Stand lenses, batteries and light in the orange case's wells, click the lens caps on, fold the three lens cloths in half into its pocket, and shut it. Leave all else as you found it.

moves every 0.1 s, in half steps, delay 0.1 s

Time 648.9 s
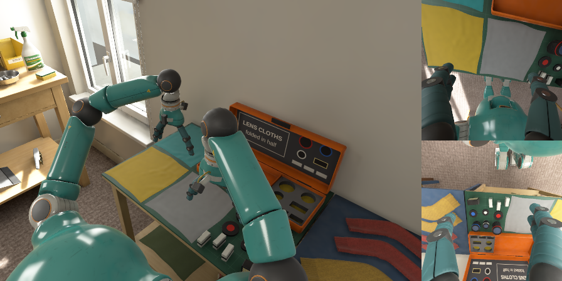C535 R503636371500600500417500555126t500425646i512574647m488574647e526612309 L468650452500600500583500444126t500575645i512426647m488426647e399621456

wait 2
R506500499502502500500
R512500497504502500500
R521498496506504501500e506508484
R529498493508506501500e506510479
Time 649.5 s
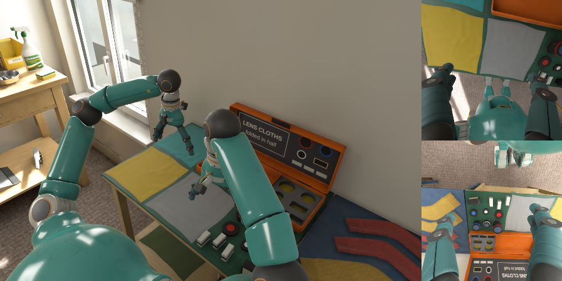C535 R505636371500600502417498556126t500425646i512574647m488574647e527612308 L468650452500600500583500444126t500575645i512426647m488426647e399621456

R535500492510508503500e511516473
R543502490512510503500e517522472
R551502489512510503500e519526470
R556506488514510503500e521530468
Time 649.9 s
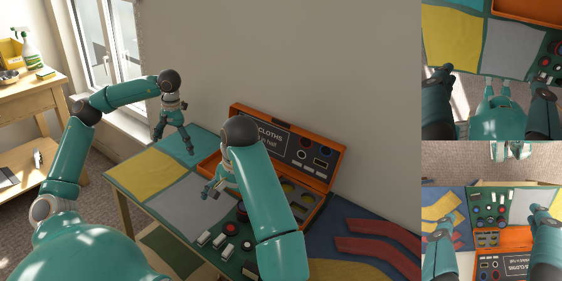C535 R513636369498599510421492561126t500425646i512574647m488574647e529616302 L468650452500600500583500444126t500575645i512426647m488426647e399621456

R560510488514510505500e526536466
R563516490516508506500e529542469
R565522493515508508500e533548473
R565528497513506507500e534552479
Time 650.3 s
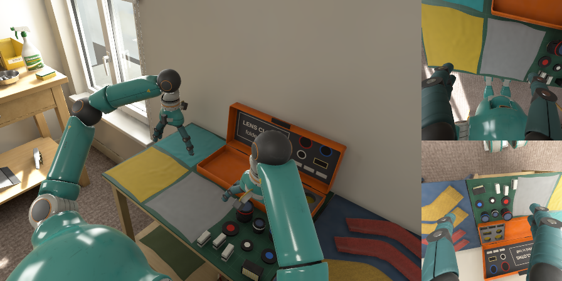C535 R526639367494598521426482565126t500425646i512574647m488574647e535624295 L468650452500600500583500444126t500575645i512426647m488426647e399621456

R562534502511504507500e536552486
R559540510511502507500e539554494
R552544519511498507500e540556502
R545548529509496507500e541556514
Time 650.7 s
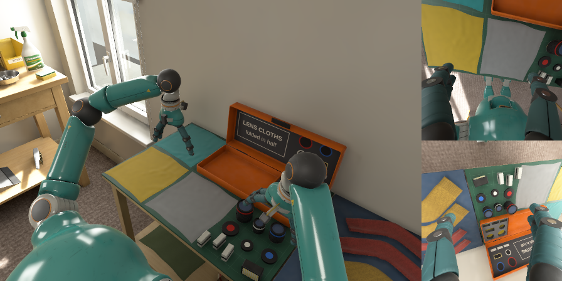C535 R539646368488595530429471564126t500425646i512574647m488574647e543636292 L468650452500600500583500444126t500575645i512426647m488426647e399621456

R536550538508494505500e540552524
R525552547506490503500e537546532
R517552554504486500500e536542544
R506548561502484498500e533536554
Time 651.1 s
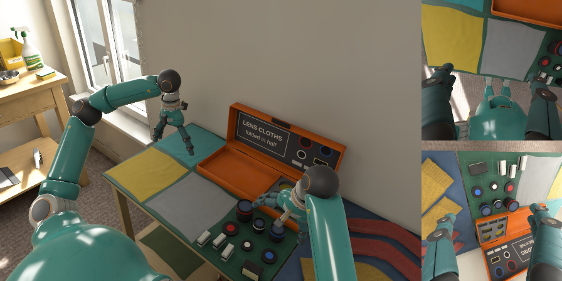C535 R546657377483592534426465558126t500425646i512574647m488574647e551647297 L468651452500600500583500444126t500575645i512426647m488426647e399621456

R497544566500482496500e529528555
R487538569501480492500e524518561
R479536568501478490500e519512566
R473530568499478488500e514502564
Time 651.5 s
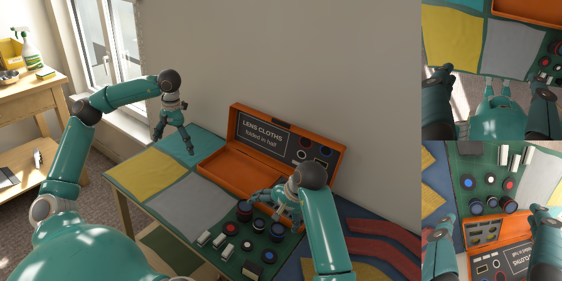C535 R544666392482593532418468547126t500425646i512574647m488574647e558653309 L468650452500600500583500444126t500575645i512426647m488426647e399621456

R469524563499480486500e508492563
R468518559500480484500e504488561
R468516553500480484500e500486556
R469514547498482482500e495476550
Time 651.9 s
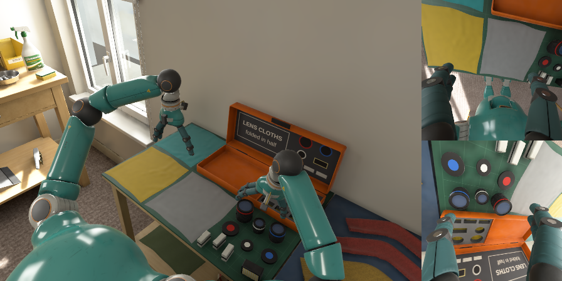C535 R538671405487595528408478533126t500425646i512574647m488574647e560653323 L468650452500600500583500444126t500575645i512426647m488426647e399621456

R472510541498484482500e493476546
R474506538500484484500e492478541
R477506530500486484500e493482533
R481504524499490486500e491480527
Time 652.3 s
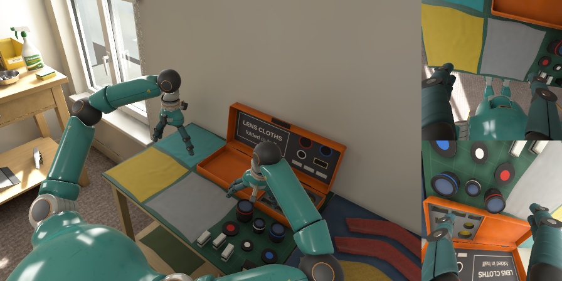C535 R532673414496597526403490522126t500425646i512574647m488574647e559648334 L468651452500600500583500444126t500575645i512426647m488426647e399621456

R484502518499492488500e492482523
R488500515501494490500e492484515
R491500509501494494500
R495500506
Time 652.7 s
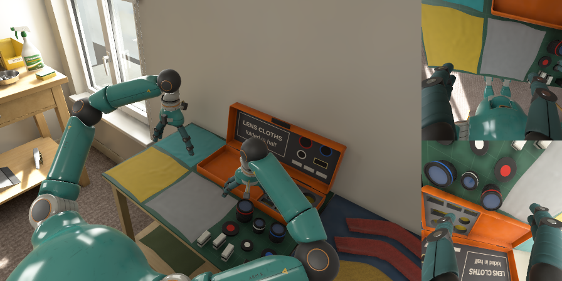C535 R529674418503597526401499516126t500425646i512574647m488574647e557644339 L468651452500600500583500444126t500575645i512426647m488426647e399621456

hold
hold
Rt500501500i500499500m500499500
R500504500t500509500i500491500m500491500
R502508502t500512500i500488500m500488500
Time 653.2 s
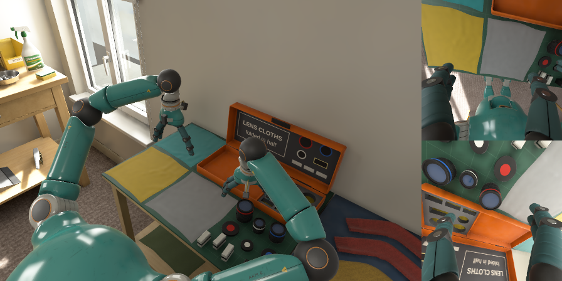C535 R529674418503597526401499515126t500426646i512573647m488573647e557644339 L468650452500600500583500444126t500575645i512426647m488426647e399621456

R502512502500500498500t500511500i500489500m500489500
R502514502t500508499i500490499m500490499
R502518504t500507500i500489500m500489500
R501522506t500506500i500489500m500489500
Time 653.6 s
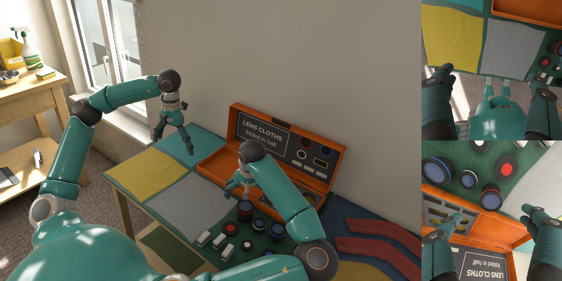C535 R529676419504597526401500515102t500439646i512558647m488558647e557644339 L468650452500600500583500444126t500575645i512426647m488426647e399621456

R501524506t500506500i500495500m500495500
R502524504t500507500i500496500m500496500
R502524504i500501500m500501500
R502524504t500504501i500493500m500493500
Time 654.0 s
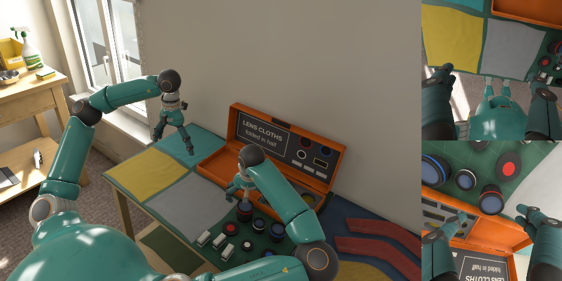C535 R530682420504597526401500515086t500447646i512550647m488550647e558646340 L468650452500600500583500444126t500575645i512426647m488426647e399621456

R502524504t500499500i500498500m500498500
R502524502t500501500
R500524502t500515499i500490500m500490500
R500524502t500503500i500501500m500501500
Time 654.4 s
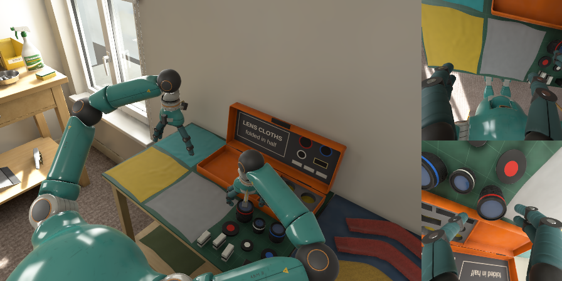C535 R530687421504596526401500515082t500449646i512547647m488547647e558648340 L468650452500600500583500444126t500575645i512426647m488426647e399621456

R502524502t500507500i500495500m500495500
R502524502t500494500i500505500m500505500
R500522500
R498518500
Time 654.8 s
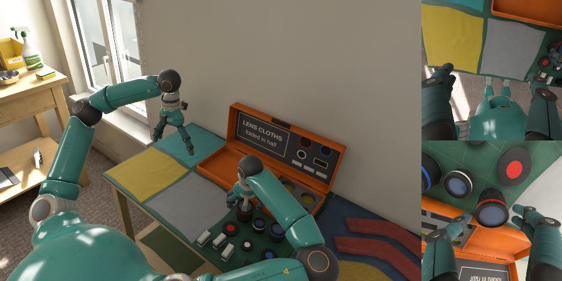C535 R530691421504596526401500515072t500455646i512544647m488544647e559650339 L468650452500600500583500444126t500575645i512426647m488426647e399621456

R500512500
R500508500
hold
hold
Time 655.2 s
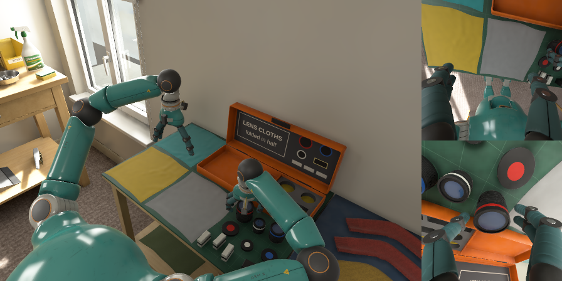C535 R530694421504596526401500515079t500451646i512547647m488547647e559651339 L468650452500600500583500444126t500575645i512426647m488426647e399621456

hold
Rt500506500i500496500m500496500
hold
Ri500496500m500496500
Ri500495500m500495500
Rt500504500
Ri500495500m500495500
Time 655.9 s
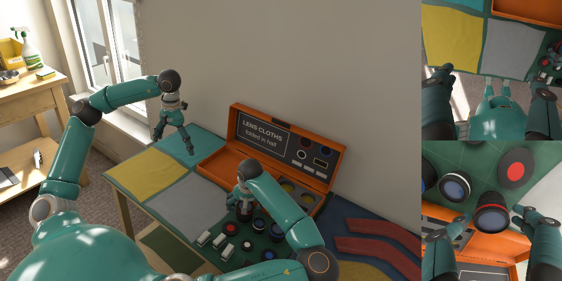C535 R530694421504596526401500515070t500457646i512543647m488543647e559651339 L468650452500600500583500444126t500575645i512426647m488426647e399621456

Rt500504500i500495500m500495500
Rt500505500i500495500m500495500
Rt500505500i500495500m500495500
Rt500505500i500495500m500495500
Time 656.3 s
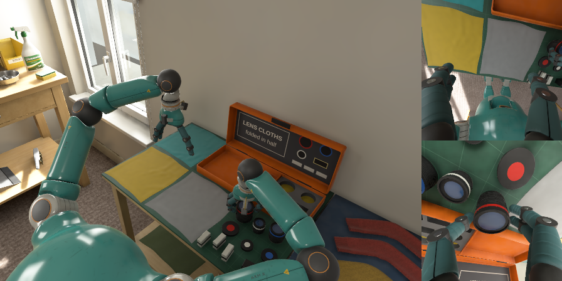C535 R530694421504596526401500515060t500461646i512538647m488538647e559651339 L468650452500600500583500444126t500575645i512426647m488426647e399621456

Rt500500499i500495500m500495500
Rt500501499i500499499m500499499
Rt500510498i500493499m500494499
Rt500520496i500488498m500488498
Rt500525494i500483497m500483497
Ri500483496m500483496
Rt500523494i500481496m500482496
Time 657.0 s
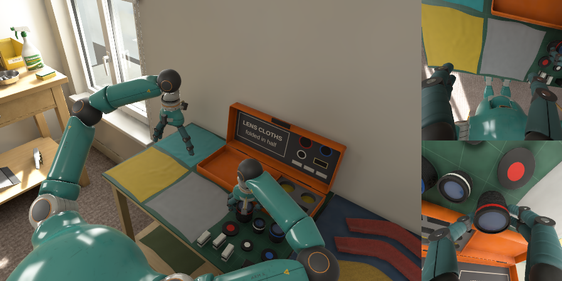C535 R530694421504597526401500515052t500465645i512534647m488534647e559651339 L468650452500600500583500444126t500575645i512426647m488426647e399621456

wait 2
R500490500e496488502
R500476500
R502462502
R504452502500502500500
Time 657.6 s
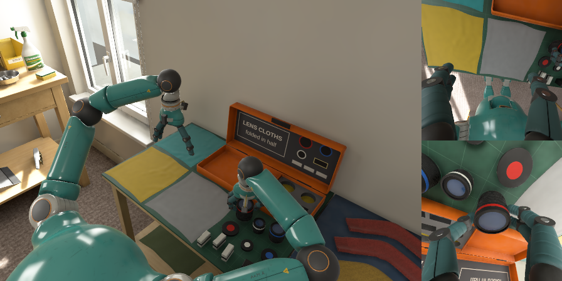C535 R530691421504597526401500515052t500465645i512534647m488534647e559650339 L468650452500600500583500444126t500575645i512426647m488426647e399621456

R513444511
R528446523500506500500
R543462535500510500500
R554484540498514498500
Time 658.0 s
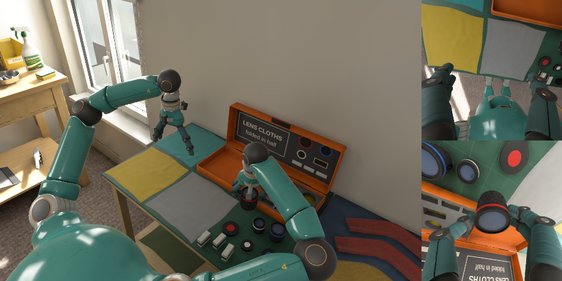C535 R534681424505597526402500519052t500465645i512534647m488534647e557647342 L468650452500600500583500444126t500575645i512426647m488426647e399621456

R560496544500516498500
R562498547500516498500
R560498544500518500500
R560500544500518500500e488498535
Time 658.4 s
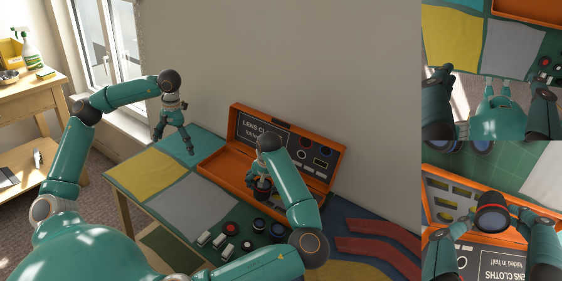C535 R547679434508597524404500530052t500465645i512534647m488534647e556647349 L468650452500600500583500444126t500575645i512426647m488426647e399621456

R560500544502516498500e486494537
R560498546502516498500
R560498546500516498500
R560500544500516498500
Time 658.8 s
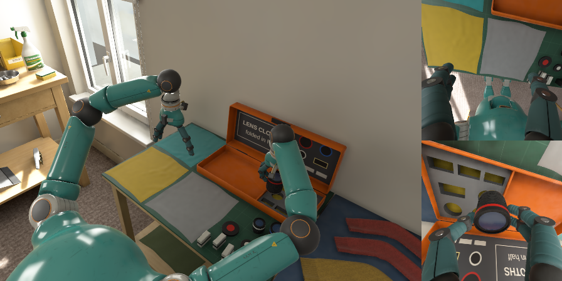C535 R560679444510597523409500541052t500465645i512534647m488534647e553647358 L468651452500600500583500444126t500575645i512426647m488426647e399621456

R560502544502516498500
R558506544502516498500
R547516535500512498500
R532526523
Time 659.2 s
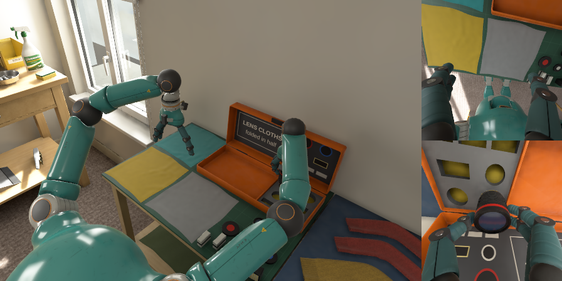C535 R572681453513597522414500552052t500465645i512534647m488534647e547647370 L468650452500600500583500444126t500575645i512426647m488426647e399621456

R517528512500502498500
R506524505
R500512500
R500504500
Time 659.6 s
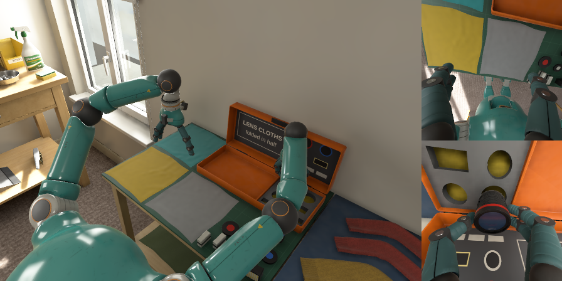C535 R576686455514597521415501553052t500465645i512534647m488534647e545650374 L468650452500600500583500444126t500575645i512426647m488426647e399621456

hold
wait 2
R498500500
R498502500502500500500
R496506500
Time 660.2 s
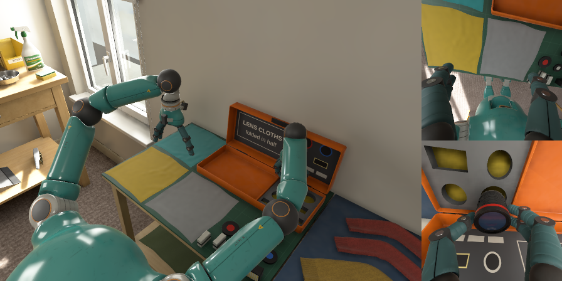C535 R575687455514597522415501553052t500465645i512534647m488534647e545650374 L468650452500600500583500444126t500575645i512426647m488426647e399621456

R494508499502500500500
R496508500
R498510500
R500510500
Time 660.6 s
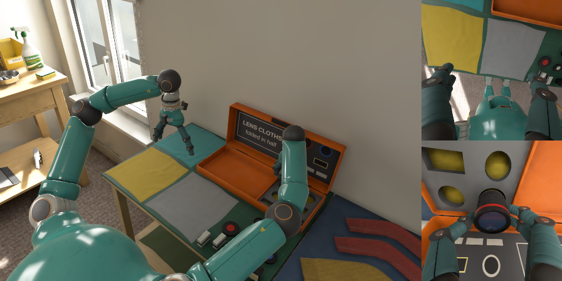C535 R575689455514596523415500553052t500465645i512534647m488534647e547651372 L468650452500600500583500444126t500575645i512426647m488426647e399621456

R500510500
R500510500
R500512500
R500512500
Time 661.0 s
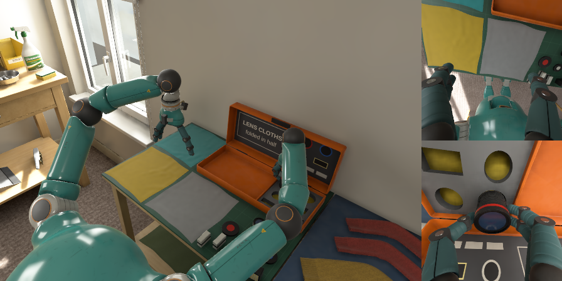C535 R575691456514596523415500553052t500465645i512534647m488534647e547652372 L468650452500600500583500444126t500575645i512426647m488426647e399621456

R498510500
R498506500
R500504500
hold
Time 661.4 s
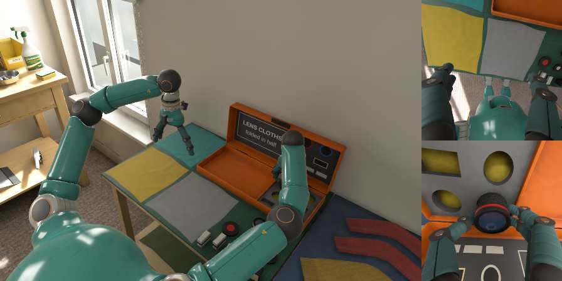C535 R575693456514596523415500553052t500465645i512534647m488534647e548654371 L468650452500600500583500444126t500575645i512426647m488426647e399621456

hold
R500504500t500512498i500490499m500491499
Rt500501500i500499500m500500501
Rt500499500i500502500m500502500
Rt500497500i500503500m500503500
Rt500497500i500504500m500504500
Rt500492500i500508500m500508500
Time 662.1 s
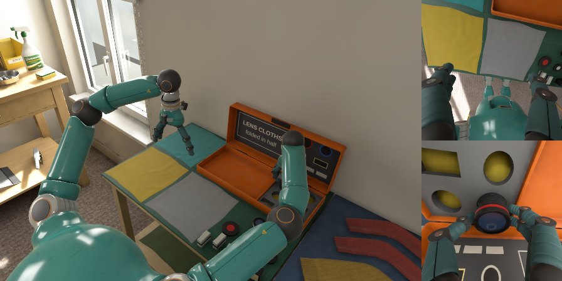C535 R575693456514596523415500553057t500463646i512537647m488536647e548654371 L468650452500600500583500444126t500575645i512426647m488426647e399621456

Rt500492500i500508500m500508500
hold
hold
Ri500501500
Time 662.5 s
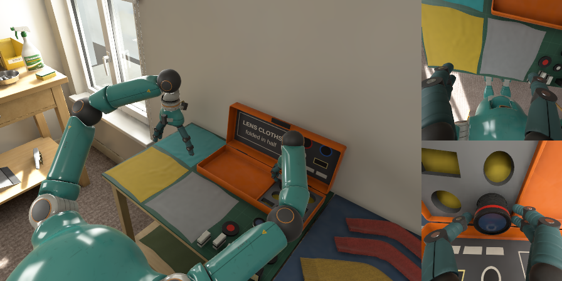C535 R575694456514596523415500553072t500455646i512544647m488544647e548654371 L468650452500600500583500444126t500575645i512426647m488426647e399621456

hold
hold
R500488498
R498472498
R495456493
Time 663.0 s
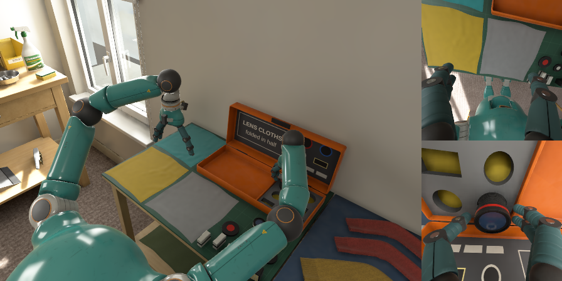C535 R575692455514596523415500553074t500454646i512545647m488545647e548653371 L468650452500600500583500444126t500575645i512426647m488426647e399621456

R491448487500498500500
R488454477498486500500
R483464468496474500500
R482478464496466500500
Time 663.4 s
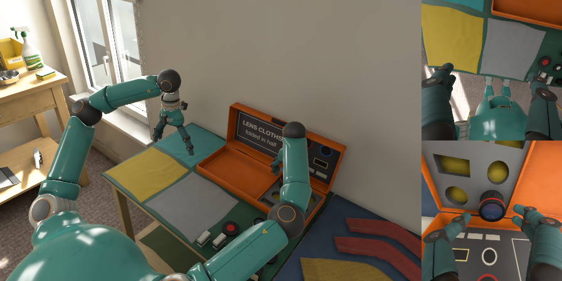C535 R572682452513596523412501547074t500454646i512545647m488545647e548649370 L468650452500600500583500444126t500575645i512426647m488426647e399621456

R479486466494464499500
R480494464494462501500
R478496464494462501500t500504500i500496500m500496500
R480498464494462499500t500512500i500488500m500489500
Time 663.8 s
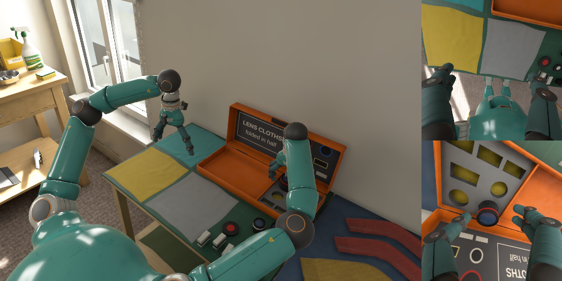C535 R568680444507597522402502521074t500454646i512545647m488545647e551648362 L468650452500600500583500444126t500575645i512426647m488426647e399621456

R480498464494462499500t500512500m500489500
R480498464494462499500t500512500i500488500m500488500
R480496464492464499500t500512500i500488500m500488500
R480496464492464499500t500508500i500492500m500491500
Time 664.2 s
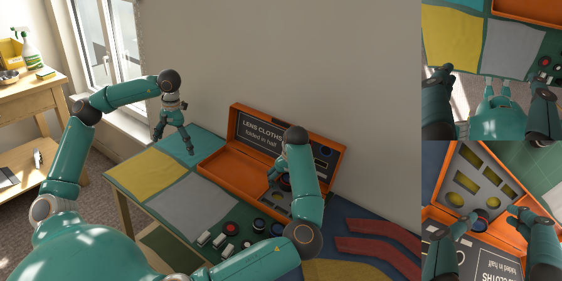C535 R563679436502598520400504493048t500467646i512532647m488533647e554648355 L468650452500600500583500444126t500575645i512426647m488426647e399621456

R480496464494462499500t500506499i500495499m500495499
R480496464494462499500t500503500i500497500m500496500
R478496464494462501500t500505499i500496499m500496499e505492474
R477498466494462501500t500512496i500490497m500490497
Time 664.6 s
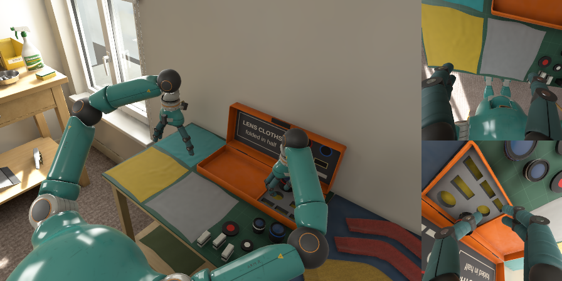C535 R559678428498599515406504466033t500475645i512525646m488525647e556648350 L468650452500600500583500444126t500575645i512426647m488426647e399621456

R479496466494462499500t500502500i500498500m500498500
R480498464494462499500t500508498i500494499m500493499
R480498464494464499500t500495503i500502502m500503502
R475498465494464499500t500496502m500502501
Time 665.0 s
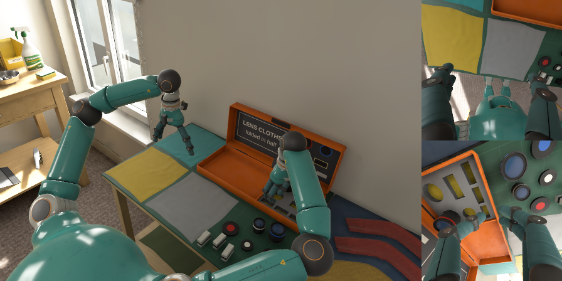C535 R554678420495599510420502441020t500482644i512519645m488519646e557648345 L468650452500600500583500444126t500575645i512426647m488426647e399621456

R475498467494462499500i500503501
R475500469494462499500
R475500469496462500500t500499500
R473500471498462498500
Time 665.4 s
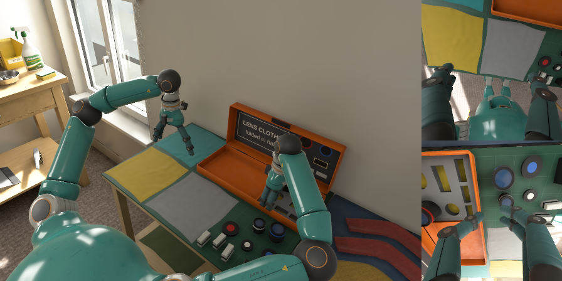C535 R549677413494600505439500421027t500477646i512522647m488521647e558648342 L468650452500600500583500444126t500575645i512426647m488426647e399621456

R473502473500462498500
R472504475500462498500
R472504475500462500500
R472504475498462500500
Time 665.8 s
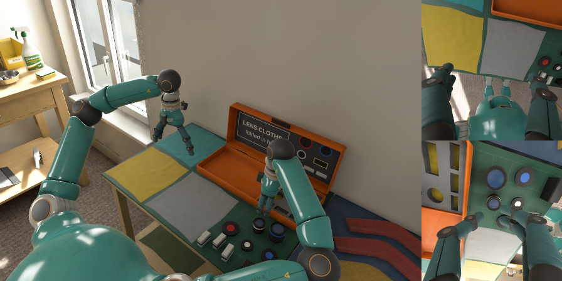C535 R543678407495600504464502407028t500477646i512522647m488521647e559648337 L468650452500600500583500444126t500575645i512426647m488426647e399621456

R472504475500462498500
R470504477500462498500
R470504477500462498500
R472504477500462498500e500494484
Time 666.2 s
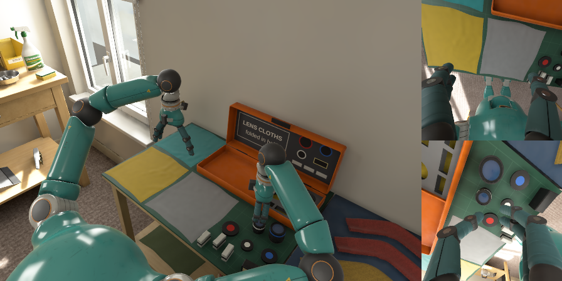C535 R537679402496600502492502400028t500477646i512522647m488521647e559649334 L468650452500600500583500444126t500575645i512426647m488426647e399621456

R472504477500462498500
R470502477500462500500
R470504477498462500500
R472504477498462498500
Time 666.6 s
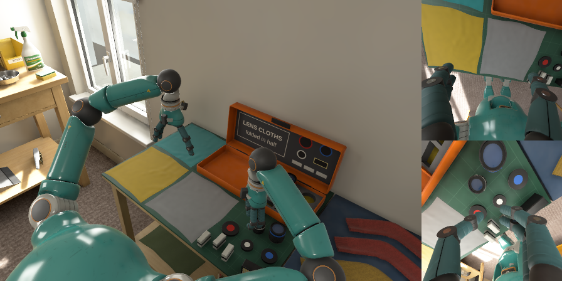C535 R531680397497600501520502402028t500477646i512522647m488521647e559648332 L468650452500600500583500444126t500575645i512426647m488426647e399621456

R470504475500462498500
R470504475500462498500
R472506477500462498500
R472508477500462500500
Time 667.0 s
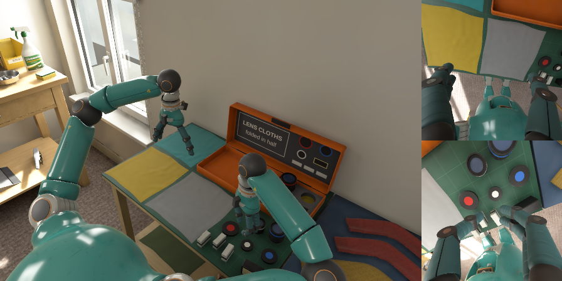C535 R524681392499600500547501412028t500477646i512522647m488521647e559649330 L468650452500600500583500444126t500575645i512426647m488426647e399621456

R472510477500462500500
R470518477500464498500
R470526477500464498500
R472536479500468500500
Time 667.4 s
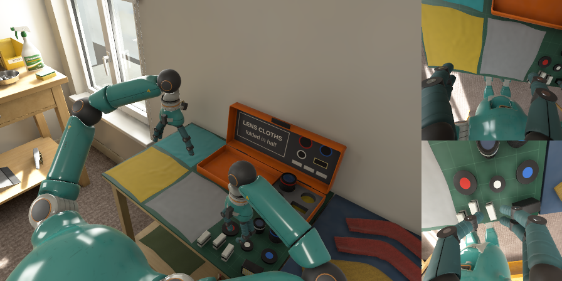C535 R518684387500600501570500428028t500477646i512522647m488521647e559649329 L468650452500600500583500444126t500575645i512426647m488426647e399621456

R478544482500472502500e501508486
R483540486500480502500e501506486
R489530491500486500500e501504492
R496516498500492500500
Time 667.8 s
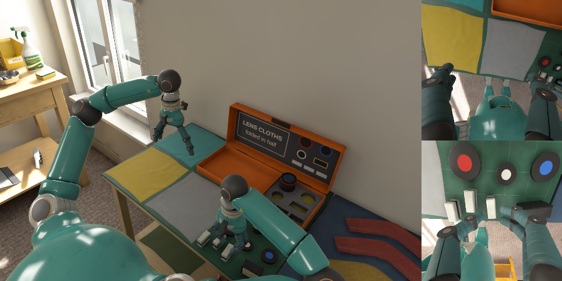C535 R514692383499600500582501442028t500477646i512522647m488521647e560651326 L468650452500600500583500444126t500575645i512426647m488426647e399621456

hold
R500500500
hold
Rt500501500m500499500
R500504500t500505498i500497499m500497499
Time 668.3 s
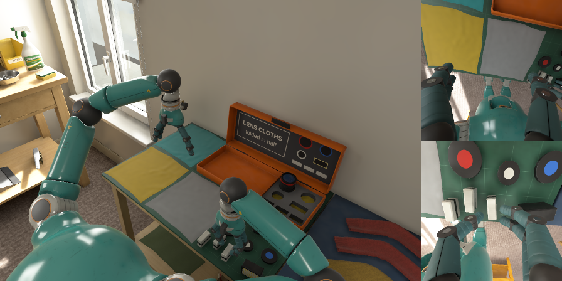C535 R513694383499600500583501444028t500477646i512522647m488521647e560651326 L468650452500600500583500444126t500575645i512426647m488426647e399621456

R502510502t500501500i500499500m500499500
R502516504i500499500
R502518504
R502520502500498500500
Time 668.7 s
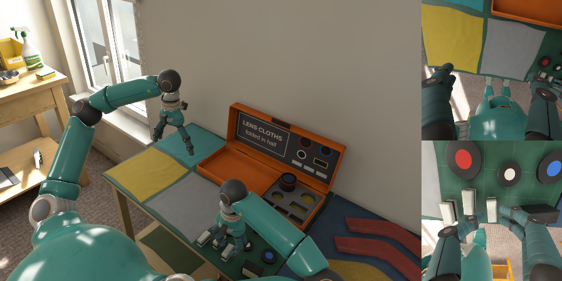C535 R514696384499600500583501444025t500479645i512521646m488520647e560652326 L468650452500600500583500444126t500575645i512426647m488426647e399621456

R500520502
R500516502
R500512500
hold
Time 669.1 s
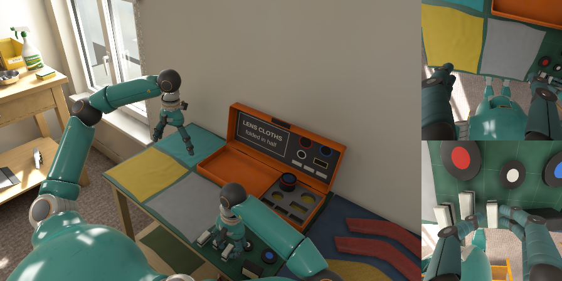C535 R514700384499600500584501445025t500478646i512521646m488520647e560653326 L468650452500600500583500444126t500575645i512426647m488426647e399621456

R500502500
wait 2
Rt500505500i500496500m500496500
Rm500495500
Rt500506500i500496500m500495500
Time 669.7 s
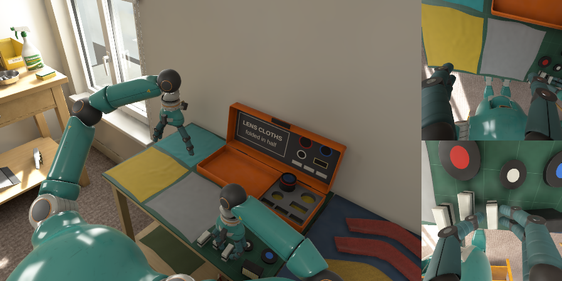C535 R514700384499600500583501445024t500479646i512520646m488520647e560653326 L468650452500600500583500444126t500575645i512426647m488426647e399621456

Rt500506500i500495500m500495500
Rt500506500m500495500
Rt500502499i500499500m500499499
Rt500507497i500495498m500494498
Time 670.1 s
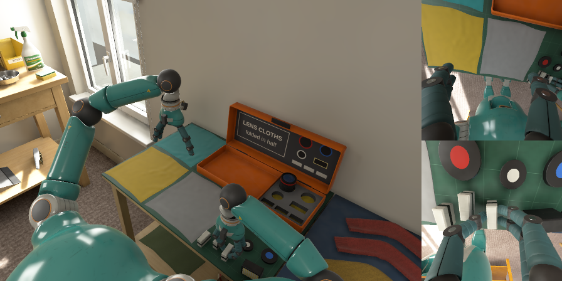C535 R514700384499600500583501445015t500484647i512517647m488516647e560653326 L468650452500600500583500444126t500575645i512426647m488426647e399621456

Rt500513493i500491496m500490495
Rt500517492i500488495m500487495
hold
Ri500488495m500487495
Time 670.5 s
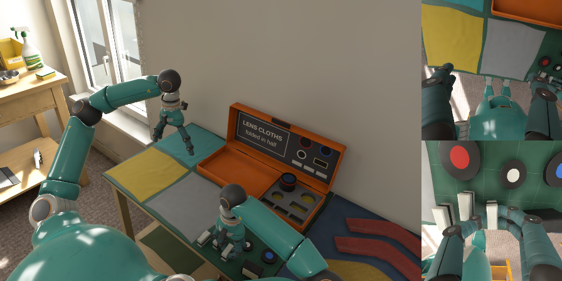C535 R514700384499600500583501445013t500486645i512516646m488515646e560653326 L468650452500600500583500444126t500575645i512426647m488426647e399621456

hold
hold
R500488500
R500474500
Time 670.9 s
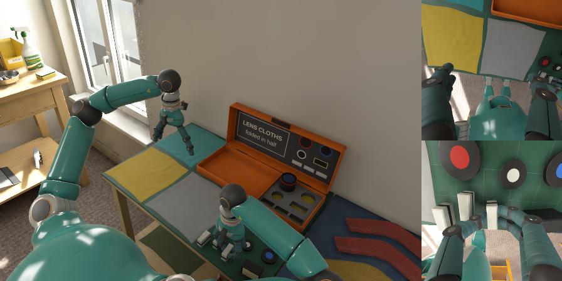C535 R514700384499600500583501445013t500486645i512516646m488515646e560653326 L468650452500600500583500444126t500575645i512426647m488426647e399621456

R500460500
R502448502
R510438505498504498500
R519436510498508498500
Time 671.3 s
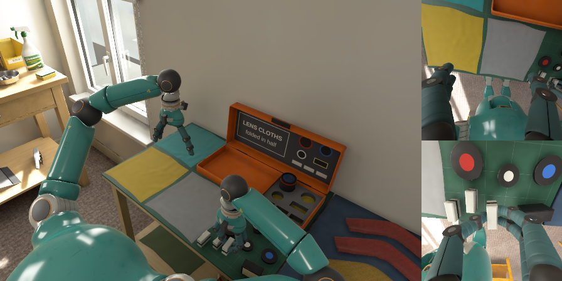C535 R514691384499600500583501445013t500486645i512516646m488515646e560651327 L468650452500600500583500444126t500575645i512426647m488426647e399621456

R530454517500518500500e495486506
R538476522500530500500e498492498
R544492523500536500500
R546500523498538500500
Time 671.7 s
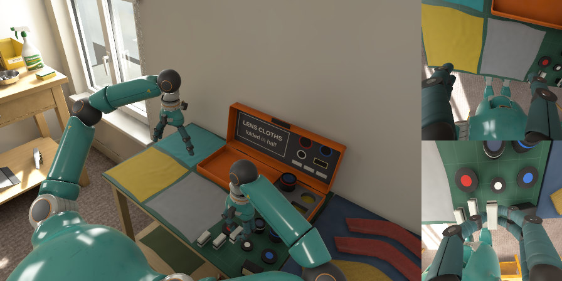C535 R521682388500600500573500432013t500486645i512516646m488515646e559649328 L468651452500600500583500444126t500575645i512426647m488426647e399621456

R546502523498538498500
R544500525500536498500
R544500523500536498500
R546500523500538500500
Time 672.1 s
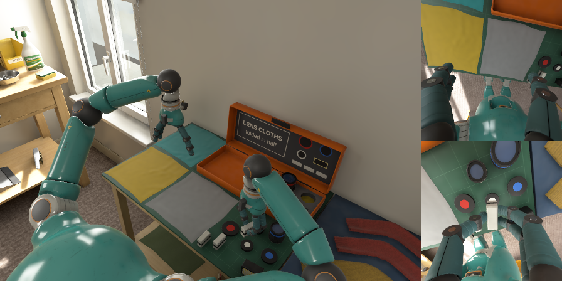C535 R531682393500600499552499414013t500486645i512516646m488515646e560650329 L468650452500600500583500444126t500575645i512426647m488426647e399621456

R546500523500538500500
R544500523500536498500
R544500525500536498500
R544500525500536498500
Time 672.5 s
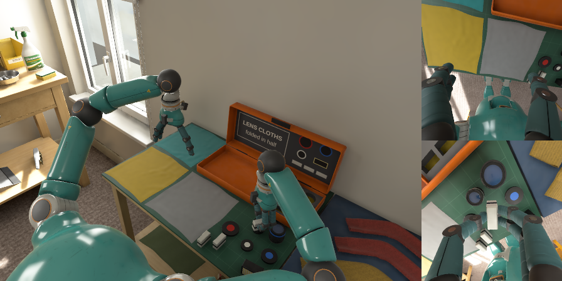C535 R540682398500600499526499404013t500486645i512516646m488515646e560651331 L468650452500600500583500444126t500575645i512426647m488426647e399621456

R546500523500536498500e499498512
R546500523500536498500e498496516
R544498523500536500500e498498516
R544500523500536500500e498498518
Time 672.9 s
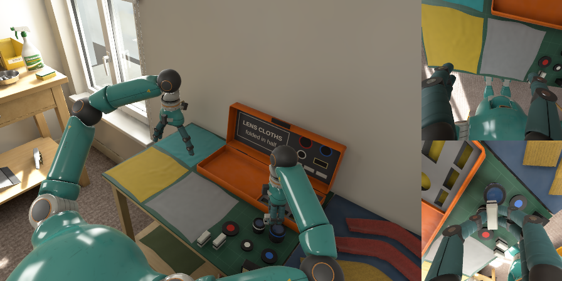C535 R550682403500600499499499400013t500486645i512516646m488515646e560651334 L468650452500600500583500444126t500575645i512426647m488426647e399621456

R546500523500536498500
R544500525500536498500
R544500523500538500500
R544500523500538500500e496494524
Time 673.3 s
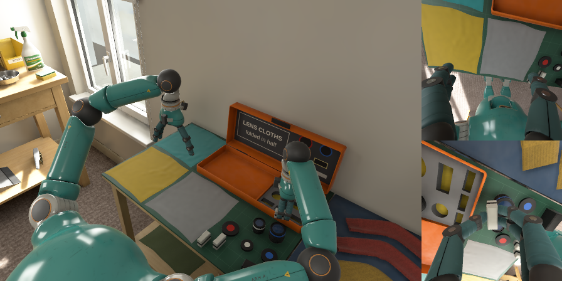C535 R560682408499600498472498404013t500486645i512516646m488515646e559651338 L468650452500600500583500444126t500575645i512426647m488426647e399621456

R546500523500536498500e493486525
R546500525500536498500e491488525
R542506522500536498500
R540516520500534498500
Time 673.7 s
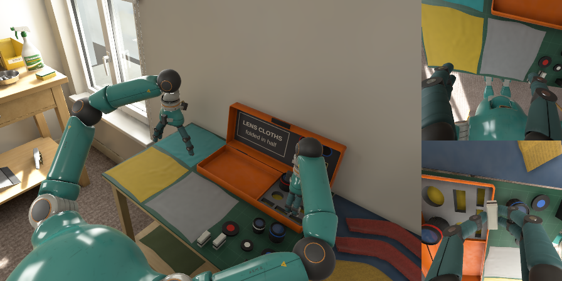C535 R569682413499600498447498415013t500486645i512516646m488515646e558649343 L468651452500600500583500444126t500575645i512426647m488426647e399621456

R531530515500522498500
R519542510
R510542505
R504532500
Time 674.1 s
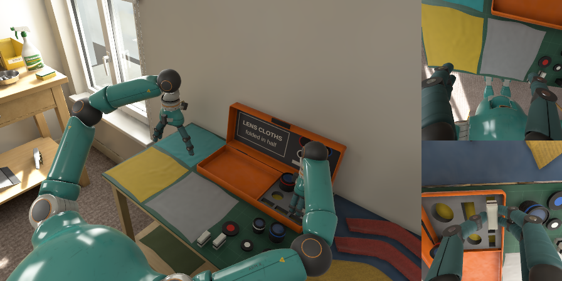C535 R575689416499600498436498423013t500486645i512516646m488515646e558651347 L468650452500600500583500444126t500575645i512426647m488426647e399621456

R500516500
R500504500
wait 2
R500502500
R500504500
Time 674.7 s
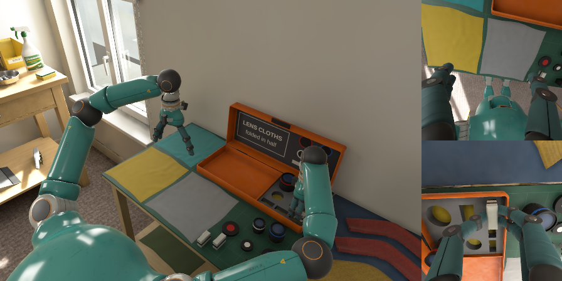C535 R575692416499600498436498423013t500486645i512516646m488515646e558653346 L468650452500600500583500444126t500575645i512426647m488426647e399621456

R500506502500500502500
R500508502
R500510502
R500512500
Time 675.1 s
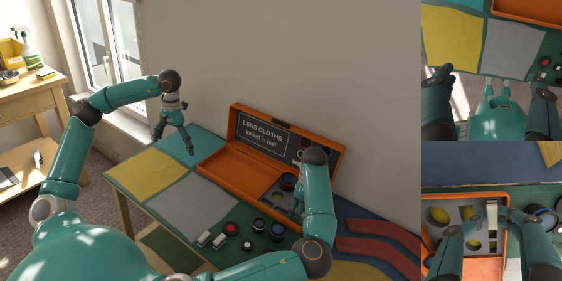C535 R575694416498600498436498423013t500486645i512516646m488515646e558653347 L468650452500600500583500444126t500575645i512426647m488426647e399621456

R500512500
R500512500
R500512500
R500510500
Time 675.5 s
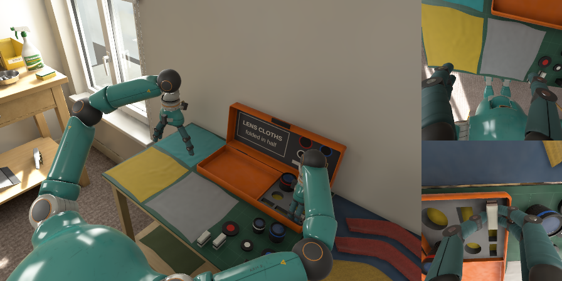C535 R575696416498600498436498423013t500486645i512516646m488515646e559654346 L468650452500600500583500444126t500575645i512426647m488426647e399621456

R500506500
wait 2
R500502500t500508497i500493498m500492498
Rt500501500i500499500m500499500
R500500500t500499500i500501500m500501500
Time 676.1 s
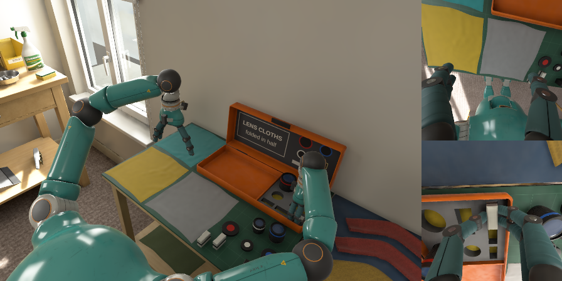C535 R575698416498600498436498423013t500486645i512516646m488515646e559655346 L468650452500600500583500444126t500575645i512426647m488426647e399621456

Rt500498500i500503500m500503500
hold
Rm500503500
Rt500499499i500503500m500503500
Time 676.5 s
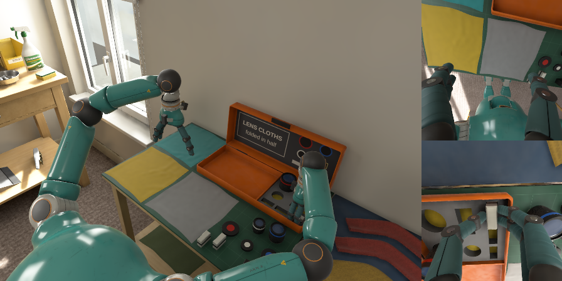C535 R575698417498600498436498423017t500483646i512517646m488516646e559655346 L468650452500600500583500444126t500575645i512426647m488426647e399621456

hold
R500500500i500503500m500504500
Ri500504501m500504501
R500500500m500504501
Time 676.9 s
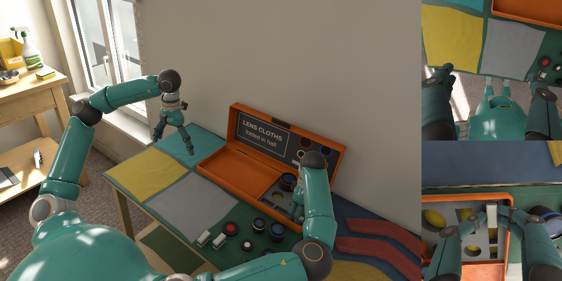C535 R575698417498600498436498423019t500482645i512518646m488518646e559655346 L468650452500600500583500444126t500575645i512426647m488426647e399621456

Rm500504501
hold
Ri500503501m500504501
hold
Ri500503501
hold
R500496500
R500484500i500503501
R498468500m500503501
R496452498t500499501i500498500m500499500
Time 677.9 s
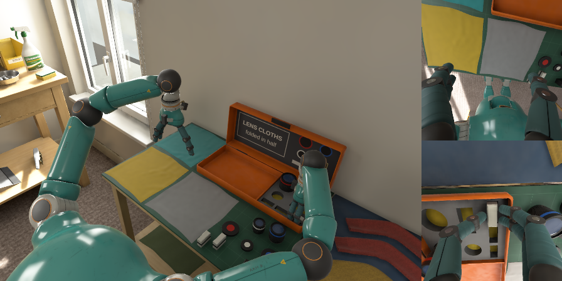C535 R575696417498600498436498423022t500482645i512521647m488521647e559654347 L468650452500600500583500444126t500575645i512426647m488426647e399621456

R484446494502494500500m500498500
R467452489502482500500t500499501m500497500
R455468483500472500500t500497500i500501500m500500499
R448486483500466500500i500501500m500501500
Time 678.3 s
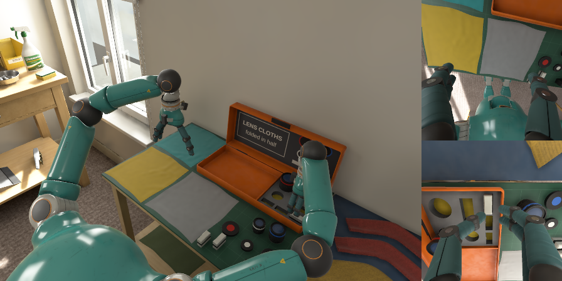C535 R572686415498600499441498419022t500481646i512519647m488520647e558651346 L468650452500600500583500444126t500575645i512426647m488426647e399621456

R446496482500464502500t500498500m500501500
R444498482500464502500e502494476
R444500480500462502500e502494478
R444500480500462500500e502496480
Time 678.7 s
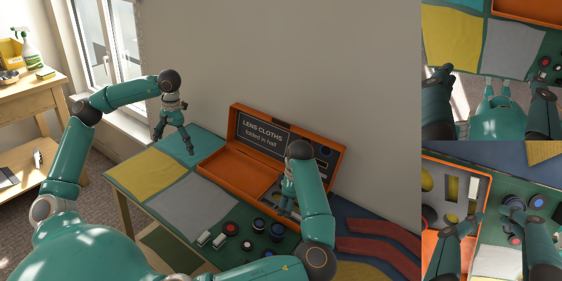C535 R560684412499600499464499407025t500478646i512520647m488520647e559650341 L468650452500600500583500444126t500575645i512426647m488426647e399621456

R446502482500462500500
R446500482500462502500
R446500482500462502500
R446500482502464502500
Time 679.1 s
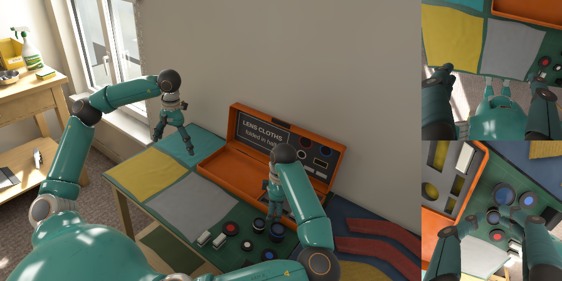C535 R548684407499600499492499400025t500478646i512520647m488521647e559649337 L468651452500600500583500444126t500575645i512426647m488426647e399621456

R446500482502464500500
R444500480500462500500
R444500480500462500500
R446500482500462502500
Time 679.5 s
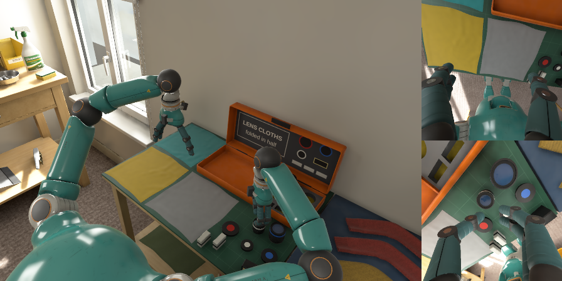C535 R537684403500600500520500402025t500478646i512520647m488521647e559649336 L468650452500600500583500444126t500575645i512426647m488426647e399621456

R446500482500462502500
R444500482500462502500e496488504
R444498480500462500500e495488506
R446498480500464500500
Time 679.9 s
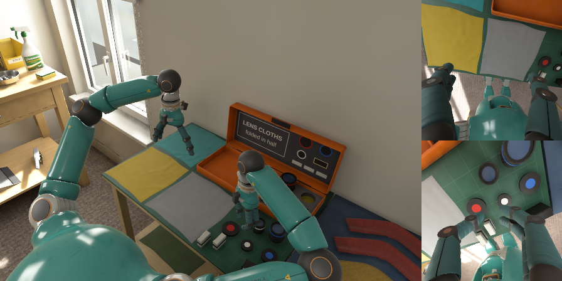C535 R525684399500600500546500411025t500478646i512520647m488521647e559648336 L468651452500600500583500444126t500575645i512426647m488426647e399621456

R446502480502464500500
R446508482502462502500
R451518485500468502500
R465534488500482502500
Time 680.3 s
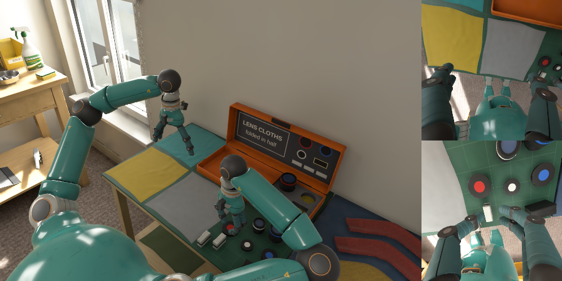C535 R513685395500600501569501428025t500478646i512520647m488521647e558647339 L468650452500600500583500444126t500575645i512426647m488426647e399621456

R479542492500492500500
R490538495
R496526500
R500514500
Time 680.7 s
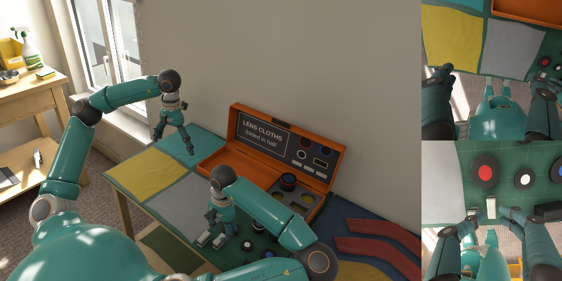C535 R508692393500600501575500434025t500478646i512520647m488521647e559649340 L468650452500600500583500444126t500575645i512426647m488426647e399621456

hold
hold
hold
R500502502
R500508502
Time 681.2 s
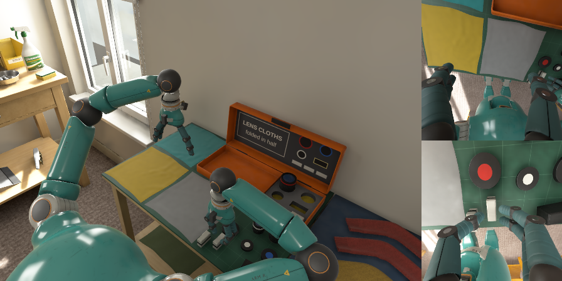C535 R507694393500600501575500434025t500478646i512520647m488521647e559650340 L468650452500600500583500444126t500575645i512426647m488426647e399621456

R500514502
R500518502
R500518502
R500518502
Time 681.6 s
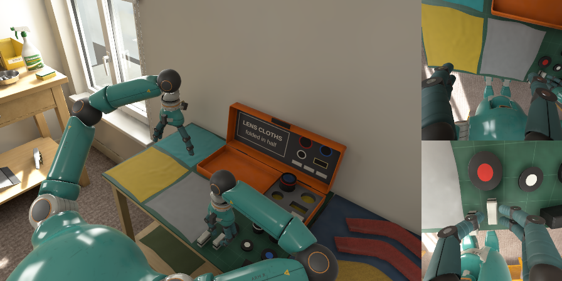C535 R507697394500600501575500434025t500478646i512520647m488521647e559651341 L468650452500600500583500444126t500575645i512426647m488426647e399621456

R500516500
R500512500
hold
hold
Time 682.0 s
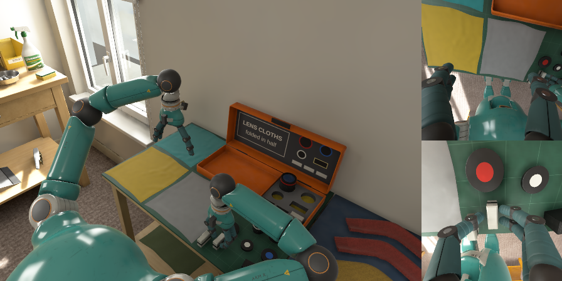C535 R507700394500600501575500434025t500478646i512520647m488521647e559653341 L468650452500600500583500444126t500575645i512426647m488426647e399621456

R500500500
hold
Rt500504500i500495500m500495500
Rt500505500
Rt500505500i500495500m500494500
Rt500505500i500494500m500494500
Rt500501500i500494500m500494500
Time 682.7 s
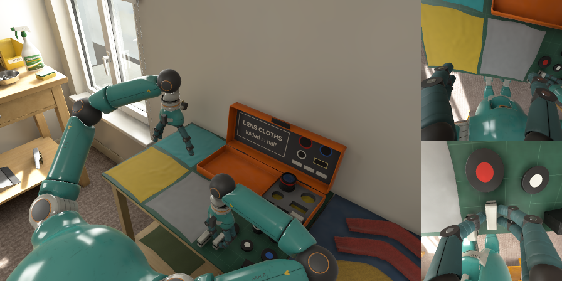C535 R507700394500600501575500434017t500482646i512516647m488516647e559653341 L468650452500600500583500444126t500575645i512426647m488426647e399621456

Rt500504499i500497499m500497499
Rt500510496i500493497m500493497
Rt500517493i500490495m500490495
Rt500517492i500489495m500488495
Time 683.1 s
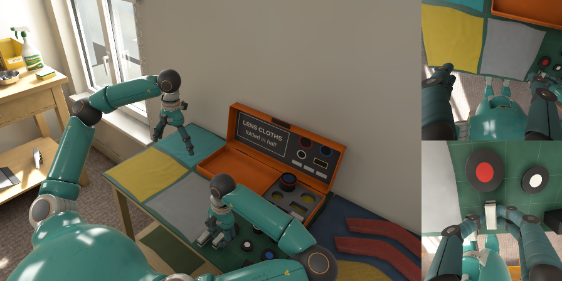C535 R508700394500600501575500434014t500483646i512514647m488514647e559653341 L468650452500600500583500444126t500575645i512426647m488426647e399621456

Rt500518493i500487495m500487495
Rt500517493
hold
hold
R500488500e496488500
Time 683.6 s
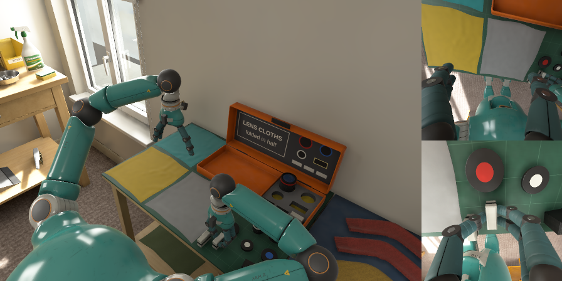C535 R507700394500600501575500434013t500485645i512514647m488514647e559653341 L468650452500600500583500444126t500575645i512426647m488426647e399621456

R500474500
R500458500
R502450502498502500500
R511442507498506500500
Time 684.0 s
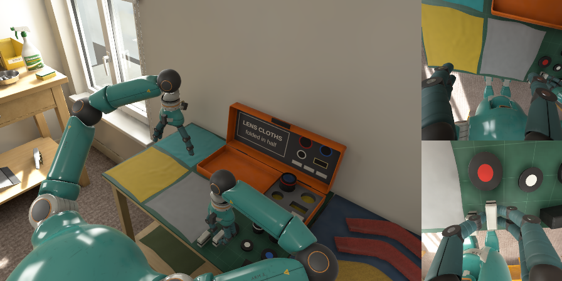C535 R507695394500600501575501434013t500485645i512514647m488514647e559650341 L468650452500600500583500444126t500575645i512426647m488426647e399621456

R523444514500512500500
R534462518500522500500
R540482522500530500500
R544494525500536500500
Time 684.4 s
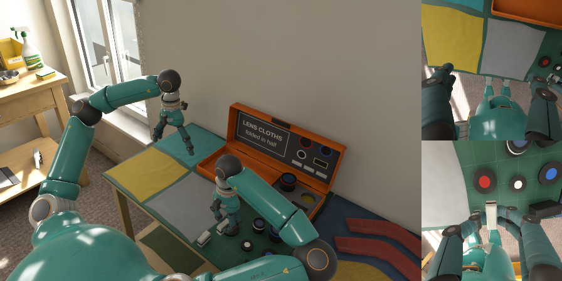C535 R512685397500600500569500427013t500485645i512514647m488514647e558647341 L468650452500600500583500444126t500575645i512426647m488426647e399621456

R544500525500538498500
R544502525498536498500e500498498
R544500525500536498500e498496502
R544500525500536500500
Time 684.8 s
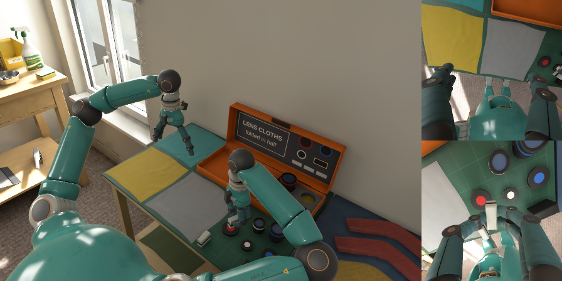C535 R521684402500600500547500412013t500485645i512514647m488514647e558648341 L468651452500600500583500444126t500575645i512426647m488426647e399621456

R544500525500536500500
R544500525500536498500
R544500525500536498500
R544500525500536500500
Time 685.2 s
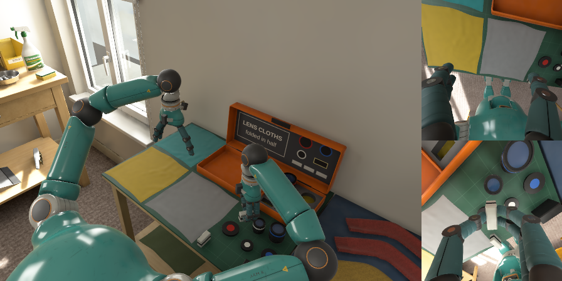C535 R531684407500600499522499402013t500485645i512514647m488514647e558648341 L468650452500600500583500444126t500575645i512426647m488426647e399621456

R544500523500538500500
R544500523500538498500
R542500524500536498500
R542500524500536498500
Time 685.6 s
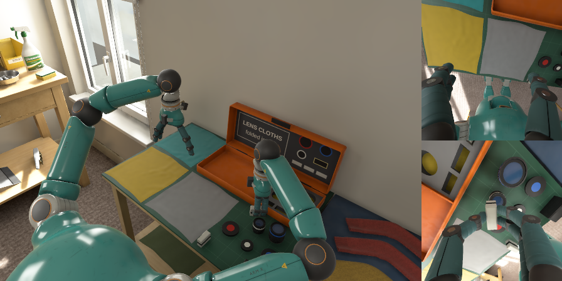C535 R540684412500600499494499400013t500485645i512514647m488514647e558649344 L468650452500600500583500444126t500575645i512426647m488426647e399621456

R544502525500536498500e495492514
R544500525500536498500e494494516
R542498524500536500500e494496517
R544500525500536500500e494500519
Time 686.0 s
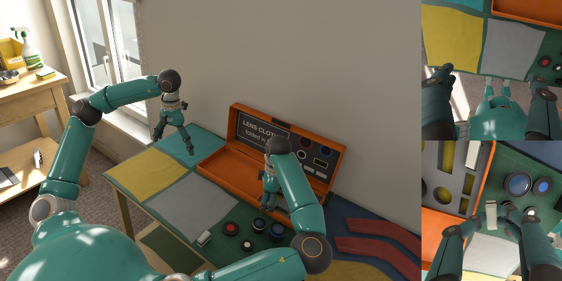C535 R549684418500600499467499406013t500485645i512514647m488514647e557648347 L468650452500600500583500444126t500575645i512426647m488426647e399621456

R544500525500536498500
R542506522500536498500
R540512522500534498500
R534526518500524498500
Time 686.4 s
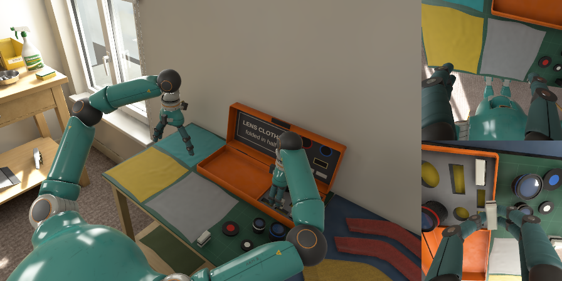C535 R558684423500600498443499418013t500485645i512514647m488514647e555648352 L468650452500600500583500444126t500575645i512426647m488426647e399621456

R523536512
R511536507502504500500
R504528502
R500516500
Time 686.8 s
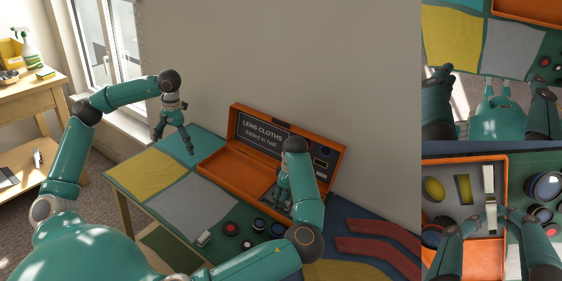C535 R564691426500600499434499425013t500485645i512514647m488514647e556651354 L468650452500600500583500444126t500575645i512426647m488426647e399621456

hold
R500500500
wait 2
R500502498500498500500
R500504498
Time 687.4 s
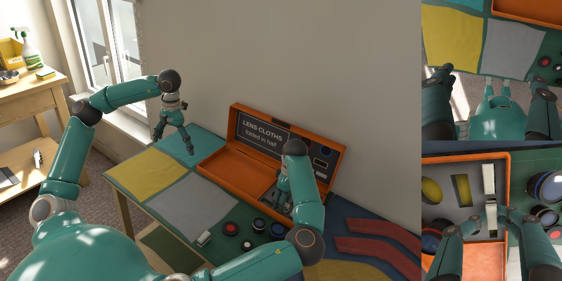C535 R564693426500600499434499425013t500485645i512514647m488514647e556652354 L468650452500600500583500444126t500575645i512426647m488426647e399621456

R500508498
R500510500502500500500
R500510500
R500508500
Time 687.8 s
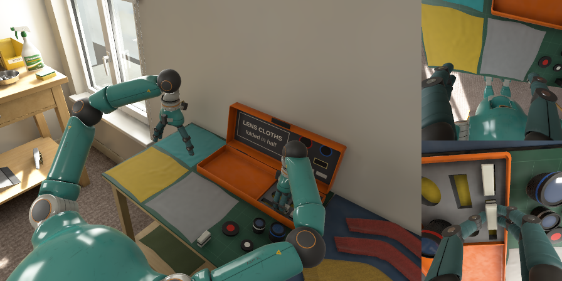C535 R564695426500600500435500424013t500485645i512514647m488514647e556652353 L468650452500600500583500444126t500575645i512426647m488426647e399621456

R500510500
R500510500
R500508498
R500506498
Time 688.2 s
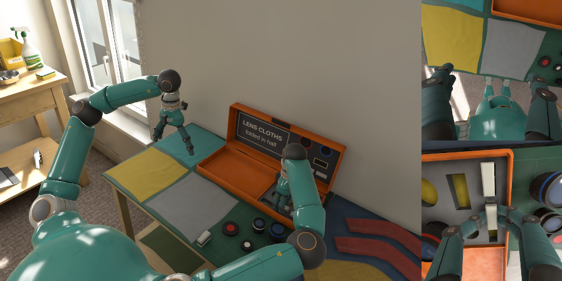C535 R564697426500600500434500424013t500485645i512514647m488514647e557653352 L468650452500600500583500444126t500575645i512426647m488426647e399621456

hold
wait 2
Rt500508497i500493498m500493498
R500500502t500499500i500499500m500499500
Rt500498500i500502500m500502500
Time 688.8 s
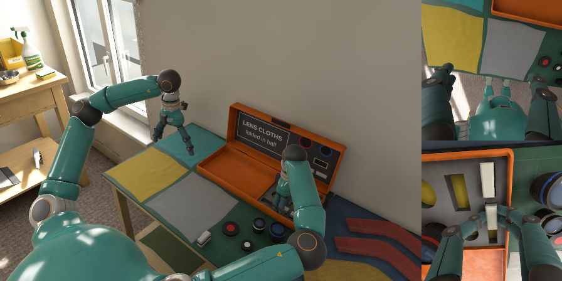C535 R564697425500600500434500424013t500484646i512515647m488515647e557654352 L468650452500600500583500444126t500575645i512426647m488426647e399621456

Rt500498500i500503500m500503500
Rt500498500i500504500m500504500
hold
Ri500504500
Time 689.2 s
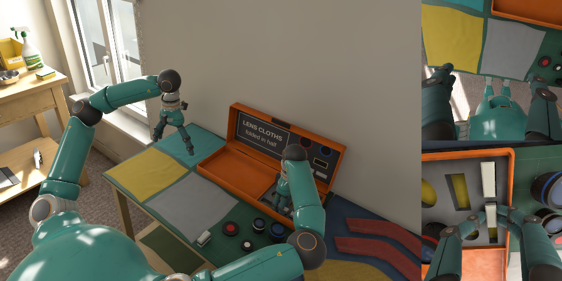C535 R564697426500600500434500424018t500481646i512516647m488516647e557654352 L468650452500600500583500444126t500575645i512426647m488426647e399621456

Rm500504500
Ri500504500
Rm500504500
Ri500504501m500504501
R500500500i500504501m500504501
Rm500504501
Ri500504501m500504501
Rm500504501
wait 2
R500490498i500504502
R500476498
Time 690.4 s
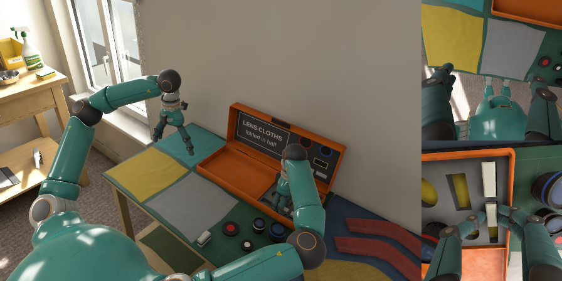C535 R564697426500600500434500424021t500480646i512519646m488519646e557654353 L468650452500600500583500444126t500575645i512426647m488426647e399621456

R498458500i500501501m500502501
R492448499500498500500i500498499m500498500
R477450492500488500500i500497499
R461460484500478500500t500498500i500499499m500499499
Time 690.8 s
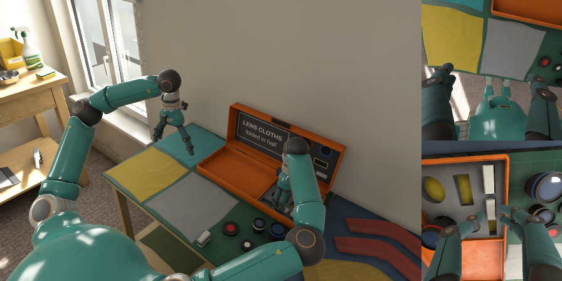C535 R563689425500600500435500424024t500480646i512522648m488522647e556651354 L468650452500600500583500444126t500575645i512426647m488426647e399621456

R454476479500472500500
R450490477500468500500
R448498477500464500500
R448502477498464500500
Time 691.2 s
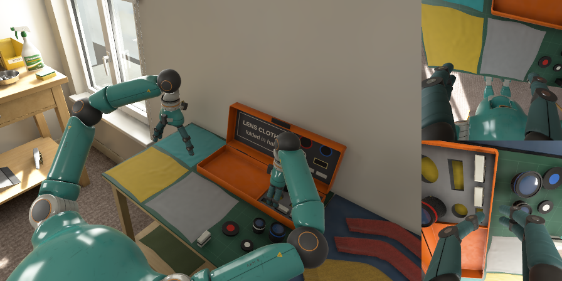C535 R554683421500600500451500413025t500479646i512520647m488520647e556649350 L468650452500600500583500444126t500575645i512426647m488426647e399621456

R448502477498464502500e502492484
R448500479500464502500
R448498479500464502500
R448502477500464500500
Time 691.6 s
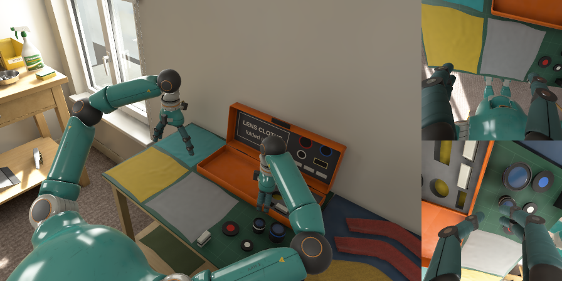C535 R543684416500600500476500403025t500479646i512520647m488521647e557648346 L468651452500600500583500444126t500575645i512426647m488426647e399621456

R448502477500464500500
R448500479500466502500
R446500478498466502500
R448502477498464502500
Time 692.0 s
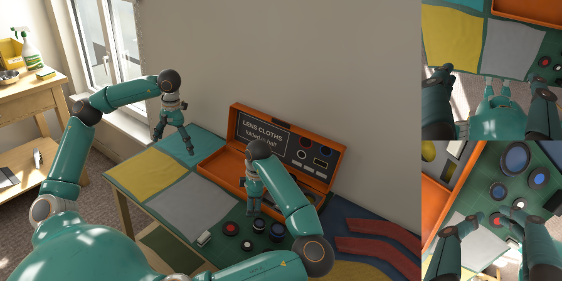C535 R532684412500600500502500400025t500479646i512520647m488521647e557647344 L468650452500600500583500444126t500575645i512426647m488426647e399621456

R448500477500464502500
R448500477500464500500
R448500479500464500500
R448500479500464502500
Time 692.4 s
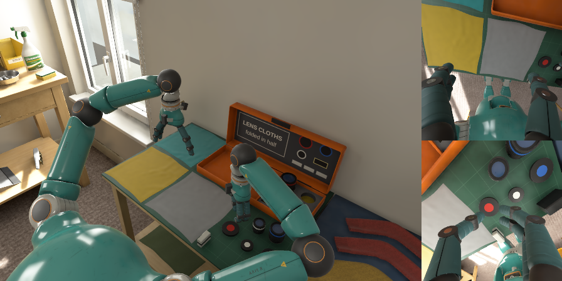C535 R520684406501600500529500404025t500479646i512520647m488521647e557647345 L468650452500600500583500444126t500575645i512426647m488426647e399621456

R448500477500464502500
R448500477500464500500e495492512
R448500479500466500500e493488513
R448502479498466502500
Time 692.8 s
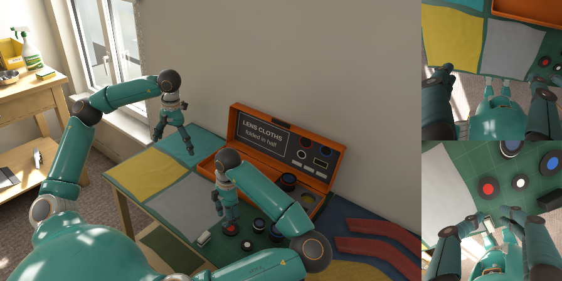C535 R509684402501600500554500416025t500479646i512520647m488521647e556646347 L468650452500600500583500444126t500575645i512426647m488426647e399621456

R448508479498464502500
R452514479500466502500
R462530482500478500500
R475540487
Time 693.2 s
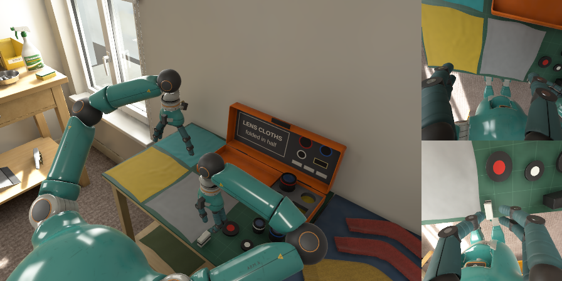C535 R498686397500600500573500432025t500479646i512520647m488521647e555645351 L468650452500600500583500444126t500575645i512426647m488426647e399621456

R486540495500498502500
R496532498
R500518500
hold
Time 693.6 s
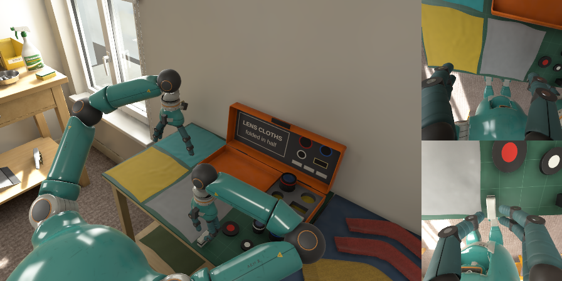C535 R495693395500600500576500435025t500479646i512520647m488521647e555649353 L468650452500600500583500444126t500575645i512426647m488426647e399621456

hold
hold
R500504500
R500510502500500498500
R500518502
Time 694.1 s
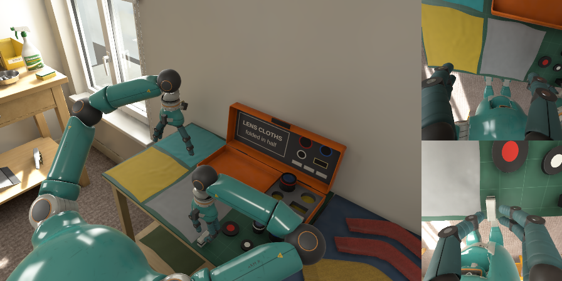C535 R495695395500600500576500435025t500479646i512520647m488521647e555649353 L468650452500600500583500444126t500575645i512426647m488426647e399621456

R500522502
R500520502
R500514500
R500508500
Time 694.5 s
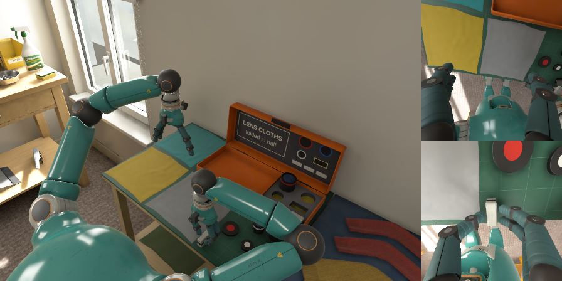C535 R495699396501600500576499435025t500479646i512520647m488521647e556651354 L468650452500600500583500444126t500575645i512426647m488426647e399621456

hold
hold
hold
Rt500506500i500494500m500495500
hold
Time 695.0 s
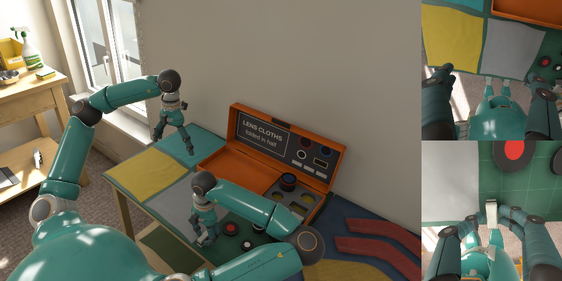C535 R495700396501600500576499435025t500479646i512520647m488521647e556652354 L468650452500600500583500444126t500575645i512426647m488426647e399621456

Rt500506500m500495500
Rt500506500i500494500m500495500
Rt500501499i500499499m500495500
Rt500507497i500495498m500496498
Rt500513494i500490496m500492496
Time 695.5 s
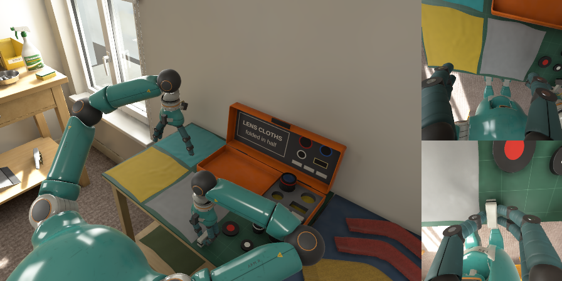C535 R495700396501600500576499435015t500483646i512516647m488515647e556651354 L468650452500600500583500444126t500575645i512426647m488426647e399621456

Rt500518492i500487495m500489495
Ri500487495
Rm500488496
hold
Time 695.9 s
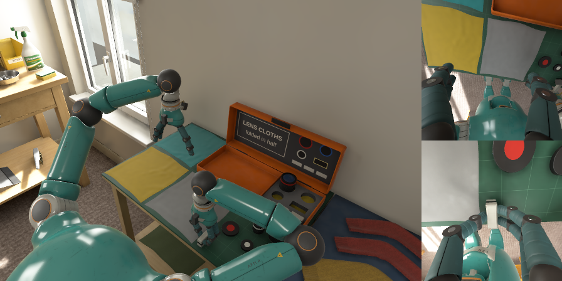C535 R495700396501600500576499435013t500485645i512515647m488515646e556652354 L468650452500600500583500444126t500575645i512426647m488426647e399621456

hold
R500488500e498488496
R500474500
R500460500
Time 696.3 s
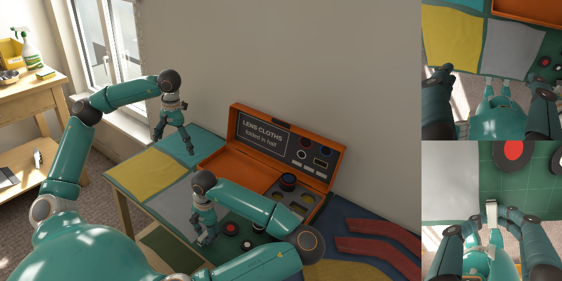C535 R495699396501600500576499435013t500485645i512515647m488515646e556651354 L468651452500600500583500444126t500575645i512426647m488426647e399621456

R504450502500502500500
R513444511500508500500
R524448519500514500500
R536466524500524500500
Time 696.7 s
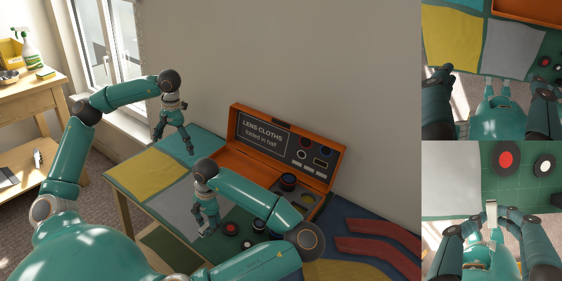C535 R497687397500600500573500432013t500485645i512515647m488515646e555646353 L468650452500600500583500444126t500575645i512426647m488426647e399621456

R541486528500532500500
R545496531498536500500
R545500529498536500500e501498494
R543500529500536498500e501496494
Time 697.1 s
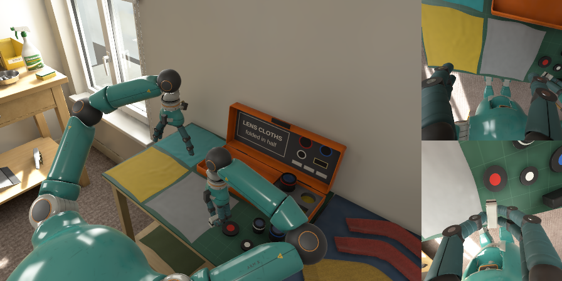C535 R506684403500600499556499417013t500485645i512515647m488515646e555646351 L468650452500600500583500444126t500575645i512426647m488426647e399621456

R543500531500536498500e503500494
R545502531500536500500
R545500531500536500500
R543500531500536498500
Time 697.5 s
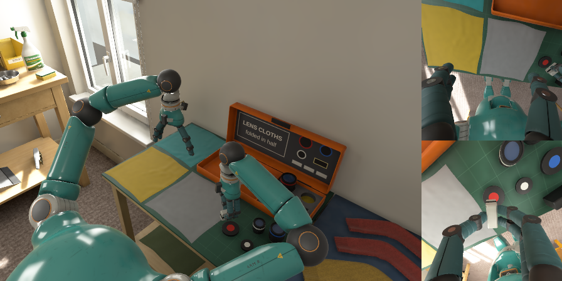C535 R515684410500600499531499405013t500485645i512515647m488515646e555646350 L468651452500600500583500444126t500575645i512426647m488426647e399621456

R543500531500536498500
R543500529500536500500
R545500529500536500500
R545500531500536498500
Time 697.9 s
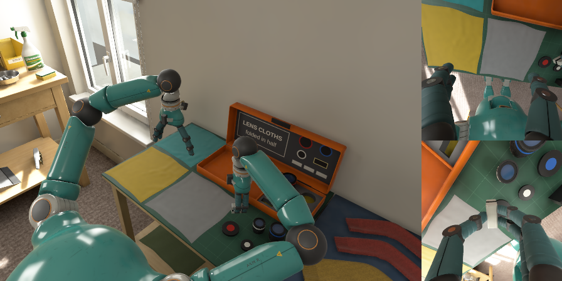C535 R523684415499600498508499400013t500485645i512515647m488515646e555647351 L468650452500600500583500444126t500575645i512426647m488426647e399621456

R543500531500536498500
R543500531500536500500
R543502529500534500500
R545502529500536498500e492492515
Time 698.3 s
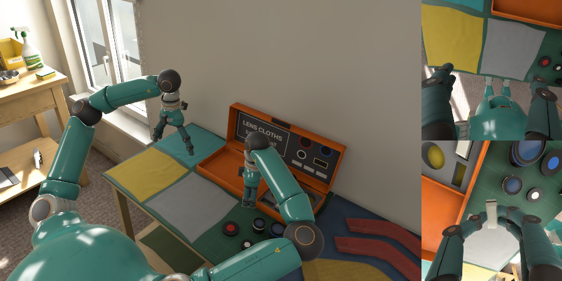C535 R534684423499600498478498402013t500485645i512515647m488515646e555647354 L468650452500600500583500444126t500575645i512426647m488426647e399621456

R543500531500536498500
R543498531500536500500
R545500531500536500500
R545504531500536498500
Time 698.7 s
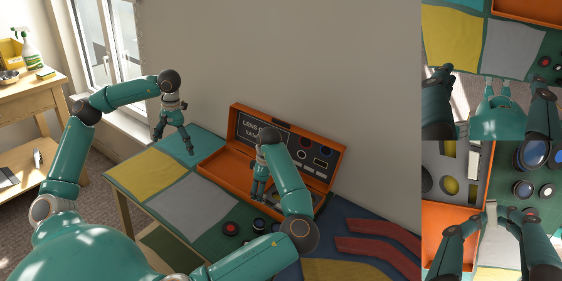C535 R543684429498600498453497412013t500485645i512515647m488515646e553647358 L468650452500600500583500444126t500575645i512426647m488426647e399621456

R541506528500534498500
R534518524500524500500
R526530517500514500500
R515532510
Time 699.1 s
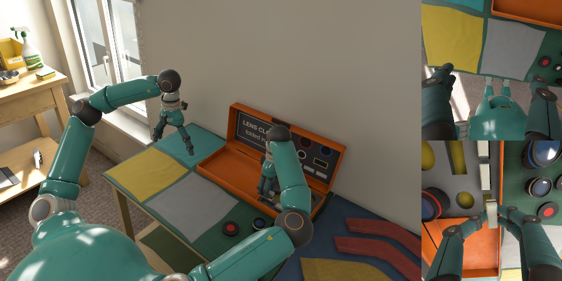C535 R552687435498600498435497424013t500485645i512515647m488515646e551648363 L468650452500600500583500444126t500575645i512426647m488426647e399621456

R506526503
R500514500
Rt500515494i500486495m500487495
R500500500
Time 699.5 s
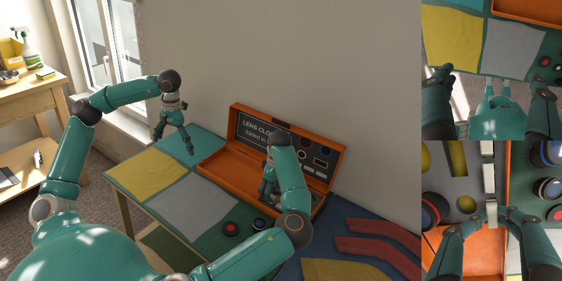C535 R553692435498600498434497425013t500485645i512515647m488515646e551650364 L468650452500600500583500444126t500575645i512426647m488426647e399621456

hold
hold
R498502500
R498504500
R500506500
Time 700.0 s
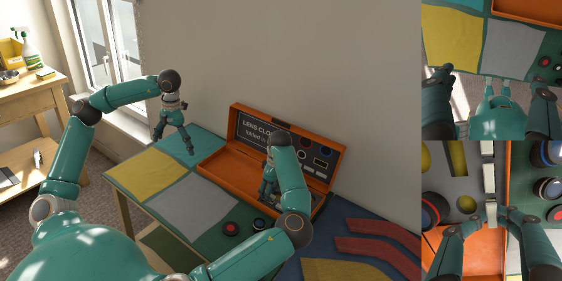C535 R553692435498600498434497425013t500485645i512515647m488515646e552650364 L468650452500600500583500444126t500575645i512426647m488426647e399621456

R500508500502500500500
R500510500
R500510500
R500510500
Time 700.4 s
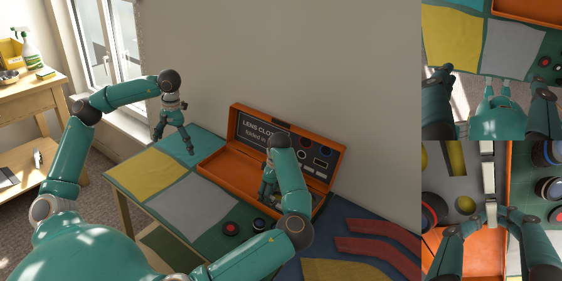C535 R553694435498600499434498425013t500485645i512515647m488515646e552651363 L468650452500600500583500444126t500575645i512426647m488426647e399621456

R500510500
R500508500
R500506500
R500504500
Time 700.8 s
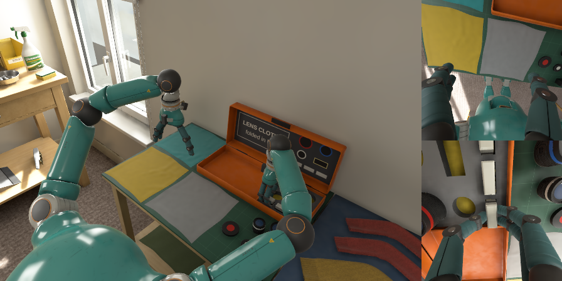C535 R553696436498600499434498425013t500485645i512515647m488515646e552652363 L468650452500600500583500444126t500575645i512426647m488426647e399621456

hold
hold
hold
Rt500508497i500493498m500494498
Rt500499500i500499500m500499500
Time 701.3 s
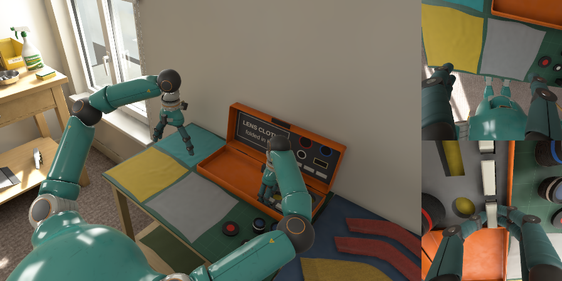C535 R553696436498600499434498425013t500485645i512515647m488515646e553652363 L468650452500600500583500444126t500575645i512426647m488426647e399621456

Rt500498500i500501500m500502500
Rt500498500i500503500m500503500
Rt500498500i500503500m500503500
hold
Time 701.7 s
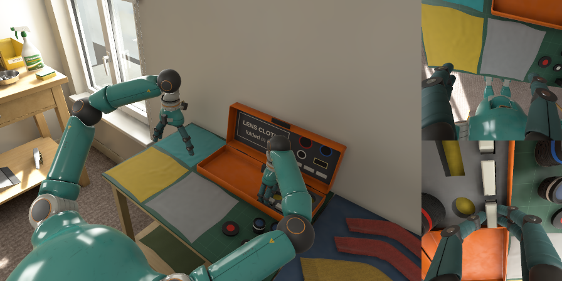C535 R553696436498600499434498425018t500482646i512517647m488517647e553652363 L468650452500600500583500444126t500575645i512426647m488426647e399621456

Rt500498500
hold
R500500502
hold
hold
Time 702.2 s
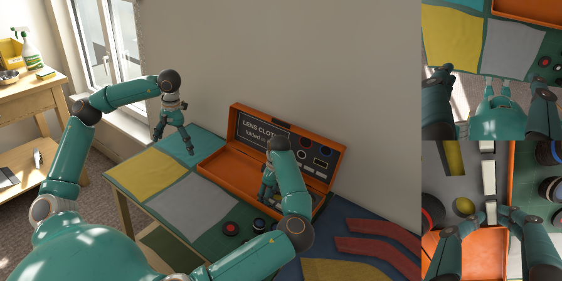C535 R553696436498600499434498425021t500480646i512518647m488519647e553652363 L468650452500600500583500444126t500575645i512426647m488426647e399621456

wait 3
R500486500
R500472500
R498456498
R497448490
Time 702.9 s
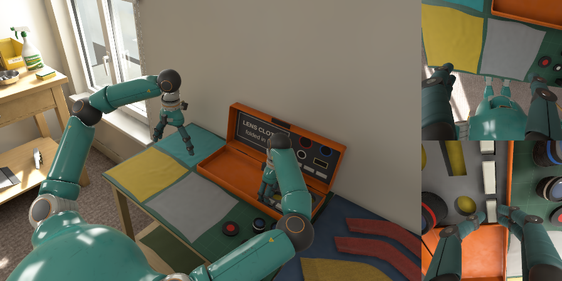C535 R553694436498600499434498425021t500480646i512518647m488519647e552651363 L468650452500600500583500444126t500575645i512426647m488426647e399621456

R490450465500498500500
R482460440500496498500t500497500i500503500m500503500
R476478421500494498500t500491500i500510500m500509500
R473492415500494500500m500509500
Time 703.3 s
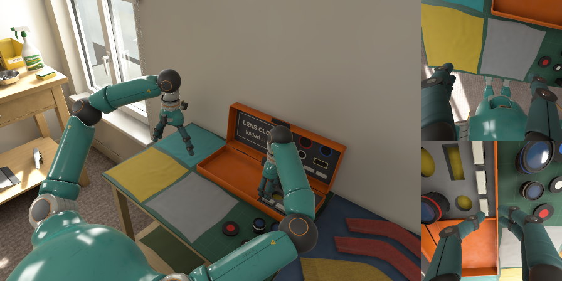C535 R551683429499600499436499424022t500480646i512519647m488519647e553647358 L468651452500600500583500444126t500575645i512426647m488426647e399621456

R473500413500494502500e520496420
R473502415498494502500e514494419
R473502413498494500500
R473500415500494500500
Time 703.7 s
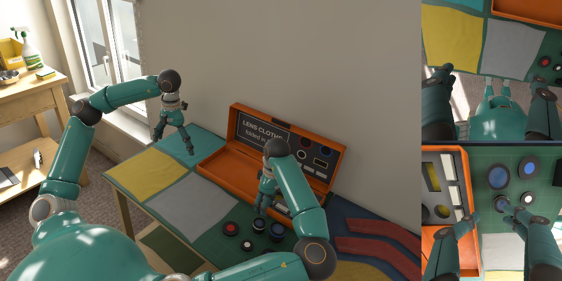C535 R545683410500600500439499421039t500471646i512528647m488527647e558646340 L468651452500600500583500444126t500575645i512426647m488426647e399621456

R473500413500494502500
R473502413500494502500
R473500415500494500500
R473500415498494500500
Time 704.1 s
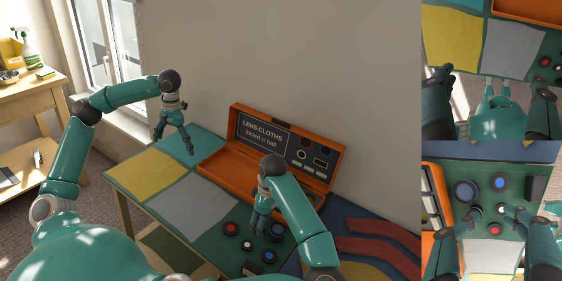C535 R539683392500600500443500418040t500471646i512528647m488528647e559647323 L468650452500600500583500444126t500575645i512426647m488426647e399621456

R473502415498494502500
R472508417500494502500
R478524435
R486536458498496500500
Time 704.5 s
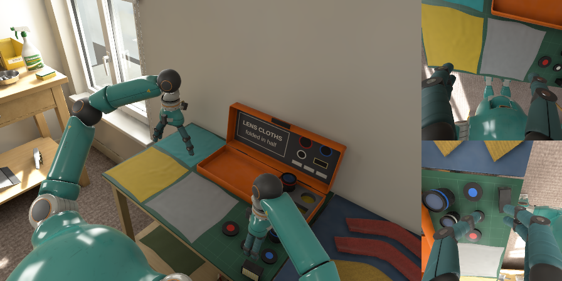C535 R533684373500600501446501416040t500471646i512528647m488528647e556649306 L468650452500600500583500444126t500575645i512426647m488426647e399621456

R494538479
R499530492
R500518498
hold
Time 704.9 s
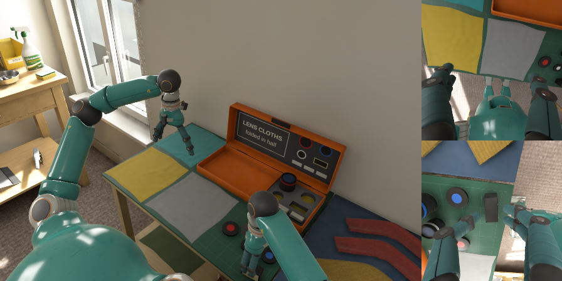C535 R531691367501600500448500415040t500471646i512528647m488528647e553650298 L468650452500600500583500444126t500575645i512426647m488426647e399621456

hold
hold
R500504502
R500508502
R500514500502502502500
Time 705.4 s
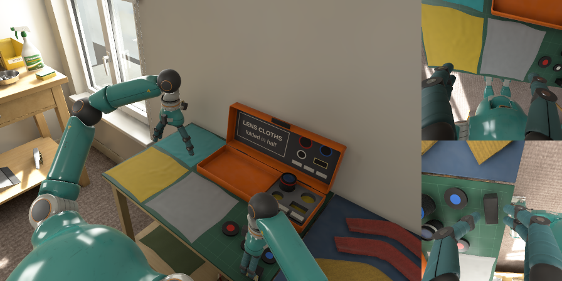C535 R531692368501600500448500415040t500471646i512528647m488528647e553650298 L468650452500600500583500444126t500575645i512426647m488426647e399621456

R500518498
R500520498
R500518500
R500514500
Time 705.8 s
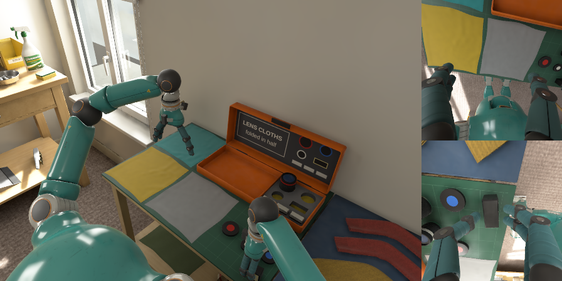C535 R531696367500600500447500415040t500471646i512528647m488528647e553651297 L468650452500600500583500444126t500575645i512426647m488426647e399621456

R500512500
hold
hold
hold
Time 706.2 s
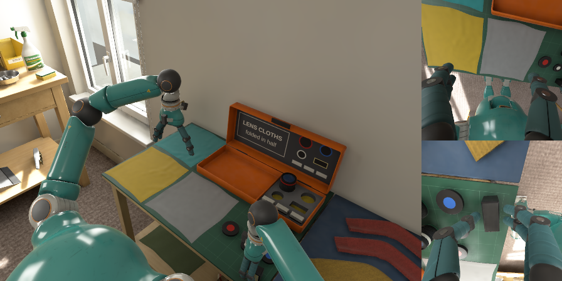C535 R531698368500600501447500415040t500471646i512528647m488528647e553651296 L468650452500600500583500444126t500575645i512426647m488426647e399621456

Rt500506500i500494500m500495500
hold
Rt500506500i500494500m500495500
Rt500506500i500493500m500495500
Rt500506500i500493500m500495500
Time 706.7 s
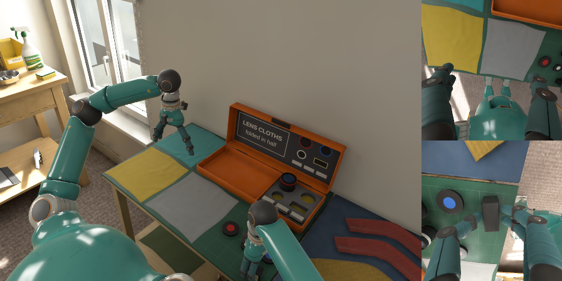C535 R531698368500600501447500415030t500476646i512523647m488524647e553651296 L468650452500600500583500444126t500575645i512426647m488426647e399621456

Rt500503500i500493500m500495500
Rt500503499i500497499m500499500
Rt500509497i500493497m500495498
Rt500515494i500489495m500491496
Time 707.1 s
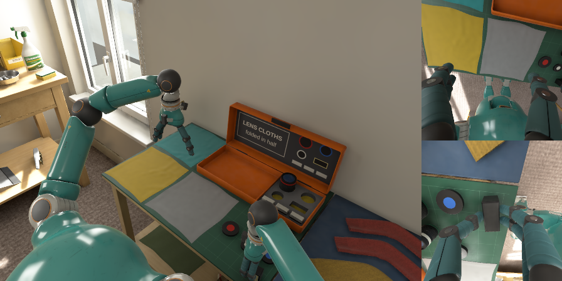C535 R531698368500600501447500415025t500479646i512520648m488521647e553651296 L468650452500600500583500444126t500575645i512426647m488426647e399621456

Rt500519492i500486494m500487495
Ri500486495m500488496
hold
Ri500485495
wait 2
R500488500
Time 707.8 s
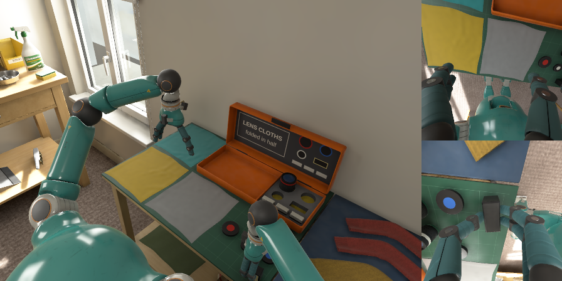C535 R531698368500600501447500415023t500480645i512520647m488520646e553651296 L468650452500600500583500444126t500575645i512426647m488426647e399621456

R500474500
R498458502
R502446502
R509436511
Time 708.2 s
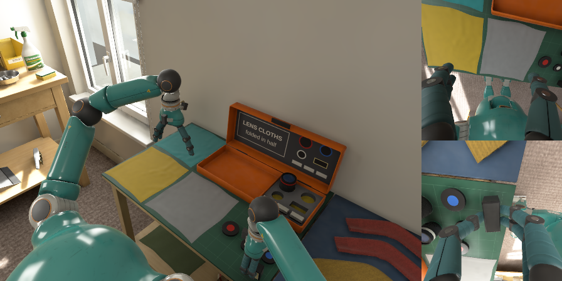C535 R531693368500600501447500415023t500480645i512520647m488520646e553650297 L468650452500600500583500444126t500575645i512426647m488426647e399621456

R518434522
R532454541498504500500
R544480559498506500500e514490556
R553498568500506500500
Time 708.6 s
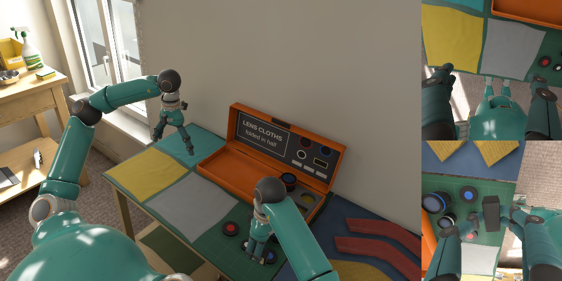C535 R535681372500600500446500416023t500480645i512520647m488520646e556649305 L468650452500600500583500444126t500575645i512426647m488426647e399621456

R553500568
R554502566500504498500
R553500568500506498500
R553500568500506500500
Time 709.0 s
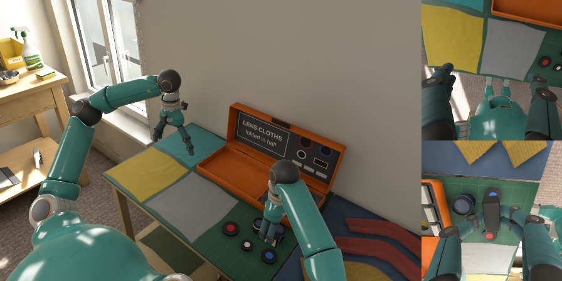C535 R546680387499600500443499418023t500480645i512520647m488520646e558648317 L468650452500600500583500444126t500575645i512426647m488426647e399621456

R554502566500506500500
R554502566500506498500e500498562
R553500568502506498500e496494562
R553500568502506498500e493496566
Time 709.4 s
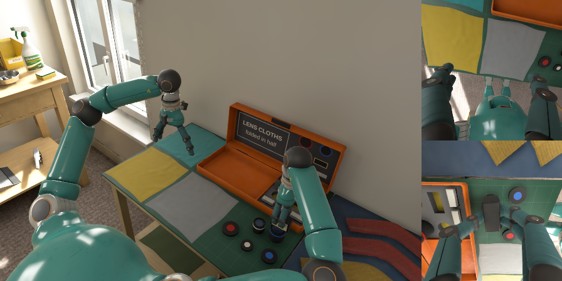C535 R558680401498600499440498420023t500480645i512520647m488520646e559648331 L468650452500600500583500444126t500575645i512426647m488426647e399621456

R553500568e489498567
R553500568500504498500
R553500568500506498500
R553504568502506498500
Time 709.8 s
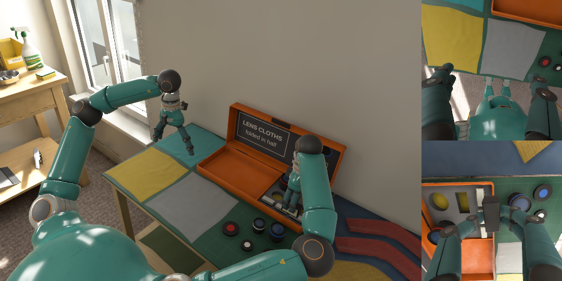C535 R569680415498600499437498423023t500480645i512520647m488520646e557647347 L468651452500600500583500444126t500575645i512426647m488426647e399621456

R550512563502506498500
R536530544
R521542526
R511540511
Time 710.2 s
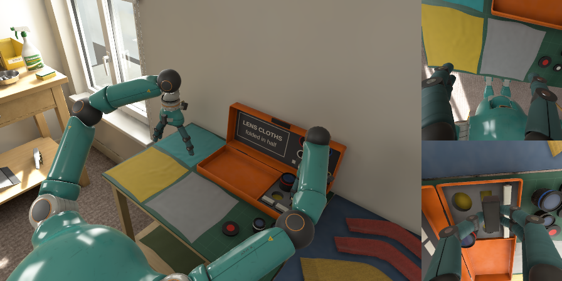C535 R578683428498600500434498425023t500480645i512520647m488520646e551648363 L468650452500600500583500444126t500575645i512426647m488426647e399621456

R504530504
R500516500
hold
hold
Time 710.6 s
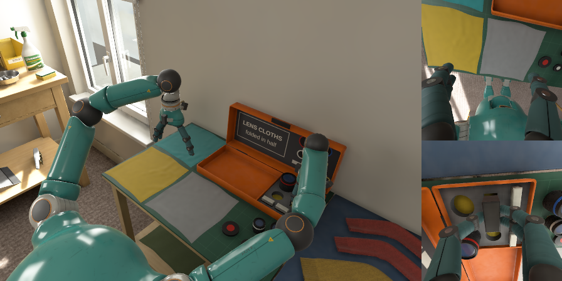C535 R580690429499600500434499425023t500480645i512520647m488520646e552651363 L468650452500600500583500444126t500575645i512426647m488426647e399621456

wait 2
R500500500
R502504500
R502506500
R502510500
R502510500
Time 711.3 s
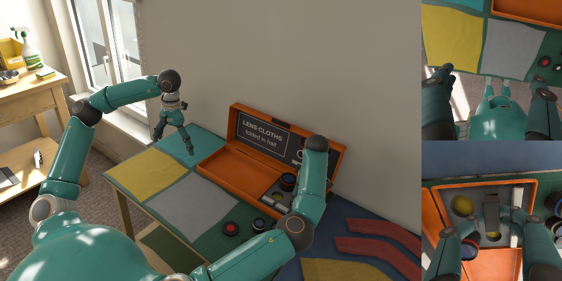C535 R580691430499600500434499425023t500480645i512520647m488520646e552652363 L468650452500600500583500444126t500575645i512426647m488426647e399621456

R500510500
R500512500
R500512500
R500512500
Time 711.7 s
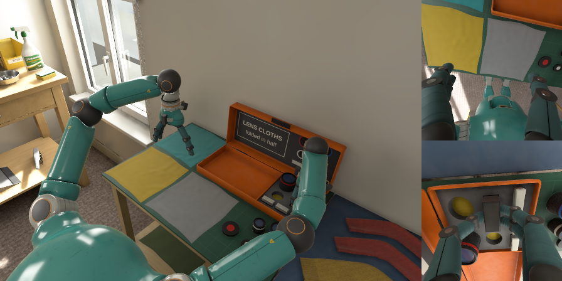C535 R580693430499600500434499425023t500480645i512520647m488520646e553653363 L468650452500600500583500444126t500575645i512426647m488426647e399621456

R500510500
R500510500
R500508500
R500506500
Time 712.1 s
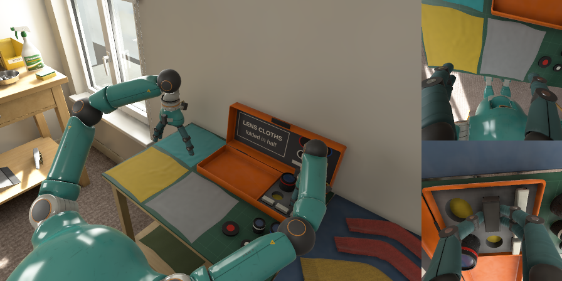C535 R580696430499600500434499425023t500480645i512520647m488520646e553654362 L468650452500600500583500444126t500575645i512426647m488426647e399621456

hold
hold
Rt500516494i500486496
R500500500t500508497i500493498m500494498
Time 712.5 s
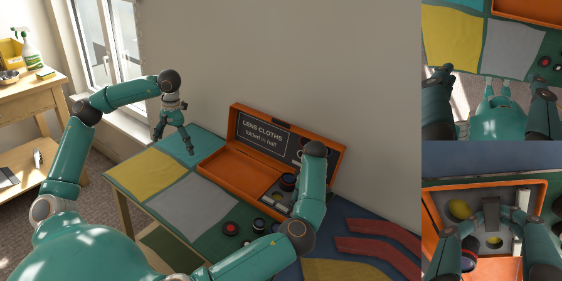C535 R580697430499600500434499425023t500480645i512520647m488520646e553654362 L468650452500600500583500444126t500575645i512426647m488426647e399621456

Rt500499500i500500499m500501500
Rt500498500i500501500m500502500
Rt500497500i500503500m500503500
Rt500497500i500504500m500504500
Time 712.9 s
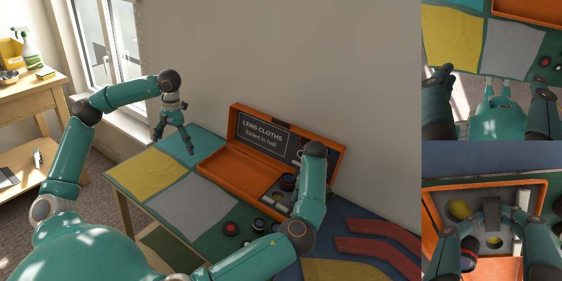C535 R580697430499600500434499425027t500478646i512521647m488522647e553654362 L468650452500600500583500444126t500575645i512426647m488426647e399621456

Rt500496500i500505500m500504500
Ri500503500m500502500
hold
hold
hold
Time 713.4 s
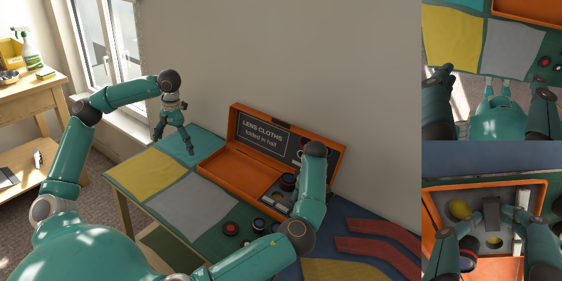C535 R580697430499600500434499425035t500474646i512526647m488525647e553654362 L468650452500600500583500444126t500575645i512426647m488426647e399621456

hold
R500492500
R500480500t500496500i500503500m500504500
R500466500t500488500i500512500m500512500
R498458498t500484500i500516500m500516500
R489454487502504500500
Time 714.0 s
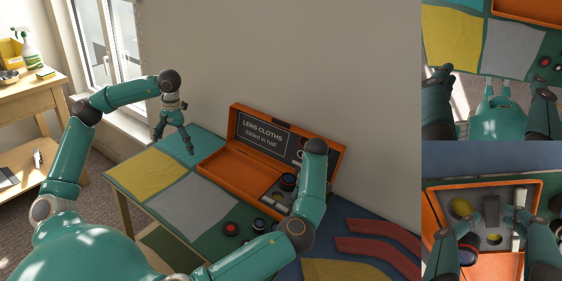C535 R580693430499600500434499425042t500470646i512529647m488529647e553653363 L468650452500600500583500444126t500575645i512426647m488426647e399621456

R479454474506508503500m500507500
R468468459509516507500
R461486450509520509500
R457498445509522509500
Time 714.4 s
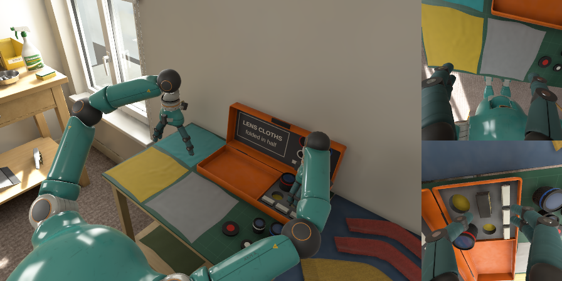C535 R577684426498600503431501428066t500458646i512541647m488541647e555649355 L468650452500600500583500444126t500575645i512426647m488426647e399621456

R455502445511524509500e520500408
R453502445511524509500
R453500445511524509500
R455502445511522509500
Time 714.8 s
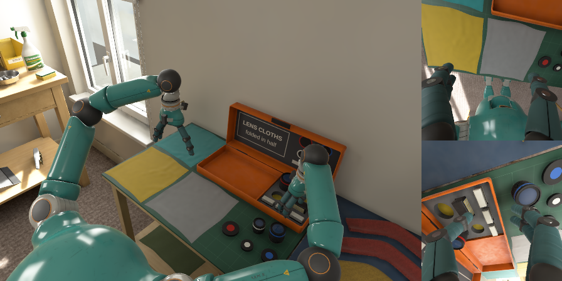C535 R568684414494599512419502441067t500457646i512542647m488541647e559650335 L468650452500600500583500444126t500575645i512426647m488426647e399621456

R457504447511522511500
R463520454509518509500
R470536463507512507500
R484546478504506504500
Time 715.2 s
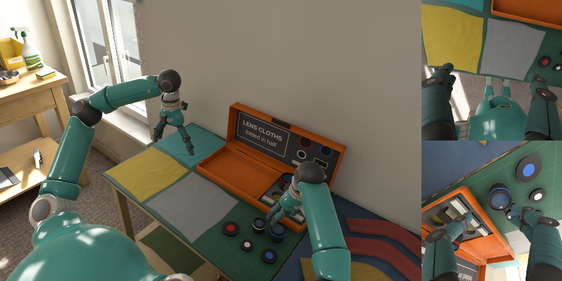C535 R558685402490597522410501457067t500457646i512542647m488541647e559651318 L468650452500600500583500444126t500575645i512426647m488426647e399621456

R495546491
R500536500
R500526500
R500514500
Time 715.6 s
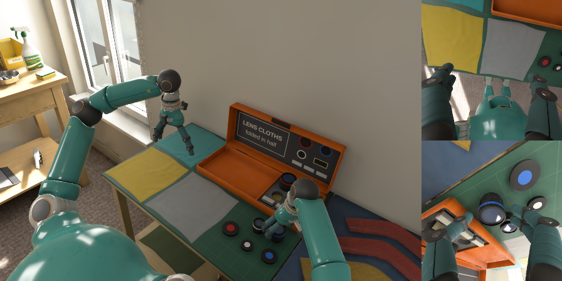C535 R555694400489596524409500459067t500457646i512542647m488541647e558652312 L468651452500600500583500444126t500575645i512426647m488426647e399621456

hold
hold
Rt500504500i500496500m500496500
Rt500505500i500495500m500495500
Rm500495500
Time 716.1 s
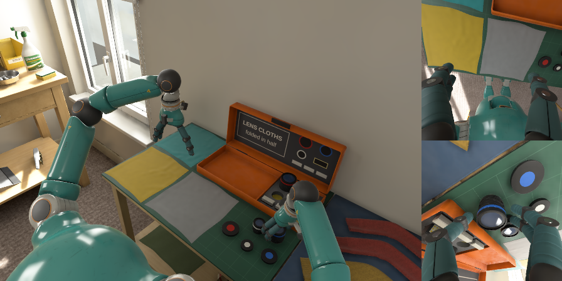C535 R555696400489596524409500459064t500459646i512540647m488540647e558653312 L468650452500600500583500444126t500575645i512426647m488426647e399621456

Rt500505500i500495500m500495500
Rt500505500i500495500m500495500
Rt500505500i500495500m500495500
Rt500505500i500494500m500495500
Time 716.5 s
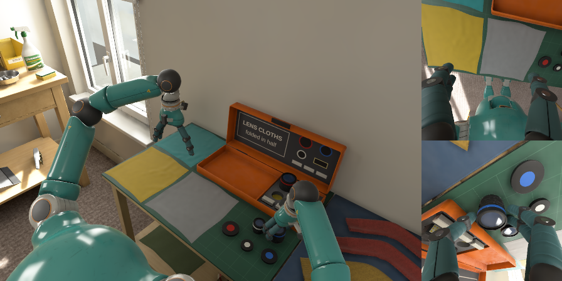C535 R555696400489596524409500459054t500464646i512535647m488535647e558653312 L468650452500600500583500444126t500575645i512426647m488426647e399621456

Rt500506500i500494500m500495500
Rt500500499i500494500m500495500
Rt500502499i500498499m500499499
Rt500510497i500493498m500493498
Rt500520495i500488497m500488497
Rt500525493i500483496m500483496
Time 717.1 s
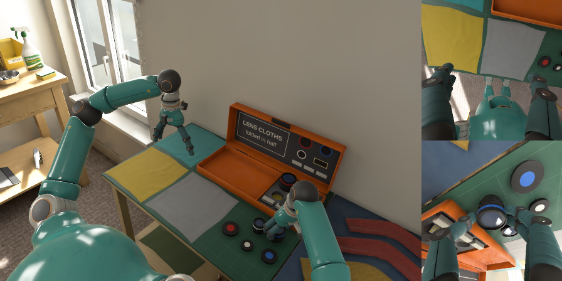C535 R555696400489596524409500459047t500467645i512530647m488530646e558653312 L468650452500600500583500444126t500575645i512426647m488426647e399621456

Rt500523493i500483495
Ri500482495m500482495
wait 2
R500488500
R500476500
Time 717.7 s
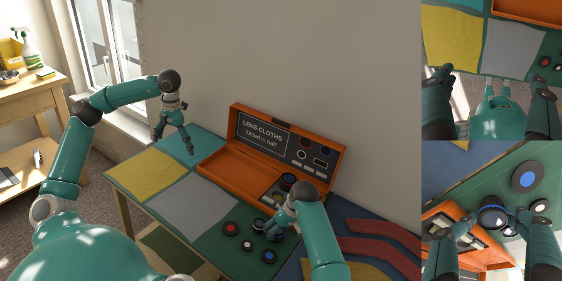C535 R555696400489596524409500459044t500469645i512530647m488530646e558653312 L468650452500600500583500444126t500575645i512426647m488426647e399621456

R500462500
R502452502
R507442509500502500500
R516438520500506500500
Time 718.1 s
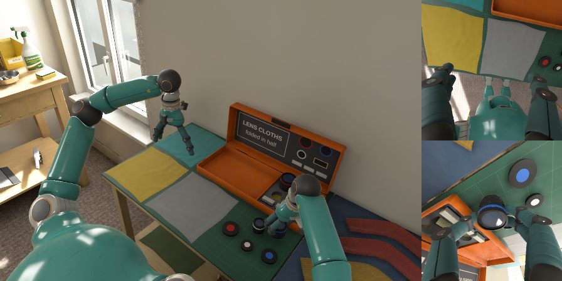C535 R555689400489596524409500459044t500469645i512530647m488530646e558652313 L468650452500600500583500444126t500575645i512426647m488426647e399621456

R531456535500514500500e503486547
R543480551500520500500e503488553
R550496557500524498500
R552500558500524498500
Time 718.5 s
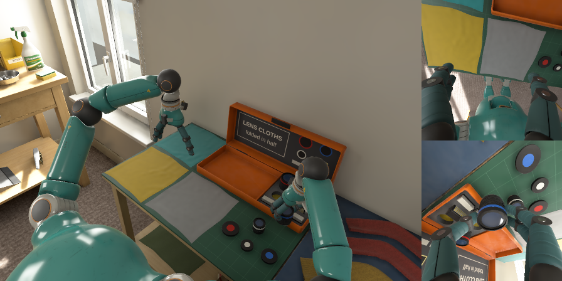C535 R562680407491596525405500467044t500469645i512530647m488530646e559649322 L468650452500600500583500444126t500575645i512426647m488426647e399621456

R553500556500524500500
R550500557500526500500
R550500557500526498500
R550500557500524498500
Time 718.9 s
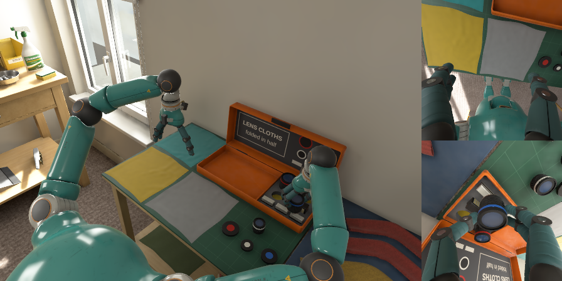C535 R573680419495597526401499485044t500469645i512530647m488530646e559650336 L468650452500600500583500444126t500575645i512426647m488426647e399621456

R552500558500524498500
R552500558502524498500
R550502557502524498500
R549508553500524498500
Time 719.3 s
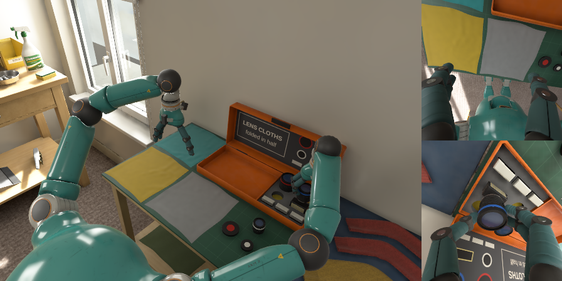C535 R584680431500597526400499503044t500469645i512530647m488530646e556649352 L468650452500600500583500444126t500575645i512426647m488426647e399621456

R536524540500516498500
R522536524500508498500
R511536511
R504526504
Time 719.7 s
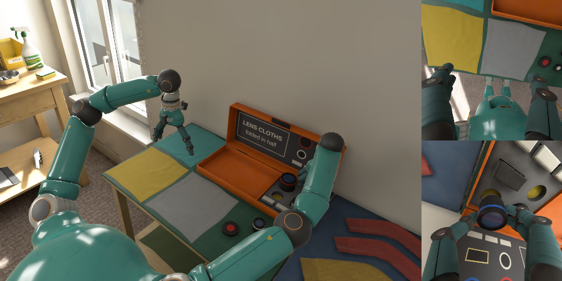C535 R592685440503597526401499515044t500469645i512530647m488530646e551651365 L468651452500600500583500444126t500575645i512426647m488426647e399621456

R500512500
hold
hold
R500500500
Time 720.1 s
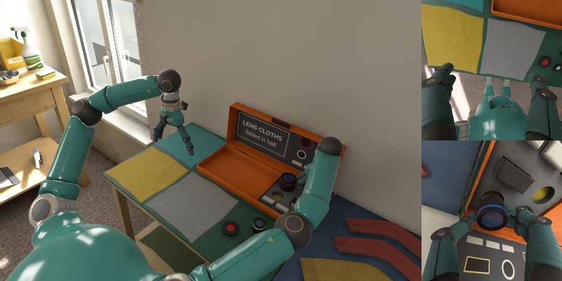C535 R592688441504597526401500515044t500469645i512530647m488530646e552652365 L468650452500600500583500444126t500575645i512426647m488426647e399621456

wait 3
R500500500
R500504500
R500506500502500498500
R500508500
R500510500
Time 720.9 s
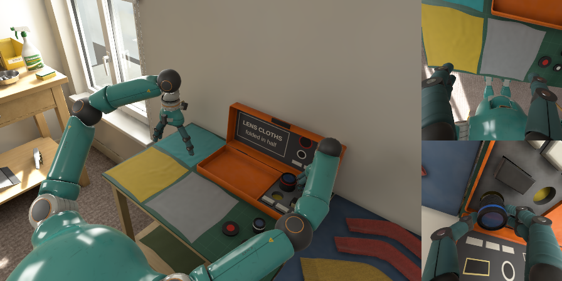C535 R592689441504596526401500516044t500469645i512530647m488530646e552653364 L468651452500600500583500444126t500575645i512426647m488426647e399621456

R500510502
R500510502
R498512500
R498512500
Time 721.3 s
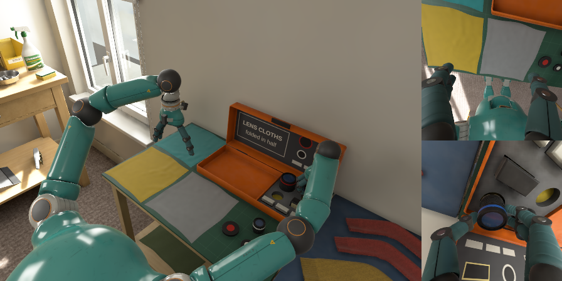C535 R592691441505596526401500516044t500469645i512530647m488530646e553654363 L468650452500600500583500444126t500575645i512426647m488426647e399621456

R500510500
R500510500
R500508500
R500506500
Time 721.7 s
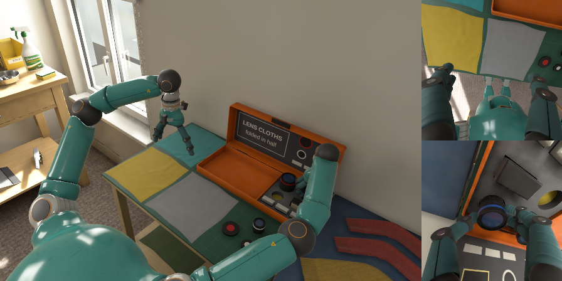C535 R592694441505596527401500516044t500469645i512530647m488530646e554655362 L468650452500600500583500444126t500575645i512426647m488426647e399621456

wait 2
Rt500521494i500483495m500483496
Rt500510498i500492499m500492499
Rt500499500i500500501m500500501
Rt500498500i500502500m500502500
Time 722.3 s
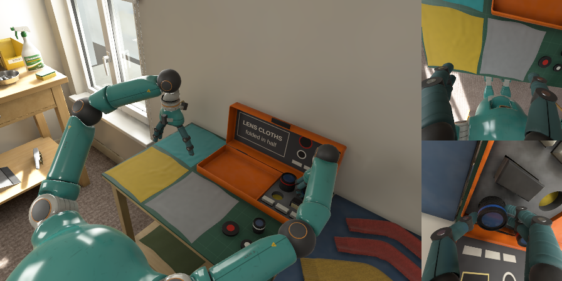C535 R592695441505596527401500516045t500469645i512530647m488531646e554656362 L468650452500600500583500444126t500575645i512426647m488426647e399621456

Rt500497500i500503500m500503500
Rt500497499i500504499m500504499
Rt500495500i500506500m500505500
Rt500496500
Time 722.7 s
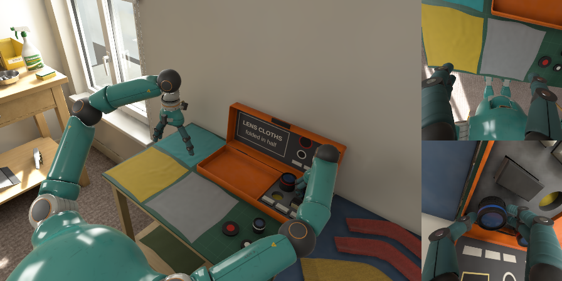C535 R592695441505596527401500516052t500465645i512533647m488534646e554656362 L468650452500600500583500444126t500575645i512426647m488426647e399621456

Ri500503500m500502500
hold
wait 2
R500492500
R500480500
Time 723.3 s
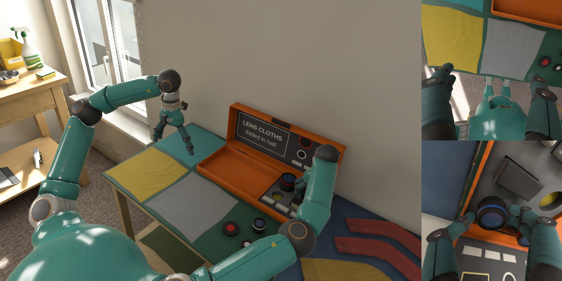C535 R592695441505596527401500516058t500462645i512537647m488537646e554656362 L468650452500600500583500444126t500575645i512426647m488426647e399621456

R500468500
R498458498
R489452493
R477450488498502502500
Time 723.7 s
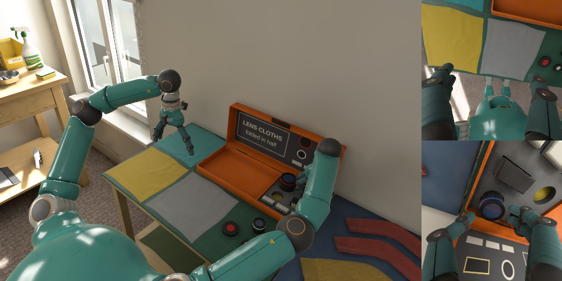C535 R592687440504596527401500515058t500462645i512537647m488537646e552653363 L468650452500600500583500444126t500575645i512426647m488426647e399621456

R464466476494508503500
R451482469492510503500t500501500i500499500e513484455
R445496464492512503500t500504500i500497500m500497500e515486447
R443498464492512503500t500500501i500499500m500499500e513492453
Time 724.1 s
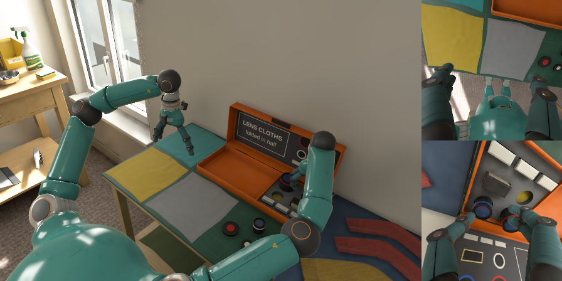C535 R583681435505597522402500521058t500462645i512537647m488537646e554649358 L468651452500600500583500444126t500575645i512426647m488426647e399621456

R443500464491512505500t500500501
R443500466491510505500t500499500
R445500466491510505500
R445500464491512505500
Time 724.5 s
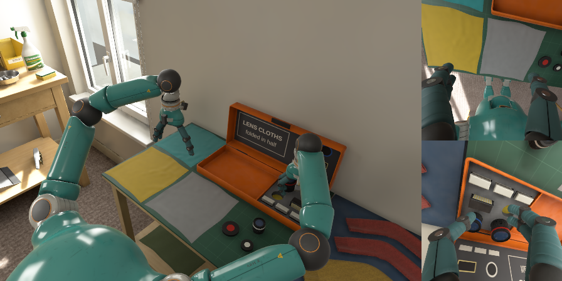C535 R571681427504599516404499529056t500463646i512536647m488535646e556647349 L468650452500600500583500444126t500575645i512426647m488426647e399621456

R443500464491512505500
R443500464490510503500
R445498466490510503500
R445498466491512505500
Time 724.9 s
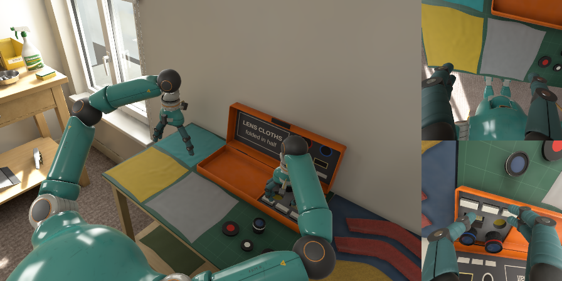C535 R559681419503600509407500537056t500463645i512536647m488535646e557647343 L468650452500600500583500444126t500575645i512426647m488426647e399621456

R445500464491512505500
R445502464491510505500
R447510466491510505500e499492486
R453522469492510503500
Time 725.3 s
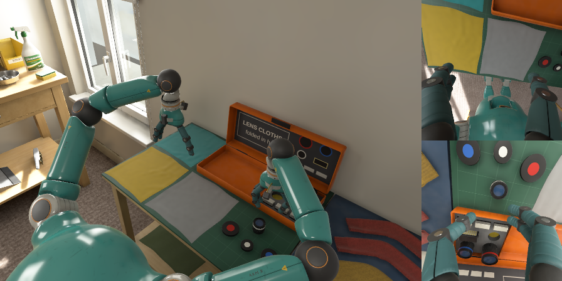C535 R549681413501600504410499544056t500463645i512536647m488535646e558646340 L468650452500600500583500444126t500575645i512426647m488426647e399621456

R468542481
R485558490
R496556496
R498546498
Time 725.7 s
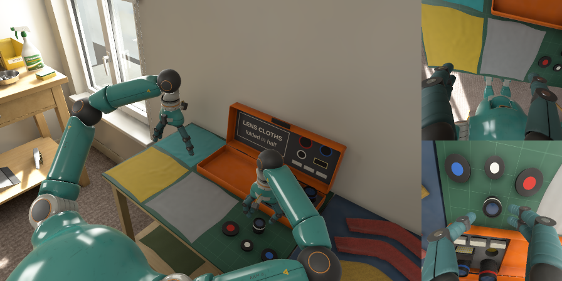C535 R541691408500600500412500548056t500463645i512536647m488535646e558647337 L468650452500600500583500444126t500575645i512426647m488426647e399621456

R500534500
R500524502
R500514500
hold
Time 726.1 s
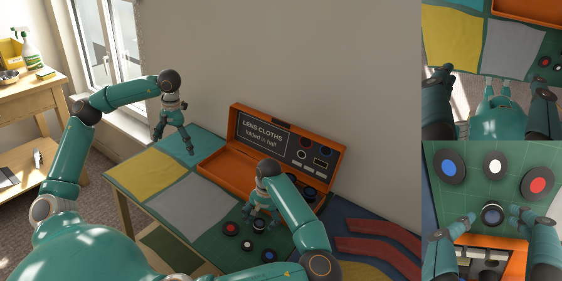C535 R541697408500600500412500548056t500463645i512536647m488535646e559650336 L468650452500600500583500444126t500575645i512426647m488426647e399621456

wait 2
Rt500505500i500495500m500495500
hold
Rt500505500i500495500m500495500
Rt500505500i500495500m500495500
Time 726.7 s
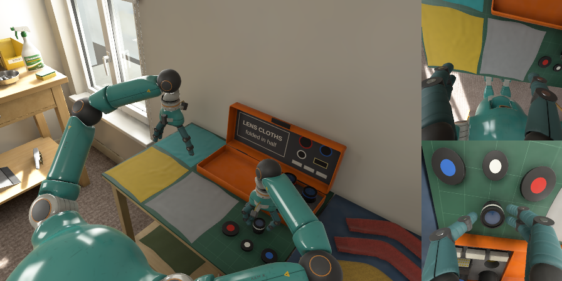C535 R541698408500600500412500548049t500467645i512532647m488532647e559650336 L468650452500600500583500444126t500575645i512426647m488426647e399621456

Rt500505500i500495500m500495500
Rt500505500i500494500m500495500
Rt500505500i500494500m500495500
Rt500505500i500494500m500495500
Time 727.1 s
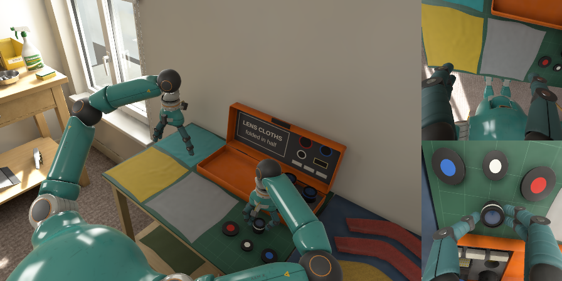C535 R541698408500600500412500548038t500472646i512527647m488527647e559650336 L468650452500600500583500444126t500575645i512426647m488426647e399621456

Rt500501500i500499500m500499500
Rt500509497i500493498m500494498
Rt500517494i500487496m500488496
Rt500522492i500483494m500483495
Rm500484495
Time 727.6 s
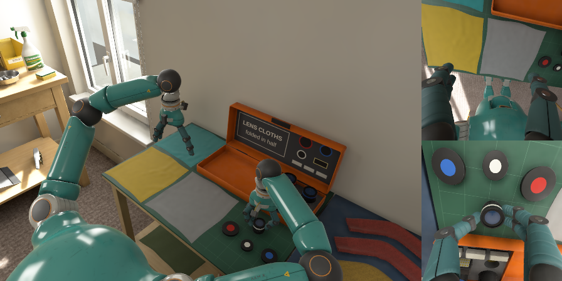C535 R541698408500600500412500548034t500474645i512525647m488525646e559650336 L468650452500600500583500444126t500575645i512426647m488426647e399621456

Rt500521492i500482494m500483495
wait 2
R500490500
R500476500
R500462502
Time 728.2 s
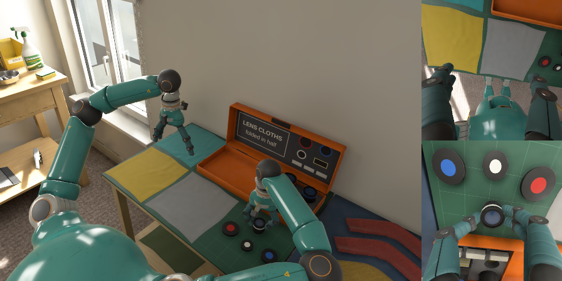C535 R541697408500600500412500548033t500475645i512524646m488525646e559650336 L468650452500600500583500444126t500575645i512426647m488426647e399621456

R502452504
R510446517500502500500
R521448532
R531468549498504500500e487486547
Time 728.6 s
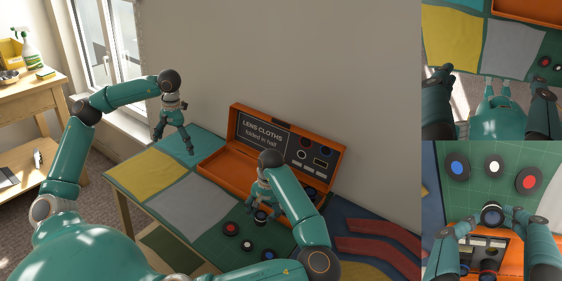C535 R542687409500600500413500549033t500475645i512524646m488525646e558647338 L468650452500600500583500444126t500575645i512426647m488426647e399621456

R538488560498506500500e486492557
R541500567500508500500e484496559
R541502567500508500500
R542500565500506498500
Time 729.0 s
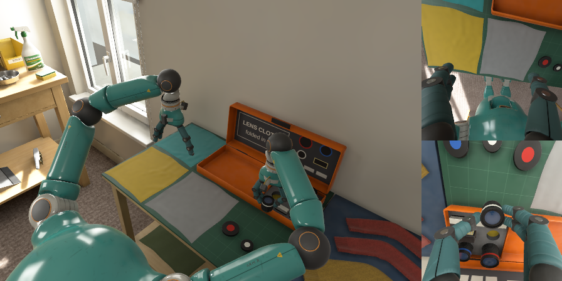C535 R550683421499600499415499552033t500475645i512524646m488525646e555645350 L468650452500600500583500444126t500575645i512426647m488426647e399621456

R542500565502506498500
R543502567502508498500
R542506565500508498500
R533516552
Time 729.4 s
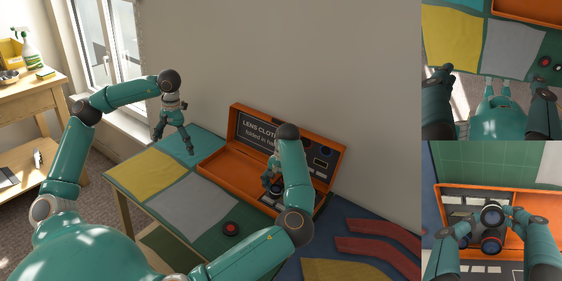C535 R559683435499600500417499556033t500475645i512524646m488525646e550646364 L468650452500600500583500444126t500575645i512426647m488426647e399621456

R522526536
R514528520502502498500
R505524509
R500514502
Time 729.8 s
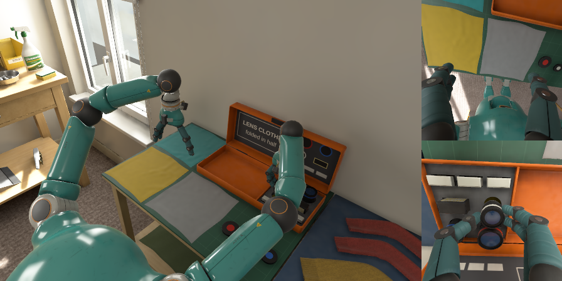C535 R564688444499600500419500558033t500475645i512524646m488525646e544649374 L468650452500600500583500444126t500575645i512426647m488426647e399621456

R500506500
hold
hold
hold
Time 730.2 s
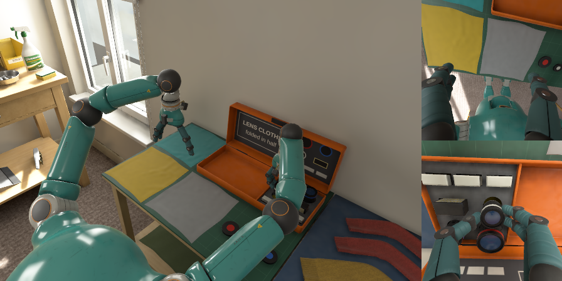C535 R564690444500600500419500559033t500475645i512524646m488525646e545650374 L468650452500600500583500444126t500575645i512426647m488426647e399621456

R498500500
R498502500
R498506498
R498508498
R498510498
R498510500
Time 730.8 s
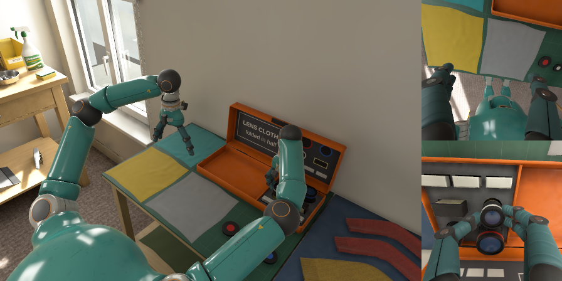C535 R564691444500600500419500559033t500475645i512524646m488525646e546650373 L468650452500600500583500444126t500575645i512426647m488426647e399621456

R500512500
R500512500
R500512500
R500510500
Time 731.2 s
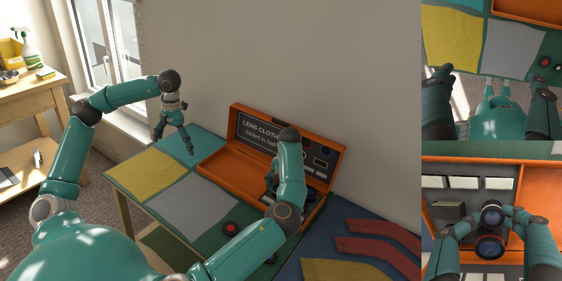C535 R563694444500600500419500559033t500475645i512524646m488525646e547651372 L468650452500600500583500444126t500575645i512426647m488426647e399621456

R500510500
R500508500
R500508500
hold
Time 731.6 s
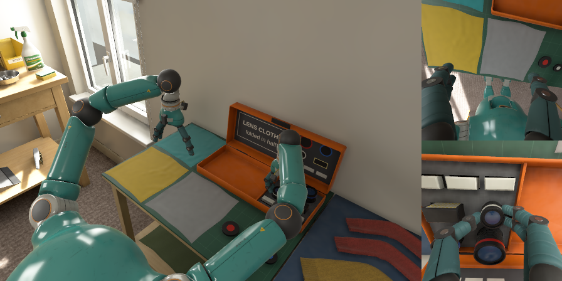C535 R563696444500600500419500559033t500475645i512524646m488525646e547652372 L468650452500600500583500444126t500575645i512426647m488426647e399621456

hold
hold
Rt500514496i500489497m500489497
R500500500t500503499i500497499m500497499
Rt500499500i500501500m500501500
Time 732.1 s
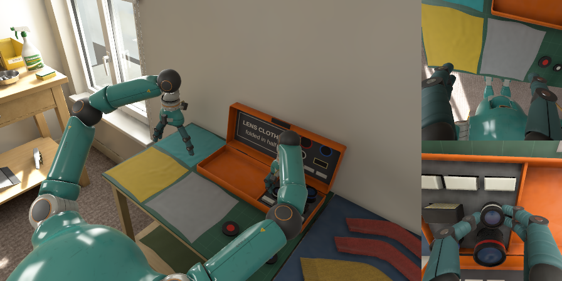C535 R563697444500600500419500559033t500474645i512525647m488525646e547652372 L468650452500600500583500444126t500575645i512426647m488426647e399621456

Rt500498500i500502500m500502500
Rt500497500i500503500m500504500
Rt500496500i500505500m500505500
Rt500495500i500505500
Rt500497500
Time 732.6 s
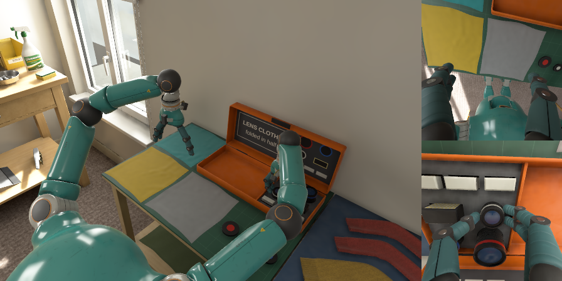C535 R564697444500600500419500559041t500470645i512528647m488529646e547652372 L468650452500600500583500444126t500575645i512426647m488426647e399621456

hold
hold
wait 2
R500492500
R500484500
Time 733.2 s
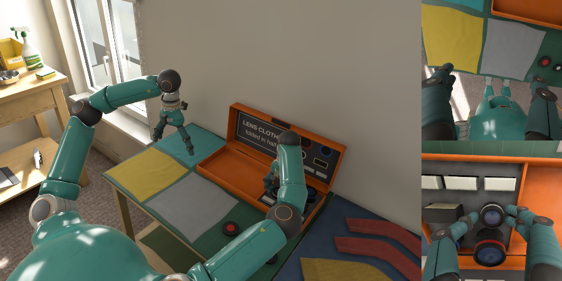C535 R564697444500600500419500559047t500468645i512532647m488531646e547652372 L468650452500600500583500444126t500575645i512426647m488426647e399621456

R500474500
R498466500
R496458496
R493454487t500496500i500503500m500504500
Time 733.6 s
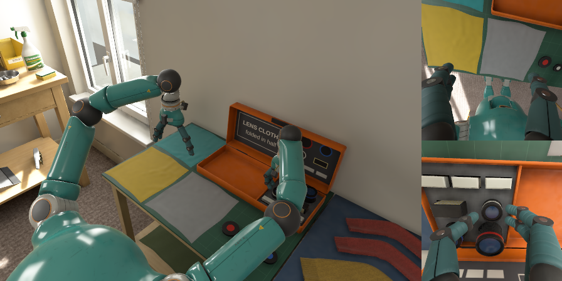C535 R563690444500600500419500559047t500468645i512532647m488531646e546650373 L468650452500600500583500444126t500575645i512426647m488426647e399621456

R481464470500498500500
R469480453500496500500
R462496440500496500500
R462504438500496500500
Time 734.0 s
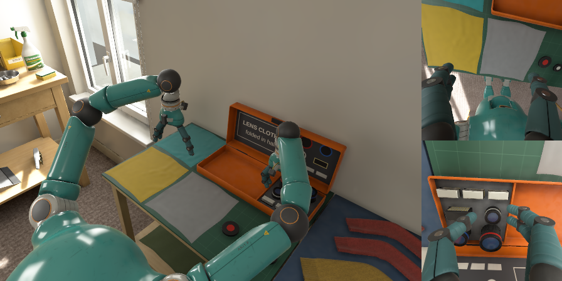C535 R558684436500600500418500557053t500464645i512534647m488534646e549647366 L468650452500600500583500444126t500575645i512426647m488426647e399621456

R460508440500496500500
R460510440498496502500
R460508440498496502500e516494443
R462508440500496502500
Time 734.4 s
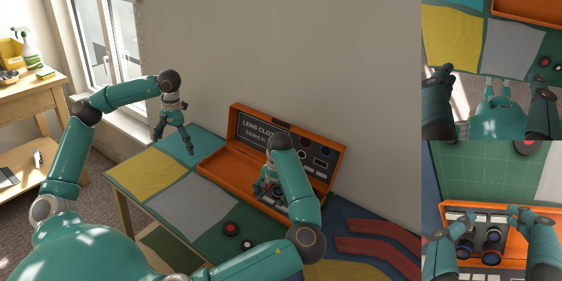C535 R550686423501600500416501555054t500464645i512534647m488535646e555647352 L468650452500600500583500444126t500575645i512426647m488426647e399621456

R462508440500494502500
R462510440
R460508442498496502500
R460506440500496502500
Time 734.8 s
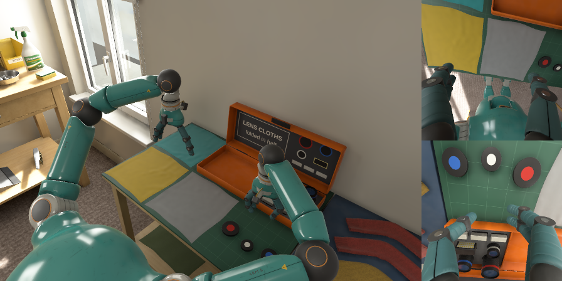C535 R542688410501600500415500552054t500464645i512534647m488535646e558647340 L468651452500600500583500444126t500575645i512426647m488426647e399621456

R460506440500496502500
R462510440498496500500
R466522444498496500500
R471534453500496502500
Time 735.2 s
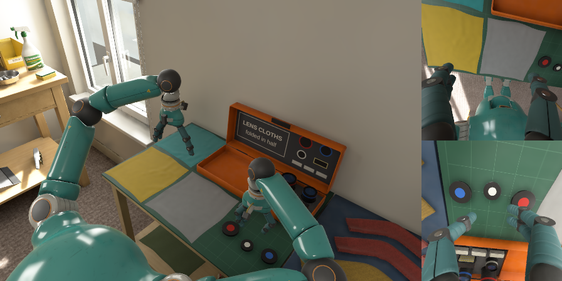C535 R533690397501600500413501549054t500464645i512534647m488535646e559647329 L468650452500600500583500444126t500575645i512426647m488426647e399621456

R481542470
R491548487
R496546498
R498540500
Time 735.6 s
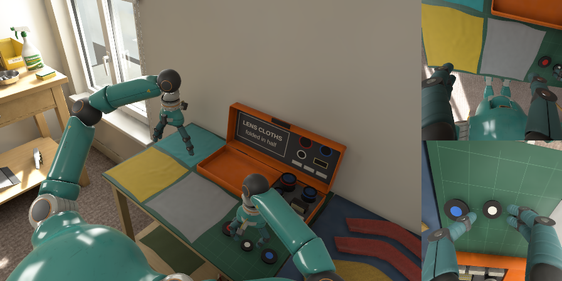C535 R530699392500600500412500548054t500464645i512534647m488535646e559649323 L468650452500600500583500444126t500575645i512426647m488426647e399621456

R500528500
R500520498
hold
R502506500
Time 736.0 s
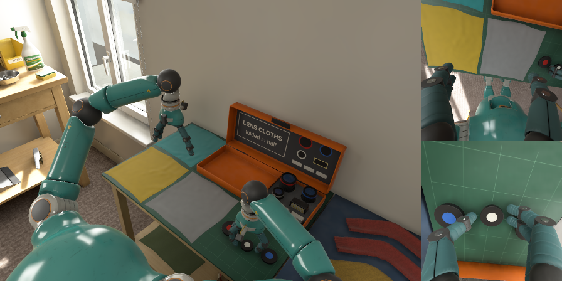C535 R530704392500600501412500548053t500464645i512534646m488534646e560651323 L468650452500600500583500444126t500575645i512426647m488426647e399621456

hold
Ri500501501
hold
Rt500500501i500502501m500501501
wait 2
R500504500t500505500i500495500m500495500
R500502500
R500500500t500506500
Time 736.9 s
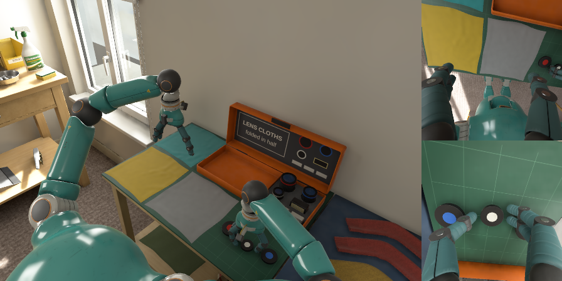C535 R530704392500600501412500548052t500465646i512534647m488534647e560651323 L468650452500600500583500444126t500575645i512426647m488426647e399621456

Rt500506500i500495500m500495500
Rt500506500i500495500m500495500
Rt500506500i500495500m500495500
R500502500t500506500i500495500m500495500
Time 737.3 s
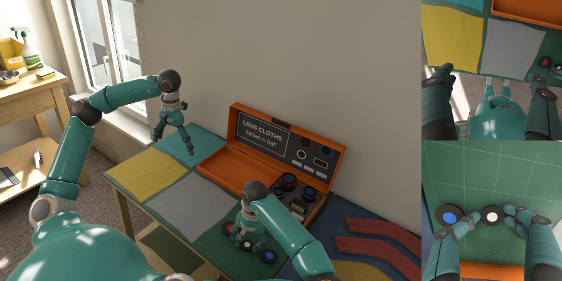C535 R530704391500600500412500548039t500472646i512528647m488529647e560651323 L468650452500600500583500444126t500575645i512426647m488426647e399621456

Rt500503500i500495500m500495500
Ri500499500m500499500
Rt500512496i500492498m500492498
Rt500523491i500485495m500484495
Rt500529488i500479493m500478493
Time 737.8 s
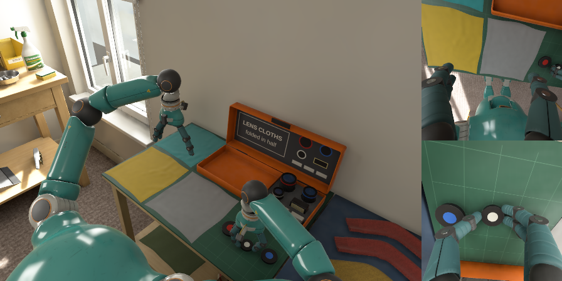C535 R530704391500600500412500548034t500475646i512525647m488527647e560651323 L468650452500600500583500444126t500575645i512426647m488426647e399621456

Rt500527489i500479493m500478493
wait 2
R500490500m500477492
R502478500
R502464500
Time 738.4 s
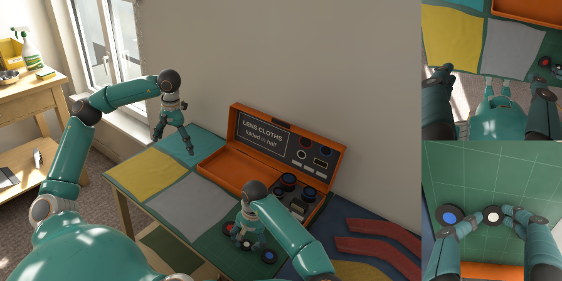C535 R530703391500600500412500548033t500476645i512525647m488527647e560651323 L468650452500600500583500444126t500575645i512426647m488426647e399621456

R500452500
R502438504
R505434511
R517444528
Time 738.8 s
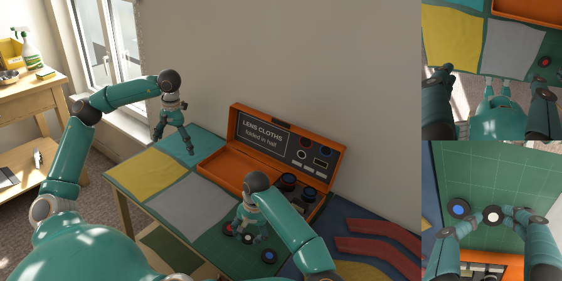C535 R530695391500600500412500548032t500476645i512525647m488527647e559649324 L468650452500600500583500444126t500575645i512426647m488426647e399621456

R530462545500504500500
R536482558
R540496562500504498500e497498550
R542502563498504498500e495496550
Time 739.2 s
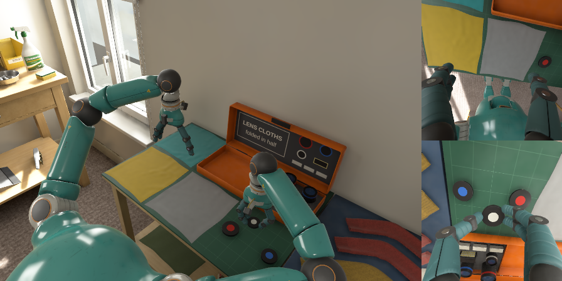C535 R536684400500600500413499550032t500476645i512525647m488526647e559647332 L468650452500600500583500444126t500575645i512426647m488426647e399621456

R542500563500506498500
R542500563
R542502563500504500500
R542502565500506498500
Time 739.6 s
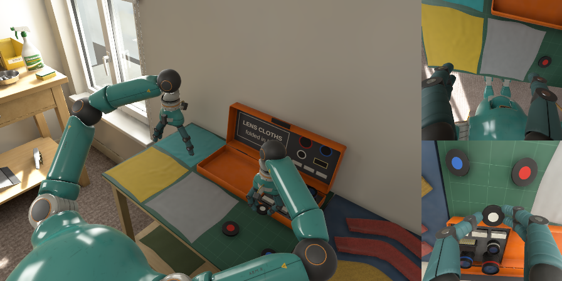C535 R544684414500600500415500552032t500476645i512525647m488526647e557647343 L468650452500600500583500444126t500575645i512426647m488426647e399621456

R542502565502506498500
R542500563502504498500
R542500563502504498500
R542500565502504498500
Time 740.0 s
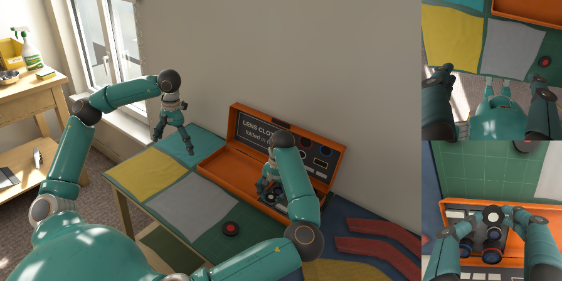C535 R553685427500600500417500556032t500476645i512525647m488526647e554648356 L468650452500600500583500444126t500575645i512426647m488426647e399621456

R542504563500504498500
R535512550500504498500i500478492
R524520537
R514524522
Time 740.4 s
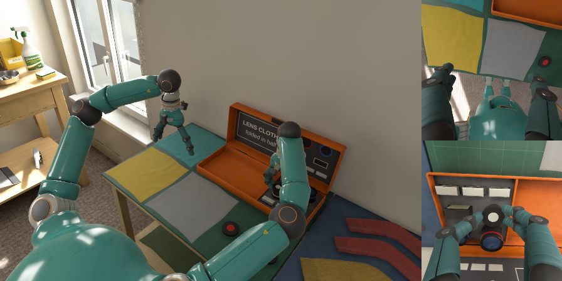C535 R562686440500600500419500558032t500476645i512525647m488526647e548649370 L468650452500600500583500444126t500575645i512426647m488426647e399621456

R505524509
R502514502
hold
R500500500
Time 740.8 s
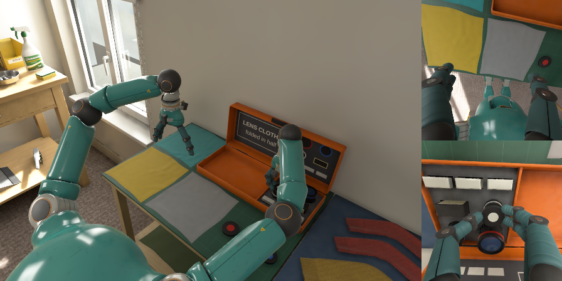C535 R564690443500600500419500558032t500476645i512525646m488526647e547651372 L468650452500600500583500444126t500575645i512426647m488426647e399621456

hold
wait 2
R500502500
R500504500
R500506500502500502500
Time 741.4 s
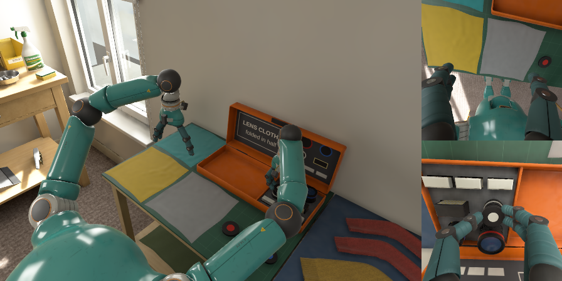C535 R564690443500600500419500558032t500476645i512525646m488526647e547651372 L468650452500600500583500444126t500575645i512426647m488426647e399621456

R500506500
R500506500
R498506502
R498506500
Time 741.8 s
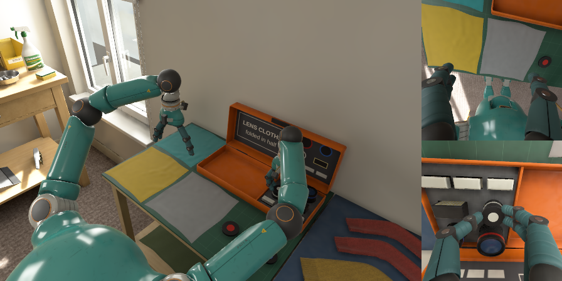C535 R564692443500600501419499558032t500476645i512525646m488526647e547652372 L468650452500600500583500444126t500575645i512426647m488426647e399621456

R500506500
R500506500
R500508500
R500500500
hold
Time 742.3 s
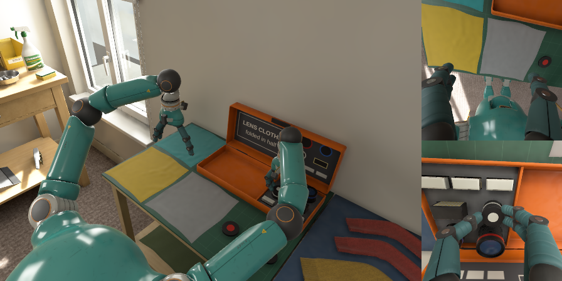C535 R563692443500600501419499558032t500476645i512524646m488526646e548652371 L468650452500600500583500444126t500575645i512426647m488426647e399621456

hold
hold
hold
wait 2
R500506500
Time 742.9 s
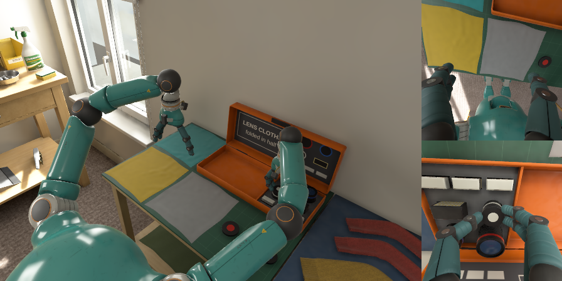C535 R563692443499600501419499558032t500476645i512524646m488526646e548652371 L468650452500600500583500444126t500575645i512426647m488426647e399621456

R500510500
R500512500
R502514500
hold
R500514500
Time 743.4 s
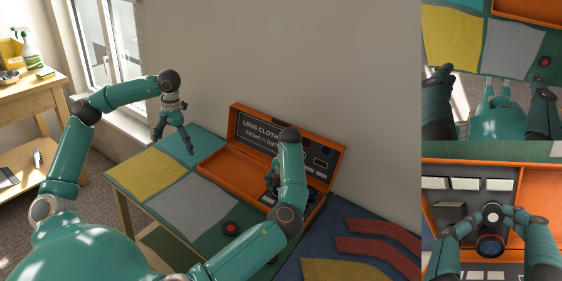C535 R563692443500600501419499558032t500476645i512524646m488526646e548652371 L468650452500600500583500444126t500575645i512426647m488426647e399621456

hold
hold
R500516500
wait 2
R502506500
R500508500
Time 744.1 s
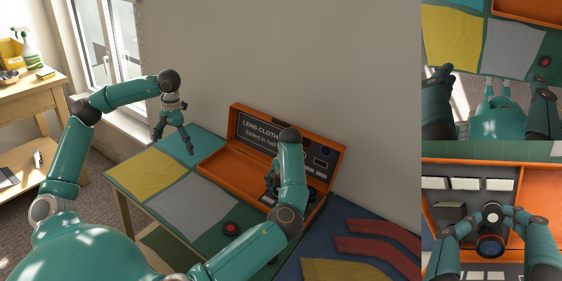C535 R563693443500600502419499558032t500476645i512524646m488526646e548652371 L468650452500600500583500444126t500575645i512426647m488426647e399621456

R500508500
R500506500
hold
hold
R500504500
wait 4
R500502500
R500500500
R500496500
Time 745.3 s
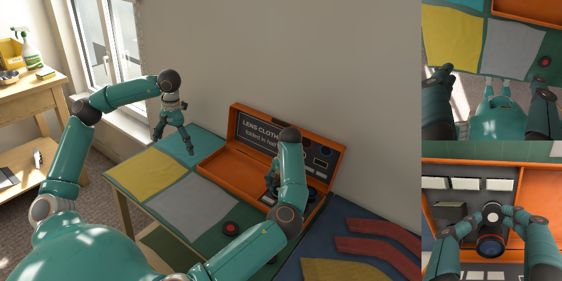C535 R563692443500600501419499558032t500476645i512524646m488526646e548652371 L468650452500600500583500444126t500575645i512426647m488426647e399621456

R500494500
hold
hold
hold
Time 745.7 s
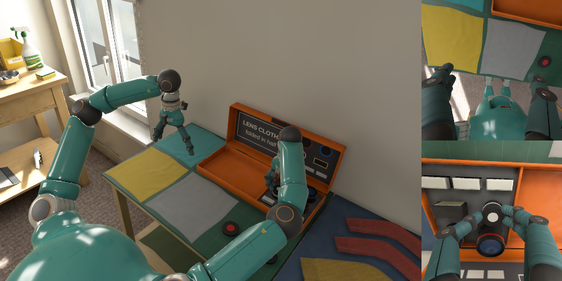C535 R563692443500600501419499558032t500476645i512524646m488526646e547652372 L468650452500600500583500444126t500575645i512426647m488426647e399621456

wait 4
R500502500
R500504500t500520493i500484495m500484495
Rt500507498i500494499m500494499
Rt500499500i500501500m500501500
R500500500t500498500i500502500m500502500
Rt500497500i500503500m500503500
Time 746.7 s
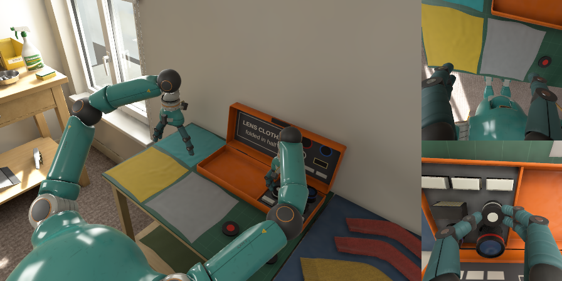C535 R563692443500600501419499558036t500474646i512525646m488527647e548652371 L468650452500600500583500444126t500575645i512426647m488426647e399621456

Rt500497500i500504500m500504500
Rt500494500i500506500m500505500
Ri500504500m500503500
Ri500503500m500501500
hold
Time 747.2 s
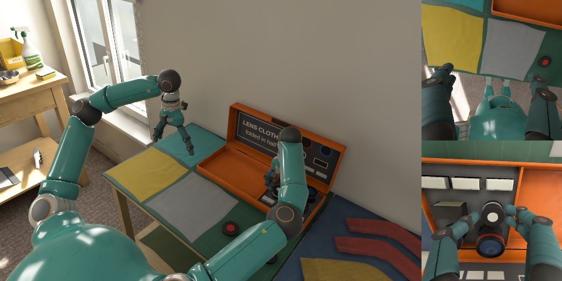C535 R563692443500600501419499558046t500468646i512531646m488532646e548652371 L468650452500600500583500444126t500575645i512426647m488426647e399621456

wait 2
R500492500
R500484500
R500474500
R500466498
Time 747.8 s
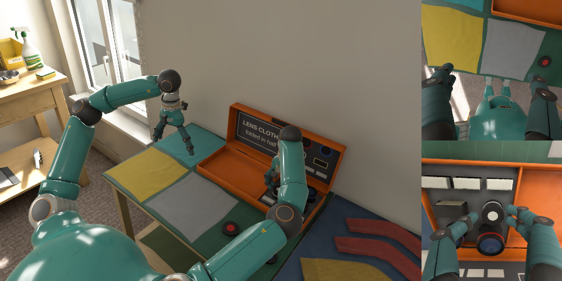C535 R563691443499600501419499558048t500467646i512532646m488532646e547651372 L468650452500600500583500444126t500575645i512426647m488426647e399621456

R497458490
R494458479500498500500t500496500i500504500m500504500
R488472459500490500500t500492500i500508500m500508500
R482488440500482500500
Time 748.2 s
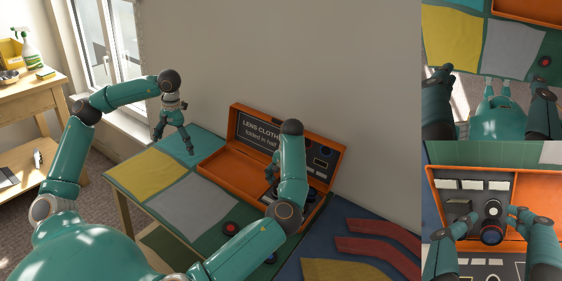C535 R563683441500600501418499558049t500466646i512532646m488532646e546648371 L468650452500600500583500444126t500575645i512426647m488426647e399621456

R481502430500480500500
R481508430500480500500
R481510430498480500500
R479510429498480502500
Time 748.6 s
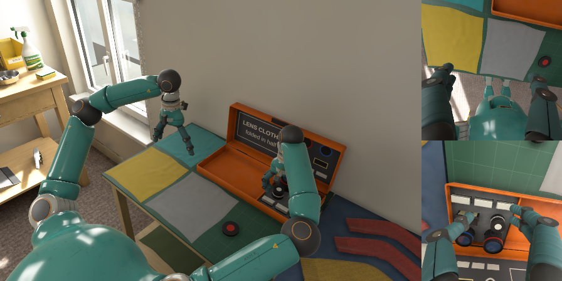C535 R559682427501600502411500546063t500459646i512539646m488539646e554648355 L468650452500600500583500444126t500575645i512426647m488426647e399621456

R479508429498480502500
R481508430498478502500
R481508430500478502500
R481510430500480502500
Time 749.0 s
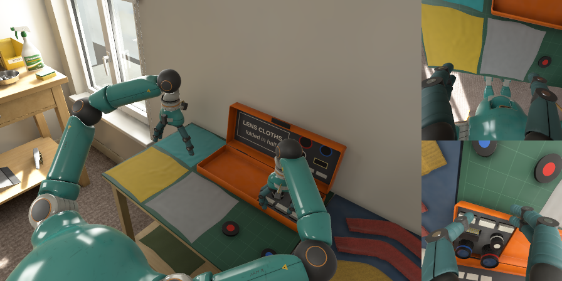C535 R555684412501600501405500532064t500459646i512539646m488540646e559649340 L468650452500600500583500444126t500575645i512426647m488426647e399621456

R481508430498480502500
R479508429498480500500
R479510431498480500500
R481512434498480500500
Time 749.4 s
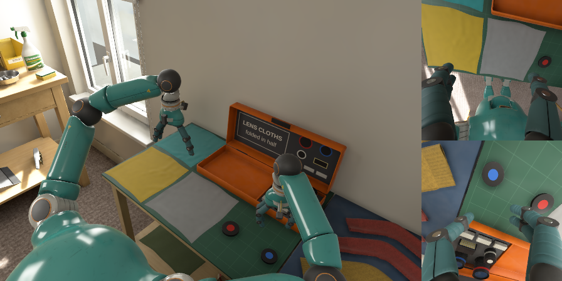C535 R550686396500600501401500517064t500459646i512539646m488540646e560650325 L468650452500600500583500444126t500575645i512426647m488426647e399621456

R484526440500482502500
R487542450500488502500
R491550471
R497552490
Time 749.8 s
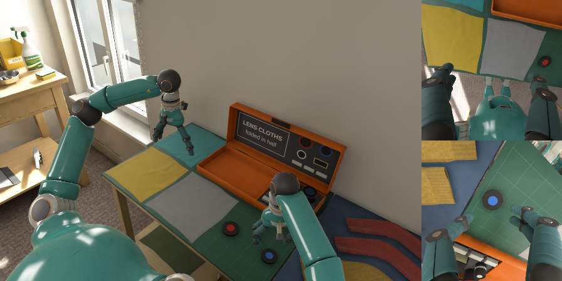C535 R547691384500600501400500504064t500459646i512539646m488540646e558651311 L468650452500600500583500444126t500575645i512426647m488426647e399621456

R500548498
R500540500500498500500
R500528500500498500500
R500520500
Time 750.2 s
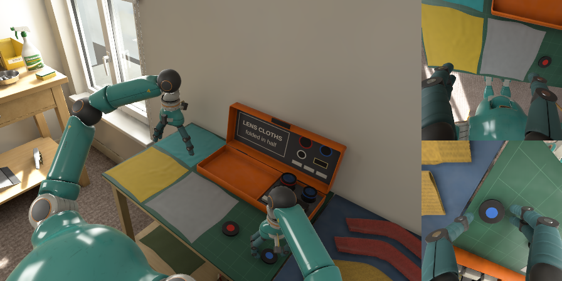C535 R546701382500600500400500504064t500459646i512539646m488540646e558652309 L468650452500600500583500444126t500575645i512426647m488426647e399621456

R500510500
hold
hold
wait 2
R500502500
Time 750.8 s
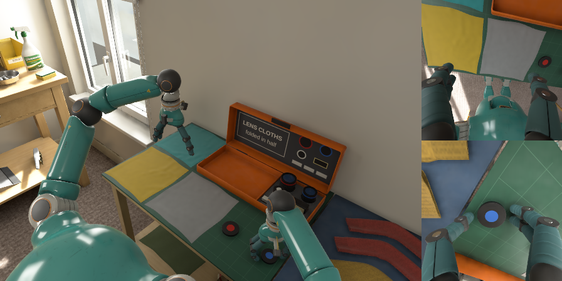C535 R546704382500600500400500503064t500459646i512540646m488540646e558653308 L468650452500600500583500444126t500575645i512426647m488426647e399621456

Rt500504500i500496500m500496500
Rt500505500i500495500m500495500
Rt500505500
Rt500505500i500495500m500495500
Rt500505500i500495500m500495500
Rt500505500i500495500m500495500
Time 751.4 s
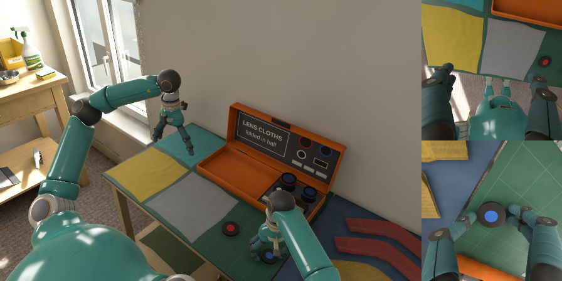C535 R546704382500600500400500503056t500464646i512537646m488537646e558653308 L468650452500600500583500444126t500575645i512426647m488426647e399621456

Rt500505500i500495500m500495500
Rt500505500i500495500m500495500
Rt500505500i500495500m500495500
Rt500500499i500495500m500499500
Rt500505499i500497500m500496500
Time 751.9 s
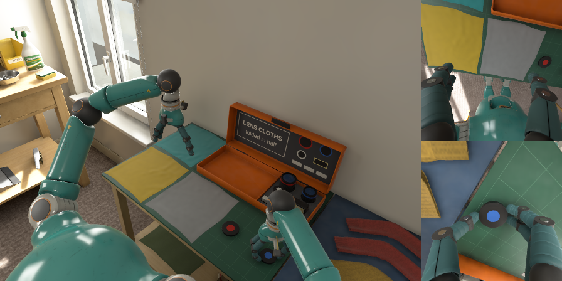C535 R546704382500600500400500503048t500469646i512533647m488534647e558653308 L468650452500600500583500444126t500575645i512426647m488426647e399621456

Rt500516496i500489498m500488498
Rt500526491i500482495m500481495
Rt500527490i500478494m500477494
Rt500527490i500477494m500476494
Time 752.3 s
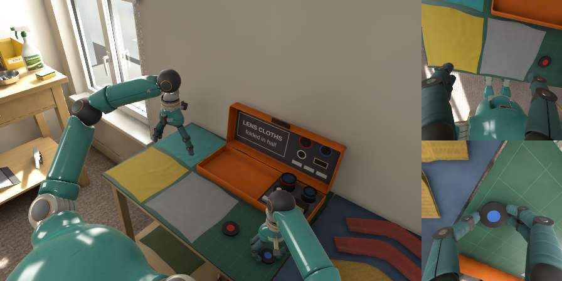C535 R546704382500600500400500503044t500472645i512532647m488533647e558653308 L468650452500600500583500444126t500575645i512426647m488426647e399621456

Rt500526490
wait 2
R502494500
R502482500
R500468500
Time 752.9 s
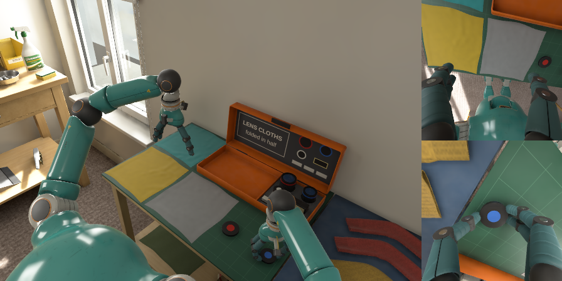C535 R546703382500600500400500503043t500472645i512532647m488533647e558653308 L468650452500600500583500444126t500575645i512426647m488426647e399621456

R500456500
R500444502
R500438502e499484512
R500442500
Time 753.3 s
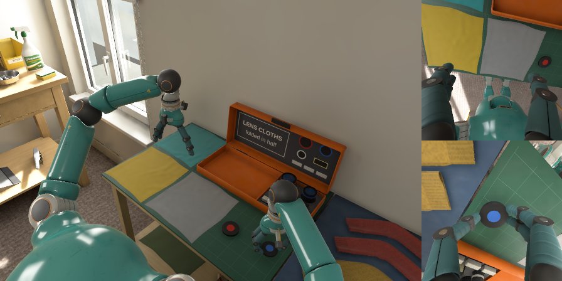C535 R546693382500600500400500503043t500472645i512532647m488533647e558652310 L468650452500600500583500444126t500575645i512426647m488426647e399621456

R500450500
R500464500
R500476500
R500488500
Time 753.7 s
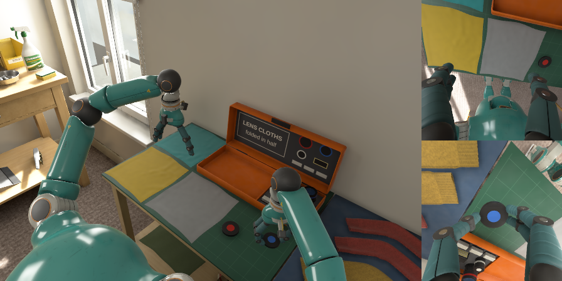C535 R546683382500600500400500503043t500472645i512532647m488533647e558649312 L468651452500600500583500444126t500575645i512426647m488426647e399621456

hold
hold
hold
B501502499
B506506497
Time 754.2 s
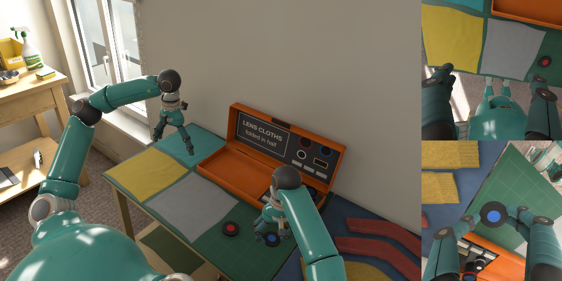C535 R546682382500600500400500503043t500472645i512532647m488533647e558649312 L468650452500600500583500444126t500575645i512426647m488426647e399621456

B512513493
R500500504 B518520490
B523526487
B527530484
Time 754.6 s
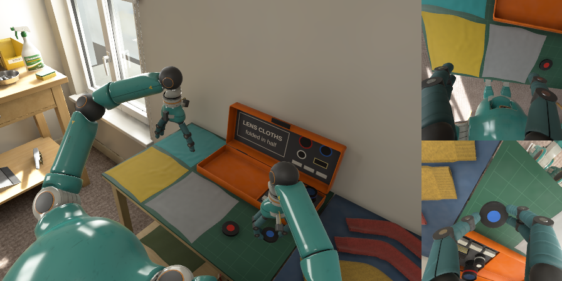C535 R545682387500600500400500505043t500472645i512532647m488533647e556649316 L469650459500600500581500442126t500575645i512426647m488426647e399621462

B530532482
B531533482
B531534483
B529532483
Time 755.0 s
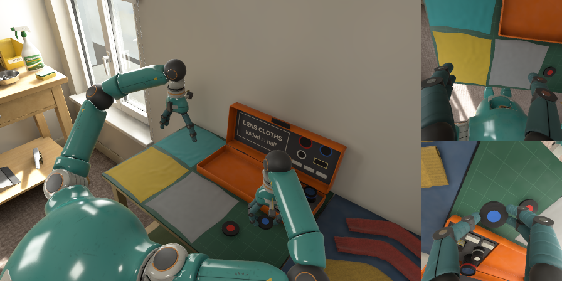C535 R544682399500600500401500511043t500472645i512532647m488533647e550649327 L471651475500600500578500438126t500575645i512426647m488426647e402621481

B526529484
B522524487
B517519490
B511513493
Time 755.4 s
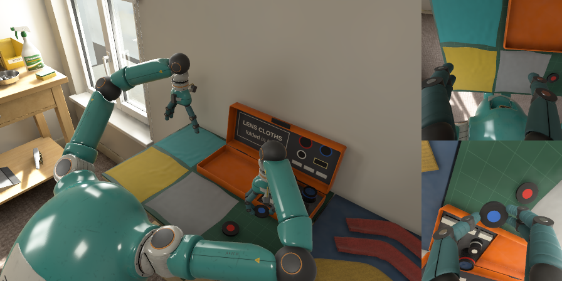C535 R542682409500600500401500515043t500472645i512532647m488533647e546649338 L473651488500600499575500434126t500575645i512426647m488426647e404621498

B505506497
hold
hold
hold
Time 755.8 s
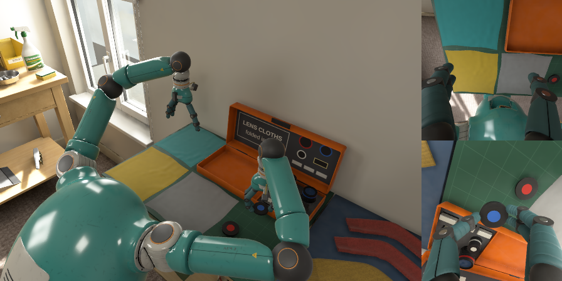C535 R542682411500600500401500516043t500472645i512532647m488533647e545649341 L474650491500600500575500434126t500575645i512426647m488426647e405621503

hold
R506500505500502500500
R515500508500504500500
R523500512500508500500
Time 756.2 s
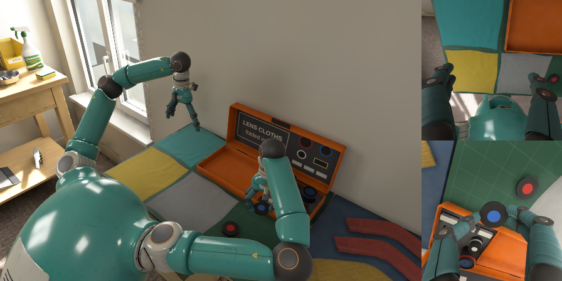C535 R543682412500600500401500517043t500472645i512532647m488533647e545649341 L474650490500600500575500434126t500575645i512426647m488426647e405621503

R530500517500510500500
R538498522500512500500
R546498525500514500500
R553498530500518500500
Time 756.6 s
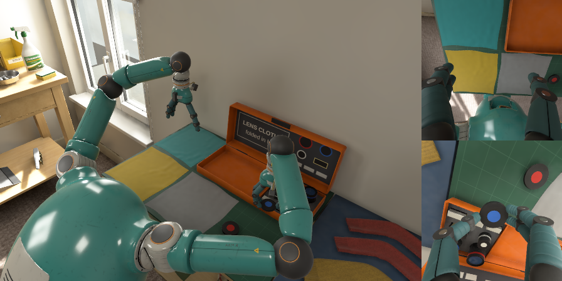C535 R550682416500600500403500525043t500472645i512532647m488533647e546649345 L474650491500600500575500434126t500575645i512426647m488426647e405621503

R561498534500520498500
R563498537500520498500
R563498537500520498500
R565498537500520498500
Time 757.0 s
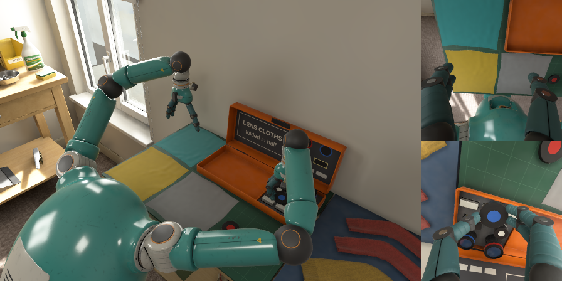C535 R563681423500600500408499538043t500472645i512532647m488533647e548650353 L474650491500600500575500434126t500575645i512426647m488426647e405621503

R565498537500520498500
R563498537500520498500e500494554
R563498537500520498500e498488560
R565496537500520498500e495494566
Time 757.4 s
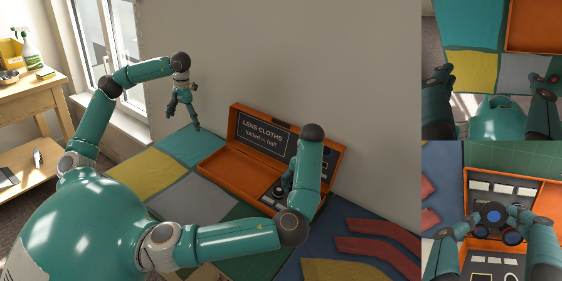C535 R575681430499600500413499550043t500472645i512532647m488533647e549650365 L474651491500600500575500434126t500575645i512426647m488426647e405621503

R563498535500520498500e493494572
R557502532500518498500
R547506527500516498500
R532518519
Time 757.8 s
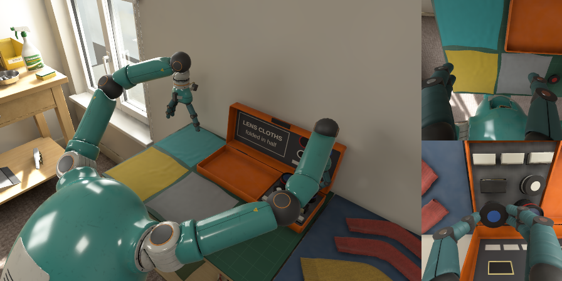C535 R589681438499600500422499563043t500472645i512532647m488533647e548649380 L474651491500600500575500434126t500575645i512426647m488426647e405621503

R519526510500504498500
R510526503t500525491i500477493m500477493
R502520502
R498510500
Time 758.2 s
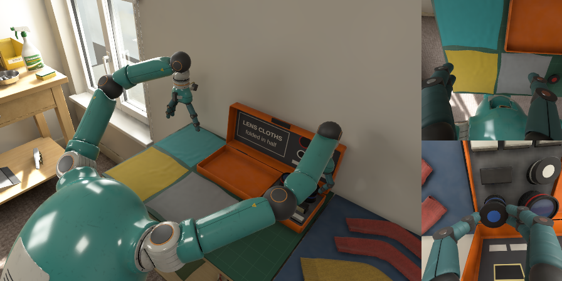C535 R593686440500600500425500566043t500472645i512532646m488532646e547650386 L474650491500600500575500434126t500575645i512426647m488426647e405621503

R500504500
hold
R500500500
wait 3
R500502502
R500504502502500500500
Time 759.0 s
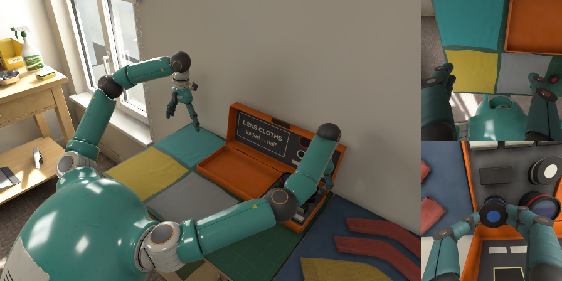C535 R593687440500600500425500566043t500472645i512531646m488532646e547651385 L474650491500600500575500434126t500575645i512426647m488426647e405621503

R500506504
R500506504
R498508504
R500508502
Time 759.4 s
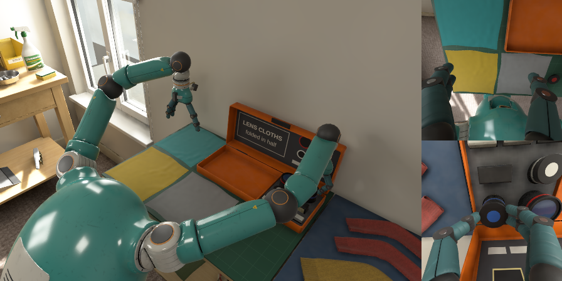C535 R593688441500600501425499566043t500472645i512531646m488532646e547652385 L474650491500600500575500434126t500575645i512426647m488426647e405621503

R500508500
R500508500
R500506500
R500506500
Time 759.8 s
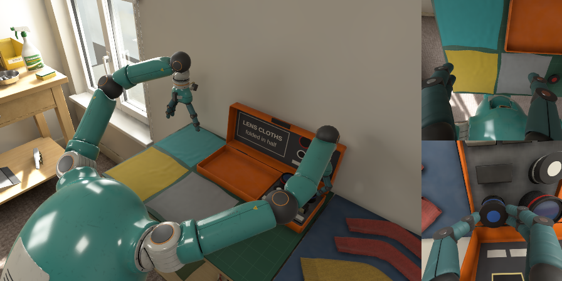C535 R593690441500600501425499566043t500472645i512531646m488532646e548652385 L474650491500600500575500434126t500575645i512426647m488426647e405621503

R500508500
R500508500
R500500500
hold
hold
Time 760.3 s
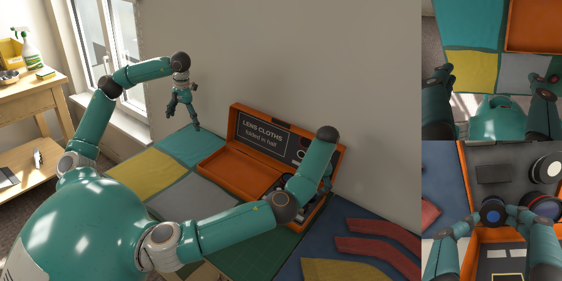C535 R592690441500600501425499566043t500472645i512531646m488532646e548652384 L474651491500600500575500434126t500575645i512426647m488426647e405621503

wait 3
R500504498
R500508498
R502510500
R502512500
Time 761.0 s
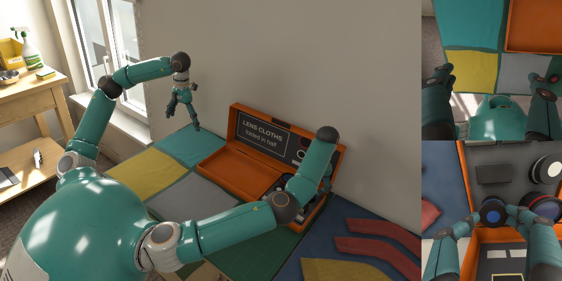C535 R592690441500600501425499566043t500472645i512531646m488532646e548653384 L474650491500600500575500434126t500575645i512426647m488426647e405621503

R500514500
hold
R502514500
R502514498
hold
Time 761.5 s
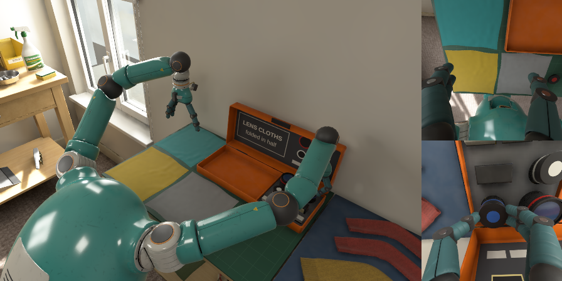C535 R592690441500600501425499566043t500471645i512531646m488532646e548653384 L473650491500600500575500434126t500575645i512426647m488426647e405621503

R502516498
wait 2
R502504500
hold
R502504498
R500500498
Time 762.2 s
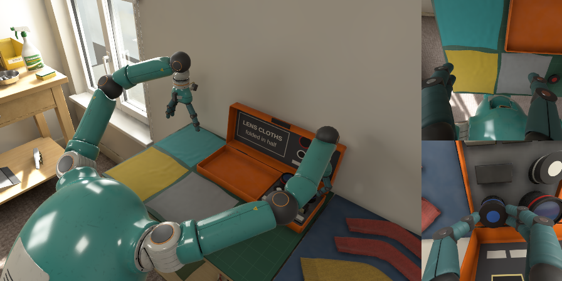C535 R592690441500600501425499566043t500471645i512531646m488531646e548653384 L474651491500600500575500434126t500575645i512426647m488426647e405621503

R502496498
R502494500
R500494500
hold
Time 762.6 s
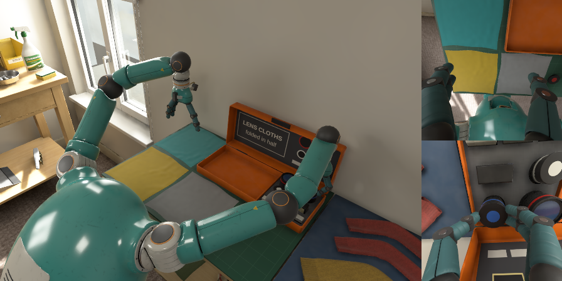C535 R593689441500600501425499566043t500471645i512531646m488531646e548652384 L474650491500600500575500434126t500575645i512426647m488426647e405621503

hold
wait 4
R498502502
R498504502t500521493i500484496m500484496
Rt500507498i500494499m500494499
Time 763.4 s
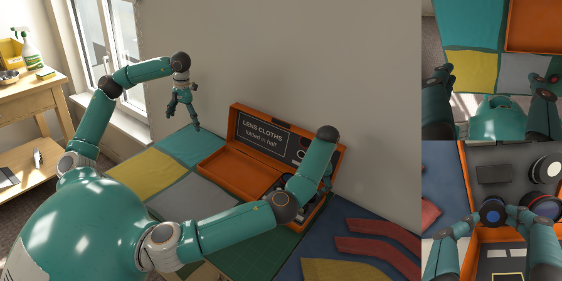C535 R592690441500600501425499566043t500471645i512531646m488531646e548652384 L474650491500600500575500434126t500575645i512426647m488426647e405621503

Rt500499500i500501500m500501500
Rt500498500i500502500m500502500
Rt500497500i500503500m500503500
Rt500497500i500504500m500504500
Rt500497500
Rt500496500i500502500m500502500
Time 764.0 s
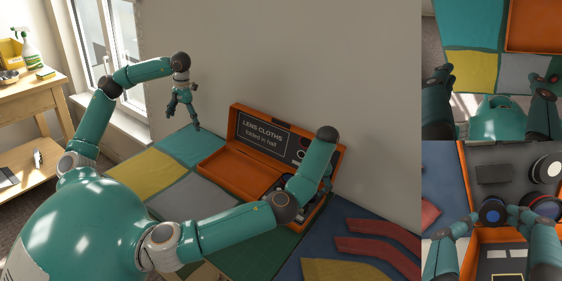C535 R592690441500600501425499566050t500467645i512534646m488535646e548653384 L474650491500600500575500434126t500575645i512426647m488426647e405621503

Rm500499500
Rm500499500
Ri500500501
Rt500499500m500500501
hold
R500498500
R500492500
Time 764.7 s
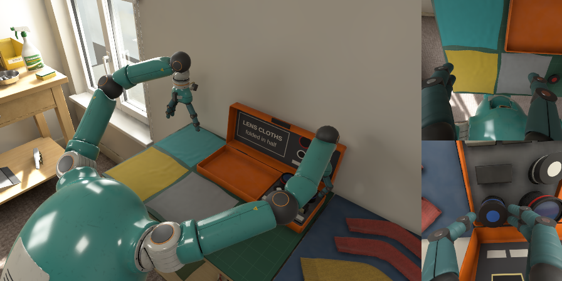C535 R592690441500600501425499566056t500463645i512536647m488536646e548653384 L474650491500600500575500434126t500575645i512426647m488426647e405621503

R500484500
R500474500
R498464498
R488458495500498500500
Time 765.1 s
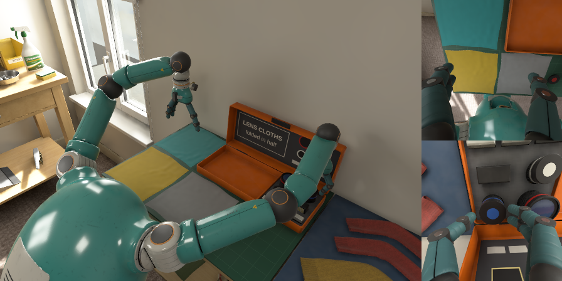C535 R592686441500600501425499566056t500463645i512536647m488536647e547651386 L474650491500600500575500434126t500575645i512426647m488426647e405621503

R477458490500496500500t500496500i500504500m500504500
R458472482500494500500t500492500i500508500m500508500
R440488474500490500500e511494429
R431502469500486500500e508494418
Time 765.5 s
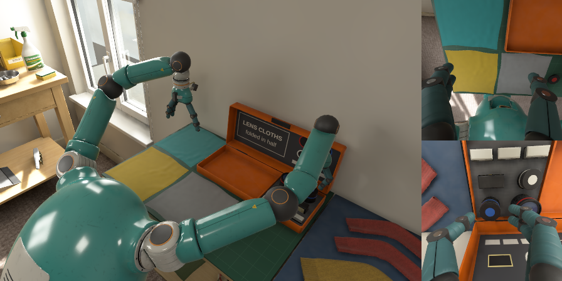C535 R587678439500600501423499564062t500460645i512539647m488539647e547648381 L474650491500600500575500434126t500575645i512426647m488426647e405621503

R427506468500486502500e504496424
R427508468500488504500
R429508469500488502500
R429510469500486502500
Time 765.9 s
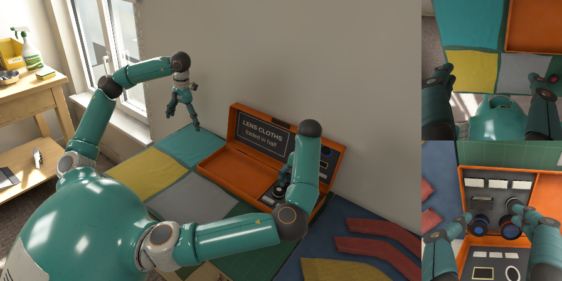C535 R572679432501600501417500556071t500455645i512543647m488544647e548647365 L474650491500600500575500434126t500575645i512426647m488426647e405621503

R429508471500486502500
R429508471500486502500
R429508469500486502500
R429506469500486502500
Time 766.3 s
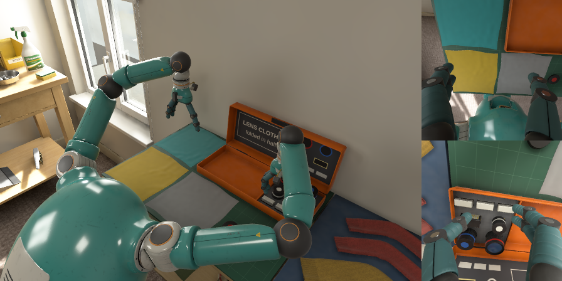C535 R557681425501600501412500547071t500455645i512543647m488544647e548648355 L474650491500600500575500434126t500575645i512426647m488426647e405621503

R429506469500486502500
R429506471500488502500
R429506469498488502500
R431506469498486502500
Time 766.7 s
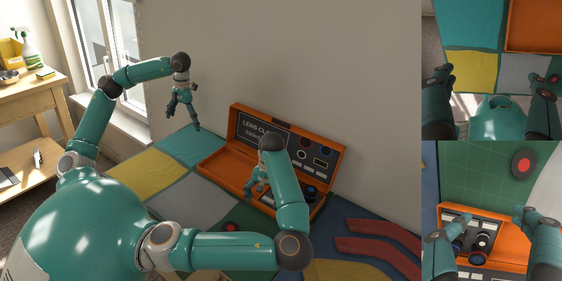C535 R542682419501600501408500538071t500455645i512543647m488544647e546648347 L474650491500600500575500434126t500575645i512426647m488426647e405621503

R431506471500486502500
R429508471500486502500
R433514471500488502500
R444532476500490502500
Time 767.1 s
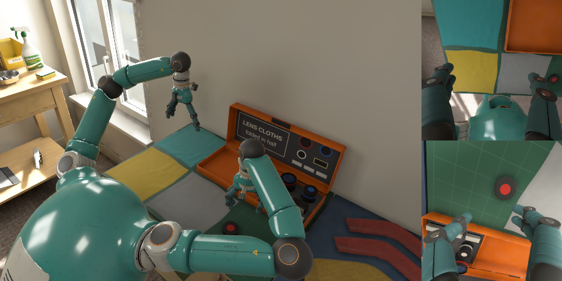C535 R527684412501600501404501529071t500455645i512543647m488544647e545648343 L474650491500600500575500434126t500575645i512426647m488426647e405621503

R460550482500494502500
R479560490
R492558497
R500550500
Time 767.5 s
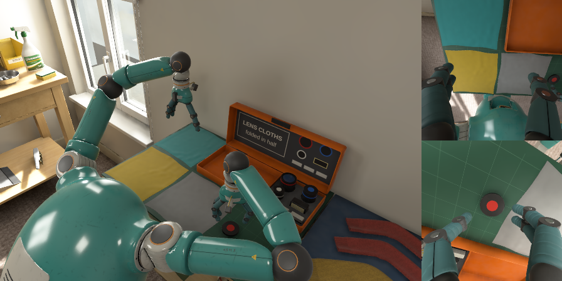C535 R518693408500600500403500524071t500455645i512543647m488544647e544649339 L474650491500600500575500434126t500575645i512426647m488426647e405621503

R500540500
R500530500
R500522500
hold
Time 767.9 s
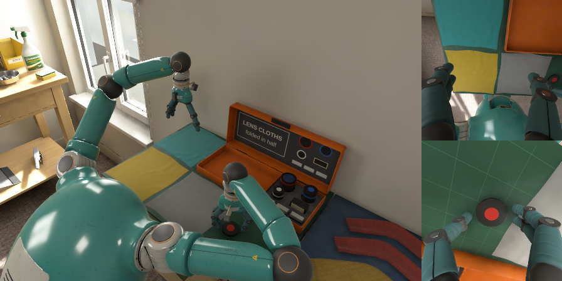C535 R517702408500600500403500524071t500455645i512543647m488544647e544651338 L474650491500600500575500434126t500575645i512426647m488426647e405621503

hold
R500500500
hold
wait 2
R502500498t500504500i500496500m500496500
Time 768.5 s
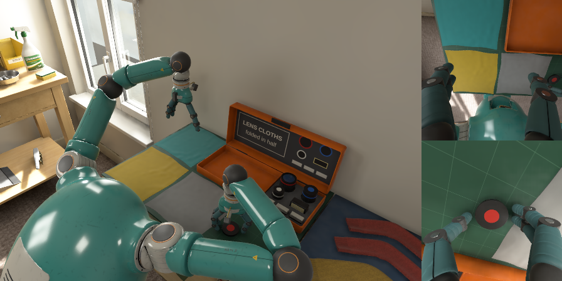C535 R517704408500600500403500524071t500455645i512543647m488544647e544651338 L474650491500600500575500434126t500575645i512426647m488426647e405621503

Rt500505500i500495500
Rt500505500m500495500
Rt500505500i500495500m500495500
Rt500505500i500495500m500495500
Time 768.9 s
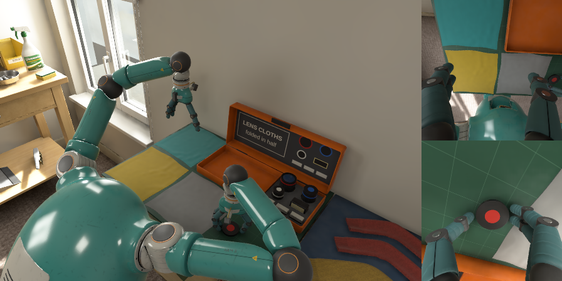C535 R518704408500600500403500524063t500460645i512540647m488540647e544651338 L474650491500600500575500434126t500575645i512426647m488426647e405621503

Rt500505500i500495500m500495500
Rt500505500i500495500m500495500
Rt500499500i500495500m500499500
Rt500505499i500496499m500496499
Rt500516497i500489498m500488498
Rt500527493i500482496m500481496
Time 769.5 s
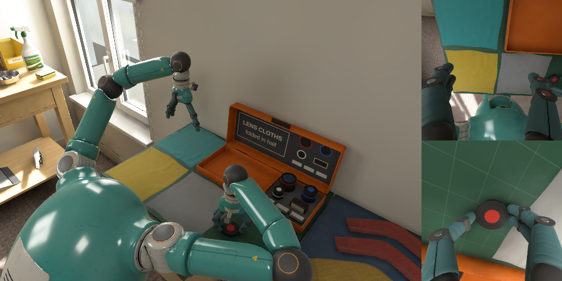C535 R518704408500600500403500524055t500463646i512535647m488536647e544651338 L474650491500600500575500434126t500575645i512426647m488426647e405621503

Rt500529491i500479495m500479495
Rt500529491i500478495m500477495
Rt500528491i500477494m500477494
hold
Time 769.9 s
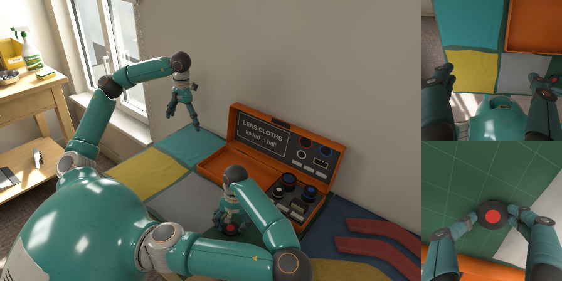C535 R518704408500600500403500524051t500466645i512534647m488535647e544651338 L474650491500600500575500434126t500575645i512426647m488426647e405621503

hold
R500490500
R500478500
R500464502
R500452502
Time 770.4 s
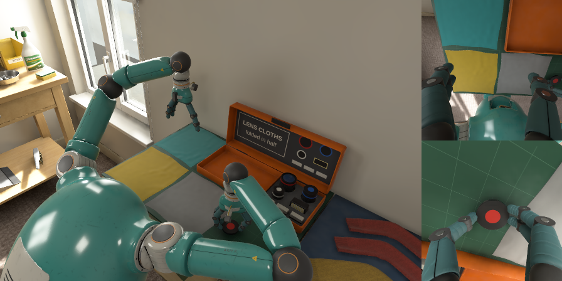C535 R518701408500600500403500524051t500466645i512534646m488535646e544651338 L474650491500600500575500434126t500575645i512426647m488426647e405621503

R500438500
R502430502
R511430509e500480520
R522438518500502500500
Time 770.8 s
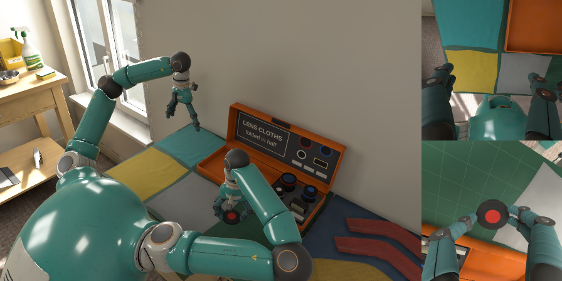C535 R518687408500600501403500524051t500466645i512534646m488535646e544649340 L474650491500600500575500434126t500575645i512426647m488426647e405621503

R539460532500506500500
R552484544498510500500
R557498548498512500500
R557500548500512500500
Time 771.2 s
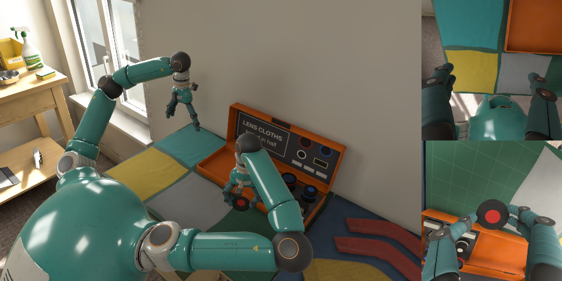C535 R527680416499600500404500529051t500466645i512534646m488535646e546646346 L474650491500600500575500434126t500575645i512426647m488426647e405621503

R559500548502512498500
R559502550500512498500
R559502550500512498500
R557500548500512498500
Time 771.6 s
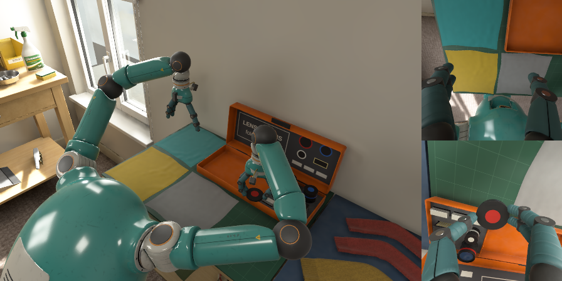C535 R540680426499600500407499537051t500466645i512534646m488535646e548647355 L474650491500600500575500434126t500575645i512426647m488426647e405621503

R558500546500512498500e502496540
R557502548500512498500
R559500550502512498500
R559500548502512498500
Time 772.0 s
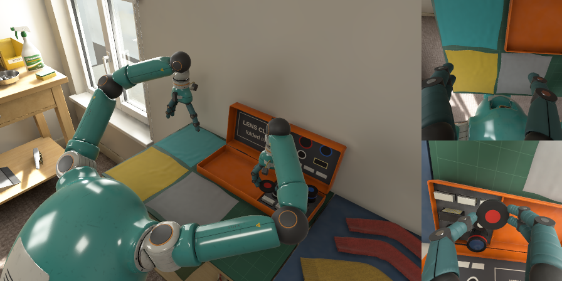C535 R552680437499600500411500546051t500466645i512534646m488535646e548647365 L474650491500600500575500434126t500575645i512426647m488426647e405620503

R559500548500512498500
R557500548500512498500
R557500550502510498500
R557502548502510498500
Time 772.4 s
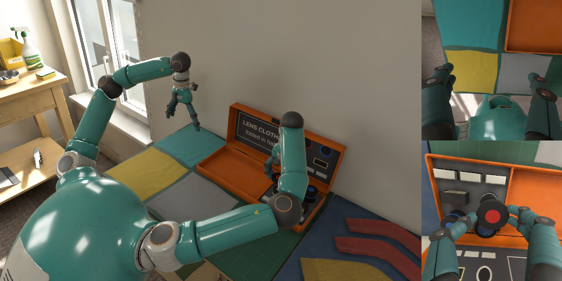C535 R565680447499600500415499553051t500466645i512534646m488535646e548648377 L474650491500600500575500434126t500575645i512426647m488426647e405621503

R548506541500510498500
R537512532
R524518519500504498500
R511522509
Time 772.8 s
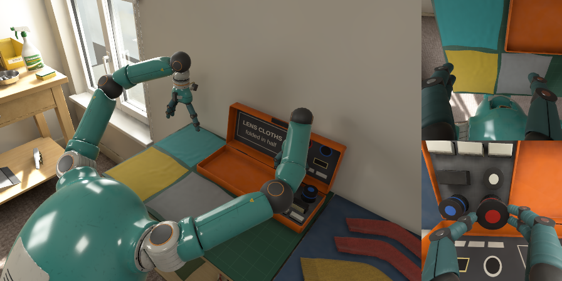C535 R574682455499600500418499558051t500466645i512534646m488535646e545648390 L474650491500600500575500434126t500575645i512426647m488426647e405621503

R504514502
hold
hold
hold
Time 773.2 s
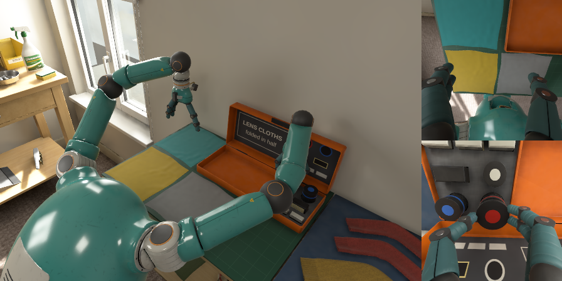C535 R575684456500600500419500559051t500466645i512534646m488535646e545649391 L474650491500600500575500434126t500575645i512426647m488426647e405621503

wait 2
R500502500502500500500
R500504500
R500506498
R500508498
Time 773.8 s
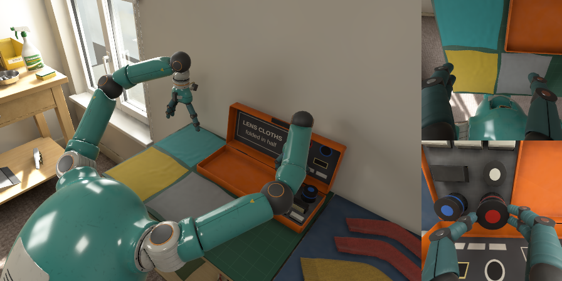C535 R575685456500600501419499559051t500466645i512534646m488535646e545650390 L474650491500600500575500434126t500575645i512426647m488426647e405621503

R500508500
R500508500
R500508500
R500506500
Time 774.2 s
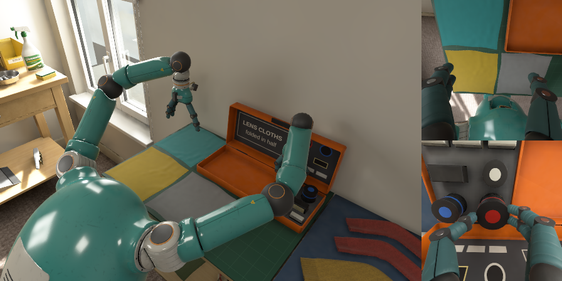C535 R575687456500600501419499558051t500466645i512534646m488535646e546651390 L474650491500600500575500434126t500575645i512426647m488426647e405621503

R500508500
R500500500
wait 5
R500504500
R500508500
R500510500
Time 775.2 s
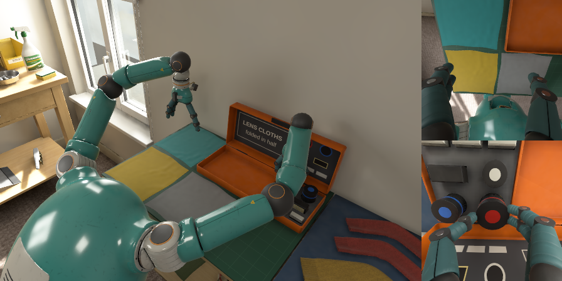C535 R575687456500600501419499559051t500466645i512534646m488535646e546651390 L474650491500600500575500434126t500575645i512426647m488426647e405621503

R502512500
R502514500
hold
R502516500
R500514500
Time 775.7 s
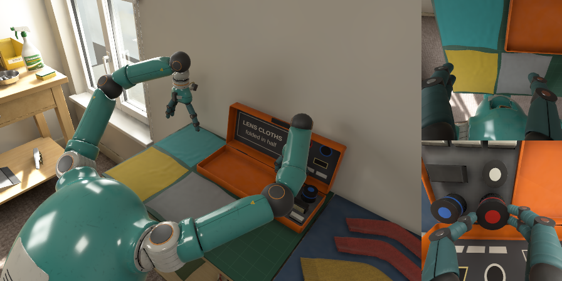C535 R575687456500600501419499559051t500466645i512534646m488534646e546651389 L473650490500600500575500434126t500575645i512426647m488426647e405621503

hold
R500516500
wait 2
R502504500
R502506500
R500504500
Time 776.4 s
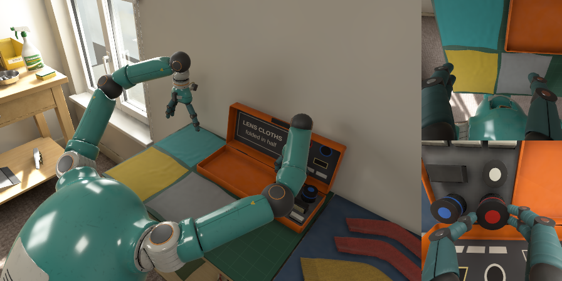C535 R575687456500600501419499559051t500466645i512534646m488534646e546651390 L474650491500600500575500434126t500575645i512426647m488426647e405621503

R500500500
R500496500
R500494500
R500494500
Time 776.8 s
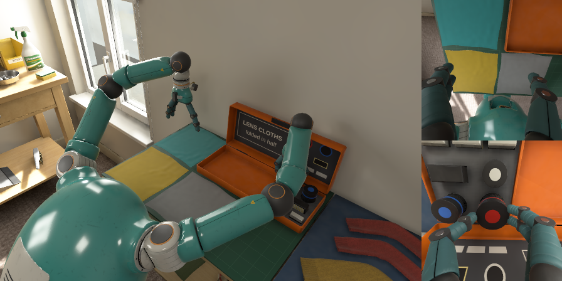C535 R575687456500600501419499559051t500466645i512534646m488534646e546651390 L474651491500600500575500434126t500575645i512426647m488426647e405621503

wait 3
R500498500
hold
hold
R500500500
R500502500t500522494i500484497m500483497
Rt500508498i500494499m500494499
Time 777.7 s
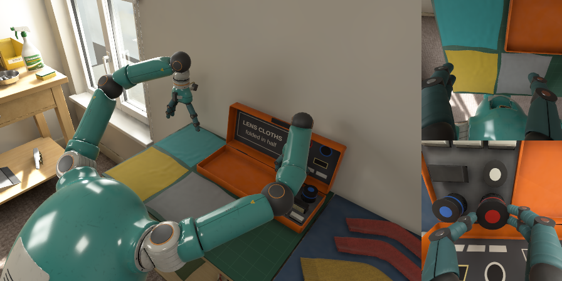C535 R575686456500600501419499559051t500466645i512534646m488534646e546650390 L474650491500600500575500434126t500575645i512426647m488426647e405621503

Rt500499500i500501500m500501500
Rt500498500i500502500m500502500
Rt500497500i500503500m500503500
Rt500496500i500504500m500504500
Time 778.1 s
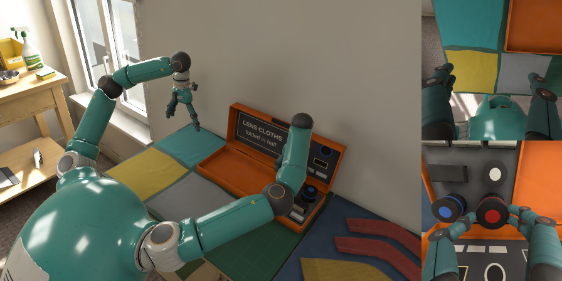C535 R575687456500600501419499559055t500464645i512536646m488536647e546651390 L474650491500600500575500434126t500575645i512426647m488426647e405621503

Rt500493500i500506500m500506500
Rt500495500m500504500
Ri500503500
hold
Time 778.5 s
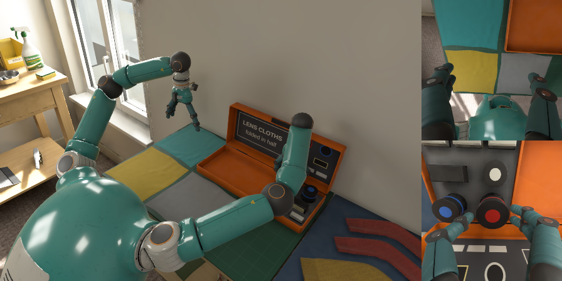C535 R575686456500600501419499559066t500458645i512541647m488541647e546650390 L474650491500600500575500434126t500575645i512426647m488426647e405621503

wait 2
R500492500 L500502496500496500500t500492500i500509500m500509500
R500482500 L499504494500492500500t500488500i500512500m500512500
R496472498 L499508490500488500500t500489500i500511500m500511500
R488468495500498500500 L497510486500482500500t500491499i500511499m500511499
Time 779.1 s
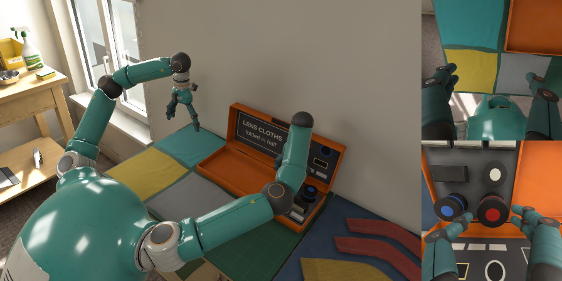C535 R575684456500600501419499559067t500457645i512542647m488542647e545650390 L474651490500600500577500436117t500568646i512434647m488434647e405620503

R475468489500490500500 L498514482500478500500t500493500i500511500m500511500
R463474484500480500500e501478468 L498516478500474500500t500494500i500511500m500511500
R452486479500472500500e506484458 L499518474500470500500t500494500i500512500m500512500
R442494476500466502500t500504500i500496500m500496500e509496455 L497520472500466500500t500493500i500512500m500512500
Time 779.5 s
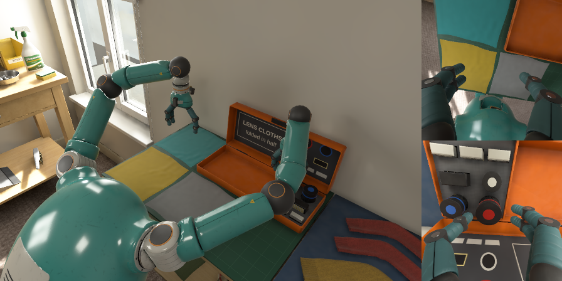C535 R570678453500600501415499552067t500457645i512542647m488542647e545646387 L473654486500600500586500449094t500558646i512447647m488447647e404620503

R438500474500462502500t500505500i500495500m500495500e508500457 L497522470500464500500t500493500i500512500m500512500e498504504
R438500474500462500500t500505500i500495500m500495500 L497522470500462500500t500492500i500512500m500512500e503510506
R438500474500464500500t500505500i500495500m500495500 L497522470500462500500t500491500i500505500m500505500e505514509
R438498474500464502500t500501500i500499500m500499500 L497522470498464500500t500491500i500505500m500505500
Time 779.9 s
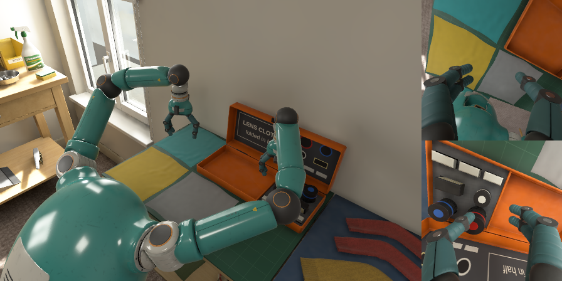C535 R557677448500600501404500528060t500461645i512538647m488538647e547645378 L472658480500600500596500473073t500550646i512460647m488460647e404621503

R438498474498464502500t500507499i500494499m500494499 L497522470498464500500t500491500i500504500m500504500e506508505
R438500474498464502500t500502500i500497500m500497500 L497522470500464500500t500490500e508510505
R438500476500464502500t500509499i500493499m500493499 L497522470500464500500t500497499i500504499m500504499e508506503
R438500474500464502500t500500501i500500501m500500501 L497522470500464500500t500487498i500512498m500512498e508506501
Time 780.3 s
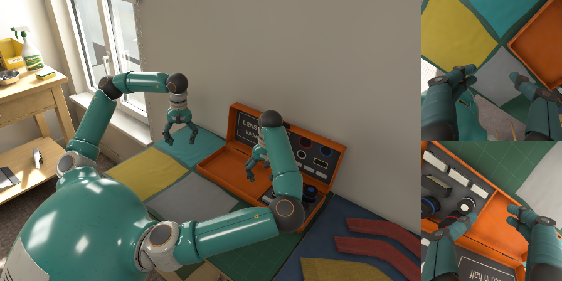C535 R544677442500600501400500501050t500466645i512533646m488533646e548645372 L472663473500600500600500500056t500539646i512466647m488466647e406622504

R438498474500464502500 L497522470500464500500t500498500i500502500m500502500e512510503
R438498474500464500500 L497522470500464500500t500487498i500507499m500507499e512508501
R438498474500462500500t500498500i500501500m500501500 L497520470500464500500t500502501i500494501m500494501e512506499
R438498474498462502500 L495522469500464500500e514510501
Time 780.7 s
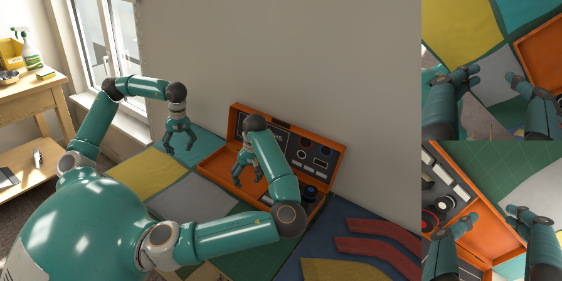C535 R531677437500600501403500475049t500467646i512533647m488533647e548645367 L471668467500600500596500527043t500532645i512472646m488472646e408624504

R438498474498464502500 L497522470500462500500e512506499
R438498476500464500500 L497522472500462500500e514506499
R438500474500464500500 L497522470500464500500i500499500m500499500e516510500
R438500474500464502500 L497524472498464500500e514508499
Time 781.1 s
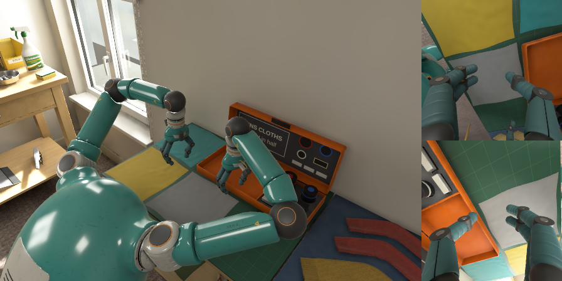C535 R518677431500600500414500449050t500466645i512533647m488533647e547644366 L470672460500600501585500552049t500533646i512467647m488467647e411625504

R438504474500464502500 L497528474498464500500e516512500
R442510476500466500500 L498532478500466500500e518518504
R454534481498476500500 L498548482500478500500
R469556487500488502500 L499564486500490500500
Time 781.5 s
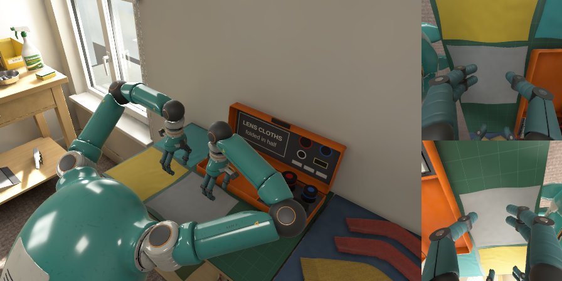C535 R505678425500600501430501428050t500466645i512533647m488533647e547642367 L470678454500600500569500572049t500534646i512467647m488467647e414628504

R485566492500496502500 L499570490
R496562498 L500564496
R500552500 L500552500
R500542500 L500542502
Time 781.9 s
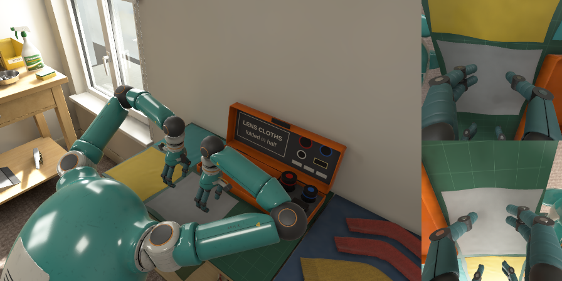C535 R500691423500600500434500424050t500466645i512533647m488533647e548647367 L469692452500600500566500575049t500534646i512467647m488467647e417634506

R500532500 L500532500
R500524500 L500524500
L500512500
hold
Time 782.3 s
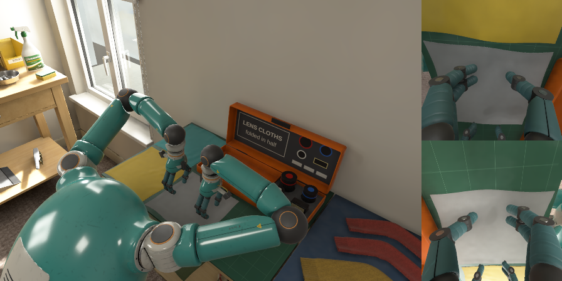C535 R500698423500600500434500425050t500466645i512533647m488533647e549650367 L469699452500600500566500575049t500534646i512467647m488467647e419637507

R500500500
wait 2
R500504500 L500504500
R500510500 L500510500
R502516500 L500516498
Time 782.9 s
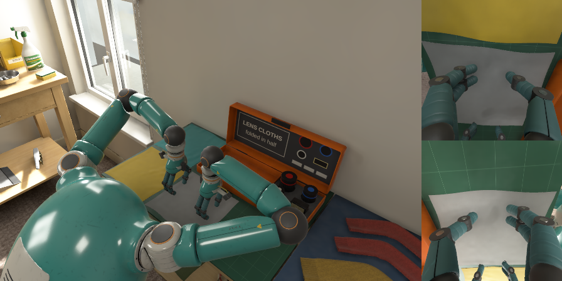C535 R500699423500600500434500425050t500466645i512533647m488533647e549650367 L469700452500600500566500575049t500534646i512467647m488467647e419637507

R502520502e500502500 L500520498
R500518502 L500518498
R500512500 L500512500
R500508500 L500506500
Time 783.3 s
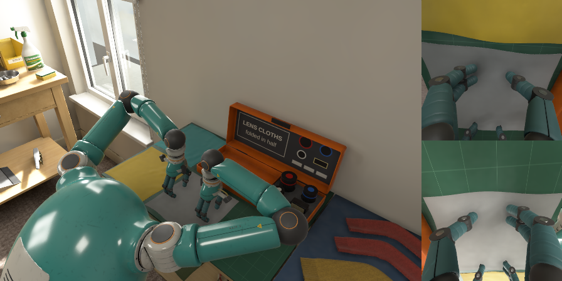C535 R501702424500600500434500425050t500466645i512533647m488533647e549651367 L470704452500600500566500575049t500534646i512467647m488467647e420639508

hold
hold
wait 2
R500502500 L500504500
R500506500 L500506500
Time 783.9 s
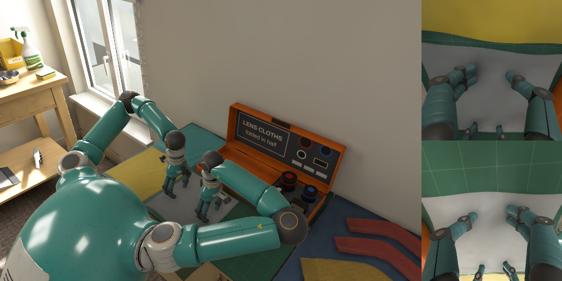C535 R501704424500600500434500425050t500466645i512533647m488533647e550651367 L470704452500600500566500575049t500534646i512467647m488467647e420640508

R500506500 L500508500
R500508500
L500506500
R502506500
R502504500
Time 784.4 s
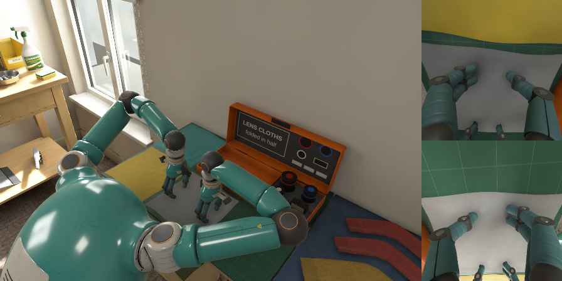C535 R501704424500600500434500425050t500466645i512533646m488533646e550652367 L469705452500600500566500575050t500534646i512467646m488467646e420640508

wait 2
Rt500504499i500497500m500497500 Lt500496499i500503500m500502500
Rt500514497i500490498m500490498 Lt500487497i500509499m500509499
R500506500t500522494i500483497m500483497 Lt500479494i500515497m500515497
Rt500521494i500482496m500482496 L502504502t500480495i500517497m500517497
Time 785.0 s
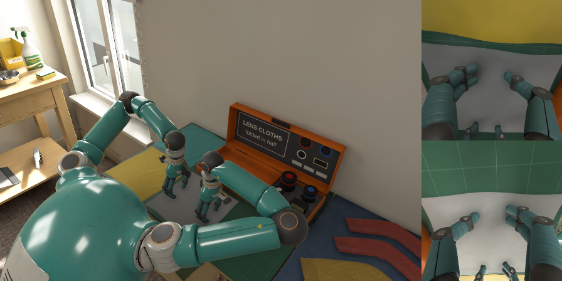C535 R500704424500600500434500425038t500474644i512529646m488529646e550652367 L469705451500600500566500575040t500527644i512470646m488470646e420640508

Rt500490503i500503502m500505502 Lt500509502i500497501m500497501
R500500500t500483505i500511503m500511503 L500500500500500500500m500490503
Ri500515504m500514503 Lt500516504i500488503m500486503
Rt500491502i500514503m500511502 Li500490502m500488502
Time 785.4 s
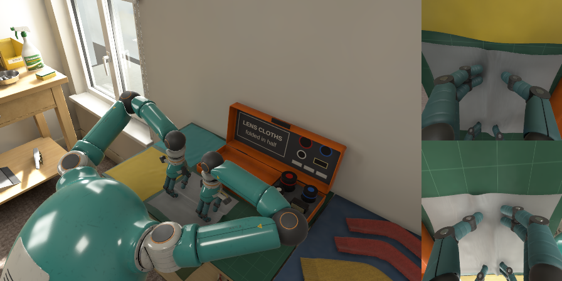C535 R501704424500600500434500425035t500473645i512525646m488525646e550652367 L470705452500600500566500575035t500528645i512475646m488475646e420640508

Rt500495501i500512502m500509501 Lt500504501i500491502m500489502
Rt500498500i500512502m500508501
Ri500512501m500507501 Li500492501m500492501
Lm500492501
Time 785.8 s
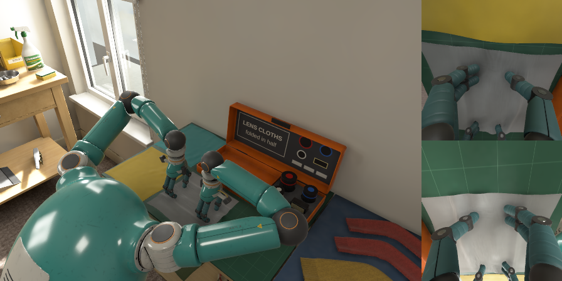C535 R501704424500600500434500425045t500468646i512529646m488532647e550651367 L470705452500600500566500575045t500532646i512471647m488470647e420640508

Ri500511501 Lt500499500i500493501
Rt500501500
Ri500508501 Lm500494501
Ri500507501m500504501 Lm500495501
Ri500506502m500503501
R498506498 L498506498m500496501
Ri500505502
Ri500505501
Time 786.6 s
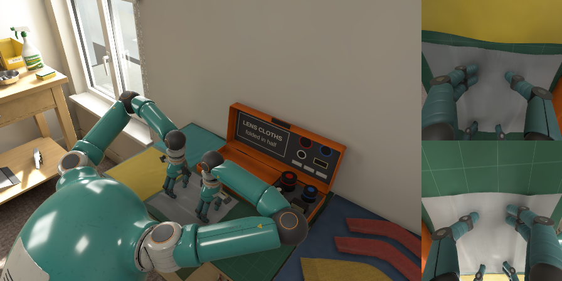C535 R501704424500600500434500425048t500468646i512533647m488532647e550651367 L470705452500600500566500575047t500532646i512468647m488468647e420640508

R498506498i500504501m500502500 Lm500497501
Li500496501
R498504498t500505500i500496500m500495500 Lt500495499i500503500m500503500
Ri500495500 Lt500495500i500505500m500505500
R500506498t500505500i500494500m500495500 Lt500495500i500505500m500505500
Rt500505500i500495500m500494500 L500504500t500495500i500505500m500505500
Rt500505500i500494500 Lt500495500i500505500m500505500
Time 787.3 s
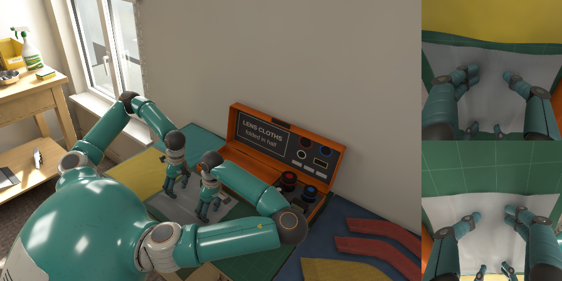C535 R500704424500600500434500425040t500473646i512530647m488530647e550652367 L469705451500600499566500575040t500528646i512471647m488470647e420640508

Rt500505500m500494500 L502506502t500495500i500505500m500505500
R504504502t500505500i500494500 L502506502t500495500i500506500m500505500
Rt500505500i500499500m500494500 Lt500495500m500506500
R504506502t500505500m500493499 Lt500494500i500503500
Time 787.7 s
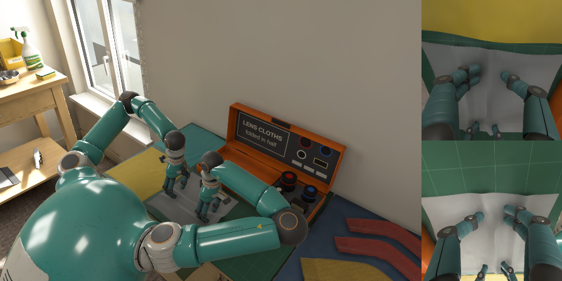C535 R500704423499600500434499425034t500478646i512529647m488528647e550652367 L469704451500600499566500575035t500524646i512472647m488472647e420640508

Rt500505500m500493499 Lt500494500i500501500m500506500
Rt500505500m500498499 Lt500494499i500501499m500507499
Rt500505500 Lt500494499m500502499
Rt500506500 L502504502t500494499
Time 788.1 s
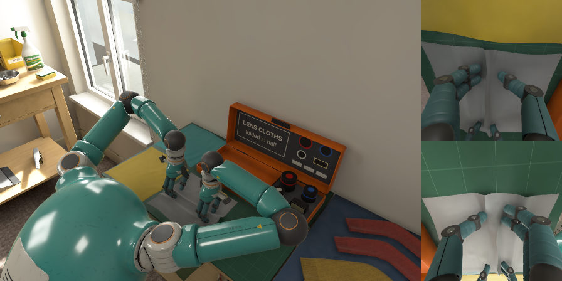C535 R500704424500600500434500425026t500483646i512529647m488523647e550652367 L469704451500600499566501575028t500518646i512473647m488473647e420640508

Rt500506499i500499499 L502504502t500495500
Rt500505498i500496499m500497500 L502506502t500496500m500501500
Rt500514493i500487497m500489497 Lt500496500m500501500
R498504498t500522488i500480495m500482494 Lt500495500m500501500
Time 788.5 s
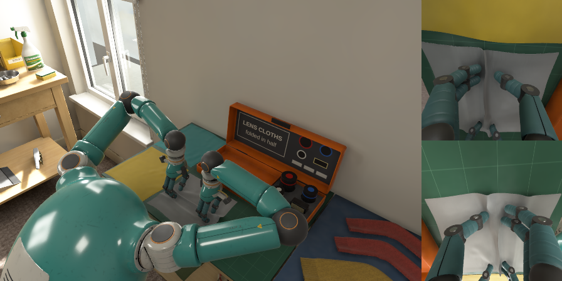C535 R501704424500600501434501425023t500487646i512530647m488523646e550652367 L469705451500600499566500575022t500512645i512474646m488472647e420640508

Rt500522487i500478494m500481493 Lm500501500
R500504500t500515492i500484495m500485495 Lt500493497i500506499m500507499
R502504500i500490497 Lt500483491i500514496m500516496
R502504500t500512494m500486495 L498504500t500476485i500521493m500523493
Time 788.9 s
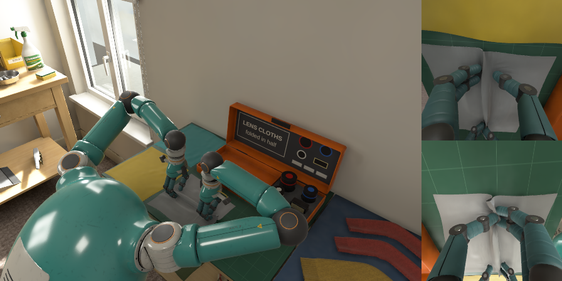C535 R500704424500600500434500425000t500502638i512514643m488513643e550652367 L470704452500600500566500575021t500510646i512474646m488471647e420640508

Ri500490497 L500504502t500481488i500518494m500522493
R500506498t500513493i500489496m500485494 Lt500488493i500513496m500514496
R500506498 L500502500
Rm500484494 L502504500t500488494i500512496
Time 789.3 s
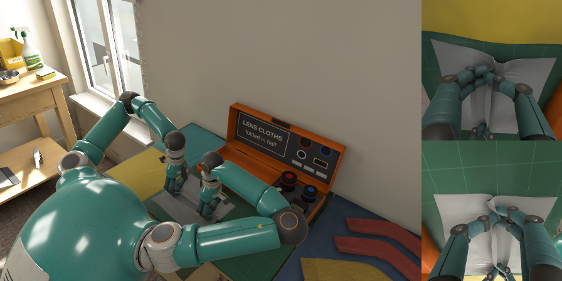C535 R500704424500600500434500425000t500503639i512514644m488513644e550652367 L469705451500600500566500575000t500496638i512486643m488484643e420640508

Li500513495m500513495
Ri500488496 L500504500t500487492
Rt500513492 L500506500t500487492i500514495m500514495
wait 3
Rt500514492 L500504500
hold
Ri500488495m500483494 Lt500486492
R500504498
Ri500487495m500483493 L500506500m500515495
R502506498m500483493 L500506500i500515494
Rt500515491 Lt500486491
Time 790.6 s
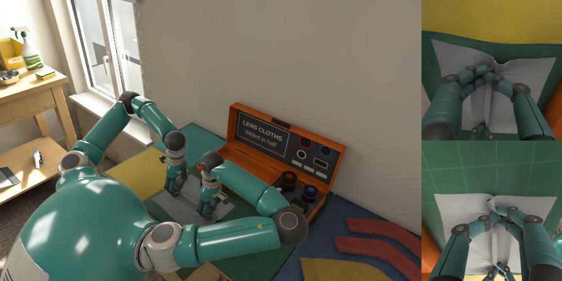C535 R500704424500600501434500425000t500503640i512514644m488513645e550652367 L469705452500600500566500575000t500495640i512486645m488484645e420640508

hold
Rm500482493 L500504500
hold
L500506500
Lm500516494
Ri500486494
hold
L500504500
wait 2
R500500498 L500500500
R500496498 L500494500
R502488498m500482492 L500486500
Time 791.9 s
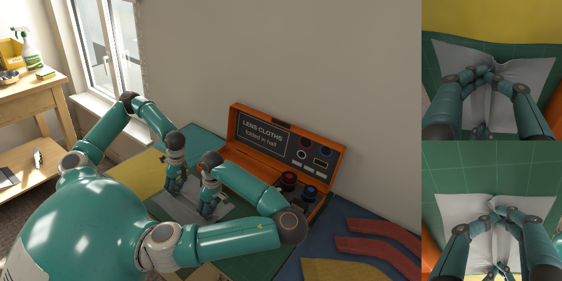C535 R500704424500600500434500425000t500503640i512514645m488513646e550652367 L469705452500600500566500575000t500495640i512486645m488484645e420640508

R502480500 L500478500
R500472500m500482492 L500472500
R500466500 L500468500
R500460500 L500460500
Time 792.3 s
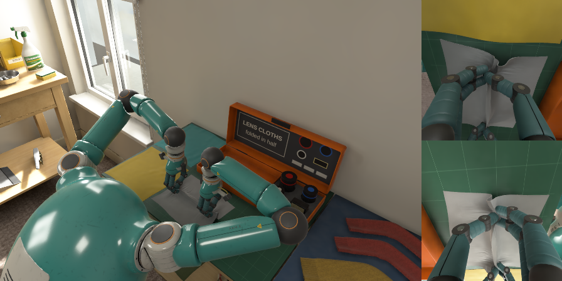C535 R501700424500600500434500425000t500503641i512514644m488513646e549650367 L469701452500600500566500575000t500495640i512486645m488484645e419638508

R500456502 L502456500
R502456502 L502454502
R504456504 L504454502
R505456507 L506456505
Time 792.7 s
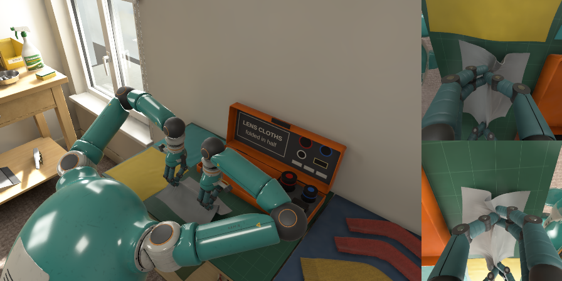C535 R501690424500600500434500425000t500503641i512514644m488513646e548647368 L470690452500600500566500575000t500495640i512486645m488484645e418634506

R507456511 L507456509
R511456513 L509456511
R513458513e493482507 L511458513
R514460516 L513460513
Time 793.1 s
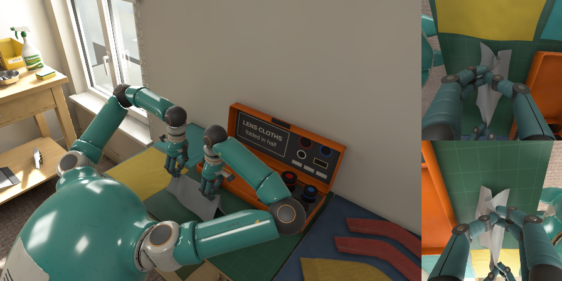C535 R503680426500600500434500425000t500503641i512514644m488513646e547644370 L471681454500600500566500575000t500495640i512486645m488484645e417631505

R514460516 L514460516
R512464515 L514464516
R511470513 L513470513
R509476511 L509474511
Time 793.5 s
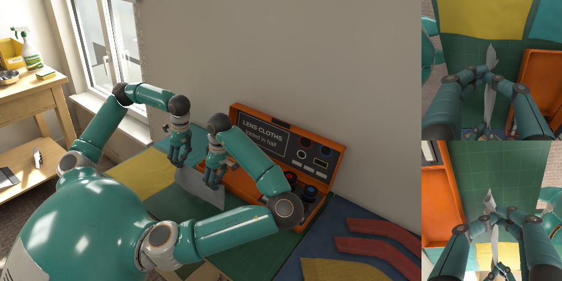C535 R505672429500600500434500425000t500503641i512514644m488513646e546641372 L474673457500600500566500575000t500495640i512486645m488484645e417629503

R509480509 L507478509e497488494
R507484509 L505484507
R505488507 L506490505
hold
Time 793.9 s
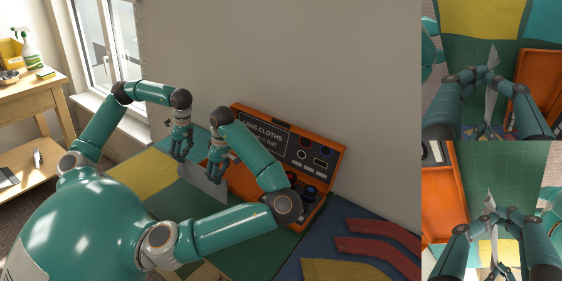C535 R507668431500600500434500424000t500503641i512514644m488513646e545640374 L476669459500600500566500575000t500495640i512486645m488484645e417627502

hold
hold
hold
hold
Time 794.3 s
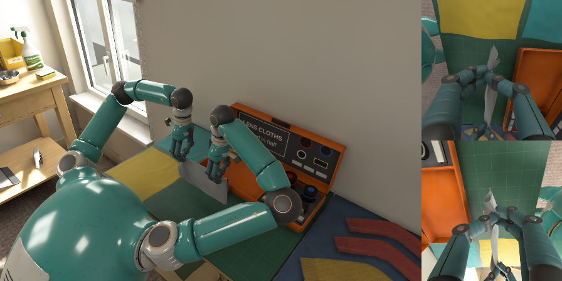C535 R507667432500600500434500424000t500503641i512514644m488513646e545640374 L476668459500600500566500575000t500495640i512486645m488484645e417627502

hold
hold
hold
hold
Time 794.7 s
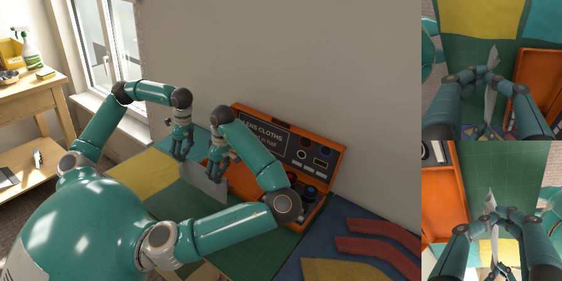C535 R507667432500600500434500424000t500503641i512514644m488513646e545640374 L476668459500600500566500575000t500495640i512486645m488484645e417627502

hold
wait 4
R504498502 L504498502
R508498505 L508498505500500498500
R511498507502500498500 L511498509502500498500
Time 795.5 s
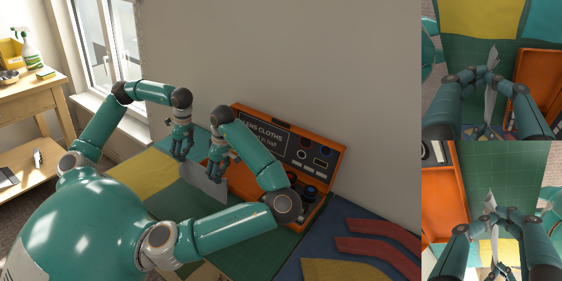C535 R507667432500600500434500425000t500503641i512514644m488513646e545640374 L476668459500600500566500575000t500495640i512486645m488484645e417627502

R515498510 L515496512502500498500
R521496512502500496500e497490494 L521494512502500496500
R527494515504500496500e495486489 L525494515504500496500
R530492519507500495500e497490492 L528494519506500497500
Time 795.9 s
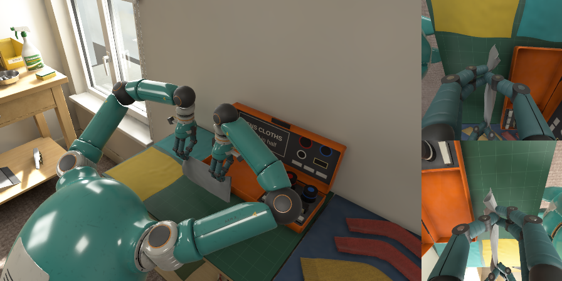C535 R511667434501600501435502424000t500503641i512514644m488513646e545639374 L480667461502600501566498575000t500495640i512486645m488484645e418627501

R534494522505500494500 L534494522507500495500
R538494524505500494500 L538492524507500495500
R542492524507500495500 L542492526507500495500
R544492527507500493500 L544490527507500493500
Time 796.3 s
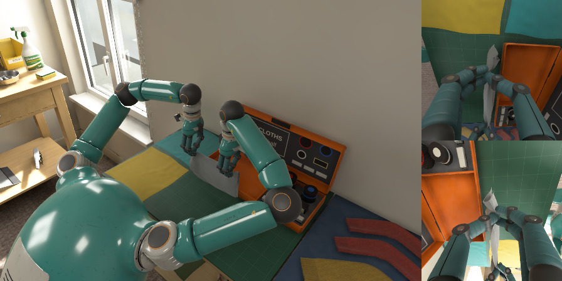C535 R518665438505600505435507425000t500503641i512514644m488513646e545638374 L487666466505600505566493575000t500495640i512486645m488484645e421626499

R544492527507500493500 L542490526507500493500
R541492528507500493500 L541492528507500493500
R541494530509500493500 L541494530507500495500
R539496532507500495500 L539496532507500495500
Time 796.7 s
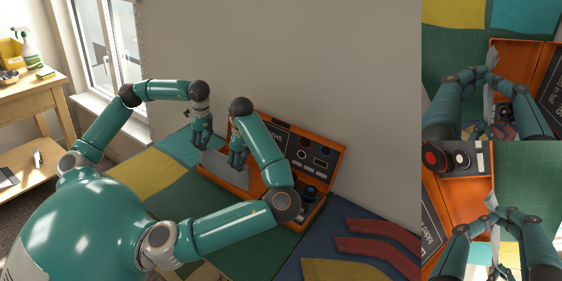C535 R527663444509599510435513425000t500503641i512514644m488513646e545639375 L496664472509599510565486575000t500495640i512486645m488484645e425627496

R539496532507502495500 L539496534507500493500
R537498534507502493500 L537498536507500493500
R537500536507500493500 L535498536507500495500
R534502538507498495500e496498516 L534498538507500495500
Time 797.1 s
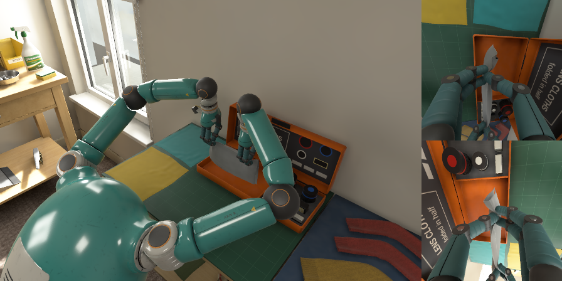C535 R536662451513598515435520426000t500503641i512514644m488513646e545640378 L505663479513598514564480574000t500495640i512486645m488484645e429628494

R534502538507500495500 L534500538507500495500
R534500538507500495500 L534502540507500495500
R534502538507500495500 L534500540507500493500
R534502538507500495500 L532500539507500493500
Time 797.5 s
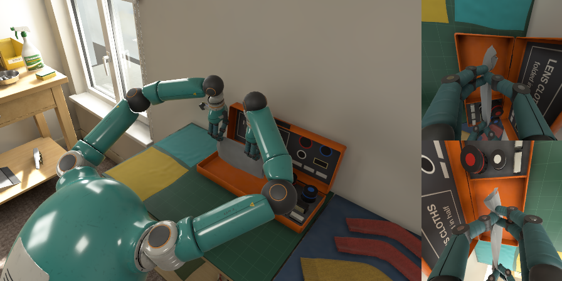C535 R543663460517597519436525427000t500503641i512514644m488513646e544640382 L512663487517597519564475573000t500495640i512486645m488484645e433629492

R532502537507500493500 L532502537507500495500
R532506537507500493500 L534506538509500495500
R532510537507500495500 L532508537507500495500
R529516533504500496500 L529514533505500494500
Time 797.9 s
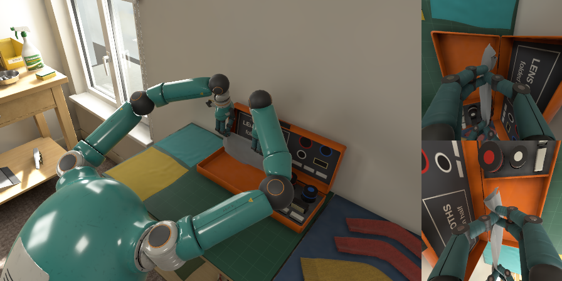C535 R550663468521595523437531428000t500503641i512514644m488513646e543641387 L520664496520595523562469572000t500495640i512486645m488484645e436631489

R525520527502500496500 L523518529
R520522520 L520522522502500498500
R514522516 L516522518
R511522511 L511522513
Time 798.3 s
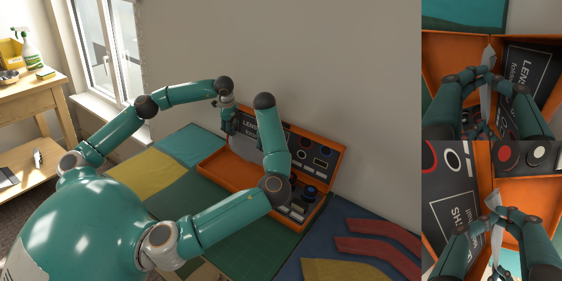C535 R556667474522594525438534429000t500503641i512514644m488513646e543643391 L525668502523594525562466571000t500495640i512486645m488484645e440634488

R507520509 L507518509
R505514507 L503514506
R504510504 L502510504
hold
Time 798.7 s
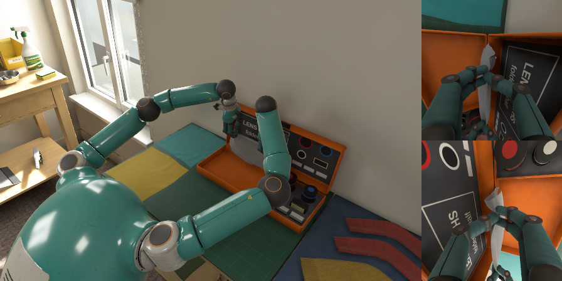C535 R558671476522594525438534429000t500503641i512514644m488513646e543645392 L527672504523594525562466571000t500495640i512486645m488484645e441637488

hold
L500500500
hold
hold
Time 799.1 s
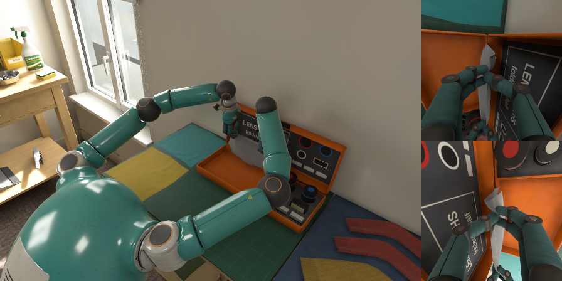C535 R558672477523594525438534429000t500503641i512514644m488513646e543645392 L527673504523594525562466571000t500495640i512486645m488484645e441637488

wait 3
R498502496 L498500498
R497502494 L496502496
R493504491500500502500 L493504491500500502500
R489506489 L489506489498500504500
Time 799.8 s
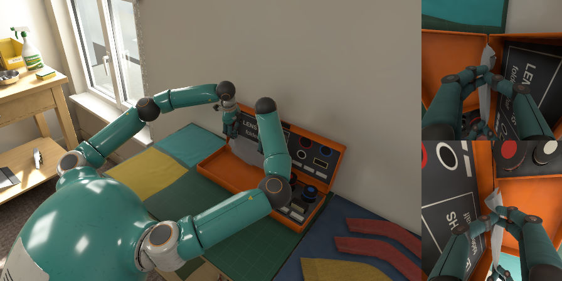C535 R557672476522594525438534429000t500503641i512514644m488513646e543645392 L526673503523594525562466571000t500495640i512486645m488484645e441637489

R488508485498500502500 L488510485
R486510482496500504500 L486512484498500502500
R486514482 L486516484498500504500
R488518485498500502500 L488518485
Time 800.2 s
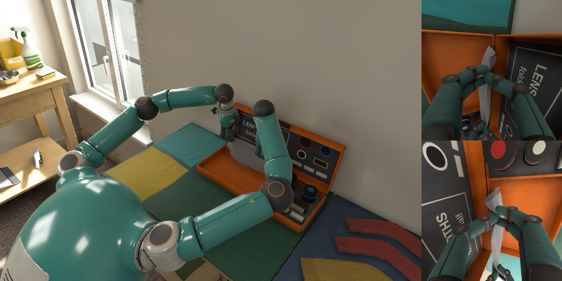C535 R554674473521595524437531429000t500503641i512514644m488513646e544646389 L524675500521595524562468572000t500495640i512486645m488484645e439637491

R489520487498500502500 L489520487498500502500
R489522489 L489522489496500502500
R491522489498500502500 L489524491
R493522489498500504500e503502488 L491524489498502502500
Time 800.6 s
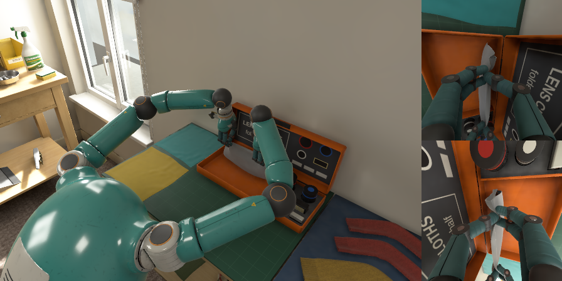C535 R552679470520595522437530428000t500503641i512514644m488513646e546648386 L521679497519596522563470572000t500495640i512486645m488484645e437638494

R491522491 L491522491498500502500e493500507
R491522489498500502500 L491522491498500502500
R493522489498500502500 L493522491498500502500
R493524491 L493526491
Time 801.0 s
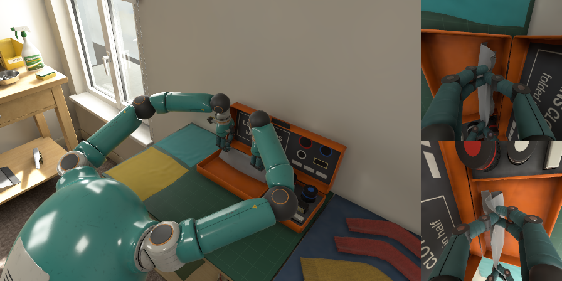C535 R550683468518596521437528428000t500503641i512514644m488513646e547648384 L519684495519596521563472572000t500495640i512486645m488484645e435639496

R493520491498500502500 L493520491498500502500
R493516491 L493516493
R495512493 L494512495
R498510498 L496510498
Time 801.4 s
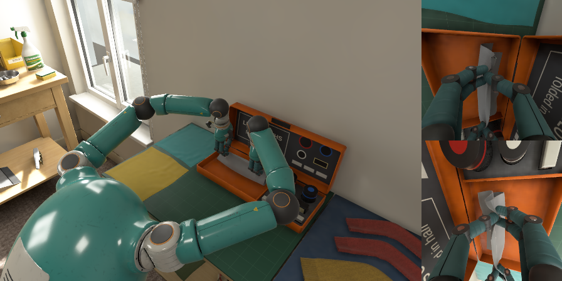C535 R549687466517596520436527428000t500503641i512514644m488513646e548650382 L518688494518596520563473573000t500495640i512486645m488484645e435640497

R500504498 L498504498500500502500
hold
hold
R500500500
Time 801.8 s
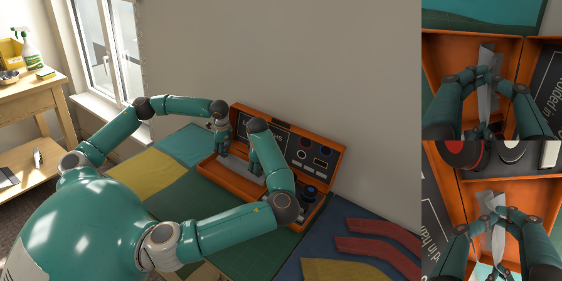C535 R548688466517596520436527428000t500503641i512514644m488513646e548650382 L517689493517597520564474573000t500495640i512486645m488484645e435641498

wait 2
R500502500 L500502500
R498504498498498502500 L498504498498500500500
R496506496 L496506496
R495506493498500502500 L494506495498500502500
R495506493 L495508493
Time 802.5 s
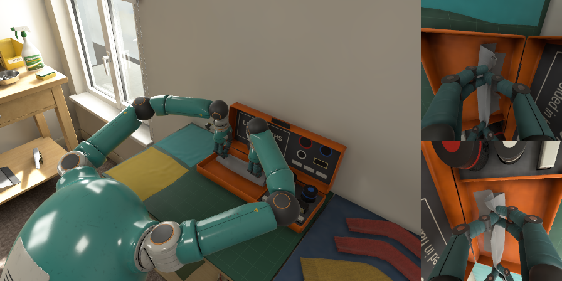C535 R548689465516597519437525427000t500503641i512514644m488513646e548651382 L517690493517597519564475573000t500495640i512486645m488484645e434641498

R495506493498500502500 L495508493498500502500
R495508493498500502500 L495508493498500502500
R495508493498500504500 L495508493498500502500
R495508493 L495508493498500502500
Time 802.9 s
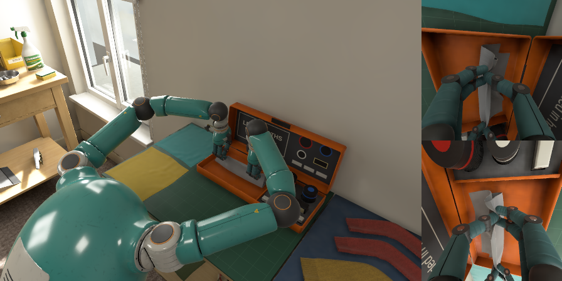C535 R547691464515597518436523427000t500503641i512514644m488513646e548651381 L516692491515597518564477573000t500495640i512486645m488484645e434642499

R495506493498500502500 L494508495498500502500
R495508493496500502500 L492508495498500502500
R495508493 L493508493498500502500
R494508495498500502500 L495508493498500502500
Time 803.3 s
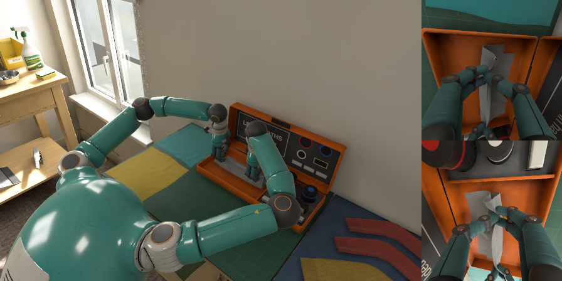C535 R545692462514598516436521426000t500503641i512514644m488513646e548652381 L514693490514598516564479574000t500495640i512486645m488484645e434642499

R495508493498500502500 L495508493498500502500
R495508493498500502500 L494508495496500502500i500516494
R495508493498500502500 L494506495
R495506493498500504500 L495506493498500502500
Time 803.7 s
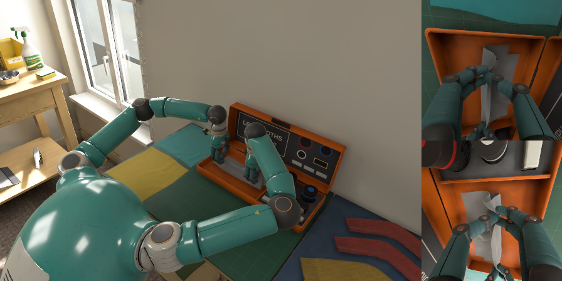C535 R544694461513598514436519426000t500503641i512514644m488513646e549652380 L513695488513598514565481574000t500495640i512486645m488484645e434643500

R495506493 L495508493498500504500t500485490i500516493
R495506493498500502500 L495508493498500504500
R495508493498498502500 L495508493498500502500
R495508493496500502500 L495508493498500502500
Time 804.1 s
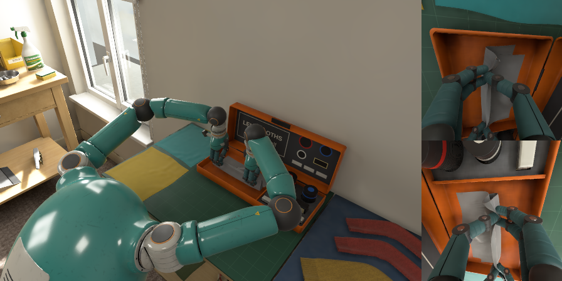C535 R543696459511599513435516426000t500503641i512514644m488513646e549653380 L512696487511599512565483574000t500495640i512486645m488484645e434644500

R495506493496500504500 L495508493498500502500
R494506495 L495508493496500504500
R495508493498500502500 L493506493
R495508493498500502500 L495506493498500504500
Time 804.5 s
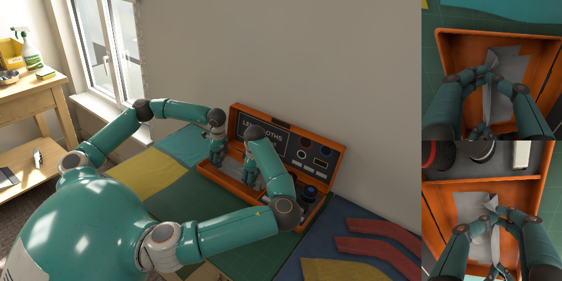C535 R542697458509599510435514425000t500503641i512514644m488513646e549653379 L511698486510599511565486575000t500495640i512486645m488484645e433645501

R495506493498500504500 L494506495498500502500
R495506493498500504500 L494508495496500502500
R495506493496500502500 L494506495
R496506496 L496504496498500502500
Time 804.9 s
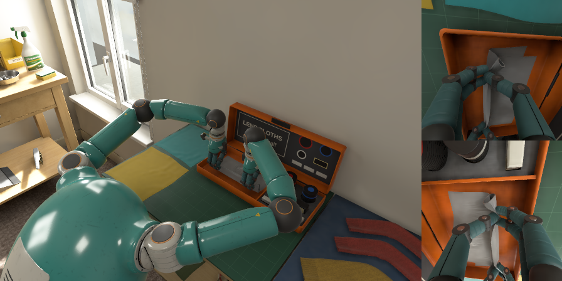C535 R540699457507599509435511425000t500503641i512514644m488513646e549654379 L510700484508599508565489575000t500495640i512486645m488484645e433645501

L498502498
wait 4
Ri500487495 Lt500486491
Rt500504496i500492497m500489495 Lt500496497i500509496m500510496
Rt500486503i500502501m500501500 Lt500515503i500499500m500501500
Rt500475505i500508502m500509501 Lt500527505i500492501m500494501
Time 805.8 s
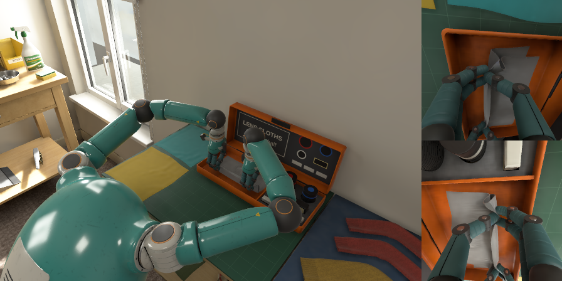C535 R540699456507599507435510425000t500503641i512514645m488513646e549654379 L509700484507599507565490575000t500495640i512486645m488484645e433646501

Rt500474505i500510502m500511501 Lt500529505i500491501m500493501
Ri500508502 Lt500519503
Rt500493501i500503501m500504501 L502500500t500507501m500497501
Rt500499500m500501500
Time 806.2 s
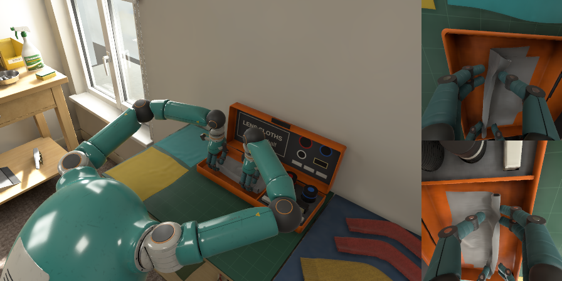C535 R540699456507599507435510425027t500478645i512521646m488521646e549654379 L509700484507599507565490575026t500523645i512479646m488479646e433646501

Lt500499500
R500500502
R502500502 L500500502
L502500502
R502500502 L502500502
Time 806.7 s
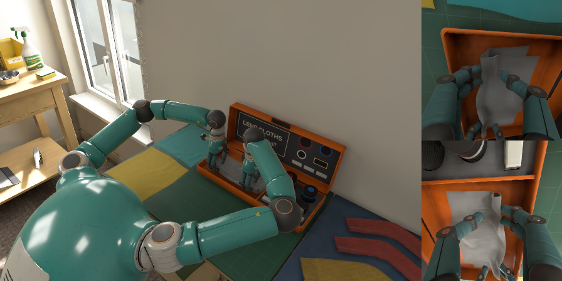C535 R540699456507599507435510425029t500476645i512522647m488522646e549654379 L509700484507599507565490575028t500523646i512478646m488478647e433646501

hold
L502500502
hold
hold
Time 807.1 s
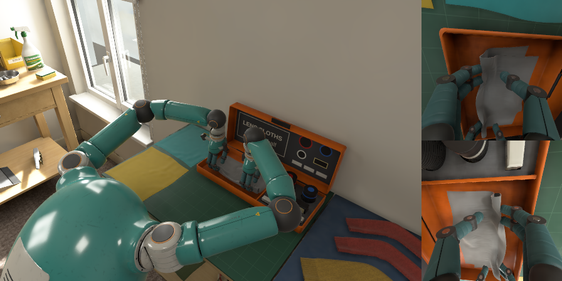C535 R540699457507599507435510425029t500476645i512522647m488522646e549654380 L510700484507599507565490575028t500523646i512478646m488478647e434646501

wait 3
R498496498 L496498498
R496494496 L494494495
R493492491 L493490491
R489490487 L489490487
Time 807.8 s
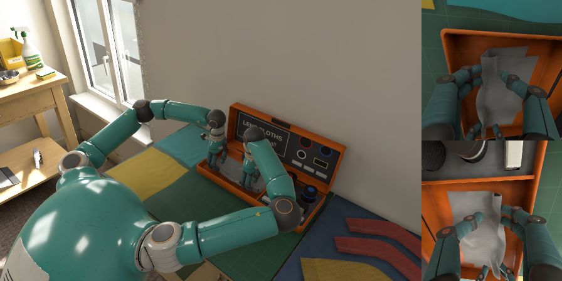C535 R540699456507599508435510425029t500476645i512522647m488522646e549654379 L509700484507599507565490575028t500523646i512478646m488478647e433646501

R488486485 L488486485
R486482484500500502500 L486484482
R486480484 L486482482500500502500
R488480485498500502500 L486480484498500504500
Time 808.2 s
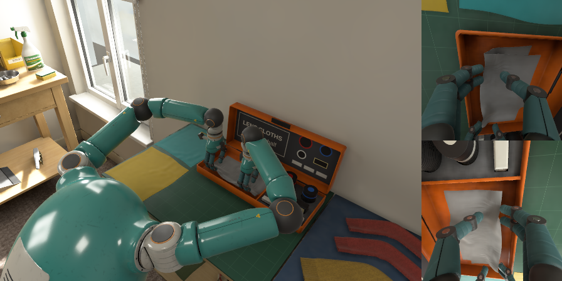C535 R537696453507600508435510425029t500476645i512522647m488522646e549653377 L507697481507599508565489575028t500523646i512478646m488478647e432644502

R488478485496500504500 L488478485496500504500
R487476487496500504500 L489476487496500504500
R489476487496500504500 L489476487496500504500
R489476489495500506500 L489476487495500506500
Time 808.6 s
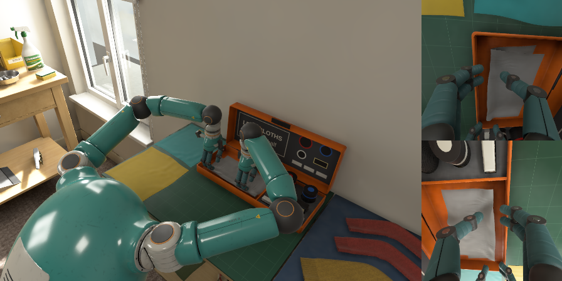C535 R535691450505600505435507424029t500476645i512522647m488522646e549651376 L504692478505600505566493575028t500523646i512478646m488478647e431641501

R489476489495502506500 L489476487495500506500
R489478489496502504500 L489478487496500504500
R491480489496500504500 L491480489496500504500
R493482491e496486500 L493482491
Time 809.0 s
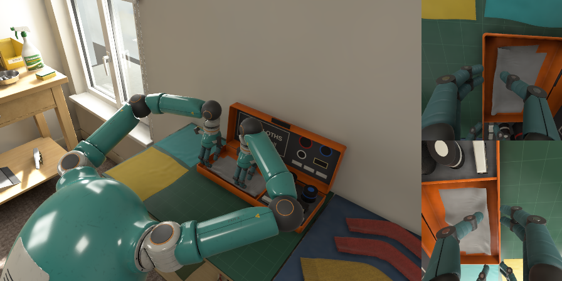C535 R532686447502600502434503425029t500476645i512522647m488522646e548649376 L501687475502600502566497575028t500523646i512478646m488478647e431639500

R495488493498500502500 L495486493498500504500
R494492495498500502500 L494492495
R498496498 L498498498
hold
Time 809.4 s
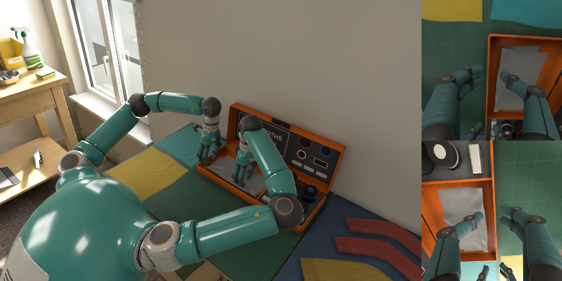C535 R531683446500600500434500425029t500476645i512522647m488522646e548647376 L500684473500600500566500575028t500523646i512478646m488478647e431638499

hold
hold
L500500500
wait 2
L504502504
L509504509502500498500
L514506516
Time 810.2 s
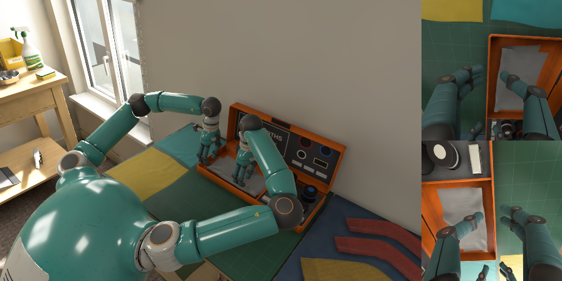C535 R531683446500600500434500425029t500476645i512522647m488522646e548647376 L500684473500600500566500575028t500523646i512478646m488478647e431638499

L518508520502500496500
L521510526505500494500
L525512531507500495500
L529512533507500495500
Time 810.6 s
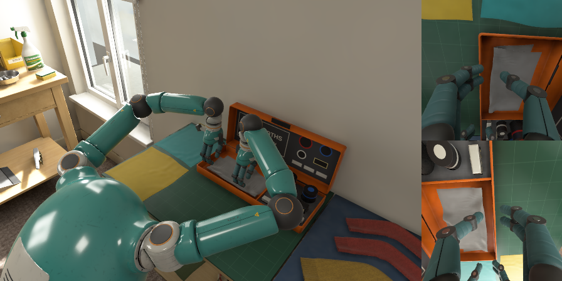C535 R531683446500600500434500425029t500476645i512522647m488522646e548647376 L504686478502600503566497575028t500523646i512478646m488478647e432639499

L529512533507500495500
L527512533507500495500
L527514531505500494500
L525518531505500494500
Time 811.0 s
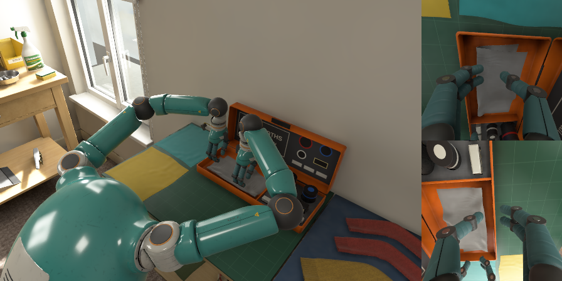C535 R531683446500600500434500425029t500476645i512522647m488522646e548647376 L510688485506600507566491575028t500523646i512478646m488478647e435641498

L523524529507500495500
L518532520
L511538511
L506538505
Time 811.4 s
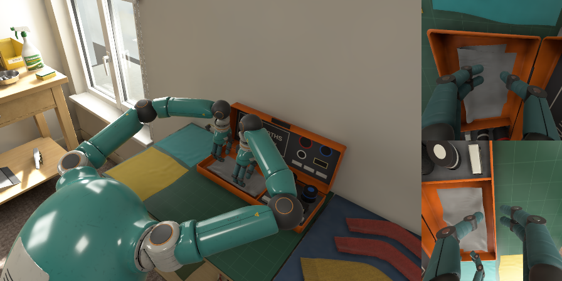C535 R531683446500600500434500425029t500476645i512522647m488522646e548647376 L515693490509599510565487575028t500523646i512478646m488478647e437644498

L502532502
L500524500
L500518500
hold
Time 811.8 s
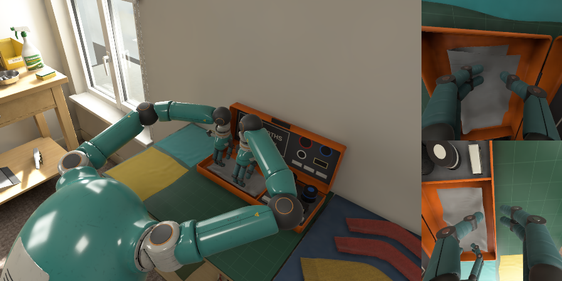C535 R531683446500600500434500425029t500476645i512522647m488522646e548647376 L516700491509599510565486575028t500523646i512478646m488478647e437648499

L500502500
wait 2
L500500500
L500502500
hold
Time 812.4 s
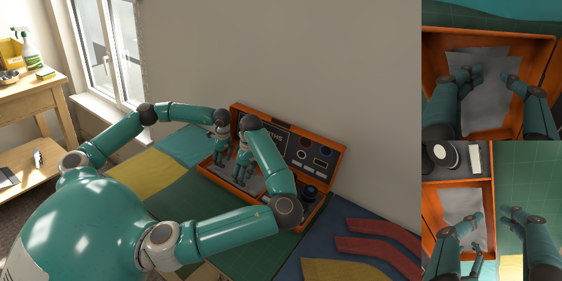C535 R531683446500600500434500425029t500476645i512522647m488522646e548647376 L516702491509599510565486575028t500523646i512478646m488478647e437648499

L500502500
L500502500
hold
L500502500
L500502500
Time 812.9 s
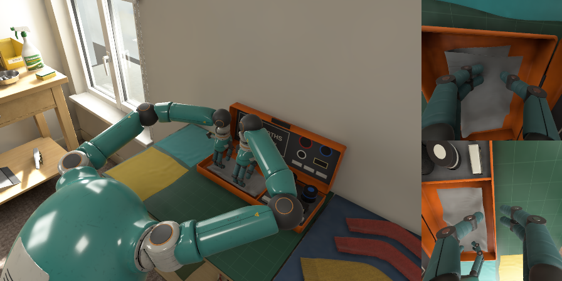C535 R531683446500600500434500425029t500476645i512522647m488522646e548647376 L516702491509599510565486575028t500523646i512478646m488478647e437649499

L500502500
hold
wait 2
L500502500
L498502498
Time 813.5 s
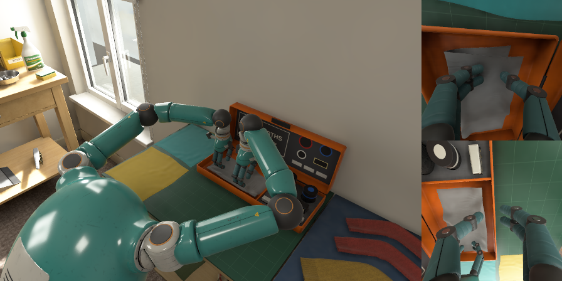C535 R531683446500600500434500425029t500476645i512522647m488522646e548647376 L516702491509599510565486575028t500523646i512478646m488478647e437649499

L496502498
L496502496
L496504496
L496504496
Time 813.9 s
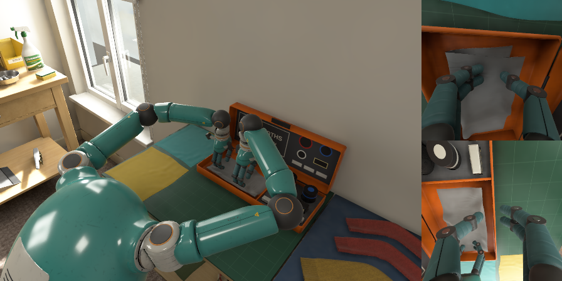C535 R531683446500600500434500425029t500476645i512522647m488522646e548647376 L515703490509599510565486575028t500523646i512478646m488478647e437649500

L496502496
L496502496i500500501
Lm500498501
hold
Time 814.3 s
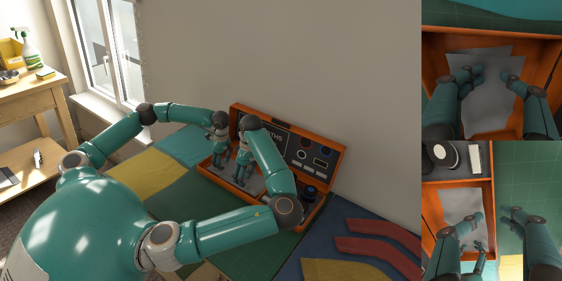C535 R531683446500600500434500425029t500476645i512522647m488522646e548647376 L514703489509599510565486575027t500523646i512479646m488480646e436649500

hold
Li500498501m500497501
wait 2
L500498500m500497500
L500496500i500498500
L500492500i500498500
L500488500t500504500i500496500m500497500
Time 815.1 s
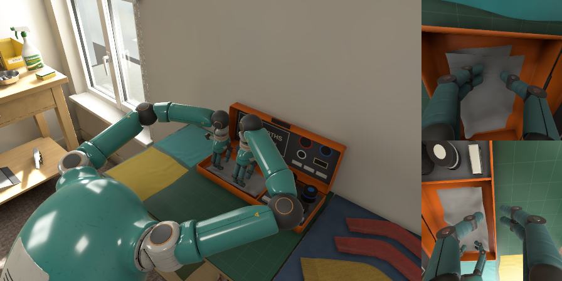C535 R531683446500600500434500425029t500476645i512522647m488522646e548647376 L514703489509599510565486575029t500523646i512478647m488477647e436649500

L502486502t500512500i500488500m500489500
L503488506498500502500t500515500i500485500m500486500
L505492509493500505500
L505496511489500509500
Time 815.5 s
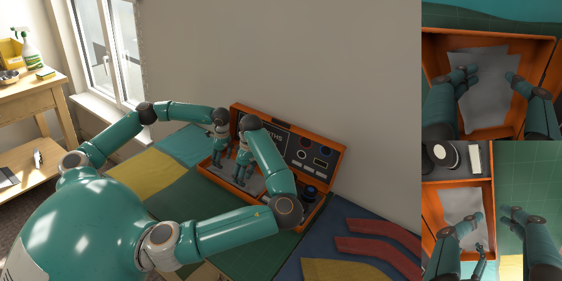C535 R531683446500600500434500425029t500476645i512522647m488522646e548647376 L515700490508599509565488575051t500535646i512466647m488466647e436648499

L507500513487500511500
L507500515487500511500
L507502513489500511500
L507502513489500511500
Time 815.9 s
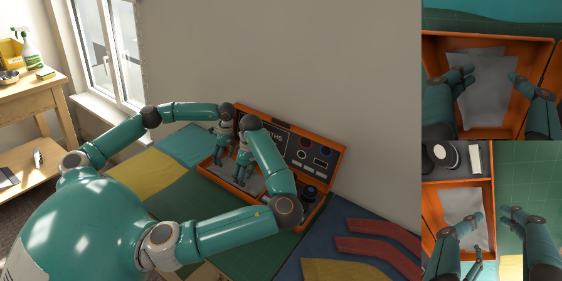C535 R531683446500600500434500425029t500476645i512522647m488522646e548647376 L516700493500600500566500575059t500539646i512462647m488462647e441650496

L505506511491500507500
L503510508493500505500
L502512504
L502514502
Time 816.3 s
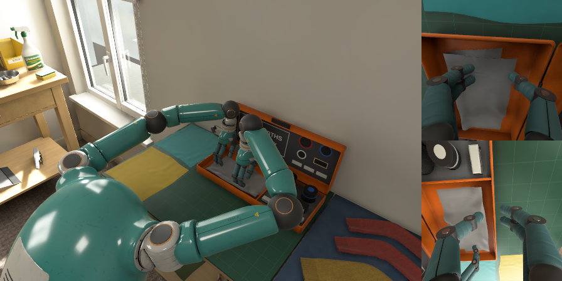C535 R531683446500600500434500425029t500476645i512522647m488522646e548647376 L516701495495600494566508575059t500539646i512462647m488462647e446652491

L502512500
L500508500
L500504500
hold
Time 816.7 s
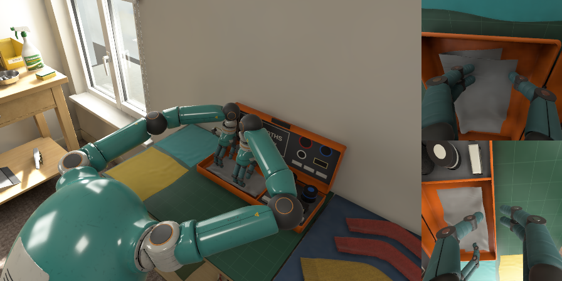C535 R531683446500600500434500425029t500476645i512522647m488522646e548647376 L517704495494600493566509575059t500539646i512462647m488462647e446654491

Lt500501500
hold
hold
hold
hold
L500502500
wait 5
Lt500501500
hold
hold
L498502500
hold
L496502498t500501500
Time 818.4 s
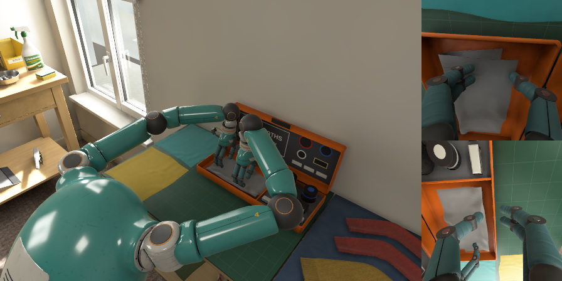C535 R531683445500600500434500425029t500476645i512522647m488522646e548647376 L517704495495600494566508575060t500539645i512462647m488462647e446654492

L494502497
L492502497
L492502497
L492502495
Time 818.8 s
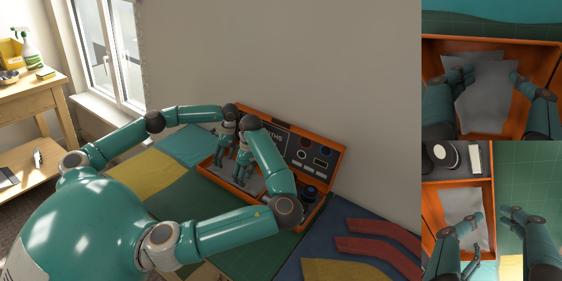C535 R531683446500600500434500425029t500476645i512522647m488522646e548647376 L516704494495600494566508575061t500540645i512462647m488462647e444653493

L492502495
L492502497t500499500
L492502497
L492502495
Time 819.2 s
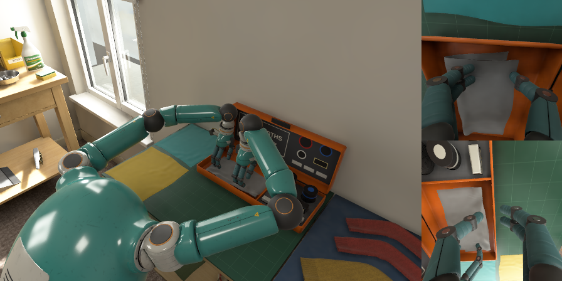C535 R531683445500600500434500425029t500476645i512522647m488522646e548647376 L514704493495600494566508575061t500540645i512462647m488462647e442653495

L492502495
L494502497t500498500
L494502497
hold
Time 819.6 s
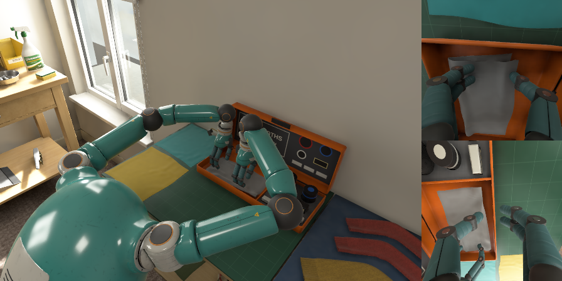C535 R531683446500600500434500425029t500476645i512522647m488522646e548647376 L513704493495600494566508575061t500540645i512462647m488462647e441653497

hold
hold
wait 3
R494500501 L500494500
R485500505 L500484500500500500500
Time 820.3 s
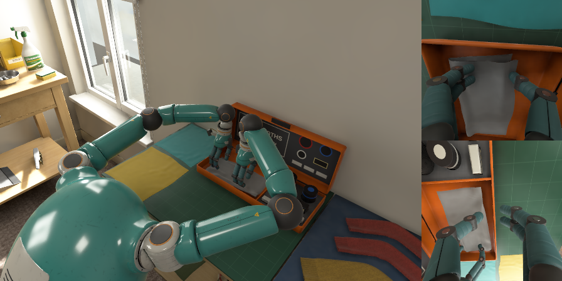C535 R531683446500600500434500425029t500476645i512522647m488522646e548647376 L512704492495600494566508575060t500539645i512462647m488462647e441653497

R477500508 L500472498502500498500
R471500507 L500462498504500496500
R465500508 L498450500507500495500t500501500
R457500512t500496500i500504499m500504500 L494444499507500495500t500496500i500504500m500504500
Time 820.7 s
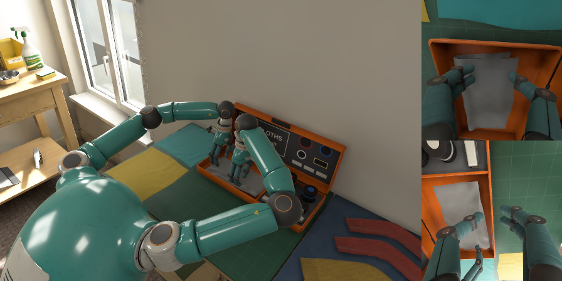C535 R527683447500600500434500425029t500476645i512522647m488522646e547647378 L512698492496600495566506575059t500538645i512462647m488462647e440650497

R448500515t500489500i500511499m500511500 L476444500504500496500i500503500m500503500
R442502516498500502500t500490500i500511500 L456450501502500496500t500487498i500510498m500510498
R438502518i500508500 L437468504502500498500t500497500i500503500m500503500
R440500518 L425488502t500488498i500510499m500510499
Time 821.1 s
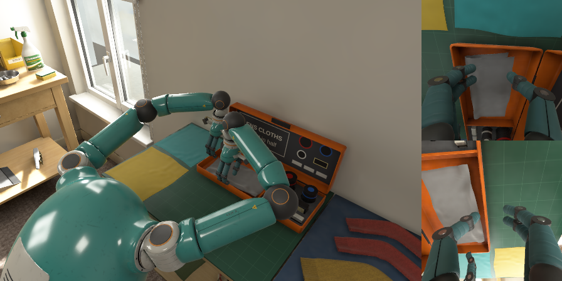C535 R516683450500600500434500425044t500468646i512530646m488530646e546646384 L507687492500600499566501575050t500534645i512466647m488466646e434643499

R440500516 L421500502t500504501i500498501m500498501
R440502516e482486536 L421502502498500502500
R440502516 L421502502
R440500516 L421502502i500498500
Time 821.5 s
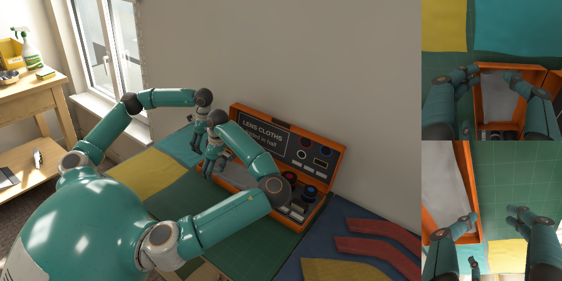C535 R503683453499600499434499425050t500466645i512533646m488533646e543644393 L491685493500600500566500575044t500531645i512469647m488470646e419642509

R440500516 L423500502498500502500
R440500518 L423500502
R440502518 L421500502
R440502516 L421502502
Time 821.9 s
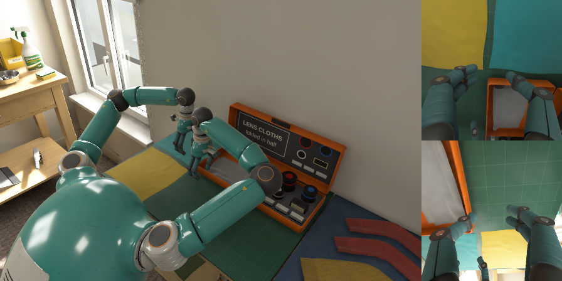C535 R490683457500600499434499425050t500466645i512533646m488533646e538642401 L474685494500600499566501575049t500534645i512467647m488468647e404642515

R440500516500500502500 L421502502
R440500516 L421500502498500502500e427498507
R440502516 L421500502e425498502
R440502516 L423500502e424502500
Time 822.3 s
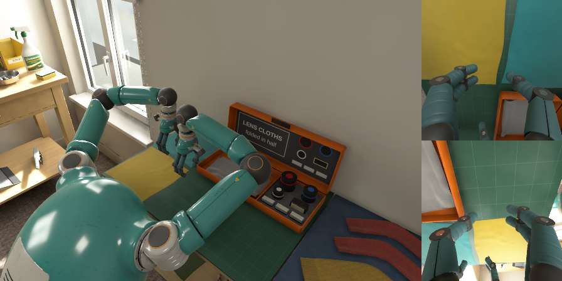C535 R477683460499600499434499425050t500466645i512533646m488533646e531640410 L457685494500600499566501575049t500534645i512467647m488468647e388642518

R440502518 L423500502498500502500e424504496
R440502516 L421500502
R440502516498500500500 L421502502
R440504516 L423502502
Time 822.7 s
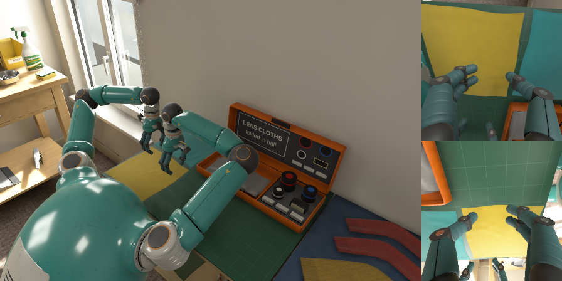C535 R464684464499600499434499425050t500466645i512533646m488533646e523638419 L440685495499600499566502575049t500534645i512467647m488468647e371643517

R446518515500500502500 L425508502
R456532514 L430518501
R471540509e484512518 L450534501
R486544503e493512511 L470546501
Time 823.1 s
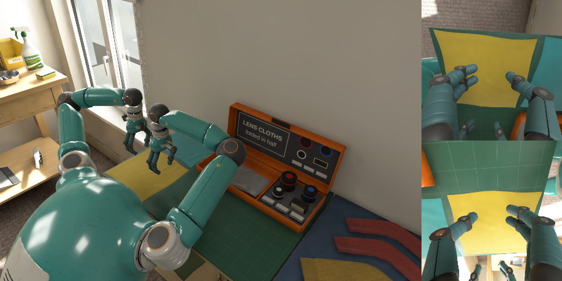C535 R453688467499600498434498425050t500466645i512533646m488533646e515639426 L424687495499600499566502575049t500534645i512467647m488468647e354646514

R496540500 L488548501
R500534500 L496542502
R500524500 L500532500
R500518500 L500520500
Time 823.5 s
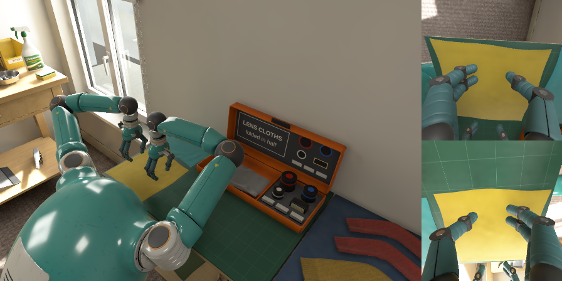C535 R451696467498600498434498425050t500466645i512533646m488533646e515642428 L420697496498600499566502575049t500534645i512467647m488468647e348648512

L500510500
hold
hold
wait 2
R502504500 L500504500
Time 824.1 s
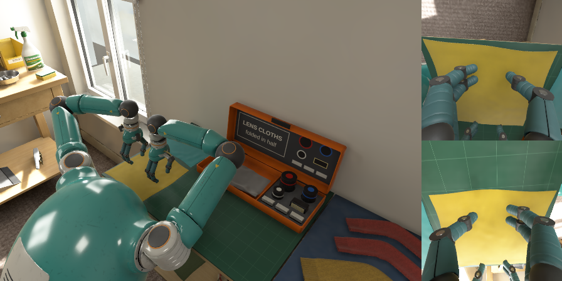C535 R451698467498600498434498425050t500466645i512533646m488533646e515643428 L420700496498600499566502575049t500534645i512467647m488468647e348649512

R502508500 L500508500
R502512500 L500510502
R500514500 L500512502
R500516498 L500514502
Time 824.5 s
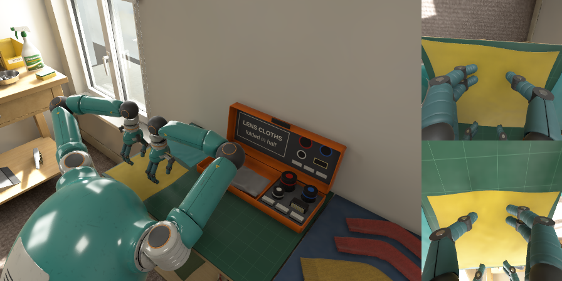C535 R451700468498600498434498425050t500466645i512533646m488533646e515644428 L420701496499600499566502575049t500534645i512467647m488468647e348649512

R502516498 L500516502
R502512500 L500512502
R502508500 L500508502
R500504500
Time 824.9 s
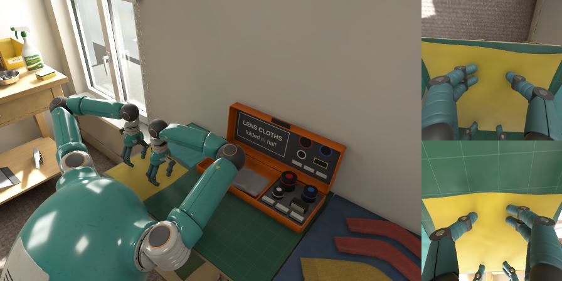C535 R451703467498600498434498425050t500466645i512533646m488533646e516645429 L420704496498600499566502575049t500534645i512467647m488468647e348650512

R500502500
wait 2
R500502500 L500502500
R500504500 L500504500
R500506500 L500506500
R500508500
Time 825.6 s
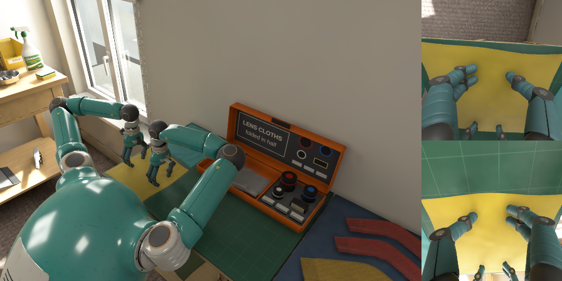C535 R451704467498600499434498425050t500466645i512533646m488533646e516646429 L420704497499600499566502575049t500533645i512467647m488468647e348650512

L498506500498500502500t500501500
R500506500
hold
Lt500501501
Rt500499501
hold
Rt500504500i500495500m500495500 Lt500496501i500505500m500505500
Rt500505500 Lt500495500
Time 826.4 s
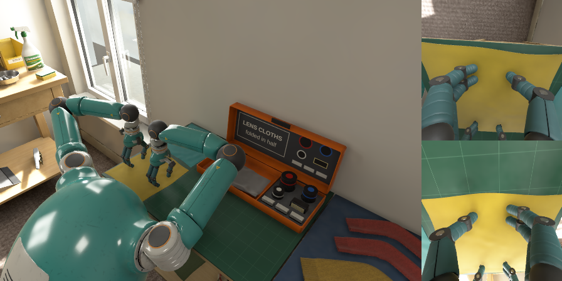C535 R451704467499600499434499425050t500466645i512533646m488533646e516646429 L420704496499600499566502575049t500534645i512467647m488468647e347650512

L500506500i500505500m500505500
Rt500505500i500495500m500495500 Lt500495500i500505500m500505500
Rt500499500i500495500m500495500 Lt500495500i500505500m500505500
Rt500499500i500495500m500495500 Lt500499500i500505500m500505500
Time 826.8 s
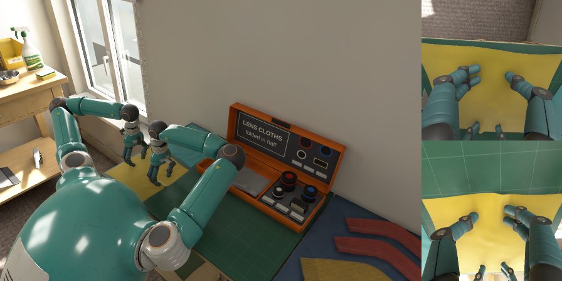C535 R452704468499600499434499425043t500468645i512528646m488527646e516646429 L421704497499600499566501575041t500532646i512473647m488474647e348650512

Ri500495500m500495500 Li500505500m500505500
Ri500495500m500495500 Li500505500m500505500
Ri500495500m500495500 L498504500t500499500i500505500m500505500
Ri500495500m500495500 Lt500499500i500505500m500505500
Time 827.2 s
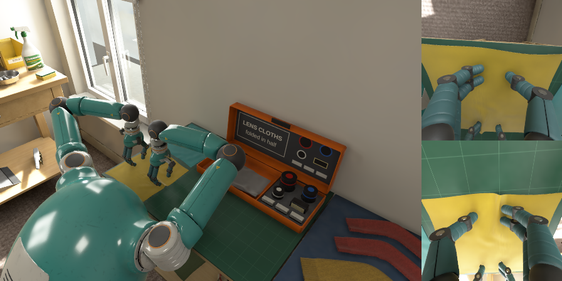C535 R451704467499600499434499425040t500466645i512524647m488521646e516646429 L420704497499600499566501575036t500533646i512479647m488479647e348650512

Ri500494500m500495500 Li500505500m500505500
Rm500495500 Li500505500m500505500
Ri500494499m500495500 Lt500499500i500505500m500505500
Rt500501500i500498499m500495500 Li500505500m500505500
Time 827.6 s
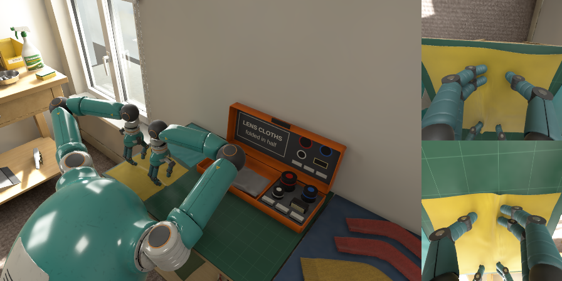C535 R451704467498600499434498425037t500465645i512523647m488517647e516646429 L420704497499600499566502575031t500533646i512485647m488485647e348650512

Ri500499499m500494500 L498506500i500505500m500505500
R500506500m500494500 Li500506500m500505500
Ri500500501m500498499 Li500506500m500505500
Rt500509498i500494498m500493497 Lt500499500i500506500m500506500
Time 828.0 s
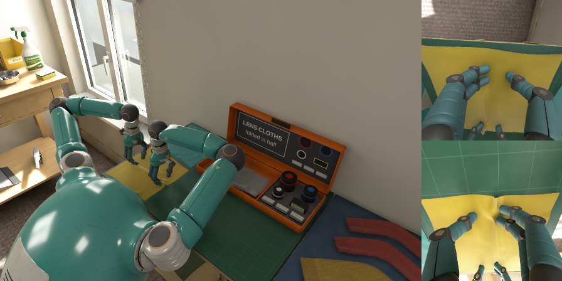C535 R451704467498600499434498425035t500465646i512521646m488514647e516646429 L420704497499600499566502575026t500533646i512490647m488490647e347650512

Rt500518496i500487496m500487494 Li500506500m500506500
Rt500523493i500483494m500484493 Lt500499500i500507499m500506500
Rt500520494i500486495m500487494 Li500503499m500503500
Rt500513496i500489497m500490497 Lt500490498i500508496m500506497
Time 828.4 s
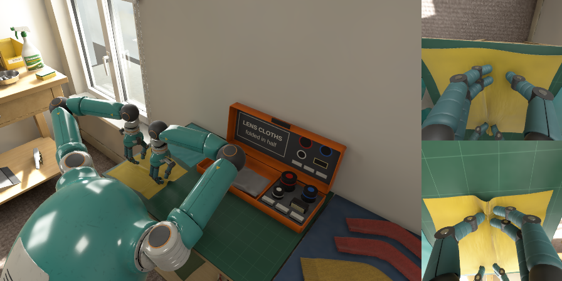C535 R451704467498600499434498425005t500483641i512508642m488502642e516646429 L420704496498600498566502575021t500534646i512493648m488497647e348650512

R500504502t500508499i500492499m500492499 Lt500482495i500514493m500511494
R500506500i500494499m500491498 Lt500476492i500517491m500515491
R500508500t500508498i500493499m500490497 L498504498t500480494i500513494
Rt500510497i500492498m500489496 Lt500488496i500509496m500509496
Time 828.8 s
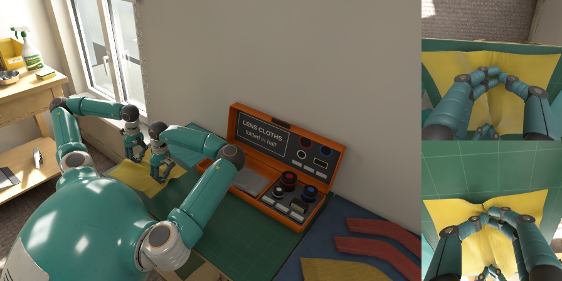C535 R451705467498600499434498425000t500487641i512502642m488499643e516646429 L420705496498600498566503575000t500516641i512507641m488508641e348650512

R500500500m500489495 Lt500505505i500493506m500492506
Rt500511496i500492497m500488495 Lt500504505
Rt500512495i500491496
Rt500511495i500490496m500489495 Lt500500502
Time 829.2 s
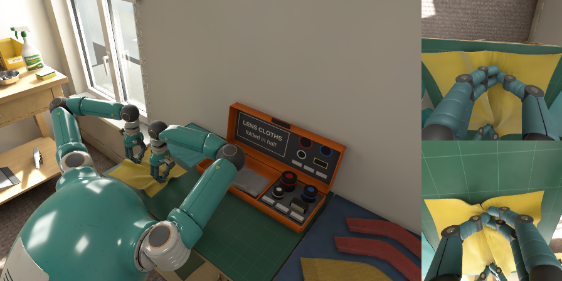C535 R451704467498600498434498425000t500489642i512501643m488495643e516646429 L420705496498600498566503575000t500515644i512503645m488503645e348650512

Rt500511495 Lt500498501
Rt500511495 Lt500497501
Rt500511495i500489495 Lt500497501
Rt500511495 Lt500496500
Lt500496500i500499500
Rt500511495 L498502498t500495498i500503498m500504498
L496500496t500487494i500510495m500510495
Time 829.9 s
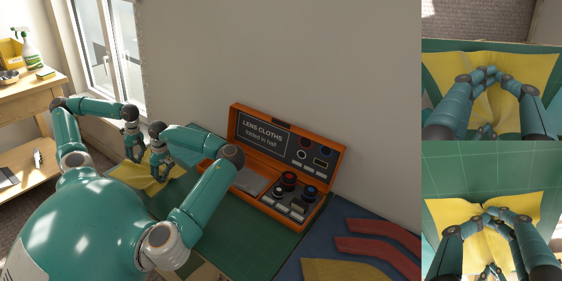C535 R451704467498600498434498425000t500490641i512501644m488494643e516646429 L420704497499600499566502575000t500513645i512501647m488500647e348650512

L496496496500500500500t500481490i500515492m500515492
L496490496t500482490i500514492m500514492
L497486494502500498500t500483491
L497488494
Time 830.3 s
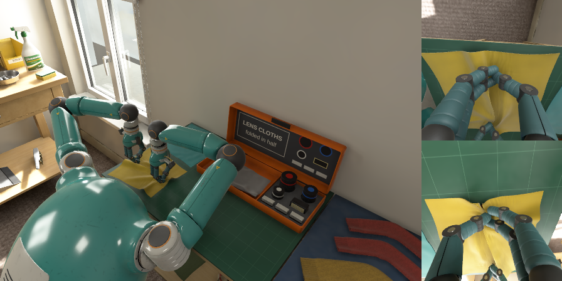C535 R451704467498600498434498425000t500490641i512501644m488494643e516646429 L420703496498600499566502575000t500508644i512504645m488504645e347650512

L496492496
L498494498t500485492i500511493m500511493
Lt500496497i500499498m500499498
Lt500514501i500484501m500477502
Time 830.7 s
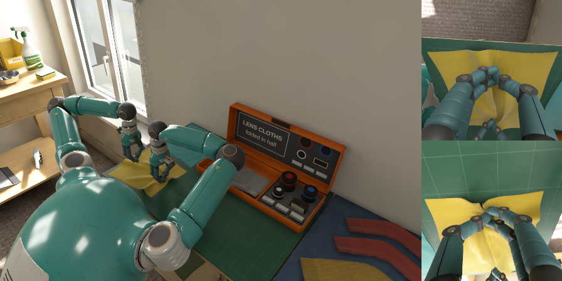C535 R451704467498600498434498425000t500490641i512501644m488494643e516646429 L419701495499600500566501575000t500508643i512504645m488504645e346650511

Lt500525502i500470502m500471502
Lt500525503m500468502
Li500475501
Li500486500m500488500
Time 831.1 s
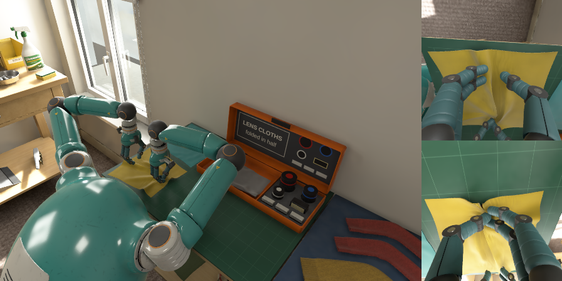C535 R451704467498600498434498425000t500490641i512501644m488494643e516646429 L419701495499600499566501575031t500528645i512481646m488479647e346650511

hold
hold
hold
hold
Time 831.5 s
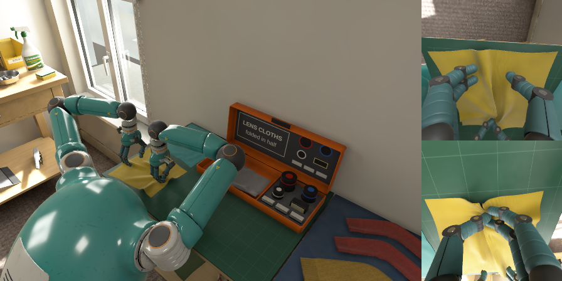C535 R451704467498600498434498425000t500490641i512501644m488494643e516646429 L419701495499600499566501575050t500534646i512467646m488467647e346650511

hold
L500502500
L500506500
L500510500500500498500
L502512500
L502512500
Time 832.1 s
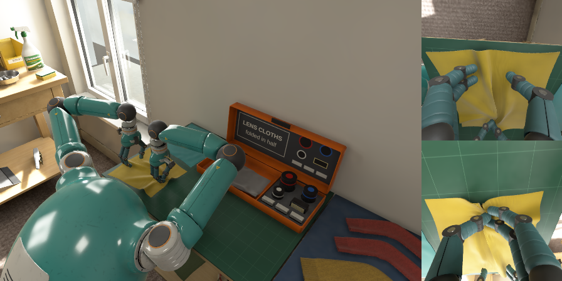C535 R451704467498600498434498425000t500490641i512501644m488494643e516646429 L419703494500600499566500575050t500534646i512467646m488467647e346650511

L500508500
L500504500
hold
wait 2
L500502500
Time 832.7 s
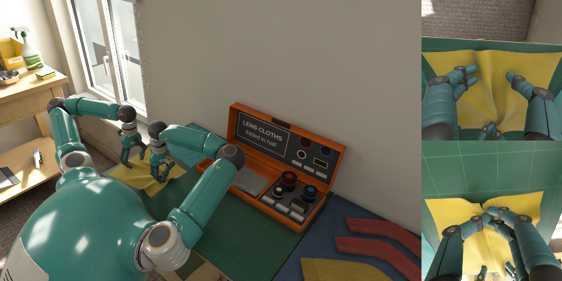C535 R451704467498600498434498425000t500490641i512501644m488494643e516646429 L419704494500600500566500575050t500534646i512467646m488467647e346650511

L500506500
L500508502
L500508502
hold
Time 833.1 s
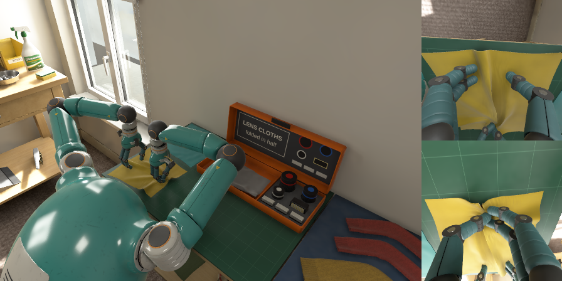C535 R451704467498600499434498425000t500490641i512501644m488494643e516646429 L419705494500600500566500575050t500534646i512467646m488467647e346650511

hold
hold
Lt500501500
hold
hold
Li500500501
hold
hold
Lt500495500i500505500m500505500
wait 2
Lt500499500i500501500m500505500
Lm500505500
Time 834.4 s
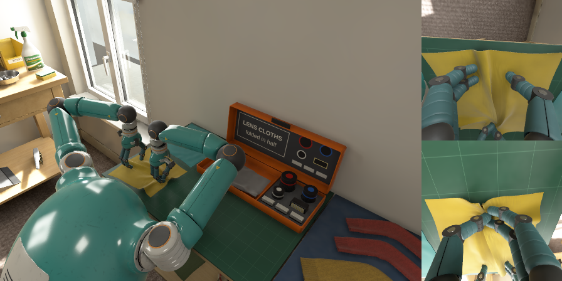C535 R451704467498600499434498425000t500490641i512501644m488494643e516646429 L419704494500600500566500575048t500533646i512467647m488470647e346650511

L500506500m500505500
hold
Lt500499500m500506500
L500508502t500496499i500503499m500504499
Lt500487497i500509498m500510498
Lt500479494i500515497m500516496
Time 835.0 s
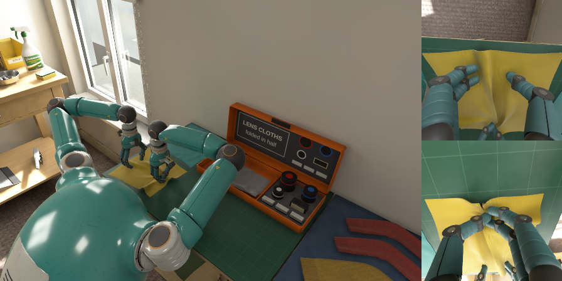C535 R451704467498600499434498425000t500490641i512501644m488494643e516646429 L419704494500600499566500575048t500534646i512468646m488470647e346650511

L500506502t500478493i500516496m500519495
Lt500484495i500514497m500520495
L502504502t500489497i500511498m500514497
Lt500492499i500509499m500509499
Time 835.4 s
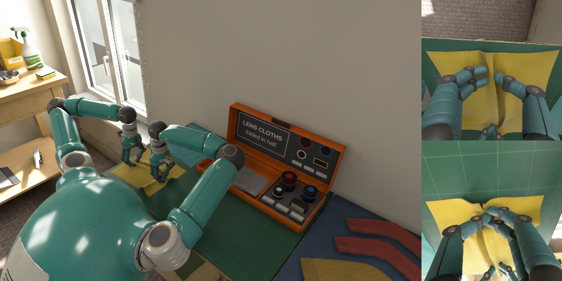C535 R451704467498600498434498425000t500490641i512501644m488494643e516646429 L419705494500600499566501575009t500512639i512484643m488487643e346650511

R500500500 Lt500510507i500494504m500493505
Lt500508507i500496504m500496505
L500500500t500506506i500497504m500497504
Lt500501503i500499503m500500503
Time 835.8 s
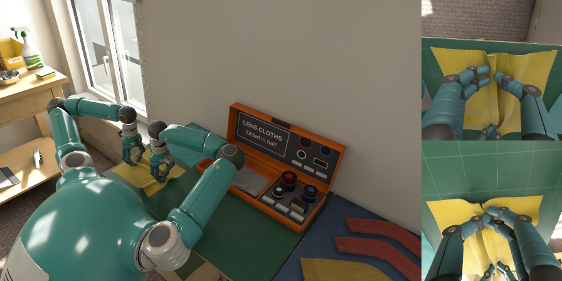C535 R451704467498600498434498425000t500491641i512501644m488494643e516646429 L419705495500600500566500575005t500511643i512487645m488490645e346650511

Lt500499502i500501502m500502502
Lt500498501i500503501m500503501
Lt500497501i500504501m500504501
Lt500496500i500505500m500505500
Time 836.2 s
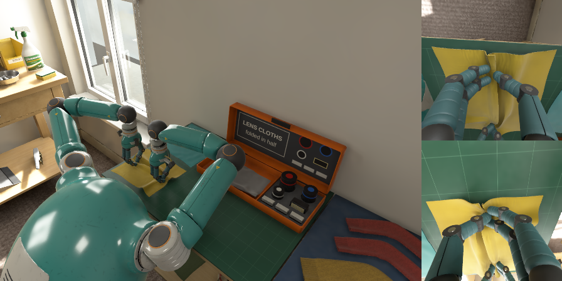C535 R451704467498600498434498425000t500491641i512501644m488494643e516646429 L419704495500600500566500575003t500511645i512489647m488492647e346650511

Lt500500499i500506500m500506500
L500508500t500500499i500507499m500502499
L500506500i500506500
Li500504499
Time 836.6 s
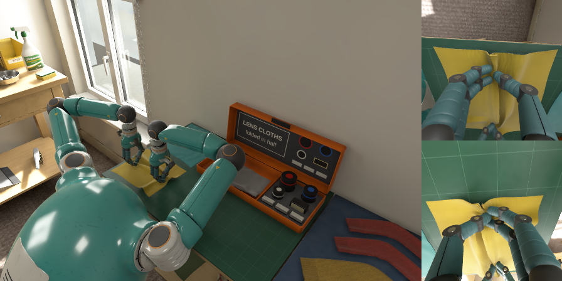C535 R451704467498600498434498425000t500491641i512501644m488494643e516646429 L419704494500600499566500575000t500511645i512493647m488494647e346650511

Lt500492497i500507497m500508497
Lt500485493i500513493m500513494
Lt500480489i500517491m500517492
L502504502
Lt500482490
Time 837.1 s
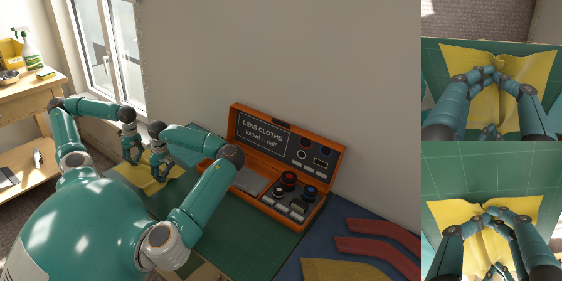C535 R451704467498600498434498425000t500491641i512501644m488494643e516646429 L419705494500600500566500575000t500508644i512497645m488496646e346650511

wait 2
R500498502 L500500502
R500494502 L500496502
R500488500 L502490502
R500482500t500511496i500489495 L502482500
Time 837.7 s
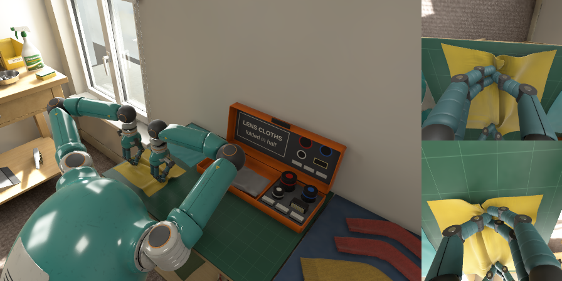C535 R451703467498600498434498425000t500491641i512500644m488494643e516646429 L419704494500600499566500575000t500507644i512498644m488496646e346650511

R502476500 L500476500
R500472500t500509496 L500474500
R500470500t500510495i500492496 L500472500
R500472500 L500472500
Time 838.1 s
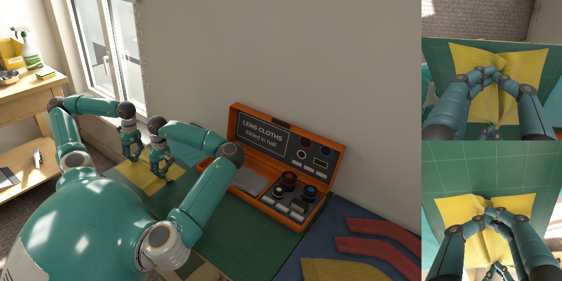C535 R451698467498600498434498425000t500493641i512496643m488494643e515643428 L419700495500600499566500575000t500507644i512499644m488496646e346649511

R500476500 L500476500
R500480500 L500480500
R502484500 L500484500
R500488500 L500490500
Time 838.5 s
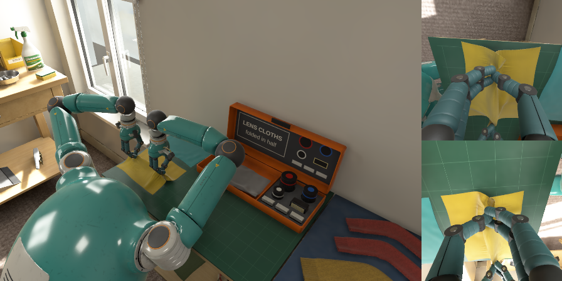C535 R451693467498600498434498425000t500493641i512496643m488494643e515641427 L419694495500600500566500575000t500507644i512499644m488496646e347649511

L500494500
L500498500
hold
hold
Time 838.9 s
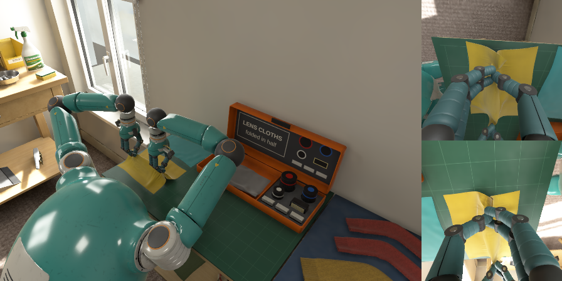C535 R451691467498600498434498425000t500493641i512496643m488494643e514640427 L419692495500600500566500575000t500507644i512499644m488496646e347648511

hold
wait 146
R502496502 L500496502
R502492502 L502492502
R504486504502500498500 L504486502
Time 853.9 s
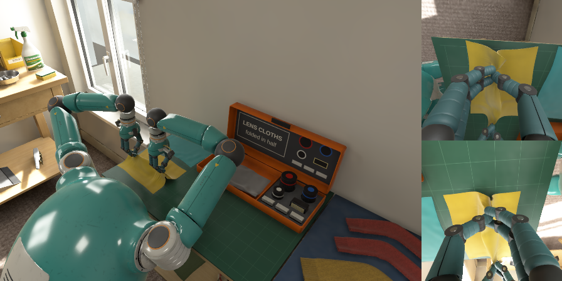C535 R451691467498600498434498425000t500494641i512496643m488493643e514640427 L419692495500600500566500575000t500507644i512499644m488496647e347648511

R504482504 L504482504502500498500
R505478507502500498500 L505478507
R507474507502500498500 L505474507
R507470507502500498500 L507468507502500498500
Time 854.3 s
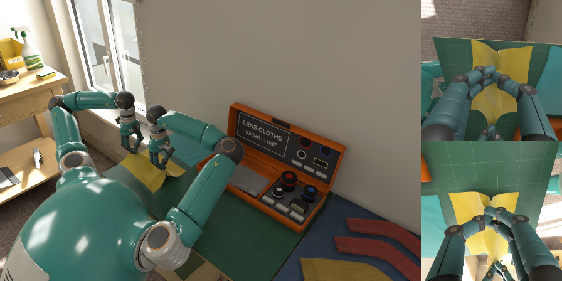C535 R452688468499600499434499425000t500494641i512496643m488493643e514638427 L420689496501600500566499575000t500507644i512499644m488496647e348648511

R507466509502500496500 L509464509
R509460511504500496500 L509460511504500498500
R511456511504500496500 L511456511504500498500
R511464507 L511464509502500498500
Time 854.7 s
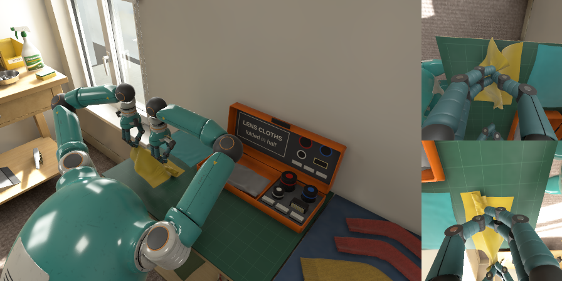C535 R453680470501600502434502425000t500494641i512496643m488493643e513634425 L422681498502600502566497575000t500507644i512499644m488496647e351646512

R506482503i500493496m500495496 L506482505
hold
L500500500
R500500500t500506498i500496498m500498498
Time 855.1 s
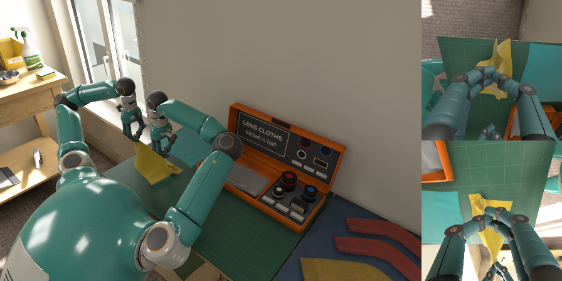C535 R455675471502600503434503425000t500494641i512496643m488494643e512632425 L423676499503600503566496575000t500507644i512499644m488496647e353645513

Rt500499500i500501500m500503500
Rt500492503i500506503m500508503
Rt500491503i500506502m500508503
Rt500491503i500505502
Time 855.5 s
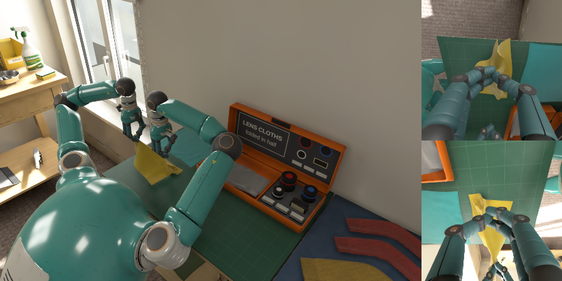C535 R455675471502600503434504425000t500493641i512498644m488496643e512632425 L423676499503600503566496575000t500507644i512499644m488496647e353645513

hold
Rt500497501
Rt500507497i500494497m500495497
Rt500501501i500502501m500502501
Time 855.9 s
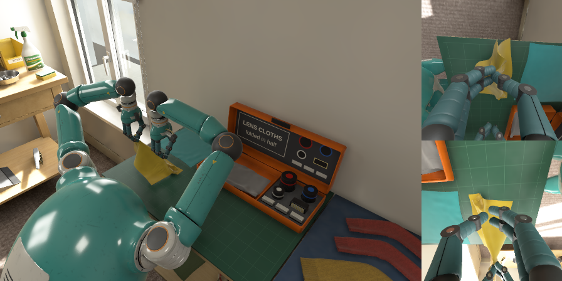C535 R455675471502600503434504425000t500485644i512503646m488503646e512632425 L423676499503600503566496575000t500507644i512499644m488496647e353645513

hold
Rt500499502
Rt500501501
Rt500503501
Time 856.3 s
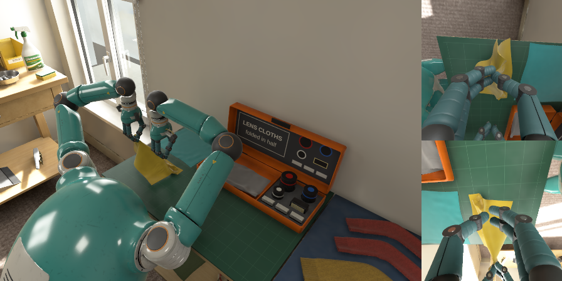C535 R455675471502600503434504425000t500487644i512503646m488503646e512632425 L423676499503600503566496575000t500507644i512499644m488496647e353645513

Rt500504501
Rt500504500
Rt500505500
Rt500505497i500495498m500495498
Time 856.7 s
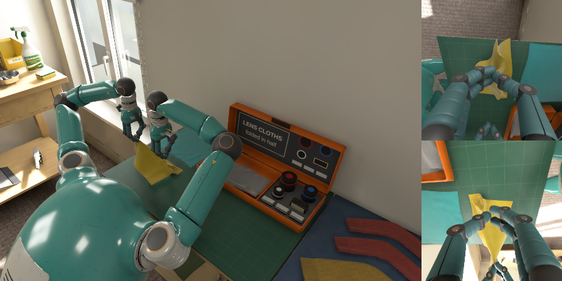C535 R455675471502600503434504425000t500491645i512504647m488504647e512632425 L423676499503600503566496575000t500507644i512499644m488496647e353645513

Rt500512494i500490495m500489495
Rt500518489i500484492m500484492
Rt500513494i500490495m500490495
Rt500505498i500496498m500496498
Rt500499501i500501501m500501501
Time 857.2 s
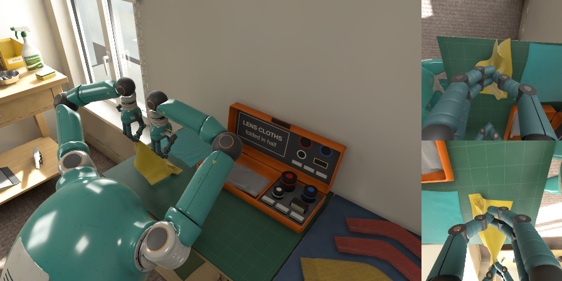C535 R455675471502600503434504425000t500495644i512501645m488501645e512632425 L423676499503600503566496575000t500507644i512499644m488496647e353645513

Rt500499500m500501500
Rt500499500i500501500
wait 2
R500504504502500498500t500495501i500506501m500506501 L500502500
R497508508504500496500t500483502i500519502m500519502 L500504500
R497514512507502495500t500477501i500525501m500527501 L498506500
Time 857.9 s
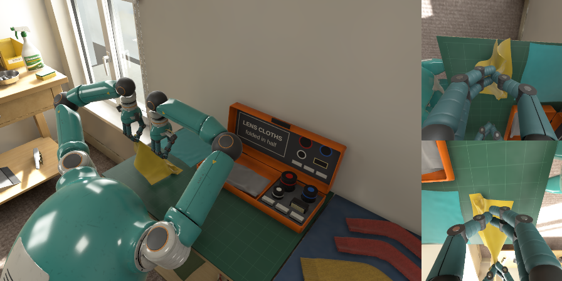C535 R455676472503600504434505425000t500491645i512505646m488505646e512632425 L423677499503600503566496575000t500507644i512499644m488496647e353645513

R496516518509502493500t500477500i500524500m500524500 L498508498498500502500
R494522523511502491500i500516499m500516499 L500510498
R493528527513502489500t500493500 L500512498
R493530527515504489500i500504500m500504500 L498514498
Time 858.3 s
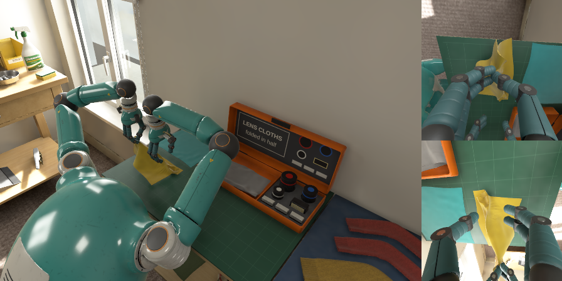C535 R454680476509599510434514426046t500467645i512530647m488530647e510632426 L423678498502600502566497575000t500507644i512499644m488496647e353646513

R493530527515504488500 L498514498498500502500
R493532525515504488500 L498514498
R494534523513502489500 L500514500
R496536520509502493500 L500512500
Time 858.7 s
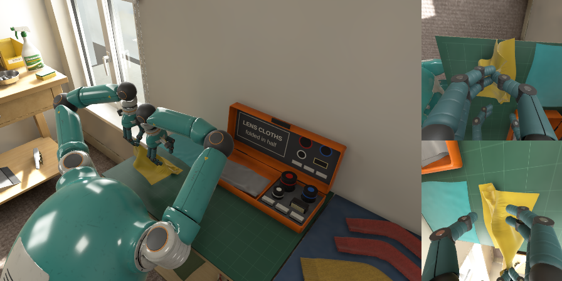C535 R453687482518596521434528431050t500466646i512533647m488533647e506633429 L422682498501600501566498575000t500507644i512499644m488496647e352646513

R498538516 L498512498498500502500
R501534510 L498512498
R501530506 L500510498
R500522504 L500508500
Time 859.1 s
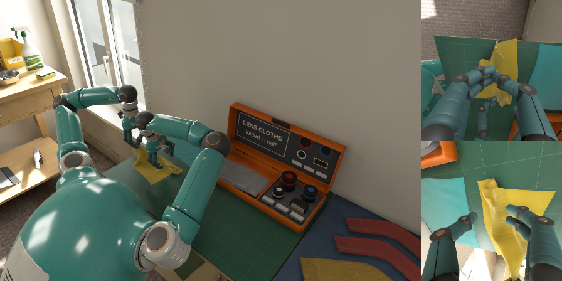C535 R453694485521595523434531432050t500466646i512533647m488533647e504636432 L422684498500600500566500575000t500507644i512499644m488496647e352647513

R500516502 L500506500
R502510500
R502504500
hold
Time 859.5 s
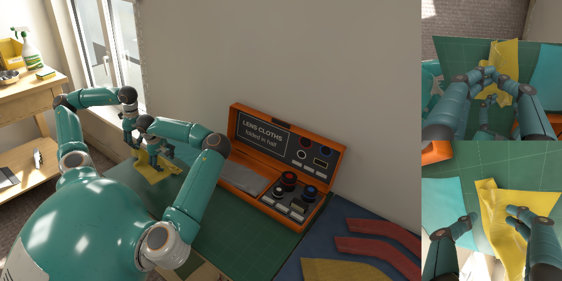C535 R453697485521595523434531432050t500466646i512533647m488533647e504638432 L422685498501600500566499575000t500507643i512499644m488496647e351647513

hold
hold
hold
hold
Lt500484491
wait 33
R500504500
R500510500
R500512500
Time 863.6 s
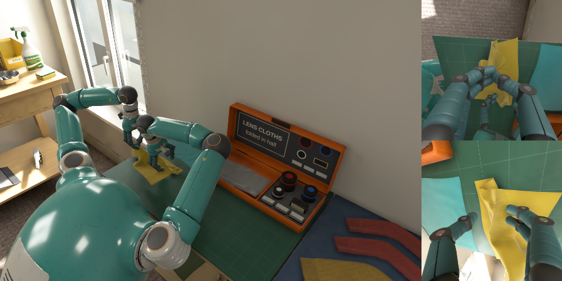C535 R453698486520595523434531432050t500466646i512533647m488533647e504638432 L422685498501600500566499575000t500506643i512499644m488496647e351647513

R500512500
R500508500
hold
R502502502
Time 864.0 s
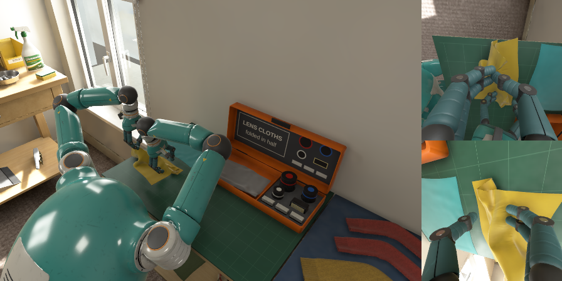C535 R453700486520595523434531432050t500466646i512533647m488533647e505639433 L422685498501600500566499575000t500506643i512499644m488496647e351647513

hold
R500504500
R500502500
R500502500
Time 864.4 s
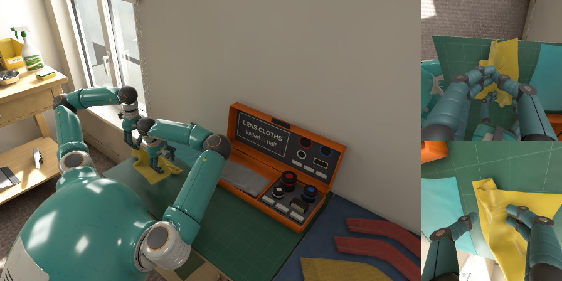C535 R453701486520595523434531432050t500466646i512533647m488533647e505640433 L422685498501600500566499575000t500506643i512499644m488496647e351647513

R502502502
hold
R500502500
R500502500
hold
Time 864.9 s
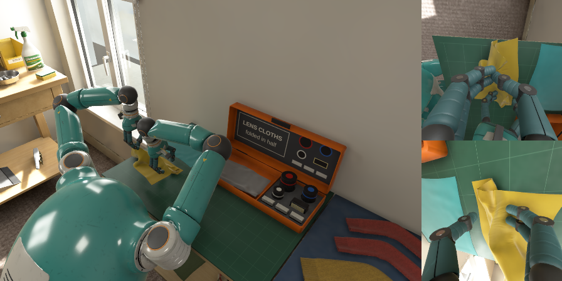C535 R453701486520595523434531432050t500466646i512533647m488533647e505640433 L422685498501600500566499575000t500506643i512499644m488496647e351647513

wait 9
R500502500
hold
R500504500
hold
hold
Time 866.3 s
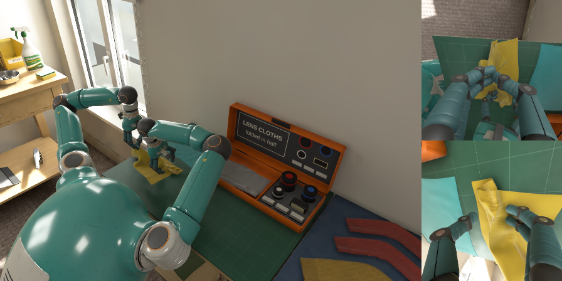C535 R453701486520595523434531432050t500466646i512532647m488533647e505640433 L422685498501600500566499575000t500506643i512499644m488496647e351647513

hold
R502502500i500501500
Rm500501500
hold
hold
R500504500
hold
Rm500501500
hold
Ri500502501
hold
R502502502
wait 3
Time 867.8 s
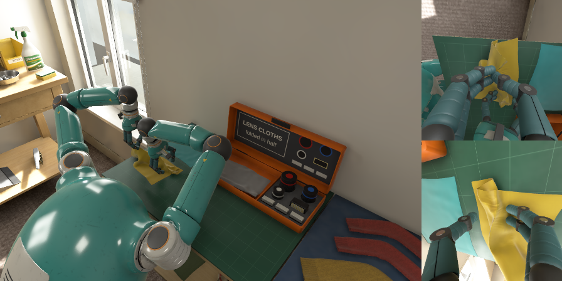C535 R453701486520595523433530432050t500466646i512533647m488533646e505640433 L422685498501600500566499575000t500506643i512499644m488496647e351647513

Rm500499500
R500504500
R498504498 L500502500500500502500
R498504496 L498502498
R495502491 L498504498
R493502487500498500500i500504501m500501501 L498504496498500500500
R492502483 L499506494498500502500
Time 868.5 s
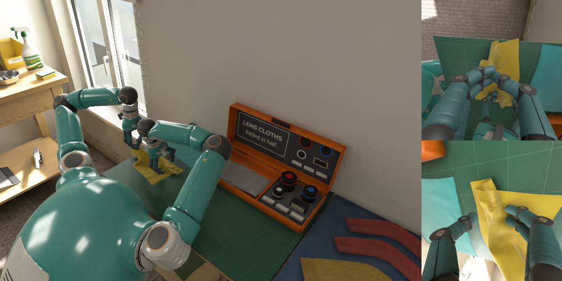C535 R453702485520595523434531432049t500466646i512531647m488532646e505640433 L422686497500600500566500575000t500506643i512499644m488496647e352647513

R490502481500498500500 L497506494498500502500
R488502479500498498500i500506501m500503500 L497506494498500502500
R488502479 L497506494
R486502478500498500500m500504500 L497508494498500502500
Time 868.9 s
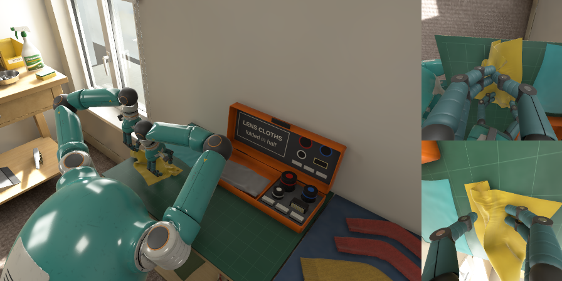C535 R451702482520595523435531431048t500466646i512531647m488531647e505640433 L422687496499600499566502575000t500506643i512499644m488496647e351648513

R486502478i500507501 L497508494
R488502479498498500500 L497508494498500502500
R488502479i500508500m500504500 L497506494
R486502478500498500500 L497506494498500502500
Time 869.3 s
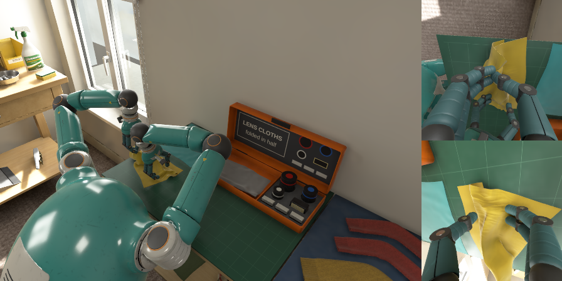C535 R449702478520595524435531431049t500466646i512531647m488532646e505639433 L421688495498600498566503575000t500506643i512499644m488496647e351648513

R486502478500498500500i500508500 L497506492
R486502478 L497508492498500502500
R488502479498498500500i500507501 L497508494
R488502479 L496506496498500502500
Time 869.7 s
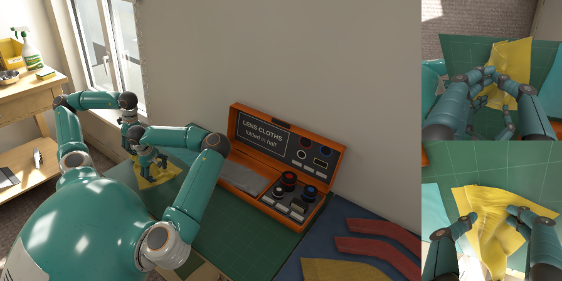C535 R446702474520595524436531430050t500466646i512533646m488533646e504638433 L420690493497600496565505575000t500506643i512499644m488496647e351648513

R488502481500498500500i500506501m500502501 L497506494
R488502483 L499506494
R489502485i500505501 L498506496500500502500
R491502487 L498504498
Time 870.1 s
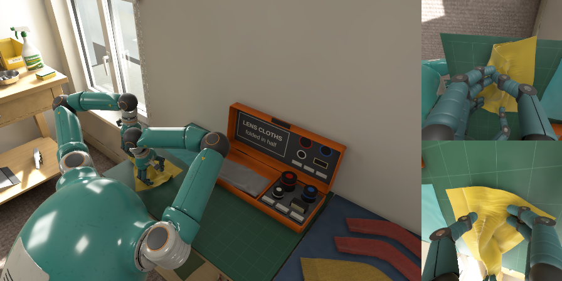C535 R444701469520595524437531429051t500466646i512534646m488533647e503637433 L419691492496600495565506575000t500506643i512499644m488496647e351648513

R493502489498498500500 L498502498
L498502498
hold
Ri500504501m500502500 L500500500
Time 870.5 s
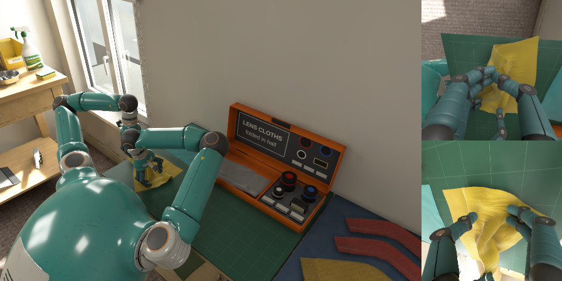C535 R443701468520595523437531428051t500466646i512534646m488533647e502637433 L419692491495600495565507575000t500506643i512499644m488496647e351648513

hold
Ri500503501
hold
Rm500501500
hold
Ri500503501
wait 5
Rm500500501
hold
hold
hold
Rm500500499
hold
Ri500503500
hold
hold
hold
R500504500
R500506500498500502500
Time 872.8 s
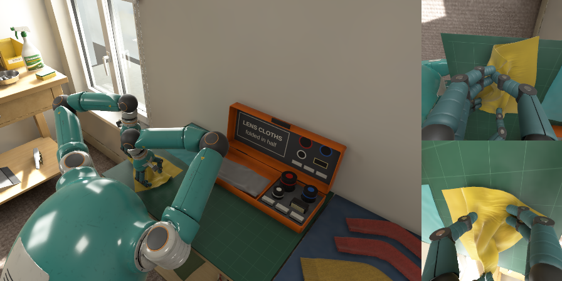C535 R443702467520595523438531428050t500466646i512533647m488533646e502637433 L419692491495600495565507575000t500506643i512499644m488496647e351648513

R500506502493500505500
R502506502489500509500
R502506502489500511500m500501501
R502506502487500511500
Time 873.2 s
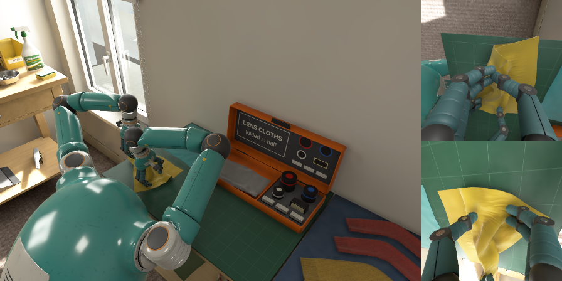C535 R443702468515597518436523427050t500466646i512532646m488532646e504639433 L419692491495600495565507575000t500506643i512499644m488496647e351648513

R502506504487500511500
R502508502487500511500i500505501
R502506502487500511500
R502506502487500511500m500502501
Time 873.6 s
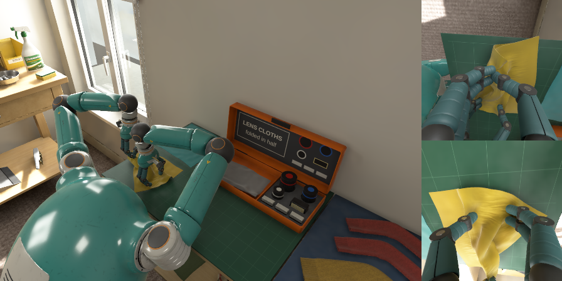C535 R443703468508599508435511425049t500466646i512532646m488532646e507643433 L419692491495600495565507575000t500506643i512499644m488496647e351648513

R502506502489500511500
R500506500491500509500m500503501
R500506500
R500504500498500502500
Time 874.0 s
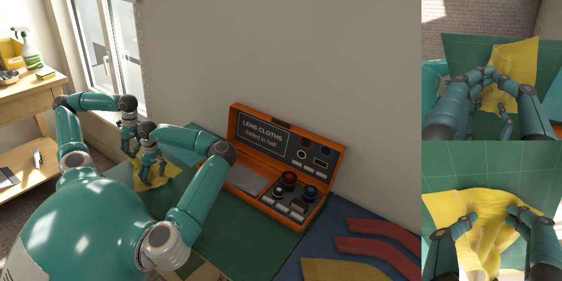C535 R443704468501600500434501425050t500466646i512533647m488532647e509646433 L419692491495600495565507575000t500506643i512499644m488496647e351648513

hold
Rm500504500
R498506500
Rm500504500
Rm500504500
hold
Ri500503501
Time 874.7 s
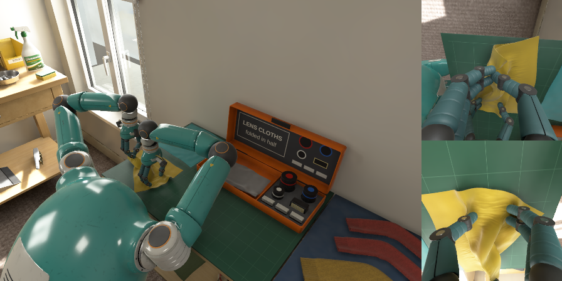C535 R443704468500600500434500425051t500466646i512534647m488534646e510647433 L419692491495600495565507575000t500506643i512499644m488496647e351648513

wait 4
Ri500502501m500501501
Rm500500501
Rt500500499i500502500
hold
hold
hold
Rt500500501m500500501
Rm500500501
Rm500500501
Rm500500501
Rm500500499
Ri500500501m500500499
hold
hold
Rm500500501
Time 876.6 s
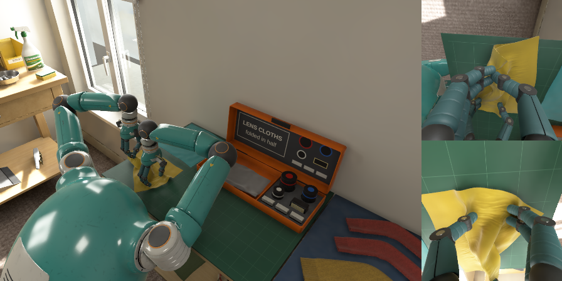C535 R443704468500600500434500424051t500466646i512534647m488533646e510647433 L419692491495600495565507575000t500506643i512499644m488496647e351648513

Ri500499500
hold
Rt500501499
hold
hold
Ri500499500
Rt500499501
hold
hold
Ri500498500
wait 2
Rt500499500
hold
R502506502500500500500
Rm500501500
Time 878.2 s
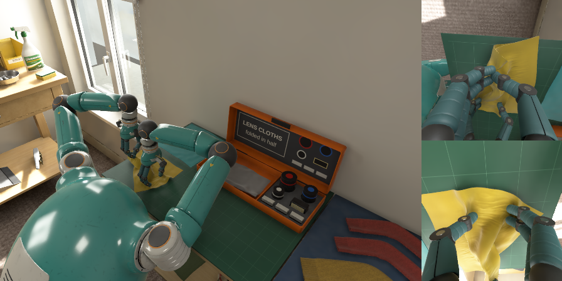C535 R443704468500600500434500424050t500466646i512534647m488533647e510647433 L419692491495600495565507575000t500506643i512499644m488496647e351648513

R502506502500500500500
hold
Ri500497500
Rt500503500i500495500m500496500
Rt500510500i500488500m500489500
Rt500510498i500492499m500493499
Rt500521494i500483496m500486496
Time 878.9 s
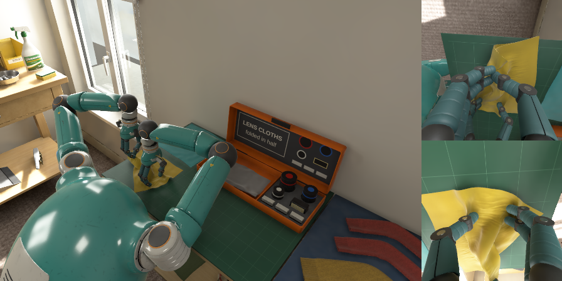C535 R443704468500600499434499424044t500470646i512533647m488528647e510647433 L419692491495600495565507575000t500506643i512499644m488496647e351648513

R502506502500500500500t500527489i500475492m500480493
Rt500522491i500476493
R500502502t500515495i500483496m500485497
R500502500t500504501i500493500m500494500
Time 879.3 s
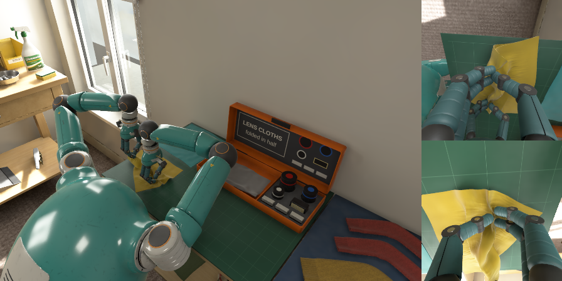C535 R443705468499600499434499424000t500496636i512510640m488509641e510648433 L419692491495600495565507575000t500506643i512499644m488496647e351648513

R500504500t500497505i500500503m500499502
R500506500t500494505i500502503m500501502
R500508500t500493506i500503503m500502503
Rt500493505i500503502m500503502
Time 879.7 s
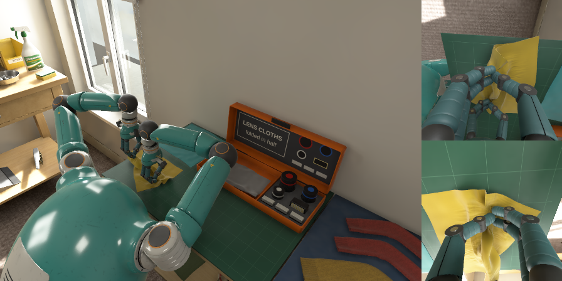C535 R443705468499600500434499424000t500496639i512509643m488508643e510647433 L419692491495600495565507575000t500506643i512499644m488496647e351648513

Rt500493505i500503502m500503502
hold
Rt500493505i500503502
Rm500503502
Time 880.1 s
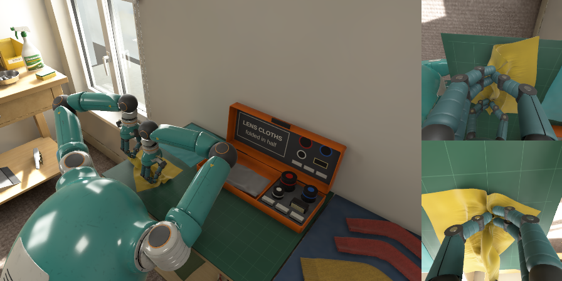C535 R443704468499600500434499424000t500492643i512509644m488509644e510647433 L419692491495600495565507575000t500506643i512499644m488496647e351648513

hold
hold
hold
hold
Rt500495502
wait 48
R500508500t500501500i500499500m500498500
Rt500510495i500492497m500492497
R500506500t500518490i500486494m500485493
Rt500519490i500485494m500484493
hold
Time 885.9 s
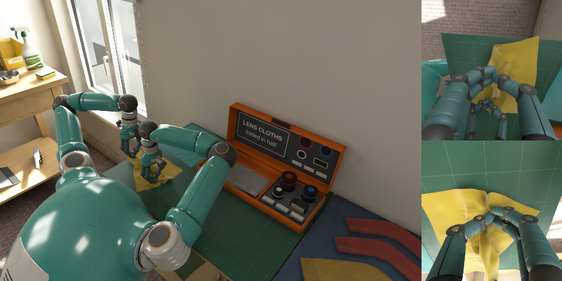C535 R443704468499600499435499424000t500495642i512508644m488506644e510647433 L419692491495600495565507575000t500506643i512499644m488496647e351648513

hold
Ri500484493
R502504500t500517490m500485493
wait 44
R502498502
R502494502
R502488502i500483492
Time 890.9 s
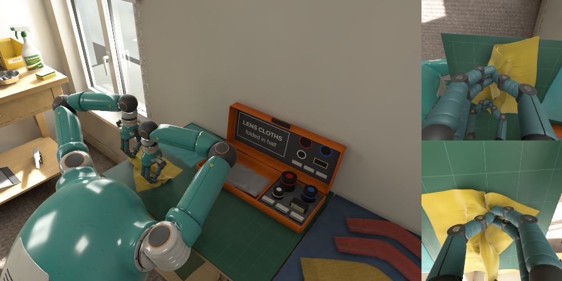C535 R443704468499600499435499424000t500496642i512508645m488505644e510647433 L419692491495600495565507575000t500506643i512499644m488496647e351648513

R502484500t500517490 L500498500
R502480500m500486493 L502494500500500498500
R502478502 L502492500
R504474502 L502492500502500498500
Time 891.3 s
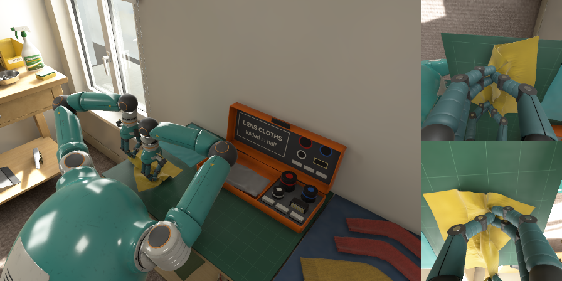C535 R443701468499600499435499424000t500497642i512508645m488505644e510646433 L419691491496600495565507575000t500506643i512499644m488496647e351648513

R506474503 L502490500
R506472503 L502488500
R506470505 L502486502500500498500
R506470505500500498500 L504486502
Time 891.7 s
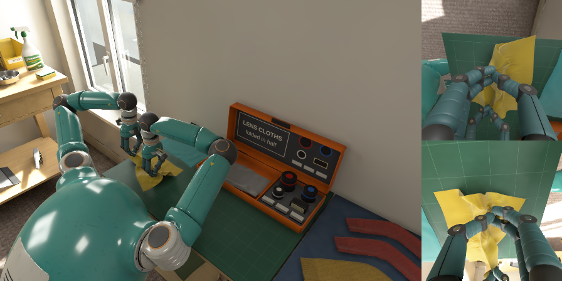C535 R444695469499600499435499424000t500497642i512508645m488505644e510643432 L420689491496600496565505575000t500506643i512499644m488496647e351648513

R508470505 L504484502502500498500
R510468505502502498500 L506482503504500498500
R511466507 L506480505504500496500
R513462509502500498500 L507476509504500496500
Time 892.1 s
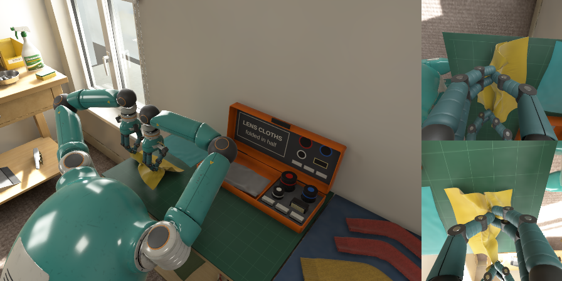C535 R446689470500600500434500425000t500497642i512508645m488505644e509640431 L421686492498600498565503576000t500506643i512499644m488496647e352647513

R517460510504500496500 L511470511504500496500
R519458510 L513466511504502496500
R521458510502500498500 L515466512504502496500
R519460508502500498500 L515466512504500496500e512486501
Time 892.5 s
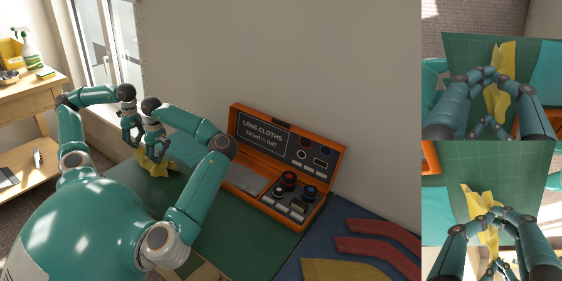C535 R450680472502600502434503425000t500497642i512508645m488505644e509636429 L423680494501600501566499575000t500506643i512499644m488496647e354646514

R522464504502500496500 L515466510504500496500
R524464502505500494500 L516468506504500496500
R526464499505500494500 L518468502507500495500
R529464495506500497500 L524466498507500495500
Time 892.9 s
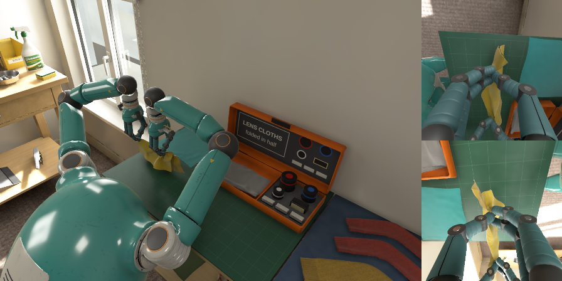C535 R454672473504600504434506425000t500497642i512508645m488505644e509632426 L426672496504600504566495575000t500506643i512499644m488496647e358643514

R531464493506500497500 L529466495506500497500
R533466489505500494500 L533468491504500496500
R535468488505500494500 L535472490505500494500
R536474484505500494500 L535476488507500495500
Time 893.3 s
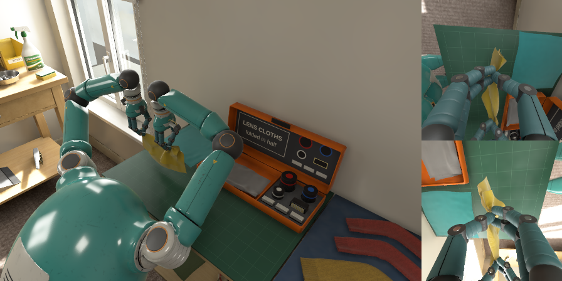C535 R461664472507599508434511425000t500497642i512508645m488505644e512628422 L432665495507599508566490575000t500506643i512499644m488496647e365640515

R538478482505500494500 L536480484507500495500
R538484482504500496500 L536484482
R538488480 L536488482502500498500
R540490478500500498500 L538490482502498498500e539480494
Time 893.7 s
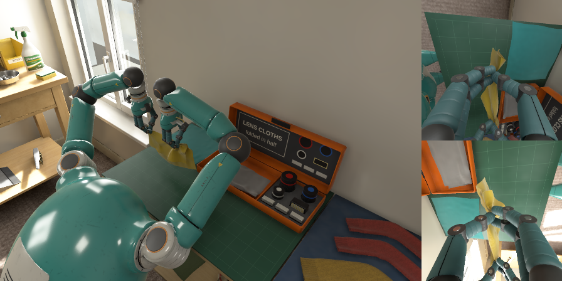C535 R469659468511599512435516426000t500497642i512508645m488505644e517626416 L440661492511599511565484574000t500506643i512499644m488496647e374637515

R543490476500500498500 L540490478502500498500
R543490474502500498500 L543490476502500498500
R545492474502500498500 L545492474502500498500
R547494473 L547492473502500498500
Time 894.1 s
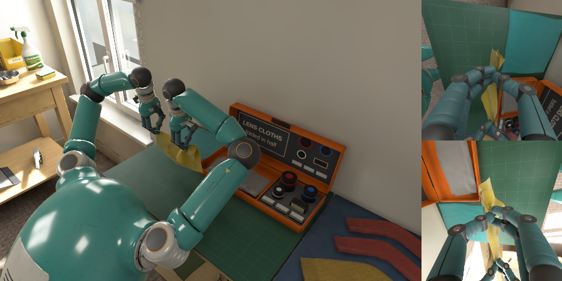C535 R478657463512598513435518426000t500497642i512508645m488505644e524627409 L448658487511599513565483574000t500506643i512499644m488496647e383633514

R549494471500500498500 L549492471502500496500
R551492469502500496500 L551494469
R554494467 L552494467502500498500
R554496465502500498500 L554494467502500498500
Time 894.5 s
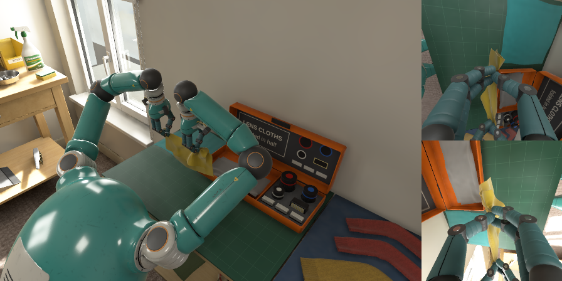C535 R488656457513598515436520426000t500497642i512508645m488504644e531628401 L459657481513598514564481574000t500506643i512499644m488496647e395630512

R554496465e530508447 L554496465502500498500
R547496469500500498500 L549498469502500498500
R539498474500500498500 L541498472502500498500e536486478
R530500479 L532500479
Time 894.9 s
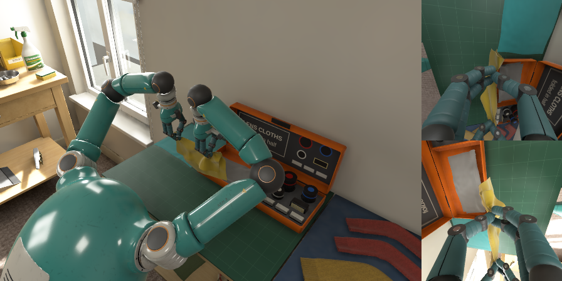C535 R498655450514598516436521426000t500497642i512508645m488504644e537630391 L469656474513598516564479574000t500506643i512499644m488496647e407627507

R524500484500500498500 L524500486500500498500
L511500493
R504500498
hold
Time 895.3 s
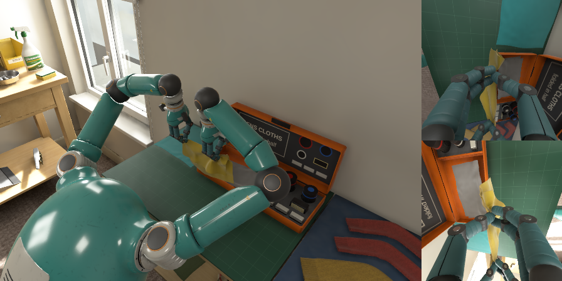C535 R505655446515597517436522426000t500497642i512508645m488504644e539632386 L476656470514598516564478574000t500506643i512499644m488496647e412625504

R500500500 L500500500
hold
hold
hold
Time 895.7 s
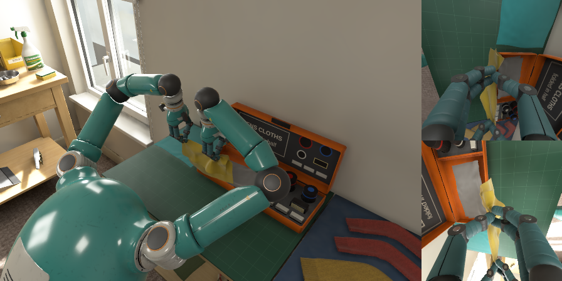C535 R505655446515597516436522426000t500497642i512508645m488504644e539632386 L475656470515598516564478574000t500506643i512499644m488496647e412625504

hold
hold
hold
hold
R506500497 L506500497
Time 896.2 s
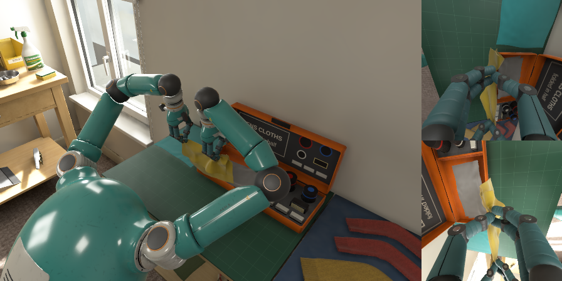C535 R505655446515597516436522426000t500497642i512508645m488504644e539632386 L475656470515598516564478574000t500506643i512499644m488496647e412625504

R513500491 L513500491
R522502486500500502500 L522502486
R526504485 L528502483
R534506481 L536502482
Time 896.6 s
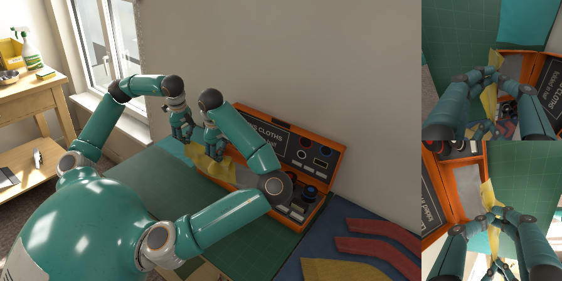C535 R507655445515598516436522426000t500497642i512508645m488504644e540633384 L478656469514598516564478574000t500506643i512499644m488496647e414625502

R538508480 L538504480500500502500
R536510482498500502500 L538506482498500502500
R532510485 L536508486
R527510491498502502500e507506475 L529508491
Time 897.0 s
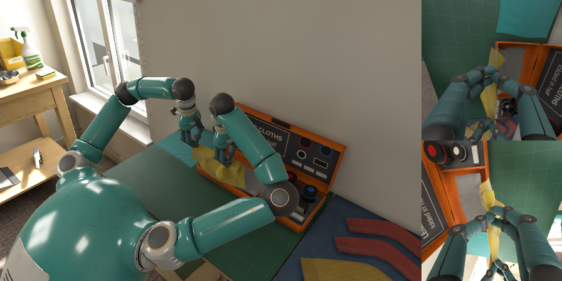C535 R515657440513598516436520426000t500497642i512508645m488504644e543636377 L487657464513598515564480574000t500506643i512499644m488496647e422625498

R525512494e502500476 L525508494500500502500
R522514502498500502500e502498482 L522510502498500502500
R521518508496500504500e502504496 L521514508496500502500
R522522516496500504500e504508504 L522518518496500504500
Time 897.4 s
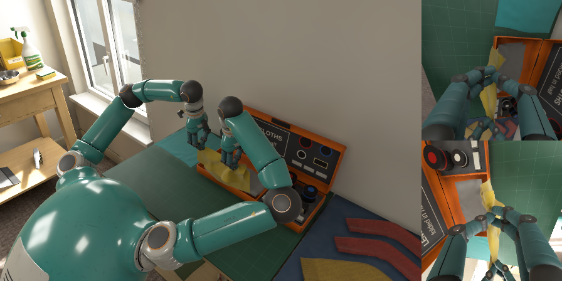C535 R520659440512598514435518426000t500497642i512508645m488504644e544637373 L492659464512598514564482574000t500506643i512499644m488496647e426626495

R526526523496500504500e503510510 L524522523496502504500
R527526527496500504500 L527522527496500504500
R527526529496500504500 L527522531496500504500
R527524529496500504500 L525520529496500504500
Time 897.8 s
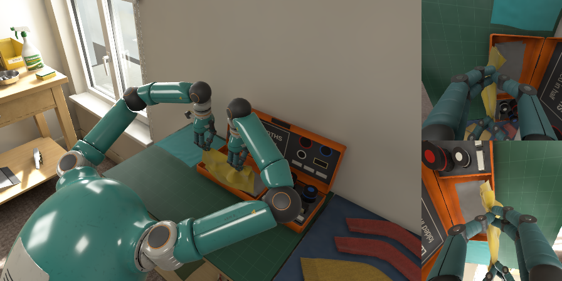C535 R526665445509599510434514426000t500497642i512508645m488504644e545639375 L497664468509599510565486575000t500506643i512499644m488496647e429630496

R525522529498500504500 L523520527496500504500
R521522526498500502500 L524520525
R520520522498500502500e499502512 L522518524498500502500
R520518522e495492508 L520516524
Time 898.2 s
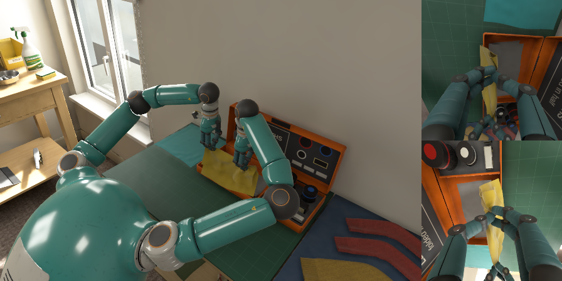C535 R531670451506599508434510425000t500497642i512508645m488504644e545641379 L502668474507599508565490575000t500506643i512499644m488496647e432633496

R520516522e497496510 L520514522
R520516522498500502500e498504516 L520514520498500500500
R520518522 L518514522498500502500
R520516520 L518516522
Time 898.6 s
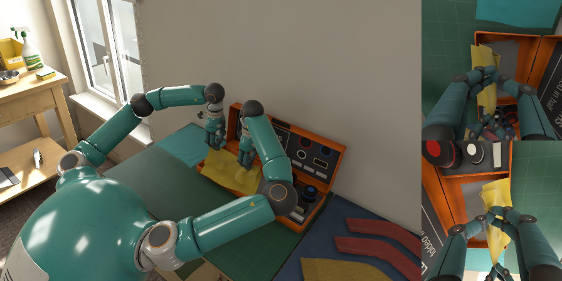C535 R535673455505600506434508425000t500497642i512508645m488504644e545641382 L507672479506600506566492575000t500506643i512499644m488496647e434636495

R518514520498500500500 L518514520498500502500
R516514520498500502500 L516512520
R516514520498500502500 L516512522
R516512518 L516510520500500502500
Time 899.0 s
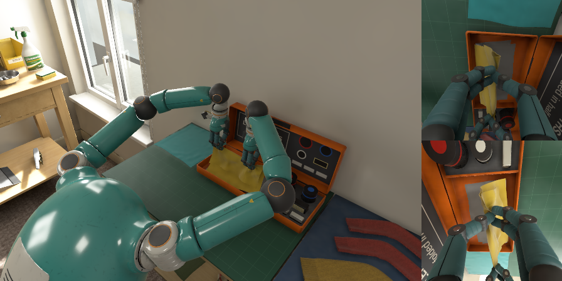C535 R539677460503600505434506425000t500497642i512508645m488504644e544642386 L510675483504600504566494575000t500506643i512499644m488496647e437638494

R514510516 L516510518
R514510516500500502500 L516508518498500502500
R514510516498500502500 L514510518
R514510516 L514508518
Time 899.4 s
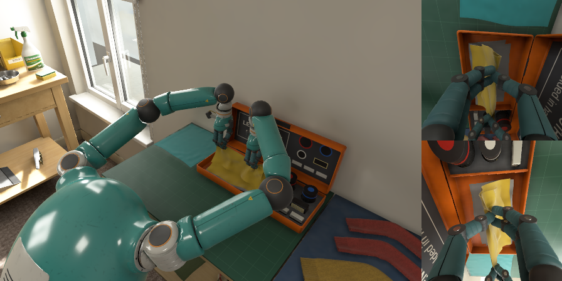C535 R542679463502600504434505425000t500497642i512508645m488504644e544644389 L514677487502600503566496575000t500506643i512499644m488496647e440640491

R512508515498500500500 L516508518500500500500
R512508515 L516506516
R513508513 L512506515498500500500
R511506511500500502500 L511506513
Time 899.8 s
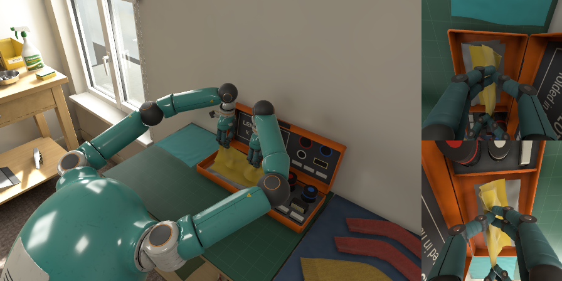C535 R545681467502600503434503425000t500497642i512508645m488504644e543645393 L517679491502600503566497575000t500506643i512499644m488496647e443641488

R509502509 L509504511500500502500
R505502507 L507502507
R504502504 L506500505
R502502504498500500500
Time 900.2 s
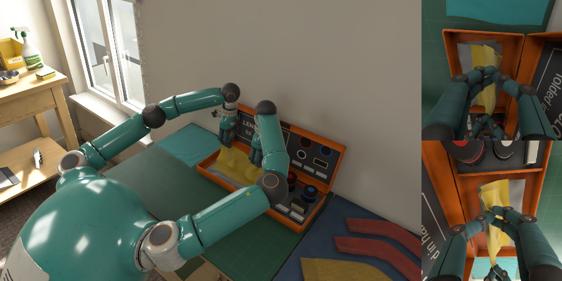C535 R547681468501600503434503425000t500497642i512508645m488504644e542645395 L519679493501600502566498575000t500506643i512499644m488496647e446642485

hold
L500500502
hold
hold
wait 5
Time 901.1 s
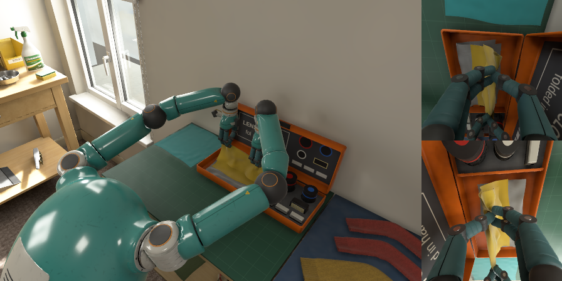C535 R547682469501600502434502425000t500497642i512508645m488504644e542645396 L519680493501600502566498575000t500506643i512499644m488496647e447642485

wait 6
R498498498 L498498498498500500500
R498496496
R497494494 L496496496
R495492493 L493492493498500502500
R493490491498500502500 L491490491
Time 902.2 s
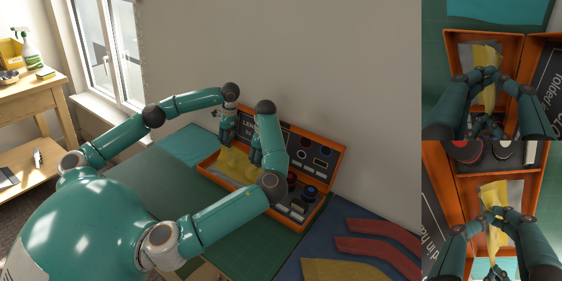C535 R546681468501600502434502425000t500497642i512508645m488505644e542645396 L518679492501600501566498575000t500506643i512499644m488496647e446642485

R493490489 L489492489
R493494489 L489494489498500502500
R491496487498500500500 L489494489
R491498487498500502500 L489496487498500502500
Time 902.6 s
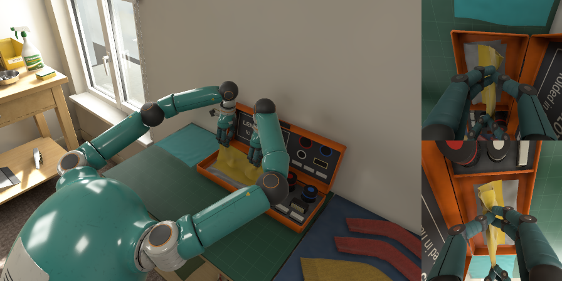C535 R544679466500600501434501425000t500497642i512508645m488505644e542644394 L516677490500600500566500575000t500506643i512499644m488496647e445641487

R491498487498500504500 L487498487498500502500
R491500487e501490490 L487500487496500504500
R491500487496500502500e499488492 L487500487
R489498487496500502500e499490492 L487500487498500502500
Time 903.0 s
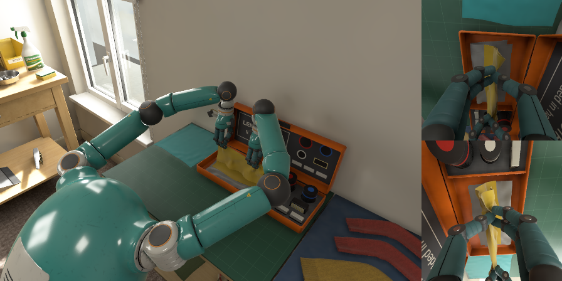C535 R542679463499600499434499425000t500497642i512508645m488505644e543644392 L513677487499600498566503575000t500506643i512499644m488496647e443641489

R491500487498500504500e499488488 L487500487498500502500
R493500487e501492488 L487500487496500504500
R493500489498500502500 L489500489
R495500493 L493500491
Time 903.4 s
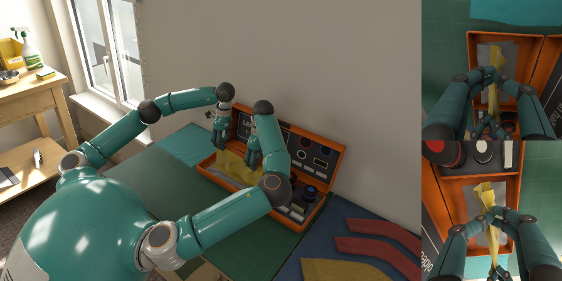C535 R541679460497600498434496425000t500497642i512508645m488505644e543641390 L511677484497600496566505575000t500506643i512499644m488496647e441641491

R496500496 L495500493
R498500496
hold
hold
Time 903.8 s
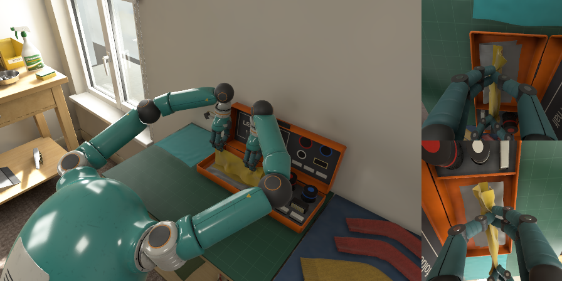C535 R540679459497600497434495425000t500497642i512508645m488505644e543641389 L510677483497600496566505575000t500506643i512499644m488496647e441641492

hold
hold
hold
hold
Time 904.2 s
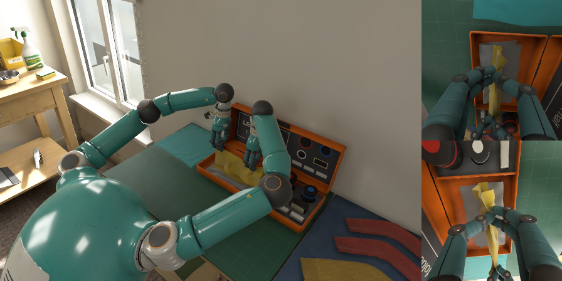C535 R540679459497600497434495425000t500497642i512508645m488504644e543641389 L510677483497600496566505575000t500506643i512499644m488497647e441641492

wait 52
R498500498 L498500498
R498502498 L496502496
R496504498498500500500 L495504493
R496506498 L493506493500500502500
R496508498 L495506493
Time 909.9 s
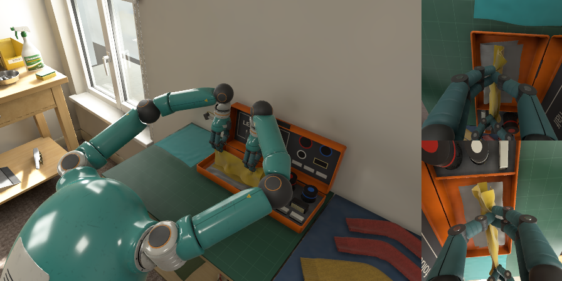C535 R539679459497600497434495425000t500497642i512508645m488504644e543642389 L509677482497600496566505575000t500506643i512499644m488497647e440641492

R496510498 L495510493
R498514498 L496514496
R500518500 L498518498
R500520500 L500518500
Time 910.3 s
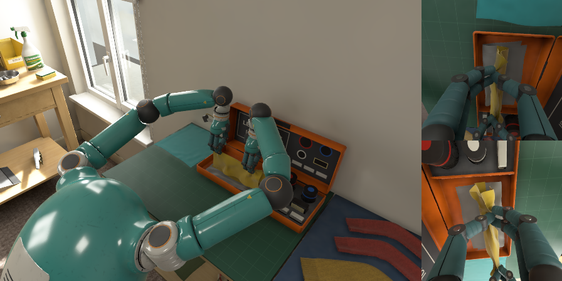C535 R538681458497600496434495425000t500497642i512508645m488504644e543642388 L508679481496600496566506575000t500506643i512499644m488497647e439642494

R502518502 L502518502
R504516504 L504516504
R505514507 L505516507
R509512509 L511514513502500498500
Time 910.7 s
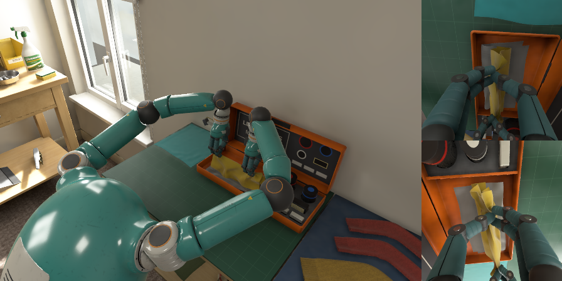C535 R539685459497600496434495425000t500497642i512508645m488504644e544644388 L509683481496600496566506575000t500506643i512499644m488497647e439644495

R511510513502500498500 L514512518
R513510513 L516510518
R513510513 L516512518502498498500
R513512513502500498500 L514512518
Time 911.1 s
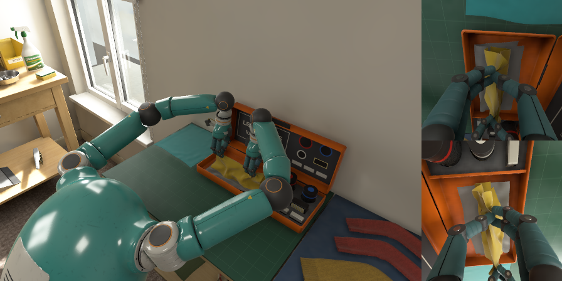C535 R541687461497600497434496425000t500497642i512508645m488504644e544645390 L511686484497600496566505575000t500506643i512499644m488497647e441645494

R513512513 L512514517502500498500
R511512513502500498500 L512514515502502498500
R511512513502500496500 L514514516502500498500
R511512511504500496500 L512512515504500496500
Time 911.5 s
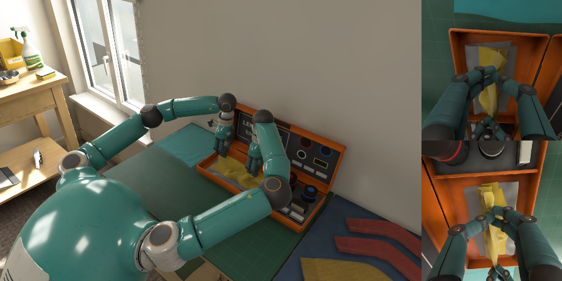C535 R544690464498600498434497425000t500497642i512508645m488504644e544647392 L514689488498600498566503575000t500506643i512499644m488497647e442647493

R511510511 L512512515
R511510511502500498500 L511512513502500498500
R509510511502500498500 L511514511502500498500
R507510509502500498500 L509512511
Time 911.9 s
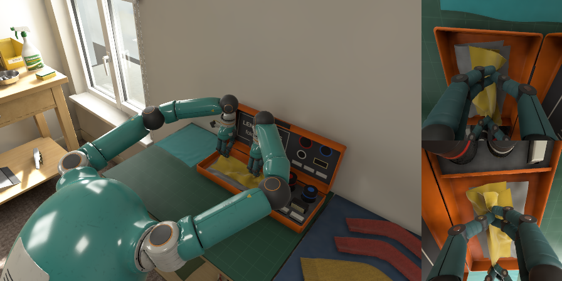C535 R546692467500600500434500425000t500497642i512508645m488504644e544648393 L517691491500600500566500576000t500506643i512499644m488497647e444648492

R507510507502500498500 L509512511502500498500
R507510507502500496500 L509512511504500496500
R507510509502500496500 L507514509
R505510509504500498500 L507514509502500496500
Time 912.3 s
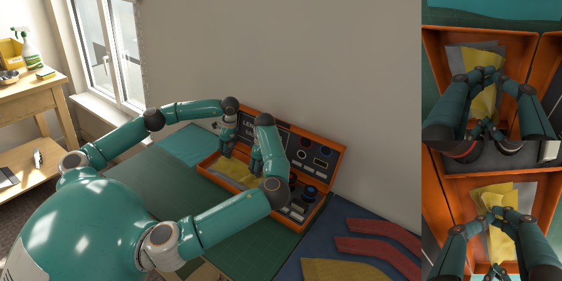C535 R548694469502600501434502425000t500497642i512508645m488504644e544649394 L519694493501600502566498575000t500506643i512499644m488497647e445650491

R505512507504500498500 L507514509502500496500
R506510505502500496500 L505512507504500498500
R504508504502500496500 L504512504504500498500
R504506502 L504510504
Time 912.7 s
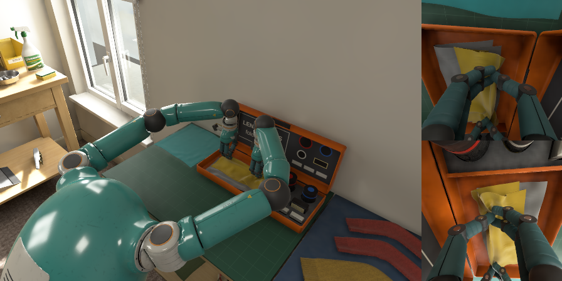C535 R549697470504600504434505425000t500497642i512508645m488504644e544650394 L521697495503600504566495575000t500506643i512499644m488497647e445651492

R502504502 L502506504
R502502502
L500502500
hold
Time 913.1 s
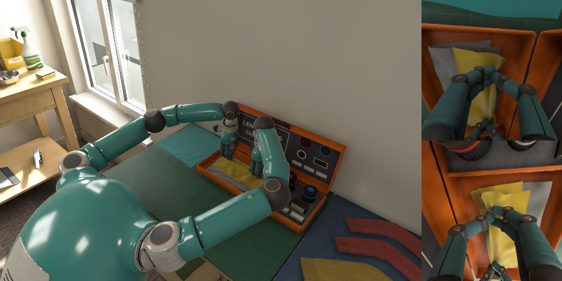C535 R549698471504600505434506425000t500497642i512508645m488504644e544650394 L521698496504600505566494575000t500506643i512499644m488497646e445652492

hold
hold
hold
hold
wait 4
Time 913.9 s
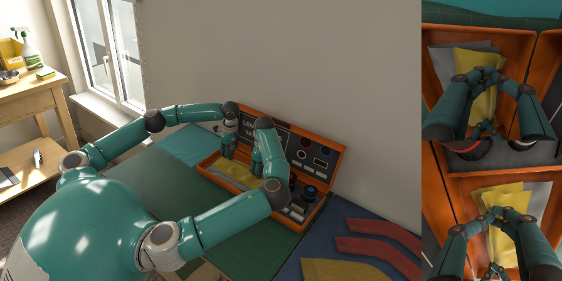C535 R549698471504600505434506425000t500497642i512508645m488504644e544650394 L521699496504600505566494575000t500505643i512498645m488503644e445652492

hold
R500498498 L500496500500500498500
R500494498502500498500 L500492500
R498490500 L500488500502500498500
R498488500502500498500 L500486498502500498500
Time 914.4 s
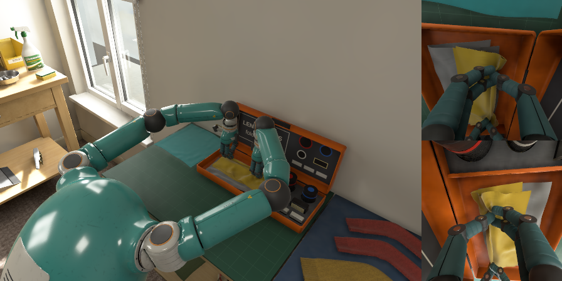C535 R549697471505600505434507425000t500497642i512508645m488504644e544650393 L521698496505600505566493575000t500505643i512498645m488503644e444651493

R498486500502500498500 L498480500504500498500
R500484498504500496500 L498476500504500496500
R500482498504500496500 L500476498504500496500
R500482498504500496500 L500476498502500496500
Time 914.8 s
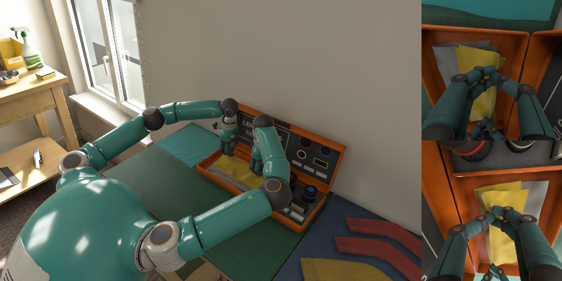C535 R549694471507600507435510425000t500497642i512508645m488504644e544649392 L521694496507599508565490575000t500505643i512498645m488503644e443649493

R498482500504500496500 L500476500502500496500
R498484500 L500476500504500496500
R498484500502500498500 L500478500
R500488498502500498500 L500482500502500498500
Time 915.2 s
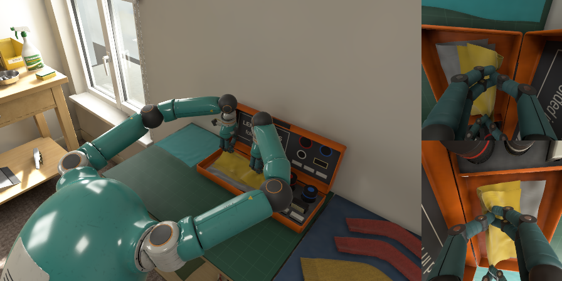C535 R549690470509599510435514425000t500497642i512508645m488504644e544647391 L521689495509599510565486575000t500505643i512498645m488503644e442646493

R500490498502500498500 L500488500502500498500
R500494500502500498500 L500492500
hold
hold
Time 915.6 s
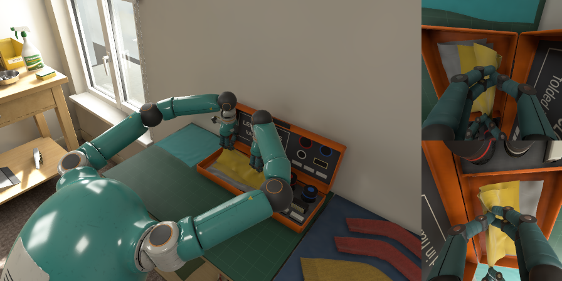C535 R549688470510599512435516426000t500497642i512508645m488504644e544646390 L521686495511599512565484574000t500505643i512498645m488503644e442645492

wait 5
R498496498 L498496498
R496490496498500502500 L496490496498500502500
R496484496496500504500 L495484493496500504500
R494482495493500505500 L493482491496500504500
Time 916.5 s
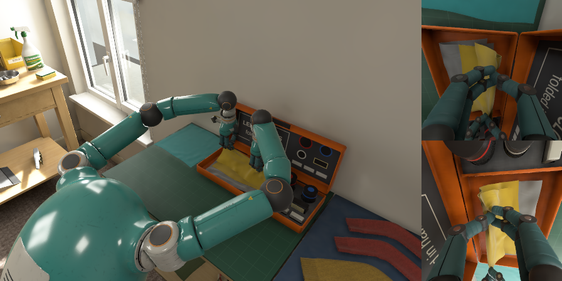C535 R548687470510599511435515426000t500497642i512508645m488504644e544646390 L521685495510599511565485574000t500505643i512498645m488503644e442644492

R491480491493500505500e493486507 L489482489493498505500
R489480489491500507500e492484503 L487480487491498507500
R489482487491500507500 L486482484491500507500
R488486485491500507500 L486486482493502507500
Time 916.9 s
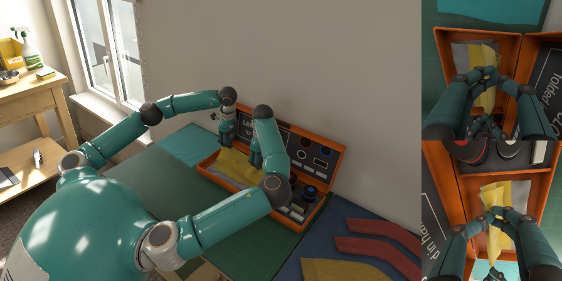C535 R547683468506600507435509425000t500497642i512508645m488504644e543643391 L519681492506600506565491576000t500505643i512498645m488503644e443642490

R484490482493500507500 L482490478493500507500
R482494478493500505500 L479494474493500505500
R480496476493500505500 L477498473493500505500
R478498476493500505500 L477498473493500505500
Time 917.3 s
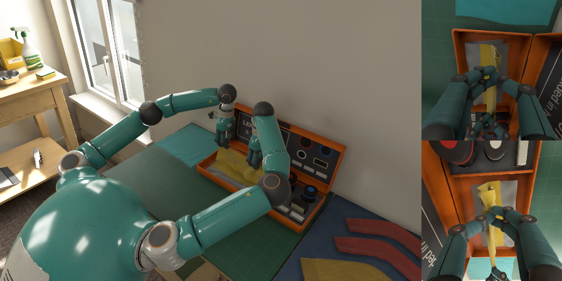C535 R543681464501600501434501424000t500497642i512508645m488504644e543642391 L515678488501600501566498575000t500505643i512498645m488503644e442641490

R482498480493500505500 L480498478493500505500
R488500485493500505500 L486500484493500505500
R495504493 L493506493
R500510500500500500500 L500510500500500500500
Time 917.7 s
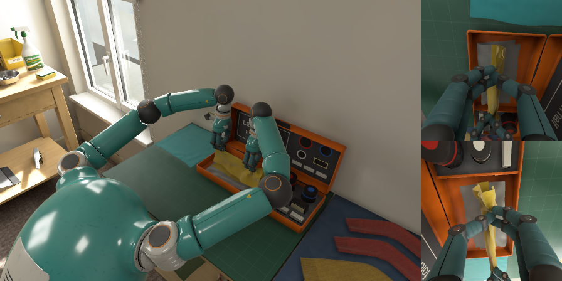C535 R539680459497600496435495424000t500497642i512508645m488504644e543642389 L510678483498600497566504575000t500505643i512498645m488503644e441641492

R502516502 L504516504
R504518502502500498500 L504518504502500498500
R505518507504500496500 L507518509504500496500
R507514509509500493500 L511516513509500493500
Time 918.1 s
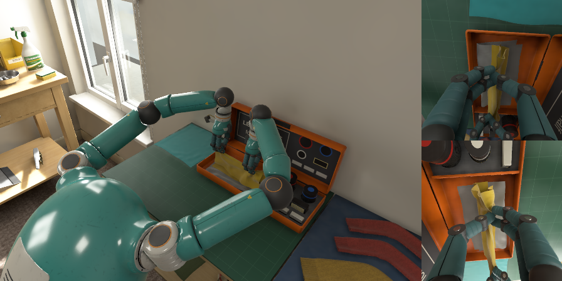C535 R540683460497600497435496424000t500497642i512508645m488504644e544643389 L511681483498600497566503575000t500505643i512498645m488503644e440643493

R511512513511500491500 L514514518511500491500
R514510516511500491500 L516514520511500493500
R516510516509500491500 L518514522509500493500
R514512516509500493500 L518514520509500491500
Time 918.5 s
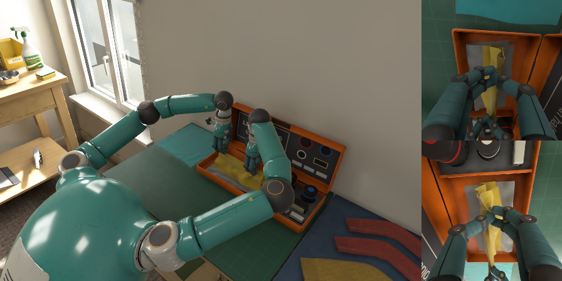C535 R542686463503600504435505425000t500497642i512508645m488504644e545645387 L514684487503600504565495575000t500505643i512498645m488503644e440644494

R512512515509500493500 L516512518509500491500
R513510513509500493500 L514512516509500493500
R511508513509500493500 L512512515507500495500
R511508511507500495500 L511512513507500495500
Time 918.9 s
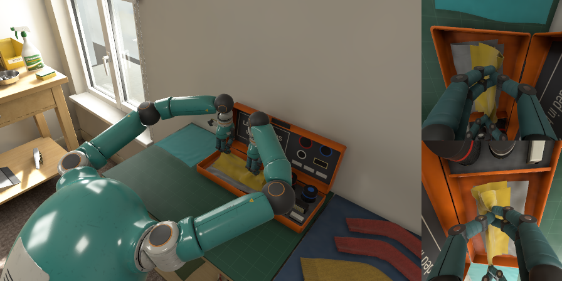C535 R545688466509599510435513425000t500497642i512508645m488504644e545646387 L517687491509599510565486575000t500505643i512498645m488503644e440645495

R509510511507500495500 L511512513507500493500
R511512513507500493500 L511514513507500493500
R511514513507500493500 L512516515509500495500e498502502
R513518513507500495500 L512520515509500495500e498500502
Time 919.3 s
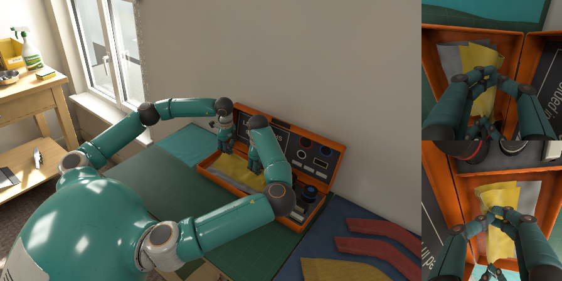C535 R547690469513598515436520426000t500497642i512508645m488504644e546647386 L520690494514598515564480574000t500505643i512498645m488503644e439646496

R513520513509500495500 L512522515507500493500
R509520513509500493500 L511524513507500493500
R507520509 L509526511505500494500
R507518507504500496500 L507524509504500496500
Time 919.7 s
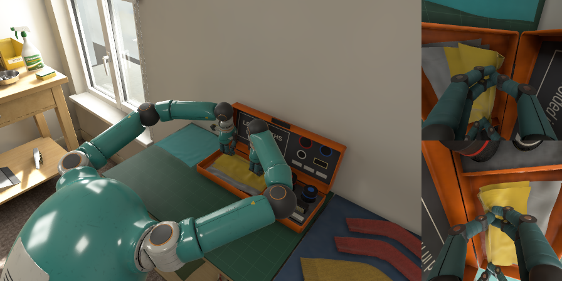C535 R550694471517597520437526427000t500497642i512508645m488504644e546649386 L523694497518596520563473573000t500505643i512498645m488503644e439647497

R507516507 L505520507
R504512504502500498500 L504514502502500498500
R502508502502500498500 L502510502502500498500
R502506502 L500508502502500498500
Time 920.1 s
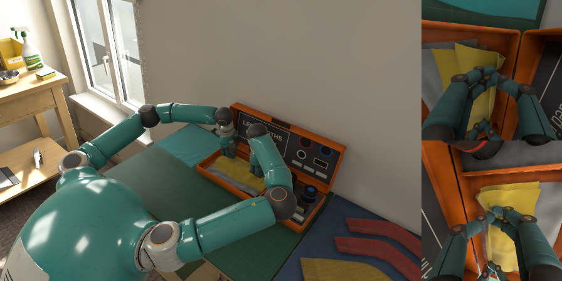C535 R551698473519595523437530428000t500497642i512508645m488504644e547650386 L524699499520595523562470572000t500505643i512498644m488503644e439650498

hold
L500502500
hold
hold
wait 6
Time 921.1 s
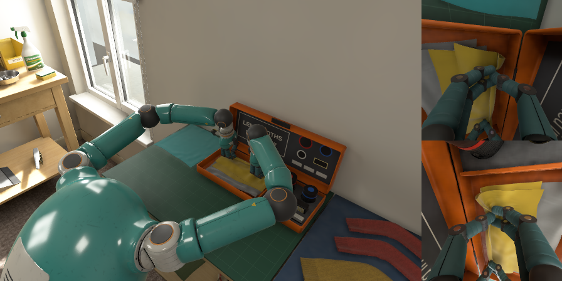C535 R552699473520595523438531428000t500498641i512508645m488504644e547651386 L524700499521595524562469572000t500505643i512498644m488503644e438650498

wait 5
Rm500486493
hold
Ri500482492
Rt500516490
hold
Rt500516490i500482491m500486492
Rt500514492m500484492
hold
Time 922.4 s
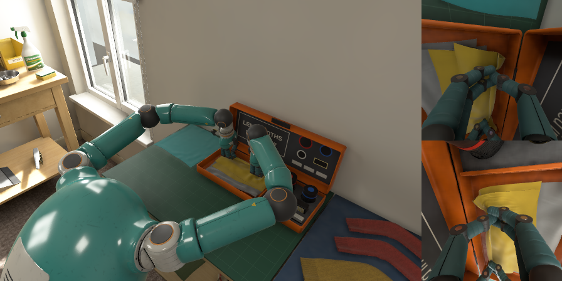C535 R552699473520595523438531428000t500501640i512500643m488504645e547651386 L524700499521595524562469572000t500505643i512498644m488503644e438650498

R500502500
R500502500498500500500 L500502500498500502500
R500504500496500502500m500483491 L500504500496500504500
R500504500496500504500i500488494 L500504498496500504500
R498506498495500506500 L500504498493500505500
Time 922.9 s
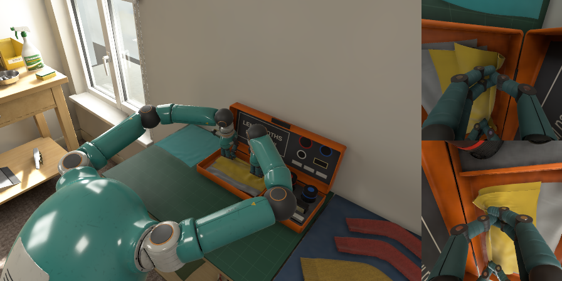C535 R552699473519596522437529428000t500502640i512501643m488504645e547651386 L524700499519596522563471572000t500505643i512498644m488503644e439650498

R498506498493500507500 L500504498493500507500
R498506498491500507500t500514491 L500504496491500507500
R498504498491500505500 L498502496491500507500
R498502498493500505500 L498500498493500507500
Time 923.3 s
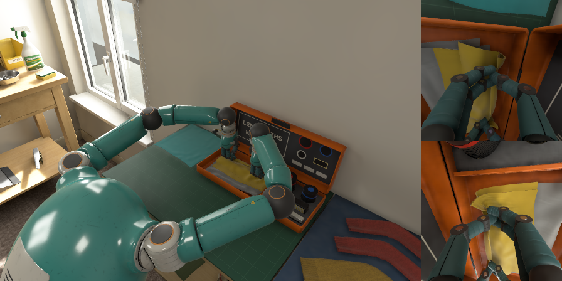C535 R551700473515597517436523426000t500501640i512500644m488504645e546651388 L524701498515597517564477573000t500505643i512498644m488503644e441651496

R498500496495500506500 L496498496493500505500
R498500496495500506500 L497498494493500505500
R498500496494502503500 L495500493493500505500
R496500498494502503500 L495500493493500507500
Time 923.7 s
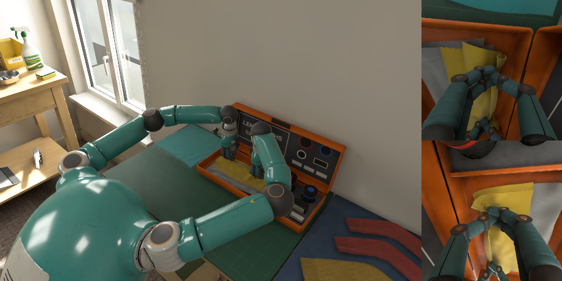C535 R551700472511599513435517426000t500502640i512500644m488504645e546651390 L523701497510599511565485575000t500505643i512498645m488503644e443652495

R496500498493500505500 L493500493493500507500
R496500496495500506500 L495500491493500505500
R496500496496500504500 L493500493494500503500
R498502498496500504500 L495500493496500504500
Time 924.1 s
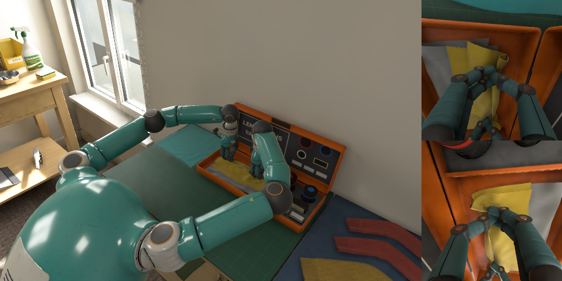C535 R550700471507599509434511425000t500502640i512500644m488504645e545652392 L522701495505600506566492575000t500505643i512498645m488503644e444652493

R498500500 L496500496498500504500
L498500496498500504500
R500500498 L498500500
hold
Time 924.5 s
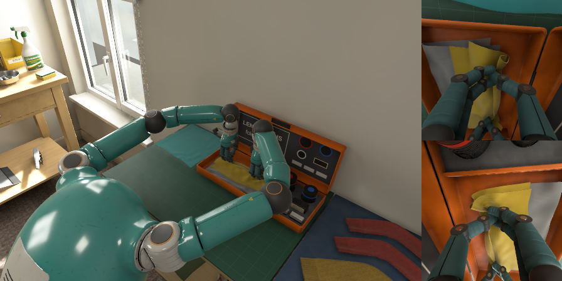C535 R549700471506600507434509425000t500502640i512500644m488504645e545652392 L521701494503600504566495575000t500505643i512498645m488503644e445653493

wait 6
R500498500 L500498500
R500496500 L500496500
R498494500498500502500e495488506 L500492500
R498492500e496490502 L500490500
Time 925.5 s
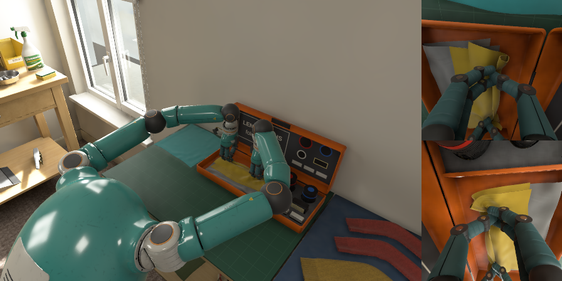C535 R549700471506600507434509425000t500502640i512500644m488504645e545651392 L521701494503600504566495575000t500505643i512498645m488503644e445652492

R500488502 L500486500
R500488500498500502500 L500486498
R500486500 L502484498
R498488500 L502484500498500500500
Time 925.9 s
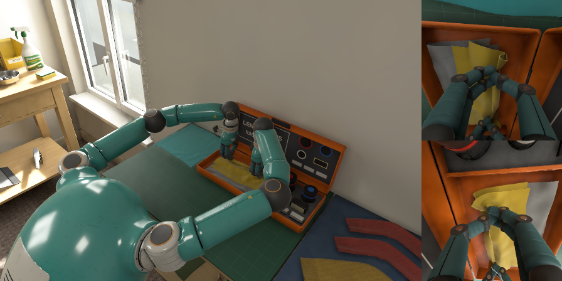C535 R549698471505600505434507425000t500502640i512500644m488504645e544650393 L521698494503600504566495575000t500505643i512498645m488503644e445651492

R498488502498500502500 L500484500
R500488502 L500484500
R500488500 L502486500
R500490500 L502488500
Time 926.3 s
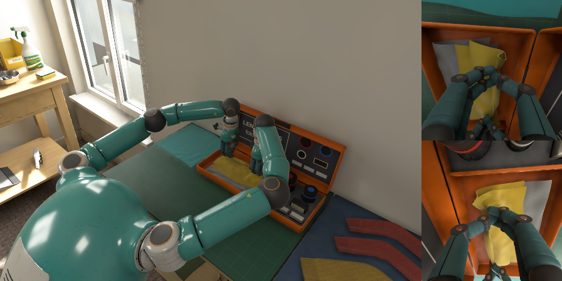C535 R549695471504600504434506425000t500502640i512500644m488504645e544649394 L521695494503600503566496575000t500505643i512498644m488503644e445650490

R500492500 L500492500
L500494500
R500498500498500502500
R500498500
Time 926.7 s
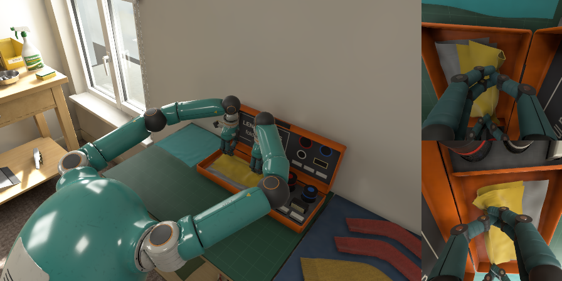C535 R549694471504600504434506425000t500502640i512500644m488504645e543648395 L521693494503600503566496575000t500505643i512498644m488503644e446649489

R500500500500500500500
hold
R500500500
hold
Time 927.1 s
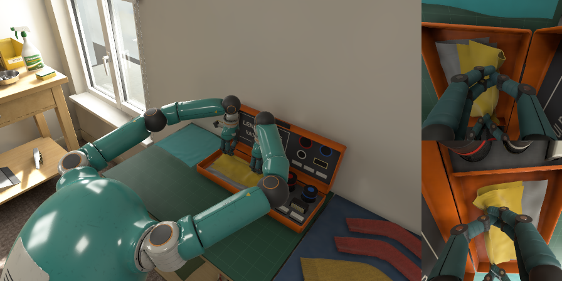C535 R549693471503600503434505425000t500502640i512500644m488504645e543648395 L521693494503600503566496575000t500505643i512498644m488503644e446649489

hold
R498496498 L498496500
R498492496 L498490498
R498488496 L498484496498500502500
R499486494 L497482494
R497482492498500502500 L495478491
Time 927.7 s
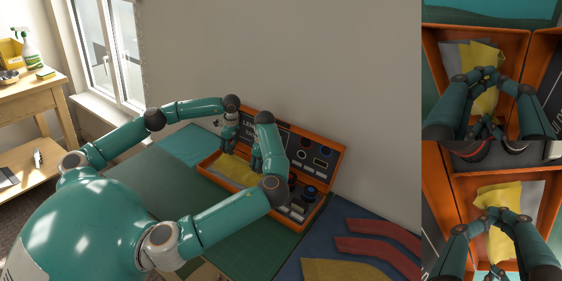C535 R548692470503600504434505425000t500502640i512500644m488504645e543647395 L521691494502600502566497575000t500505643i512498644m488503644e446648489

R493478489 L493476491
R493478489498500502500 L491474489500500502500
R493478489 L491476489
R493480489498500502500 L491476487498500502500
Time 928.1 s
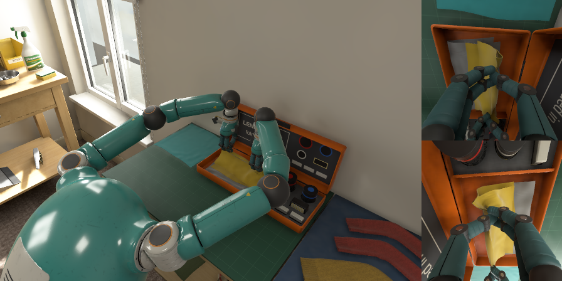C535 R547688468502600502434503425000t500502640i512500644m488504645e543646394 L519686492502600502566497575000t500505643i512498644m488503644e446645488

R491482489 L489478487
R491482487498500502500 L489478487498500502500
R489480487498500504500 L488478485498500504500
R489480485496500504500 L488480483496500504500
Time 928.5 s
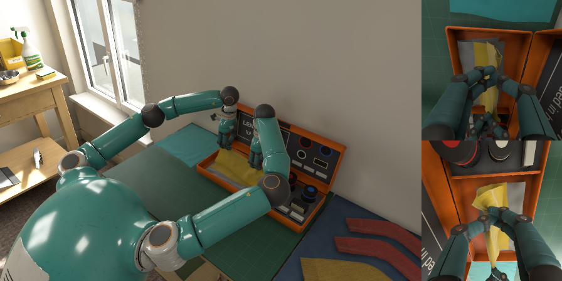C535 R546684466501600501434502425000t500502640i512500644m488504645e543644392 L517681489501600501566499575000t500505643i512498644m488503644e445643488

R488482485496500504500 L486482482496500504500
R487486487496500504500 L486486484496500504500
R489490489 L486488484
R489494489498500502500 L486494484498500502500
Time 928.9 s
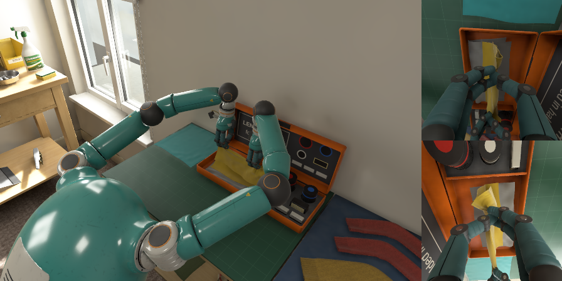C535 R543680462499600498434498425000t500502640i512500644m488504645e543642391 L514677485498600498566503575000t500505643i512498644m488503644e444641488

R489496489498500502500 L487496487498500502500
R491498489 L489498487498500502500
R493500491498500502500 L489498487498500502500
R495500493 L489500489
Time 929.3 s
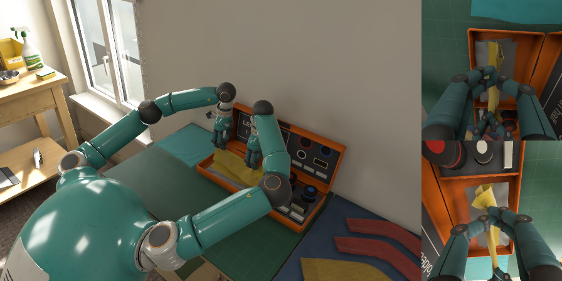C535 R541679460498600497434496425000t500502640i512500644m488504645e543642390 L512676482497600497566504575000t500505643i512498644m488503644e442640489

R494500495 L493500493
R496498496 L494500495
R498498496 L496500496500500502500
R498500498
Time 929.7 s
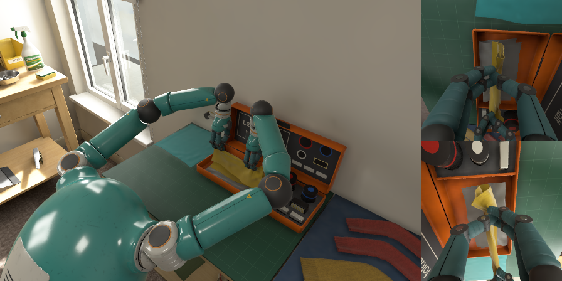C535 R540679459497600496434495425000t500502640i512500644m488504645e543642389 L510675481497600496566505575000t500505643i512498644m488503644e441640491

hold
hold
hold
hold
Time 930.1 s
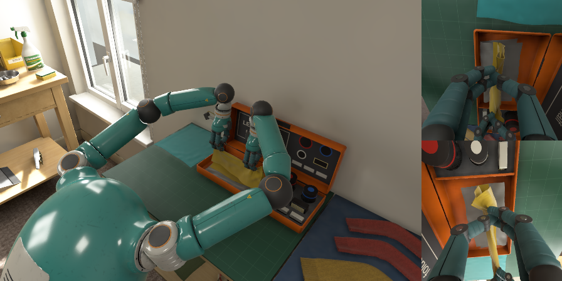C535 R539679458497600496434495425000t500502640i512500644m488504645e543642389 L509675480496600496566506575000t500505643i512498644m488503644e441640491

hold
hold
hold
hold
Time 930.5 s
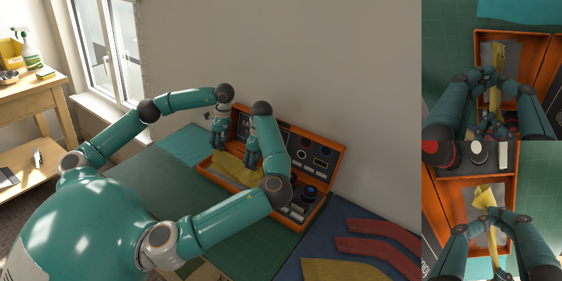C535 R539679458497600496434495425000t500502640i512500644m488504645e543642389 L510675480496600496566506575000t500505643i512498644m488503644e441640491

L498502498
L498502496
L498502496
R500502498500500502500 L498504496500500498500
R500506498 L498510498
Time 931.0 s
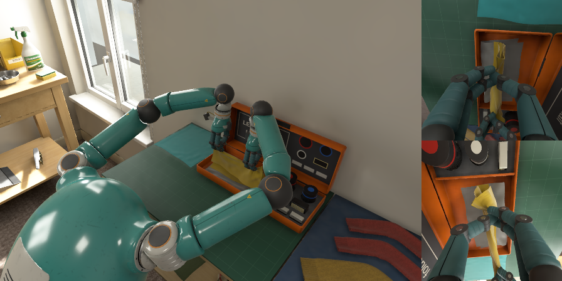C535 R539679458497600496434495425000t500502640i512500644m488504645e543642389 L509676480496600496566506575000t500505643i512498644m488503644e441640491

R500512500 L500514500
R502514502 L502514502
R502516500 L502514502
R502514502500500498500 L504514504
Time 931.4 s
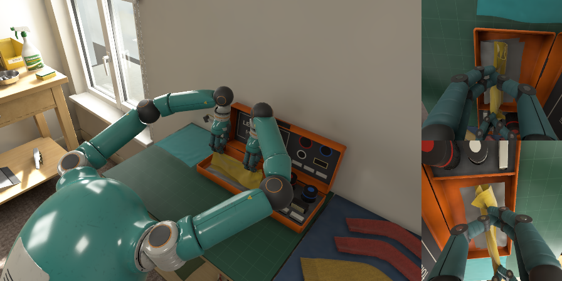C535 R539681458496600496434495425000t500502640i512500644m488504645e544643389 L509678479497600496566505575000t500505643i512498644m488503644e440641492

R504510504502500498500 L505512507500500498500
R505508509502500498500 L509512511502500498500
R509508509502500498500 L511510513502500498500
R509510511502500498500 L513510513502500498500
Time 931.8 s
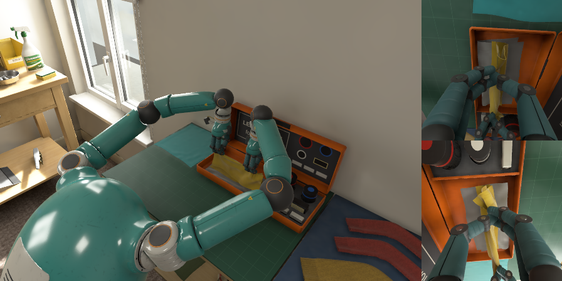C535 R540683459497600497434496425000t500502640i512500644m488504645e544644389 L510681481498600497566504575000t500505643i512498644m488503644e440643493

R511510511504500496500 L512510515504500496500
R511512513504500496500 L512512515504500496500
R511512511504500496500 L512512515504500496500
R511512513505500494500 L514514516505500494500
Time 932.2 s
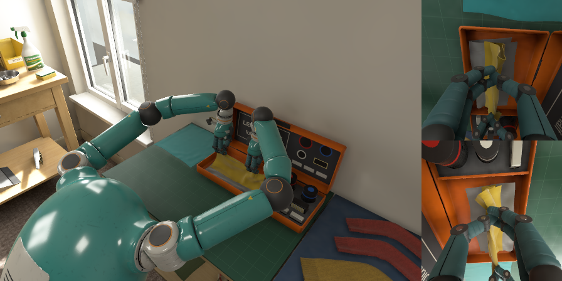C535 R543685462499600500434499425000t500502640i512500644m488504645e544645389 L513683484500600499566501575000t500505643i512498644m488503644e441644493

R513512513507500495500e500498498 L514514516507500495500
R511512513507500495500 L512512515507500495500
R511510513507500495500 L512512515507500495500
R511510513507500495500 L512512515507500495500
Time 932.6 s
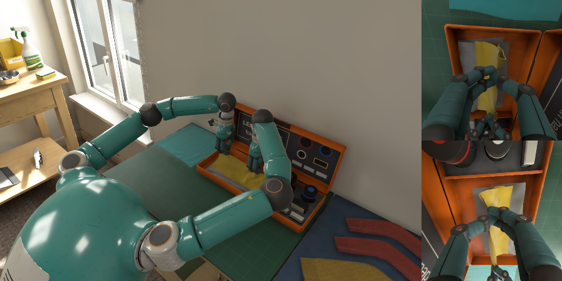C535 R545688465503600503434504425000t500502640i512500644m488504645e544645389 L516686487503600503566495575000t500505643i512498644m488503644e442645493

R511510513507500495500 L513512513507500495500
R511510511507500495500 L513512511505500494500
R509510511507500495500 L511512513505500494500
R509510511 L511512513504500496500
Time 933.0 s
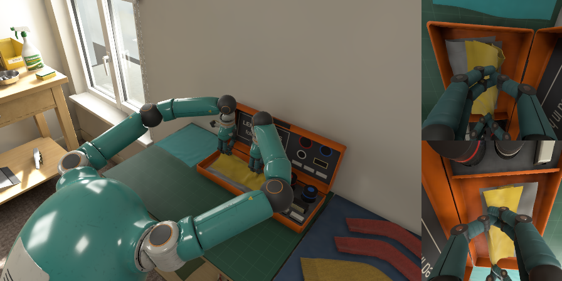C535 R547690468507599508435510425000t500502640i512500644m488504645e545646389 L519689490507599508565490575000t500505643i512498644m488503644e442646493

R509512511502500496500 L511514513504500496500
R509514509504500496500 L511514511504500496500
R509514509504500496500 L511514513504500496500
R509512509504500496500 L509516511504500496500
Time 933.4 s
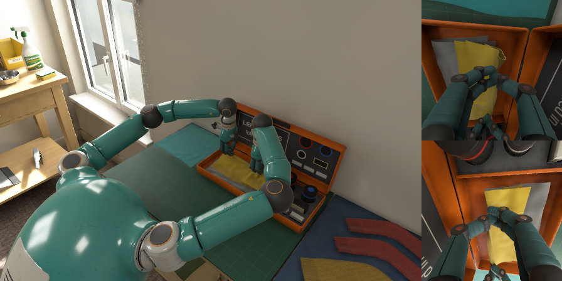C535 R549693470509599511435514425000t500502640i512500644m488504645e545648390 L521692493510599511565485575000t500505643i512498644m488503644e442647493

R509514511 L509518509
R507514509502500498500 L507518509502500498500
R507516507502500498500 L507520509502500498500
R505514507502500498500 L505518509502500498500
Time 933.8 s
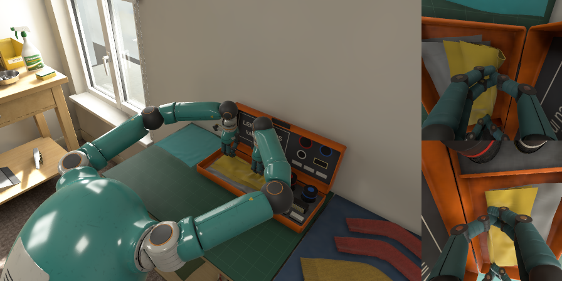C535 R551696472511599513435517426000t500502640i512500644m488504645e545649390 L523695495512598513565483574000t500505643i512498644m488503644e443649494

R505512507 L505516507
R504508504 L504512504
R502506502 L502510502
L502506500502500498500
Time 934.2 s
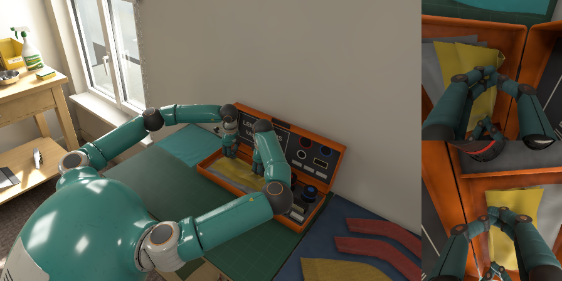C535 R552698473512598514435518426000t500502640i512500644m488504645e545650391 L524699497512598514565482574000t500505643i512498644m488503644e443651494

R500502500 L500502500
L500498500500500500500
hold
hold
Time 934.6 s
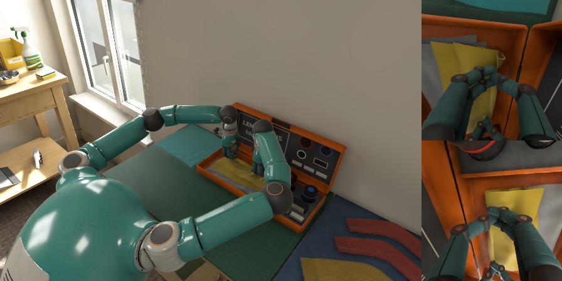C535 R553699474512598514435518426000t500502640i512500644m488504645e545651391 L525700497513598515564481574000t500505643i512498644m488503644e443652494

hold
hold
R502500500502500498500 L500502502502500498500
R502500502505500494500 L502502504504500496500
R504502504509500493500 L504504504507500495500
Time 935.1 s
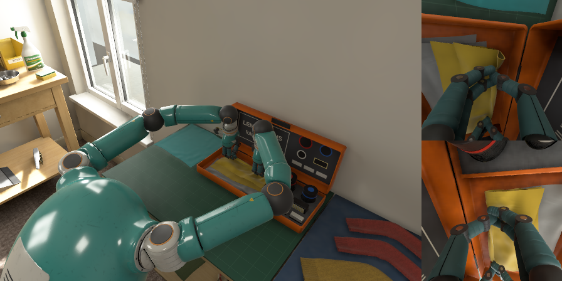C535 R553699474513598515436520426000t500502640i512500644m488504645e546651391 L525700497514598515564479574000t500505643i512498644m488503644e443651494

R504502504511500493500 L504504504507500493500
R506502505509500493500 L503504506509500491500
R503500506509500491500 L503502506509500491500
R506502505509500493500 L503502506509500493500
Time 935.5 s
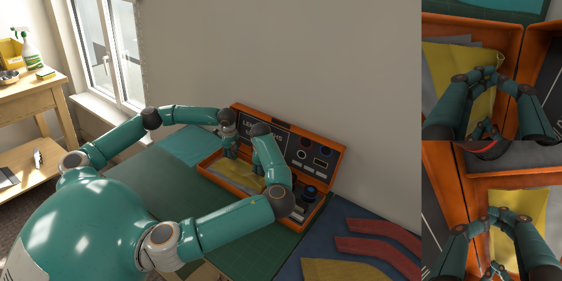C535 R554699475518596521437527428000t500502640i512500644m488504645e546651388 L526700498518596520563473573000t500505643i512498644m488503644e441651496

R504502502507500495500t500514492 L504502504m500509495
Rt500507496i500494496m500490494 L502502502502500498500t500492496i500506497m500503498
Rt500493502i500506501m500502499 Lt500503500i500495500m500491501
Rt500483505i500514503m500510501 Lt500511503i500487502m500483503
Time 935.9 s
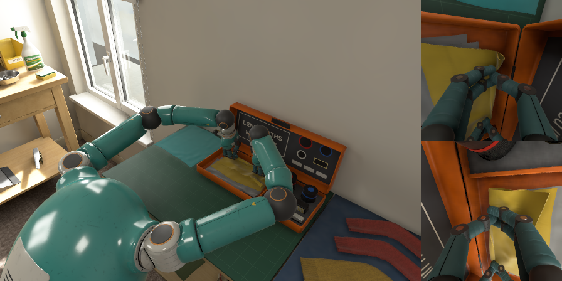C535 R554699475522594525438533429000t500502640i512501644m488505645e547651386 L526701499522595524562467571000t500505643i512498644m488502644e440651497

Rt500481506i500514503m500512502 Lt500513503i500486502m500483502
Rt500484505m500510502 Li500489502m500487502
Lt500505501i500495501
Rt500498500i500502500 Lt500501500
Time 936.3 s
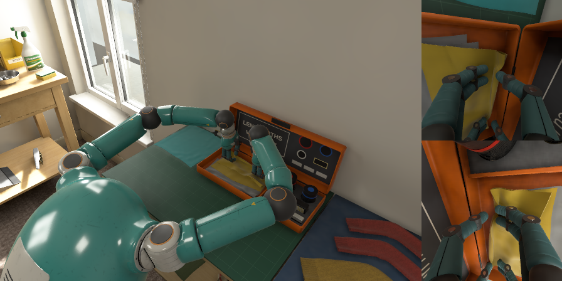C535 R554699475522594525438533429014t500484646i512514646m488515647e547651386 L526701499522595524562467571014t500516645i512485646m488486646e440651498

hold
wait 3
R500498500 L502500500498500504500
R500494500 L502498500493500505500
R500490500 L502498500491500509500
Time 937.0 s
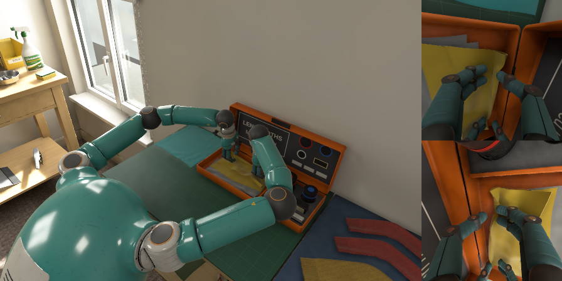C535 R554699475522594525438533429015t500483646i512515646m488516647e547651386 L526701499521595524562469572015t500517645i512484647m488484646e440651497

R498486498 L500498502489500511500
R498486498498500502500 L500498500487500513500
R498484498496500504500 L498498498485500512500
R498484498493500505500 L498500498485500512500
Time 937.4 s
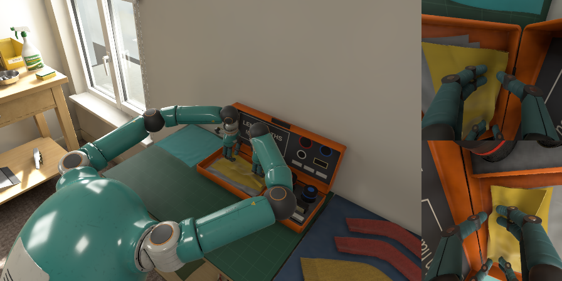C535 R554696475521595525438533429015t500483646i512515646m488516647e547650386 L526700499513598515564480574015t500517645i512484647m488484646e444652493

R498482498493500505500 L498500498487500513500
R498484498493500505500 L498500496489500513500
R498488498495500506500 L496498496489500509500
R496492498496500504500 L497500494491500507500
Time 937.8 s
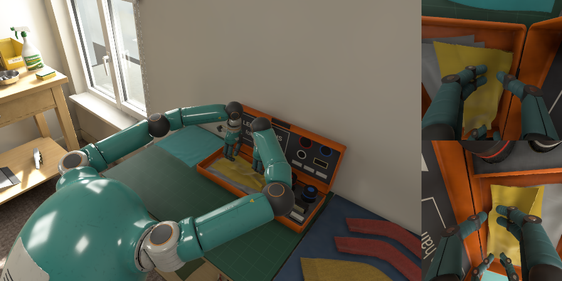C535 R554693475518596520437527427015t500483646i512515646m488516647e546649389 L525700498504600505566494575015t500517645i512484647m488484646e450653486

R496492498 L494500495495500506500
R498492496498500502500 L495500493496500504500
R500492496498500504500 L494498495496500504500
R498494498 L497498494496500504500
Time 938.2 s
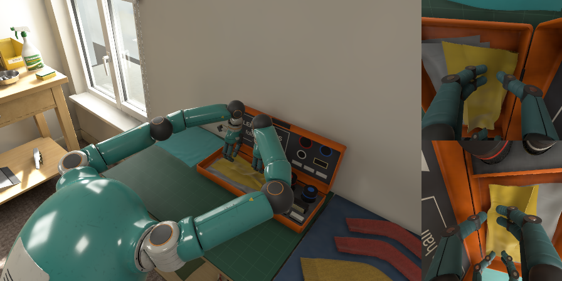C535 R553691474516597518436524427015t500483646i512515646m488516647e545648390 L524700497500600500566500575015t500517645i512484647m488484646e452654482

R498496498498500502500 L497498494496500504500
R498498498498500502500 L494500495
R500500500498500502500 L496500496498500502500
hold
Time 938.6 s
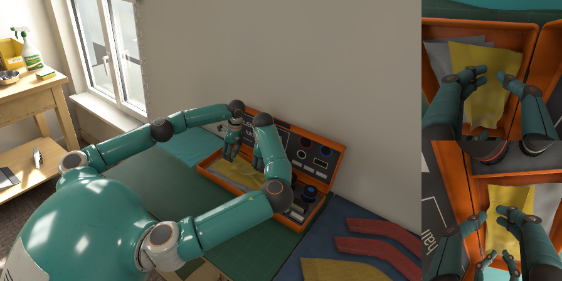C535 R553690473514598516436521426015t500483646i512515646m488516647e545648390 L523700496497600497566504575015t500517645i512484647m488484646e453654481

R500500500
hold
hold
hold
hold
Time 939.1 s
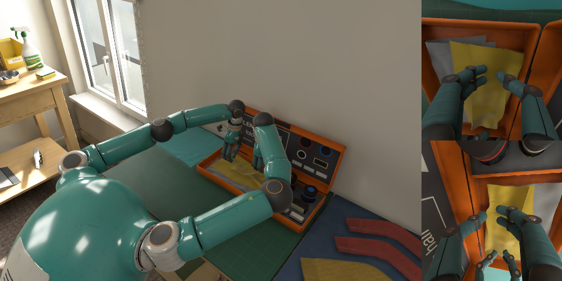C535 R553690473513598516436521426015t500483646i512515646m488516647e545648390 L523700495497600496566505575015t500517645i512484647m488484646e453654480

hold
L500500502504500496500
L500502500509500493500
L498502500511500491500
L500502500509500493500
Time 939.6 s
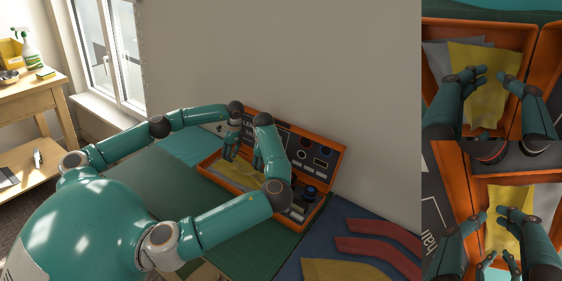C535 R553690473513598516436521426015t500483646i512515646m488516647e545648390 L523700496500600501566499575015t500517645i512484647m488484646e451654485

L500502500505500494500
hold
hold
L500498498500500500500
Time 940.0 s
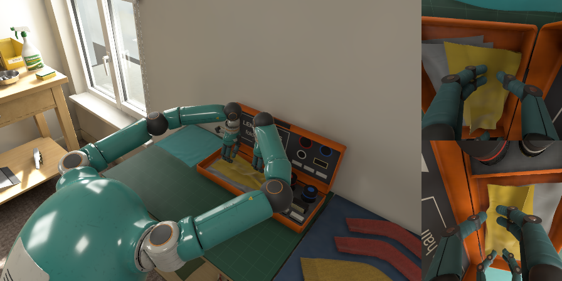C535 R553690473513598516436521426015t500483646i512515646m488516647e545648390 L523700496504600504566495575015t500517645i512484647m488484646e447653489

hold
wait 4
L500502500
L500504500
hold
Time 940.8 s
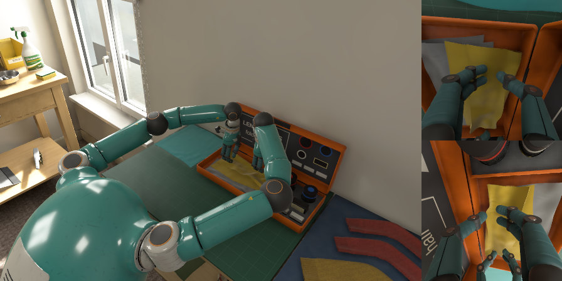C535 R553690473513598516436521426015t500483646i512515646m488516647e545648390 L523700495504600504566495575015t500517645i512484647m488484646e447653489

hold
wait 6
L498500498
L496500496
L495500493
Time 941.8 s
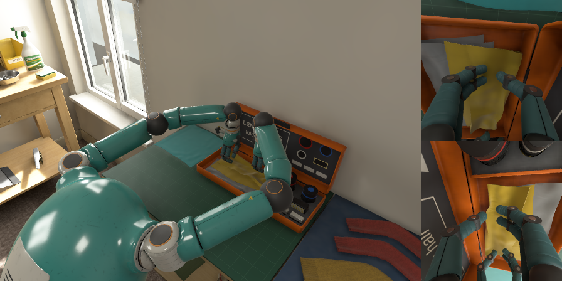C535 R553690473513598516436521426015t500483646i512515646m488516647e545648390 L523701495504600504566495575015t500517645i512484647m488484646e447653490

L495500493
L495500493
L493500493
L493500493
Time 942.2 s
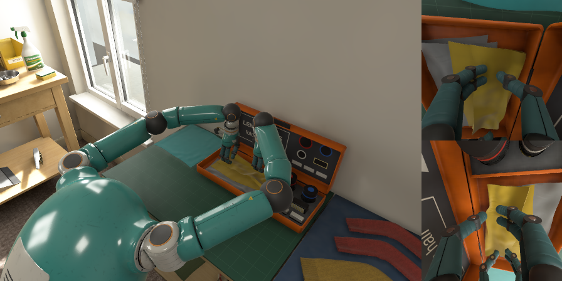C535 R553690473513598516436521426015t500483646i512515646m488516647e545648390 L522701494504600504566495575015t500517645i512484647m488484646e446653491

hold
L498500498
L498502498
hold
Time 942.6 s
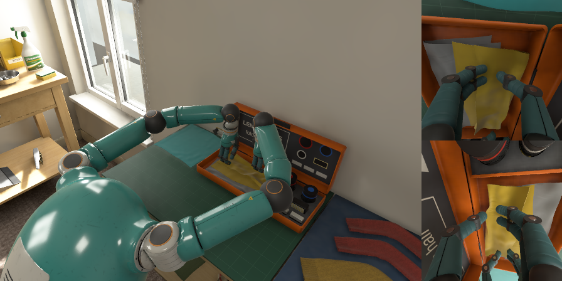C535 R553690473513598516436521426015t500483646i512515646m488516647e545648390 L521700493504600504566495575015t500517645i512484647m488484646e445653493

L500500500
hold
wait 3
L504500502
L507500507
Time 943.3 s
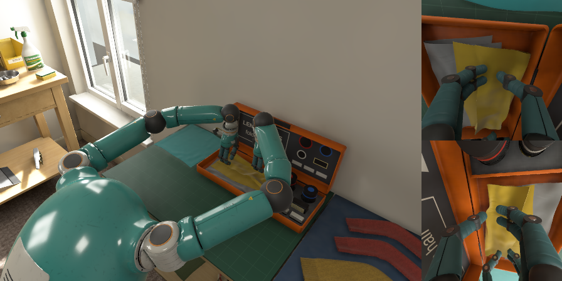C535 R553690473513598516436521426015t500483646i512515646m488516647e545648390 L521701493504600504566495575015t500517645i512484647m488484646e445653493

L511500511
L512500515
L511500513
L509502509
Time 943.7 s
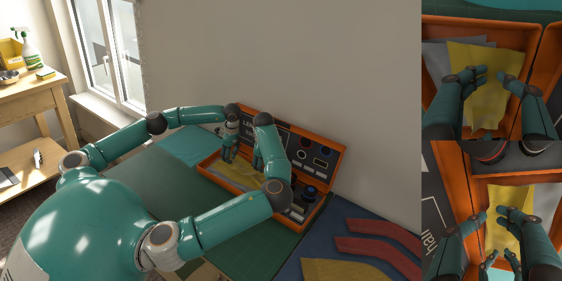C535 R553690473513598516436521426015t500483646i512515646m488516647e545648390 L523701495503600504566495575015t500517645i512484647m488484646e447653490

hold
hold
hold
hold
hold
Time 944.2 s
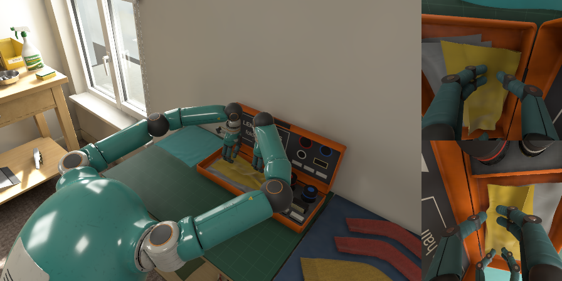C535 R553690473513598516436521426015t500483646i512515646m488516647e545648390 L524701496503600504566495575015t500517645i512484647m488484646e448654488

hold
hold
hold
hold
hold
L500502500
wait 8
L500502500
hold
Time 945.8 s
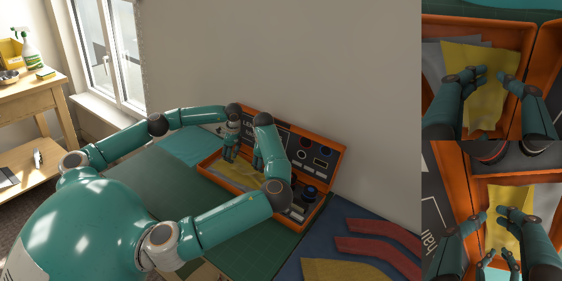C535 R553690473513598516436521426015t500483646i512515646m488516647e545648390 L524701496504600504566495575015t500517645i512484647m488484646e448654488

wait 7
L500502500
hold
hold
hold
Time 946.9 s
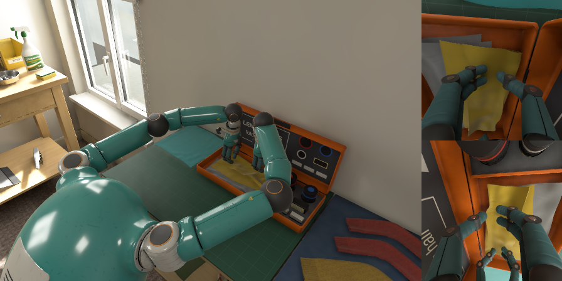C535 R553690473513598516436521426015t500483646i512515646m488516647e545648390 L524702496504600504566495575015t500517645i512484647m488484646e448654489

hold
hold
hold
hold
hold
L500502502
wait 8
L500502498
hold
hold
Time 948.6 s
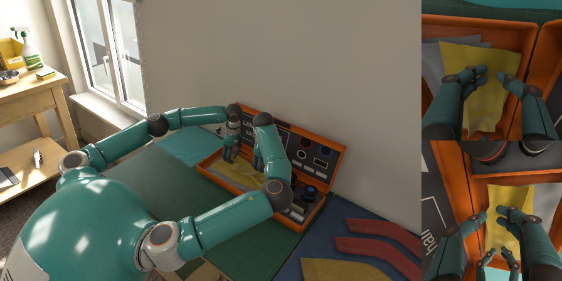C535 R553690473513598516436521426015t500483646i512515646m488516647e545648390 L524702496504600504566495575015t500517645i512484647m488484646e448654489

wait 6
L498500498
L495500493
L493500493
L493500491
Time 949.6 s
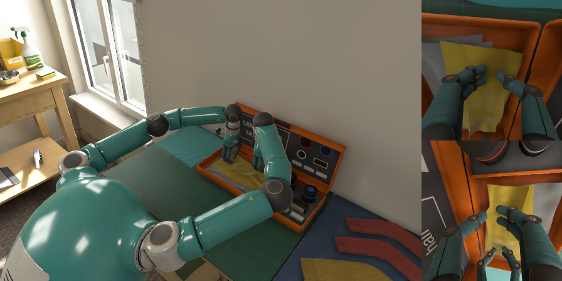C535 R553690473513598516436521426015t500483646i512515646m488516647e545648390 L524702496504600504566495575015t500517645i512484647m488484646e447654490

L493502491500500502500
L493502493
L493500493
L495500493
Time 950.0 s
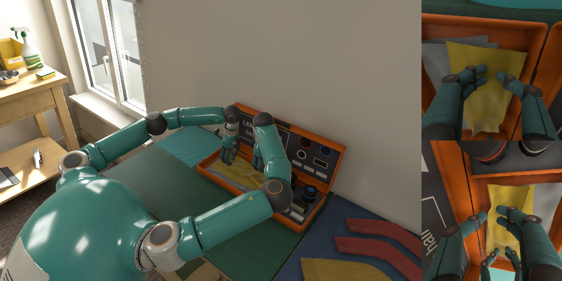C535 R553690473513598516436521426015t500483646i512515646m488516647e545648390 L522702494503600504566495575015t500517645i512484647m488484646e446654491

L497500494
hold
hold
hold
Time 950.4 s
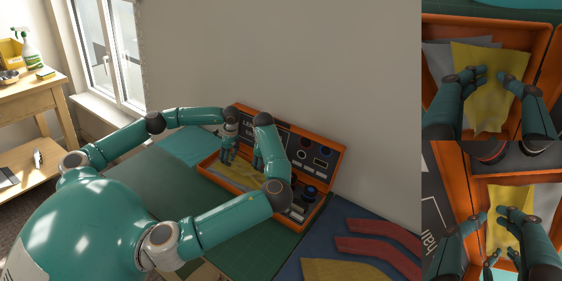C535 R553690473513598516436521426015t500483646i512515646m488516647e545648390 L521702493503600504566495575015t500517645i512484647m488484646e445654492

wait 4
L500502500
hold
L498502500
L496500498
L496500496
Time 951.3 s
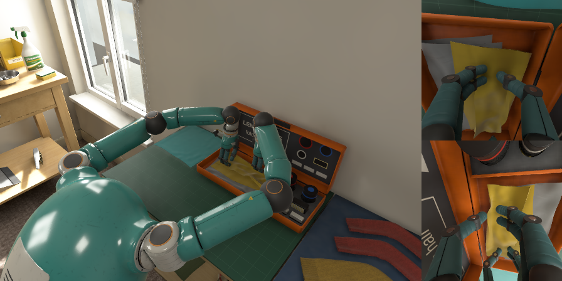C535 R553690473513598516436521426015t500483646i512515646m488516647e545648390 L521703493503600504566495575015t500517645i512484647m488484646e445654492

L495500493
L493500493
L493500493
L495500493
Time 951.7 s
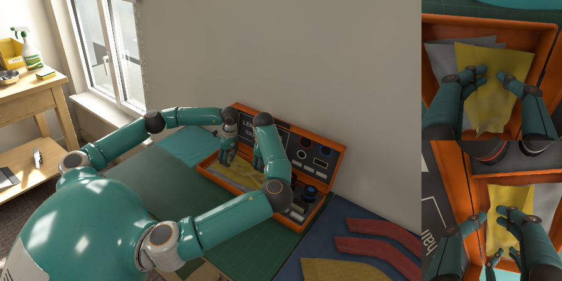C535 R553690473513598516436521426015t500483646i512515646m488516647e545648390 L520702492503600504566495575015t500517645i512484647m488484646e444654494

L495502491
hold
L496500496
hold
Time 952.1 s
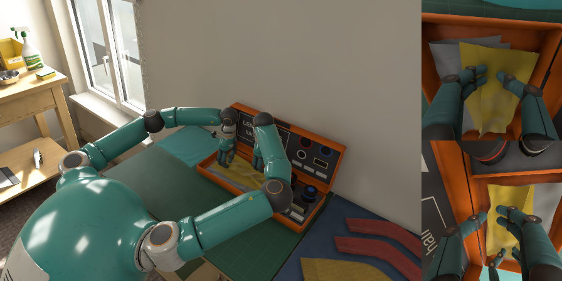C535 R553690473513598516436521426015t500483646i512515646m488516647e545648390 L519703490503600504566495575015t500517645i512484647m488484646e443654495

hold
hold
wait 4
L502496500498500502500
L506494499494500503500
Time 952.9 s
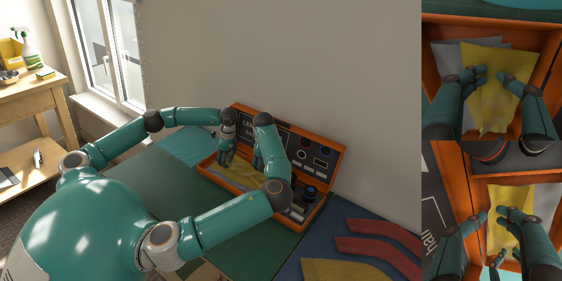C535 R553690473513598516436521426015t500483646i512515646m488516647e545648390 L519703490503600504566495575015t500517645i512484647m488484646e443654495

L513492495491500507500
L519494494489500509500
L523496492489500509500
L521500490491500507500
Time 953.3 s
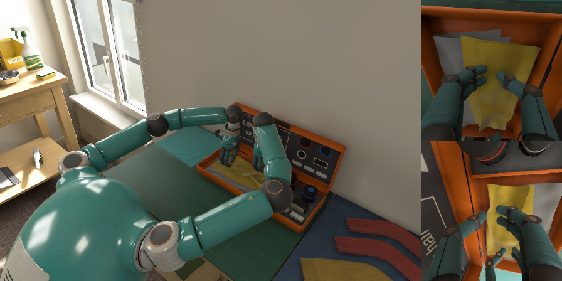C535 R553690473513598516436521426015t500483646i512515646m488516647e545648390 L521701489497600496566505575015t500517645i512484647m488484646e448654489

L513506493493500505500
L506510499
hold
hold
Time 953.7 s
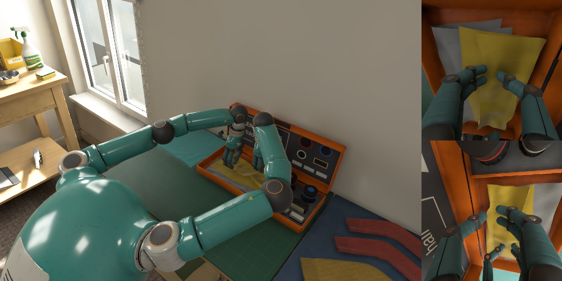C535 R553690473513598516436521426015t500483646i512515646m488516647e545648390 L524703487494599492565510575015t500517645i512484647m488484646e454655479

hold
L500500500500500502500
hold
L500500500500500500500
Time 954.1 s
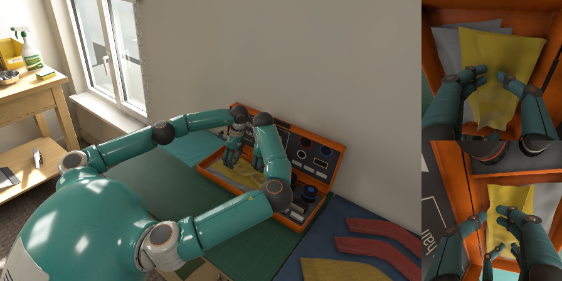C535 R553690473513598516436521426015t500483646i512515646m488516647e545648390 L524703487493599492565511575015t500517645i512484647m488484646e455656478

hold
hold
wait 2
L500502500
hold
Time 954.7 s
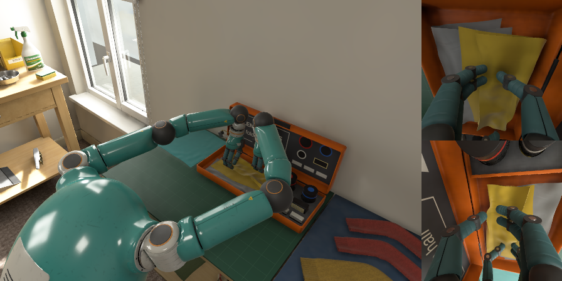C535 R553690473513598516436521426015t500483646i512515646m488516647e545648390 L524703488493599492565510575015t500517645i512484647m488484646e455656478

L500502500
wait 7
L500502500
hold
hold
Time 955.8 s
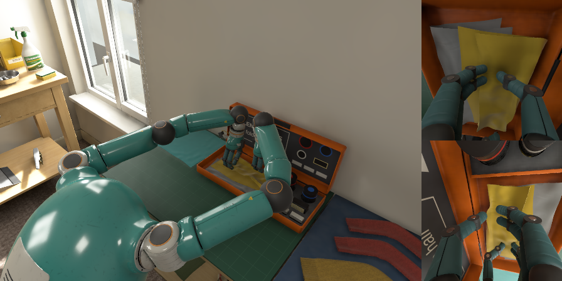C535 R553690473513598516436521426015t500483646i512515646m488516647e545648390 L524703487493599492565510575015t500517645i512484647m488484646e455656478

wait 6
L500502500
hold
hold
hold
hold
hold
Lt500500501
hold
hold
hold
L500500500
hold
L498500498t500501500
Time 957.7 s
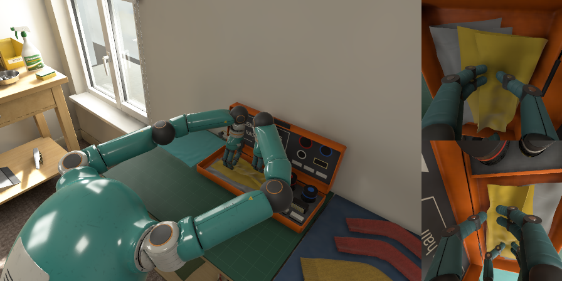C535 R553690473513598516436521426015t500483646i512515646m488516647e545648390 L524703488493599492565510575015t500516646i512484647m488484646e455656478

hold
L496500496
L495502493
L495502493
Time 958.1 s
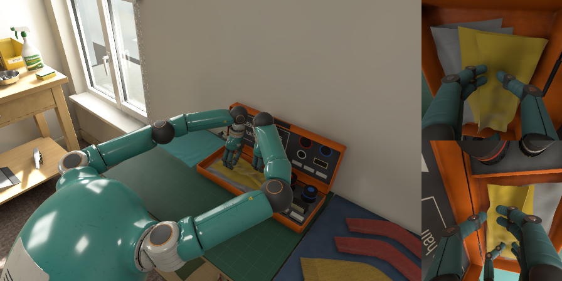C535 R553690473513598516436521426015t500483646i512515646m488516647e545648390 L523703487493599492565510575016t500517646i512484647m488484646e454656480

L496500496t500500499
L497500494
L495502493
hold
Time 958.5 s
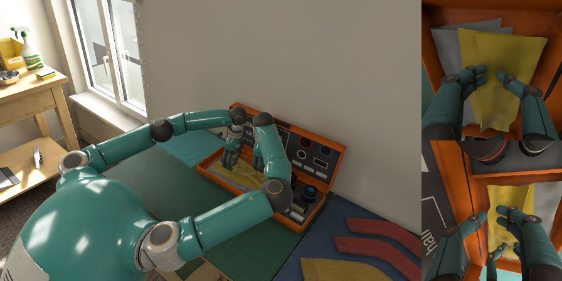C535 R553690473513598516436521426015t500483646i512515646m488516647e545648390 L522703486493599492565510575016t500517645i512484647m488484646e452656482

L498500498t500499500
Lt500498499i500502499m500502499
Lt500494498i500505498m500505498
Lt500490496i500508497m500508497
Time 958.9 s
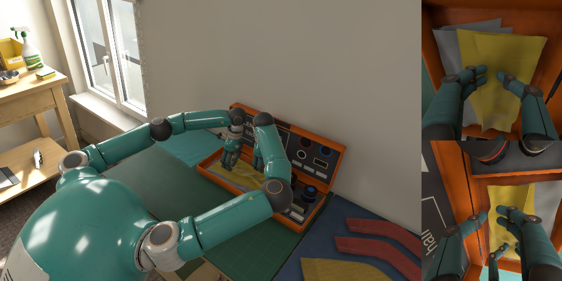C535 R553690473513598516436521426015t500483646i512515646m488516647e545648390 L522703485493599492565510575015t500517645i512484646m488485646e452656484

Lt500492497i500507498
Lm500504499
Lt500500501i500501501m500500501
Lt500503502i500499501
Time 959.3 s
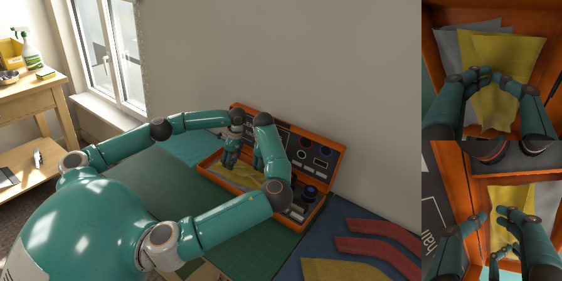C535 R553690473513598516436521426015t500483646i512515646m488516647e545648390 L522703485493599492565510575000t500508642i512492644m488492644e452656484

Li500498501m500498501
Lt500503502i500498501m500499501
Lm500498501
Lt500502501i500498501
hold
Rt500498500i500503500m500502500
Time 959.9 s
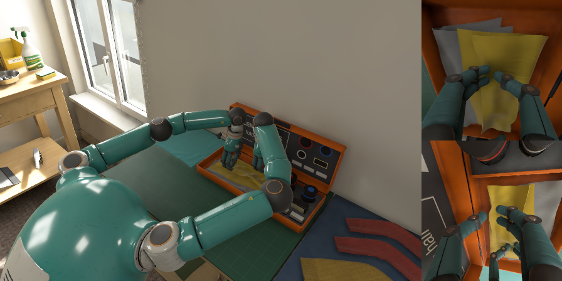C535 R553690473513598516436521426015t500483646i512515646m488516647e545648390 L522703485493599492565510575006t500512644i512489646m488489646e452656484

R497500492498496500500t500492500i500509500m500508500 Lt500502501i500499501m500498501
R492500481496492500500 L500498500t500504501i500496501m500496501
R489500471496488502500 L498494500t500506501i500494501m500494501
R486502464494486501500e505490470 L498492500i500494500m500494500
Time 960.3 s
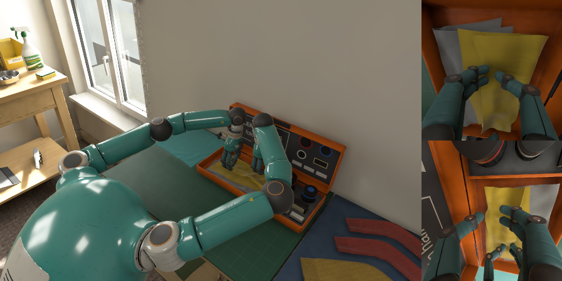C535 R552690471513598515438520424027t500477646i512521646m488521647e545647389 L522703485493599492565510575009t500514645i512488647m488488646e452656484

R486504462492484501500e505492472 L500490502m500496500
R488504465492482501500 L498490502t500502500
R491508469494484503500 L498490500502500498500
R493510475496488502500 L496488502504500496500
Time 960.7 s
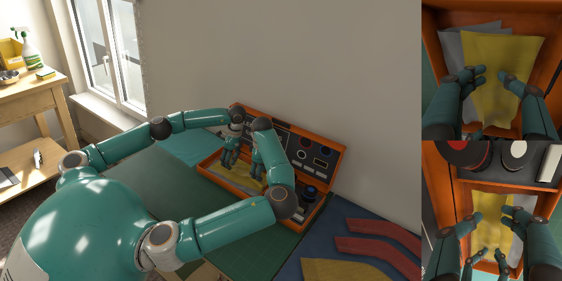C535 R549691463510599511449515416032t500475646i512524646m488524647e546646383 L521701485494599492565510575019t500519646i512482647m488482646e452655484

R496514479 L490486501507500495500
R496520481 L486486499509500493500
R499522486 L484488498509500493500
R501522492 L484490496507500495500
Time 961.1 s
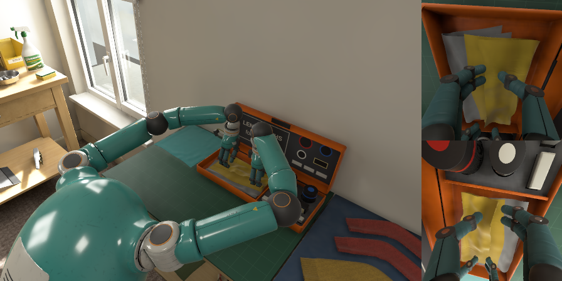C535 R548695459510599511452514413032t500475646i512524646m488524647e548648379 L519698485498600498566503575020t500519646i512482647m488482647e447652489

R500520496 L486494497507500495500
R500518500 L488496497507500495500
R500514500 L492496497
R500510500 L494498499502498498500
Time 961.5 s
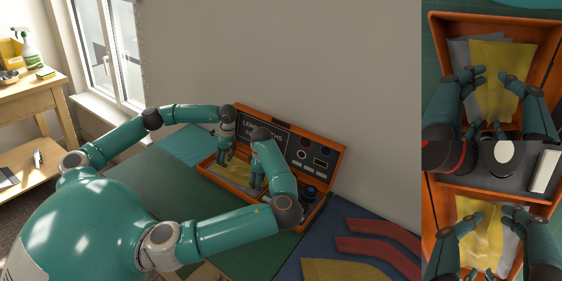C535 R548699458510599510452514414032t500475646i512524646m488524647e548649378 L517697485502600503566496575020t500519646i512482647m488482647e443650494

hold
R500502500
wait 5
R502500502
R504500504
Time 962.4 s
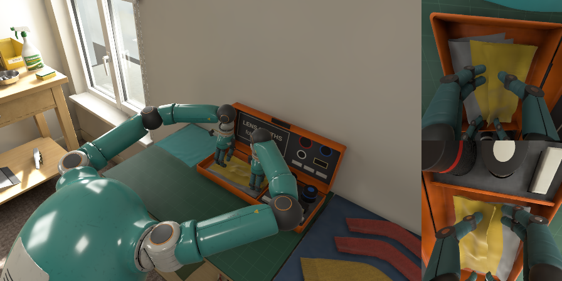C535 R548700458510599510452514414032t500475646i512524646m488524647e548650377 L516696485503600504565495576020t500519646i512482647m488482647e442650495

R505500507502498498500
R507498509
R507498509504500498500
R507500509
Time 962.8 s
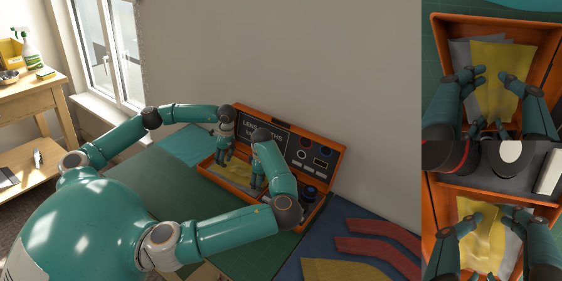C535 R549700459510599511452515413032t500475646i512524646m488524647e548650378 L516696485503600504565495576020t500519646i512482647m488482647e442650495

R509500509502500496500
R509500511502500496500
R507500509
R507500509502500498500
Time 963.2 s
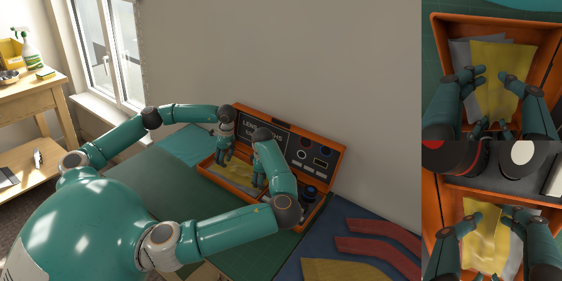C535 R551699461512598513452518414032t500475646i512524646m488524647e548650379 L516696485503600504565495576020t500519646i512482647m488482647e442650495

R507498507504498498500
R506500505
R502500502
hold
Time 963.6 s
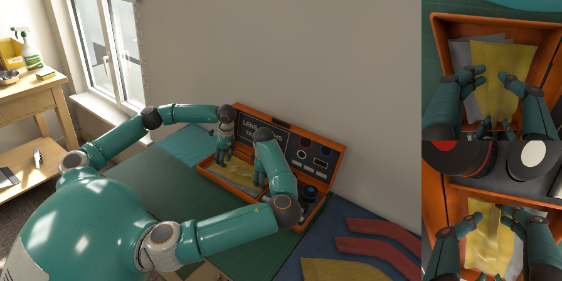C535 R552699463513598516453520414032t500475646i512524646m488524647e548651379 L516696485503600504565495576020t500519646i512482647m488482647e442650495

hold
hold
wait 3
R502500502500502498500
R506500505502502496500
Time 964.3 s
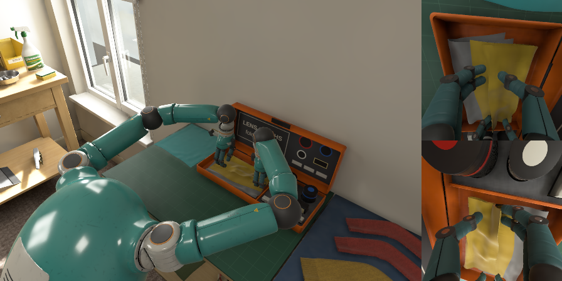C535 R552699463513598516453520414032t500475646i512524646m488524647e548651379 L516696485503600504565495576020t500519646i512482647m488482647e442650495

R507500507504500496500
R507500507504500496500
R509500509505500494500
R509500511505502494500
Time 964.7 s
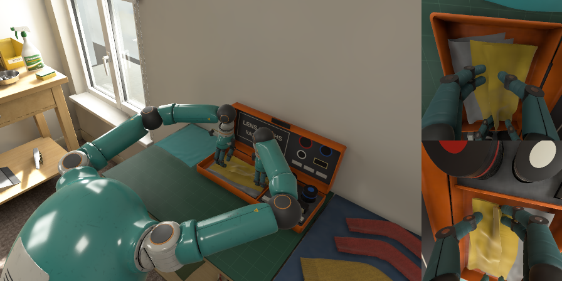C535 R554699464515597518453523415032t500475646i512524646m488524647e548651379 L516696485503600504565495576020t500519646i512482647m488482647e442650495

R507502509504502496500
R506502505
R502500502502500498500
hold
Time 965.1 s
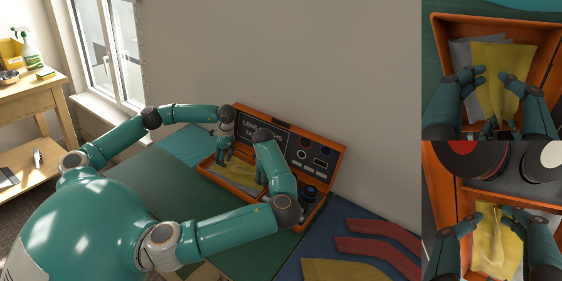C535 R555699466518596520453527416032t500475646i512524646m488524647e548651380 L516696485503600504565495576020t500519646i512482647m488482647e442650495

R500500500
hold
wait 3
R500498498498500502500
R500496498496498504500
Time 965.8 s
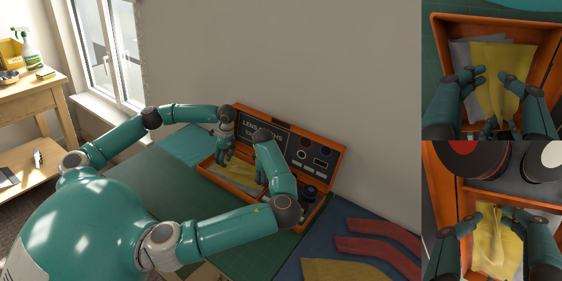C535 R555699466519596521453527416032t500475646i512524646m488524647e548651379 L516696485503600504565495576020t500519646i512482647m488482647e442650495

R500492498493498505500
R500492498493500507500
R500494496491500507500
R502496496489500507500
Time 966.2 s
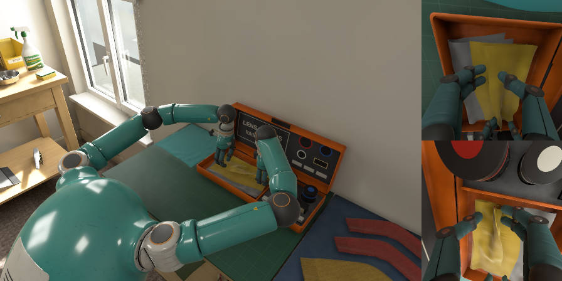C535 R555698465514598516453521414032t500475646i512524646m488524647e548651381 L516696485503600504565495576020t500519646i512482647m488482647e442650495

R502498496489500509500
R502500496489500509500
R502502496491500509500
R502502498493500505500
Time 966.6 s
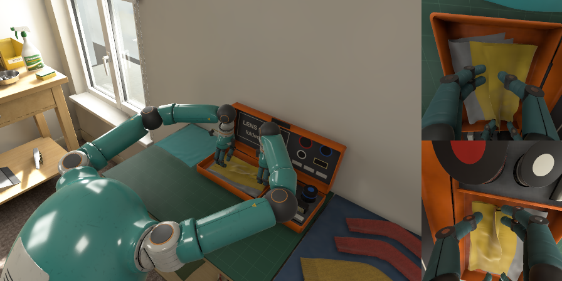C535 R555698464508599509452511413032t500475646i512524646m488524647e547651385 L516696485503600504565495576020t500519646i512482647m488482647e442650495

hold
R500500500
hold
R500500498500500502500t500505500i500492500m500495500
Ri500490500
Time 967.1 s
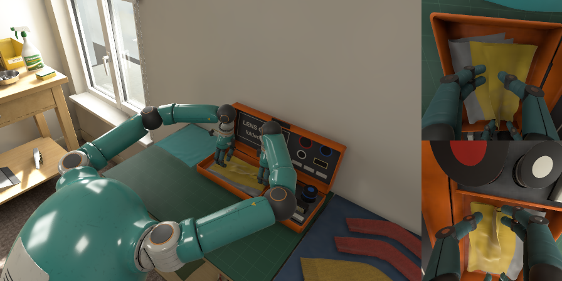C535 R556698464506600507452509413032t500475646i512524646m488524647e547651386 L516696485503600504565495576020t500519646i512482647m488482647e442650495

Rt500505500i500495500m500495500
Rt500505500i500495500m500495500
Rt500502499i500498499m500498499
Rt500510496i500491497m500492497
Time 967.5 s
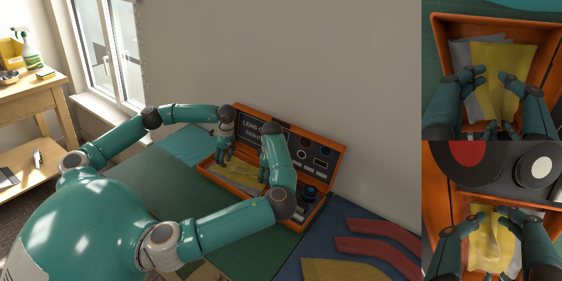C535 R556698464505600506452508413020t500481646i512517647m488518647e547651386 L516696485503600504565495576020t500519646i512482647m488482647e442650495

Rt500504499i500498499m500497499
Rt500511496i500492497m500491497
Rt500497502i500503502m500501502
Rt500502500i500498500m500498500
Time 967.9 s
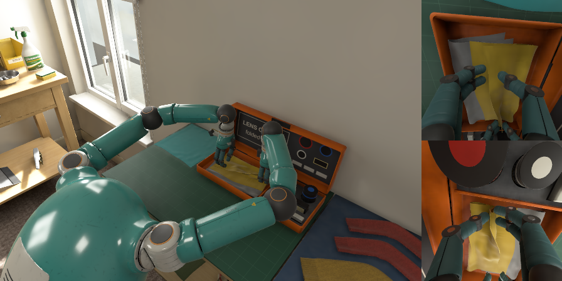C535 R556698464505600506452508413007t500488643i512511645m488513645e547651386 L516696485503600504565495576020t500519646i512482647m488482647e442650495

Rt500508497i500493498m500494498
Rt500511496i500491497m500491497
Rt500494503i500505502m500504502
Rt500490504i500508503m500507503
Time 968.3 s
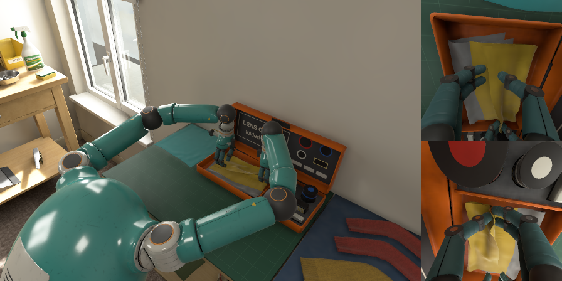C535 R556698464505600506452508413000t500493642i512507644m488508644e547651386 L516696485503600504565495576020t500519646i512482647m488482647e442650495

Rt500489504i500509503m500508503
Rt500496501i500504501m500503501
Ri500501500
hold
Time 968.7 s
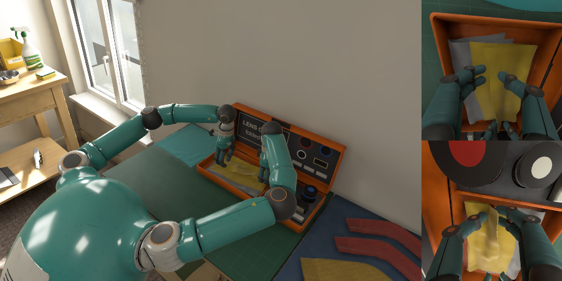C535 R556698464505600506452508413014t500484646i512515647m488515647e547651386 L516696485503600504565495576020t500519646i512482647m488482647e442650495

hold
R498504502t500501500
R498506504
R497506506
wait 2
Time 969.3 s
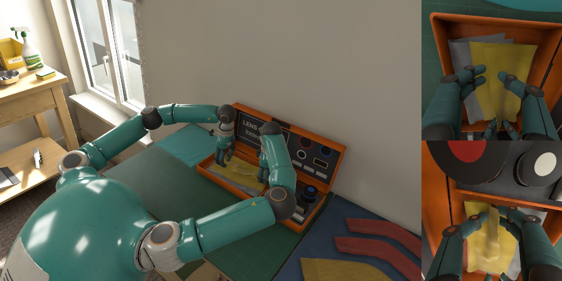C535 R555699465505600506452508413013t500485646i512515647m488515647e547651387 L516696485503600504565495576020t500519646i512482647m488482647e442650495

Rt500501500i500499500m500498500
Rt500506500i500495500m500494500
hold
Rt500506500i500495500m500494500
Rt500506500i500494500m500494500
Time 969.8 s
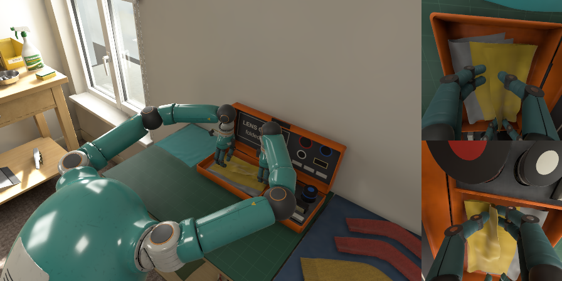C535 R555699465505600506452508413008t500487646i512513647m488512647e547651387 L516696485503600504565495576020t500519646i512482647m488482647e442650495

Rt500506500i500494500m500494500
Rt500506500i500494500m500494500
Rt500506499i500493499m500493499
Rt500502499i500492499
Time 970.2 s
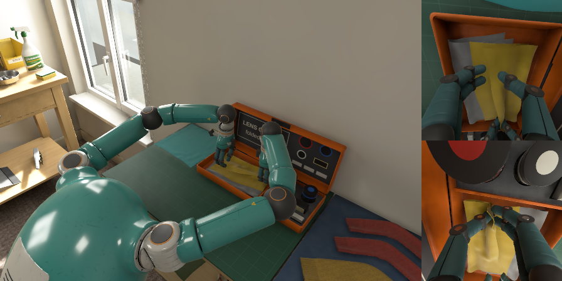C535 R555699465505600506452508413000t500493647i512507648m488507649e547651387 L516696485503600504565495576020t500519646i512482647m488482647e442650495

Rt500511495i500491496m500490495
Rt500519490i500486493m500484492
Rt500525487i500483490m500481490
Rt500524487
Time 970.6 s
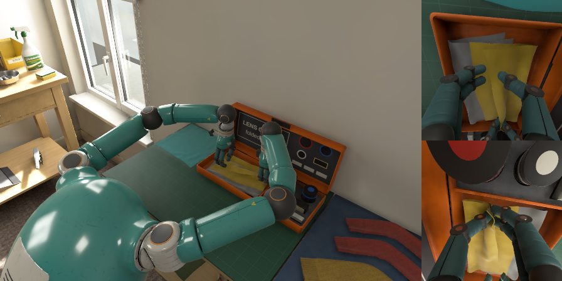C535 R555699465505600506452508413000t500493647i512506648m488505648e547651387 L516696485503600504565495576020t500519646i512482647m488482647e442650495

hold
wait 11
R498496500500502500500
R496492500
R496486502500504500500
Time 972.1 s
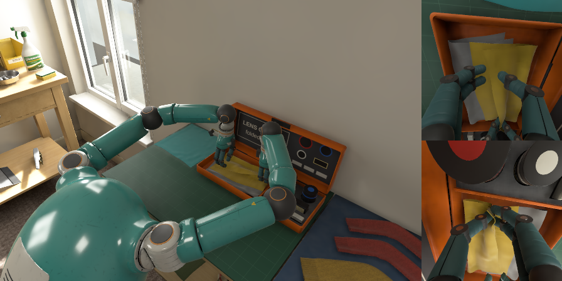C535 R555699465505600506452508413000t500494647i512506648m488505648e547651387 L516696485503600504565495576020t500519646i512482647m488482647e442650495

R496482502500506500500
R496482500500506502500
R496482500500506502500
R496482502500508500500
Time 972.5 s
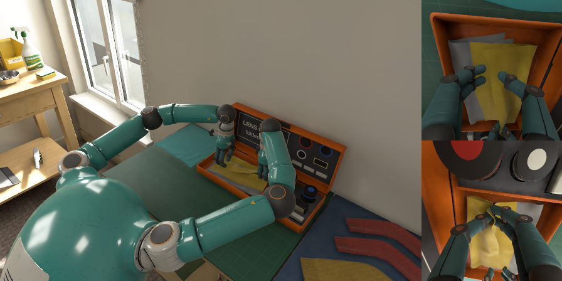C535 R554695465505600506448508415000t500494647i512506648m488505648e546650387 L516696485503600504565495576020t500519646i512482647m488482647e442650495

R494480501500508500500
R494480501500506502500
R496482500500506502500
R498486500498506500500
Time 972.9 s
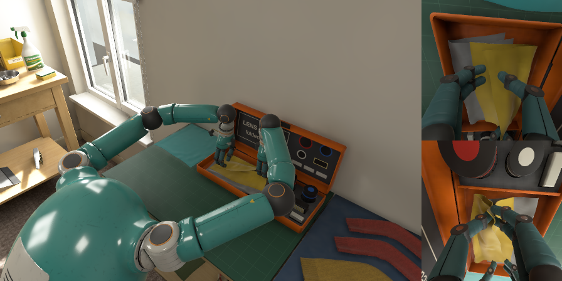C535 R553691465505600506444507418000t500494647i512506648m488505648e546648388 L516696485503600504565495576020t500519646i512482647m488482647e442650495

R498490500
hold
hold
hold
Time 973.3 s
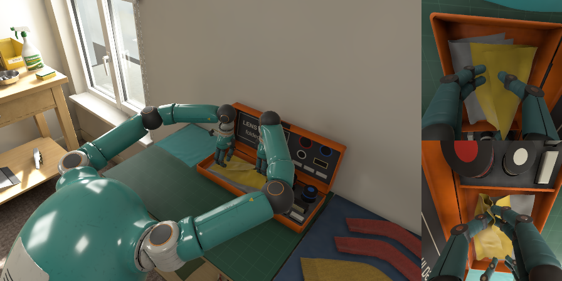C535 R553689465505600505442507419000t500494647i512506648m488505648e545647389 L516696485503600504565495576020t500519646i512482647m488482647e442650495

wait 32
L505500494t500498500i500502500m500501500
L507500489t500495500i500505500m500505500
L512500481t500495500
L517500476t500495500i500505500m500505500
L519502474498500500500t500495500i500505500m500505500
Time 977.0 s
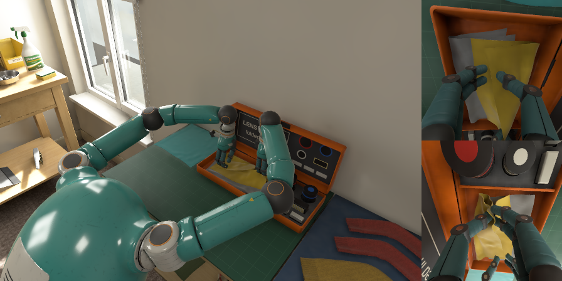C535 R552689465505600505442507419000t500494647i512506648m488505648e545647389 L518696483503600504565495576013t500516646i512485647m488485647e443650493

L519502472t500495500i500505500m500505500
L519502474t500495500i500505500m500505500
L519502474500502500500t500495500i500505500m500505500
L517506474t500495500i500505500m500505500
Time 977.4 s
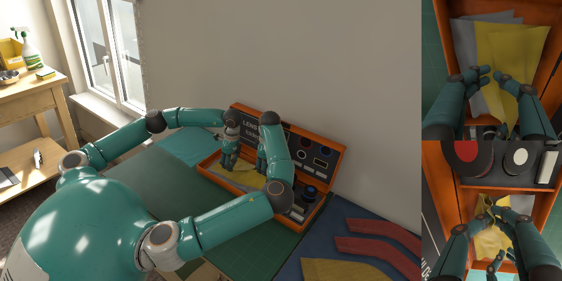C535 R553689465505600505442507419000t500494647i512506648m488505648e545647389 L522697477503600503565496576002t500510646i512491647m488491647e447650488

L517510476t500497499i500502499m500502499
L516516480t500494497i500505498m500505498
L512520485t500490496i500508497m500508497
L507522493t500490496i500508497m500508497
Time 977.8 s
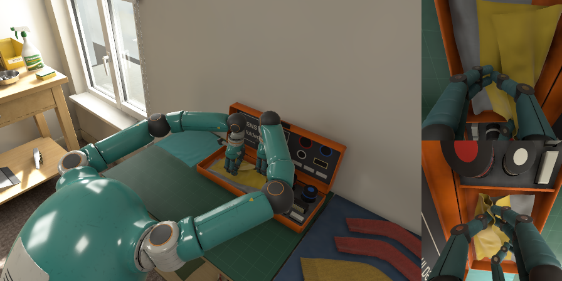C535 R552689465505600505442507419000t500494647i512506648m488505648e545647389 L525699471502600503566496575000t500505645i512495646m488495646e451652483

L502518496t500497499i500503499m500503499
Lt500499500i500501500m500501500
hold
hold
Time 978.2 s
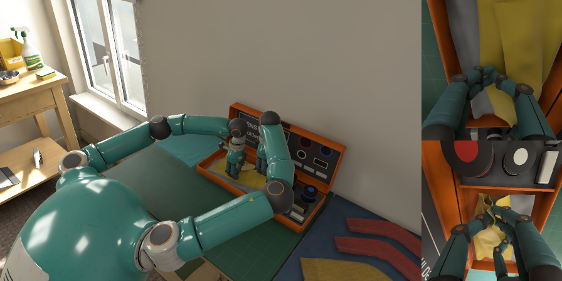C535 R552689465505600505442507419000t500494647i512506648m488505648e545647389 L526703470502600503566496575000t500504645i512496646m488496646e452653483

hold
L500502500t500499499
L500504500
L500508502
L500508502t500498499i500502499
L500508500t500495498i500505498m500504498
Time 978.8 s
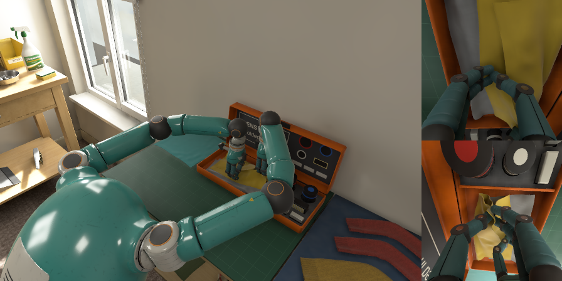C535 R553689465505600505442507419000t500494647i512506648m488505648e545647389 L526703470503600503566496575000t500505645i512496647m488496646e451654483

L500508500t500491496i500507497m500507497
L500510500t500490495i500508496m500508496
R500500502 Li500507497m500507497
hold
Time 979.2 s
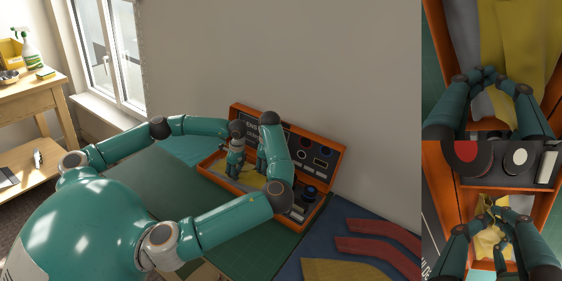C535 R552689465505600505442507419000t500494647i512506648m488505648e545647389 L526704470503600503566496575000t500503644i512498646m488497645e451654484

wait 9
Rt500519490i500485493m500485492
Rt500515492i500488494m500487494
Rt500513494i500490495m500489495
Rt500511495i500491496m500491496
Rt500510496i500492497
R502498500t500509496m500492497
R502496502i500493497m500493497
R502492502t500508496
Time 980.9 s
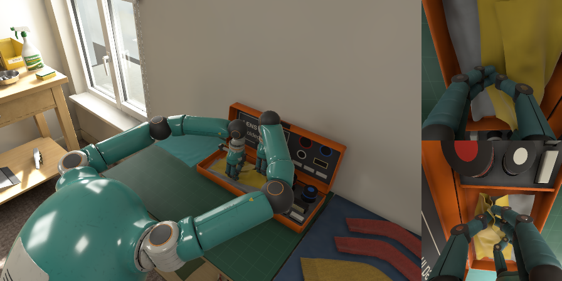C535 R552689465505600505442507419000t500494647i512507648m488505648e545647389 L526704470503600503566496575000t500503644i512498645m488498645e451654484

R504490504t500508497
R504490504i500494497
R504492502
R504492502t500507497
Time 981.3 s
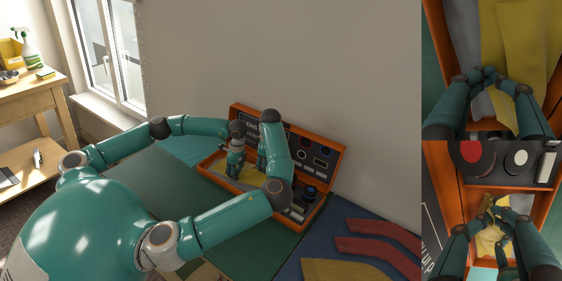C535 R553687466505600505442507419000t500494647i512507648m488505648e544646390 L526704470503600503566496575000t500503644i512498645m488498645e451654484

R504492504
R504492504i500494498m500493497 L500508502
R504492504
R504490504
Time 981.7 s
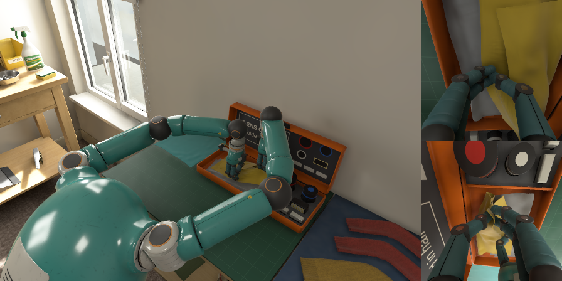C535 R553685466505600505442507419000t500494647i512507648m488505648e544646391 L526704470503600503566496575000t500503644i512498645m488498645e451654484

R504490502
R504492502
R504492502
R504494504
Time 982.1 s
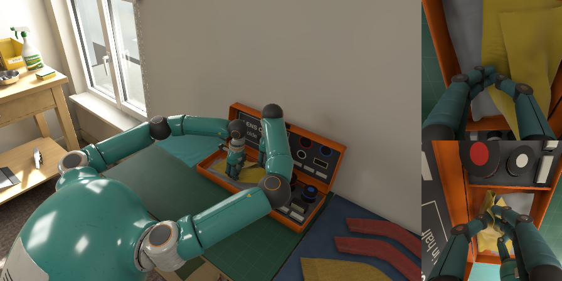C535 R554683467505600505442507419000t500494647i512507648m488505648e543645392 L526704470503600503566496575000t500503644i512498645m488498645e451654484

R502496502
hold
hold
hold
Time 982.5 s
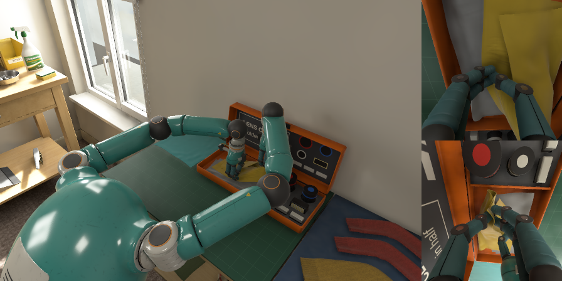C535 R554682467505600505442507419000t500494647i512507648m488505648e543645393 L526704470503600503566496575000t500503644i512498645m488498645e451654484

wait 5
R502498500
hold
R504496502
R504496502
R504496500
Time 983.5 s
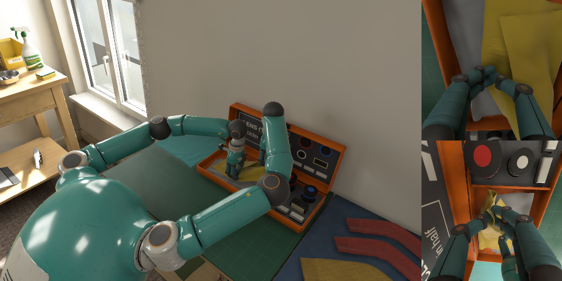C535 R555681467505600505442507419000t500494647i512507648m488505648e543644393 L526704470503600503566496575000t500503644i512498645m488498645e451654484

R504496500
R504494500
R504494500
R504494500
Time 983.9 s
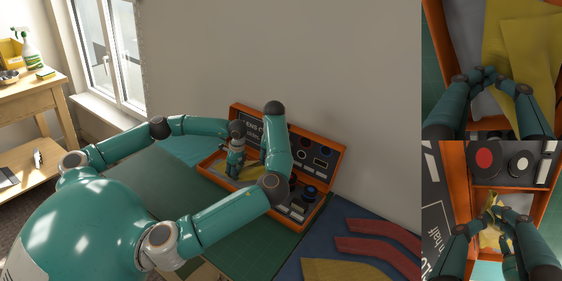C535 R555680467505600505442507419000t500494647i512507648m488505648e542644393 L526704470503600503566496575000t500503644i512498645m488498645e451654484

R504496500
R504496500
R504496500
R504496500
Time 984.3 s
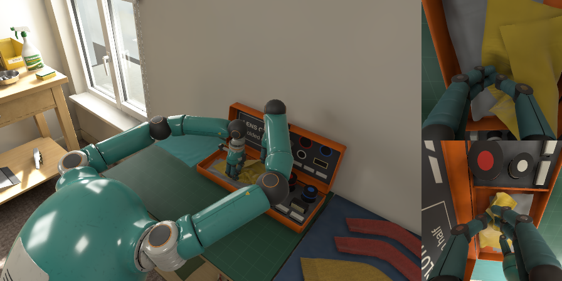C535 R556679467505600505442507419000t500494647i512506648m488505648e542644394 L526704470503600503566496575000t500503644i512498645m488498645e451654484

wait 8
Rt500508496i500493497m500492497 L500506500t500489495i500507497m500508497
Rt500514493i500489495m500488495 L500502500t500485491i500511494m500511494
Rt500520489i500484492m500483492 L500494502t500484491i500512494m500512494
Rt500522488i500482491m500482491 L502488502
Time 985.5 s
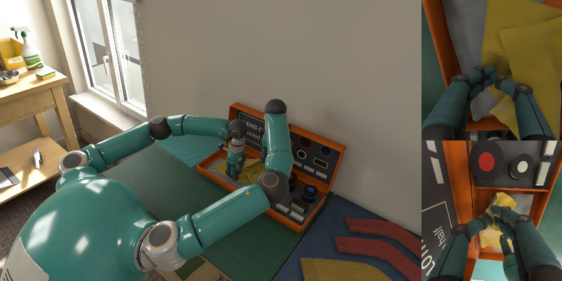C535 R556679467505600505442507419000t500495646i512506648m488505648e542643394 L526704470503600503566496575000t500502644i512498645m488498645e451654484

L504486504502496498500t500494495i500503497m500503497
Rm500482491 L503488506505490494500t500512501i500487501m500488501
Rt500521488 L505490511507488493500t500524502i500482501m500482501
L505490511507488493500i500481502m500481502
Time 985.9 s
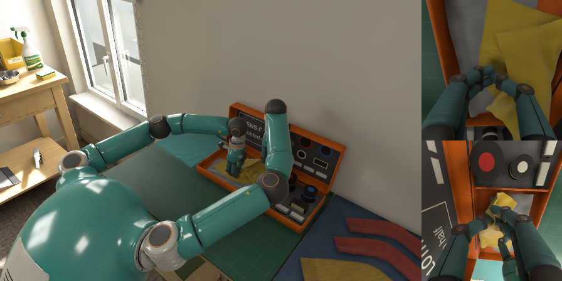C535 R556679467505600505442507419000t500495646i512505647m488504648e542643394 L527701472505600505562493578000t500506643i512494645m488494645e451653483

R500500500 L505490511507486493500t500517501i500484501m500484501
L505490511507486491500t500507500m500490501
L507490511507488491500i500494500
L507492511507488493500
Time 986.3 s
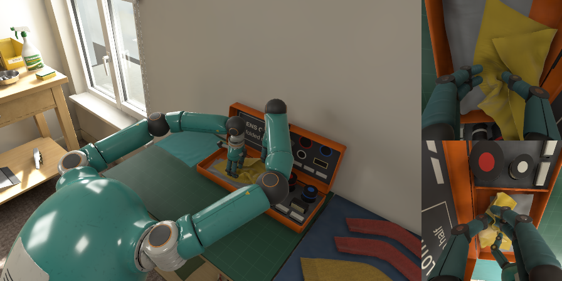C535 R556679467505600505442507419000t500495646i512505647m488504648e542643394 L528699474510599511554485583034t500526645i512476646m488476647e450651485

L505494509505490494500m500499500
L503494506504492496500
hold
hold
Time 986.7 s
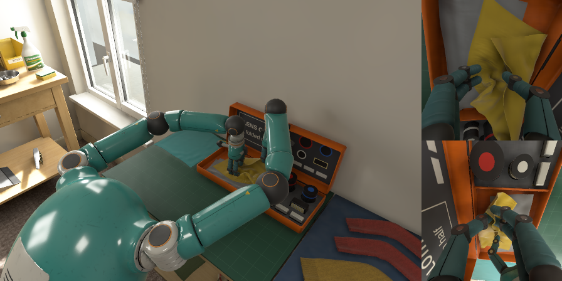C535 R556679467505600505442507419000t500495646i512505647m488504648e542643394 L529698476513598515547480586036t500527645i512474646m488474647e449650485

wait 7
L498498500500498498500
L498494500t500502500i500498500m500498500
L496488500502498496500
L494484499502496496500
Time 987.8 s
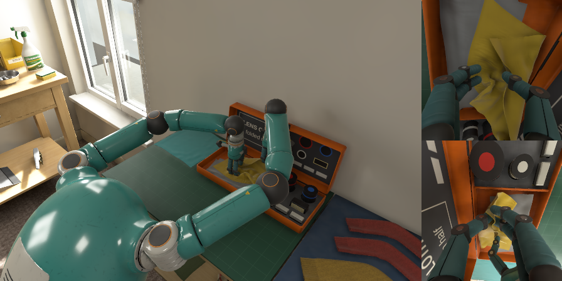C535 R556679467505600505442507419000t500495646i512505647m488504648e542643394 L529697476513598516546480586036t500527645i512474646m488474647e449649485

L494484499502496496500
L496484500500496496500
L497486506500496496500
L499488512500496498500
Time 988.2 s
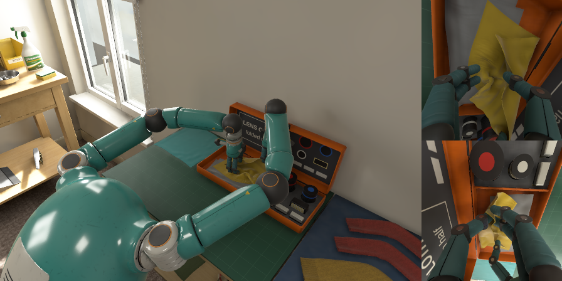C535 R556679467505600505442507419000t500495646i512505647m488504648e542643394 L528694476516597518543477587039t500529645i512472646m488472647e447647487

L501490514500494498500
L501490512500494498500
L501492512502496498500
L501496508
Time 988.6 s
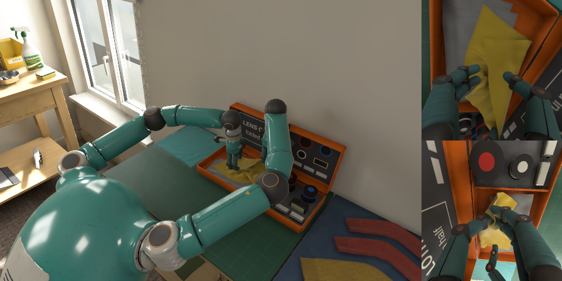C535 R556679467505600505442507419000t500495646i512505647m488504648e542643394 L528692478517597519540476589039t500529645i512472646m488472647e446646487

L502498504500498500500
L500500502
hold
hold
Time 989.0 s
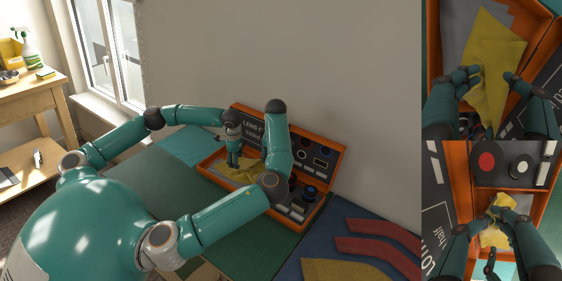C535 R556679467505600505442507419000t500495646i512505647m488504648e542643394 L528691480517597519538475589039t500529645i512472646m488472647e446646487

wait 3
R498494500502502500500
R496488498502502498500 L498500500
R492482495504502498500 L496498502
R490478495504502496500 L496498502
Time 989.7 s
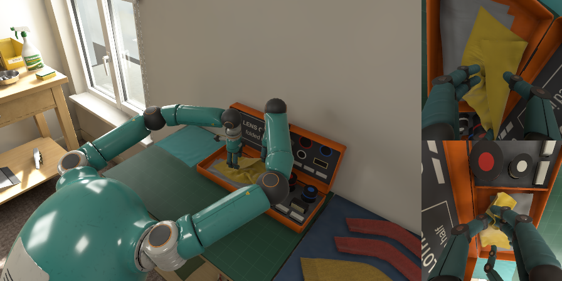C535 R556677467505600506441508420000t500495646i512505647m488504648e542643393 L528691480517597519538475589039t500529645i512472646m488472647e446646487

R490476497 L496500502
R490474497504500496500 L496500502
R490474495504502496500 L496500504
R491474493504502496500 L496498502
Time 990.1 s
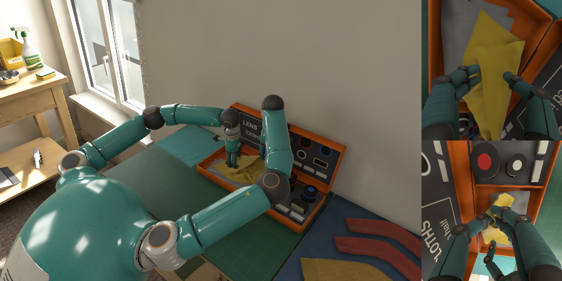C535 R554672466508599509441512420000t500495646i512505647m488504648e542641391 L527691480517597519538475589039t500529645i512472646m488472647e445645488

R490476495504502498500 L496500502
R490476497504502498500 L496500502
R490476497504502496500 L496500502
R490476495504502496500 L494498501
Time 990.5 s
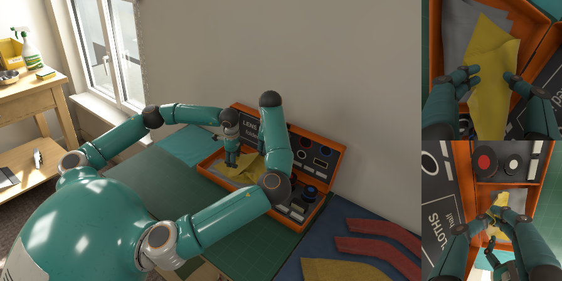C535 R552667465510599512440516422000t500496646i512505647m488504648e542639389 L526691481517597519538475589039t500529645i512472646m488472647e445645489

R492480495
R494486497502500498500 L498500502
R496492500
hold
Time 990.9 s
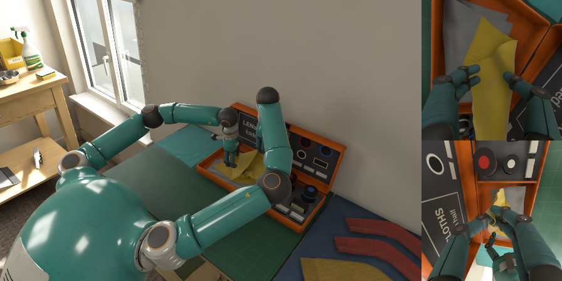C535 R550663464512598514439519423000t500496646i512505647m488504648e541637388 L525690481517597519538475589039t500529645i512472646m488472647e444645490

hold
hold
hold
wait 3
R500496500 L496496502500502500500
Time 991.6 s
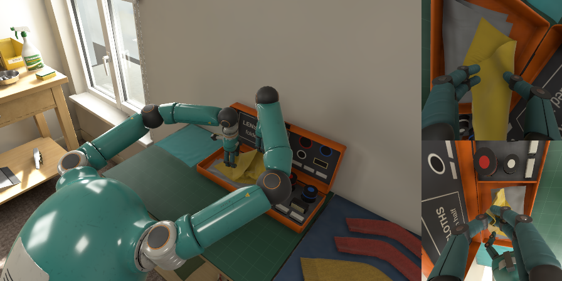C535 R550662464512598514440519423000t500496646i512505647m488504648e541637388 L525690481517597519538475589039t500529645i512472646m488472647e444645490

R498490500502502498500 L491492505
R494482497504502496500 L485488511498504502500
R493478493504502496500 L481486512498506504500
R489472491504502496500e495482485 L476482516500508504500
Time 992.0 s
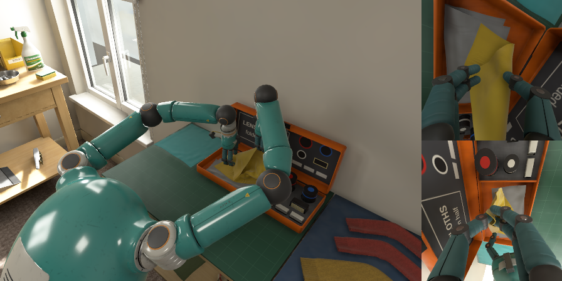C535 R550660464514598516439521424000t500496646i512505647m488504648e541636387 L523689482517597518540476588039t500529645i512472646m488472647e442644492

R485470490506502497500 L472480515500508504500
R481470488506502497500 L470480517497510506500
R479474486506502497500 L472484517497510506500
R478476484504502496500 L468486515498508504500
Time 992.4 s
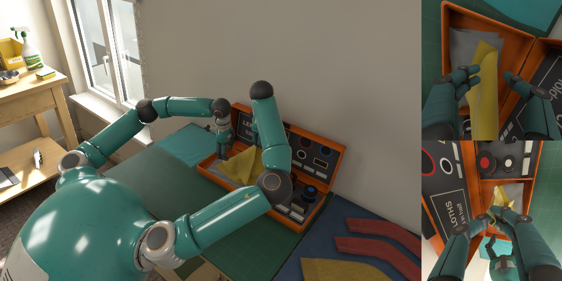C535 R546654462517596520439526426000t500496646i512505647m488504648e540633384 L517684486515598516547479586039t500529645i512472646m488472647e438643495

R474478481502502496500 L465486508498508504500
R470478477502502498500 L459488504498508504500
R468478475502502498500 L454488499498506504500
R465478472502500498500 L450490493497506506500
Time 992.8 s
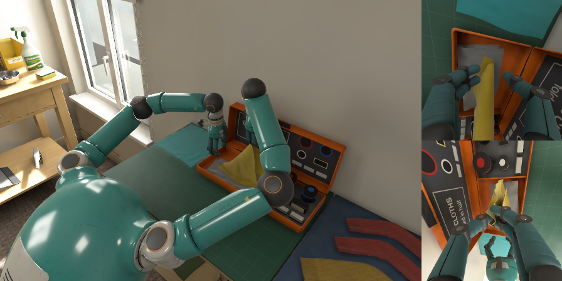C535 R541649457520595522438530427000t500496646i512505647m488504648e540631381 L509682488513598514553481583039t500529645i512472646m488472647e432641500

R461480470502500498500 L451490489497508506500
R461484468502502498500 L453492485498508504500
R459486468504502498500 L455494483498506504500
R461490468 L462496480498506504500
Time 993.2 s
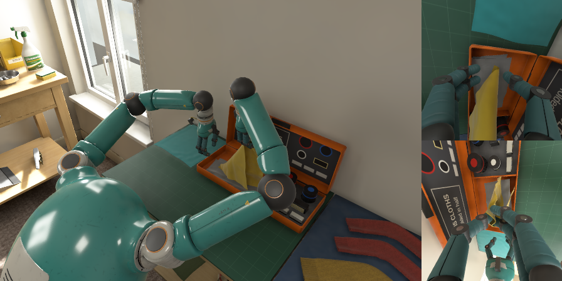C535 R532645451522594524438533428000t500496646i512505647m488504648e540629376 L499679485512599512557483580039t500529645i512472646m488472647e425640505

R465494468502500500500 L468496477498506504500
R465498468e496492478 L474498477498506504500
R465500466498500502500 L476500475498504504500
R463504464 L479500474498502504500
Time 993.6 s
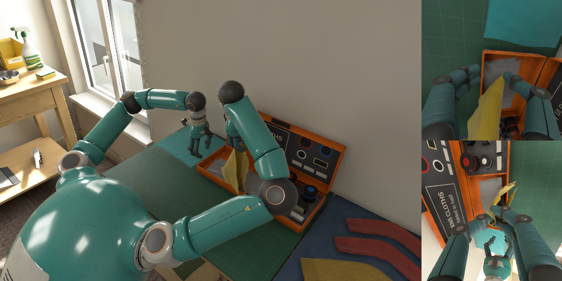C535 R525644444522594526438534429000t500496646i512505647m488504648e540628371 L492679480510599510561486578039t500529645i512472646m488472647e421640507

R463506464498500504500 L479500474498502504500
R463508464498500504500 L479500474498502504500
R463508464496500504500 L481500472498502502500
R465510464 L481500472498502502500
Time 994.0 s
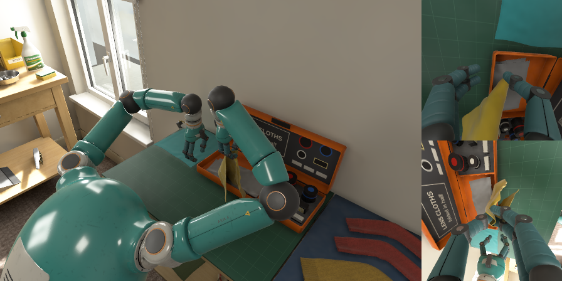C535 R517645436521595524438532429000t500496646i512505647m488504648e540627368 L487679475508599509563488577039t500529645i512472646m488472647e421639507

R467510464498500502500 L481500474498504504500
R469512467498500504500 L482500476496504504500
R473514471496500504500 L484502478
R478514476e504506496 L486502480498502502500
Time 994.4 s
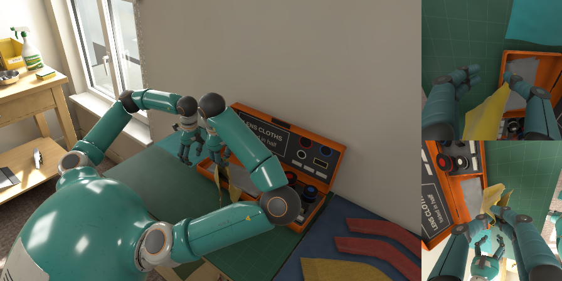C535 R510648429519596522437530428000t500496646i512505647m488504648e540627364 L483679469506600506565491576039t500529645i512472646m488472647e420639507

R482514480498500504500e506510499 L488500481498502504500
R490518481495500506500e505510494 L490500483
R496520483493500505500 L491502485
R500524484493500505500 L496502483498500500500
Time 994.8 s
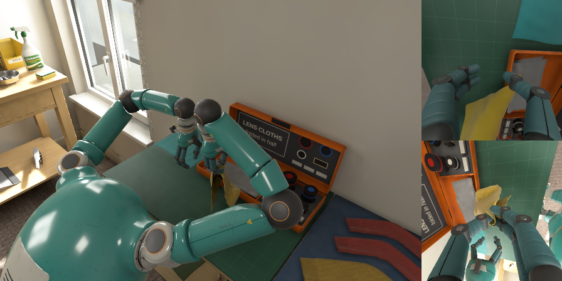C535 R507651424517597520436526427000t500496646i512505647m488504648e541629363 L480679465505600505566493575039t500529645i512472646m488472647e420638507

R504528482493500505500 L498502482498500502500
R508534479493500505500 L500504482
R510536479493500505500 L502504484
R514538479493500505500 L504506484498500500500e507494493
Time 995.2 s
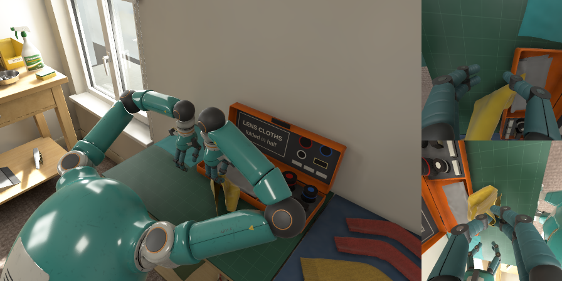C535 R507658420513598515435520426000t500496646i512505647m488504648e542632359 L480680461504600504566494575039t500529645i512472646m488472647e422638506

R516540478493500505500 L504506484498500502500
R516540478495500506500 L504504484
R518540478495500506500 L506504483
R518540480493500505500 L506504483498500500500
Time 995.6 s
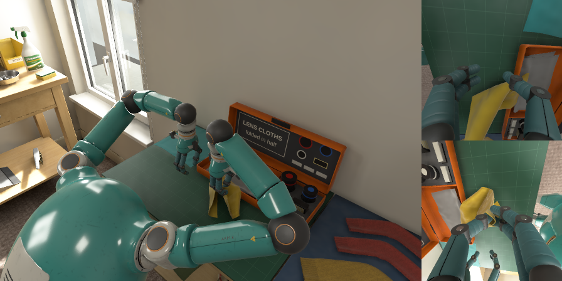C535 R510665416510599512435515426000t500496646i512505647m488504648e544638352 L481681458503600504566495575039t500529645i512472646m488472647e424637505

R516538480494500503500 L506504484
R516536480496500504500 L505504486498500502500
R516534480496500504500 L507504487
R516534480496500504500 L507504487
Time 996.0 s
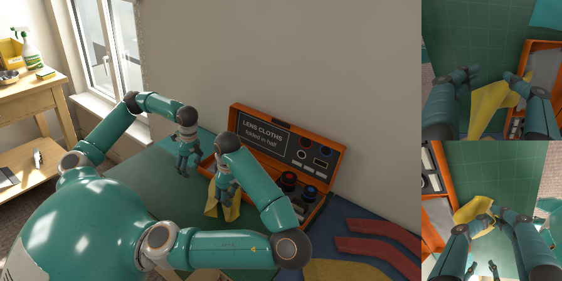C535 R514675411506600507434509425000t500496646i512505647m488504648e544642345 L482682455502600502566497575039t500529645i512472646m488472647e426637503

R518534482496500504500 L507506487
R518534480496500504500 L509506487498500502500
R518534480496500504500 L510504485
R520534480496500504500 L509504487498500502500
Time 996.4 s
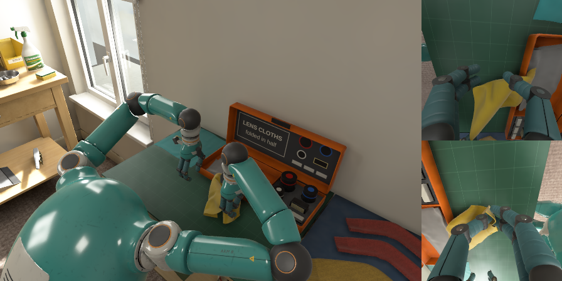C535 R518682406503600504434505425000t500496646i512505647m488504648e543646339 L484683452502600501566498575039t500529645i512472646m488472647e429638501

R520534480496500504500 L509504487
R518530482 L511506489
R516524486498500502500 L509504491
R513518489498500502500 L507502493
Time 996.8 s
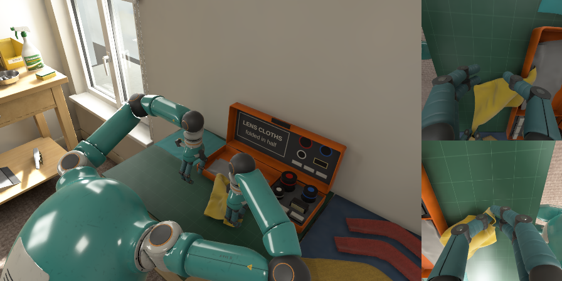C535 R522689402501600501434502425000t500496646i512505647m488504648e541648332 L486684449501600501566499575039t500529645i512472646m488472647e431638499

R509512493498500502500 L505502494498500502500
R505506494
R502502498 L500500500500500500500
hold
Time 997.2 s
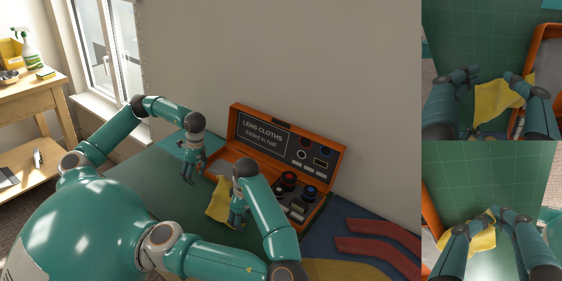C535 R524691401500600500434500425000t500496646i512505647m488504648e540649330 L487684448500600500566500575039t500529645i512472646m488472647e433639498

hold
hold
hold
hold
R500492500
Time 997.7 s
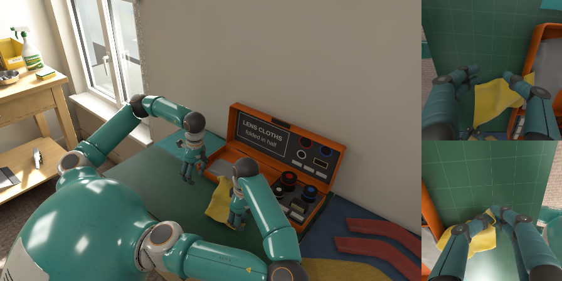C535 R524691401500600500434500425000t500496646i512505647m488504648e540649330 L487684448500600500566500575039t500529645i512472646m488472647e433638498

R502484502502500498500
R502474502504500496500 L502498498
R504468500504500496500
R506460501505500494500 L502498498
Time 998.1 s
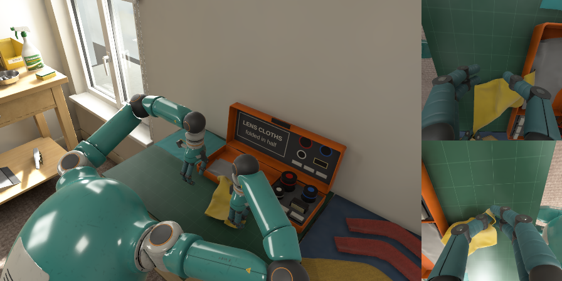C535 R524687401502600502434503425000t500496646i512505647m488504648e540649330 L487684448500600500566500575039t500529645i512472646m488472647e433638498

R506454501507500495500 L504498496
R508452499507500495500 L504498496
R511456495507500495500 L505500494
R511458495507500493500 L507500495
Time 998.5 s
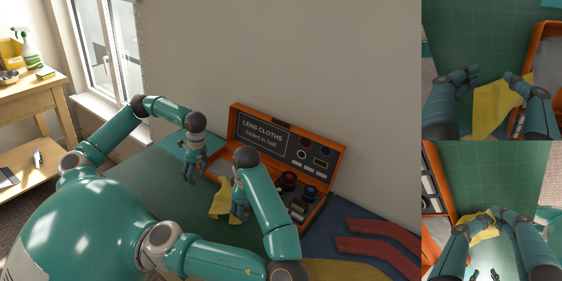C535 R526677401506600507434509425000t500496646i512505647m488504648e540648330 L488683447500600500566500575039t500529645i512472646m488472647e433638497

R511460493507500493500 L509498493
R515460489507500495500 L509498493
R520460486507500495500 L509498491
R524462480507500493500 L511498489
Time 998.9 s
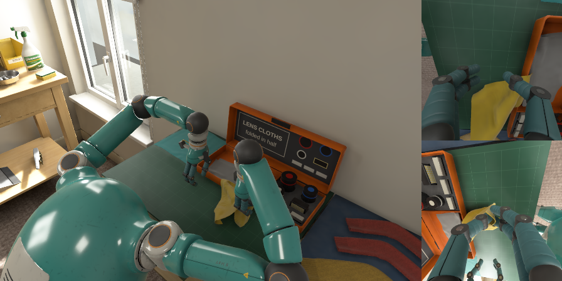C535 R529669399510599512435516426000t500496646i512505647m488504648e539647329 L489683446500600500566500575039t500529645i512472646m488472647e435638496

R527466477507500493500 L515498488
R529472475507500495500 L518498486
R531482477505500494500 L518498484
R531496475500500498500 L518500484
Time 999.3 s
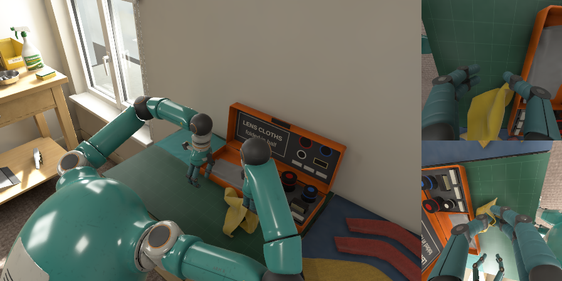C535 R534662395514598517436522426000t500496646i512505647m488504648e537648325 L492683443500600500566500575039t500529645i512472646m488472647e438638493

R527510475496500502500 L520500482
R527520473496500504500 L524500480
R525528472496500504500 L524502478
R521534474493500505500 L523502476
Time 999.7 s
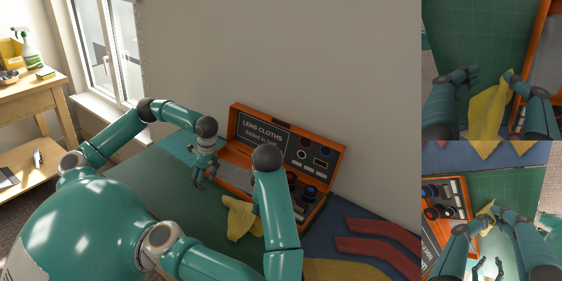C535 R541664389513598515436520426000t500496646i512505647m488504648e534650320 L497683439500600500566500575039t500529645i512472646m488472647e442637488

R514536477493500505500 L522502478
R510536483493500505500e491512485 L520502480
R507536487491500505500 L520502482
R505536490491500507500 L518504482
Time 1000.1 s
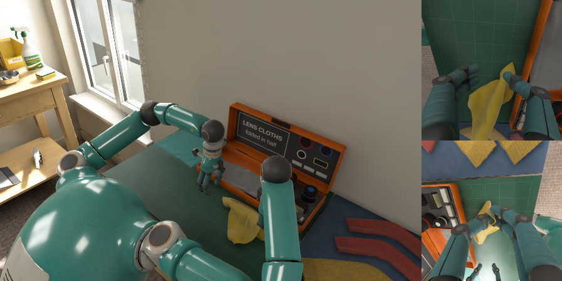C535 R543672384509599510435514425000t500496646i512505647m488504648e530652315 L502683434500600500566500575039t500529645i512472646m488472647e446638483

R505540490491502507500 L518504484
R503542490493500507500 L516504484
R501544492493500507500 L516506484
R501540494493500505500 L514506485
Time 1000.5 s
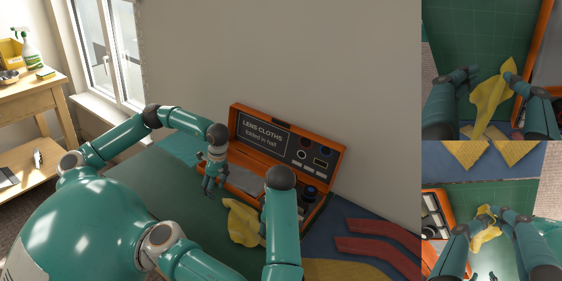C535 R544681382503600504434505425000t500496646i512505647m488504648e529653313 L505684430500600500566500575039t500529645i512472646m488472647e449638478

R500536496494500503500 L511504489
R500526498496500504500 L507502493
R500518498 L504502496
R500510498 L504502498
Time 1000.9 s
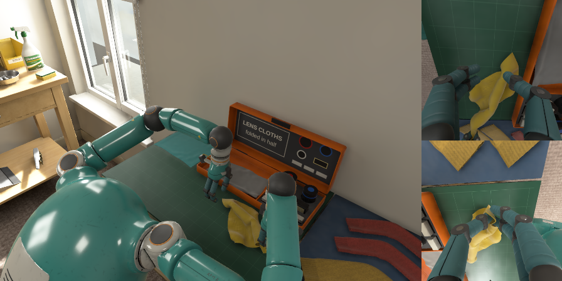C535 R544688381500600500434500425000t500496646i512505647m488504648e528653312 L507685428500600500566500575039t500529645i512472646m488472647e450639475

hold
hold
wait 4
L505500494500496500500
L509500487500492500500
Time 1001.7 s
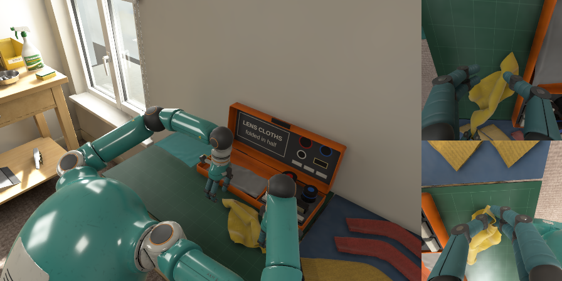C535 R544689381500600500434500425000t500496646i512505647m488504648e528653311 L508685428500600500565500576039t500529645i512472646m488472647e451639475

L516502478500488500500
L521502472500482500500
L528504463500476498500
L533504457500472498500
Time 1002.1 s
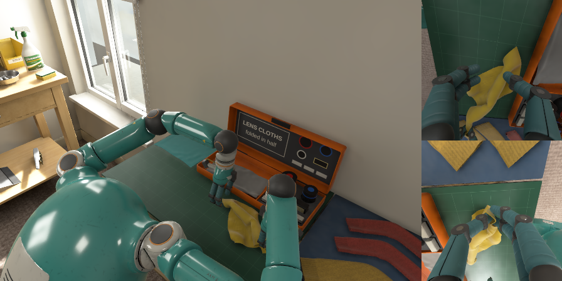C535 R544689381500600500434500425000t500496646i512505647m488504648e528653311 L512685423500600500557500582039t500529645i512472646m488472647e453639470

L535506455500472498500
L535508455500472498500
L535512457500472500500
L535514457500472500500
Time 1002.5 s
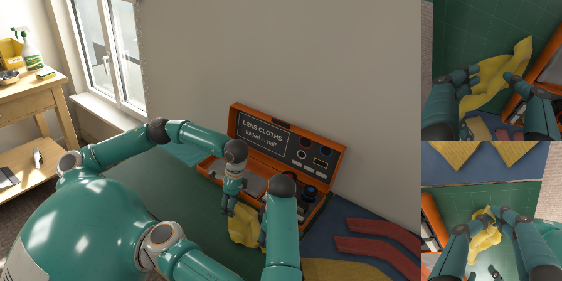C535 R544689381500600500434500425000t500496646i512505647m488504648e528653311 L519687413500600500538500592039t500529645i512472646m488472647e457640457

L534518459500474498500
L532520461500476498500
L530520467500480498500
L525518470500482498500
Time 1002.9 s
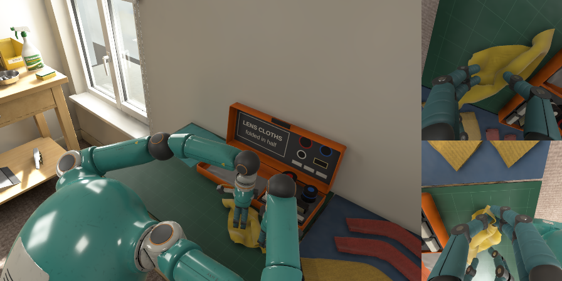C535 R544689381500600500434500425000t500496646i512505647m488504648e528653311 L526691405499600500520500598039t500529645i512472646m488472647e460644441

L518514478500488498500
L512508485500492498500
L507504495
hold
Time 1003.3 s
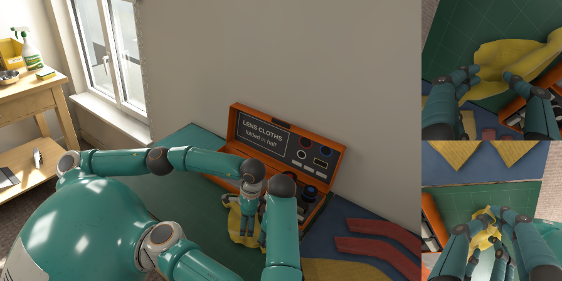C535 R544689381500600500434500425000t500496646i512505647m488504648e528653311 L529694401500600500511500599039t500529645i512472646m488472647e460649428

L502500500
hold
hold
hold
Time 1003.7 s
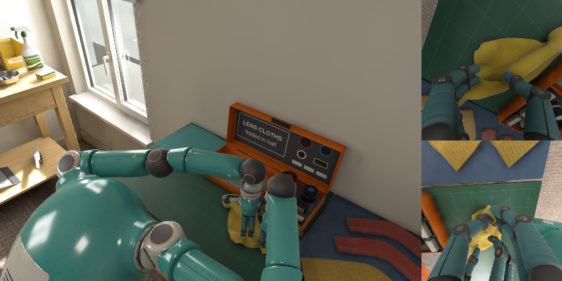C535 R544689381500600500434500425000t500496646i512505647m488504648e528653311 L529694400500600500512500599039t500529645i512472646m488472647e460649426

hold
L500504500t500499500m500501500
L500508498t500494499i500504499m500505499
L500514498500498500500t500497500i500503500m500504500
L500518498t500496499i500504499m500504499
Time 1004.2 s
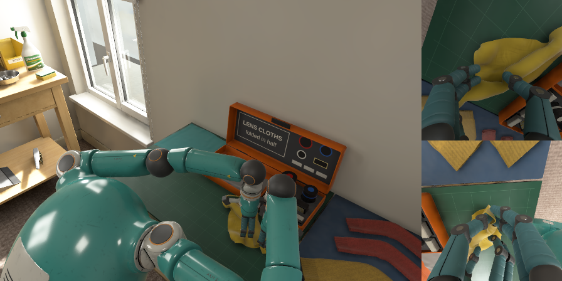C535 R544689381500600500434500425000t500496646i512505647m488504648e528653311 L529695400500600500511500599035t500526645i512473646m488474646e460649427

L500522498t500489497i500509498m500509498
L498526496498500500500t500498500i500501500m500502500
L498528496t500493498i500505499m500506498
L500528496t500505502i500497502m500496501
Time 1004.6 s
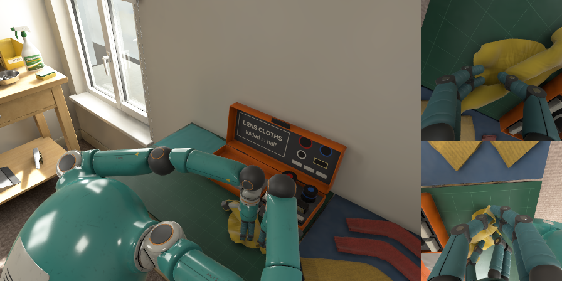C535 R544689381500600500434500425000t500496646i512505647m488504648e528653311 L529700400500600500511500599022t500519643i512479645m488480645e461651430

L500526496
L500522496
L500516500500498500500t500503501
L500512500
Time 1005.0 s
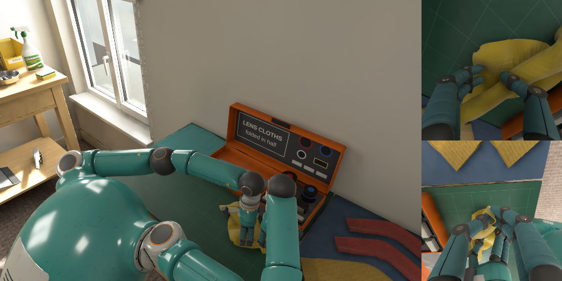C535 R544689381500600500434500425000t500496646i512505647m488504648e528653311 L529705399500600499510501599029t500523645i512477647m488477646e462653432

L500512500
L500510500
L500508500t500502500
L500506498
Lt500503501
hold
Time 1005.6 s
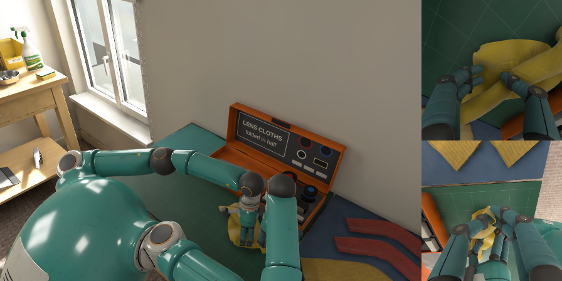C535 R544689381500600500434500425000t500496646i512505647m488504648e528653311 L529705399500600499510501600030t500524645i512477646m488477646e462653433

L500506500
hold
Lt500503501
hold
Li500498501
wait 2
R502494504
R505484507502500498500
R509474509504500496500
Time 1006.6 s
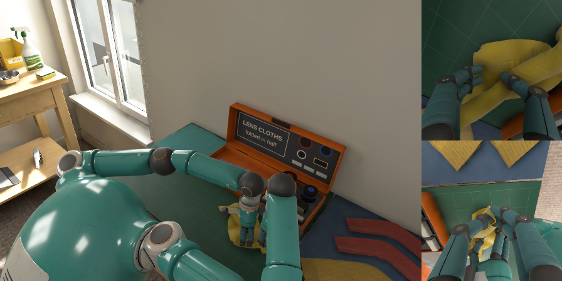C535 R544688382500600500434501425000t500496646i512505647m488504648e528653312 L529705399501600499510501600030t500524645i512477646m488477646e462653432

R509470511504500496500 Lt500504501
R511468513504500496500 Li500497501
R511466513505500494500
R511464511505500494500
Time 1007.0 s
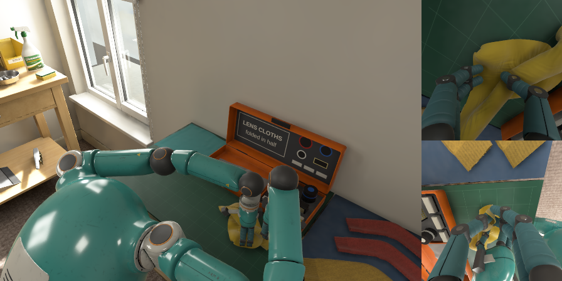C535 R546681384503600504434505425000t500496646i512505647m488504648e530652314 L529705399501600499510501600030t500524645i512477646m488477646e462653432

R511466511507500495500
R511466511506500497500 Lt500504502
R511466511504500496500 Li500497501m500499501
R509470509504500496500
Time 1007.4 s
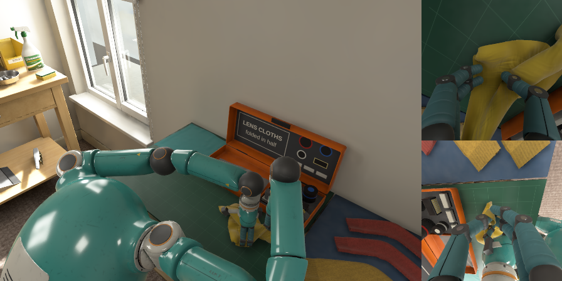C535 R548674387507599508435510425000t500496646i512505647m488505648e532651316 L529705399501600499510501600031t500525646i512476647m488478646e462653433

R507478507504500496500
R506484503 Lm500497502
Lm500496502
Li500501500m500496502
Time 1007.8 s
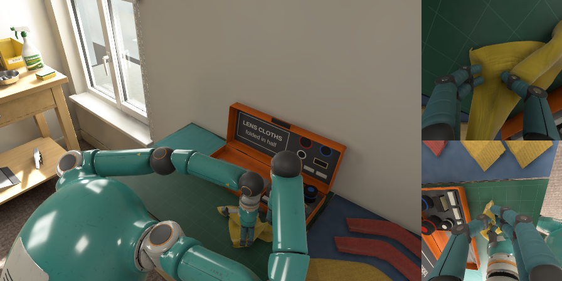C535 R550671388509599510435513425000t500496646i512505647m488505649e533650319 L529705399501600499510501600031t500525646i512475647m488478646e462653433

Lt500504500m500496501
Lm500496501
Lt500502500m500496501
Lt500501500i500501499
hold
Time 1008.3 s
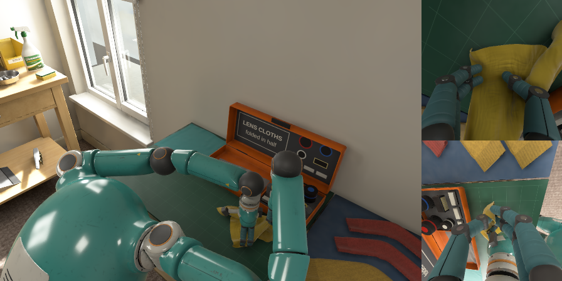C535 R550670388509599510435513425000t500496646i512505647m488505649e533650318 L529705399501600499510501600034t500527646i512475647m488477647e462653433

Lt500499500
Li500501500
R500500500
R498508500
R494518497 Lt500499500
R492524497
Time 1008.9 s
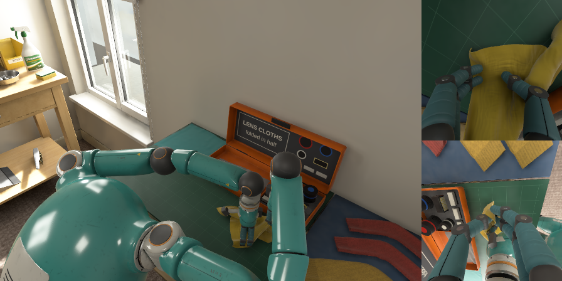C535 R549672388509599510435513425000t500496646i512505647m488505649e533650318 L529705399501600499510501600033t500526646i512476647m488476647e462653433

R492524497e495510489
R496516500
hold
Lt500498499
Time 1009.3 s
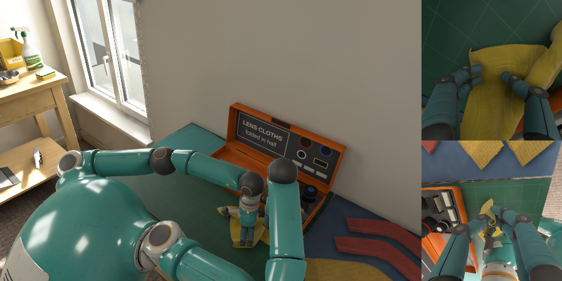C535 R548676388509599510435513425000t500496646i512505647m488505648e532652316 L529705399501600499510501600033t500526646i512476647m488476647e462653433

Lm500498500
hold
Lt500499500
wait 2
L498508500
Lt500496500i500504500m500503500
R500500500 Lm500504500
L498506498t500496500m500505500
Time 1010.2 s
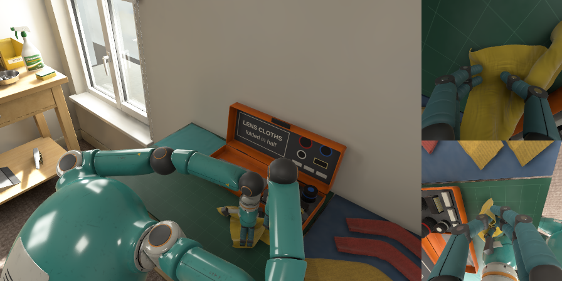C535 R548676387509599510435513425000t500496646i512505647m488505648e532652316 L529705399501600499510501600030t500524645i512476646m488476646e462653433

Lt500496500i500504500m500505500
Lt500496500i500504500m500505500
Lt500496500i500504500m500505500
Lt500496500i500504500m500505500
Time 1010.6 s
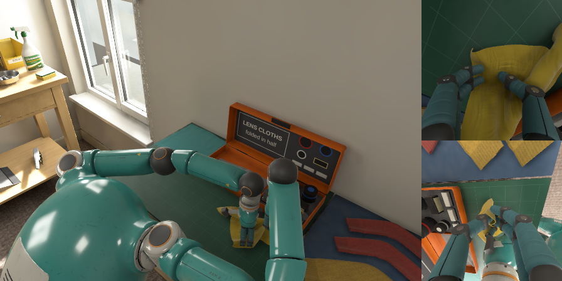C535 R548676387509599510435513425000t500496646i512505647m488505648e532652316 L529705398501600499510501600023t500519645i512479646m488479647e462653433

Lt500496500i500505500m500506500
Lt500496500m500501499
Lt500496500i500501500
Lt500496501i500499500
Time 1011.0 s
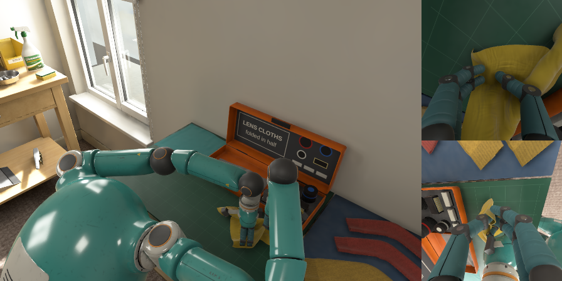C535 R548675387509599510435513425000t500496646i512505647m488505648e532652316 L529705398501600498510502600016t500514645i512481647m488480647e462653433

Lt500496500
Lt500495500
Lt500494500m500499501
Lt500495500
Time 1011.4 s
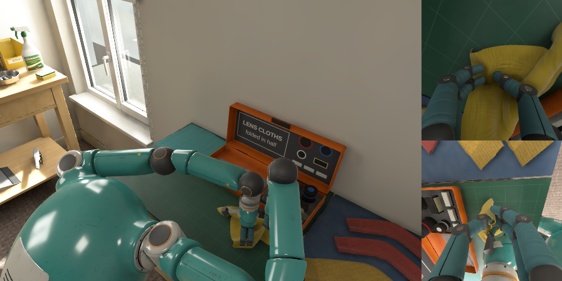C535 R548675387509599510435513425000t500496646i512505647m488505648e532652316 L529705399500600499510501600014t500510646i512478647m488481646e462653433

Lt500495500i500501500
Lt500497499m500501500
Lt500490495i500508498m500508498
Lt500482490i500516495m500515495
Lt500479487i500520494m500519493
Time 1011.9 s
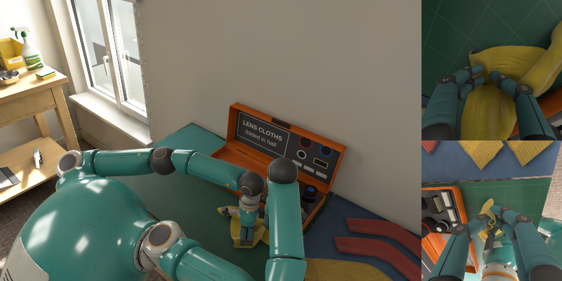C535 R548675388509599510435513425000t500496646i512505647m488505648e532652316 L529705399501600499510501600010t500506646i512477647m488480647e462653433

Li500517494
Lt500486491
L502504502
hold
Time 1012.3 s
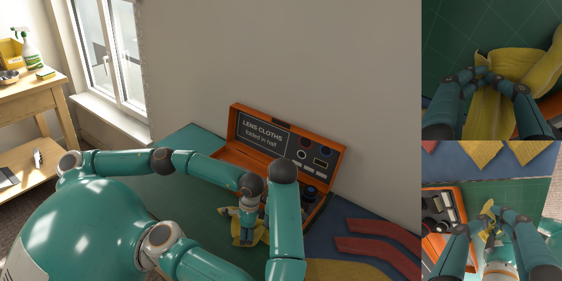C535 R548675387509599510435513425000t500496646i512505647m488505648e532652316 L529706398500600499510501600000t500497641i512484645m488488645e462653433

L502506502
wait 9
L502500504502502500500
L502494504
L499486506502504500500
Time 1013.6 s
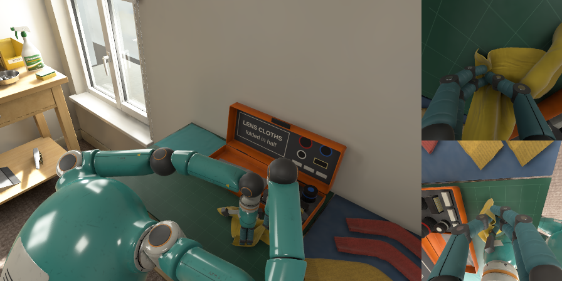C535 R548676387509599510435513425000t500496646i512505647m488505648e532652316 L529706399500600499510501599000t500497641i512484645m488488645e462653432

R500498500 L497480506502506498500
R500496500500500498500 L497478508502506498500
R500496502 L497474510502506498500
R500494502502500498500 L495470512502508500500
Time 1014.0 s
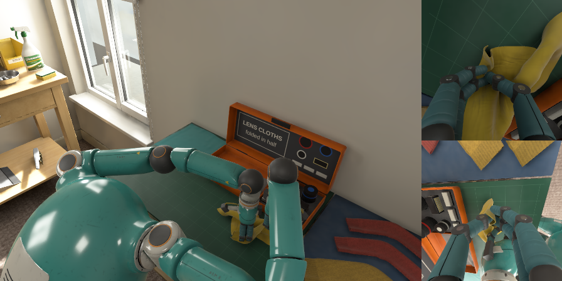C535 R548675387509599510435514425000t500496646i512505647m488505648e532652316 L529702400501600501514499599000t500497641i512485645m488489645e462651433

R500494502 L495470512502508500500
R500492500 L493472511502508500500
R500492500 L493470513502508498500
R500492502 L492468515502508498500
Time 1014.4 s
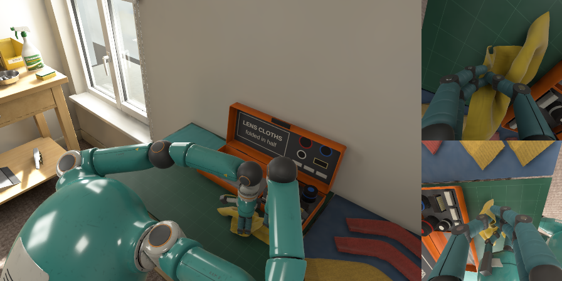C535 R548674388510599511435515425000t500496646i512505647m488505648e532652316 L528696402501600502520498598000t500497641i512485645m488489645e461647435

R500492502502500498500 L492466515502508500500
R500490502 L490466517502510500500
R498490504502500496500 L490464519504512498500
R495488508502500496500 L488462521506514497500
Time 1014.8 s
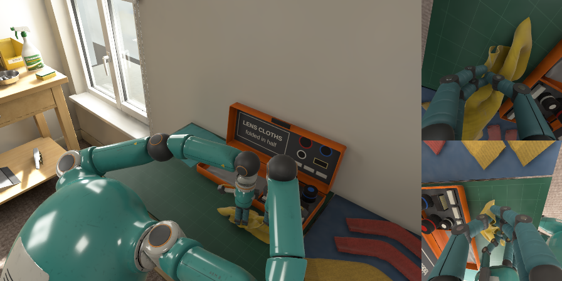C535 R548672388511599512435516426000t500496646i512505647m488505648e532651317 L526689406502600503526496597000t500497641i512485645m488489645e460642439

R495486508504500496500 L486460521506514497500
R495484510 L484458522506514497500
R493482513504500498500 L483458524506514499500
R490482515504500496500 L483458524506514499500
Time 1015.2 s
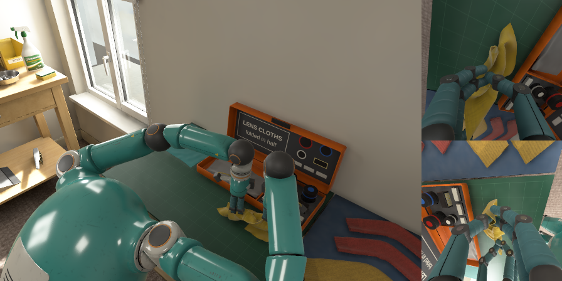C535 R547669390513598515436520426000t500496646i512505647m488505648e533651318 L523680411506600508536491593000t500497641i512485645m488489644e457636445

R490482515 L483460524504514496500
R490480515502500496500 L481460526506514497500
R490480515504500496500 L481462526506512499500
R490478515504500496500 L481464526506512499500
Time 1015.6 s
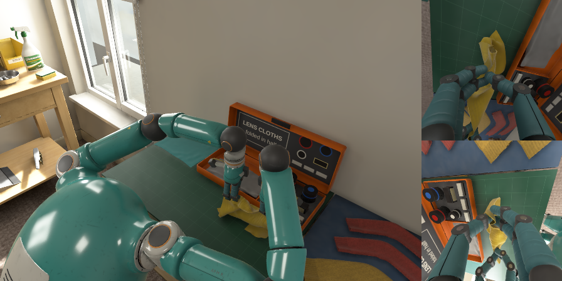C535 R545665393515597517436522426000t500496646i512505647m488505648e535650321 L520672416509599510544487589000t500497641i512485645m488489644e454630451

R488478517504500496500 L481464526506510497500
R486476521504500496500 L481464528508508497500
R484474522504500496500 L481464526508508497500
R484472522504500496500 L481464526508510497500
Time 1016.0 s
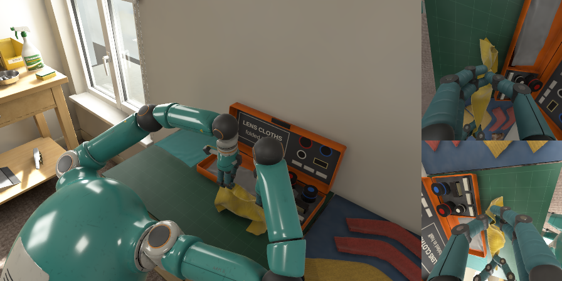C535 R543660397518596520437527427000t500496646i512505647m488505648e537648325 L516663422513598515551480584000t500497641i512485645m488489644e450625456

R483472524504500496500 L481466528508510497500
R481472526504500496500 L479468528508510497500
R481472528504500496500 L479468528508508497500
R479472528506500497500 L479470530508508497500
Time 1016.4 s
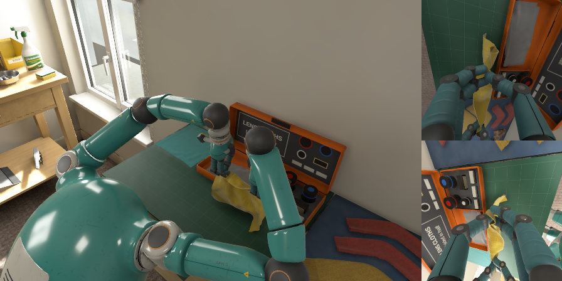C535 R539654402521595523438531428000t500496646i512505647m488505648e540645332 L512656428517596520556474578000t500496641i512485645m488489644e445621461

R479474528506500497500e505480529 L479472530508510497500
R479478528504500496500e503478528 L479474530508510497500
R479480530505500494500e503478532 L477476530506508497500
R479482530e503480532 L477480532506504499500
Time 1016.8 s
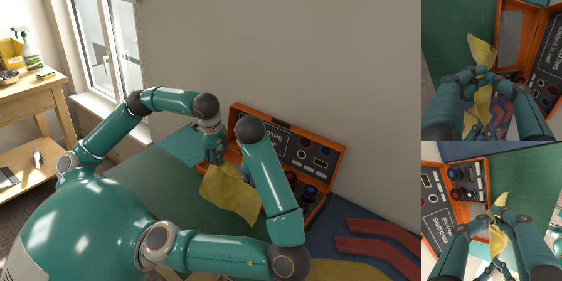C535 R535648408523593527439536430000t500497646i512505647m488505648e541641338 L508650435521595525561467572000t500496641i512485645m488489644e440617466

R479482530502500498500e502480534 L477482532504502498500
R479482530502500498500e501480532 L477482532502500498500
R479484530502500498500 L477482532502500498500
R477484532 L476484534502500498500
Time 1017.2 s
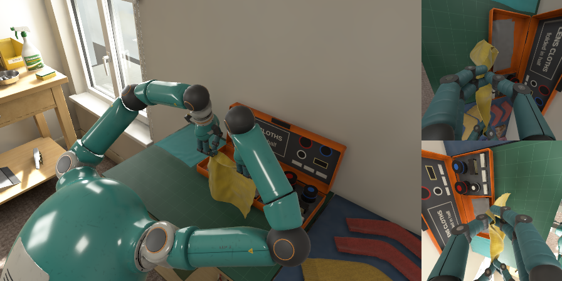C535 R530644415526592529439538430000t500497646i512505647m488505648e542637346 L503645442524593527562464570000t500496641i512485645m488489644e435615472

R476486534502500498500 L474484534502500496500
R476486534 L474486534504500498500
R476486534502500498500 L474486534504500498500
R474488534502500498500 L474488534
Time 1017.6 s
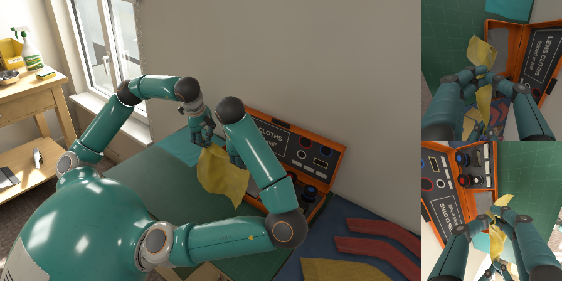C535 R526642421527592530440540431000t500497646i512505647m488505648e542633354 L498642448526592529561461569000t500496641i512485645m488489644e430614478

R474490536 L474490536502500498500
R477492532502500498500 L477492532502500498500
R481494526 L479494526502500498500
R486496519502500500500 L486496519
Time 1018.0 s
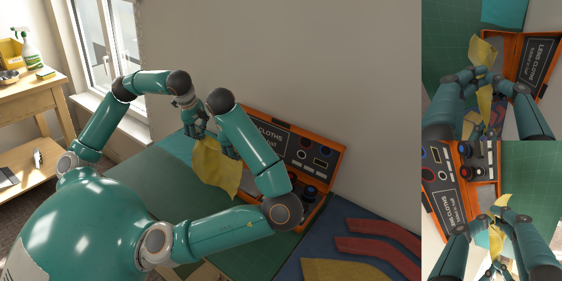C535 R520639428528591530440541431000t500497646i512505647m488505648e540629362 L493640456527591531560459568000t500496641i512485645m488489644e424614484

R491498513 L491498511
R495498508 L495500506
L498500502
hold
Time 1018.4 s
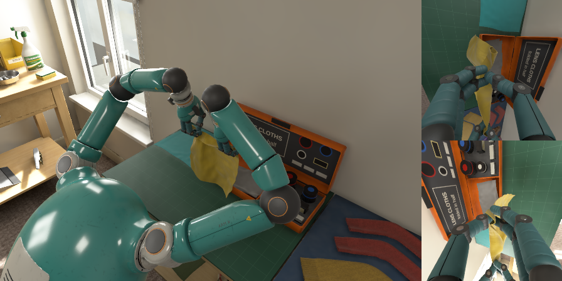C535 R518638432528591531440542432000t500497646i512505647m488505648e540628365 L490639459527591532560458568000t500496641i512485645m488489644e422614487

hold
L500500500502500498500
hold
L500500500500500500500
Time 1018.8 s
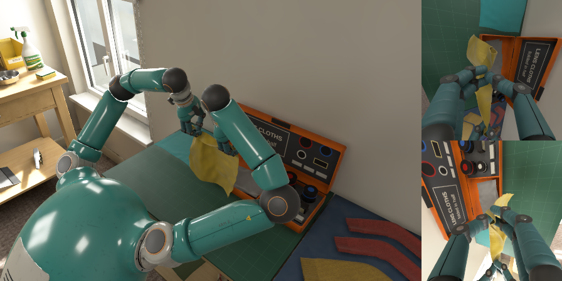C535 R518638432528591531440542432000t500497646i512505647m488505648e540628366 L490639459528591532560458568000t500496641i512485645m488489644e421614487

hold
hold
hold
hold
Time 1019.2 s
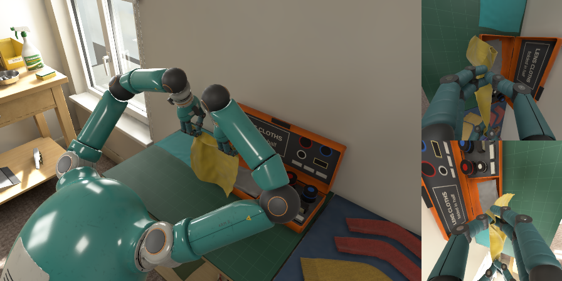C535 R518638432528591531440542432000t500497646i512505647m488505648e540628366 L490639459528591532560458568000t500496641i512485645m488489644e421614487

hold
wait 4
R504500502 L504502502
R510500505 L510506505
R515502510 L515508510
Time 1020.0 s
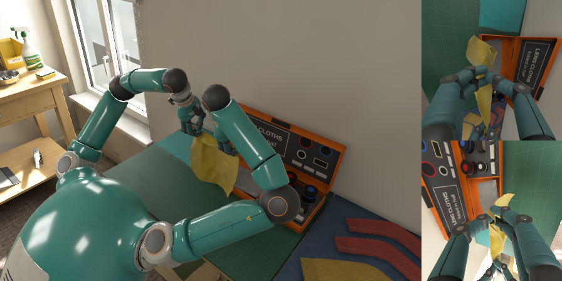C535 R518638432528591531440542432000t500497646i512505647m488505648e540628366 L490639460528591532560458568000t500496641i512485645m488489644e422614487

R519502512e500500498 L519510512
R522502516 L522514516498500500500
R526502519 L526516521
R528506523 L528518523
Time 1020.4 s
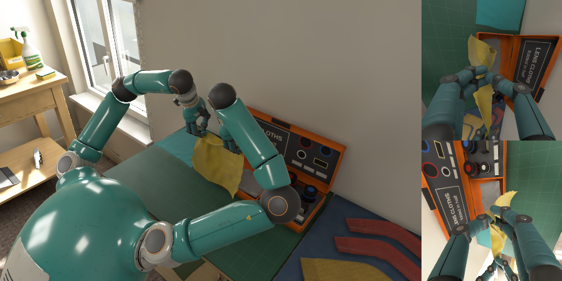C535 R522638435528591531440542432000t500497646i512505647m488505648e540628366 L495642463528591531560458568000t500496641i512485645m488489644e423616487

R528506523498498500500 L526516523498500502500
R526506523498498502500 L524516523
R524508525 L523516527
R523512527 L525516527500500500500
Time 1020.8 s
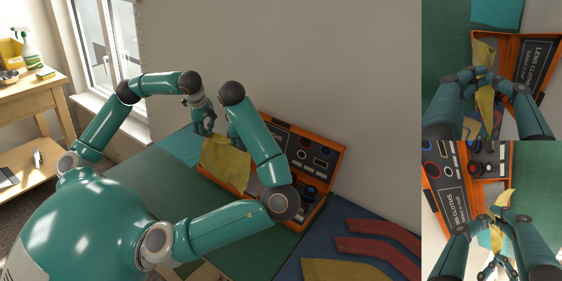C535 R528640440526592530440540431000t500497646i512505647m488505648e541629368 L500646468527592530560460569000t500496641i512485645m488489644e426619488

R523514529498500500500 L523516527498500502500
R523516527 L523516529
R523516527500500502500 L523516529
R523516527500502502500 L521516526498500500500
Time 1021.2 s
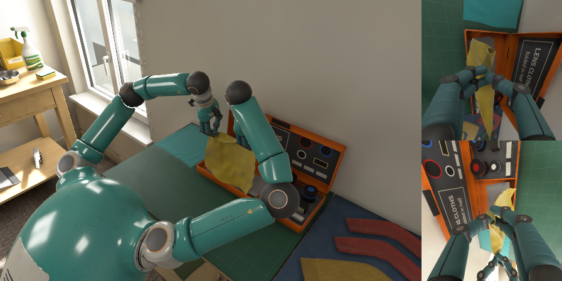C535 R533643446526592529440539430000t500497646i512505647m488505648e541631372 L505649474526592529561461569000t500496641i512485645m488489644e428622489

R521518526498500502500 L522518524498500502500
R520518524 L521520526498500502500
R520518522498500502500 L520520524498500502500
R520520522 L520520522498500502500
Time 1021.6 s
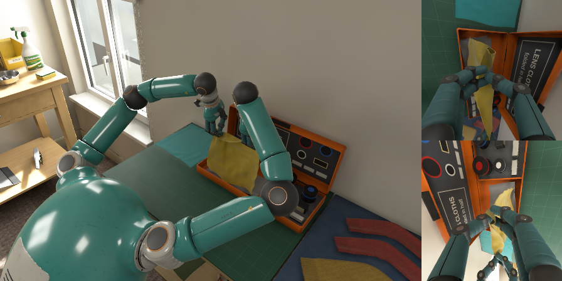C535 R538646452524593528439537430000t500497646i512505647m488505648e542633375 L510653479524593528561463570000t500496641i512485645m488489644e431625490

R520520524498500502500e501504514 L520520522498500502500
R520522522498500502500e501504512 L520520522498500502500
R518522522498500502500e501504514 L518522522498500502500
R518524520498500502500 L518524520498500502500
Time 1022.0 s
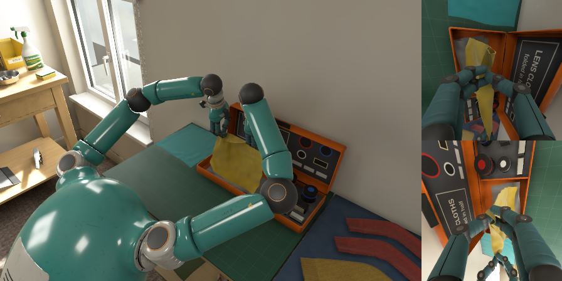C535 R542651457523594526439535429000t500497646i512505647m488505648e542634378 L514658484523594526562466571000t500496641i512485645m488489644e433628490

R518524520498500502500 L518522520498500502500
R518524520498500502500 L518524520498500502500
R516524520498500502500 L518524520498500502500
R516524518498500504500 L516522520498500502500
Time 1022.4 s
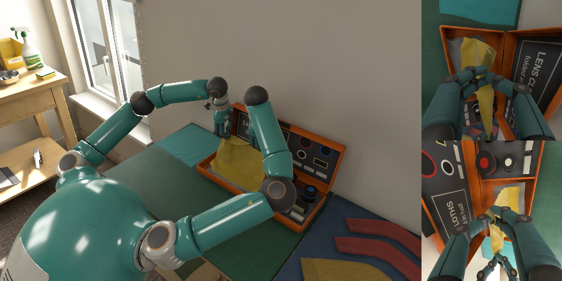C535 R546656461521595524438532429000t500497646i512505647m488505648e543636381 L518663488521595524562468572000t500496641i512485645m488489644e436631490

R516524518498500502500 L516522520498500502500
R516524520498500502500 L516524520498500502500
R516524518498500502500 L514524518498500502500
R516524516498500502500 L514524518498500502500
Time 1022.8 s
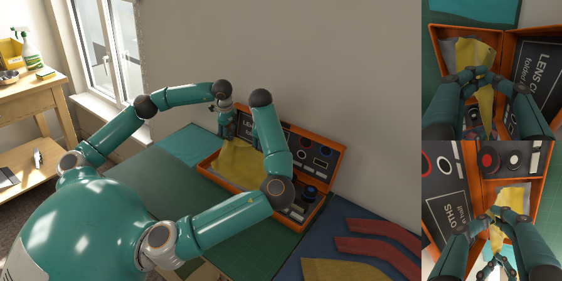C535 R549661465520595523437530428000t500497646i512505647m488505648e543638384 L521667492520595522563470572000t500496641i512485645m488489644e439634489

R514524518498500502500 L516526518498500502500
R514526518498500502500 L516526516498500502500
R514526516498500502500 L514524516498500502500
R512526515498500502500 L512524515
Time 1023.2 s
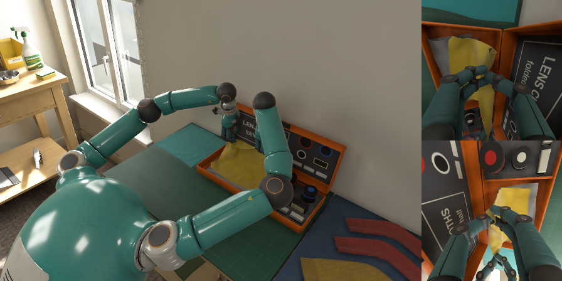C535 R552667469518596521437527427000t500497646i512505647m488505648e543640387 L525674496518596520563473573000t500496641i512485645m488489644e442638488

R512526515498500502500 L512526515498500502500
R513524513 L512522515
R511518511 L511518511
R505512507498500500500 L507514507
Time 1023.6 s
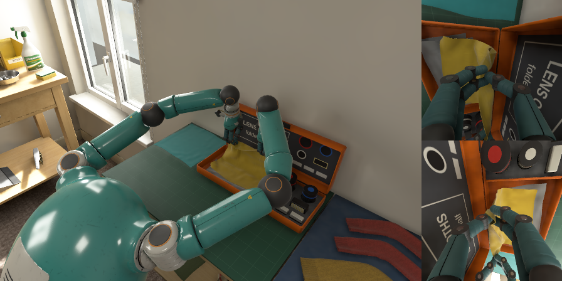C535 R555672472517597519437526427000t500497646i512505647m488505648e543643390 L527679499517597519563475573000t500496641i512485645m488489644e445641487

R504510504 L503510506500500502500
hold
L500502500
R500500500
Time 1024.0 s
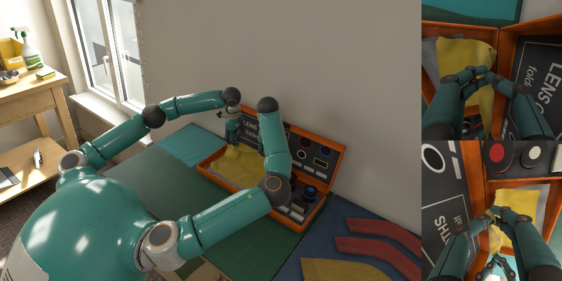C535 R556674473517597518437525427000t500497646i512505647m488505648e543644392 L528680500516597519564476573000t500496641i512485645m488489644e446642486

L500500500
hold
R500500500500500502500
hold
hold
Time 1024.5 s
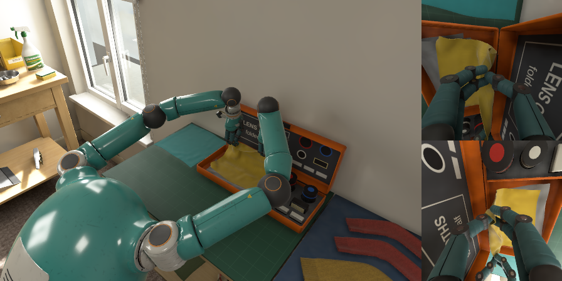C535 R556674473516597518436524427000t500497646i512505647m488505648e543644392 L528681500516597519564476573000t500496641i512485645m488489644e446642486

R498502498 L498502498498500500500
R496504496498500500500
R494506495498500502500 L496504498498500502500
R491508493498500504500 L494506495496500504500
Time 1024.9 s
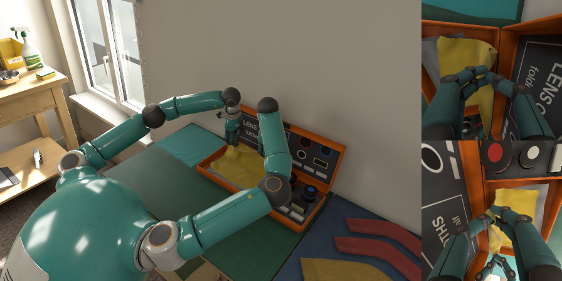C535 R555674472516597518436524427000t500497646i512505647m488505648e543644391 L528681499516597518564476573000t500496641i512485645m488489644e446643486

R489510489496500504500 L491510493496500504500
R489512489496502504500 L491512491496500504500
R487514489496502504500 L489512491494500503500
R487516487493500505500 L489514491493500505500
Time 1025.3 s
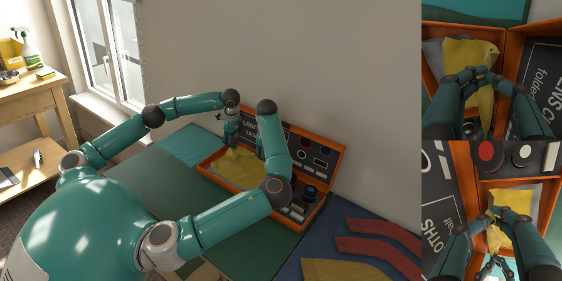C535 R553677470513598515435520426000t500497646i512505647m488505648e544645391 L526683497513598515564480574000t500496641i512485645m488489644e445643487

R487518487493500505500 L491514491493500505500
R487520487491500507500 L491516487493502507500
R488520485491500507500 L489516487491502507500
R488520485491500507500 L489516487491500507500
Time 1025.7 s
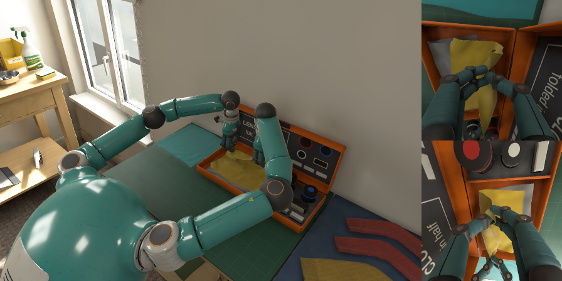C535 R550681467509599509435513425000t500497646i512505647m488505648e544646390 L523686495509599510565487574000t500496641i512485645m488489644e445645488

R488522485491500507500 L489516489491500507500
R488522485491500509500 L491518489491500507500
R489522487491500507500 L491516489491500507500
R489520489493500507500 L491514489493500507500
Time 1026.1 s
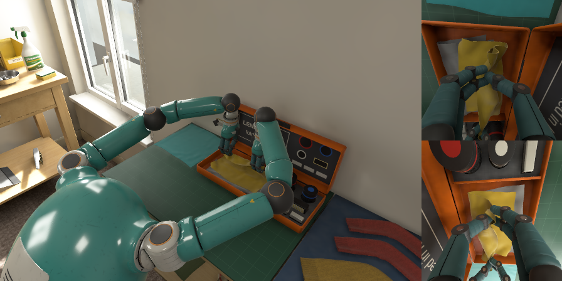C535 R547685463503600503434505425000t500497646i512505647m488505648e545648389 L521690492504600503566495575000t500496641i512485645m488489644e446647489

R489520489493500507500 L491514489493500507500
R491520487491500507500e500500498 L491514491491500507500
R489520489491500507500e500502500 L491514491491500507500
R489518489491500507500 L491514491491500507500
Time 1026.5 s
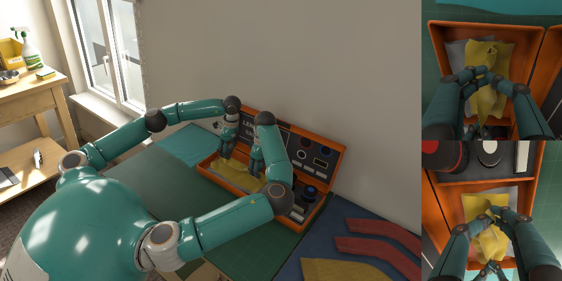C535 R545690461498600497434497425000t500497646i512505647m488505648e546649389 L519693490498600497566503575000t500496641i512485645m488489644e447649489

R491520489491500507500 L493514489491500507500
R493518489493500507500 L493512489493500507500
R493516491493500505500 L493510491495500506500
R493512493495500506500 L493508493496500504500
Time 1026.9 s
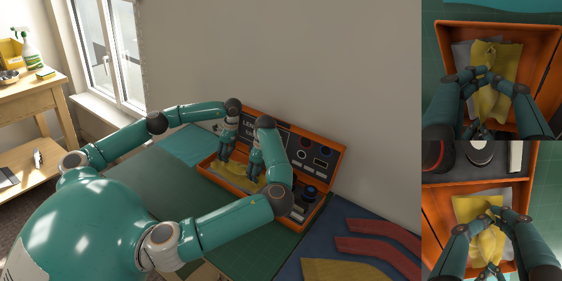C535 R543694458493599492435490425000t500497646i512505647m488505648e546651390 L517695488493599492566511575000t500496641i512485645m488489644e448651488

R494510495496500504500 L494508495496500504500
R496506496
L500502498498500502500
hold
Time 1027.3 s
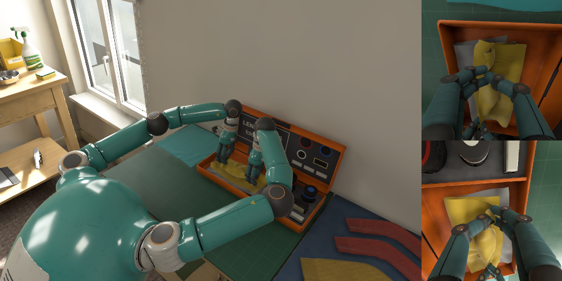C535 R542695457491599489435486425000t500497646i512505647m488505648e546652390 L516697487491599489565514574000t500496641i512485645m488489644e448652488

hold
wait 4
R504496504502500500500 L502496504502500498500
R507488509504500498500 L505492509504500496500
R513480513505500494500 L509488513507500495500
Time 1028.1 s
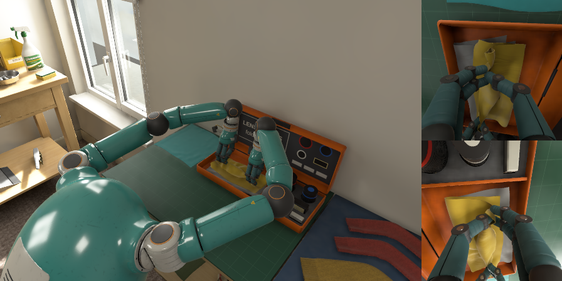C535 R542695458491599490435487425000t500497646i512505647m488505648e546652390 L516696487492599490565513575000t500496641i512485645m488489644e448652488

R516476516507500493500 L511484515507500493500
R518472520509500493500 L514480518509500491500
R520468522511500491500 L516478522513500491500
R520470524513500489500 L518478522513500489500
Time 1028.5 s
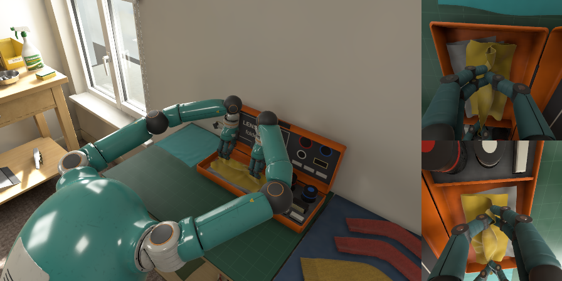C535 R545690461496600495434493425000t500497646i512505647m488505648e545650391 L519693490496600495566506575000t500496641i512485645m488489644e448650487

R520472522513500489500 L516480520513500489500
R520474522511500491500 L514482520511500491500
R520476522509500491500 L514482518511500491500
R518478520509500491500 L514484518509500491500
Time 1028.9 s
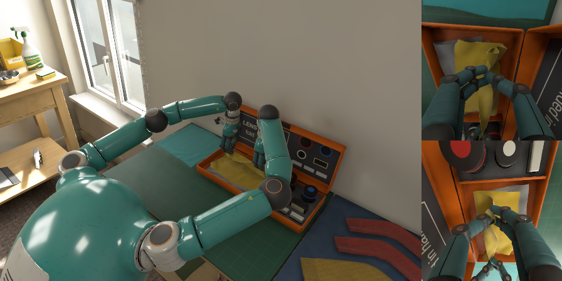C535 R550683467503600505434506425000t500497646i512505647m488505648e544647392 L523689496504600505566494575000t500496641i512485645m488489644e448647486

R516478520509500491500 L514484516509500491500
R516484518511500491500 L512488515509500491500
R514490518511500491500 L511494513511500493500
R514498516509500493500 L511500513509500493500
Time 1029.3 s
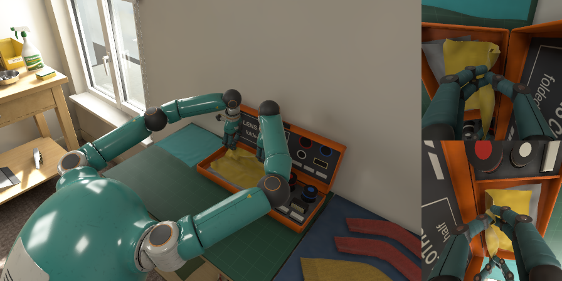C535 R554679471510599512435516426000t500497646i512505647m488505648e543646393 L526686499511599512565484574000t500496641i512485645m488489644e447646486

R512504515507498493500 L511504511507500493500
R511510513507500495500 L509508511507500493500
R507512509507500495500 L507510507507500495500
R502512500502500498500 L502510502502500498500
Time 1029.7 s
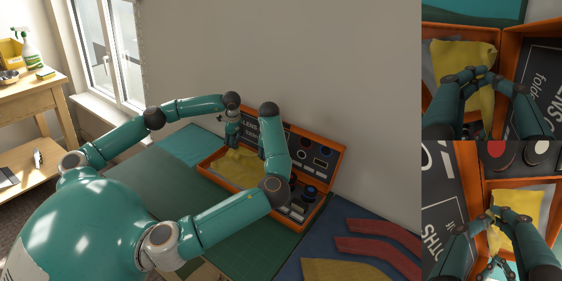C535 R557680474514598517436522427000t500497645i512505647m488505648e543646393 L528687502516597517564477573000t500496641i512485645m488489644e446646488

R496512496498500502500 L498510498498500504500
R491512491495500506500 L495510493493500505500
R489514487493500505500 L491512489493500505500
R488514483493500505500 L489512489493500505500
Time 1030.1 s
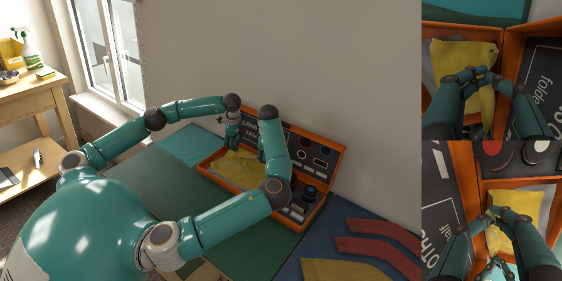C535 R556683473513598515436520426000t500497645i512505647m488505648e544648392 L527689501513598515564480574000t500496641i512485645m488489644e446647488

R486516482493500505500 L489512489493500505500
R488516485493500507500 L491512489493500505500
R489516487491500507500 L491512489493500507500
R489516489491500507500 L491512489491500507500
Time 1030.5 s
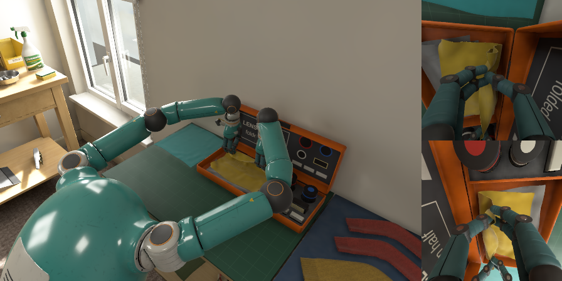C535 R553686469509599510435513425000t500497645i512505647m488505648e545649391 L525691498509599510565486575000t500496641i512485645m488489644e446648489

R487516487491500507500 L491512489491500507500
R487518487491500507500 L491512489491500507500
R487518487491500507500 L491514487491500507500
R486520484491500509500 L491514487491500509500
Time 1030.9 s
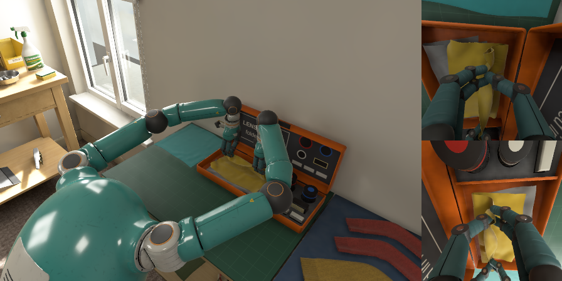C535 R550690466503600504434505425000t500497646i512505647m488505648e545650391 L523694496504600504565494575000t500496641i512485645m488489644e447650488

R486520484491500509500 L489514489489500509500
R486520482489500509500e500500500 L489514487489500509500
R486518484489500509500 L489516489491500509500
R487516487491500509500 L491512489491500509500m500511495
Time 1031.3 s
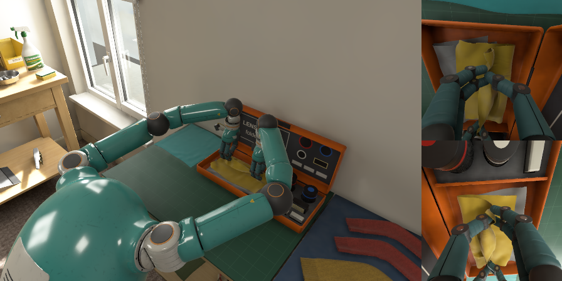C535 R547694463497600496435495425000t500497646i512505647m488505648e546651391 L521697493497600496565504575000t500496641i512485645m488489644e449652487

R491514489491500507500 L493510491491500507500
R495510491493500505500 L495506493
R496506496496500504500 L496504496496500504500
R498502496
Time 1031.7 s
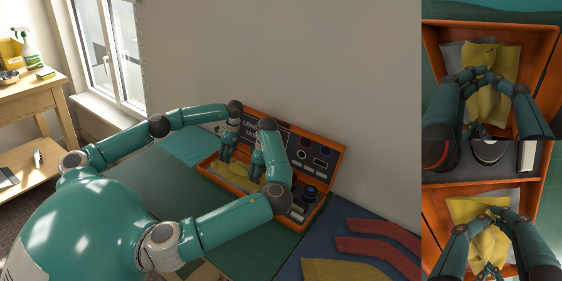C535 R545697460492599491435488425000t500497646i512505647m488505648e546652392 L519699491493599492565511575000t500496641i512485645m488489644e450653486

hold
hold
hold
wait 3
R498502500 L498504500504500496500
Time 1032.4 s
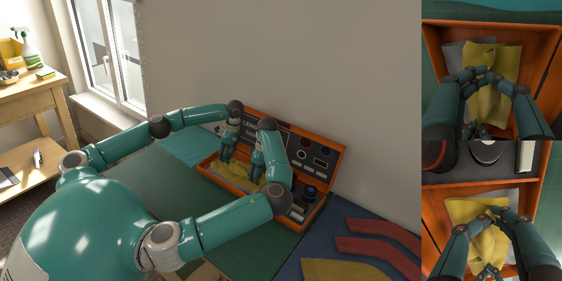C535 R545697460492599491435488425000t500497646i512505647m488505648e546653392 L519699491492599491565512575000t500496641i512485645m488489644e451654484

R496504498502500498500 L496506498509500493500
R494506495 L494510495511502491500
R495506493504500498500 L493512493513502489500
R495508493 L492512495511500489500
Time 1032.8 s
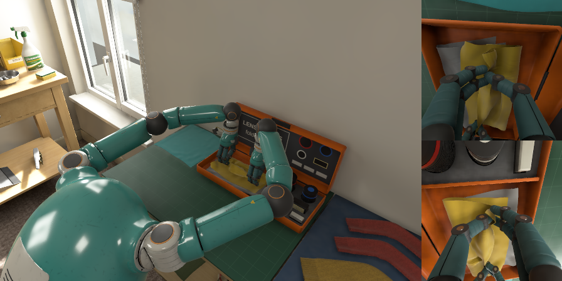C535 R544698459493599492435489425000t500497646i512505647m488505648e546653391 L518700490497600497566504575000t500496641i512485645m488489644e447653490

R497506494502502498500t500519489i500484492 L494510495509500493500
R496502496t500512493i500490494m500489493 L496506496504500496500t500496497i500508498m500505498
R496500496500500500500t500498498i500502498m500501497 L496502496t500516503i500497501m500494501
R494498495t500488500i500510499m500510498 L495500493t500527504i500490502m500486502
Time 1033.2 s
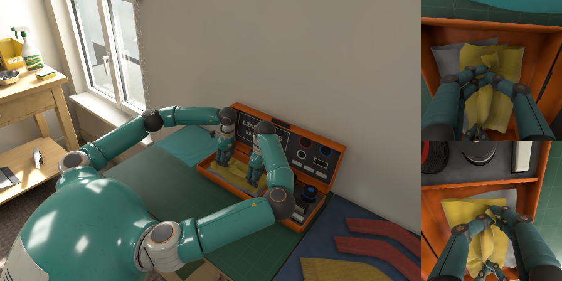C535 R543699458494600494434491425000t500496645i512505647m488505648e547653388 L517702489503600503566496575000t500497641i512485645m488489644e442653496

R495498493498500502500t500486501i500511500m500511499 L495500493500500500500t500531504i500488502m500484503
R495498493t500486501i500511501m500511500 L495500493t500520502m500488502
R497498494498500502500t500494501i500505501m500505501 L494500495502500498500t500509500
R494498495t500499500 L494500495t500502500m500498500
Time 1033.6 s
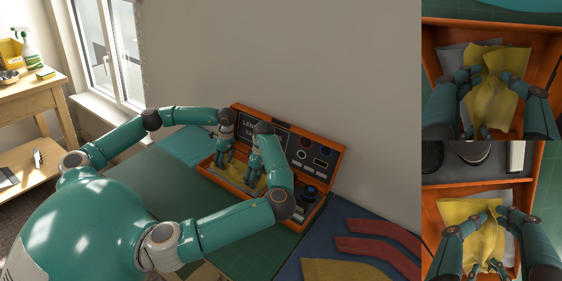C535 R542698457493599493434490425017t500482646i512516647m488516646e547653388 L516702488503600503566496575035t500527646i512475647m488475647e441653497

R494498495498500502500 L494500495
R495498493i500499500m500499500 L495500493
R497498494 L497498494
hold
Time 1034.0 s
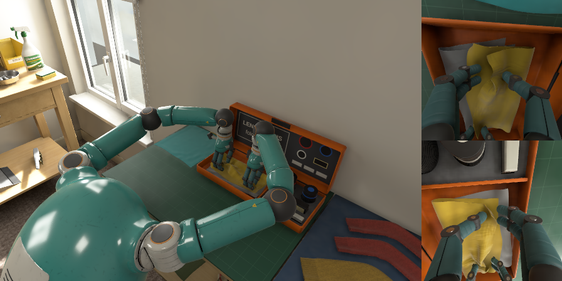C535 R541698456492599491434488425017t500483646i512516647m488516647e547653387 L515702487504600504566494575037t500528645i512474647m488474647e440653498

hold
hold
hold
L498500500
hold
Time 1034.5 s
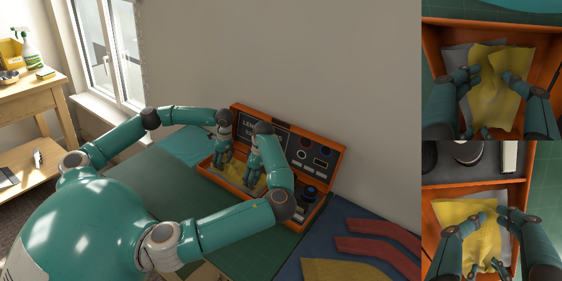C535 R541698456492599491434488425016t500483646i512516647m488516647e547653387 L515702487503600504566495575037t500528645i512474647m488474647e440653498

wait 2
Lt500495500i500505500m500506500
L500500498
L498502496498500502500t500495500i500506500
L496502496t500495500i500506500m500506500
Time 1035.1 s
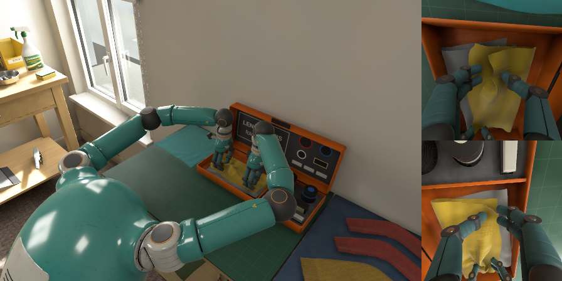C535 R541698456492599491434488425016t500483646i512516647m488516647e547653387 L515702487503600504566495575033t500525646i512476647m488476647e440653498

L496500498496500502500t500495500i500506500m500506500
L496500496496500504500t500495500i500506500m500506500
L496500496t500495500i500506500m500506500
L496500496498500502500t500495500i500506500m500506500
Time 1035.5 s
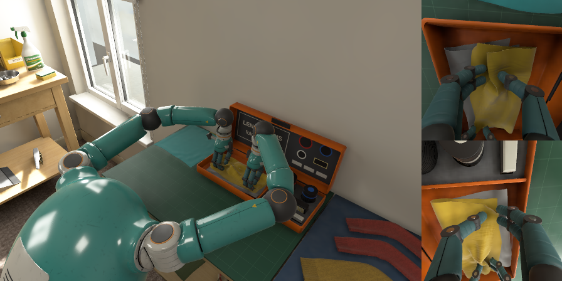C535 R541698456492599491435488425016t500483646i512516647m488516647e547653387 L514702486502600502566497575020t500519645i512482647m488483647e440653498

L496500496496500502500t500495500i500506500m500506500
L496502496496500504500t500495500i500506500m500506500
L496502496498500504500t500495500i500506500m500506500
L496500496498500502500t500495500i500506500m500506500
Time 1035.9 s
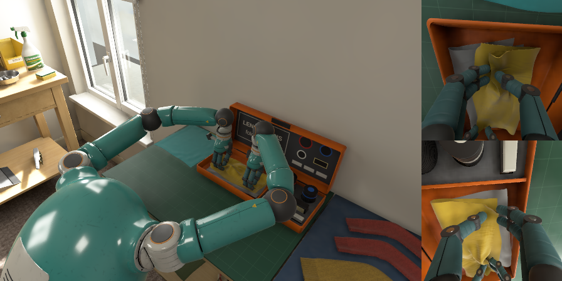C535 R541698456492599491435488425016t500483646i512516647m488516647e547653387 L513702485500600499566501575006t500513646i512490647m488490647e440653498

L498500498498500502500t500495500i500506500m500506500
L498500498t500495500i500506500m500506500
Lt500494499i500506499m500505499
Lt500497499i500503499m500503499
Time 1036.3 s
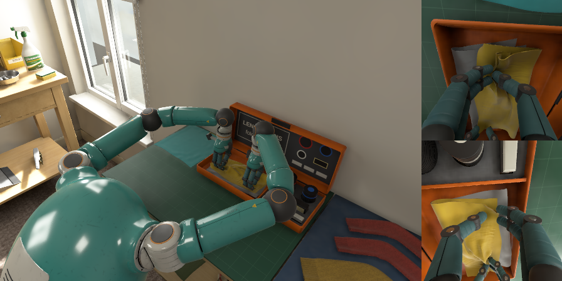C535 R541698456492599491435488425016t500483646i512516647m488516647e547653387 L513702484498600498566503575000t500510646i512495648m488495648e440654498

Lt500492497i500508497m500507497
Lt500487494i500511495m500511495
Lt500483492i500514493m500514493
hold
Lt500484492
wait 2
L500496500498500502500
L500492500
L500488500498500502500
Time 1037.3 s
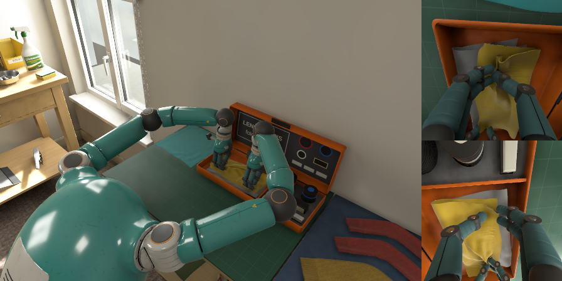C535 R541698456492599491434488425016t500483646i512516647m488516647e547653387 L512702484498600497566503575000t500509646i512496648m488497647e440654498

L498484500498500502500
L498484498498500502500
L498484498496500504500
L496484498496500504500
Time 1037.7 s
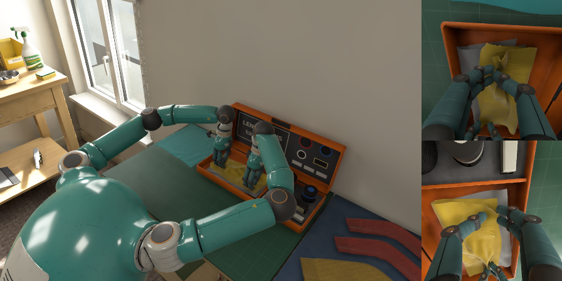C535 R541698456492599491434488425016t500483646i512516647m488516647e547653387 L512699484497600496566505575000t500509646i512496648m488497647e441652497

L496484498496500504500
L496484498496500504500
L494484495496500504500
L494488495498500504500
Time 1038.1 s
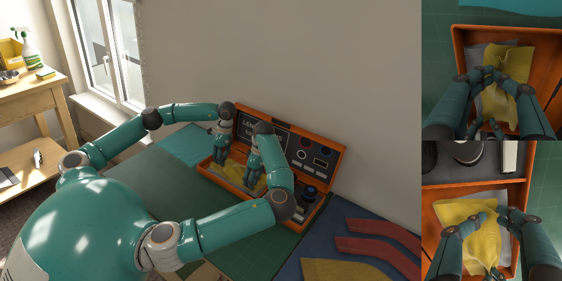C535 R541698456492599491434488425016t500483646i512516647m488516647e547653387 L511695483494599492566510575000t500509646i512496648m488497647e442651495

L496492498
L498496498498500502500
hold
hold
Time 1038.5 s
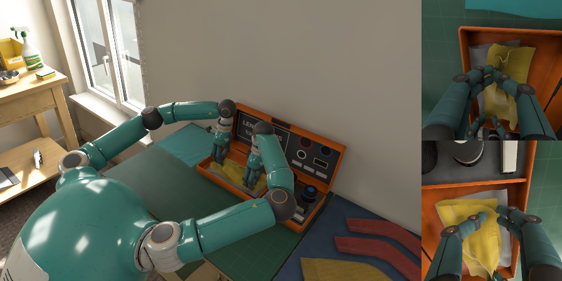C535 R541698456492599491435488425016t500483646i512516647m488516647e547653387 L510693482492599491565512575000t500509646i512496648m488497647e442650495

hold
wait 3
L500496500502500498500
L500492502
L500486502502500498500
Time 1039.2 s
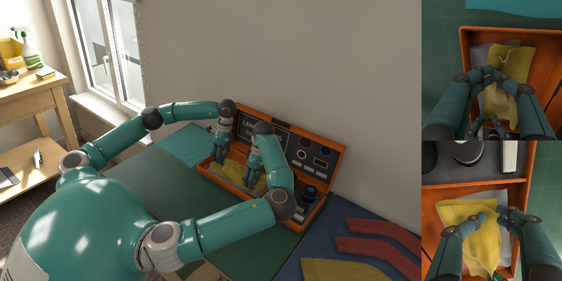C535 R541698456492599491435488425016t500483646i512516647m488516647e547653387 L510693482492599491565512575000t500509646i512496648m488497647e442650495

L500484502504500498500
L498482502504500496500
L498482504504500496500
L498486504
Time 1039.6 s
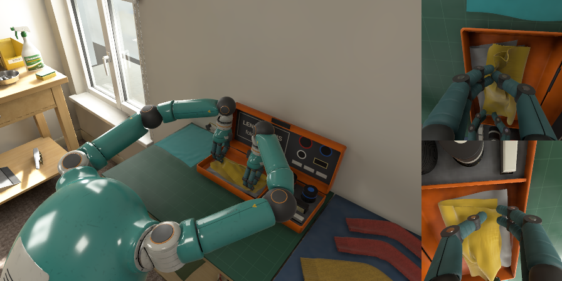C535 R541698456492599491434488425016t500483646i512516647m488516647e547653387 L510690483494600493566509575000t500509646i512496648m488497647e441648495

L500490502502500498500
hold
hold
hold
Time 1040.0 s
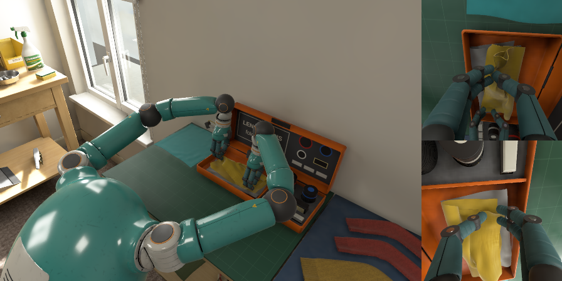C535 R541698456492599491434488425016t500483646i512516647m488516647e547653387 L510688483495600495566507575000t500509646i512496648m488497647e441647495

hold
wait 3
L500500498500494500500
L500500498502486500500
L500500500502480500500
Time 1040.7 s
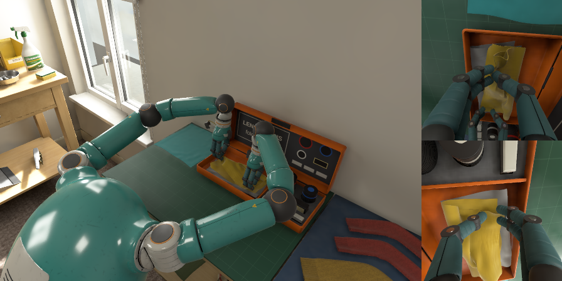C535 R541698456492599491435488425016t500483646i512516647m488516647e547653387 L510688483495600495563507577000t500509646i512496648m488497647e441647495

L500502500502474500500
L498502500502472500500m500512494e496492502
L498502498502472500500
L500500498502472500500
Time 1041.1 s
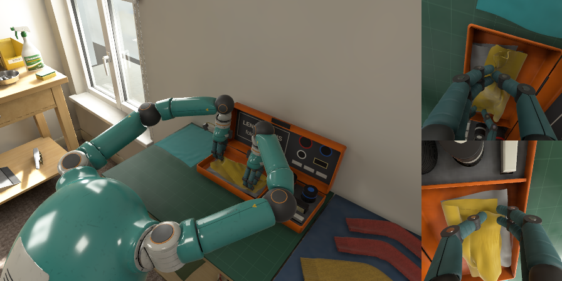C535 R541698456492599491435488425016t500483646i512516647m488516647e547653387 L510688483496600496548506588000t500509646i512496648m488497647e440646495

L502502498500472500500
L500502500500472500500
L500502500502472500500
L500504500502472500500
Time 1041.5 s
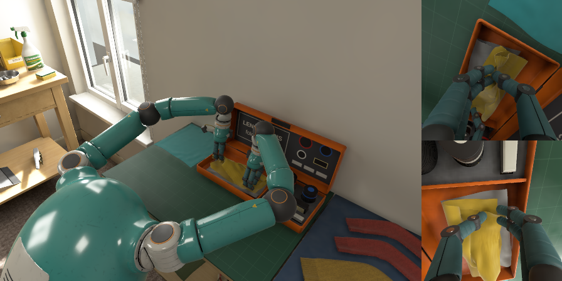C535 R541698456492599491435488425016t500483646i512516647m488516647e547653387 L510689483497600496528505596000t500509646i512496648m488497647e440645495

L500506498502472500500
L500508498502472500500
L500508498502474500500
L500508500502478498500
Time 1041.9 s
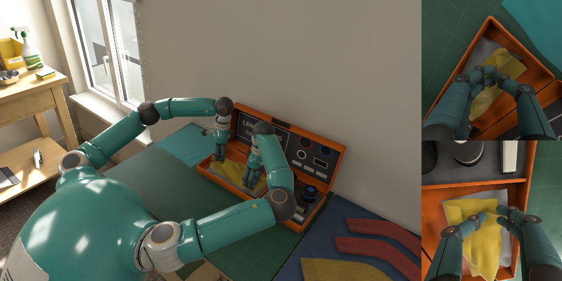C535 R541698456492599491435488425016t500483646i512516647m488516647e547653387 L510690482497600497508503600000t500509646i512496648m488497647e439645496

L500506500502484498500
hold
L500500498500498500500
hold
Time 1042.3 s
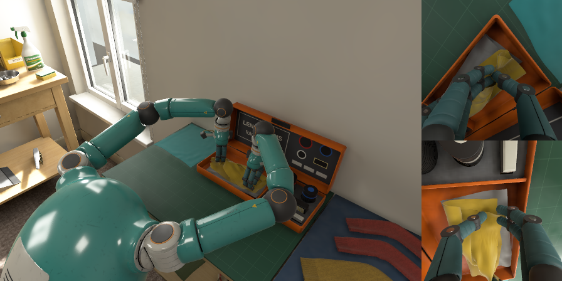C535 R541698456492599491434488425016t500483646i512516647m488516647e547653387 L510691482498600498498502600000t500508646i512496648m488497647e439645496

L500500500
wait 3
L500504500
L500506500500502500500
L500508502500504500500
L500510502500506500500
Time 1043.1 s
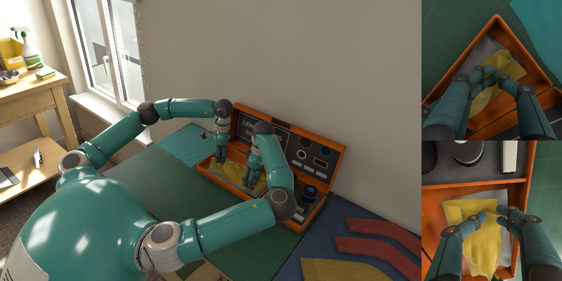C535 R541698456492599491434488425016t500483646i512516647m488516647e547653387 L510692482498600498499502600000t500508646i512496648m488497647e439646496

L500512502502506500500
L500510504502508498500
L502508504500510498500
L502508504500514498500
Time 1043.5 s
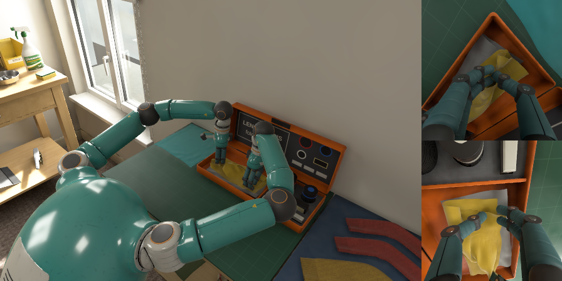C535 R541698456492599491434488425016t500483646i512516647m488516647e547653387 L510694483498600499504501600000t500508646i512496648m488497647e438647497

L504508504502520498500
L505506509502524498500
L507506509502524498500
L507506509502524498500
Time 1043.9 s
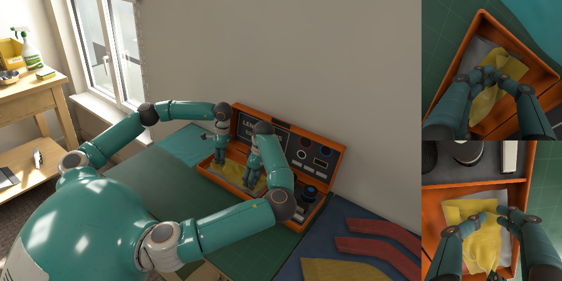C535 R541698456492599491434488425016t500483646i512516647m488516647e547653387 L511695484500600500517500598000t500509646i512496648m488497647e438648498

L507506509504526498500
L507506511504526498500
L507506511502526498500
L507506511502528498500
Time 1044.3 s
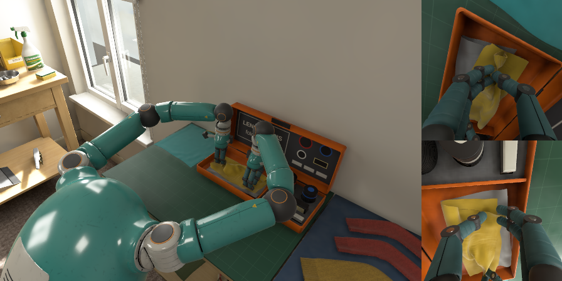C535 R541698456492599491434488425016t500483646i512516647m488516647e547653387 L513697486501600502536498593000t500509646i512496648m488497647e439649498

L507506509504528498500
L507506509504526500500
L507506509502522500500
L505504507502516500500
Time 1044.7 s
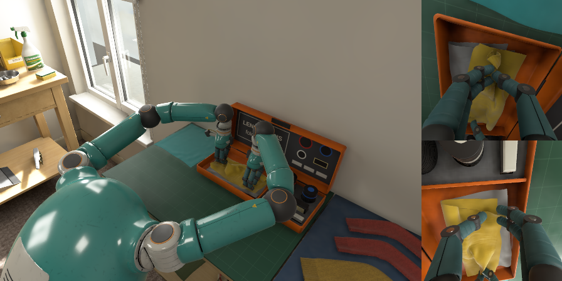C535 R541698456492599491435488425016t500483646i512516647m488516647e547653387 L514698488502600504554496584000t500509646i512496648m488497647e439650497

L502502502500508498500
L500500500
L500500500500500500500
hold
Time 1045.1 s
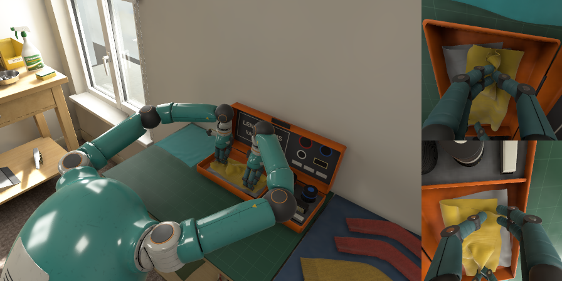C535 R541698456492599491435488425016t500483646i512516647m488516647e547653387 L515699489503600504560495580000t500509646i512496648m488497647e439650498

hold
hold
hold
hold
L500494500498496500500
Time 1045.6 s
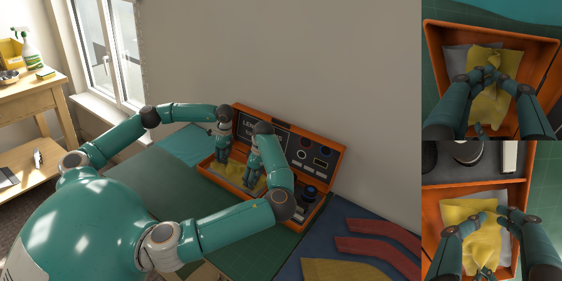C535 R541698456492599491434488425016t500483646i512516647m488516647e547653387 L515699489503600504560495580000t500509646i512496648m488497647e440650497

L498490500498492502500
L496484498498488502500
L497482494496484504500
L495482493494482503500
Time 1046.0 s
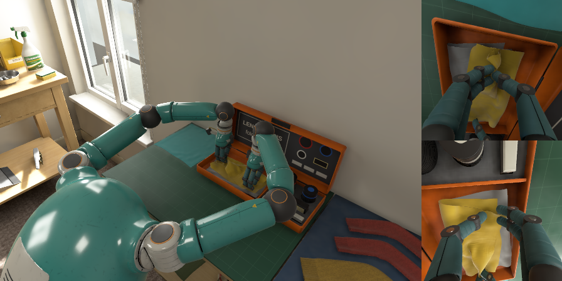C535 R541698456492599491435488425016t500483646i512516647m488516647e547653387 L514696489502600502554497584000t500508646i512496648m488497647e440649497

L495486493494482503500
L495486493496480504500
L495488491495478506500
L493490491495478506500
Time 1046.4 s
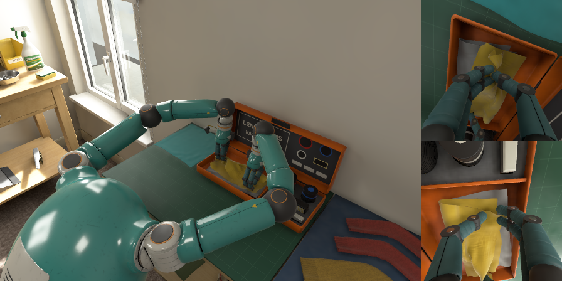C535 R541698456492599491435488425016t500483646i512516647m488516647e547653387 L513693487499600498541502591000t500508646i512496648m488497647e440648496

L491492491495476506500
L491492491495476506500
L491494489495476506500
L493496491495480506500
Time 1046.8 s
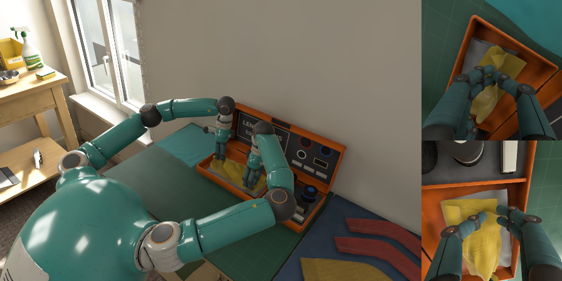C535 R541698456492599491435488425016t500483646i512516647m488516647e547653387 L511691485495600494525507597000t500508646i512496648m488497647e441647495

L495498493498486504500i500512494
L498500496498492502500t500492495i500505496m500505496
Lt500504498i500492499m500492499
Lt500513499i500484499m500483499
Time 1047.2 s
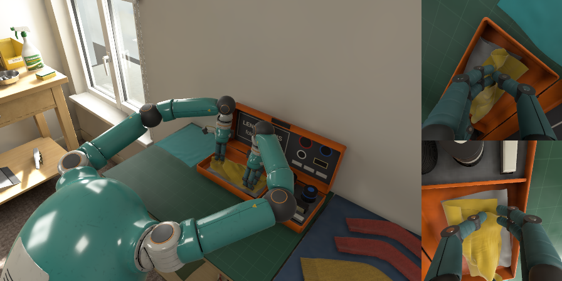C535 R541698456492599491435488425016t500483646i512516647m488516647e547653387 L510691484493599492515509598000t500508646i512496647m488497647e441647494

Lt500515500i500482500m500481500
hold
Lt500505500i500494500m500494500
Lt500501500
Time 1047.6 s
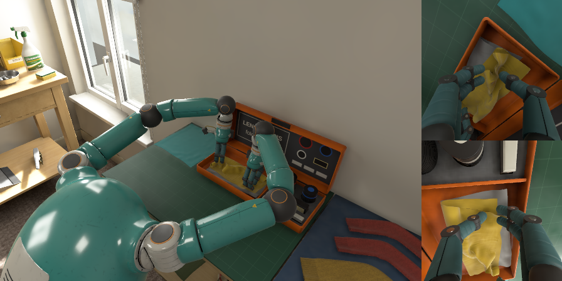C535 R541698456492599491434488425016t500483646i512516647m488516647e547653387 L510691484493599492516509598026t500522645i512479647m488479646e441647494

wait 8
L506502503502504498500t500503500i500496500m500497500
L512506503502508498500
L520512504502510496500i500497500
L524516504505514494500
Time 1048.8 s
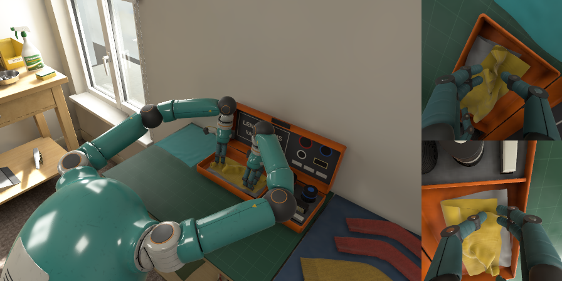C535 R541698456492599491434488425016t500483646i512516647m488516647e547653387 L512691484494600493519508598032t500525645i512476647m488476646e442647494

L524516504505516494500
L520514504505514494500
L514516501505512494500
L508516501502510496500
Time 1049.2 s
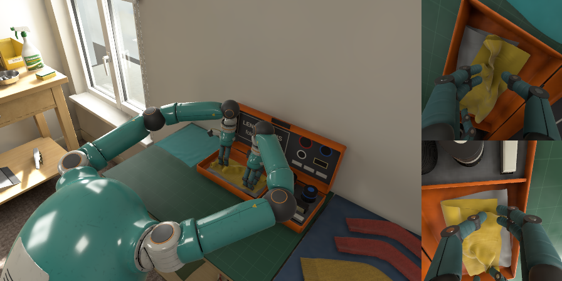C535 R541698456492599491434488425016t500483646i512516647m488516647e547653387 L517695485498600496530504595033t500526645i512475647m488476646e444649491

L506514499500506498500
L506514499500504500500
L504516498
L504516498502502500500
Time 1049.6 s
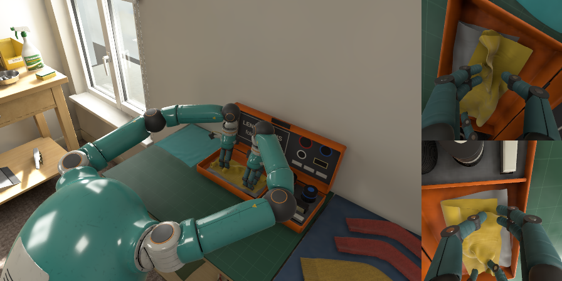C535 R541698456492599491435488425016t500483646i512516647m488516647e547653387 L518698485498600497534503594033t500526645i512475647m488476646e445651491

L502516498
L502516498500502500500
L500512500500502500500
L500508500500502498500
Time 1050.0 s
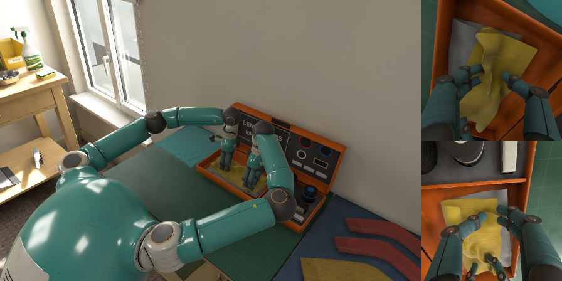C535 R541698456492599491435488425016t500483646i512516647m488516647e547653387 L519702485498600498535503594033t500526645i512475647m488476646e445652491

L500504500
hold
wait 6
L500502500
hold
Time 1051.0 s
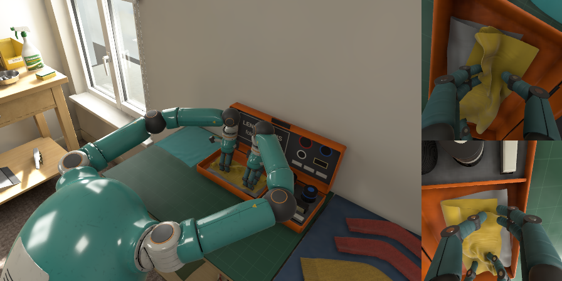C535 R541698456492599491434488425016t500483646i512516647m488516647e547653387 L519702485499600498536502593033t500526645i512475647m488476646e445653492

L500504500
hold
L500504502
hold
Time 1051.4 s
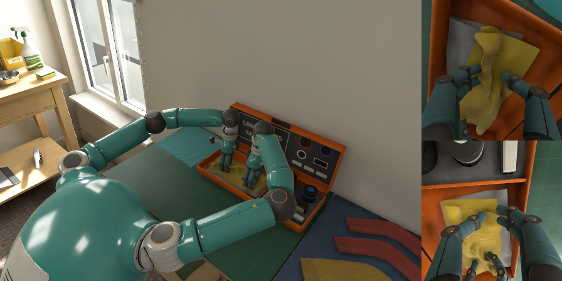C535 R541698456492599491434488425016t500483646i512516647m488516647e547653387 L519703485499600498536502593033t500526645i512475647m488476646e445653492

L500502500
L500502498
hold
L500504500
hold
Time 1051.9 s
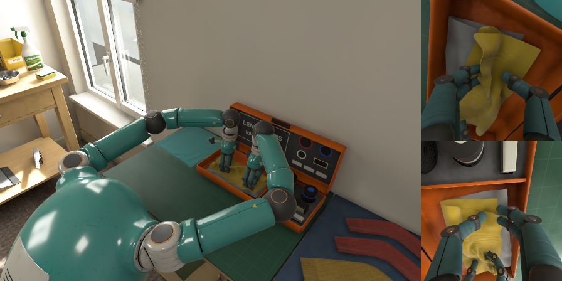C535 R541698456492599491435488425016t500483646i512516647m488516647e547653387 L519704485499600498536502593033t500526645i512475646m488476646e445653493

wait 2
Lt500503500i500497500m500496500
L502502504t500504501m500496501
Lt500507501i500494501m500493501
L502504504i500494501m500494501
L503502506t500508500i500492500m500492500
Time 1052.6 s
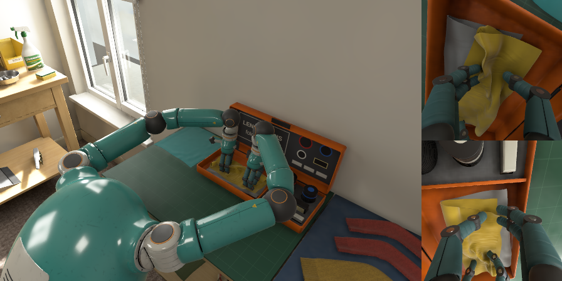C535 R541698456492599491434488425016t500483646i512516647m488516647e547653387 L519704485499600498536502593040t500529646i512472647m488472647e445654492

Lt500507500i500493500m500493500
L502504504t500508500i500491500m500491500
L502502504t500506500i500493500
L502502504t500507500i500492500m500492500
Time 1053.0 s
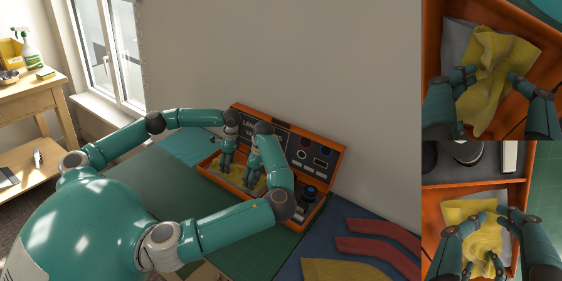C535 R541698456492599491434488425016t500483646i512516647m488516647e547653387 L519704486499600498536502593055t500537646i512465647m488465647e445654492

L502502504t500502500
L502502504i500493500m500493500
L504502504
L504502504t500501500i500494500m500493500
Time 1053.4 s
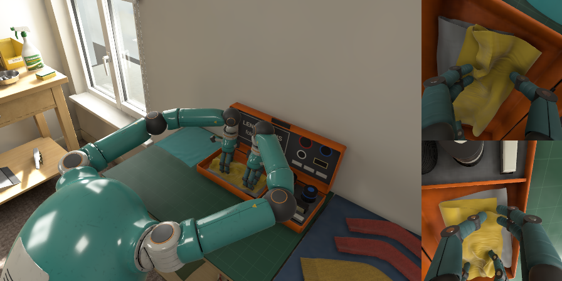C535 R541698456492599491435488425016t500483646i512516647m488516647e547653387 L520704487499600498536503593065t500541646i512458646m488458646e446654492

L502502504
L501502506t500504500i500495500m500494500
L501502506
L502502504i500498500m500498500
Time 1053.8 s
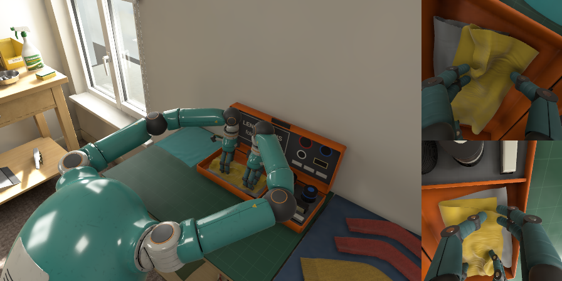C535 R541698456492599491434488425016t500483646i512516647m488516647e547653387 L520704488499600497536503593072t500542646i512453646m488453646e446654491

Lt500498500m500498500
Lt500492499i500505500m500505500
L500502500t500487498i500510500m500510500
Lt500486498i500513500m500513500
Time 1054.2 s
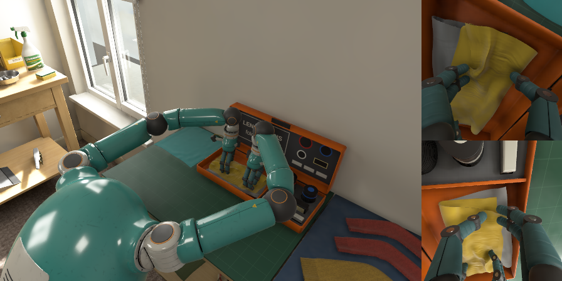C535 R541698456492599491434488425016t500483646i512516647m488516647e547653387 L520704489499600497536503593072t500541646i512452646m488452646e446654491

Lt500491499
Li500508500m500508500
Lt500498501
Li500504500m500504500
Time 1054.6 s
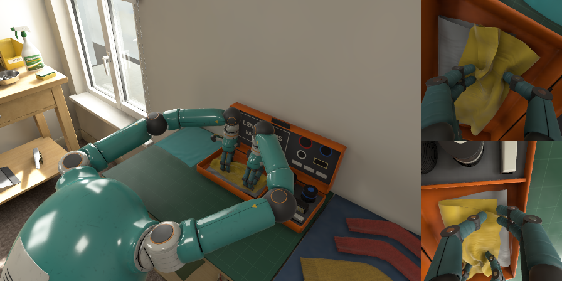C535 R541698456492599491434488425016t500483646i512516647m488516647e547653387 L520704488499600497536503593047t500529644i512464646m488464646e446654491

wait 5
L500498502t500501500
hold
L502496502
L502496500
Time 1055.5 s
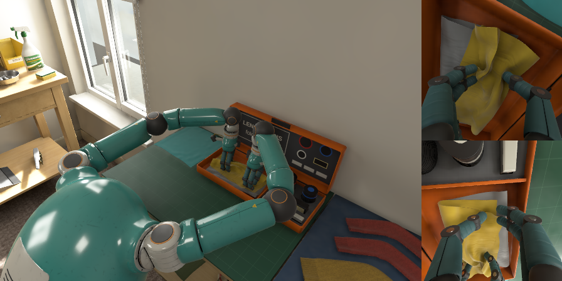C535 R541698456492599491435488425016t500483646i512516647m488516647e547653387 L520704489499600498536503593044t500528645i512467646m488466646e446654491

L500494500
L500494500
L500492500
L500492500
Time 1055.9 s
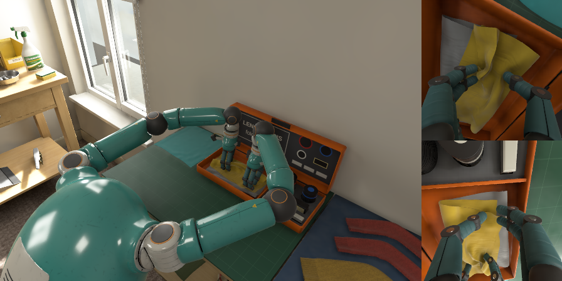C535 R541698456492599491435488425016t500483646i512516647m488516647e547653387 L520703489499600498536502593044t500529645i512467646m488467646e446654491

L500488500t500511500i500494500m500494500
L500484500t500516500i500490500m500490500
L500478500
L500474500t500508500
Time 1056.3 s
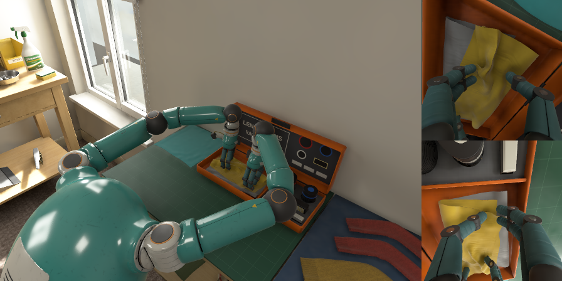C535 R541698456492599491434488425016t500483646i512516647m488516647e547653387 L520700489499600498536502593056t500537645i512463646m488463646e447652490

L500476500
L500480500
hold
hold
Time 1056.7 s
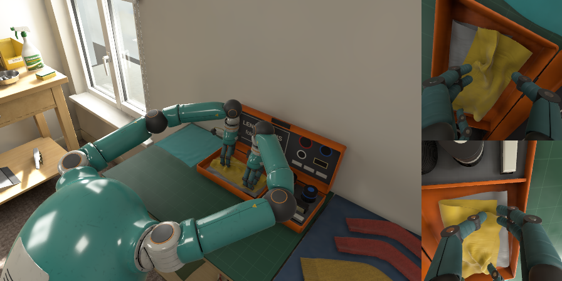C535 R541698456492599491434488425016t500483646i512516647m488516647e547653387 L520695489499600498536502593069t500544645i512458646m488458646e447650488

L500500500
hold
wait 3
R498498502 L498500500500502500500t500491500i500509500m500509500
R498496504 L494498497500506500500t500487500i500512500m500512500
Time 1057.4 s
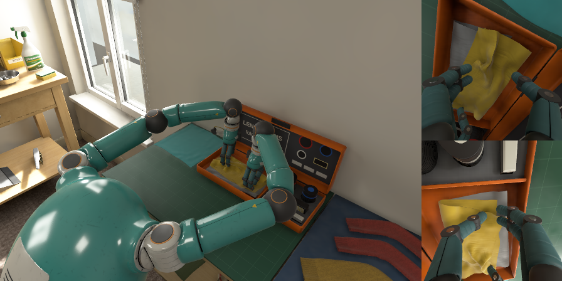C535 R541698456492599491434488425016t500483646i512516647m488516647e547653387 L520695489499600498536502593069t500544645i512458646m488458646e447650488

R496496504 L488498497500508500500i500512500m500512500
R495496506 L486496497500510500500t500488500i500512500m500512500
R495494508502500498500 L486496499500512502500t500489500i500511500m500512500
R495494508 L486498499500512502500t500489500i500511500m500512500
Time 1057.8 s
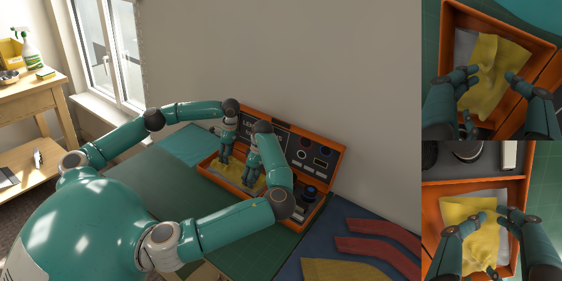C535 R540697457492599491435488425016t500483646i512516647m488516647e547653388 L518694488499600498542502591041t500529645i512472646m488472646e445649491

R493496505502500498500 L484500498500512500500t500489500i500511500m500512500
R493498507 L484500498500512500500t500489500i500511500m500512500
R495498508500498498500 L486500499500512500500t500498500i500501500m500501500
R495500508 L486500499500510500500t500494498i500505498m500505498
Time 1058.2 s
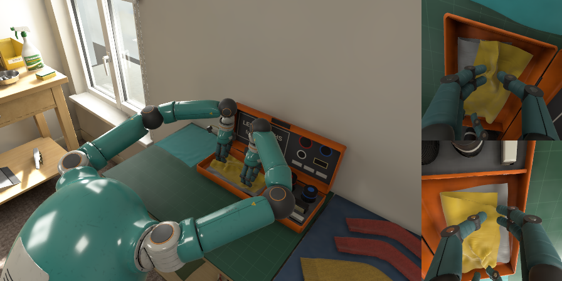C535 R539696458493600493434490425016t500483646i512516647m488516647e547652389 L515694488499600498549502587017t500518645i512483646m488484647e442649494

R495502510502500498500 L484502498498510502500t500499500i500501500m500501500
R493502509 L482504500498510502500t500495499i500504499m500505499
R493502509502500498500 L482506500500510500500t500492497i500506498m500507498
R493502511502500498500 L482506502500508500500t500499501i500501501m500502501
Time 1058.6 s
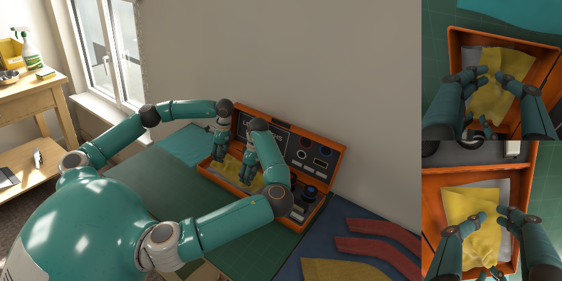C535 R537696460495600494435492425016t500483646i512516647m488516647e546652390 L511694488498600498557503582009t500513644i512487646m488488646e440649497

R495502512502500498500 L484506502500508500500t500500501i500500501m500500501
R495504510 L486508503500510500500t500497500i500502500m500502500
R495504508502500498500 L488508501500510500500t500501500i500500501m500501500
R495504506 L490508501500508500500t500496499i500504499m500504499
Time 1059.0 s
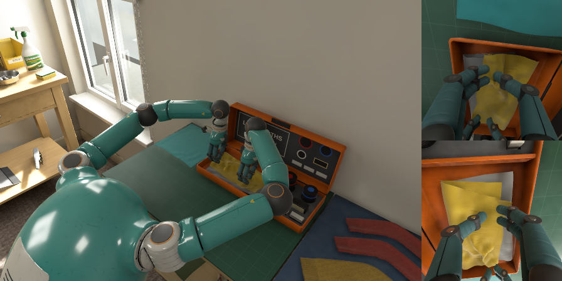C535 R536697462496600495435494425016t500483646i512516647m488516647e546652392 L508696488498600498562502578003t500510644i512489646m488490646e436650500

R498504504 L494508501500506500500t500503502i500500501m500498501
R500506502 L496508500500506502500
R500506500 L498510500
R500506500 L498512500
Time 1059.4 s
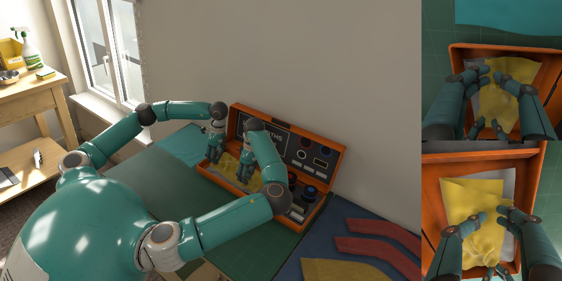C535 R536698463496600496434494425016t500483646i512516647m488516647e546653392 L507697488498600499565502576004t500511645i512489646m488490646e435650502

R500506500 L500512500
R500508500 L500512500
R498508500 L500514500
R500508500 L498514500
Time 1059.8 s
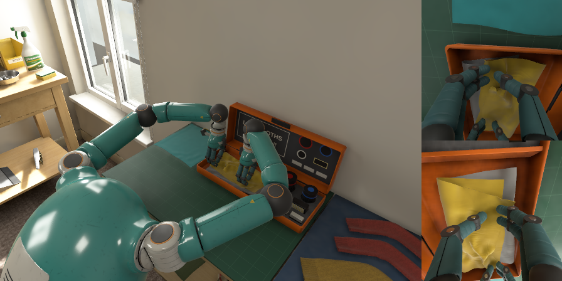C535 R536700463496600496434494425016t500483646i512516647m488516647e546653392 L506700488498600498566503575006t500512646i512489647m488489647e435652502

R500508500 L500512500
R500506500 L500508500
R500504500 L500504500
hold
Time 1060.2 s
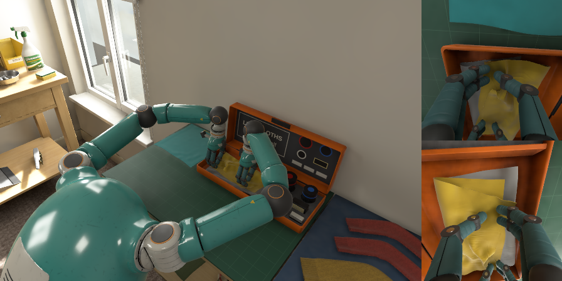C535 R536701463496600496434494425016t500483646i512516647m488516647e546654392 L506702488498600499566503575006t500512646i512489647m488489647e435653503

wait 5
L500502500
L500504500
L500506500
hold
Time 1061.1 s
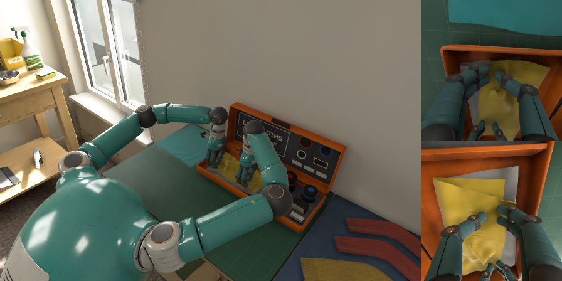C535 R536701463496600496434494425016t500483646i512516647m488516647e546654392 L506702488498600499566503575006t500512646i512489647m488489647e435653503

L500506500
hold
Lt500501500i500499500
hold
L500506500
Lt500501500
hold
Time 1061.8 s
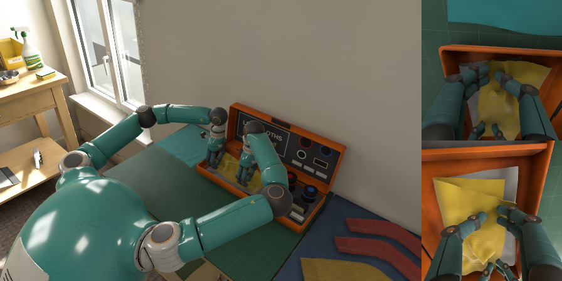C535 R536701463496600496434494425016t500483646i512516647m488516647e546654392 L506703488498600499566502575006t500512645i512489646m488489647e434654503

hold
hold
Li500499501
hold
R500502500
hold
hold
hold
R500502500
hold
Lt500501501
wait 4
R502502500 Li500498501
R506502499
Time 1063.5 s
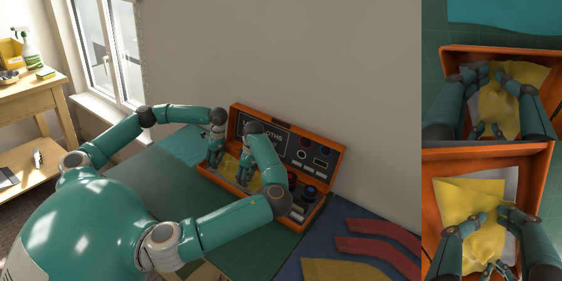C535 R535701463496600496434494425016t500483646i512516647m488516647e546654392 L506703488498600499566502575006t500512646i512489647m488489647e434654503

R508502497
R511502495 Lt500502501
R511502495
R509502495
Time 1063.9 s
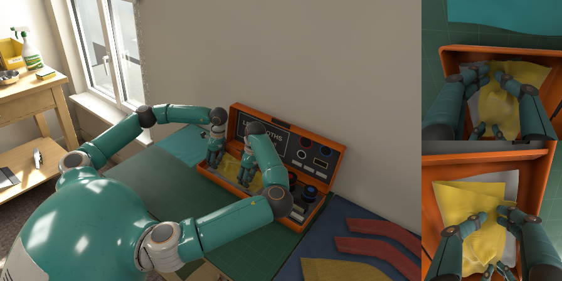C535 R537702462496600496434494425016t500483645i512516647m488516647e546654391 L506703488498600499566502575006t500512646i512489647m488489647e434654503

R508500497 Lt500502500
R510502497
R508502497
hold
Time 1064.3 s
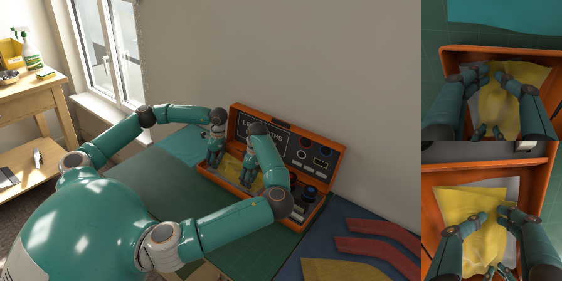C535 R539702461496600496435494425016t500483645i512516647m488516647e547655390 L506703488498600499566502575006t500513645i512489647m488489647e434654503

Lt500501501
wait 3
R502500498
R506500497
R509502495t500499500
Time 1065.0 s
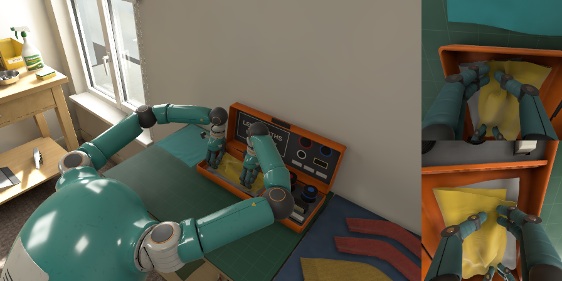C535 R539701461496600496434494425016t500483645i512516647m488516647e547655390 L506703488498600499566502575006t500512646i512489647m488489647e434654503

R511502495
R511500495
R509500495
R509502495
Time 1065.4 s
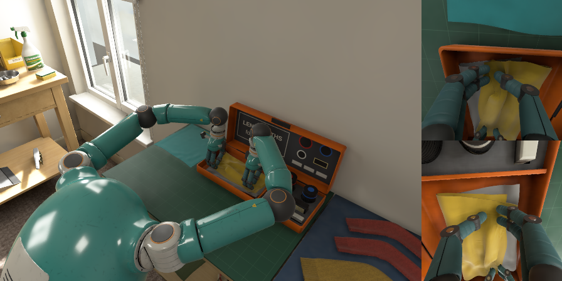C535 R541701460496600496434494425017t500482645i512516647m488516647e547655388 L506703488498600499566502575006t500512646i512489647m488489647e434654503

R509502495
R509502495t500501500
hold
hold
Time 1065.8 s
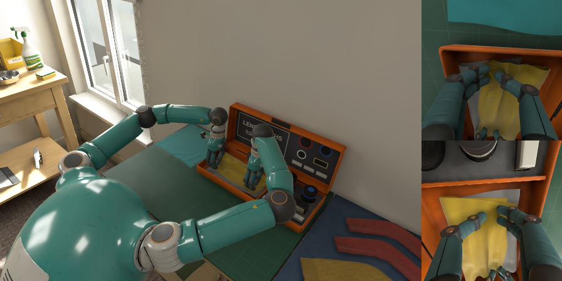C535 R543702459496600496434494425016t500483645i512516647m488516647e548655387 L506703488498600499566502575006t500512646i512489647m488489647e434654503

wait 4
Rm500500499
hold
R500498500502500498500 L500502500i500497501
R500496500t500499500 L500500500
R500490500502500498500m500500501 L500494500
R500484500502500498500 L500486500500500498500i500498501
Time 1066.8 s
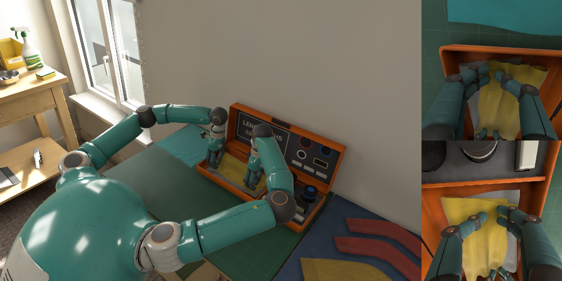C535 R543701459497600497434496425016t500483645i512516647m488516646e548655387 L506703488498600499566503575007t500513646i512488647m488489647e435653503

R498480500502500498500 L500478500
R498478500502500498500t500499500i500502500m500502500 L498476500t500501500i500500499m500498500
R498476500502500498500t500495500i500506500m500506500 L498474500500500498500t500509499i500492499m500490500
R498474500504500496500 L498472500m500490500
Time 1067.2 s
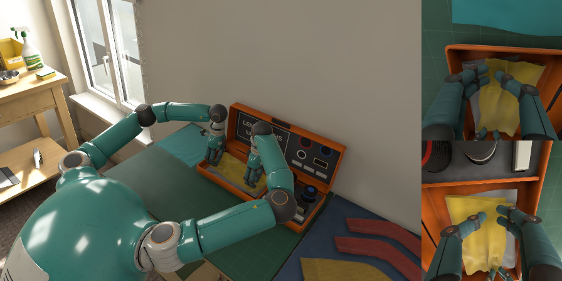C535 R543697459499600498434498425017t500482645i512516647m488516647e547653386 L506699488499600499566502575009t500514646i512486647m488489647e434652503

R496470500504500496500m500504500 L496470500502500498500
R494468497504500496500 L494468499504500496500t500503500m500496500
R492466497504500496500 L492466499505500494500m500498500
R490462495504500496500 L490464497504500496500
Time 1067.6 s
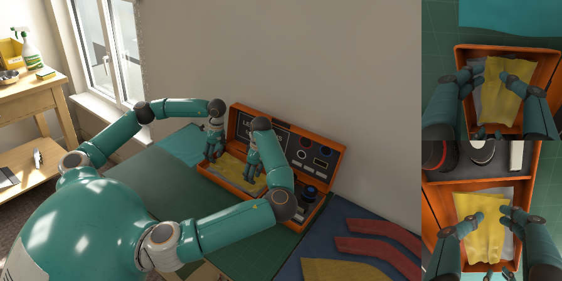C535 R542691458501600501434502425027t500478645i512521647m488521647e547650385 L505693488501600500566499575026t500522645i512479647m488480647e433648503

R490464497504500496500 L490466497504500496500
R492474497 L492472497
R496486498 L496484500
L498496500
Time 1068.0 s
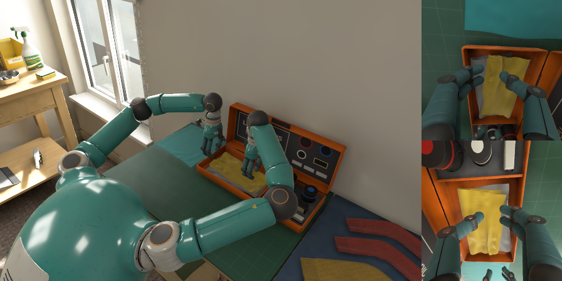C535 R540684458504600504434506425027t500477645i512522647m488522647e547648384 L504686488504600503566495575027t500522645i512478647m488479647e430644503

L500500500
hold
hold
R489500507t500499500i500501500m500501500 L489500505t500501500i500499500m500499500
R478500514 L478500514
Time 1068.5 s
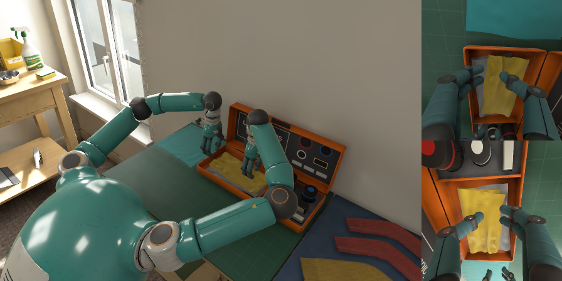C535 R540683457503600504434505425027t500477645i512522647m488522647e546647384 L503685488503600503566495575027t500522645i512478647m488479647e430644503

R466498523 L466500523
R455500530 L457500528
R444500536 L446498535
R435500542e479488546 L437498542
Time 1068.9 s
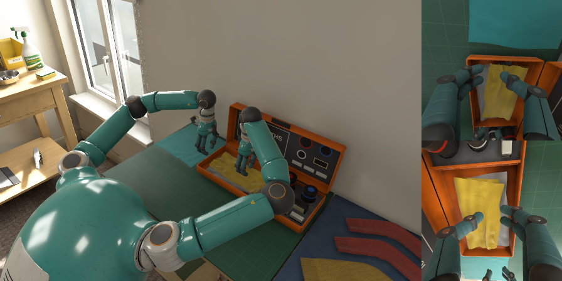C535 R533683462504600504434505425029t500477645i512523647m488522647e545647389 L497685492504600503566495575028t500523645i512478647m488478647e424644508

R433498543 L433500543
R435500544 L433500541
R437500542 L437500542
R437500542 L437500542
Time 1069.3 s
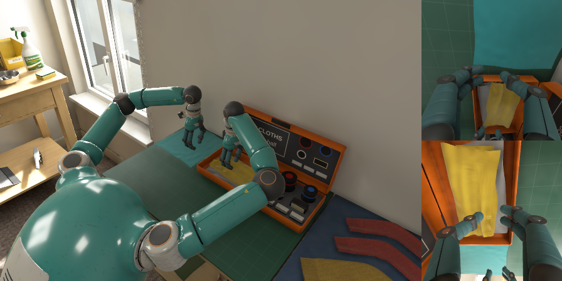C535 R520683471504600504434505425029t500477645i512523647m488522647e540645400 L483685501504600504566495575028t500523645i512478647m488478647e410645515

R437500542 L438500540
R437502542 L440500540
R437504542 L439504542500500502500
R437506544498500502500 L437508546e437502508
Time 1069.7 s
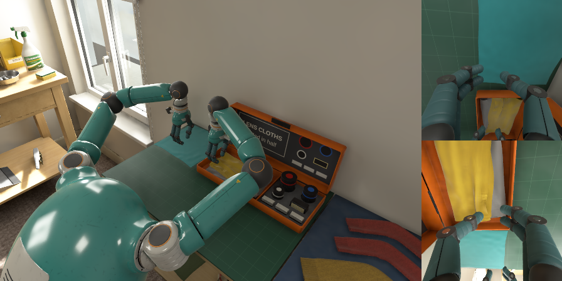C535 R506683480504600504434505425029t500477645i512523647m488522647e533644411 L470684510504600504566494575028t500523645i512478647m488478647e396647519

R437508546 L437510548498500504500
R437510546 L437512548
R441512542500500502500 L443514542498500502500
R448512537 L450516537498500502500
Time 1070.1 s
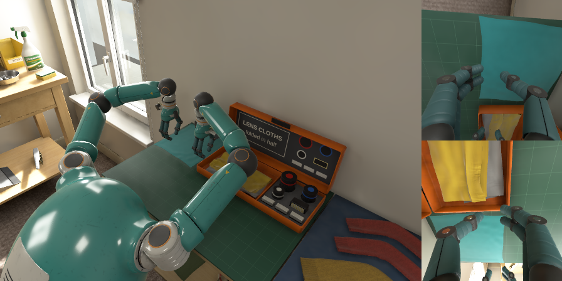C535 R492685489503600502434504425029t500477645i512523647m488522647e523644423 L456687520502600503566497575028t500523645i512478647m488478647e383648520

R459514528498500502500 L463516532498500502500
R470516521498500502500 L471518525498500502500
R480520516 L480520516
R487522513500500502500 L487522511500500502500
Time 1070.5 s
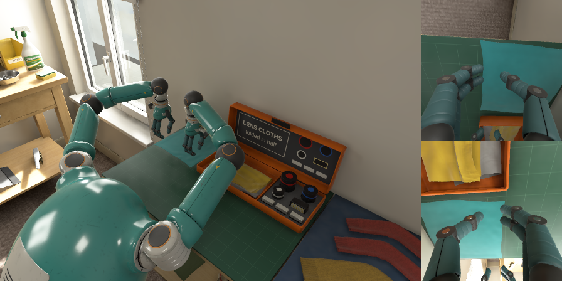C535 R483688496501600501434501425029t500477645i512523647m488522647e515646430 L448690527501600501566498575028t500523645i512478647m488478647e375651520

R489526509 L491524507500500502500
R491530507 L495526506
R495530506 L496526504
R498526504 L498522502498500500500
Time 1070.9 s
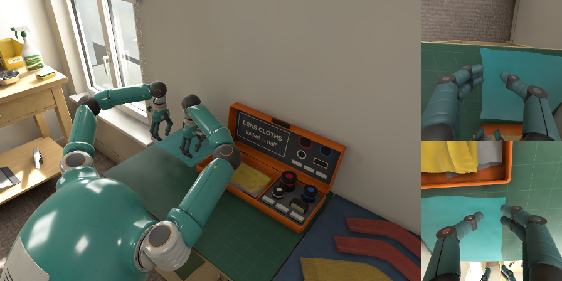C535 R481694498501600500434501425029t500477645i512523647m488522647e513649432 L445695529500600501566499575028t500523645i512478647m488478647e372652521

R498520502 L498518502
R500514500498500502500 L500512502
R500508500 L500506500
R500504500500500500500
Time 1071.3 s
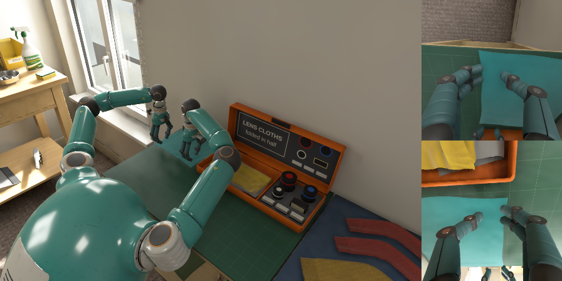C535 R480698499500600500434500425029t500477645i512523647m488522647e513651432 L445699530500600500566500575028t500523645i512478647m488478647e371654521

hold
hold
hold
R498502500 L500504502500500502500
R498506500 L498508504
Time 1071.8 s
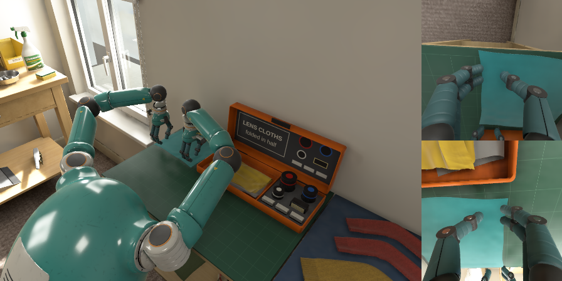C535 R480699499500600500434500425029t500477645i512523647m488522647e513651432 L445699529500600500566500575028t500523645i512478647m488478647e371654521

R496512500498500502500 L497512506
R494516499 L495514506498500502500
R496514500 L498514504
R498512500 L500514502
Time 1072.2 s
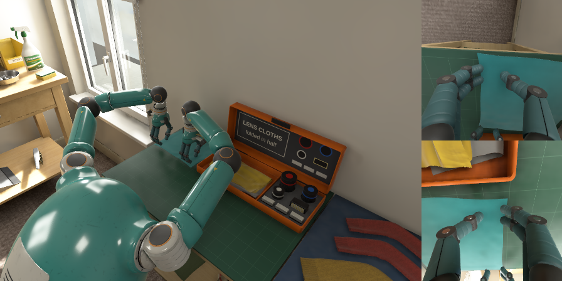C535 R479701499499600499434499425029t500477645i512523647m488522647e513653433 L444702530499600499566501575028t500523645i512478647m488478647e371655521

R500510500 L500510500
R500508500 L500508500
R500506500 L500506500
L500504500
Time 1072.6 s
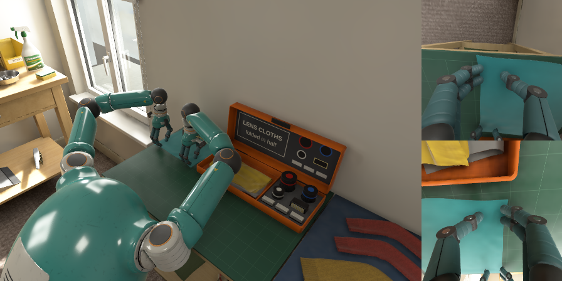C535 R479703499499600499434499425029t500477645i512523647m488522647e514654433 L444704531499600499566502575028t500523645i512478647m488478647e371656521

L500502500
R500500500
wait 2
R500502500 L500502500
R500504500 L500504500
R500506500 L500508500
R500508500
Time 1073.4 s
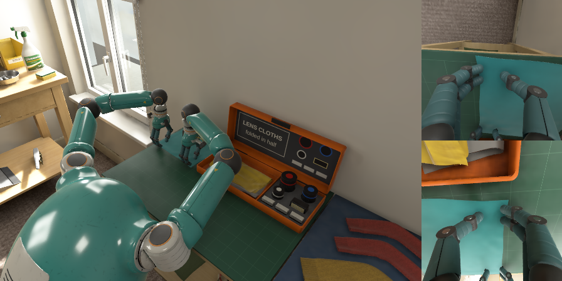C535 R479704499499600499434499425029t500477645i512522647m488522647e514654433 L444705531499600499566502575028t500523645i512478647m488478647e371656521

L500508500
hold
Lt500501501
hold
Rm500501500
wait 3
Rt500505500i500495500m500496500 Lt500495500i500505500m500505500
R500506500498500502500
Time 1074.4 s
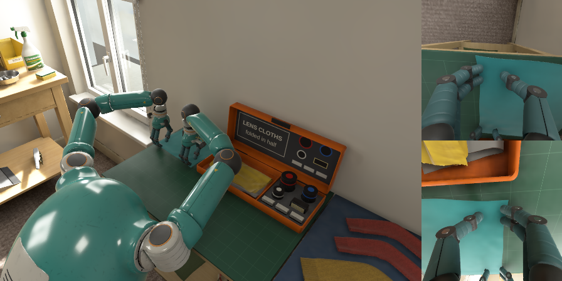C535 R479704498499600499434499425029t500476645i512522646m488522646e514654433 L444705531499600499566501575028t500523645i512478647m488478647e371656521

Rm500495500 Lm500505500
R500508500t500500499i500495500m500495500 L498508500t500500499i500505500m500506500
Rt500499500i500495500m500495500 L498506498t500501500i500505500m500506500
Ri500495500m500495500 Li500505500
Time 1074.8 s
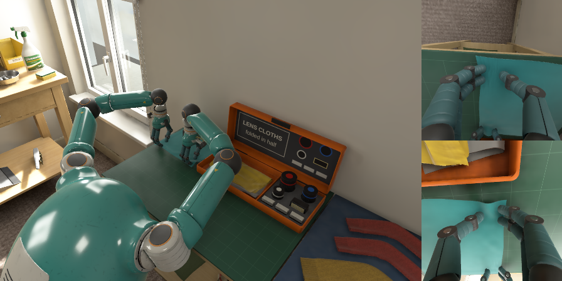C535 R479704499499600499434498425023t500477645i512518647m488517647e514654433 L444705531499600499566501575023t500522646i512483647m488482647e371656521

Ri500495500m500495500 Li500505500m500506500
Ri500494500m500495500 L502508502i500505500m500506500
Ri500494500m500495500 Li500506500m500506500
R502508502i500498499m500495500 Li500506499m500501499
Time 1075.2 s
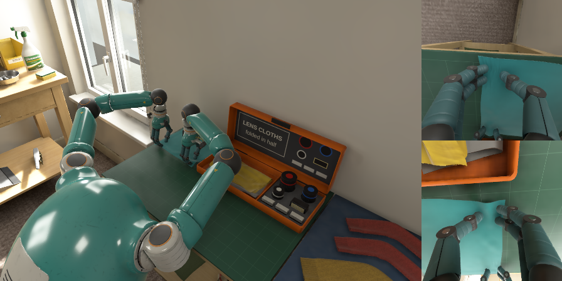C535 R479703498499600499434498425021t500476646i512516648m488512647e514654433 L444705530499600499566502575020t500523646i512487647m488485648e371656521

Rm500495500 Li500506500m500501499
Rm500495500 Li500506500
Rm500495500 Li500506500
Rm500494500 Lt500491497i500507496m500507497
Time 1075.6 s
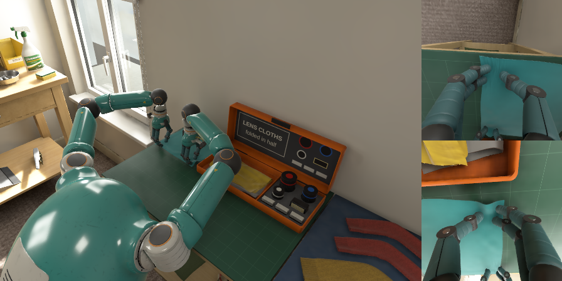C535 R479703498499600499434498425017t500477646i512515647m488507647e514654433 L444705530498600499566502575018t500522646i512490648m488485647e371656521

L502508504t500482493i500514493m500514495
Rt500506498i500496499m500495498 Lt500476489i500519490m500518492
Rt500515495i500490496m500489494 Lt500482492m500514494
Rt500523490i500484493m500482490 Li500512495m500510496
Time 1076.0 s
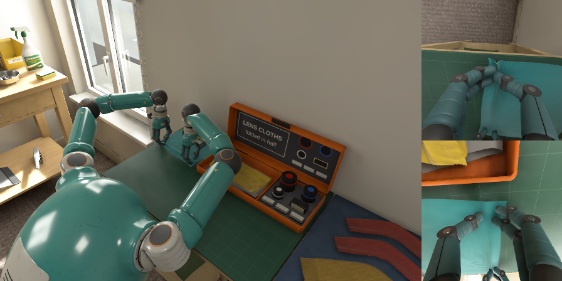C535 R479703498498600499434498425013t500479645i512513646m488505647e514654433 L444705531499600499566502575000t500509641i512500643m488496643e371656521

R502504502t500520491i500484493m500483491 L500506500
R500502500m500488494 Lt500488495i500511495m500509496
R500502500t500510496i500493498 Li500512495m500510496
R500506500t500511496m500488495 Lt500488495
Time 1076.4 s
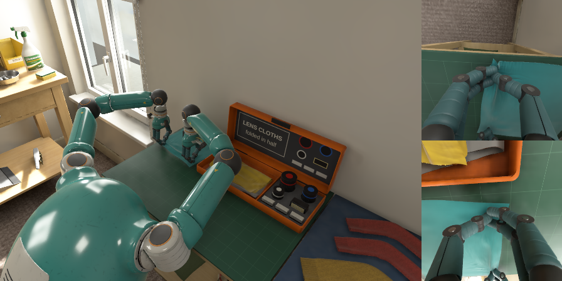C535 R479705498498600498434498425000t500492640i512500641m488496643e514655433 L444705531499600499566501575000t500507641i512501643m488498643e371656521

R500506500 L500508500i500512494
R500508502i500494497m500487494 Lt500487494m500510495
Rt500512494i500493497 Li500512493m500510495
Rt500513494
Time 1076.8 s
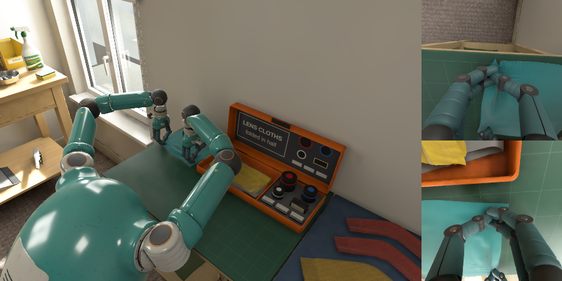C535 R479704498498600499434498425000t500493641i512500642m488496643e514655433 L444705530499600499566501575000t500505640i512503644m488500643e371656521

Ri500493497 L498506502i500512494
R502508502 L498506502t500490495
Ri500492496 Lm500508497
Lt500489495i500511494
Rt500513493 L500506504i500511494
Lt500488494i500512494m500508496
hold
Lm500509496
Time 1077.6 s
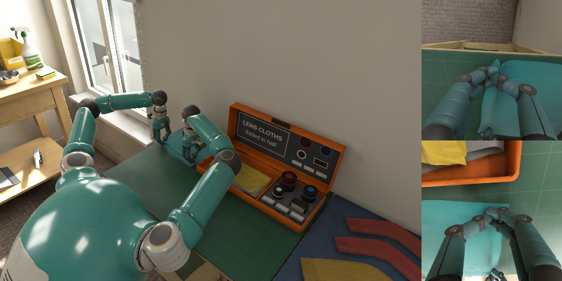C535 R479704498498600499434498425000t500493642i512499642m488496644e514655433 L444705530499600499566501575000t500503641i512505644m488502642e371656521

hold
R500506502 L500506504
R502502502 L500502504
R502498504500500498500 L500498504t500487493
R502494504 L500494502
R502492504 L498492502m500509496
R502490504 L500490500502498500500
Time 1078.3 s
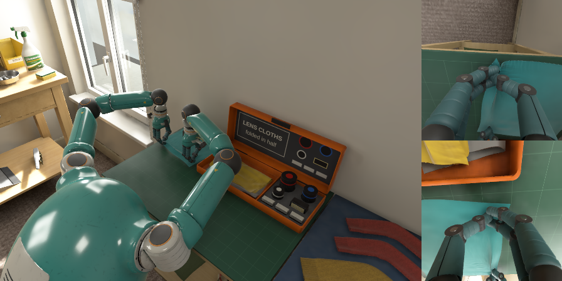C535 R479704499499600499434499425000t500493642i512499642m488496644e514654433 L444705531499600499566502575000t500503641i512504644m488502643e371656521

R502492504t500510495i500495498m500491495 L500490500m500510495
R502492504500500498500t500497500i500510502m500508500 L500490500t500487493
R502492504t500481503i500524504m500528502 L500490500
R502494502t500475504i500530504m500533502
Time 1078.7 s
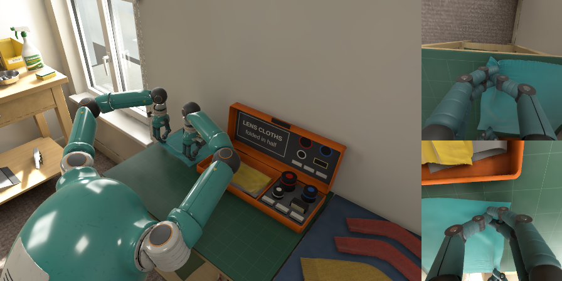C535 R480702500500600499434499425000t500493642i512500643m488497644e512653433 L444703531499600500565501576000t500503641i512504644m488503643e371655521

hold
L500498500
Rt500496500m500506500
Li500510493
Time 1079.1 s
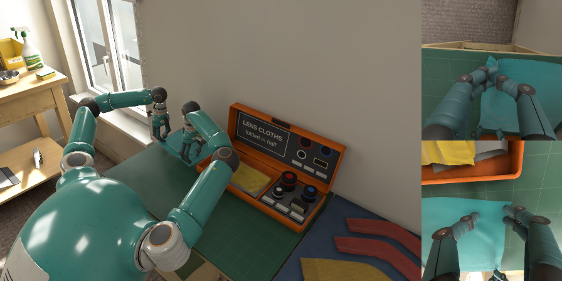C535 R480701500500600499434499425040t500470646i512527647m488527647e512653434 L444702531499600500565501576000t500503641i512504644m488503643e371655521

Lt500493496i500504496m500505498
Ri500501500 Lt500498498i500499498m500499500
L502500502t500512502i500484502m500484503
L504500504t500526503i500471503m500473503
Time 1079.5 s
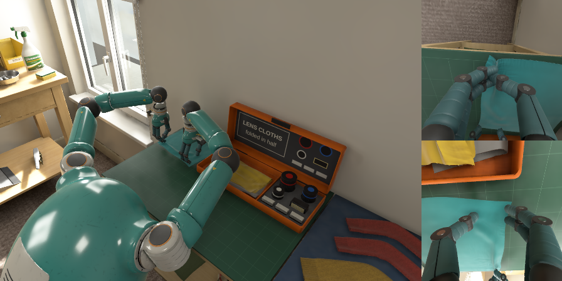C535 R480701500500600499434499425045t500468645i512530647m488530647e512653434 L444702531499600500565501576000t500503641i512502644m488502644e371655521

L506500505500502498500t500529504i500474503m500476503
L506500505t500521503i500478502m500478502
L504500502t500509501
Lt500502501
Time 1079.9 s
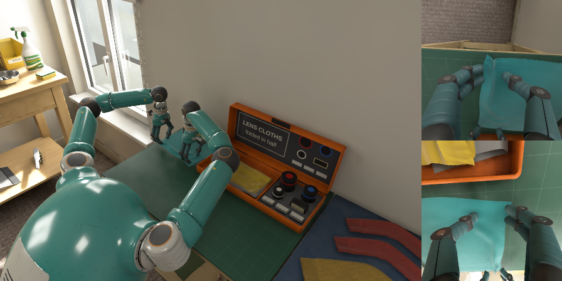C535 R480701500500600499434499425046t500468645i512531647m488531647e512653434 L445701532500600500566501575035t500529645i512476647m488477647e372655521

L502500500i500498500m500497500
hold
Lt500499500
Li500501499m500501499
Lt500499500
Lm500501500
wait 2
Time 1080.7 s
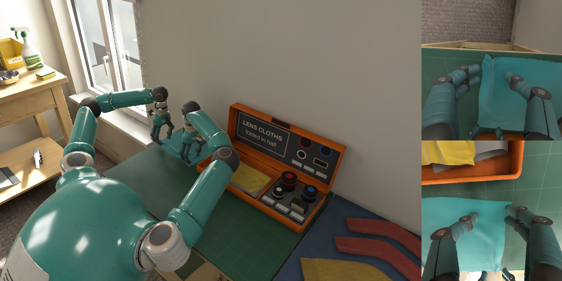C535 R480701500500600499434499425046t500468645i512531647m488531647e512653434 L446701532500600500566501575041t500530645i512472646m488472647e373655521

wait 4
R500500502t500501500i500499500 L502500502t500496500i500504500m500504500
R500500504t500506499i500495499m500495499 L506502505t500494499i500504499m500505499
R497500506t500503500i500496500m500497500 L507502507t500497500i500503500m500503500
R497502506t500507499i500494499m500495499 L509502509t500494499i500504500m500505499
R497502506t500515496i500488497m500488497 L507502507t500487496i500510498m500511497
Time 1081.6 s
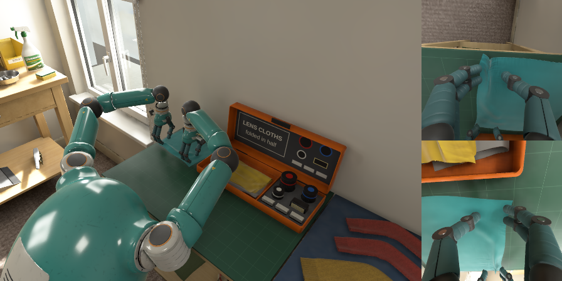C535 R480701501500600499434499425039t500472645i512527646m488528646e511653434 L447702533499600500566501575033t500525645i512475646m488475646e374655521

R498504504t500503500i500498500m500498500 L508504505t500497500i500502500m500502500
R500504502502500500500t500496501i500503501m500502501 L504506504t500504501i500498501m500497501
R500506502 L502506502
R500506502 L500508500
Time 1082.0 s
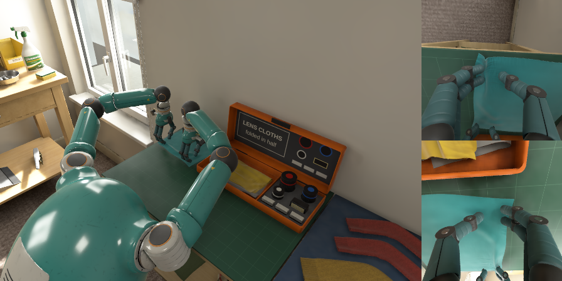C535 R480702502500600500434500425032t500476645i512524646m488524646e511653435 L448703534499600500566501575027t500522645i512478646m488478646e375656522

R498506500 L500510500
R500506500 L500508500
R500506500 L500506500
hold
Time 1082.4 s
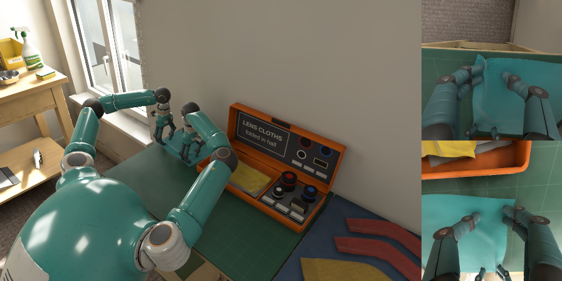C535 R479703502500600500434500425037t500473645i512526647m488526646e511654435 L448704534499600500566501575031t500525645i512476647m488476647e375657522

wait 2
R500502500i500501500 L500502500
R500504500 L500506500
R500506500 L500508500
R500506500 L500510500
R500508500m500501501 Li500499500
Ri500502501m500502501
hold
Ri500503501 Li500498501
Rm500503501
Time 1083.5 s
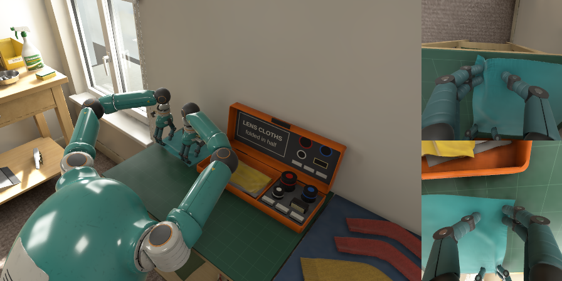C535 R479704502500600500434500425036t500472645i512526646m488525646e511654435 L448705534499600499566501575031t500525645i512477646m488477646e375657522

Lt500501501m500498501
R502510500
Ri500504501m500504501 Li500497501
hold
Ri500504502 Lm500498501
Rm500504502
R500508500498500500500i500504502
L500508500m500498502
L500508500498500500500i500497502
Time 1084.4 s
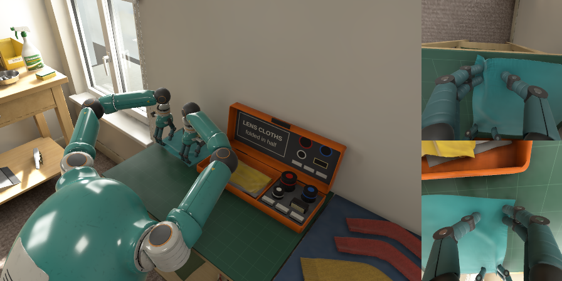C535 R479704502499600499434499425037t500472645i512526647m488526647e511654435 L448705534500600500566500575031t500524646i512476646m488476646e375657522

Rm500505501 Lt500502501
R500510500500500500500i500505501 Lt500502500m500497501
R500508500 Lm500497501
Li500496501
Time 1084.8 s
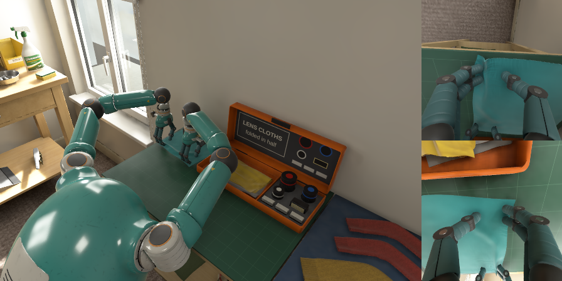C535 R479704502499600499434499425037t500472645i512526647m488526647e511655435 L448705534500600499566501575032t500525646i512477647m488477647e375657522

Rm500505501
Ri500505501 Lt500499500
Lm500496501
Rm500505501 Li500496501
Rt500504500i500496500m500496500 Lt500495500i500505500m500505500
Ri500495500m500495500 L500508500t500495500
Rt500504500 Lt500495500i500505500m500506500
Rt500504500i500495500m500495500 Lt500495500i500506500m500506500
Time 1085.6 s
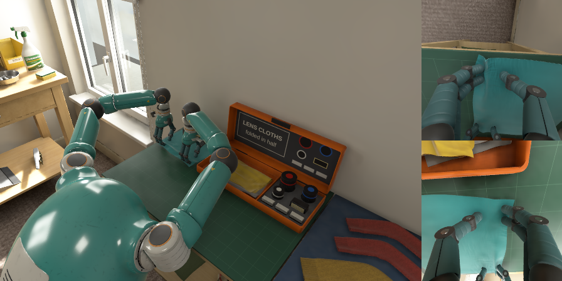C535 R479704501499600499434498425032t500475645i512524646m488524647e511655435 L448705533499600499566501575026t500522646i512478647m488478647e375657522

R504508502500500500500t500504500i500495500m500495500 Lt500495500i500506500m500506500
R504510502t500504500m500495500 Lt500495500m500501500
Rt500504500i500495500m500495500 Lt500495500i500502499m500501499
Rt500504500i500494500m500494500 Lt500494500
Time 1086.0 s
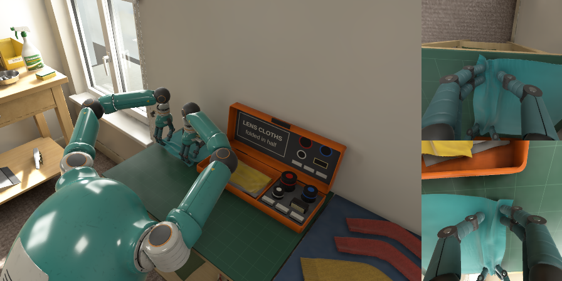C535 R479704501498600499434498425026t500479645i512522647m488522647e511655435 L447705533499600498566502575020t500517646i512480648m488480648e375657522

Rt500505500i500498500m500499500 Lt500494500
R506508505t500505500i500499499 Lt500494500i500502500
Rt500505500 Lt500498499i500502500m500501500
Rt500505500 L500510500500500502500t500490496i500508498m500508498
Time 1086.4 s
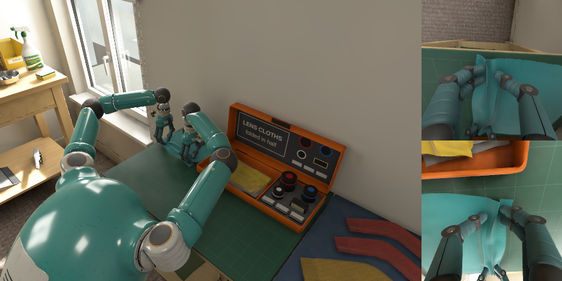C535 R479704501498600498434498425021t500484645i512522647m488523647e511655435 L448705534500600499566500575014t500512646i512480647m488480647e375657522

Rt500505500 Lt500482491i500515495m500515495
Rt500505500i500500501m500498500 Lt500477488i500519493m500518493
Rt500506499i500501500 Lm500515494
Rt500506499m500498499 L502506502i500514495
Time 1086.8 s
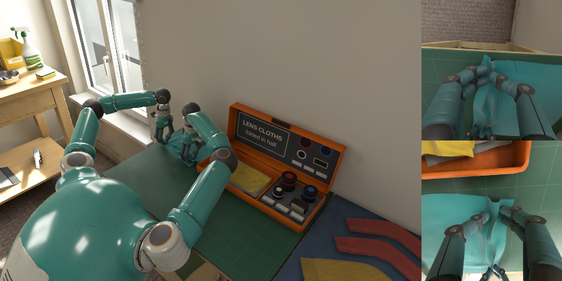C535 R479703502498600499434498425018t500488646i512521647m488524647e511655435 L448705534499600499566501575000t500502642i512487645m488488644e375657522

Rt500505498i500496499m500494498 L502508502m500513495
Rt500512494i500489497m500487496
R502508502t500518489i500483494m500481494
R504508502t500518489i500483494m500482494 L502510502i500514495
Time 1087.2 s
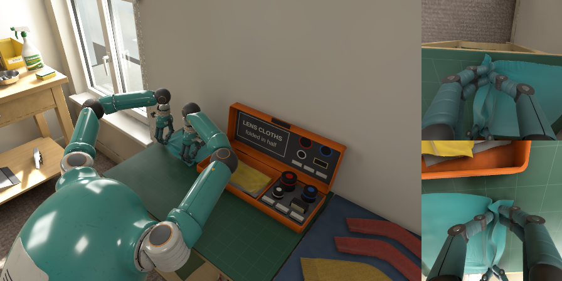C535 R479704501498600499434498425003t500497642i512517645m488518645e511655435 L448705534499600499566501575000t500502642i512487645m488488644e375657522

R502506502t500512493i500487496m500487496 Lm500513495
R502506502
R504508502
Rt500512494 L502508502
Rt500512493i500488495
L502510502
Rm500487495
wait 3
R502504502 L502506502
R502500504500500498500 L502500502
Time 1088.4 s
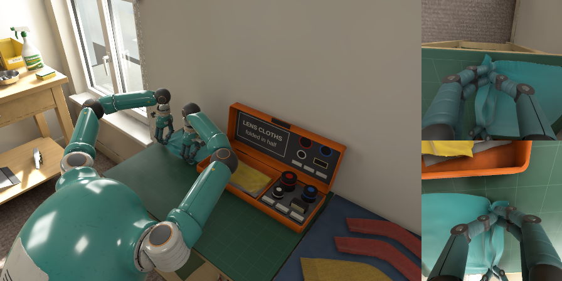C535 R479704501498600499434498425000t500501641i512512644m488514644e511655435 L448705534499600499566501575000t500502642i512487645m488488644e375657522

R500496504 L504496500
R500492502502500498500t500513492 L504492498500500498500i500514495m500513495
R498488500t500513493 L502488498m500513495
R498484500502500498500 L500484498502500498500t500485492
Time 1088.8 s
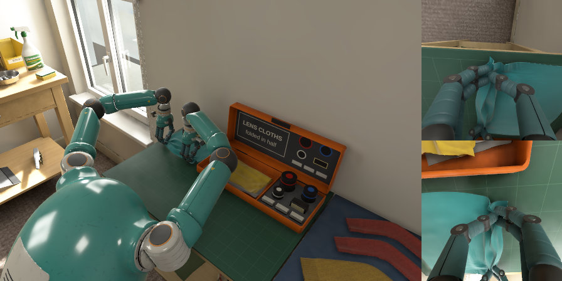C535 R479703502499600499434499425000t500501641i512512644m488513644e511654435 L448704534499600499566501575000t500502642i512489645m488489645e375657522

R496484502 L500484498t500485491
R496482502500500498500i500487495m500487495 L500484498t500484491m500513494
R496482500502500498500t500513492 L498482498502500498500i500514494m500514494
R498480498502500498500 L496480496
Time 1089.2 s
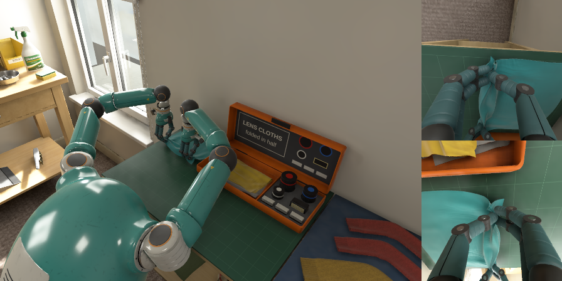C535 R478700502501600500434501425000t500502641i512512645m488513644e510652435 L448701533500600500566500575000t500502642i512489645m488489645e375656522

R498476498502500498500 L497478494502500498500
R496476500502500498500i500486495 L497476494502500498500
R496480500502500498500 L497480494
R498486498i500486494 L496484496
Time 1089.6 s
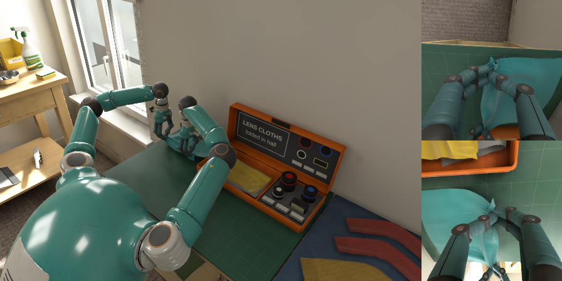C535 R478696502502600502434503425000t500502641i512512645m488513645e509649434 L448697532502600502566498575000t500502642i512489645m488489645e374654521

R500492498t500514492m500486495 L498492498500500500500
hold
hold
Ri500486494
Rt500515491
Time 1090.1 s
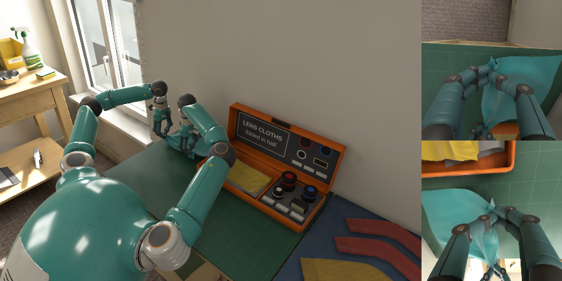C535 R478693501502600503434503425000t500502642i512512645m488513645e509648434 L447694531502600502566497575000t500502642i512489645m488489645e374653521

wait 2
R498496500500500498500i500485494m500485494 L500496498
R496492498502500498500 L498492496502500498500
R496486496502500498500 L495486493
R497480494502500498500 L493482491502500496500
R493476491502500498500 L493476489502500496500
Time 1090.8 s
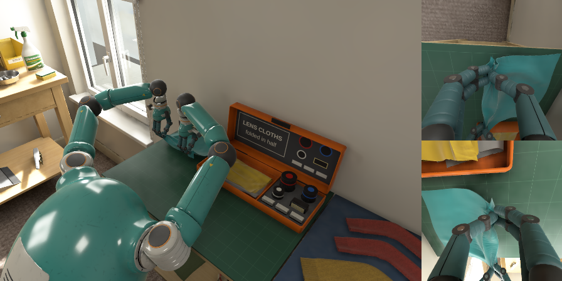C535 R477691501504600504435505425000t500502642i512512646m488512645e509647434 L447693531503600503566496575000t500502642i512489645m488489645e373653521

R491472491504500496500 L491472489504500496500
R491466489504500496500 L489466487504500496500
R489462487504502496500 L488462485504500496500
R489460485504500496500 L488462483506500497500
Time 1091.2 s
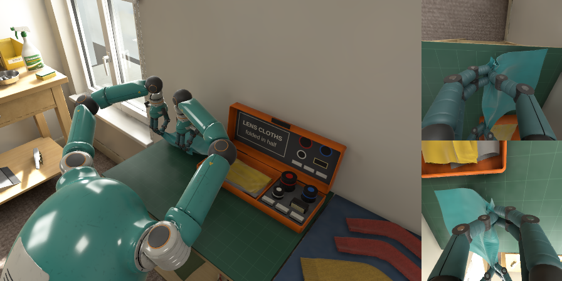C535 R476686500506600506435508425000t500502642i512512646m488512645e509643432 L445688529506600506566492575000t500502642i512489645m488489645e370651520

R489460487507500495500 L488462481506500497500
R489460485507500495500 L488460481505500494500
R489460485505500494500 L488460483505500494500
R489460485505500494500 L488460483507500495500
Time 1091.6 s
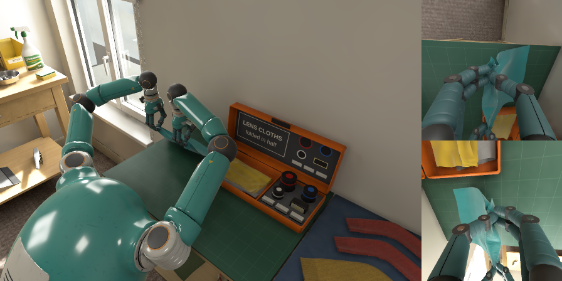C535 R473677496509599511435514426000t500502642i512512646m488512645e509638430 L442678525509599510565486575000t500502642i512489645m488489645e367648519

R489458485507500495500 L488460481507500495500e487482491
R490456483507500495500 L488456481507500495500
R490456483507500495500 L488456481507500495500
R490458483507500495500 L490458481507500495500
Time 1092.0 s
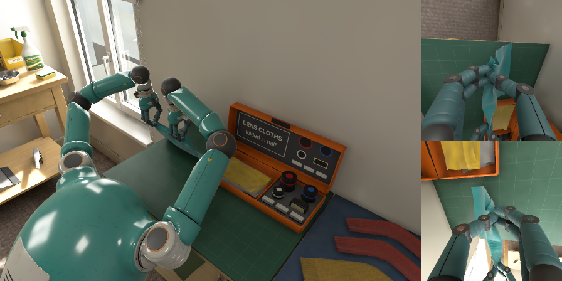C535 R471668493514598515436520426000t500502642i512512646m488512645e508632427 L440669521514598515564480574000t500502642i512489645m488489645e365645517

R492460483507500493500 L490460481507500495500
R492462483507500493500 L490462481507500495500
R492462483507500495500 L490464481507500495500
R494466483507500495500 L494468481507500495500
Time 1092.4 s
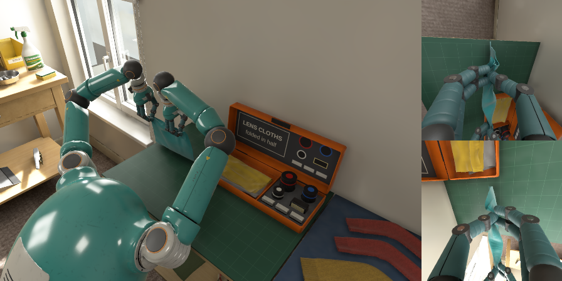C535 R469659489518596520437527427000t500502642i512512646m488512645e506627425 L438660517518596520563473572000t500502642i512489645m488489645e364642516

R496470483505500494500i500485493 L496470481505500494500
R502472480504500496500 L500472480504500496500
R506474477504500496500 L506474477504500496500
R515474471 L515474469
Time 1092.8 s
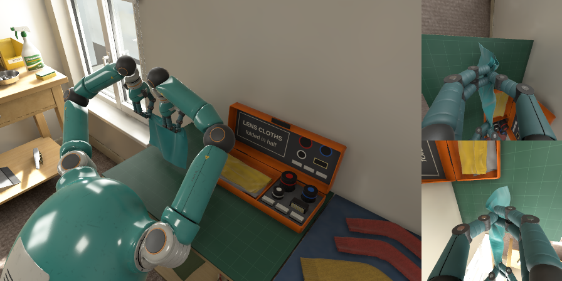C535 R468652485522595524438533429000t500502642i512512646m488512645e506623422 L437653513521595524562468571000t500502643i512489645m488489645e364640515

R519474470502500498500 L517476468502500498500
R524476466504500496500 L522476466504500496500
R526480464 L526480464504500496500e529476495
R528482465502500496500 L528482465504500496500
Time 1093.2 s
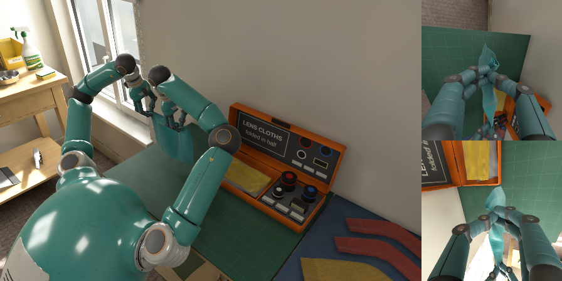C535 R472647479524593527439536430000t500502642i512512646m488512645e510620416 L440648506524593527561464570000t500502643i512489645m488489645e370636515

R528486467502500496500 L530486467
R528490467502500498500 L529490469502500498500
R529492469 L529492469502500498500
R532494467500500498500 L530494467
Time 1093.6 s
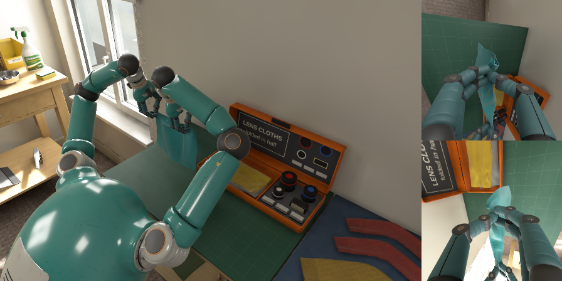C535 R478643472526592529440539430000t500502642i512512646m488512645e516619410 L446645499525592529561461569000t500502643i512489645m488489645e377632513

R532496467 L532494465500500498500
R534496465 L536494465
R538496464 L538496466
R538496464 L538498464
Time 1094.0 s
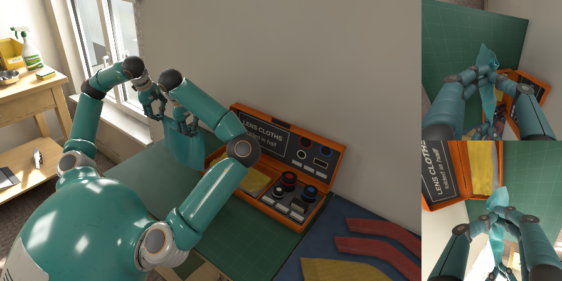C535 R485642464527592530440540431000t500502642i512512646m488512645e522620403 L453643491526592530560460569000t500502643i512489645m488489645e386628512

R538496464e529504457 L538496464502500498500
R540496464502502500500 L540496464e540478480
R540496464 L540496466
R540498466500500498500 L540498466
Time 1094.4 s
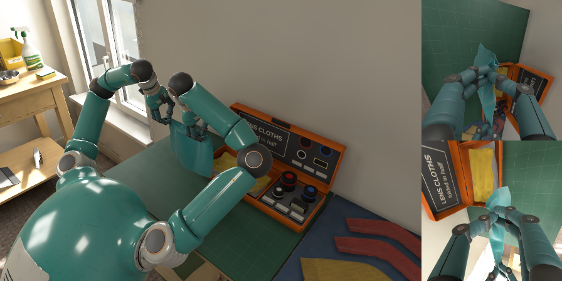C535 R494642457527592530440540431000t500502642i512512646m488512645e529621394 L462643484527591530560460569000t500502643i512489645m488489645e396625508

R539500468 L539500470
R539500472 L539500472
R537500472 L539498474502500498500
R537498474 L537498474
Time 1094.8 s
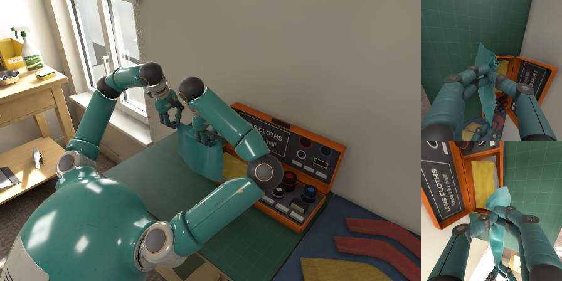C535 R502641450527591530440541431000t500502642i512512646m488512645e534624386 L470643477527592530560460569000t500502643i512489645m488489645e405622504

R537498474 L537500474
R535500475 L535500475
R535500475 L534500477
R534500477 L534500477
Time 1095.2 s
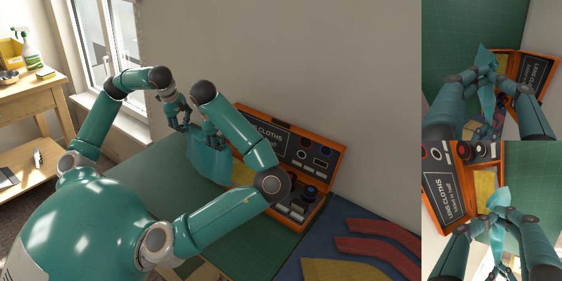C535 R510641444527591530440541431000t500502642i512512646m488512645e538626379 L478643471527591531560459569000t500502643i512489645m488489645e412620499

R534500477 L535500475
R530500479 L530500479
R526500481 L526500483
R522500486 L522500486
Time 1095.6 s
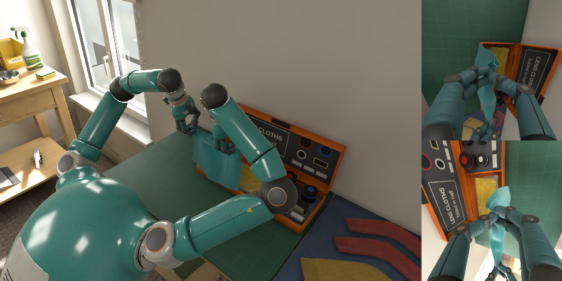C535 R516641440527591530440541431000t500502642i512512646m488512645e540629373 L484643467527591531560459569000t500502643i512489645m488489645e419619495

R517500490 L517500488
R513500491 L513498493
R509500493 L509500495
L504500496
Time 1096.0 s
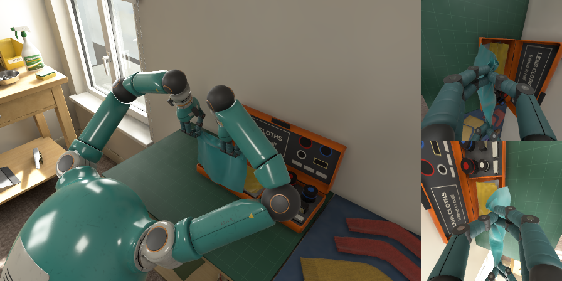C535 R521641436527591530440541431000t500502642i512512646m488512645e542631369 L489642464527591531560459569000t500502643i512489645m488489645e422619492

hold
hold
hold
hold
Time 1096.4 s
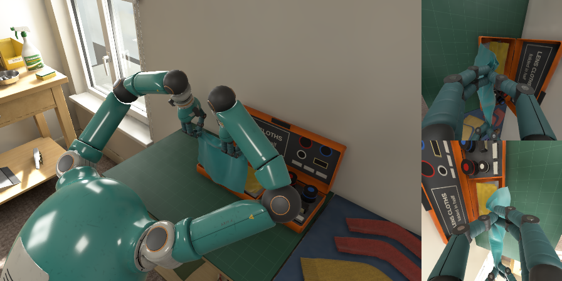C535 R521641436527591530440541431000t500502642i512512646m488512645e542631369 L490642463527591531560459569000t500502643i512489645m488489645e423619491

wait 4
R502502500 L500504500
R504506500 L502508500
R506512501500500502500 L504514500498500502500
R506514501 L506516501
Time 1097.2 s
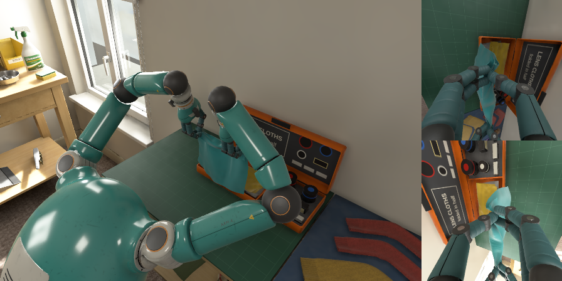C535 R522642436527591530440541431000t500502642i512512646m488512645e542631369 L490643463527591531560459569000t500502643i512489645m488489645e423619492

R508516501498500502500 L508520503498500502500
R512518505498500502500 L510522505498500502500
R513518507498500504500 L511520507498500504500
R513514509 L513516509498500504500
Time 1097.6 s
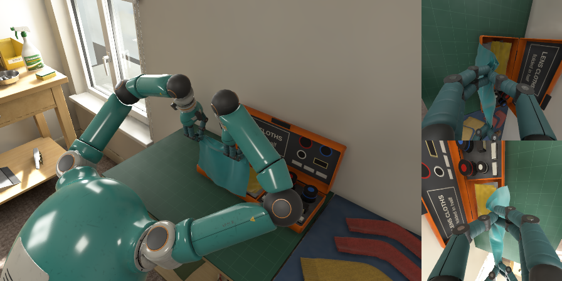C535 R524645437526592529439539431000t500502642i512512646m488512645e543633368 L491647464526592529561461569000t500502643i512489645m488489645e424621493

R515510512 L515512512
R516508516e500502502 L516510516
R520508520498498500500e499500506 L518510520e502504502
R524506525 L522508524498500500500
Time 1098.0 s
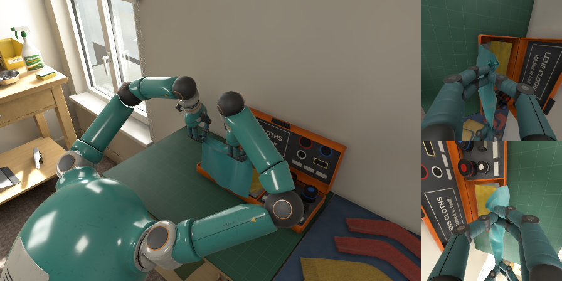C535 R527648439525593529439538431000t500502642i512512646m488512645e544635368 L494650466524593528561463570000t500502643i512489645m488489645e426623493

R525506529 L525504529
R525506531 L527506533
R527506531 L527506533
R525506531500500502500 L525506531500500500500
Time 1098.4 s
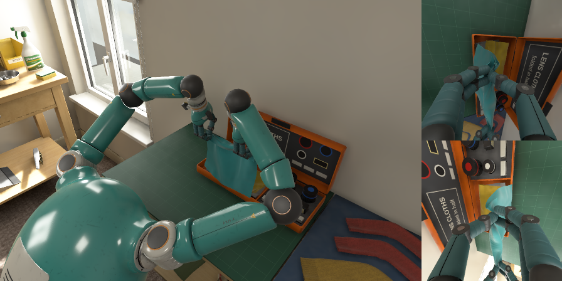C535 R532649445524593528439537430000t500502642i512512646m488512645e544635371 L500652472524593527561464570000t500502643i512489645m488489645e427625494

R523506529 L523506529
R523506527 L521508526
R522510524498500500500 L520510524498500502500
R520512522 L520512522
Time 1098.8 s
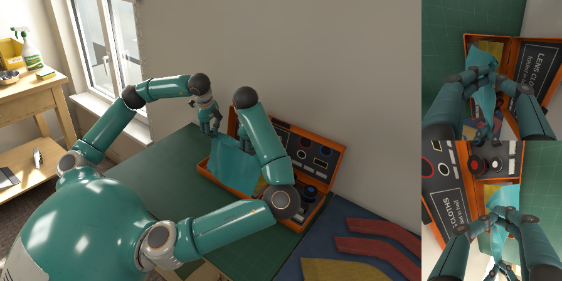C535 R537650451523593527439536429000t500502642i512512646m488512645e544636375 L505653478524593527561464570000t500502643i512489645m488489645e429627494

R518514522498500502500 L518514522498500502500
R516516520 L518516520498500502500
R516518520498500502500 L516518520498500502500
R516520518498500502500 L516520518498500502500
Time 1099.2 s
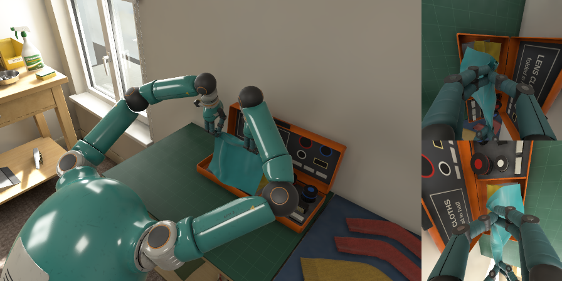C535 R541653456522594526438534429000t500502642i512512646m488512645e544638379 L509657483522594525562467571000t500502643i512489645m488489645e431629494

R516522518498500502500 L516522518498500502500
R514524518498500502500 L514522518498500502500
R512522515498500502500 L512520515498500502500
R509518511498500502500 L511516511
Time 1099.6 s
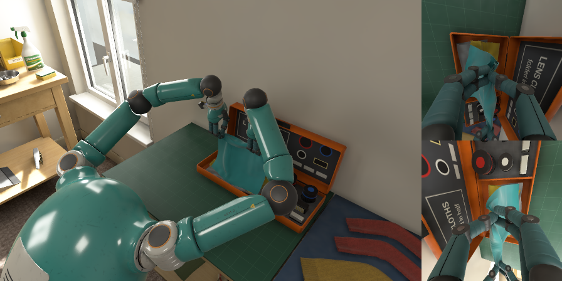C535 R544657459521595524438532428000t500502642i512512646m488512645e544640382 L512661486520595524562469572000t500502643i512489645m488489645e433632494

R507512507 L507514509
R506510505 L503510506498500502500
hold
R500502502
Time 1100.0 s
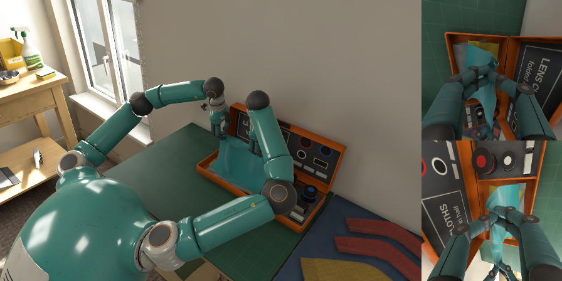C535 R546661462520595523437530428000t500502642i512512646m488512645e544641383 L514664489519596522563471572000t500502643i512489645m488489645e434634494

L500500498
hold
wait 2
R500500500498500502500
hold
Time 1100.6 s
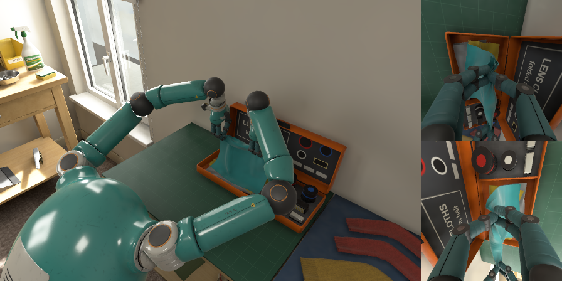C535 R546661462520595523437530428000t500502642i512512646m488512645e544641383 L514664489519596522563471572000t500502643i512489645m488489645e435634494

R500500500500500500500
hold
hold
hold
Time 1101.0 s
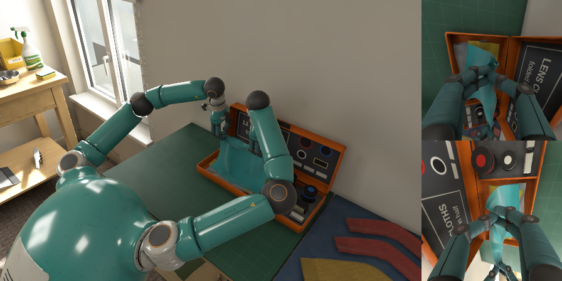C535 R546661462519596522437530428000t500502642i512512646m488512645e544641383 L514664489519596522563471572000t500502643i512489645m488489645e435634494

R504504504 L504504504
R507510509 L507510509
R513516513498500502500 L512516515
R516520518 L516520518
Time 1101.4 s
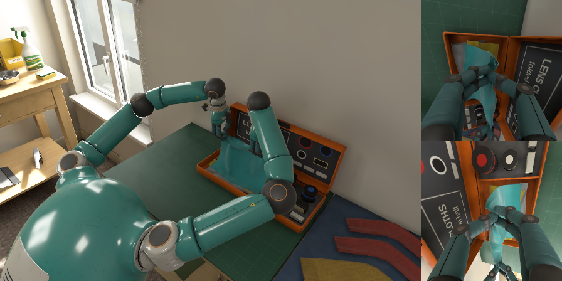C535 R547662463519596522437529428000t500502642i512512646m488512645e544642384 L514665490519596522563471572000t500502643i512489645m488489645e435635494

R520526522 L520524522498500502500
R522530524498500502500 L522528524
R522532522e498506516 L521530526498500502500
R520530522 L522528524
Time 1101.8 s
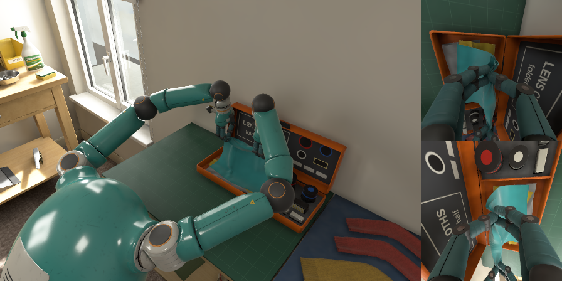C535 R551668468517596520437527427000t500502642i512512646m488512645e544644387 L519671495518596520563473573000t500502642i512489645m488489645e438638493

R518526520498500500500 L520526522
R516526520498500502500 L516524518498500502500
R516524518498500502500 L514522518
R514522516 L514522516
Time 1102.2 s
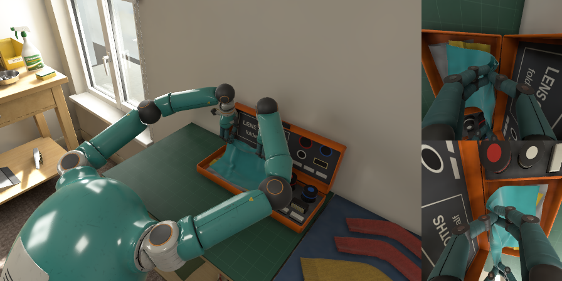C535 R555674472516597519436525427000t500502642i512512646m488512645e544646391 L523677499516597519564475573000t500502642i512489645m488489645e441641491

R511520513 L513520513500500500500
R511520511 L511520513
R511518511 L509518511
R509518511 L509518511
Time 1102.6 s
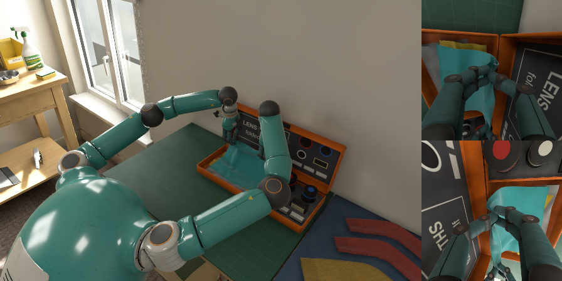C535 R558679475516597519436525427000t500502642i512512646m488512645e544648393 L525682502516597518564476573000t500502642i512489645m488489645e443644490

R507516509500500500500 L509516511
R507516507 L507516509
R506514505 L506514505
R502516504 L504514502
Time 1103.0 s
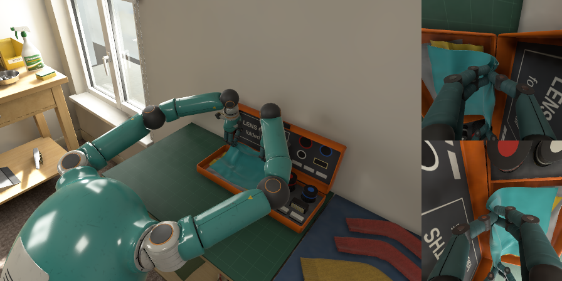C535 R560682477516597519436525427000t500502642i512512646m488512645e544649395 L527685504516597518564476573000t500502642i512489645m488489645e445646489

R500516500498500502500 L500514500498500502500
R496514498495500506500 L498514498496500504500
R495514493493500505500 L497514494493500505500
R491514491493500505500 L493514491493500505500
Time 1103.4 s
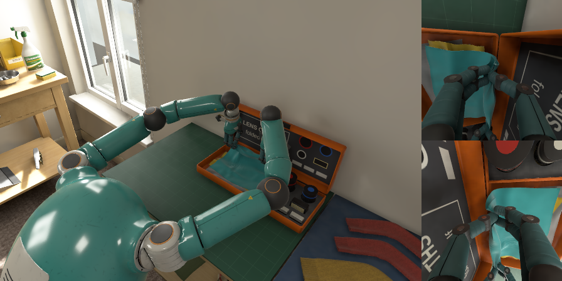C535 R559685477514598517436522427000t500502642i512511646m488512645e544651396 L527688504515597517564478574000t500502642i512489645m488489645e446648489

R491514489493500505500 L491512491493500505500
R491512489493500505500 L491512491493500505500
R489512489493500505500 L491510491493500507500
R489512487493500507500 L491510489493500507500
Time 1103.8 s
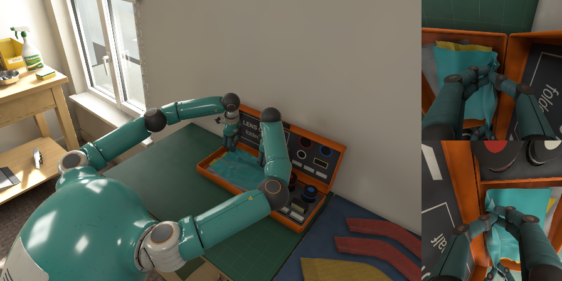C535 R557688474511599512435516426000t500502642i512511646m488512645e544652396 L525691502511599512565484574000t500502642i512489645m488489645e446649489

R489512485491500507500 L489508487491500507500
R487510487491500507500 L489508487491500507500
R485508486491500507500 L489506487491500507500
R488508485491500507500 L488506485491500507500
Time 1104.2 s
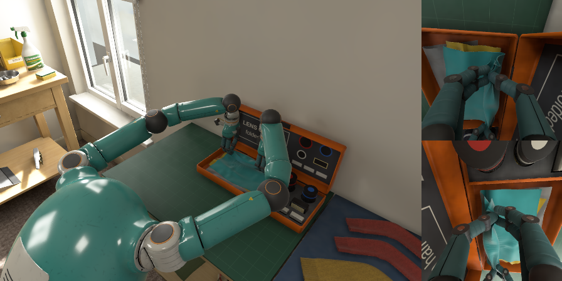C535 R555690471506600507435509425000t500502642i512511646m488512645e544653396 L523692499506600506565492575000t500502642i512489645m488489645e447650489

R488508485491500509500 L488506485491500507500
R486508484491500509500 L487506487491500509500
R486506484491500509500 L488506485491500509500
R486506484489500507500 L486504484491500507500
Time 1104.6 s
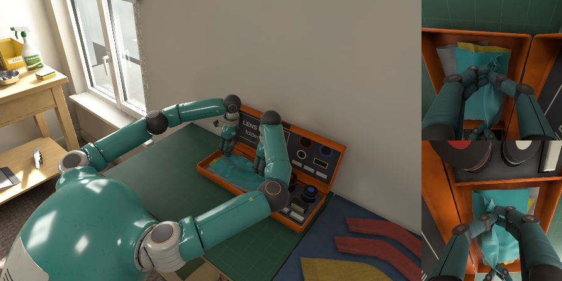C535 R551692468499600499435499424000t500502642i512511646m488512645e544654396 L520694496499600499566502575000t500502642i512489645m488489645e448651488

R487506487491500507500e498496502 L487504487491500507500
R489504489493500507500e498492498 L489504489493500507500
R493502489495502506500e499488494 L493502489495500506500
R495502491 L495500493496500502500
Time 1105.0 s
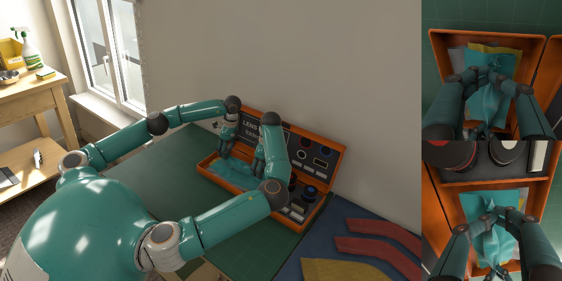C535 R549693465494600494435492425000t500502642i512511646m488512645e544653396 L517695493494600494565508575000t500502642i512489645m488489645e448652488

R496500496498500502500
hold
hold
hold
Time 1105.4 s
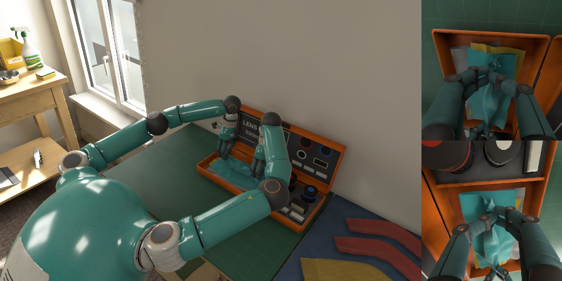C535 R548693464493599492434489425000t500502642i512511646m488512645e544652396 L517695492494599492565510575000t500502642i512489645m488489645e448652488

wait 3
R502502502 L500502500
R502506502500500498500 L500504500
R502508502 L500508500500500502500
R502510500 L500508500
R502510502 L500510500
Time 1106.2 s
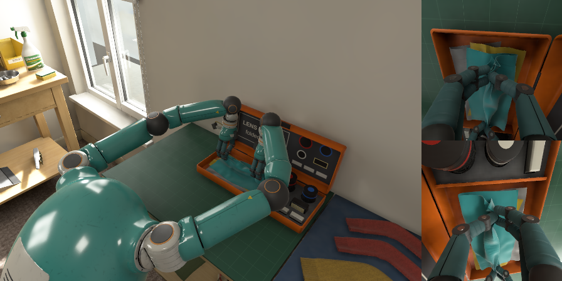C535 R548694464493599492434490425000t500502642i512511646m488512645e544652396 L517695492493599492565511575000t500502642i512489645m488489645e448653488

R502510504500498498500 L502510500502500500500
R503508506502498498500 L502508502502500498500
R506508505502500498500 L504508504502500498500
R508508505502502498500 L505508509502498498500
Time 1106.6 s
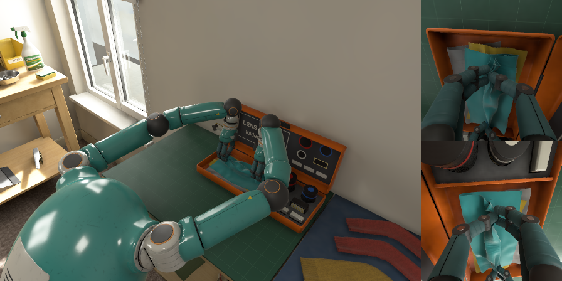C535 R549696465494600493435491425000t500502642i512511646m488512645e544653396 L517697492493600493566510575000t500502642i512489645m488489645e448654489

R505508507502500498500 L507508509502500498500
R505506507502500498500 L507506509502500498500
R503504506502500498500 L506506505502500498500
hold
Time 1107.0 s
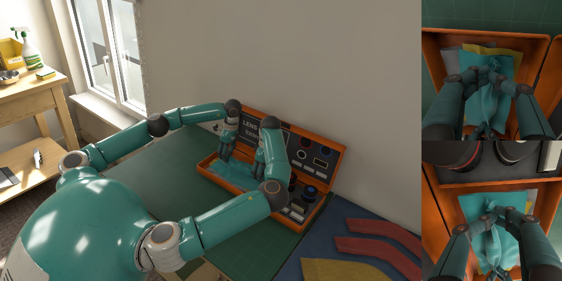C535 R550698466495600494435493425000t500502642i512511646m488512645e544654396 L518699494494600494565508575000t500502642i512489645m488489645e448654488

hold
R502500500
hold
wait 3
R500502500 L502502502
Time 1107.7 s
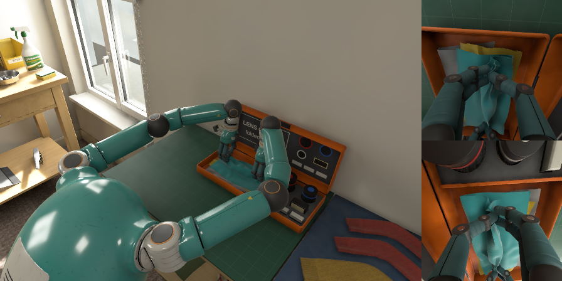C535 R551698467496600495434493425000t500502642i512511646m488512645e544654397 L519699494495600495565507575000t500502642i512489645m488489645e448654488

hold
R502506502 L504504504500500498500
R502506502 L503506506
R502508502502500498500 L505506507
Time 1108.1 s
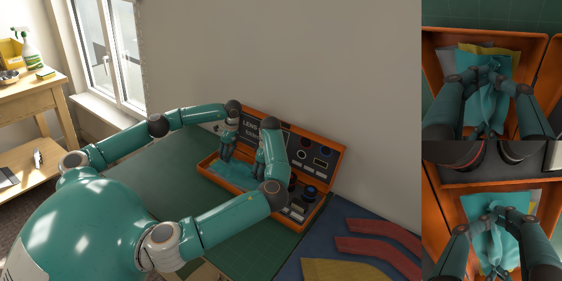C535 R551699467496600495434493425000t500502642i512511646m488512645e544654397 L519700495496600495565507575000t500502642i512489645m488489645e449655488

R504508502 L506506505502500498500
L504504502
R500504502 L502504504
hold
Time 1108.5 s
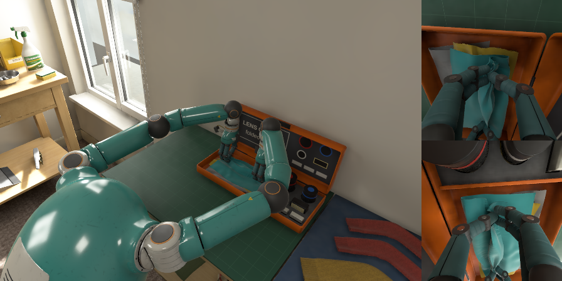C535 R551700467497600496434495425000t500502642i512511646m488512645e544655396 L520701496497600496565505575000t500502642i512489645m488489645e449655488

hold
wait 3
L500502500
hold
hold
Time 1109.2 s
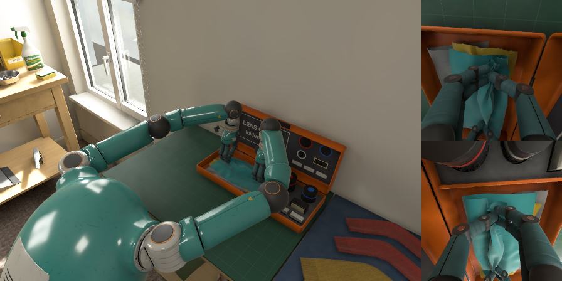C535 R551700467497600496434495425000t500502642i512511646m488512645e544655397 L520701496497600496565505575000t500502642i512489645m488489645e449655488

R500502500 L500502500
hold
hold
R500500500
L500502500
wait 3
L500502500
R500500500502500498500 L500502500502500498500
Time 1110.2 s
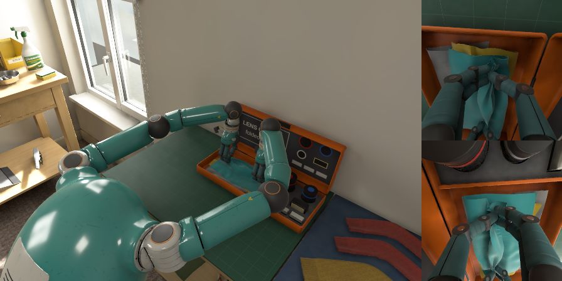C535 R551700467497600496434495425000t500502642i512511646m488512645e544655396 L520702496497600496565505575000t500502642i512489645m488489645e449656488

R500502500504500496500 L500502500504500496500
hold
R500500500502500498500t500513492i500486494m500486494 L500502500502500498500t500486492i500513495m500513495
R498500498t500504497i500491497m500490497 L498502500t500495497i500508498m500509498
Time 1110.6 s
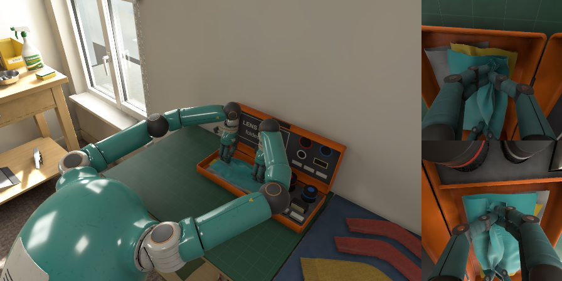C535 R551701467498600498434497425000t500502642i512511646m488512645e545655395 L520702496498600498565503576000t500502642i512489645m488489645e448656490

Rt500490502i500498500m500497500 L498500498t500508502i500500501m500500501
R498500498t500485503i500501501m500500501 L498500496t500513503i500496501m500497501
R498500498t500482503i500504501m500503501 Lt500517503i500492501m500492501
R496500496 L498502500m500493501
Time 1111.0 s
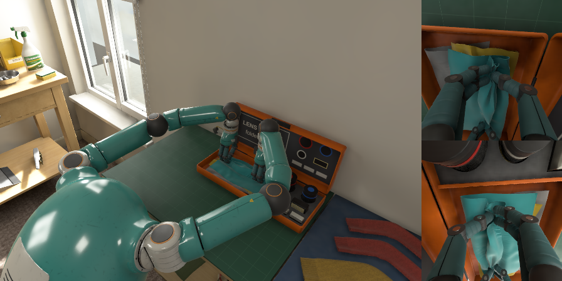C535 R551701467499600498434498425002t500492644i512511646m488511646e545655394 L520702495499600499565502576005t500510645i512488646m488488646e447656491

Ri500505501m500505501 L498500498i500494500m500494500
R498502498t500498500i500503500 L498500498t500504500i500496500m500496500
R498502498t500498500i500504500m500504500 L498500498t500505499i500494500m500494500
R496502496 L498502498
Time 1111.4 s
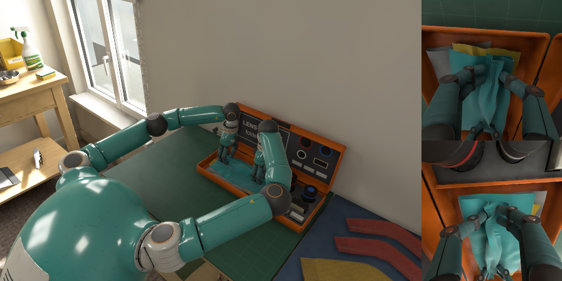C535 R550701466499600498434498425016t500482645i512515647m488516647e546655394 L519702495499600499566502575023t500521646i512481646m488481646e446656492

R496502496t500496500i500506500m500504500 L498502498t500506500i500494500m500493500
R496502496t500497500i500506500 L498502498t500504500
Rt500496500i500508500m500504500 L498502498t500506500i500494500m500494500
R498500498m500503500 L498502498t500504500
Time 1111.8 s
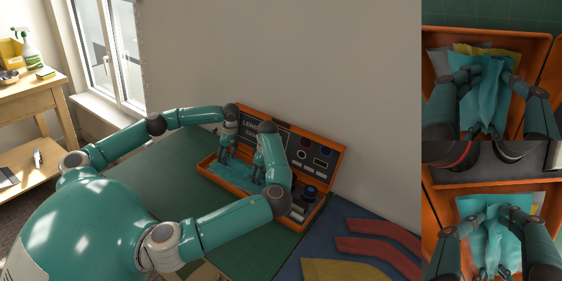C535 R549701465499600498434498425024t500479645i512520646m488519647e546655393 L519702495499600499565502576035t500527645i512475646m488474646e446656492

R496500496t500495501i500507501m500504500 L498502498t500506500i500493500m500494500
Ri500506501 L498502498t500504500i500495500
R498502498t500496500i500507500m500505500 L498502498t500506500i500494500m500494500
R498502498 L498502498
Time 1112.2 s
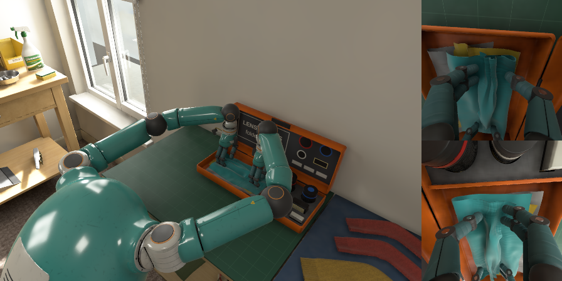C535 R549701465499600498434498425033t500475646i512527647m488523647e546655392 L519703494499600499566502576047t500533645i512469646m488469646e445656493

R496500496t500496500i500506500m500504500 L498502498t500506500i500494500m500494500
R496500496t500496500m500503500 L498502498m500495500
Rt500497500
Rt500499500i500501500 Lm500497500
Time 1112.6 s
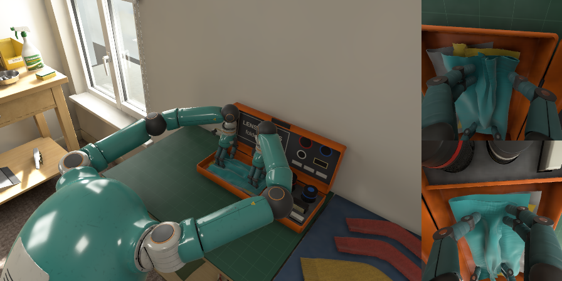C535 R548701464499600498434498425041t500471645i512532646m488527647e546655391 L518703494499600499565502576057t500538645i512464646m488464646e445656493

R500502500 Li500498500m500497500
Ri500499500 L498502500i500498500
hold
Ri500498500 L500502500
hold
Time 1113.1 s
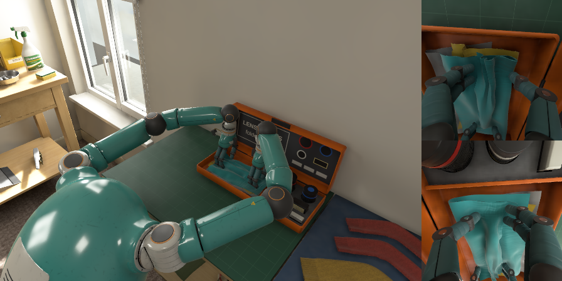C535 R548701464499600498434498425042t500471645i512531646m488528647e546655391 L518703494499600499565502576060t500539645i512462646m488462646e445656494

Ri500498501 Li500498501m500498501
Ri500498501
R500498500i500497501 L500500500
R500496500i500497500 L500496500
R500492500 L500490500
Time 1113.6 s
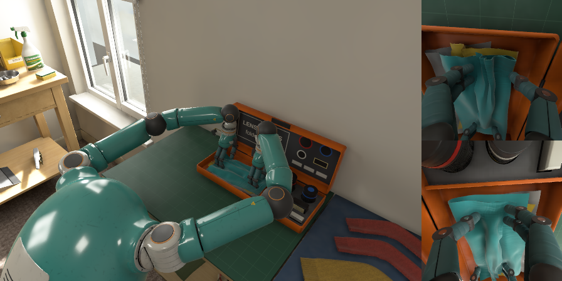C535 R548701464499600498434498425041t500471645i512529647m488528647e546655391 L518703494499600498565502576061t500539645i512461647m488461647e445656494

R500486500 L500484500i500501500m500501500
R500484500i500500499 L500482500
R500486500 L500484500
R500488500i500499500m500499500 L500486500t500493500i500507499m500507499
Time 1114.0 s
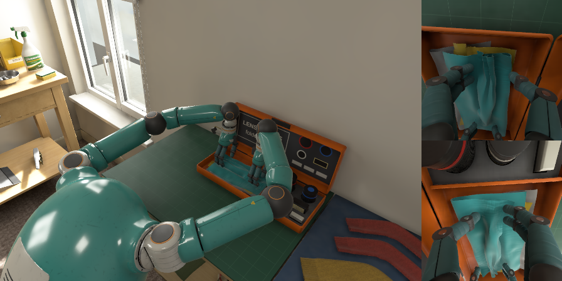C535 R548699464499600498434498425040t500471645i512527647m488528647e546654391 L518701494499600499566502575061t500539645i512461647m488461647e445655493

R500490502t500506499i500494499m500495499 L500490500t500488500i500512499m500512499
R498494504t500502500i500498500m500497500 L502492500t500488500i500512500m500512500
R497494506t500505499i500496499m500496499 L504494498t500496500i500503500m500503500
R495494508t500513496i500490497m500489497 L504494498t500494498i500505499m500505499
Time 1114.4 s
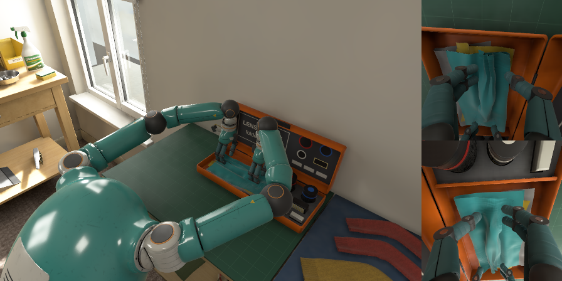C535 R548696464499600498434498425034t500474645i512524646m488525646e546653392 L518698494499600499565502576042t500530645i512470646m488470646e445654492

R495496510500500502500t500502500i500499500m500498500 L504496498498502502500t500498500i500503500m500503500
R495496512t500508498i500493499m500493499 L506496499t500495499i500504499m500504499
R495496512t500494503i500504502m500504502 L506496499t500488497i500510498m500510498
R495498512498500500500t500496502 L506496499t500500501i500501500m500501500
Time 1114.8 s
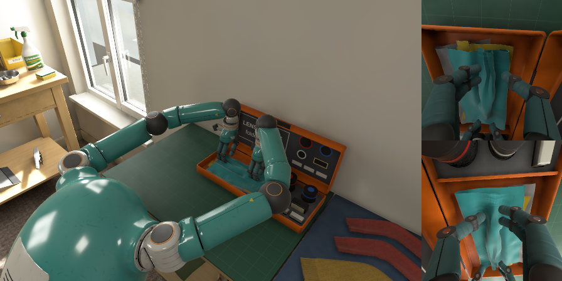C535 R547695466498600498434497425023t500480644i512520645m488520645e545653394 L519697493498600497566503575034t500525645i512474646m488474646e447653490

R497498512 L506496499t500493498i500507499m500506499
R497500512 L506498499t500505502i500498501m500498501
R499502510t500499500 L506500501500500502500i500498501
R501504508i500501500 L506504503
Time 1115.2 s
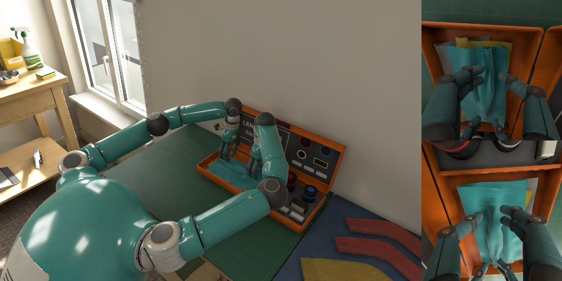C535 R546695469498600497434496425029t500476646i512522647m488522647e544653397 L520696493498600497566503575022t500519644i512480645m488479645e449653487

R503508506 L506506505
R503510506 L506510505m500499501
R502512504 L506512503
R500510502 L502512502
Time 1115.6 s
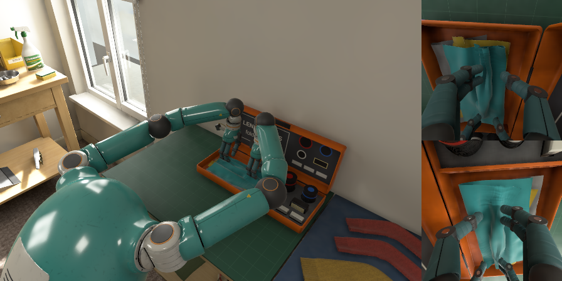C535 R547696470498600497434496425030t500476646i512523647m488523647e543653399 L522698494497600497566504575029t500524645i512477646m488477646e451653484

R500510500 L500510502
R500510500 L500510502
R502512500 L500510500
R502510500 L500510500
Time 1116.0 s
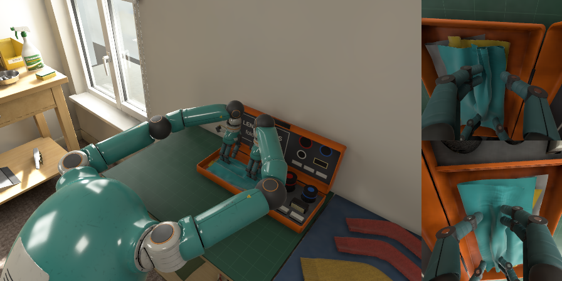C535 R547698471498600497434496425030t500476646i512523647m488523647e543654399 L522700494497600497566504575030t500524645i512477646m488477647e451654485

R500508500 L500508500
hold
R500502500
hold
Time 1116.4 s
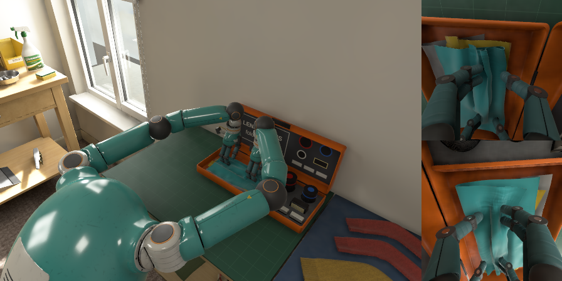C535 R547700471498600497434497425030t500476646i512523647m488523647e544655399 L522702494497600497566504575030t500524645i512477646m488477647e450655486

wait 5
L498500498
L497500494
L495502493
L495502493
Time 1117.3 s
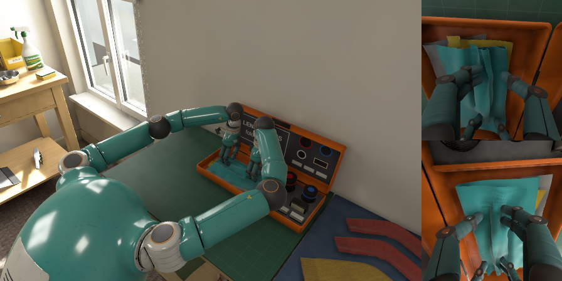C535 R547700471498600497434497425030t500476646i512523647m488523647e544655399 L521702493497600497566504575030t500524645i512477646m488477647e450655487

L496500498
hold
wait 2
R500502500
L500502500
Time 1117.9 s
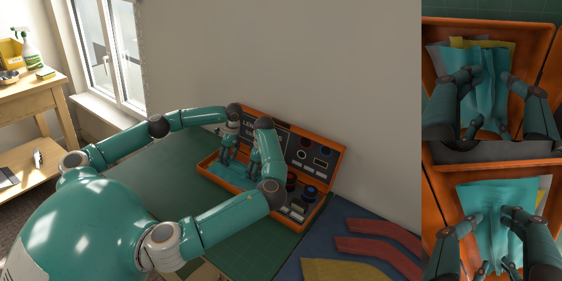C535 R547700471498600497434497425030t500476646i512523647m488523647e544655399 L521702493497600497566504575030t500524645i512477646m488477647e449655488

R500502500
R500502500 L500504500
hold
R500502500 L500504500
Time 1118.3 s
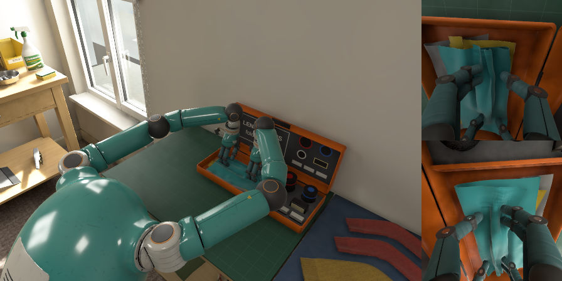C535 R547701471498600497434497425030t500476646i512523647m488523647e544655399 L521702493497600497566504575030t500524645i512477646m488477647e449656488

hold
R500502500 L500502500
L500502500
R500502500
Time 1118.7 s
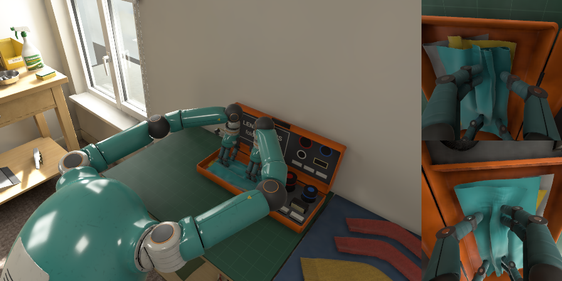C535 R547701471498600497434497425030t500476645i512523647m488523647e544656399 L521703493497600497566504575030t500524645i512477646m488477647e449656488

L500502500
L500502500
hold
Rt500499500
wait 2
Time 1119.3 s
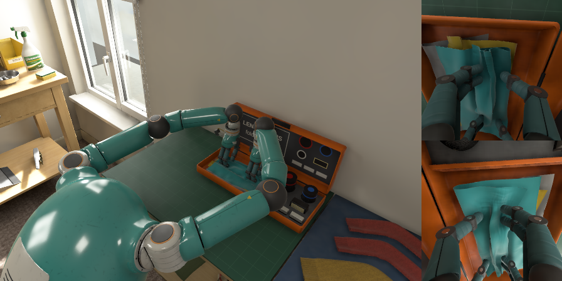C535 R547701471498600497434497425030t500476645i512523647m488523647e544656399 L521703493497600497566504575030t500524645i512477646m488477647e449656489

R500502498t500498500i500502500m500502500 Lt500503500i500498500m500498500
R498502498t500498500 L498502498
R496500498t500496500i500503500m500504500 L496502496t500504500i500496500m500496500
R496500498t500496500m500504500 L496502496t500503500m500496500
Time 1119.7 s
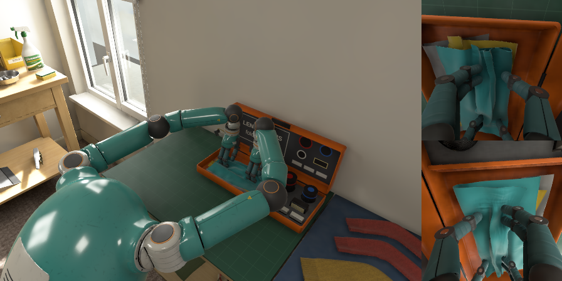C535 R547701470498600497434497425033t500474645i512524647m488524647e544656398 L521703492497600497566504575033t500526645i512476646m488476647e448656489

R498500496t500495500i500504500m500506500 L496502496t500504500i500494500m500493500
R498502496t500498500i500503500m500504500 L496504496i500496500m500493500
R498502498t500498500i500504500m500504500 L496504496t500504500i500494500m500492500
R496502498 L496504496500500498500t500504500i500495500m500492500
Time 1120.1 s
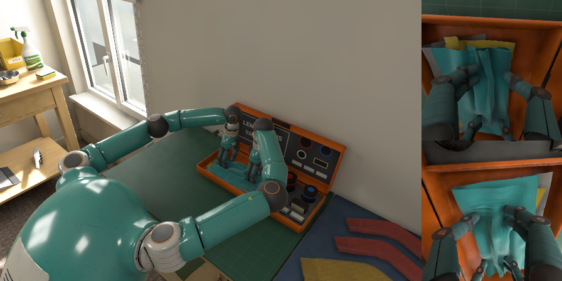C535 R546701470498600497434497425041t500470645i512527646m488528647e544656397 L520703491497600497566504575041t500530645i512471646m488471646e447656490

Rt500497500i500504500m500504500 L496502496t500506500i500492500m500491500
R498502498i500504500m500504500 L496502498m500492500
R498502496t500496500i500506500m500506500 L496502498t500505500i500492500m500491500
R496502496 L496502496t500503500i500493501
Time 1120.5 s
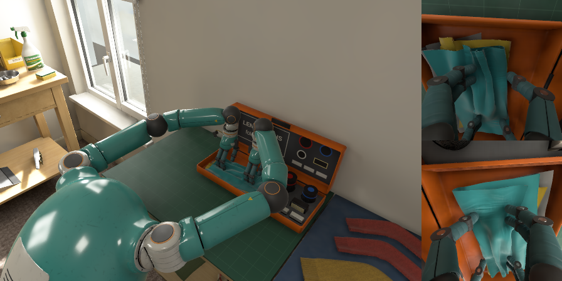C535 R545702469498600497434497425046t500468645i512531646m488531646e544656397 L519703491498600497566503575054t500535645i512465646m488464646e446656492

R498502498502500500500t500497500i500505500m500505500
Rt500499500 Li500497501
R500500500 Li500499500m500499500
Rt500501500i500501500m500501500 Li500500501m500500501
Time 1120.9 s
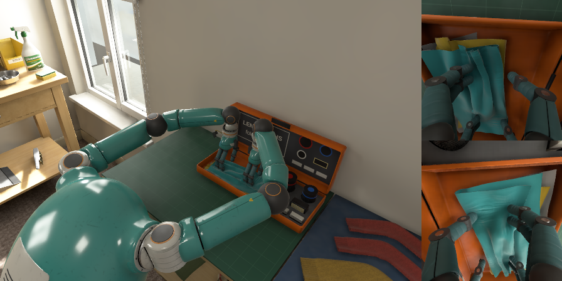C535 R545701469498600498434497425053t500465645i512535646m488536646e545656396 L519703490498600497566503575060t500537645i512460647m488459646e446656493

R500502500t500507499i500495500m500495500 Li500501500m500501501
R500502500t500512498i500490499m500490499 Li500502500m500502501
Rt500515496i500487498m500487498 L500504500i500502500m500503500
Rt500509498i500491499m500491499 Li500502500m500503500
Rt500504500i500495500 Li500503500
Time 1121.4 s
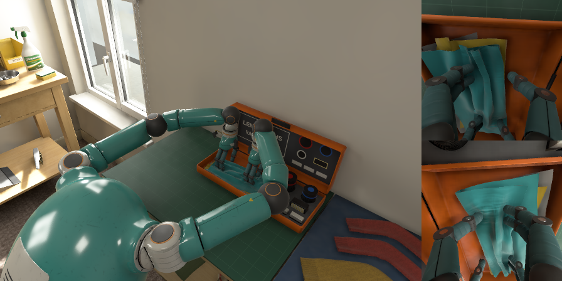C535 R545702469498600498434497425031t500478643i512526645m488526645e545656396 L518703490498600497566503575059t500537645i512461647m488461647e446657493

Rt500500502m500498501 Lm500503500
Rt500499502m500499501 Li500503500
Lm500503500
Rt500499501i500499501
Li500502500
Li500502500
hold
L502502502504500498500
L502500500506500497500
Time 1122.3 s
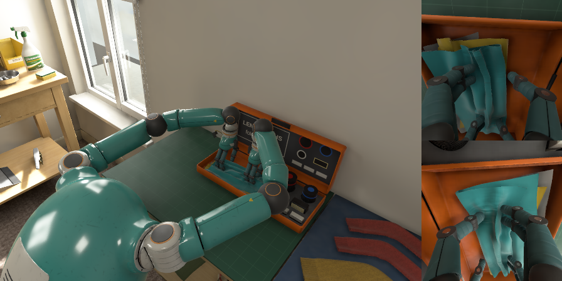C535 R545701469498600498434497425028t500478645i512523646m488524646e545656396 L518703490498600497566504575056t500537645i512464647m488464646e446657493

Rt500499500 L502500500509500493500
L500500502511500491500
L500500502511498491500
L502500502511498489500m500502501
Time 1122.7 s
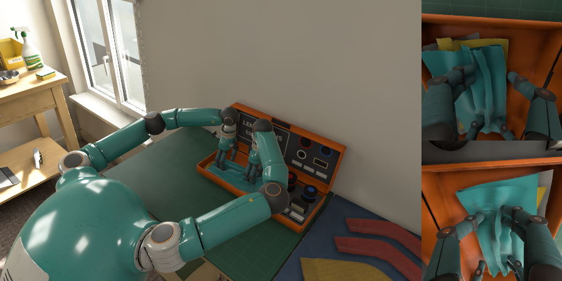C535 R545701469498600498434497425029t500478645i512523646m488524646e545656396 L518703490502600503566497575056t500537645i512464646m488464646e444656495

R502502502 L502500504511500489500
L502502504511500491500m500501501
R502502502 L503502506511500493500
R502502504 L503500508511500493500i500500501
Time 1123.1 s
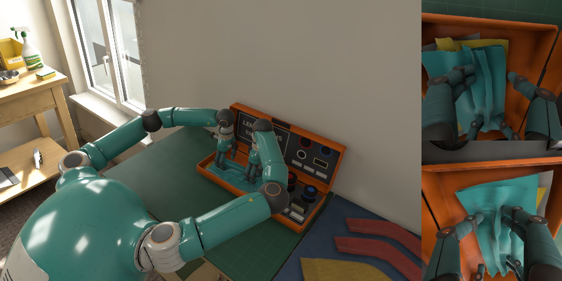C535 R545701469498600498434497425029t500478645i512523646m488523646e545656396 L519702490509599510565486575055t500537645i512465646m488465647e441655498

L505500509509500493500i500499500
R502502504 L505502511509500493500
R502502504 L505502511509500495500i500499500
L505502511507500495500
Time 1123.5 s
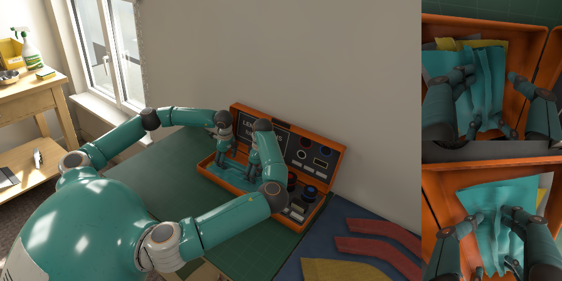C535 R545701469498600498434497425029t500478645i512523646m488523646e545656397 L520701492514598516564479573055t500537645i512465647m488464647e439654499

R502502504 L507502509i500498500m500500499
L507502511
R502502504 L507500511502500498500
L505500509
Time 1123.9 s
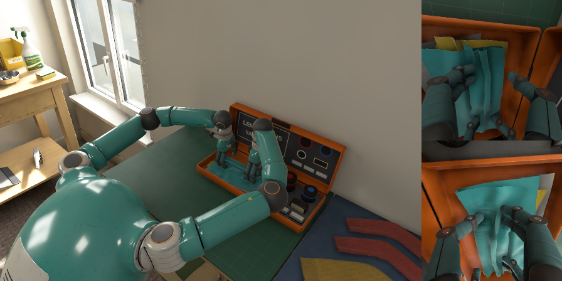C535 R545702470498600498434497425029t500478645i512523646m488523646e544656397 L521701493516597518564476573056t500537645i512464646m488464646e439654499

R502502504 L505500509
L507500509502500498500
R502502504 L507500509m500500501
L505500507i500500501
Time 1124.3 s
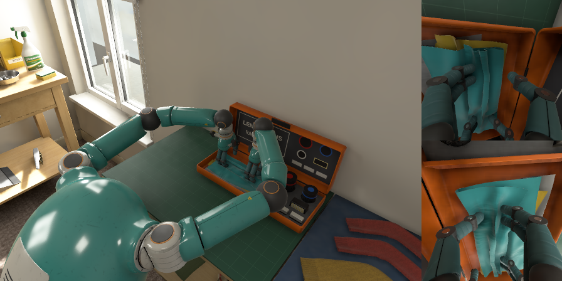C535 R546702471498600498434497425029t500478645i512523646m488523646e544656398 L522701495517597519564474573056t500537645i512463646m488464646e439654499

hold
hold
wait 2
L502502502
hold
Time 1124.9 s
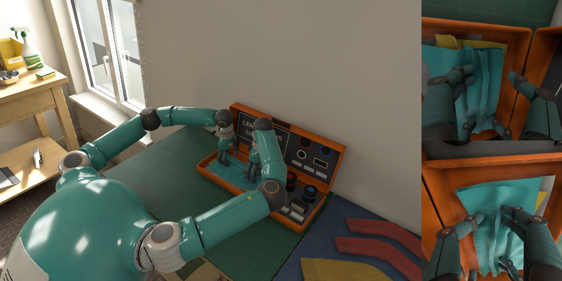C535 R546701471498600498434497425029t500478645i512523646m488523646e544656398 L522700496517597520564474573057t500537645i512463647m488464647e439654499

Li500501499m500500499
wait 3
L500496500
L500492500m500501500
L502488500498498502500
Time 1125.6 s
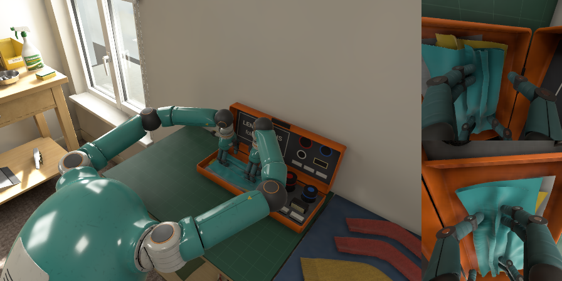C535 R546702471498600498434497425029t500478645i512523646m488523646e544656398 L523700496517597520564474573056t500537645i512464646m488464646e440654498

L504486498t500496500i500504500m500504500
L504488496498500502500t500488500i500512500m500512500
L502492498496502504500
L500496498493500505500t500488500i500512500m500511500
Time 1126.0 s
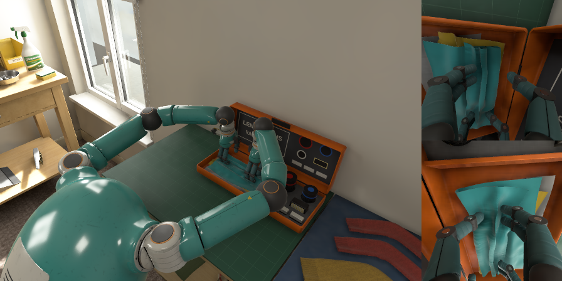C535 R546701471498600498434497425029t500478645i512523646m488523646e544656398 L523698496516597519563476573049t500534645i512468646m488467646e441652497

L500500496491500507500t500497500i500502500m500502500
L501500494491500509500t500490497i500508498m500508498
L501500494491500507500t500499500i500501500m500501500
L500498496491500507500t500491497i500507498m500507498
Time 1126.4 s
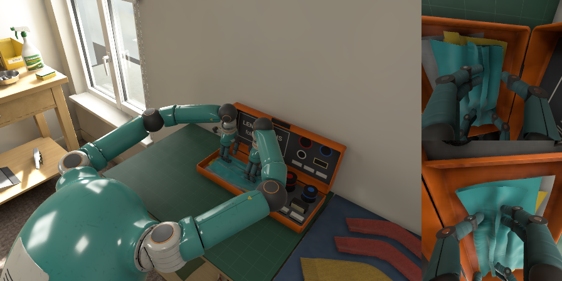C535 R546702471498600498434497425029t500478645i512523646m488523646e544656398 L523697495511599513565483574029t500523645i512477646m488477646e443652494

L500500496491500507500t500502501i500500501m500500501
L502500496491500507500t500495499i500504500m500503500
R500502500498500500500 L502500498491500509500t500504502i500498501m500498501
L504502500489500509500m500499501
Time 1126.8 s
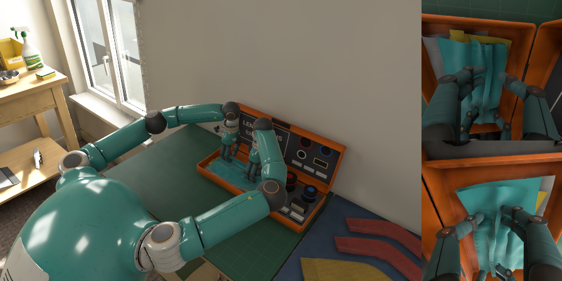C535 R546702471498600498434497425029t500478645i512523646m488523646e544656398 L523697494505600506565492575021t500519644i512481646m488480646e446653491

R502500500498500502500 L504504500489500509500
L506506503489500509500
R500500500498500502500 L504508500491500509500
R500500500498500502500 L502508498493500507500
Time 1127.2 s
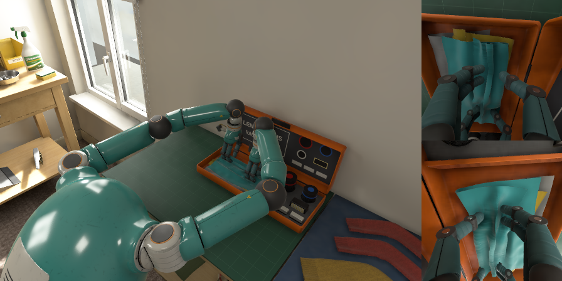C535 R546701471497600496434495425029t500478645i512523647m488523646e543656399 L523698494498600498566503575025t500522645i512480646m488479647e452654482

R500500500498500502500 L500506500e531504431
R500500500498500502500 L500506500e510504477
L498508500500500500500e489504527
R500502502498500502500 L498510504
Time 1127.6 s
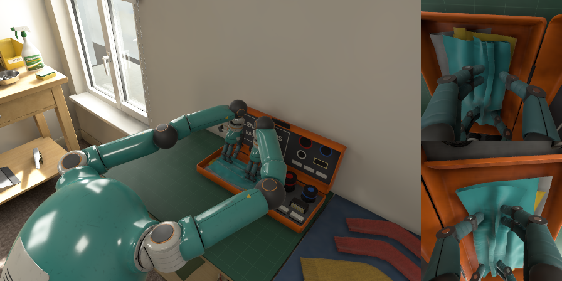C535 R546701471496600495434493425029t500477645i512523646m488523646e543656400 L524700493495600494566508575025t500522645i512480646m488479647e458655471

L500508502
L500508498
R500500500
R500500500498500502500 L500504500
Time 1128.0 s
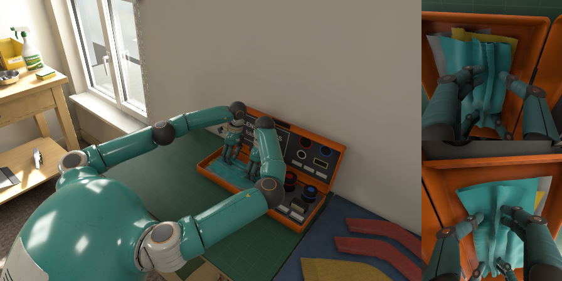C535 R546701471495600494434492425028t500478645i512523646m488523646e543656401 L523702493495600494566508575025t500522645i512480646m488479647e455656477

hold
R500502500500500500500
hold
hold
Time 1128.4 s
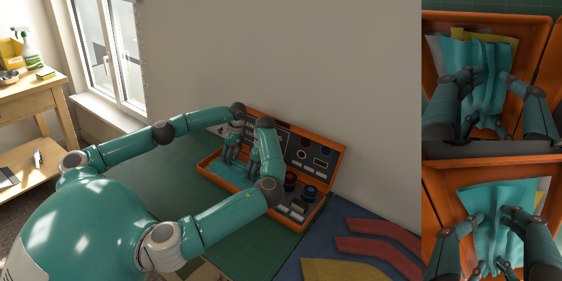C535 R546701471494600493434491425028t500477645i512523646m488523646e542656401 L523702493495600494566508575025t500522645i512480646m488479647e455656478

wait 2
L500502500
R500502500 L500504500
hold
L500504500
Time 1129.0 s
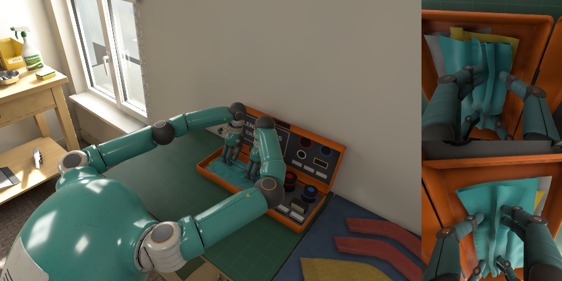C535 R546701471495600494434492425028t500478645i512523646m488523646e543656401 L523703493495600494566508575025t500522645i512480646m488479647e455656478

hold
L500504502
R500504500 L500504500
L500504500
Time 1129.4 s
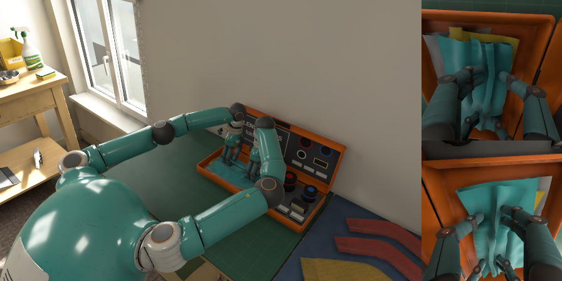C535 R546701471495600494434492425028t500478645i512523646m488523646e543656401 L523703493495600494566508575025t500522645i512480646m488479647e455656479

R500502500 L500504500
hold
L500504500
hold
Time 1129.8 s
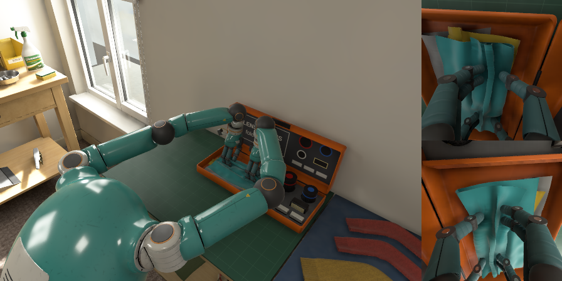C535 R546701471495600494434492425028t500478645i512523646m488523646e543656401 L523704493495600494566508575025t500522645i512480646m488479647e454657479

hold
hold
Li500499501
L500504500
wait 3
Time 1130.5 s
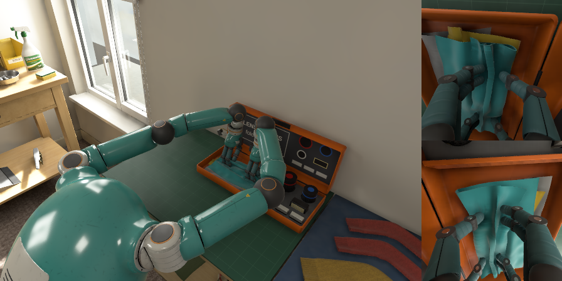C535 R546701471495600494434492425028t500478645i512523646m488523646e543656401 L523704493495600494566508575025t500522645i512480646m488479646e454657480

Lt500502500i500497500m500498500
R498502500t500499501i500501500m500501501 L500502498
R498502498t500496501i500503500m500502501 L498502498t500504500i500494500m500495500
R496502498t500495501m500503501 L496504498t500504501i500494501m500495501
R496502498500500500500t500494500i500504500m500504500 L496502498t500506501i500492501m500493501
R498502498t500494500m500503500 L498502498m500494501
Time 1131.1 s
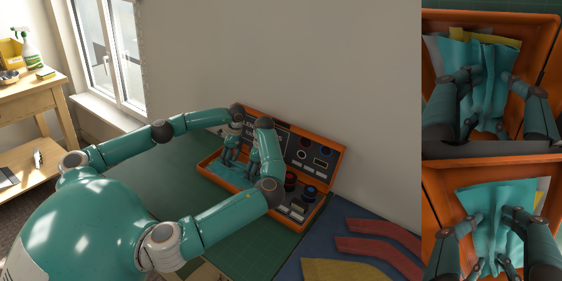C535 R545701471495600494434492425033t500475645i512525647m488525647e543656401 L523704493495600494566508575031t500525645i512476646m488477646e453657481

R498502498t500493501i500504500m500503500 L498504496502500500500t500507500i500492500m500492500
R498502498500500500500t500494501m500502500 L498504496i500494500
R498502498t500493501i500503500m500503500 L496502498t500508500i500493500m500493500
R498504498i500502500m500503500 L498502498t500507500
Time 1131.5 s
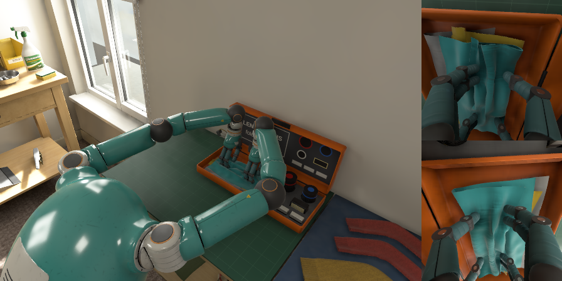C535 R545701470495600494434492425042t500470645i512529647m488528647e543656400 L522704492495600495566507575042t500529645i512470646m488471646e452657483

R498502498500500500500t500494500i500503500m500504500 L498502498500500498500t500508500i500494500m500493500
R498502498t500495500 L498504496
R498502498502500500500t500495500 L498502498t500505500
Rt500497500 Lt500496500i500503500m500503500
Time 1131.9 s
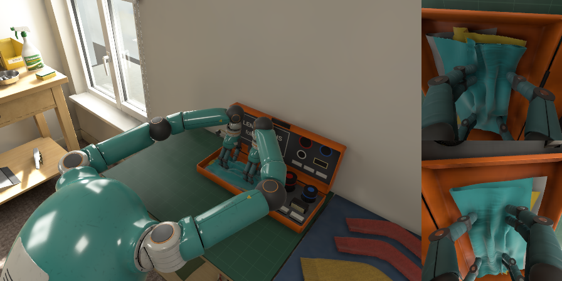C535 R544701470495600494434493425049t500465645i512531647m488531647e543656399 L522704491496600495566506575051t500535645i512466646m488466646e450657486

R500502500500500500500 L500504500t500486498i500510499m500511499
Rt500503500i500497500m500497500 Lt500477495i500517497m500518497
Rt500510499i500493499m500492499 L500502500t500478493i500518496m500518496
Rt500516497i500488497m500488497 L502500500t500488497i500512498m500512498
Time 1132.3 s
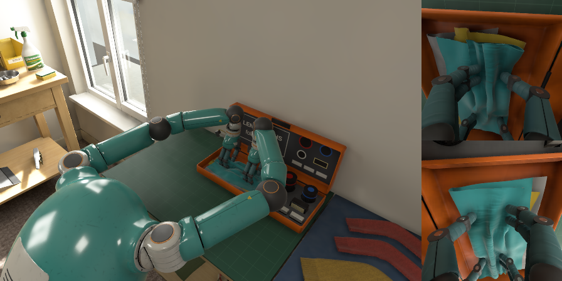C535 R544701469496600495434493425049t500465645i512531647m488531647e544656398 L521704491496600495566506575026t500520642i512477645m488477645e450657487

R500502500m500489498 Lt500498501i500505500m500505500
Rt500508499i500493499 Lt500503504i500501502m500501502
Rt500502501i500497501 Lt500504503i500499502m500499502
Rt500499502m500499501 Lt500503502
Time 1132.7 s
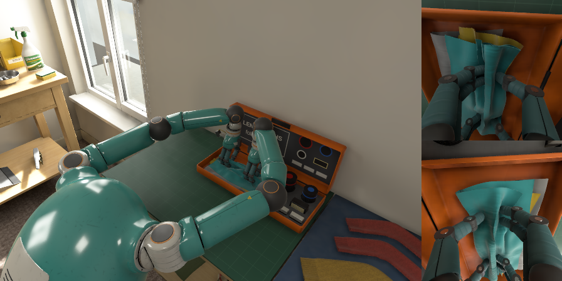C535 R544702469496600495434493425024t500479643i512520644m488520645e544656399 L521704491496600495566506575014t500514642i512484645m488484645e450657486

hold
Lt500502502
Rt500499501i500500501m500500501 Lt500503502i500499501m500499501
Lt500510502i500491502m500491502
Lt500525502i500477502m500477502
Ri500499500 Lt500533501i500468501m500468501
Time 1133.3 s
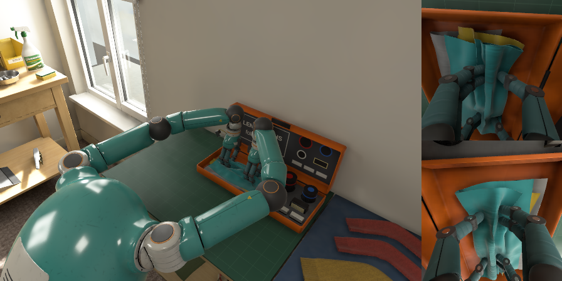C535 R544701469496600495434493425025t500477645i512520646m488519646e544656399 L521704491496600495566506575024t500521645i512480646m488479646e450657486

Lt500530499i500470499m500470499
Lt500525498i500475498m500475498
Lt500509499i500483498m500483498
Lt500501500i500489498m500488498
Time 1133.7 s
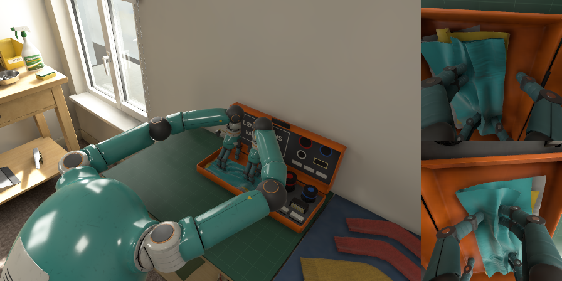C535 R544701469495600495434493425025t500477645i512519646m488520646e544656399 L521704491496600495566506575091t500555645i512447646m488447646e450657486

Lt500496501
Li500502500m500498499
Li500507501m500501500
Li500508502m500503501
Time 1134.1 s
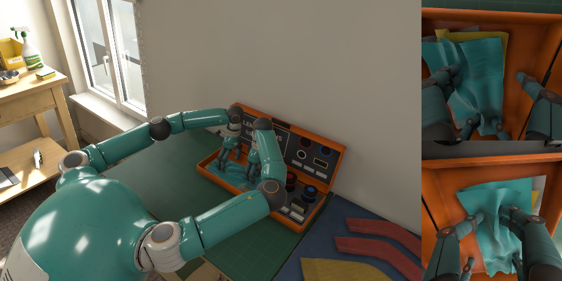C535 R544701469496600495434493425025t500477645i512519646m488520646e544656399 L521704491496600495566506575095t500553646i512441645m488440645e450657486

L498500500i500506501m500505501
L498500498i500504501m500507502
Rt500499500 L498500498502500500500i500503501m500506501
Rt500493501i500506501m500506501 L498500498i500503501
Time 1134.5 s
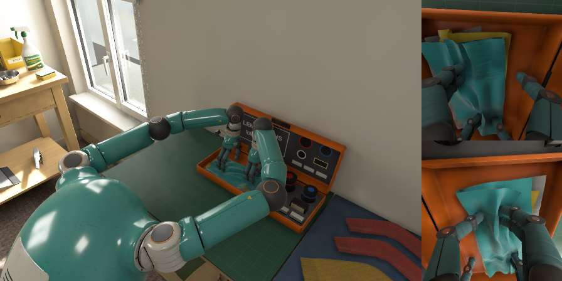C535 R544701469496600495434493425025t500477645i512519646m488520646e544656399 L521704491496600495566506575089t500553646i512447646m488445646e450657487

Rt500483501i500518501m500518501 L498500498i500502500
R500500500t500477500i500525500m500525500 L498502498500500498500i500502500m500502500
Rt500479500i500524500m500523500 L498502498
R500500498t500483499i500514499m500515499 L496500498
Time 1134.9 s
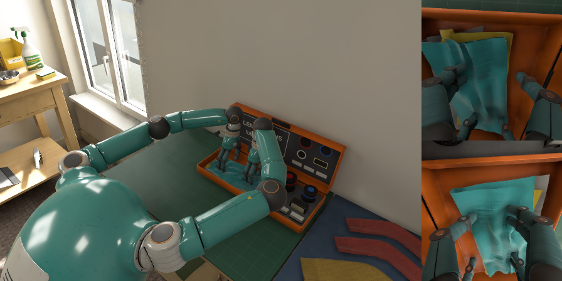C535 R544701469496600495434493425059t500461646i512537647m488537647e544656399 L521704490497600496566505575087t500553646i512449647m488448646e449657488

R498500498t500489499m500506499 Lm500502501
R496500498502500498500i500501500 L498502498i500499500
R496500498t500501500 L498502496
R496500496t500504500 L496502496502500498500
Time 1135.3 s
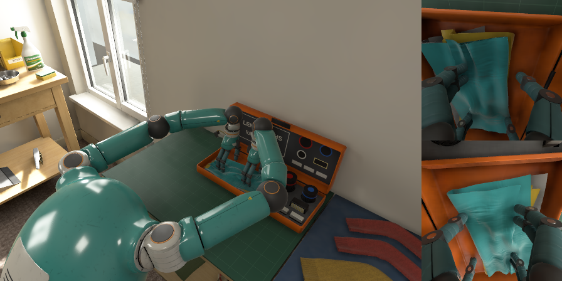C535 R544701469496600495434494425082t500448645i512546646m488546646e544656398 L520704490497600496566505575086t500553646i512450647m488449647e448657489

R496500496t500505501 Li500498500m500499500
R496500496500500498500 L498502498
R498500496502500498500 L498502498
R498498498 L496502498m500498499
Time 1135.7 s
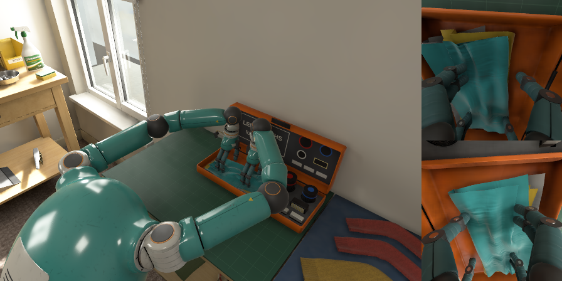C535 R543701468497600496434495425077t500452646i512546647m488546646e545656397 L520703489498600497566504575086t500553646i512449647m488450647e447657491

R496498498 L496502496
R496496498 L498498496i500498499
R498494498 L500494498m500498500
R500490498 L500490498
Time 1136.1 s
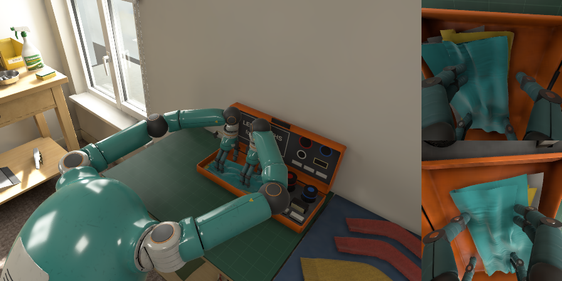C535 R543701467497600497434496425077t500453646i512546647m488546646e545656395 L519703489497600497566504575087t500553646i512449647m488449646e447657491

R500486500 L498486500i500500501m500499500
R500480500 L498480500
R498478500 L500478500m500501500
R500482500 L502480500i500501500
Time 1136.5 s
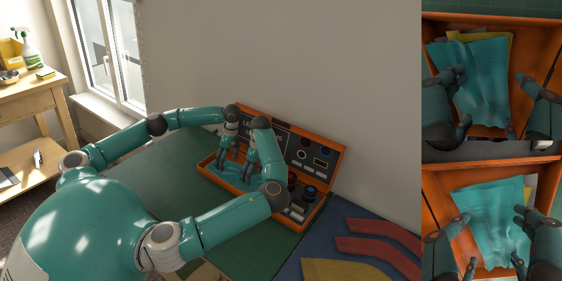C535 R542698467497600497434496425077t500453646i512546647m488546646e545654396 L519700488497600497566504575088t500552646i512447647m488448646e447655491

R502486500 L502484500
R500492502 L500492500
hold
R500500500
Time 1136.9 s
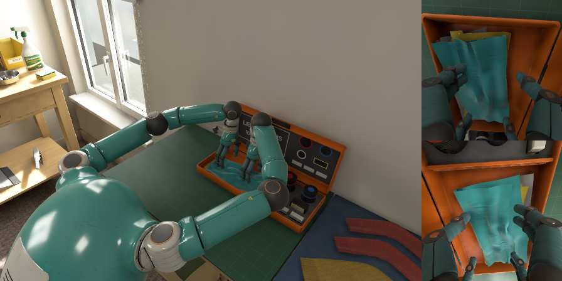C535 R542695467497600497434496425077t500453646i512546647m488546646e544653396 L519697488498600497566504575087t500552646i512448647m488448646e447653490

hold
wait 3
Rt500507500i500492500m500491500 Lt500492500i500508500m500509500
R500500498t500510500i500488500m500488500 L498498500t500489500i500511500m500512500
R500500496502500498500t500510500i500488500m500488501 L494498499i500512500m500512500
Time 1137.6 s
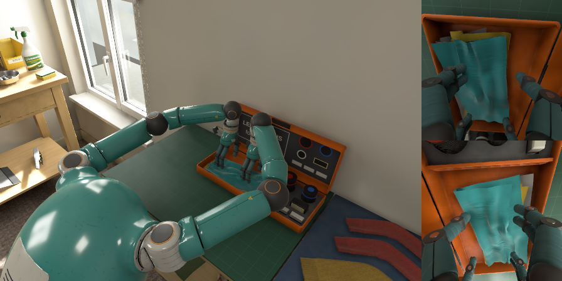C535 R542695467497600497434496425077t500453646i512546647m488546646e544653396 L519697488498600497566504575087t500552646i512448647m488449646e447653490

R500500496t500511500i500490500m500494501 L494498499t500493500i500512500m500512500
R500500496t500504500i500495500m500495500 L494500499i500512500m500512500
R500500496t500505500i500496500m500496500 L494500499t500496500i500512500m500512500
R502500496t500506499i500495499m500494499 L492500499t500490500i500512500m500512500
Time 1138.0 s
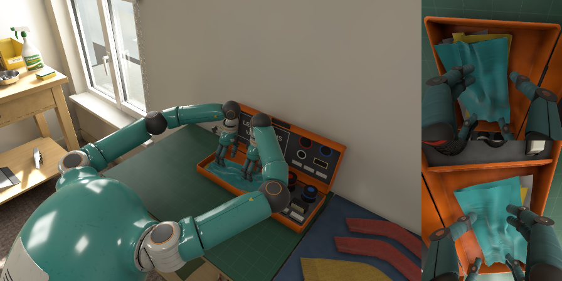C535 R543695467498600498434497425051t500466646i512532647m488534647e545653395 L518697488498600497566504575059t500541646i512464647m488465646e446653491

R502500496t500502500i500499500m500498500 L492500499t500488500i500505500m500505500
R502502496m500499500 L494500499t500488500i500506500m500505500
R502502496502500498500t500499500i500501500 L494500499t500497499i500504499m500503500
L494500499t500491497i500511498m500510498
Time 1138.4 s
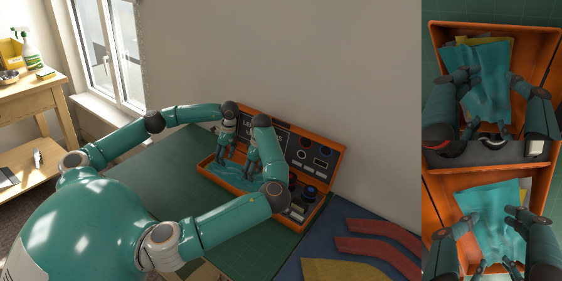C535 R543695466498600498434497425044t500469646i512530647m488530647e545653394 L516697488498600497566504575038t500530646i512474647m488474646e444653493

R500500498 L494500499t500495499i500503500m500502500
R502500498 L494500497t500487497i500507498m500506498
L494500497t500500501i500498501m500498501
R504500498 L494500497i500496501m500497501
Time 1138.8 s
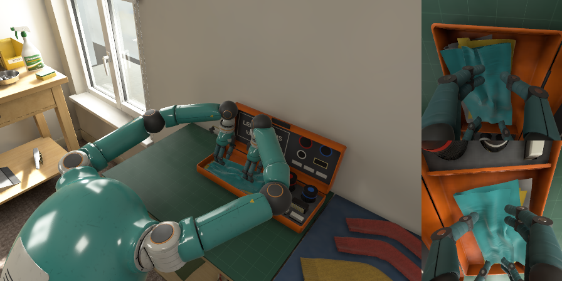C535 R543695465499600499434498425045t500469645i512530646m488530647e545653393 L515697488498600497566504575024t500522644i512481646m488480646e443653494

R504502498 L494500499
R504502498 L494500499t500503501
R504504500 L492502497
R506504501 L492502497
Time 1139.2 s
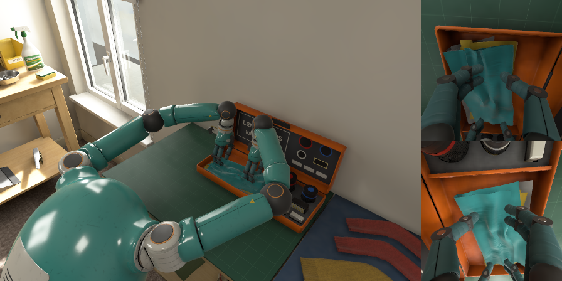C535 R544695465499600499434498425045t500469645i512530646m488530647e546653393 L514697488498600497566504575029t500523645i512477647m488478647e442653496

R504504500 L494502497
R504504500 L496502498
R504504500 L496504500
R504504500 L498504500
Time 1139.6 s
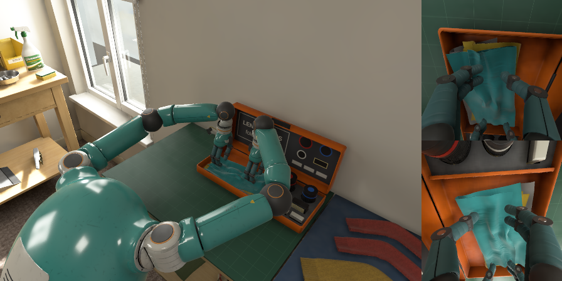C535 R545696465499600499434498425045t500469645i512530646m488530647e546654393 L513697487498600497566503575030t500524645i512477647m488477647e441654497

R502504500 L498504500
R500506500 L500506500
R500508500 L500508502
R502510498 L500510500
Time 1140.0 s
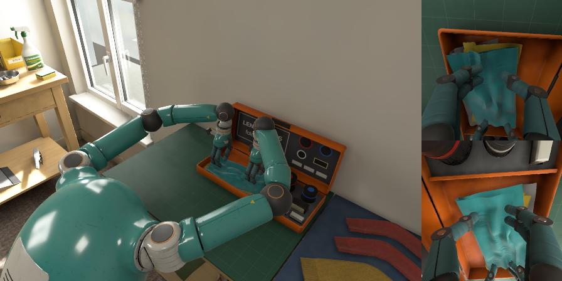C535 R546697465499600499434498425045t500469645i512530646m488530647e546654393 L512698487498600497566503575030t500524645i512477647m488477647e441654498

R502510498 L498510500
R500510500 L500512500
R500512500 L500512500
R500510500 L500510500
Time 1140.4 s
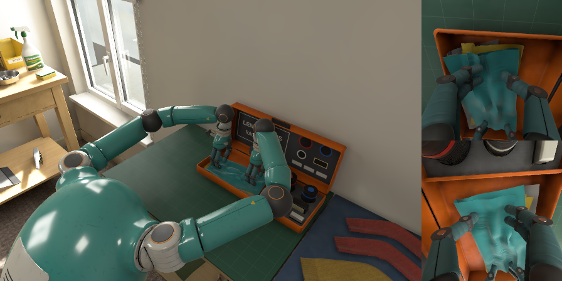C535 R546699465499600499434498425045t500469645i512530646m488530647e546655392 L512700487498600497566504575030t500524645i512477647m488477647e440656498

R502508500 L500508500
hold
R500502500 L500502500
hold
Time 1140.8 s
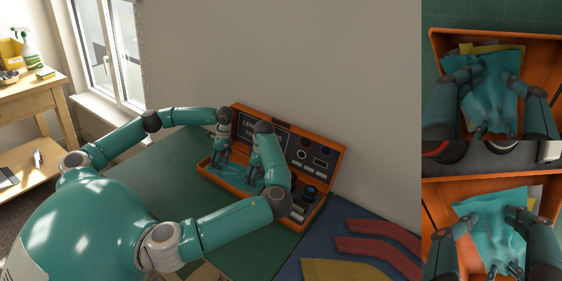C535 R546701465499600499434498425045t500469645i512530646m488530647e546656392 L512702487498600497566503575030t500524645i512477647m488477647e440656499

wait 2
L500502500
R500502500
L500504500
R500504500 L500504500
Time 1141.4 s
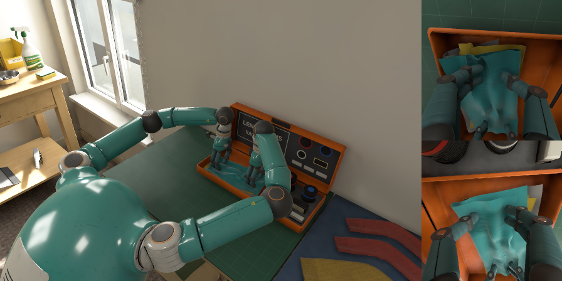C535 R546701465499600499434498425045t500469645i512530646m488530647e546656392 L512702487498600497566504575030t500524645i512477647m488477647e440657499

L500504500
L500504500
hold
R500502500 L500504500m500499500
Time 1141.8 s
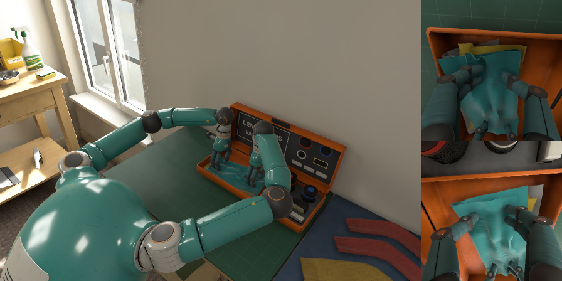C535 R546701465499600499434498425045t500468645i512530646m488530647e546656392 L512703487498600497566503575030t500524645i512477647m488477647e440657499

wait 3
R502504500
Ri500501501
hold
Rt500499501
R500502500 Lm500499500
hold
Ri500501500 L502504502
L504502504i500499500
R502504502 L507502507502502500500m500499501
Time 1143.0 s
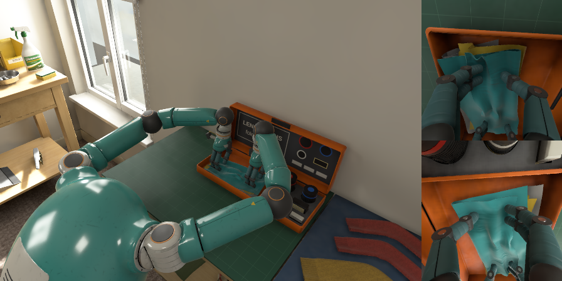C535 R546701465499600499434498425045t500468646i512530647m488530647e546656392 L512703487498600497566504575030t500524645i512477647m488477646e440657499

R502504502500502500500t500500499 L509504509502504500500
R502502502 L509504509500506500500
R502502502500502500500i500501500 L509502509i500501499
R504504502 L509502509500504500500
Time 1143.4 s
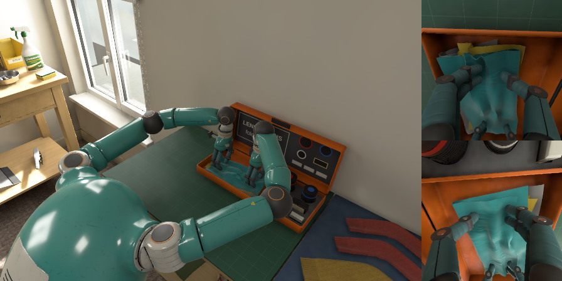C535 R546701465499600499433498425045t500468645i512531647m488531647e546656392 L514703489498600497568504573031t500524645i512476647m488476647e441657497

R504504502500502500500 L509504509m500501500
L509504509502504500500t500501500
R502502500500502500500 L509502509502506500500i500500501
R502502502i500499500 L511502511m500502500
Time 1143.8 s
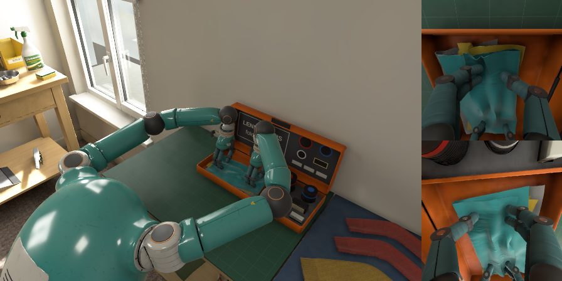C535 R546701465499600498432498426046t500468645i512531647m488531647e546656393 L515703490497600498570504571031t500524645i512477646m488476647e443657496

L511502511500504498500
R502504502500502498500 L509502509500504498500
R504502502 L509502509500504500500
R504502502502502500500t500500501 L509502509500504500500
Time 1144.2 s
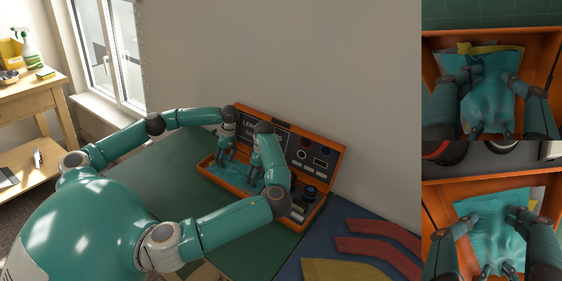C535 R547701466499600498431498427046t500468645i512531646m488531647e546656393 L517703492498600498572503569031t500524645i512476647m488476647e445657494

Rm500499499 L509502509500504500500t500501501m500501499
R502504500500502500500i500498500 L509502507m500501499
L508502505502502500500
R502502502 Li500501500
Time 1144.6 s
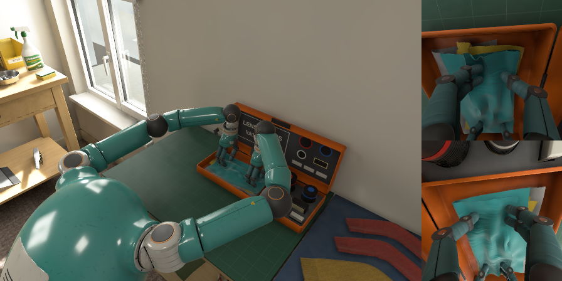C535 R547701466499600499431498428045t500469646i512531646m488530646e546656393 L519703494497600498574504568030t500524646i512476647m488478646e447657491

Rm500501501 Lm500499500
L500504502t500501500
Rt500500499
hold
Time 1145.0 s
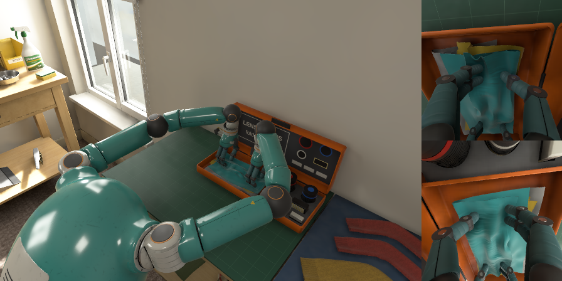C535 R547701466499600499431498428045t500469646i512530646m488530646e546656393 L519703494497600498574503567030t500524646i512477647m488477646e447657491

hold
Ri500499501 Li500501499
hold
Lm500500501
hold
R500504500i500499500
R500502500m500501500 L500500500t500502500
R500500500 L500496500i500500501m500499500
R500496500 L500490500i500499501
R500492500 L500484500t500500501
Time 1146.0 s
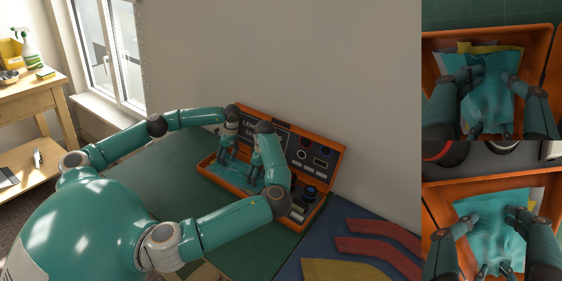C535 R547701466499600499431498428045t500469645i512530647m488530647e546656393 L519703494497600498574503567031t500525645i512477646m488477647e447656491

R500488500i500500499 L500482500t500499500
R500488500 L500482500
R500488500i500501500 L500484498
R500488500 L500488498498498500500
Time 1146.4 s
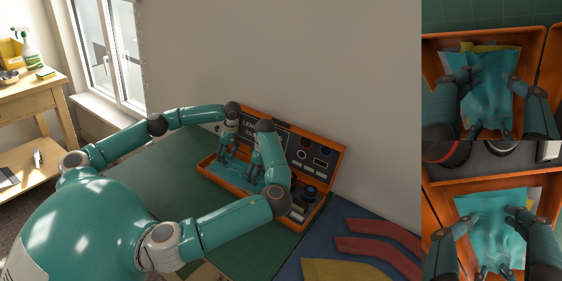C535 R547699466499600499431498428045t500469645i512529646m488531647e546655393 L519700494497600498574503567031t500525646i512477647m488476647e447655490

R500488500 L498492496498494500500t500498499i500502499m500502499
R500490502 L493494493498492500500t500492497i500506498m500506498
R500490502 L489494489498490500500t500497499i500502499m500502499
R500490500 L485496486498490502500t500492498i500506499m500506499
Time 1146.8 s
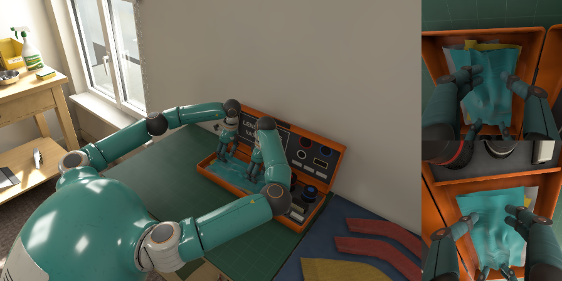C535 R547697466499600499431498428045t500469645i512531647m488531647e545654393 L519698493497600497572504569029t500524645i512478646m488477646e447654490

R500490500 L486498484498492502500t500503502i500499501m500499501
R500492500 L488500483498492500500t500497500i500503500m500502500
R500494500 L488504483t500504502i500497501m500497501
R500494500 L488506483t500503501
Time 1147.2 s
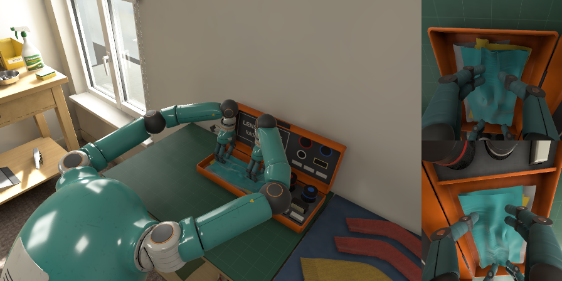C535 R547695466499600499431498428045t500469645i512531647m488531647e545653394 L516697490497600496567505574021t500519645i512481646m488481646e444654494

R500494500 L489508485500500502500
R500494500 L493510489
L496512496
R500498500 L500512500
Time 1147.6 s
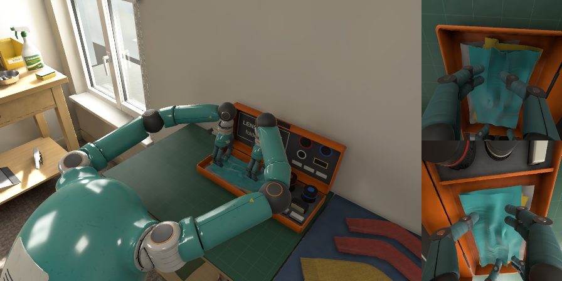C535 R547693466499600499431498428045t500469645i512531647m488531647e545653394 L513698486497600496566505575026t500522646i512479646m488479646e442655496

L500514500
R500498500 L500514498
L500512500
L500510500
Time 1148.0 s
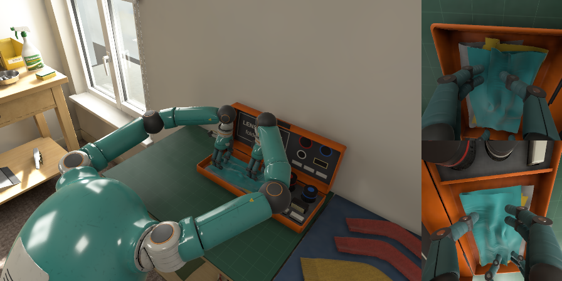C535 R547693466499600499431498428045t500469645i512531647m488531647e545653394 L513701486497600496566506575026t500522646i512479646m488479646e442656497

L500508500
hold
hold
hold
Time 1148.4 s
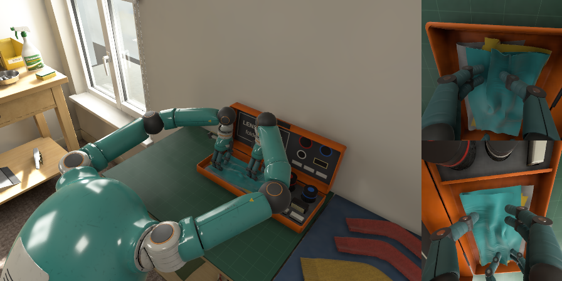C535 R547693466499600499431498428045t500469645i512531647m488531647e545653394 L513703486497600496566505575026t500522646i512479646m488479646e442657497

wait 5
L500502500t500496500i500504500m500504500
L502502500t500495500
L502502502t500495500i500505500m500504500
Lt500495500i500505500m500504500
Lt500495500i500505500m500504500
Lt500495500i500505500m500504500
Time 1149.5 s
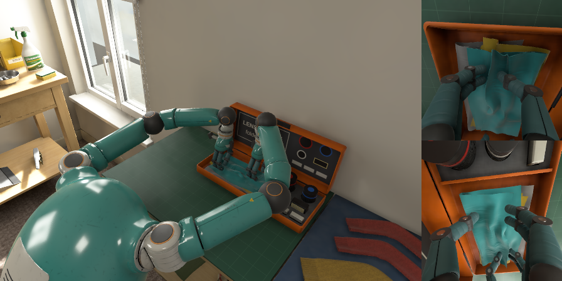C535 R547693466499600499431498428045t500469645i512531647m488531647e545653394 L514703486497600496566505575017t500517646i512484646m488483646e442657497

Lt500495500i500505500m500505500
Lt500494500i500505500m500505500
Lt500494500i500506500m500505500
Lt500494500i500506500m500505500
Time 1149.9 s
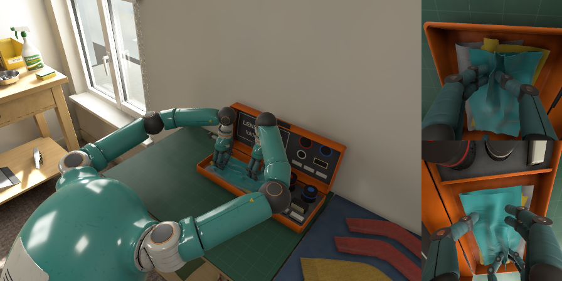C535 R547693466499600499431498428045t500469645i512531647m488531647e545653394 L513703486497600496566505575007t500512646i512488647m488488647e442657497

Lt500494500i500506500m500505500
Lt500494499i500506499m500505500
Lt500498499i500508499m500506500
Lm500507499
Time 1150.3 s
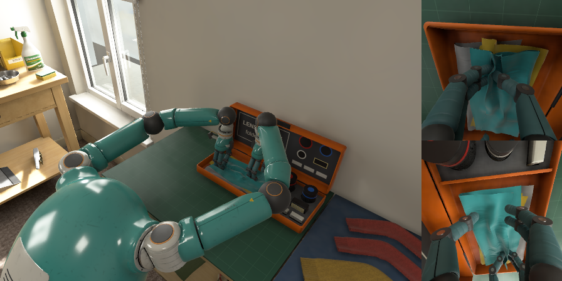C535 R547693466499600499431498428045t500469645i512531647m488531647e545653394 L513703487497600496566505575000t500508647i512492648m488491648e442657497

Li500503499m500508499
Lt500492497i500505497m500505497
Lt500487495i500509496m500508496
Lt500482492i500513494m500511494
Lt500482492m500512494
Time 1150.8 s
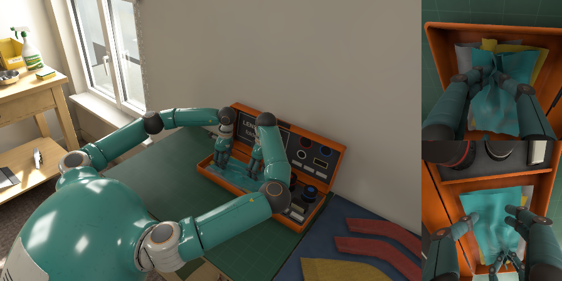C535 R547693466499600499431498428045t500469645i512531647m488531647e545653394 L513703487497600496566505575000t500509647i512494648m488493648e442657497

hold
Lt500483492
hold
L502502502
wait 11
L500498500
L500494500
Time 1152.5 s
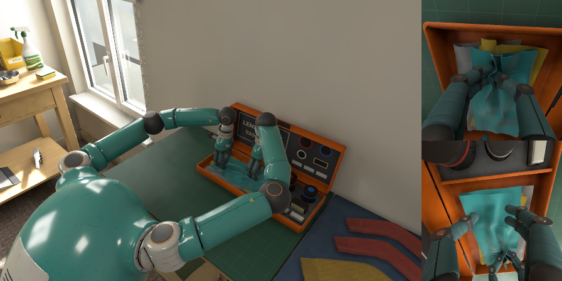C535 R547693466499600499431498428045t500469645i512531647m488531647e545653394 L514703487497600496566505575000t500508647i512494648m488493647e442657497

L500488500
L500486500
hold
hold
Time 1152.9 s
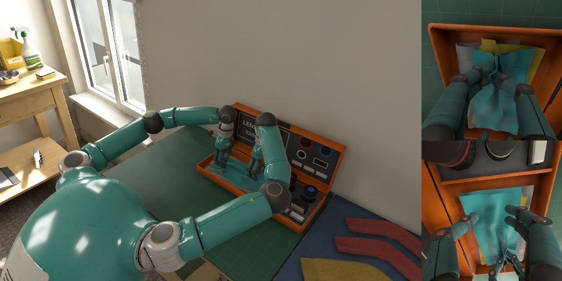C535 R547693466499600499431498428045t500469645i512531647m488531647e545653394 L514701487497600496566506575000t500507646i512494648m488493647e442656496

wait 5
Lt500487493i500511494m500511495
Lt500495496i500503497m500503497
Lt500505499i500494499m500495499
Lt500509499i500491499m500492499
Lt500510500i500491500m500491500
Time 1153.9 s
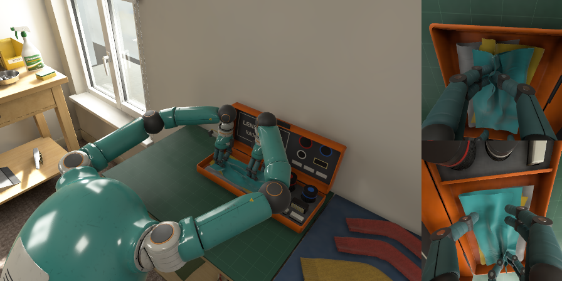C535 R547693466499600499431498428045t500469645i512531647m488531647e545653394 L514700487497600496566505575000t500508645i512493647m488492646e442656496

Lt500506500i500494500m500495500
Li500498500
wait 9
L500498498t500496500i500505500m500504500
hold
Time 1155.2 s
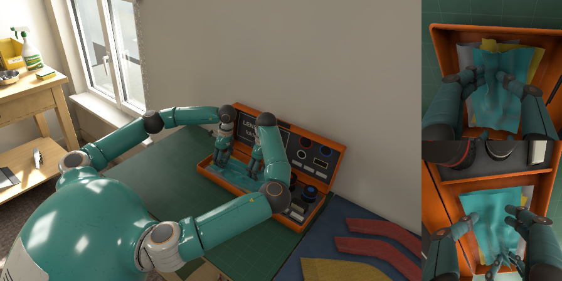C535 R547693466499600499431498428045t500469645i512531647m488531647e545653394 L514700487497600496566506575014t500516645i512485646m488485646e442656496

L498498498t500496500
L496500498t500496500i500505500m500504500
Lt500496500i500505500m500504500
L498500498t500496500i500505500
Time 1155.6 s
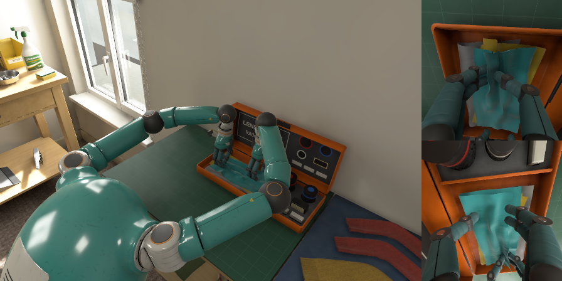C535 R547693466499600499431498428045t500469645i512531647m488531647e545653394 L513700486497600496566505575005t500512645i512490647m488489646e442656497

Lt500496500i500505500m500504500
Lt500496500i500505500m500504500
Lt500495500i500506500m500504500
Lt500494500i500506499m500505500
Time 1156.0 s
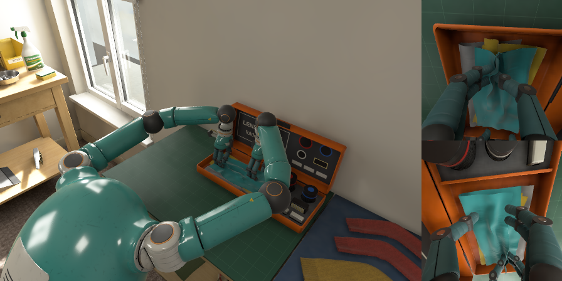C535 R547693466499600499431498428045t500469645i512531647m488531647e545653394 L513700486497600496566505575000t500509646i512494647m488493647e442656497

Lt500499500m500505500
Lt500499499i500505498m500506500
Lt500492496i500509496m500505497
Lt500486494i500512495m500508496
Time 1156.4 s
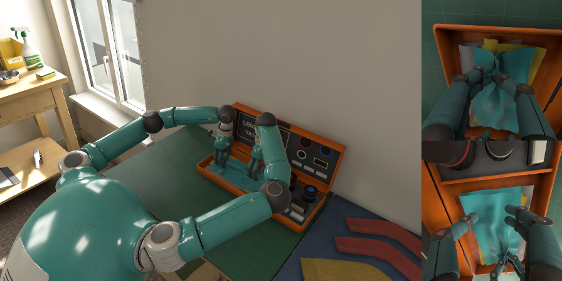C535 R547693466499600499431498428045t500469645i512531647m488531647e545653394 L513700486497600496566505575000t500509647i512495648m488495648e442656497

Lt500481492i500514493m500510494
hold
Li500515493
hold
hold
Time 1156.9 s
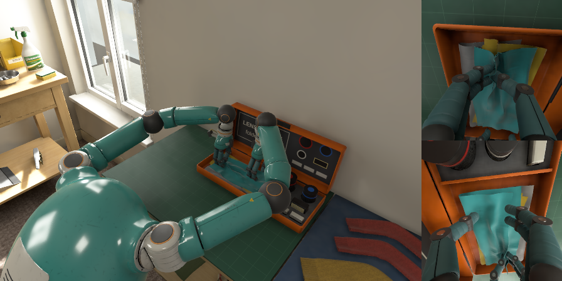C535 R547693466499600499431498428045t500469645i512531647m488531647e545653394 L513700486497600496566505575000t500508647i512495648m488495647e442656497

L500496498
L498494496
L495494493
L493494493
L493496493
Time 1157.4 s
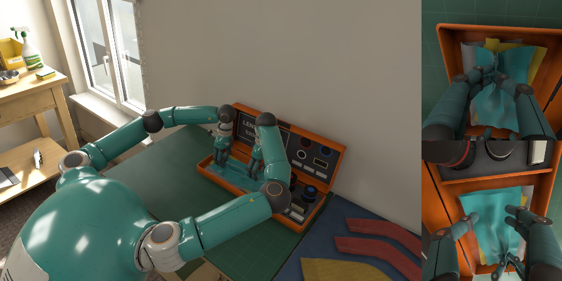C535 R547693466499600499431498428045t500469645i512531647m488531647e545653394 L513699485497600496566505575000t500508647i512495648m488495647e442655497

L493498493
L494500495
hold
hold
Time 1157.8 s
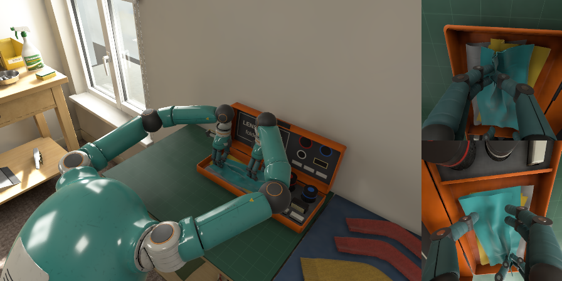C535 R547693466499600499431498428045t500469645i512531647m488531647e545653394 L511699484497600496566505575000t500508647i512495648m488495647e440655498

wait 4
L502500502
L506500505
L507500507
L509500509
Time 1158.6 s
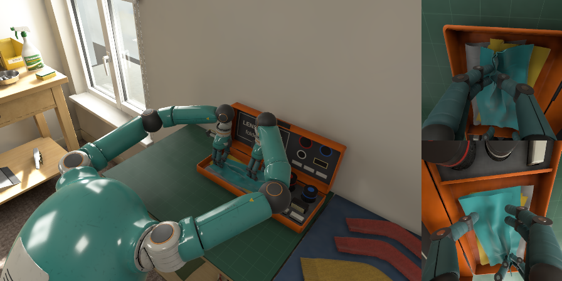C535 R547693466499600499431498428045t500469645i512531647m488531647e545653394 L512699484497600496566506575000t500508647i512495648m488495647e441655498

L509500511
L509500511
L509502511
L509502509
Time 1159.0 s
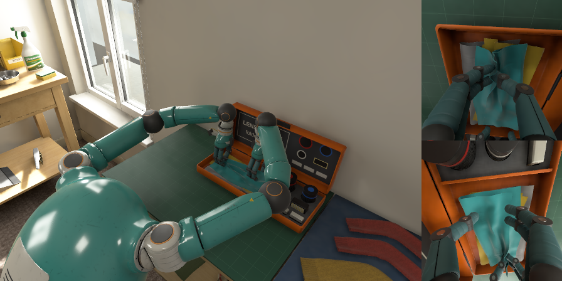C535 R547693466499600499431498428045t500469645i512531647m488531647e545653394 L513699486497600495566506575000t500508647i512495648m488495647e442655496

L507502509
L507502509
L507504509
L507504509
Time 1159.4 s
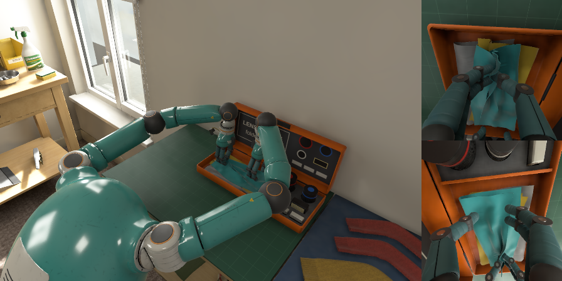C535 R547693466499600499431498428045t500469645i512531647m488531647e545653394 L515699488497600495566506575000t500508647i512495648m488495647e444655494

L507504507
L506504505t500484492i500515493
L502502502t500489494i500509495m500506496
Lt500500497i500498497m500496498
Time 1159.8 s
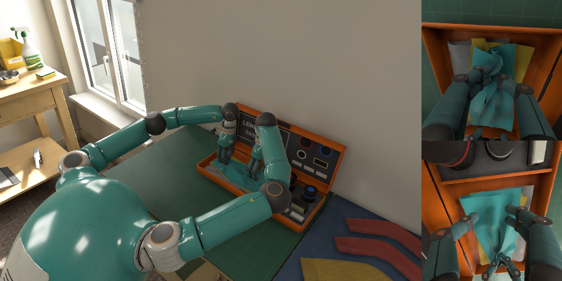C535 R547693466499600499431498428045t500469645i512531647m488531647e545653394 L517700490497600495566506575000t500508647i512495648m488495647e445655493

Lt500508498i500491498m500490499
Lt500509499i500490499m500490500
Lt500509500i500491500m500491501
Lt500504501m500496501
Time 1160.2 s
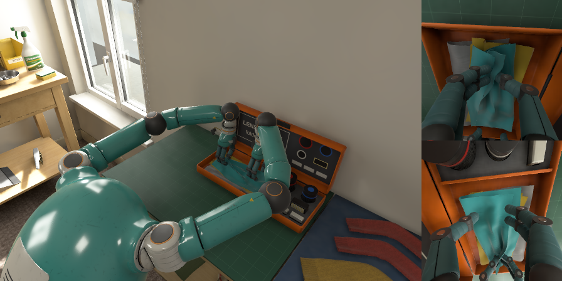C535 R547693466499600499431498428045t500469645i512531647m488531647e545653394 L517700490497600496566506575007t500513645i512489646m488488646e445655493

Li500499500
hold
Lm500501500
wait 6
L500504500500500498500
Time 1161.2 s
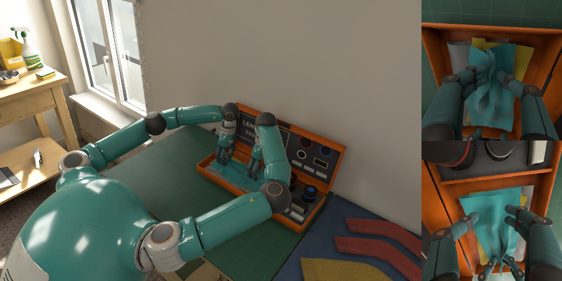C535 R547693466499600499431498428045t500469645i512531647m488531647e545653394 L517700490497600496566506575015t500517646i512485646m488485646e445655493

L498510498502500498500t500504500i500496500m500496500
L498512498t500512500i500487500m500487500
L498510498502500498500t500520500i500479500m500479500
L498508500t500525499i500474500m500474500
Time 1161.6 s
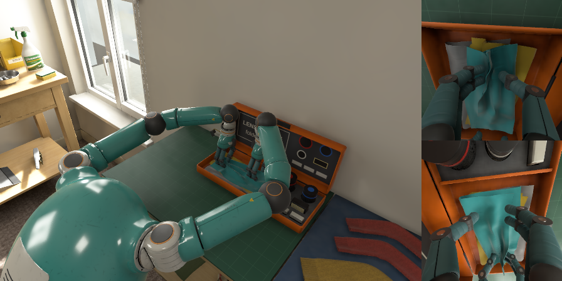C535 R547693466499600499431498428045t500469645i512531647m488531647e545653394 L516702490497600497566504575028t500524646i512478646m488478647e444656494

L500506500t500522499i500478500m500478500
hold
Lt500507500m500493500
hold
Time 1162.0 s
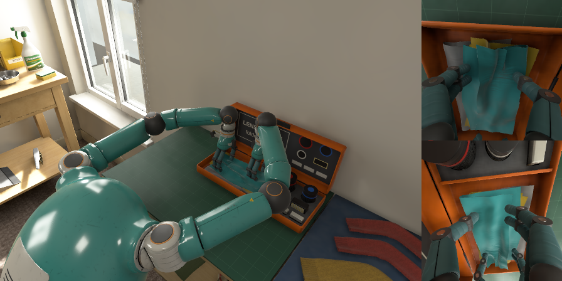C535 R547693466499600499431498428045t500469645i512531647m488531647e545653394 L516703490498600497566503575076t500547645i512454647m488455647e444657495

hold
hold
hold
L498500500
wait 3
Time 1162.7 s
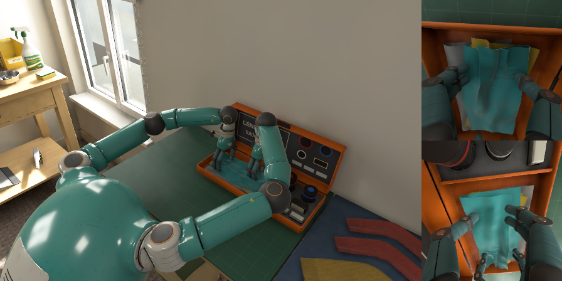C535 R547693466499600499431498428045t500469645i512531647m488531647e545653394 L516703490498600497566503575079t500549645i512453647m488453647e443657495

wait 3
L500502498
hold
L500500500
L500496500
L500494500
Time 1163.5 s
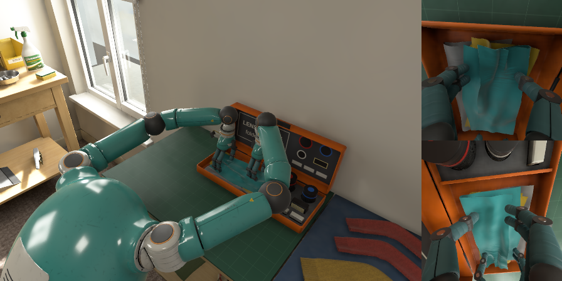C535 R547693466499600499431498428045t500469645i512531647m488531647e545653394 L516703489498600497566503575079t500549645i512453647m488453647e443657495

L500490500
L500484500
L500482500
L500482500
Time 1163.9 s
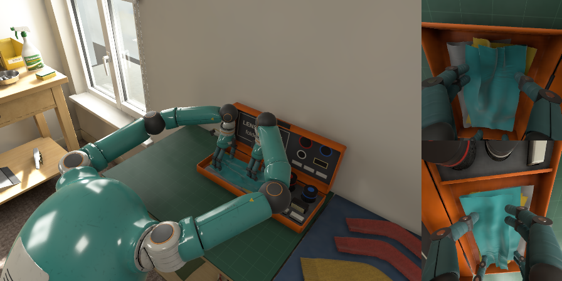C535 R547693466499600499431498428045t500469645i512531647m488531647e545653394 L516700489498600497566503575079t500549645i512453647m488453647e443656495

L502486500
L502490500
L500494500
hold
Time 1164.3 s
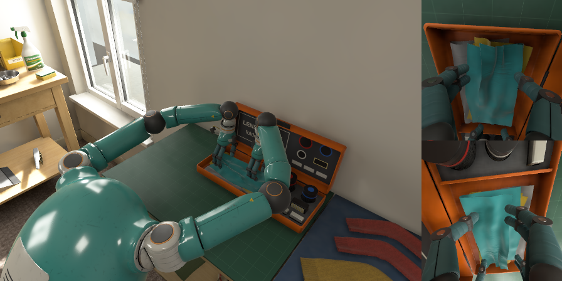C535 R547693466499600499431498428045t500469645i512531647m488531647e545653394 L516698489498600497566503575079t500549645i512453647m488453647e444654494

hold
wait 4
L498500500502500498500t500491500i500509500m500508500
L498498500504500496500t500487500i500512500m500511500
L496494500507500495500t500488500i500512500m500511500
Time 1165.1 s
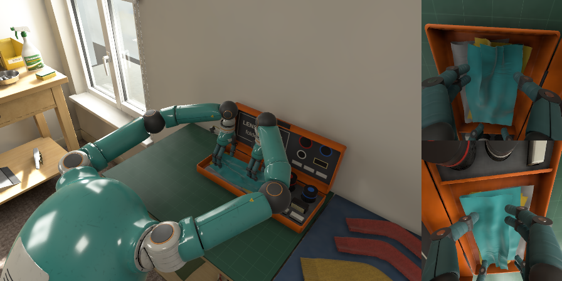C535 R547693466499600499431498428045t500469645i512531647m488531647e545653394 L516697489499600498566502575072t500545646i512457647m488456647e444654494

L494492499507500495500t500489500i500512500m500512500
L492494499507500493500t500489500i500512500m500512500
L492496499509500493500t500488500i500512500m500512500
L494496499509500493500t500495500i500504500m500504500
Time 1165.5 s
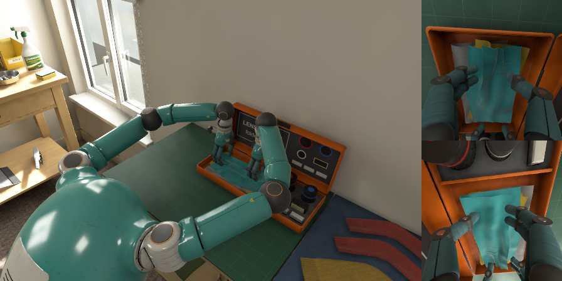C535 R547693466499600499431498428045t500469645i512531647m488531647e545653394 L515696489504600504566495575043t500531646i512471647m488470647e440653497

L494496497509500493500t500495499i500504499m500504499
L492498499509500493500t500497500i500503500m500504500
L492498499509500493500t500496499m500503499
L492498499507498493500t500492498i500506499m500506499
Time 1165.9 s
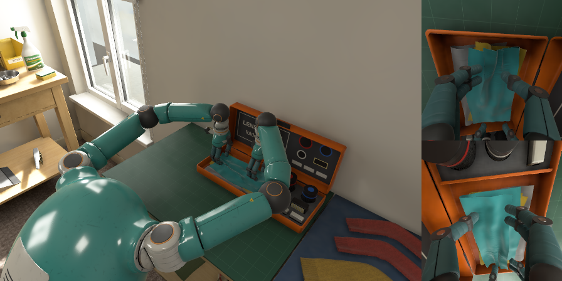C535 R547693466499600499431498428045t500469645i512531647m488531647e545653394 L514695489509599510566487574032t500525645i512476646m488475647e437652500

L492500497507500495500t500499500i500501500m500501500
L492502499509500495500t500495499i500504499m500504499
L490502497509500493500t500502502i500500501m500501501
L488502497507500493500t500497500i500502500m500503500
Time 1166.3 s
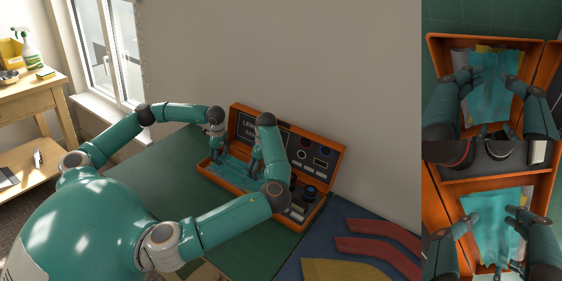C535 R547693466499600499431498428045t500469645i512531647m488531647e545653394 L512695489514598517564478574023t500520644i512480646m488479646e434651503

L488504497507500495500t500502501i500499501m500500501
L490504497507500495500
L492504499509500493500m500499500
L494504499507500493500
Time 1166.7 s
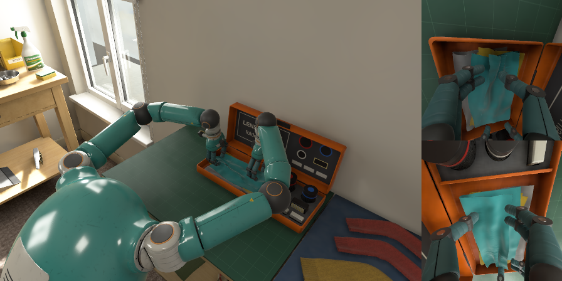C535 R547693466499600499431498428045t500469645i512531647m488531647e545653394 L510696489519596522563471572024t500521645i512480647m488480647e431651505

L498506500507500495500
L498508500506500497500
L498510500504500496500
L498508500504500496500
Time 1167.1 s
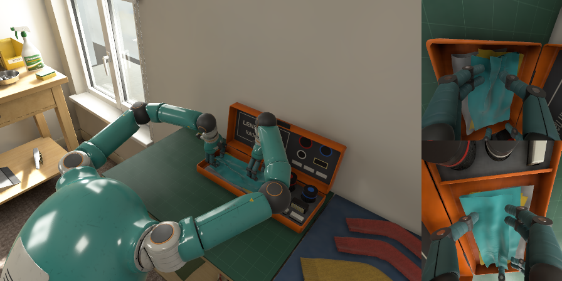C535 R547693466499600499431498428045t500469645i512531647m488531647e545653394 L509697489523594527562465571024t500521645i512480647m488480646e429651506

L500506500
L500502500502500498500
L500502500
hold
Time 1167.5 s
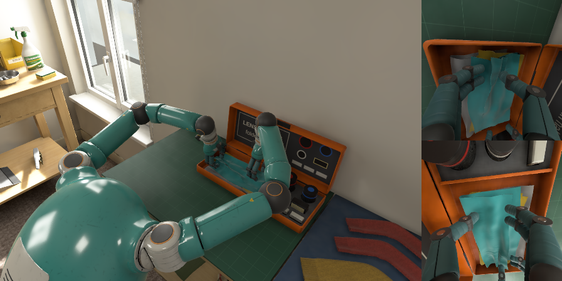C535 R547693466499600499431498428045t500469645i512531647m488531647e545653394 L509698489525593529561462570024t500521645i512480647m488480646e429652507

hold
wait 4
L502502500502500498500
L502504500502500496500
L502504500504500496500
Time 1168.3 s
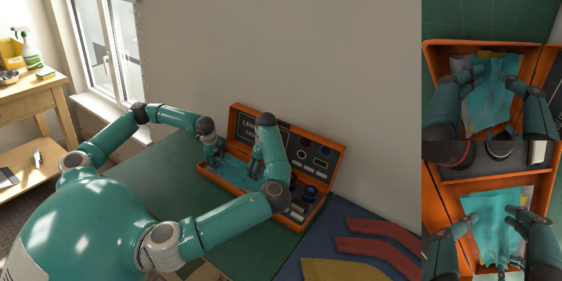C535 R547693466499600499431498428045t500469645i512531647m488531647e545653394 L509698489526592529561461569024t500521645i512480647m488480646e429652507

L502502504504500496500
L504500504505500494500
L503500506507500495500
L505500507506500497500t500496500i500505500m500504500
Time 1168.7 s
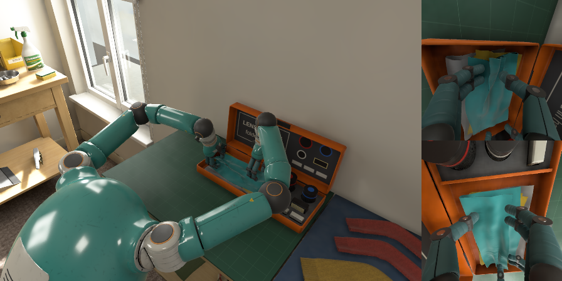C535 R547693466499600499431498428045t500469645i512531647m488531647e545653394 L510699490529590532559457568024t500521645i512480647m488480646e428652508

L504498504504500496500t500495500i500506500m500505500
Lt500495500
L500496498t500495500i500506500m500505500
L498496498t500495500i500506500m500505500
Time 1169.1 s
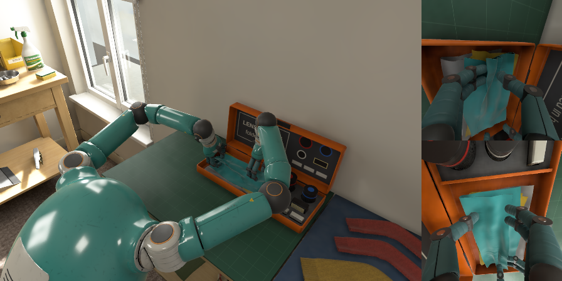C535 R547693466499600499431498428045t500469645i512531647m488531647e545653394 L511698490531589535558454567015t500517645i512485647m488484646e428652508

L496496496t500495500i500506500m500505500
L494496495t500495500i500506500m500505500
L495494493t500495500i500506500m500505500
L496496496t500495500i500506500m500505500
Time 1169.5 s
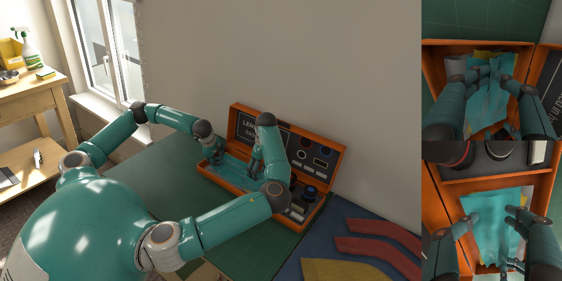C535 R547693466499600499431498428045t500469645i512531647m488531647e545653394 L510697489531589535558454567003t500511645i512491647m488490647e428652508

L498498498t500495500i500506499m500505500
Lt500495500i500506499m500505500
Lt500494500m500506500
Lt500498499m500506499
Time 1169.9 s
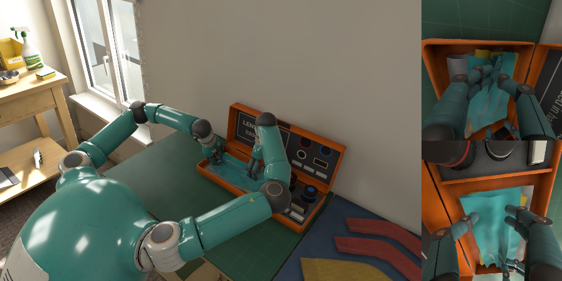C535 R547693466499600499431498428045t500469645i512531647m488531647e545653394 L509697489531589535558454567000t500507646i512495648m488494647e428651508

Lt500494497i500506497m500505498
Lt500488494i500512495m500509495
Lt500482491i500515493m500513493
Lt500481491i500516493
Lm500513494
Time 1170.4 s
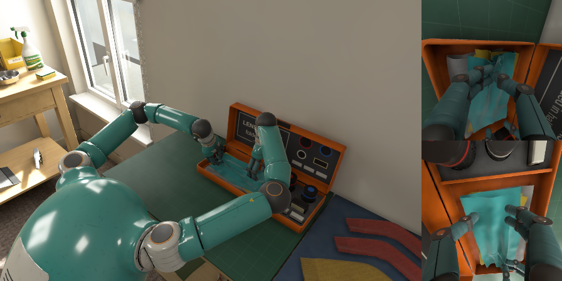C535 R547693466499600499431498428045t500469645i512531647m488531647e545653394 L509697489531589535558454567000t500506646i512496648m488496647e428651508

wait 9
Lt500485492i500514493m500509496
Lt500491495i500508495m500504498
Lt500502498i500498498m500494500
Lt500510500i500490499m500487501
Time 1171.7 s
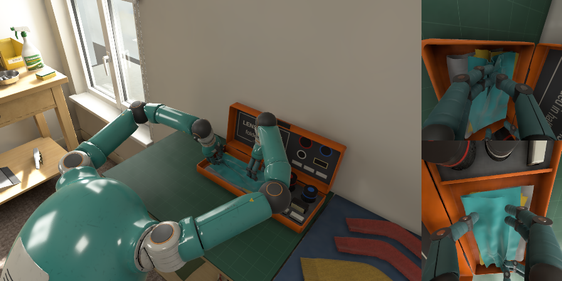C535 R547693466499600499431498428045t500469645i512531647m488531647e545653394 L509697489530589535558454567000t500504646i512496648m488499645e428651508

Lt500512500i500489499m500486501
Lt500512501i500489500
Lt500505500i500495500
Lt500501500m500499500
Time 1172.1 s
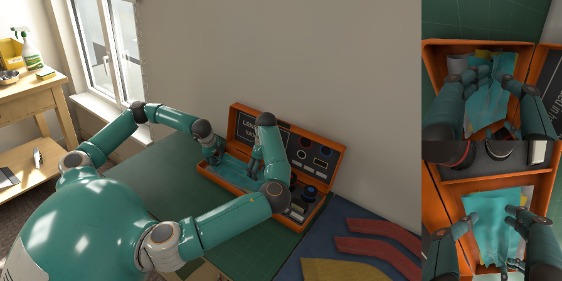C535 R547693466499600499431498428045t500469645i512531647m488531647e545653394 L509697489531589535558454567011t500515645i512487646m488487646e428651508

Li500501500
L502502502t500499500
L504504504
L504504504
L504504504
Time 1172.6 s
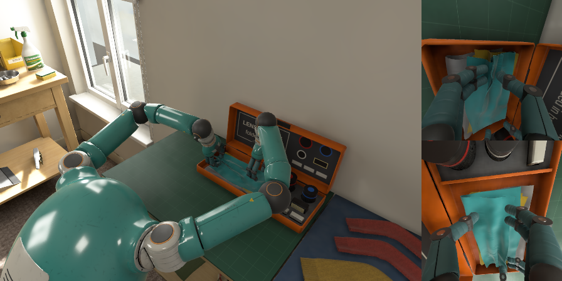C535 R547693466499600499431498428045t500469645i512531647m488531647e545653394 L510697489530589535558454567014t500516645i512485646m488485646e428651508

hold
hold
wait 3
L500500498t500496500i500504500m500504500
L498500498
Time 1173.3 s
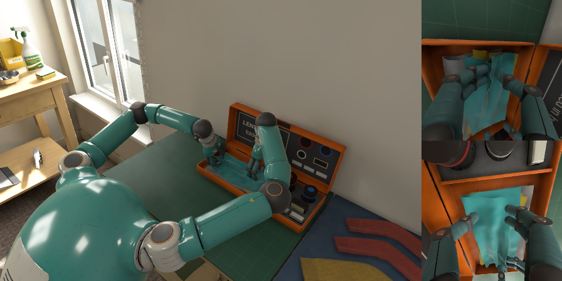C535 R547693466499600499431498428045t500469645i512531647m488531647e545653394 L510698490530589535558454567013t500516645i512485646m488485646e428652508

Lt500496500i500504500m500504500
L498500500t500496500i500504500m500505500
Lt500496500i500504500
Lt500496500i500504500m500505500
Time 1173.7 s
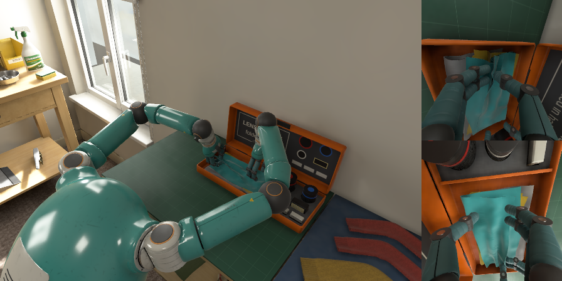C535 R547693466499600499431498428045t500469645i512531647m488531647e545653394 L510698490531589535558454567003t500511645i512490646m488490646e428652508

Lt500496500i500504500m500505500
Lt500496500i500504500m500505500
Lt500496500i500505500m500505500
Lt500495500i500505500m500506500
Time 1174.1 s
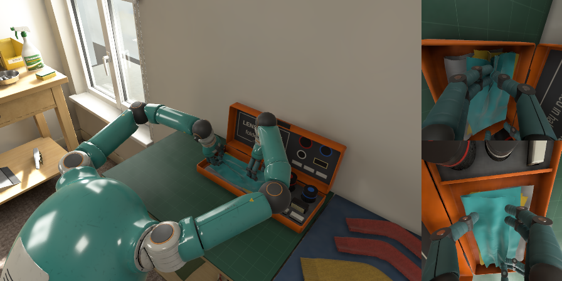C535 R547693466499600499431498428045t500469645i512531647m488531647e545653394 L510698490531589535558454567000t500507646i512494647m488495647e428652508

Lt500494499i500506499
Lt500493496i500506497m500506497
Lt500486493i500511495m500511494
Lt500481490i500515493m500515492
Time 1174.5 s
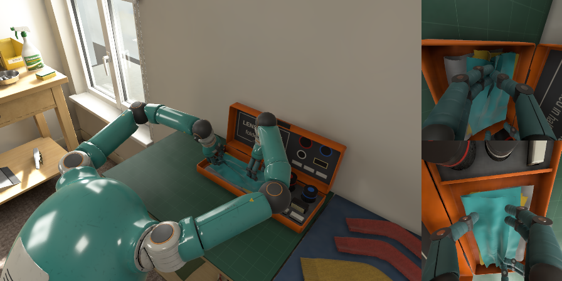C535 R547693466499600499431498428045t500469645i512531647m488531647e545653394 L510698490530589535558454567000t500507646i512496647m488496648e428652508

Lt500482491
hold
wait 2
R496498500502500498500t500504501i500495500m500495500 L500498498
R492498497505498494500 L500494498
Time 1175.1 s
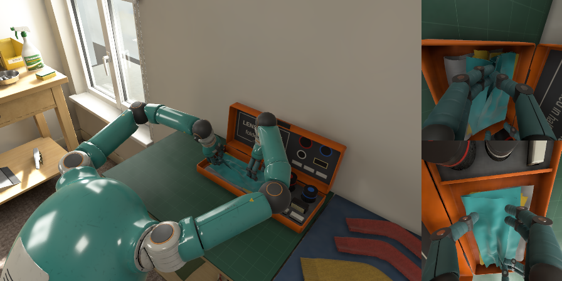C535 R547693466499600499431498428045t500469645i512531647m488531647e545653394 L510698490531589535558454567000t500505646i512497647m488497647e428652508

R488496495509496493500t500504500i500494500m500495500 L500488498
R485496492511496491500t500505500i500494500m500495500 L502486500
R484496494511496489500t500501500i500499500m500499500 L502486500498500502500
R484498494511496489500t500507498i500495498m500495499 L502486498
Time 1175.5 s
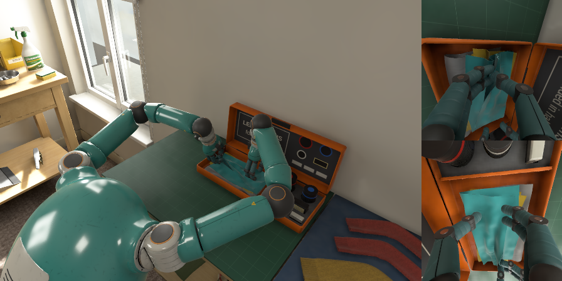C535 R545692465505600506433508427033t500474646i512524647m488525647e546652390 L510695489530589534558454567000t500505646i512497647m488497647e428651507

R486498495511496491500t500503500i500498500m500497500 L502484498498500502500
R486500495511496493500t500507498i500494499m500495499 L502484498498500504500
R486500497509498493500t500513496i500489497m500490497 L502484498496500504500
R486500497507500493500t500499500i500501500m500500501 L500484498496500504500
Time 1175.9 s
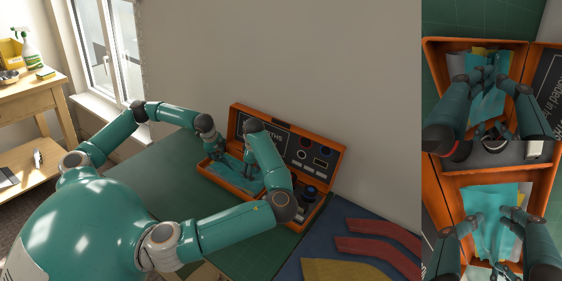C535 R542692464512598514436518426024t500480644i512520646m488521646e548652385 L511692489528590533559457568000t500505646i512497647m488497647e429649506

R488500499507500495500t500495502i500504501m500503501 L500484498496500504500
R488500499509500495500m500505502 L502484498496500504500
R490502497509500495500 L502484496496500504500
R490502497507500493500 L502484496496500504500
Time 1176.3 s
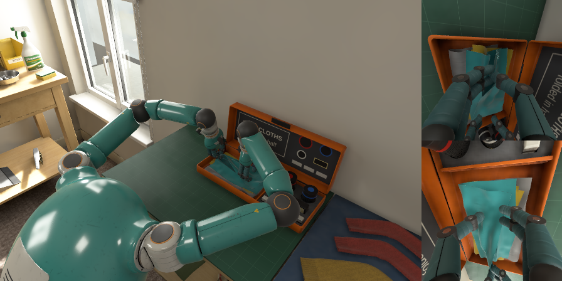C535 R540692464516597519436524427026t500478645i512521646m488521646e548652382 L511689489526592530560460569000t500505646i512497647m488497647e430648505

R490502499507500493500 L502484496496500504500
R490502501507500495500 L502484498498500504500
R492502499507500495500 L502488498498500502500
R494500499504500496500 L502492498498500502500i500513494
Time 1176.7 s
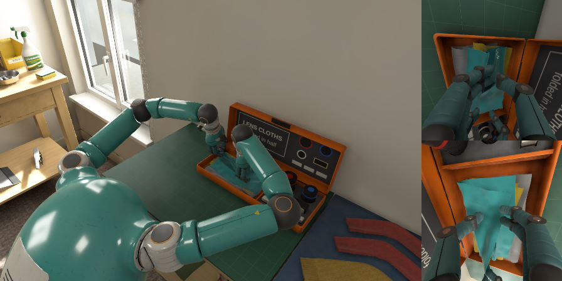C535 R537692464521595524438532429027t500477646i512522646m488521647e549652380 L511686488524593527561464570000t500505646i512497647m488497647e431646504

R498500500502500498500
L500498500
hold
hold
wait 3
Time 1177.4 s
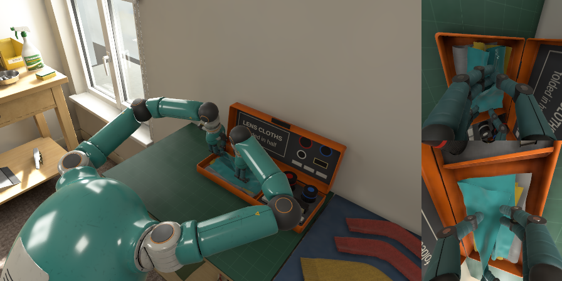C535 R537692464523594526438534429027t500477646i512522646m488521647e549652379 L511685488523594526562465571000t500505646i512497647m488497647e431646503

Rt500505500i500495500m500495500 L502498502
R502498498498500502500 L506496505
R504498496496500504500t500505500m500495500 L509492507498500502500
R505496494496500504500t500501500i500499500m500499500 L513490509
R505496494495500506500t500507498i500495499m500495499 L517488512
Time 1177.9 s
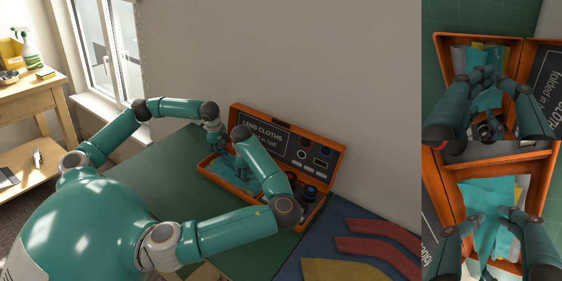C535 R537692463521595524438532429019t500482646i512517646m488517647e549652379 L512684489522594526562466571000t500505646i512497647m488497647e432646502

R505496492493500505500t500502500i500498500m500498500 L519486514498500502500
R507498493493500505500t500507497i500495498m500494498 L518486516
R507498495493500505500t500499500i500501500m500500501 L520488516
R507498495493500507500t500499501i500500501 L520490516498500500500
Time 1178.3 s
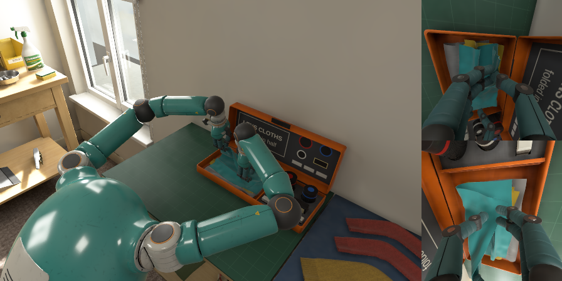C535 R538691462518596520437527427012t500486645i512514646m488514646e549652380 L516681492521595524562468571000t500505646i512497647m488497647e435645500

R505498494493500507500t500497502m500502501 L520490516498500502500
R505500494493500505500 L518492516
R503500494493500505500 L518494516
R502500496493500505500 L518494516
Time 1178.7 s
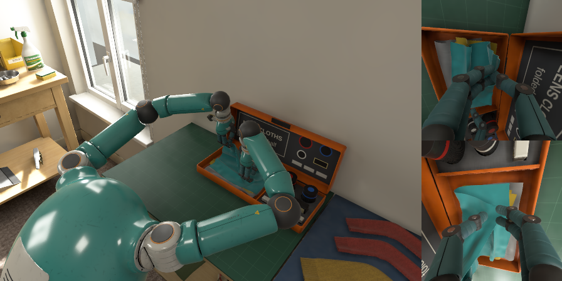C535 R540691460513598516436520426013t500484646i512515647m488515647e548652380 L520679495520595523563470572000t500505646i512497647m488497647e438644496

R504500496493500505500 L518494516
R504500496493500505500 L520494516
R502500496493500505500 L520494516500500500500
R502500496493500505500 L518494516
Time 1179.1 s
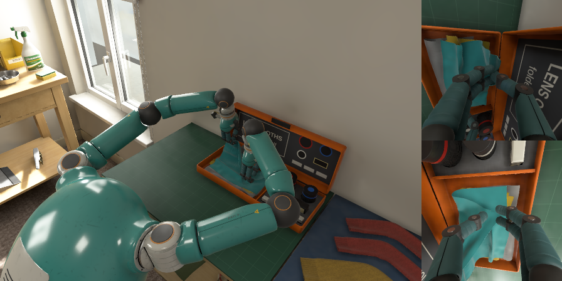C535 R540691459509599511435514425013t500484646i512515647m488515647e548652382 L524678498520595523563470572000t500505646i512497647m488497647e441644493

R502500496493500505500 L516494516
R502502496494500503500 L515496514500500500500
R502502498496500504500 L513498511
L511500507
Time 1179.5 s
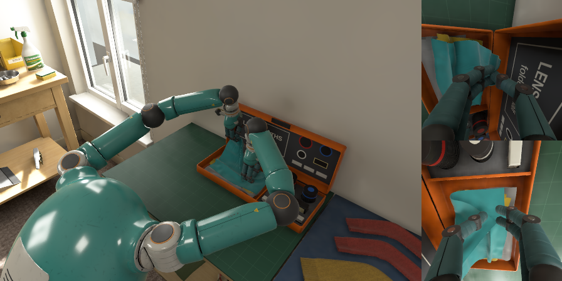C535 R540691459505600506435508425013t500484646i512515647m488515647e548652383 L528677502519595523563470572000t500505646i512497647m488497647e445643488

R502500500498500502500 L507500507
L504500502
hold
hold
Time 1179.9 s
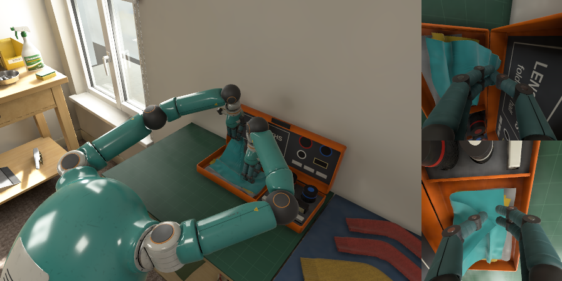C535 R541691458504600504435506425013t500484646i512515647m488515647e548652384 L530677503519595522563470572000t500505646i512497647m488497647e447643485

hold
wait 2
L500500500498500500500
hold
L500500500
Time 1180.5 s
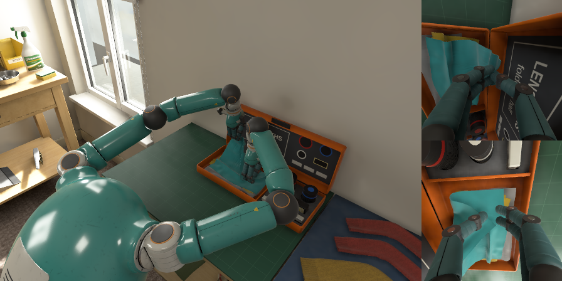C535 R541691458504600504435506425013t500484646i512515647m488515647e548652384 L530677503520596522563471572000t500505646i512497647m488497647e447643485

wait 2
R497500508502500500500
R494502516504500500500
R492502523508502503500
R491502529512502503500e497496508
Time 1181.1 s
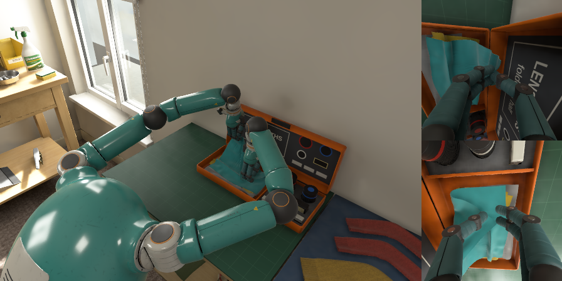C535 R540692461503600506434507425013t500484646i512515647m488515647e548652385 L530677503520596522563471572000t500505646i512497647m488497647e447643485

R489504531512500501500
R489506527512500501500
R490506523512500501500
R490506519512500501500
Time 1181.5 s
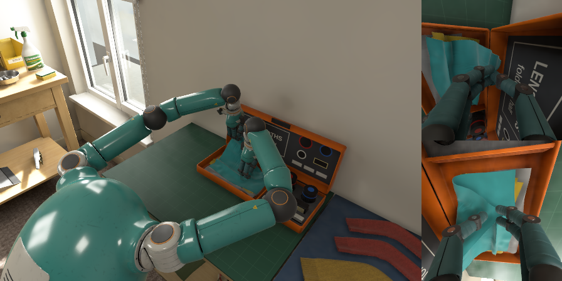C535 R538693467502599515434512426013t500484646i512515647m488515647e547652386 L530677503520596522563471572000t500505646i512497647m488497647e447644485

R490508517510500501500
R490510517510502501500
R490510515510502501500
R493510511508500501500
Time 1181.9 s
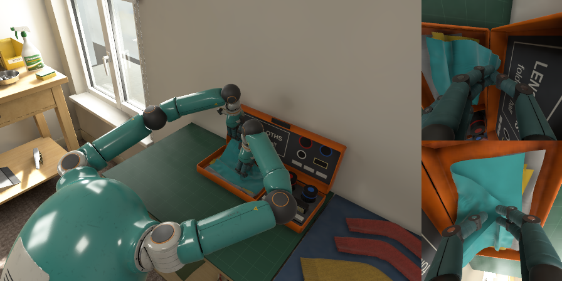C535 R536694471501597522433517428013t500484646i512515647m488515647e548654386 L530677503520596522563471572000t500505646i512497647m488497647e447644485

R495512506506500501500
R498512504506500501500
R498510502
R500510500
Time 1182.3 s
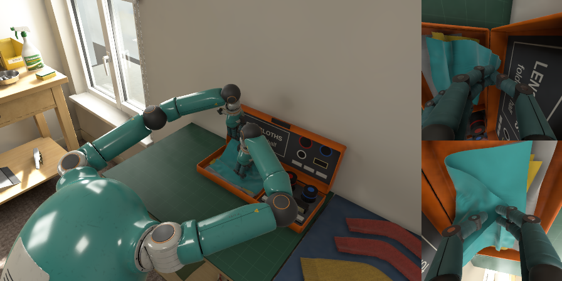C535 R535697472501596527433520429013t500484646i512515647m488515647e548656385 L530677503520596522563471572000t500505646i512497647m488497647e447644485

R500510500
R500510500
R500508500
R500506500
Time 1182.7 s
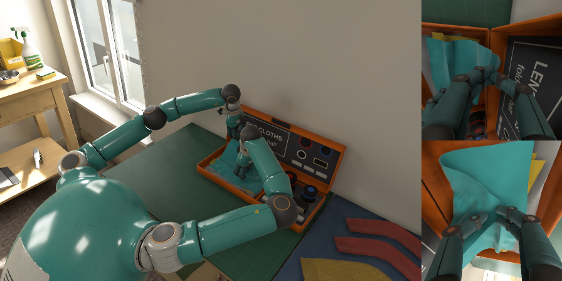C535 R534699473501596527433521429013t500484646i512515647m488515647e549656385 L530677503520596522563471572000t500505646i512497647m488497647e447644485

hold
hold
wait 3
L496500498500500502500
L494500495
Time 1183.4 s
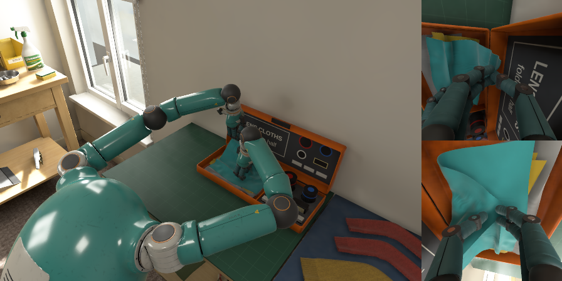C535 R534699473501596527433520429013t500484646i512515647m488515647e549657385 L530677503519596522563471572000t500505646i512497647m488497647e447644485

L491502491498500502500
L485504488496500504500
L482504484496500504500
L480506482496498504500
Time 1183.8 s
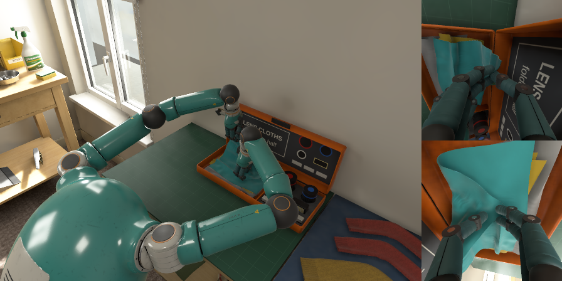C535 R534699473501596527433521429013t500484646i512515647m488515647e549657385 L527678501518596520563473573000t500505646i512497647m488497647e446644487

L480508482495500506500
L480508484493500505500
L480508484493500505500
L480510484495500506500
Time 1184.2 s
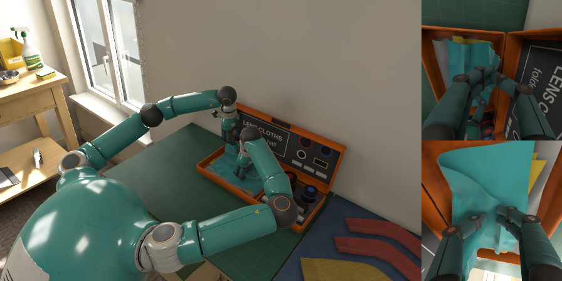C535 R535699473501596527433521429013t500484646i512515647m488515647e549657385 L523679497515598517564478574000t500505646i512497647m488497647e443644491

L480512484495500506500
L480514484493500505500
L480516484493500505500
L482516484493500505500
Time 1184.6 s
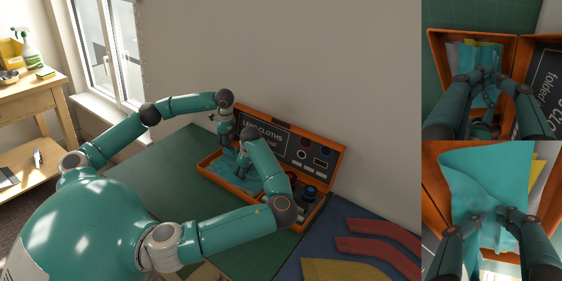C535 R534699473501596527433521429013t500484646i512515647m488515647e549657384 L518682493511599513565483574000t500505646i512497647m488497647e441646494

L481514486493500505500
L483516486493500505500
L483518488493500505500
L485518488493500505500
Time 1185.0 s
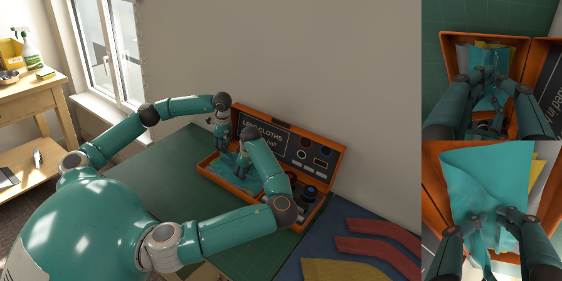C535 R534699473501596527433521429013t500484646i512515647m488515647e549657385 L514685490507599509565489575000t500505646i512497647m488497647e439647497

L485518488493500505500
L485518488493500505500
L485518490493500505500
L487518491493500505500
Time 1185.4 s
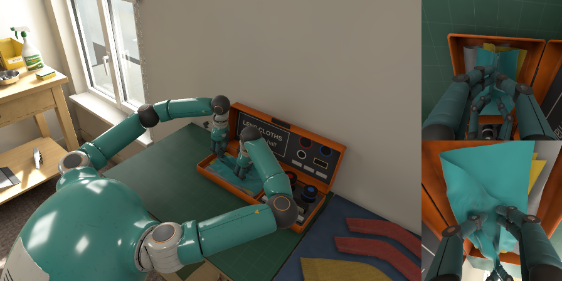C535 R534699473501596527433521429013t500484646i512515647m488515647e549657385 L511689488504600504565495576000t500505646i512497647m488497647e438650499

L489520493493500505500e495502506
L492520495495500506500e496496502
L494518495495500506500e498496500
L494518495496500504500e496502504
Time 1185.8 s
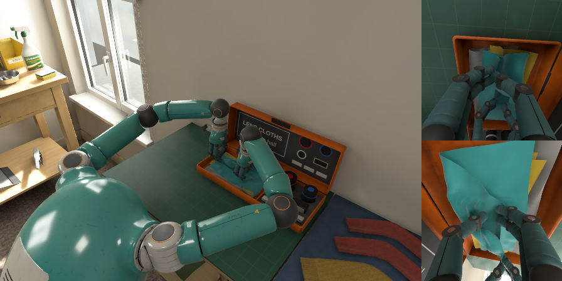C535 R534699473501596527433520429013t500484646i512515647m488515647e549656384 L509693486500600500566500575000t500505646i512497647m488498647e437651500

L494516495496500504500e496504504
L494518495496500504500
L498516498496500504500
L498514498
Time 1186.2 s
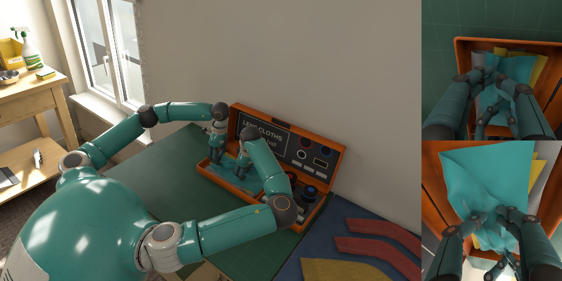C535 R534699473501596527433520429013t500484646i512515647m488515647e549657385 L507697485497600497566504575000t500505646i512497647m488498647e437652501

L498514498498500502500
L500512500498500502500
L500508500498500502500
L500506500
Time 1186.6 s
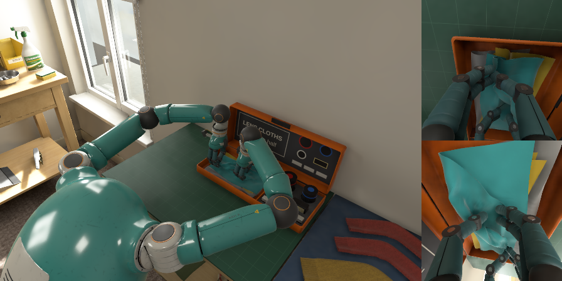C535 R534699473501596527433521429013t500484646i512515647m488515647e549657384 L507699485496600495565507575000t500505646i512497647m488498647e437653501

hold
hold
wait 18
L500504500
L500508500
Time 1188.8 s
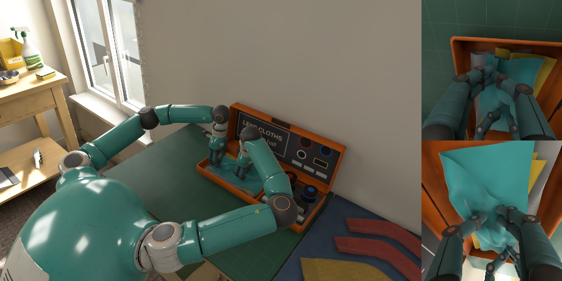C535 R534699473501596527433521429013t500484646i512515647m488515647e549657384 L507700485495600495565507575000t500505646i512497647m488498647e437654501

L498510500
L498508500
L500504500
hold
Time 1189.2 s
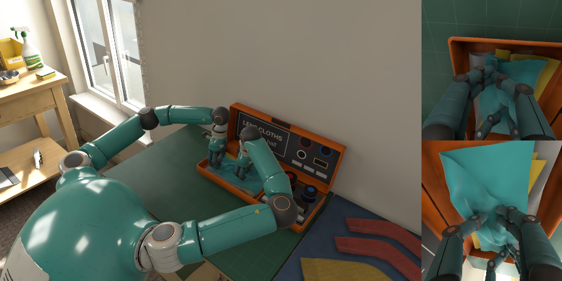C535 R534699473501596527433521429013t500484646i512515647m488515647e549657384 L507702485495600495565507575000t500505646i512497647m488498647e437655501

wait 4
L500502500
L500504500
L500506500
L500506500
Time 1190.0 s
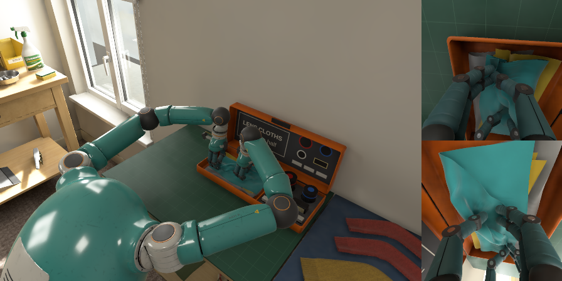C535 R534699473501596527433521429013t500484646i512515647m488515647e549657384 L507702485495600495565507575000t500505646i512497647m488498647e437655501

L500506500
L500506500
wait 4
L498506500
hold
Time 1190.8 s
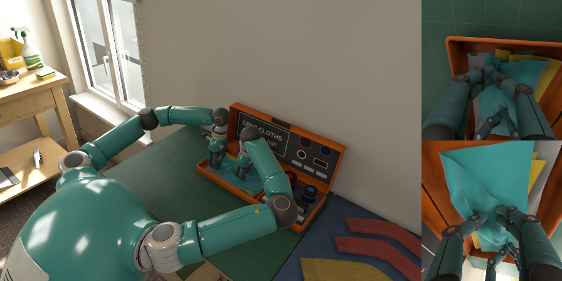C535 R534699473501596527433521429013t500484646i512515647m488515647e549657384 L507703485496600495565507575000t500505646i512497647m488498647e437655502

hold
L500506498
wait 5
R500502500
hold
hold
hold
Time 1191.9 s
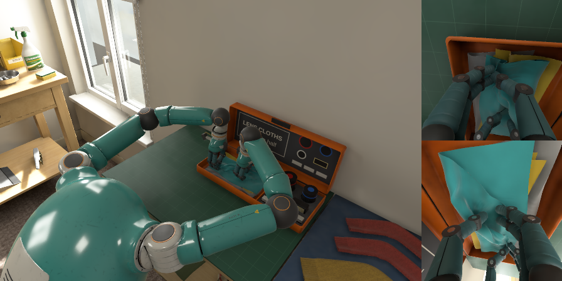C535 R534699473501596527433521429013t500484646i512515647m488515647e549657384 L507703485496600495565506575000t500505646i512497647m488498647e437655502

R502502500
hold
R500502502
hold
hold
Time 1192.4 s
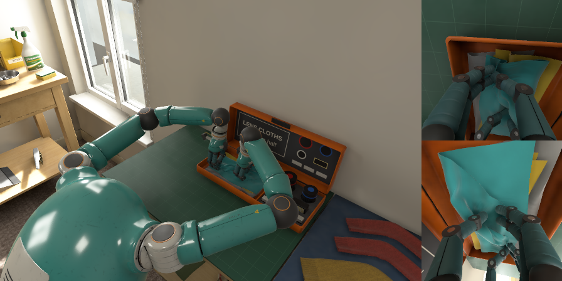C535 R534700473501596527433521429013t500484646i512515647m488515647e549657384 L507703485496600495565506575000t500505646i512497647m488498647e437655502

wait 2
R500500498
R502500496
R505502494
R507502493
R507502491
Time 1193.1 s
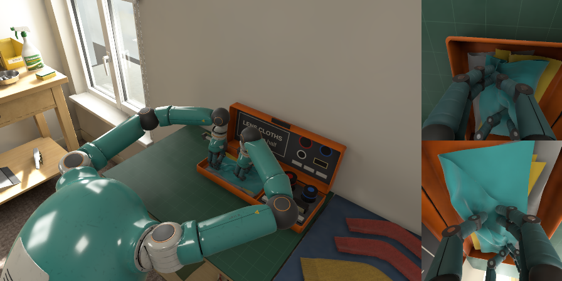C535 R535700472501596527433521429013t500484646i512514647m488515647e549657384 L507703485496600495565506575000t500505646i512497647m488498647e437655502

R507500489
R507500489
R507502489
R507502489
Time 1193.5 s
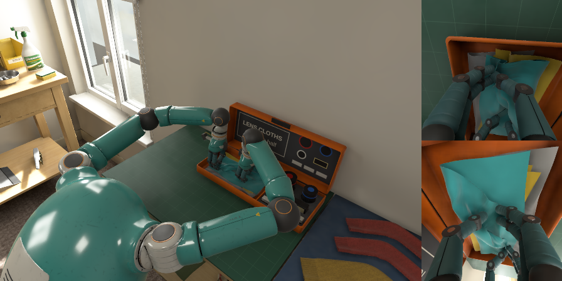C535 R536700470501596527433521429013t500484646i512514647m488515647e549657381 L507703485496600495565506575000t500505646i512497647m488498647e437655502

R507502489
R507502489
R509502489
R509500489
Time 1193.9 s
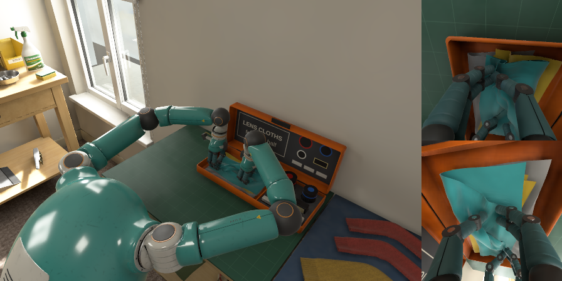C535 R538700468501596527433521429013t500484646i512514647m488515647e550657379 L507703485496600495565506575000t500505646i512497647m488498647e437655502

R507502489i500501500
R507502489
R507502491
R505502494i500502500
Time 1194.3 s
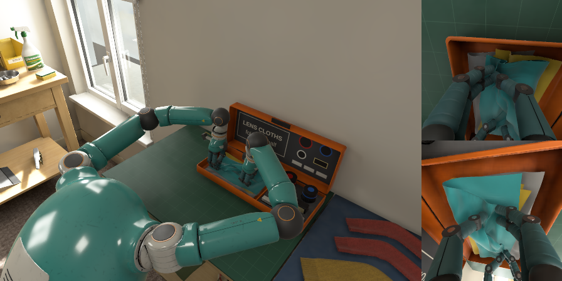C535 R539700465501596527433521429013t500484646i512514646m488515647e550657376 L507703485496600495565506575000t500505646i512497647m488498647e437655502

hold
hold
R500502500
hold
Ri500502501
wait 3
R502502498500498500500
R504502496500494500500i500503502
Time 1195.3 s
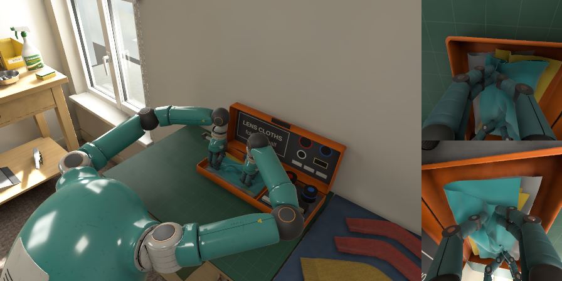C535 R540700464501596527433521429013t500484646i512514646m488515647e550657375 L507703485496600495565506575000t500505646i512497647m488498647e437655502

R505502492500490500500
R507502491500488500500
R507504489500486500500i500503501
R509504489500486500500 L500506500
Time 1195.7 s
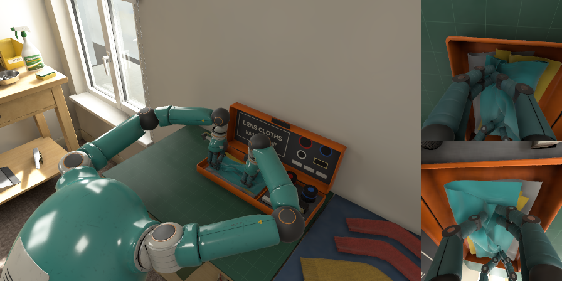C535 R540700463499596527438521424013t500484646i512514647m488515647e551658374 L507703485496600495565506575000t500505646i512497647m488498647e437655502

R507504491498486500500
R507504491498488500500i500504501
R509504489500488500500
R509502489500486500500i500505502
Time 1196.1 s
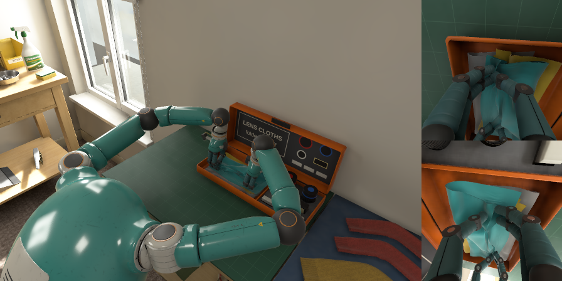C535 R541701461497596526445520419013t500484646i512513646m488515647e551658372 L507703485496600495565506575000t500505646i512497647m488498647e437655502

R509504491500486500500
R509504491500488500500i500506502
R509504489500488500500
R509504489498488500500
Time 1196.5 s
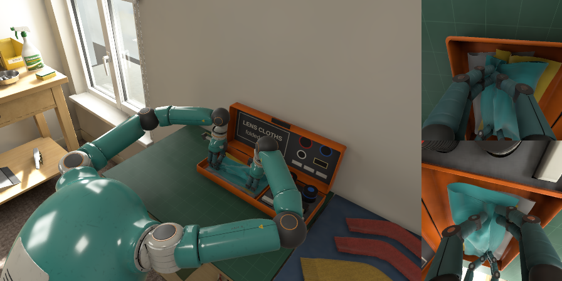C535 R543700459494596526454521414013t500484646i512513646m488515647e551658370 L507703485496600495565507575000t500505646i512497647m488498647e437655502

R507506493498490500500
R505504494500492500500i500506502
hold
R504504496i500507502
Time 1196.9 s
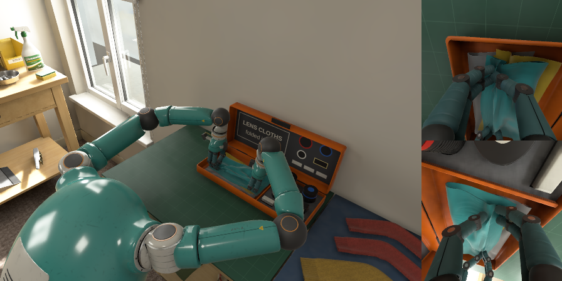C535 R544700457492596526461520410013t500484646i512513646m488515647e551659369 L507703484496600495566507575000t500505646i512497647m488498647e437655502

hold
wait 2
R502502498i500507503
R502500498 L500504500
R502498498i500507503
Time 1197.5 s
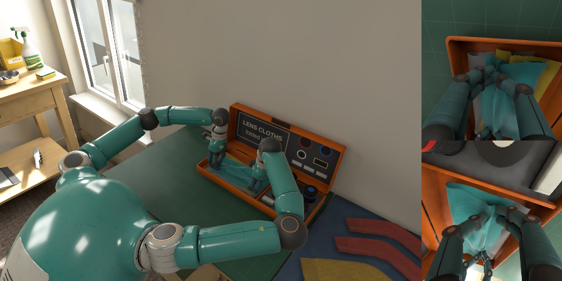C535 R544700457491596526461521410013t500484646i512514647m488515647e551659369 L507703484496600495566507575000t500505646i512497647m488498647e437655502

R502496498 L500502500
R502492500 L500500500
R502490500i500505501 L500498500
R500488502498502498500i500503500 L500496500
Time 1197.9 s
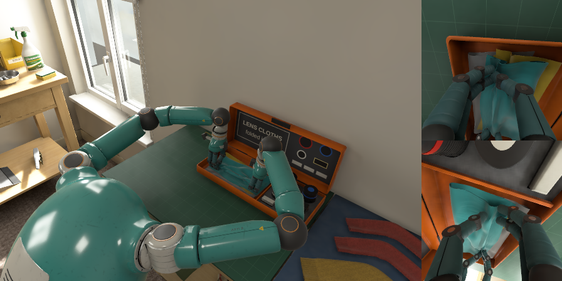C535 R544699457491596525461520410016t500484646i512519649m488515647e551658369 L507702484495600495565507575000t500505646i512497647m488498647e437655502

R500486502496506496500i500497499 L500494500
R498486504493510493500i500495498 L498492500
R498486504491512493500i500495498 L498490500
R496482504491514493500 L498488500
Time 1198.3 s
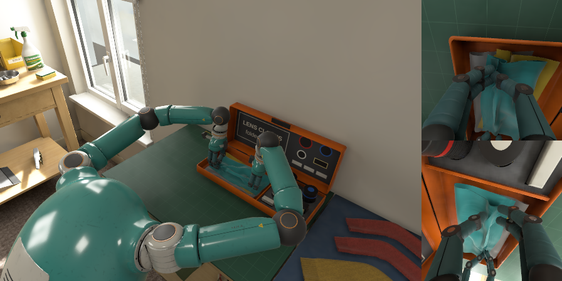C535 R544696457496597522457518411015t500484646i512517648m488515647e551657371 L507701484495600495565507575000t500505646i512497647m488498647e437655501

R498480502491514491500 L498488500
R498480502489514491500i500499500 L498488498
R498480502491512491500 L498488498
R498482504493510493500 L498488498
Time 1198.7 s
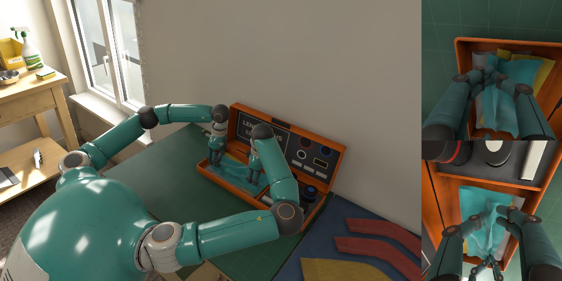C535 R544692457503599516450515415014t500484646i512515647m488515647e550654376 L506699484495600495565507575000t500505646i512497647m488498647e437653501

R498486502494508495500 L498492498
R498494500
R500498500 L500498500
hold
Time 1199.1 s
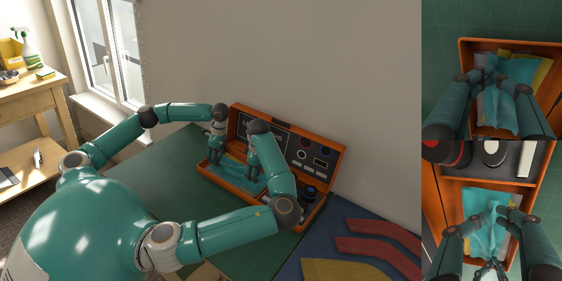C535 R543690458508599511446514417014t500484646i512515647m488515647e549652380 L506697484495600495565507575000t500505646i512497647m488498647e437652501

hold
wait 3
L500502500498500502500
L500504500
R500500500 L500506500498500502500
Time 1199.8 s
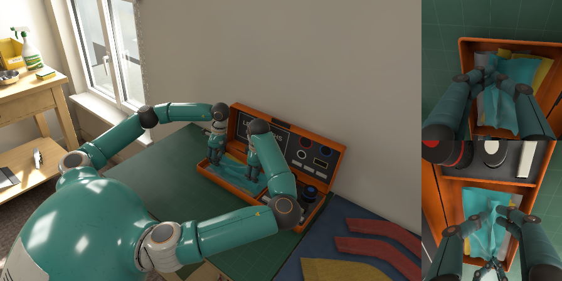C535 R543689458507599512446514417014t500484646i512515647m488515647e549652380 L506697484495600494565508575000t500505646i512497647m488498647e437652501

L500506500498500504500
L500508502496500504500
L500508502496500504500
L500506502
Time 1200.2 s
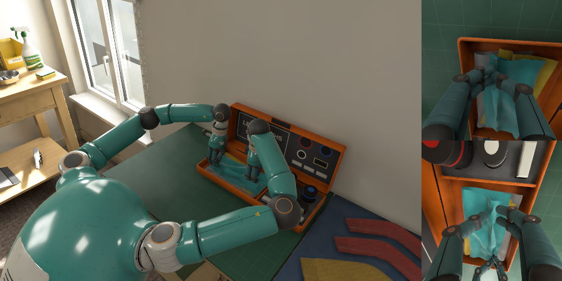C535 R543689458507599512446514417014t500484646i512515647m488515647e549652380 L506699484493599492565511575000t500505646i512497647m488498647e438654500

L500504500498500502500i500512494m500513494
Lt500490494i500506496m500507496
Lt500503498i500494499m500494499
Lt500512500i500487500m500486500
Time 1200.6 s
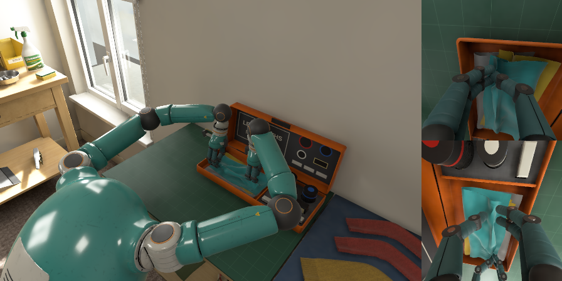C535 R543689458507599512446514417014t500484646i512515647m488515647e549652380 L506699484491599490565513575000t500505645i512497647m488497647e438654500

Lt500514500i500485500m500485500
Lt500512501i500488501m500487501
Lt500505500i500494500m500494500
Li500499500m500499500
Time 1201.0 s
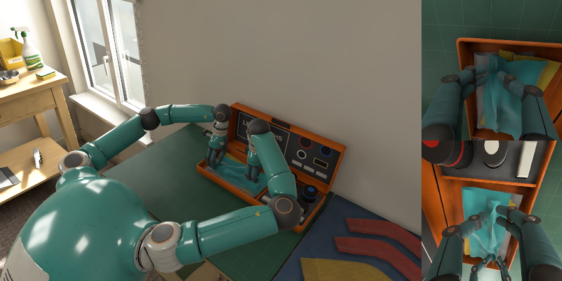C535 R543689458507599512446514417014t500484646i512515647m488515647e549652380 L506699484491599490565513575019t500519645i512483647m488483647e438654500

hold
L498500498
L498498498
hold
L498498500
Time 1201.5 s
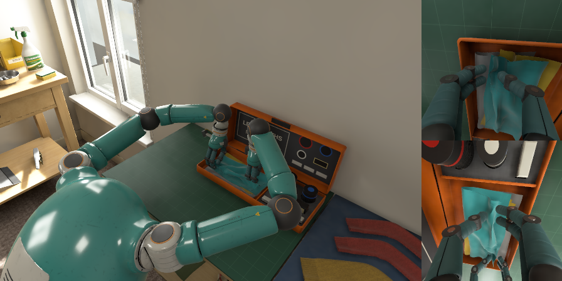C535 R543689458507599512446514417014t500484646i512515647m488515647e549652380 L506699484491599490565513575019t500519645i512483646m488483646e438654500

L498496498
L498494498
L498490496
L496486496
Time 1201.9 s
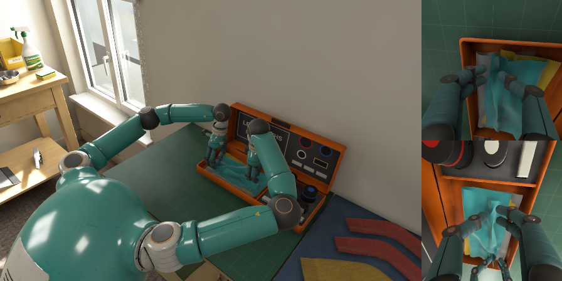C535 R543689458507599512446514417014t500484646i512515647m488515647e549652380 L506698484491599490565513575019t500519645i512483646m488483646e438654500

L494480495
L494478495e494480497
L496474498e492472495
L498472498e499474492
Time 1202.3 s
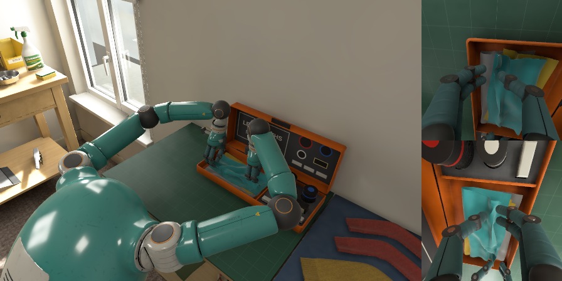C535 R543689458507599511446514417014t500484646i512515647m488515647e549652380 L505694483491599490565513575019t500519645i512483646m488483646e437651500

L500476498e499480492
L500482498
L500488500
hold
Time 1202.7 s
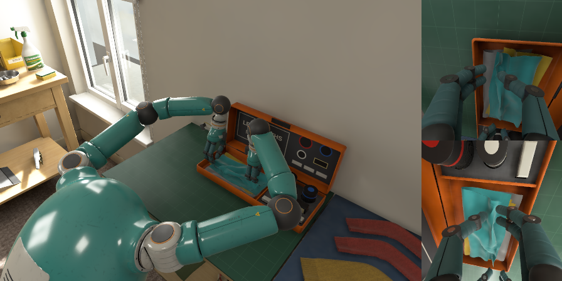C535 R543689458507599511446514417014t500484646i512515647m488515647e549652380 L504689482491599491565513575019t500519645i512483646m488483646e437647499

hold
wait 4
R500502500500502500500 L503500506502500498500t500496500i500504500m500505500
R498502502502504502500 L507500511
R496504502504504504500 L508502517502500496500t500496500i500504500m500505500
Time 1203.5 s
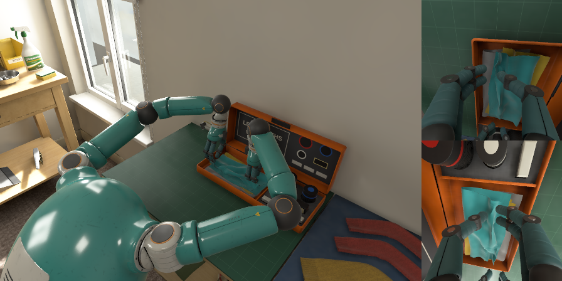C535 R543690458507599512445514417014t500484646i512515647m488515647e549652380 L505689483492599491565512575016t500517645i512484646m488485647e437646498

R494506501506506505500 L512504521504500496500t500500501i500501500m500501500
R494506503508506505500 L512506523507500495500t500496499i500503499m500503499
R494506503508506505500 L510506517507500495500t500497500i500502500m500501500
R496506502507506507500 L508508517t500495498i500503499m500504499
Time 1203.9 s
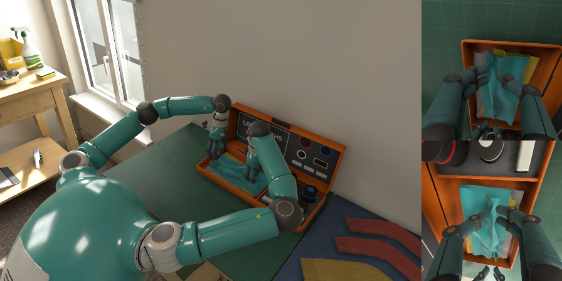C535 R542691458505599516441515420014t500484646i512515647m488515647e549653378 L507690487495600495566507575009t500514645i512487646m488488646e437647498

R496508502507506507500 L507510515502500498500t500499501i500501501m500500501
R498508502507508507500 L507514513t500496498i500503499m500503499
R496508502507508507500 L507516511t500502501i500499501m500499501
R496510502507506509500 L505518509t500501500i500500501m500499500
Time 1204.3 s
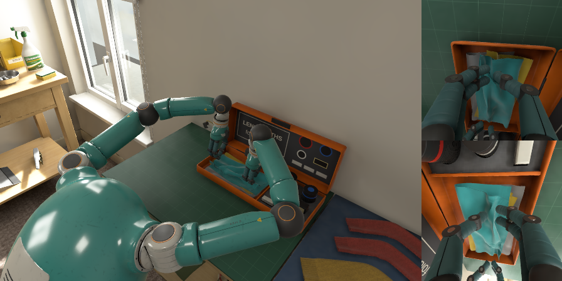C535 R541692459501598521436517425014t500484646i512515647m488515647e550654375 L509692490496600496565506575003t500510644i512490646m488490646e437648498

R496510500507506509500 L505518509t500502501
R498510500505504507500 L501518506
R498512502506504505500 L500518500i500500499
R498514502 L496518498
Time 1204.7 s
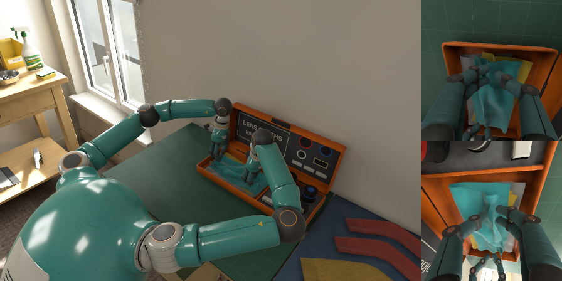C535 R540695459496597525433516428014t500484646i512515647m488515647e550656372 L510696492496600496566505575006t500512645i512489647m488489646e438650499

R498514500 L496518496
R498514500 L494516495
R498512500 L495514493
R498510500 L495510493
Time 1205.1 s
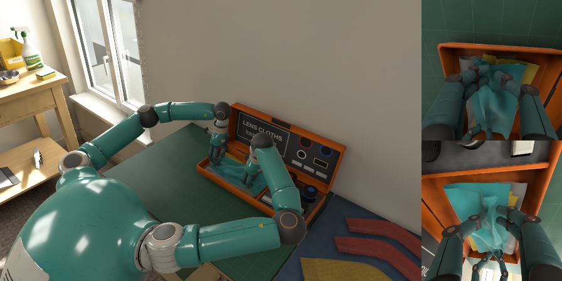C535 R540698459496596526432517429014t500484646i512515647m488515647e551657371 L509700491497600496566505575006t500512645i512489646m488489646e437651500

R500508500 L495510491
R500506500 L493508491
R500506500 L493506493
L495502493
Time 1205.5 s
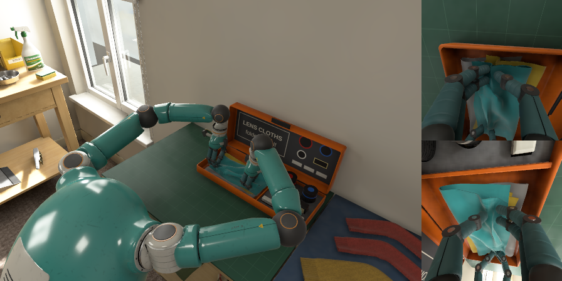C535 R539699459496596526432517429014t500484646i512515647m488515647e551658371 L507702489496600496566505575006t500512645i512489646m488489646e436652502

L496502496
L498502498
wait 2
R500502500
L500502500
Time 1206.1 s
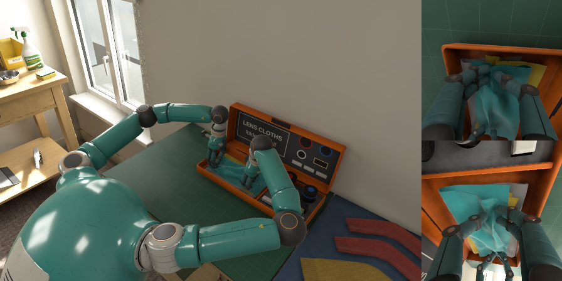C535 R539699459496596526432517429014t500484646i512515647m488515647e551658371 L507702488497600496566505575006t500512645i512489646m488489646e435652502

L500504500
Lt500501501
L498504498
hold
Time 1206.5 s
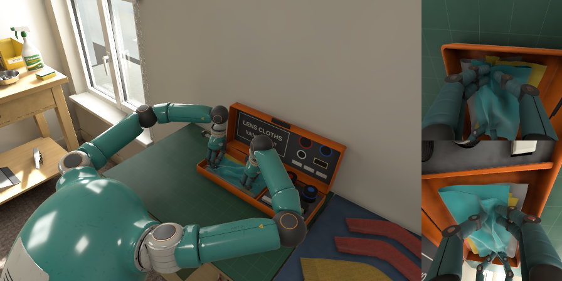C535 R539700459496596526432517429014t500484646i512515647m488515647e551658371 L507702488497600496566505575006t500512645i512489646m488489646e435653502

L500506500
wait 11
Lt500501500
hold
hold
hold
hold
hold
hold
hold
R502502500500498500500
R502502498500494500500 Lt500501501
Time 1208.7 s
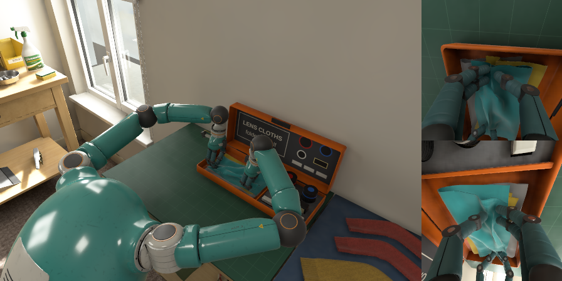C535 R539700459496596526432517429014t500484646i512515647m488515647e551658371 L507702488497600496566505575007t500512645i512489646m488489646e435653502

R504502496500490500500
R505502494500486500500
R505502494500484500500
R507502493500484500500
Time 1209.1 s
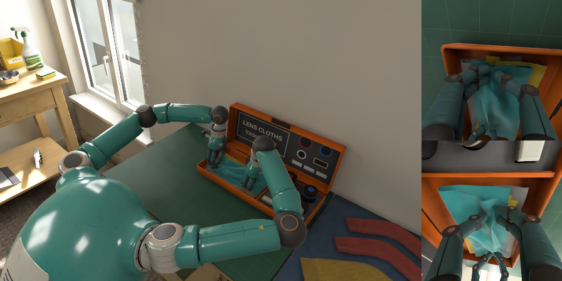C535 R540700459494596526437517424014t500484646i512515647m488515647e551659370 L507702488497600496566505575006t500512645i512489646m488489646e435653502

R507502493500484500500
R505502494500482500500
R505502494498482500500
R507502495500484500500
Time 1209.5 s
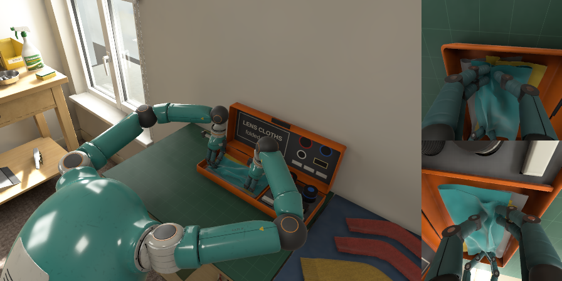C535 R541700457491596525449517416013t500484646i512514646m488515647e551659369 L507702488497600496566505575006t500512645i512489646m488489646e435653502

R507502495500486500500
R505502494500488500500
R502502496500492500500
hold
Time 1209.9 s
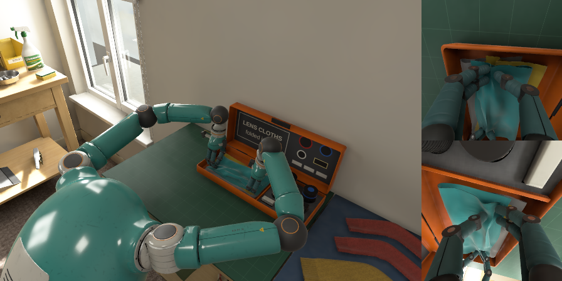C535 R542700456488596524457517411013t500484646i512513646m488515647e551660369 L507702488497600496566505575006t500512645i512489646m488489646e435653502

Ri500502501
hold
Ri500503501
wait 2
L500504500
L500502500
R500498500i500504501 L500498500
R500496500 L500494500
R500490500 L500490500
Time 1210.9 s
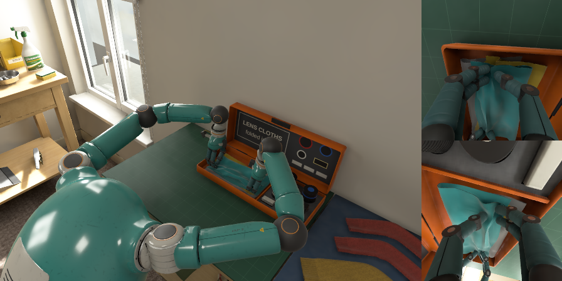C535 R542700456488596524458517411013t500484646i512514646m488515647e551660369 L507702488497600496566505575007t500513646i512489646m488489646e435652502

R500484502 L500484500
R500480502500502496500i500500501 L498480498502500498500t500499500
R500478500499506494500i500498500 L498478498502500496500
R499472494497512488500 L496474500504500496500
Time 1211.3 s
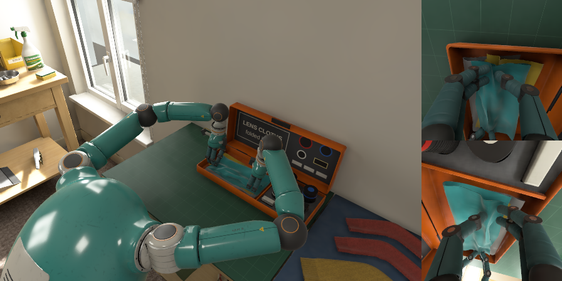C535 R542697456489596524457517411015t500484646i512517647m488515647e551659369 L507699488497600497566504575007t500513646i512489646m488489646e435651502

R497464492498516484500t500496500i500502499m500504500 L492470499507500495500t500504499i500496500m500496500
R495458487496518481500t500488500i500511499m500512500 L488466497509500493500t500513499i500487500m500487500
R495454485496518481500 L484464494509500493500t500520499i500480500m500480500
R494456483498518484500 L483464494507500495500t500522500i500477500m500477500
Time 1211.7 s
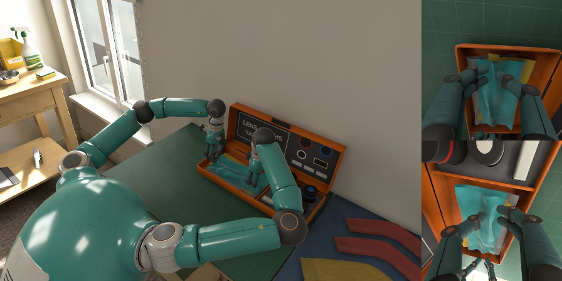C535 R542690454502597522450520416021t500480646i512518647m488518647e550655370 L505693488501600501566498575014t500516645i512485646m488485646e432647503

R492456483502516484500 L476462496507500493500t500516500
R490456481505512486500 L464462494509500493500
R488454477509510489500 L450460493511500491500i500496500
R489454473511510491500 L437462491511500491500
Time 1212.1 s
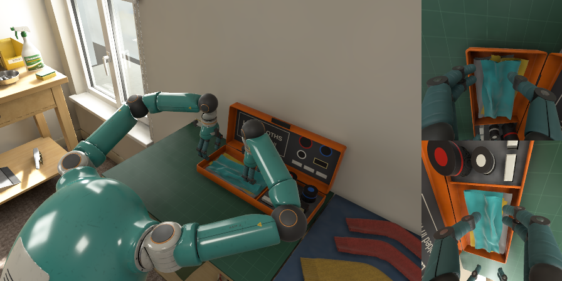C535 R541680450516596522443528422037t500472646i512526646m488526647e549650369 L500684487507599508565490575057t500538645i512464646m488464646e426642505

R487456473511508491500 L428462493511500491500
R485458474511508491500e493478473 L426466494511500491500
R485458474511508491500 L428472495509500493500
R486460476511504491500 L432476493509500493500
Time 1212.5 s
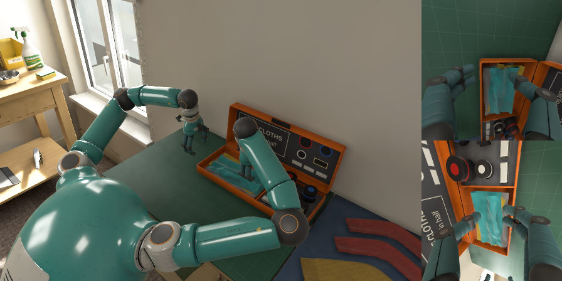C535 R538671445525592529441538429037t500472646i512527646m488527647e548646363 L486676486515598516564478574059t500539645i512462646m488463646e413637510

R490462481511500491500 L434480493509500493500
R490462483511500491500 L436484493509500493500
R490464483511500491500 L438486494507500495500
R491470485509500493500 L446488494507500495500
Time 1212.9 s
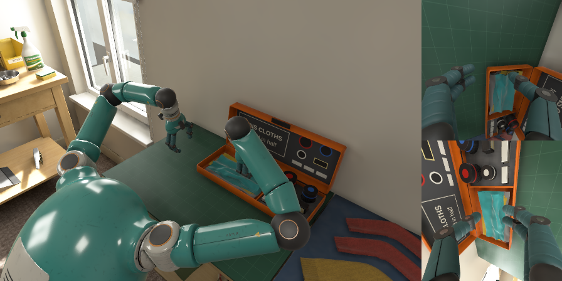C535 R536662440532588536443548434037t500472646i512527646m488527647e547644358 L471671485521595523562469572059t500539645i512462646m488463646e400634513

R493476489507500495500 L454492497506500497500
R495482491505500494500 L466496499504500498500
R497488494504500496500 L476498498502500498500
R498494498502500498500 L488500499
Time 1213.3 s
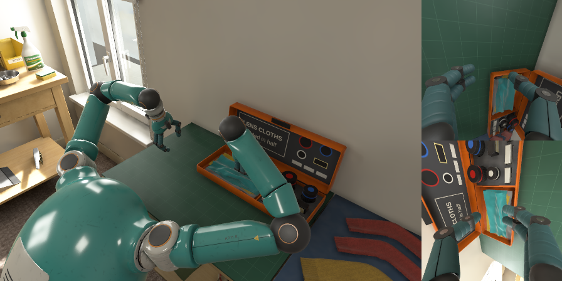C535 R534656438536584541445555437037t500472646i512527646m488527647e546642356 L461669484524593528561463570059t500539645i512462646m488463646e391633514

hold
hold
hold
hold
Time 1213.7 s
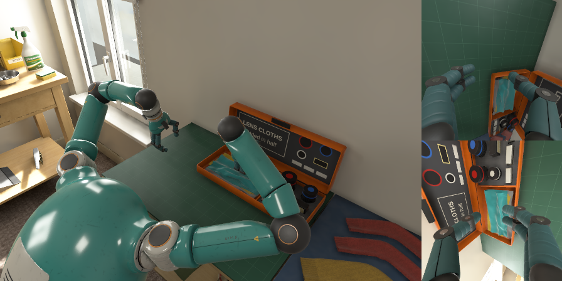C535 R534656437537583542446556437037t500472646i512527646m488527647e546642356 L460669484525593528561463570059t500539645i512462646m488463646e390633514

L500498500
L500496500
R500502500e499492494 L500490498e504496500
Re497486490 L500486498e506496503
Re497484488 L500482500e506492503
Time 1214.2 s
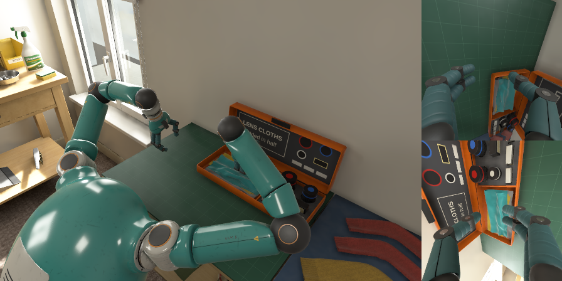C535 R534656437537583542446556437037t500472646i512527646m488527647e546642355 L460668484524593528561463570059t500539645i512462646m488463646e390633514

Re499486490 L500480500e506490501
Re497482488 L500476500e504486500
R500502500e497478488 L500472500502500500500e504482498
Re497476486 L500468500e504478498
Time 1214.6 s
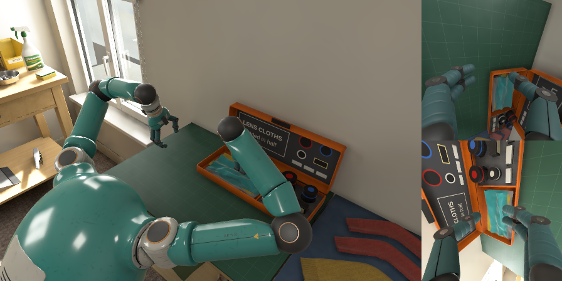C535 R534656437537583542446556437037t500472646i512527646m488527647e545638353 L460664484525593528561463570059t500539645i512462646m488463646e391631514

Re497474486 L500466500e502474498
Re497472486 L500462500e500472498
Re497470486 L500460500e500470498
R500502500e497468486 L500458500e500468496
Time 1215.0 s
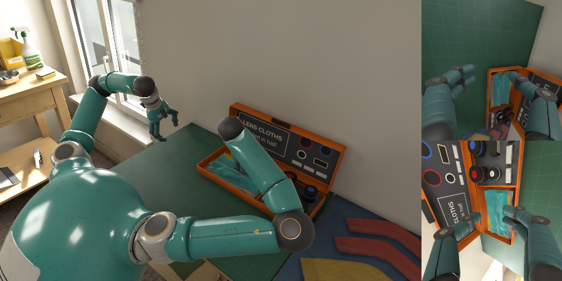C535 R534656437537583542446556437037t500472646i512527646m488527647e545632350 L460656484525593528561462570059t500539645i512462646m488463646e392625514

Re497468488 L500456500e500466496
Re497470488 L500456500e500466496
Re497470490 L500454500e502466496
R500502498e497470490 L500454500e502464496
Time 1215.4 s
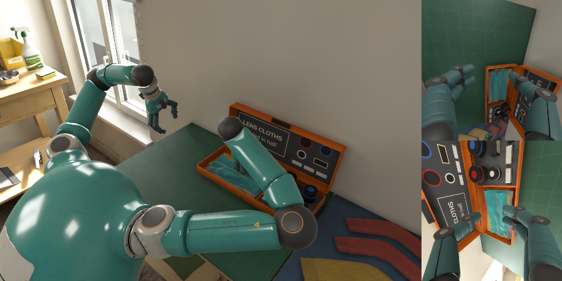C535 R534656437537583542445556437037t500472646i512527646m488527647e544626347 L460648484525593528561462570059t500539645i512462646m488463646e392618513

Re497466490 L500454500e500462496
Re497464492 L500456498e498460496
R498500500e497464494 L500456498e496460496
Re497466494 L500458500e496462496
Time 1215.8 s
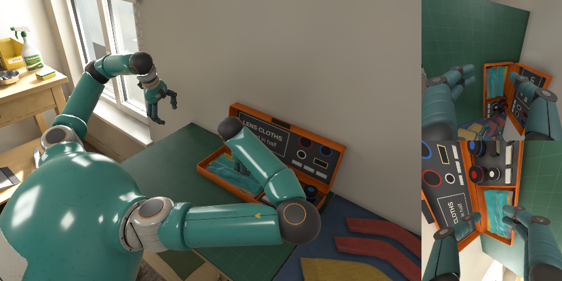C535 R534656437537583542445556438037t500472646i512527646m488527647e543618345 L460637483525593528561462570059t500539645i512462646m488463646e392610512

Re496466496 L500460500e496464496
Re496466496 L500460500e494462495
Re496466496 L500464500e494464495
R500498500e496466496 L500468500e492466495
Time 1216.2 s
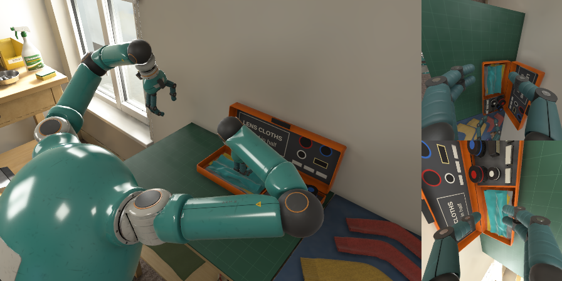C535 R534656437537583542445556438037t500472646i512527646m488527647e543611344 L460629483525593528561463570059t500539645i512462646m488463646e391601511

Re496466498 L502472500e490466495
Re496472498 L502476500e492472495
Re496480498 L500482500e496480498
R498500498e498488498 L500488502500500500500e498490498
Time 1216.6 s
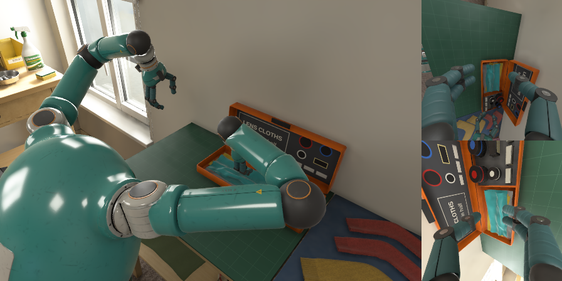C535 R534656438537583542446556438037t500472646i512527646m488527647e542604344 L460621483525593528561462570059t500539645i512462646m488463646e390594509

Re498486498 L500486500e498490498
L500494500
L502496500
hold
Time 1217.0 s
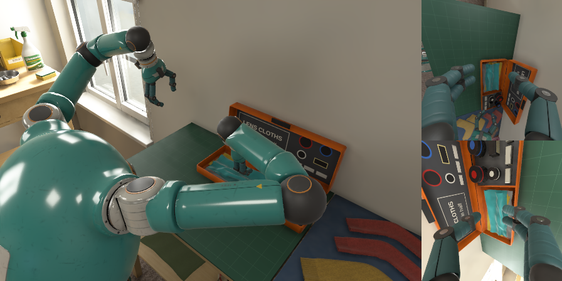C535 R534655437537583542446556438037t500472646i512527646m488527647e541601344 L460619484525592528561462570059t500539645i512462646m488463646e390592509

L500496500500500500500
hold
hold
hold
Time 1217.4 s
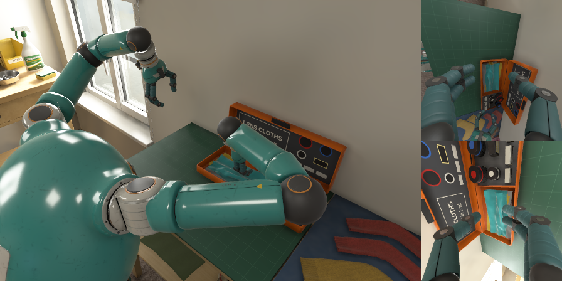C535 R534656437537583542445556437037t500472646i512527646m488527647e542602344 L460620484525593528561463570059t500539645i512462646m488463646e390593509

hold
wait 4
R505492509500500502500t500504500i500497500m500496500
R510484519498500502500t500504499i500498500m500497499
R517478530496500504500t500511497i500492499m500491498
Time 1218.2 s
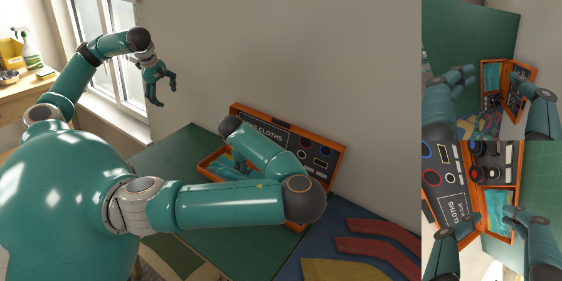C535 R534655438536583542445555437035t500474646i512526646m488525647e542602344 L460619484525593528561463570059t500539645i512462646m488463646e390593509

R522472540496500504500t500503499i500499500m500498499
R527468549493500505500t500509497i500493498m500492498
R532464556493500505500t500497502i500500501m500502501
R534464558493500505500m500502501e498488558
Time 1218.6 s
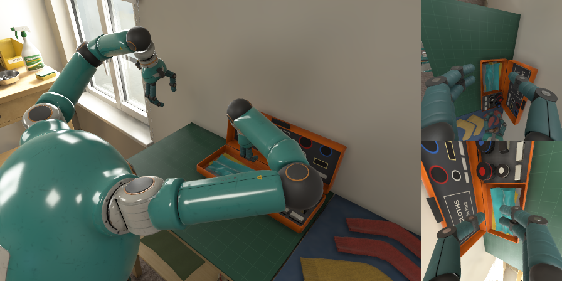C535 R539650446534586538443551435024t500480644i512522646m488520645e542601352 L460619484525593528561463570059t500539645i512462646m488463646e390593509

R534468558493500505500i500502501
R534472556493500505500
R535478554493500505500t500499500
R535484554493500505500
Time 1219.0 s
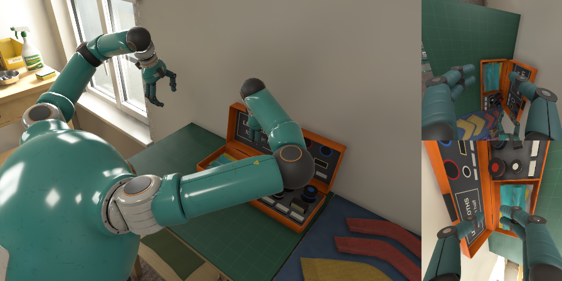C535 R547642460529590533441544432027t500477646i512522647m488522646e542599365 L460619484525593528561463570059t500539645i512462646m488463646e390592509

R535488554493500505500
R537492554493500505500
R539494554494500503500
R539494552496500504500
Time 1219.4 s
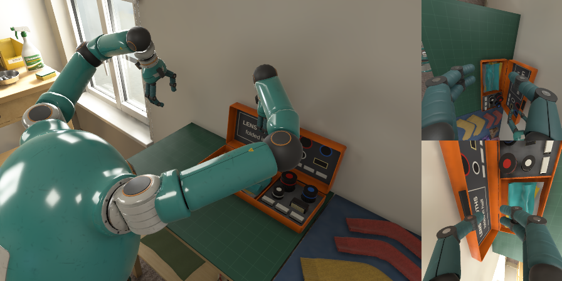C535 R554640471524593528439537430028t500477646i512522647m488522646e539600379 L460619484525593528561463570059t500539645i512462646m488463646e390592509

R537494550496500504500
R532496541496500504500
R525498533496500504500
R520500524
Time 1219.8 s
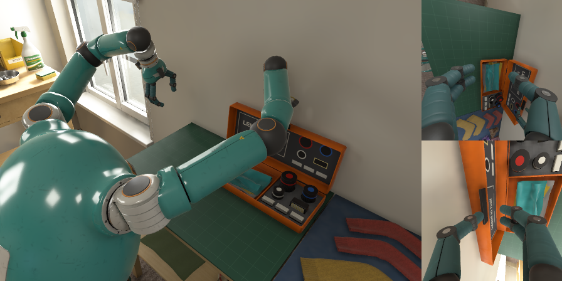C535 R561639481520595524438532428028t500477646i512522647m488522646e533600394 L460619484525593528561463570059t500539645i512462646m488463646e390592509

R514504516
R511508511500502498500
R507510507
R504508504
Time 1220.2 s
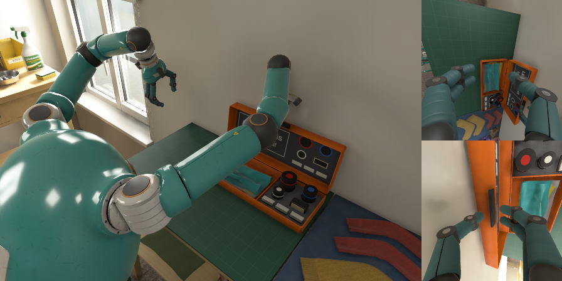C535 R564640484520595524438531428028t500477646i512522647m488522646e529601401 L460619484525593528561463570059t500539645i512462646m488463646e390592509

R502506502
hold
hold
hold
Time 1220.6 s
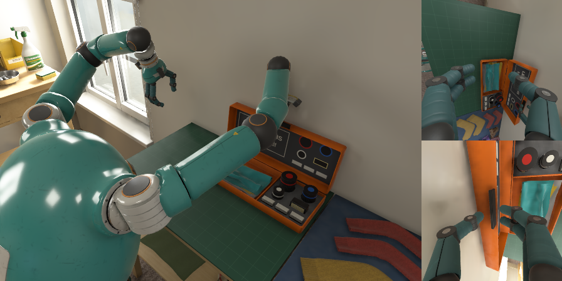C535 R564642485520595524438531428028t500477646i512522647m488522646e529602401 L460619484525593528561463570059t500539645i512462646m488463646e390592509

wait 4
R500504498
R500510498
R500518498
R498520498
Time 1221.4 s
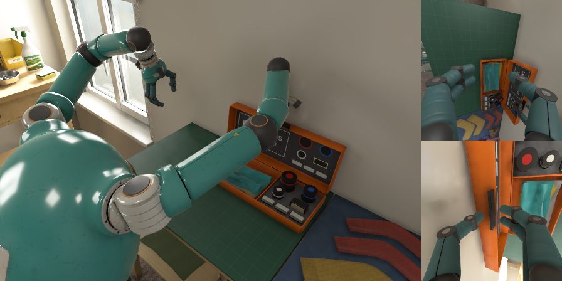C535 R564643484520595524438531428028t500477646i512522647m488522646e530602401 L460619484525593528561463570059t500539645i512462646m488463646e390592509

R498518498
R500512498
R500508498
hold
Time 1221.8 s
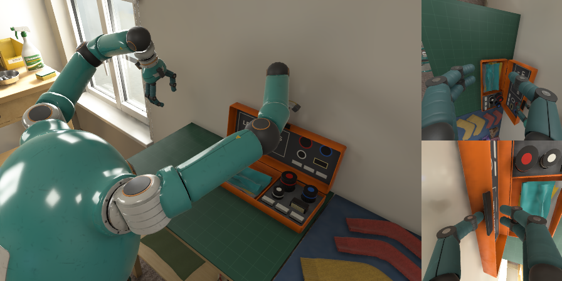C535 R564646484520595524438531428028t500477646i512522647m488522646e531604399 L460619484525593528561463570059t500539645i512462646m488463646e390592509

R500500500
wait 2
R496500498
R495500493
R493500491498500500500
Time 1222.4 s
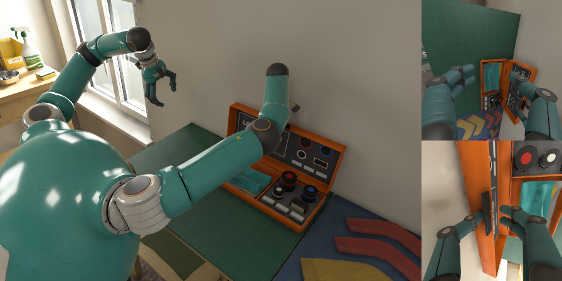C535 R564647484520595524438531428028t500477646i512522647m488522646e531604399 L460619484525593528561463570059t500539645i512462646m488463646e390592509

R493498491
R491498491
R491500491
R491500491
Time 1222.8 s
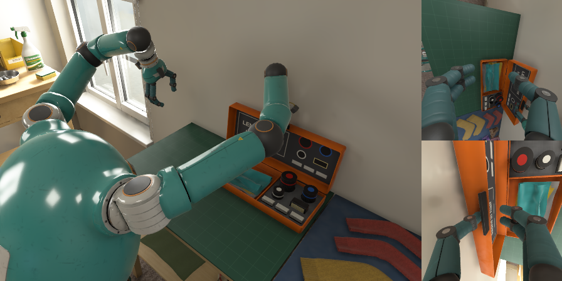C535 R562646482521595523438531428029t500476646i512522647m488522646e533604397 L460619484525593528561463570059t500539645i512462646m488463646e390592509

R493500491
R491500491
R491500491
R493498491t500502499
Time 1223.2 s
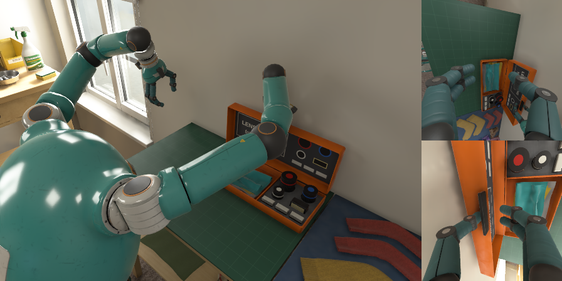C535 R560646480521595523438531428029t500476646i512522647m488522646e534604394 L460619484525593528561463570059t500539645i512462646m488463646e390592509

R493498491
R491500491
R491500491502500500500
R493500491
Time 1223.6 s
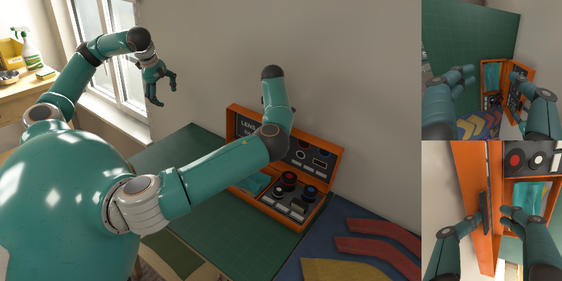C535 R559646478521595523438531428028t500477645i512522647m488522646e535603392 L460619484525593528561463570059t500539645i512462646m488463646e390592509

R493500491
R491500491
R491500491500500498500t500501500
R493500491
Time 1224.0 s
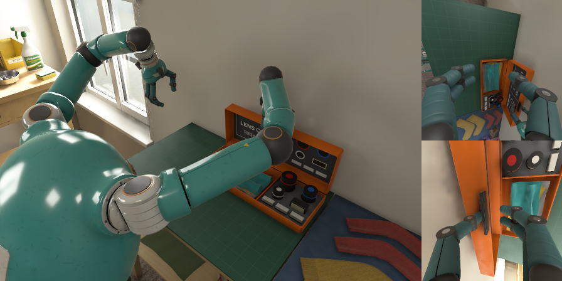C535 R557646476521595524438532429028t500477645i512522647m488522646e536603389 L460619484525593528561463570059t500539645i512462646m488463646e390592509

R493500491
R493500491502500500500
R493500491
R495502493e503494490
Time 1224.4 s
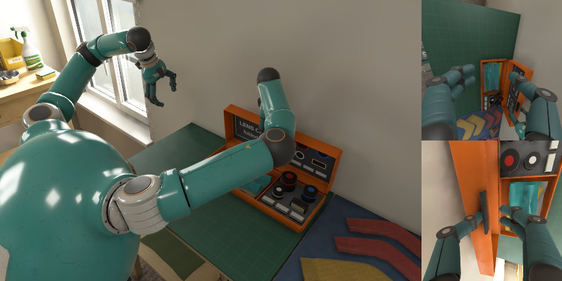C535 R556646474522595524438533429028t500477645i512522647m488522646e537603386 L460619484525593528561463570059t500539645i512462646m488463646e390592509

hold
hold
hold
hold
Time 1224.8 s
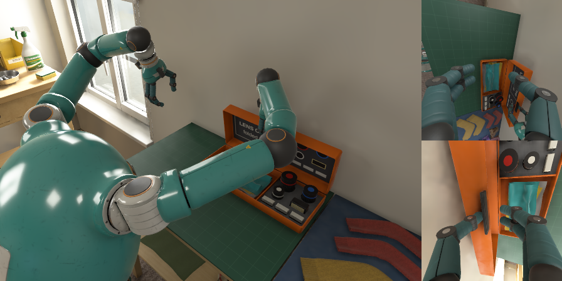C535 R555647474522594525438533429028t500477645i512522647m488522646e538602385 L460619484525593528561463570059t500539645i512462646m488463646e390593509

R500500500
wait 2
R498500498t500500501i500495500m500496500
Rt500499500
R496498496502500498500m500495500
Rt500500499i500495500m500495500
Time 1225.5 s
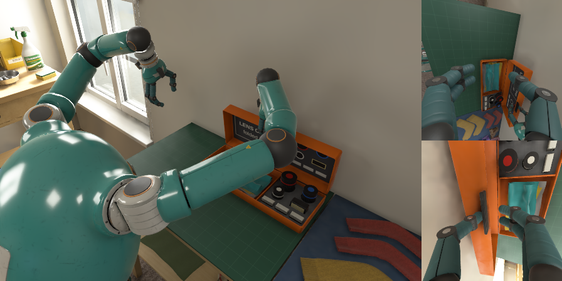C535 R555647473522594525438533429026t500476646i512519647m488520646e538602385 L460619484525593528561463570059t500539645i512462646m488463646e390593509

R496498496502500498500t500501500i500495500m500496500
R494500495t500501500i500495500m500495500
Ri500495500m500495500
R498498498i500495500m500495500
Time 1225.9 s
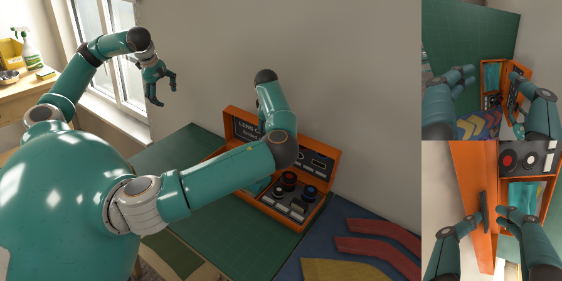C535 R554646472523594526438535429022t500476646i512514647m488515646e538602383 L460619484525593528561463570059t500539645i512462646m488463646e390593509

Ri500495500m500495500
Ri500495500m500495500
Ri500495500m500495500
Ri500496500m500495500
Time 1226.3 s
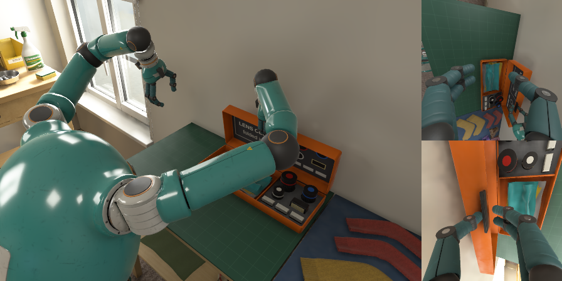C535 R554646472523594526438535429016t500476646i512508647m488509647e539602383 L460619484525593528561463570059t500539645i512462646m488463646e390593509

Rt500504499i500499499m500499499
Rt500507498i500497498m500498498
Rt500510497i500496497m500497497
Rm500497498
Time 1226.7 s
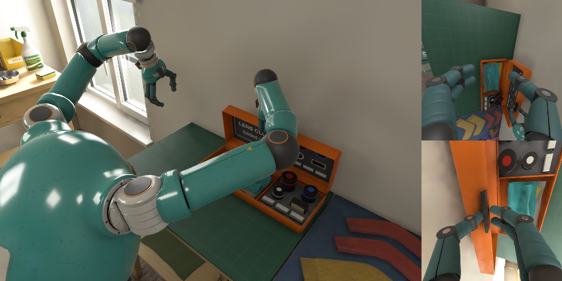C535 R554646472523594526438535429010t500478645i512505646m488505646e539602383 L460619484525593528561463570059t500539645i512462646m488463646e390593509

Rt500506498i500496499m500496499
hold
R498500498500500498500i500496499
R496502496502500498500
R493504491502500496500t500505498
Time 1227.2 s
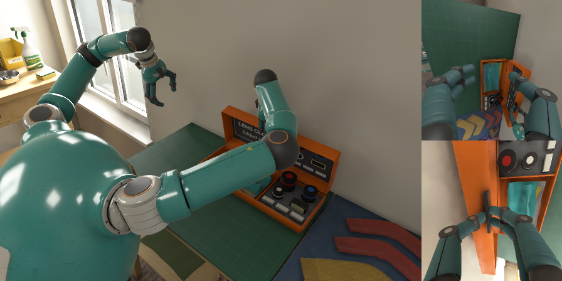C535 R554646472523594526439535429003t500483644i512502645m488503645e539602383 L460619484525593528561463570059t500539645i512462646m488463646e390593509

R489506487504500496500
R486508482505500494500
R480510480505500492500
R478512476507500493500i500496498m500497499
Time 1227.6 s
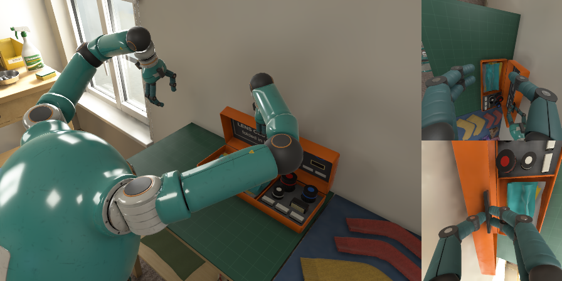C535 R551647470526592529440539430003t500483644i512502645m488503645e540602378 L460619484525593528561463570059t500539645i512462646m488463646e390593509

R476514475507502493500t500505499
R476516475507502491500
R478516476507502491500
R478518478507500491500
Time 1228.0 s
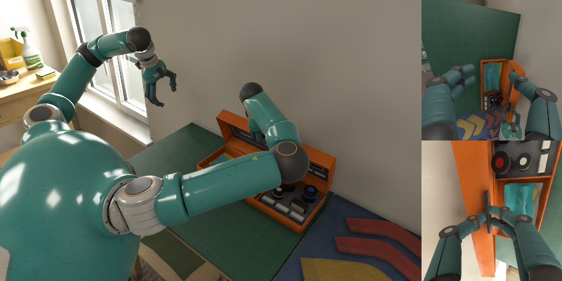C535 R548649465532589532441545433003t500483644i512502645m488502645e542602371 L460619484525593528561463570059t500539645i512462646m488463646e390593509

R478518478507500493500
R478520478505502492500
R480522480505502492500
R480522480505500492500
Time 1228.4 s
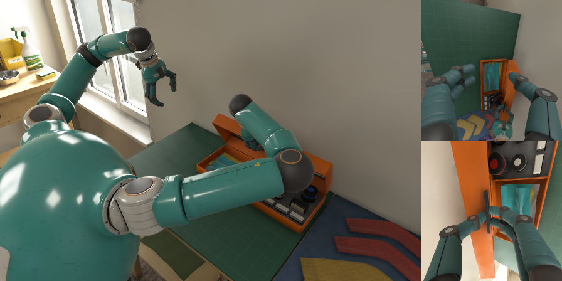C535 R543654459539584537444554436002t500483644i512503645m488503645e543603366 L460619484525593528561463570059t500539645i512462646m488463646e390593509

R480522480507500493500e502502484
R482524482507502493500
R482524482507502493500
R482526482505500492500
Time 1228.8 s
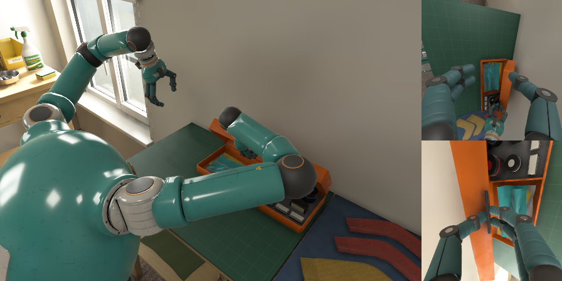C535 R539658455544580541447560440002t500483644i512503645m488503645e543604363 L460619484525593528561463570059t500539645i512462646m488463646e390593509

R485522486505500492500
R489520489505502494500i500494498m500496499
R491514493502502496500
R492510495502500496500
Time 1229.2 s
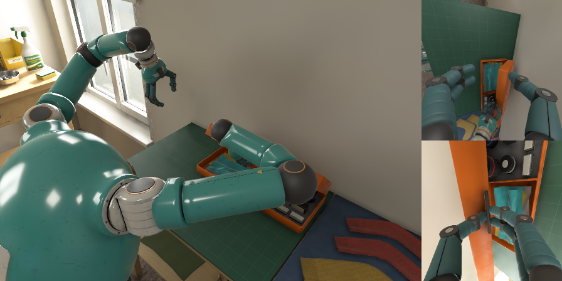C535 R536663451549576544450565443002t500484644i512503645m488503645e544607361 L460619484525593528561463570059t500539645i512462646m488463646e390593509

R496506500t500505499m500495498
hold
hold
hold
hold
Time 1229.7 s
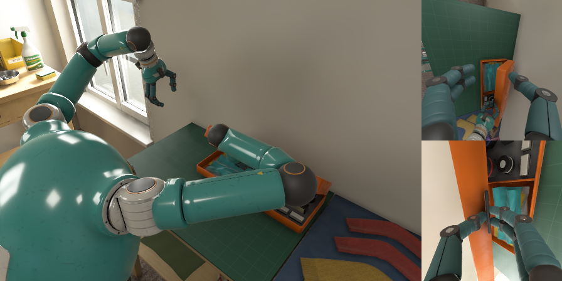C535 R535664450550574544451567444002t500484645i512503646m488503645e544608361 L460619484525593528561463570059t500539645i512462646m488463646e390593509

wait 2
R500502502
R496506500500500498500i500493497m500494498
R494512495503502494500
R493516493505502492500
R489520491507500493500
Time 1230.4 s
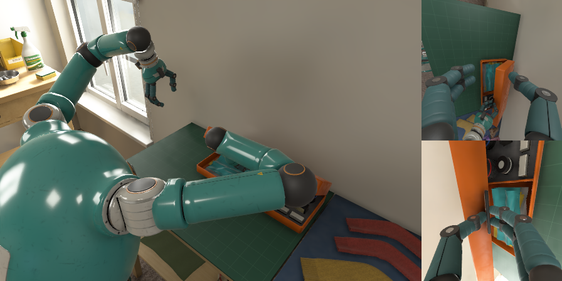C535 R534666449552572545452569445002t500483645i512503646m488502646e544609361 L460619484525593528561463570059t500539645i512462646m488463646e390593509

R489522491507502493500
R489524491507502491500
R487524491507502491500e503518510
R487526491509502491500e501518514
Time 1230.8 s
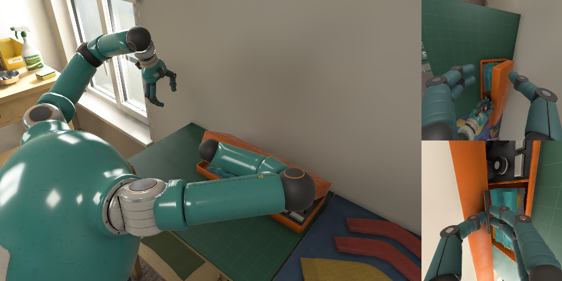C535 R532671447557567548456574449002t500483645i512503646m488502646e545613362 L460619484525593528561463570059t500539645i512462646m488463646e390593509

R489526491509502491500e501526512
R489526491507502491500e501530512
R489528491507502491500e501532514
R491528491507502491500e498532516
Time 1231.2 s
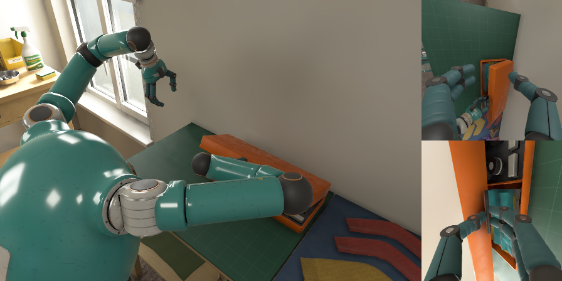C535 R530676444562560551460580455002t500483645i512503646m488502646e545618364 L460619484525593528561463570059t500539645i512462646m488463646e390593509

R487528493507500491500e498524520
R478528500507498495500e493480550
R480524502504498498500e482428579
R492516497502500496500e471398591
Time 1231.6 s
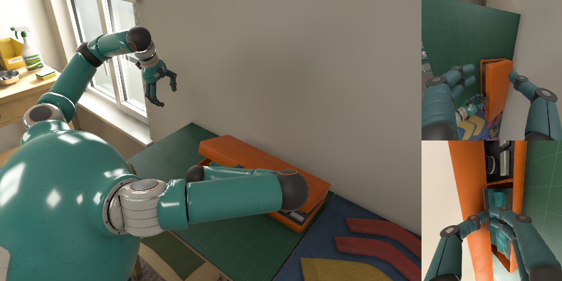C535 R527683443564554554464584459003t500483645i512503646m488502646e544621370 L460619483524593528561463570059t500539645i512462646m488463646e390593509

R494518495e446390615
R501522492502502496500e427402627
R503518490505502494500e426436611
R503518490503502494500e439472584
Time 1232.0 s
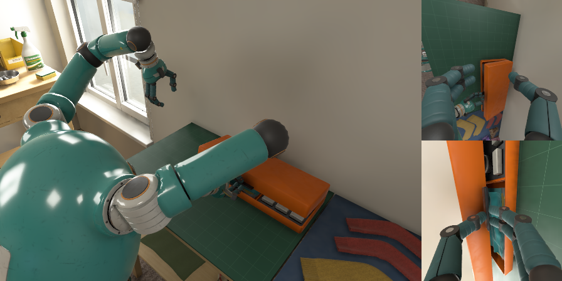C535 R526687442565551556466586461003t500483645i512503646m488502646e534601392 L460620484524593528561463570059t500539645i512462646m488463646e390593509

R505516492503502494500e458494558
R503516492e472506539
R505510494e482506522
R504508496500502498500e488508515
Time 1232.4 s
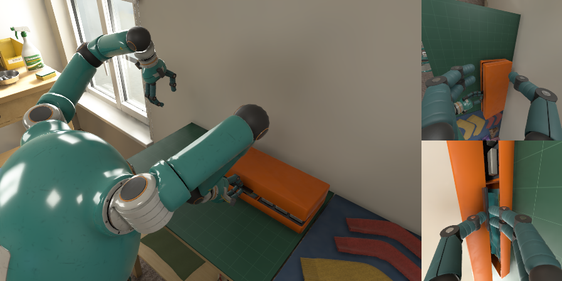C535 R526691441567548557469588463003t500483645i512503646m488502646e524598406 L460619484525593528561463570059t500539645i512462646m488463646e390593509

R504504496e495504508
R504502496500502498500m500494496
hold
hold
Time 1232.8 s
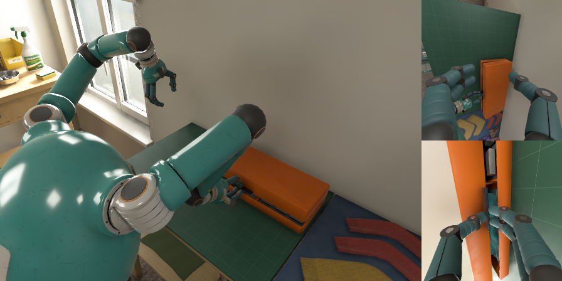C535 R526691441567547557469588464003t500483645i512503646m488502646e523599408 L460619484525593528561463570059t500539645i512462646m488463646e390593509

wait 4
R504502496
R504504496
R504508496
R505508494498502500500
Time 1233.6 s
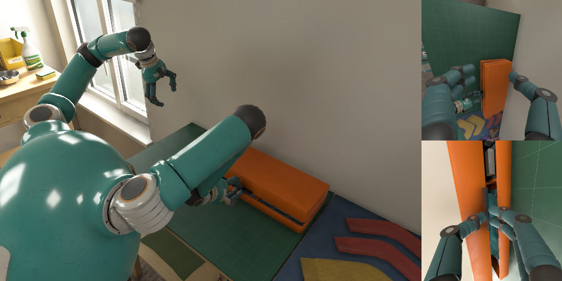C535 R526692441568547557469588464003t500483645i512503646m488502645e523600409 L460619484525593528561463570059t500539645i512462646m488463646e390593509

R505510494
R505510494
R505510494
R505510494e493512507
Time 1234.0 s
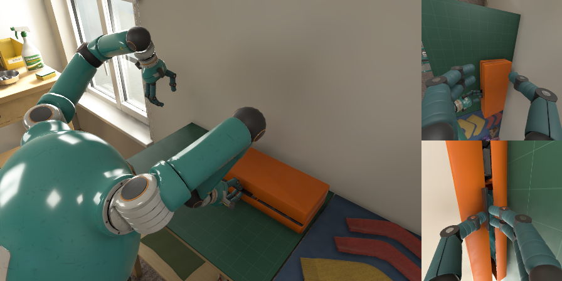C535 R525694440568547556469588464003t500483645i512503646m488503646e523602409 L460619484525593528561463570059t500539645i512462646m488463646e390593509

R504510496
R502510496498502500500
R502512496 L500502500
R502510496
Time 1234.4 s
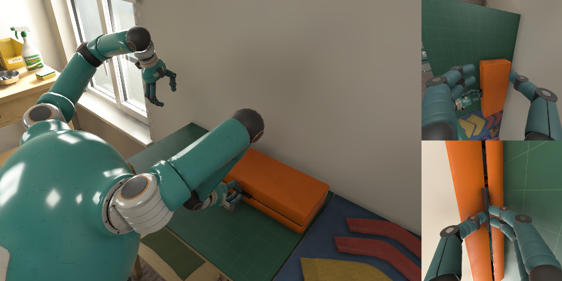C535 R525696440568548556468588464003t500483645i512503646m488503646e523604410 L460619484525593528561463570059t500539645i512462646m488463646e390593509

R502508498
R502508498500502500500
R502510498
R504512500
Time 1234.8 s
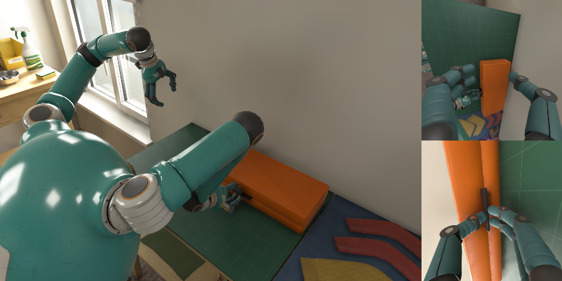C535 R525698439568548555468588464003t500482645i512501645m488502645e523606411 L460619484525593528561463570059t500539645i512462646m488463646e390593509

R502500500500500500500m500495498
Ri500498499m500497499
Ri500499500
Rt500506498i500501501m500498499
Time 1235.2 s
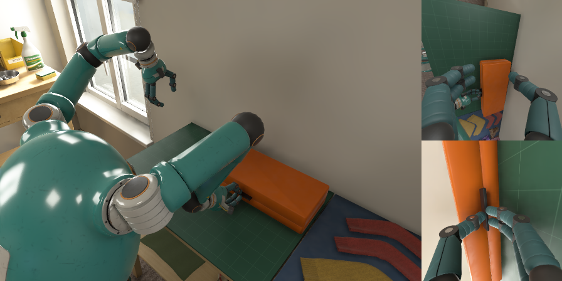C535 R525698439568548556468588464002t500481645i512498644m488501644e523606411 L460620484525593528561463570059t500539645i512462646m488463646e390593509

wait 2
Rt500505499
R502502502t500502500m500499500
Rt500499500m500501500e493500505
Rt500498500i500502500m500502500
Rt500497499i500504500m500504500
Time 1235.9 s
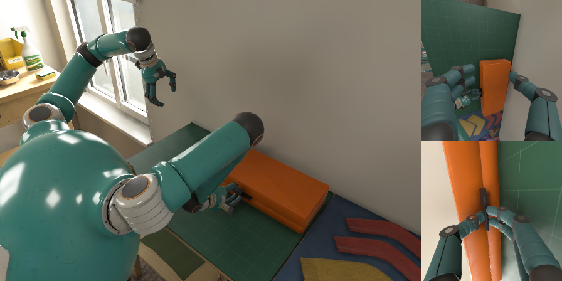C535 R525698439568548556468588464003t500480646i512499645m488501645e523606411 L460619484525593528561463570059t500539645i512462646m488463646e390593509

Rt500496500i500505500m500505500
Rt500489500i500520501m500518501
Rt500481500i500528502m500525502
Rt500469499i500534502m500531502
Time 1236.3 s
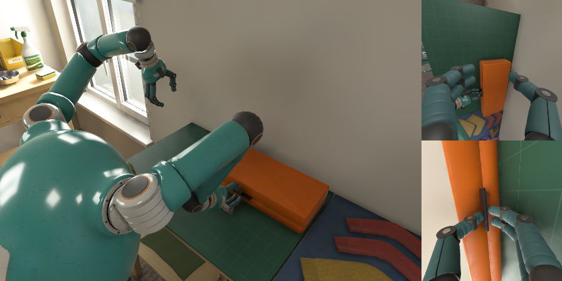C535 R525699439568548555468588464013t500477645i512505645m488508645e522606411 L460619484525593528561463570059t500539645i512462646m488463646e390593509

Rt500458497i500532501m500531501
Rt500459496i500525500m500529500
Rt500469494i500524499m500529499
Rt500494499i500524498m500529498
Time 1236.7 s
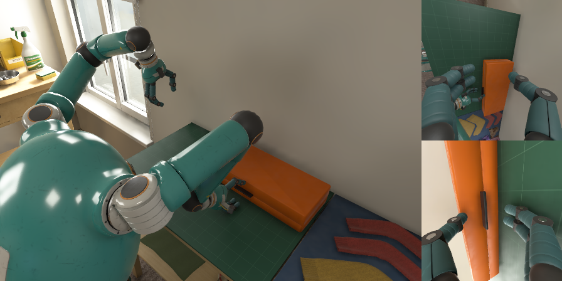C535 R526697440569547556469588465074t500440644i512532647m488530647e522605411 L460619484525593528561463570059t500539645i512462646m488463646e390593509

Rt500514503i500525498m500530497
Rt500521505i500525498m500531497
Rt500518503i500526497m500532496
Ri500526496m500533495
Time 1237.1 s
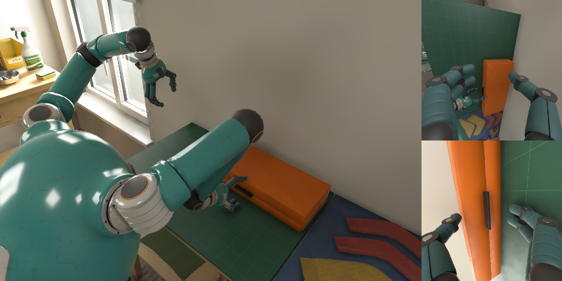C535 R526696441569546556469588465081t500441644i512539647m488537647e522604411 L460620484525593528561463570059t500539645i512462646m488463646e390593509

Rt500506500i500526495m500534494
Rt500505501i500526496m500534494
Rt500505500i500526495m500534493
Rt500505501m500534493
Rt500505500i500526495m500535492
Rm500535492
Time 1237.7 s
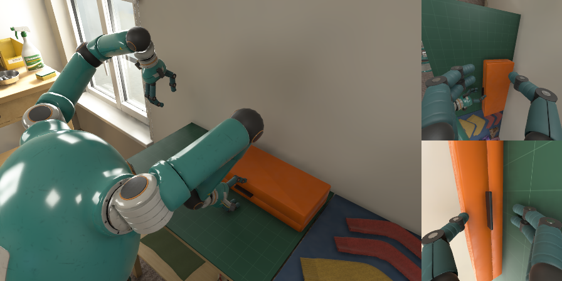C535 R527695441569545556470589465077t500451645i512546647m488544647e522603411 L460620484525593528561463570059t500539645i512462646m488463646e390593509

Rm500535492
Rm500535491
Ri500526494m500536491
R487526489m500537491
R487526487
R487526487i500526495
R486524484m500537490
R482522482t500501501m500538490
R478520478491500509500
R475518473487500513500t500499500e509498491
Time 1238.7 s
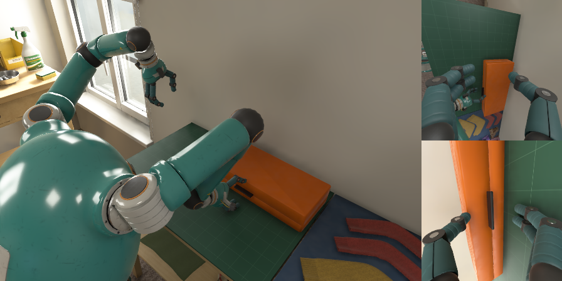C535 R526695441569545556470589466076t500454646i512548647m488546647e522603411 L460620484525593528561463570059t500539645i512462646m488463646e390593509

R475512471483500512500t500498500m500537490e514496481
R477506469483500512500e519486476
R483496470480500516500i500520496e520476460
R489486473476502518500i500516497m500530492e526456444
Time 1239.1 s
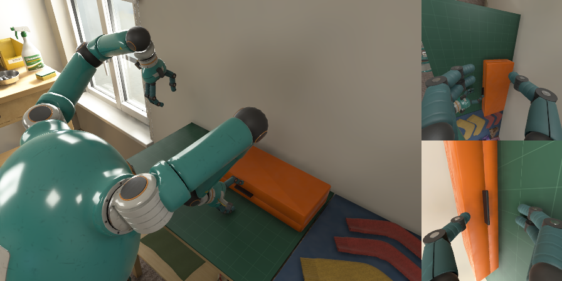C535 R523694437566553552464584459085t500452646i512555646m488553645e525600407 L460619484525593528561463570059t500539645i512462646m488463646e390593509

R494472475476500518500i500509498m500524493e510430445
R500460478476500518500i500491502m500512496e469390465
R508448483478502516500i500481504m500489504e458380459
R508448481478502518500i500481503m500473507e482408424
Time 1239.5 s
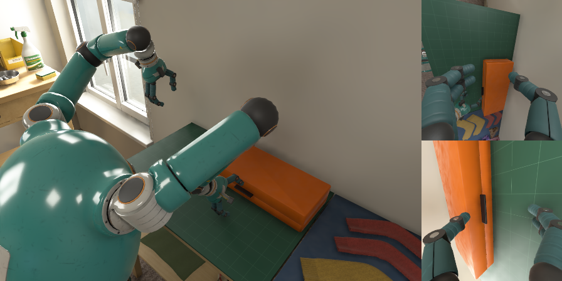C535 R522688432559569542454571447105t500452646i512568643m488579639e525584396 L460619483525593528561462570059t500539645i512462646m488463646e390592509

R512442481480500516500i500487502m500472507e505432394
R513446475484500516500t500501499m500480503e514458387
R515446475486500517500i500497500m500490501e514474383
R518444478486498515500e514486385
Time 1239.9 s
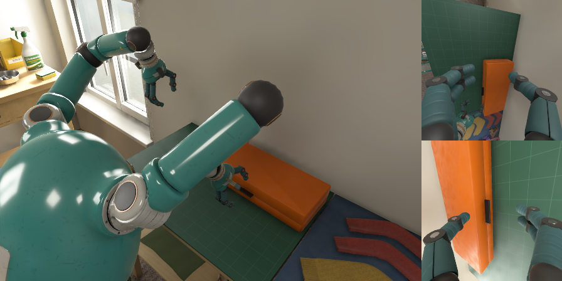C535 R524677427550581531446557438082t500452646i512549647m488552646e524569376 L460619484525593528561463570059t500539645i512462646m488463646e390593509

R525444476484498514500t500499500e514504387
R529442475484498514500e515518393
R527450475487498513500e513528413
R524454480489500511500e511528435
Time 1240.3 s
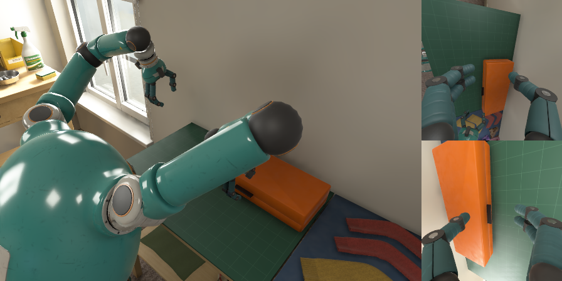C535 R528664421540589523441544432079t500452645i512548646m488548646e527569352 L460619484525593528561463570059t500539645i512462646m488463646e390593509

R518466484489500509500e508524459
R513474489493500505500e507518473
R509486493496500504500
hold
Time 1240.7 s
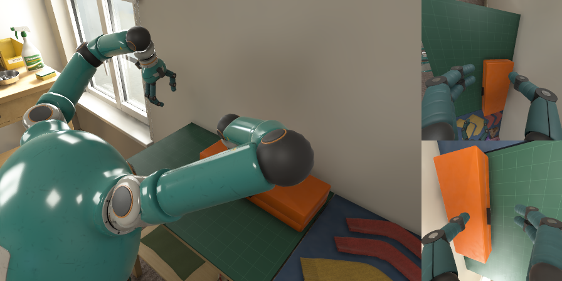C535 R532656418533593517438535430080t500451645i512548646m488548646e529574340 L460619484525593528561463570059t500539645i512462646m488463646e390593509

hold
hold
hold
hold
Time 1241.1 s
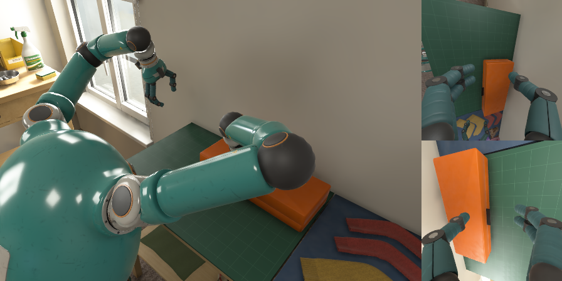C535 R532656417532593516438534429080t500451645i512548646m488548646e529575340 L460619484525593528561463570059t500539645i512462646m488463646e390593509

hold
hold
hold
hold
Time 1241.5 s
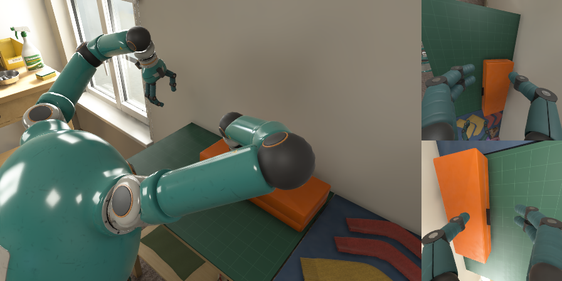C535 R532656417532593516438534429080t500451645i512548646m488548646e529575340 L460619484525593528561463570059t500539645i512462646m488463646e390593509

hold
hold
hold
hold
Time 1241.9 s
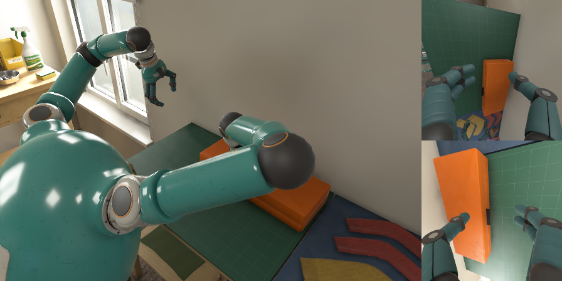C535 R532656417532593516438534429080t500451645i512548646m488548646e529575340 L460619484525593528561463570059t500539645i512462646m488463646e390593509

done
